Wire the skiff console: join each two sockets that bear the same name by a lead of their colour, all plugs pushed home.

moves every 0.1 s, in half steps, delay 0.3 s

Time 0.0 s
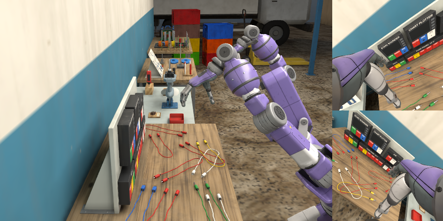C520 R582603693500600500400500494096t515488623i521606624m504606625r487607622e652610691 L530607579500600500600500506096t515512623i521394624m504394625r487393622e593613546

hold
R500496500 L500496500
R503488501e497494507 L503486501e506486501
R503476501e496486512 L503476501e507474500
R503466501e498474511 L503466501e511462502
R502458499e497464507 L500458500e516454509
R502450499e495456503 L500446500e523446523
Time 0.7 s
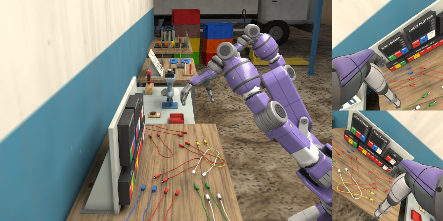C520 R582600693500600500400500494096t515488623i521606624m504606625r487607622e651608692 L531604579500600500600500506096t515512623i521394624m504394625r487393622e595610547

R500444500e492452496 L501440502e527446547
R500448500e496454498 L501448502e523450538
R500454500501500502500e500458500 L498456501498500501500e518454524
R498456501e501458502 L496454498e517454522
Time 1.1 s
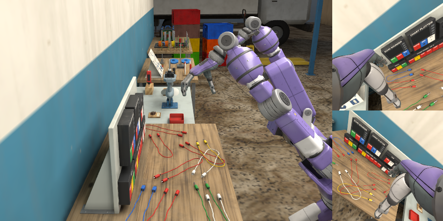C520 R583589693500600500400500494096t515488623i521606624m504606625r487607622e650599692 L531593579500600500600500506096t515512623i521394624m504394625r487393622e599598553

R500454500e497456499 L500452500e517456522
R500454500e496456498 L501450502e516456516
R500456500e499458498 L506448501500500500500e516454509
R500454500e499456498 L513438501499500503500e516452502
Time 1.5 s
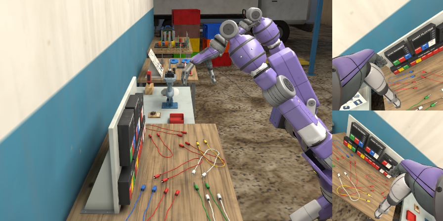C520 R583578694500600500400500494096t515488623i521606624m504606625r487607622e650589692 L531583579499600500600501506096t515512623i521394624m504394625r487393622e603588558

R500458500e499458498 L516436502499500503500e517452500
R500456500e499456498 L518432502499500503500e518448502
R500454500e498456497 L519428504499500503500e519448499
R500452500e498454497 L521426503499498506500e521446498
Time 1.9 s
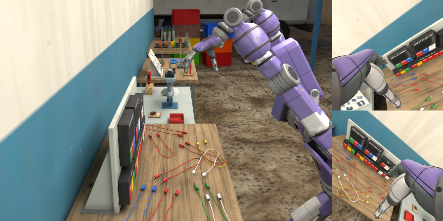C520 R583568694500600500400500494096t515488623i521606624m504606625r487607622e649579692 L534570579496600500600504506096t515512623i521394624m504394625r487393622e607577560

R500454500e499454498 L523424501498498504500e522444500
R497458499e501458502 L523428501498500504500e523446501
R497466499e503462508 L521436503499500503500e519448504
R497476499e505470511 L518450502499500503500e514456495
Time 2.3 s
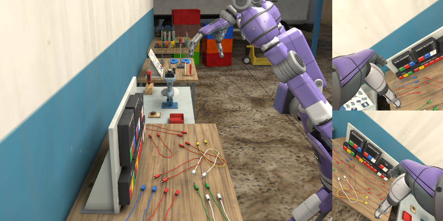C520 R583558694500600500400500494096t515488623i521606624m504606625r487607622e649569692 L539555579490600500599510506096t515512623i521394624m504394625r487393622e611565560

R496488501499500498500e500484507 L511472502e506476494
R496498501 Le503492498
hold
hold
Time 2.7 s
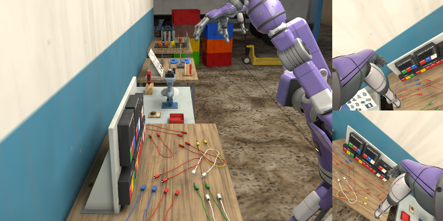C520 R582553693500600500400500494096t515488623i521606624m504606625r487607622e650563694 L542544580488599499599512506096t515512623i521394624m504394625r487393622e614556559

hold
hold
hold
Li499500500m500513500r500505501
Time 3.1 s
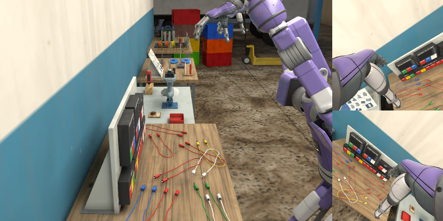C520 R582553694501600500400501494096t515488623i521606624m504606625r487607622e649563694 L542544580488599499599512506096t515512623i521394624m504394625r487393622e614556559

Li497500500m500539491r500528499
Li495500500m501556468r501560478
Li495500500m502546454r502558452
Lm502522460r504533448
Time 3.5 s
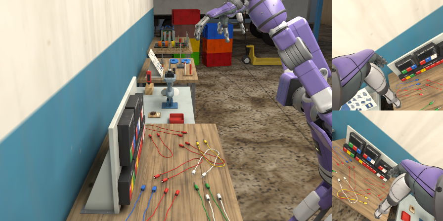C520 R582553693501600500400501494096t515488623i521606624m504606625r487607622e649563694 L542544580488599499599512506095t515512623i520394624m504411624r487403623e614556559

Lr502508471
Lr500501491
Lr500500496
hold
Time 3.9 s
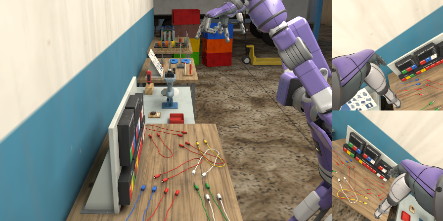C520 R582553693501600500400501494096t515488623i521606624m504606625r487607622e649563694 L542544580488599499599512506072t515512623i515395624m506456576r490460570e614556559

Ri498500500m500487500r500495501
Ri496500500m500461491r500472499
Ri495500500m501444468r501440477
Rm502454454r502442452
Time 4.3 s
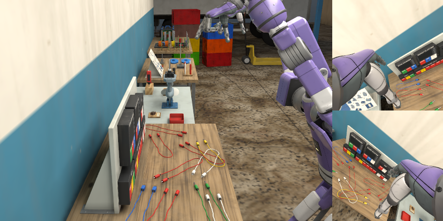C520 R582553693501600500400500494096t515488623i521606624m504603625r487606622e649563693 L542544580488599499599512506072t515512623i515395624m506456575r490460567e614556559

Ri498500500m502478460r505468452
Rr502493468
Rr500499488
Rr500499495
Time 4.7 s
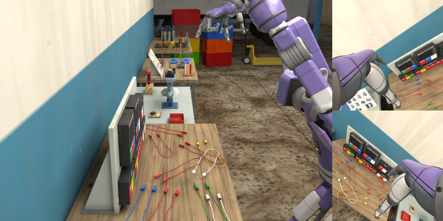C520 R582553693501600500400500494071t515488623i516604624m506545581r490541579e649563693 L543544580488599499599512506072t515512623i515395624m506456575r490460566e614556559

Rt500504501i500496501r500500498 Lt500496501i500510502
R504500499t500510501i500490501 L503498501t500490501i500516501e493502478
Rt500511501i500488501 L504500499t500489501i500516497e490498468
Rt500511500i500487496 L503500498t500489500i500512491e495500479
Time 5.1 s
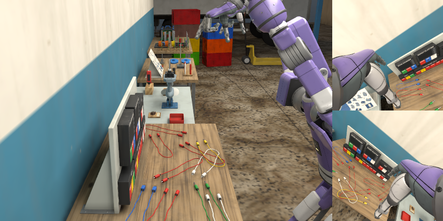C520 R582553693501600500400500494071t515489623i515604624m506544575r490540567e649563693 L543544580488599499599512506070t515511623i515397624m506456575r490460566e614556559

R502500499t500511495i500487488 Lt500489495i501511483e500500493
Rt500512488i501487483 Lt500488488i501510487
Rt501512483i501490487 Lt500488483i501510492
Rt501509487i501490494 Lt500491487i501510498
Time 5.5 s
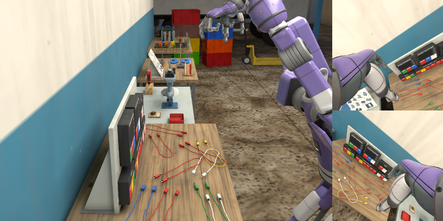C520 R583553693500600500400500494046t515504624i516586621m506544575r490540566e650563694 L543544580488599499599512506044t515496624i515418616m506456575r490460566e613556555

Rt501510493i501490499 L498502501503500501500t501489493i501506499
Rt500510498i500495500 L494506509507502500500t502489498i501505500
Rt500505499i500495500 L491510518511506498500t501495499
L486514529517510496500
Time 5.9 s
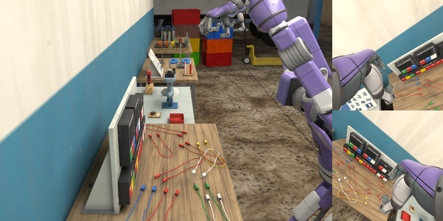C520 R583553693500600500400500494025t517518607i517572608m506544575r490540566e650563694 L543544580488599500599512506024t516482607i517430608m506456575r490460566e613556554

L484516537524510496500t500501500i500501500
Rt500501500 L484520544530512494500t500498500
Rt500503500 L483520550537514490500t500497500
L486520558544516487500t500500499i500502499e475520481
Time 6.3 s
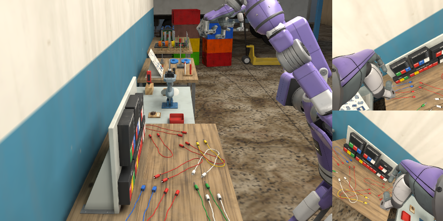C520 R583553693500600500400500494018t517523606i517567608m506544574r490540566e650563694 L541547586491599513600509502017t517477606i518433608m506456574r490460566e610558553

Rt500500499i500498500 L493516565551516482500t500496499i501506498m500500498r500500498e471524469
Rt501504499i501495498m500500498r500500498 L499512563558516478500t500498500i499500500m500501500r500500499e465530463
Rt501502500i500500499m500499500r500500499 L507502563565516471500t500496499i500503499m500500499r500500499e463536463
Rt501501501i500502500r500499500 L512492557569514463500t500500501i499497501m500500501r500500501e463542463
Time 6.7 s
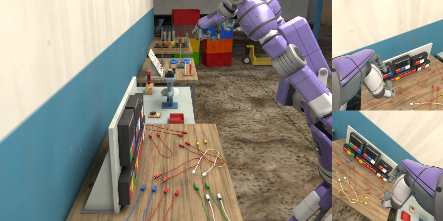C520 R583553693500600500400500494015t517526606i517566608m506544574r490540566e650563694 L539551600503590543600500492014t517475606i518435607m506456574r490460566e604562548

Rm500500501r500500501 L521478549572514456500e463546460
L524468532575516447500e464554457
L526454514580518436500e463560453
L522444490579520427500e466564453
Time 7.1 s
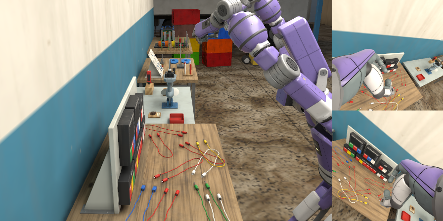C520 R583553693500600500400500494013t518527606i518566607m506543574r490540566e650563694 L542548614529554579596482477012t517472606i517434607m506456574r490460566e597571541

L518436466579522420500e470570448
L509432438578526411500e474576447
L495436411576532405500e478580450
L481444387575540396500e482584449
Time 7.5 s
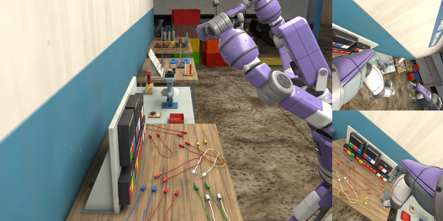C520 R583553693500600500400500494013t518527607i518567608m506544574r490540566e650563694 L548533613551480584573458446013t517472607i517434608m506456574r490460566e589585530

L466458368572548393500e491588448
L453478356570556392500e496590452
L445504351566562395500e504592452
L439528353565568396500e511592452
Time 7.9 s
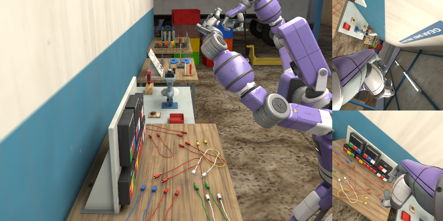C520 R583553693500600500400500494013t518527607i518567608m506544574r490540566e650563694 L544518588525412541518463409013t517473607i517434608m506456574r490460566e586602519

L439550363562574402500e521586452
L440570372563578404500e528586452
L446586389561580408500
L459598412557580413500
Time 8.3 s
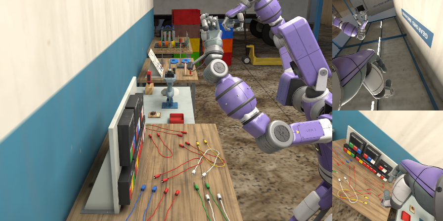C520 R583553693500600500400500494013t518527607i518567608m506544574r490540566e650563694 L528523556459409499460519410013t517473607i517434608m506456574r490460566e588621508

L471608428558584415500
L487608449557582420500
L499610467554578422500
L510610479549572426500
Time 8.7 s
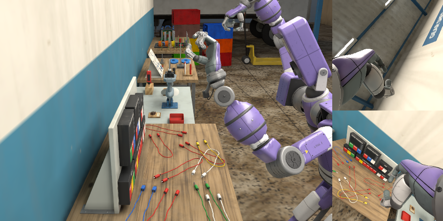C520 R583553693500600500400500494013t518527607i518567608m506544574r490540566e650563694 L517546536411455511455581462013t517473607i517434608m506456574r490460566e597637498

L515614483540562427500e561542461
L512630482529552422500e564536462
L512648482514542421500e565526461
L517656482499532423500e564514462
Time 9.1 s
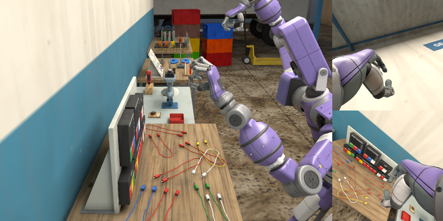C520 R583553693500600500400500494013t518527607i518567608m506544574r490540566e650563694 L518572531414497551503599510013t517473607i517434608m506456574r490460566e610649489

L530650484487528431500e559504465
L542636486483526436500e552498470
L552626484483524439500e547494473
L562612485483524444500e544490475
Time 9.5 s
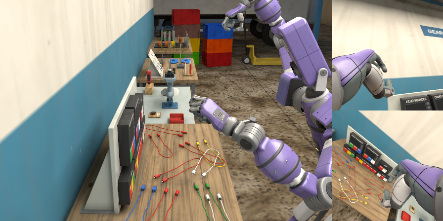C520 R583553693500600500400500494013t518527607i518567608m506544574r490540566e650563694 L524606528441538571558581505013t517473607i517434608m506456574r490460566e624653481

L569596485487524449500e540488478
L572582485487522453500e535488481
L573568487488522457500e530488484
L571554488491522462500e526486485
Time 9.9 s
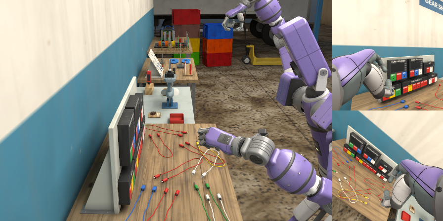C520 R583553693500600500400500494013t518527607i518567608m506544574r490540566e650563694 L539632525476564573585550484013t517473607i517434608m506456574r490460566e634651476

L568544486491520465500e524486486
L561536487491518470500e519486489
L555526489495516475500e516488492
L547520490495514479500e513490494
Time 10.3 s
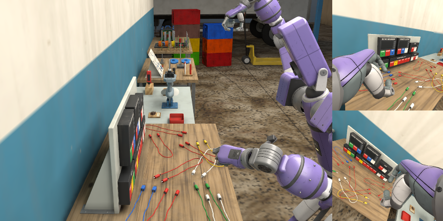C520 R583553693501600500400500494013t518527607i518567608m506544574r490540566e650563694 L556646522508572569592521468013t517473607i517434608m506456574r490460566e640649472

L538516491496510483500e508490494
L529510493498508487500e507494496
L521508495498506489500e503498498
L511502498
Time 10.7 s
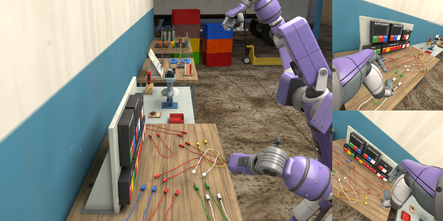C520 R583553693500600500400500494013t518527607i518567608m506544574r490540566e650563694 L567650519526572565591505458013t517473607i517434608m506456574r490460566e644646471

L504500499499502498500
L500500500
hold
hold
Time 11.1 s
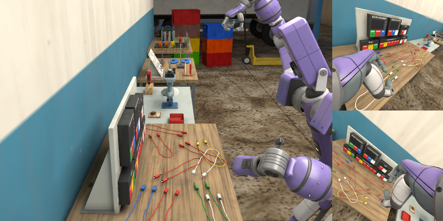C520 R583553693500600500400500494013t518527607i518567608m506544574r490540566e650563694 L571651519531571563590500456013t517473607i517434608m506456574r490460566e645646470

R498500501
R497506507
R492522517494500499500
R485546532491500497500
R478572542488500496500e504544538
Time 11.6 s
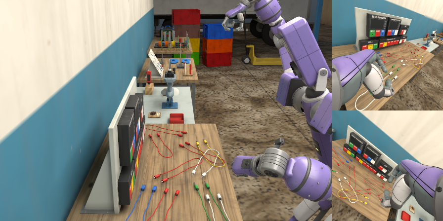C520 R582553693500600500400500494013t518527607i518567608m506544574r490540566e650563694 L570651519532571563589500455013t517473607i517434608m506456574r490460566e644646470

R469600547484500494500e505558547
R463624542478498493500e500574553
R457642529474494491500e494588552
R452662508472488490500e488600549
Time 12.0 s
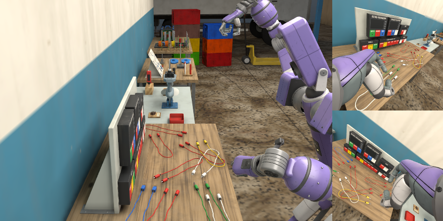C520 R579565700503600492400502494013t518527607i518567608m506544574r490540566e650573702 L570651519532571563589500455013t517473607i517434608m506456574r490460566e644646470

R450674480469484490500e481610544
R454674449467480491500e478616535
R458668420466476492500e472618524
R463654392466474492500e466614511
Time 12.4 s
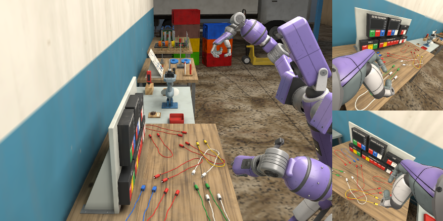C520 R569598704511596473401508486013t518527607i518567608m506544574r490540566e647594713 L570651519532571563589500455013t517473607i517434608m506456574r490460566e644646470

R474630375468474492500e460604501
R486610369469474494500e461598493
R495582368472474497500e464588486
R505562386476478497500e470566484
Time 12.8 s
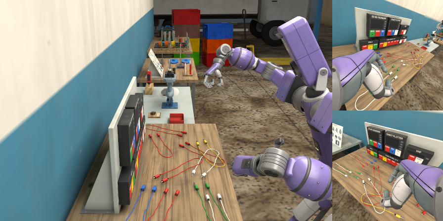C520 R561633684525585453406508466013t518527607i518567608m506544574r490540566e640619716 L570651519532571563590500455013t517473607i517434608m506456574r490460566e644646470

R508542408480482499500e475548485
R506524441487488499500e486530490
R503512469493494500500
R502502492
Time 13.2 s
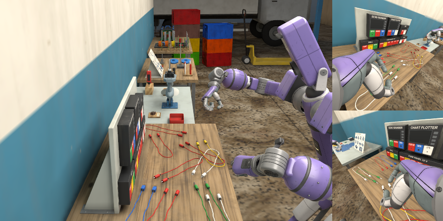C520 R561649656537574443414502448013t518527607i518567608m506544574r490540566e633634713 L570651519532571563589500455013t517473607i517434608m506456574r490460566e644646470

hold
hold
hold
hold
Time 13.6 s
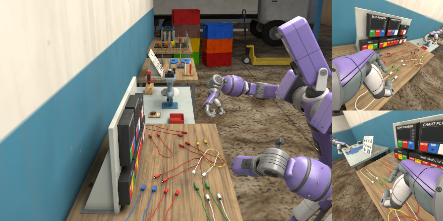C520 R562651650539571441417500445013t518527607i518567608m506544574r490540566e632636712 L570651519532571563589500455013t517473607i517434608m506456574r490460566e644646470

hold
B500499500
B500497500
B501495500
B502493499
B502491499
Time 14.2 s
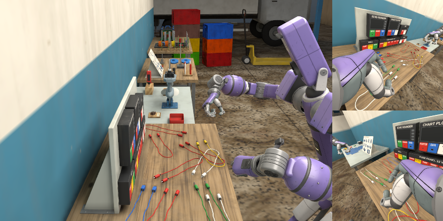C520 R562651651539571441417500445013t518527607i518567608m506544574r490540566e632636712 L570651519532571563589500455013t517473607i517434608m506456574r490460566e644646471

B502488499
B502486499
B503484499
B504482498
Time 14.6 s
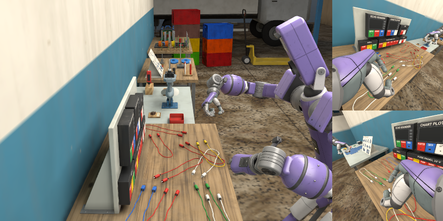C520 R561651655539571441417500445013t518527607i518567608m506544574r490540566e631636716 L569651523532571563589500455013t517473607i517434608m506456574r490460566e643646475

B504480498
B504478498
B504477498
B505475498
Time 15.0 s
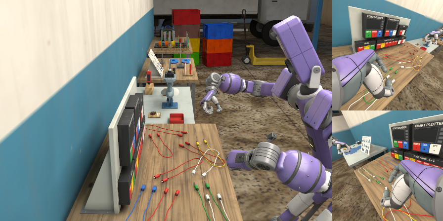C520 R560651663538571441416500445013t518527607i518567608m506544574r490540566e630636724 L567651531532571563589500455013t517473607i517434608m506456574r490460566e640646483

B505473498
B505471498
B505470498
B506469497
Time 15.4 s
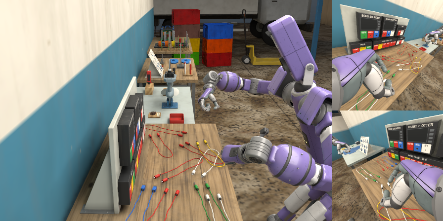C520 R557651674538571441416500446013t518527607i518567608m506544574r490540566e628636735 L564651543532571563589500454013t517473607i517434608m506456574r490460566e637646494

B506466497
B507465497
B507465497
B507463497
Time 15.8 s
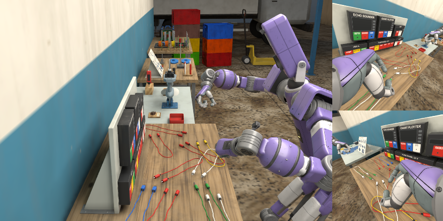C520 R555651689538571440415500447013t518527607i518567608m506544574r490540566e626636749 L560651557533571563589500453013t517473607i517434608m506456574r490460566e633646508

B507463497
B507462497
B507462497
B507461497
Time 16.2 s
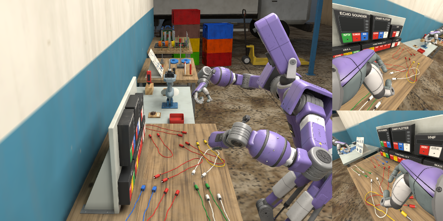C520 R552651706537571440415500447013t518527607i518567608m506544574r490540566e623636766 L556651574533571562588500453013t517473607i517434608m506456574r490460566e628646524

B507460497
B507460497
B508460497
B508460497
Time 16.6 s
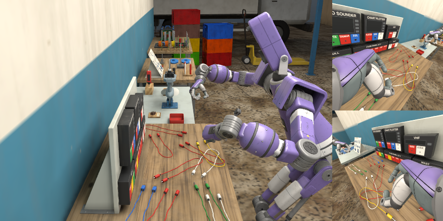C520 R549651724536571440414500448013t518527607i518567608m506544574r490540566e621636783 L551651592534571562588500452013t517473607i517434608m506456574r490460566e624646541

B507459496
B507460496
B507461497
B507461497
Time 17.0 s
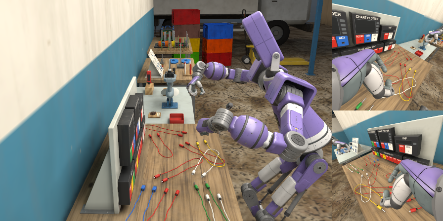C520 R545651743536571439414500449013t518527607i518567608m506544574r490540566e619636801 L547651611535571562587500451013t517473607i517434608m506456574r490460566e619646559

B507461497
B507463497
B507463497
B507463497
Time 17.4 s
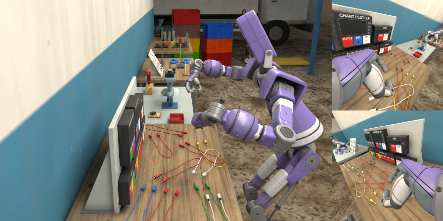C520 R543651761535571439413500450013t518527607i518567608m506544574r490540566e616636819 L543651629535571561587500450013t517473607i517434608m506456574r490460566e614646577

B507465497
B506467497
B506468497
B506469498
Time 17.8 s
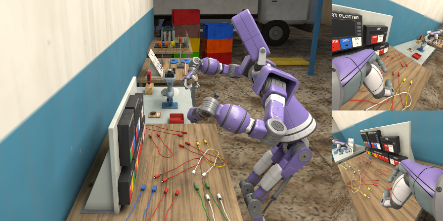C520 R540651778535571439413500451013t518527607i518567608m506544574r490540566e615636835 L539651647536571561586500449013t517473607i517434608m506456574r490460566e610646593

B506470498
B505472498
B505473498
B504475498
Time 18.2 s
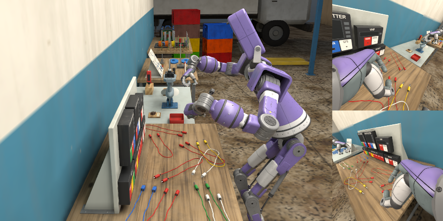C520 R538651793534571438413500451013t518527607i518567608m506544574r490540566e613636849 L537651661536571561586500449013t517473607i517434608m506456574r490460566e607646607

B504477498
B504479498
B504481498
B503484499
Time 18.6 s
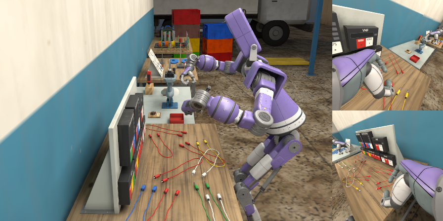C520 R537651805534571438412500452013t518527607i518567608m506544574r490540566e612636860 L534651673537571560585500448013t517473607i517434608m506456574r490460566e604646618

B502486499
B502487499
B502489499
B502491499
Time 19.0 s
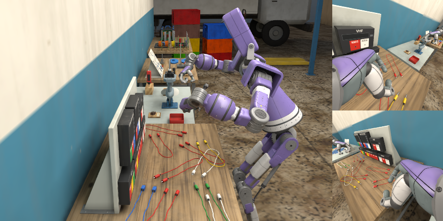C520 R536651812534571438412500452013t518527607i518567608m506544574r490540566e611636868 L533651681537571560585500448013t517473607i517434608m506456574r490460566e603646626

B502493499
B501496500
hold
hold
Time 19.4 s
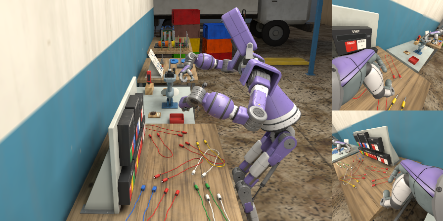C520 R536651817533571438412500453013t518527607i518567608m506544574r490540566e611636872 L532651685537571560585500447013t517473607i517434608m506456574r490460566e601646630

hold
hold
hold
L488518518497492502500
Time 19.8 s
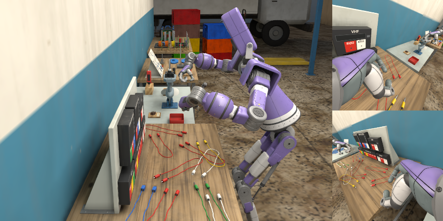C520 R536651817533571438412500452013t518527607i518567608m506544574r490540566e611636872 L532651685537571560585500448013t517473607i517434608m506456574r490460566e602646631

L475538534495480503500
L463558552493470504500
L452570564491464508500
L449576571488462508500
L448578574488462508500
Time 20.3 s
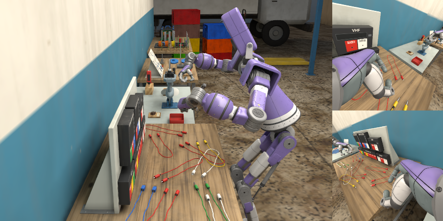C520 R536651817533571438412500452013t518527607i518567608m506544574r490540566e611636872 L528657690530573561590500456013t517473607i517434608m506456574r490460566e602649632

L447578572487460506500
L449576571487460506500e467568558
L447578575487460506500e463582578
L447576575486460505500
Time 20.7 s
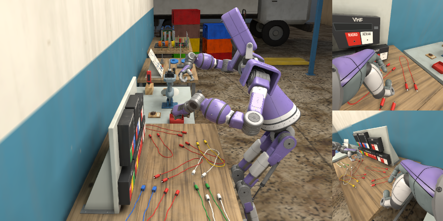C520 R536651817533571438412500452013t518527607i518567608m506544574r490540566e611636872 L516674705510579561598502482013t517473607i517434608m506456574r490460566e598657638

L447576572485460503500
L449574571485462503500
L458560560488468501500
L470542542491476501500
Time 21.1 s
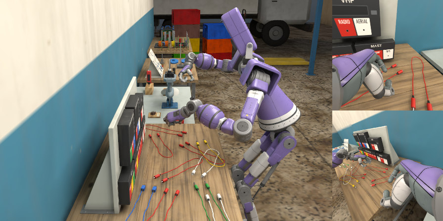C520 R536651817533571438412500452013t518527607i518567608m506544574r490540566e611636872 L504690721490584553599505510013t517473607i517434608m506456574r490460566e590674656

L485524520
hold
L500502500
hold
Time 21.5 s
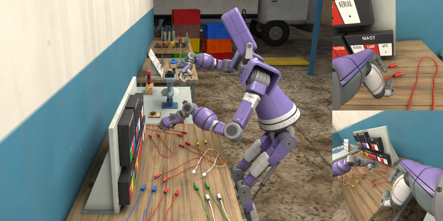C520 R536651817533571438412500452013t518527607i518567608m506544574r490540566e611636872 L496702732480588543595507530013t517473607i517434608m506456574r490460566e586681672

L498502504
L483510511
L467518520499500498500
L456532528
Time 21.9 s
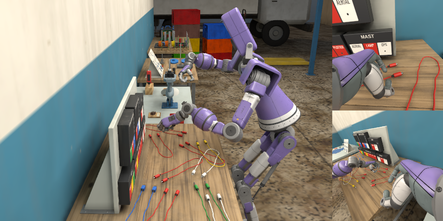C520 R536651817533571438412500452013t518527607i518567608m506544574r490540566e611636872 L496702732479588543595507530013t517473607i517434608m506456574r490460566e586682672

L454544531
L469548521502500499500
L487542509
L496530501
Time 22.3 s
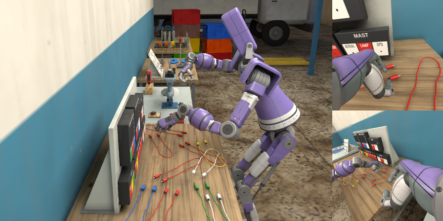C520 R536651817533571438412500452013t518527607i518567608m506544574r490540566e611636872 L488708737480588543595507530013t517473607i517434608m506456574r490460566e580681680

L500520500
L500510500
hold
hold
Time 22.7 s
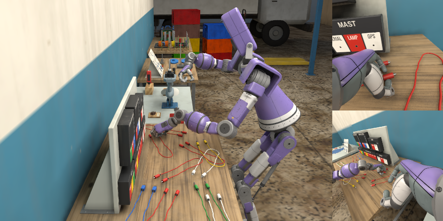C520 R536651817533571438412500452013t518527607i518567608m506544574r490540566e611636872 L485716739481588543595506530013t517473607i517434608m506456574r490460566e581682683

Lt500495500i500505500
hold
L500506500i501505500
Li501505500
Li501505500
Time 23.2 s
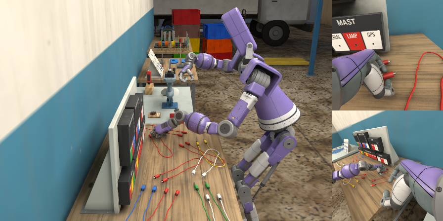C520 R536651817533571438412500452013t518527607i518567608m506544574r490540566e611636872 L485716739481588543595506530009t518470606i518436608m506456574r490460566e581682683

Lt500498501i500501500
Lt500498499i500504498
Lt501489494i502512492m500500497r500500497
Lt502481488i504520486
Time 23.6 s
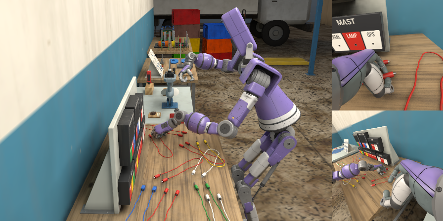C520 R536651817533571438412500452013t518527607i518567608m506544574r490540566e611636872 L485716739481588543595506530004t518468606i519441608m506456574r490460566e581682683

Lt502479487i504520486m500500497r500500497
Lt503478487i505521486m500500497r500500497
Lt502478487m500500497
Lm500500497r500500497
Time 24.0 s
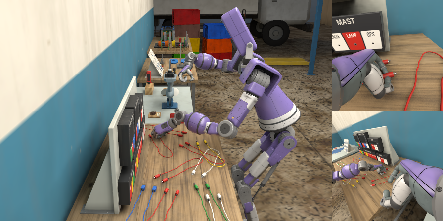C520 R536651817533571438412500452013t518527607i518567608m506544574r490540566e611636872 L485717739481588543595506530002t518466605i519442607m507456571r490460563e581682683

Lm500500497r500499497
hold
L499504498i505522485m500500497r500499497
hold
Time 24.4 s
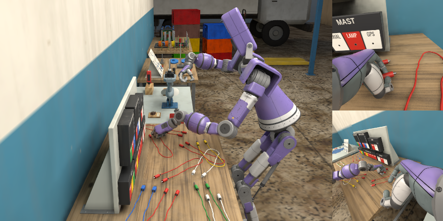C520 R536651817533571438412500452013t518527607i518567608m506544574r490540566e611636872 L485717739481588543595506530001t518465606i518442607m507456568r490460560e581682683

hold
L501494497m500499498r500499499
L501476497
L499448488500496500500t502480487i505520486r500499499e490488485
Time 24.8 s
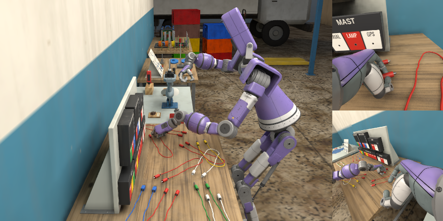C520 R536651817533571438412500452013t518527607i518567608m506544574r490540566e611636872 L485717739481588543595506530001t518465606i518442608m507456564r490458557e581682683

L500424471500486500500t502484490i504517489m500499498r500499499e490486478
L502426446502474499500t501489493i503513492r500499498
L506450419502462499500t501490494i503512493r500499499
L505472405502454499500t501487493i503514492
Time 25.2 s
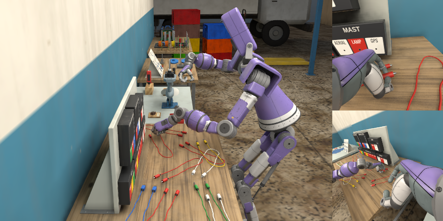C520 R536651817533571438412500452013t518527607i518567608m506544574r490540566e611636872 L485707736479588542594506535002t518465606i518442608m507455563r490457556e579680680

L505486397503450498500t501485491i502516490m500500501r500500501
L506494395504448499500t503482489i499517488e518504483
L504496396503448501500t503480487i503519486e513502484
L504496396502450499500t503478486i505521485e509500489
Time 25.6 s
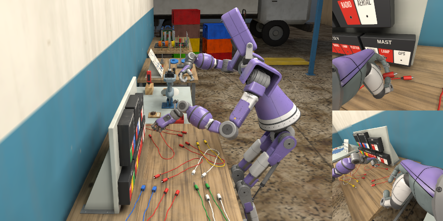C520 R536651817533571438412500452013t518527607i518567608m506544574r490540566e611636872 L486699716467588535578504563002t517466606i520443608m507454561r490456555e583681676

L504494396502450499500e506500494
L504494396501448502500t502480487i504520486e501498494
L504496396501448502500i505520486
L493500401503450501500t503478486i505521485
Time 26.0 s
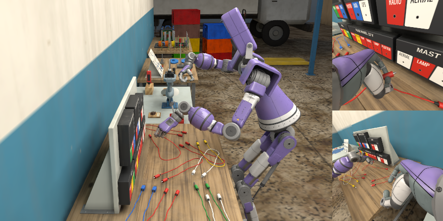C520 R536651817533571438412500452013t518527607i518567608m506544574r490540566e611636872 L486697692456587523549502587002t518465606i518443608m507454562r490456555e585681673

L477508405503454501500t502480488i504519487
L461516425501464502500t503478486i505521485
L451522460498478501500
L453522484
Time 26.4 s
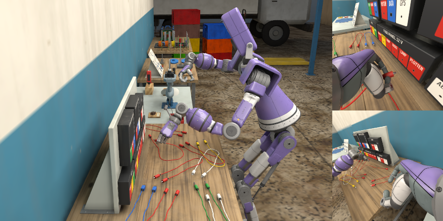C520 R536651817533571438412500452013t518527607i518567608m506544574r490540566e611636872 L484697669449586507513500599002t518465606i518442608m507454562r490456555e582680674

L463518499500498500500
L475512502
Lt502480487i504520486
Lt502482489i504518488
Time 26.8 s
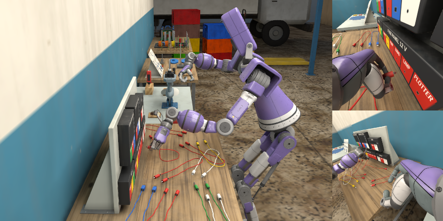C520 R536651817533571438412500452013t518527607i518567608m506544574r490540566e611636872 L475702664449586501503500600002t518465606i518442608m507454562r490456555e574676678

L500500500t501486492i503514491m500500499r500500499
Lt501491495i502510494
hold
Lm500500501r500500501
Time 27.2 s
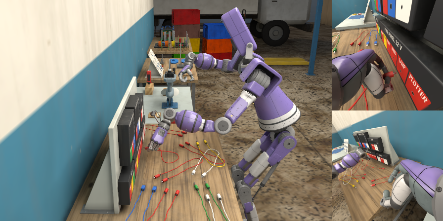C520 R536651817533571438412500452013t518527607i518567608m506544574r490540566e611636872 L473703664449586501503500600002t518465606i518442608m507454562r490456555e573675679

hold
hold
L494502499499500498500
L488502496499500496500
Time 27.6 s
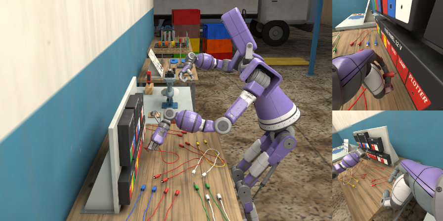C520 R536651817533571438412500452013t518527607i518567608m506544574r490540566e611636872 L473703664449586501503500600003t518466606i520442608m507454562r490456555e573675679

L484502498
L486500500
L491500501
L494500502
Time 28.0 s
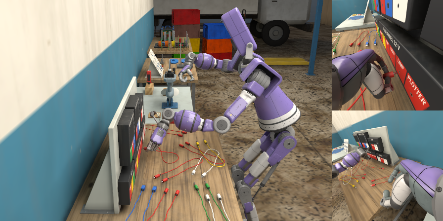C520 R536651817533571438412500452013t518527607i518567608m506544574r490540566e611636872 L471703663450587501503500600003t518466606i520442608m507454562r490456556e570673680

L495498503
L495496503e497494495
L497494502t501488494i501513493
L496494501t502486492i502515490
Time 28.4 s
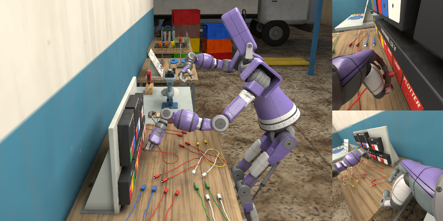C520 R536651817533571438412500452013t518527607i518567608m506544574r490540566e611636872 L470703663450587501503500600003t518466606i520442608m507454562r490456556e569672681

Lt502483491i502517489
L497496502t502481489i503519487
Lt503479487i505521486
Lt503478486i505522485
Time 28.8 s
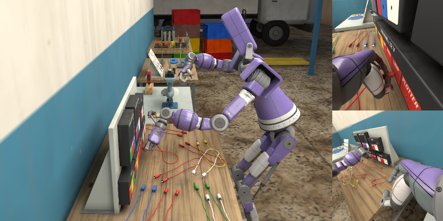C520 R536651817533571438412500452013t518527607i518567608m506544574r490540566e611636872 L469702664450587501503500600002t518466606i518442608m507454562r490456556e568671680

L497496502t503477485i505523483
L493496504t504476483i506524481
L490494507t504475483
L488494508
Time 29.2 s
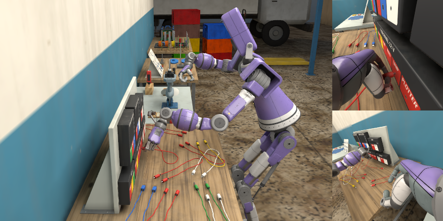C520 R536651817533571438412500452013t518527607i518567608m506544574r490540566e611636872 L469702664451587501503500600002t518465606i518442608m507454562r490456556e568671680

L486494507
L486494507
L484494508
L484494508
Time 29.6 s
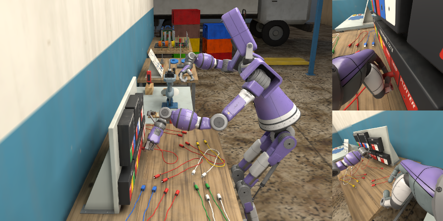C520 R536651817533571438412500452013t518527607i518567608m506544574r490540566e611636872 L468702664451587501502500600002t518465606i518442608m507454562r490456556e567670681

L482492510
L480494509
L478494510
hold
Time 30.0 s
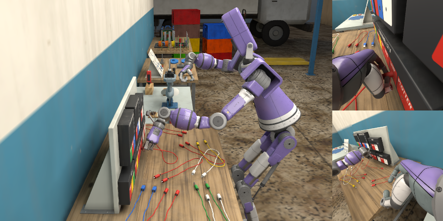C520 R536651817533571438412500452013t518527607i518567608m506544574r490540566e611636872 L467702664451587501502500600002t517464605i518441608m507454562r490456556e566669682

L480494509499504503500
hold
hold
L491498504t503483490i504520487
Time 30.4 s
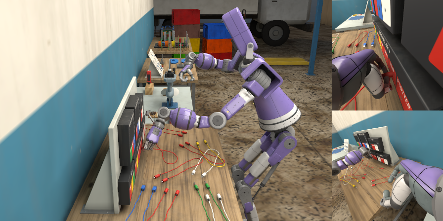C520 R536651817533571438412500452013t518527607i518567608m506544574r490540566e611636872 L467702664451587501502500600001t516464605i518441608m507454562r490456556e566669682

L500500500t501495497i501507497
L501500502t500501500i500499500
L501500502t500501500
L501502502t500502500i500499500
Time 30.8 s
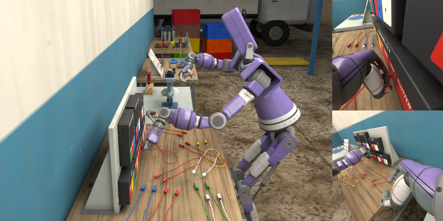C520 R536651817533571438412500452013t518527607i518567608m506544574r490540566e611636872 L467702664450587501503500600002t516465605i518441608m507454562r490456556e567670681

L503504501t500503500i500499500
L507504500t499506500i499494499m500501502r500501502
L510502500t500505501m500501506r500502506
L506500498r500503506
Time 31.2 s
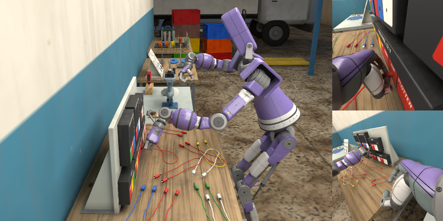C520 R536651817533571438412500452013t518527607i518567608m506544574r490540566e611636872 L468702664450587501503501600006t517467605i518438609m507454562r490456556e567670681

L502500499t501501501i500500499m500500506r500502507
Li500501500m500500505
Lm500501505r500500503
L503496501t501501500
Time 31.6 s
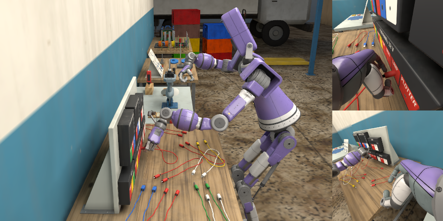C520 R536651817533571438412500452013t518527607i518567608m506544574r490540566e611636872 L469702664450587501503501600013t517472606i517433608m507456569r490460562e568671680

L514478500r500500501
L530460499
L555446503500502500500
L575446514500508500500e547526463
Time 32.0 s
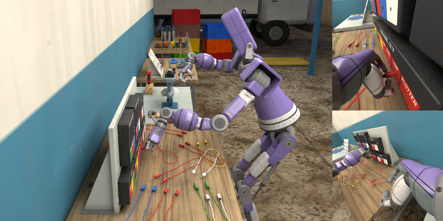C520 R536651817533571438412500452013t518527607i518567608m506544574r490540566e611636872 L470700664450587501503501600012t518472606i517434608m507457574r490460565e569672679

L566470547501526497500e552526470
L543500582501544497500e548526485
L525520601499554498500e539524493
L514528606499556498500e529518497
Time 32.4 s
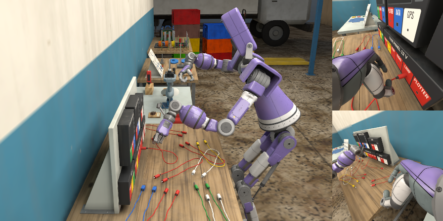C520 R536651817533571438412500452013t518527607i518567608m506544574r490540566e611636872 L484691669450587506512500599013t518473606i517434608m507457574r490460566e579677673

L510528607501556497500e522512500
L508530608501558497500e516508502
L509532605501558497500e508506502
L508528601499554498500e502504503
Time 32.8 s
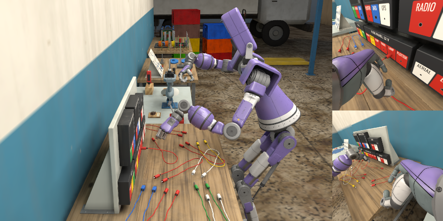C520 R536651817533571438412500452013t518527607i518567608m506544574r490540566e611636872 L488696692458588524551501586013t518473606i517434608m507457574r490460566e585681673

L507524585500546500500e498502504
L504516563502534499500e497498502
L501508530502516499500
L500502510
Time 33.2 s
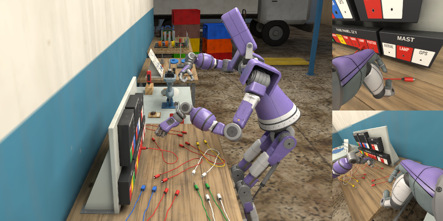C520 R536651817533571438412500452013t518527607i518567608m506544574r490540566e611636872 L490702714471588537580501560013t518473606i517434608m507457574r490460566e586682673

hold
hold
L482508505
L460520512
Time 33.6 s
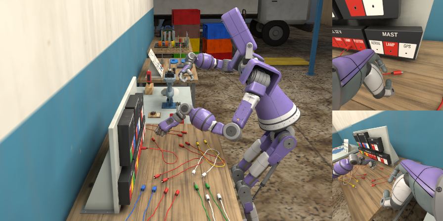C520 R536651817533571438412500452013t518527607i518567608m506544574r490540566e611636872 L491703718475588539584500554013t518473606i517434608m507457574r490460566e586682674

L445532518
L444542517
L461544510
L482542505
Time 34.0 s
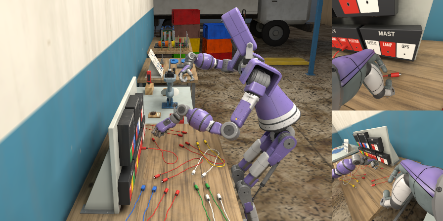C520 R536651817533571438412500452013t518527607i518567608m506544574r490540566e611636872 L483707720475588540584500554013t518473606i517434608m507457574r490460566e581681679

L496532501
L500522500
L500510500
hold
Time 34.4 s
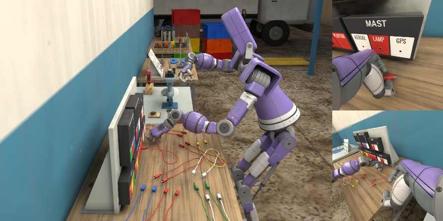C520 R536651817533571438412500452013t518527607i518567608m506544574r490540566e611636872 L478716722475588540584500554013t518473606i517434608m507457574r490460566e579681683

Li500499500m499500501
Lt499500500
Lt499497500i500503500
Lt500495500i501505500m500500501
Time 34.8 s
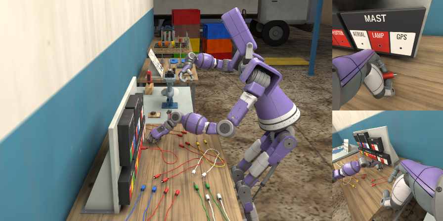C520 R536651817533571438412500452013t518527607i518567608m506544574r490540566e611636872 L478717722474588540584500554012t518473606i517434608m506457574r490460566e579681683

hold
Li500505500
Li500505500
Lt499498500i500505500
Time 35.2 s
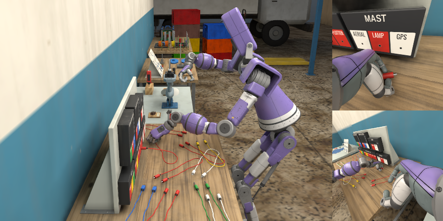C520 R536651817533571438412500452013t518527607i518567608m506544574r490540566e611636872 L478717722475588540584500554007t518469606i518438608m506457574r490460566e579681683

Lt500502500i500501500
Lt501493496i502508495m500500499r500500499
Lt502483491i503515490m500500497r500500497
Lt503477487i505520486m500500497
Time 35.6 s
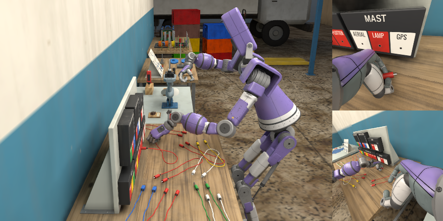C520 R536651817533571438412500452013t518527607i518567608m506544574r490540566e611636872 L478717722474588540584500554005t518468607i518441608m506457574r490460566e579681683

Lt502483490i503515490m500500497r500500497
Lt501486493i501514493m500500497r500500497
Lt501491496i502509496m500500497
L500502500m500500497r500500497
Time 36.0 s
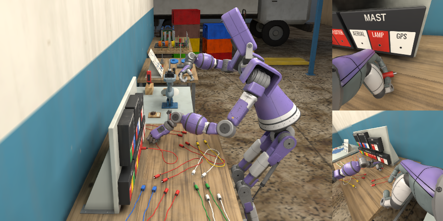C520 R536651817533571438412500452013t518527607i518567608m506544574r490540566e611636872 L478717722475588540584500554001t518466605i519443606m506457571r490460563e579681683

L500502500m500500497r500499497
hold
Lt501488494i501513493m500500497r500499498
Lt502486493i502515492r500499498
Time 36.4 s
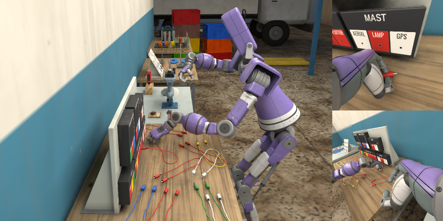C520 R536651817533571438412500452013t518527607i518567608m506544574r490540566e611636872 L478717722475588540584500554002t518466606i520442607m506457567r490459559e579681683

L500500500t502483491i501517490m500499498
L500484500t502481489i501518488r500499499
L502462499500496500500t503479487i504520486m500499499
L505430497501486502500t502483490i503516490m500499499r500499499e491492494
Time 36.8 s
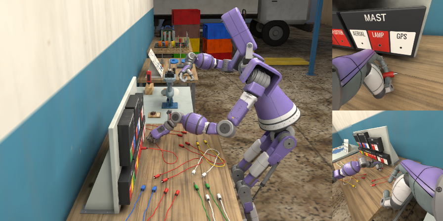C520 R536651817533571438412500452013t518527607i518567608m506544574r490540566e611636872 L478717722475588540584500554001t518466606i519443607m506457564r490458556e579681683

L510416493501474502500t501487493i502513493m500499498r500499498
L517434489501462502500t501490495i502511494r500499499
L521462488501452502500t501487493i501513492
L523482487501446502500t502485491i500516490e497508536
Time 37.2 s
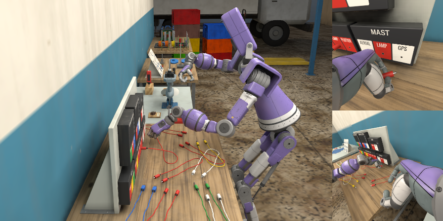C520 R536651817533571438412500452013t518527607i518567608m506544574r490540566e611636872 L479704721470588537578500563002t519466606i520442607m506455562r490457555e578680683

L523488487501444502500t502482490i503517489m500500501r500500501e490498524
L522490485501444502500t503480488i503519487e487496528
L519492485499446503500t503478486i504521485e488496539
L507500488499446503500e483492550
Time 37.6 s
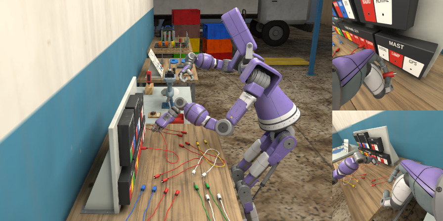C520 R536651817533571438412500452013t518527607i518567608m506544574r490540566e611636872 L483698717457587524549500587002t518466606i519442608m506455562r490456555e577681689

L489508488499448503500e474484554
L468518492501462502500t502479487e467476547
L454524497500480500500t502482490i504518489
L456522499t501487493i503514492m500500499r500500499
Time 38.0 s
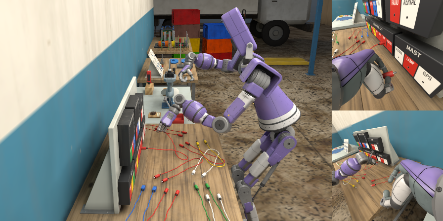C520 R536651817533571438412500452013t518527607i518567608m506544574r490540566e611636872 L484698714449586506511500599002t519465605i519443607m506455562r490456556e573679699

L468516500t501485492i503515491
L484508501t502483490i504517489
hold
Lt501488494i503513492
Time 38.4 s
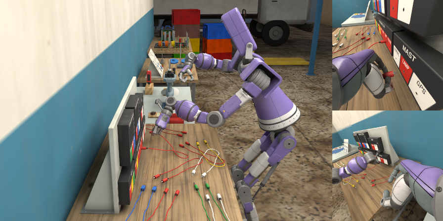C520 R536651817533571438412500452013t518527607i518567608m506544574r490540566e611636872 L476702713449586501502500600002t519466606i518442608m506455562r490456555e567674705

Lt500491496i502510494
hold
L493502500499496498500m500500501r500500501
L486504500501494497500
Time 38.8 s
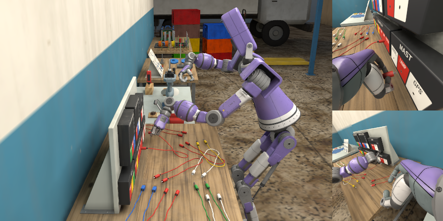C520 R536651817533571438412500452013t518527607i518567608m506544574r490540566e611636872 L475703713449586501503500600002t519466606i518442608m506455562r490456555e567674705

L486502500
L488500501
L490500500
L490500500
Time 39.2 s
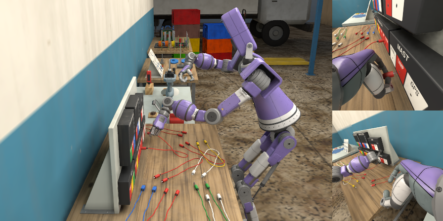C520 R536651817533571438412500452013t518527607i518567608m506544574r490540566e611636872 L473703713450586500500500600003t519466606i518442608m506455562r490456556e565671707

L494498502
L498496504
L497494502t501488494i502512493
L494494502t501485492i503515491
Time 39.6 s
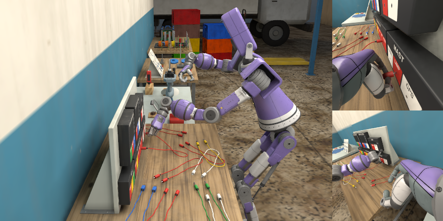C520 R536651817533571438412500452013t518527607i518567608m506544574r490540566e611636872 L471703713450586500500500600003t518466606i518442608m506455562r490456556e563670708

Lt502483490i504517489
Lt503481489i504518488
Lt504479488i505520486
Lt504479487i505521485
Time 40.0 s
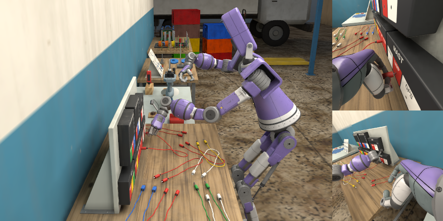C520 R536651817533571438412500452013t518527607i518567608m506544574r490540566e611636872 L471703713450587500500500600002t517466606i518442608m506455562r490456556e563669708

Lt504477485i505522483
L492496506t504476484i506523482
L488494508e487484499
L485492510e483480497
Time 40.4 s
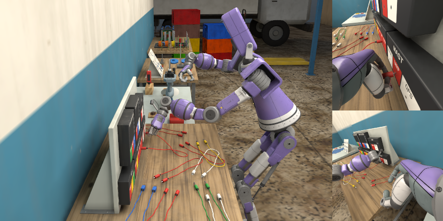C520 R536651817533571438412500452013t518527607i518567608m506544574r490540566e611636872 L471703713450587500500500600002t518465605i518442607m506455562r490456556e563669708

L482492510e484480501
L480492509
L480492509
L484492508t504476483i506526481
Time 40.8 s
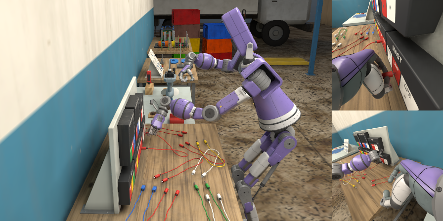C520 R536651817533571438412500452013t518527607i518567608m506544574r490540566e611636872 L470703714450587500499500600001t517464605i518442607m506455562r490456556e561667707

L485492510
L483492511
L481490511
Le488482503
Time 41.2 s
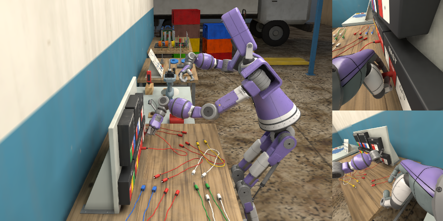C520 R536651817533571438412500452013t518527607i518567608m506544574r490540566e611636872 L468703714450587500499500600001t517464605i518441607m506455562r490456556e560665708

hold
hold
hold
L493496504t503487493i503515492
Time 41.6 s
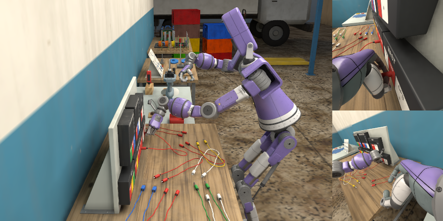C520 R536651817533571438412500452013t518527607i518567608m506544574r490540566e611636872 L468703714450587499498500600000t515463604i518441608m506455562r490456556e559664708

L500500500t501500500i500501500
L500500500t500501500i500499500
L500500500499502498500t500501500i500499500
L503500501t500502500i500499500
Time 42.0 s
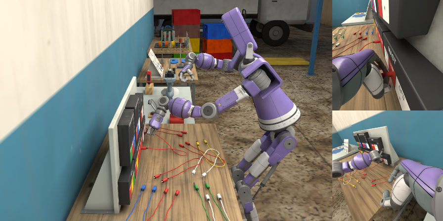C520 R536651817533571438412500452013t518527607i518567608m506544574r490540566e611636872 L468702714449586500499500600002t516464605i518440608m506455562r490456556e560665707

L506500498t500503500i500499499
L511500498t500506501i499496499m500501504r500502504
L513500498t501507502m500502507r500501505
L509500499t502504501m500501508r500501505
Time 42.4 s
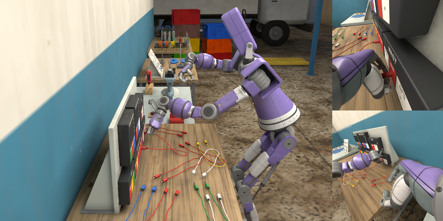C520 R536651817533571438412500452013t518527607i518567608m506544574r490540566e611636872 L469702713450586500500500600005t516467605i518438608m506455562r490456556e560666706

Lm500500506r500501505
Lm500500505r500501504
Lt500499500r500502504
L502496499t500501500
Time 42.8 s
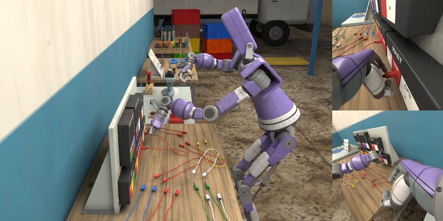C520 R536651817533571438412500452013t518527607i518567608m506544574r490540566e611636872 L470702713450586500500500600012t517472607i517434607m506456571r490458562e562668705

L516476499
L530456499t500501500
L543440495500506500500
L539436490502514499500e513516455
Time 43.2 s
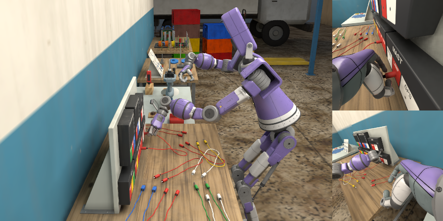C520 R536651817533571438412500452013t518527607i518567608m506544574r490540566e611636872 L472700713450587500500500600013t517473606i517434607m506457574r490460566e562669704

L484460484505526497500e492490460
L427486474507536496500
L443500454508542497500
L497506435508546497500
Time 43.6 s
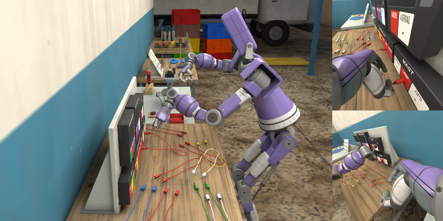C520 R536651817533571438412500452013t518527607i518567608m506544574r490540566e611636872 L477689711451587507511498599013t517473606i517434607m506457574r490460566e564671696

L551506429506538498500
L585506433504528499500e579536398
L600508437503524498500e590530398
L601508439504522495500e595518404
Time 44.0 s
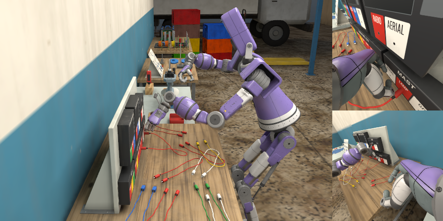C520 R536651817533571438412500452013t518527607i518567608m506544574r490540566e611636872 L474689700458587525540493591013t517473606i517434607m506457574r490460566e569672681

L601508439504522495500
L602508436502522496500
L602510436502522496500
L602510436504522495500
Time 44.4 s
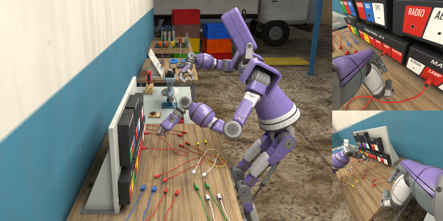C520 R536651817533571438412500452013t518527607i518567608m506544574r490540566e611636872 L496691687465587534555490583013t517473606i517434607m506457574r490460566e589677660

L602508436504522495500
L595506441502522496500
L577504453502518496500
L554504466502512496500
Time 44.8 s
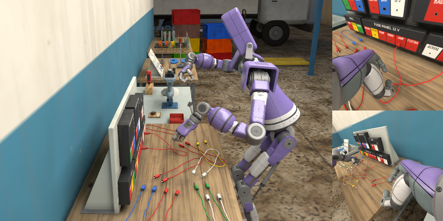C520 R536651817533571438412500452013t518527607i518567608m506544574r490540566e611636872 L519693674474588541568487572013t517473606i517434607m506457574r490460566e615670643

L530504480
hold
L499502498500500500500
hold
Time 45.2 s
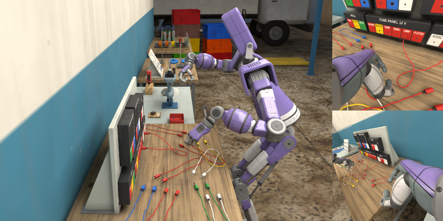C520 R536651817533571438412500452013t518527607i518567608m506544574r490540566e611636872 L532693666479587544575485565013t517473606i517434607m506457574r490460566e631664638

L500500500
hold
B500496500
B500490500
B499483500
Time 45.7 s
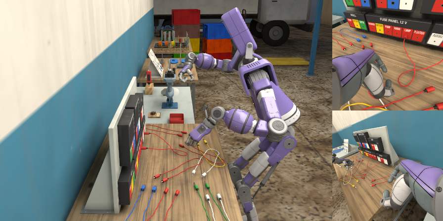C520 R536651817533571438412500452013t518527607i518567608m506544574r490540566e611636872 L532693666479587544575485564013t517473606i517434607m506457574r490460566e631664638

B499476500
B499471500
B499468500
B499467500
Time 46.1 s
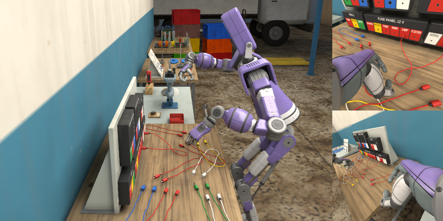C520 R536651823533571438412500452013t518527607i518567608m506544574r490540566e611636879 L532693672479587544575485564013t517473606i517434607m506457574r490460566e632664645

B499468500
B499470500
B499473500
B499478500
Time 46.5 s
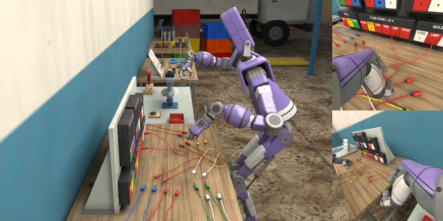C520 R537651838533571438412500452013t518527607i518567608m506544574r490540566e612636893 L533693687479587544575485565013t517473606i517434607m506457574r490460566e632664659

B499485500
B500492500
hold
hold
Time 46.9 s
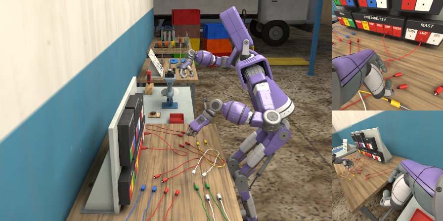C520 R538651848533571438412500452013t518527607i518567608m506544574r490540566e613636903 L534693697479588544575485565013t517473606i517434607m506457574r490460566e633664669

hold
hold
hold
hold
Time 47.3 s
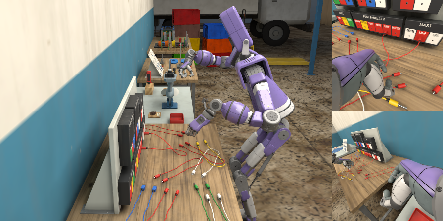C520 R537651848533571438412500452013t518527607i518567608m506544574r490540566e613636903 L533693697479587544575485565013t517473606i517434607m506457574r490460566e633664669

hold
L487514502
L471530507
L458544509500502500500
L452552511
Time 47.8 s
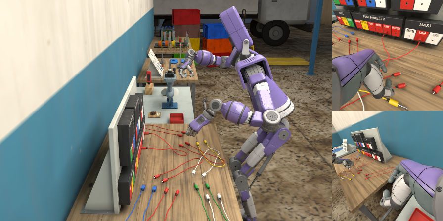C520 R538651848533571438412500452013t518527607i518567608m506544574r490540566e613636904 L533694697479587544575485565013t517473606i517434607m506457574r490460566e632664670

L453558510
L462560509
L479552505
L492542503
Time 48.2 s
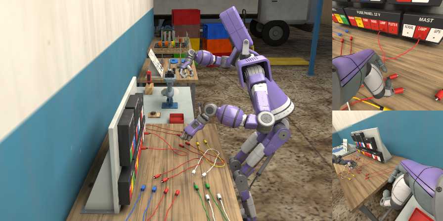C520 R538651848533571438412500452013t518527607i518567608m506544574r490540566e613636904 L524704699480587544576485564013t517473606i517434607m506457574r490460566e624670673

L498530501
L500518500
L500508500
L502506499500502500500
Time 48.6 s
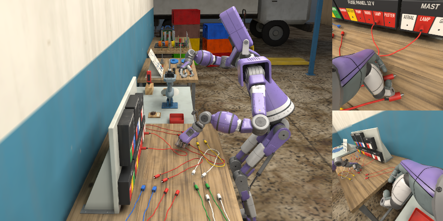C520 R538651848533571438412500452013t518527607i518567608m506544574r490540566e613636904 L520714700480587544576485564013t517473606i517434607m506457574r490460566e622674677

Lt500499500
Lt499499500
L501504502t499498500i500501500
Lt499495500i500504501
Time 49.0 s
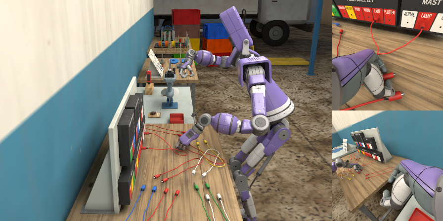C520 R538651848533571438412500452013t518527607i518567608m506544574r490540566e613636904 L520716700480587545576485563013t518473606i517434607m506457574r490460566e622674677

hold
Li500505500
Li501505500
Lt500499500i501505500
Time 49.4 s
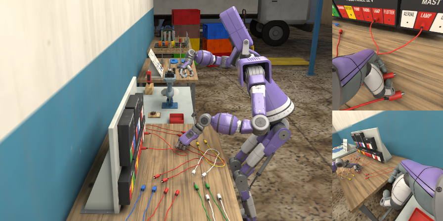C520 R538651848533571438412500452013t518527607i518567608m506544574r490540566e613636904 L520716700480587545576485563009t518470606i518436608m506457574r490460566e622674677

Lt500498500i501505500
Lt500499499i500502499
Lt501490494i502510494m500500498r500499498
Lt502481489i503517488m500500497r500500497
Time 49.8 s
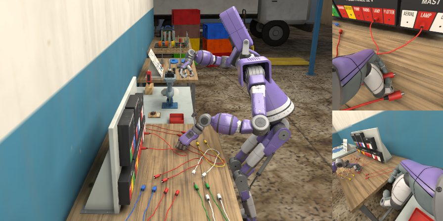C520 R538651848533571438412500452013t518527607i518567608m506544574r490540566e613636904 L520716700480587544576485563004t518468607i519441608m506457574r490460566e622674677

Lt502482490i503516489m500500497r500500497
Lt501487493i502513492m500500497r500500497
L500502500t501492496i501509495m500500497r500500497
Lt501490494i502511494m500500497
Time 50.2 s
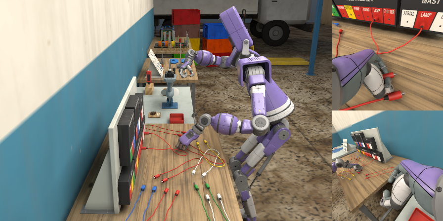C520 R538651848533571438412500452013t518527607i518567608m506544574r490540566e613636904 L520716700480587544576485563002t518466606i519442607m506457571r490460563e622674677

Lt501487493i503513492m500500497r500499497
L500504500t501485491i503515490m500500497
Lt502482490i504517489m500500497r500499497
Lt502480488i504519487m500500497r500499498
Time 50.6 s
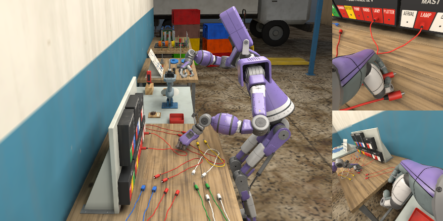C520 R538651848533571438412500452013t518527607i518567608m506544574r490540566e613636904 L520716700480587544576485563002t518466606i518442607m506457568r490460560e622674677

Lt502479487i504520486m500499498r500499498
L500488500r500499499
L499468498500498500500m500499499r500499499
L487438492499490503500t502483490i504518488m500499499
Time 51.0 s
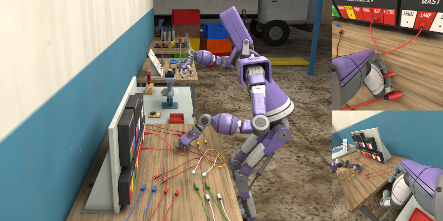C520 R538651848533571438412500452013t518527607i518567608m506544574r490540566e613636904 L520716700480587544576486563002t518466606i519442607m506457564r490458557e622674677

L474418484498480504500t501487493i503514491m500499498r500499498
L459428472496468505500t501492495i502510494
L445458462497456507500t501490494i503511493
L438480458496450508500t501488493i503513491r500500501e438518533
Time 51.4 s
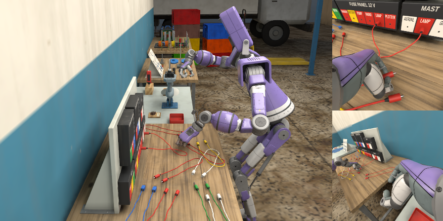C520 R538651848533571438412500452013t518527607i518567608m506544574r490540566e613636904 L518707699477587543573487567002t518466606i518442608m506455563r490457556e619672676

L435488457493448507500t501485491i502516489m500500501
L435492457492448506500t502483489i501518487
L431494459492448506500t502481488i503519486
L422500463492452506500t502480487i504520485
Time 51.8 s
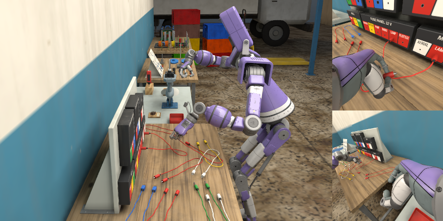C520 R538651848533571438412500452013t518527607i518567608m506544574r490540566e613636904 L505698690460587530547492588002t518466606i520442608m506455561r490456555e606676682

L412510466492458506500
L418518478492472503500
L434522492496486501500
L450522498498494501500
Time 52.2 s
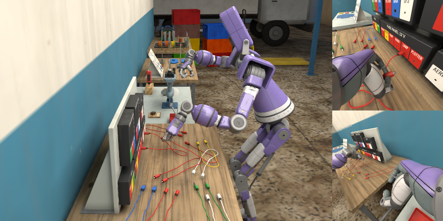C520 R538651848533571438412500452013t518527607i518567608m506544574r490540566e613636904 L489697680450586508513498599002t518465605i519442607m506455562r490456555e586675695

L466518499
L481512501
Lt502481488i504520486
L498502501t501485491i503516489
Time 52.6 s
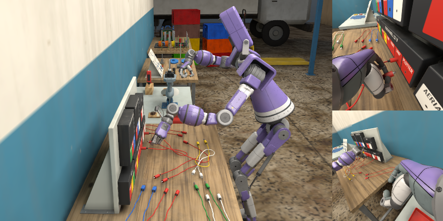C520 R538651848533571438412500452013t518527607i518567608m506544574r490540566e613636904 L476701678449586501502500600002t518465605i519442607m506455562r490456555e576671701

Lt500490494i502512492m500500499r500499499
Lt500493496i502509494r500500499
L494504499499504498500
L487506499501510497500r500501500
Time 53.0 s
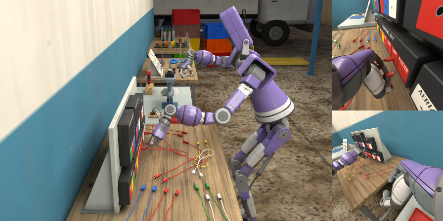C520 R538651848533571438412500452013t518527607i518567608m506544574r490540566e613636904 L474702678448586501502500600002t518465606i519442608m506455562r490456555e575671702

L484506498501510497500
L484502498
L487500502
L491500501
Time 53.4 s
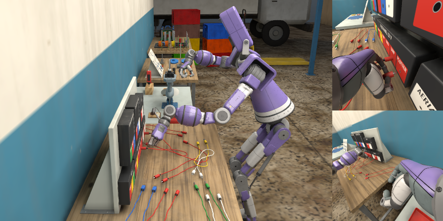C520 R538651848533571438412500452013t518527607i518567608m506544574r490540566e613636904 L472703678450586503507500600003t518466606i520442607m506455561r490457555e574670702

L494498502m500500501r500500501
L497496502
L495494503t501492496i501511494
L495490503t502489495i502513492
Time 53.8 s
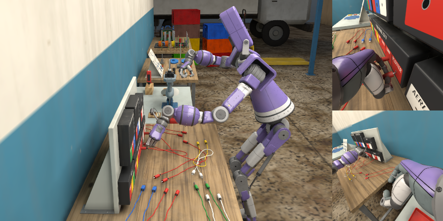C520 R538651848533571438412500452013t518527607i518567608m506544574r490540566e613636904 L470703678450587504508500600003t518466605i520441607m506455561r490457555e572668703

Lt502487493i502515490
Lt502485492i504517489
Lt502482490i504519487
L497496502t503480488i504521485
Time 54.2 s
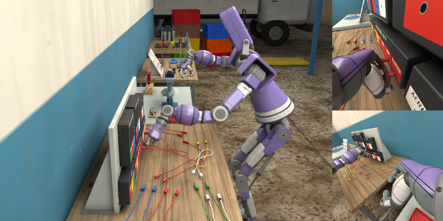C520 R538651848533571438412500452013t518527607i518567608m506544574r490540566e613636904 L470702678450587504508500600003t518466605i518441607m506455562r490457556e571668703

L497496502
L495494503t504478486i506523482
L490492507t504478485
L488492508
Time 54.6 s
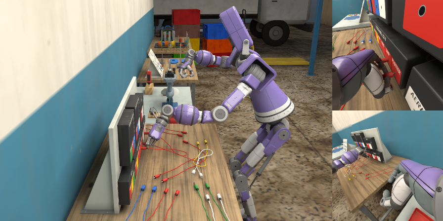C520 R538651848533571438412500452013t518527607i518567608m506544574r490540566e613636904 L470702678450587504508500600002t518465606i518441608m506455562r490457556e571668703

L485492510
L485492510
L482492510
L481492511
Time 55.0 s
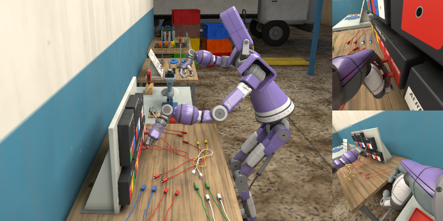C520 R538651848533571438412500452013t518527607i518567608m506544574r490540566e613636904 L469702678451587503507500600002t518465605i518441608m506455562r490457556e570667704

L479492512
L481494511i506524480
L478494510t504478484i506524481
hold
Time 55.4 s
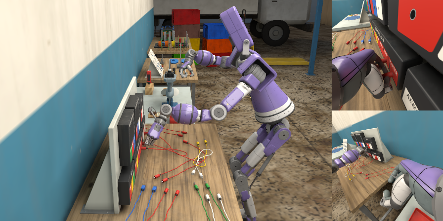C520 R538651848533571438412500452013t518527607i518567608m506544574r490540566e613636904 L468702678451587503507500600002t517465605i518441608m506455562r490457556e568666705

hold
Lt505478486i506523482
L491498504t503489495i503513493e500496493
L500500500t501500500i500501500
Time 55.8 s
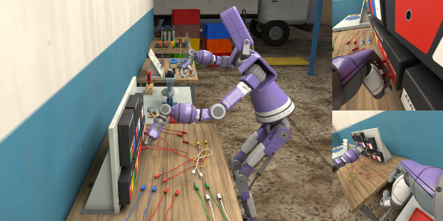C520 R538651848533571438412500452013t518527607i518567608m506544574r490540566e613636904 L467702678451587503506500600002t516464605i518441608m506455562r490457556e568665705

L502500499t500501500i499499500
Lt499502500i498499499
L503504501t500503500i500498499
L506504501t500504500i500497500
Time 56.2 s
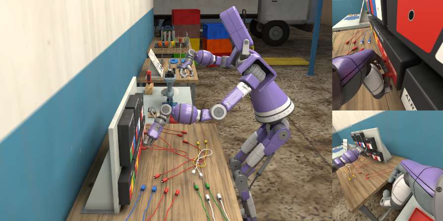C520 R538651848533571438412500453013t518527607i518567608m506544574r490540566e613636904 L467702678450586503508500600003t516465605i518439609m506455562r490457556e569666703

L509504499t500506501i499495500m500501505r500502504
L509502499t501504501m500502507r500503506
L507500500i499498499m500502507r500502508
Lm500500506
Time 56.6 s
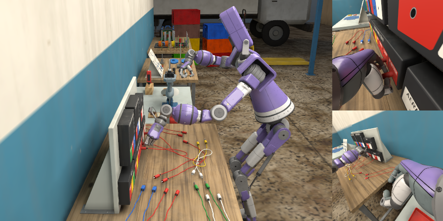C520 R538651848533571438412500452013t518527607i518567608m506544574r490540566e613636904 L468702678450586504508500600009t516470605i518436608m506455563r490458556e570667703

Li500501500m500500505r500500504
hold
R498502497500502500500 L502496499t501501500i500499500
R484512484501510502500 L514480500i500499500r500500501
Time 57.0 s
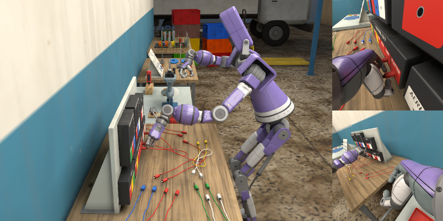C520 R538651848533571438412500452013t518527607i518567608m506544574r490540566e613636904 L469702678450586504508500600012t517472606i517434608m506457572r490460564e571668702

R469524468504520502500 L532460500
R454536449507532503500 L556444501500502500500
R442544436509542506500 L576436502500508500500
R437548429509546506500 L581444513502524503500e575518440
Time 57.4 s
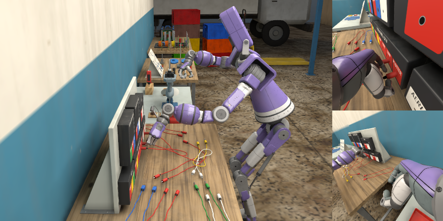C520 R534654845528572437409500459013t518527607i518567608m506544574r490540566e612637903 L473698678450586504508501600013t518473606i517433608m506457574r490460566e574669700

R436548427509546506500 L574452527503542505500
R440550425509546503500 L561460536502552506500
R447550422511548502500 L547468538503554508500
R460556416512552504500 L546470539504558507500
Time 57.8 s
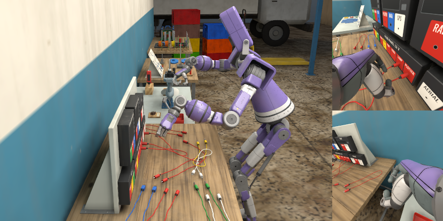C520 R520665830506577436401499490013t518527607i518567608m506544574r490540566e606644899 L489686682449585513525500597013t518473606i517433608m506457574r490460566e590673688

R478556414512554504500 L543470539506556506500
R495558411513556501500 L543470539506556506500
R508558412512556499500 L543470539507556507500
R515560412512556497500 L543470539509558506500
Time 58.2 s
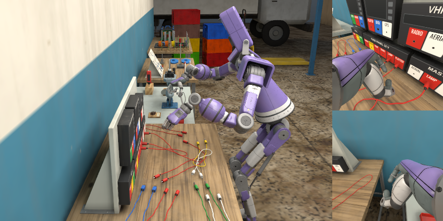C520 R510677813483582445403497526013t518527607i518567608m506544574r490540566e593660886 L499679691455582535561500579013t518473606i517433608m506457574r490460566e604671678

R519558414511554495500 L542470537508556504500
R517548426509544496500 L543470539509558503500
R513534448508532497500e482522416 L541470540509558503500
R508518476505516497500 L541470540509556503500
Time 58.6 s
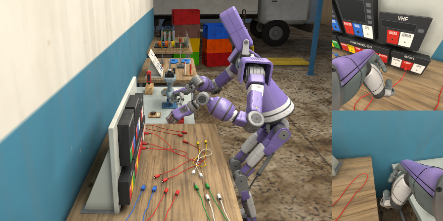C520 R512689795466586463421496562013t518527607i518567608m506544574r490540566e584677858 L509673700471579554588500547013t518473606i517433608m506457574r490460566e613665670

R504506492502506499500 L542470541510556500500
L542468541510556500500
L540470538509554499500
L533476531507546500500
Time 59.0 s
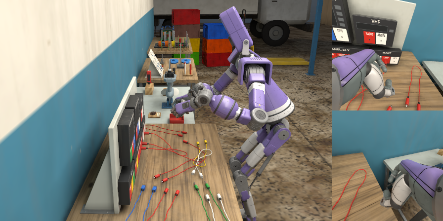C520 R514694788462588471431494573013t518527607i518567608m506544574r490540566e582680847 L520666710496575566600500507013t518473606i517433608m506457574r490460566e614660667

L523482523506532498500
L512492511503516498500
L504498502502506499500
hold
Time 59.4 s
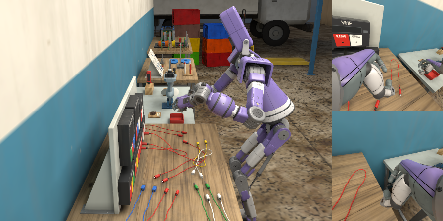C520 R514694788462588471431494573013t518527607i518567608m506544574r490540566e582680847 L528661717518571568597500474013t518473606i517433608m506457574r490460566e609658667

hold
hold
B500502500
B500504500
R499500498 B500506500
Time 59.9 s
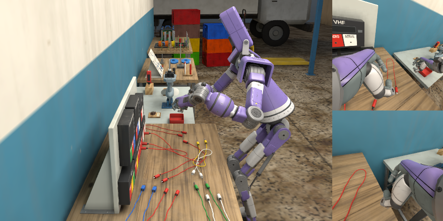C520 R514694788462588471431494573013t518527607i518567608m506544574r490540566e582680847 L528661717521570568596500471013t518473606i517433608m506457574r490460566e608658667

B500508500
B500510500
B500512500
B500514500
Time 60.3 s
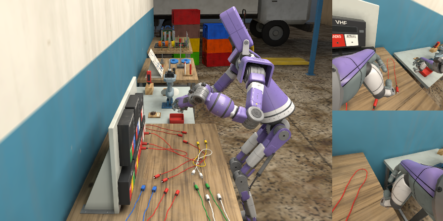C520 R514694786462588471431494573013t518527607i518567608m506544574r490540566e582680844 L528661715520570568596500472013t518473606i517433608m506457574r490460566e608658664

B500515500
B500517500
B500519500
B500521500
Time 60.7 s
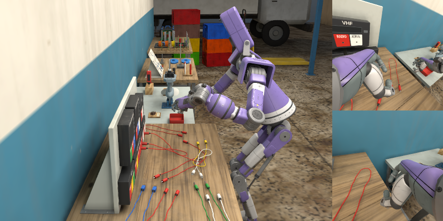C520 R514694780462588471431494573013t518527607i518567608m506544574r490540566e582680838 L528661709520570568596500472013t518473606i517433608m506457574r490460566e608658658

B500523500
B500524500
B500526500
B500527500
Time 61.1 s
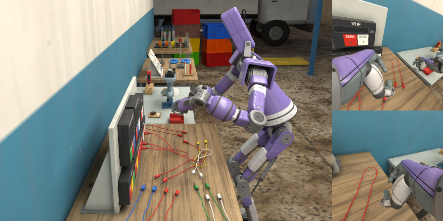C520 R514694771462588471431494573013t518527607i518567608m506544574r490540566e581680829 L528661700520570568596500472013t518473606i517433608m506457574r490460566e608658649

B500529500
B500531500
B500532500
B500533500
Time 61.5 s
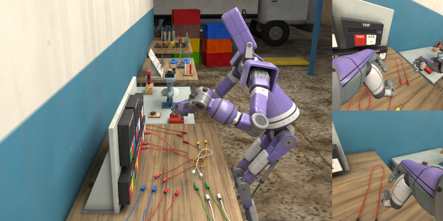C520 R513694759462588471431494573013t518527607i518567608m506544574r490540566e581680818 L528661688520570568596500472013t518473606i517433608m506457574r490460566e608658638

B500534500
B500535500
B500535500
B500537500
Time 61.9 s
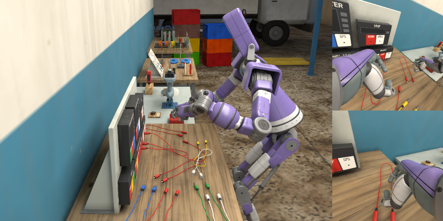C520 R513694745462588471431494573013t518527607i518567608m506544574r490540566e581680803 L527661674520571568596500472013t518473606i517433608m506457574r490460566e607658623

B500538500
B500539500
B500539500
B500539500
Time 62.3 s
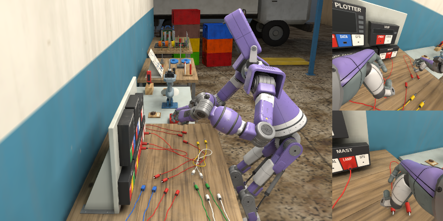C520 R512694729462588471431494573013t518527607i518567608m506544574r490540566e580680787 L527661658520570568596500472013t518473606i517433608m506457574r490460566e607658607

B500539500
B500540500
B500541500
B500541500
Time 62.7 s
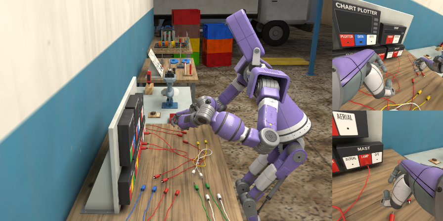C520 R512694712462588471431494573013t518527607i518567608m506544574r490540566e580680770 L526661641520570568596500472013t518473606i517433608m506457574r490460566e606658590

B500541500
B500540500
B500540500
B500540500
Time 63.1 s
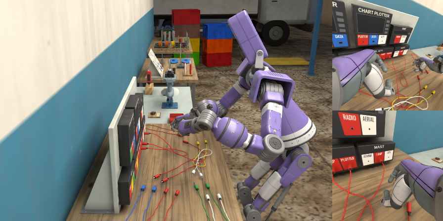C520 R511694694462588471431494573013t518527607i518567608m506544574r490540566e579680752 L526661622520570568596500472013t518473606i517433608m506457574r490460566e606658572

B500539500
B500539500
B500539500
B500539500
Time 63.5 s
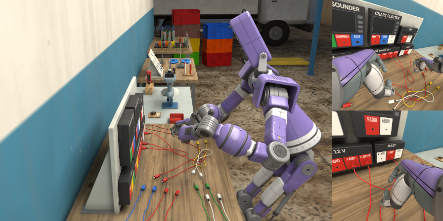C520 R511694676462588471431494573013t518527607i518567608m506544574r490540566e579680735 L525661605520570568596500472013t518473606i517433608m506457574r490460566e605658555

B500538500
B500537500
B500535500
B500534500
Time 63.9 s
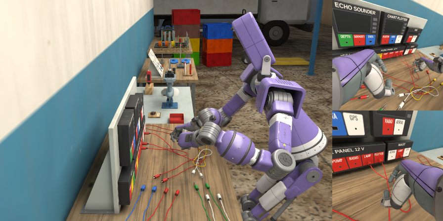C520 R510694659462588471431494573013t518527607i518567608m506544574r490540566e578680718 L525661588520570568596500472013t518473606i517433608m506457574r490460566e605658538

B500533500
B500532500
B500531500
B500530500
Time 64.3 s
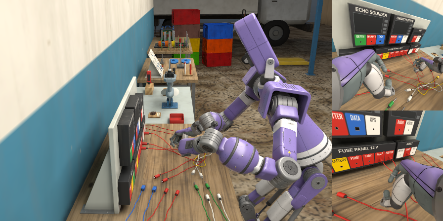C520 R510694644462588471431494573013t518527607i518567608m506544574r490540566e578680703 L524661573520570568596500472013t518473606i517433608m506457574r490460566e604658523

B500528500
B500527500
B500525500
B500524500
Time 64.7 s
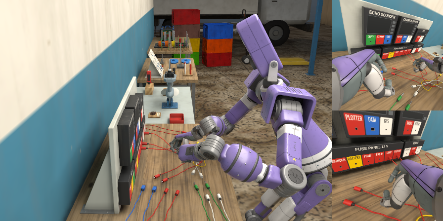C520 R510694631462588471431494573013t518527607i518567608m506544574r490540566e578680690 L524661560520570568596500472013t518473606i517433608m506457574r490460566e604658510

B500522500
B500520500
B500519500
B500517500
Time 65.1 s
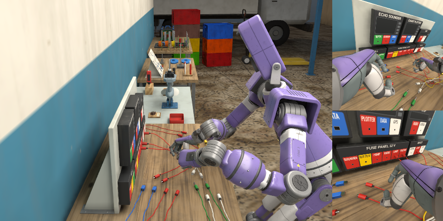C520 R509694621462588471431494573013t518527607i518567608m506544574r490540566e577680679 L524661549520570568596500472013t518473606i517433608m506457574r490460566e604658499

B500515500
B500513500
B500511500
B500509500
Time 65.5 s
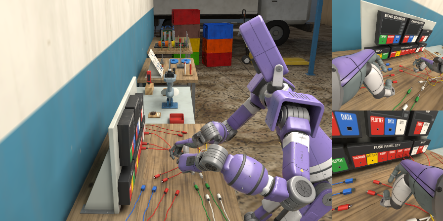C520 R509694613462588471431494573013t518527607i518567608m506544574r490540566e577680672 L524661542520570568596500472013t518473606i517433608m506457574r490460566e604658492

B500507500
B500505500
B500503500
hold
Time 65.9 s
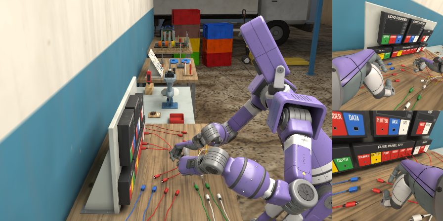C520 R509694609462588471431494573013t518527607i518567608m506544574r490540566e577680667 L523661538520570568596500472013t518473606i517433608m506457574r490460566e603658487

hold
hold
R487514499
R473530499500498500500
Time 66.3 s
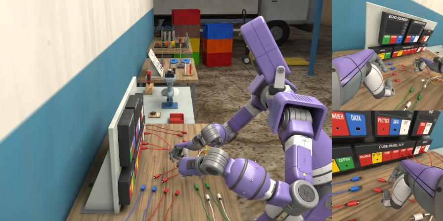C520 R509694608462588471431494573013t518527607i518567608m506544574r490540566e577680667 L523661537520570568596500472013t518473606i517433608m506457574r490460566e603658487

R462542497500496500500
R454552497501496502500
R457560498501496502500
R467560498500496500500e499500496
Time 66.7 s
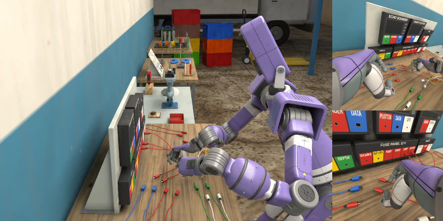C520 R504699608463588471430494572013t518527607i518567608m506544574r490540566e577680666 L523661537520570568596500472013t518473606i517433608m506457574r490460566e603658487

R480554499e501500497
R490540500
R499528498
R500518500
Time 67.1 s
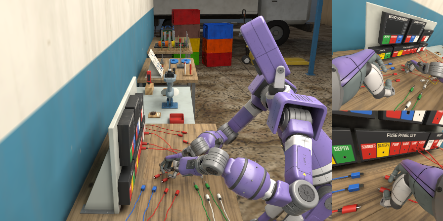C520 R496712608463588470429494570013t518527607i518567608m506544574r490540566e577680665 L523661537520571568596500472013t518473606i517433608m506457574r490460566e603658487

R500508500
R500502500
hold
hold
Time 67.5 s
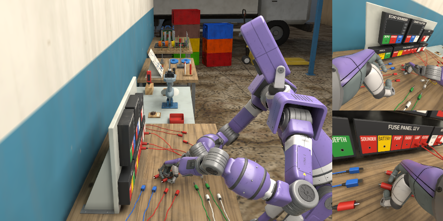C520 R496716607463588470429494570013t518527607i518567608m506544574r490540566e578681664 L523661537520570568596500472013t518473606i517433608m506457574r490460566e604658487

Rt500505500i501495500
hold
Ri500495500
Rt500502500i500495500
Ri500495500
Rt500502500i501495500
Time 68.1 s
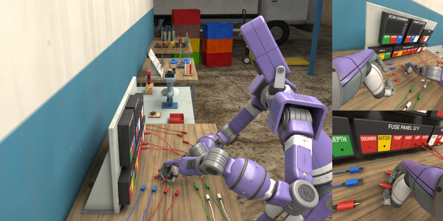C520 R496716607463588470429494570006t518531607i518562608m506544574r490540566e578681664 L523661537520570568596500472013t518473606i517433608m506457574r490460566e603658487

Rt500502498i501497498
Rt501512493i502489493m500500497r500500497
Rt503520487i504482487
Rt503521487i505481487m500500497r500500497
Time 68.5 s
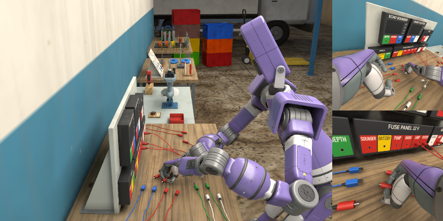C520 R496716607463588470429494570004t518532607i519558608m507544574r490540566e578681664 L523661537520570568596500472013t518473606i517433608m506457574r490460566e603658487

Rt503522487i505479486m500500497r500500497
Rt502522487m500500497
Ri505478485m500500497r500500497
Rm500500497r500500497
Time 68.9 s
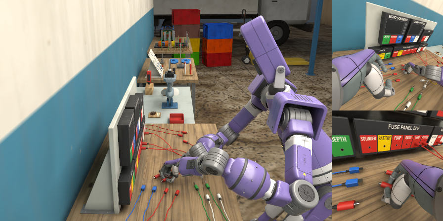C520 R496716607463588470429494570001t519534605i518558607m507544571r490540562e578681664 L523661537520570568596500472013t518473606i517433608m506457574r490460566e603658487

hold
Ri505478484m500500497r500501497
R500502500
Rm500500497
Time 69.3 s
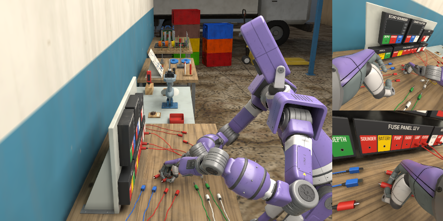C520 R496716607463588470429494570001t518534606i518558608m507544567r490540558e578681664 L523661537520570568596500472013t518473606i517433608m506457574r490460566e603658487

R500492500m500501498r500501499
R500472500
R497444509500502500500
R498418526500508500500e480482516
R495410547500514500500e478478525
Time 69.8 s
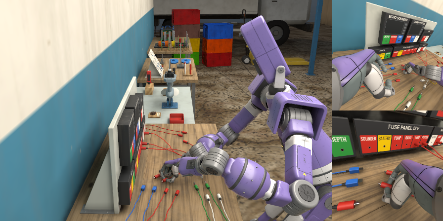C520 R496715607463588470429494570002t518534606i518558608m507544563r490542556e578681664 L523661537520570568596500472013t518473606i517433608m506457574r490460566e604658487

R494418569498520501500e484478530
R492434588497526499500e492482534
R490444596497528499500e496482537
R490450599497530499500e497482536
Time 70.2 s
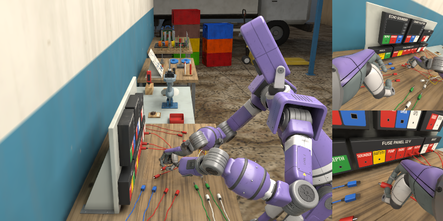C520 R495698615461588473434494575002t518534606i518558608m507545563r490542556e574677669 L523661537520570568596500472013t518473606i517433608m506457574r490460566e603658487

R490450596498530501500e498480533
R491450598498530501500e495478532
R490450596498530501500e495478532
R490452596498528501500e493476529
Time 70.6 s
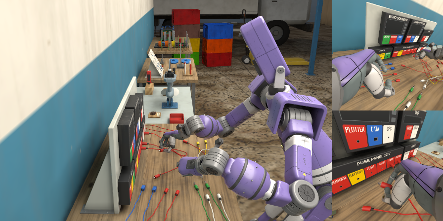C520 R493686636456587480452496587002t518534606i518558608m507545563r490542556e573673677 L523661537520570568596500472013t518473606i517433608m506457574r490460566e603658487

R489450597498528501500e493474529
R490450599498530501500e492472527
R490450599498530501500e491470526
R481456597498530501500e487468521
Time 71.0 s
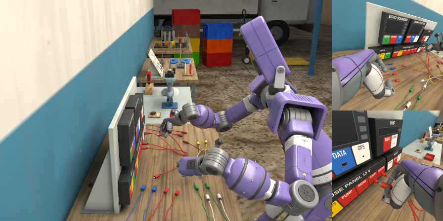C520 R491675658451587488472497596002t518534606i518558608m507545563r490542556e572668684 L523661537520570568596500472013t518473606i517433608m506457574r490460566e603658487

R466466593497528502500e482466512
R454482575498522501500i505478482r500501500
R445504544500512500500
R449516518501506502500
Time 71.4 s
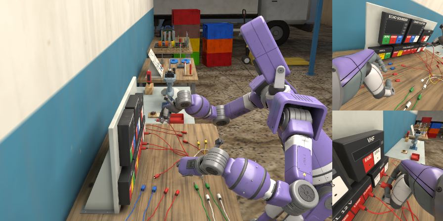C520 R487665679449586498494499600002t518534606i518558608m507545563r490542556e569661688 L523661537520570568596500472013t518473606i517433608m506457574r490460566e604658487

R460516505
R473512499
hold
hold
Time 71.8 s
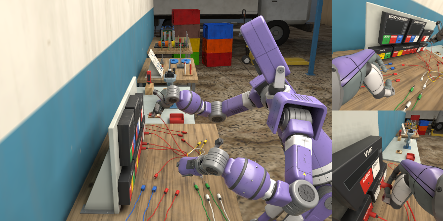C520 R477666689449586501503500600002t518534606i519558608m507545563r490543556e564657685 L523661537520570568596500472013t518473606i517433608m506457574r490460566e604658487

hold
R494508499501500497500
R490512500
R487508499501500497500
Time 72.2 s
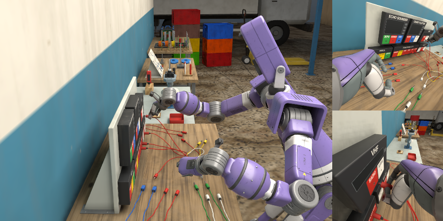C520 R474667688448586502503500600002t518534606i519558608m507545563r490543556e564657684 L523661537520570568596500472013t518473606i517433608m506457574r490460566e604658487

R488502501
R488500501
R491500501
R494498499
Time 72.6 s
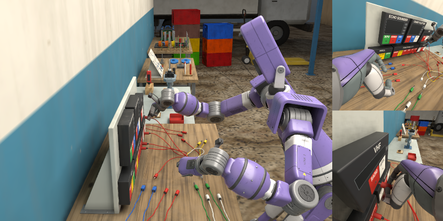C520 R472668688450587502503499600002t518534606i519558608m507545563r490543556e562656683 L523661537520570568596500472013t518473606i517433608m506457574r490460566e603658487

R498496497
R496494498
R494492499
R496494498
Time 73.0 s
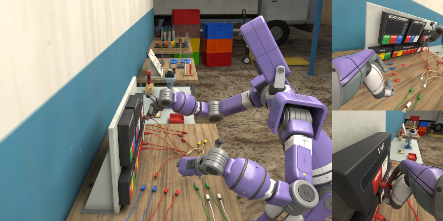C520 R471668689450587502503499600002t518534606i519558608m507545563r490543556e561655682 L523661537520570568596500472013t518473606i517433608m506457574r490460566e603658487

hold
hold
R495494496t503523485i506477480
R491492494t503524484i506476479
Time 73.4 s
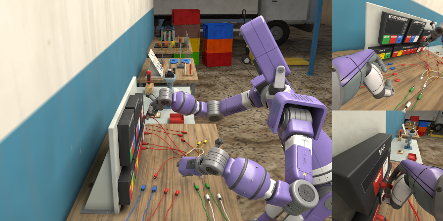C520 R471668689450587502503499600002t518534606i518558608m507545563r490543556e561655681 L523661537520570568596500472013t518473606i517433608m506457574r490460566e603658487

R488492493
R487494492
R484494491
R482494491
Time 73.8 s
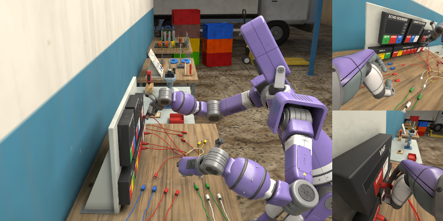C520 R470667689451587502503499600002t517535606i518558608m507545563r490543556e560654681 L524661537520570568596500472013t518473606i517433608m506457574r490460566e603658487

R482494491
R483494490
R482494491t504524482i506475480
R479494490
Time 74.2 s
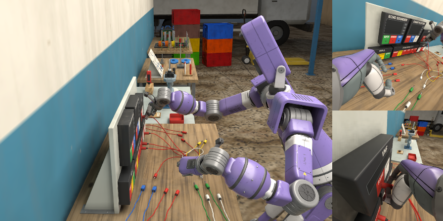C520 R468667688451587502504499600001t517535606i518558608m507545563r490543556e559653680 L524660537520571568596500472013t518473606i517433608m506457574r490460566e603658487

hold
hold
R483494492
hold
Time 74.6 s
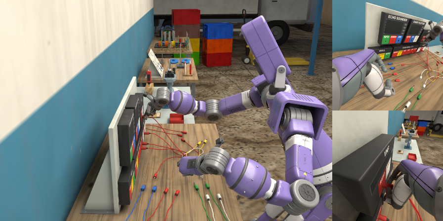C520 R468667688451587503504499600001t514536605i518560609m507545563r490543556e558653679 L524660537520571568596500472013t518473606i517433608m506457574r490460566e604658487

R486494493t505518490i505479486
R492498496t502506497i502492496
R502500499t500499500i500500499
R502502499t500498500i500501500
Rt500498500i500502500
R503502501t500497500i500502500
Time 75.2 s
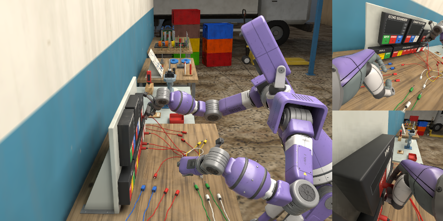C520 R468667688450586502504499600001t514536605i518560609m507545563r490543556e559654680 L524660537520571568596500472013t518473606i517433608m506457574r490460566e604658487

R506502501t500494501i499505499m500500502r500499501
R508502502t501495501m500499506r500499505
R509500503t502497501m500500506r500497506e506500513
R507500503i500500499m500500506r500498507
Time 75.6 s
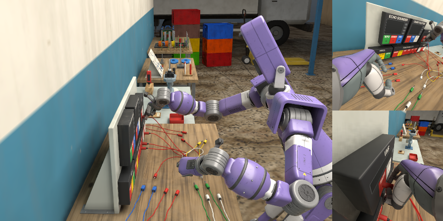C520 R468667688450587502503499600006t514533605i518563609m507545563r490543556e560654680 L523661537520570568596500472013t518473606i517433608m506457574r490460566e604658487

Rt502499500i500499500m500500505r500499505
Rm500499504
Rr500500502
R503496501t500499500i500501500
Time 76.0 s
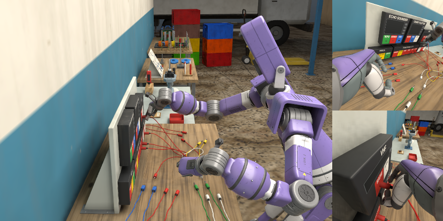C520 R470667689450587502503499600011t516529606i517566607m507544570r490540563e561654682 L523661537520570568596500472013t518473606i517433608m506457574r490460566e604658487

R516478499m500500501
R532458498
R560446493500498500500
R577452482499494498500
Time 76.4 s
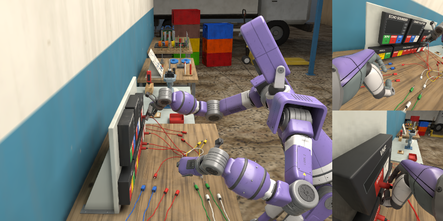C520 R470666689450587502503499600012t517528606i517566608m507543573r490540566e561654683 L523661537520570568596500472013t518473606i517433608m506457574r490460566e603658487

R568484451499484498500e529512531
R550522420499476498500e527506533
R534548407501470497500e520514515
R526558403499468496500e515528494
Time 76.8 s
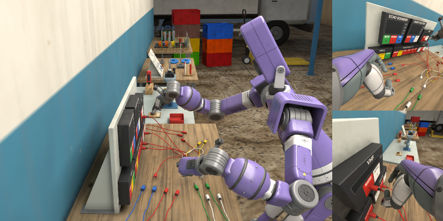C520 R484656685450586500499500600013t517527606i517567608m507543574r490540566e566656689 L523661537520570568596500472013t518473606i517433608m506457574r490460566e603658487

R520560402498468497500e514534481
R518558401499468498500e511534478
R519558403501468497500e510534476
R520558404501468497500e509532474
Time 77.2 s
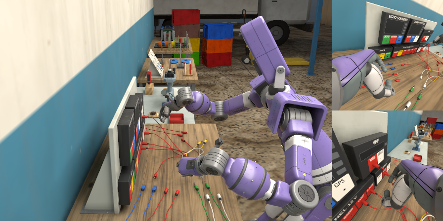C520 R491666665452587489477499597013t517527606i517567608m507543574r490540566e570661689 L523661537520570568596500472013t518473606i517433608m506457574r490460566e603658487

R518556406499468498500e509528474
R518556406499470498500e508526473
R520558402499468498500e509526470
R518554408500470500500e507524471
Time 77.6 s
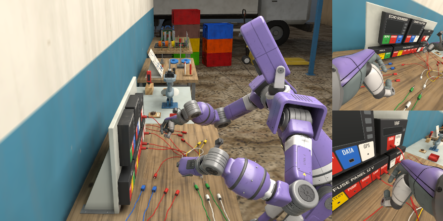C520 R495679643457588479455500589013t517527606i517567608m507543574r490540566e572668683 L523661537520570568596500472013t518473606i517433608m506457574r490460566e603658487

R514546425500476500500e505518475
R510532447500482500500
R506514474
R504506492
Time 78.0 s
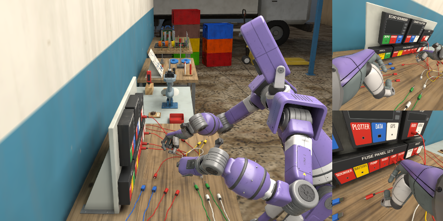C520 R499691622464588470436500577013t517527606i517567608m507543574r490540566e573673677 L523661537521570568596499472013t518473606i517433608m506457574r490460566e603658487

R500500500
hold
hold
hold
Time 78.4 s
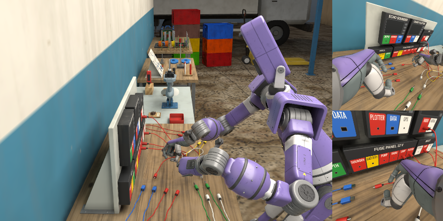C520 R501694617466588468432500573013t517527606i517567608m507543574r490540566e573674675 L523661537520570568596500472013t518473606i517433608m506457574r490460566e604658487

R488508501500486500500
R475518502500472500500
R462530504502460499500
R455536501502450499500
R452540504499446498500
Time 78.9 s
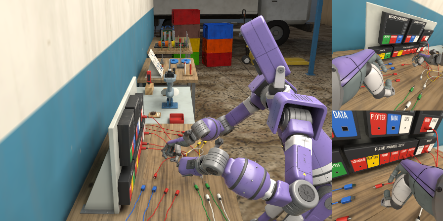C520 R499695617468588465427500568013t517527606i517567608m507543574r490540566e574673678 L523661537520570568596500472013t518473606i517433608m506457574r490460566e604658487

R453540505497448499500e487472528
R460544505498458501500e487478516
R471546503499470503500e491490501
R484544501499482503500e496498493
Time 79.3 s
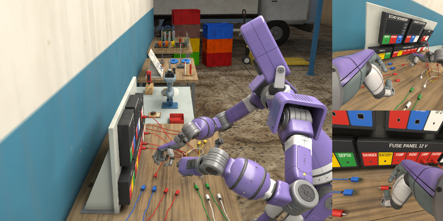C520 R490703617484589457407501537013t517527606i517567608m507543574r490540566e573668684 L523661537520570568596500472013t518473606i517433608m506457574r490460566e603658487

R493540500500492500500e500506493
R498530501e503508493
R500520500
R500508500
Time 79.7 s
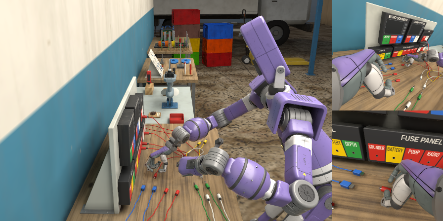C520 R485713618491588454402500518013t517527606i517567608m507543574r490540566e571667684 L523661537520570568596500472013t518473606i517433608m506457574r490460566e603658487

R500504500500500500500
R500500500
Rm499500500
Rt500502500i500497500
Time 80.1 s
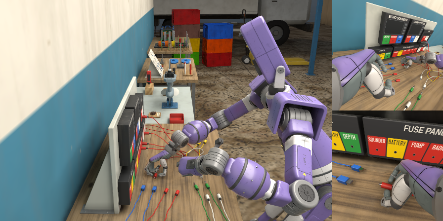C520 R485717617492588454402500518013t517527606i517567608m507543574r490540566e572668683 L523661537520570568596500472013t518473606i517433608m506457574r490460566e603658487

Rt501505500i501495500
hold
Ri500495500
Ri500495500
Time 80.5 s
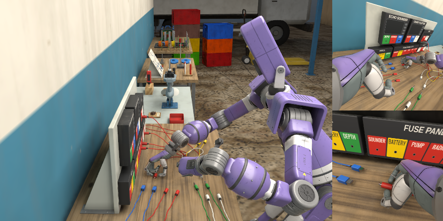C520 R485717617492588454402500518011t517528606i517566608m506543574r490540566e572668683 L523661537520570568596500472013t518473606i517433608m506457574r490460566e603658487

Rt500501500i501495500
Rt500502500i501494499
Rt500503498i501496497
Rt501512493i502488492m501500498r500500497
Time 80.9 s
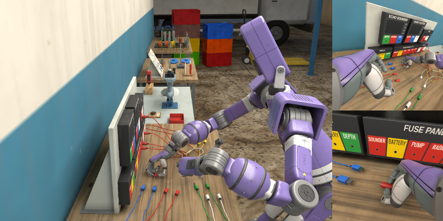C520 R485717617492588454402500518004t518532606i518560608m506543574r490540566e572668683 L523661537520570568596500472013t518473606i517433608m506457574r490460566e603658487

Rt503520488i504482487m501500497
Rt503522487i504481487m500500497r500500497
Rt503523487i505479487m500500497r500500497
Ri505479486m500500497
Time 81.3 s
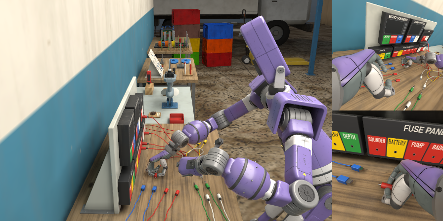C520 R485717617492588454402500518002t518534605i519558607m506543573r490540564e572668683 L523661537520570568596500472013t518473606i517433608m506457574r490460566e603658487

Rt503522486m500500497r500500497
Rm500500497r500501497
hold
Rm500500497r500501497
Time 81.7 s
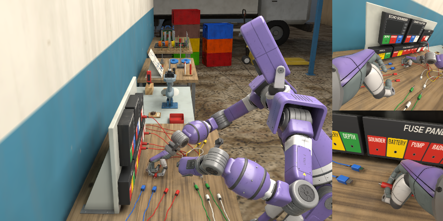C520 R485717617492588454402500518001t518534606i518558608m507543569r490540561e572668683 L523661537520570568596500472013t518473606i517433608m506457574r490460566e603658487

hold
R500498500
R500482500m500501498r500501499
R501460502500502500500
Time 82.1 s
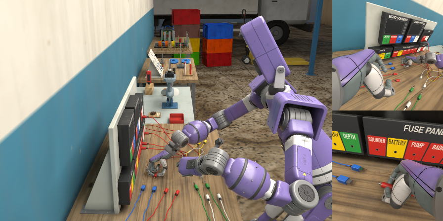C520 R485717617492588454402500518001t518535606i518558608m506543565r490541557e572668683 L523661537520570568596500472013t518473606i517433608m506457574r490460566e603658487

R502434511500514500500
R503418519498528501500
R503438529498540501500e503496508
R504468538497550499500e506506501
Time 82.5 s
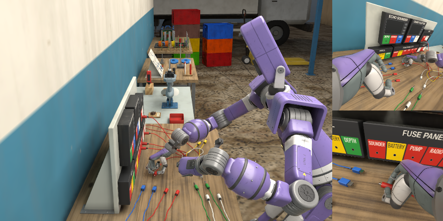C520 R485711618491588454402500520001t518535606i518558608m506544563r490542556e571666685 L523661537520570568596500472013t518473606i517433608m506457574r490460566e603658487

R505484540498556501500e508516490
R507492539498556501500e505518482
R505494540498556501500
R505496540498554501500
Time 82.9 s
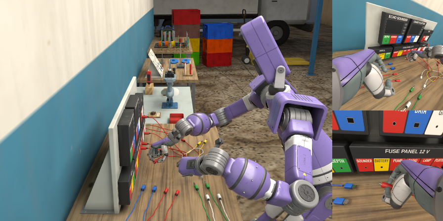C520 R485699625476588458413500550001t518535606i518558608m506544563r490542556e573667685 L523661537521570568596499472013t518473606i517433608m506457574r490460566e603658487

R504494538499554503500
R504494538501556502500
R506496537500556500500e484504465
R501496538498556501500
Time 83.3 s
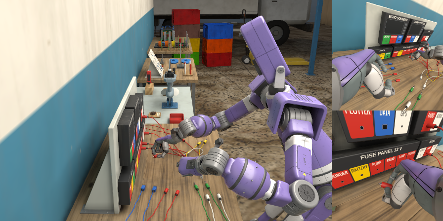C520 R486697635460587470441500581001t518535606i518558608m506544563r490542556e573671680 L523661537520570568596500472013t518473606i517433608m506457574r490460566e603658487

R488502539501556502500
R471512536501552502500
R456520525501536502500
R450524515500518500500
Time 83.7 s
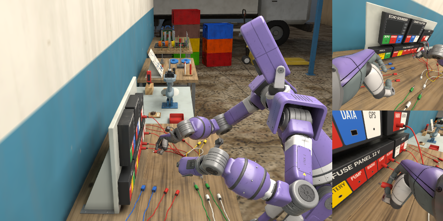C520 R486696644450586489480501598001t518535606i518558608m506544563r490542556e569671672 L523661537520570568596500472013t518473606i517433608m506457574r490460566e603658487

R456522506500506500500
R468516502
R481510501
hold
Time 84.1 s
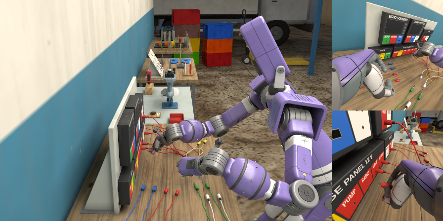C520 R477700649449586501503500600001t518535606i518558608m506544563r490542556e563668663 L523661537520570568596500472013t518473606i517433608m506457574r490460566e603658487

hold
hold
R494502499501502497500
R489506498501504497500
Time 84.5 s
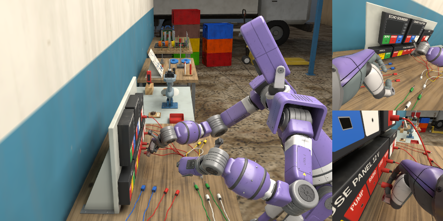C520 R473702649448586501502500600001t518535606i518558608m506544563r490542556e562667661 L523661537520570568596500472013t518473606i517433608m506457574r490460566e603658487

R487504499499504498500
R488502501
R488500501
R490500500
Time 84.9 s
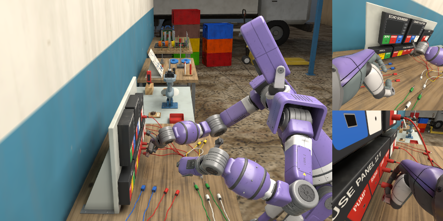C520 R471703649450586502504500600001t518535606i518558608m506544563r490542556e560666658 L523661537520570568596500472013t518473606i517433608m506457574r490460566e603658487

R496498498
R496496498
R496494498
R494492499
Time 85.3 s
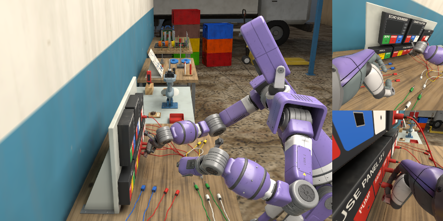C520 R470703649450587502505500600001t518535606i518558608m506544563r490542556e559665657 L523661537520570568596500472013t518473606i517433608m506457574r490460566e603658487

hold
hold
hold
R492494496t504524483i506477483m500501500r500501500
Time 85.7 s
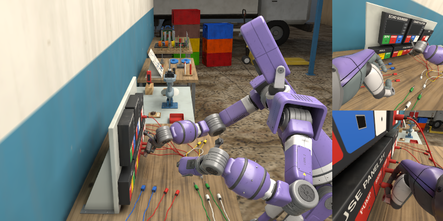C520 R469702649450587502505500600001t517535606i518558608m506544563r490542556e559664657 L523661537520570568596500472013t518473606i517433608m506457574r490460566e603658487

R488492493t504525482i506476482
R487492492
R486492493i506475481
R483492492
R482494491
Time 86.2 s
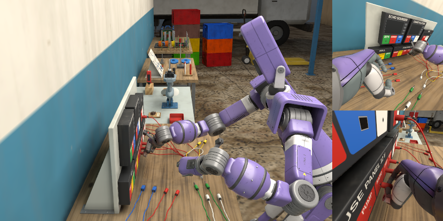C520 R469702649450587502505500600001t517535606i518558608m506545563r490543556e558663656 L524660537520570568596500472013t518473606i517433608m506457574r490460566e603658487

R482494491
R483492490
R480492492
R477492491
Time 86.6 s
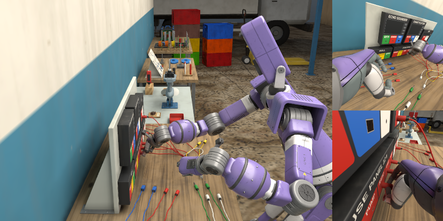C520 R467702649451587503506500600001t517536606i518559609m506545563r490543556e557662654 L524660537520571568596500472013t518473606i517433608m506457574r490460566e603658487

hold
R480492492501496502500
hold
hold
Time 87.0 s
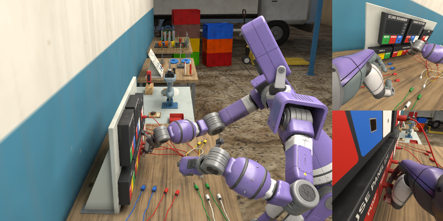C520 R467702649451587503506500600001t515537605i518560609m506545563r490543556e557662653 L524660537520571568596500472013t518473606i517433608m506457574r490460566e603658487

R492496496t503512493i503485491e497494507
R502498499t501500500i500499500
R502500499t500499500i500501500
Rt499499500i499502500
R502500499t499498500i499501500
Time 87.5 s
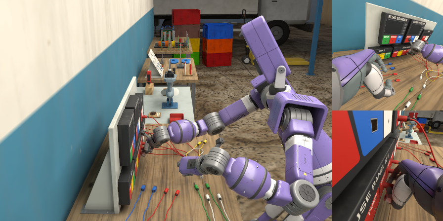C520 R467702649450587503505500600001t515536605i519559609m506545563r490543556e557662655 L524660537520571568596500472013t518473606i517433608m506457574r490460566e604658487

R506500501t499497500i499502499
R509502503t501494500i499505499m500499504r500498504
R509502503t502495501i500504499m500500506r500499505
R507500503i500502499m500500506r500499505
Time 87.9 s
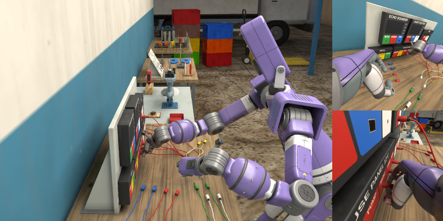C520 R467702649450586502504500600005t515534605i518563609m506545563r490543556e558662656 L523661537520570568596500472013t518473606i517433608m506457574r490460566e604658487

Rt502499501m500500506r500499505
Rm500499505r500499504
Rm500499504r500499504
R502496499t500499500 L499502503
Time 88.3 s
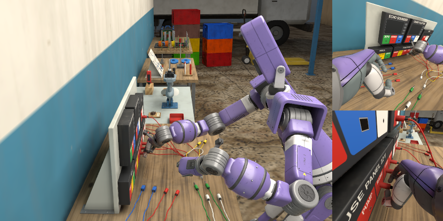C520 R469702650450587502504500600012t516529606i517566608m506545569r490542561e559664658 L523661537520570568596500472013t518473606i517433608m506457574r490460566e604658487

R514478500 L491518516496500501500
R532458500 L481536530492500503500
R554442502500496500500 L471554546489502502500
R568438500500488500500 L465568560487502502500
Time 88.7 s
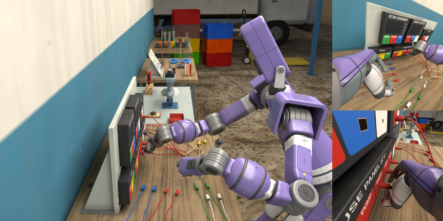C520 R470701649450587502504500600012t517528607i517566608m506544574r490541566e559664659 L523661538520571568596499472013t518473606i517433608m506457574r490460566e603659487

R539452505499470503500e527508569 L462574565485500503500
R500472507499454506500e525498572 L463574564483500504500
R475484510500446507500e524492568 L462574565483502504500
R469488511497444507500 L461574563485502506500
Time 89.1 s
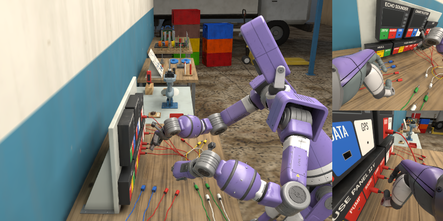C520 R481689649449586498497500600012t517528606i517566608m506544574r490541566e565667670 L517674548520577561596498470013t518473606i517433608m506457574r490460566e596664493

R480486513496442508500 L461574563485500506500
R500482517496444508500 L465570560485500503500
R526474524494444506500 L472558551488500503500
R550470527494442506500e570466600 L479544536491500504500
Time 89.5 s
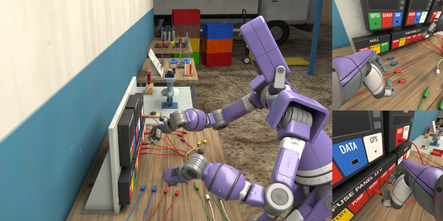C520 R476685651450583477458500591012t517528606i517566608m506544574r490541566e571665685 L508691562519584551595498469013t518473606i517433608m506457574r490460566e588670503

R568466529492442506500e581452605 L491522518
R581462530492444506500e589438599
R586460531492442503500 L500500500
R589458532492440503500
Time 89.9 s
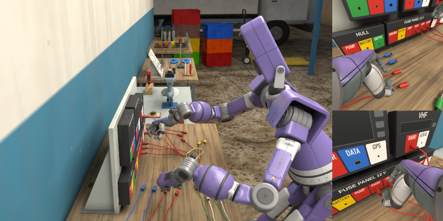C520 R484680655461580455424500565012t517528606i517566608m506544574r490541566e585658705 L502702571517588544595497469013t518473606i517433608m506457574r490460566e583674510

R587462533491444501500
R587460535491444501500e572424543
R586460534490444500500e560450525
R583460530490444500500e544456516
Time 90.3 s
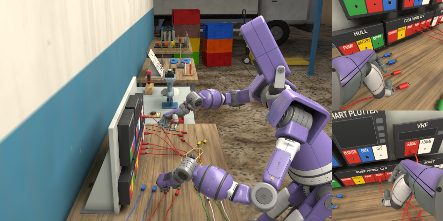C520 R503671660482576438404500528012t517528606i517566608m506544574r490541566e603640721 L502703571517588544595497469013t518473606i517433608m506457574r490460566e583674511

R567466524493454500500
R548474518494466499500
R526486509496480498500
hold
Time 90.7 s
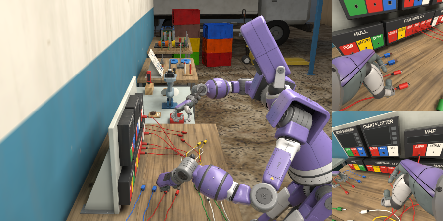C520 R522663667508572431401500489012t517528606i517566608m506544574r490541566e614629726 L502703571517588544595497469013t518473606i517433608m506457574r490460566e583674511

hold
hold
L492508517
L484518537499500498500
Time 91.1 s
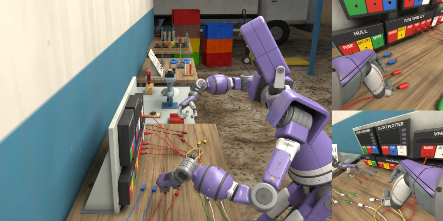C520 R527660668517571431403500477012t517528606i517566608m506544574r490541566e615628726 L502703571517588544595497469013t518473606i517433608m506457574r490460566e583674511

L480532552
L479542555
L485544539498500501500
L493540514498500501500
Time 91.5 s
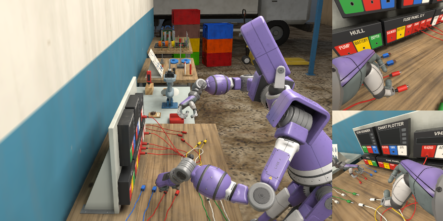C520 R527660668517571431403500477012t517528606i517566608m506544574r490541566e615629726 L500705577518588544595496469013t518473606i517433608m506457574r490460566e580676516

L498530504
L500520500
L500510500
hold
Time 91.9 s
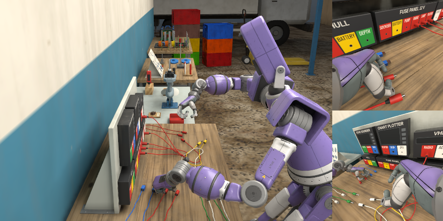C520 R527660668517571431403500477012t517528606i517566608m506544574r490541566e615629726 L497715583518588543595496469013t518473606i517433608m506457574r490460566e578678522

hold
L500502500t500497500i500503500
Lt500495500i501505500
hold
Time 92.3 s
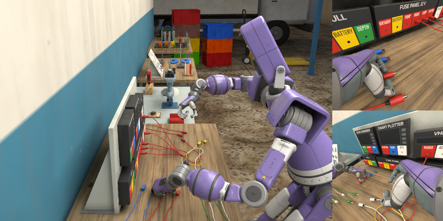C520 R527660668517571431403500477012t517528606i517566608m506544574r490541566e615629726 L497716583517588543595496469013t518473606i517433608m506457574r490460566e579678522

Li501505500
Li500505500
Lt500499500i500505500
Lt500502500i499500500
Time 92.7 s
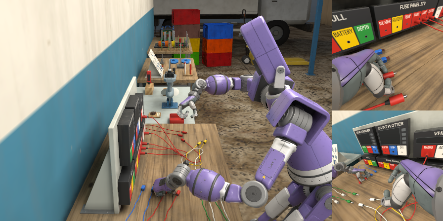C520 R527660668517571431403500477012t517528606i517566608m506544574r490541566e615629726 L497717583517588543595496469006t518468606i518438608m506457574r490460566e579678522

Lt501492496i502508495m500500499r500500498
Lt502483491i503515490m500500497r500500497
Lt503478487i505519486
Lt502483491i502515491m500500497r500500497
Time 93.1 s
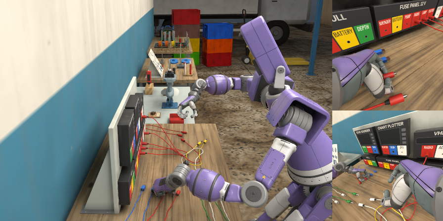C520 R527660668517571431403500477012t517528606i517566608m506544574r490541566e615629726 L497717583517588543595496469005t518469606i518441608m506457574r490460566e579678522

Lt502486493i502513493m500500497r500500497
Lt501491496i502510496m500500497
L500500500m500500497r500500497
Lm500500497
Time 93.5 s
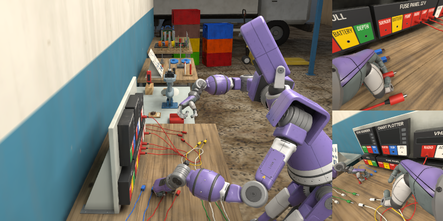C520 R527660668517571431403500477012t517528606i517566608m506544574r490541566e615629726 L497717583518588543595496469001t518465605i519442607m506457570r490460562e579678522

Lm500500497r500499497
hold
L500502500m500499498r500499498
L500498500
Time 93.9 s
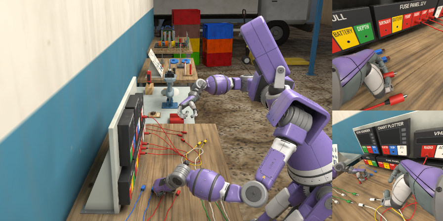C520 R527660668517571431403500477012t517528606i517566608m506544574r490541566e615629726 L497717583517588543595496469002t518466606i519442608m506457566r490460559e579678522

L500480500
L499456498500496500500m500499499r500499499
L496430491500484500500
L494420485502470499500
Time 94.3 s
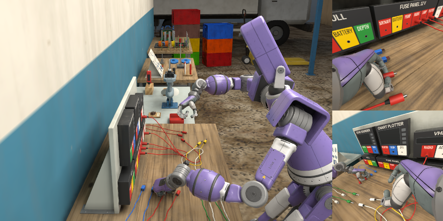C520 R527660668517571431403500477012t517528606i517566608m506544574r490541566e615629726 L498716583518588543595496469002t518466606i519442608m506456564r490458557e579678522

L493440478503458501500t501490495i501512494r500499500
L490472475501450502500t501487493i502514492
L489488473501444502500t501485492i503516490
L489494473503442501500t502482490i504517488
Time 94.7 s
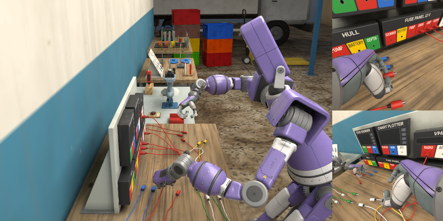C520 R527660668517571431403500477012t517528606i517566608m506544574r490541566e615629726 L496701581510588546599497485003t518466606i519442608m506455563r490457556e579677519

L489496473503444501500t502480488i504519486
L489498473500446500500t503478487i505521485
L489496473498444501500
L490496475499444503500
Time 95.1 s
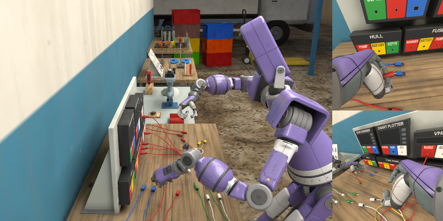C520 R527660668517571431403500477012t517528606i517566608m506544574r490541566e615629726 L493699575490587547597497526002t518466606i519442608m506455563r490457556e584682523

L490496475501444502500t503479486
L489496473500444500500
L488496475498444501500
L489496476498444501500e474492532
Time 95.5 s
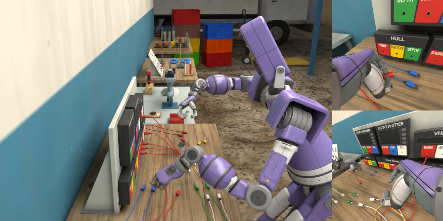C520 R527660668517571431403500477012t517528606i517566608m506544574r490541566e615629726 L490697569470587540578498563002t518465606i518442608m506455563r490457556e585686532

L489498476498444501500e465484524
R500500500 L483498475498444501500e463484535
L470506477498444501500e457480551
L457512479498448501500e449470554
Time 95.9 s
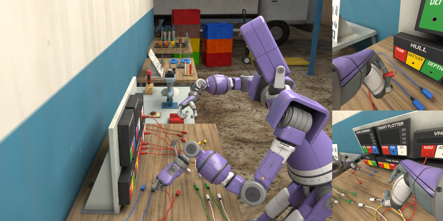C520 R527660668517571431403500477012t517528606i517566608m506544574r490541566e615628726 L487696562456586524545499589002t518465606i518442608m506455563r490457556e580685540

L448520487498466501500
L445524494498484501500
L456522499
L467516501
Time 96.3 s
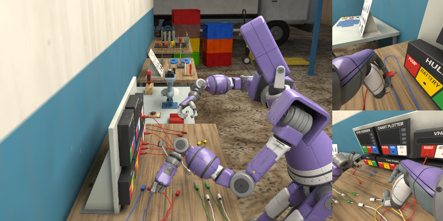C520 R527660668517571431403500477012t517528606i517566608m506544574r490541566e615628726 L479698557449586504507500600002t519465606i518442608m506455563r490457556e570679550

L484510501500500500500
L496502501t501481489i504520486
Lt501485492i504516489m500500498r500500499
Lt500490495i503512492r500499498
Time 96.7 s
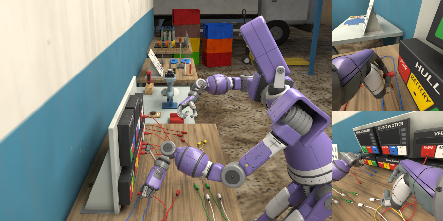C520 R527660668517571431403500477012t517528606i517566608m506544574r490541566e615628726 L471702556449586501503500600002t519465606i518442608m506455563r490457556e565675554

Lt500492496i502511494r500500499
hold
Lm500500501
hold
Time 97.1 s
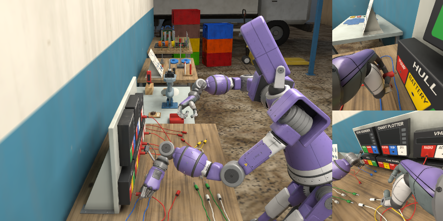C520 R527660668517571431403500477012t517528606i517566608m506544574r490541566e615628726 L470702556449586501503500600002t518466606i519442608m506455561r490456555e565675554

L497502499
L493502500501502497500
L490502500
L488500501
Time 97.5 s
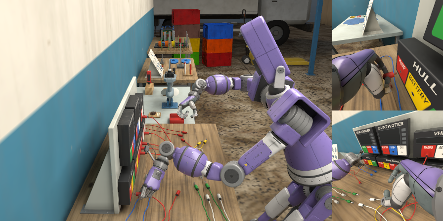C520 R527660668517571431403500477012t517528606i517566608m506544574r490541566e615629726 L470702556449586501503500600003t518466606i518442608m506455562r490457555e565675554

L488500501
L491500501
L494498502
L497496502
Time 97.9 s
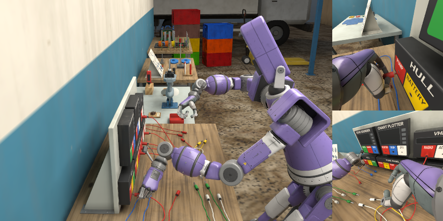C520 R527660668517571431403500477012t517528606i517566608m506544574r490541566e615628726 L468703556450587502504500600003t518466606i518442608m506455562r490457555e563673555

L497494502
L496494501i502510493r500500501
Lt501490495i502512493
L496498501t502487493i503514491
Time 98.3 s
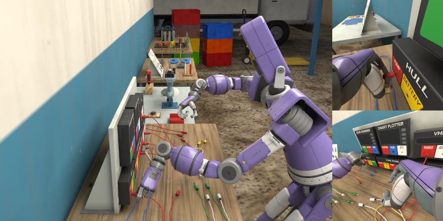C520 R527660668517571431403500477012t517528606i517566608m506544574r490541566e615628726 L467703556450587502504500600003t517466606i518442608m506455562r490457555e562672555

Lt502485492i504516490
Lt502483490i504518488
Lt503480488i505520485
L498498504t504476485i506523481
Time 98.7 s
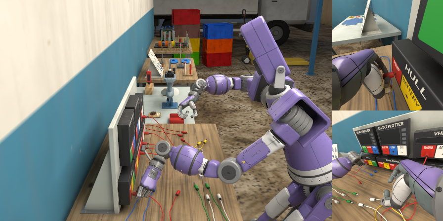C520 R527660668517571431403500477012t517528606i517566608m506544574r490541566e615628726 L467702556450587502503500600002t517466606i518442608m506455562r490457556e562672555

L494498506i506524481
L490496507t503475484i506525480
L488496508
L487496509
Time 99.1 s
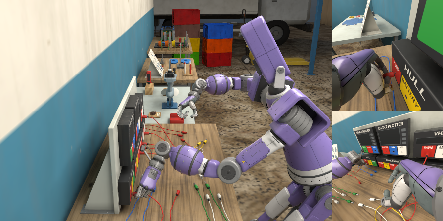C520 R527660668517571431403500477012t517528606i517566608m506544574r490541566e615628726 L467702556450587502503500600002t518465606i518442608m506455562r490457556e561671555

L485496510
L485496510
L485496510i506527478
L484496508
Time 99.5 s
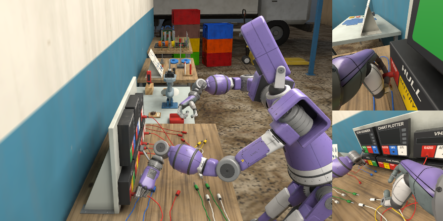C520 R527660668517571431403500477012t517528606i517566608m506544574r490541566e615628726 L465702556450587501503500600001t517464606i518441608m506455562r490457556e560670556

L481496511
L480496509t505476483i506527480
hold
hold
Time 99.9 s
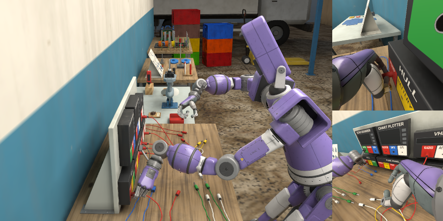C520 R528660668517571431403500477012t517528606i517566608m506544574r490541566e615628726 L464702557451587501502500600001t516463605i518440608m506455562r490457556e559668557

L493498504t505481488i505523485
L501500502t502492496i502510495
L503502501t500501500i500501500
Li500499500
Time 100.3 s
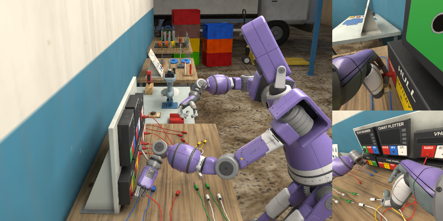C520 R528660668517571431403500477012t517528606i517566608m506544574r490541566e615628726 L464702557450587501502500600001t515463605i518440609m506455562r490457556e560669557

L501502502t499502500i500498500
L504502499t499502501i500498500
L507504500t499505501i499495500m500500501r500501501
L509502499t501506501i499496499m500501505r500502505
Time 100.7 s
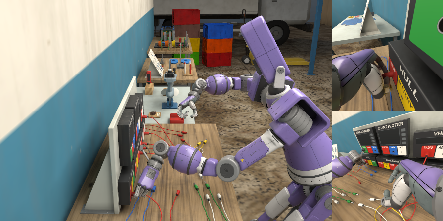C520 R527660668517571431403500477012t517528606i517566608m506544574r490541566e615628726 L465702557450586502503500600004t516465606i518438609m506455562r490457556e560670556

L506500498t502504500m500502507r500503506
Li500500499m500502507r500502507
Lm500500506r500501505
Lm500500505r500500504
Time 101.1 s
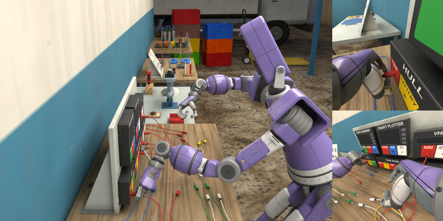C520 R527660668517571431403500477012t517528606i517566608m506544574r490541566e615629726 L466702557450586502504500600011t516471607i517434608m506456567r490459560e562671556

L502498499t501502500
L514478500m500500502
L532458498
L558444492500502500500e528528469
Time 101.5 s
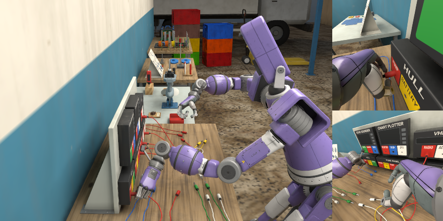C520 R527660668517571431403500477012t517528606i517566608m506544574r490541566e615629726 L466702556450587502504500600011t517472606i517434608m506457573r490460565e562672556

L578444486500508500500e539536454
L574462462502528499500
L561482437501546497500
L547496423499554498500
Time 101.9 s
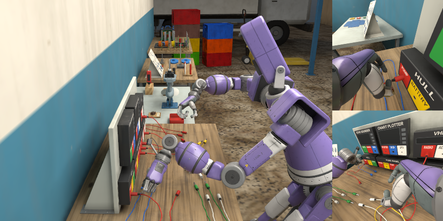C520 R527660668517571431403500477012t517528606i517566608m506544574r490541566e615629726 L478691555450586503506500600013t518473606i517434608m506457574r490460566e568677549

L534504422499556498500
L529506425499558498500e572492386
L531506424500558500500e572478386
L529506422502556499500
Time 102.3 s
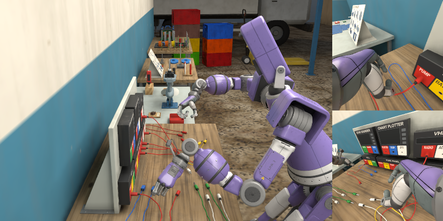C520 R527660668517571431403500477012t517528606i517566608m506544574r490541566e615629726 L489690540456587521543500590013t518473606i517434608m506457574r490460566e583683527

L529508425502556499500
L529508422500558500500
L529508422499556498500
L529506425499556498500
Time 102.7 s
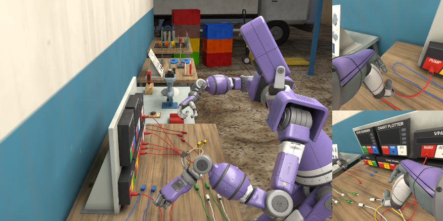C520 R527660668517571431403500477012t517528606i517566608m506544574r490541566e615629726 L496691525469588537577500564013t518473606i517434608m506457574r490460566e598677504

L529506425500556500500
L529506425500556500500
L528506423500556500500e480470485
L527506426500556500500e460480498
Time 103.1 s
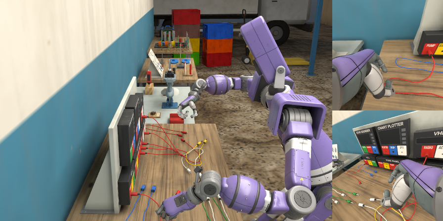C520 R527660668517571431403500477012t517528606i517566608m506544574r490541566e615629726 L503693509488588546597500526013t518473606i517434608m506457574r490460566e606664490

L528508430500558500500
L523506445498546501500
L516504460498534501500
L510502479499518498500
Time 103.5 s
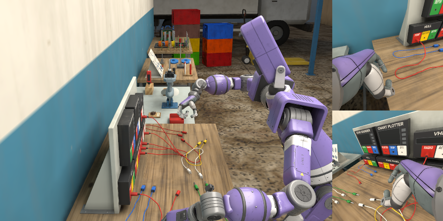C520 R527660668517571431403500477012t517528606i517566608m506544574r490541566e615628726 L510694492508588547599500484013t518473606i517434608m506457574r490460566e599658488

hold
hold
hold
hold
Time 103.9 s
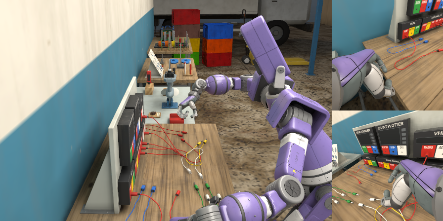C520 R527660668517571431403500477012t517528606i517566608m506544574r490541566e615628726 L512694487515588545595500469013t518473606i517434608m506457574r490460566e592655488

B500497500
B500492500
B500488500
B500484500
B500481500
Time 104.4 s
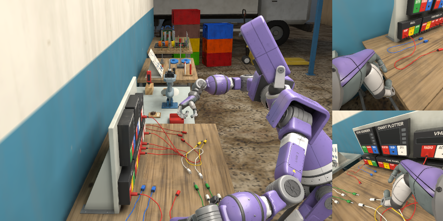C520 R527660669517571431403501477012t517528606i517566608m506544574r490541566e615628727 L512694487515588545595500469013t518473606i517434608m506457574r490460566e592655490

B500478500
B500475500
B500472500
B500469501
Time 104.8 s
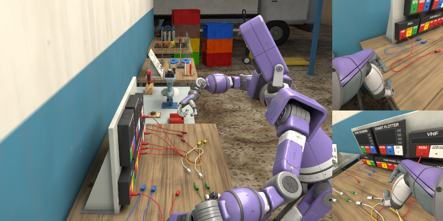C520 R527660676517571431403500477012t517528606i517566608m506544574r490541566e615628735 L512694495515588545595500469013t518473606i517434608m506457574r490460566e593655498

B500467501
B500465500
B500463500
B500462500
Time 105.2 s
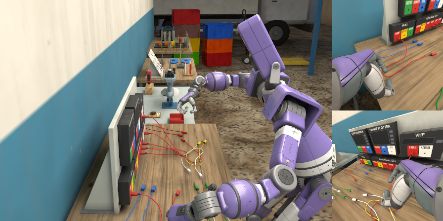C520 R528660689517571431403500477012t517528606i517566608m506544574r490541566e615628748 L513694507515588545595500470013t518473606i517434608m506457574r490460566e593655511

B500462500
B500462500
B500463500
B500462501
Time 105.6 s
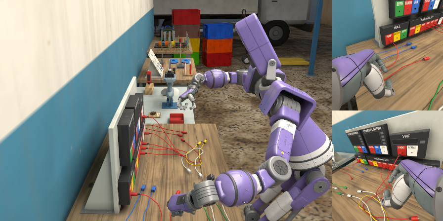C520 R528660705517571431403500477012t517528606i517566608m506544574r490541566e615628765 L513694523515588545595500469013t518473606i517434608m506457574r490460566e594655527

B500463501
B500465500
B500467500
B500468500
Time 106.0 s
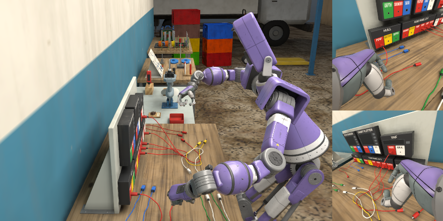C520 R528660721517571431403500476012t517528606i517566608m506544574r490541566e616628781 L514694540515588545595500470013t518473606i517434608m506457574r490460566e594655544

B500471500
B500474500
B500477500
B500481500
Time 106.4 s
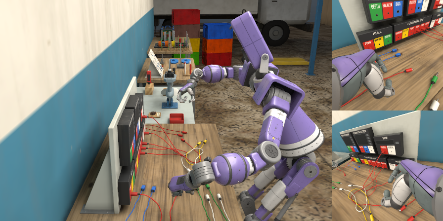C520 R529660736517571431403500476012t517528606i517566608m506544574r490541566e616628795 L514694554515588545595499470013t518473606i517434608m506457574r490460566e595655557

B500484500
B500487500
B500491500
B500496500
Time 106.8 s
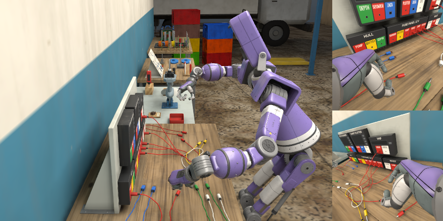C520 R529660746517571431403500476012t517528606i517566608m506544574r490541566e616628804 L515694564515588545595500470013t518473606i517434608m506457574r490460566e595655566

hold
hold
L495514511
L491530526500502500500
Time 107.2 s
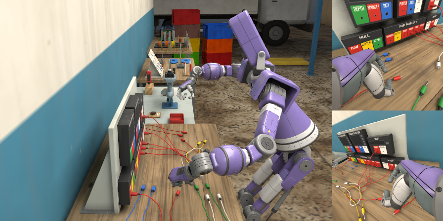C520 R529660749517571431403500476012t517528606i517566608m506544574r490541566e616628806 L515694567515588545595499470013t518473606i517434608m506457574r490460566e595655569

L487544538
L485552542500502500500
L486560541500504500500
L487564535
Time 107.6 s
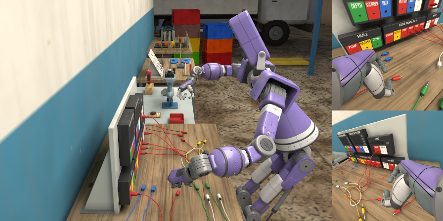C520 R529660749517571431403500476012t517528606i517566608m506544574r490541566e616628806 L513699570515588545595499469013t518473606i517434608m506457574r490460566e594658571

L492554520
L496542508
L498528501
L500518500
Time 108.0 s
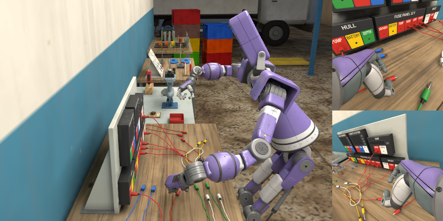C520 R529660749517571431403500476012t517528606i517566608m506544574r490541566e616628806 L511711578516588545594499467013t518473606i517434608m506457574r490460566e591663576

hold
Li500499500
hold
L500504500500500500500t499499500
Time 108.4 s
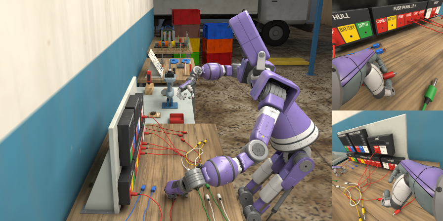C520 R529660749517571431403500476012t517528606i517566608m506544574r490541566e616628806 L510717579516588545594500467013t518473606i517434607m506457574r490460566e590664578

Li500500501
Lt499495501i500504501
hold
Li500505500
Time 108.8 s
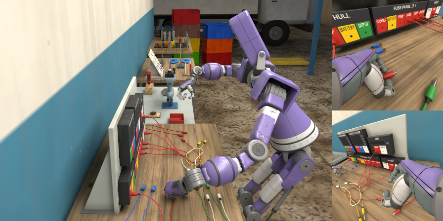C520 R529660749517571431403500476012t517528606i517566608m506544574r490541566e616628806 L510717579516588544594500467013t518473606i518434607m506457574r490460566e590664578

Lt499497500i500505500
Li500505500
Lt499498500i500505500
Lt499501499i500502499
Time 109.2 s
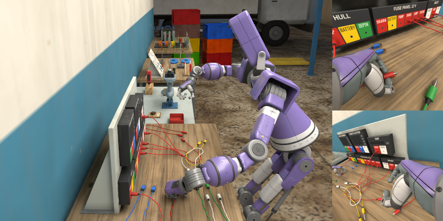C520 R529660749517571431403500476012t517528606i517566608m506544574r490541566e616628806 L510716579515588544594500467007t518469607i518438608m506457574r490460566e590664578

Lt501491495i502509494m500500498r500500498
Lt502482490i504516489m500500497r500500497
Lt502478487i504519487m500500497
Lm500500497r500500497
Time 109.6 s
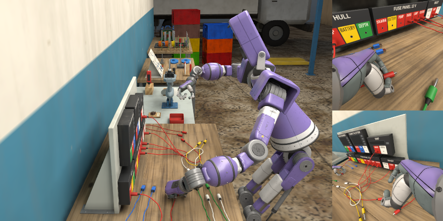C520 R529660749517571431403500476012t517528606i517566608m506544574r490541566e616628806 L510717579515588544594500467005t518468606i518441608m506457574r490460566e590664578

Lt502479488i504520487m500500497r500500497
Lm500500497
Li504521487m500500497r500499497
hold
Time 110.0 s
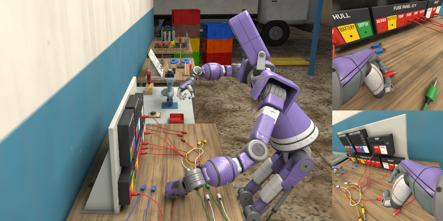C520 R529660749517571431403500476012t517528606i517566608m506544574r490541566e616628806 L510717579515588544594500467001t518465605i519442606m506457570r490460562e590664578

L501504502m500500497r500499497
hold
hold
L503490501m500499498r500499499
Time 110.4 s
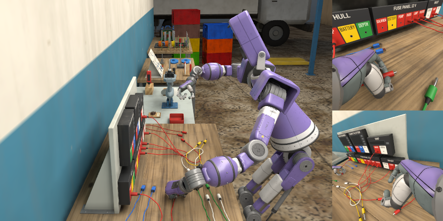C520 R529660749517571431403500476012t517528606i517566608m506544574r490541566e616628806 L510717579515588544594500467001t518465605i519442607m506457566r490459558e590664578

L501470502
L498440508500488500500t503482489i504519488m500499498r500499499
L499420523500474500500t502486492i503516491m500499498r500499498
L497434538502460499500t501490495i502512494m500499498
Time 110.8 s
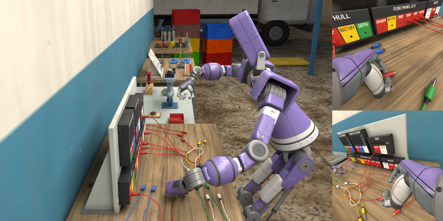C520 R529660749517571431403500476012t517528606i517566608m506544574r490541566e616628806 L510714579516588544594500467001t518465605i519442607m506456563r490458556e591664577

L495466549503450501500t501488494i502513493
L495488557503444501500t502486492i504515490m500500501
L496496558503444501500t502483490i502518488r500500501
L496498558503442501500t504481488i500519486
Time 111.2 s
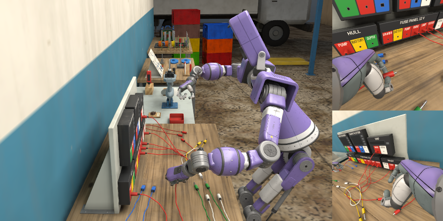C520 R529660749517571431403500476012t517528606i517566608m506544574r490541566e616628806 L509701587503588547600500495002t518466606i520442608m506455561r490457555e605664572

L496500558504442502500t504479487i504521486
L493500558504442502500
L492498556503442501500
L489498556500442500500
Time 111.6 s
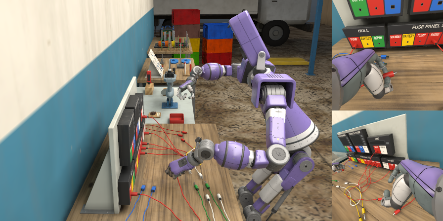C520 R529660749517571431403500476012t517528606i517566608m506544574r490541566e616628806 L508701599482588545593500537002t518465605i519443607m506455563r490457555e613671575

L486498558500442500500
L475494560501442502500
L465492562501442502500
L454492567500442500500
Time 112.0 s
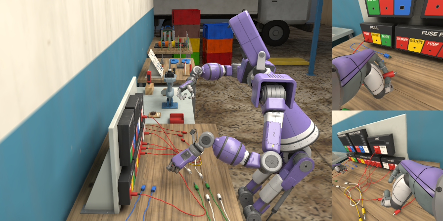C520 R529660749517571431403500476012t517528606i517566608m506544574r490541566e616628806 L505700611464587534569500573002t518465606i519443607m506455563r490457556e608684593

L444488571500442500500e403498614
L431494569500446500500e394472593
L418502561500450500500e392454587
L419510545498464501500e412452577
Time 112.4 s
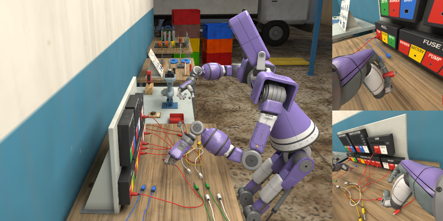C520 R529660749517571431403500476012t517528606i517566608m506544574r490541566e616628806 L495698625451586517531499595002t518465606i519443607m506455563r490457556e591689618

L430518528498480501500e437456553
L447522511500492500500
L461520503
L477514499
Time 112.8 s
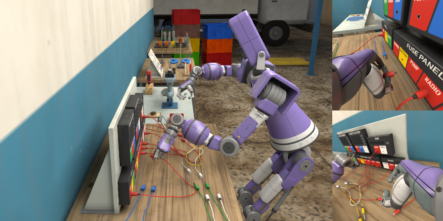C520 R529660749517571431403500476012t517528606i517566608m506544574r490541566e616628806 L478700634448586502504500600002t518465606i519443607m506455563r490457556e572679633

hold
Lt503483491i503517489m500500499
Lt503487494i503513492m500500498r500499499
Lt502491496i501510494m500500499
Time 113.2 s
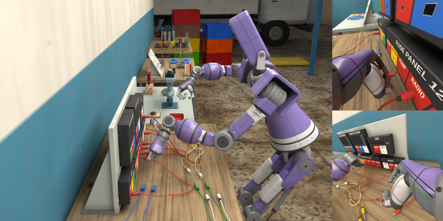C520 R529660749517571431403500476012t517528606i517566608m506544574r490541566e616628806 L473703635448586502503500600002t518465606i519443607m506455563r490457556e568676635

hold
L494502499499498496500m500500501r500501500
L489504498
L487502499
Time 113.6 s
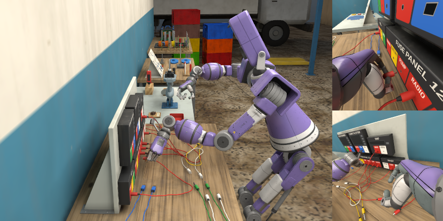C520 R529660749517571431403500476012t517528606i517566608m506544574r490541566e616628806 L473703635448586502503500600003t519466606i518442608m506455561r490456555e569676635

L488502501
L488498501
L491498501
L497498502
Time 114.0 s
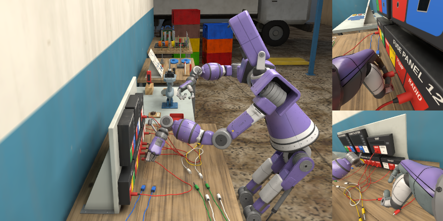C520 R529660749517571431403500476012t517528606i517566608m506544574r490541566e616628806 L470703634450587501502500600003t519466606i518443608m506455562r490457555e566673636

L498496501500498500500
L496496501
L496496501
Lt502488494i503511493r500500501
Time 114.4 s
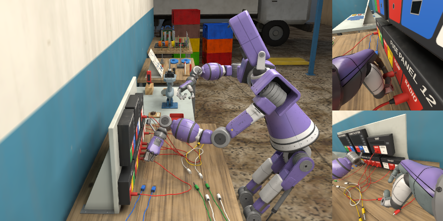C520 R529660749517571431403500476012t517528606i517566608m506544574r490541566e616628806 L469703635450587501502500600003t518466606i518443608m506455562r490457555e565672637

Lt502486493i503514492
Lt503484491i503516490
Lt503482489i501519486
L497498502t503478486i504522484
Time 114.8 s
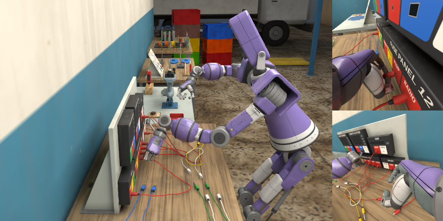C520 R529660748517571431403500476012t517528606i517566608m506544574r490541566e616628806 L469703634450587500501500600003t519466606i522442608m506455562r490457556e565672637

L495496503t503482490i504518488
L492494506
L488496508t503479487i505521485
L487496509t503477485i505523482
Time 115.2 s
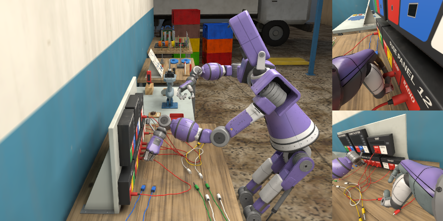C520 R529660749517571431403500476012t517528606i517566608m506544574r490541566e616628806 L469702635450587501501500600002t519465606i518442608m506455562r490457556e564671637

L486496507t503476484i506524481
L483494507t504476485
L482494510t504477485
L482494510
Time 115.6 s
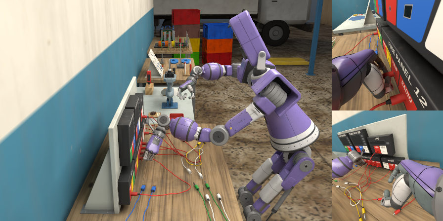C520 R529660748517571431403500476012t517528606i517566608m506544574r490541566e616628806 L468702635450587500500500600002t518465605i518442608m506455562r490457556e563670638

L481494511t503477484
L478494510e484482498
hold
hold
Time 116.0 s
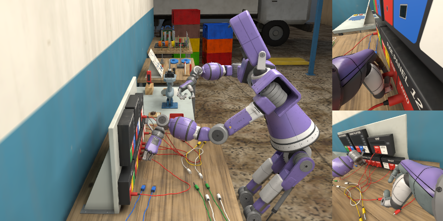C520 R530660748517571431403500476012t517528606i517566608m506544574r490541566e616628806 L467702635451587500500500600001t517464605i518441608m506455562r490457556e562668639

L484494508t505479488i506525483
L492496503t503489494i503514493
L500500500t500501500i500501500
L500500500i499500500
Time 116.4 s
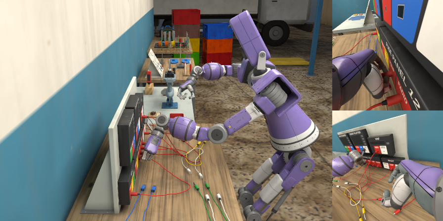C520 R530660748517571431403500476012t517528606i517566608m506544574r490541566e616628806 L466702635450587500500500600001t515463604i518440608m506455562r490457556e561668638

L498500501499502498500t499501499i497499499
L503502501t500502499i499499499
L504502499t500503500i500498499
L508502497t501507501i500496499m500501505r500502504
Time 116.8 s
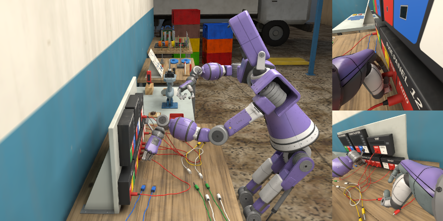C520 R529660749517571431403500477012t517528606i517566608m506544574r490541566e616628806 L466702635450586501501500600003t515465604i518438609m506455562r490457556e562669637

L511500498t501505502m500502507r500503506
Lm500501508r500503507
Lt501501501m500500506r500501506
Li500500501m500500505
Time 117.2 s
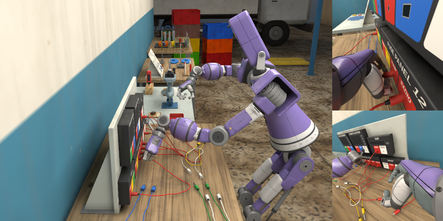C520 R529660749517571431403500476012t517528606i517566608m506544574r490541566e616628806 L468702635450587501501500600011t516471605i518434607m506456566r490459559e563671636

hold
Li500501500r500500501
L502498499t501501501i499500500m500500501
L513480498
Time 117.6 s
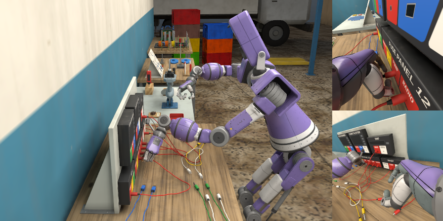C520 R529660749517571431403500476012t517528606i517566608m506544574r490541566e616628806 L468702635450587501501500600012t517472606i518434608m506457573r490460565e564671636

L530460499t500501500i500499500
L557446502500502500500
L578444508500506500500
L588458530497518499500e548542475
L589478553494532499500
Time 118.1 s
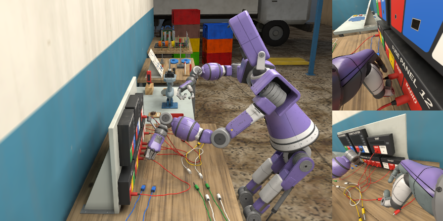C520 R529660749517571431403500476012t517528606i517566608m506544574r490541566e616628806 L473696635450587501502500600013t517473606i517433608m506457574r490460566e567675634

L584496571493542500500
L578504580493546500500
L573506583493548500500e549526484
L576508587491550501500e547522480
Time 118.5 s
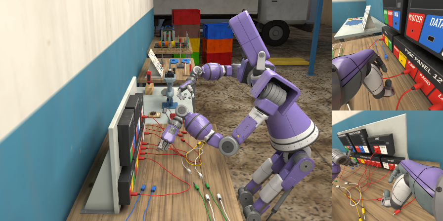C520 R529660749517571431403500476012t517528606i517566608m506544574r490541566e616629806 L492689643451587507519503598013t517473606i517433608m506457574r490460566e580684629

L574508585492550503500e544520482
L573508583494550502500e539516483
L574508585495550503500e535512484
L574508585495548503500e530510487
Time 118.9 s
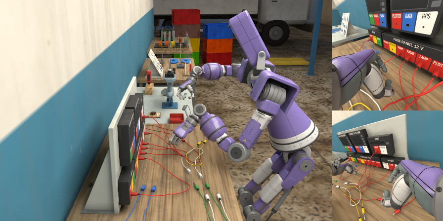C520 R529660749517571431403500476012t517528606i517566608m506544574r490541566e616629806 L509690661454587519552509585013t517473606i517433608m506457574r490460566e590689626

L574508585495550503500e527508489
L574506585494550506500e522506490
L573508583496550505500e518504490
L569508581496548505500e510502493
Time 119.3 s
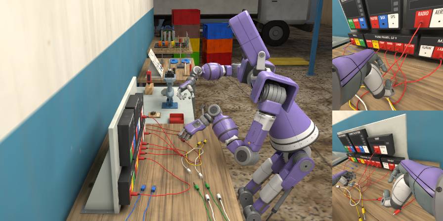C520 R529660749517571431403500476012t517528606i517566608m506544574r490541566e616628806 L525691680461587531579514560013t517473606i517433608m506457574r490460566e597692623

L560506568499540506500
L544504550499530503500
L524502528500518500500
L506500508
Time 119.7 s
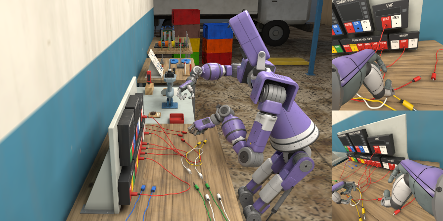C520 R529660749517571431403500476012t517528606i517566608m506544574r490541566e616628806 L541693698470587540594520527013t517473606i517433608m506457574r490460566e599692622

hold
hold
L500500500
hold
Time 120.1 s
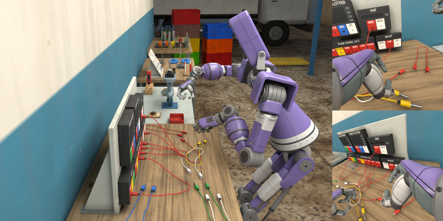C520 R529660749517571431403500476012t517528606i517566608m506544574r490541566e616628806 L546693703474587543596521517013t517473606i517433608m506457574r490460566e600693622

B491500500
B477500500
B463500500
L509496499499500503500 B458500500
B464500500
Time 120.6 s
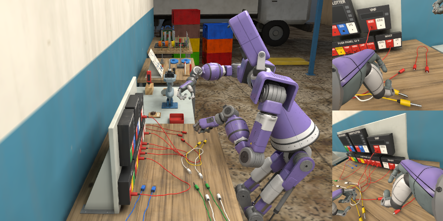C520 R532661748517570431403501476012t517528606i517566608m506544574r490541566e620629806 L549694703475587543597520517013t517473606i517433608m506457574r490460566e604693622

B478500500
hold
hold
hold
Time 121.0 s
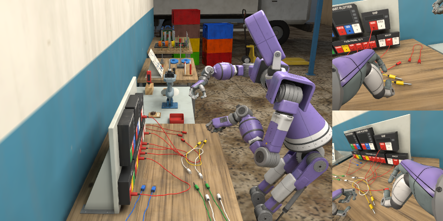C520 R549660748517571431403500477012t517528606i517566608m506544574r490541566e636628806 L566693703473586543596522517013t517473606i517433608m506457574r490460566e619693621

hold
hold
hold
hold
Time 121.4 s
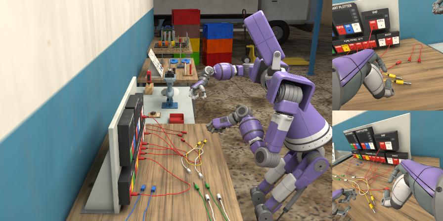C520 R548660748517571431403501476012t517528606i517566608m506544574r490541566e635628806 L565693703474586543596521517013t517473606i517433608m506457574r490460566e618693621

L492510510500510500500
L484520523500524500500
L475530534500536500500
L469536540501544502500
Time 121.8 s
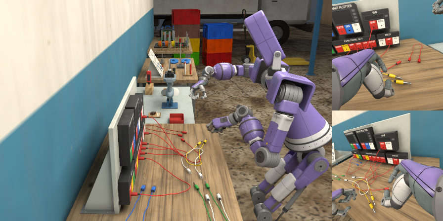C520 R548660748517571431403500476012t517528606i517566608m506544574r490541566e635628806 L564694704475586543597521514013t517473606i517433608m506457574r490460566e618692621

L466542542501548502500e445470469
L468546541501546502500e443468476
L474548532501536502500
L484548523503526501500
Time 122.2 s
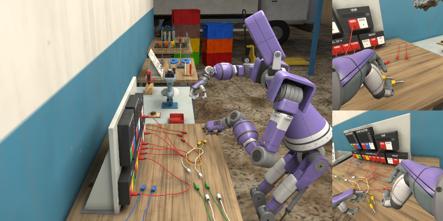C520 R548660748517571431403500476012t517528606i517566608m506544574r490541566e635628806 L559702712488587549596522484013t517473606i517433608m506457574r490460566e609688615

L491542511502514499500
L496536505500506500500
L499524503
L500518500
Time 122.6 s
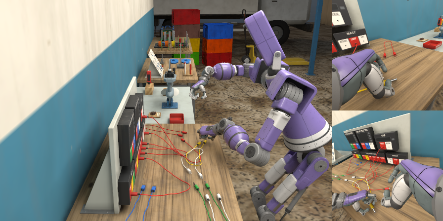C520 R548660748517571431403500476012t517528606i517566608m506544574r490541566e635628806 L555712718498586551591522466013t517473606i517433608m506457574r490460566e603685614

L499510496
L498508489
L494508485
L492508481
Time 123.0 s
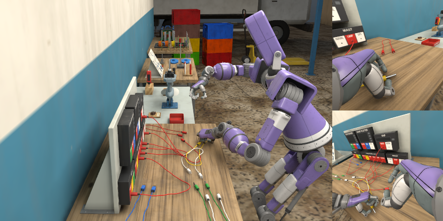C520 R548660748517571431403500476012t517528606i517566608m506544574r490541566e635628806 L555715718499586551591523465013t518473606i517433608m506457574r490460566e604685614

L493508478t498500501r501500501
L493508478
L493508483
L495508486t497501500r500499500
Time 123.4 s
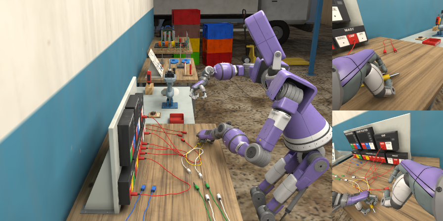C520 R548660748517571431403500476012t517528606i517566608m506544574r490541566e635628806 L554715715498586551591523465013t519472606i518433608m506457574r490460566e604684611

hold
hold
Lt497501500
Lt496501501i500501500
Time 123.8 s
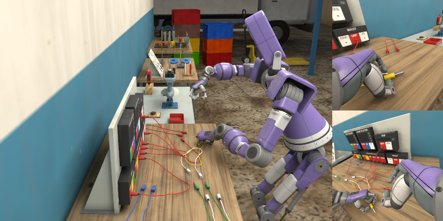C520 R548660748517571431403500476012t517528606i517566608m506544574r490541566e635628806 L553715712498586551591523465012t519472606i517433608m506457574r490459566e604683609

hold
Lt498496500i500505500
Lt499495500r500501500
L499510498i500500499
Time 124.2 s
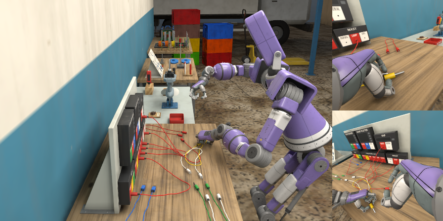C520 R548660748517571431403500476012t517528606i517566608m506544574r490541566e635628806 L553715712498586551591523465012t518472607i517433608m506457574r490459566e604683609

L499512498
Lt499499498i501504498r500500499
L499512498t500492495i502512496m500500498r500500497
L499514498t501484491i504519491m500500497
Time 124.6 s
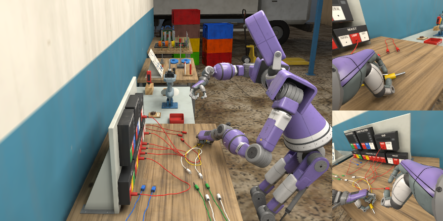C520 R548660748517571431403500476012t517528606i517566608m506544574r490541566e635628806 L553715712498586551591523465009t518469607i518435607m506457574r490460566e604683609

Lt502477487i505522487m500500497r500500497
Li505522486m500500497r500500497
Lt502480489i504518489m500500497r500500497
Lm500500497r500500497
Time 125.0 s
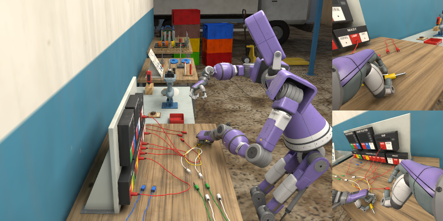C520 R548660748517571431403500476012t517528606i517566608m506544574r490541566e635628806 L553715712498586551590523464002t519466604i519441605m507457571r490460563e604683609

Lm500500497r500500497
Li504519489m500500497
Li504520488m500500497r500499497
hold
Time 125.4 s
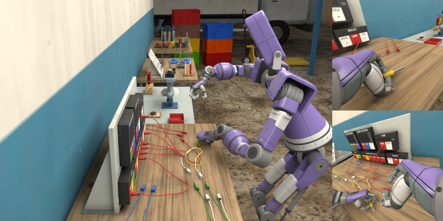C520 R548660748517571431403500476012t517528606i517566608m506544574r490541566e635628806 L553715712497586551590524465001t519464605i518441606m507457568r490460560e604684609

L502504499m500499498
L502484499m500499498r500499499e489492495
L494454487501492497500e486488490
L484424470501480497500t501483490i504518488m500499499r500499499e489488488
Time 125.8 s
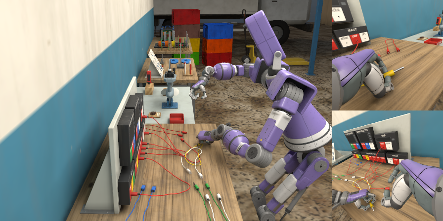C520 R548660748517571431403500476012t517528606i517566608m506544574r490541566e635628806 L553715712498586550591523465001t519464605i519441607m507456564r490459557e604683609

L475428449501466494500t501487493i503514491m500499498r500499498e502496489
L465456430500452493500t500492495i502510493e516506492
L458482420500446493500t500490494i502512492m500500499r500499499e524512496
L457490418503444493500t501487493i503514491e523512499
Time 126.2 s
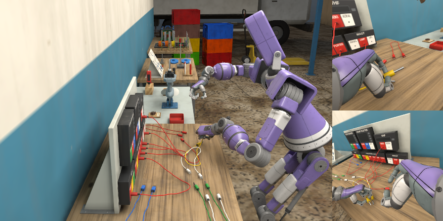C520 R548660748517571431403500476012t517528606i517566608m506544574r490541566e635628806 L550702705492586550595521478001t519464606i518441607m507455562r490458556e603682606

L457494418503444493500t501484491i503515490m500500501e519512504
L458498417501442494500t502482490i504517488r500500501e516510509
L459498419501444494500t502480488i504519486e509508513
L457498418503444493500e503508515
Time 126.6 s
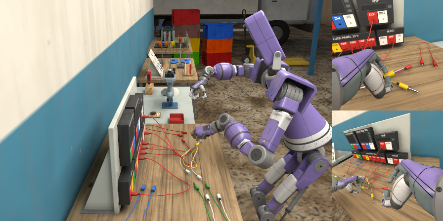C520 R548660748517571431403500476012t517528606i517566608m506544574r490541566e635628806 L540699687478586545597515519002t519465605i519442607m507455562r490457555e608684605

L457498418504444495500t502478487i505522485e498506518
L456496417504442495500t502480489i504520487e493504522
L458496420505444497500t502479488i505521486e487502523
L457496418503444498500t502478486i505521484e482500524
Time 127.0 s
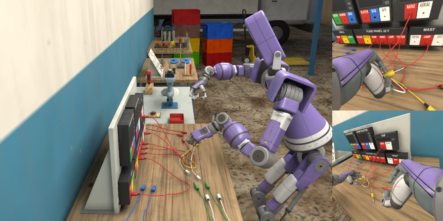C520 R548660748517571431403500476012t517528606i517566608m506544574r490541566e635628806 L530698669464586535581510558002t519465605i518442607m507455562r490457556e609685608

L457496418503444498500e478496525
L457494418506442498500e472492526
L458496420506444498500e468488524
L456496421504444499500e464484525
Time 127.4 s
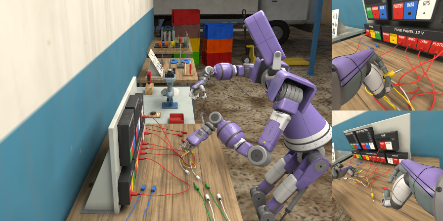C520 R548660748517571431403500476012t517528606i517566608m506544574r490541566e635628806 L520697651454586521551506586002t519465606i518442608m507455562r490457556e605685613

L463496431504452499500
L472496449503464501500
L483498468501478502500t502480489i505520486
Lt502482490i504518487
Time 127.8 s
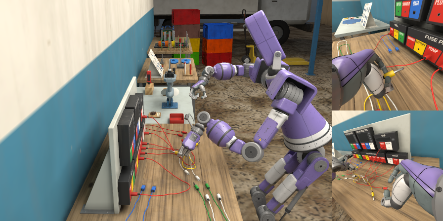C520 R548660748517571431403500476012t517528606i517566608m506544574r490541566e635628806 L511696633450586506513501599002t519465606i518442608m507455562r490457556e598682618

L499500498t501487493i503515490m500500499r500499499
L500500500500500500500t501491496i503511493
Li502511493
Lm500500501 B505503500
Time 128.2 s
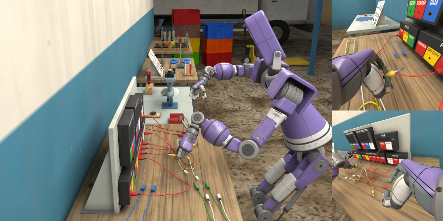C520 R548660748517571431403500476012t517528606i517566608m506544574r490541566e635628806 L509696629449586502503500600002t519465606i519442608m507455562r490457556e596681619

B516509500
B530516500
B538520500
B539521500
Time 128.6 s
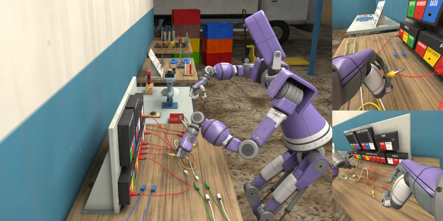C520 R546660747517571431403500477012t517528606i517566608m506544574r490541566e632628804 L507695628448586501503500600002t519466606i519442608m507455562r490456555e593681618

B530516500
B516509500
hold
hold
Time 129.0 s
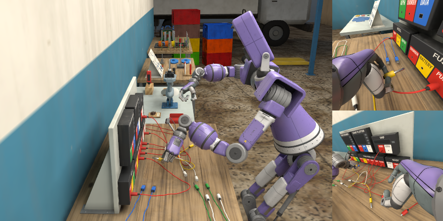C520 R529661738517571431403501476012t517528606i517566608m506544574r490541566e617628796 L489697619449586502503500600002t519466606i519442608m507455563r490456555e577681610

hold
hold
hold
hold
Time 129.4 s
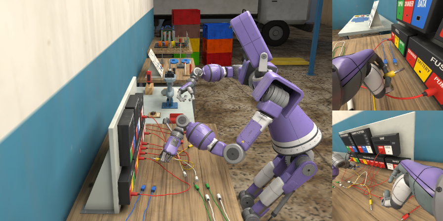C520 R529660738517571431403500476012t517528606i517566608m506544574r490541566e616628796 L490696619449586501503500600002t519466606i519442608m507455563r490456555e577681610

hold
L487508502
L470516501
L458520502
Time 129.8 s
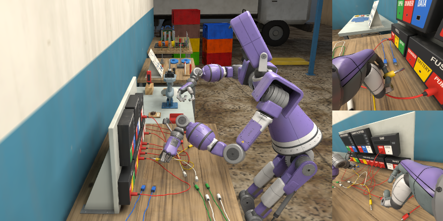C520 R529660738517571431403500476012t517528606i517566608m506544574r490541566e616628796 L490696619449586502503500600002t519466606i519442608m507455563r490456555e577681610

L455522504t501489496i502512492r500501501
L461520503t502488495i503513491
L472512502t502485493i503515490
L486506500t502484492i504516489
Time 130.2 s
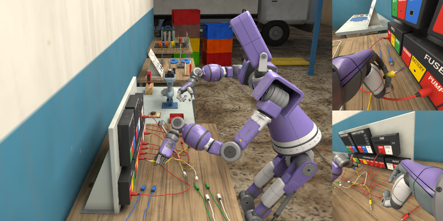C520 R529660738517571431403500476012t517528606i517566608m506544574r490541566e616628796 L481701620449586501503500600003t519466606i519442607m507455563r490456555e572678613

L496502501
hold
Lt501489495i503513491r500500499
L500502500t501491496i503511492
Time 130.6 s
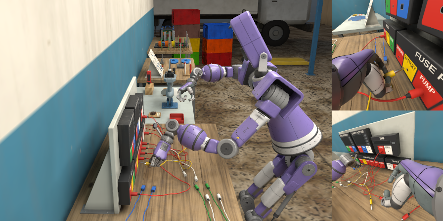C520 R529660738517571431403500476012t517528606i517566608m506544574r490541566e616628796 L477702620449586501503500600002t520465606i518442607m507455563r490457556e570677615

L496510498500508500500
L493518497499514498500i501512492
L491514497
L489508498
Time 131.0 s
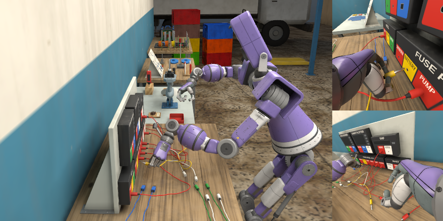C520 R529660738517571431403500476012t517528606i517566608m506544574r490541566e616628796 L477703620449586503505500600003t519467607i524443607m507455563r490457555e570677614

L488502501t503489495r500500501
L491500501
L495494503
L498492504t504488494i495511492
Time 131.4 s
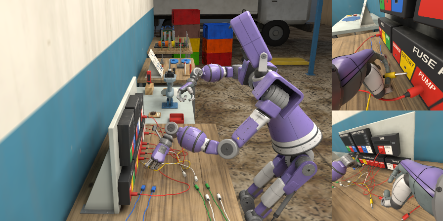C520 R529660738517571431403500476012t517528606i517566608m506544574r490541566e616628796 L475705620450586504509500600003t518467607i526443607m507455563r490457555e570677614

L499490506
L501492504
L500500500
L499506496
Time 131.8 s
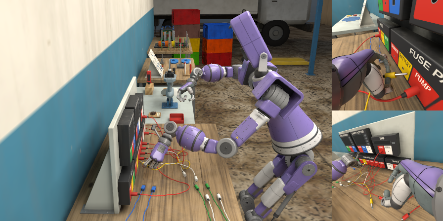C520 R529660738517571431403500476012t517528606i517566608m506544574r490541566e616628796 L474704620450586504509500600003t518467607i527444607m507455563r490457556e569676615

L499500496
L501488497
L498484501t505487493i494511493
L497488502
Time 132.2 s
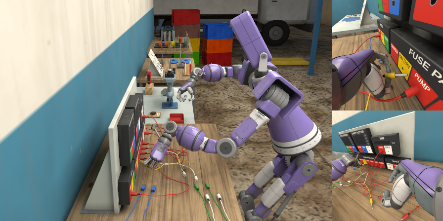C520 R529660738517571431403500476012t517528606i517566608m506544574r490541566e616628796 L474704620450586504509500600003t518467607i527444607m507455563r490457556e569676615

hold
L497496499i502511493
Lt502485493i503512493
Lt501483491i502515490
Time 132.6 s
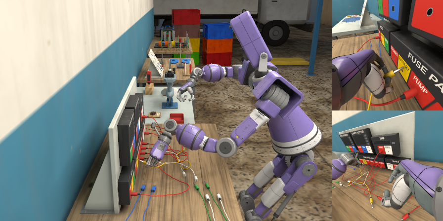C520 R529660738517571431403500476012t517528606i517566608m506544574r490541566e616628796 L474701620450586504509500600002t521466606i518443607m507455563r490457556e568675615

Lt501482490i499518486
L503500501t502486493i496515489m500500499r500499499e499498491
L507500500t503489495i500512492
L508500497t502486494i502513492
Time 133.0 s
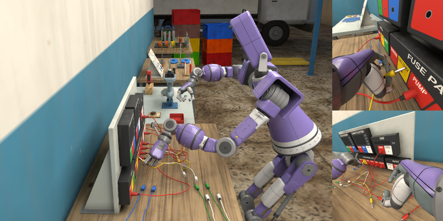C520 R529660738517571431403500476012t517528606i517566608m506544574r490541566e616628796 L474701620450586504509500600002t520465606i521442608m507455563r490457556e568675615

L506502498t501489496i502510494
L507502500t500490495i502510494m500500501r500501500
L507506500t500490495
L507510500i501511493
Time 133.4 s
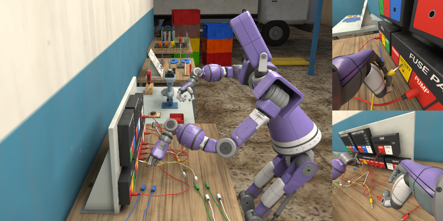C520 R529660738517571431403500476012t517528606i517566608m506544574r490541566e616628796 L475701620450586504509500600002t522465606i518442608m507455562r490456555e569676613

L504512499
L503508501
hold
hold
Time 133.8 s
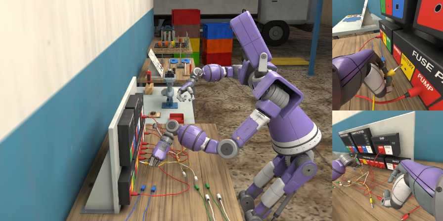C520 R529660738517571431403500476012t517528606i517566608m506544574r490541566e616628796 L476703620450586504509500600002t522465606i518442608m507455563r490457555e570677613

hold
hold
L496516498502514499500
L495530496502526499500
L492524496500520500500t499489495i502512492r500500501
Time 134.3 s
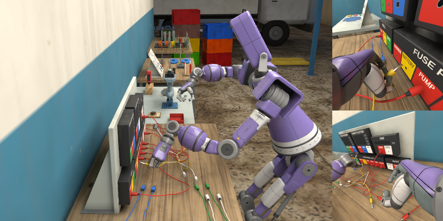C520 R529660738517571431403500476012t517528606i517566608m506544574r490541566e616628796 L477703620450586504509500600002t522465606i518442608m507455563r490457555e570677613

L489508498t499490496i502511493
L490502500
L491500501
L494496502
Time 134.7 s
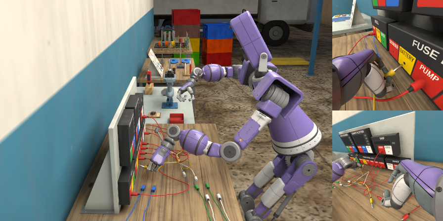C520 R529660738517571431403500476012t517528606i517566608m506544574r490541566e616628796 L475708620451587511521500598002t522465607i518442608m507455563r490457556e572678610

L496490505500500500500
L499490506
L499492506
L498500501t500488494i503513491
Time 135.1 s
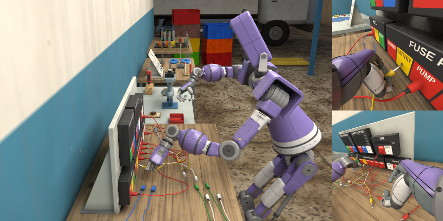C520 R529660738517571431403500476012t517528606i517566608m506544574r490541566e616628796 L474707620451586511521500598002t521466607i518442608m507455563r490457556e571677610

L498504497t500485492i504515489
L502492496t500483491i504517488
L504476499t500481489i504519486
L503472501t500485492i504516488m500500499r500500499
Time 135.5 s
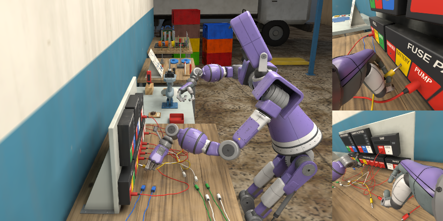C520 R529660738517571431403500476012t517528606i517566608m506544574r490541566e616628796 L473707620451586511521500598002t521465607i518442608m507455563r490457556e571677611

L501478502t500486493i504516488
L499486503t499484491i504518486
Lt500481489i505520484m500500501
Lt500479487i506522482r500500501
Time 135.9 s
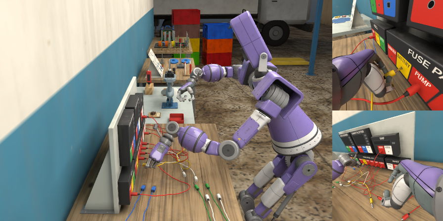C520 R529660738517571431403500476012t517528606i517566608m506544574r490541566e616628796 L474702620451587511521500598002t522465607i518441608m507455562r490457555e571677610

Lt500478486i506523481
hold
L497498502t500476484i507525479
L491498504i507525478
L487498506
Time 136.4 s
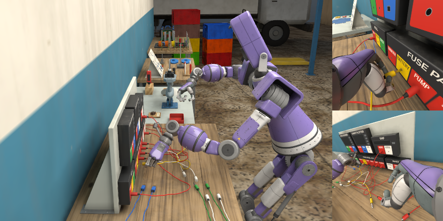C520 R529660738517571431403500476012t517528606i517566608m506544574r490541566e616628796 L474702620451587511521500598002t522465607i518441608m507455563r490457556e570677610

L487498506t500476484
L486496505
L483496507
L482496510
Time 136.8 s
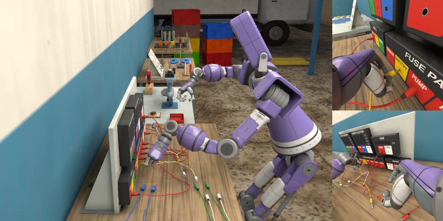C520 R529660738517571431403500476012t517528606i517566608m506544574r490541566e616628796 L472702620452587510521500598002t522465607i518441608m507455563r490457556e569675611

L483496511
L482494510
L478494510
L476494511t501476482i506526480
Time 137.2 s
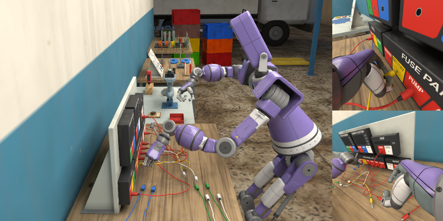C520 R529660738517571431403500476012t517528606i517566608m506544574r490541566e616628796 L470702620452587510520500598002t521464607i518441608m507455563r490457556e567674613

L475494510
L475494510
L477494508
L481494511
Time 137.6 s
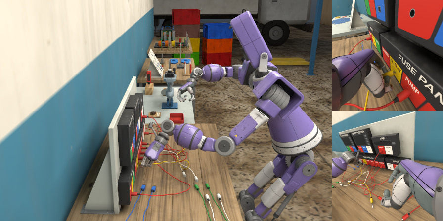C520 R529660738517571431403500476012t517528606i517566608m506544574r490541566e616628796 L468702621452587510520500598001t518463605i518439609m507455563r490457556e566673614

L485494510
hold
hold
L482494510
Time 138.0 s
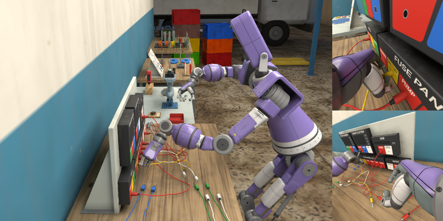C520 R529660738517571431403500476012t517528606i517566608m506544574r490541566e616628796 L467702621452587510520500598001t518463605i518439609m507455563r490457556e564672615

hold
L481494508
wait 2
L492496506t502488493i503516491
L501498502t501500500i500501500e505502487
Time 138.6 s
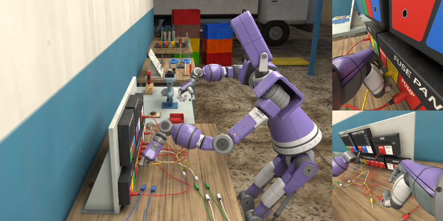C520 R529660738517571431403500476012t517528606i517566608m506544574r490541566e616628796 L466702621452587510520500598001t517463605i518439609m507455563r490457556e564671615

Lt499501500i499499500
L497498502t498502500i497499499
L501502502t499502500i499499499
L503504498t500503500i500498499
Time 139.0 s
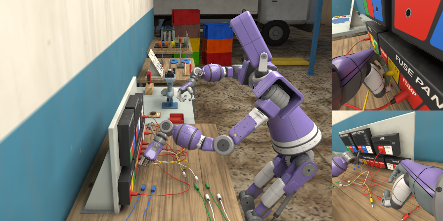C520 R529660738517571431403500477012t517528606i517566608m506544574r490541566e616628796 L467701621451586511521500598003t518464605i518437610m507455563r490457556e565672613

L505504497t500506501i499496499m500501504r500502504
L508504497i499497498m500502507r500501505
Lt500504501i500499499m500502507r500501505
L502502499i500501499m500500506r500501505
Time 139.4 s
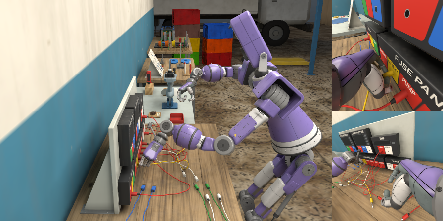C520 R529660738517571431403500477012t517528606i517566608m506544574r490541566e616628796 L467702621451586511521500598008t517467605i517434609m507455564r490458557e566672613

Lm500500505r500501505
Li500501500r500501504
L503496501t500502500i500499500
L514478500t500501500i500499500
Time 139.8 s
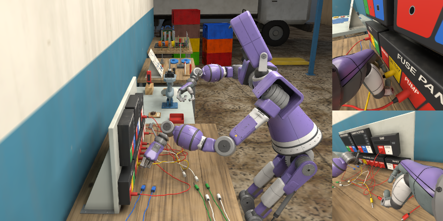C520 R529660738517571431403500476012t517528606i517566608m506544574r490541566e616628796 L468702621451587511521500598011t517471606i517434608m507456572r490459564e566673612

L530458499t500501500
L554446502500502500500
L576446509499506498500i500501500
L581466534499520498500e540526470
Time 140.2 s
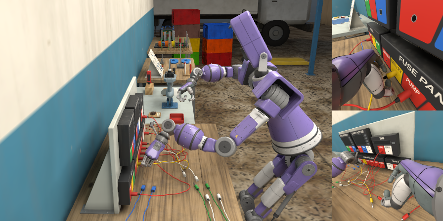C520 R529660738517571431403500476012t517528606i517566608m506544574r490541566e616628796 L471698621451586511521500598013t517472606i517433608m507457574r490460566e568674611

L576488562499536498500e543526474
L565506582501546497500e541526482
L557516592501550497500e535522488
L554520594499552498500
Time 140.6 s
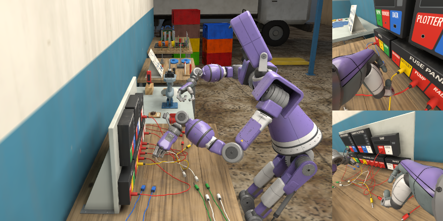C520 R529660738517571431403500476012t517528606i517566608m506544574r490541566e616628796 L488690628453587517536500593013t517473606i517434608m507457574r490460566e576680605

L554518594499552498500
L551518593501552497500
L552520595502554499500e517506493
L551520593500552500500e512504492
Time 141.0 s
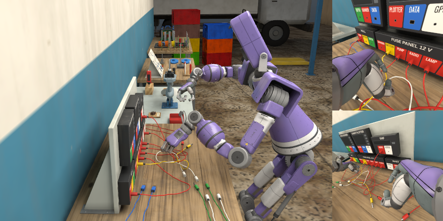C520 R529660738517571431403500476012t517528606i517566608m506544574r490541566e616628796 L500693648464587532567501574013t517473606i517434608m507457574r490460566e583684603

L553520592500552500500
L551518593499552498500
L551518593499552498500
L551518593502552499500e491498511
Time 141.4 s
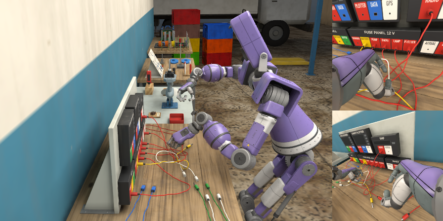C520 R529660738517571431403500476012t517528606i517566608m506544574r490541566e616628796 L512698669480588543591500542013t517473606i517434608m507457574r490460566e586685603

L549518590502550499500e486496512
L540514574500542500500e486496515
L529510553500530500500e490496514
L514504527500514500500e494498506
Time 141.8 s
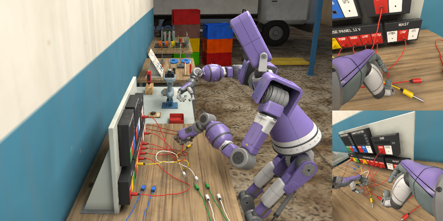C520 R529660738517571431403500476012t517528606i517566608m506544574r490541566e616628796 L524702689498588547600500505013t517473606i517434608m507457574r490460566e585685606

hold
hold
L499500498
L498502501
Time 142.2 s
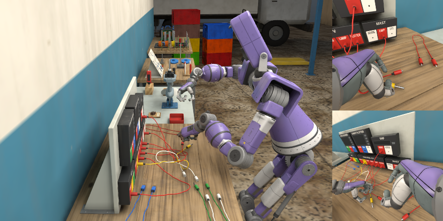C520 R529660738517571431403500476012t517528606i517566608m506544574r490541566e616628796 L529703697504588546600500491013t517473606i517434608m507457574r490460566e583685608

L488510515
L476518533500502500500
L468530546
L466542550
L476544533502500499500
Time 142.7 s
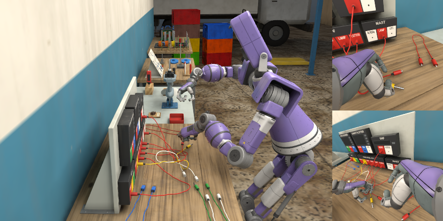C520 R529660738517571431403500476012t517528606i517566608m506544574r490541566e616628796 L527705699504588547600500491013t517473606i517434608m507457574r490460566e582685611

L490540514
L498532504
L500522500
hold
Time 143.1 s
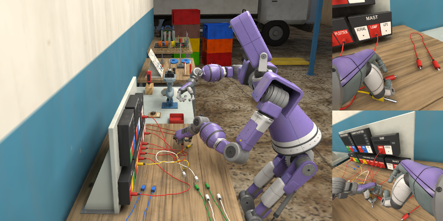C520 R529660738517571431403500476012t517528606i517566608m506544574r490541566e616628796 L521713708506588547600499490013t517473606i517434608m507457574r490460566e581685618

hold
Li500499500
Lt500498500i500501500
Lt500495500i500505500
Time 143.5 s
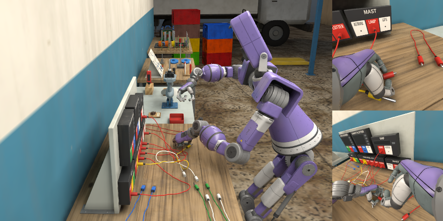C520 R529660738517571431403500476012t517528606i517566608m506544574r490541566e616628796 L521717708505588547600499490012t517473606i517434608m507457574r490460566e582686618

L500504500
Li501505500
Lt500498500i501505500
Li501505500
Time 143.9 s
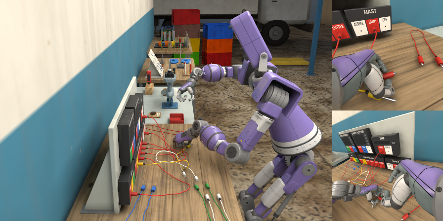C520 R529660738517571431403500476012t517528606i517566608m506544574r490541566e616628796 L521717708505588547600499490009t518470606i518436608m507457574r490460566e582686618

Lt500502500i500502500
Lt500495497i501506497m500500499r500500499
Lt501485492i502513491m500500497r500500497
Lt502477487i504519486m500500497
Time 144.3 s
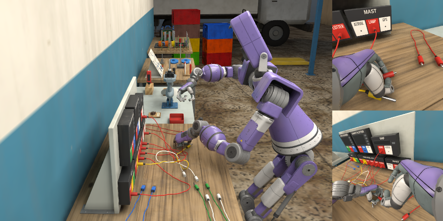C520 R529660738517571431403500476012t517528606i517566608m506544574r490541566e616628796 L521717708505588547600499490004t518468606i519441608m507457574r490460566e582686618

Lm500500497r500500497
Lt504478488i499520487m500500497r500500497
Lm500500497
Lm500500497r500500497
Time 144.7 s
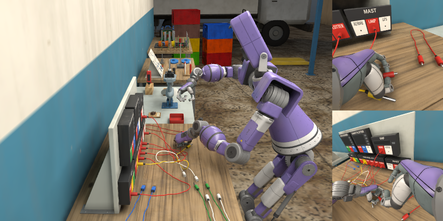C520 R529660738517571431403500476012t517528606i517566608m506544574r490541566e616628796 L521717708505588547600499490001t516466604i522443606m507457571r490460563e582686618

hold
Lt504479487m500500497r500499497
hold
Lm500500497r500499498
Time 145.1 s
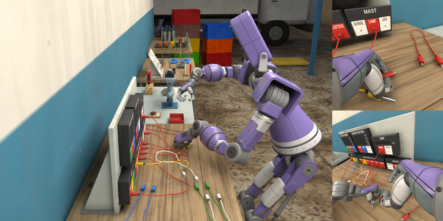C520 R529660738517571431403500476012t517528606i517566608m506544574r490541566e616628796 L521717708505588547600499490001t517465605i519443607m507456567r490460559e582686618

hold
L500486500
L499464498500498500500m500499499r500499499e488492496
L493432486501490502500t504482489i504518488e483488492
L486408466500480500500t504486492i503515491m500499498r500499498
L477408441500466500500t503490495i502511494m500499498r500499498
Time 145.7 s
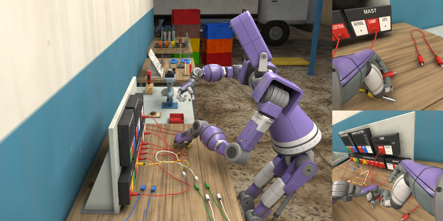C520 R529660738517571431403500476012t517528606i517566608m506544574r490541566e616628796 L521715708505588547600499490001t517465605i519442607m507456563r490458557e581685618

L469428422500454500500t502488494i503513493m500499499r500499499
L464440408503446501500t501485492i503516491e493496486
L462448405503444501500t501483490i504518488m500500501r500500501e478482474
L459448400501440502500t502480488i505520486e475478478
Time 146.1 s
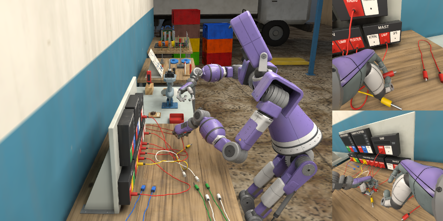C520 R529660738517571431403500476012t517528606i517566608m506544574r490541566e616628796 L517697698495588547599500510002t519466606i518442608m507455561r490457554e579683616

L459450400500440500500t503479487i505521485e478482493
L459452400500440500500e479486502
L459452404500442500500e475482505
L460450402501440502500e470476506
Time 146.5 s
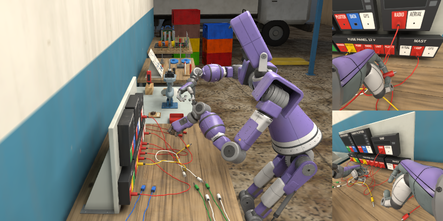C520 R529660738517571431403500476012t517528606i517566608m506544574r490541566e616628796 L508685677475587543586500550002t518465605i518442608m507455562r490457555e575680612

L460450402499440503500e468474510
L457448401499440503500e484492554
L457450404499440503500e494500591
L451464410500442500500e479480569
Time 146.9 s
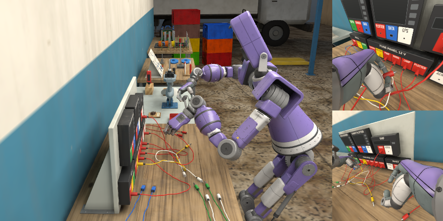C520 R529660738517571431403500476012t517528606i517566608m506544574r490541566e616628796 L498675655459586529557499582002t519465605i518443608m507455562r490457555e569676613

L436474413497446499500
L430492436497460499500
L434510467498478501500
L445516487
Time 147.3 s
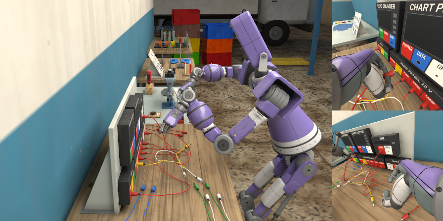C520 R529660738517571431403500476012t517528606i517566608m506544574r490541566e616628796 L488665634450586510517499599002t519465605i518443608m507455562r490457555e564671626

L460516498
L478512500
Lt501482490i504519487
L498502501t501486493i504515490m500500499r500499499
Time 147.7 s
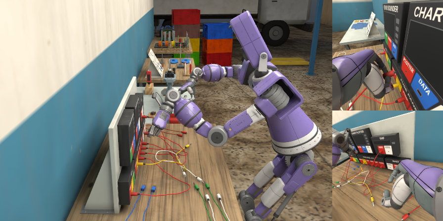C520 R529660738517571431403500476012t517528606i517566608m506544574r490541566e616628796 L475667627449586501503500600002t519465605i518443608m507455562r490457555e559665628

Lt500491496i502512493
Lt500492496i502511493
L494502502
L487506502501500497500m500500501r500501501
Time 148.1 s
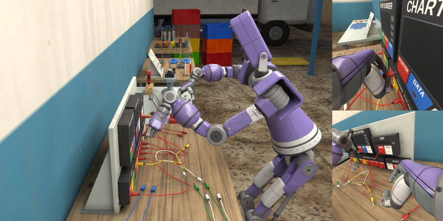C520 R529660738517571431403500476012t517528606i517566608m506544574r490541566e616628796 L473668627448586501503500600002t518465606i518442608m507455562r490456555e559665628

L484506501
L487502502e490486492
L490500500e489488488
L492500498e490490490
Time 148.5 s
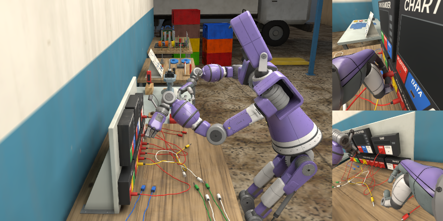C520 R529660738517571431403500476012t517528606i517566608m506544574r490541566e616628796 L471669627450586501503500600003t518466606i518442608m507455562r490457555e558663629

L496498501e494494494
L497496502
L497494502t501491496
L494492502t501489495i503513492
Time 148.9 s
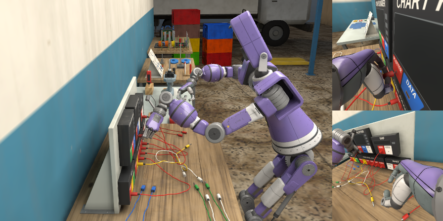C520 R529660738517571431403500476012t517528606i517566608m506544574r490541566e616628796 L469669627450586501503500600003t518466606i518442608m507455562r490457556e556661627

Lt501486493i503515490
L497496502t502484491i504517488
Lt503482490i505519487
Lt503480489i505521485
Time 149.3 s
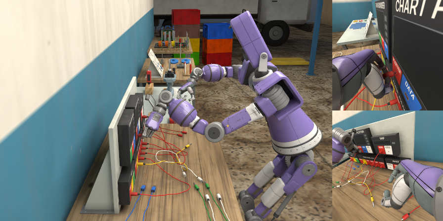C520 R529660738517571431403500476012t517528606i517566608m506544574r490541566e616628796 L469668627450586501503500600002t518466606i518442608m507455562r490457556e556660627

Lt504477486i506523482
L493496504t504476485i506524481
L490496507
L488494508
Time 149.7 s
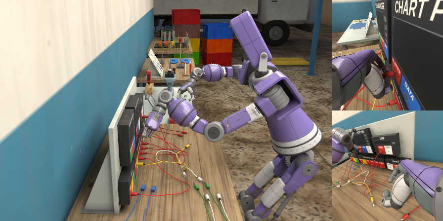C520 R529660738517571431403500476012t517528606i517566608m506544574r490541566e616628796 L469667627450586501502500600002t518465605i518442607m507455562r490457556e555660627

L486494507
L484494508
L482494510
L481494508
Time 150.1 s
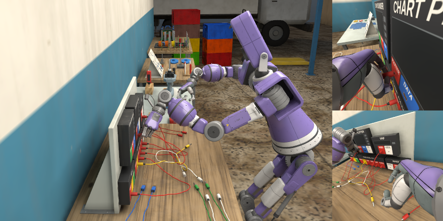C520 R529660738517571431403500476012t517528606i517566608m506544574r490541566e616628796 L468667628450587501502500600001t517464605i518442608m507455562r490457556e555659628

L480496509
L482494510
L481494511
L478494510
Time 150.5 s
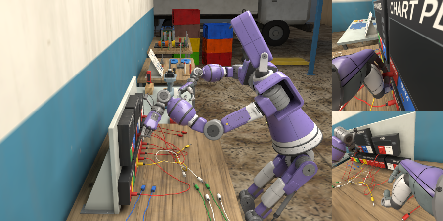C520 R529660738517571431403500476012t517528606i517566608m506544574r490541566e616628796 L466667628450587501502500600001t517464605i518441608m507455562r490457556e554658628

hold
hold
L492496506t505481489i505523485
L500500500t502491496i502511495
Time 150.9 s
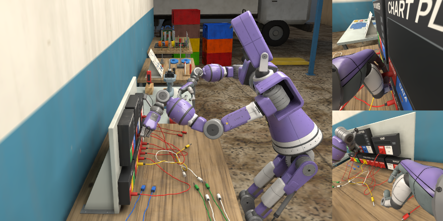C520 R529660738517571431403500476012t517528606i517566608m506544574r490541566e616628796 L466667628450587501501500600001t515463604i518441608m507455562r490457556e554657629

L500500500499502498500t499500500i500501500
Lt500501500i500499500
L501502502t500502500i500499500
L504502499t500502500i500499499
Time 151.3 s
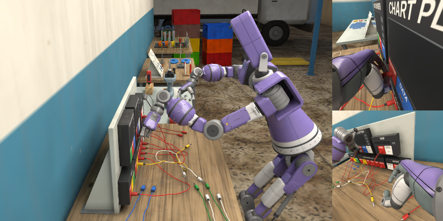C520 R529660738517571431403500477012t517528606i517566608m506544574r490541566e616628796 L466667628449586501502500600002t516464605i518441608m507455562r490457556e554659628

L507502500t500504500i500496499m500500501
L509500499t501507502i500495499m500501505r500502505
L508500497t501505501m500501506r500503506
L503500498t502502501i500499500m500500506r500502508
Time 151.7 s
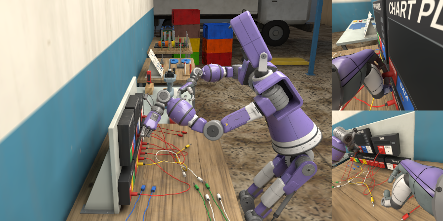C520 R529660738517571431403500477012t517528606i517566608m506544574r490541566e616628796 L467667628450587501503500600005t515467605i518438608m507455562r490457556e555659628

L500500500m500500506
Lm500501505r500500504
L503496501t500501500i499500500m500501504
L514476500t500501500
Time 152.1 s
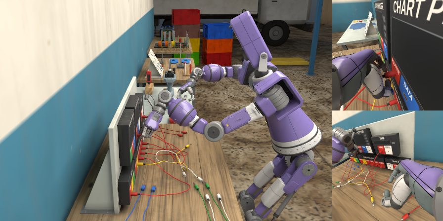C520 R529660738517571431403500476012t517528606i517566608m506544574r490541566e616628796 L468668627450587501503500600012t517472606i518434608m507455569r490460563e555660627

L533456499
L559438498500506500500e508514494
L574432496500514500500e522530529
L563436486499530498500e522528519
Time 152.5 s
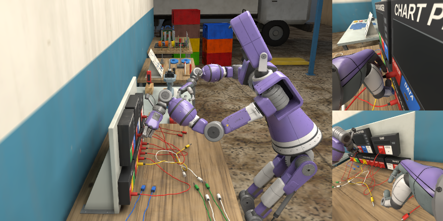C520 R529660738517571431403500476012t517528606i517566608m506544574r490541566e616628796 L470664627450587501503500600012t517472606i517434608m507457574r490460566e555660627

L535450481496548498500
L514460474496558498500
L504476471497558499500
L503496462498558501500e513516441
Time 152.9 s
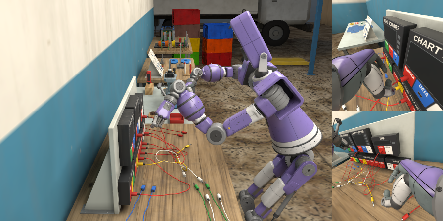C520 R529660738517571431403500476012t517528606i517566608m506544574r490541566e616628796 L484650626451587510520500598012t517473606i517434608m507457574r490460566e559665627

L502522450498558501500e527524412
L503550433497558499500e545532406
L507572421497558499500e559538416
L506582419500556500500
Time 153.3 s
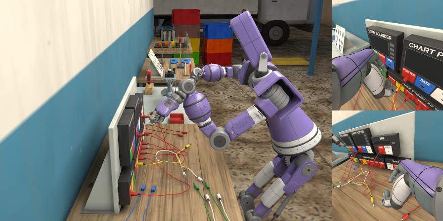C520 R529661738517571431403500476012t517528606i517566608m506544574r490541566e616628796 L485647619460587528560503580012t517473606i517434608m507457574r490460566e562669613

L507586418501554502500
L507584418499554503500
L507586418499554503500
L504586420499554503500
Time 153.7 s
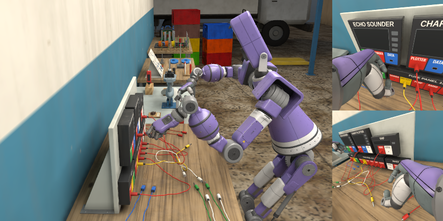C520 R529660738517571431403500477012t517528606i517566608m506544574r490541566e616628796 L487662603475588541588503547012t517473606i517434608m507457574r490460566e574675596

L505588422499552503500
L504594432498546504500
L505594446497538502500
L504586466498524501500
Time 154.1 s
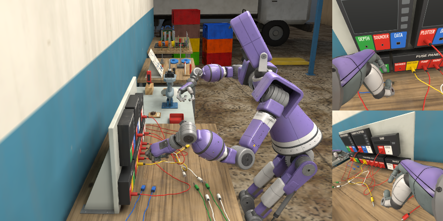C520 R529660738517571431403500477012t517528606i517566608m506544574r490541566e616628796 L489681586492588547600505508012t517473606i517434608m507457574r490460566e579672584

L503566486
L502536499497502499500
hold
hold
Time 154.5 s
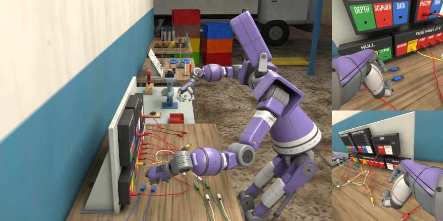C520 R529660738517571431403500477012t517528606i517566608m506544574r490541566e616628796 L490700576502588548599507484012t517473606i517434608m507457574r490460566e577667581

L490510517500502500500
L479520536500504500500
L469532550500504500500
L468542553500506500500
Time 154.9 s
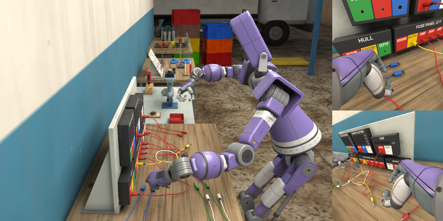C520 R529660738517571431403500476012t517528606i517566608m506544574r490541566e616628796 L490703576502588547598506484012t517473606i517434608m507457574r490460566e576667582

L478546539
L490540517
L498532504
L500520500
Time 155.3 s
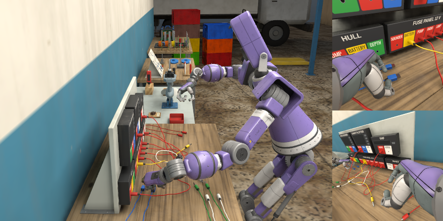C520 R529660738517571431403500476012t517528606i517566608m506544574r490541566e616628796 L484711586504588547598506480012t517473606i517434608m507457574r490460566e570666587

L500510500
hold
hold
L500504500t500495500i501505500
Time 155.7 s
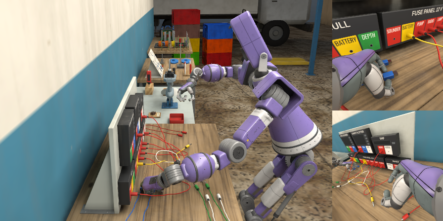C520 R529660738517571431403500476012t517528606i517566608m506544574r490541566e616628796 L483716587504588547598507480013t518473606i517434608m507457574r490460566e569666588

hold
Li501505500
L500504500i500505500
Li500505500
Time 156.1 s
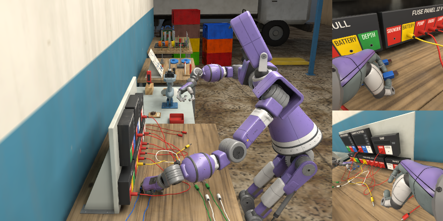C520 R529660738517571431403500476012t517528606i517566608m506544574r490541566e616628796 L483716587504588547598507480008t518469606i518437608m507457574r490460566e569666588

Lt499498499i500504498
Lt501488494i503513492m500500498r500500498
Lt502478487i505520484m500500497r500500497
Lt502476485i505522483m500500497
Lt502474483i504525481m500500497r500500497
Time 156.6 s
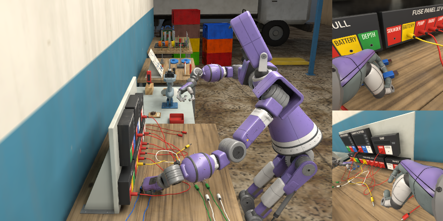C520 R529660738517571431403500476012t517528606i517566608m506544574r490541566e616628796 L483716587504588547598507480004t519468606i518441608m507457574r490460566e569666588

L501504502m500500497r500500497
Lm500500497
L501506502m500500497r500499497
hold
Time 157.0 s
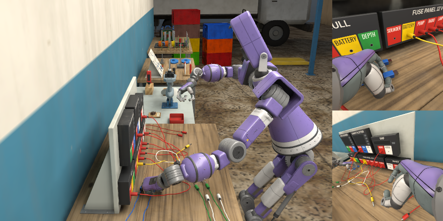C520 R529660738517571431403500476012t517528606i517566608m506544574r490541566e616628796 L483716587504588547598507480004t519467606i518440608m507456570r490460562e569666588

Lm500500497r500499497
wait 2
L503482501m500499498r500499499
L511458502501502497500
L542450508501506497500t502476483i506525481r500499499
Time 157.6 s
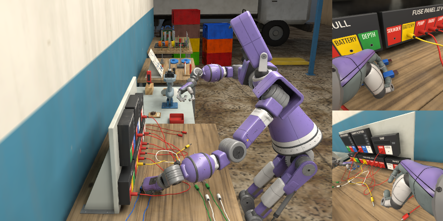C520 R529660738517571431403500476012t517528606i517566608m506544574r490541566e616628796 L483716587504588547598507480003t519466606i518440608m507456565r490458557e569666588

L576462516499510496500m500499499r500499499
L598484523500514493500t502475482i506526480e577556496
L601504524500516493500e575548500
L581522520500512493500
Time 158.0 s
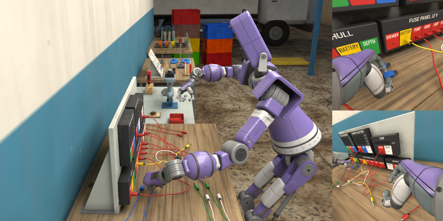C520 R529660738517571431403500476012t517528606i517566608m506544574r490541566e616628796 L489709588506588546597505477004t519467607i518440608m507455563r490457556e578673586

L554530512499508496500
L529534507501506497500t502476483i506525481
L514532503t501480487i505522485m500500499r500499499
L506526501t500484490i504518488m500499498r500499498
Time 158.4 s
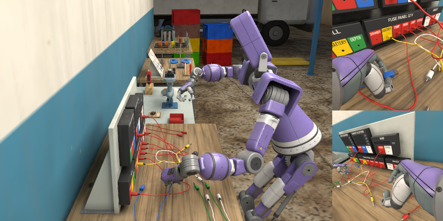C520 R529660738517571431403500476012t517528606i517566608m506544574r490541566e616628796 L508710593514588544595501469004t519466607i518440608m507455562r490457555e592681587

L502518499t500488493i503514492m500500499r500499499
L500510500
Lt500487492i503515491m500501501r500500501
Lt500484490i502517489
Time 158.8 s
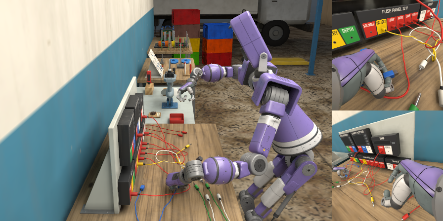C520 R529660738517571431403500476012t517528606i517566608m506544574r490541566e616628796 L511716593516588544594500467004t519467607i518440608m507454561r490456554e593682587

Lt500481488i503520487m500500501r500501501
Lt501484491i504516490
Lt500494497i500506497r500500499
Lt500501500i500499500m500500499r500499499
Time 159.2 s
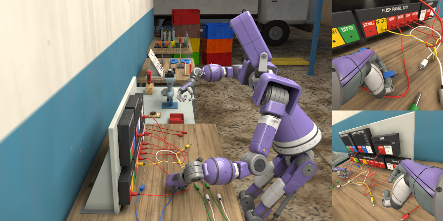C520 R529660738517571431403500476012t517528606i517566608m506544574r490541566e616628796 L511716593516588544594500467004t519467606i518441608m507455562r490456555e593682587

Lt500502500
L500504500t500503500i500498500
Lt500503500i499497500
Lt500506501i499493500m500501503r500501502
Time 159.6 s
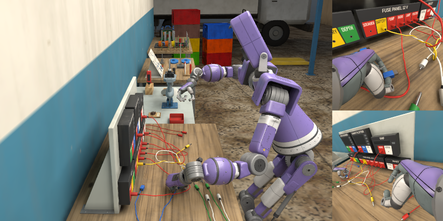C520 R529660738517571431403500476012t517528606i517566608m506544574r490541566e616628796 L511717593516588544594500467005t519468606i518440608m507455562r490456555e593682587

Lt499506501i499492501m500502507r500503506
Lt498505501i499493501m500502508r500503507
Li499495501m500501507r500501505
Lt498500500i499498500m499500507r500501506
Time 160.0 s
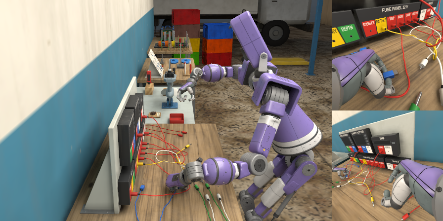C520 R529660738517571431403500476012t517528606i517566608m506544574r490541566e616628796 L511717593516588544594500467011t519472606i518436607m507455563r490457556e593682587

Lt499496499i501505499m499499504r500501504
Lt500489496i502511496m500499499r500500501
L500500500t501483493i503517492m500500497r500500497
L500494500t499502502i499497502m500500502r500500501
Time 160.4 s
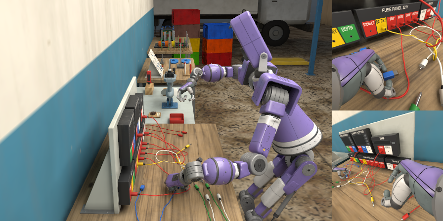C520 R529660738517571431403500476012t517528606i517566608m506544574r490541566e616628796 L511717593516588544594500467015t518474606i517432607m506457573r490460564e593682587

L501474497t499506502i499494503m500500502
L503456491t499507502i499492503m500500502r500500503
L511450466t500504501i500497501m500500501
L520450443t500500501
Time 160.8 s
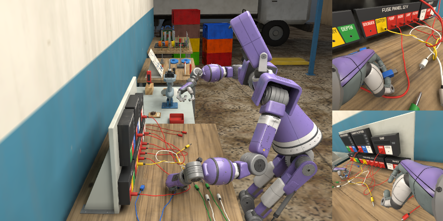C520 R529660738517571431403500476012t517528606i517566608m506544574r490541566e616628796 L511716593516588544594500467006t518468605i518438606m506457572r490460564e593682587

L520464443t500499500i500501500
L516478456
L509490477
hold
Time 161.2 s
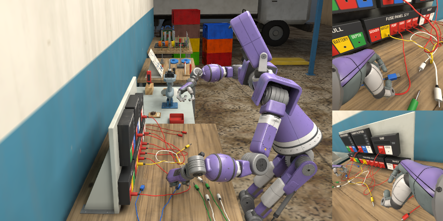C520 R529660738517571431403500476012t517528606i517566608m506544574r490541566e616628796 L514705585516588544594500467014t517473607i518433608m506457574r490460566e594678580

hold
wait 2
L488498503499488498500t499506500i499494500
L477496508498472497500t498512502i498489500
L465494512495458496500t498516508i498485507
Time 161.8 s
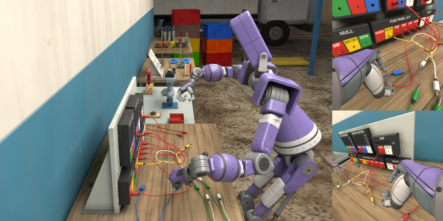C520 R529660738517571431403500476012t517528606i517566608m506544574r490541566e616628796 L515703580516588544594500467013t517473606i517433608m506457574r490460566e594677579

L457492515494448494500t498515513i498485514e497522536
L454492517494444494500t499511512
L451492516496444493500t498506507i500495506
L452492515496444491500t500502502
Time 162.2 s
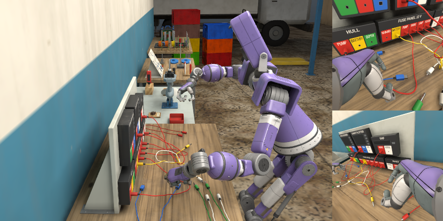C520 R529660738517571431403500476012t517528606i517566608m506544574r490541566e616628796 L509702582508589545599497490033t515486612i515419613m506457574r490460566e594681584

L454490517496444491500t500500501
L452490518497444492500t501500500
L454492517497444492500
L452492515499442491500
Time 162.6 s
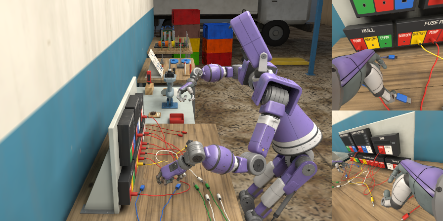C520 R529660738517571431403500476012t517528606i517566608m506544574r490541566e616628796 L498701586495590542594491532045t514494621i515411622m506457574r490460566e590683592

L452492515499442491500
L452494518500444493500
L450496519502444492500t499500500e445470533
L452504515502454492500e452464511
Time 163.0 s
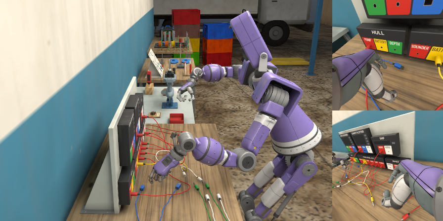C520 R529660738517571431403500476012t517528606i517566608m506544574r490541566e616628796 L488699589483592537572486568045t515494621i515411622m506457574r490460566e580681602

L455512509501462494500e457464505
L466518506501476497500e471474507
L473520504500488500500e478482507
L477522501500494500500e486486497
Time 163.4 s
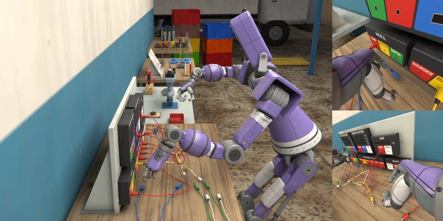C520 R529660738517571431403500476012t517528606i517566608m506544574r490541566e616628796 L477699592476592530541482589045t514494621i515411622m506457574r490460566e569674607

L479524502e489486491
L488516501e494492492
hold
L500500500
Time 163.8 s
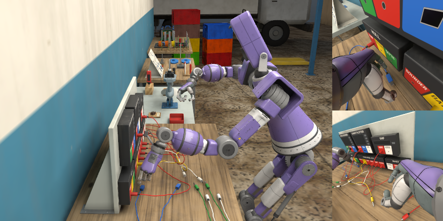C520 R529660738517571431403500476012t517528606i517566608m506544574r490541566e616628796 L470703593474593528532481593045t514494621i515411622m506457574r490460566e565670607

hold
hold
L500504500
L500510500
L500516500
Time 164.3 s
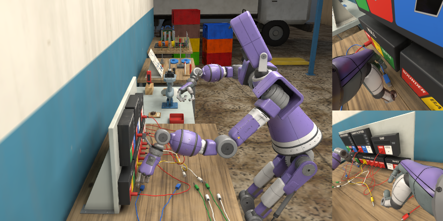C520 R529660738517571431403500476012t517528606i517566608m506544574r490541566e616628796 L469705593474593528532481593045t514494621i515411622m506457574r490460566e565670606

L498520501
L498520501
L498520501
L500516500499500503500
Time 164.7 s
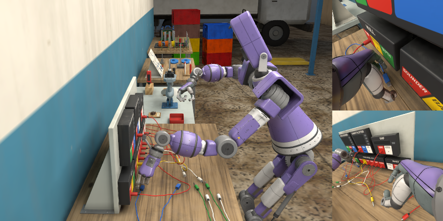C520 R529660738517571431403500476012t517528606i517566608m506544574r490541566e616628796 L469708593474593528532481593045t514494621i515411622m506457574r490460566e565670607

L503510501
L507504500
L516504502
L530502501
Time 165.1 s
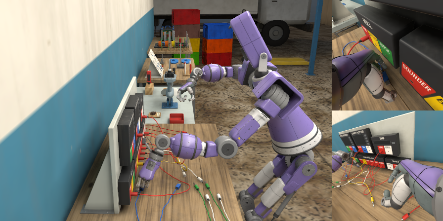C520 R529660738517571431403500476012t517528606i517566608m506544574r490541566e616628796 L469711593473592527532482593045t514494621i515411622m506457574r490460566e566671607

L542502501
L547502502
L546502503
L544502501
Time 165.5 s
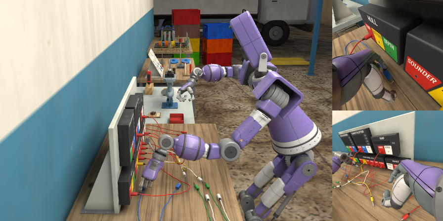C520 R529660738517571431403500476012t517528606i517566608m506544574r490541566e616628796 L475711593473592527532482593045t514494621i515411622m506457574r490460566e571676606

L544502501
L546504500
L547502502
L546502503e537516490
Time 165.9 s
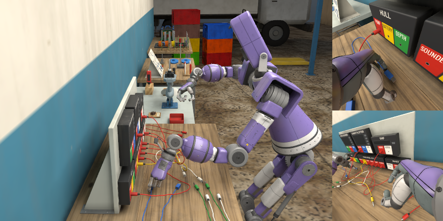C520 R529660738517571431403500476012t517528606i517566608m506544574r490541566e616628796 L485711594473592527532482593045t514494621i515411622m506457574r490460566e579682605

L544502501
L544502501i499501501
L543502502
L536504503
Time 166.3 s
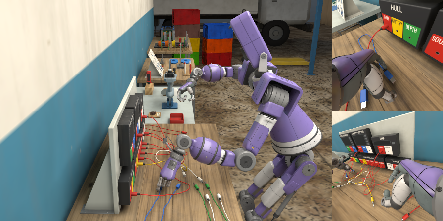C520 R529660738517571431403500476012t517528606i517566608m506544574r490541566e616628796 L495711594473592527532482593045t514494621i515412622m506457574r490460566e588686603

L526504502
L513498501
L502490499i499500499
L496478498
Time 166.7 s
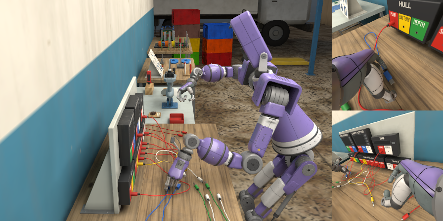C520 R529660738517571431403500476012t517528606i517566608m506544574r490541566e616628796 L502711595473592527532482593045t514494621i515412623m506457574r490460566e595689602

L494470499
L496468501i501499500
L496472501
L494476499
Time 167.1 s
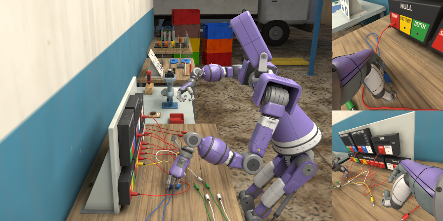C520 R529660738517571431403500476012t517528606i517566608m506544574r490541566e616628796 L502707595473592527532482593045t514494621i514412622m506457574r490460566e593688602

L497482499
hold
hold
hold
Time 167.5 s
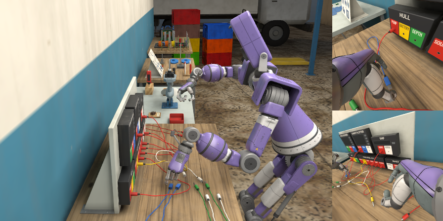C520 R529660738517571431403500476012t517528606i517566608m506544574r490541566e616628796 L501702595473592528532482593045t514494621i515412622m506457574r490460566e590687602

L505500521500512500500t501497495i500506491
L510500544498526501500t503490486i501511485
L519502567498540504500t502488486i501511487e530512491
L523504581499550506500t501489490i501510493
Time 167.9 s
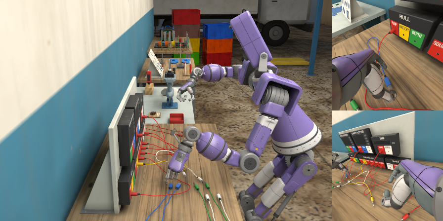C520 R529660738517571431403500476012t517528606i517566608m506544574r490541566e616628796 L502701596474592528535482592043t514493620i515414621m506457574r490460566e590687602

L525502587500554507500t501491497i501510499
L525500590500556507500t501495499i501505500
L525502590500556507500i500505500
L523502588502554506500i500502500
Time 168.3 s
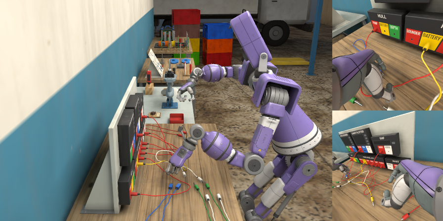C520 R529660738517571431403500476012t517528606i517566608m506544574r490541566e616628796 L507702613482592535565485575022t516479607i517429607m506457574r490460566e597690601

L525502590502554506500i500502500
L525502587502552506500t500497500
L523502588504552507500t500499499i501502499
L524502592504554507500t500492498i501509497m500500498r500500498
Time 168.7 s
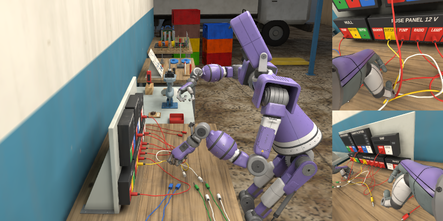C520 R529660738517571431403500476012t517528606i517566608m506544574r490541566e616628796 L512702633493591540590489541017t517476606i517433608m506457574r490460566e601691600

L523502591504554507500t500499500i500501500m500500501r501500500
L525502590506554506500t501495499i501505498m500500498r500500498
L526504589507554503500t501495499i501506498m500500497r500500497
L527504593505554504500t500498500i501505498
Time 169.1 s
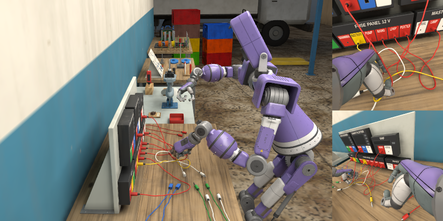C520 R529660738517571431403500476012t517528606i517566608m506544574r490541566e616628796 L518702653505591542600494502007t517469604i518438606m506457573r490460565e600690601

L529506596505554504500t499501502i500502500m500500497r500500497
L533508598505556504500t499504504i500501502m500500497r500500497
L534510586504548502500t499506505i500501502m500500497
L530510566501536502500r500499498
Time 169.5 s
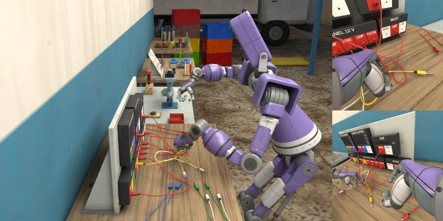C520 R528660738517571431403501476012t517528606i517566608m506544574r490541566e616628796 L522702671518589542593498465000t518461601i519441605m506457570r490460562e593689603

L529514546497524499500t500512507i499495501m499500507r500500506
Lt500519509i499492501m499499508r500501506
L526516528494510499500t500522510m499499509
Lt501524510r500500502
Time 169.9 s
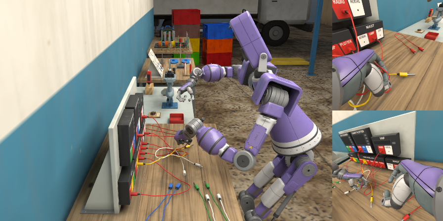C520 R528660737517571432403501476012t517528606i517566608m506544574r490541566e616628796 L524701680526587541583502445000t517458599i518441607m507457569r490459561e588687607

Lt501525511
L502500503500500500500t502528511
Lt502529510
Lt502530509
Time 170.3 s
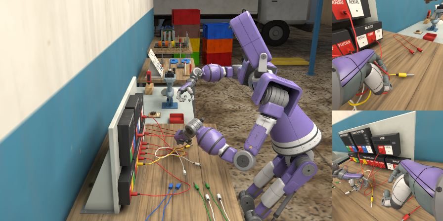C520 R528660737517571431403501476012t517528606i517566608m506544574r490541566e616628796 L525701681526587543584502445002t517463601i518434608m506457576r490460566e588688607

Lt502532508
L511508512t503532507
Lt504530506m500497501
L512508514494506499500t504525504
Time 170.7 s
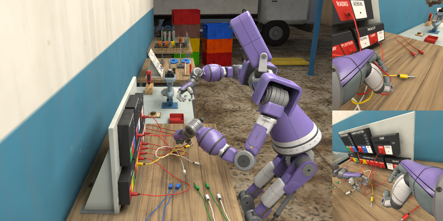C520 R529660738517571431403501477012t517528606i517566608m506544574r490541566e616628796 L523700680525586545585504447004t517465605i518434608m506458576r490460566e589688606

L515516526493514500500t504523504
L518524544493526500500t504520503m500497501
L524534564492540498500t504518502
L534544583489550498500t504516501e445476530
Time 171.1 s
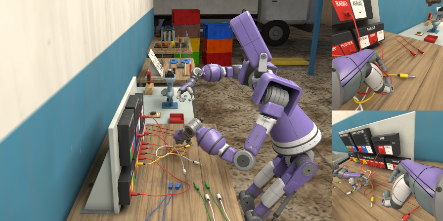C520 R528660738517571431403501476012t517528606i517566608m506544574r490541566e616628796 L523700681525587543583503445006t518466606i518434608m506457575r490460566e588687607

L543560592486552497500e439468524
L547572587484550498500e451474535
L503490498500494500500m500500501e512508499 B500500500
Lm500496503 B500500500
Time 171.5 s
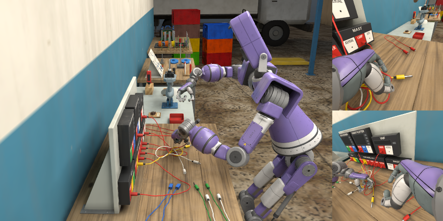C520 R528660737517571432403501476012t517528606i517566608m506544574r490541566e615628796 L522705689533587536569504427004t518463600i518433608m506455575r490460566e578682609

L508482487498482501500t508517506m500495502e528518495 B500500501
Lt507517506m500494503
Lm500494501
Lt504514505m500496500
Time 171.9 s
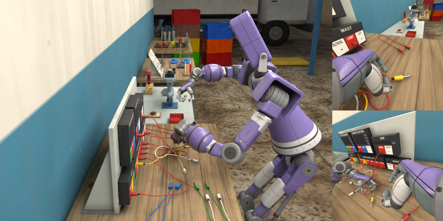C520 R528660738517571431403501476012t517528606i517566608m506544574r490541566e616628796 L521703688534586537568505427006t517467601i518433608m506459575r490460566e577682608

Lm500496499
Lt504514505
Lt504514504
L511508509t503513504m500496498
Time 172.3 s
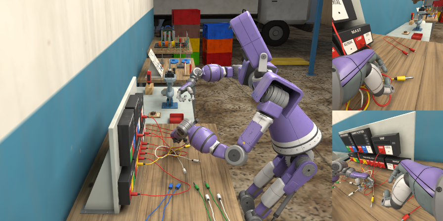C520 R528660738517571431403501476012t517528606i517566608m506544574r490541566e616628796 L521703687532587538571505430008t518468602i518433608m506458577r490460566e579682608

L509502503496500498500m500496497
L508494494t503513504
L503484483495500496500m499495495
L498476472492500496500
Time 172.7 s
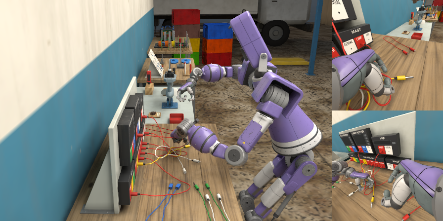C520 R528660738517571431403501476012t517528606i517566608m506544574r490541566e615628796 L521702686532587537571504430009t517469603i518433608m506457577r490460566e579682608

L497476471
L496484476496500498500m500497497
L498490487m500498497
L498496494
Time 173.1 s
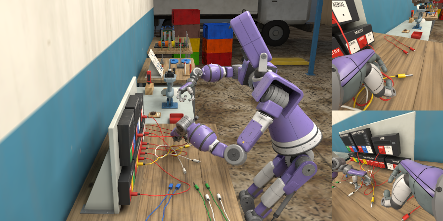C520 R528660738517571431403500476012t517528606i517566608m506544574r490541566e616628796 L521698681534587535571500429020t519478606i518433608m506453573r490460566e577680605

Lt500502500m500500499
Lm501501500
Lt499502503i502505501m500508499r500505502
Lt499507510i503509503m500504504r500501508
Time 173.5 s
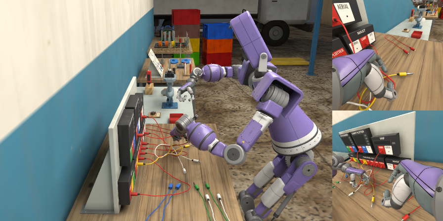C520 R528660738517571431403500476012t517528606i517566608m506544574r490541566e616628796 L521696680535588534571499429023t520480606i518433608m506452570r490460566e576680604

Lt498517509i503499504m499497511r499497511
Lt497520507i501495505m499497512r498496512
Lt497523504i500492505m499495512r498495512
Lt499518502i500495504m500493511r499494512
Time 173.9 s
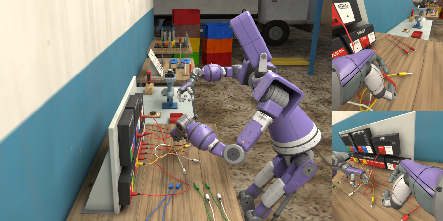C520 R528660738517571431403500476012t517528606i517566608m506544574r490541566e615628796 L521696679535588534571499429024t518486614i520439611m506456575r490461574e576679604

Lt500513502i500495504m500492511r500492511
Lt501511501i500495504m500491511r500491511
Lt502511500i500495503m500490510r500490510
Lt502512499i500495503m500488510r500488510
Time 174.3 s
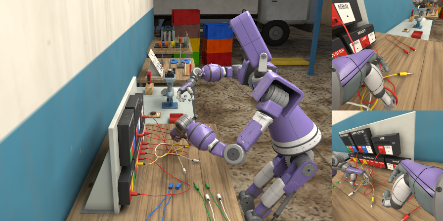C520 R528660738517571431403500476012t517528606i517566608m506544574r490541566e615628796 L520696680534588534571499429052t512506619i521430617m505448591r488454589e576679604

L503500501499498498500t503513498i500495503m500487509r500487509
Lt504513497i500495503m500486508r500486508
Lt504513495i500494502m500485507r499485507
Li500494502m500484505r499484505
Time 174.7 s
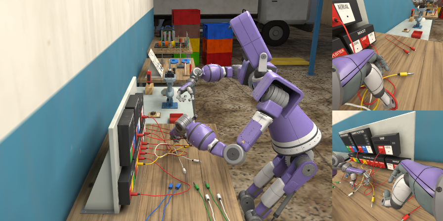C520 R528660738517571431403500476012t517528606i517566608m506544574r490541566e615628796 L520696680535588533571499429071t508515621i521423622m505434605r488440602e576679604

Lt505509496i500494501m499483504r499483504
L502498492i500494501m499484503r499483502
L494494480i500494501m500488503r500487502
L487480470i500495501m500491503r500490502
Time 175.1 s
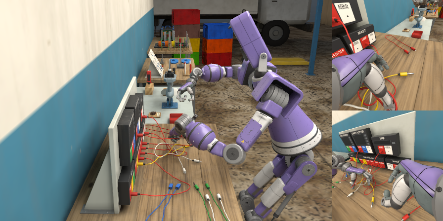C520 R528660738517571431403501476012t517528606i517566608m506544574r490541566e615628796 L520696680535588533571499429091t506521618i521415624m505414612r487420610e575679604

L488466467i500495501m500493503r500493502
L492454474i500495500m500493502r500494502
L499446484i500494500m500493502r500494502
L504442495i500494500m500494502r500494502
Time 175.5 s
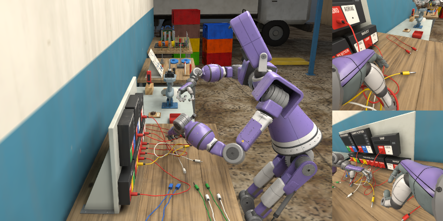C520 R528660738517571431403500476012t517528606i517566608m506544574r490541566e615628796 L518692674535588533571499429096t509524617i521408626m504400617r487405613e574677601

L506442498m500494502r499494501
L506450498m500494501r499494501
L506464498m500494501r499494501
L504478499m500493501r500494500
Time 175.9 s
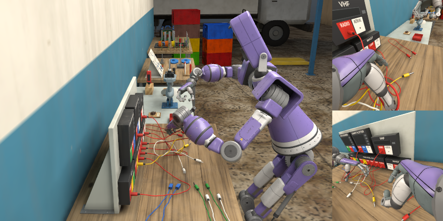C520 R528660738517571431403500476012t517528606i517566608m506544574r490541566e615628796 L518680672535588533571499429096t510525617i521400626m504391619r487397616e570673600

L502492499m500494501r500493500
Lm500493500r500493500
Lm500493499r500494499
Lm500493499r500493499
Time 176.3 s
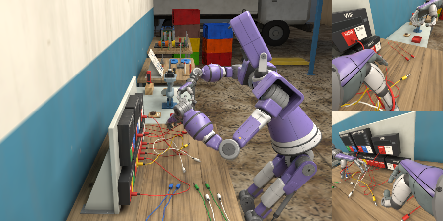C520 R528660738517571431403500476012t517528606i517566608m506544574r490541566e615628796 L518675672535588533571499429096t510524617i521400626m504383621r486389616e568671600

L496496501504504502500m500493499r500493498
L491494501509508506500m500494499r499494498
L484490501517512510500m500495499r499494498
L478486500521518513500
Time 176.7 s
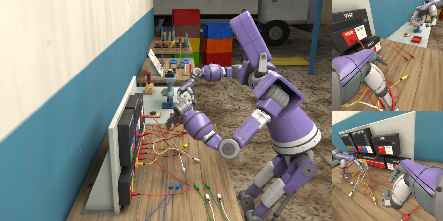C520 R528660738517571431403500476012t517528606i517566608m506544574r490541566e615628796 L518675672535587534570500428096t510524617i521400626m504373620r486379615e568671600

L476484500523520513500r500497499
L476484500523518513500
L478472500522516511500
L484458501517512508500
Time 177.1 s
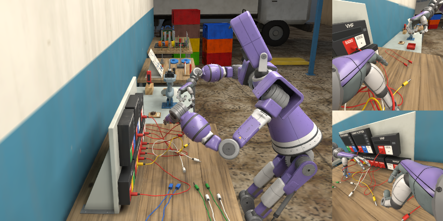C520 R528660738517571431403500476012t517528606i517566608m506544574r490541566e615628796 L514672673532585542560517422096t512527616i521400626m504368619r485373613e568671601

L491450501511508505500
L498448501505502504500
L500456500504500502500
L500466500
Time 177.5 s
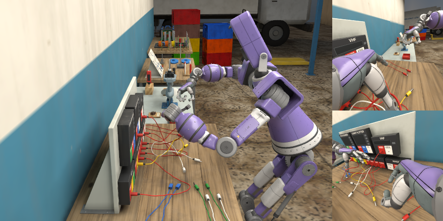C520 R528660738517571431403500476012t517528606i517566608m506544574r490541566e615628796 L510663673531581550550531419096t512527616i521400626m504368619r485373613e564668603

L501482502
hold
hold
hold
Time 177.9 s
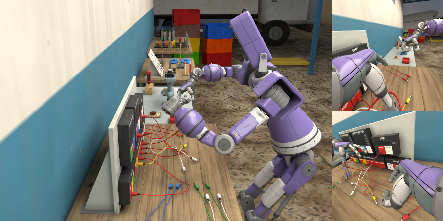C520 R528660738517571431403500476012t517528606i517566608m506544574r490541566e615628796 L510656673530580552550533420096t511527616i521400626m504368619r485373613e562666604

L499490498500498500500
L499480498501498502500
L499468498501498502500
L500460500501498502500
L500458500503496501500t502501500
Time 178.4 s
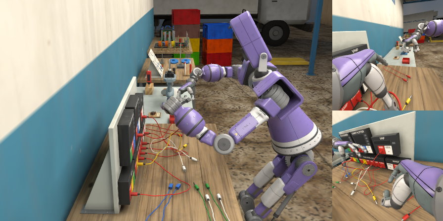C520 R528660738517571431403500476012t517528606i517566608m506544574r490541566e615628796 L510655673530580552550533420096t511527616i521400626m504368619r485373613e562665603

L501460497503496501500
L501466497
L502474499500498500500
L500486500
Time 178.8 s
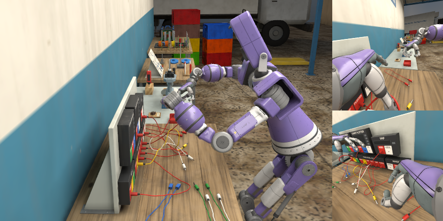C520 R528660738517571431403500476012t517528606i517566608m506544574r490541566e615628796 L510647673528579554551536422096t509525617i521400626m504368619r485373613e559663603

hold
L502498499
hold
Lt505497502
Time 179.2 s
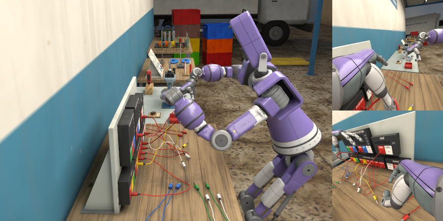C520 R528660738517571431403500476012t517528606i517566608m506544574r490541566e615628796 L509642673527579555552537423096t508524617i521400626m504368619r485373613e558661603

Lt507486506
Lt509476507
Lt508471506
Lt506475504
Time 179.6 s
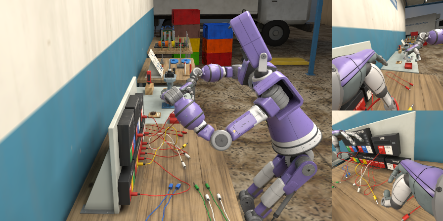C520 R528660738517571431403500476012t517528606i517566608m506544574r490541566e615628796 L509642673527579555552537423096t509518620i521400626m504368619r485373613e558661603

Lt503485502
hold
hold
Lt501497500
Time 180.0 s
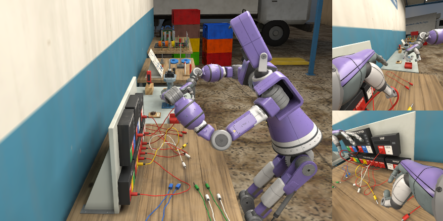C520 R528660738517571431403500476012t517528606i517566608m506544574r490541566e615628796 L510642673527579555552536423089t517488627i521400626m504368619r485373613e558661603

Lt502495499
Lt502493499
Lt502492498
Lt502493499
Lt502496499
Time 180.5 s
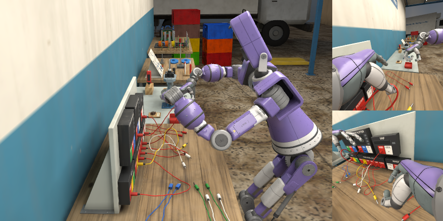C520 R528660738517571431403500476012t517528606i517566608m506544574r490541566e615628796 L510642673527579555552536423083t517482626i521400626m504368619r485373613e558661603

hold
Lt501504500
Lt496536499
Lt496537498
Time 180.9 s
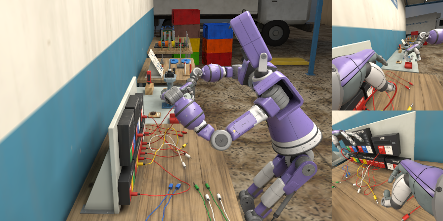C520 R528660738517571431403500476012t517528606i517566608m506544574r490541566e615628796 L509642673527579555552536423076t518475625i521400626m504368619r485373613e558661603

Lt497532495
Lt499516495
hold
hold
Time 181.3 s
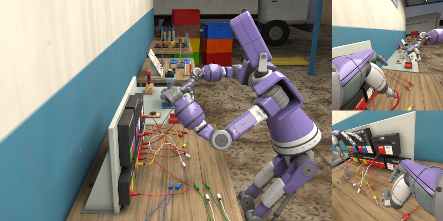C520 R528660738517571431403500476012t517528606i517566608m506544574r490541566e615628796 L510642673527579555552536423096t514507624i521400626m504368619r485373613e558661603

hold
hold
hold
L502502496492500496500
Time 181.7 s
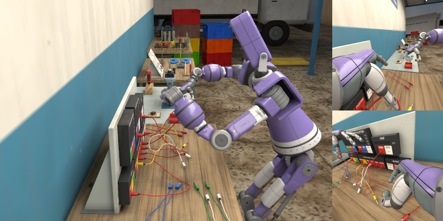C520 R528660738517571431403500476012t517528606i517566608m506544574r490541566e615628796 L509642673527579555552536423096t511517621i521400626m504368619r485373613e558661603

L504506492486500490500
L507506486478498486500
L510508483473498482500
L510508483472500480500
L509510482469500480500
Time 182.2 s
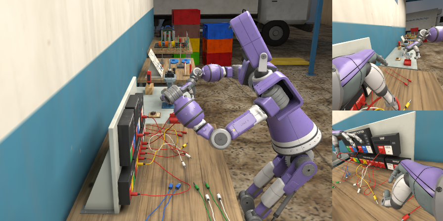C520 R528660738517571431403500476012t517528606i517566608m506544574r490541566e615628796 L510644671532582548554526420096t510516621i521400626m504368619r485373613e557658602

L511508481468498478500
L512506482468498478500e482460495
L512506482469498480500e483454490
L511506481470498481500e485454486
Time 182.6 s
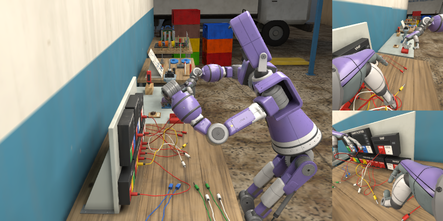C520 R528660738517571431403501476012t517528606i517566608m506544574r490541566e615628796 L513646667544585530556500417096t506509623i521400626m504368619r485373613e553652602

L512504482474498484500e487460492
L510500486481498486500e491470497
L507496493e493480497
L507496496495500496500
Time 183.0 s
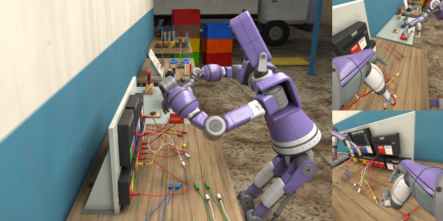C520 R528661738517571431403501476012t517528606i517566608m506544574r490541566e615628796 L514649663555583514555477420096t504502624i521400626m504368619r485373613e551644599

hold
hold
L504490499494498506500e499486491
L503486498491498516500e500476478
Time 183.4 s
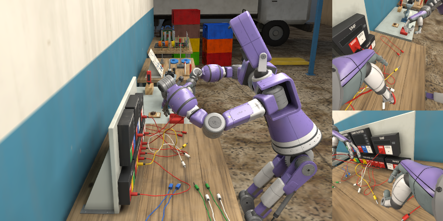C520 R528661738517571431403501476012t517528606i517566608m506544574r490541566e615628796 L515649662557581510554472421096t504501624i521400626m504368619r485373613e550641599

L502482496490496524500e501476477
L501480497487496528500e500480483
L501478497485498532500
L501478497485498532500
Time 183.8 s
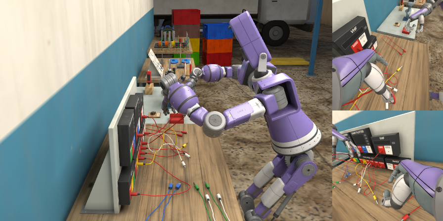C520 R528660738517571431403501476012t517528606i517566608m506544574r490541566e615628796 L514648662548588508558475422096t504500624i521400626m504368619r485373613e550638596

L499476496485498532500
L499478496484498530500
L501476497482500531500
L501476497482500531500
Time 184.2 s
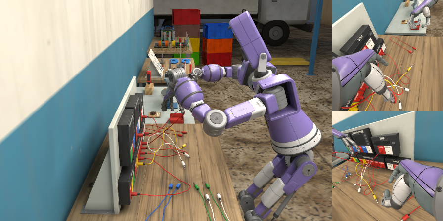C520 R528661738517571431403501476012t517528606i517566608m506544574r490541566e615628796 L512645661525597500564483425096t506500625i521400626m504368619r485373613e551635593

L501476497482500531500
L501476497482502531500
L501476497481502530500
L499480498481502530500
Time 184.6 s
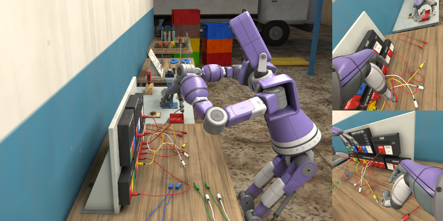C520 R528661738517571431403501476012t517528606i517566608m506544574r490541566e615629796 L510642661501599489567491426096t510500625i521400626m504368619r485373613e550632591

L497488502485502525500
L496494501488502515500
hold
L500498500499500503500
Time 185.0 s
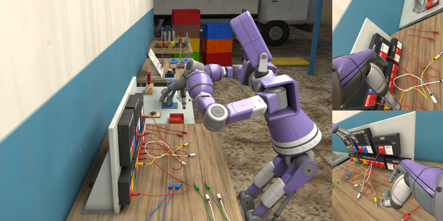C520 R528660738517571431403500476012t517528606i517566608m506544574r490541566e615629796 L509637660480595477567496426096t513518621i521400626m504368619r485373613e550629591

hold
R500500500 L500500500500500500500
hold
hold
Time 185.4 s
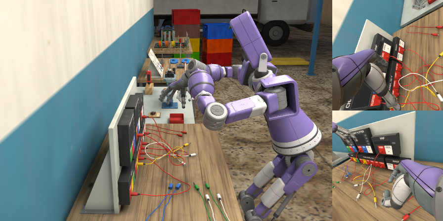C520 R528660738517571431403500476012t517528606i517566608m506544574r490541566e615629796 L509637660476594475567497426096t513518621i521400626m504368619r485373613e550628592

hold
hold
L507514478504504495500t501491503i494504499m499527507r500525509
L512532453509506489500t501486504i494509500m500573491r503571496
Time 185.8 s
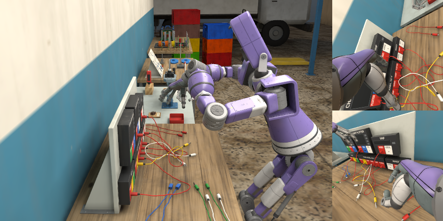C520 R528660738517571431403500476012t517528606i517566608m506544574r490541566e615628796 L509637660477594475567497426096t513518621i521400626m504368619r485373613e550628592

L517550428515508483500t502482503i496512494m502582454r505583460
L520560412519510478500t501485501i499512489m503554449r504555445
L523566405519512475500t501488496i501512483
L525564408519512475500t500491491i501510487
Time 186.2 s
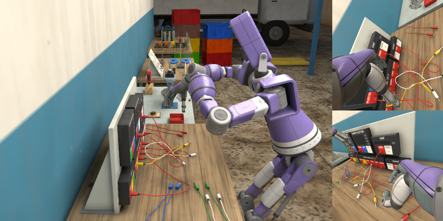C520 R528660738517571431403500476012t517528606i517566608m506544574r490541566e615628796 L511643651483597482564496423065t515505624i515410625m504441608r488443607e556634582

L523564409519512475500t500491485i501510493
L522566408516512474500t500489486i501510499r500500499
L523568405516510474500t501488491i501505500
L523566405516510474500t501489496i500505500
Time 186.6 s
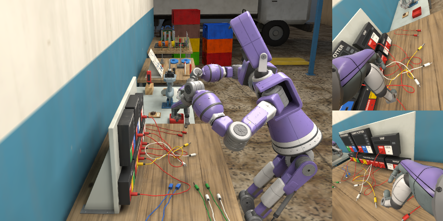C520 R528660738517571431403500476012t517528606i517566608m506544574r490541566e616628796 L517657632500600497556497417034t516490616i516425608m506457574r490460567e574642565

L522564408515512473500i500503500e544498475
L523564409515512473500t500498499
L523566409514510474500i500501500
L523566409513510472500t500498500
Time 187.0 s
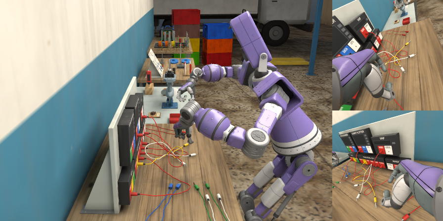C520 R528660738517571431403500476012t517528606i517566608m506544574r490541566e616628796 L523672611520598509548498412017t517477607i517432608m506457574r490460566e587643556

L517552428510510479500t501496500
L514538449506508484500t501496499i501505498m500500499r500500499
L508518476502504492500t501499500i500500499m500499500r501500500
L502506492i500499500r500500501
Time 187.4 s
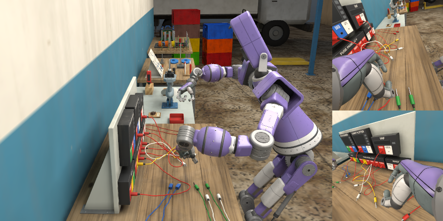C520 R528660738517571431403500476012t517528606i517566608m506544574r490541566e616628796 L528685593539591517541499409014t517474606i517433608m506457574r490460566e589645556

Lt500500501m500500501r500500501
hold
hold
B500498500
B500494500
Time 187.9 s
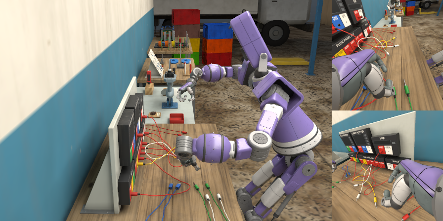C520 R528660738517571431403500476012t517528606i517566608m506544574r490541566e616628796 L529687590542589517539499408013t517473607i517433607m506456574r490460567e588646557

B500490500
B500485500
B500481500
B500477500
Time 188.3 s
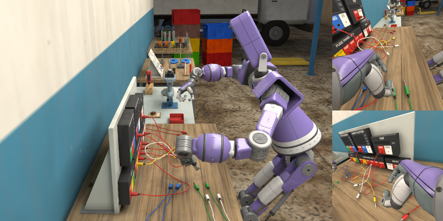C520 R528660740517571431403500476012t517528606i517566608m506544574r490541566e616628798 L529687592542589517539498408013t517472607i517433607m506457574r490460567e588646559

B500474500
B500471500
B500468500
B500467500
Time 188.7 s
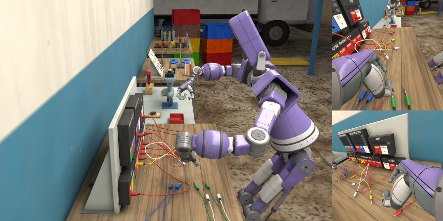C520 R529660750517571431403500476012t517528606i517566608m506544574r490541566e616628808 L529687602542589517539498408013t517472607i517433607m506457574r490460567e588646569

B499465500
B499463501
B500463501
B500462500
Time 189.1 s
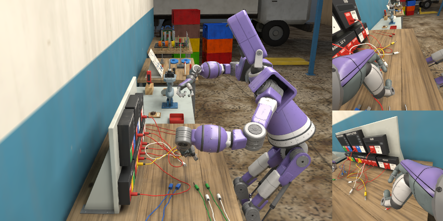C520 R529660764517571431403501476012t517528606i517566608m506544574r490541566e616628822 L530687616542589517539498408013t517472607i517433607m506457574r490460567e589646583

B500462500
B500464500
B500466500
B500466500
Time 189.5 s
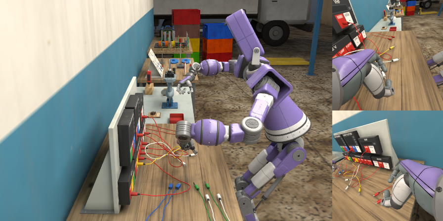C520 R529660781517571431403500476012t517528606i517566608m506544574r490541566e616628839 L530687633542589517540498408013t517472607i517433607m506457574r490460567e589646600

B500469500
B500471500
L500500500 B500474500
B500478500
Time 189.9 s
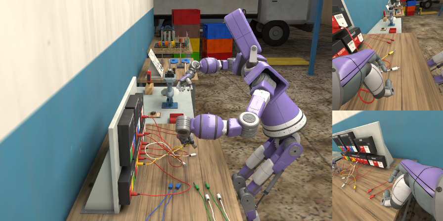C520 R530660795517571431403500476012t517528606i517566608m506544574r490541566e617628853 L531687647542589517540498408013t517472607i517433607m506457574r490460567e590646615

B500482500
B499485501
B499489501
B500494500
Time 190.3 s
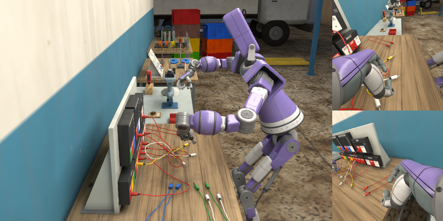C520 R530660805517571431403500476012t517528606i517566608m506544574r490541566e617628863 L531687658542589516540498408013t517472607i517433607m506457574r490460567e590646625

hold
hold
hold
hold
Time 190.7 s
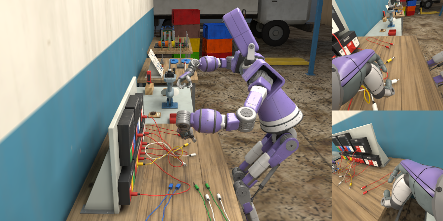C520 R530660809517571431403500476012t517528606i517566608m506544574r490541566e617628867 L531687661542589517540498408013t517472607i517433607m506457574r490460567e590646628

hold
hold
hold
hold
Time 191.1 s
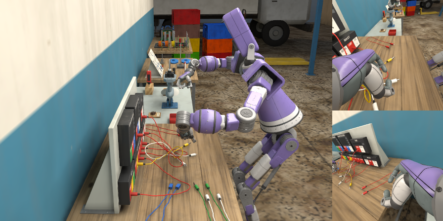C520 R530660808517571431403500476012t517528606i517566608m506544574r490541566e617628866 L531687660542589517540498408013t517472607i517433607m506457574r490460567e590646627

Le500482493
Le499468488
Le499466488
Le498468489
Le496466491
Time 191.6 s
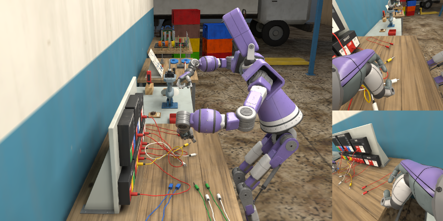C520 R530660808517571431403500476012t517528606i517566608m506544574r490541566e617628866 L531687660542589516539498408013t517472607i517433607m506457574r490460567e590643626

Le497470492
Le497474495
Le495474496
Le495472496
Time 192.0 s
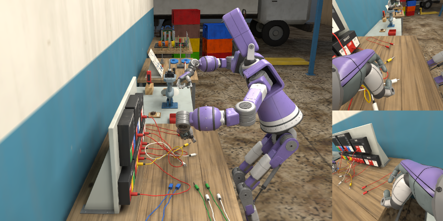C520 R530660808517571431403500476012t517528606i517566608m506544574r490541566e617628866 L531687660542589517540498408013t517472607i517433607m506457574r490460567e589636624

Le496474498
Le494476499
hold
hold
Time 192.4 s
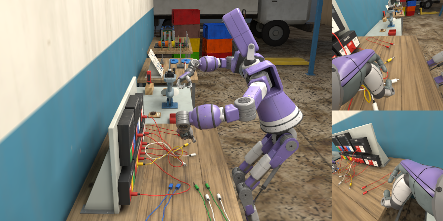C520 R530660808517571431403500476012t517528606i517566608m506544574r490541566e617628866 L531687660542589517540498408013t517472607i517433607m506457574r490460567e588630624

hold
hold
L502522513
L505548525502502499500
L507574539502504499500
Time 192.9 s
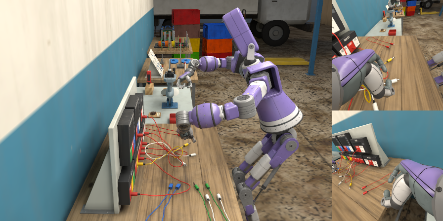C520 R530660808517571431403500476012t517528606i517566608m506544574r490541566e617628866 L531687660542589517540498408013t517472607i517433607m506457574r490460567e588628624

L508588543502504499500
L507584536503504501500e479532519
L506572523
L502554511
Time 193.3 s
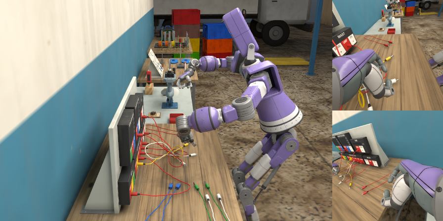C520 R530660808517571431403500476012t517528606i517566608m506544574r490541566e617628866 L532699667543588517538499407013t517472607i517433607m506457574r490460567e585634626

L501542504
L499528503500502500500
L500518500
L500510500
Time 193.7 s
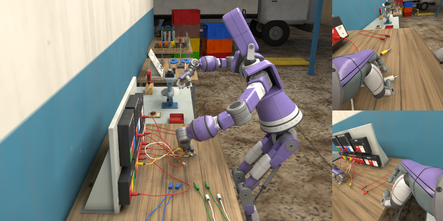C520 R530660808517571431403500476012t517528606i517566608m506544574r490541566e617628866 L533713671544588517537500407013t517472607i517433607m506457574r490460567e582640630

hold
L502502499r500500499
hold
hold
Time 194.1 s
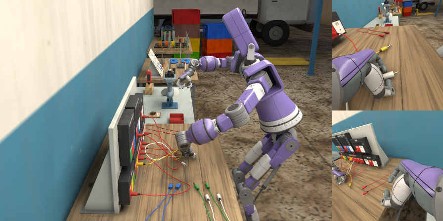C520 R530660808517571431403500476012t517528606i517566608m506544574r490541566e617628866 L533717671544588517536500407013t518473606i517433607m506457574r490460567e581641631

hold
hold
Lt499498500i500502500
Lt500495500i501505500
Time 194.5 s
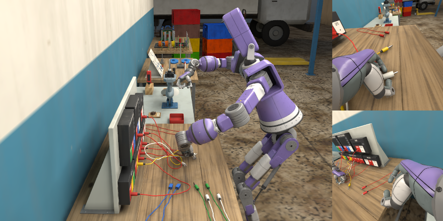C520 R530660808517571431403500476012t517528606i517566608m506544574r490541566e617628866 L533717671544588517536500407013t518473606i517433607m506457574r490460566e582641631

hold
Li501505500
Li500505500
Lt499499500i500505500
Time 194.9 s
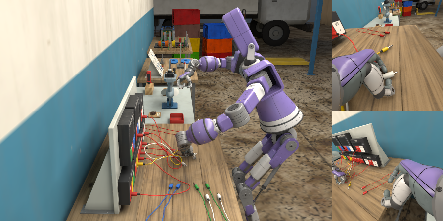C520 R530660808517571431403500476012t517528606i517566608m506544574r490541566e617628866 L533717671544588517536500407009t518470606i518436608m506457574r490460566e582641631

Lt500502500i499500500
Lt500493497i501508496m500500498r500500499
Lt502483491i504516490m500500497r500500497
Lt503476486i505522485m500500497
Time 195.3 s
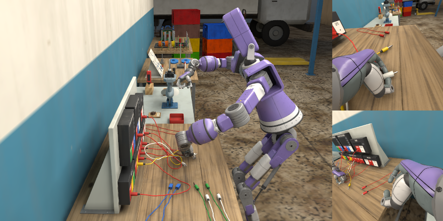C520 R530660808517571431403500476012t517528606i517566608m506544574r490541566e617628866 L533717671544588517536500407004t518468606i518441608m506457574r490460566e582641631

Lm500500497r500500497
Lm500500497r500500497
Lt503478487i505521486m500500497
L500502500t503478486m500500497r500500497
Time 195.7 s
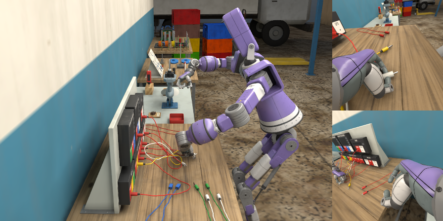C520 R530660808517571431403500476012t517528606i517566608m506544574r490541566e617628866 L533717671544588517536500407001t518466605i519443607m506457571r490459563e582641631

Lt502481489i504519488m500500497
Li504519489m500500497r500499497
Lt502479488i504520487m500500497
Lt503477485i505522484r500499497
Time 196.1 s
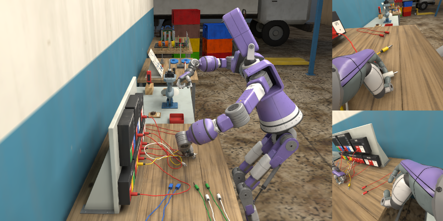C520 R530660808517571431403500476012t517528606i517566608m506544574r490541566e617628866 L533717671544588517536500407001t518465605i518442607m506457567r490459560e582641631

L500500500m500499498r500499498
L500484500
L498462501500498500500t503479487i505522486m500499499r500499499
L494432509500486500500t502483490i504518489m500499498r500499499
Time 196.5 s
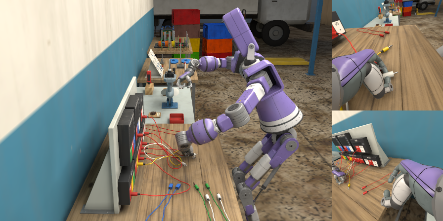C520 R530660808517571431403500476012t517528606i517566608m506544574r490541566e617628866 L533717671544588517536500407001t518465606i519442607m507456564r490458557e582641631

L491414518499470498500t502487493i503514492r500499498e534452468
L486430529501456497500t501490495i502512494r500499499
L483462536503448498500
L481480537502442499500t501486493i503514492m500500501r500500501
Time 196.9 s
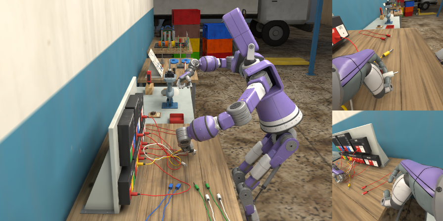C520 R530660808517571431403500476012t517528606i517566608m506544574r490541566e617628866 L532706672542588520543500410002t518465606i518442608m506455562r490457555e586634626

L481486537502442499500t502484491i504516489
L481488537502442499500t502482490i504518488
L481488537502442499500t503480488i505520486
L484488533503448501500t503478486i505522484
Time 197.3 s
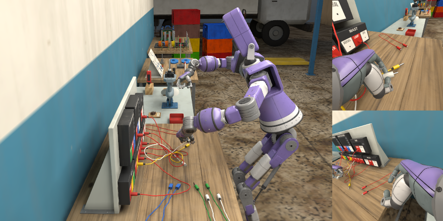C520 R530660808517571431403500476012t517528606i517566608m506544574r490541566e617628866 L528698680533588535574499433002t517466606i518442608m506455562r490456555e594630621

L486490526503456501500t503477485
L487490523503460501500i505522484
L486488522502460499500t503479488i504521486
L486486519502458499500t503482490i504518488
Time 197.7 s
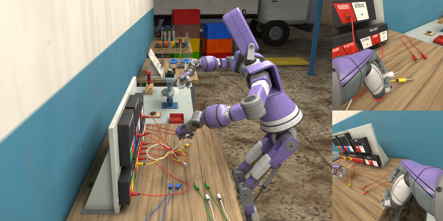C520 R530660808517571431403500476012t517528606i517566608m506544574r490541566e617628866 L524695688517587546594499467002t517465606i518443608m506455562r490456555e597627620

L484484516500454500500t503483490i504517489e499522503
L480482513500448500500t503480488i504519487
L476478511501442502500t503478487i505521485
L472474509501440502500t503477485i505522483
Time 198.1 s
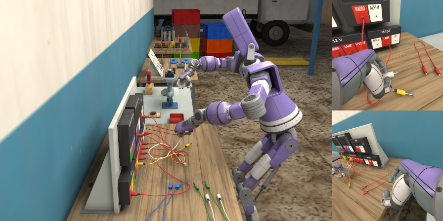C520 R530660808517571431403500476012t517528606i517566608m506544574r490541566e617628866 L521693693503587550600499497002t517465606i519442608m506455562r490456555e597629620

L472474509501440502500t504477485
L473474511500440500500
L476478511500442500500i505522484
L473484511498442501500e429526553
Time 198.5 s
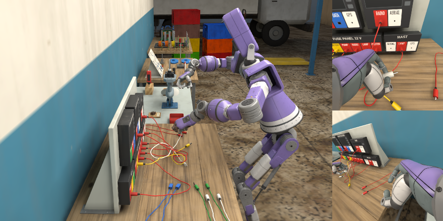C520 R530660808517571431403500476012t517528606i517566608m506544574r490541566e617628866 L515688695481586547592499538002t517465606i519443608m506455562r490456555e591635623

L468494510498442501500e424526563
L461506510499440498500e426530572
L455522509499442498500e431536580
L447538507499442498500e439536588
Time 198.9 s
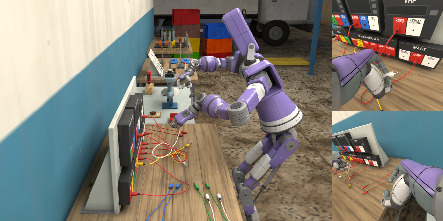C520 R530660808517571431403500476012t517528606i517566608m506544574r490541566e617628866 L508683697462586535568500574002t518465606i518443608m506455562r490456555e576641634

L437552507499442498500t503479488i505521486e444538596
L421558505498448501500t503478486i505522484e450532601
L416560504498456501500e456524600
L427548503500474500500t503477485e468512582
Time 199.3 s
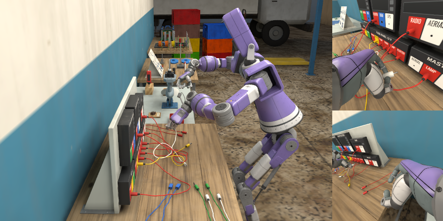C520 R530660808517571431403500476012t517528606i517566608m506544574r490541566e617628866 L497688698452586516530499595002t518465606i518443608m506455562r490456555e563648653

L441536502500488500500e478504561
L454524500
L468518500
L483508500500500500500
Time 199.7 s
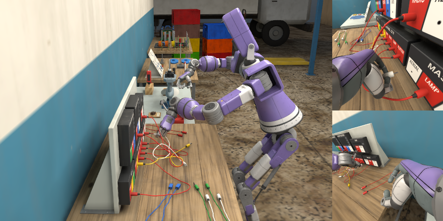C520 R530660808517571431403500476012t517528606i517566608m506544574r490541566e617628866 L481700698449586502503500600002t517465606i519442608m506455562r490456555e556652670

Lt504480488i505520486
Lt503484491i503517489m500500499r500500499
Lt503488494i503513493
Lt502489495i502512494
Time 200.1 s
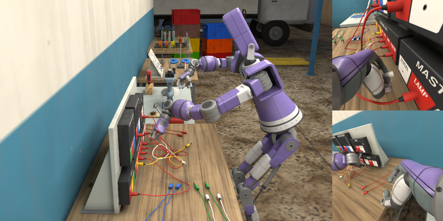C520 R530660808517571431403500476012t517528606i517566608m506544574r490541566e617628866 L475703698449586501502500600002t517465606i519442608m506455562r490456555e555652674

L495500503499498498500
L491502504499494498500i503512493m500500501r500500501
L488500503
L488500501
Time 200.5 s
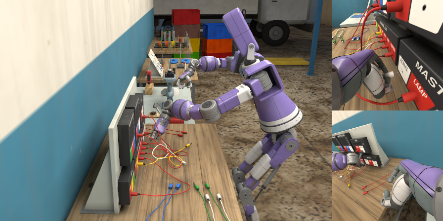C520 R530660808517571431403500476012t517528606i517566608m506544574r490541566e617628866 L475703698449586501502500600002t518466606i518442609m506455561r490456555e555652675

L488500501
L490500500
L494496502
L497494502
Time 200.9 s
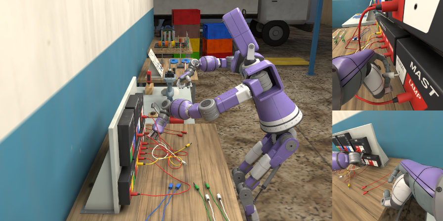C520 R530660808517571431403500476012t517528606i517566608m506544574r490541566e617628866 L473703699450586499499500600002t516466606i526444608m506455562r490456556e554651678

L497494502
L494496502
Lt504486492i495512493
Lt505484491i496514492
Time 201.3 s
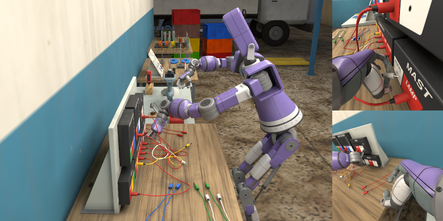C520 R530660808517571431403500476012t517528606i517566608m506544574r490541566e617628866 L471702699450586499499500600001t515466606i526444608m506455562r490456556e553651679

Lt506482489i498516489
Lt507480488i502520486
Lt508477485i506523482
L499502498i505523482
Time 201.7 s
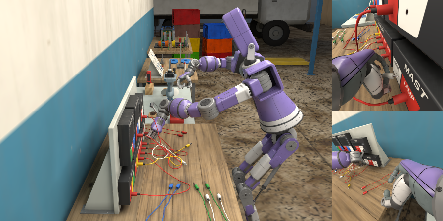C520 R530660808517571431403500476012t517528606i517566608m506544574r490541566e617628866 L471702699449586499500500600001t513465606i519443608m506455562r490456556e553651680

L503502498
L506500498t507477485i505523483
L507500500t506479487i504521485
L507502500t505483491i503517489m500500499r500500499
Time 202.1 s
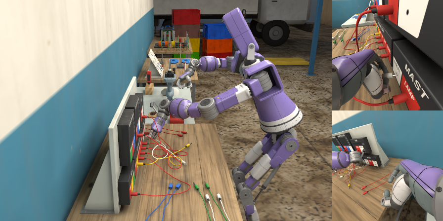C520 R530660808517571431403500476012t517528606i517566608m506544574r490541566e617628866 L471702699449586499500500600001t513465606i519443608m506455562r490456556e553651679

L509502499t505488494i503514492
L506502498t504489495i502513493
L504502499i503513492
L503502501m500500501r500500501
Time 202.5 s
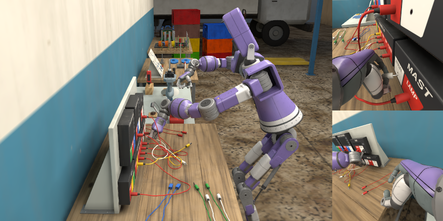C520 R530660808517571431403500476012t517528606i517566608m506544574r490541566e617628866 L473702699449586499499500600002t513465606i519443608m506455562r490456555e554651678

hold
hold
L497510488
L494516477
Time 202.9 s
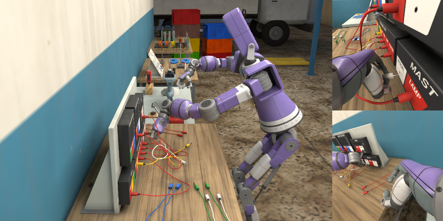C520 R530660808517571431403500476012t517528606i517566608m506544574r490541566e617628866 L474702699449586499499500600002t514466607i518443608m506455562r490456555e554652677

L493512483t502488494
L493506493
L491502501
L492498503
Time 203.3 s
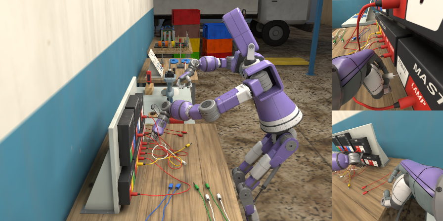C520 R530660808517571431403500476012t517528606i517566608m506544574r490541566e617628866 L473705696450586499499501600002t514466607i518443608m506455562r490456556e555652676

L496496501
L497494502t502489494
L498494504t502486493i503516490
L498496504t504484491i504518487
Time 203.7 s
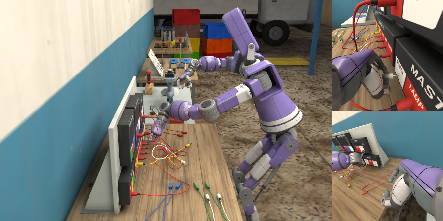C520 R530660808517571431403500476012t517528606i517566608m506544574r490541566e617628866 L471705696450586499499500600002t512466607i518443608m506455562r490456556e554652678

L498500501t504485492i504517488
L499504498t508488494i502511493
L502498503
L501490509
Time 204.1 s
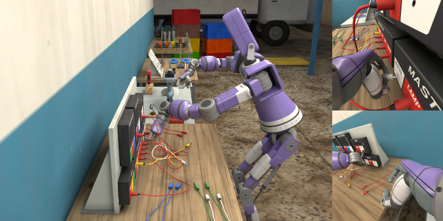C520 R530660808517571431403500476012t517528606i517566608m506544574r490541566e617628866 L471704696450586499499500600001t510466606i519444608m506455562r490456556e554652678

L498488511t507485492i503514492
L497490509t506482490i503516490
L498494508t505480488i504518488
Lt505478486i505520486
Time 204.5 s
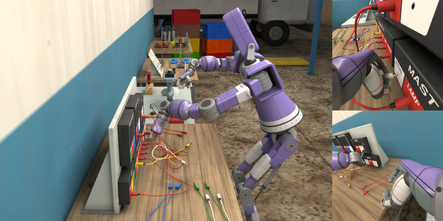C520 R530660808517571431403500476012t517528606i517566608m506544574r490541566e617628866 L471703697450586499499501600002t515466607i518443608m506455562r490456556e554651679

L498498504500500500500t505476485i505522484
Lt505475484i505523483
L498496504t505474482i506524481
L494494506t505473481i506525480
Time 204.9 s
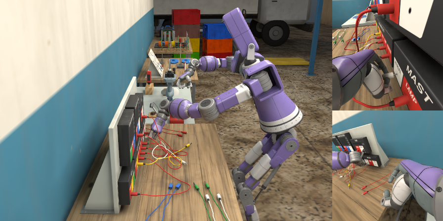C520 R530660808517571431403500476012t517528606i517566608m506544574r490541566e617628866 L471702698450587499499501600002t516466607i518443608m506455562r490456556e553651679

L491494508t506473480
L487494509i506526479
L487494509
L485494510e492488510
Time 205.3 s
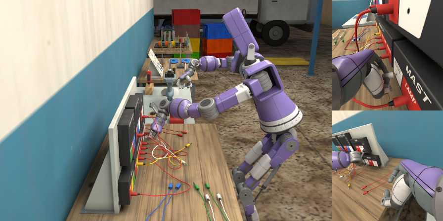C520 R530660808517571431403500476012t517528606i517566608m506544574r490541566e617628866 L471702698450587499498501600002t515465606i518443608m506455562r490456556e553651680

L485492510e492488513
L485492510e495490513
L482494510
L481494511
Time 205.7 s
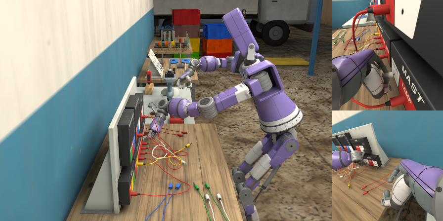C520 R530660808517571431403500476012t517528606i517566608m506544574r490541566e617628866 L470702699450587498498501600001t515464606i518442608m506455562r490456556e552650682

L478494510
L475494510
L480494509
hold
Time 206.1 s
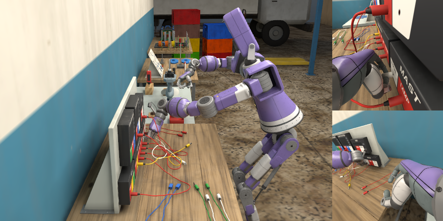C520 R531660808517571431403500476012t517528606i517566608m506544574r490541566e617628866 L468702699450587498498501600001t514464606i518441609m506455562r490456556e552649684

hold
L482492510
hold
L484494508t507475483i506527480r500501500
L492498503t507482489i505521486m500501503r500502502
L502500499t505495498i502507495m500502507r500501505
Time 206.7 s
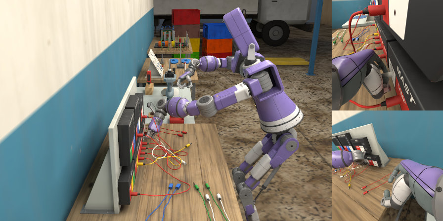C520 R531660808517571431403500476012t517528606i517566608m506544574r490541566e617628866 L468702699450587498498501600001t514463605i518441608m506455562r490456556e552649685

L503500501t504507502i500495499m500501507r500503507
Lt503508502i499493500m500501508r500502507
L503500501t502509502i498493500m500500506r500501506
L506502498t500504500i499496500r500500505
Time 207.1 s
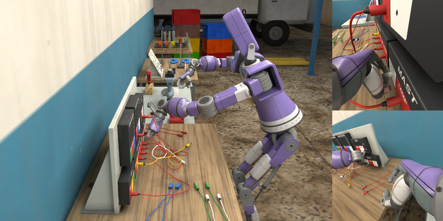C520 R530660808517571431403500476012t517528606i517566608m506544574r490541566e617628866 L468702699450586499499501600001t515465606i519441608m506456567r490458559e552649682

L508504497i500499500r500500504
L509504499t500499499i500501500r500500503
L507502500t500499499
hold
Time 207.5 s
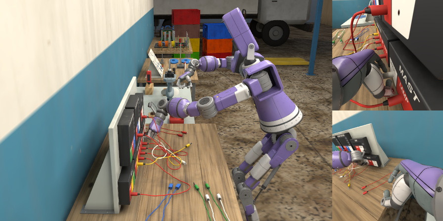C520 R530660808517571431403500476012t517528606i517566608m506544574r490541566e617628866 L469702699450586499499501600013t518473607i517433608m507457574r490460566e552650681

Lr500499500
Lr500500499
R499502496 L503496498t500501500i500499500r500500499
R496512476503496501500 L516478499r500500499
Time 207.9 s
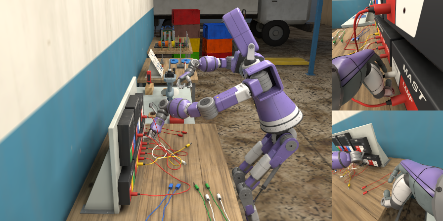C520 R530660808517571431403500476012t517528606i517566608m506544574r490541566e617628866 L470702699450586499499501600012t518472606i517434608m507457574r490460568e553650680

R494524451507490503500 L532458500r500500499
R490536425512484504500 L557440498500504500500r500500499
R488544407515482504500 L576432494500510500500e518484420
R485548396513482505500 L571426488502528503500e529476403
R486550394514480507500 L559422484502546506500e540468391
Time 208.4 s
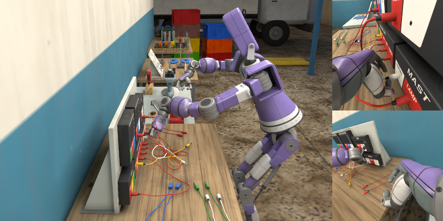C520 R529664801520573435404500471012t517528606i517566608m506544574r490541566e611639863 L475696699450586499500501600013t518473606i517433608m506457574r490460567e554649672

R486548398514480507500 L543428481502554506500e547462395
R485548396513480508500 L534430482502558506500e556460401
R485548396514480510500 L526430482504560507500e564456406
R487548402513482508500 L526436482504558507500e570456414
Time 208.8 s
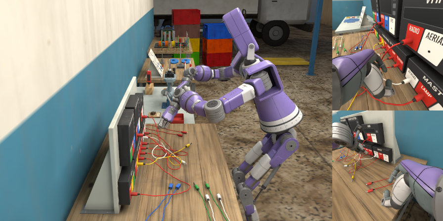C520 R526675779526581447410501457012t517528606i517566608m506544574r490541566e596653853 L489680696448584513524500597013t518473606i517433608m506457574r490460566e562643650

R489538420510486508500 L526434482506558506500e577454421
R494528441506490506500 L526432482506560506500
R497514471504496502500 L528434484508558504500
L528434484508558504500
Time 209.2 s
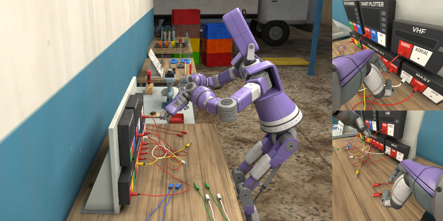C520 R523686758528587459417500444012t517528606i517566608m506544574r490541566e583661839 L496665693455582536563500578013t518473606i517433608m506457574r490460566e577633631

L530442480509558503500
L535456476509560503500
L545484470509560503500
L553512464511558502500
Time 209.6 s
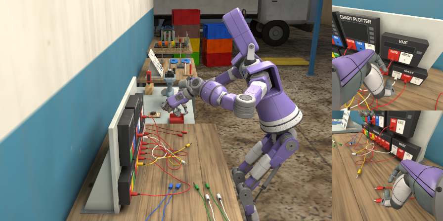C520 R523689752528588462419501442012t517528606i517566608m506544574r490541566e581662836 L503651691473578556590500543013t518473606i517433608m506457574r490460566e593625621

L562540460510554500500
L567558457510552500500
L557554464507542500500
L543542474504532499500
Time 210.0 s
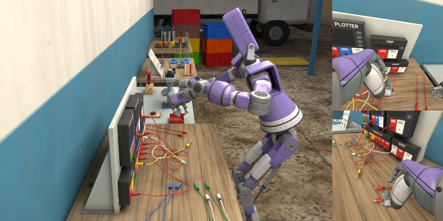C520 R523689752528588462419500442012t517528606i517566608m506544574r490541566e581662836 L515650685500574567600499501013t518473606i517433608m506457574r490460566e607621616

L524526486503520501500
hold
hold
L500500500
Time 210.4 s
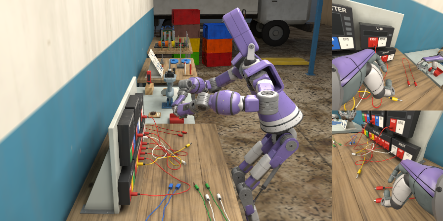C520 R523689752528588462419500442012t517528606i517566608m506544574r490541566e581662836 L527660678519571568596500473013t518473606i517433608m506457574r490460566e611621615

hold
B500502500
B500505500
B500508500
B500512500
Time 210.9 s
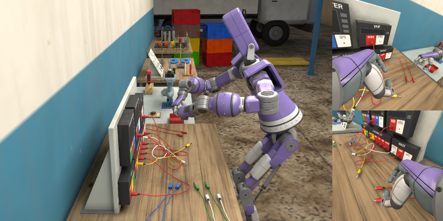C520 R523689752528588462419500442012t517528606i517566608m506544574r490541566e581662836 L527661678520571568596500472013t518473606i517433608m506457574r490460566e611621615

B500516500
B500519500
B500521500
B500524500
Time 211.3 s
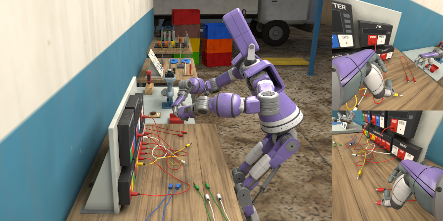C520 R523689748528588462419500442012t517528606i517566608m506544574r490541566e581662831 L527661674520571568596500472013t518473606i517433608m506457574r490460566e611621610

B500527500
B501530500
B501532500
B500534500
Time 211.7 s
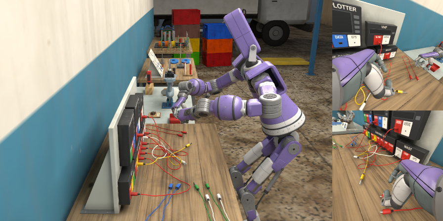C520 R522689738528588462419500442012t517528606i517566608m506544574r490541566e581662821 L527661664520571568596500472013t518473606i517433608m506457574r490460566e611621600

B500536500
B500536501
B500538501
B500538500
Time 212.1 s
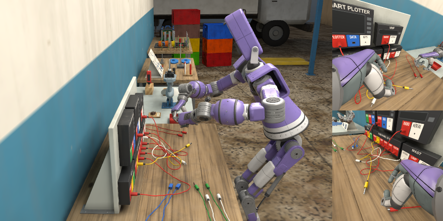C520 R522689724528588462419500442012t517528606i517566608m506544574r490541566e580662806 L526661649520571568596500472013t518473606i517433608m506457574r490460566e610621585

B501539500
B501538500
B500538500
B500537500
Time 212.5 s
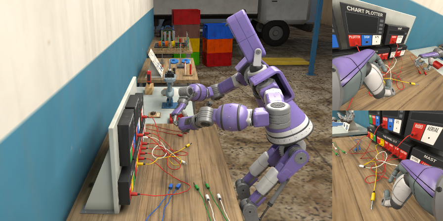C520 R521689707528588462419500442012t517528606i517566608m506544574r490541566e579662789 L526661633520571568596500472013t518473606i517433608m506457574r490460566e610621568

B500536500
B500535500
B500533500
B500531500
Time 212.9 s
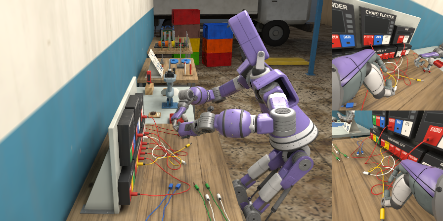C520 R521689690528588462419500442012t517528606i517566608m506544574r490541566e579662773 L526661616520571568596500472013t518473606i517433608m506457574r490460566e610621552

B500529500
B501526500
B501524500
B500520500
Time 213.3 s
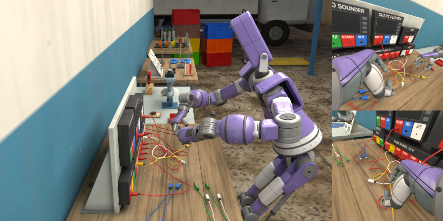C520 R521689676528588462419500442012t517528606i517566608m506544574r490541566e579662759 L526661602520571568596500472013t518473606i517433608m506457574r490460566e609621538

B500518500
B500514500
B500511501
B500507501
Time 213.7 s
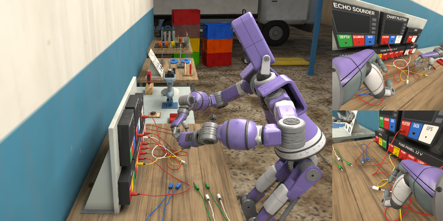C520 R520689666528588462419500442012t517528606i517566608m506544574r490541566e578662750 L525661592520571568596500472013t518473606i517433608m506457574r490460566e609621529

B500504500
hold
hold
hold
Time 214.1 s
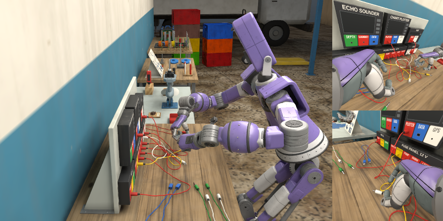C520 R520689662528588462419500441012t517528606i517566608m506544574r490541566e578662746 L525661587519571568596500472013t518473606i517433608m506457574r490460566e609621525

hold
R501502497
R504518485500498500500
R506536469500496500500
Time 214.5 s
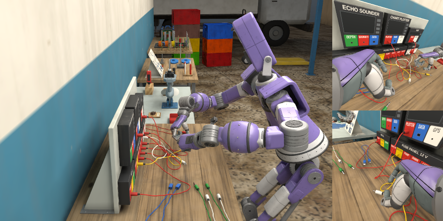C520 R520689662528588462419500442012t517528606i517566608m506544574r490541566e578662746 L525661587520571568596500472013t518473606i517433608m506457574r490460566e609621525

R509554456500494500500
R511564449500492500500
R512574446500492500500
R510572454499494503500
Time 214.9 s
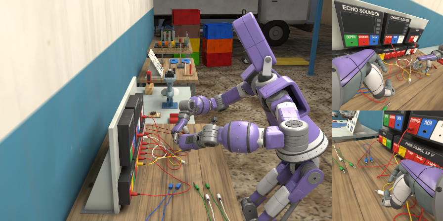C520 R521696656529588463420500439012t517528606i517566608m506544574r490541566e578666742 L525661587520571568596500472013t518473606i517433608m506457574r490460566e609621525

R507562471499496503500
R504550488
R501536497
R500526500
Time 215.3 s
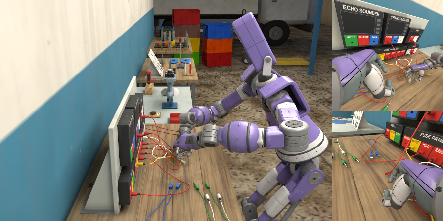C520 R524711646530588464424500435012t517528606i517566608m506544574r490541566e578673734 L525661587520571568596500472013t518473606i517433608m506457574r490460566e609621525

R500514500
R501506502502500499500
R503506501
Rr500499501
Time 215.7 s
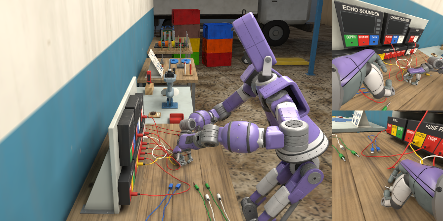C520 R523716646530588464424499435012t517528606i517566608m507544573r490541565e579674733 L525661587520571568596500472013t518473606i517433608m506457574r490460566e609621525

Rm499500502
Rr500499502
R501506504r500500502
R497508507
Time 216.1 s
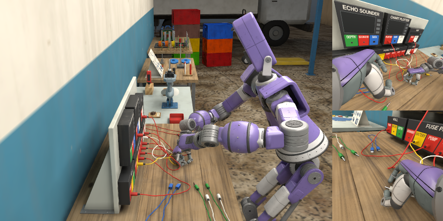C520 R523716646530589464424500435012t517528606i517566608m506544573r490540565e579674732 L525661587520571568596500472013t518473606i517433608m506457574r490460566e609621525

R493508512
R490506514
R490504517
R488504518m501499501r500500499
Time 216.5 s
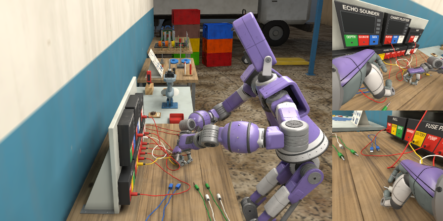C520 R523717647530589465424500435013t518527607i518566608m506544574r490540567e579674732 L525661587520571568596500472013t518473606i517433608m506457574r490460566e609621525

R490504514
R492504510
Rt498500500i499501500m500500499
hold
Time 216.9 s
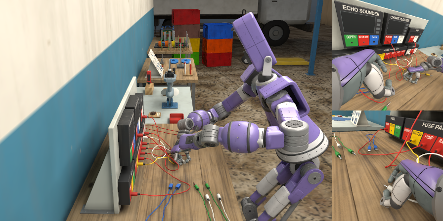C520 R521717649530588464424500435012t518527606i518566607m506543576r490540566e579673733 L525661587520571568596500472013t518473606i517433608m506457574r490460566e609621525

hold
R500504507500506500500t497500501
R503502508500514500500
R503502508500520500500i500500501
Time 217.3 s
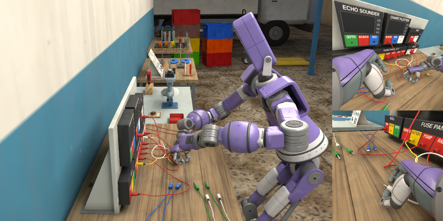C520 R520717650530588464424500435012t518528606i517566607m506543575r490540566e579673733 L525661587520571568596500472013t518473606i517433608m506457574r490460566e609621525

R504502507500524500500t498498501m500501500
R505502511499522498500t498498500
R502502513499518498500
R497502517500512500500
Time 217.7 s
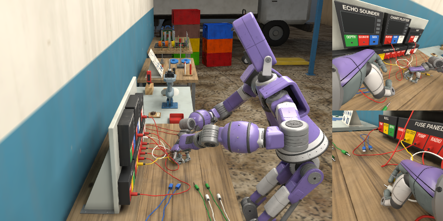C520 R520717651525588461416500446012t517529606i517567608m506543575r490540566e582675735 L525661587520571568596500472013t518473606i517433608m506457574r490460566e609621525

R494502516m499500499
R495502513t499499501i500500499
R495502511m500499499
R496502508m500499500r500501500
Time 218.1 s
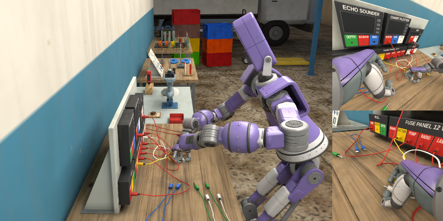C520 R520717653522588458411500454014t516527606i517567608m506544574r490540566e585675737 L525661587520571568596500472013t518473606i517433608m506457574r490460566e609621525

hold
Rt499500500
hold
hold
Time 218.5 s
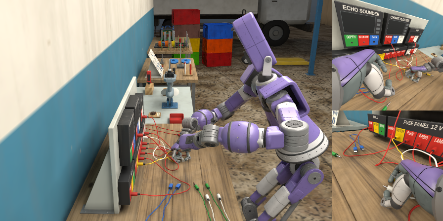C520 R519717654522588458411500454013t517527607i517567607m506543574r490541566e585675737 L525661587520571568596500472013t518473606i517433608m506457574r490460566e609621525

hold
R502502503514500507500r500499500e492494503
R502500503529500514500m501500501
R501498502533500516500t499500501
R503496501530500516500
R499496506517502510500
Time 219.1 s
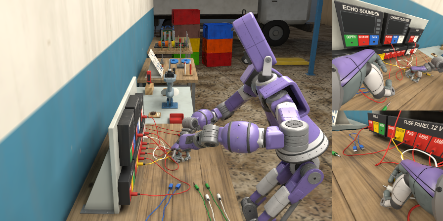C520 R519717655519592465411500454013t517527606i517567607m506543574r490540566e583674738 L525661587520571568596500472013t518473606i517433608m506457574r490460566e609621525

R498498511505506504500t501500500m499500500
R498500516501508502500
R500500514500508500500
R499500513500506500500
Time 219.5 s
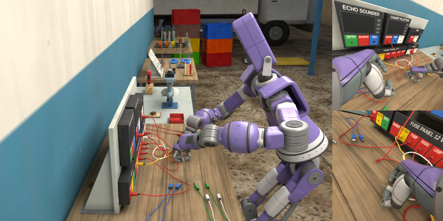C520 R519716657510598481411500455013t516527607i517567607m507543575r490540566e583674736 L525661587520571568596500472013t518473606i517433608m506457574r490460566e609621525

R499500513499506498500
R500502510486504493500
R501504504472502487500
R499504503467500486500
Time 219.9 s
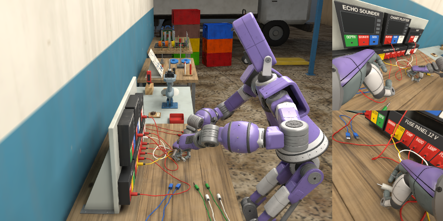C520 R519716660508598481409500460013t517527607i517567607m506543575r490540566e584675738 L525661587520571568596500472013t518473606i517433608m506457574r490460566e609621525

R499504503469500487500
R498504501480500492500i500500501
R500502500
Rt500501499r500501500
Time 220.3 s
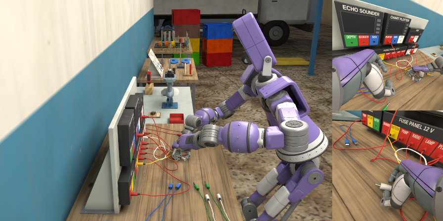C520 R519717660516591462408500461013t517527607i517567607m506543575r490540566e587674741 L525661587520571568596500472013t518473606i517433608m506457574r490460566e609621525

hold
hold
hold
R500502500499496498500t500499500r500499499
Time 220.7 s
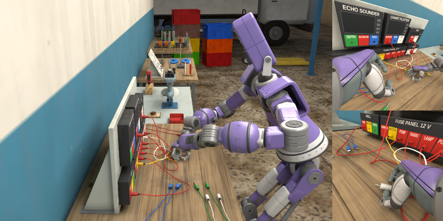C520 R519717660518589457408500460012t518527606i518567608m506543575r490541566e587674741 L525661587520571568596500472013t518473606i517433608m506457574r490460566e609621525

R501502497499488498500
R501502497500482500500i499500500
R501502497500478500500
R501502497501480497500r501500500
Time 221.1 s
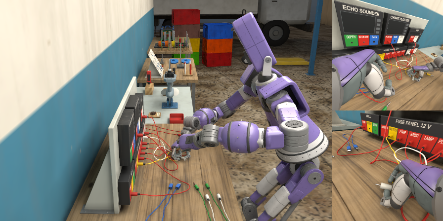C520 R519717660519588457409500458012t518527606i518567608m506543575r490541566e586673741 L525661587520571568596500472013t518473606i517433608m506457574r490460566e609621525

R501502494501486497500
R501502497500492500500r500500501
hold
hold
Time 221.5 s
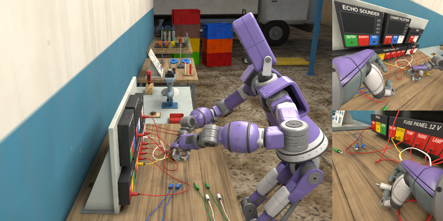C520 R519717659526588461416500446013t518527606i517566607m506543575r490540565e583671741 L525661587520571568596500472013t518473606i517433608m506457574r490460566e609621525

Rt500502501i500498501
Rt500505500i501495500
hold
Ri501495500
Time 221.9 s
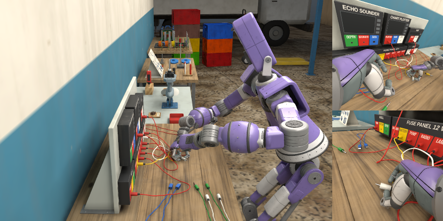C520 R519717659526588461417500444013t518527606i517566607m506543575r490540566e583671741 L525661587520571568596500472013t518473606i517433608m506457574r490460566e609621525

Rt500502500i500495500
Ri500495500
Rt500502500i500495500
Rt500498500i500497500
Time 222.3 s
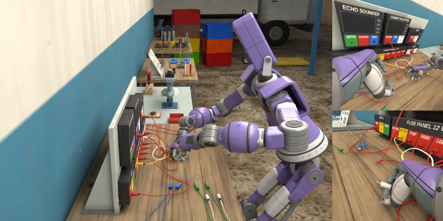C520 R519717659526588461417500444006t518532606i518562608m506543575r490540566e583671741 L525661587520571568596500472013t518473606i517433608m506457574r490460566e609621525

Rt501507497i502491496m500500499r500500499
Rt502517491i504483489m500500497r500500497
Rt503524486i505478484
Rt503523486m501500497r500500497
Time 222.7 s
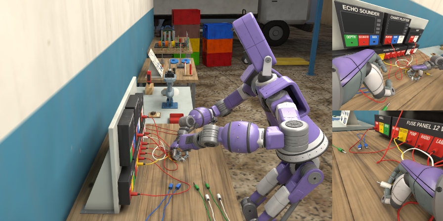C520 R519716659526588461417500444005t518532606i518560609m506543574r490540566e583671741 L525661587520571568596500472013t518473606i517433608m506457574r490460566e609621525

Rm500500497r500500497
Rm500500497
R500504500t503522486m500500497r500500497
hold
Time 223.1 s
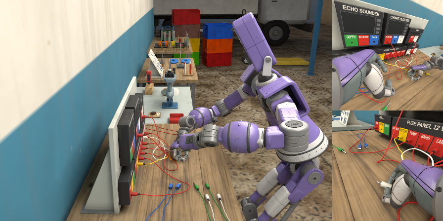C520 R519717659526588461417500444001t518535605i518558607m506543571r490540563e583671741 L525661587520571568596500472013t518473606i517433608m506457574r490460566e609621525

Rt503522486i505478485m500500497r500501497
hold
Rm500500497r500501498
hold
Rt503523485m500501498r500501498
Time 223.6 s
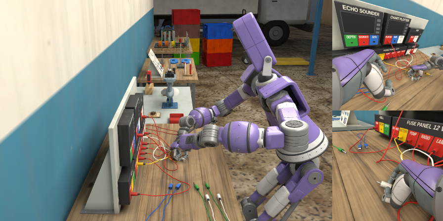C520 R519717659526588461417500444000t518535605i518558608m506543566r490541559e583671741 L525661587520571568596500472013t518473606i517433608m506457574r490460566e609621525

R500502500
R500488500
R500466500
R499432506499510498500
R499406513499522498500
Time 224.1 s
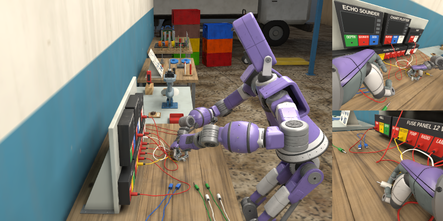C520 R519716659527588461417500444001t518535606i518558608m506544563r490542556e583671741 L525661587520571568596500472013t518473606i517433608m506457574r490460566e609621525

R500406522500536500500e510472537
R501426530500548500500
R501442533499554498500
R502454532499554498500
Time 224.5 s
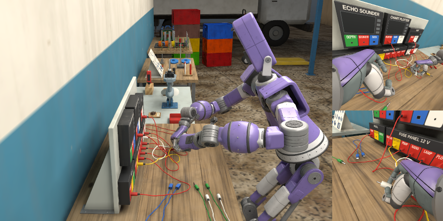C520 R519699662521588458410500457001t518535606i518558608m506544563r490542556e583666746 L525661587520571568596500472013t518473606i517433608m506457574r490460566e609621525

R500452532497554499500
R498452533497556499500
R498456533500556500500
R498456533500556500500
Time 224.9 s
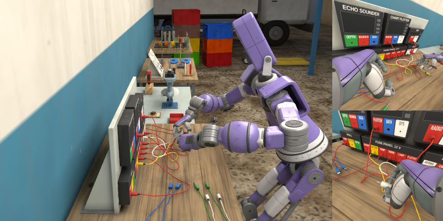C520 R518687669502588452400500497001t518535606i518558608m506544563r490542556e588666750 L525661587520571568596500472013t518473606i517433608m506457574r490460566e609621525

R491460533500554500500
R482464534500554500500e467502472
R473468535500554500500e459500468
R464472536500554500500e457500461
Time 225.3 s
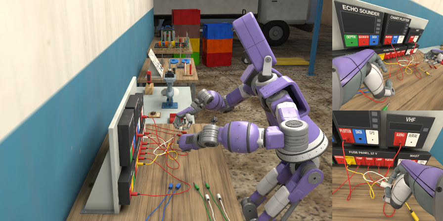C520 R517677677482587455408500538001t518535606i518558608m506544563r490542556e586668746 L525661587520571568596500472013t518473606i517433608m506457574r490460566e609621525

R458474538500556500500e455496455
R457476536500554500500e456492457
R458478534500550500500e454478468
R460480527500544500500e442426510
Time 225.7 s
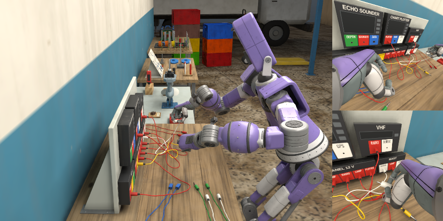C520 R509671685465587466431500572001t518535606i518558608m506544563r490542556e577668739 L525661587520571568596500472013t518473606i517433608m506457574r490460566e609621525

R459480528500546500500e431364544
R456480539500552500500e435342537
R448480548498556501500e447368504
R433488543498552501500e457424471
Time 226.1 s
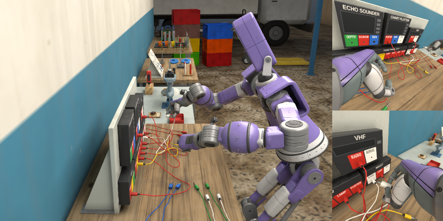C520 R500666692454587480460500592001t518535606i518558608m506544563r490542556e565653739 L525661587520571568596500472013t518473606i517433608m506457574r490460566e609621525

R423500533501542502500e461460454
R430514518501524502500e472484456
R442518508498510501500
R458518502500502500500
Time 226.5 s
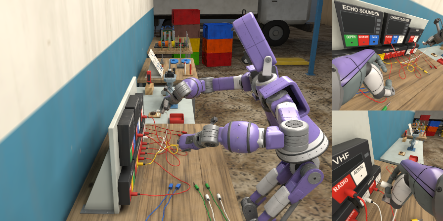C520 R486664702450586499498500600001t518535606i518558608m506544563r490542556e555633736 L525661587520571568596500472013t518473606i517433608m506457574r490460566e609621525

R473514499500500500500
hold
hold
hold
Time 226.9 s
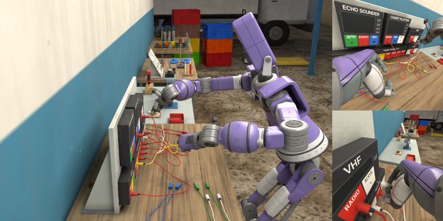C520 R476668703449586502503500600001t518535606i518558608m506544563r490542556e552633729 L525661587520571568596500472013t518473606i517433608m506457574r490460566e609621525

R496506498500500500500
R493510497
R491508497502502499500
R488504501
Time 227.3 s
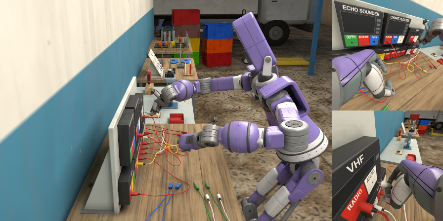C520 R475668703449586501503500600001t518535606i518558608m506544563r490542556e552633729 L525661587520571568596500472013t518473606i517433608m506457574r490460566e609621525

R489500502500500500500
R493500500
R496496498
R497494495
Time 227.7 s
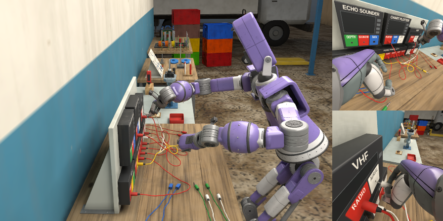C520 R473669703450586502504500600001t518535606i518558608m506544563r490542556e551633727 L525661587520571568596500472013t518473606i517433608m506457574r490460566e609621525

R497494495
R498496497
R499498498
R498502501
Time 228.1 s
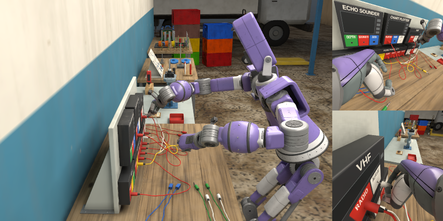C520 R472669703450586502504500600001t518536606i518558608m506544563r490542556e551633726 L525661587520571568596500472013t518473606i517433608m506457574r490460566e609621525

R498498501
R498494501
R497492499
R497492499i505477483m500501499r500501500
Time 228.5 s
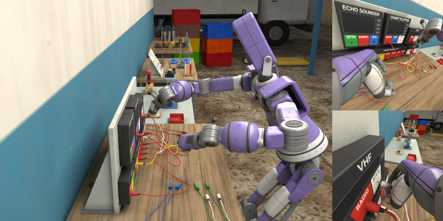C520 R472668703450586502504500600001t518536606i518558608m506544563r490542556e551633726 L525661587520571568596500472013t518473606i517433608m506457574r490460566e609621525

R497494499
hold
R499496498
hold
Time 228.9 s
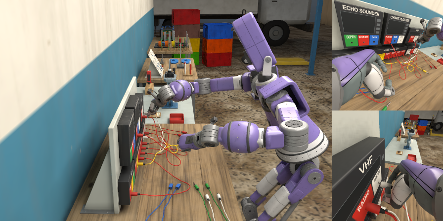C520 R472668703450587502504500600001t517536606i518558608m506545563r490543556e550632726 L525661587520571568596500472013t518473606i517433608m506457574r490460566e609621525

Rt504524484i506475481
R496496498t504525483i506474480
R491494497t504525482i506474479
R489494495
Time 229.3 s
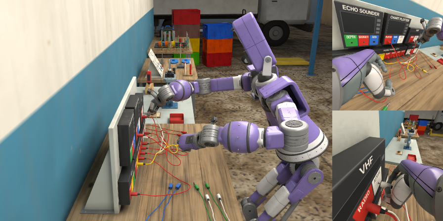C520 R472667703450587502504500600001t517536606i518558609m506545562r490543556e550632726 L525661587520571568596500472013t518473606i517433608m506457574r490460566e609621525

R489494495
R488494493
R487494492
R486494493
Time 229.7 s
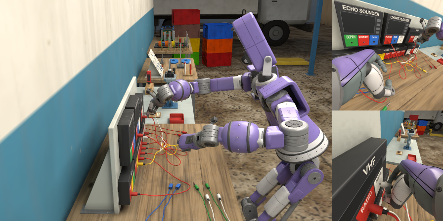C520 R471667703450587502505500600001t517536606i518559609m506545562r490543556e550632724 L525661587520571568596500472013t518473606i517433608m506457574r490460566e609621525

R484494494
R483496492
R484496491
R482494491
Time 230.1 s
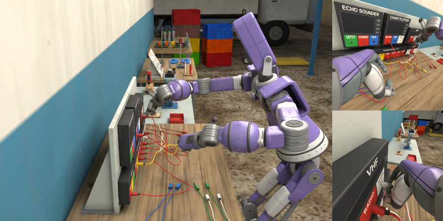C520 R469667703450587502505500600001t516536605i518559609m506545562r490543556e549632723 L525661587520571568596500472013t518473606i517433608m506457574r490460566e609621525

R480494492
R480496492
hold
hold
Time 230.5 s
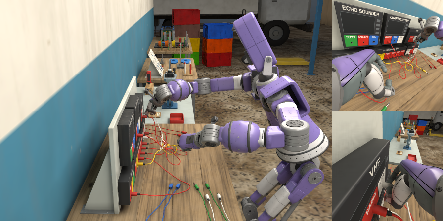C520 R469667703450587503505500600001t514537605i518560609m506545562r490543556e549632722 L526660587519571568596501472013t518473606i517433608m506457574r490460566e609621525

R492498496t506519488i505477485
R502500499t502507497i502491496e503494512
R502500499t500499500i500501500
hold
R502502499t499498500i499501500
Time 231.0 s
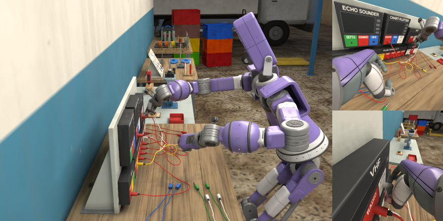C520 R469667703449586502505500600001t514537605i518560609m506545562r490543556e549631723 L525660587519571568596501472013t518473606i517433608m506457574r490460566e609621525

R503504501t500498500i500501500
R507504503t500494500i500504499m500499502r500499502
R507504503t502492501i500505498m500499506r500499505
R504502502t503495501i500503499r500497506
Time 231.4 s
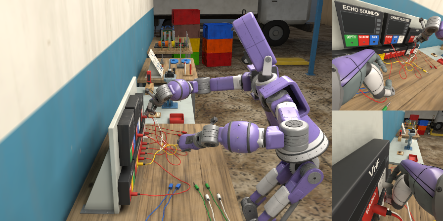C520 R469667702449586502504500600004t514535605i517563610m506545562r490543556e549631724 L525661587520571568596500472013t518473606i517433608m506457574r490460566e609621525

Ri500500499m500500506r500498506
Rm500500506r500499505
hold
R503496501t501499500i500501500m500500503r500500502 L501500504
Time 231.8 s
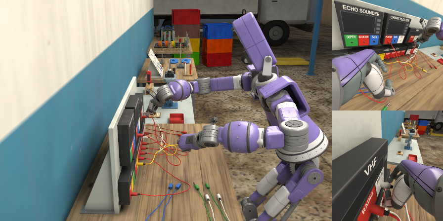C520 R470667703449586502504500600013t516528606i518567608m506544568r490541561e550632725 L525661587520571568596500472013t518473606i517433608m506457574r490460566e609621525

R516478499 L507504524498506501500
R532456500m500500501 L512508550494512502500
R555442503500496500500 L519512579492518503500
R566442508498488501500e523472562 L525514597491522504500
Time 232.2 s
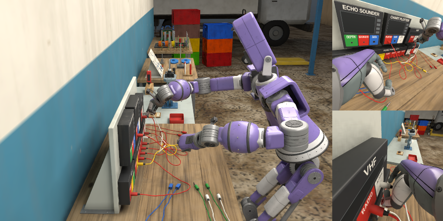C520 R471667703450586502504500600013t517528606i518567608m506544573r490540565e550631726 L525661588520571568596500472013t518473606i517433608m506457574r490460566e609621525

R535466522499470503500i500499500e533472574 L526516603491524504500
R496492537499454506500 L523518605489524505500
R479508541497446507500 L520524605489524505500
R484512537497442507500 L517528607489524505500
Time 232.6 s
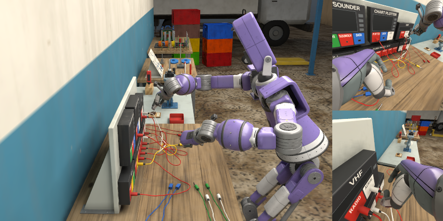C520 R482655704448586498497500600013t518527606i518567608m506544574r490540566e555626738 L530664605527575560591500458013t518473606i517433608m506457574r490460566e600626527

R507510529497442507500 L513532605490522507500e421532544
R533510524496442508500 L508536601491522508500e421530551
R554508519494442506500 L506540598491522508500e422532560
R566508516494444506500 L503544594493520507500e428534565
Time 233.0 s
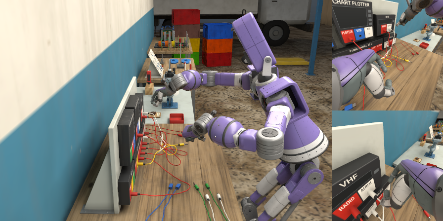C520 R479657711450583476458500591013t518527606i518566608m506544574r490540566e569627755 L535670628534581548582500442013t518473606i517433608m506457574r490460566e584634535

R571506512493444504500 L501534577494516506500
R573508511492442503500 L501524555496510505500
R573506511491442504500 L502512528498504504500
R574506513491444504500 L501504509498502501500
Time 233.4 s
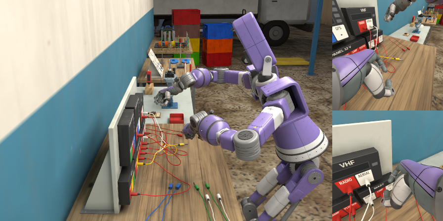C520 R491658714461580454424500565013t518527606i518566608m506544574r490540566e590626770 L536679649537585537571500430013t518473606i517433608m506457574r490460566e569641548

R569504513492446503500 L500500500
R567504513493448500500
R565506514492448498500
R567506513490446500500
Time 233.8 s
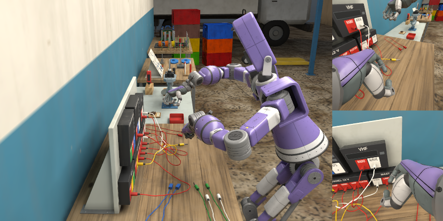C520 R508659716482576438404500528013t518527606i518566608m506544574r490540566e608621776 L536681654536587534569500427013t518473606i517433608m506457574r490460566e567642552

R557504510491454501500
R546502507493464500500
R527500504496478498500
R508500502499490498500
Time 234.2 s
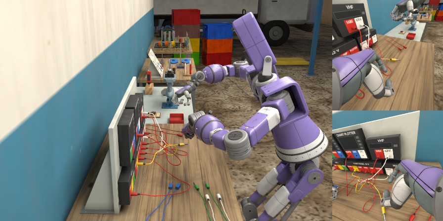C520 R524660718507572431400501490013t518527606i518566608m506544574r490540566e615619777 L536681654536587534569500427013t518473606i517433608m506457574r490460566e567642551

hold
hold
L497504524500506500500
L494508552500514500500
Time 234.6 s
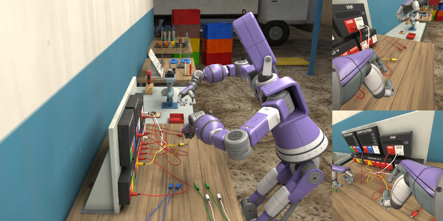C520 R529660719517571431403500476013t518527606i518566608m506544574r490540566e615619777 L536681654536587534569500428013t518473606i517433608m506457574r490460566e567642551

L490512582498522501500
L484516598499526503500
L480526603499530503500
L475536594499530503500e457514611
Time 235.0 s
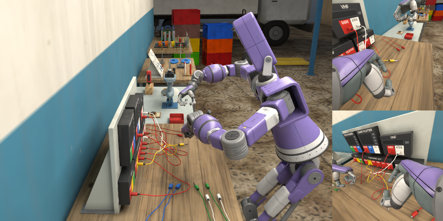C520 R529660719517571431403501476013t518527606i518566608m506544574r490540566e615620777 L535682661539587532564500423013t518473606i517433608m506457574r490460566e560644561

L466552586499530503500
L459558571498526504500
L467554554499520503500
L473542535499514503500
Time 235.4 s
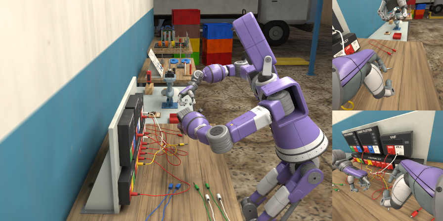C520 R529660719517571431403501476013t518527606i518566608m506544574r490540566e615620777 L530689682544587521544500410013t518473606i517433608m506457574r490460566e551649586

R502500499 L484524516499508503500
L493508504
hold
hold
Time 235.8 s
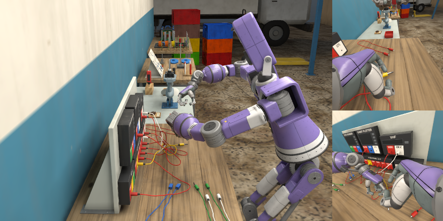C520 R529660719517571431403501476013t518527606i518566608m506544574r490540566e615620777 L524699692546588514531500405013t518473606i517433608m506457574r490460566e550652602

L495510513500492500500
L487524531500484500500
L482542541501480502500
L482552541501478502500
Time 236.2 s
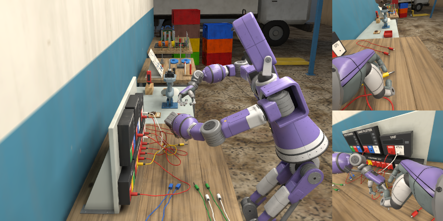C520 R529660719517571431403501476013t518527606i518566608m506544574r490540566e615620777 L523700693545588515531500405013t518473606i517433608m506457574r490460566e550652603

L489552529500484500500
L495542513
L498532504
L499518498499498503500
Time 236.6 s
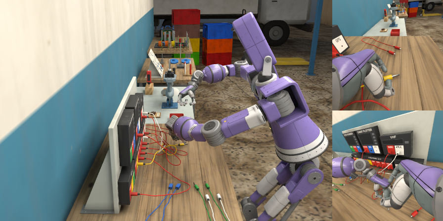C520 R529660719517571431403501476013t518527606i518566608m506544574r490540566e615620777 L520709701542588521544500410013t518473606i517433608m506457574r490460566e553656611

L500510500
hold
hold
L500498500
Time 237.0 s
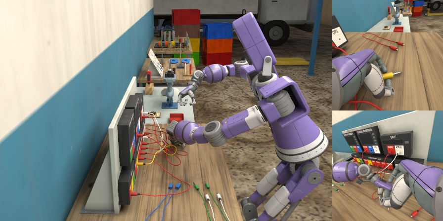C520 R529660719517571431403501476013t518527606i518566608m506544574r490540566e615620777 L519715702541588522546500411013t518473606i517433608m506457574r490460566e554658613

hold
hold
L500502500t500498500i500502500e496492501
Lt500495500i501505500e494490499
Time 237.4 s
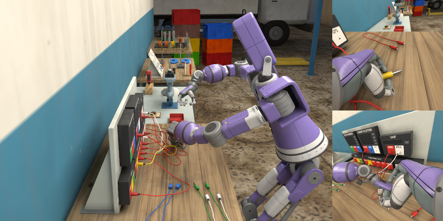C520 R529660719517571431403501476013t518527606i518566608m506544574r490540566e615620777 L519715702541589522546500411013t518473606i517433608m506457574r490460566e554658613

L500504500
L500504500i501505500
L500502500i500505500e496494501
L500502500t500499500i500505500
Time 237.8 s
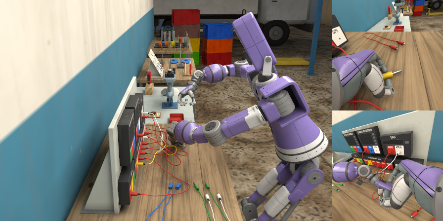C520 R529660719517571431403501476013t518527606i518566608m506544574r490540566e615620777 L519716702541589522546500411009t518470606i518436608m506457574r490460566e554657613

L499504498t500498500i499500500
Lt501493496i502507495m500500499r500500498
Lt501485491i503515490m500500497r500500497
Lt503479486i505521485r500500497
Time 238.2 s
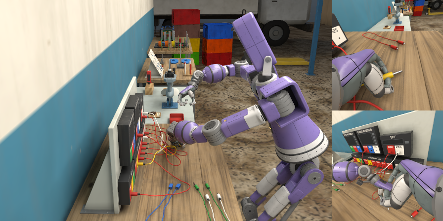C520 R529660719517571431403501476013t518527606i518566608m506544574r490540566e615620777 L519716702541589522546500411004t518468607i518441608m507457574r490460566e553656613

Lt503480488m500500497r500500497
Lt503478487i504522486m500500497r500500497
Lm500500497r500500497
Lm500500497r500500497
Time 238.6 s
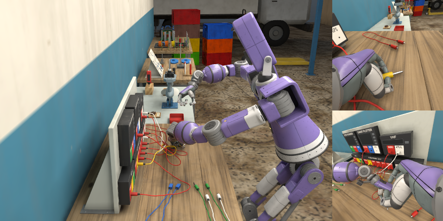C520 R529660719517571431403501476013t518527606i518566608m506544574r490540566e615620777 L519717702541589522546500411002t518466605i519442607m507456572r490460563e553656613

hold
L503500501i505521484m500500497r500499497
L503484498502498499500
L507464493501496497500m500500497r500499498
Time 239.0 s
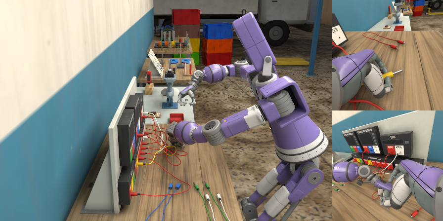C520 R529660719517571431403501476013t518527606i518566608m506544574r490540566e615620777 L519716702541589522546500411001t518465606i518442608m507456568r490460560e553656613

L513434479502488496500
L517414462504480495500m500499498r500499499
L518412442504472492500e485452392
L518418430506466491500
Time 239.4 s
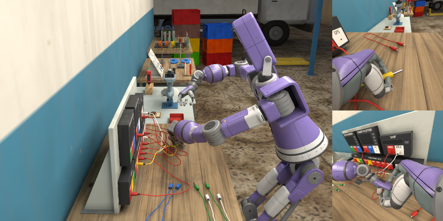C520 R529660719517571431403501476013t518527606i518566608m506544574r490540566e616620777 L521711701542588523548500413001t518465606i518442608m507456565r490459557e551653605

L517430421506464491500
L515434412507460493500
L512440407509454492500
L508444408509450492500
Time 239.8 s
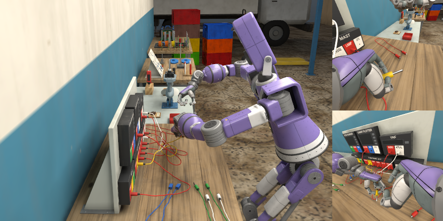C520 R529660719517571431403501476013t518527606i518566608m506544574r490540566e615619777 L524693688539585535567501426002t518465606i518442608m507455563r490458556e550644581

L499454409507446493500
L491464412508444494500
L484472416508442497500
L479478420506442498500e543504454
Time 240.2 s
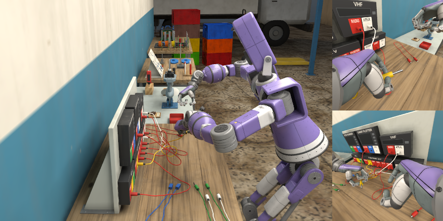C520 R529660719517571431403501476013t518527606i518566608m506544574r490540566e615619777 L525680669526581552589501454002t518465606i518442608m507455563r490458556e560641559

L477480419506440498500e539500461
L477480424506442498500
L477482424507442500500
L477484424506442501500
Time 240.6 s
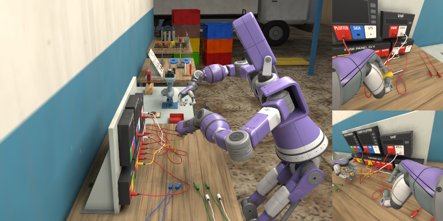C520 R529661719517571431403501476013t518527606i518566608m506544574r490540566e616620777 L521674650502578563600500496002t518465606i518442608m507455563r490458556e571642547

L480486424503442501500
L483492425503440501500e503502498
L487500424500440500500e498504504
L491504426499440498500e492510510
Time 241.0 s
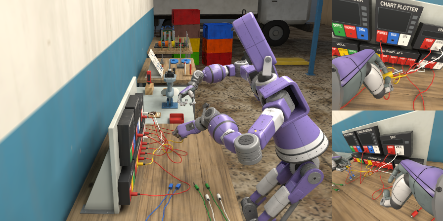C520 R529660719517571431403501476013t518527606i518566608m506544574r490540566e616620777 L515669633474575561592500539001t518465606i518442608m507455563r490458556e576644543

L496512430498440497500e488516518
L498518433495442496500e483518521
L497520432496440493500e482518524
L498520433497442495500e484518523
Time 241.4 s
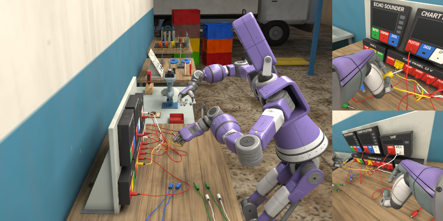C520 R529660719517571431403501476013t518527606i518566608m506544574r490540566e616620777 L511669616450574544566499576001t518465606i518442608m507455563r490458556e575645545

L500518447497452495500e485506517
L500514461498466497500e477472506
L500504478499482498500e482462498
hold
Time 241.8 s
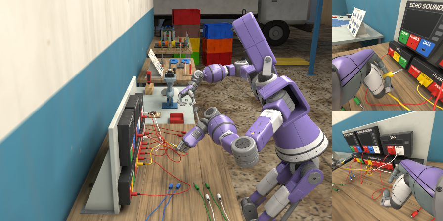C520 R529660719517571431403501476013t518527606i518566608m506544574r490540566e616620777 L510674601439577519528499596001t518465606i518442608m507455563r490458556e572648549

hold
hold
hold
hold
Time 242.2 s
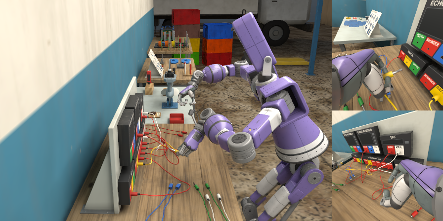C520 R529660719517571431403501476013t518527606i518566608m506544574r490540566e616620777 L510675597438578511516499599001t518465606i518442608m507455563r490458556e570644549

L497512495499498498500
L490524490499496496500
L486538483499494496500
L483548478498492494500
L482550476500490493500
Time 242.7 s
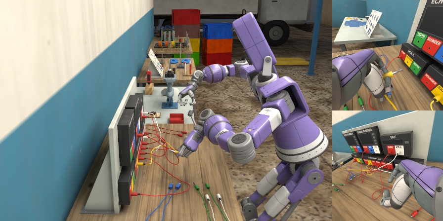C520 R529660719517571431403501476013t518527606i518566608m506544574r490540566e616620777 L509677596439579510515500599001t518465606i518442608m507455563r490458556e570645549

L479550476500490493500e501508504
L476548472500492493500e499504503
L476546468498492494500e499506503
L474542465498492494500
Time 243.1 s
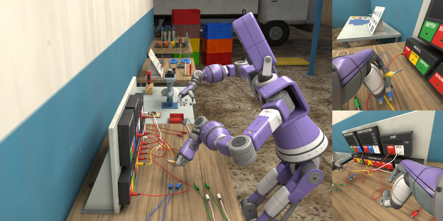C520 R529660719517571431403501476013t518527606i518566608m506544574r490540566e616620777 L505688591442582505508500600001t518465606i518442608m507455563r490458556e571647550

L470536463499492496500
L470532460501492494500
L469528458501492494500
L474520465501494497500
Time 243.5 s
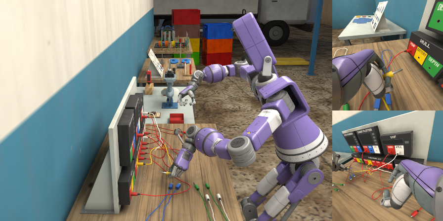C520 R529660719517571431403501476013t518527606i518566608m506544574r490540566e616620777 L499697584446584501502500600001t519465606i518442608m507455563r490458556e571649551

L477514470499496498500
L484508477
L489506483500498500500
L494504492
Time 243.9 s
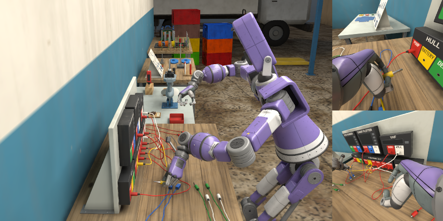C520 R529660719517571431403501476013t518527606i518566608m506544574r490540566e616620777 L493702576449586499497500600002t519465606i518442608m507455563r490458556e570650552

hold
hold
L493500497
L485502496
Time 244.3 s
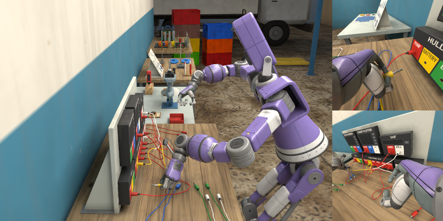C520 R529660719517571431403501476013t518527606i518566608m506544574r490540566e616620777 L492703574449586498496500600001t519465606i518442608m507455563r490458556e570650552

L475502495
L469504494e485494513
L468504495
L469504494
L469504494
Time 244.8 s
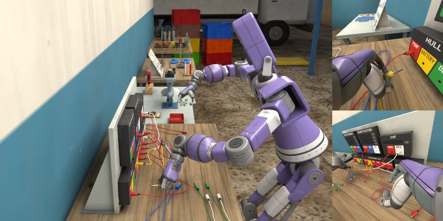C520 R529660719517571431403501476013t518527606i518566608m506544574r490540566e616620777 L488704573449586498496500600001t519465606i518442608m507455563r490458556e568649554

L467504494
L467504494
L469504494t501479487i505522483r500499500
L475504495
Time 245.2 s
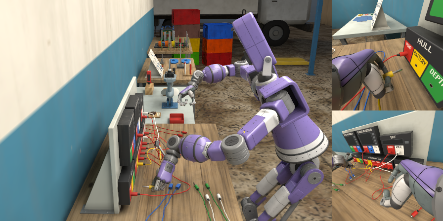C520 R529660719517571431403501476013t518527606i518566608m506544574r490540566e616620777 L481705572449586498496500600001t519465606i518442608m507455563r490458556e564650558

L482502495
hold
L497500499
hold
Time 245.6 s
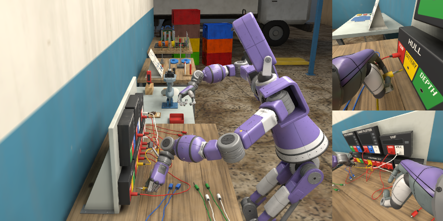C520 R529660719517571431403501476013t518527606i518566608m506544574r490540566e616620777 L475706571449586498496500600002t519465606i518442608m507455563r490457556e562650562

hold
L498498497499510498500
L496496493501518497500
L496498493501514497500
L492500496
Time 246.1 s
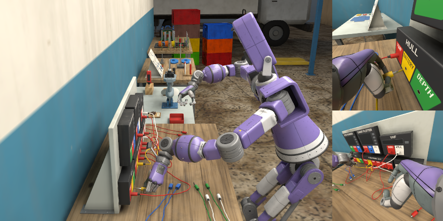C520 R529660719517571431403501476013t518527606i518566608m506544574r490540566e616620777 L474706571449586499497500600002t519465606i518442608m507455563r490457556e562649561

L492502498
L493500500
L496496501
L495492503
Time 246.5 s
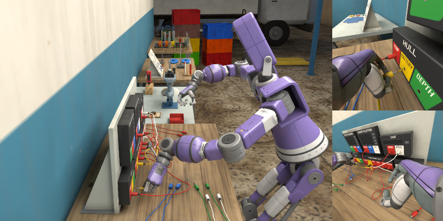C520 R529660719517571431403501476013t518527606i518566608m506544574r490540566e616620777 L473705570450587502504500600002t519465606i518442608m507455563r490457556e562649560

L497492507e496490501
L499494506
L499500498
L498506497
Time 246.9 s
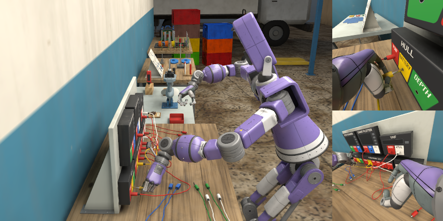C520 R529660719517571431403501476013t518527606i518566608m506544574r490540566e616620777 L472704571450587502504500600001t518465606i519442608m507455563r490457556e562648561

L498500497
L499492498
L499488498
L497490499
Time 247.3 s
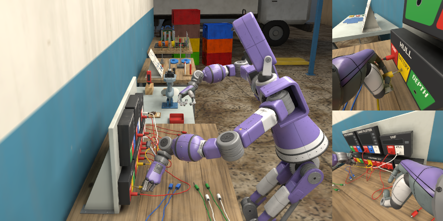C520 R529660719517571431403501476013t518527606i518566608m506544574r490540566e615620777 L472704571450587502504500600001t518465606i519442608m507455563r490457556e562648561

L496492501
hold
hold
hold
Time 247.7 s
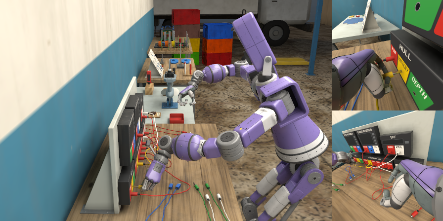C520 R529660719517571431403501476013t518527606i518566608m506544574r490540566e615620777 L471702571450587502504500600002t518465606i518442608m507455563r490457556e561647561

L496498501t503478486i506523481
L491498501t503476484i506524479
L487498502
L487498502
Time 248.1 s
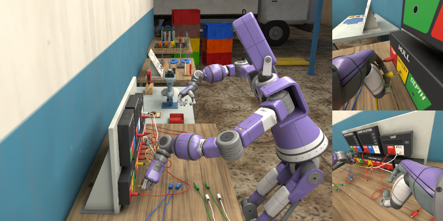C520 R529660719517571431403501476013t518527606i518566608m506544574r490540566e615620777 L471702571450587502504500600002t518465606i518442608m507455563r490457556e561647561

L485496503
L483496504
L485498506
L483496507
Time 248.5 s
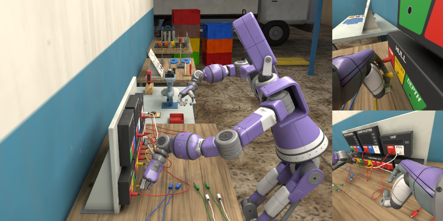C520 R529660719517571431403501476013t518527606i518566608m506544574r490540566e615620777 L468702571451587502504500600002t517465606i518442608m507455563r490457556e560647563

L481496508
L478496507
L476496507t505476483i506525481
L474498508
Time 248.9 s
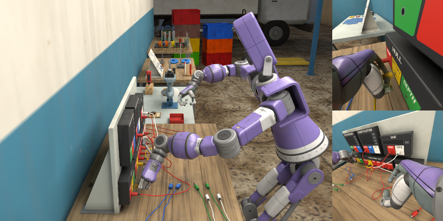C520 R529660719517571431403500476013t518527606i518566608m506544574r490540566e615620777 L467702571451587502503500600002t516465606i518442608m507455563r490457556e558647565

L478498507
L480496509
hold
hold
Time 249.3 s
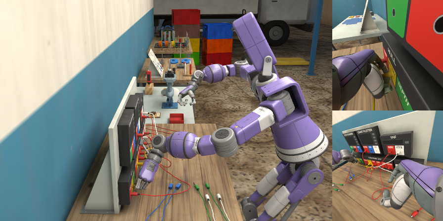C520 R529660719517571431403500476013t518527606i518566608m506544574r490540566e615620777 L464702571451587502503500600001t516465605i518441608m507455563r490457556e557647568

hold
L492500503t503487493i503515492
L502502499t501500500i500501500
L502502499t500501500i500499500
L502504499t500502500i500498500
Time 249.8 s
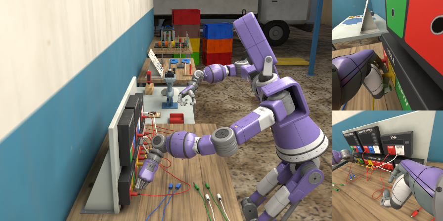C520 R529660719517571431403500476013t518527606i518566608m506544574r490540566e616620777 L464702571451587502503500600001t515464605i518441609m507455563r490457556e557647568

L504504499t499502500i500499500
L506504498t500503501i500498500
L509504499t500507501i499494499m500501504r500502504
L512502499t501507501i499495499m500500506r500501505
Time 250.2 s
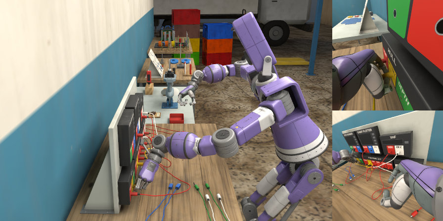C520 R529660719517571431403501477013t518527606i518566608m506544574r490540566e616620777 L465702571450587502505500600004t516466605i518439609m507455563r490457556e558647566

Lt501504500m500500506r500501505
L502500499t501499500i500500499m500500506r500501505
Li500501500m500501505r500501504
Lr500501504
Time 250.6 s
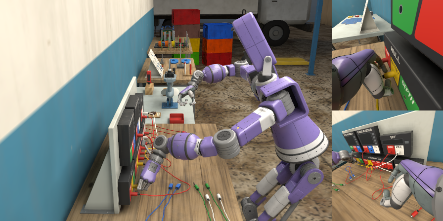C520 R529660719517571431403501476013t518527606i518566608m506544574r490540566e615620777 L467702571450587502505500600014t516474607i517434608m507456568r490458560e559648565

L503496501t501500500i500499500
L514480500t500501500i500499500m499500501e505486479
L530460499
L554446495
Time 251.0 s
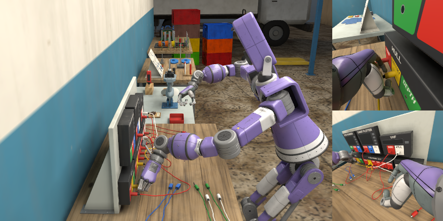C520 R529660719517571431403501476013t518527606i518566608m506544574r490540566e615620777 L467702571450587502505500600011t517472606i517434608m507457573r490459565e559647564

L575444490500504500500
L585458472502516499500
L586472449503528498500e594462403
L582486432503538498500
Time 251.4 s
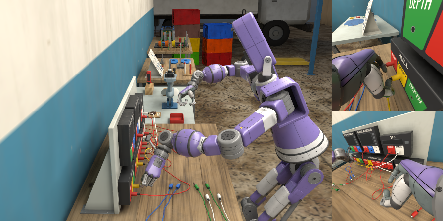C520 R529660719517571431403501476013t518527606i518566608m506544574r490540566e616620777 L475693570450586502505500600013t517473606i517433608m506457574r490460566e566643553

L581496423503542498500
L577500421503544498500
L573500422502546496500
L574500421502546496500
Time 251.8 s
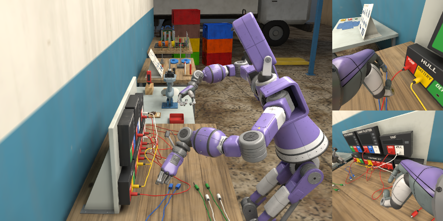C520 R529660719517571431403501476013t518527606i518566608m506544574r490540566e615620777 L494688559452587515527499596013t517473606i517433608m506457574r490460566e589634533

L575500422503544498500
L574500421502544499500
L567500428502542499500
L557500437502536499500
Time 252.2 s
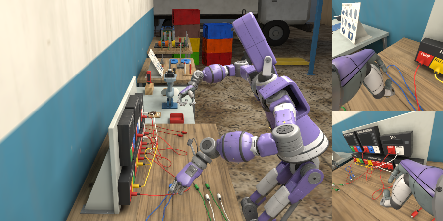C520 R529660719517571431403501476013t518527606i518566608m506544574r490540566e616620777 L510688543462588531557496582013t517473606i517433608m506457574r490460566e613620525

L541498453500526500500
L534498460499522498500
L534500460499522498500e520502501
L540500456501524497500e527516501
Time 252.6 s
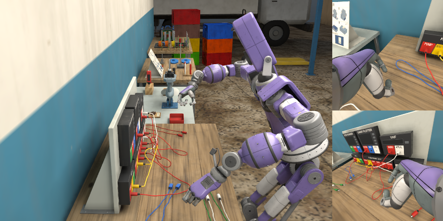C520 R529660719517571431403501476013t518527606i518566608m506544574r490540566e616620777 L524688528473587541578495563013t517473606i517433608m506457574r490460566e624611525

L545500455501528497500e524522500
L548500450501532497500e519528499
L556500440501538497500
L563502433501542497500
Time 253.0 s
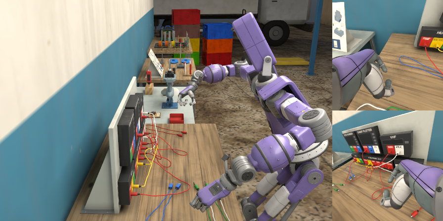C520 R529660719517571431403501476013t518527606i518566608m506544574r490540566e616620777 L533688519482588544587493549013t517473606i517433608m506457574r490460566e629613525

L558500439500538500500
L543498454498530501500
L525498476499516498500
L509500492
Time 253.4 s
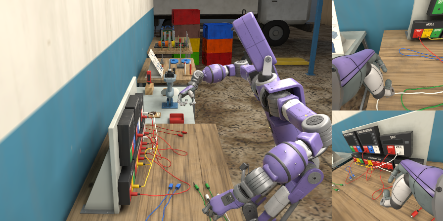C520 R529660719517571431403501476013t518527606i518566608m506544574r490540566e615619777 L546688506496588548597492523013t517473606i517433608m506457574r490460566e628618525

hold
hold
hold
B500498500
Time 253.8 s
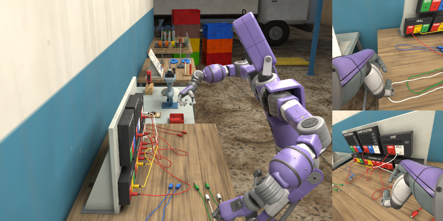C520 R529660719517571431403501476013t518527606i518566608m506544574r490540566e615619777 L551688501501588548599492513013t517473606i517433608m506457574r490460566e625619524

B500494500
B500489500
B500484500
B500479500
B499476500
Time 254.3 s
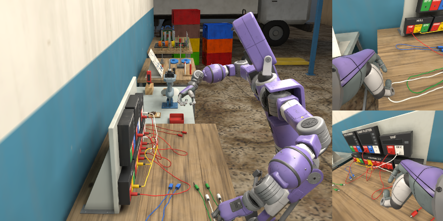C520 R529660720517571431403501476013t518527606i518566608m506544574r490540566e616619779 L551688502501588548599492513013t517473606i517433608m506457574r490460566e625619527

B499472500
B499469500
B500466500
B500465500
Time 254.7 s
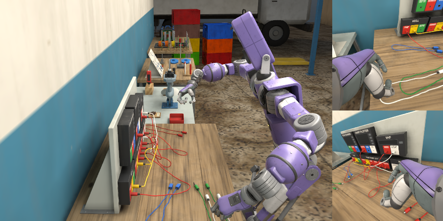C520 R529660730517571431403501476013t518527606i518566608m506544574r490540566e616619789 L551688512501588548599491513013t517473606i517433608m506457574r490460566e626619537

B499463500
B499463499
B499464499
B500465500
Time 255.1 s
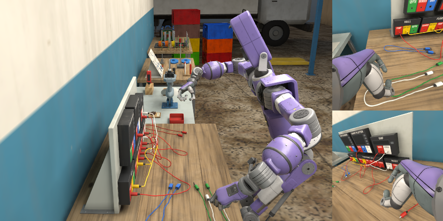C520 R530660745517571431403501476013t518527606i518566608m506544574r490540566e616619805 L552688527501588548599491513013t517473606i517433608m506457574r490460566e626619552

B500466500
B500468500
B499471500
B499474500
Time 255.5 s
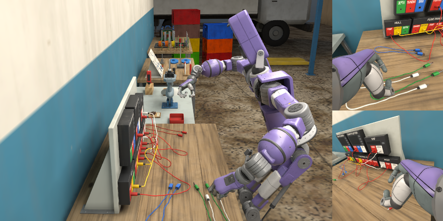C520 R530660761517571431403501477013t518527606i518566608m506544574r490540566e617619821 L552688543501588548599492513013t517473606i517433608m506457574r490460566e627619568

B499477500
B500481500
B500487500
B500492500
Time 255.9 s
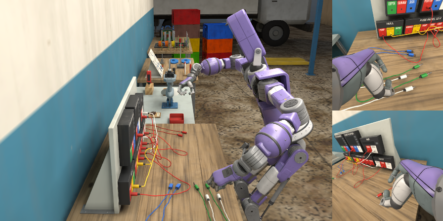C520 R531660773517571431403501477013t518527606i518566608m506544574r490540566e618619832 L553688556501588548599492513013t517473606i517433608m506457574r490460566e627619580

B500496500
hold
hold
L491518508
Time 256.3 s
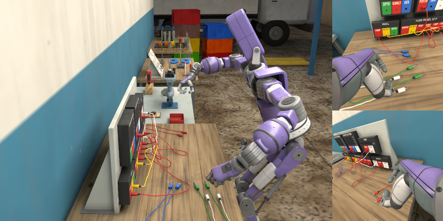C520 R531660779517571431403501477013t518527606i518566608m506544574r490540566e618619836 L553688561501588548599492513013t517473606i517433608m506457574r490460566e627619584

L479540519
L470558527
L467564530
L474552522
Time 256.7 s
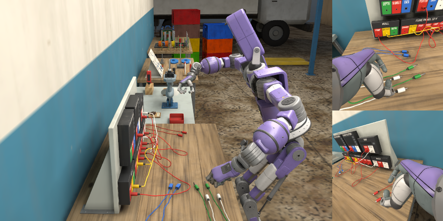C520 R531660778517571431403501477013t518527606i518566608m506544574r490540566e618619836 L551691562501588548599492513013t517473606i517433608m506457574r490460566e625619584

L486536515
L492524510
L493516507
L495510503
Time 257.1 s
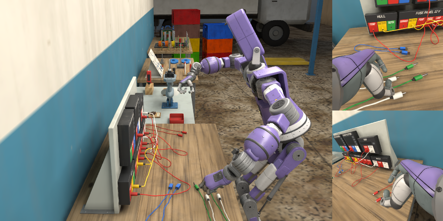C520 R531660779517571431403501477013t518527606i518566608m506544574r490540566e618619836 L545703567501588548599491513013t517473606i517433608m506457574r490460566e618622584

hold
hold
hold
L497508502500500493500
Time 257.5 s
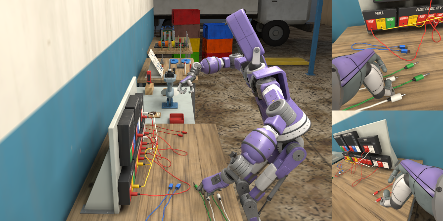C520 R531660779517571431403501477013t518527606i518566608m506544574r490540566e618619836 L544706569501588548599491513013t517473606i517433608m506457574r490460566e616623584

L492520506503498486500
L490528507502498484500
L493532504501500487500
L497530502502500492500
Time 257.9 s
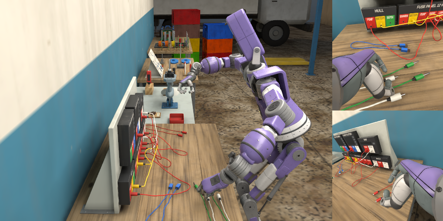C520 R531660779517571431403501477013t518527606i518566608m506544574r490540566e618619836 L543708569505587548598486514013t517473606i517433608m506457574r490460566e613624585

L498524501
L500518500
L503514501
L502508499
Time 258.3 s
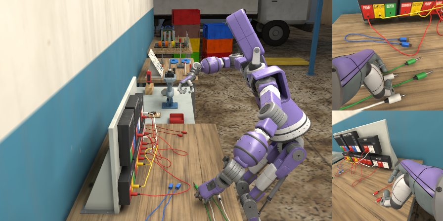C520 R531660779517571431403501477013t518527606i518566608m506544574r490540566e618619836 L543714570511586549597480514013t517473606i517433608m506457574r490460566e607627586

hold
hold
L503504501
hold
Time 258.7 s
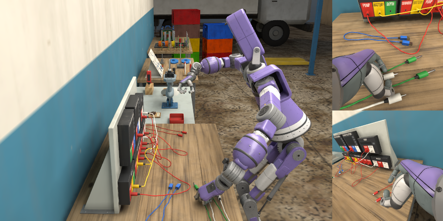C520 R531660779517571431403501477013t518527606i518566608m506544574r490540566e618619836 L543715570511586549597480514012t517473606i518434607m506457574r490460566e607628586

Lt500497500i499501501
Lt500495500i500504501
L502506499
Lt500497500i500504501
Lt500498500i500504501
Li500504501
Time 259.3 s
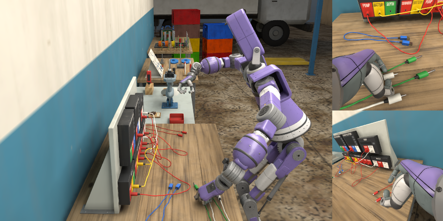C520 R531660779517571431403501477013t518527606i518566608m506544574r490540566e618619836 L542715570511587549597480514008t517470607i518436607m506457574r490460566e607628586

Lt500498500i500504501
Lt500503500i500504501
Lt501497498i501503499
Lt501487493i502511494m501499498r500500498
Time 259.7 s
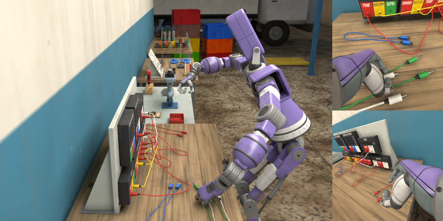C520 R531660779517571431403501477013t518527606i518566608m506544574r490540566e618619836 L542716570511586549597480514003t517467607i518440607m506457574r490460566e607628586

Lt503478488i504518488m501500497r500500497
Lt503476485i505521486m500500497
Lm500500497r500500497
L503504501t503476485i505521485m500500497r500500497
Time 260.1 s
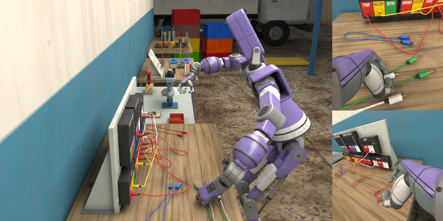C520 R531660779517571431403501477013t518527606i518566608m506544574r490540566e618619836 L542716570511586549597480514002t518467606i518442607m506456573r490460565e607628586

L503506501i505522485m500500497
Lm500500497r500500497
hold
L504508502t502476484m500500497r500499497
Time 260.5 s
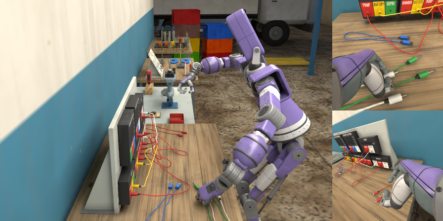C520 R531660779517571431403501477013t518527606i518566608m506544574r490540566e618619836 L542716570511586549597480514001t518466606i518442608m507457569r490459561e607628586

hold
hold
L503496501i505522484m500499498r500499498
L502478503
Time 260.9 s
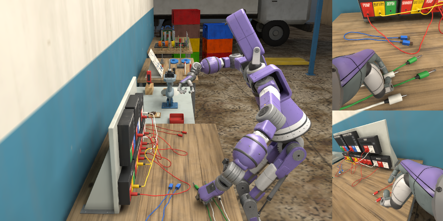C520 R531660779517571431403501477013t518527606i518566608m506544574r490540566e618619836 L542716570510587549597480514001t518466606i518442608m506456565r490459558e607629586

L500452510502496499500
L498434516500492500500t502479487i504520487m500499499r500499499
L499442523500488500500t501484490i503516490m500499499
L495460528500488500500t502482489i504517489
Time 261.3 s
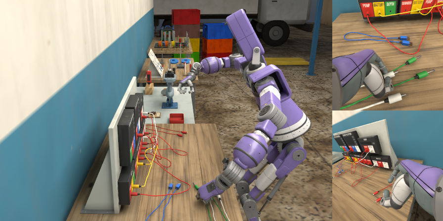C520 R531660778517571431403501477013t518527606i518566608m506544574r490540566e618619836 L543713571511586549597480514002t518465607i518442608m506456563r490458556e611625585

L495480518500492500500t502480487i504519486
Lt502478486i504521485
Lt502477485i505522484
hold
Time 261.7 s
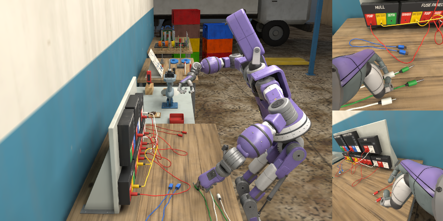C520 R531660779517571431403501477013t518527606i518566608m506544574r490540566e618619836 L542702576507587549595480522002t518465607i518442609m506455562r490457555e620620584

L501500502
L499498503t502481488i504519487
L497490514503494501500t501485491i503515490m500500498r500499499
L497478531504488502500t501488494i503512493m500500499
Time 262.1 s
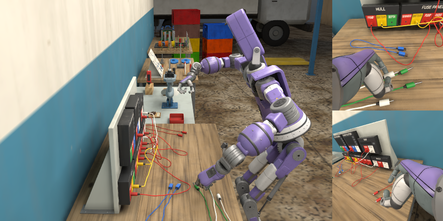C520 R531660779517571431403501477013t518527606i518566608m506544574r490540566e618619836 L542701576507587549595480523002t518465607i518442609m506455562r490457555e620620584

L497460555502478503500
L494442577503470505500m500500501r500500501
L493438582504468507500t502486492i496513492
L491444576504470507500t504484490i495515490m500500501
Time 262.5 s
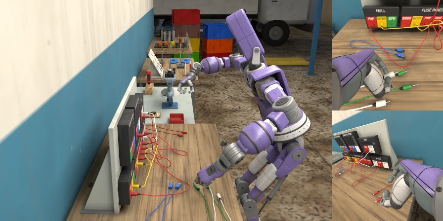C520 R531660778517571431403501477013t518527606i518566608m506544574r490540566e618619836 L541698580503586551594480529002t518465607i523442609m506455561r490456554e626617584

L488452568503472505500t505481488i496517488e510448508
L484458566503474505500t506478486i498519486r500501500e499466506
L478462568503476505500t505477484i502522484e503500501
L469462565502476503500t505476483i505523483e492526496
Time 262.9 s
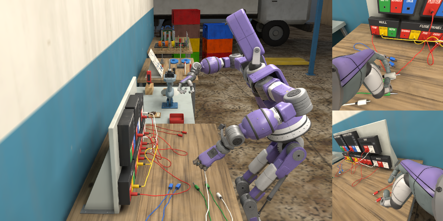C520 R531660779517571431403501477013t518527606i518566608m506544574r490540566e618619836 L539685597487585551586484549002t516465607i523442609m506455562r490456555e633606585

L453464573499472503500e467540491
L437466579498468504500i505522483
L425468582496466505500
L418472579495468503500
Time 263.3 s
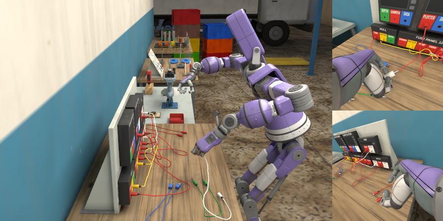C520 R531660779517571431403501477013t518527606i518566608m506544574r490540566e618620836 L533677612475584548576485564002t519465607i518442609m506455562r490457555e631610585

L420476578497470502500
L422476577496470501500e357550539
L422476577494470502500
L422474577494468502500
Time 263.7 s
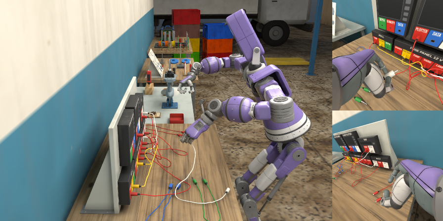C520 R531660779517571431403501477013t518527606i518566608m506544574r490540566e618620836 L516670629462584539559490580002t519465607i518442609m506455562r490457555e605624586

L423478579493462500500
L424480573490456500500
L428494558490450500500
L432508542492454498500e415502610
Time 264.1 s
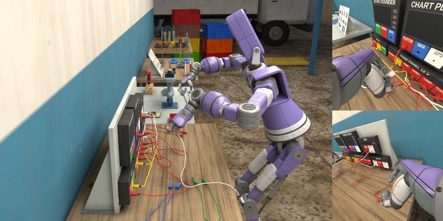C520 R531660779517571431403501477013t518527606i518566608m506544574r490540566e618620836 L499664645454585526538493592002t519465607i518442609m506455562r490457555e574631602

L436520524494472499500
L442524508497488502500
L455524501
L470518499500500500500
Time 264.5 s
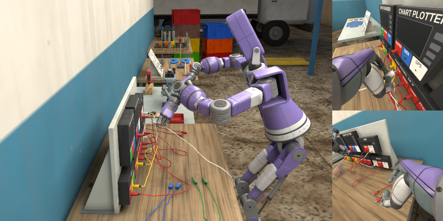C520 R531660779517571431403501477013t518527606i518566608m506544574r490540566e618619836 L483664656450586504506499600002t519465607i518442609m506455562r490457555e556632625

L484508498
L496502501
hold
hold
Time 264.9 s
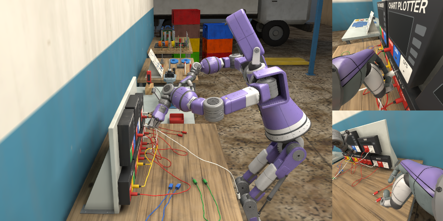C520 R531660779517571431403501477013t518527606i518566608m506544574r490540566e618620836 L474668656449586501502500600002t519465607i518442609m506455562r490457555e553634630

hold
hold
hold
Lt502476483
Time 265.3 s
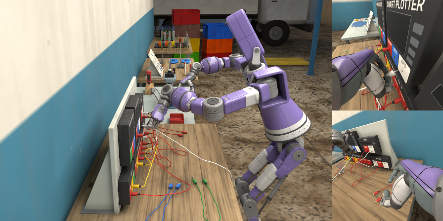C520 R531660779517571431403501477013t518527606i518566608m506544574r490540566e618620836 L474668656449586502502500600002t519465607i518442609m506455562r490457555e553634630

hold
hold
hold
hold
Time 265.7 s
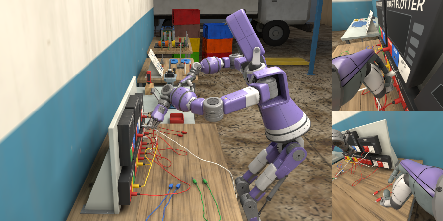C520 R531660779517571431403501477013t518527606i518566608m506544574r490540566e618620836 L474668656449586502503500600002t519465607i518442609m506455562r490457555e553634630

hold
hold
hold
hold
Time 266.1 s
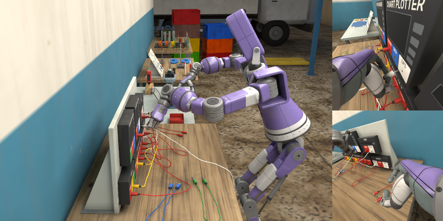C520 R531660779517571431403501477013t518527606i518566608m506544574r490540566e618620836 L474668656449586502503500600002t519465607i518442609m506455562r490457555e553634630

hold
hold
hold
hold
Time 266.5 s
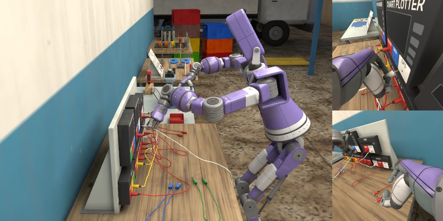C520 R531660779517571431403501477013t518527606i518566608m506544574r490540566e618620836 L474668656449586502503500600002t519465607i518442609m506455562r490457555e553634630

hold
hold
hold
hold
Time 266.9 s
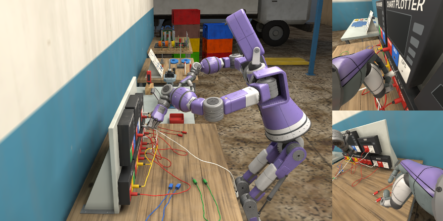C520 R531660779517571431403501477013t518527606i518566608m506544574r490540566e618620836 L474668656449586502503500600002t519465607i518442609m506455562r490457555e553634630

hold
hold
hold
hold
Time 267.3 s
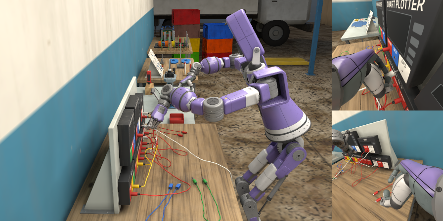C520 R531660779517571431403501477013t518527606i518566608m506544574r490540566e618620836 L474668656449586502503500600002t519465607i518442609m506455562r490457555e553634630

hold
hold
hold
hold
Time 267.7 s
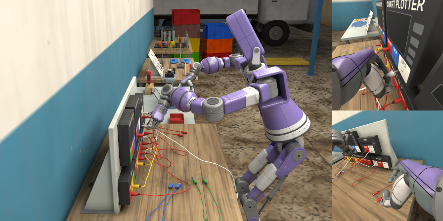C520 R531660779517571431403501477013t518527606i518566608m506544574r490540566e618620836 L474668656449586502503500600002t519465607i518442609m506455562r490457555e553634630

hold
hold
hold
hold
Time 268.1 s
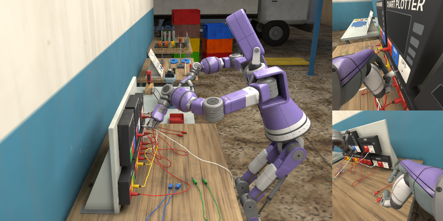C520 R531660779517571431403501477013t518527606i518566608m506544574r490540566e618620836 L474668656449586502503500600002t519465607i518442609m506455562r490457555e553634630

hold
hold
hold
hold
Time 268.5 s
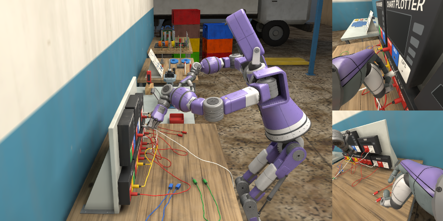C520 R531660779517571431403501477013t518527606i518566608m506544574r490540566e618620836 L474668656449586502503500600002t519465607i518442609m506455562r490457555e553634630

hold
hold
hold
hold
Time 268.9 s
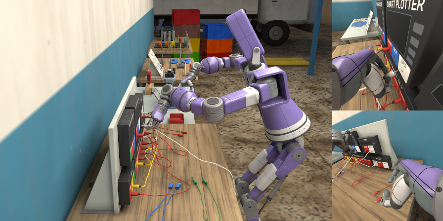C520 R531660779517571431403501477013t518527606i518566608m506544574r490540566e618620836 L474668656449586502503500600002t519465607i518442609m506455562r490457555e553634630

hold
hold
hold
hold
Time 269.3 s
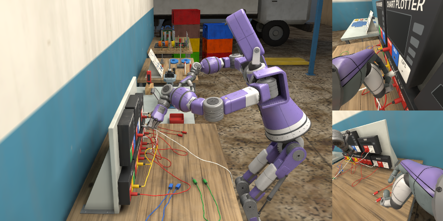C520 R531660779517571431403501477013t518527606i518566608m506544574r490540566e618620836 L474668656449586502503500600002t519465607i518442609m506455562r490457555e553634630

Lt502476484i506523482
hold
hold
hold
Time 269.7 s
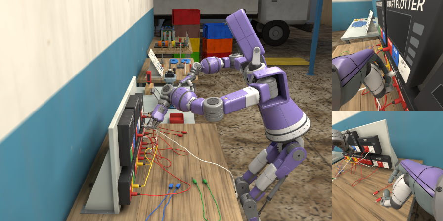C520 R531660779517571431403501477013t518527606i518566608m506544574r490540566e618620836 L474668656449586502503500600002t519465607i518442609m506455562r490457555e553634630

hold
hold
hold
hold
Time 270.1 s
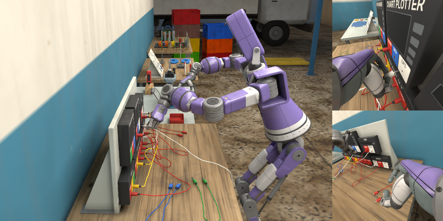C520 R531660779517571431403501477013t518527606i518566608m506544574r490540566e618620836 L474668656449586502503500600002t518465607i518442609m506455562r490457555e553634630

hold
hold
hold
hold
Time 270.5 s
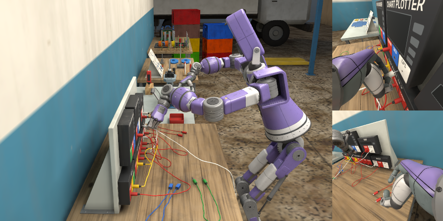C520 R531660779517571431403501477013t518527606i518566608m506544574r490540566e618620836 L474668656449586502503500600002t518465607i518442609m506455562r490457555e553634630

hold
hold
hold
hold
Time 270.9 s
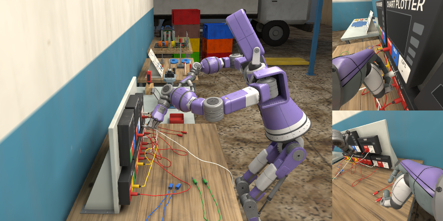C520 R531660779517571431403501477013t518527606i518566608m506544574r490540566e618620836 L474668656449586502503500600002t518465607i518442609m506455562r490457555e553634630

hold
hold
hold
hold
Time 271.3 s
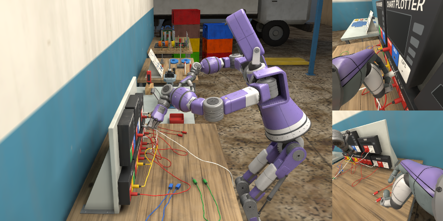C520 R531660779517571431403501477013t518527606i518566608m506544574r490540566e618620836 L474668656449586502503500600002t518465607i518442609m506455562r490457555e553634630

hold
hold
hold
hold
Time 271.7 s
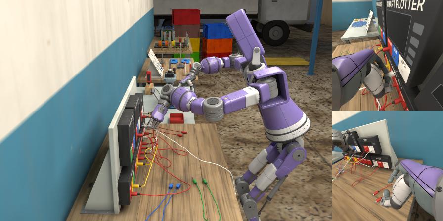C520 R531660779517571431403501477013t518527606i518566608m506544574r490540566e618620836 L474668656449586502503500600002t518465607i518442609m506455562r490457555e553634630

hold
hold
hold
hold
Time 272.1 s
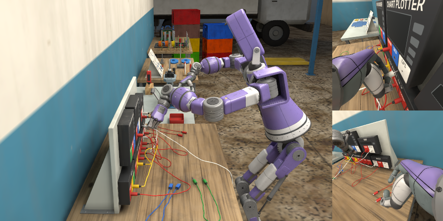C520 R531660779517571431403501477013t518527606i518566608m506544574r490540566e618620836 L474668656449586502503500600002t518465607i518442609m506455562r490457555e553634630

hold
hold
hold
hold
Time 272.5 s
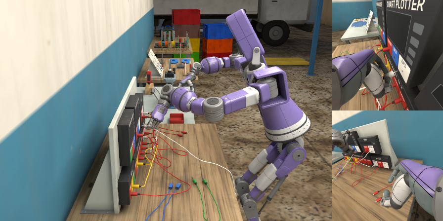C520 R531660779517571431403501477013t518527606i518566608m506544574r490540566e618620836 L474668656449586502503500600002t518465607i518442609m506455562r490457555e553634630

hold
L496506501500502500500
L491510501499504498500
L490510500
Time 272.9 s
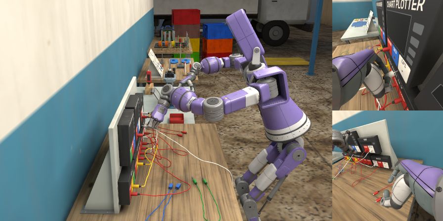C520 R531660779517571431403501477013t518527606i518566608m506544574r490540566e618620836 L474668656449586502503500600002t518465607i518442609m506455562r490457555e553634630

L490504500
L490502500
L490498500
L494496502
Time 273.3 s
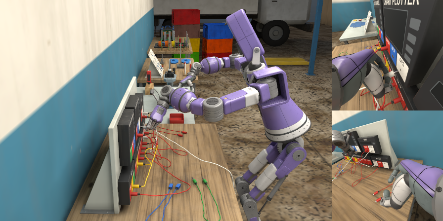C520 R531660779517571431403501477013t518527606i518566608m506544574r490540566e618620836 L472670656450587502504500600002t518465607i518442609m506455562r490457555e553634631

L496494505
L496494505
L498496504
L498500501
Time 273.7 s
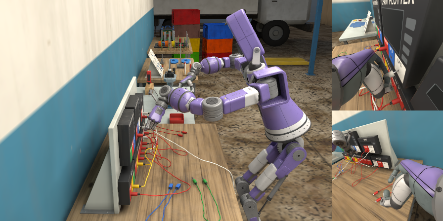C520 R531660779517571431403501477013t518527606i518566608m506544574r490540566e618620836 L471669656450587502504500600002t517465607i518442609m506455562r490457555e552634632

L499502498
L499496498
L500488500
L498484501
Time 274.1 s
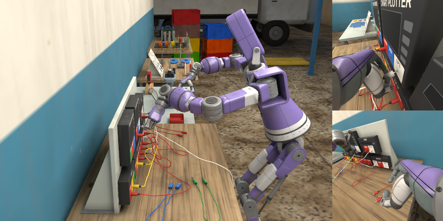C520 R531660778517571431403501477013t518527606i518566608m506544574r490540566e618620836 L471669657450587502504500600002t517465607i518442609m506455562r490457555e552634632

L497484502
hold
hold
hold
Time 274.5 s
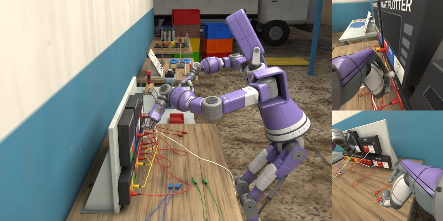C520 R531660778517571431403501477013t518527606i518566608m506544574r490540566e618620836 L471667656450587502504500600002t517465607i518442609m506455562r490457555e552633632

L495496503
L492494503t505474482i507525478
L489492505t505474481i507526477
L490494507e496488508
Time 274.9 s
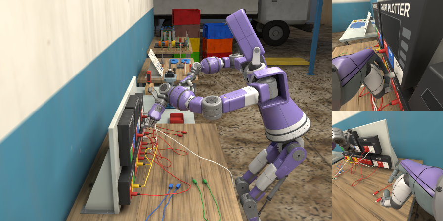C520 R531660778517571431403501477013t518527606i518566608m506544574r490540566e618620836 L471667656450587502504500600002t517465607i518442609m506455562r490457555e552633633

L490494510
L487494509
L487494509
L484494508
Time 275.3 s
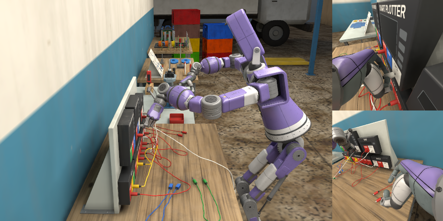C520 R531660778517571431403500477013t518527606i518566608m506544574r490540566e618619836 L469666657451587502504500600002t516465607i518441609m506455562r490457555e551631634

L484496508
L486494507
L482494510
L480494509
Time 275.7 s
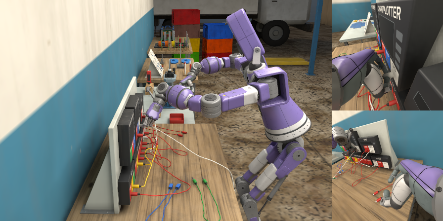C520 R531660778517571431403501477013t518527606i518566608m506544574r490540566e618619836 L468666657451587501503500600001t516464606i518441609m506455562r490457555e550631636

hold
hold
hold
L492498503t504484490i504519488
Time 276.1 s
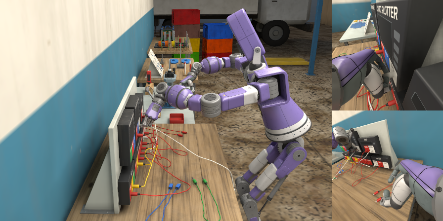C520 R532660778517571431403500477013t518527606i518566608m506544574r490540566e618619836 L467666657451587501503500600001t514463606i518440610m506455562r490457555e550631637

L500500500t501497499i501504499
L500500500t500501500i500499500
L500502500t500502500i500498500
L501504502t500502500i500498500
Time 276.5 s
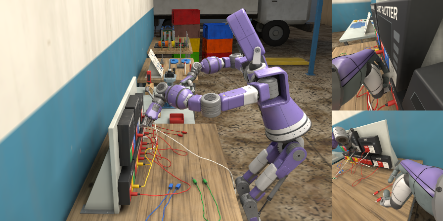C520 R531660779517571431403500477013t518527606i518566608m506544574r490540566e618619836 L467666657450587502503500600001t514463606i518440610m506455562r490457555e551631635

L504506499t500503500i499498500
L506506498t501507501i499494499m500501503r500501503
L508506497t502506501i499495498m500501506r500501505
Lt503504500i500498498r500501505
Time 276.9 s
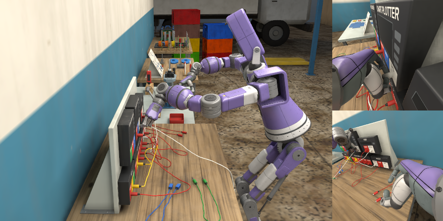C520 R531660779517571431403501477013t518527606i518566608m506544574r490540566e618619836 L467666657450586502504500600005t514466606i518438610m506455562r490457555e551631635

Lm500500506r500501506
Lm500500506r500501505
Li500501500m500501505r500501504
Lm500501503r500501503
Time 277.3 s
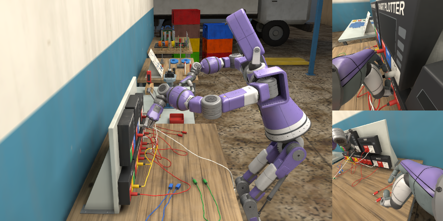C520 R531660779517571431403501477013t518527606i518566608m506544574r490540566e618619836 L469667657450587502504500600013t516472607i517433608m506456568r490458560e551632634

hold
Lm500500501
hold
hold
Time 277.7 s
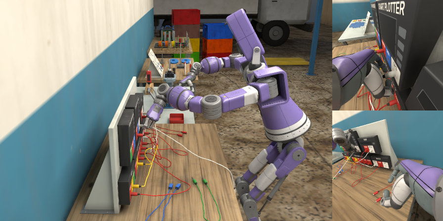C520 R531660779517571431403501477013t518527606i518566608m506544574r490540566e618619836 L469667657450587502504500600012t517472606i517434608m506457573r490460566e551632634

hold
hold
hold
hold
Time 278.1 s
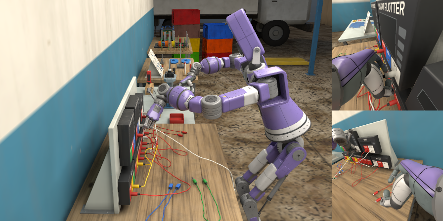C520 R531660779517571431403501477013t518527606i518566608m506544574r490540566e618619836 L469667657450587502504500600012t517472606i517434608m506457574r490460566e551632634

hold
hold
L516500499t500501500i500499500
L535500498t500506500i500494500
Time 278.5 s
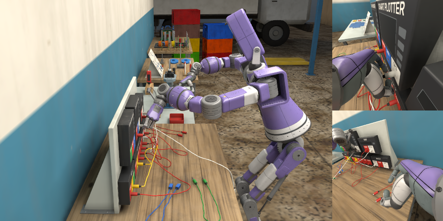C520 R531660779517571431403501477013t518527606i518566608m506544574r490540566e618619836 L469667657450587502504500600012t517472606i517434608m506457574r490460566e551632634

L555506496500504500500
L567514496501506497500e528510449
L570524493501508497500e532512447
L569534492501512497500e536516446
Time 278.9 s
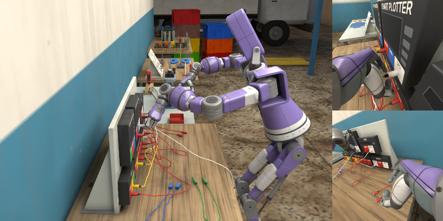C520 R531660779517571431403501477013t518527606i518566608m506544574r490540566e618619836 L474667656450586502505500600017t517475606i517431608m506457574r490460566e554634628

L565540490501514497500i499500500
L563542486501512497500
L559546484499512498500
L556548483499514498500
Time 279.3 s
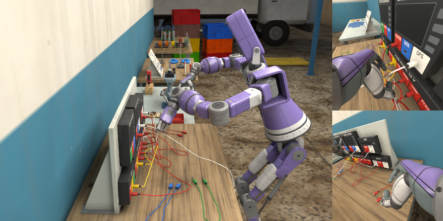C520 R531660779517571431403501477013t518527606i518566608m506544574r490540566e618620836 L489673655451587506513500599021t517478606i517428608m506457574r490460566e562637617

L548540485502512499500
L538530489502508499500
L528522491500506500500e521498481
L518516495500504500500
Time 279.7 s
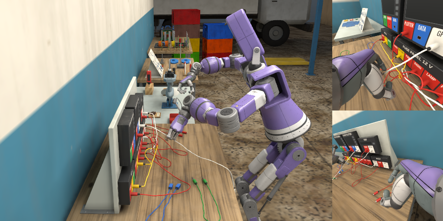C520 R531660779517571431403501477013t518527606i518566608m506544574r490540566e618619836 L502683652453587511522500598021t517478606i517428608m506457574r490460566e571641608

L509510496
hold
L500500500
hold
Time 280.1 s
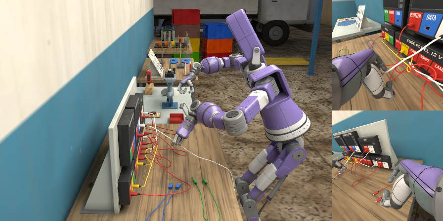C520 R531660779517571431403501477013t518527606i518566608m506544574r490540566e618619836 L507687650453587513526500597021t517478606i517428608m506457574r490460566e575641605

L500500500499502498500t500497500i501503500
L499506498497502492500t500495500i501505500
L496510498496500483500i500505500
L496510498496500483500i500505500
L498508497497500488500i500505500
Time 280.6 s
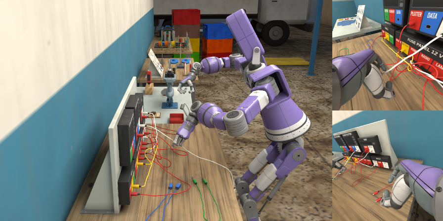C520 R531660779517571431403501477013t518527606i518566608m506544574r490540566e618619836 L508688650454588513527500596018t517477606i517430608m506457574r490460566e574641605

L499506498497500492500t500498500i500505500
L499504498498500494500t501497500i501505500
Lt501497500i501505500
Lt500496500i501505500
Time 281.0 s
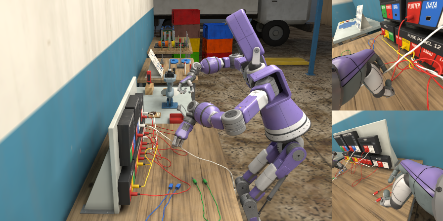C520 R531660779517571431403501477013t518527606i518566608m506544574r490540566e618619836 L507690649464593510527500596011t517473606i518436608m506457574r490460566e572641607

Lt500496500i501505500
Li500505500
L500500500499500498500t500497500i500505500
Lt500497500i500505499
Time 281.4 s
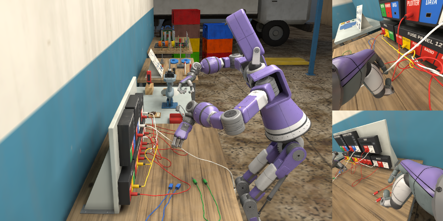C520 R531660779517571431403501477013t518527606i518566608m506544574r490540566e618619836 L507691649466593510527500596004t518469607i519442608m506457574r490460566e572641607

Lt500496500i501505499
Lt500496500i501505499
Lt500496500i501504499
Lt500495500
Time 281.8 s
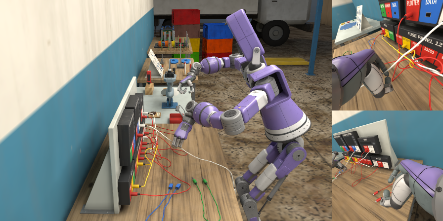C520 R531660779517571431403501477013t518527606i518566608m506544574r490540566e618619836 L507691649466594509527500596000t518465607i519448608m507457574r490460566e572641607

Lt500495499
Lt500494499e507520503
Lt500494499e514544507
L500502500t500494498e518554512
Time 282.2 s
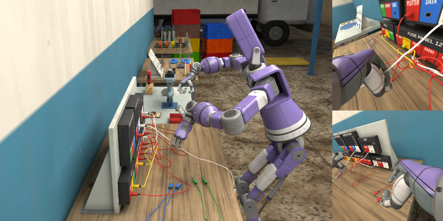C520 R531660779517571431403501477013t518527606i518566608m506544574r490540566e618619836 L507690649466594509527500596000t517461608i520450608m506457574r490460566e572641607

Lt501493498i500503498e518556517
Lt501497498i500502498e518556519
Lt501495496i500505496m500500499r500500498e520558523
Lt502492494i502508494m500500497r500500497e521556527
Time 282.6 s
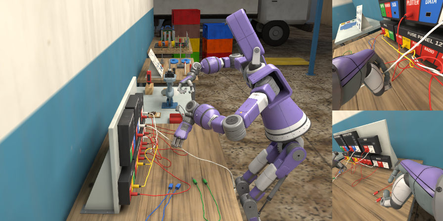C520 R531660779517571431403501477013t518527606i518566608m506544574r490540566e618619836 L507691649467594509527500596000t517459608i520449609m506457574r490460566e575651610

Lt502490494i502509494r500500497e520556533
Lm500500497r500500497e519554535
Lm500500497r500500497e520554540
L499500503m500500497r500500497e520552547
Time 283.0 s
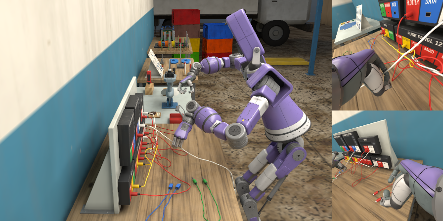C520 R531660779517571431403501477013t518527606i518566608m506544574r490540566e618619836 L507691649467594509527500596000t517459607i519449608m507456572r490460564e580663615

Lm500500497r500500497e520552551
Lm500500497r500499497e520548554
L511498505501498502500m500500497r500499497e518538544
L523492516501496504500m500500497e528552573
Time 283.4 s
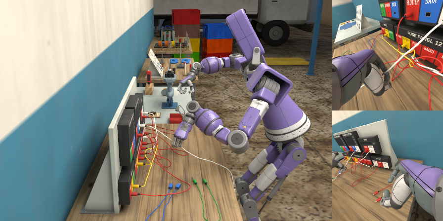C520 R531660779517571431403501477013t518527606i518566608m506544574r490540566e618619836 L507691649467594510527500596000t517459607i519449608m507456568r490460560e584675625

L540488524500490507500m500500497r500499498e542566616
L557488531500486507500m500499498e554560633
L565488538500484507500m500499498r500499499e555544627
L562486545500484507500r500498499e550526609
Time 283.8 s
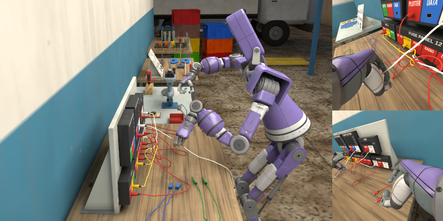C520 R531660778517571431403501477013t518527606i518566608m506544574r490540566e618620836 L512689652464593509524499597000t517459607i519449608m507456564r490459557e590686642

L556486551500486507500e542514595
L549488558499486506500e539506587
L543490563499488503500e535500580
L539490565501490504500e535494573
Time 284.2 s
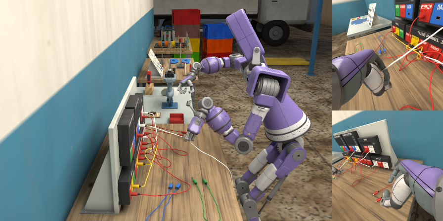C520 R531660779517571431403501477013t518527606i518566608m506544574r490540566e618619836 L525686661458591506513499599000t517459607i519449608m507455562r490457555e602693666

L535492559499492503500e532494561
L530494547499492503500e524492546
L517496529e516494528
L505498511
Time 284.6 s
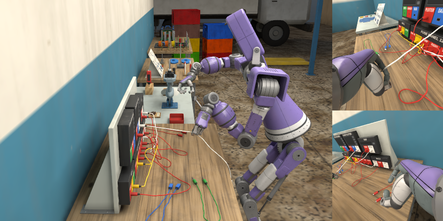C520 R531660779517571431403501477013t518527606i518566608m506544574r490540566e618619836 L534684674455589502505500600000t517459607i519449608m507455562r490456555e609693682

L499500503
hold
hold
B500498500
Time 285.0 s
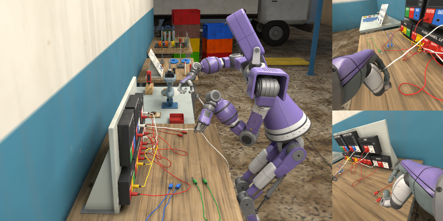C520 R531660779517571431403501477013t518527606i518566608m506544574r490540566e618619836 L536683678455589501503500600000t517459607i519449608m507455562r490456555e611692685

B500494500
B500490500
B500485500
B500480500
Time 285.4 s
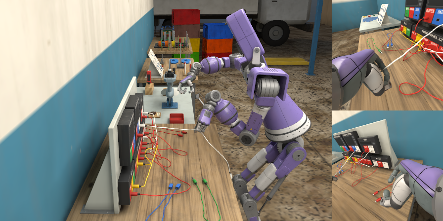C520 R531660779517571431403501477013t518527606i518566608m506544574r490540566e618619838 L536684679455589502503500600000t517459607i519449608m507455562r490456555e611692687

B500476500
B500472500
B500469500
B500467500
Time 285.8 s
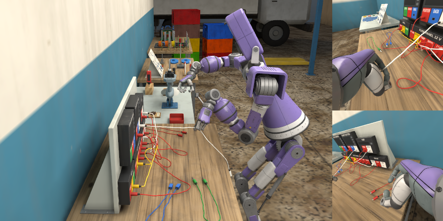C520 R531660787517571431403501477013t518527606i518566608m506544574r490540566e618619846 L536683687455589501503500600000t517459607i519449608m507455562r490456555e611692695

B500465500
B500465500
B500464500
B500463500
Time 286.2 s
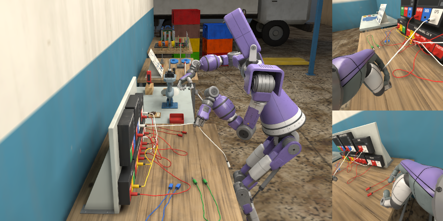C520 R531660802517571431403501477013t518527606i518566608m506544574r490540566e618619860 L537683701455589501503500600000t517459607i519449608m507455562r490456555e612692709

B500464500
B500465500
B500467500
B500469500
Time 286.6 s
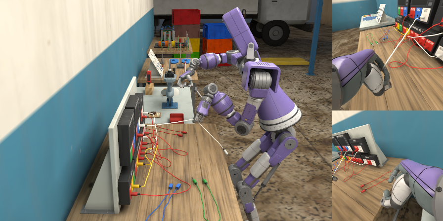C520 R532660818517571431403501477013t518527606i518566608m506544574r490540566e618619876 L537683717455589501503500600000t517459607i519449608m507455562r490456555e612692725

B500473500
B500477500
B500481500
B500485500
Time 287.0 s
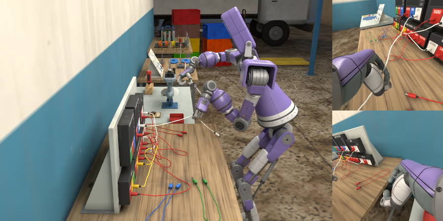C520 R532660832517571431403501477013t518527606i518566608m506544574r490540566e619619890 L537683731455589501503500600000t517459607i519449608m507455562r490456555e612692738

B500490500
L501500497 B500495500
hold
hold
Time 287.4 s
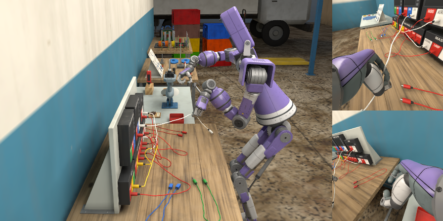C520 R532660839517571431403501477013t518527606i518566608m506544574r490540566e619619896 L537683738455589501503500600000t517459607i519449608m507455562r490456555e612692745

hold
hold
hold
hold
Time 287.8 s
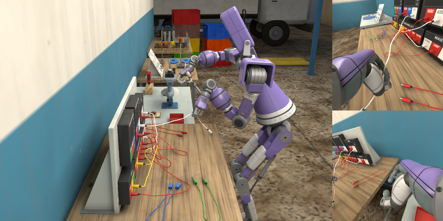C520 R532660839517571431403501477013t518527606i518566608m506544574r490540566e619619897 L537683738455589501503500600000t517459607i519449608m507455562r490456555e612692746

hold
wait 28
L495502511
L487504523
L478504535e482492512
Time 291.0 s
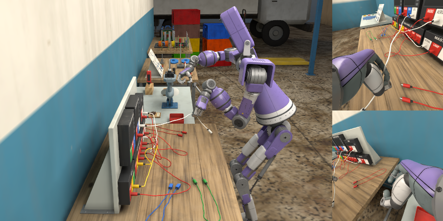C520 R532660839517571431403501477013t518527606i518566608m506544574r490540566e619619897 L537683738455589501503500600000t517459607i519449608m507455562r490456555e612692746

L473506542e477490516
L472508548e476488518
L472508548e476488518
L473512545e477490513
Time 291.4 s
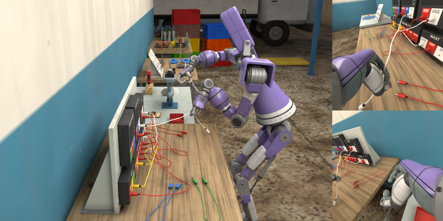C520 R532660839517571431403501477013t518527606i518566608m506544574r490540566e619619897 L533685745455589501503500600000t517459607i519449608m507455562r490456555e609690749

L473522542e480492506
L483536528e492500491
L491548516e500508478
L499554506e505514468
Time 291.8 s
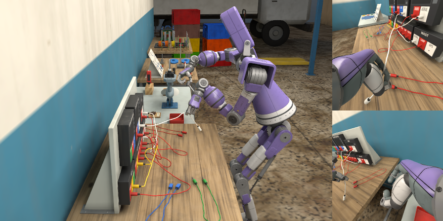C520 R532660839517571431403501477013t518527606i518566608m506544574r490540566e619619897 L527688755455589501502500600000t517459607i519449608m507455562r490456555e604688751

L502554499e504514463
L502546496e501512463
L502536496e498508468
L502528496e496506473
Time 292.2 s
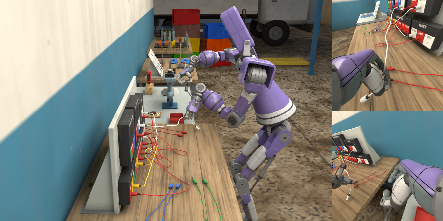C520 R532660839517571431403501477013t518527606i518566608m506544574r490540566e619619897 L526699757455589501503500600000t517459607i519449608m507455562r490456555e605690745

L503520498e497504481
hold
L500502500
hold
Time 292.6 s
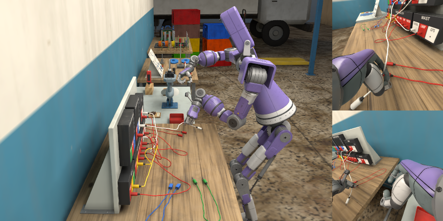C520 R532660839517571431403501477013t518527606i518566608m506544574r490540566e619619897 L527705756455589501503500600000t517459607i519449608m507455562r490456555e604692739

hold
hold
hold
hold
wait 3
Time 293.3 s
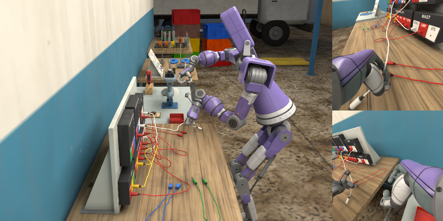C520 R532660839517571431403501477013t518527606i518566608m506544574r490540566e619619897 L527706756455589501503500600000t517459607i519449608m507455562r490456555e604692739

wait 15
Lt501494496i501505496m500500501r500501501
Lt500505500i499493499m500501506r500502505
Lt499518500i497480500r500503509
Lt499519499i497478500m500501506r500501507e494500494
Lt500516500m499500506r500501506
Lt500508501m499500506
Lt500504500i500498500
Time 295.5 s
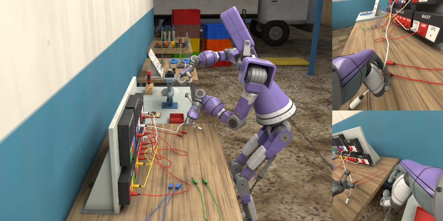C520 R532660839517571431403501477013t518527606i518566608m506544574r490540566e619619897 L527706756455589501503500600008t517469607i518436608m507456568r490459562e604692739

hold
hold
L500498500
hold
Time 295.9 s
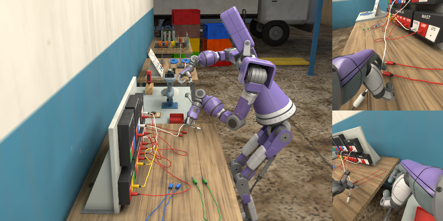C520 R532660839517571431403501477013t518527606i518566608m506544574r490540566e619619897 L527706756455589501503500600024t516480607i516425607m506457574r490460566e603692738

hold
L502490499
L507476496500504500500e510500510
L510462493500508500500e517500515
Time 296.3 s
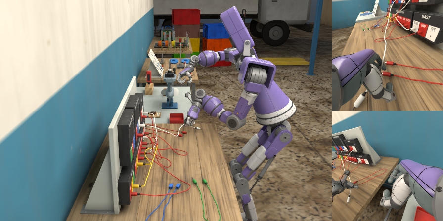C520 R532660839517571431403501477013t518527606i518566608m506544574r490540566e619619897 L527705756455589501503500600025t516481606i517425607m506457574r490460566e603692738

L513450491500512500500e516500513
L517446486498522501500e513504494
L520450484499534503500e511510466
L523458484501542504500e508512441
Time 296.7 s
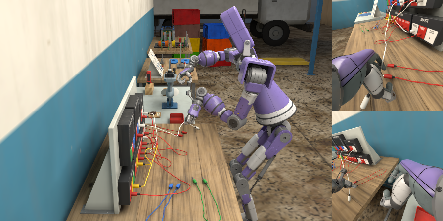C520 R532660839517571431403501477013t518527606i518566608m506544574r490540566e619619897 L528699755455589503507500600025t516481606i517425607m506457574r490460566e606692741

L523464484502546503500e511512434
L520472487501542502500e512508446
L515480490501534502500e511506459
L508488494501520502500
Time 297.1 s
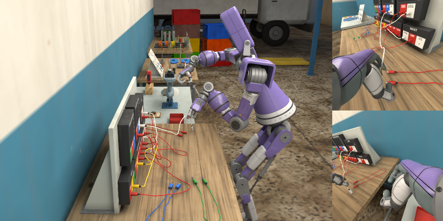C520 R532660839517571431403501477013t518527606i518566608m506544574r490540566e619619897 L533689752455588516533500594025t516481606i517425607m506457574r490460566e608694730

hold
hold
hold
hold
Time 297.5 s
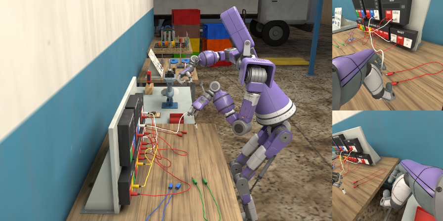C520 R532660839517571431403501477013t518527606i518566608m506544574r490540566e619619897 L536685751459587526552500585025t516481606i517425607m506457574r490460566e610695724

Li499501500
hold
hold
hold
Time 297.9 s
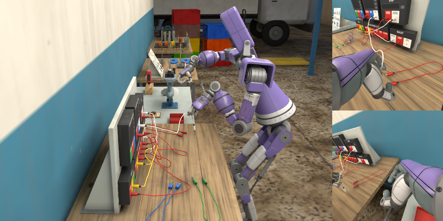C520 R532660839517571431403501477013t518527606i518566608m506544574r490540566e619619897 L536685751459587526552500585025t516481606i517425607m506457574r490460566e610695724

hold
hold
hold
hold
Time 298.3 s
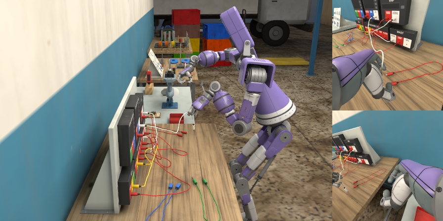C520 R532660839517571431403501477013t518527606i518566608m506544574r490540566e619619897 L536685751459587525552500585025t516481606i516426608m506457574r490460566e610695724

Li499500500
hold
Li500499500
hold
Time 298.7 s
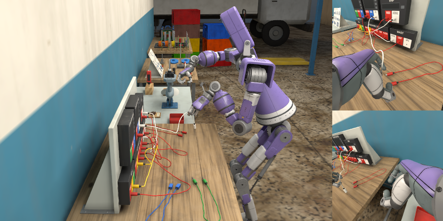C520 R532660839517571431403501477013t518527606i518566608m506544574r490540566e619619897 L536685751459587525552500585025t516481606i516426608m506457574r490460566e610695724

hold
hold
hold
hold
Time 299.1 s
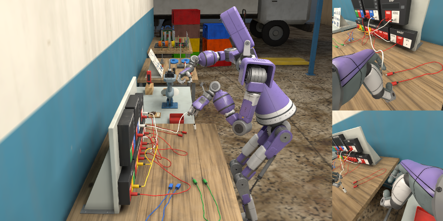C520 R532660839517571431403501477013t518527606i518566608m506544574r490540566e619619897 L536685751459587526552500585025t516481606i516425608m506457574r490460566e610695724

hold
Li500501500
hold
hold
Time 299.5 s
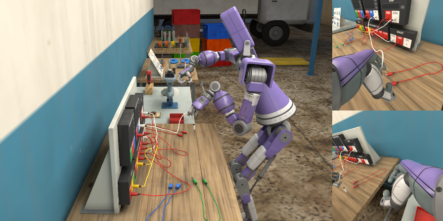C520 R532660839517571431403501477013t518527606i518566608m506544574r490540566e619619897 L536685751459587526552500585025t516481606i516425608m506457574r490460566e610695724

hold
hold
hold
hold
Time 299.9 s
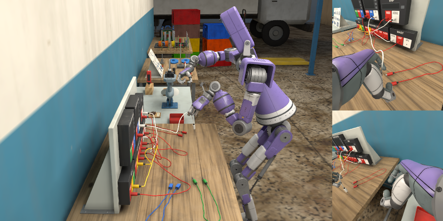C520 R532660839517571431403501477013t518527606i518566608m506544574r490540566e619619897 L536685751459587525552500585025t516481606i516426608m506457574r490460566e610695724

hold
hold
hold
hold
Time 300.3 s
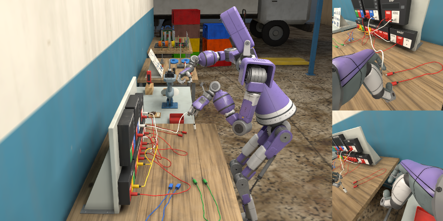C520 R532660839517571431403501477013t518527606i518566608m506544574r490540566e619619897 L536685751459587525552500585025t516481606i516426608m506457574r490460566e610695724

hold
hold
hold
hold
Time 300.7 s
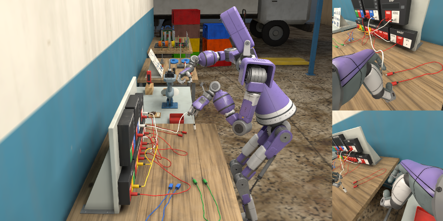C520 R532660839517571431403501477013t518527606i518566608m506544574r490540566e619619897 L536685751459587525552500585025t516481606i516426608m506457574r490460566e610695724

Li500499499
hold
hold
hold
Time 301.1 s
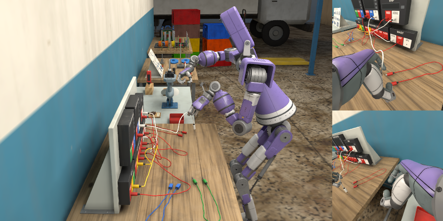C520 R532660839517571431403501477013t518527606i518566608m506544574r490540566e619619897 L536685751459587525552500585025t516481606i516426608m506457574r490460566e610695724

hold
hold
L499506498495502496500t500502501i499498501
L498512497491502494500t499508507i498491508
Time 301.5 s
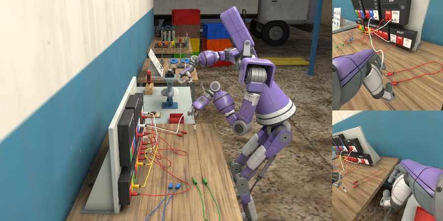C520 R532660839517571431403501477013t518527606i518566608m506544574r490540566e619619897 L536685751459587525552500585025t516481606i516425607m506457574r490460566e610695724

L495516496489504491500t499512513i498483516
L494520494488504489500t499514515i500480516
L493522493487504487500t501511511i501490509
L493522493485506488500t501507505i501499502
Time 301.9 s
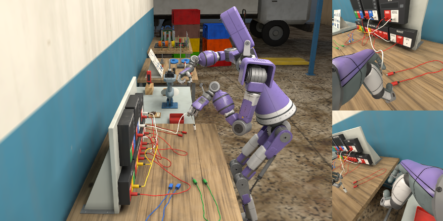C520 R532660839517571431403501477013t518527606i518566608m506544574r490540566e619619897 L535687750462590522553502585033t516485611i515418613m506457574r490460566e609695724

L496522493485506488500t500502501i500503500
L496522493485504486500t500502501
L494522494487504487500t499502500e494498506
L494522494486506490500e500498507
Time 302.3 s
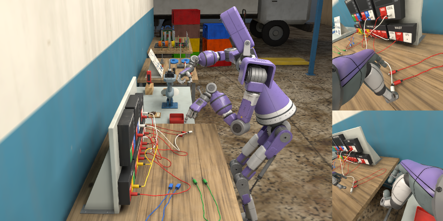C520 R532660839517571431403501477013t518527606i518566608m506544574r490540566e619619897 L534691748471595514557506582053t516499624i515405625m506457574r490460566e606694723

L497516495489506491500e499500503
L497510495493504493500
L499496496499506498500
L502482496504508502500
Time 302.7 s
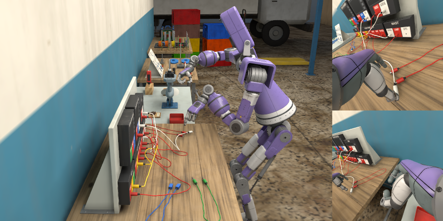C520 R532660839517571431403501477013t518527606i518566608m506544574r490540566e619619897 L534696747480598504560509579055t515501624i515405625m506457574r490460566e605694724

L504470495509512503500
L504464492512516504500
L506462491514518503500
L504462492514516503500
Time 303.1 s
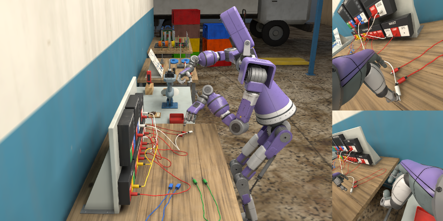C520 R532660839517571431403501477013t518527606i518566608m506544574r490540566e619619897 L534694746481598506565508576055t515501624i515405625m506457574r490460566e605694722

L503466493511514502500
L504476495508512502500e499500506
L503488498e503500508
hold
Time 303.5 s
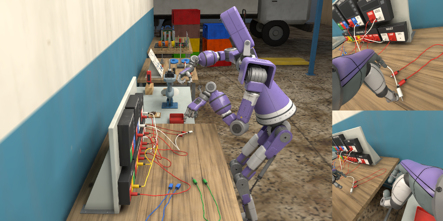C520 R532660839517571431403501477013t518527606i518566608m506544574r490540566e619619897 L535686745480596518573502568055t515501624i515405625m506457574r490460566e604694720

hold
L499500498
L494500499t500496500i500503500
L473502499502500499500t500493497i500509493
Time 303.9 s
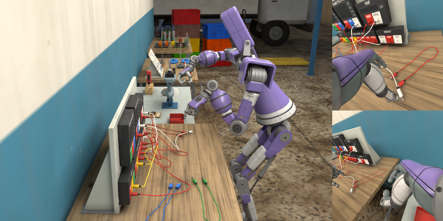C520 R532660839517571431403501477013t518527606i518566608m506544574r490540566e619619897 L535684744481596521576501565055t515501624i515405625m506457574r490460566e605694721

L448508499502504499500t500489491i500513487
L431516494503518501500t500487483i501512483e472492480
L428522491505534504500i501510489e473488436
L457526486506546506500t501490491i502510495e491484395
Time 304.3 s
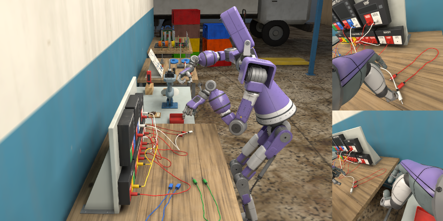C520 R532660839517571431403501477013t518527606i518566608m506544574r490540566e619619897 L529685744482596522577500564042t515493621i515416619m506457574r490460566e601693722

L493524486508552504500t501490497i501510499e520488397
L513522487507556503500t502490499i501505500
L518522488508556502500t500498500i500504500
L518522488508558502500t500501500
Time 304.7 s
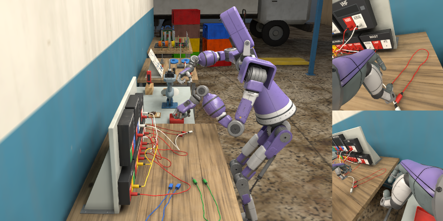C520 R532660839517571431403501477013t518527606i518566608m506544574r490540566e619619897 L520690742488594531593500537022t516479607i517429608m506457574r490460566e600690704

L517522489508558502500i500502500
L517522489510556500500t500497500
L517522489509556499500t500499499i500502499
L518524488508556497500t500497499i501504499m500500498r500500499
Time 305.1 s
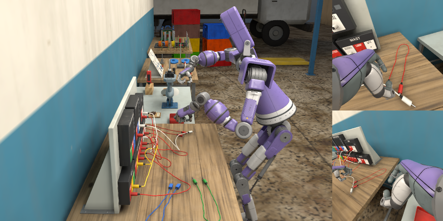C520 R532660839517571431403501477013t518527606i518566608m506544574r490540566e619619897 L524694740502593538600500494017t517477607i517433608m506457574r490460566e606687690

L517522489508556497500t500500499i500501500m501500500r499500500
L517522489508558497500t500497499i500503499m500500499r500500499
L516520492507554496500t500499500i499498500m500500501r500500501
L514518493505546497500i500498500
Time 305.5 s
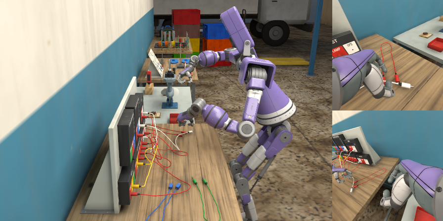C520 R532660839517571431403501477013t518527606i518566608m506544574r490540566e619619897 L529699737520590538588500453013t517474606i518435607m506457573r490460566e604682681

L508512494503532498500
L505506497502516499500
hold
hold
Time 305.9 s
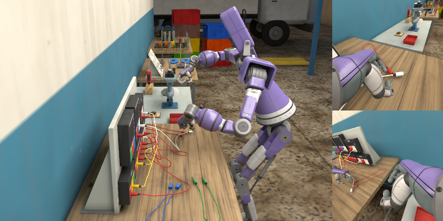C520 R532660839517571431403501477013t518527606i518566608m506544574r490540566e619619897 L532703735534588533568501427013t517473606i517433607m506457574r490460566e598679680

hold
L503508522497504499500
L508518543497508499500
L510530558500510500500
L511542563500512500500
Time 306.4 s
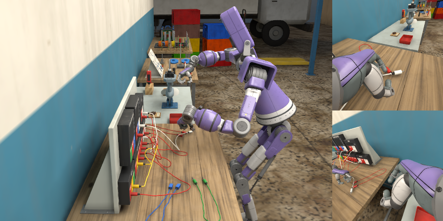C520 R532660839517571431403501477013t518527606i518566608m506544574r490540566e619619897 L532703736535588532566500425013t517473606i518433607m506457574r490460566e598679681

L509546545
L503540519498504501500
L502534506
L500522500
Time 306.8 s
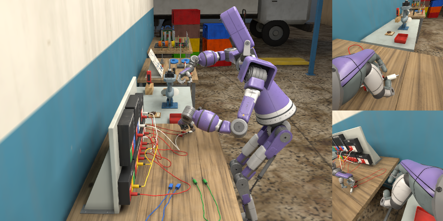C520 R532660839517571431403501477013t518527606i518566608m506544574r490540566e619619897 L535711748538588528560500420013t517473606i518433607m506457574r490460566e596682687

hold
L504520499
hold
L508518502
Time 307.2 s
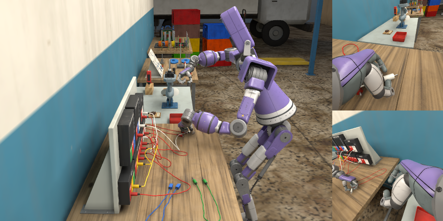C520 R532660839517571431403500477013t518527606i518566608m506544574r490540566e619619897 L534715749536589528559501420013t517473606i518433607m506457574r490461565e597683688

hold
Lt501496501i500505501
L509520503
L509522503i501505500r500499501
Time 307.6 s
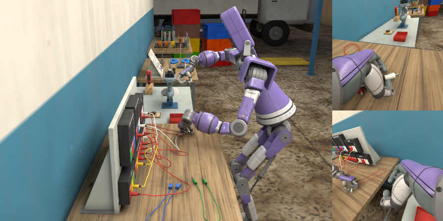C520 R532660839517571431403501477013t518527606i518566608m506544574r490540566e619619897 L534715749535589528560502420013t517473606i518433607m506457574r490461565e597683688

L509522503499502491500t500497500i501506500
L509524503i501506500
L509526503t500498500i500505500
L508522502t500498498i500505497
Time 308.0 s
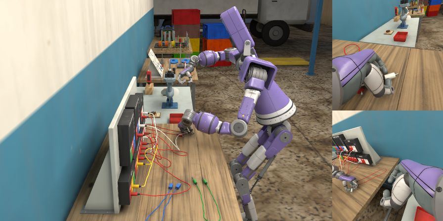C520 R532660839517571431403501477013t518527606i518566608m506544574r490540566e619619897 L534715749534590528560502420007t518469607i518438608m506457574r490461565e597683688

L508524502t501487493i502513492m500499499r500499499
Lt503478488i505520486m500500497r500500497
Lt503477486i505522484
L510524500t503477486m501500497r500500497
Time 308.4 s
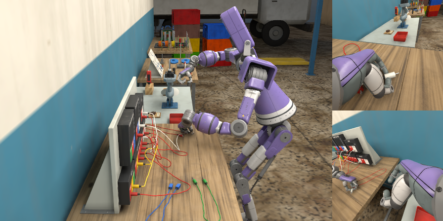C520 R532660839517571431403500477013t518527606i518566608m506544574r490540566e619619897 L534716749535589528560502420003t518468606i518442608m506457572r490460565e597683688

Li505522484m501500497r500500497
Lt503476485m501500497r500500497
L508516497i505523483m501500497r500499497
L508498497e499502506
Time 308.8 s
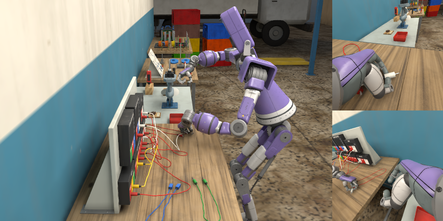C520 R532660839517571431403501477013t518527606i518566608m506544574r490540566e619619897 L534716749535589528560502420002t518466606i519443608m506456569r491460561e597683689

L502472496499494491500m500500497r499499498
L490434492499480496500
L478422489501466497500t503479487i505521485m500500497r499499499
L473446485501454497500t502484491i504517489m500499497r500499499
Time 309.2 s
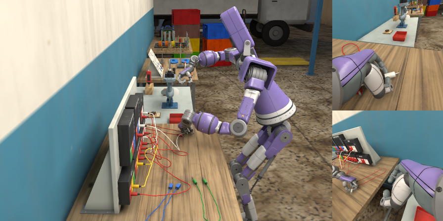C520 R532660839517571431403501477013t518527606i518566608m506544574r490540566e619620897 L535715749537589528560500420002t518466606i519443608m507456566r491459558e597683689

L469476482501448497500t502483490i504518488m500499498r500499499
L469492482499446498500t502481488i504520486r500498499
L467498484499444498500
L467498484499444498500
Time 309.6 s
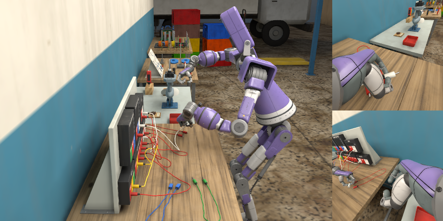C520 R532660839517571431403501477013t518527606i518566608m506544574r490540566e619619897 L529702747529588537579499439002t518466606i518443608m506455562r490458556e599683686

L469498482500444500500t503479486i505522484m500500501e522520529
L469498482500444500500t503477484i505523482e519522538
L470498484500444500500
L470498484498444501500
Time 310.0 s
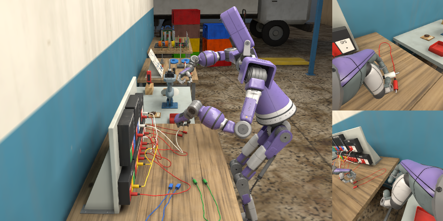C520 R532660839517571431403501477013t518527606i518566608m506544574r490540566e619619897 L522701744513588545597497477002t518466606i519443609m506455562r490457555e604686690

L468498485497444499500
L468500485499444498500
L469498487500446500500
L469498487498446501500e483504536
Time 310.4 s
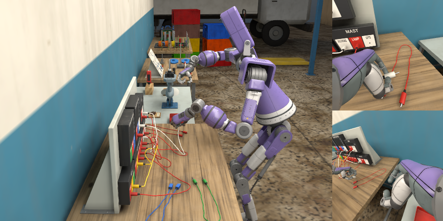C520 R532660839517571431403501477013t518527606i518566608m506544574r490540566e619619897 L514701740493588547598498519002t518466606i518443608m506455563r490457555e605690700

L468498485498444501500e470494509
L468500485498444501500e461490507
L468498485498444501500e454486507
L469496487498446501500e449482510
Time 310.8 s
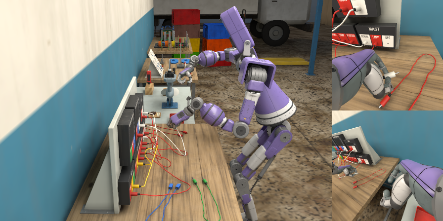C520 R532660839517571431403501477013t518527606i518566608m506544574r490540566e619619897 L506700736475588540582498557002t518466606i518443608m506455563r490457555e601691707

L468496485498444501500e443476512
L467498486498444501500e436470512
L461502485498442501500e434468528
L447510485499446503500e437468553
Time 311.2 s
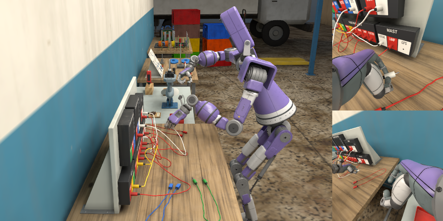C520 R532660839517571431403501477013t518527606i518566608m506544574r490540566e619619897 L499700733460588525552499586002t518466606i518443608m506455563r490457555e591688710

L436518490499454503500t502479487i505522485e439464560
L439524495500472500500t503477485i506523483
L446526498500488500500i506523482
L457522500t503477484
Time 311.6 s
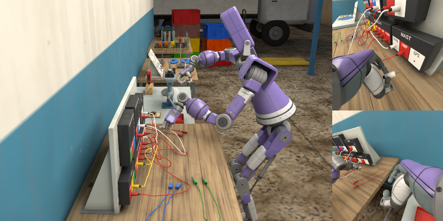C520 R532660839517571431403501477013t518527606i518566608m506544574r490540566e619619897 L488701729452588506512500599002t518466606i518443609m506455563r490457555e577680719

L472516502
hold
Lt502480487i505521485
L500502500500500500500t502484490i504518488m500500499r500499499
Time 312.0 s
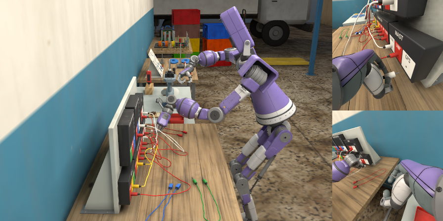C520 R532660839517571431403501477013t518527606i518566608m506544574r490540566e619619897 L478706728452588501503500600002t518466606i518443609m506455563r490457555e570674724

Lt501488494i503514492m500500498
Lt501489494i503513492m500500499
L500498500r500501500
L500494500
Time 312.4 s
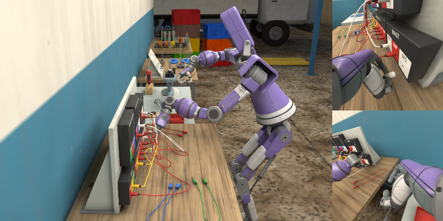C520 R532660839517571431403501477013t518527606i518566608m506544574r490540566e619619897 L477707728452588501503500600002t518466606i518443609m506455562r490456555e570674725

L499490498500498500500
L498484497
L498482497
L498484497500498500500
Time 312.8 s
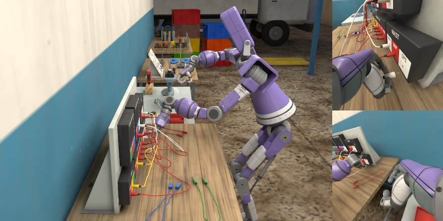C520 R532660839517571431403501477013t518527606i518566608m506544574r490540566e619619897 L477706728452587501503500600003t518466607i518443609m506455561r490457555e569674725

L499490498
L500494500
hold
hold
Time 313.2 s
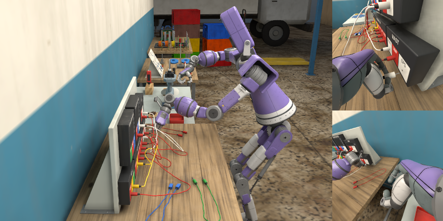C520 R532660839517571431403501477013t518527606i518566608m506544574r490540566e619619897 L476702728452588500501500600003t518466607i518443609m506455561r490457555e568673725

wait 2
L497502499500498500500
L493502497500496500500
L492500498
L492500498
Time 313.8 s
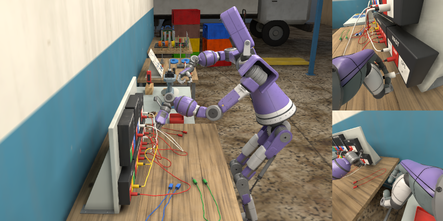C520 R532660839517571431403501477013t518527606i518566608m506544574r490540566e619619897 L476702727452588500501500600003t518466607i518443609m506455561r490457555e568673725

L492500498
L493500500
L495498503
L497496502
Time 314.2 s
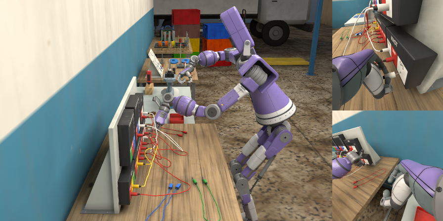C520 R532660839517571431403501477013t518527606i518566608m506544574r490540566e619619897 L474702727452588499499500600003t518466607i518443609m506455561r490457555e567671726

L496496501
L494498502
hold
Lt502488493i503514491m500500501r500500501
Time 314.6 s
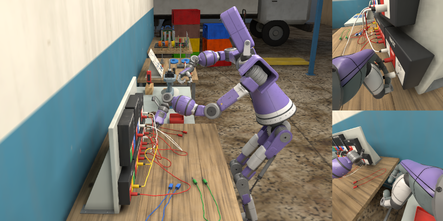C520 R532660839517571431403501477013t518527606i518566608m506544574r490540566e619619897 L473702727452588499500500600003t517466607i518443609m506455561r490457555e566670726

Lt502485492i503516490
Lt502483490i504518488
Lt503478486i505522484
L494498502t504475483i506525480
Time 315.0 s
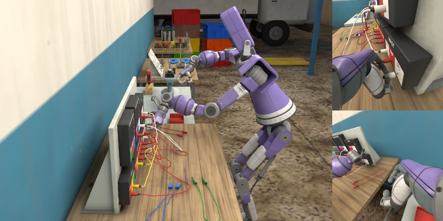C520 R532660839517571431403501477013t518527606i518566608m506544574r490540566e619619897 L473702727452588499499500600003t517466606i518443609m506455562r490457555e566670726

L492498503t504474482i506526479
L491498504
L489498505
L489498505
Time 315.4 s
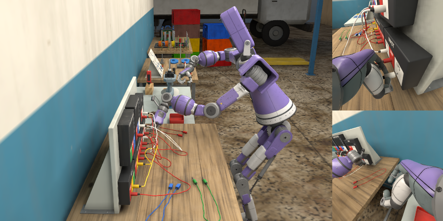C520 R532660839517571431403501477013t518527606i518566608m506544574r490540566e619619897 L472701727452588499499500600002t517466606i518443609m506455562r490457556e565669727

L487496506
L485496506
L483496507
L483496507
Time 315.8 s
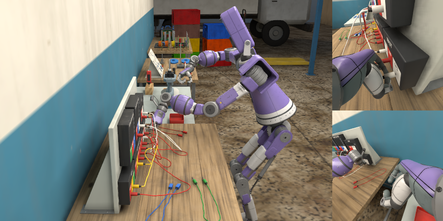C520 R532660839517571431403501477013t518527606i518566608m506544574r490540566e619619897 L471702728452588499499500600002t517465606i518442609m506455562r490457556e564668728

L485496506i507527477
L481496508
L480496509
hold
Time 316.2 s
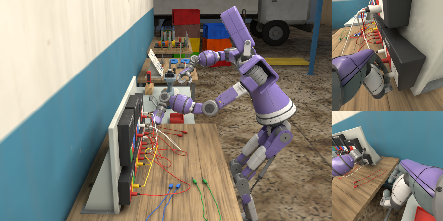C520 R532660839517571431403500477013t518527606i518566608m506544574r490540566e619619897 L470702728452588499499500600002t516465606i518442609m506455562r490457556e563666728

hold
hold
L492498503t503487493i503516491
L500500500t501500500i500501500
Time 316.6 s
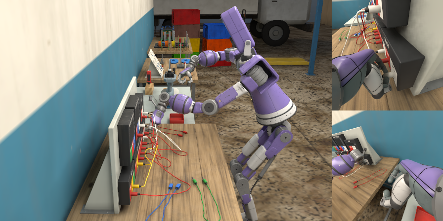C520 R533660839517571431403500477013t518527606i518566608m506544574r490540566e619619897 L470702728452588499498500600001t515464605i518441609m506455562r490457556e562666729

L503500501t500501500i500499500
Lt499502500i499498500
L500504500t499502500i499499500
L502504499t500503500i500498499
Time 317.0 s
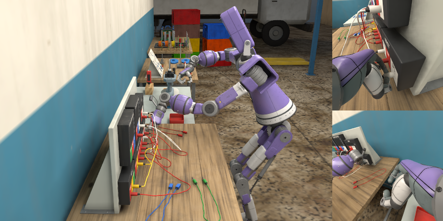C520 R532660839517571431403501477013t518527606i518566608m506544574r490540566e619619897 L470701728451587500499500600003t515465606i518439610m506455562r490457556e564667728

L504504499t501506500i499494499m500501504r500502504
L506504498t502505500i500495498m500502507r500501505
Lt502503501i500497499m500501508r500501505
Li500501500m500500507r500501505
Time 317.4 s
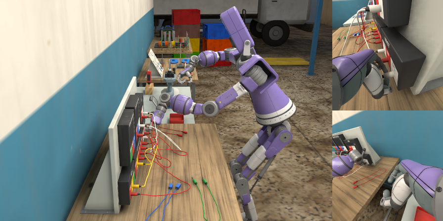C520 R532660839517571431403501477013t518527606i518566608m506544574r490540566e619619897 L470702728452588500500500600008t515469605i518436609m506455563r490457557e564668728

Li500501500m500500505r500501505
Lt501500500r500501504
L503496501t501501500i500499500
L514478500m500500501
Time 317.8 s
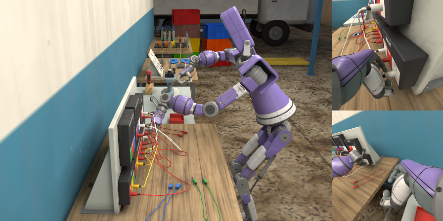C520 R532660839517571431403501477013t518527606i518566608m506544574r490540566e619619897 L471702728452588500500500600012t517472606i517434608m506456573r490459564e564668728

L530460499e513516479
L557448495500502500500
L580444489502506499500
L592458472503520498500
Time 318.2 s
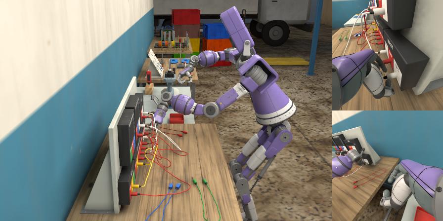C520 R532660839517571431403501477013t518527606i518566608m506544574r490540566e619619897 L474698728452587499500500600013t518473606i517433608m506457574r490460566e566670725

L593476452504536499500e575550408
L588490438506548498500
L584498431507554496500
L583500429505556497500
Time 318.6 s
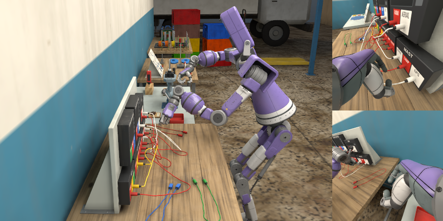C520 R532660839517570431403501477013t518527606i518566608m506544574r490540566e619619897 L493688722452587509515498599013t518473606i517433608m506457574r490460566e579681711

L583500427505556497500
L582500428507556496500e615474388
L583500429506556494500
L581500431504556495500
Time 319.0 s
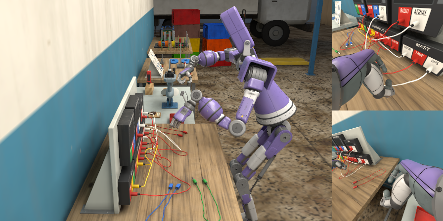C520 R532660839517571431403501477013t518527606i518566608m506544574r490540566e619619897 L512688708462588530553494585013t518473606i517433608m506457574r490460566e602684687

L579500432504554495500
L581500431504554492500e593446449
L576498434503552493500e572456468
L562498446502544496500
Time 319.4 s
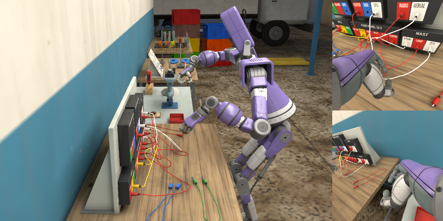C520 R532660839517571431403501477013t518527606i518566608m506544574r490540566e619619897 L530688693482588544583489555013t518473606i517433608m506457574r490460566e627673667

L546498461502534496500
L525500480501518497500
hold
hold
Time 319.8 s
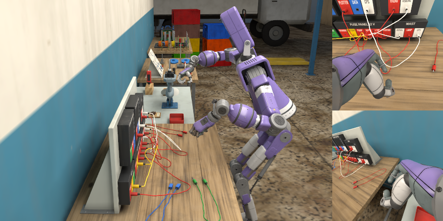C520 R532660839517571431403501477013t518527606i518566608m506544574r490540566e619619897 L545688681501587549596485525013t518473606i517433608m506457574r490460566e639666662

hold
B500501500
B500504500
B500507500
B500510500
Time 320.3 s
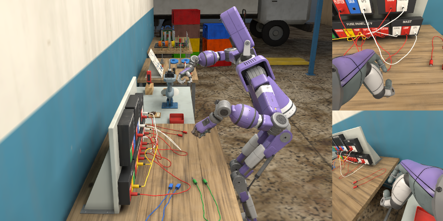C520 R532660839517571431403501477013t518527606i518566608m506544574r490540566e619619897 L546688680502587549596485523013t518473606i517433608m506457574r490460566e639666662

B500514500
B500518500
B500521500
B500524500
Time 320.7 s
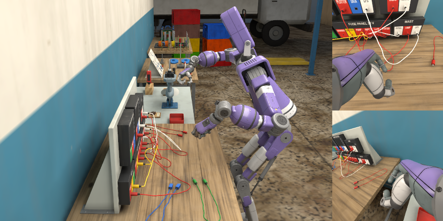C520 R532660835517571431403501477013t518527606i518566608m506544574r490540566e619619892 L545688676502587549596485523013t518473606i517433608m506457574r490460566e639666658

B500526500
B500529500
B501531500
B501533500
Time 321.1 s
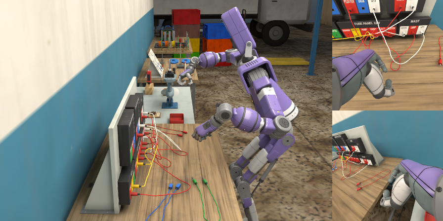C520 R532660824517571431403501477013t518527606i518566608m506544574r490540566e619619882 L545688666502587549596485523013t518473606i517433608m506457574r490460566e639666648

B500535500
B500537500
B500538500
B500538501
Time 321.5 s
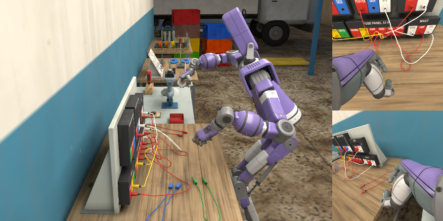C520 R531661810517571431403501477013t518527606i518566608m506544574r490540566e618619868 L545688652502587549596485523013t518473606i517433608m506457574r490460566e639666633

B500538501
B500539500
B501539500
B501539500
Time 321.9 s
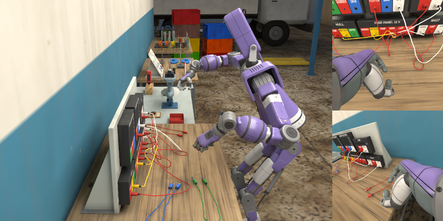C520 R531660793517571431403501476013t518527606i518566608m506544574r490540566e618619851 L545688635502587549596485523013t518473606i517433608m506457574r490460566e638666617

B500537500
B500535500
B500534500
B500532500
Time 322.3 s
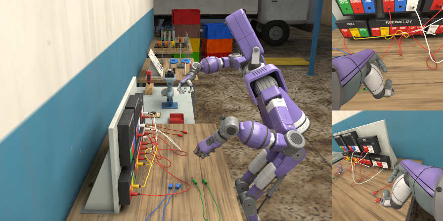C520 R530660776517571431403501476013t518527606i518566608m506544574r490540566e617619834 L544688618502587549596485523013t518473606i517433608m506457574r490460566e638666600

B500529500
B500527500
B500524500
B501521500
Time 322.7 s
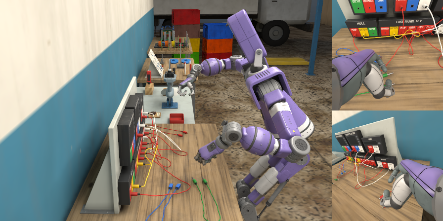C520 R530660762517571431403501476013t518527606i518566608m506544574r490540566e617619820 L544688604502587549596485523013t518473606i517433608m506457574r490460566e638666586

B501518500
B500515500
B500512500
B500508500
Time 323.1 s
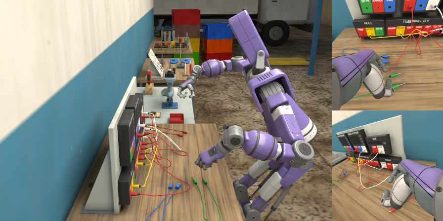C520 R530660753517571431403501476013t518527606i518566608m506544574r490540566e616619811 L543688594502587549596485523013t518473606i517433608m506457574r490460566e637666576

B500504500
hold
hold
hold
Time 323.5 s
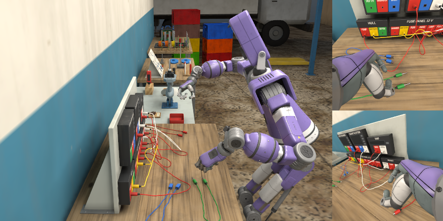C520 R530660749517571431403501476013t518527606i518566608m506544574r490540566e616619807 L543688590502587549596485523013t518473606i517433608m506457574r490460566e637666573

hold
L490518510
L477538523
L466556532500498500500
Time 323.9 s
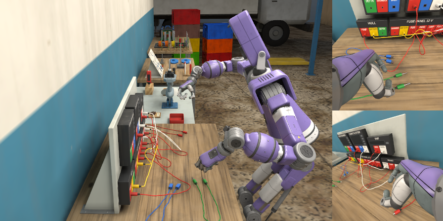C520 R530660749517571431403501476013t518527606i518566608m506544574r490540566e616619807 L543688591502587549596485523013t518473606i517433608m506457574r490460566e637666573

L461566539
L459576540499498503500
L464576536499498503500
L477566523
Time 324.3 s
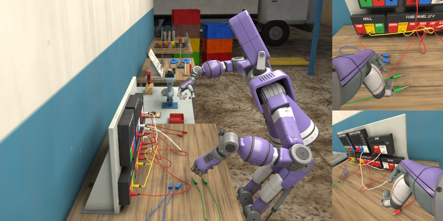C520 R530660749517571431403501476013t518527606i518566608m506544574r490540566e616619807 L537699597502587549596484524013t518473606i517433608m506457574r490460566e633669575

L491550508
L498536501
L500522500
L500510500
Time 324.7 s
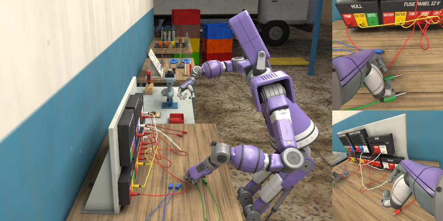C520 R530660749517571431403501476013t518527606i518566608m506544574r490540566e616619807 L531713602501587549596485525013t518473606i517433608m506457574r490460566e629675580

hold
Lt499500500
hold
Lt499498500i500501500
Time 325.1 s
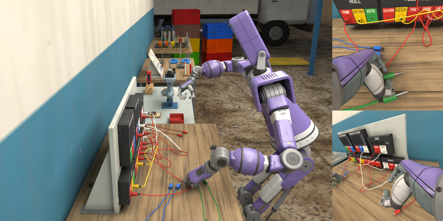C520 R530660749517571431403501476013t518527606i518566608m506544574r490540566e616619807 L531716602500587549596486525013t518473606i518434607m506457574r490460566e629676580

Lt499495500i500504500
L503508501
Li500505500
Lt499498500i500505500
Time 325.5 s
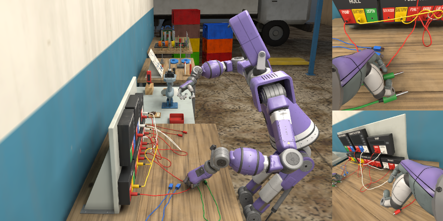C520 R530660749517571431403501476013t518527606i518566608m506544574r490540566e616619807 L531716602500587549596486525011t518471606i518435607m506457574r490460566e629676580

L504506502t500503500
Li500505500
Li500505500
Li501505500
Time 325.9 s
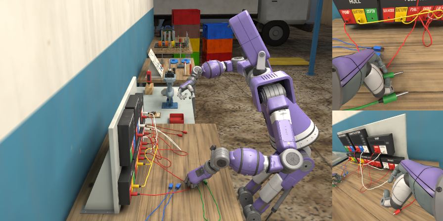C520 R530660749517571431403501476013t518527606i518566608m506544574r490540566e616619807 L531716602500587549596486525005t517468606i518439608m506457574r490460566e629676580

Li501505500
Li501505500
Lt500498499i500502499
Lt501488495i502510493m500500498r500500498
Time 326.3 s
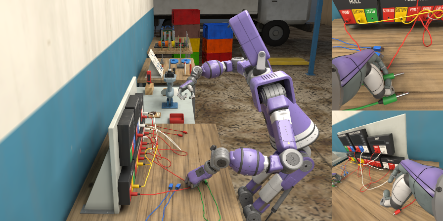C520 R530660749517571431403501476013t518527606i518566608m506544574r490540566e616619807 L531716602500587549596486525006t518471606i519444608m506457574r490460566e629676581

Lt502479490i504517487m500500497r500500497
Lt503476487i504521484m500500497
Lt503476485i503522483m500500497r500500497
L502506499i505523483m500500497r500500497
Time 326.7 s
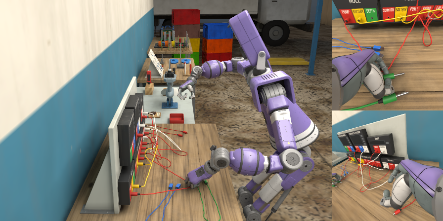C520 R530660749517571431403501476013t518527606i518566608m506544574r490540566e616619807 L531716602500587549596486525003t518469607i521444608m506456573r490460564e629676581

Lt502477485m500500497
L503508498t502476485i506524482m500500497r500499497
hold
L503510498t502476484m500500497r500499497
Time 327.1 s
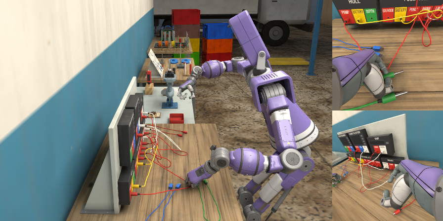C520 R530660749517571431403501476013t518527606i518566608m506544574r490540566e616619807 L531716603500587549596486525002t519467607i518444609m506456569r490460560e629676581

hold
Li506525481m500500497r500499498
hold
hold
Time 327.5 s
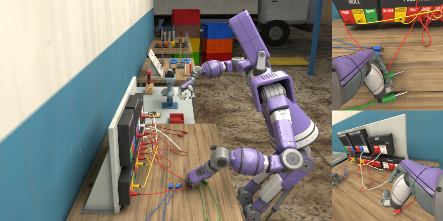C520 R530660749517571431403501476013t518527606i518566608m506544574r490540566e616619807 L531716603500587549596487525002t519467607i518444609m506456565r490458557e629676581

L503492498m500499499r500499499
L501470497501498497500
L492434496502492499500
L481414493500484500500t502479487i505522484m500499499
L459432486499470503500t501483490i504519488m500499498r500499499
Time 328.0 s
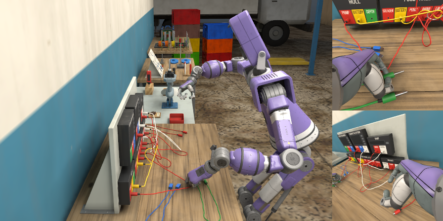C520 R530661749517571431403501476013t518527606i518566608m506544574r490540566e616620807 L531714602500587549596486525002t518466607i518444609m506456563r490457556e629675580

L438464479499456506500t501486491i504517489
L429482478499448506500t501483490i504519487
L429486478499446506500t501486491i504517489
L429486478497446507500t501483490i504519487m500500501r500501501
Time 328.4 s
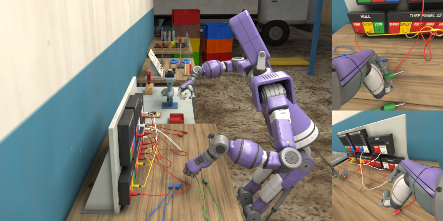C520 R530660749517571431403501476013t518527606i518566608m506544574r490540566e616619807 L525700600490587548590487541003t518467607i518444610m506455562r490456555e622675579

L428486479496446505500t502481488i505521485
L428488479496446505500t502479486i505523483
L428488479494446506500t503476484i506525481
L428488479493446504500t503475483i506525480
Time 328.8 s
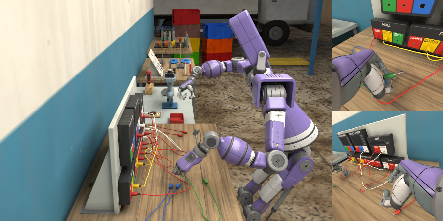C520 R530660749517571431403501476013t518527606i518566608m506544574r490540566e616619807 L508697595469587539567491573003t518467607i518444610m506454562r490457555e608681588

L428488479493446504500
L426496480493448504500
L427506482494450502500
L444528489496466501500
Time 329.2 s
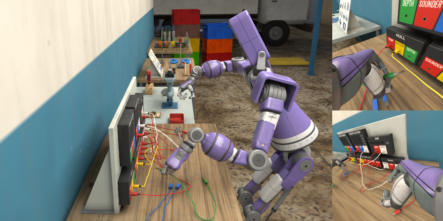C520 R530660749517571431403501476013t518527606i518566608m506544574r490540566e616619807 L492694589454586520533496594003t518467607i518444610m506454562r490457556e589681599

L463546496496484501500
L482548498
L490536500
L496522501t503477484i506524481
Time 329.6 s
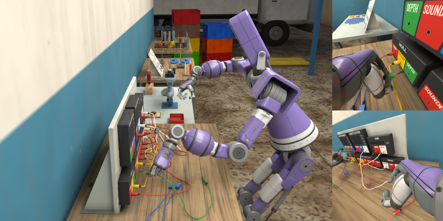C520 R530660749517571431403501476013t518527606i518566608m506544574r490540566e616619807 L478697585449586502503499600003t518467607i518444610m506454562r490457556e576677609

Lt502481488i505521485r500499499
Lt502485491i504517489m500500499
Lt501488493i503515491
hold
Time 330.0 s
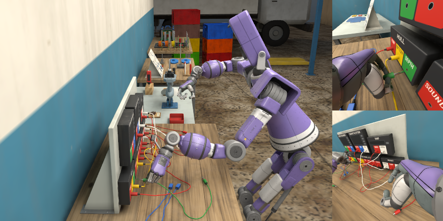C520 R530660749517571431403501476013t518527606i518566608m506544574r490540566e616619807 L476703585449586501502500600003t518467607i518444610m506454562r490457556e576677610

Lm500500501
hold
hold
hold
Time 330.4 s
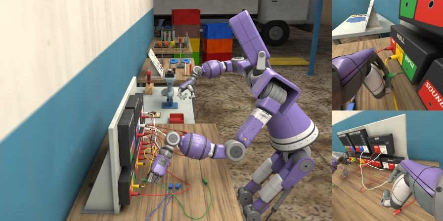C520 R530660749517571431403501476013t518527606i518566608m506544574r490540566e616619807 L476703585449586501503500600003t518467607i519444610m506454561r490456555e576677610

hold
L495498496499498498500
L493496493501498497500
L491496497
L489500498
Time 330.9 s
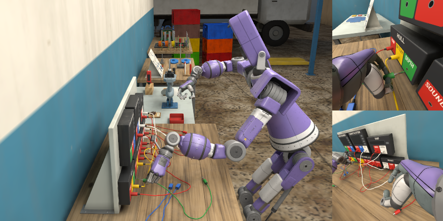C520 R530660749517571431403501476013t518527606i518566608m506544574r490540566e616619807 L476703585449586501502500600003t518467607i519444610m506454562r490456555e575677610

L488502501
L491500501
L495496503
L498494504
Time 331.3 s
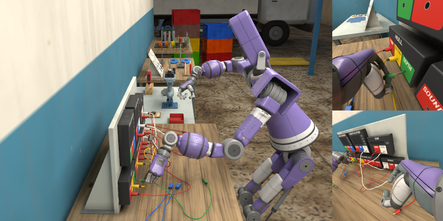C520 R530660749517571431403501476013t518527606i518566608m506544574r490540566e616619807 L473703584450587501502500600003t518467607i519444610m506454562r490456555e573675610

L496492501
L493492500
hold
hold
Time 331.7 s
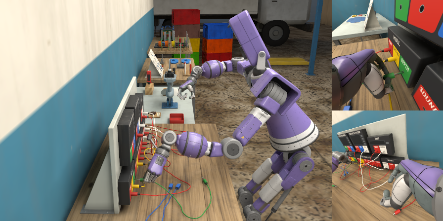C520 R530660749517571431403501476013t518527606i518566608m506544574r490540566e616619807 L473702584450587501502500600003t518467607i519444610m506454562r490456555e572674611

hold
L494500502t502487493i503516490r500501501
L489500502t501486492i503516489
L488500501
L487498502
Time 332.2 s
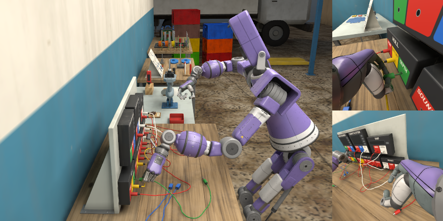C520 R530660749517571431403501476013t518527606i518566608m506544574r490540566e616619807 L472701584450587501502500600003t518467607i519444610m506454562r490456555e571673611

L486498505t502483490i504519487
L485498506t503480488i505521485
L485498506t503478485i506523482
L483498507t503475484i506525480
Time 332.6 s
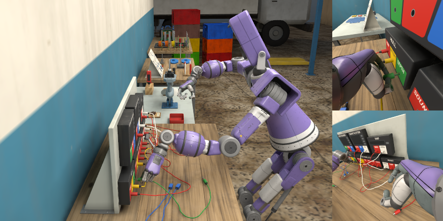C520 R530660749517571431403501476013t518527606i518566608m506544574r490540566e616619807 L470701585450587501501500600003t518467607i518444610m506454562r490457556e569671612

L483498507t504473481i507527477
L481498508t504472480i507528476
L481498508
L481496508
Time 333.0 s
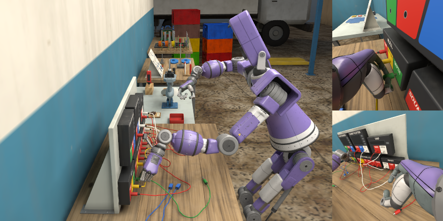C520 R530660749517571431403501476013t518527606i518566608m506544574r490540566e616619807 L467701585450587501501500600003t518467607i518444610m506454562r490457556e566670613

L481498508
L478496507
L478496507
hold
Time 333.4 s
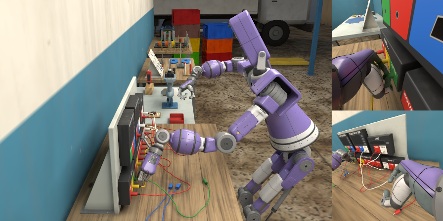C520 R530660749517571431403500476013t518527606i518566608m506544574r490540566e616619807 L466701585451587501501500600002t517465607i518442610m506454562r490457556e564668614

hold
hold
L491500501t503486492i504518490
L499500498t501500500i500501500
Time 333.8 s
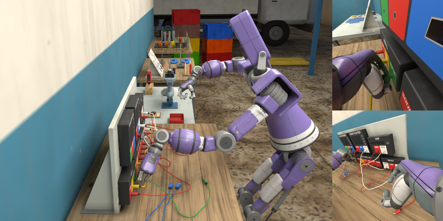C520 R530660749517571431403500476013t518527606i518566608m506544574r490540566e616619807 L465701585451587500500500600002t515465606i518442610m506454562r490457556e564667614

L500500500t500501500i500499500
L500502500t500501500i500498500
L503504501t500502500i500498500
L504506499t500503500i500498500
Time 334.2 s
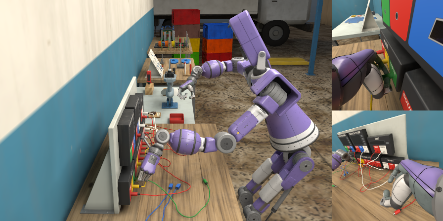C520 R530660749517571431403501477013t518527606i518566608m506544574r490540566e616619807 L465701585450586501501500600004t516466607i518441611m506454562r490457556e565669614

L507508500t500509500i499492498m500501504r500501504
L509506499t501506500i499493497m500501506r500501505
Lt502502500i500496498m500500506r500501505
Li500500499m500500506r500501505
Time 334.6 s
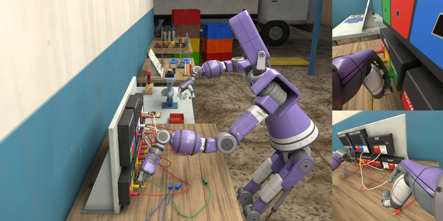C520 R530660749517571431403501476013t518527606i518566608m506544574r490540566e616619807 L466702585450587501502500600009t515470607i518437610m506455563r490457557e566669613

Lt501498500i500502500m500501505r500501505
Lm500501504r500501504
R498504501500498500500 L503498501t500501500i500500499m500501503
R492522498504488499500 L516480502t500501500i500499500e511506488
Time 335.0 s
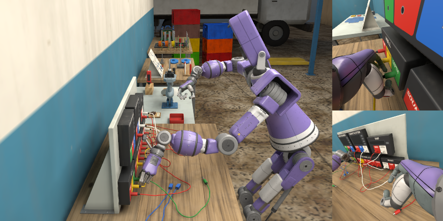C520 R530660749517571431403501476013t518527606i518566608m506544574r490540566e616619807 L467702585450587501502500600013t517472607i517433608m506456571r490459564e567670613

R482544498510476500500 L532458500e523514480
R472570497516462502500 L558442500500502500500e541528472
R464586497519452504500 L578440501500508500500
R463592496519450507500 L578446512502526503500
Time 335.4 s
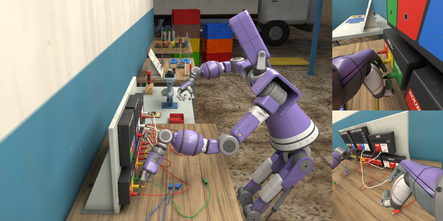C520 R528665749523573436405501468013t518527606i518566608m506544574r490540566e611622806 L470697585450586501502500600013t517473607i517433608m506457574r490460566e569672611

R463594496519448507500 L572452524502546506500
R463594496520448508500 L561462529502554506500
R463590496518452512500 L550468531502556506500e569508448
R470572499514462510500 L543470531503558508500e563498447
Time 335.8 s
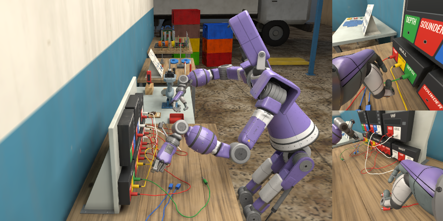C520 R521685749541581458424505435013t518527606i518566608m506544574r490540566e590633798 L487686588448585511520500598013t517473607i517433608m506457574r490460566e584679602

R478552500510472508500 L543470531506558508500
R488528501506484506500 L543470531507558507500
R497508499 L543470531506558506500
L543470531506558506500
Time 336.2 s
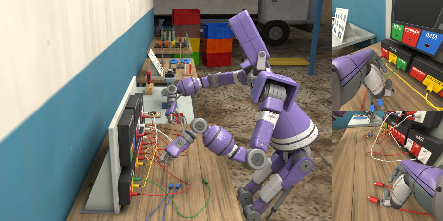C520 R515702749544587479446507416013t518527606i518566608m506544574r490540566e575641786 L497679596454582533559500581013t517473607i517433608m506457574r490460566e598680592

L541470532508558504500
L541470532509560503500
L541470532509560503500
L543470531509558503500
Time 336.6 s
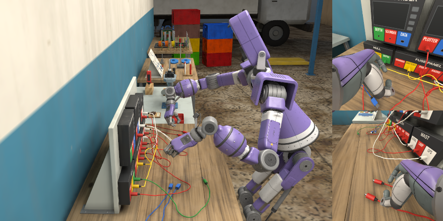C520 R514703749544588481448508415013t518527606i518566608m506544574r490540566e574641785 L507673604469579553587500550013t517473607i517433608m506457574r490460566e606676583

L544470533510558500500
L542470534510558500500
L539472532510556500500e472486495
L531476525507546500500e470490499
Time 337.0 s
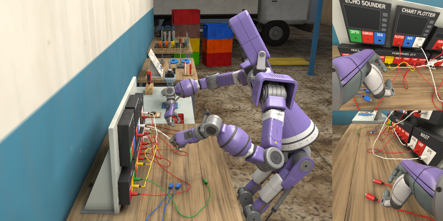C520 R514703749544588481448508415013t518527606i518566608m506544574r490540566e574641785 L517666612495575566600500508013t517473607i517433608m506457574r490460566e607671578

L522482519504532499500
R500500500 L512490511503518498500
L504496502502506499500
hold
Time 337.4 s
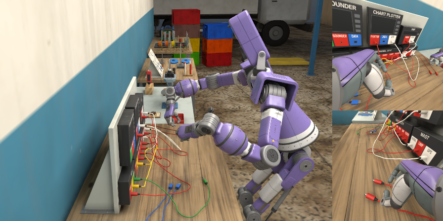C520 R514703749544588481448508415013t518527606i518566608m506544574r490540566e574641785 L525661618518572568597500474013t517473607i517433608m506457574r490460566e602669577

hold
R507510481497500502500e505498504
R514520459495500503500
R519532446493502504500
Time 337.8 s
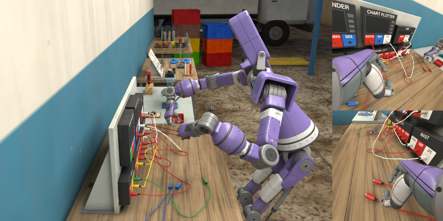C520 R514703749544588481448508415013t518527606i518566608m506544574r490540566e574641785 L526661618520571567596500472013t517473607i517433608m506457574r490460566e601668576

R521544445492502506500
R515546461493502504500
R505542482
R501532494
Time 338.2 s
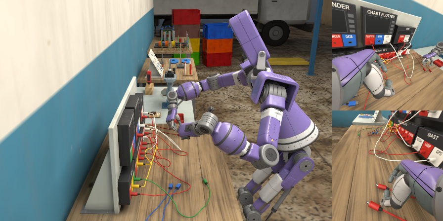C520 R518710739541588477447502415013t518527606i518566608m506544574r490540566e577644786 L526661618520571568596500472013t517473607i517433608m506457574r490460566e601668577

R500522500
hold
hold
Rt499500500
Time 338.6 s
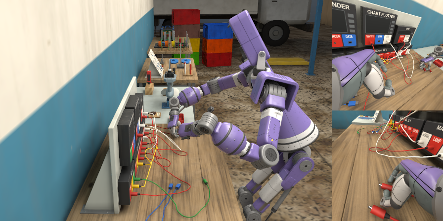C520 R519717736540588475447501416013t518527606i518566608m506544574r490540566e577648784 L526661618520571568596500472013t517473607i517433608m506457574r490460566e601668577

Ri499501500
Rt499503500i500498500
Rt499505500i500496500
R500504500t500505500
Ri501495500
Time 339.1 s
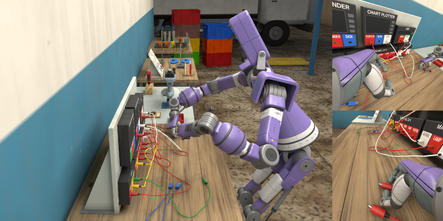C520 R519717736540588475447500415012t518527606i517566607m506544574r490540566e577648784 L526661618520571568596500472013t517473607i517433608m506457574r490460566e601668577

Ri501496500
Ri500496500
Rt499497500i500496500
Rt499502499i500497499
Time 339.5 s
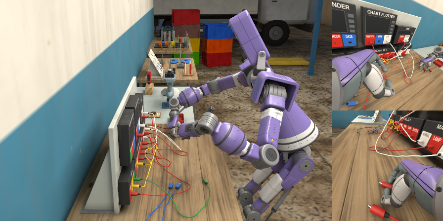C520 R518717736540588475446500416005t518532606i518561607m506544574r490540566e577648784 L526661618520571568596500472013t517473607i517433608m506457574r490460566e601668577

Rt501512494i502489494m500500497r500500498
Rt502522489i504483489r500500497
Rt503522487i504482487m500500497
Rt503522487i505480487m500500497r500500497
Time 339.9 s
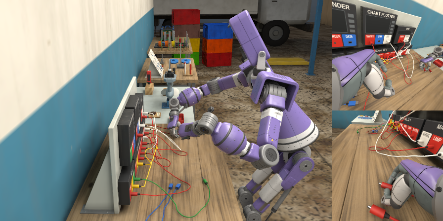C520 R518717736540588475446500416003t518532605i519558607m506544573r490540565e576648784 L526661618520571568596500472013t517473607i517433608m506457574r490460566e601668577

Rm500500497r500500497
Rm500500497
Rm500500497r500501497
hold
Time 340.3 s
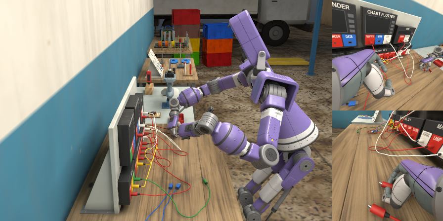C520 R518717736540588475446500416001t518535605i518558607m506544569r490540561e577648784 L526661618520571568596500472013t517473607i517433608m506457574r490460566e601668577

Rt503521487m500500497r500501497
hold
R500500500
R500484500500500500500m500501498r500501499
R501462497500502500500
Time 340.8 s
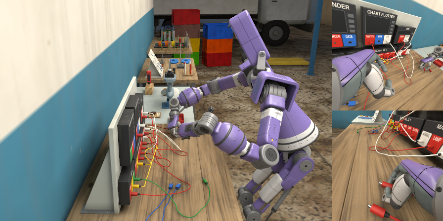C520 R518717736540588475446500416001t518535605i518558607m507544565r490542557e577648784 L526661618520571568596500472013t517473607i517433608m506457574r490460566e601668577

R504430492500510500500t502517490i504482488m500501498r500501499
R509412484499522498500t502513493i503486492m500501498r500501498e533452545
R512426475499538498500t501510495i502489494e543452549
R517450464497548499500t502512494i503486493r500501499
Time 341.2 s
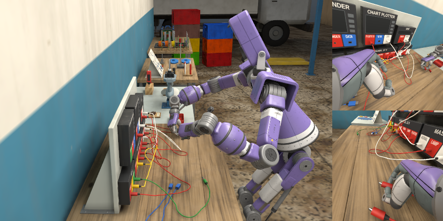C520 R519709736539588474444501417001t518535605i518558607m507545563r490543556e579645788 L526661618520571568596500472013t517473607i517433608m506457574r490460566e601668577

R519464460496552498500t502515492i503484490m500500501
R519470460496552498500t502517490i504482488r500500501
R520474462496550498500t503519489i505481487m500499501
R518476466497546499500t503521487i504479485
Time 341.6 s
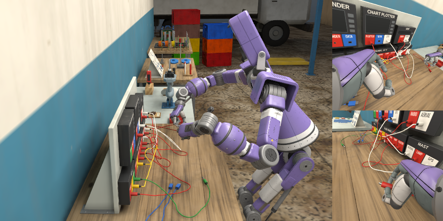C520 R522696728529588462420501440002t518535605i518558607m507546561r490544555e589636797 L526661618520571568596500472013t517473607i517433608m506457574r490460566e601668576

R517478464497544499500
R517480464494544499500
R519478463494548499500
R517476464497550499500
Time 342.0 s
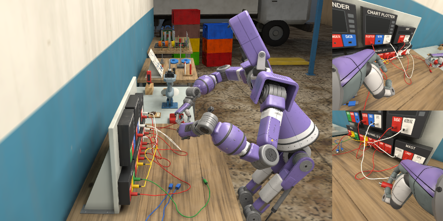C520 R525691720514587454404500471002t518535605i519558607m507545562r490543555e594631801 L526661618520571568596500472013t517473607i517433608m506457574r490460566e601668576

R514476464498550501500
R510480469498540501500
R505486479498528501500
hold
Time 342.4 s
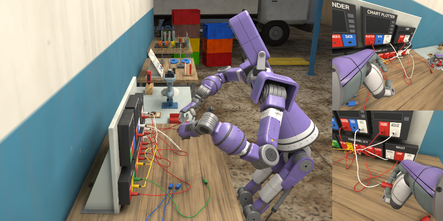C520 R528686712497586449400500507001t518535605i519558607m507545562r490543555e594636799 L526661618520571568596500472013t517473607i517433608m506457574r490460566e601668576

R500498500500504500500t503518489i504481487
R500500500t502514493i503485491m500501499r500500499
Rt501510496i502489494r500501499
Rt501509496i502490494r500500499
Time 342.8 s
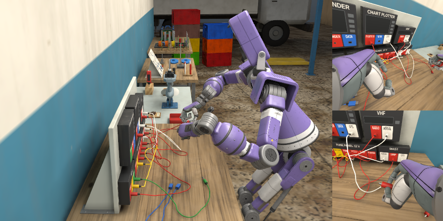C520 R529684710490586450402500520001t518535605i519558607m507545562r490543555e591639797 L526661618520571568596500472013t517473607i517433608m506457574r490460566e601668576

hold
B500501500
B500503500
B500506500
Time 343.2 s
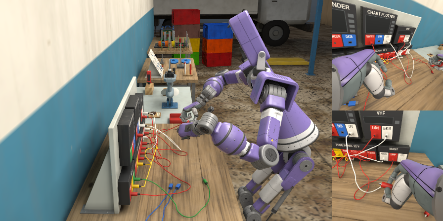C520 R529684710490586450402500520003t518534606i518558608m507546562r490544554e591639797 L526661618520571568596500472013t517473607i517433608m506457574r490460566e601668576

Rm500499501r500500501 B500509500
B500512500
B500515500
B500517500
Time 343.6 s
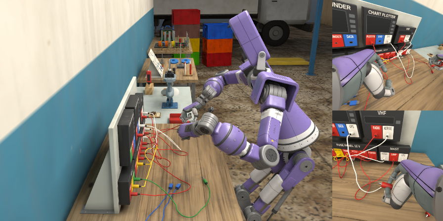C520 R529684707490586450402500520003t518534606i518558607m507546562r490543555e591639795 L526661616520571568596500472013t517473607i517433608m506457574r490460566e601668574

B500519500
B500521500
B500524500
B500526500
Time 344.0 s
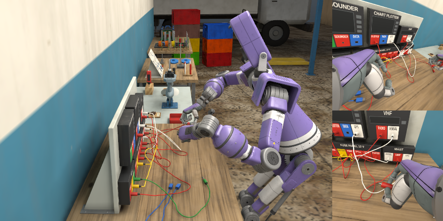C520 R529684700490586450402500520002t518534606i518558607m507545562r490544555e591639788 L526661608520571568596500472013t517473607i517433608m506457574r490460566e601668567

B500527500
B501530500
B501531500
B500533500
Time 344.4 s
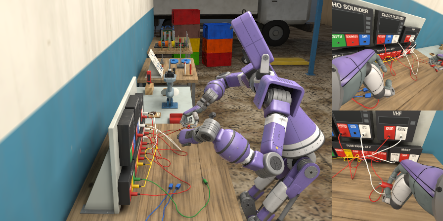C520 R528684689490586450402500520002t518534606i518558607m507545562r490544555e591639777 L525661597520571568596500472013t517473607i517433608m506457574r490460566e601668556

B500534500
B500536500
B500536499
B500537499
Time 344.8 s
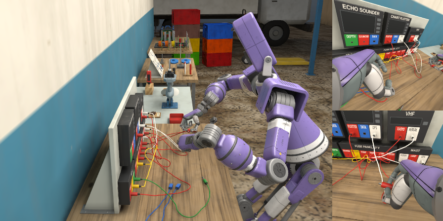C520 R528684675490586450402500520002t518534606i518558607m507545562r490544555e590639762 L525661583520571568596500472013t517473607i517433608m506457574r490460566e600668542

B500538500
B500539500
B501540500
B501540500
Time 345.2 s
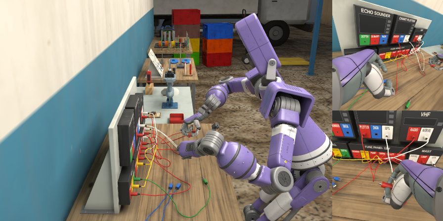C520 R528684659490586450402500520002t518534606i518558607m507545562r490544555e590639746 L525661567520571567596500472013t517473607i517433608m506457574r490460566e600668525

B500539500
R501500502 B500540500
B500540500
B500539500
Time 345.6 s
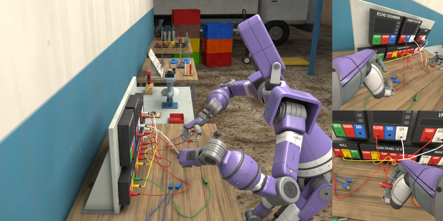C520 R527684641490586450402500520002t518534606i518558607m507545562r490544555e590639729 L524661549520571568596500472013t517473607i517433608m506457574r490460566e599668508

B500538500
B500537500
B500536500
B500535500
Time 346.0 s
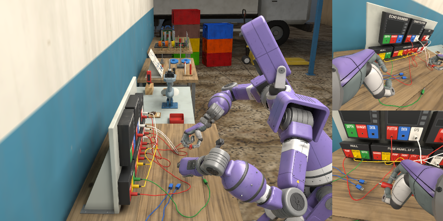C520 R527684624490586450402500520002t518534606i518558607m507545562r490544555e589639711 L524661532520571568596500472013t517473607i517433608m506457574r490460566e599668491

B501535500
B501534500
B500531500
B500530500
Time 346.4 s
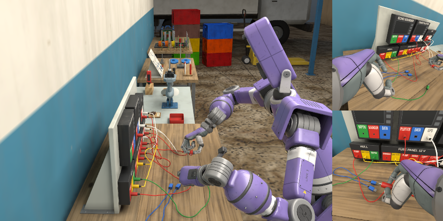C520 R527684608490586450402500520002t518534606i518558607m507545562r490544555e589639696 L523661516520571568596500472013t517473607i517433608m506457574r490460566e598668475

B500528500
B500526499
B500523499
B500521500
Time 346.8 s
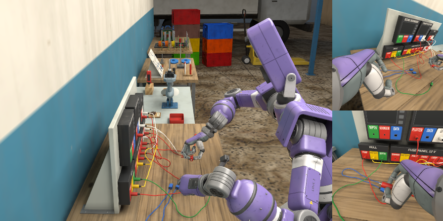C520 R526684595490586450402500520002t518534606i518558607m507545562r490544555e589639683 L523661503520571568596500472013t517473607i517433608m506457574r490460566e598668462

B500519500
B500517500
B500514500
B500511500
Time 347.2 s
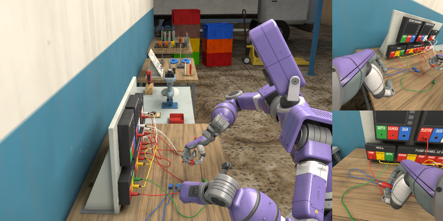C520 R526684586490586450402500520002t518534606i518558607m507545562r490544555e589639673 L523661494520571568596500472013t517473607i517433608m506457574r490460566e598668452

B500509500
B500507500
B500504500
hold
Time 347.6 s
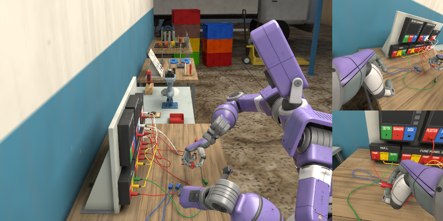C520 R526684580490586450402500520002t518534606i518558607m507545562r490544555e589639668 L523661489520571568596500472013t517473607i517433608m506457574r490460566e598668447

hold
Rt502509496
hold
hold
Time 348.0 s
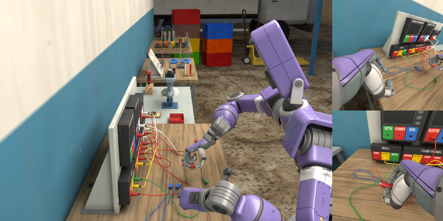C520 R526684579490586450402500520002t518534606i518558607m507545562r490544555e589639667 L523661488520571568596500472013t517473607i517433608m506457574r490460566e598668446

hold
R497500502
R482502510500502500500
R465504519500510500500
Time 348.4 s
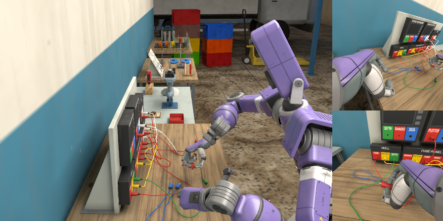C520 R526684579490586450402500520002t518534606i518558607m507545562r490544555e589639667 L523661488520571568596500472013t517473607i517433608m506457574r490460566e598668446

R446508527500528500500
R433510533500548500500
R431508534500558500500t502511495i503489493
R436508534500560500500t502513494i503487492e454526461
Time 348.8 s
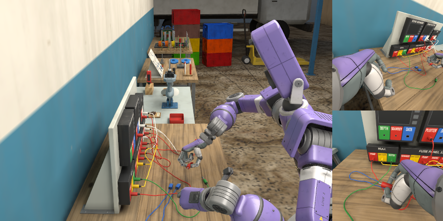C520 R519685583485586451404500530003t518534606i518558607m507545562r490544555e587640666 L523661488520571567596500472013t517473607i517433608m506457574r490460566e598668446

R436508534501560502500t502516492i501484490e451524456
R436510531501560502500t503518490i500482487e449526450
R436508531500560500500t504520488i504481486
R435506532500560500500t504522487i504480485
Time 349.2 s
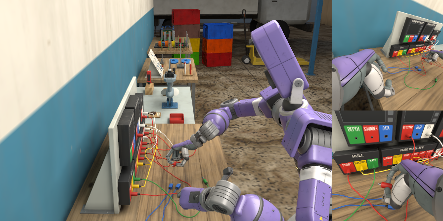C520 R503687591466586462426500567002t518534606i519558607m507545562r490544555e577646658 L523661488520571567596500472013t517473607i517433608m506457574r490460566e598668446

R436508531501560502500
R436510531501560502500e447512429
R434516530500560500500e448506424
R433522529500556500500e451504417
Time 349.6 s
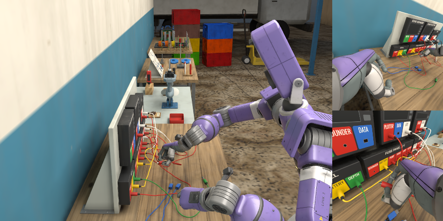C520 R489689599452586480462501593002t519534605i519557607m507545562r490544555e567651645 L523661488520571567596500472013t517473607i517433608m506457574r490460566e598668446

R447540521502538499500
R463552510503518501500
R479550505501506502500
R487538502
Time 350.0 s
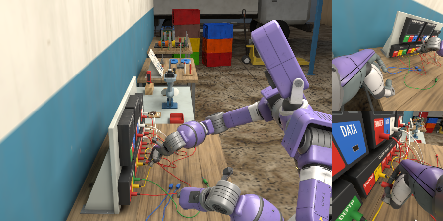C520 R476694605449586499499501600002t519535605i519557607m507545562r490544555e557652629 L522661487520571567596500472013t517473607i517433608m506457574r490460566e598668446

R493520500t501521487i504480487
R499508498500500500500t501517490i504484490m500501499
Rt500513494i502487494m500501498r500501499
Rt501511495i502489495m500500499r500500499
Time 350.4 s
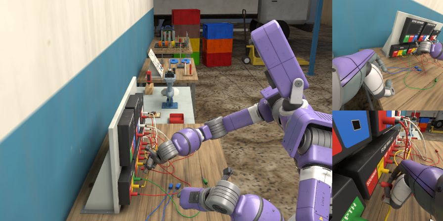C520 R472702606449586501502500600002t519535605i519557607m507545562r490544555e556655624 L523661488520571567596500472013t517473607i517433608m506457574r490460566e598668446

hold
Rm500500501r500499501
hold
hold
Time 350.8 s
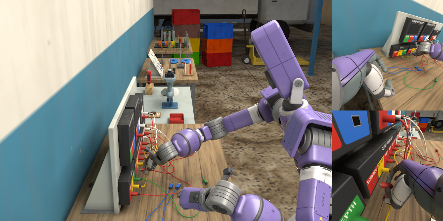C520 R472702606449586501503500600002t517534606i519558608m507545561r490544554e556655624 L523661488520571568596500472013t517473607i517433608m506457574r490460566e598668446

R492504503500506500500
R485508503499512498500
R484506501
R488502501500504500500
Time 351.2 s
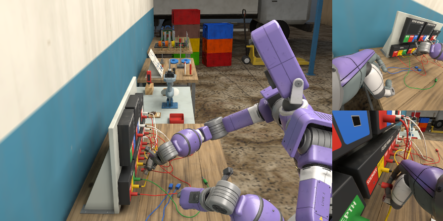C520 R472703606449586502504500600002t517534606i518558608m507546562r490543556e556655623 L523661488520571568596500472013t517473607i517433608m506457574r490460566e598668446

R491500501
R491500501
R494498499
R496496498t502513494i503487493m500499501
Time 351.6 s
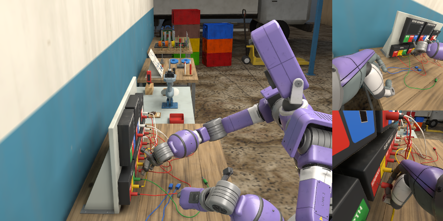C520 R469704607449586504509500600003t517534606i518558608m507546562r490543556e554654619 L523661488520571567596500472013t517473607i517433608m506457574r490460566e598668446

R495494496t502515492i503485491
R497494495t503517490i504483489
R497500499t503517491
R498504501
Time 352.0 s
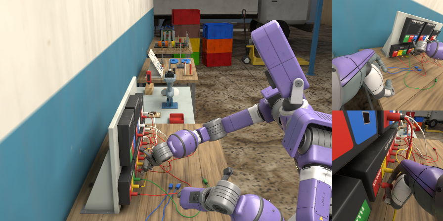C520 R468703606449586504509500600002t516534606i518558608m507545563r490543556e554654618 L523661488520571567596500472013t517473607i517433608m506457574r490460566e598668446

R497500499t503520489i504481488
R496494498t503519489
Rt503515492i503485491m500501499
Rt504517490i504483489
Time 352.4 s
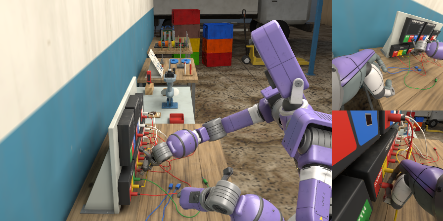C520 R468703606449586504509500600002t516535606i518558608m507545563r490543556e554654618 L523661488520571568596500472013t517473607i517433608m506457574r490460566e598668446

R498498497t504519489i504481488
Rt505522487i505479486
R498498497t505525483i506476482
R494496494t505526482i506475481m500499501
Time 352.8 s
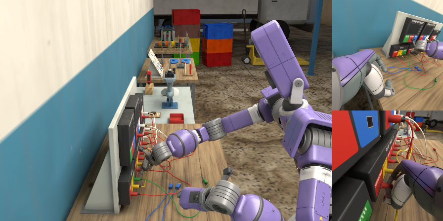C520 R468702606449586504509500600002t516535606i518558608m507546562r490543556e553654617 L523661488520571567596500472013t517473607i517433608m506457574r490460566e598668446

R490496492
R489496491
R487494492
R484494491
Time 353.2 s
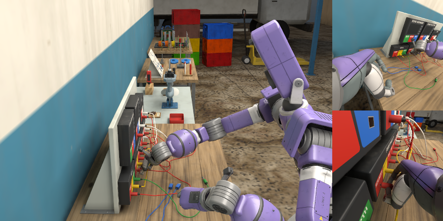C520 R467702606450586504509500600001t516535606i518558608m507545563r490543556e553653616 L523661488520571567596500472013t517473607i517433608m506457574r490460566e598668446

R483496490
R483494490
R483494490
R482494491
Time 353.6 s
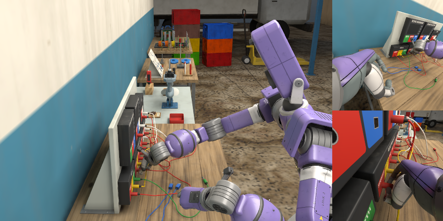C520 R466702606450586505510500600001t515536606i518559608m507545563r490543556e552653614 L523661488520571567596500472013t517473607i517433608m506457574r490460566e598668446

R479492490
R479492490501496502500
hold
hold
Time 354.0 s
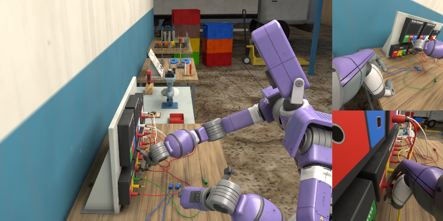C520 R466702605450586505510500599000t514537605i518559608m507545563r490543556e552653613 L523661488520571567596500472013t517473607i517433608m506457574r490460566e598668446

R492496496
R500500500t507517490i505479486m500500502r500499502e502496513
R500500500t504504497i501494495m500499507r500499505e500494510
R499500498t503493501i500505499m500499507r500496507
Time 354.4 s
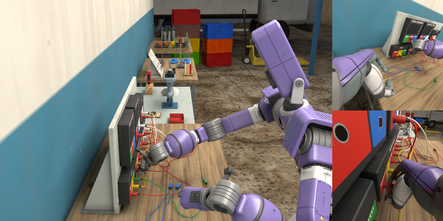C520 R465702605449586505509500600000t514537605i518559608m507545563r490543556e552653614 L523661488520571567596500472013t517473607i517433608m506457574r490460566e598668446

R501498497t502492502i499507500m500500506r500498508
R504498499t502491502i499507500m500500502r500499508
R509500503t500496501m500500504r500501506
R511502505t500499500i500501500r500501504
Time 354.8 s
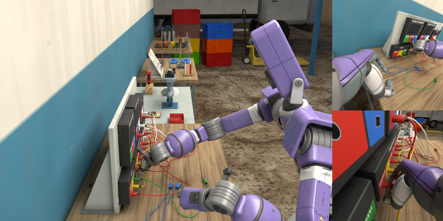C520 R466702605449586504508500600007t517531606i518564608m507544570r490539563e552652615 L523661487520571568596500472013t517473607i517433608m506457574r490460566e598668446

R507500503t500501500i500499501
hold
Ri500499500
Rr500500499
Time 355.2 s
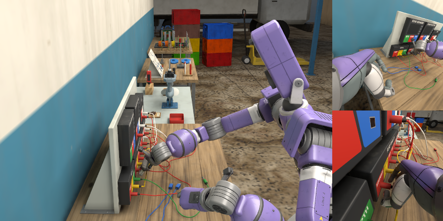C520 R468702606449586505508500600013t517528607i517567608m507544574r490540569e553653617 L523661488520571568596500472013t517473607i517433608m506457574r490460566e598668446

R503498501t500499500
R516478499r500500498
R533458499
R559440501500498500500
R579438502500490500500r500500499
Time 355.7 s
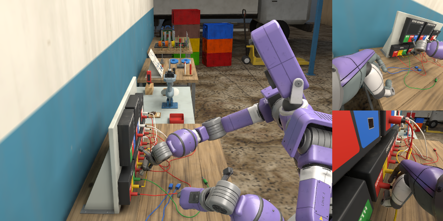C520 R469700606449586504508500600012t517527607i517566608m507544574r490540568e554653619 L523661488520571568596500472013t517473607i517433608m506457574r490460566e598668446

R580444508499472503500e545490598
R573452516499454506500e559480612
R558464518499444506500e570474607
R548470518497442507500e577468600
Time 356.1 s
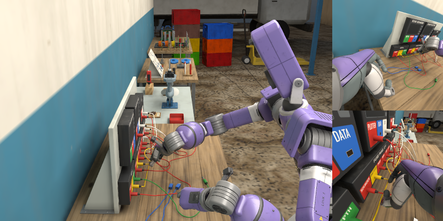C520 R484687606448585499498500600013t517527607i517566608m507544574r490540566e560652636 L523661487520571568596500472013t517473607i517433608m506457574r490460566e598669446

R544472519497442507500
R544472519496440505500
R543470517494440506500
R544472516494442506500
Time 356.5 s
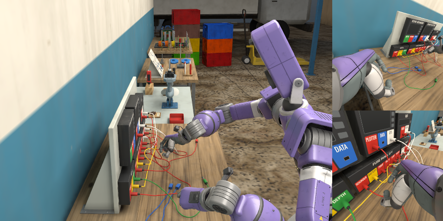C520 R495680609449582476457500590013t517527607i517566608m507544574r490540566e577645657 L523661488520571568596500472013t517473607i517433608m506457574r490460566e598669446

R543472517493442504500
R543472517492440503500i500501500
R542472520492440503500
R542472520492442503500
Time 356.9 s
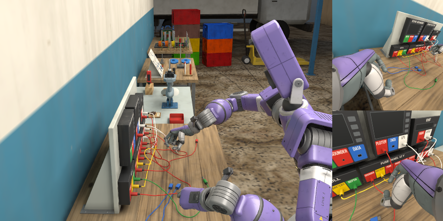C520 R505674612461579453423500564013t517527607i517566608m507544574r490540566e597634672 L523661488520571568596500472013t517473607i517433608m506457574r490460566e598669446

R536472517492448503500
R528474517492454503500
R526478516492458503500
R527478515494458502500
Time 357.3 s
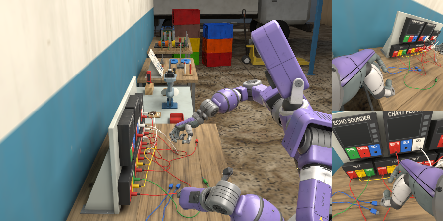C520 R515668614484576437404501526013t517527607i517567608m507544574r490540566e611622676 L523661488520571568596500472013t517473607i517433608m506457574r490460566e598668446

R531478513494454499500
R528478510493458500500
R523482506493464500500
R515488504497478499500
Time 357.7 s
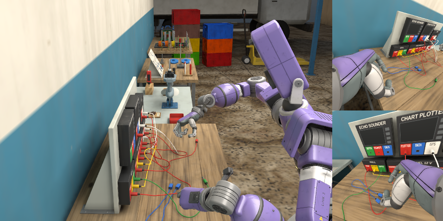C520 R522663618505573432400501494013t517527607i517567608m507544574r490540566e614620676 L523661488520571568596500472013t517473607i517433608m506457574r490460566e598668446

R506496501500490500500
R502500499
hold
hold
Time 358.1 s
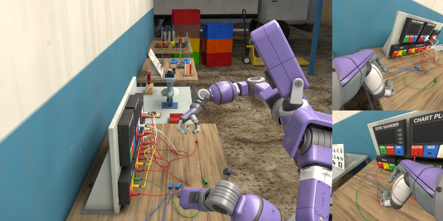C520 R526661619517571431403500477013t517527607i517567608m507544574r490540566e613620676 L523661488520571568596500472013t517473607i517433608m506457574r490460566e598668446

B500499500
B500497500
B500495500
B500492500
B500490500
B500488500
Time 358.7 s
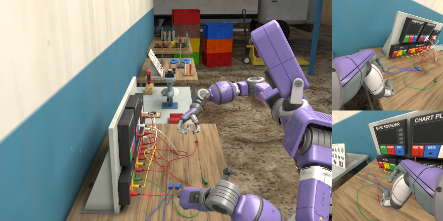C520 R526661619517571431403500476013t517527607i517567608m507544574r490540566e613620677 L523661488520571568596500472013t517473607i517433608m506457574r490460566e598668447

B500485500
B500482500
B500481500
B500479500
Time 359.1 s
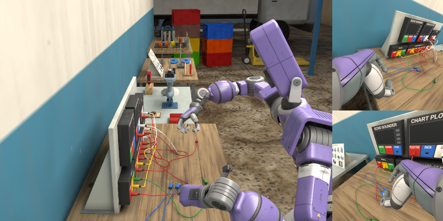C520 R526661624517571431403500476013t517527607i517567608m507544574r490540566e613620683 L523661493520571568596500472013t517473607i517433608m506457574r490460566e598668452

B500477500
B500474500
B500473499
B500471499
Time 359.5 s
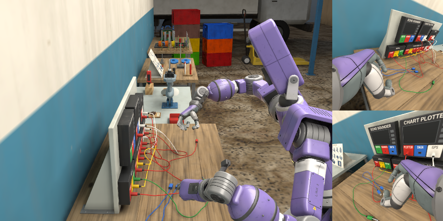C520 R526661633517571431403500476013t517527607i517567608m507544574r490540566e613620692 L523661502520571568596500472013t517473607i517433608m506457574r490460566e598668462

B500470500
B500467500
B500467500
B500465500
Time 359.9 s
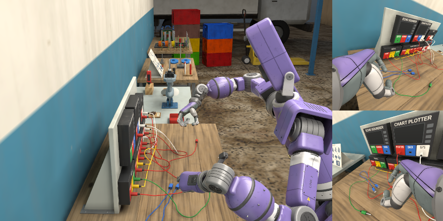C520 R527661645517571431403500477013t517527607i517567608m507544574r490540566e614620705 L523661514520571568596500471013t517473607i517433608m506457574r490460566e598668474

B500464500
B500463500
B500462500
B500461500
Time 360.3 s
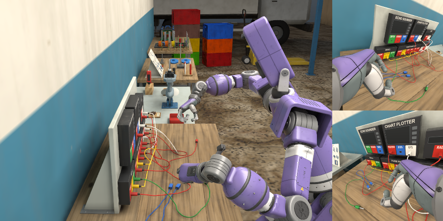C520 R527661660517571431403500477013t517527607i517567608m507544574r490540566e614620720 L523661529520571568596500471013t517473607i517433608m506457574r490460566e598668489

B500461499
B500460499
B500460500
B500460500
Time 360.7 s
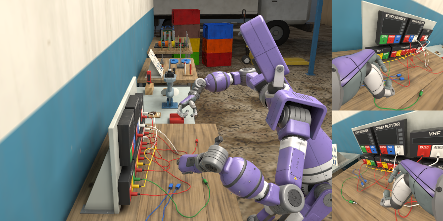C520 R527661677517571431403500477013t517527607i517567608m507544574r490540566e614620737 L524661546520571567596500471013t517473607i517433608m506457574r490460566e599668506

B500460500
B500461500
B500460500
B500461500
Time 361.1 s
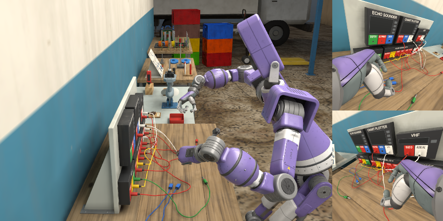C520 R528661695517571431403500477013t517527607i517567608m507544574r490540566e615620754 L524661564520571567596500471013t517473607i517433608m506457574r490460566e599668524

B500462500
B500462499
B500463499
B500465500
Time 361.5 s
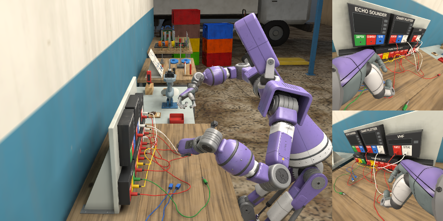C520 R528661712517571431403500477013t517527607i517567608m507544574r490540566e615620771 L524661581520571567596500471013t517473607i517433608m506457574r490460566e599668541

B500466500
B500467500
B500468500
B500470500
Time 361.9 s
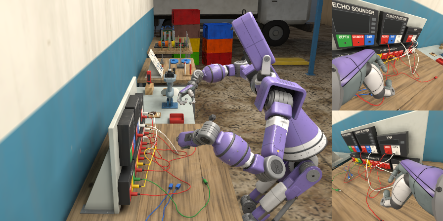C520 R529661728517571431403500477013t517527607i517567608m507544574r490540566e616620787 L525661597521571567596500471013t517473607i517433608m506457574r490460566e600668557

B500472500
B500473500
B500476500
B500478500
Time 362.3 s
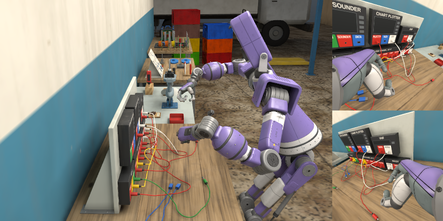C520 R529661741517571431403500477013t517527607i517567608m507544574r490540566e616620800 L525661611521571567596500471013t517473607i517433608m506457574r490460566e600668570

B500480500
B500482499
B500484499
B500486500
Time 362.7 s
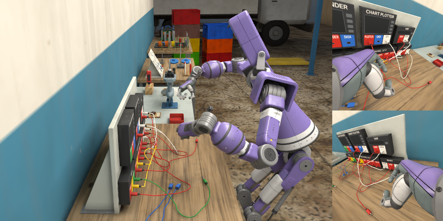C520 R529661752517571431403500477013t517527607i517567608m507544574r490540566e617620810 L525661621521571567596500471013t517473607i517433608m506457574r490460566e600668580

B500489500
B500491500
B500494500
B500496500
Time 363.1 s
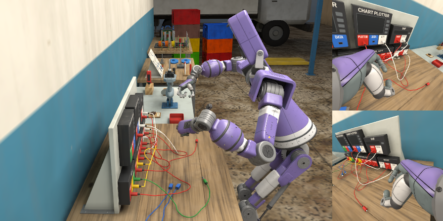C520 R530661759516571431403500477013t517527607i517567608m507544574r490540566e617620817 L525661628521571567596500471013t517473607i517433608m506457574r490460566e600668586

hold
hold
hold
L493516478497500499500
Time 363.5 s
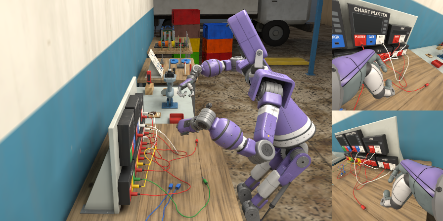C520 R530661761516571431403500477013t517527607i517567608m507544574r490540566e617620819 L525661630521571567596500471013t517473607i517433608m506457574r490460566e600668588

L485532457493500500500
L478548435487498499500
L473560417484498498500
L471564411483498500500
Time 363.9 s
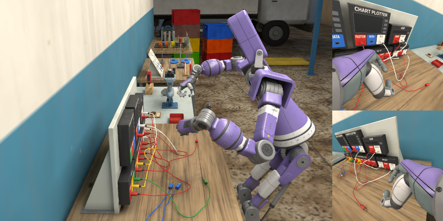C520 R530661761516571431403500477013t517527607i517567608m507544574r490540566e617620818 L524663627521572566596499471013t517473607i517433608m506457574r490460566e600668587

L469566412483498500500
L469566412482496498500
L470566409482496498500
L469562412483496500500
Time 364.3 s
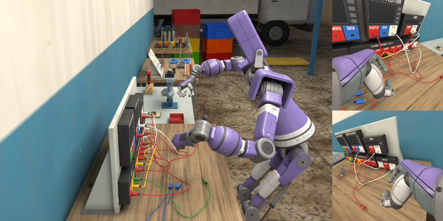C520 R530661761516571431403500477013t517527607i517567608m507544574r490540566e617620818 L518676609520579558596495473013t517473607i517433608m506457574r490460566e598664585

L470560416483496500500
L476550432486498500500
L482538449488498501500
L491520472
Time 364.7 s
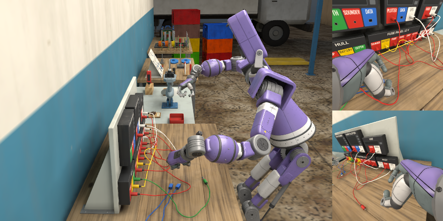C520 R530661761516571431403500477013t517527607i517567608m507544574r490540566e617620818 L512691590520585549597491476013t517473607i517433608m506457574r490460566e591659585

hold
L500498500497500499500
L498498501
hold
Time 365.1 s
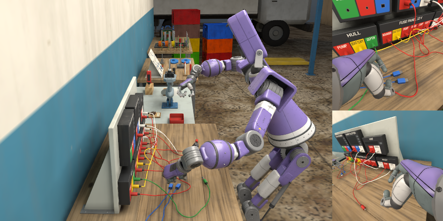C520 R530661761516571431403500477013t517527607i517567608m507544574r490540566e617620818 L509697580520587544597489477013t517473607i517433608m506457574r490460566e586657586

L499502503
L493510512
L487520523
L480530538
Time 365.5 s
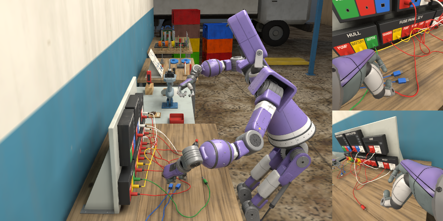C520 R530661761516571431403500477013t517527607i517567608m507544574r490540566e617620818 L509697580520588543597489477013t517473607i517433608m506457574r490460566e586657586

L477538545
L479546543
L483548536
L489544522
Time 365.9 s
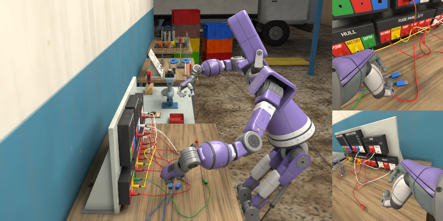C520 R530661761516571431403500477013t517527607i517567608m507544574r490540566e617620818 L506702586520588544597489477013t517473607i517433608m506457574r490460566e584660589

L495536511
L499524503
L500520500
L500516500
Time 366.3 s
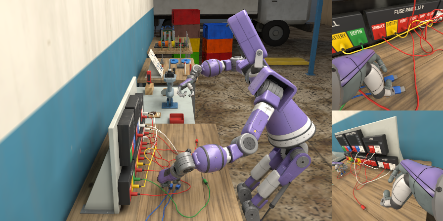C520 R530661761516571431403500477013t517527607i517567608m507544574r490540566e617620818 L502712593520588544597489477013t517473607i517433608m506457574r490460566e582663594

L501518502
hold
Lt497501502
Lt496501502
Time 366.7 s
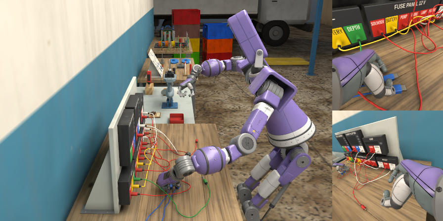C520 R530661761516571431403500477013t517527607i517567608m507544574r490540566e617620818 L502714593520588544597489478012t519472605i517433608m506457574r490460566e581663594

Lt495501503
L504516502
L506520501t494501503
L507524500
L509528499t494502503
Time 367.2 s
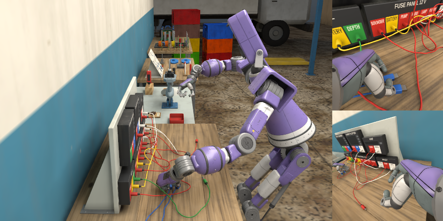C520 R530661761516571431403500477013t517527607i517567608m507544574r490540566e617620818 L502714593520588543597489478012t519472605i517433608m506457574r490460566e581663594

L512530499500498500500t493502503
Lt492503503
L510532500
Lt491504504
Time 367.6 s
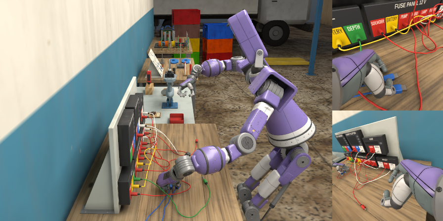C520 R530661761516571431403500477013t517527607i517567608m507544574r490540566e617620818 L502714593520588543597489478011t520471605i517433608m506457574r490460566e581663594

Lt490505504
L508530502
L513524501502502499500t489506505
L517518500503504498500t489506505
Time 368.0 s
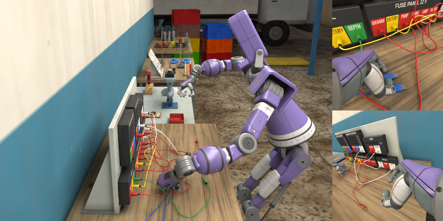C520 R530661761516571431403500477013t517527607i517567608m507544574r490540566e617620818 L502714593520588543597489479011t520471605i517433608m506457574r490460566e582663594

L530516501t489506505
L543516500501500497500
L550518500t492510505
L547522502t494512505
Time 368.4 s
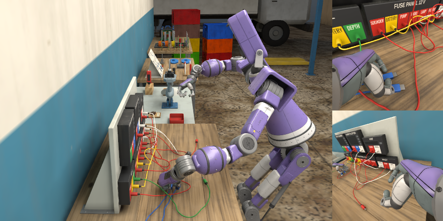C520 R530661761516571431403500477013t517527607i517567608m507544574r490540566e617620818 L504714593521587544597488477009t516468605i517433608m506457574r490460566e584664593

L536528503t495513505
L526534502t496513505
L522538500t496511504
L523542499t497511504
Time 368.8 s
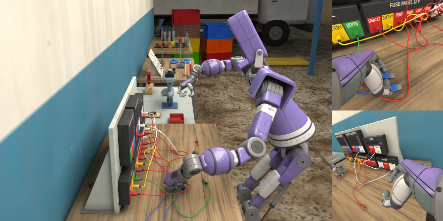C520 R530661761516571431403500477013t517527607i517567608m507544574r490540566e617620818 L512714593521588543597487478011t514471606i517433608m506457574r490460566e593667590

L529544500
L533542499
L533540499t493512505
L530538499
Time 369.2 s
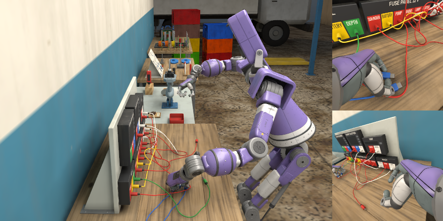C520 R530661761516571431403500477013t517527607i517567608m507544574r490540566e617620818 L514715592522588543597487478011t519471604i517433608m506457574r490460566e594667590

L528538498t489509503r500500501
L525536498t489507502i500501500
L519528499t488506501
L510520500t487506500
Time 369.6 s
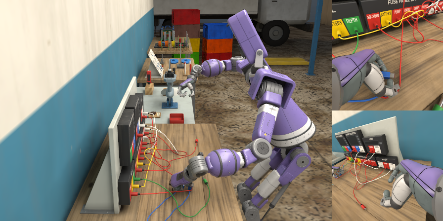C520 R530661762516571431403500477013t517527607i517567608m507544574r490540566e617620818 L517715592522587543597487478015t522475605i517433608m506457574r490460566e598668589

L500514500t487506500r501500500
L488508501
L472508502502502503500
L459510504502502506500t493503500
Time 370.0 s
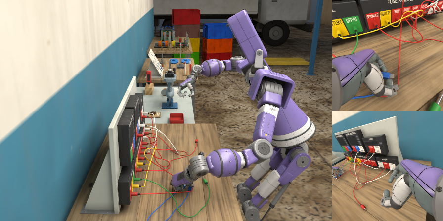C520 R530661761516571431403500477013t517527607i517567608m507544574r490540566e617620818 L517714592523587543597486478015t517475605i517434608m506457574r490460567e598668588

L455510504503502508500r499500500
L456510503503500508500t500501500
L467512501501500509500t503500501
L478512500t506500501
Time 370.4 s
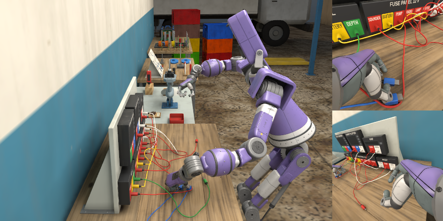C520 R530661761516571431403500477013t517527607i517567608m507544574r490540566e617620818 L509715592521587544597489477020t509480605i517434608m506457574r490460566e589666591

L490514500501500504500t506494501
L498520501t505493500
L503522501t503494500i499497502
L503526501t501498500i499497502
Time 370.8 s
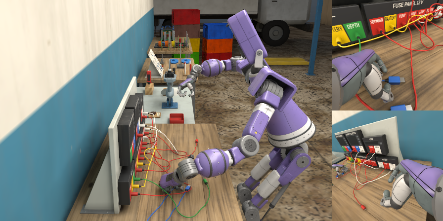C520 R530660761516571431403500477013t517527607i517567608m507544574r490540566e617620818 L504717593517588545597493477018t514479606i518436606m506457574r490460566e584665594

L503526501t500496499i500502500m500500499r500500499
L504528499t500489497i501509498m500500497r500500497
Lt501485495i502512496
Lt500490497i501509498m500500497r500500497
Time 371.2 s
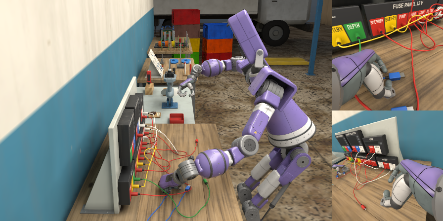C520 R530661761516571431403500477013t517527607i517567608m507544574r490540566e617620818 L503717593515588545597495477012t518474605i519438604m506457574r490460566e584665594

Lt499495499i500505500m500500497r501500497
Lt499499501i499501502m500500497
Lt499503502i499498504m500500497r500500497
Li499499503
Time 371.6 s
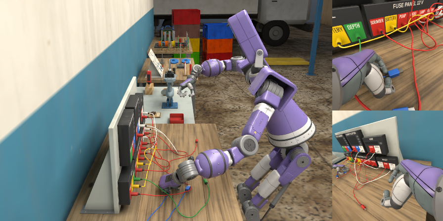C520 R530661761516571431403500477013t517527607i517567608m507544574r490540566e617620818 L503717592514588545597496477004t519468604i519441604m506457570r490460562e584665594

L508520502i499497504r500499500
L510510500t498504502i498493504m500500504r500500503
L509502503502498496500t498505501i498491503m500500506r500500506
L508494509502496499500i498491503m500500506
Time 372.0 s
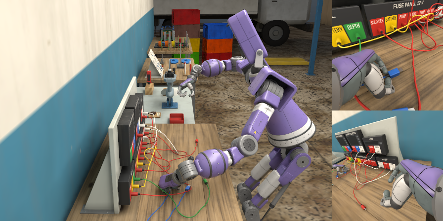C520 R530661761516571431403500477013t517527607i517567608m507544574r490540566e617620818 L503717593515588545597495477005t519469605i519442604m506457567r490459560e583665594

L507492514501496502500t499503501i498491503m500500502
L508492519502494506500t500501501m500500502
L505494514i500499500
Li500501499
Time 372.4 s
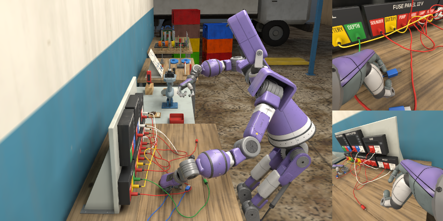C520 R530661761516571431403500477013t517527607i517567608m507544574r490540566e617620818 L504716594514588545598495479015t517474606i517432608m506457573r490460565e588667594

Li500502499
hold
Lt500498500
L501504502500498500500t500495499i500505500
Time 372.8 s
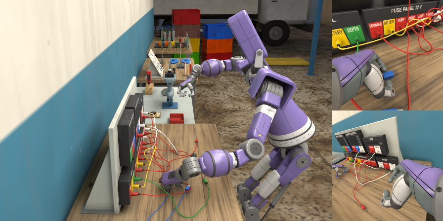C520 R530661761516571431403500477013t517527607i517567608m507544574r490540566e617620818 L505715596511588546598498481015t517475607i517432608m506457575r490459566e591669593

L498508501501498502500
L497508502499498503500t500497500i500505500
L496506501499498503500i500505500
Lt500499500i500505500
L500504500501500502500t500498500i500505500
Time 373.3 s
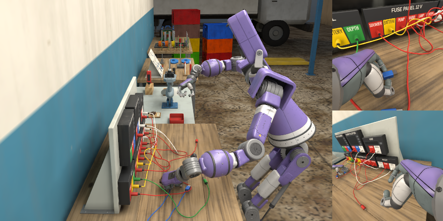C520 R530661761516571431403500477013t517527607i517567608m507544574r490540566e617620818 L504716596510588547598498482009t517470606i518436608m507457575r490459566e591670594

Lt500497500i500499500
L500504500t500498499i500503499
Lt501488494i502513493m500499498r500500498
Lt503479487i505521485m500500497r500500497
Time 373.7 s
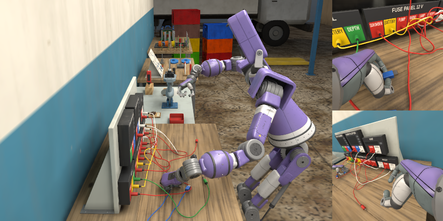C520 R530661761516571431403500477013t517527607i517567608m507544574r490540566e617620818 L504716596508588547598500483005t517469606i518440608m507457574r490459566e591670594

Lt504475484i506524482m500500497
Lt503475484m500500497r500500497
Lt502474483i506524483m500500497r500500497
Lt501475484m500500497
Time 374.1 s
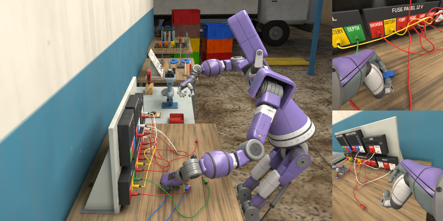C520 R530661761516571431403500477013t517527607i517567608m507544574r490540566e617620818 L504717596508588547598500482004t519468606i518441608m507457572r490459563e591670594

Lt502474482i506525482m500500497r500499497
L501490502m500500497
L501470502t501474482i506525481m500500497r500499497
L501436504500492500500t501477484i506523483m500500497
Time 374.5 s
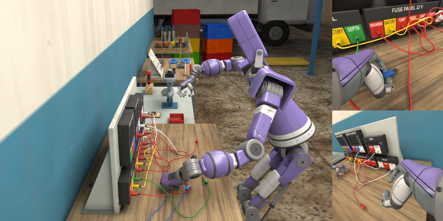C520 R530661761516571431403500477013t517527607i517567608m507544574r490540566e617620818 L504716596508588547598500483003t519467607i518441608m507457568r490459560e591670594

L503408512500484500500t500481488i504520487m500500497r500499498
L510404525503470501500t499485491i503516490m500500497r500499498
L515412536504458499500i504517489m500499498
L518424544506450498500t500482488i503520487r500499499
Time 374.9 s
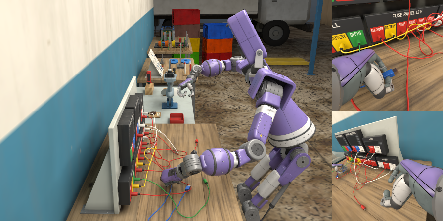C520 R530661761516571431403500477013t517527607i517567608m507544574r490540566e617620818 L504707597506588547599500487003t519466607i518441608m507456564r490458557e595669591

L515432548507446500500t501479486i504522484m500499500
L509442549506448501500t501477484i505523482
L500444550503446501500t502475482i505525480
L490450553503446501500i506525480
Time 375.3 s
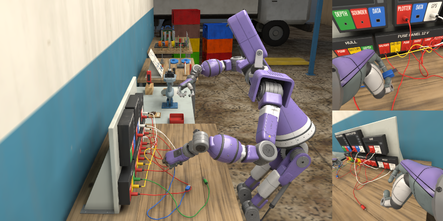C520 R530661761516571431403500477013t517527607i517567608m507544574r490540566e617620818 L506688605491587548598500519003t518467606i519441608m507456562r490457555e606671588

L480456552503444501500r500500501
L472464551502446499500t503477485
L465466552500446500500
L465468555500446500500
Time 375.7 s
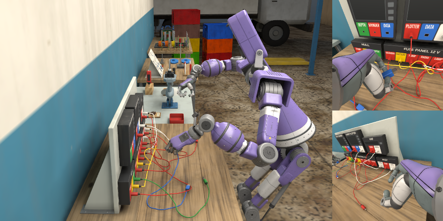C520 R530661761516571431403500477013t517527607i517567608m507544574r490540566e617620818 L505677616471586542583500557002t518465605i518441608m507455562r490457555e601675595

L465468555500446500500
L462468555500446500500
L461468553499446498500e410478599
L449476554499446498500e421480629
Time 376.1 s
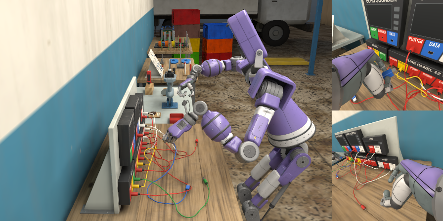C520 R530661761516571431403500477013t517527607i517567608m507544574r490540566e617620818 L498669627457586528553499585002t518465605i518441608m507455562r490457556e581676610

L437486553498450501500e433470633
L433502540498464501500e451466596
L437516521498482501500
L450522505500494500500
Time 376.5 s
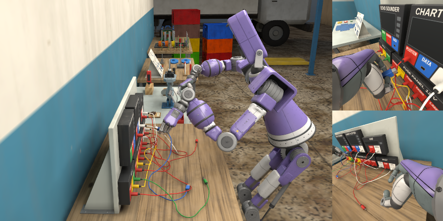C520 R530661761516571431403500477013t517527607i517567608m507544574r490540566e617620818 L487664638450586509515499599002t518465605i518441608m507455562r490457556e564670635

L463520499500498500500
L479514497
Lt502478486
Lt501482490i505522484m500499499r500500499
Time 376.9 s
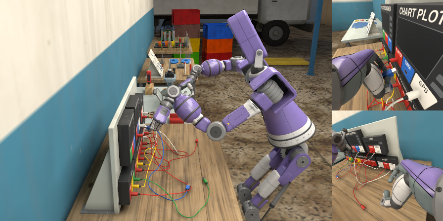C520 R530661761516571431403500477013t517527607i517567608m507544574r490540566e617620818 L475666642449586501502499600002t518465605i518441608m507455562r490457556e559665643

Lt500486493i504519487m500499498r500499498
Lt500490496i503515490
L497502499496500501500t501491495i503514491m499500500
L497506499490502500500t502490495m500500501r500500501
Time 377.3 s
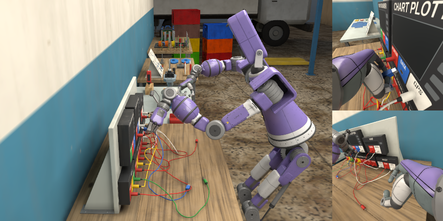C520 R530661761516571431403500477013t517527607i517567608m507544574r490540566e617620818 L473667642449586501502500600002t518465605i518441608m507455562r490456555e559665643

L496508501484502498500
L496510501479502497500
L497510502479502497500
L498508501484502498500
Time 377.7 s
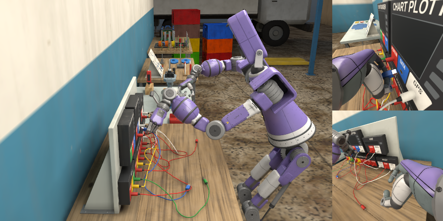C520 R530661761516571431403500477013t517527607i517567608m507544574r490540566e617620818 L473668642449586498503505600003t516466606i518442608m506454561r490456555e559665643

L497504499493502500500
hold
hold
L499500498522494500500
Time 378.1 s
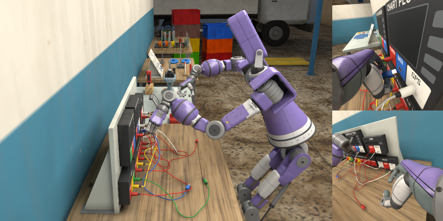C520 R530661761516571431403500477013t517527607i517567608m507544574r490540566e617620818 L472670642450586487504518598003t516466606i518442608m507454562r490456555e559665643

L496498498540490499500
L492498498530494499500
L488500501512498499500
L490500500
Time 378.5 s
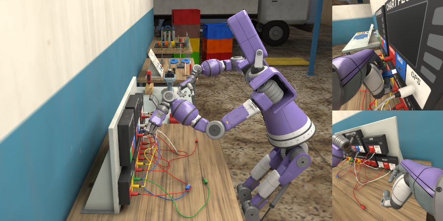C520 R530661761516571431403500477013t517527607i517567608m507544574r490540566e617620818 L472670641450586494502508600003t516466606i518442608m507454562r490456555e558664644

L490500500
L494498502
L498496504
L499494506t503488494i503514491m500501501r500501500
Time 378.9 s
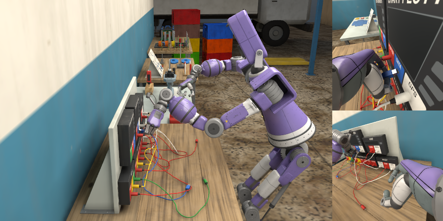C520 R530661761516571431403500477013t517527607i517567608m507544574r490540566e617620818 L470670642451587502500498600003t516466606i518442608m507454562r490456555e557662645

L499494506
L498498501t503485492i504517489
Lt503482490i504519487
L498494501t504479488i505521485
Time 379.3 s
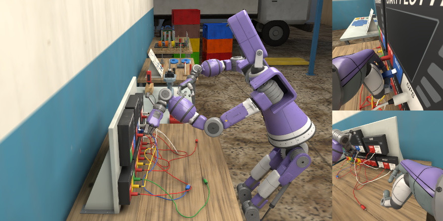C520 R530661761516571431403500477013t517527607i517567608m507544574r490540566e617620818 L469670642451587502500498600003t517466606i518442608m507455562r490456555e557662645

L498488504t504477486i505523483
L496486505t505475484i506524481
L494484506
hold
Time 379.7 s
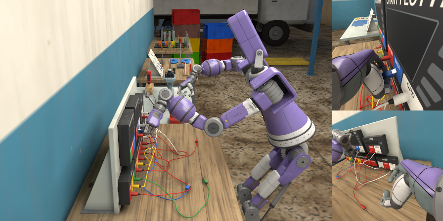C520 R530661761516571431403500477013t517527607i517567608m507544574r490540566e617620818 L470669642451587502500498600003t516466606i518442607m507455562r490457555e557662645

hold
L493488504
hold
hold
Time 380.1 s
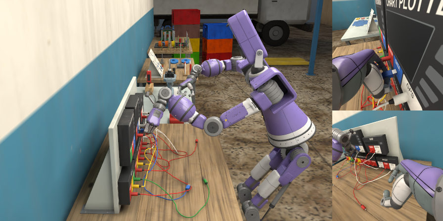C520 R530661761516571431403500477013t517527607i517567608m507544574r490540566e617620818 L470669642452587502499498600002t516465606i518441608m507455562r490457555e556661645

L492484506
L492482506
L493480507t506476482i506525481
L493480507
L492480506
hold
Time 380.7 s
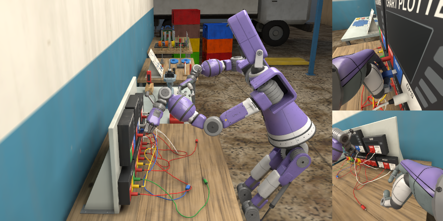C520 R530660761516571431403500477013t517527607i517567608m507544574r490540566e617620818 L470668642452588502499498600002t515465606i518441608m507455562r490457555e556661646

L492484506
L492490506
L492492506
L492494506
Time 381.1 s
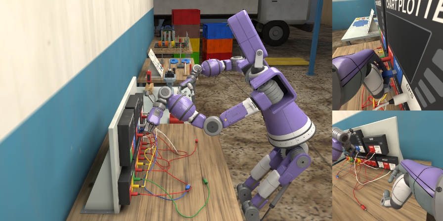C520 R530660761516571431403500477013t517527607i517567608m507544574r490540566e617620818 L470668642452588502499498600001t515464606i518441608m507455562r490457555e556661646

L492494506
L492494506
hold
L490492507
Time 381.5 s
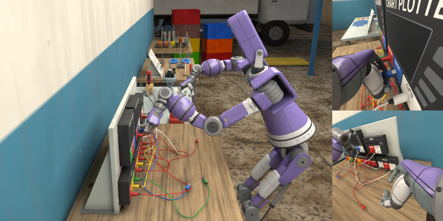C520 R530660761516571431403500477013t517527607i517567608m507544574r490540566e617620818 L470668642451587502499498600001t515464606i518441608m507455562r490457555e556661646

hold
hold
L492488506
L493484504
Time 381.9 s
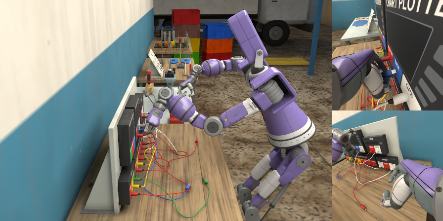C520 R530661761516571431403500477013t517527607i517567608m507544574r490540566e617620818 L469669642451587502499498600001t515464606i518441608m507455562r490457555e556661646

L493482504e494488494
L492480506
L492480506
L492480506
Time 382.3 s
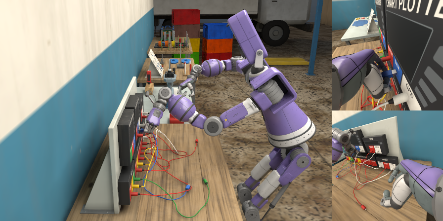C520 R530661761516571431403500477013t517527607i517567608m507544574r490540566e617620818 L470668642452587502499498600001t515464606i518441608m507455562r490457555e556661645

L492480506
L492480506
hold
hold
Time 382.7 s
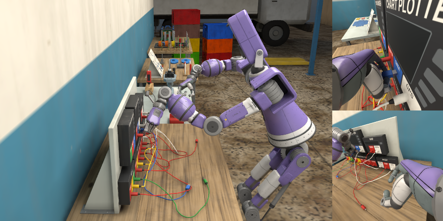C520 R530661761516571431403500477013t517527607i517567608m507544574r490540566e617620818 L470668642452588502499498600001t515464606i518441608m507455562r490457555e556660645

L492486506
L493490504
L495492503
L495496503
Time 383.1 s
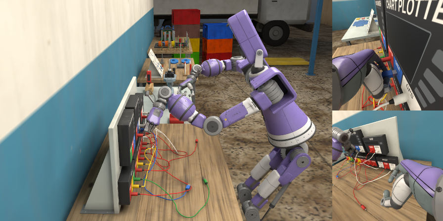C520 R530661761516571431403500477013t517527607i517567608m507544574r490540566e617620818 L470668642452588502499498600001t515464606i518441609m507455562r490457555e556660645

L495498503
L498498504
hold
hold
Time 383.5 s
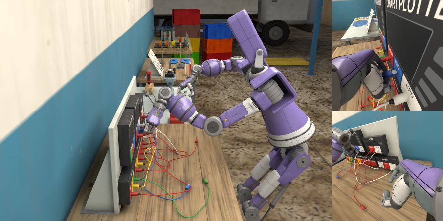C520 R530661761516571431403500477013t517527607i517567608m507544574r490540566e617620818 L470668642451587502500498600001t515464606i518441608m507455562r490457555e556661645

hold
Lt504480486i505522484
Lt503484490i504519488
L497494502t502488492i503515491
Lt502490494i502513493
Lt502491495i502512494
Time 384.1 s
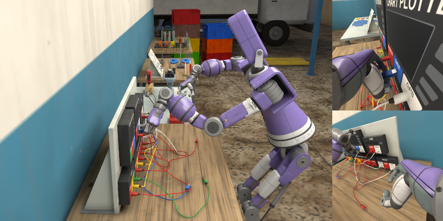C520 R530661761516571431403500477013t517527607i517567608m507544574r490540566e617620818 L470669642451587502500498600002t516465606i518441608m507455562r490457555e556661645

L497492502t502492495i502511494
L497492502t502493496i502510495
L497492502
L497490502t502494496i502509495
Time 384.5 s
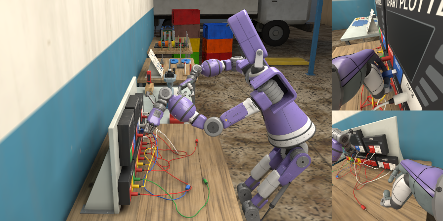C520 R530661761516571431403500477013t517527607i517567608m507544574r490540566e617620818 L470669642451587502500498600003t516466606i518441609m507455562r490457555e556661645

hold
Lt503494497
L495492503
hold
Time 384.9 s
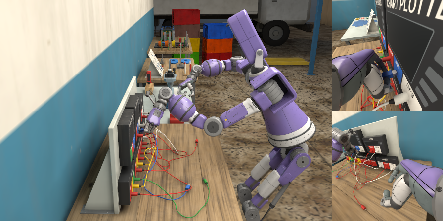C520 R530661761516571431403500477013t517527607i517567608m507544574r490540566e617620818 L470668642451587502500498600003t515466606i518441609m507455562r490457555e556661645

Lt503494497i502508496
hold
L495496503
Lt502492496i501511494m500500501r500500501
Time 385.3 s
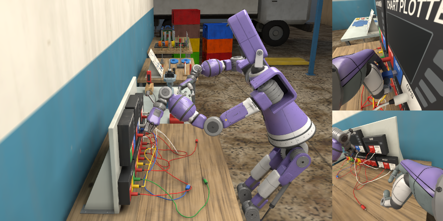C520 R530661761516571431403500477013t517527607i517567608m507544574r490540566e617620818 L470667642451587502500498600003t515466606i518440609m507455562r490457555e556661645

L498498504t504483490i503518488m500500502r500501502
L498500504t505475483i505525480
L497502502i506526480m499500500r499500500
L498502501t505474483m500500499r500499499
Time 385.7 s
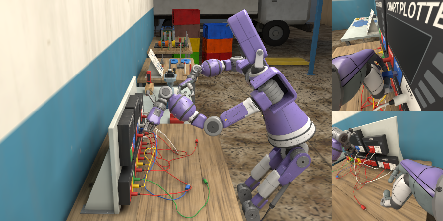C520 R530661761516571431403500477013t517527607i517567608m507544574r490540566e617620818 L470667642451587502500498600003t515466606i518440609m507455563r490457556e556661645

L498504501
hold
L498504501
hold
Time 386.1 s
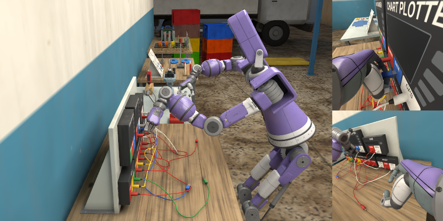C520 R530661761516571431403500477013t517527607i517567608m507544574r490540566e617620818 L470667642450587502500498600003t515465606i518440609m506455563r489457556e556661645

L497502502
L495500503
L495500503
L492500503
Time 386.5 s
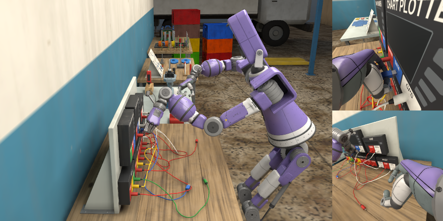C520 R530661761516571431403500477013t517527607i517567608m507544574r490540566e617620818 L470668642450587502500498600002t515465606i518440609m507455563r490457556e556661645

hold
hold
hold
hold
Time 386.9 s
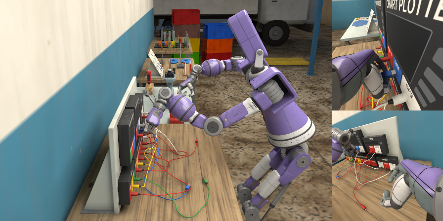C520 R530661761516571431403500477013t517527607i517567608m507544574r490540566e617620818 L469668642451587502500498600002t514465606i518441608m507455563r490457556e556661645

hold
L497496502
L498494504t506479486i505524484m500499499r500500499
L498492504t505483489i504520487
L498490504t504487492i503517491
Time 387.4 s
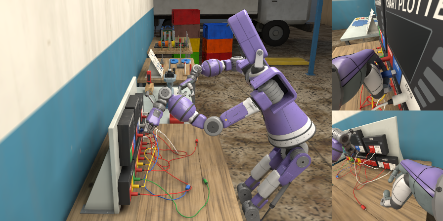C520 R530661761516571431403500477013t517527607i517567608m507544574r490540566e617620818 L469668642451587502500498600002t514465606i518441608m507455563r490457556e556661645

L498488504t504489493i503515492
L495488503t503490495i502514493
L495490503t503491495i503513493
L495490503t502491496i502512494
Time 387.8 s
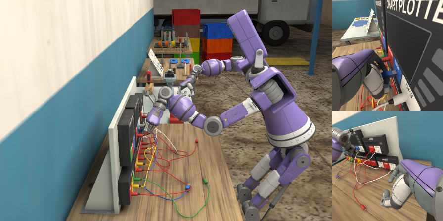C520 R530661761516571431403500477013t517527607i517567608m507544574r490540566e617620818 L470668642451587502500498600003t515465606i519441609m507454562r490457555e556661645

L495494503t502492496
L495502503
L497504502
L498506501i502512494
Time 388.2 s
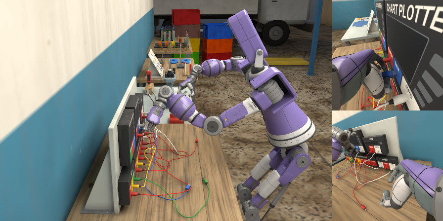C520 R530660761516571431403500477013t517527607i517567608m507544574r490540566e617620818 L469666642451587502500498600004t515466606i518440609m507454562r490457555e556660645

L497508502
L497508502i502511494
hold
hold
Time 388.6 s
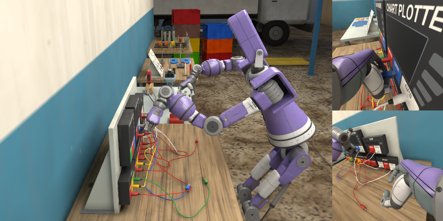C520 R530661761516571431403500477013t517527607i517567608m507544574r490540566e617620818 L469667642450587502500498600004t516466606i518441609m507454562r490457555e556661645

L497502502
hold
L494500502
L494498502
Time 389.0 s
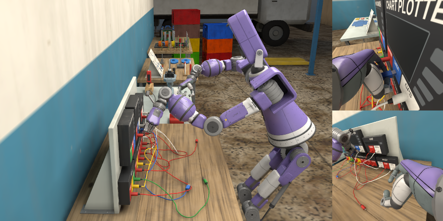C520 R530661761516571431403500477013t517527607i517567608m507544574r490540566e617620818 L469668642450587502500498600004t516466606i518441609m507454562r490457555e556661645

hold
L495498503
hold
hold
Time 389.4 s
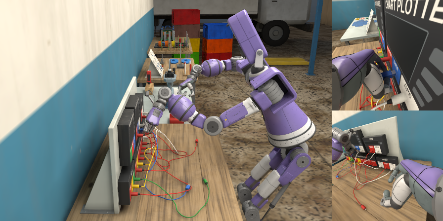C520 R530661761516571431403500477013t517527607i517567608m507544574r490540566e617620818 L469668642451587502500498600004t516466606i518441609m507454562r490457555e556660645

L497498502t504486493i504517490m500501502r500501502
L496498501499502503500t505477486i506524483
Lt506474482i507527479r500500501
Lm500500499
Lt506474482r500499499
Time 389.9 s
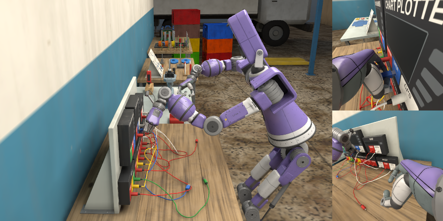C520 R530661761516571431403500477013t517527607i517567608m507544574r490540566e617620818 L469668642450587502500498600003t516466606i518441609m507455563r490457556e556661645

Li507527478
hold
hold
L492498503
L489496505
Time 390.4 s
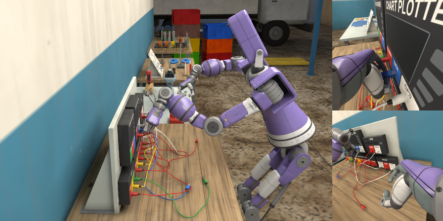C520 R530661761516571431403500477013t517527607i517567608m507544574r490540566e617620818 L469668642449586502500498600003t515465606i518440609m507455563r490457556e556661645

L487496506
L487496509
L487496509
L485494510
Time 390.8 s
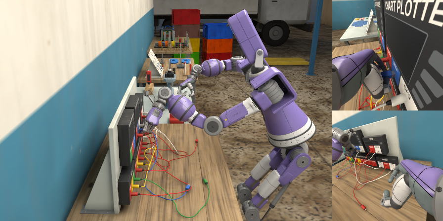C520 R530661761516571431403500477013t517527607i517567608m507544574r490540566e617620818 L468668642450586501500498600003t515465606i518440609m507455563r490457556e556660645

L482494510
L482494510
L481494508
L480494509
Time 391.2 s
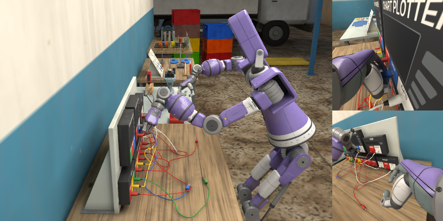C520 R530660761516571431403500477013t517527607i517567608m507544574r490540566e617620818 L467668642450587501499498600002t514464605i518439609m507455563r490457556e555659646

L481494511
L480494509
L480494509
hold
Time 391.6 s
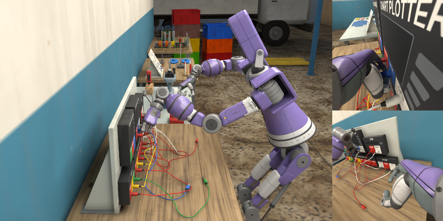C520 R530660761516571431403500477013t517527607i517567608m507544574r490540566e617620818 L466668642450587501499498600002t514464605i518439609m507455563r490457556e554658647

hold
L491498504t507478486i506526481m500500501
L500500500t505488494i503515490m500500502r500502504
L503500501t504502500i501501497m500500506r500501506
Lt502507501i499495498m500500508r500502509
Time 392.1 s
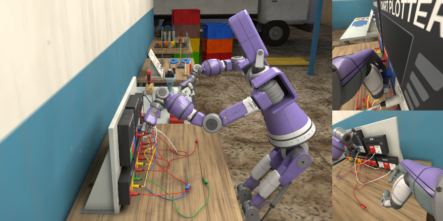C520 R530660761516571431403500477013t517527607i517567608m507544574r490540566e617620818 L466668642449586501499498600002t514464605i518439609m507455563r490457556e555658646

L501498502t501508502i496494499r500502508
L506500501t501507501i498495499m499500504r500502507
L511502498t500502500i498498500m499500504
L511500498500500500500i499500500m499500504
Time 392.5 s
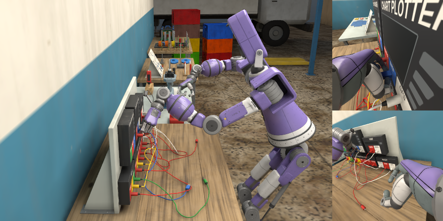C520 R530661761516571431403500477013t517527607i517567608m507544574r490540566e617620818 L466667643449586502500498600010t517470606i518435608m507455570r490459565e555659646

L507500500m500501504
Li500502500m500501504r500499499
Lm500501501r500499498
Li500501500
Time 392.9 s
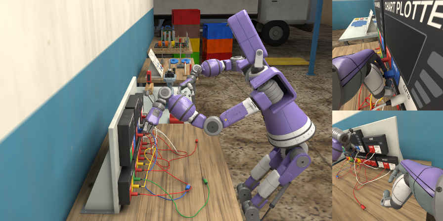C520 R530661761516571431403500477013t517527607i517567608m507544574r490540566e617620818 L468667642449586502500498600013t517472606i517433608m506456574r490460569e556661645

L502502499
L504502499r500500499
L507500500m501499500
L512498499
L513500498
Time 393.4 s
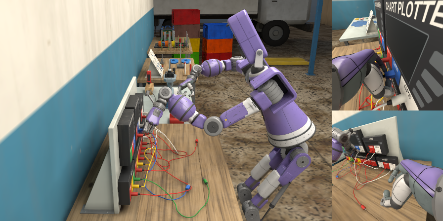C520 R530661761516571431403500477013t517527607i517567608m507544574r490540566e617620818 L469667642449586502500498600012t517472606i517434608m506457575r490459567e556661645

L512500499
L509500499m499500499
hold
hold
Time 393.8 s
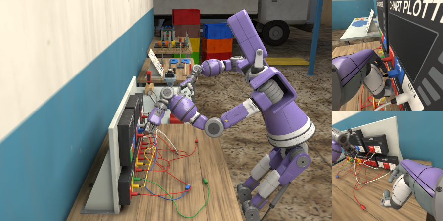C520 R530661761516571431403500477013t517527607i517567608m507544574r490540566e617620818 L471667642449586502500498600012t517472606i517434608m507456575r490459566e558663645

hold
Lt501495500i501505500
hold
Lt500496500i500505500
Lt500498500i500505500
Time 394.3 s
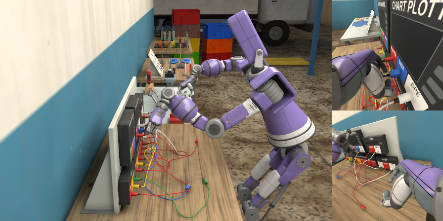C520 R530661761516571431403500477013t517527607i517567608m507544574r490540566e617620818 L472667642449586502500498600011t517471606i518435608m506456574r490459566e558664644

Li501505500
Lt500498500i501505500
Lt500497500i501505500
Lt500497500i500501500
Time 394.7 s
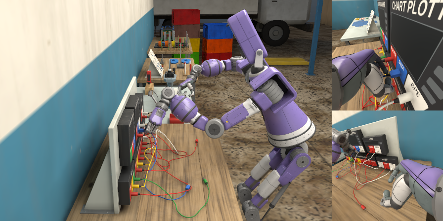C520 R530661761516571431403500477013t517527607i517567608m507544574r490540566e617620818 L472667642449586502500498600003t518467607i518441608m506456574r490459566e558664644

Lt500497500
Lt500497500
Lt500501499i500501499
Lt500495496i501508496m500500499r500500499
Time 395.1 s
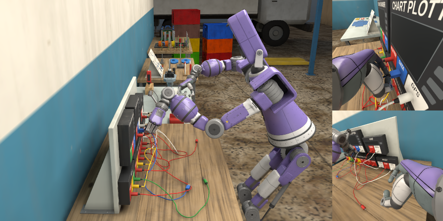C520 R530661761516571431403500477013t517527607i517567608m507544574r490540566e617620818 L472667642449586502500498600000t518463607i519444608m506456574r490459566e558664644

Lt502488492i503514491m500500497r500500497
Lt503482489i504518488
Lm500500497r500500497
Lt502486492i503514491m500500497r500500497
Lt501491495i502510494m500500497
Lt501492496i502509495m500500497r500500497
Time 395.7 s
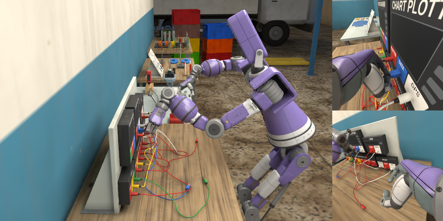C520 R530661761516571431403500477013t517527607i517567608m507544574r490540566e617620818 L472668642449586502500498600000t518462605i519446607m506456571r490459563e558664644

L498498501m500500497
L495498503t501490495i501511494m500500497r500499497
L492498506t501488493i500513491m500500497r500499497
L489498505t501486492i501515490
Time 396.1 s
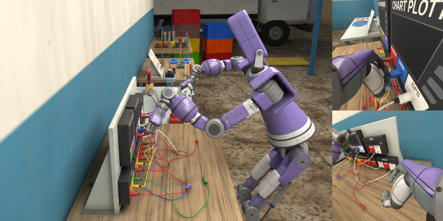C520 R530661761516571431403500477013t517527607i517567608m507544574r490540566e617620818 L472668642449586502500498600000t518462606i521446608m506456567r490459560e558664644

L489498505t503484491i503516489m500499498r500499498e493492497
L486498507t503483490i503518488
L484498508t504482489i504519487r500499499
L481498508
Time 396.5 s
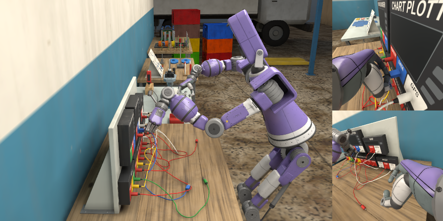C520 R530661761516571431403500477013t517527607i517567608m507544574r490540566e617620818 L472667642450586501500498600000t517462605i519446608m506456564r490458557e557663644

L481498508
hold
hold
L492500503t504485491i504517489m500500501r500500501
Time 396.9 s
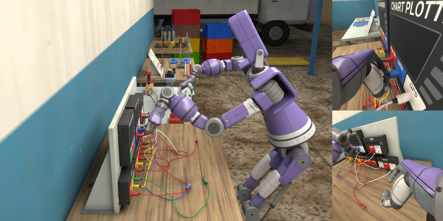C520 R530660761516571431403500477013t517527607i517567608m507544574r490540566e617620818 L472667642450586501499498600000t516461605i519446608m506455563r490457555e557662644

L500502500t503494496i502506494m500502503r500501505
L502502499t501505500i499493498m500500506r500502508
Lt501511503i499489500m500501506r500500507
L500500500t501512504i498488501m500500506r500501505
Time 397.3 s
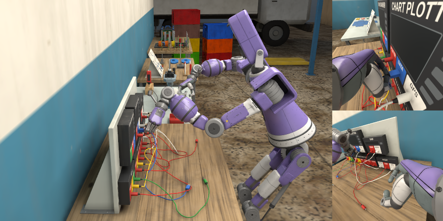C520 R530661761516571431403500477013t517527607i517567608m507544574r490540566e617620818 L472667642449586502500498600000t517461605i519446608m506456564r490458557e558663644

Lt500508501i499493501m500499504r500501503
L503502501t500502499i500498500m500500504
Li500501500
Lt500499499
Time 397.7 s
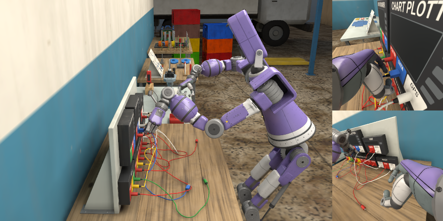C520 R530661761516571431403500477013t517527607i517567608m507544574r490540566e617620818 L472667642449586502500498600013t518473608i518433608m506456571r490459565e558663644

L502500499
hold
L500500500
L503496501t500501500i500499500
L514478500
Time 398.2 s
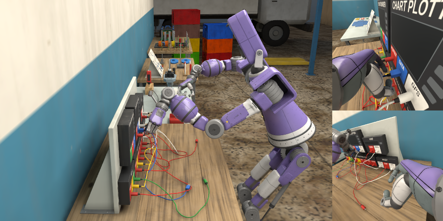C520 R530661761516571431403500477013t517527607i517567608m507544574r490540566e617620818 L472668642449586502500498600012t518472606i518434608m506457574r490460566e558664644

L532456498
L555440496500506500500e509514513
L568440493500516500500e523528548
L540466488499532498500e523528530
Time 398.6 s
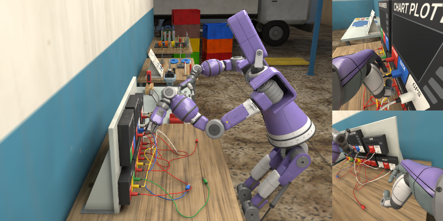C520 R530661761516571431403500477013t517527607i517567608m507544574r490540566e617620818 L475664642449586502500498600013t518473606i518433608m506457574r490460566e558664643

L498492482499548498500
L470508477499556498500
L464514476499560498500e507506439
L475522471500560500500e515506412
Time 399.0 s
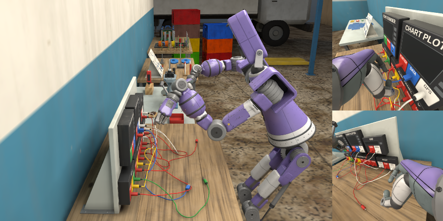C520 R530661761516571431403500477013t517527607i517567608m507544574r490540566e617620818 L484655640450586511518498598013t518473606i518433608m506457574r490460566e562669646

L490528461500558500500e526512410
L513540445500558500500e543522418
L534550433500560500500
L552556424500556500500
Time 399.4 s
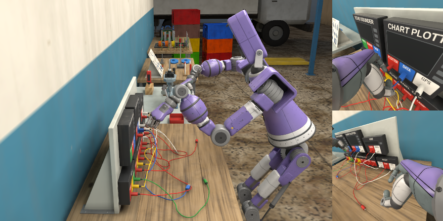C520 R530661761516571431403500477013t517527607i517567608m507544574r490540566e617620818 L479658635461587530558498581013t518473606i518433608m506457574r490460566e565671631

L563558421500552500500
L564558420498552501500
L564558423498552501500
L564560423500552500500
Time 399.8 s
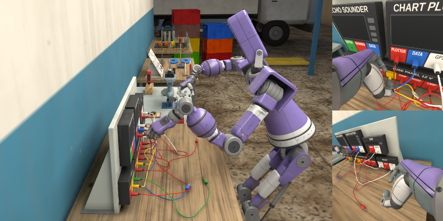C520 R530661761516571431403500477013t517527607i517567608m507544574r490540566e617620818 L487669621477587543587499550013t518473606i518433608m506457574r490460566e579676614

L563558421500552500500
L563558421500552500500e529484457
L564558423500552500500
L565560425498552501500
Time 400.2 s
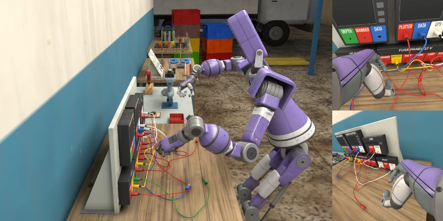C520 R530661761516571431403500477013t517527607i517567608m507544574r490540566e617620818 L502682604494588548599499513013t518473606i518433608m506457574r490460566e591676601

L562556427498550501500
L551546439498540501500
L537532455498530501500
L519518478497516499500
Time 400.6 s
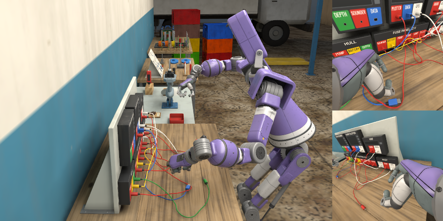C520 R530661761516571431403500477013t517527607i517567608m507544574r490540566e617620818 L517695587512588546597500475013t518473606i518433608m506457574r490460566e594670592

hold
hold
hold
L500500500
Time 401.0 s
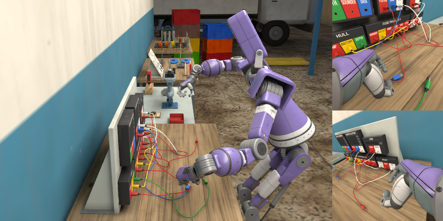C520 R530661761516571431403500477013t517527607i517567608m507544574r490540566e617620818 L523701579520588543590501457013t518473606i518433608m506457574r490460566e592666589

hold
Le508492490
Le514482478
Le518478473
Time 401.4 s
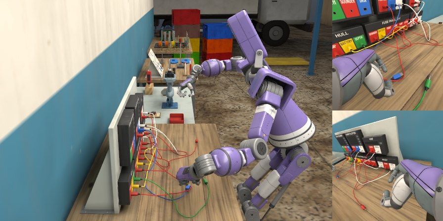C520 R530661761516571431403500477013t517527607i517567608m507544574r490540566e617621818 L523701579520588542591500457013t518473606i518433608m506457574r490460566e593666589

Le518476473
Le516480477
hold
hold
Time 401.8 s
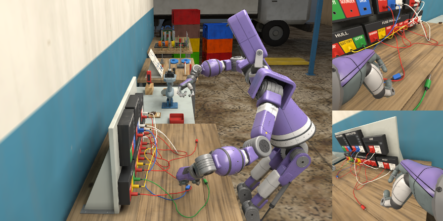C520 R530661761516571431403500477013t517527607i517567608m507544574r490540566e617620818 L523701579520588542590500457013t518473606i518433608m506457574r490460566e596661584

hold
hold
L498512516499496496500
L494524531497490492500
L491536544496484491500
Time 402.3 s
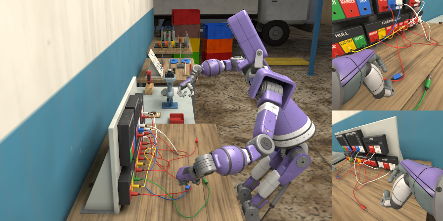C520 R530661761516571431403500477013t517527607i517567608m507544574r490540566e617620818 L523701579520588542590500457013t518473606i518433608m506457574r490460566e597660583

L491542547496484491500
L493546536498488494500
L495538518501494497500
L499530506499496498500
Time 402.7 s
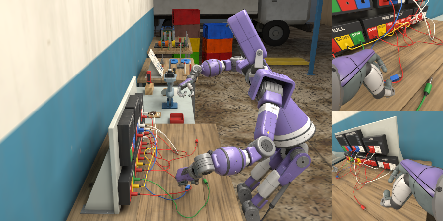C520 R530661761516571431403500477013t517527607i517567608m507544574r490540566e617620818 L522706586521588542594494465013t518473606i518433608m506457574r490460566e601665585

L501520502
L501516502500500500500
L500512500
hold
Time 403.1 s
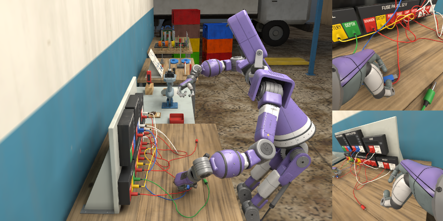C520 R530661761516571431403500477013t517527607i517567608m507544574r490540566e617620818 L521714590522588543595491470013t518473606i518433608m506457574r490460566e601668587

Lr500500501
L500502500
hold
hold
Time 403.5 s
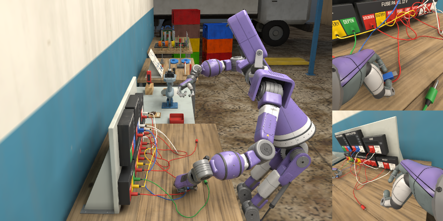C520 R530661761516571431403500477013t517527607i517567608m507544574r490540566e617620818 L521716590522588543595491470013t518473606i518433608m506457574r490460566e601668588

hold
Lt500499501
hold
Lm500499501
Lt500499500i500502500
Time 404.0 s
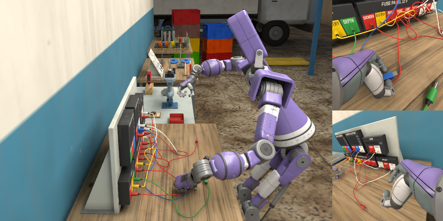C520 R530661761516571431403500477013t517527607i517567608m507544574r490540566e617620818 L521716590522588543595491470013t517473606i518433608m506457574r490460566e601668588

Lt500496500i500505500
L501502497500498500500
L501502497500496500500t500496500i501505500
L501502497500496500500t500502500i501505500
Li500505500m500501500
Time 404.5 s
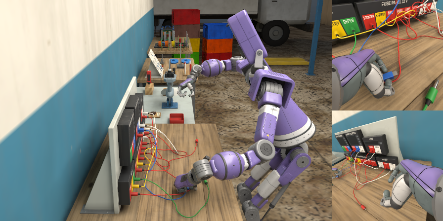C520 R530661761516571431403500477013t517527607i517567608m507544574r490540566e617620818 L521716590522588543595491470010t518471607i518436608m506456575r490460566e601668588

L499502498i500503500
Lt500494498i501505497m500500499r500500499
Lt500487495i502510494m500500497r500500497
Lt501481491i503515490
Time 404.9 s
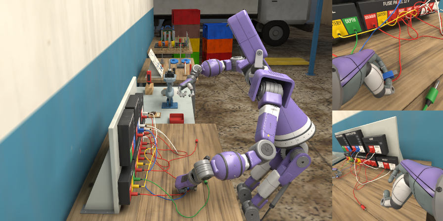C520 R530661761516571431403500477013t517527607i517567608m507544574r490540566e617620818 L521716590521588543596491472007t518471607i518441608m506456575r490460566e601669588

L500502500i503516490m500500497r500500497
Lt501482491m500500497r500500497
Lm500500497
Li503517489m500500497r500500497
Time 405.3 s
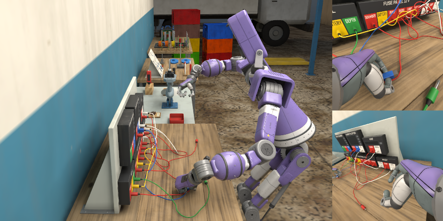C520 R530661761516571431403500477013t517527607i517567608m507544574r490540566e617620818 L522716589521588543596491472004t519468606i519442608m506457572r490460564e601669588

hold
Li503518489m500500497r500499497
L498494501
L498484501t501482490m500500497r500499498
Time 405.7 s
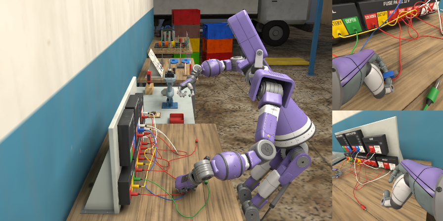C520 R530661761516571431403500477013t517527607i517567608m507544574r490540566e617620818 L522716589521588543596491472004t519468607i518441609m506456568r490460560e601668588

L496464501501496502500
L494448502501494502500m500499498r500499498
L490442507502488506500
L485444510501482509500
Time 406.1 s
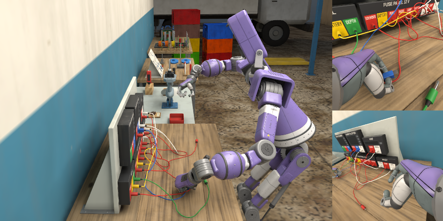C520 R530661761516571431403500477013t517527607i517567608m507544574r490540566e617620818 L521714590521588543596491472004t519468607i519441609m506456565r490458557e602668587

L483454511502482511500
L486462512503484508500
L493478507503490505500
L497492502
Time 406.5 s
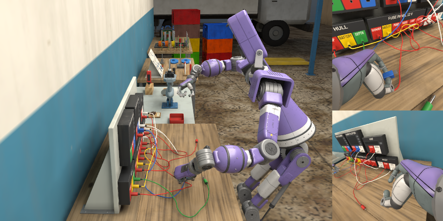C520 R530661761516571431403500477013t517527607i517567608m507544574r490540566e617620818 L518701591511588545598496482004t519468607i519441609m506455564r490458556e606667585

hold
hold
L494492502500490500500
L488482503500478500500
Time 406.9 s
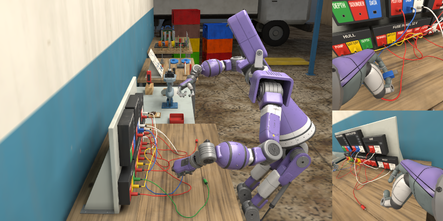C520 R530661761516571431403500477013t517527607i517567608m507544574r490540566e617620818 L517698593506588547599500488004t519468607i519441609m506455564r490458556e607668585

L478472507500462500500
L472462512502448499500
L468456514503444501500
L466454514501442502500
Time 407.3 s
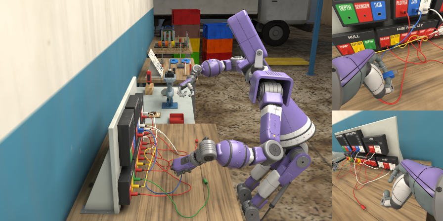C520 R530661761516571431403500477013t517527607i517567608m507544574r490540566e617620818 L513694593498588548600500505004t519468607i519441609m506455564r490458556e609669586

L466456514503442501500
L464454515503442501500
L466456514502444499500
L466458514500442500500
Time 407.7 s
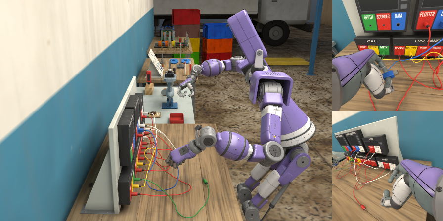C520 R530661761516571431403500477013t517527607i517567608m507544574r490540566e617620818 L506684596478587543589500546004t519468607i519441609m506455563r490458556e608671588

L466456514501440502500
L466454514501442502500
L464454515501442502500
L462458516500442500500
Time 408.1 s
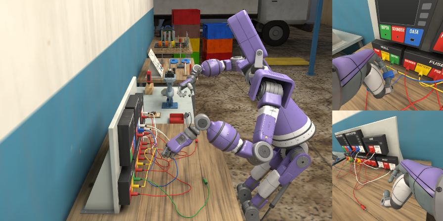C520 R530661761516571431403500477013t517527607i517567608m507544574r490540566e617620818 L498675599461587531561499579004t519468607i519441609m506455563r490458556e596672594

L450464515498442501500
L435472515498446501500
L433494512498464501500
L440512507498482501500
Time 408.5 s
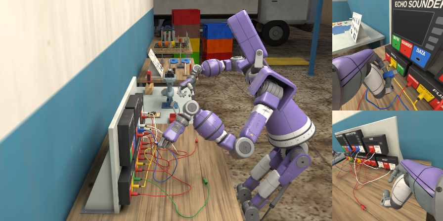C520 R530661761516571431403500477013t517527607i517567608m507544574r490540566e617620818 L488665601450586511521499598004t519468607i519441609m506455563r490458556e576669605

L451520502500492500500
L466516499
L481510501
hold
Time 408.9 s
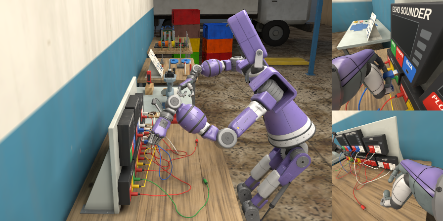C520 R530661761516571431403500477013t517527607i517567608m507544574r490540566e617620818 L475666603449586502503499600004t519468607i519441609m506455563r490458556e564663615

hold
hold
L499502498499502498500t500484491i503517489m500499499r500499500
L496504498499504496500t500486492i503515490
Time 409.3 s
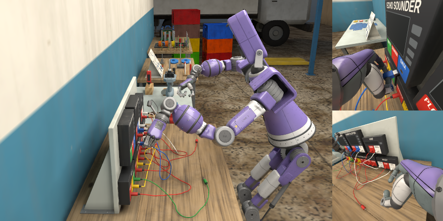C520 R530661761516571431403500477013t517527607i517567608m507544574r490540566e617620818 L472667603449586502503500600004t519468607i519441609m506455563r490458556e563662616

L493504497500504493500t500487493i502514491
L493502497500502493500t500488494i502514492
L497502499499502496500i501513492
Lt501489494
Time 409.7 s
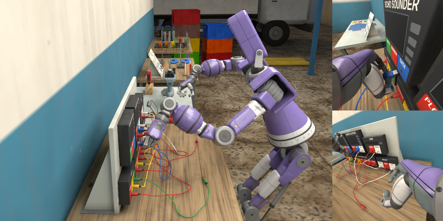C520 R530661761516571431403500477013t517527607i517567608m507544574r490540566e617620818 L472668602452588502505500600005t519467607i519441609m506454563r490457556e563661616

Lt504489494
Li502512493
Lt502489494
hold
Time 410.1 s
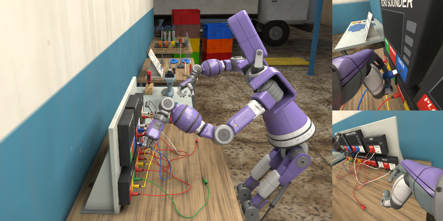C520 R530661761516571431403500477013t517527607i517567608m507544574r490540566e617620818 L472668602454589503506500600005t518467607i518441609m506454563r490457556e562661616

hold
L498500501t501490495
L497504502
L495506503
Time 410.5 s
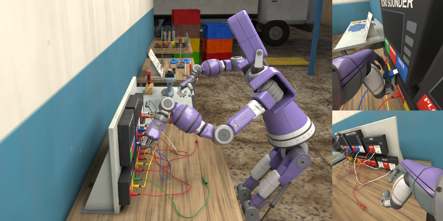C520 R530661761516571431403500477013t517527607i517567608m507544574r490540566e617620818 L472668602454589503506500600004t519467607i521442609m506454563r490457556e562661616

L494506502
L493502500
L493500500
L494500502
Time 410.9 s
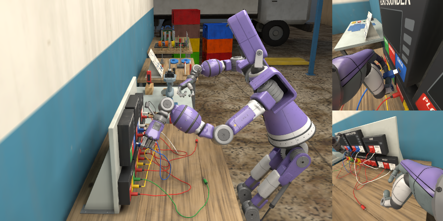C520 R530661761516571431403500477013t517527607i517567608m507544574r490540566e617620818 L471669603454588503506500600004t519467607i521442609m506454563r490457556e562661617

L496500501
L496500501
L496498501
L496494501
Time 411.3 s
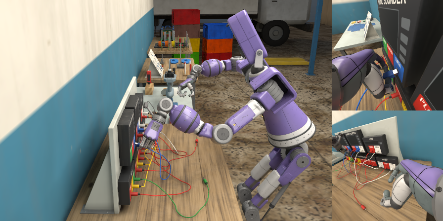C520 R530661761516571431403500477013t517527607i517567608m507544574r490540566e617620818 L470670603454589503505500600004t518467607i521441609m506454563r490457556e561660617

L496492501
L497492502501500502500
L497492502501500504500
L497492502t504490495
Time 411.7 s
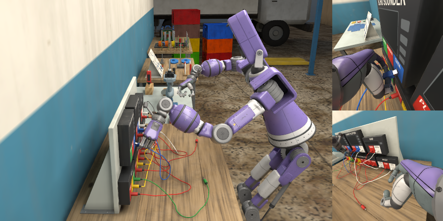C520 R530661761516571431403500477013t517527607i517567608m507544574r490540566e617620818 L469669602454589503505500600004t517467607i521441609m506454563r490457556e561659618

L496492501499500503500
L496490501499500503500
L496494501499500503500
L494500502
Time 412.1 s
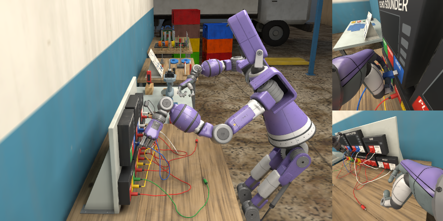C520 R530661761516571431403500477013t517527607i517567608m507544574r490540566e617620818 L469668603452588503505500600004t518467607i521441609m506454563r490457556e561660617

L493502500
L491500501
hold
hold
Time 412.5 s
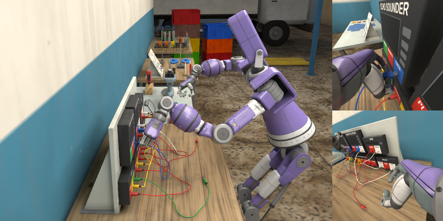C520 R530661761516571431403500477013t517527607i517567608m507544574r490540566e617620818 L469667603451587503505500600004t518467606i521441609m506454563r490457556e561660617

hold
Lt505484491i501518488m500501501r500501501
Lt505476485i503524481
L496500501t506474483i504525480
L497502499r500499500
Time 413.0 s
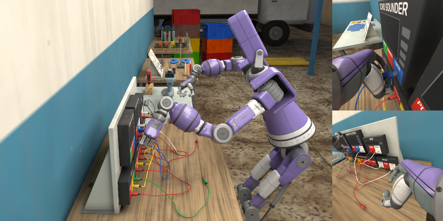C520 R530661761516571431403500477013t517527607i517567608m507544574r490540566e617620818 L469667603451587503505500600004t518467606i521441609m506454563r490457556e561660617

L499502498i506525481m500500499r500499499
L501502497
L503502498
L506500498
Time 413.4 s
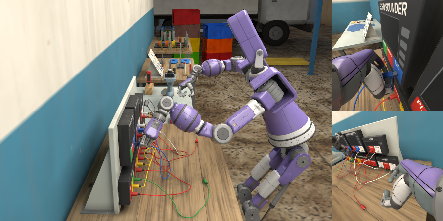C520 R530661761516571431403500477013t517527607i517567608m507544574r490540566e617620818 L469667603451587503505500600004t520467607i518441609m506455563r490457556e561660617

L506500498
hold
hold
hold
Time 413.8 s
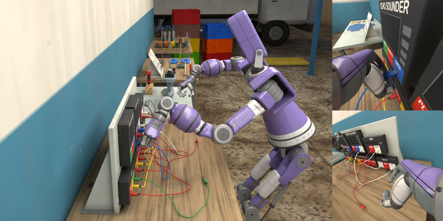C520 R530661761516571431403500477013t517527607i517567608m507544574r490540566e617620818 L470667602451587503505500600004t522468607i518442609m506455563r490457556e562661617

L499500503503498501500
L499502503506498501500
L499502503
L498502501
L496500501t500474482
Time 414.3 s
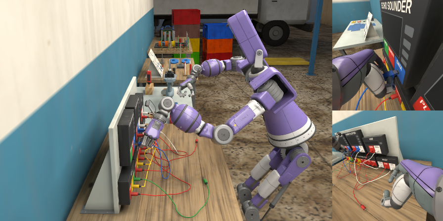C520 R530661761516571431403500477013t517527607i517567608m507544574r490540566e617620818 L470667603450587503504498600004t522468607i518442609m506455563r490457556e561661617

hold
L496498501
hold
L498498501
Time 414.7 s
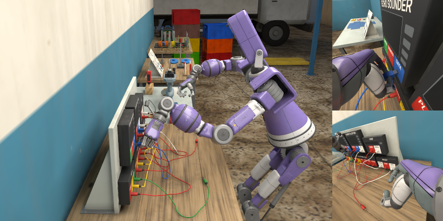C520 R530661761516571431403500477013t517527607i517567608m507544574r490540566e617620818 L469668603450587504504497600004t522468607i518442609m506455563r490457556e561660618

L496498501
L496498501
L496496501500500500500
hold
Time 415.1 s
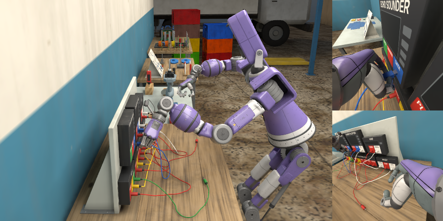C520 R530661761516571431403500477013t517527607i517567608m507544574r490540566e617620818 L469667603450587504504497600004t521468607i518442609m506455563r490457556e561660618

hold
hold
L492496503501500502500
L488496503501498502500t501472480i506525480
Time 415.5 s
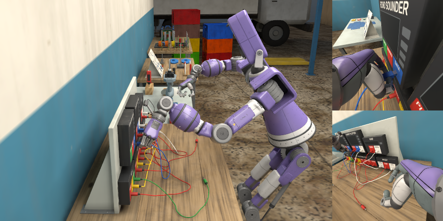C520 R530661761516571431403500477013t517527607i517567608m507544574r490540566e617620818 L469667603451587504504497600004t520468608i518442609m506455563r490457556e560659618

L485494506i507526479
L483494507t503472479
L485498506i507527478
L486498507
L484498508
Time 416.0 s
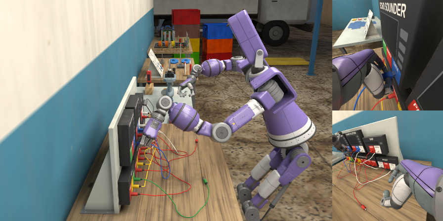C520 R530660761516571431403500477013t517527607i517567608m507544574r490540566e617620818 L467667603450587504503497600004t517467607i518441610m506455563r490457556e559658619

L483498507
L483498507t506474481i507528477
L484496508
L484496508
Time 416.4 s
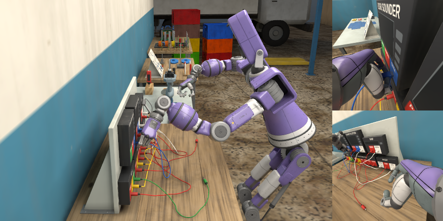C520 R530660761516571431403500477013t517527607i517567608m507544574r490540566e617620818 L466667603450587504502497600003t516466606i518440610m506455563r490457556e558657620

L482496510
hold
hold
hold
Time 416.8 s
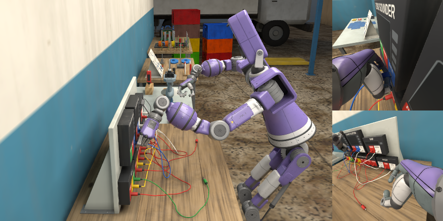C520 R530660761516571431403500477013t517527607i517567608m507544574r490540566e617620818 L464667603450587504502497600003t516465606i518439610m506455562r490457556e557656621

hold
L498498504t505477485i506527480
L501498502t502489494i503514493
L503500501t499500500i499500500e503500491
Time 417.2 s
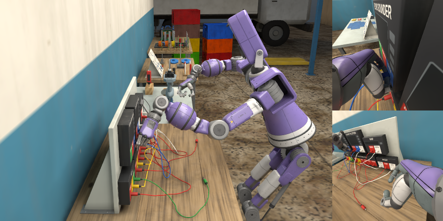C520 R530660761516571431403500477013t517527607i517567608m507544574r490540566e617620818 L464667603450587504502497600003t517465606i518439610m506455562r490457556e557656621

Lt499501500i499499500
L506500501t500502500i499498500
L510502500t500502500i500498500
L516504499t500504500i500496499
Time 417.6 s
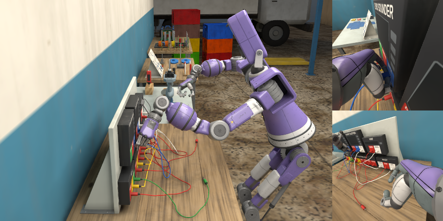C520 R530661761516571431403500477013t517527607i517567608m507544574r490540566e617620818 L464667603450586504503497600005t517466607i518438610m506455562r490457556e558656619

L516502499t500505500i499495498m500501505r500502504
L511502498t500503500i499497498m500501506r500503506
Li500500499m500500506r500502507
L500500500i500501499m500500506r500501506
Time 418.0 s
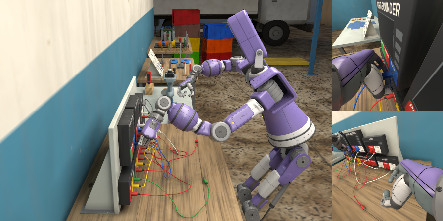C520 R530661761516571431403500477013t517527607i517567608m507544574r490540566e617620818 L467667603450586504503497600010t517470607i517434609m506456563r490457556e559658618

Lm500500506r500500504
hold
L504500499i500501500r500500501
L507500500r500500501
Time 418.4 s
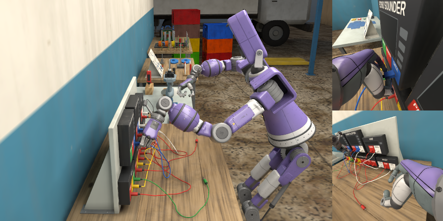C520 R530661761516571431403500477013t517527607i517567608m507544574r490540566e617620818 L468667603450587504503497600012t517472607i517434608m506457572r490460565e560659618

L512500499
L514500500
L513500498
L509500499
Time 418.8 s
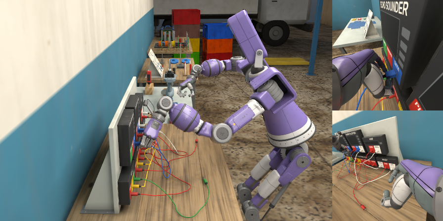C520 R530661761516571431403500477013t517527607i517567608m507544574r490540566e617620818 L469667603450586504503497600011t517471607i517434608m506456574r490460566e561660617

L504500499
hold
hold
Lt500498500i500503500
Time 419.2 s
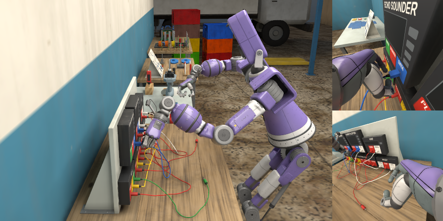C520 R530661761516571431403500477013t517527607i517567608m507544574r490540566e617620818 L471667603450586504503497600011t517471607i517434608m506456574r490460566e562661616

Lt501495500i501505500
Li501505500
Li500505500
Li500505500
Lt500499500i501505500
Lt500498500i501505500
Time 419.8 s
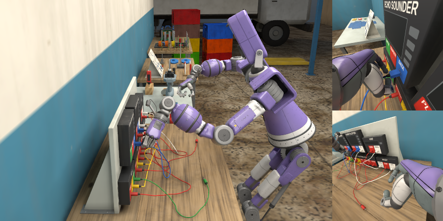C520 R530661761516571431403500477013t517527607i517567608m507544574r490540566e617620818 L471667603450587504503497600004t518467607i518439608m506456574r490460566e562661616

Lt500497500i501505500
Lt500497500i500501500
Lt500499499
Lt500494496i501507495m500500499r500500499
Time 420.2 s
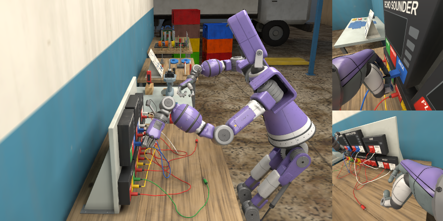C520 R530661761516571431403500477013t517527607i517567608m507544574r490540566e617620818 L471667603450587504503497600000t518465607i519445608m506456574r490460566e562661616

Lt501488492i503514491m500500497r500500497
Lt501489494i502513493
Lt501493496i502509495m500500497r500500497
Lm500500497r500500497
Lt501491495i501510494m500500497
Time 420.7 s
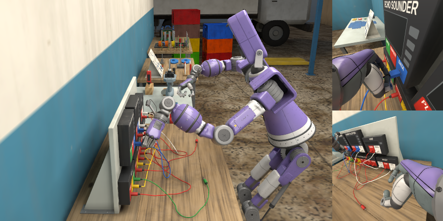C520 R530661761516571431403500477013t517527607i517567608m507544574r490540566e617620818 L471667603450587504503497600000t518463605i519447607m506456572r490459564e562661616

Lt500489494i500512492m500500497r500500497
L496498505t500487493i501514491m500500497
L493498504t501489494i503512493m500500497r500499497
L492498506i502513492m500500497r500499497
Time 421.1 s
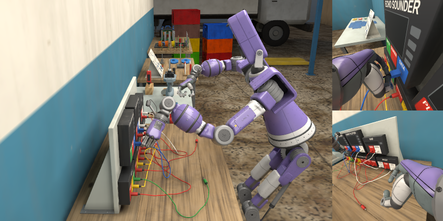C520 R530661761516571431403500477013t517527607i517567608m507544574r490540566e617620818 L471667603450587504503497600000t518463606i519447608m506456568r490459561e562661616

L489498505t502487493i503514491m500500497
L487498506t502485491i504516489m500499498r500499498
L486498507t502483490i504517488
L481498508t502483489i504518487r500499499
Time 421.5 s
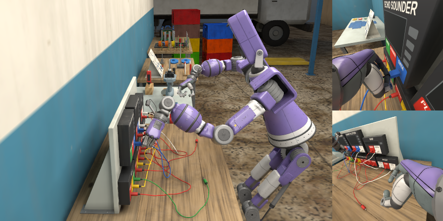C520 R530660761516571431403500477013t517527607i517567608m507544574r490540566e617620818 L471667603450587504503497600000t518463605i519447608m507456565r490458557e561660617

L481496508r500499500
L481496508
hold
hold
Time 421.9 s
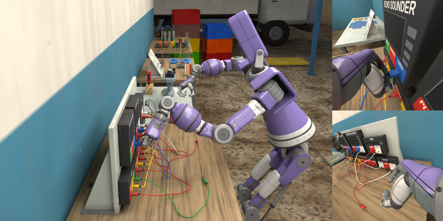C520 R530660761516571431403500477013t517527607i517567608m507544574r490540566e617620818 L471667603451587504502497600000t517462605i519446608m507455563r490457555e561660618

L491496504t503485491i504516489r500500501
L500498500t501494496i501506495m500502503r500502504
L503498501t500505500i499493499m500500506r500502508
Lt500510502i499488500m500501507r500500507
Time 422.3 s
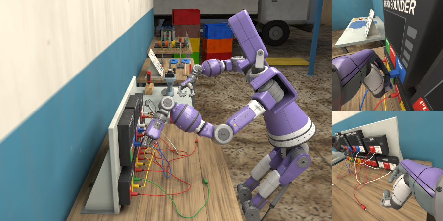C520 R530660761516571431403500477013t517527607i517567608m507544574r490540566e617620818 L471667603450587504502497600000t517462605i519446608m507455563r490457556e561660617

Lt500511503i498488500r500501506
L502502499t500507501i499493501m500500502
L502502499t500502500i500498501m500500504
Li500501500
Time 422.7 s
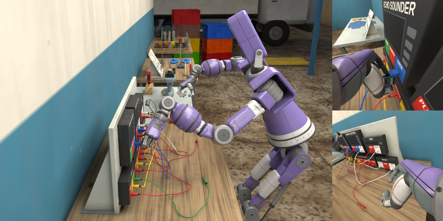C520 R530661761516571431403500477013t517527607i517567608m507544574r490540566e617620819 L471667603450586504503497600009t517470607i518436607m507457570r490458564e562661617

L502500499i500501500
hold
hold
hold
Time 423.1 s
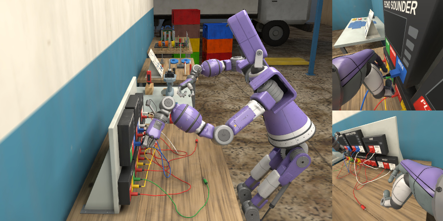C520 R530661761516571431403500477013t517527607i517567608m507544574r490540566e617620818 L471667603450587504503497600012t517472607i517434608m507457574r490460566e562661617

L516478499i500499500
L537454497
L564444495500504500500e521504467
L588452494500510500500e539516454
L603486491500526500500e570536443
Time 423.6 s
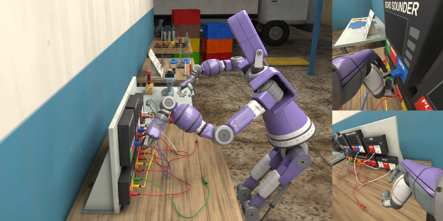C520 R530661761516571431403500477013t517527607i517567608m507544574r490540566e617620818 L474664603450586504503497600012t517472607i517434608m507457574r490460566e563661615

L609524489499542498500
L608546488498554497500
L603558488498560497500
L598564487497558499500
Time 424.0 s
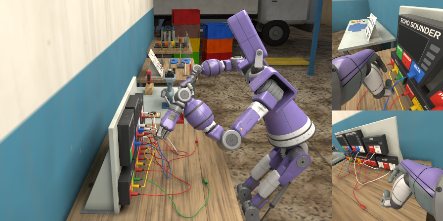C520 R530661761516571431403500477013t517527607i517567608m507544574r490540566e617620818 L493658601450586511517498599012t517472607i517433608m507457574r490460566e578669604

L598568487497558499500
L593568488499556498500
L592574486499554498500
L588576484499552498500
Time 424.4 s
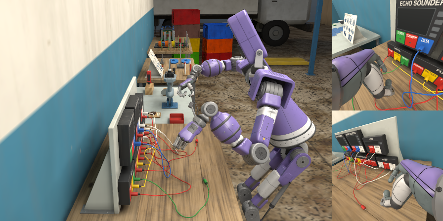C520 R530661761516571431403500477013t517527607i517567608m507544574r490540566e617620818 L515671599460587528556500583012t517472607i517433608m507457574r490460566e610678595

L585578483499550498500
L585580486500550500500e593490519
L583578487500550500500e574488517
L567560488499540498500
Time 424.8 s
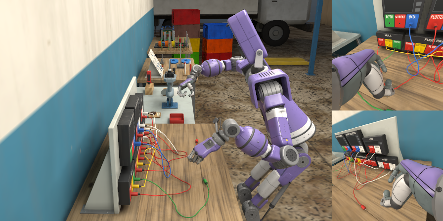C520 R530661761516571431403500477013t517527607i517567608m507544574r490540566e617620818 L535686597475588540585500553012t517472607i517433608m507457574r490460566e638678596

L548542492499528498500
L524524496500516500500
L507508500
hold
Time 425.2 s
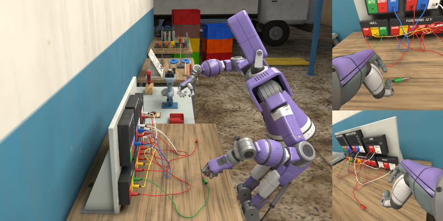C520 R530661761516571431403500477013t517527607i517567608m507544574r490540566e617621818 L552701594489588546597500524012t517472607i517433608m507457574r490460566e651675599

hold
L483508514
L466518528499502498500
L454532536497502499500
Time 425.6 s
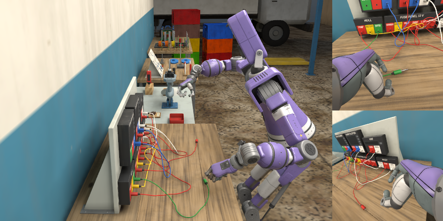C520 R530661761516571431403500477013t517527607i517567608m507544574r490540566e617621818 L554703594491588547598500519012t517472607i517433608m507457574r490460566e651675599

L452542540
L467544527
L486542512500500500500
L498532504
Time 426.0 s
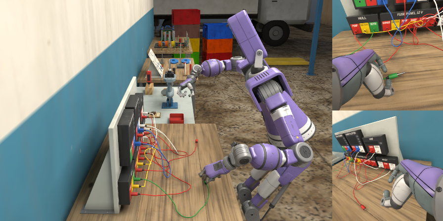C520 R530661761516571431403500477013t517527607i517567608m507544574r490540566e617621818 L545710601492588546598500518012t517472607i517433608m507457574r490460566e644679600

L500522500
hold
L500506500
Lt499500500
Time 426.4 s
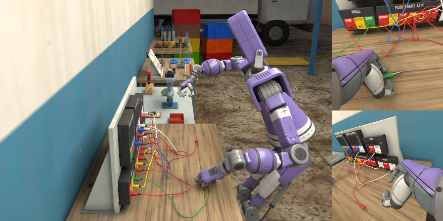C520 R530661761516571431403500477013t517527607i517567608m507544574r490540566e617621818 L543716603492588546598500518013t518472607i517433608m507457574r490460566e643680602

hold
Lt499497500i500503500
Lt499495500i500505500
hold
Li501505500
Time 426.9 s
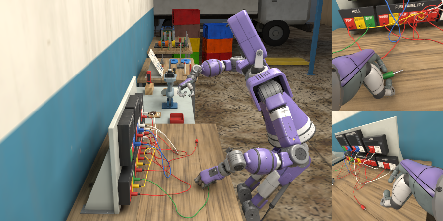C520 R530661761516571431403500477013t517527607i517567608m507544574r490540566e617621818 L543717603492588546598500518013t518473606i518433607m507457574r490460566e643680602

Li501504500
Li500504500
Lt499500500i500504500
Lt500497498i500504498
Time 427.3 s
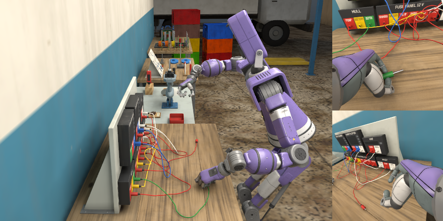C520 R530661761516571431403500477013t517527607i517567608m507544574r490540566e617621818 L543717603492588546598500518006t518468606i518439607m507457574r490460566e643680602

Lt501487494i502511493m500500498r500500498
Lt502480489i504518488m500500497r500500497
Lt502479488i504519487m500500497
Lt502478488i504520488m500500497r500500497
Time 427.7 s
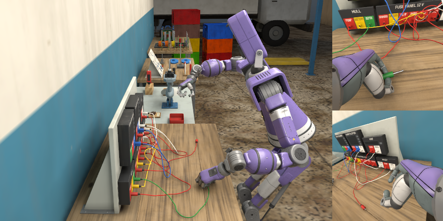C520 R530661761516571431403500477013t517527607i517567608m507544574r490540566e617621818 L543717603492588546598500518003t518468605i518442607m507457573r490460566e643681602

Lm500500497r500500497
Lm500500497
Li504520486m500500497r500500497
hold
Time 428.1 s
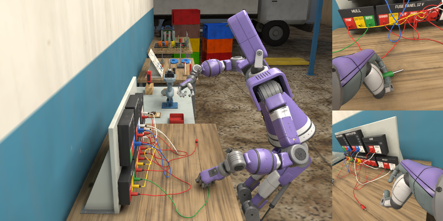C520 R530661761516571431403500477013t517527607i517567608m507544574r490540566e617621818 L543717603492588546598500518001t518465605i519443606m507457569r490460562e643681602

L500506500t503479487m500500497r500499497
hold
L500502500
L500484500m500499498r500499499
L499460498
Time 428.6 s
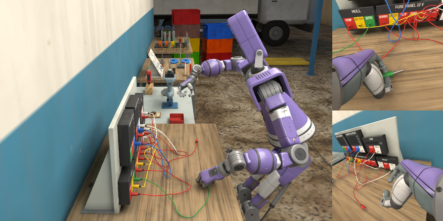C520 R530661761516571431403500477013t517527607i517567608m507544574r490540566e617621818 L543717603492588546598500518001t518465605i519443607m507457565r490459557e643681602

L488428489500490500500t502482490i503518489r500499499
L475406478502480499500t501487493i502514492m500499498r500499498
L457406461503466501500t501490495i502511494e459496479
L442418450503454501500t501488493i501514492m500499499r500499499e445502487
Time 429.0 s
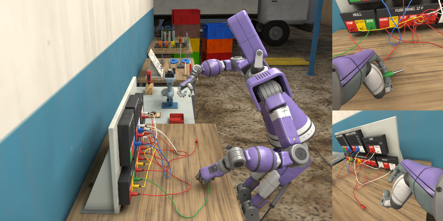C520 R530661761516571431403500477013t517527607i517567608m507544574r490540566e617621818 L542708602490588546598500521001t518465605i519442607m507456563r490458556e642679599

L436432444503448501500t503485492i501516490m500500501
L431440445501444502500t503483490i501518488r500500501
L429444449501444502500t503481488i502520486
L424442455502442503500t503479487i504521485
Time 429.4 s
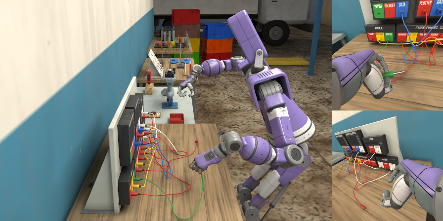C520 R530661761516571431403500477013t517527607i517567608m507544574r490540566e617620818 L530690592476588542586499551002t517465605i521442608m507455561r490457555e631678595

L422442463501442502500
L422444471499442503500
L421444476498442501500
L416446480500442500500
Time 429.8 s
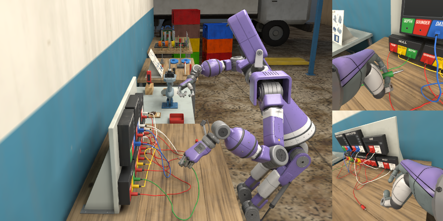C520 R530661761516571431403500477013t517527607i517567608m507544574r490540566e617620818 L513677581459587529557499582002t518465605i519442607m507455562r490457556e611676593

L407458481499448503500
L401472485499454503500
L412492492498470501500
L427510499498486501500
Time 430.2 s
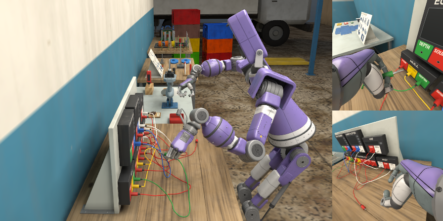C520 R530661761516571431403500477013t517527607i517567608m507544574r490540566e617620818 L494666575450586510518499598001t518465605i519442607m507455562r490457556e585668597

L448520501498494501500
L465518502
L481512501t503481489i504520487
Lt503485492i503516490m500500499r500499499
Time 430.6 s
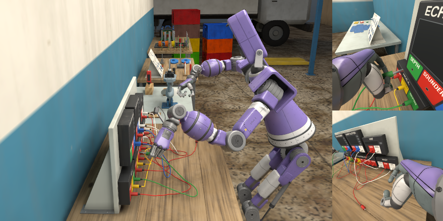C520 R530661761516571431403500477013t517527607i517567608m507544574r490540566e617620818 L478666574449586501502500600001t518465605i519442607m507455562r490457556e570661604

Lt502489495i502512493
Lt501491496i502510494
hold
Lm500500501r500501500
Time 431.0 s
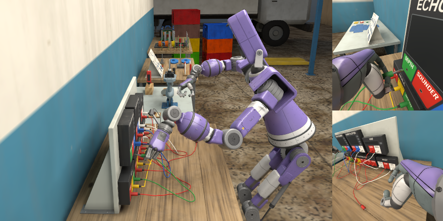C520 R530661761516571431403500477013t517527607i517567608m507544574r490540566e617620818 L476668574449586501502500600002t519465605i518442607m507455562r490456555e569661605

hold
hold
L496504501501502497500
L488506501
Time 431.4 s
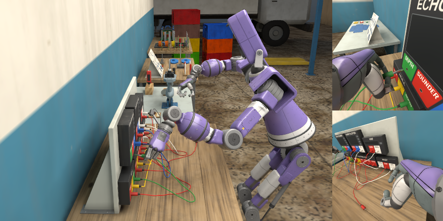C520 R530661761516571431403500477013t517527607i517567608m507544574r490540566e617620818 L476668574449586501503500600002t518466606i518442608m507455562r490457555e569661605

L486504500501500497500
L487502499
L490500500
L492500503
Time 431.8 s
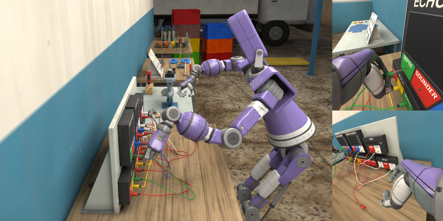C520 R530661761516571431403500477013t517527607i517567608m507544574r490540566e617620818 L474669574450587502503500600003t518466606i518442608m507455562r490457555e567659606

L495496503
L498492504
L495492503
L493492500t501489495i502512493r500500501
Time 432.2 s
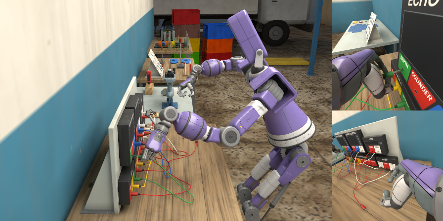C520 R530661761516571431403500477013t517527607i517567608m507544574r490540566e617620818 L472669574450587502503500600003t518466606i518442608m507455562r490457555e566658607

Lt501487493i503514491
Lt502484492i504516490
Lt502482490i504518488
Lt502480488i504519486
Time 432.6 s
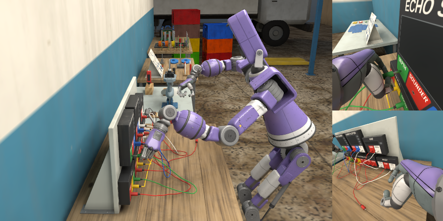C520 R530661761516571431403500477013t517527607i517567608m507544574r490540566e617620818 L471667574450587502503500600003t519466606i518442607m507455562r490457556e565657607

Lt501481489i504519487
L496498501t501483490i504518488
L491498501t502480487i505521485
L487496502t503477485i505523483
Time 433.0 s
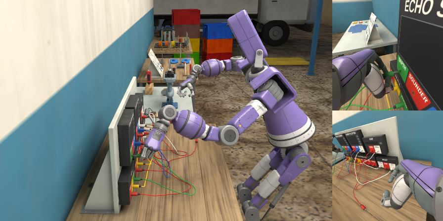C520 R530661761516571431403500477013t517527607i517567608m507544574r490540566e617620818 L471667574450587502503500600002t519465606i519442607m507455562r490457556e565657607

L487498502t503476484i506524481
L486498505
L485496506
L483496507
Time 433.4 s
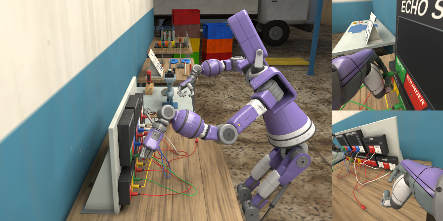C520 R530661761516571431403500477013t517527607i517567608m507544574r490540566e617620818 L470667574451587502503500600001t518465605i518442607m507455562r490457556e563656608

L484496508
L481496508
L477496508
L475496510
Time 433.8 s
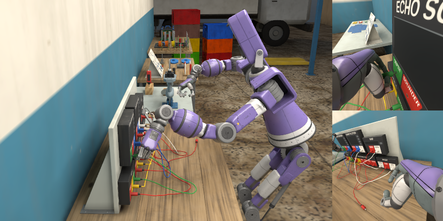C520 R530660761516571431403500477013t517527607i517567608m507544574r490540566e617620818 L468667574451587501502500600001t518464605i518442607m507455562r490457556e562654609

L478494510
L480494509
L478494510
L478494510
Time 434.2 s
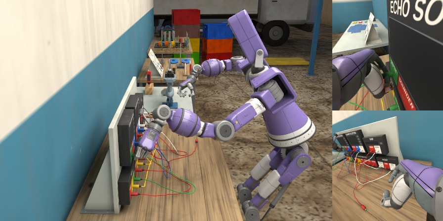C520 R530660761516571431403500477013t517527607i517567608m507544574r490540566e617620818 L465667574451587501502500600001t518464605i518441607m507455562r490457556e560652610

hold
hold
hold
L492498506t504484491i504518490
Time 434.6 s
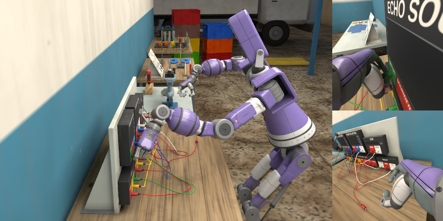C520 R530660761516571431403500477013t517527607i517567608m507544574r490540566e617620818 L465667574451587501502500600001t516464605i518441607m507455562r490457556e559651611

L501500502t501496498i501505498
L501502502t500501500i500499500
L499502503t499501500
L501502502t500502500i500499499
L504502499t500503501i500499500
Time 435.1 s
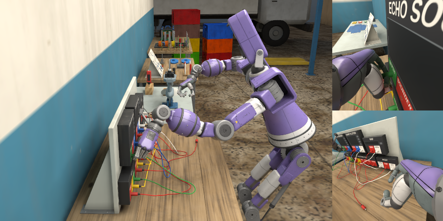C520 R530661761516571431403500477013t517527607i517567608m507544574r490540566e617620818 L465667574450586502503500600002t517465605i518440608m507455562r490457556e560652610

L509502499t500506501i499496499m500501503r500501502
L512500499i499495500m500501506r500502506
Lt501503500i500497500r500503507
L502500499m500500506r500502506
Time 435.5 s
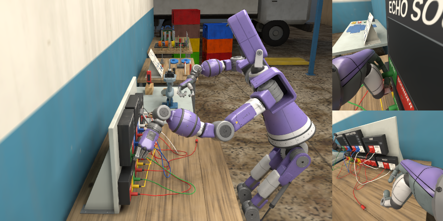C520 R530661761516571431403500477013t517527607i517567608m507544574r490540566e617620818 L465667574450587502503500600006t516468606i518438608m507455562r490457556e561653610

Lt501500500m500500506r500501504
Lr500500503
L503496501t500501500
L516478499m499500502
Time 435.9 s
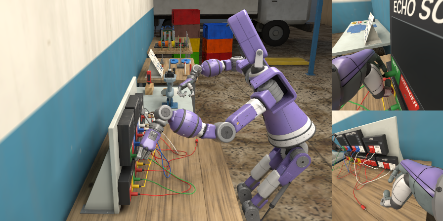C520 R530661761516571431403500477013t517527607i517567608m507544574r490540566e617620818 L467668574450587502503500600012t517472606i518434608m507456570r490460563e561654609

L533458499e516504477
L560446503500504500500
L582446510499508498500
L587464535501522497500
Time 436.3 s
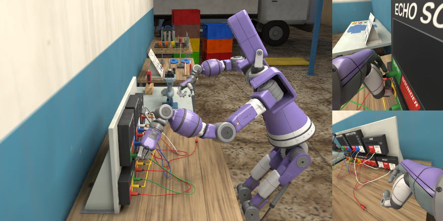C520 R530661761516571431403500477013t517527607i517567608m507544574r490540566e617620818 L469664574450587502503500600012t517472606i518434608m506456574r490460566e563654607

L586488563501538497500
L579506582499548496500
L574514588499552496500
L569520591499554496500e560538488
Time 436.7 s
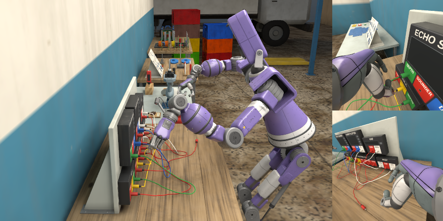C520 R530661761516571431403500477013t517527607i517567608m507544574r490540566e617620818 L486655579451587507515500599013t517473606i518434608m506456574r490460566e574662600

L566522593498554494500e554532490
L562522598498556494500e545528499
L553522599498556494500e537524504
L545524602497558495500
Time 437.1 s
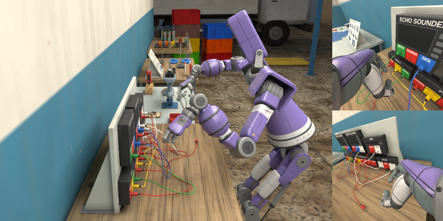C520 R530661761516571431403500477013t517527607i517567608m507544574r490540566e617621818 L502658599459588523550501586013t517473606i518434608m506456574r490460566e587671598

L540526606497558495500
L536526606497558495500
L535528609495560496500
L533530606495556496500
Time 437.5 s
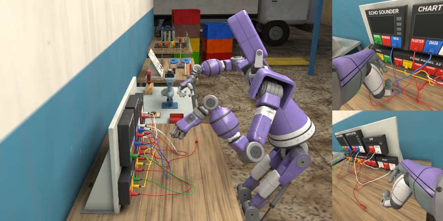C520 R530661761516571431403500477013t517527607i517567608m507544574r490540566e617620818 L514663621474590534581501559013t517473606i518434608m506456574r490460566e594676599

L535530605495552496500
L536532603496544498500
L539536604498536501500
L542542602500528500500
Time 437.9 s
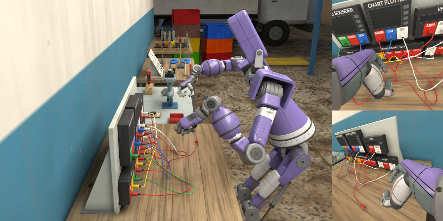C520 R530661761516571431403500477013t517527607i517567608m507544574r490540566e617620818 L522669644492593537598500520013t517473606i518434608m506456574r490460566e594678602

L543544596502518499500
L545546595502514499500
L544546593503512501500
L544552593504510499500
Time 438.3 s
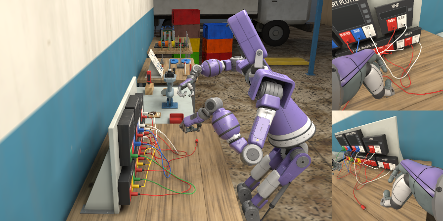C520 R530661761516571431403500477013t517527607i517567608m507544574r490540566e617620818 L531678666501593536600500496013t517473606i518434608m506456574r490460566e596684610

L543558589507506500500
L541564581512502499500
L541568578513500498500
L534560564511498498500
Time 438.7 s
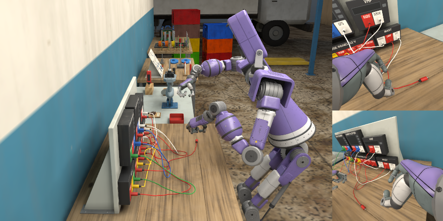C520 R530661761516571431403500477013t517527607i517567608m507544574r490540566e617620818 L541689687505593538599500488013t517473606i518434608m506456574r490460566e603690620

L522544543509496499500
L510522522
hold
hold
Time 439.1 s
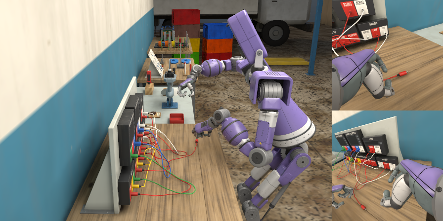C520 R530661761516571431403500477013t517527607i517567608m507544574r490540566e617620818 L549702702506589545599500488013t517473606i518434608m506456574r490460566e615694627

hold
L488508515
L476518536
L466530550e469502533
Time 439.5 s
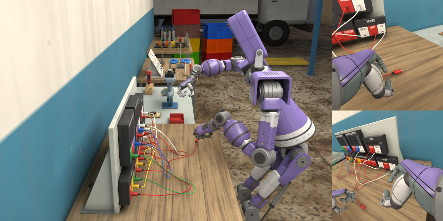C520 R530661761516571431403500477013t517527607i517567608m507544574r490540566e617620818 L550703704505588546599500489013t517473606i518434608m506456574r490460566e616694627

L464538551e459498518
L475542534e473498506
L490540514e497500499
L498532504503498501500e508502497
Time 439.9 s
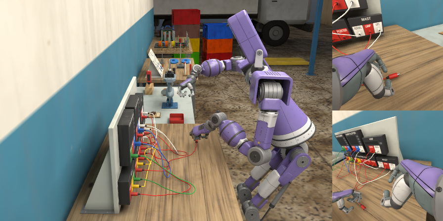C520 R530661761516571431403500477013t517527607i517567608m507544574r490540566e617620818 L543710713505589546599500489013t517473606i518434608m506456574r490460566e610695633

L500522500
L500510500
hold
L500502500
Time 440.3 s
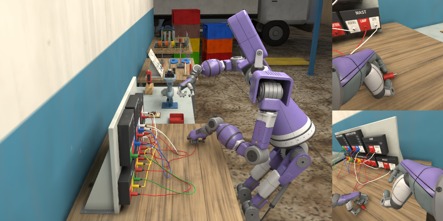C520 R530661761516571431403500477013t517527607i517567608m507544574r490540566e617621818 L542717715505588547599500489013t517473606i518434608m506456574r490460566e610695633

Lt500500501m501500500
Lt501498501i500503500
Lt500495501i500505500
Lt500495500i500505500
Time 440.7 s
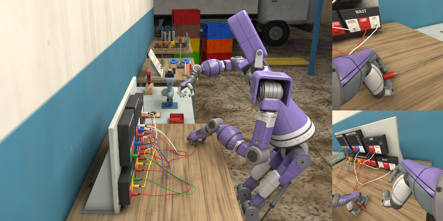C520 R530661761516571431403500477013t517527607i517567608m507544574r490540566e617620818 L542717715505588547599500490013t517473606i518434608m506456574r490460566e610695633

Li501505500
Li501505500
Li501505500
Lt500498499i500504498
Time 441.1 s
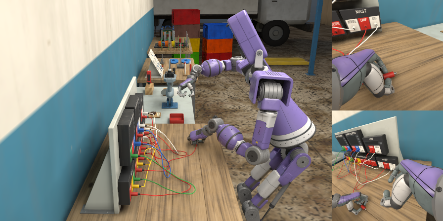C520 R530661761516571431403500477013t517527607i517567608m507544574r490540566e617620818 L542717715505588547599500490005t518468606i518439608m507456574r490460566e610695633

Lt501488494i502511493m499500497r500499498
Lt502480488i504518487r500500497
Lt502480488i504518487m500500497r500500497
Lt502483492i503516491m500500497r500500497
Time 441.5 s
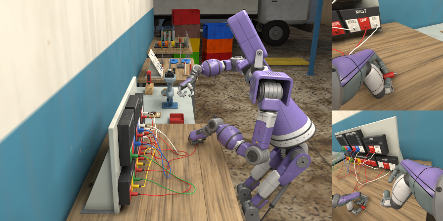C520 R530661761516571431403500477013t517527607i517567608m507544574r490540566e617620818 L542717715505588547599500490003t518467606i518442607m507456574r490460565e610695633

Lt501488495i502513494m500500497r500500497
L500502500t501491496i502510495m500500497r500500497
Lt501490495i500511494m500500497r500499497
Lt502488494i499513492m500500497r500499497
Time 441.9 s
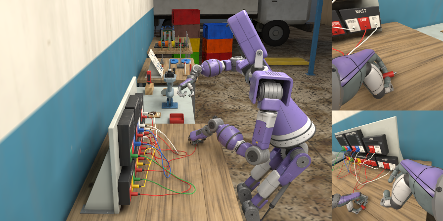C520 R530661761516571431403500477013t517527607i517567608m507544574r490540566e617620818 L542717715505588547599500490002t518466606i520442608m506456569r490459561e610695633

Lt502485492i502515490m500500497r500499497
Lt503483490i504517489m500500497r500499498
Lt503481489i504519488
L500500500t503479487i504521485m500499498r500499499
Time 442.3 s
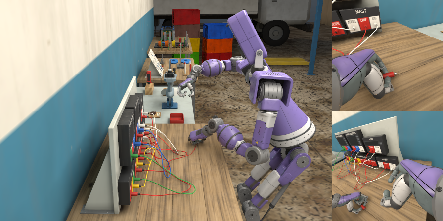C520 R530661761516571431403500477013t517527607i517567608m507544574r490540566e617620818 L542717715505588547599500490002t518466606i519443608m506456566r490459557e610695633

L500484500t503478487
L501460497i505521485
L499428484498500501500t502482489i504518488r500499499
L497410463496500501500t502486493i503515492m500499498
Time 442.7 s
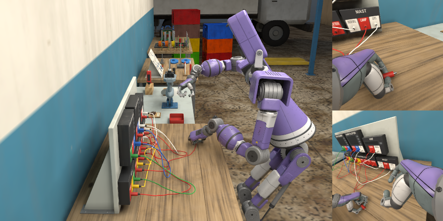C520 R530661761516571431403500477013t517527607i517567608m507544574r490540566e617621818 L542716715505588547599500490002t518466605i519443607m506455563r490457556e610695633

L495416438493500500500t501489495i502512494
L491430419493500500500t502487493i503514492m500500499e466482453
L489442406493498500500t502484491i504516489m500500501e471478440
L486450401493496500500t502482489i504518487
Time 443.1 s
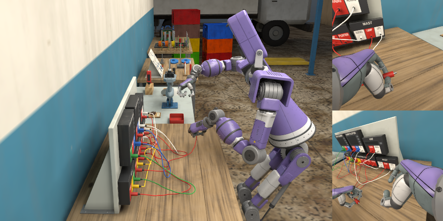C520 R530661761516571431403500477013t517527607i517567608m507544574r490540566e617620818 L541699708504589545599500490003t518466606i518442608m506454561r490456555e604694631

L479452398493492500500t503480488i505520486m500500501r500500501
L473454400494490499500t503478486i505522484
L468456403496486498500t503478487
L464456404497482499500t503480488i505520486
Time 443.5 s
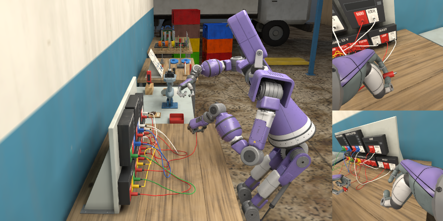C520 R530661761516571431403500477013t517527607i517567608m507544574r490540566e617621818 L538687686502592540600501493002t518466605i518443608m506454562r490456555e600689618

L462458405500480500500t502484491i504517489r500500499
L463460407500480500500t501488494i503513492m500500499
L464462404500474500500t501491496i502511494
L465464403503466501500
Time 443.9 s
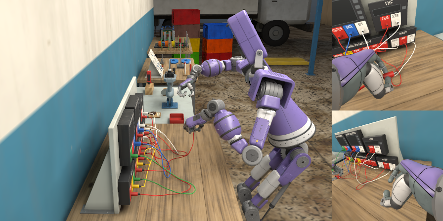C520 R530661761516571431403500477013t517527607i517567608m507544574r490540566e617620818 L530678665498592539600500506002t518466606i518443608m506454562r490456556e597683608

L467468397503458501500m500500501
L468474399503452501500t501489495i503512493r500500501
L469474398504446502500t501486493i503514491
L470476399503444505500t502484491i502517489
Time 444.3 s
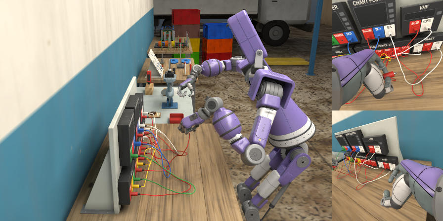C520 R530661761516571431403500477013t517527607i517567608m507544574r490540566e617620818 L522670644488591539595500530003t518466606i518443608m506454562r490456555e596679601

L470478399502444503500t503482489i498518487
L468478399502444503500t505480488i503520486
L465480405503444505500t504478486i504521484
L461484410502444506500
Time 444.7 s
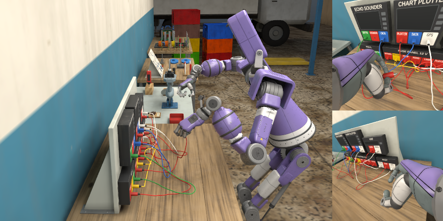C520 R530661761516571431403500477013t517527607i517567608m507544574r490540566e617620818 L515664621471590534576500566002t517466606i519443608m506454562r490456556e595676599

L458488417502444506500i505521485
L450492423502442506500
L436498434501444504500
L420506446498450504500e435468522
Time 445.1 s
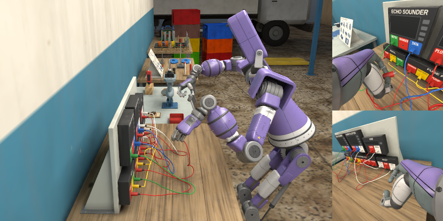C520 R530661761516571431403500477013t517527607i517567608m507544574r490540566e617620818 L506660600456587521543500591002t518466606i519443607m506454562r490456556e589673598

L405516470498464504500e434468530
L398526492498478501500e433470540
L410528503498488501500e445474540
L428524505
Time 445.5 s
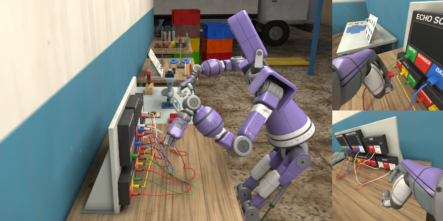C520 R530661761516571431403500477013t517527607i517567608m507544574r490540566e617620818 L490661588449586505508499600002t518466606i518443607m506454562r490456556e575666603

L447518504
L463514506
L479508505
Lt503480488i505520486
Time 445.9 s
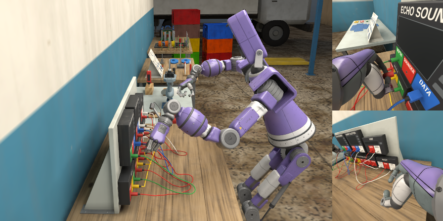C520 R530661761516571431403500477013t517527607i517567608m507544574r490540566e617620818 L474666588449586502502499600002t518466606i518443607m506454562r490456556e566661610

Lt503484491i504516489m500500499r500500499
Lt502488494i503513492m500500498r500500498
Lt501491495i502511494m500500499r500500499
L496502501499496498500t501491496
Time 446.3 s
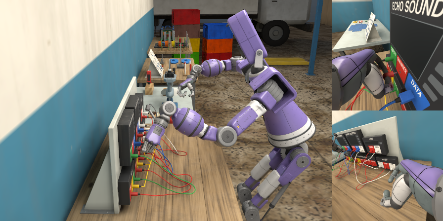C520 R530661761516571431403500477013t517527607i517567608m507544574r490540566e617620818 L471667588449586501503500600002t518466606i518443607m506454562r490456556e564660611

L493504500499494496500m500500501r500500501
L491504501501496497500
L488502501
L490500500
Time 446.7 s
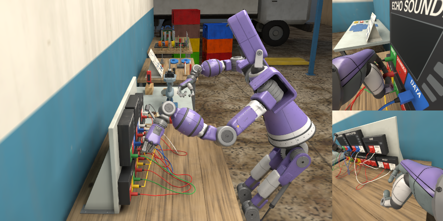C520 R530661761516571431403500477013t517527607i517567608m507544574r490540566e617620818 L470668588450586500500500600003t519466606i518443608m506454561r490456555e563659612

L491500501
L494498502
L497496502
L497494502t501489494i502512493
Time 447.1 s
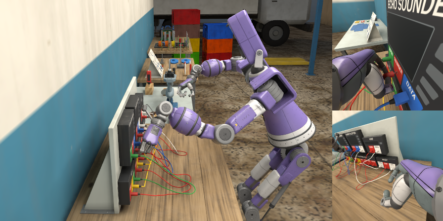C520 R530661761516571431403500477013t517527607i517567608m507544574r490540566e617620818 L468668588450587500500500600003t518466606i518443608m506454562r490456555e561658614

L494494502t502486493i503514491
Lt502484491i504516489
Lt503482490i504518488
Lt503480488i505520486
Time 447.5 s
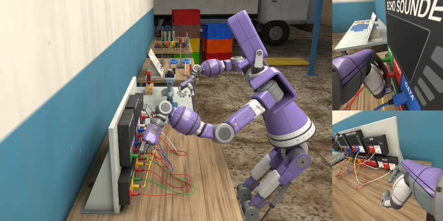C520 R530661761516571431403500477013t517527607i517567608m507544574r490540566e617620818 L468667588450587500500500600003t518466606i518443608m506454562r490456555e561657614

Lt503478486i505522484
Lt504476485i506523482
L493498504t504475484i506524481
L489498505
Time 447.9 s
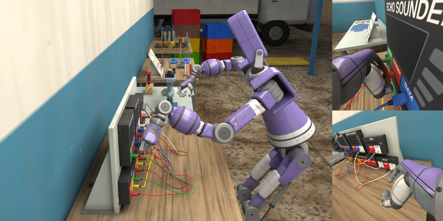C520 R530661761516571431403500477013t517527607i517567608m507544574r490540566e617620818 L468667588450587500500500600002t518466606i518443608m506454562r490456555e561657614

L487496506
L486496507
L484496508
L482496510
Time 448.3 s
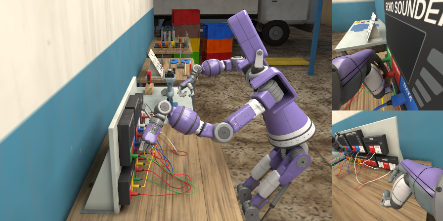C520 R530661761516571431403500477013t517527607i517567608m507544574r490540566e617620818 L467667588450587500499500600002t518465605i518442608m506454562r490456555e560656614

L480496509
L477496508
L478498510
L481494511
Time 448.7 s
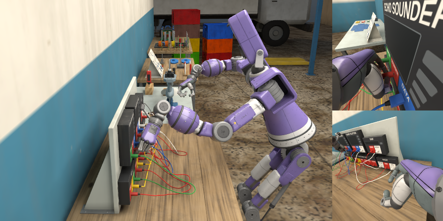C520 R530660761516571431403500477013t517527607i517567608m507544574r490540566e617620818 L466667588450587499499500600002t517465605i518442608m506454562r490456555e559655615

hold
L481496511
hold
L481496511
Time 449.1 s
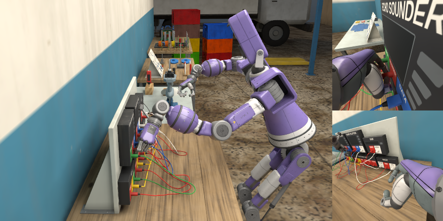C520 R530660761516571431403500477013t517527607i517567608m507544574r490540566e617620818 L465667588450587499498500600001t516464605i518442608m506454562r490456555e558655616

L482496510t504481489i504520487
L492498506t501493497i501508497
L501500502t500501500i500501500
L501500502t500502500i500499500
L501502502t500502500i500499499
L501502502t500503500i500499499
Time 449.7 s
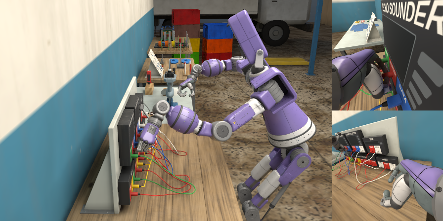C520 R530661761516571431403500477013t517527607i517567608m507544574r490540566e617620818 L465667588449586500499500600003t515465605i518440609m506454562r490456555e559656615

L504502499t500506501i499495499m500501502r500501502
L507500500t501504500i499495499m500502506r500502506
L509500499t502502501m500502507r500503506
Li500499500m500501507r500502507
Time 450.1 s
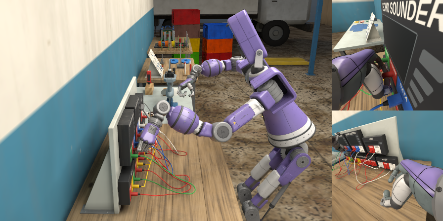C520 R530661761516571431403500477013t517527607i517567608m507544574r490540566e617620818 L466667589450586500500500600008t515469606i518437608m506455562r490457556e560656615

Lt501501501m500500506r500501505
Li500501500
Li500501500m500500503r500500502
L503496501t500503500i500498500
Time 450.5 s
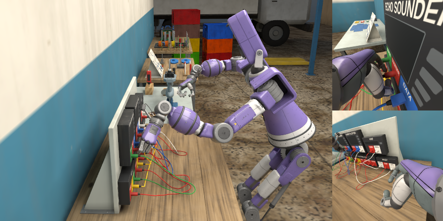C520 R530661761516571431403500477013t517527607i517567608m507544574r490540566e617620818 L467667588450586500500500600011t517471606i517434607m506457571r490460564e560657614

L516478499t499509500i499492500
L533458499t498511501i499489500
L559444501500502500500t498510500i499492500e524508467
L580442501500508500500t499504500
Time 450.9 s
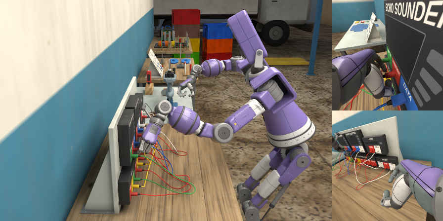C520 R530661761516571431403500477013t517527607i517567608m507544574r490540566e617620818 L469665588450587500500500600016t517475607i517431608m506457574r490460566e561657614

L590460504502528503500t501501499
L588480508502546506500t501500500
L577496511502554506500
L567502513502556506500
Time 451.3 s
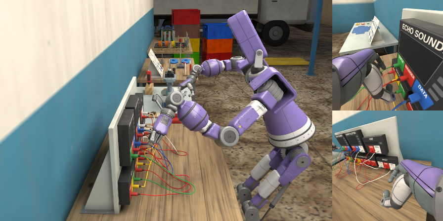C520 R530661761516571431403500477013t517527607i517567608m507544574r490540566e617620818 L484654589449586505509500600028t516483607i516423608m506457574r490460566e569662605

L563504515503558508500
L562504516506558508500
L557506517506558506500
L553510517506558506500
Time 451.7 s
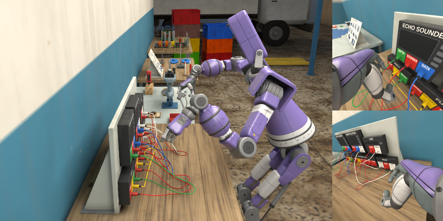C520 R530661761516571431403500477013t517527607i517567608m507544574r490540566e617620818 L500654593451583527549501587028t516483607i516423608m506457574r490460566e587670596

L550514520506556506500
L549516522508558504500
L546518525508558502500
L544518526508558502500
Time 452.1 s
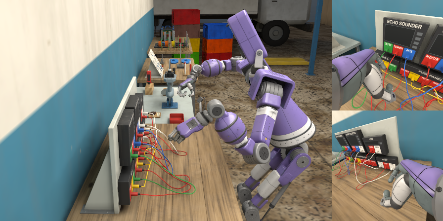C520 R530661761516571431403500477013t517527607i517567608m507544574r490540566e617620818 L512656598463579549581501559028t516483607i516423608m506457574r490460566e600674594

L544518526508556502500
L541518525507554500500
L533514521506546501500
L525510515504534499500
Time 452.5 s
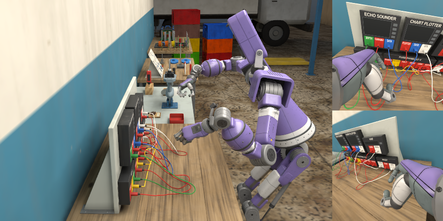C520 R530661761516571431403500477013t517527607i517567608m507544574r490540566e617620818 L523660604487575564598500520028t516483607i516423608m506457574r490460566e605675593

L513504508502518499500e503492491
Le504494492
L500500500
hold
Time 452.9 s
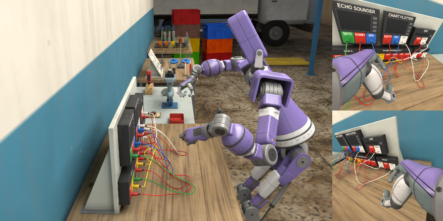C520 R530661761516571431403500477013t517527607i517567608m507544574r490540566e617620818 L529662607504573568600500494028t516483607i516423608m506457574r490460566e605674592

hold
hold
hold
hold
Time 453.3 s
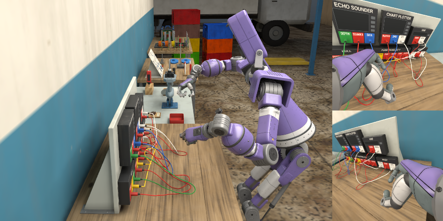C520 R530661761516571431403500477013t517527607i517567608m507544574r490540566e617620818 L529662607504573568600500494028t516483607i516423608m506457574r490460566e606674591

hold
hold
hold
hold
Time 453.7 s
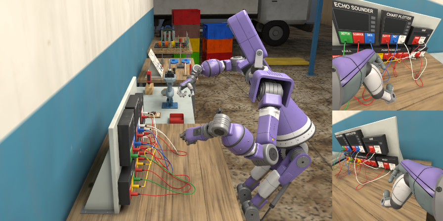C520 R530661761516571431403500477013t517527607i517567608m507544574r490540566e617620818 L529662607504574568600500494028t516483607i516423608m506457574r490460566e606674591

done
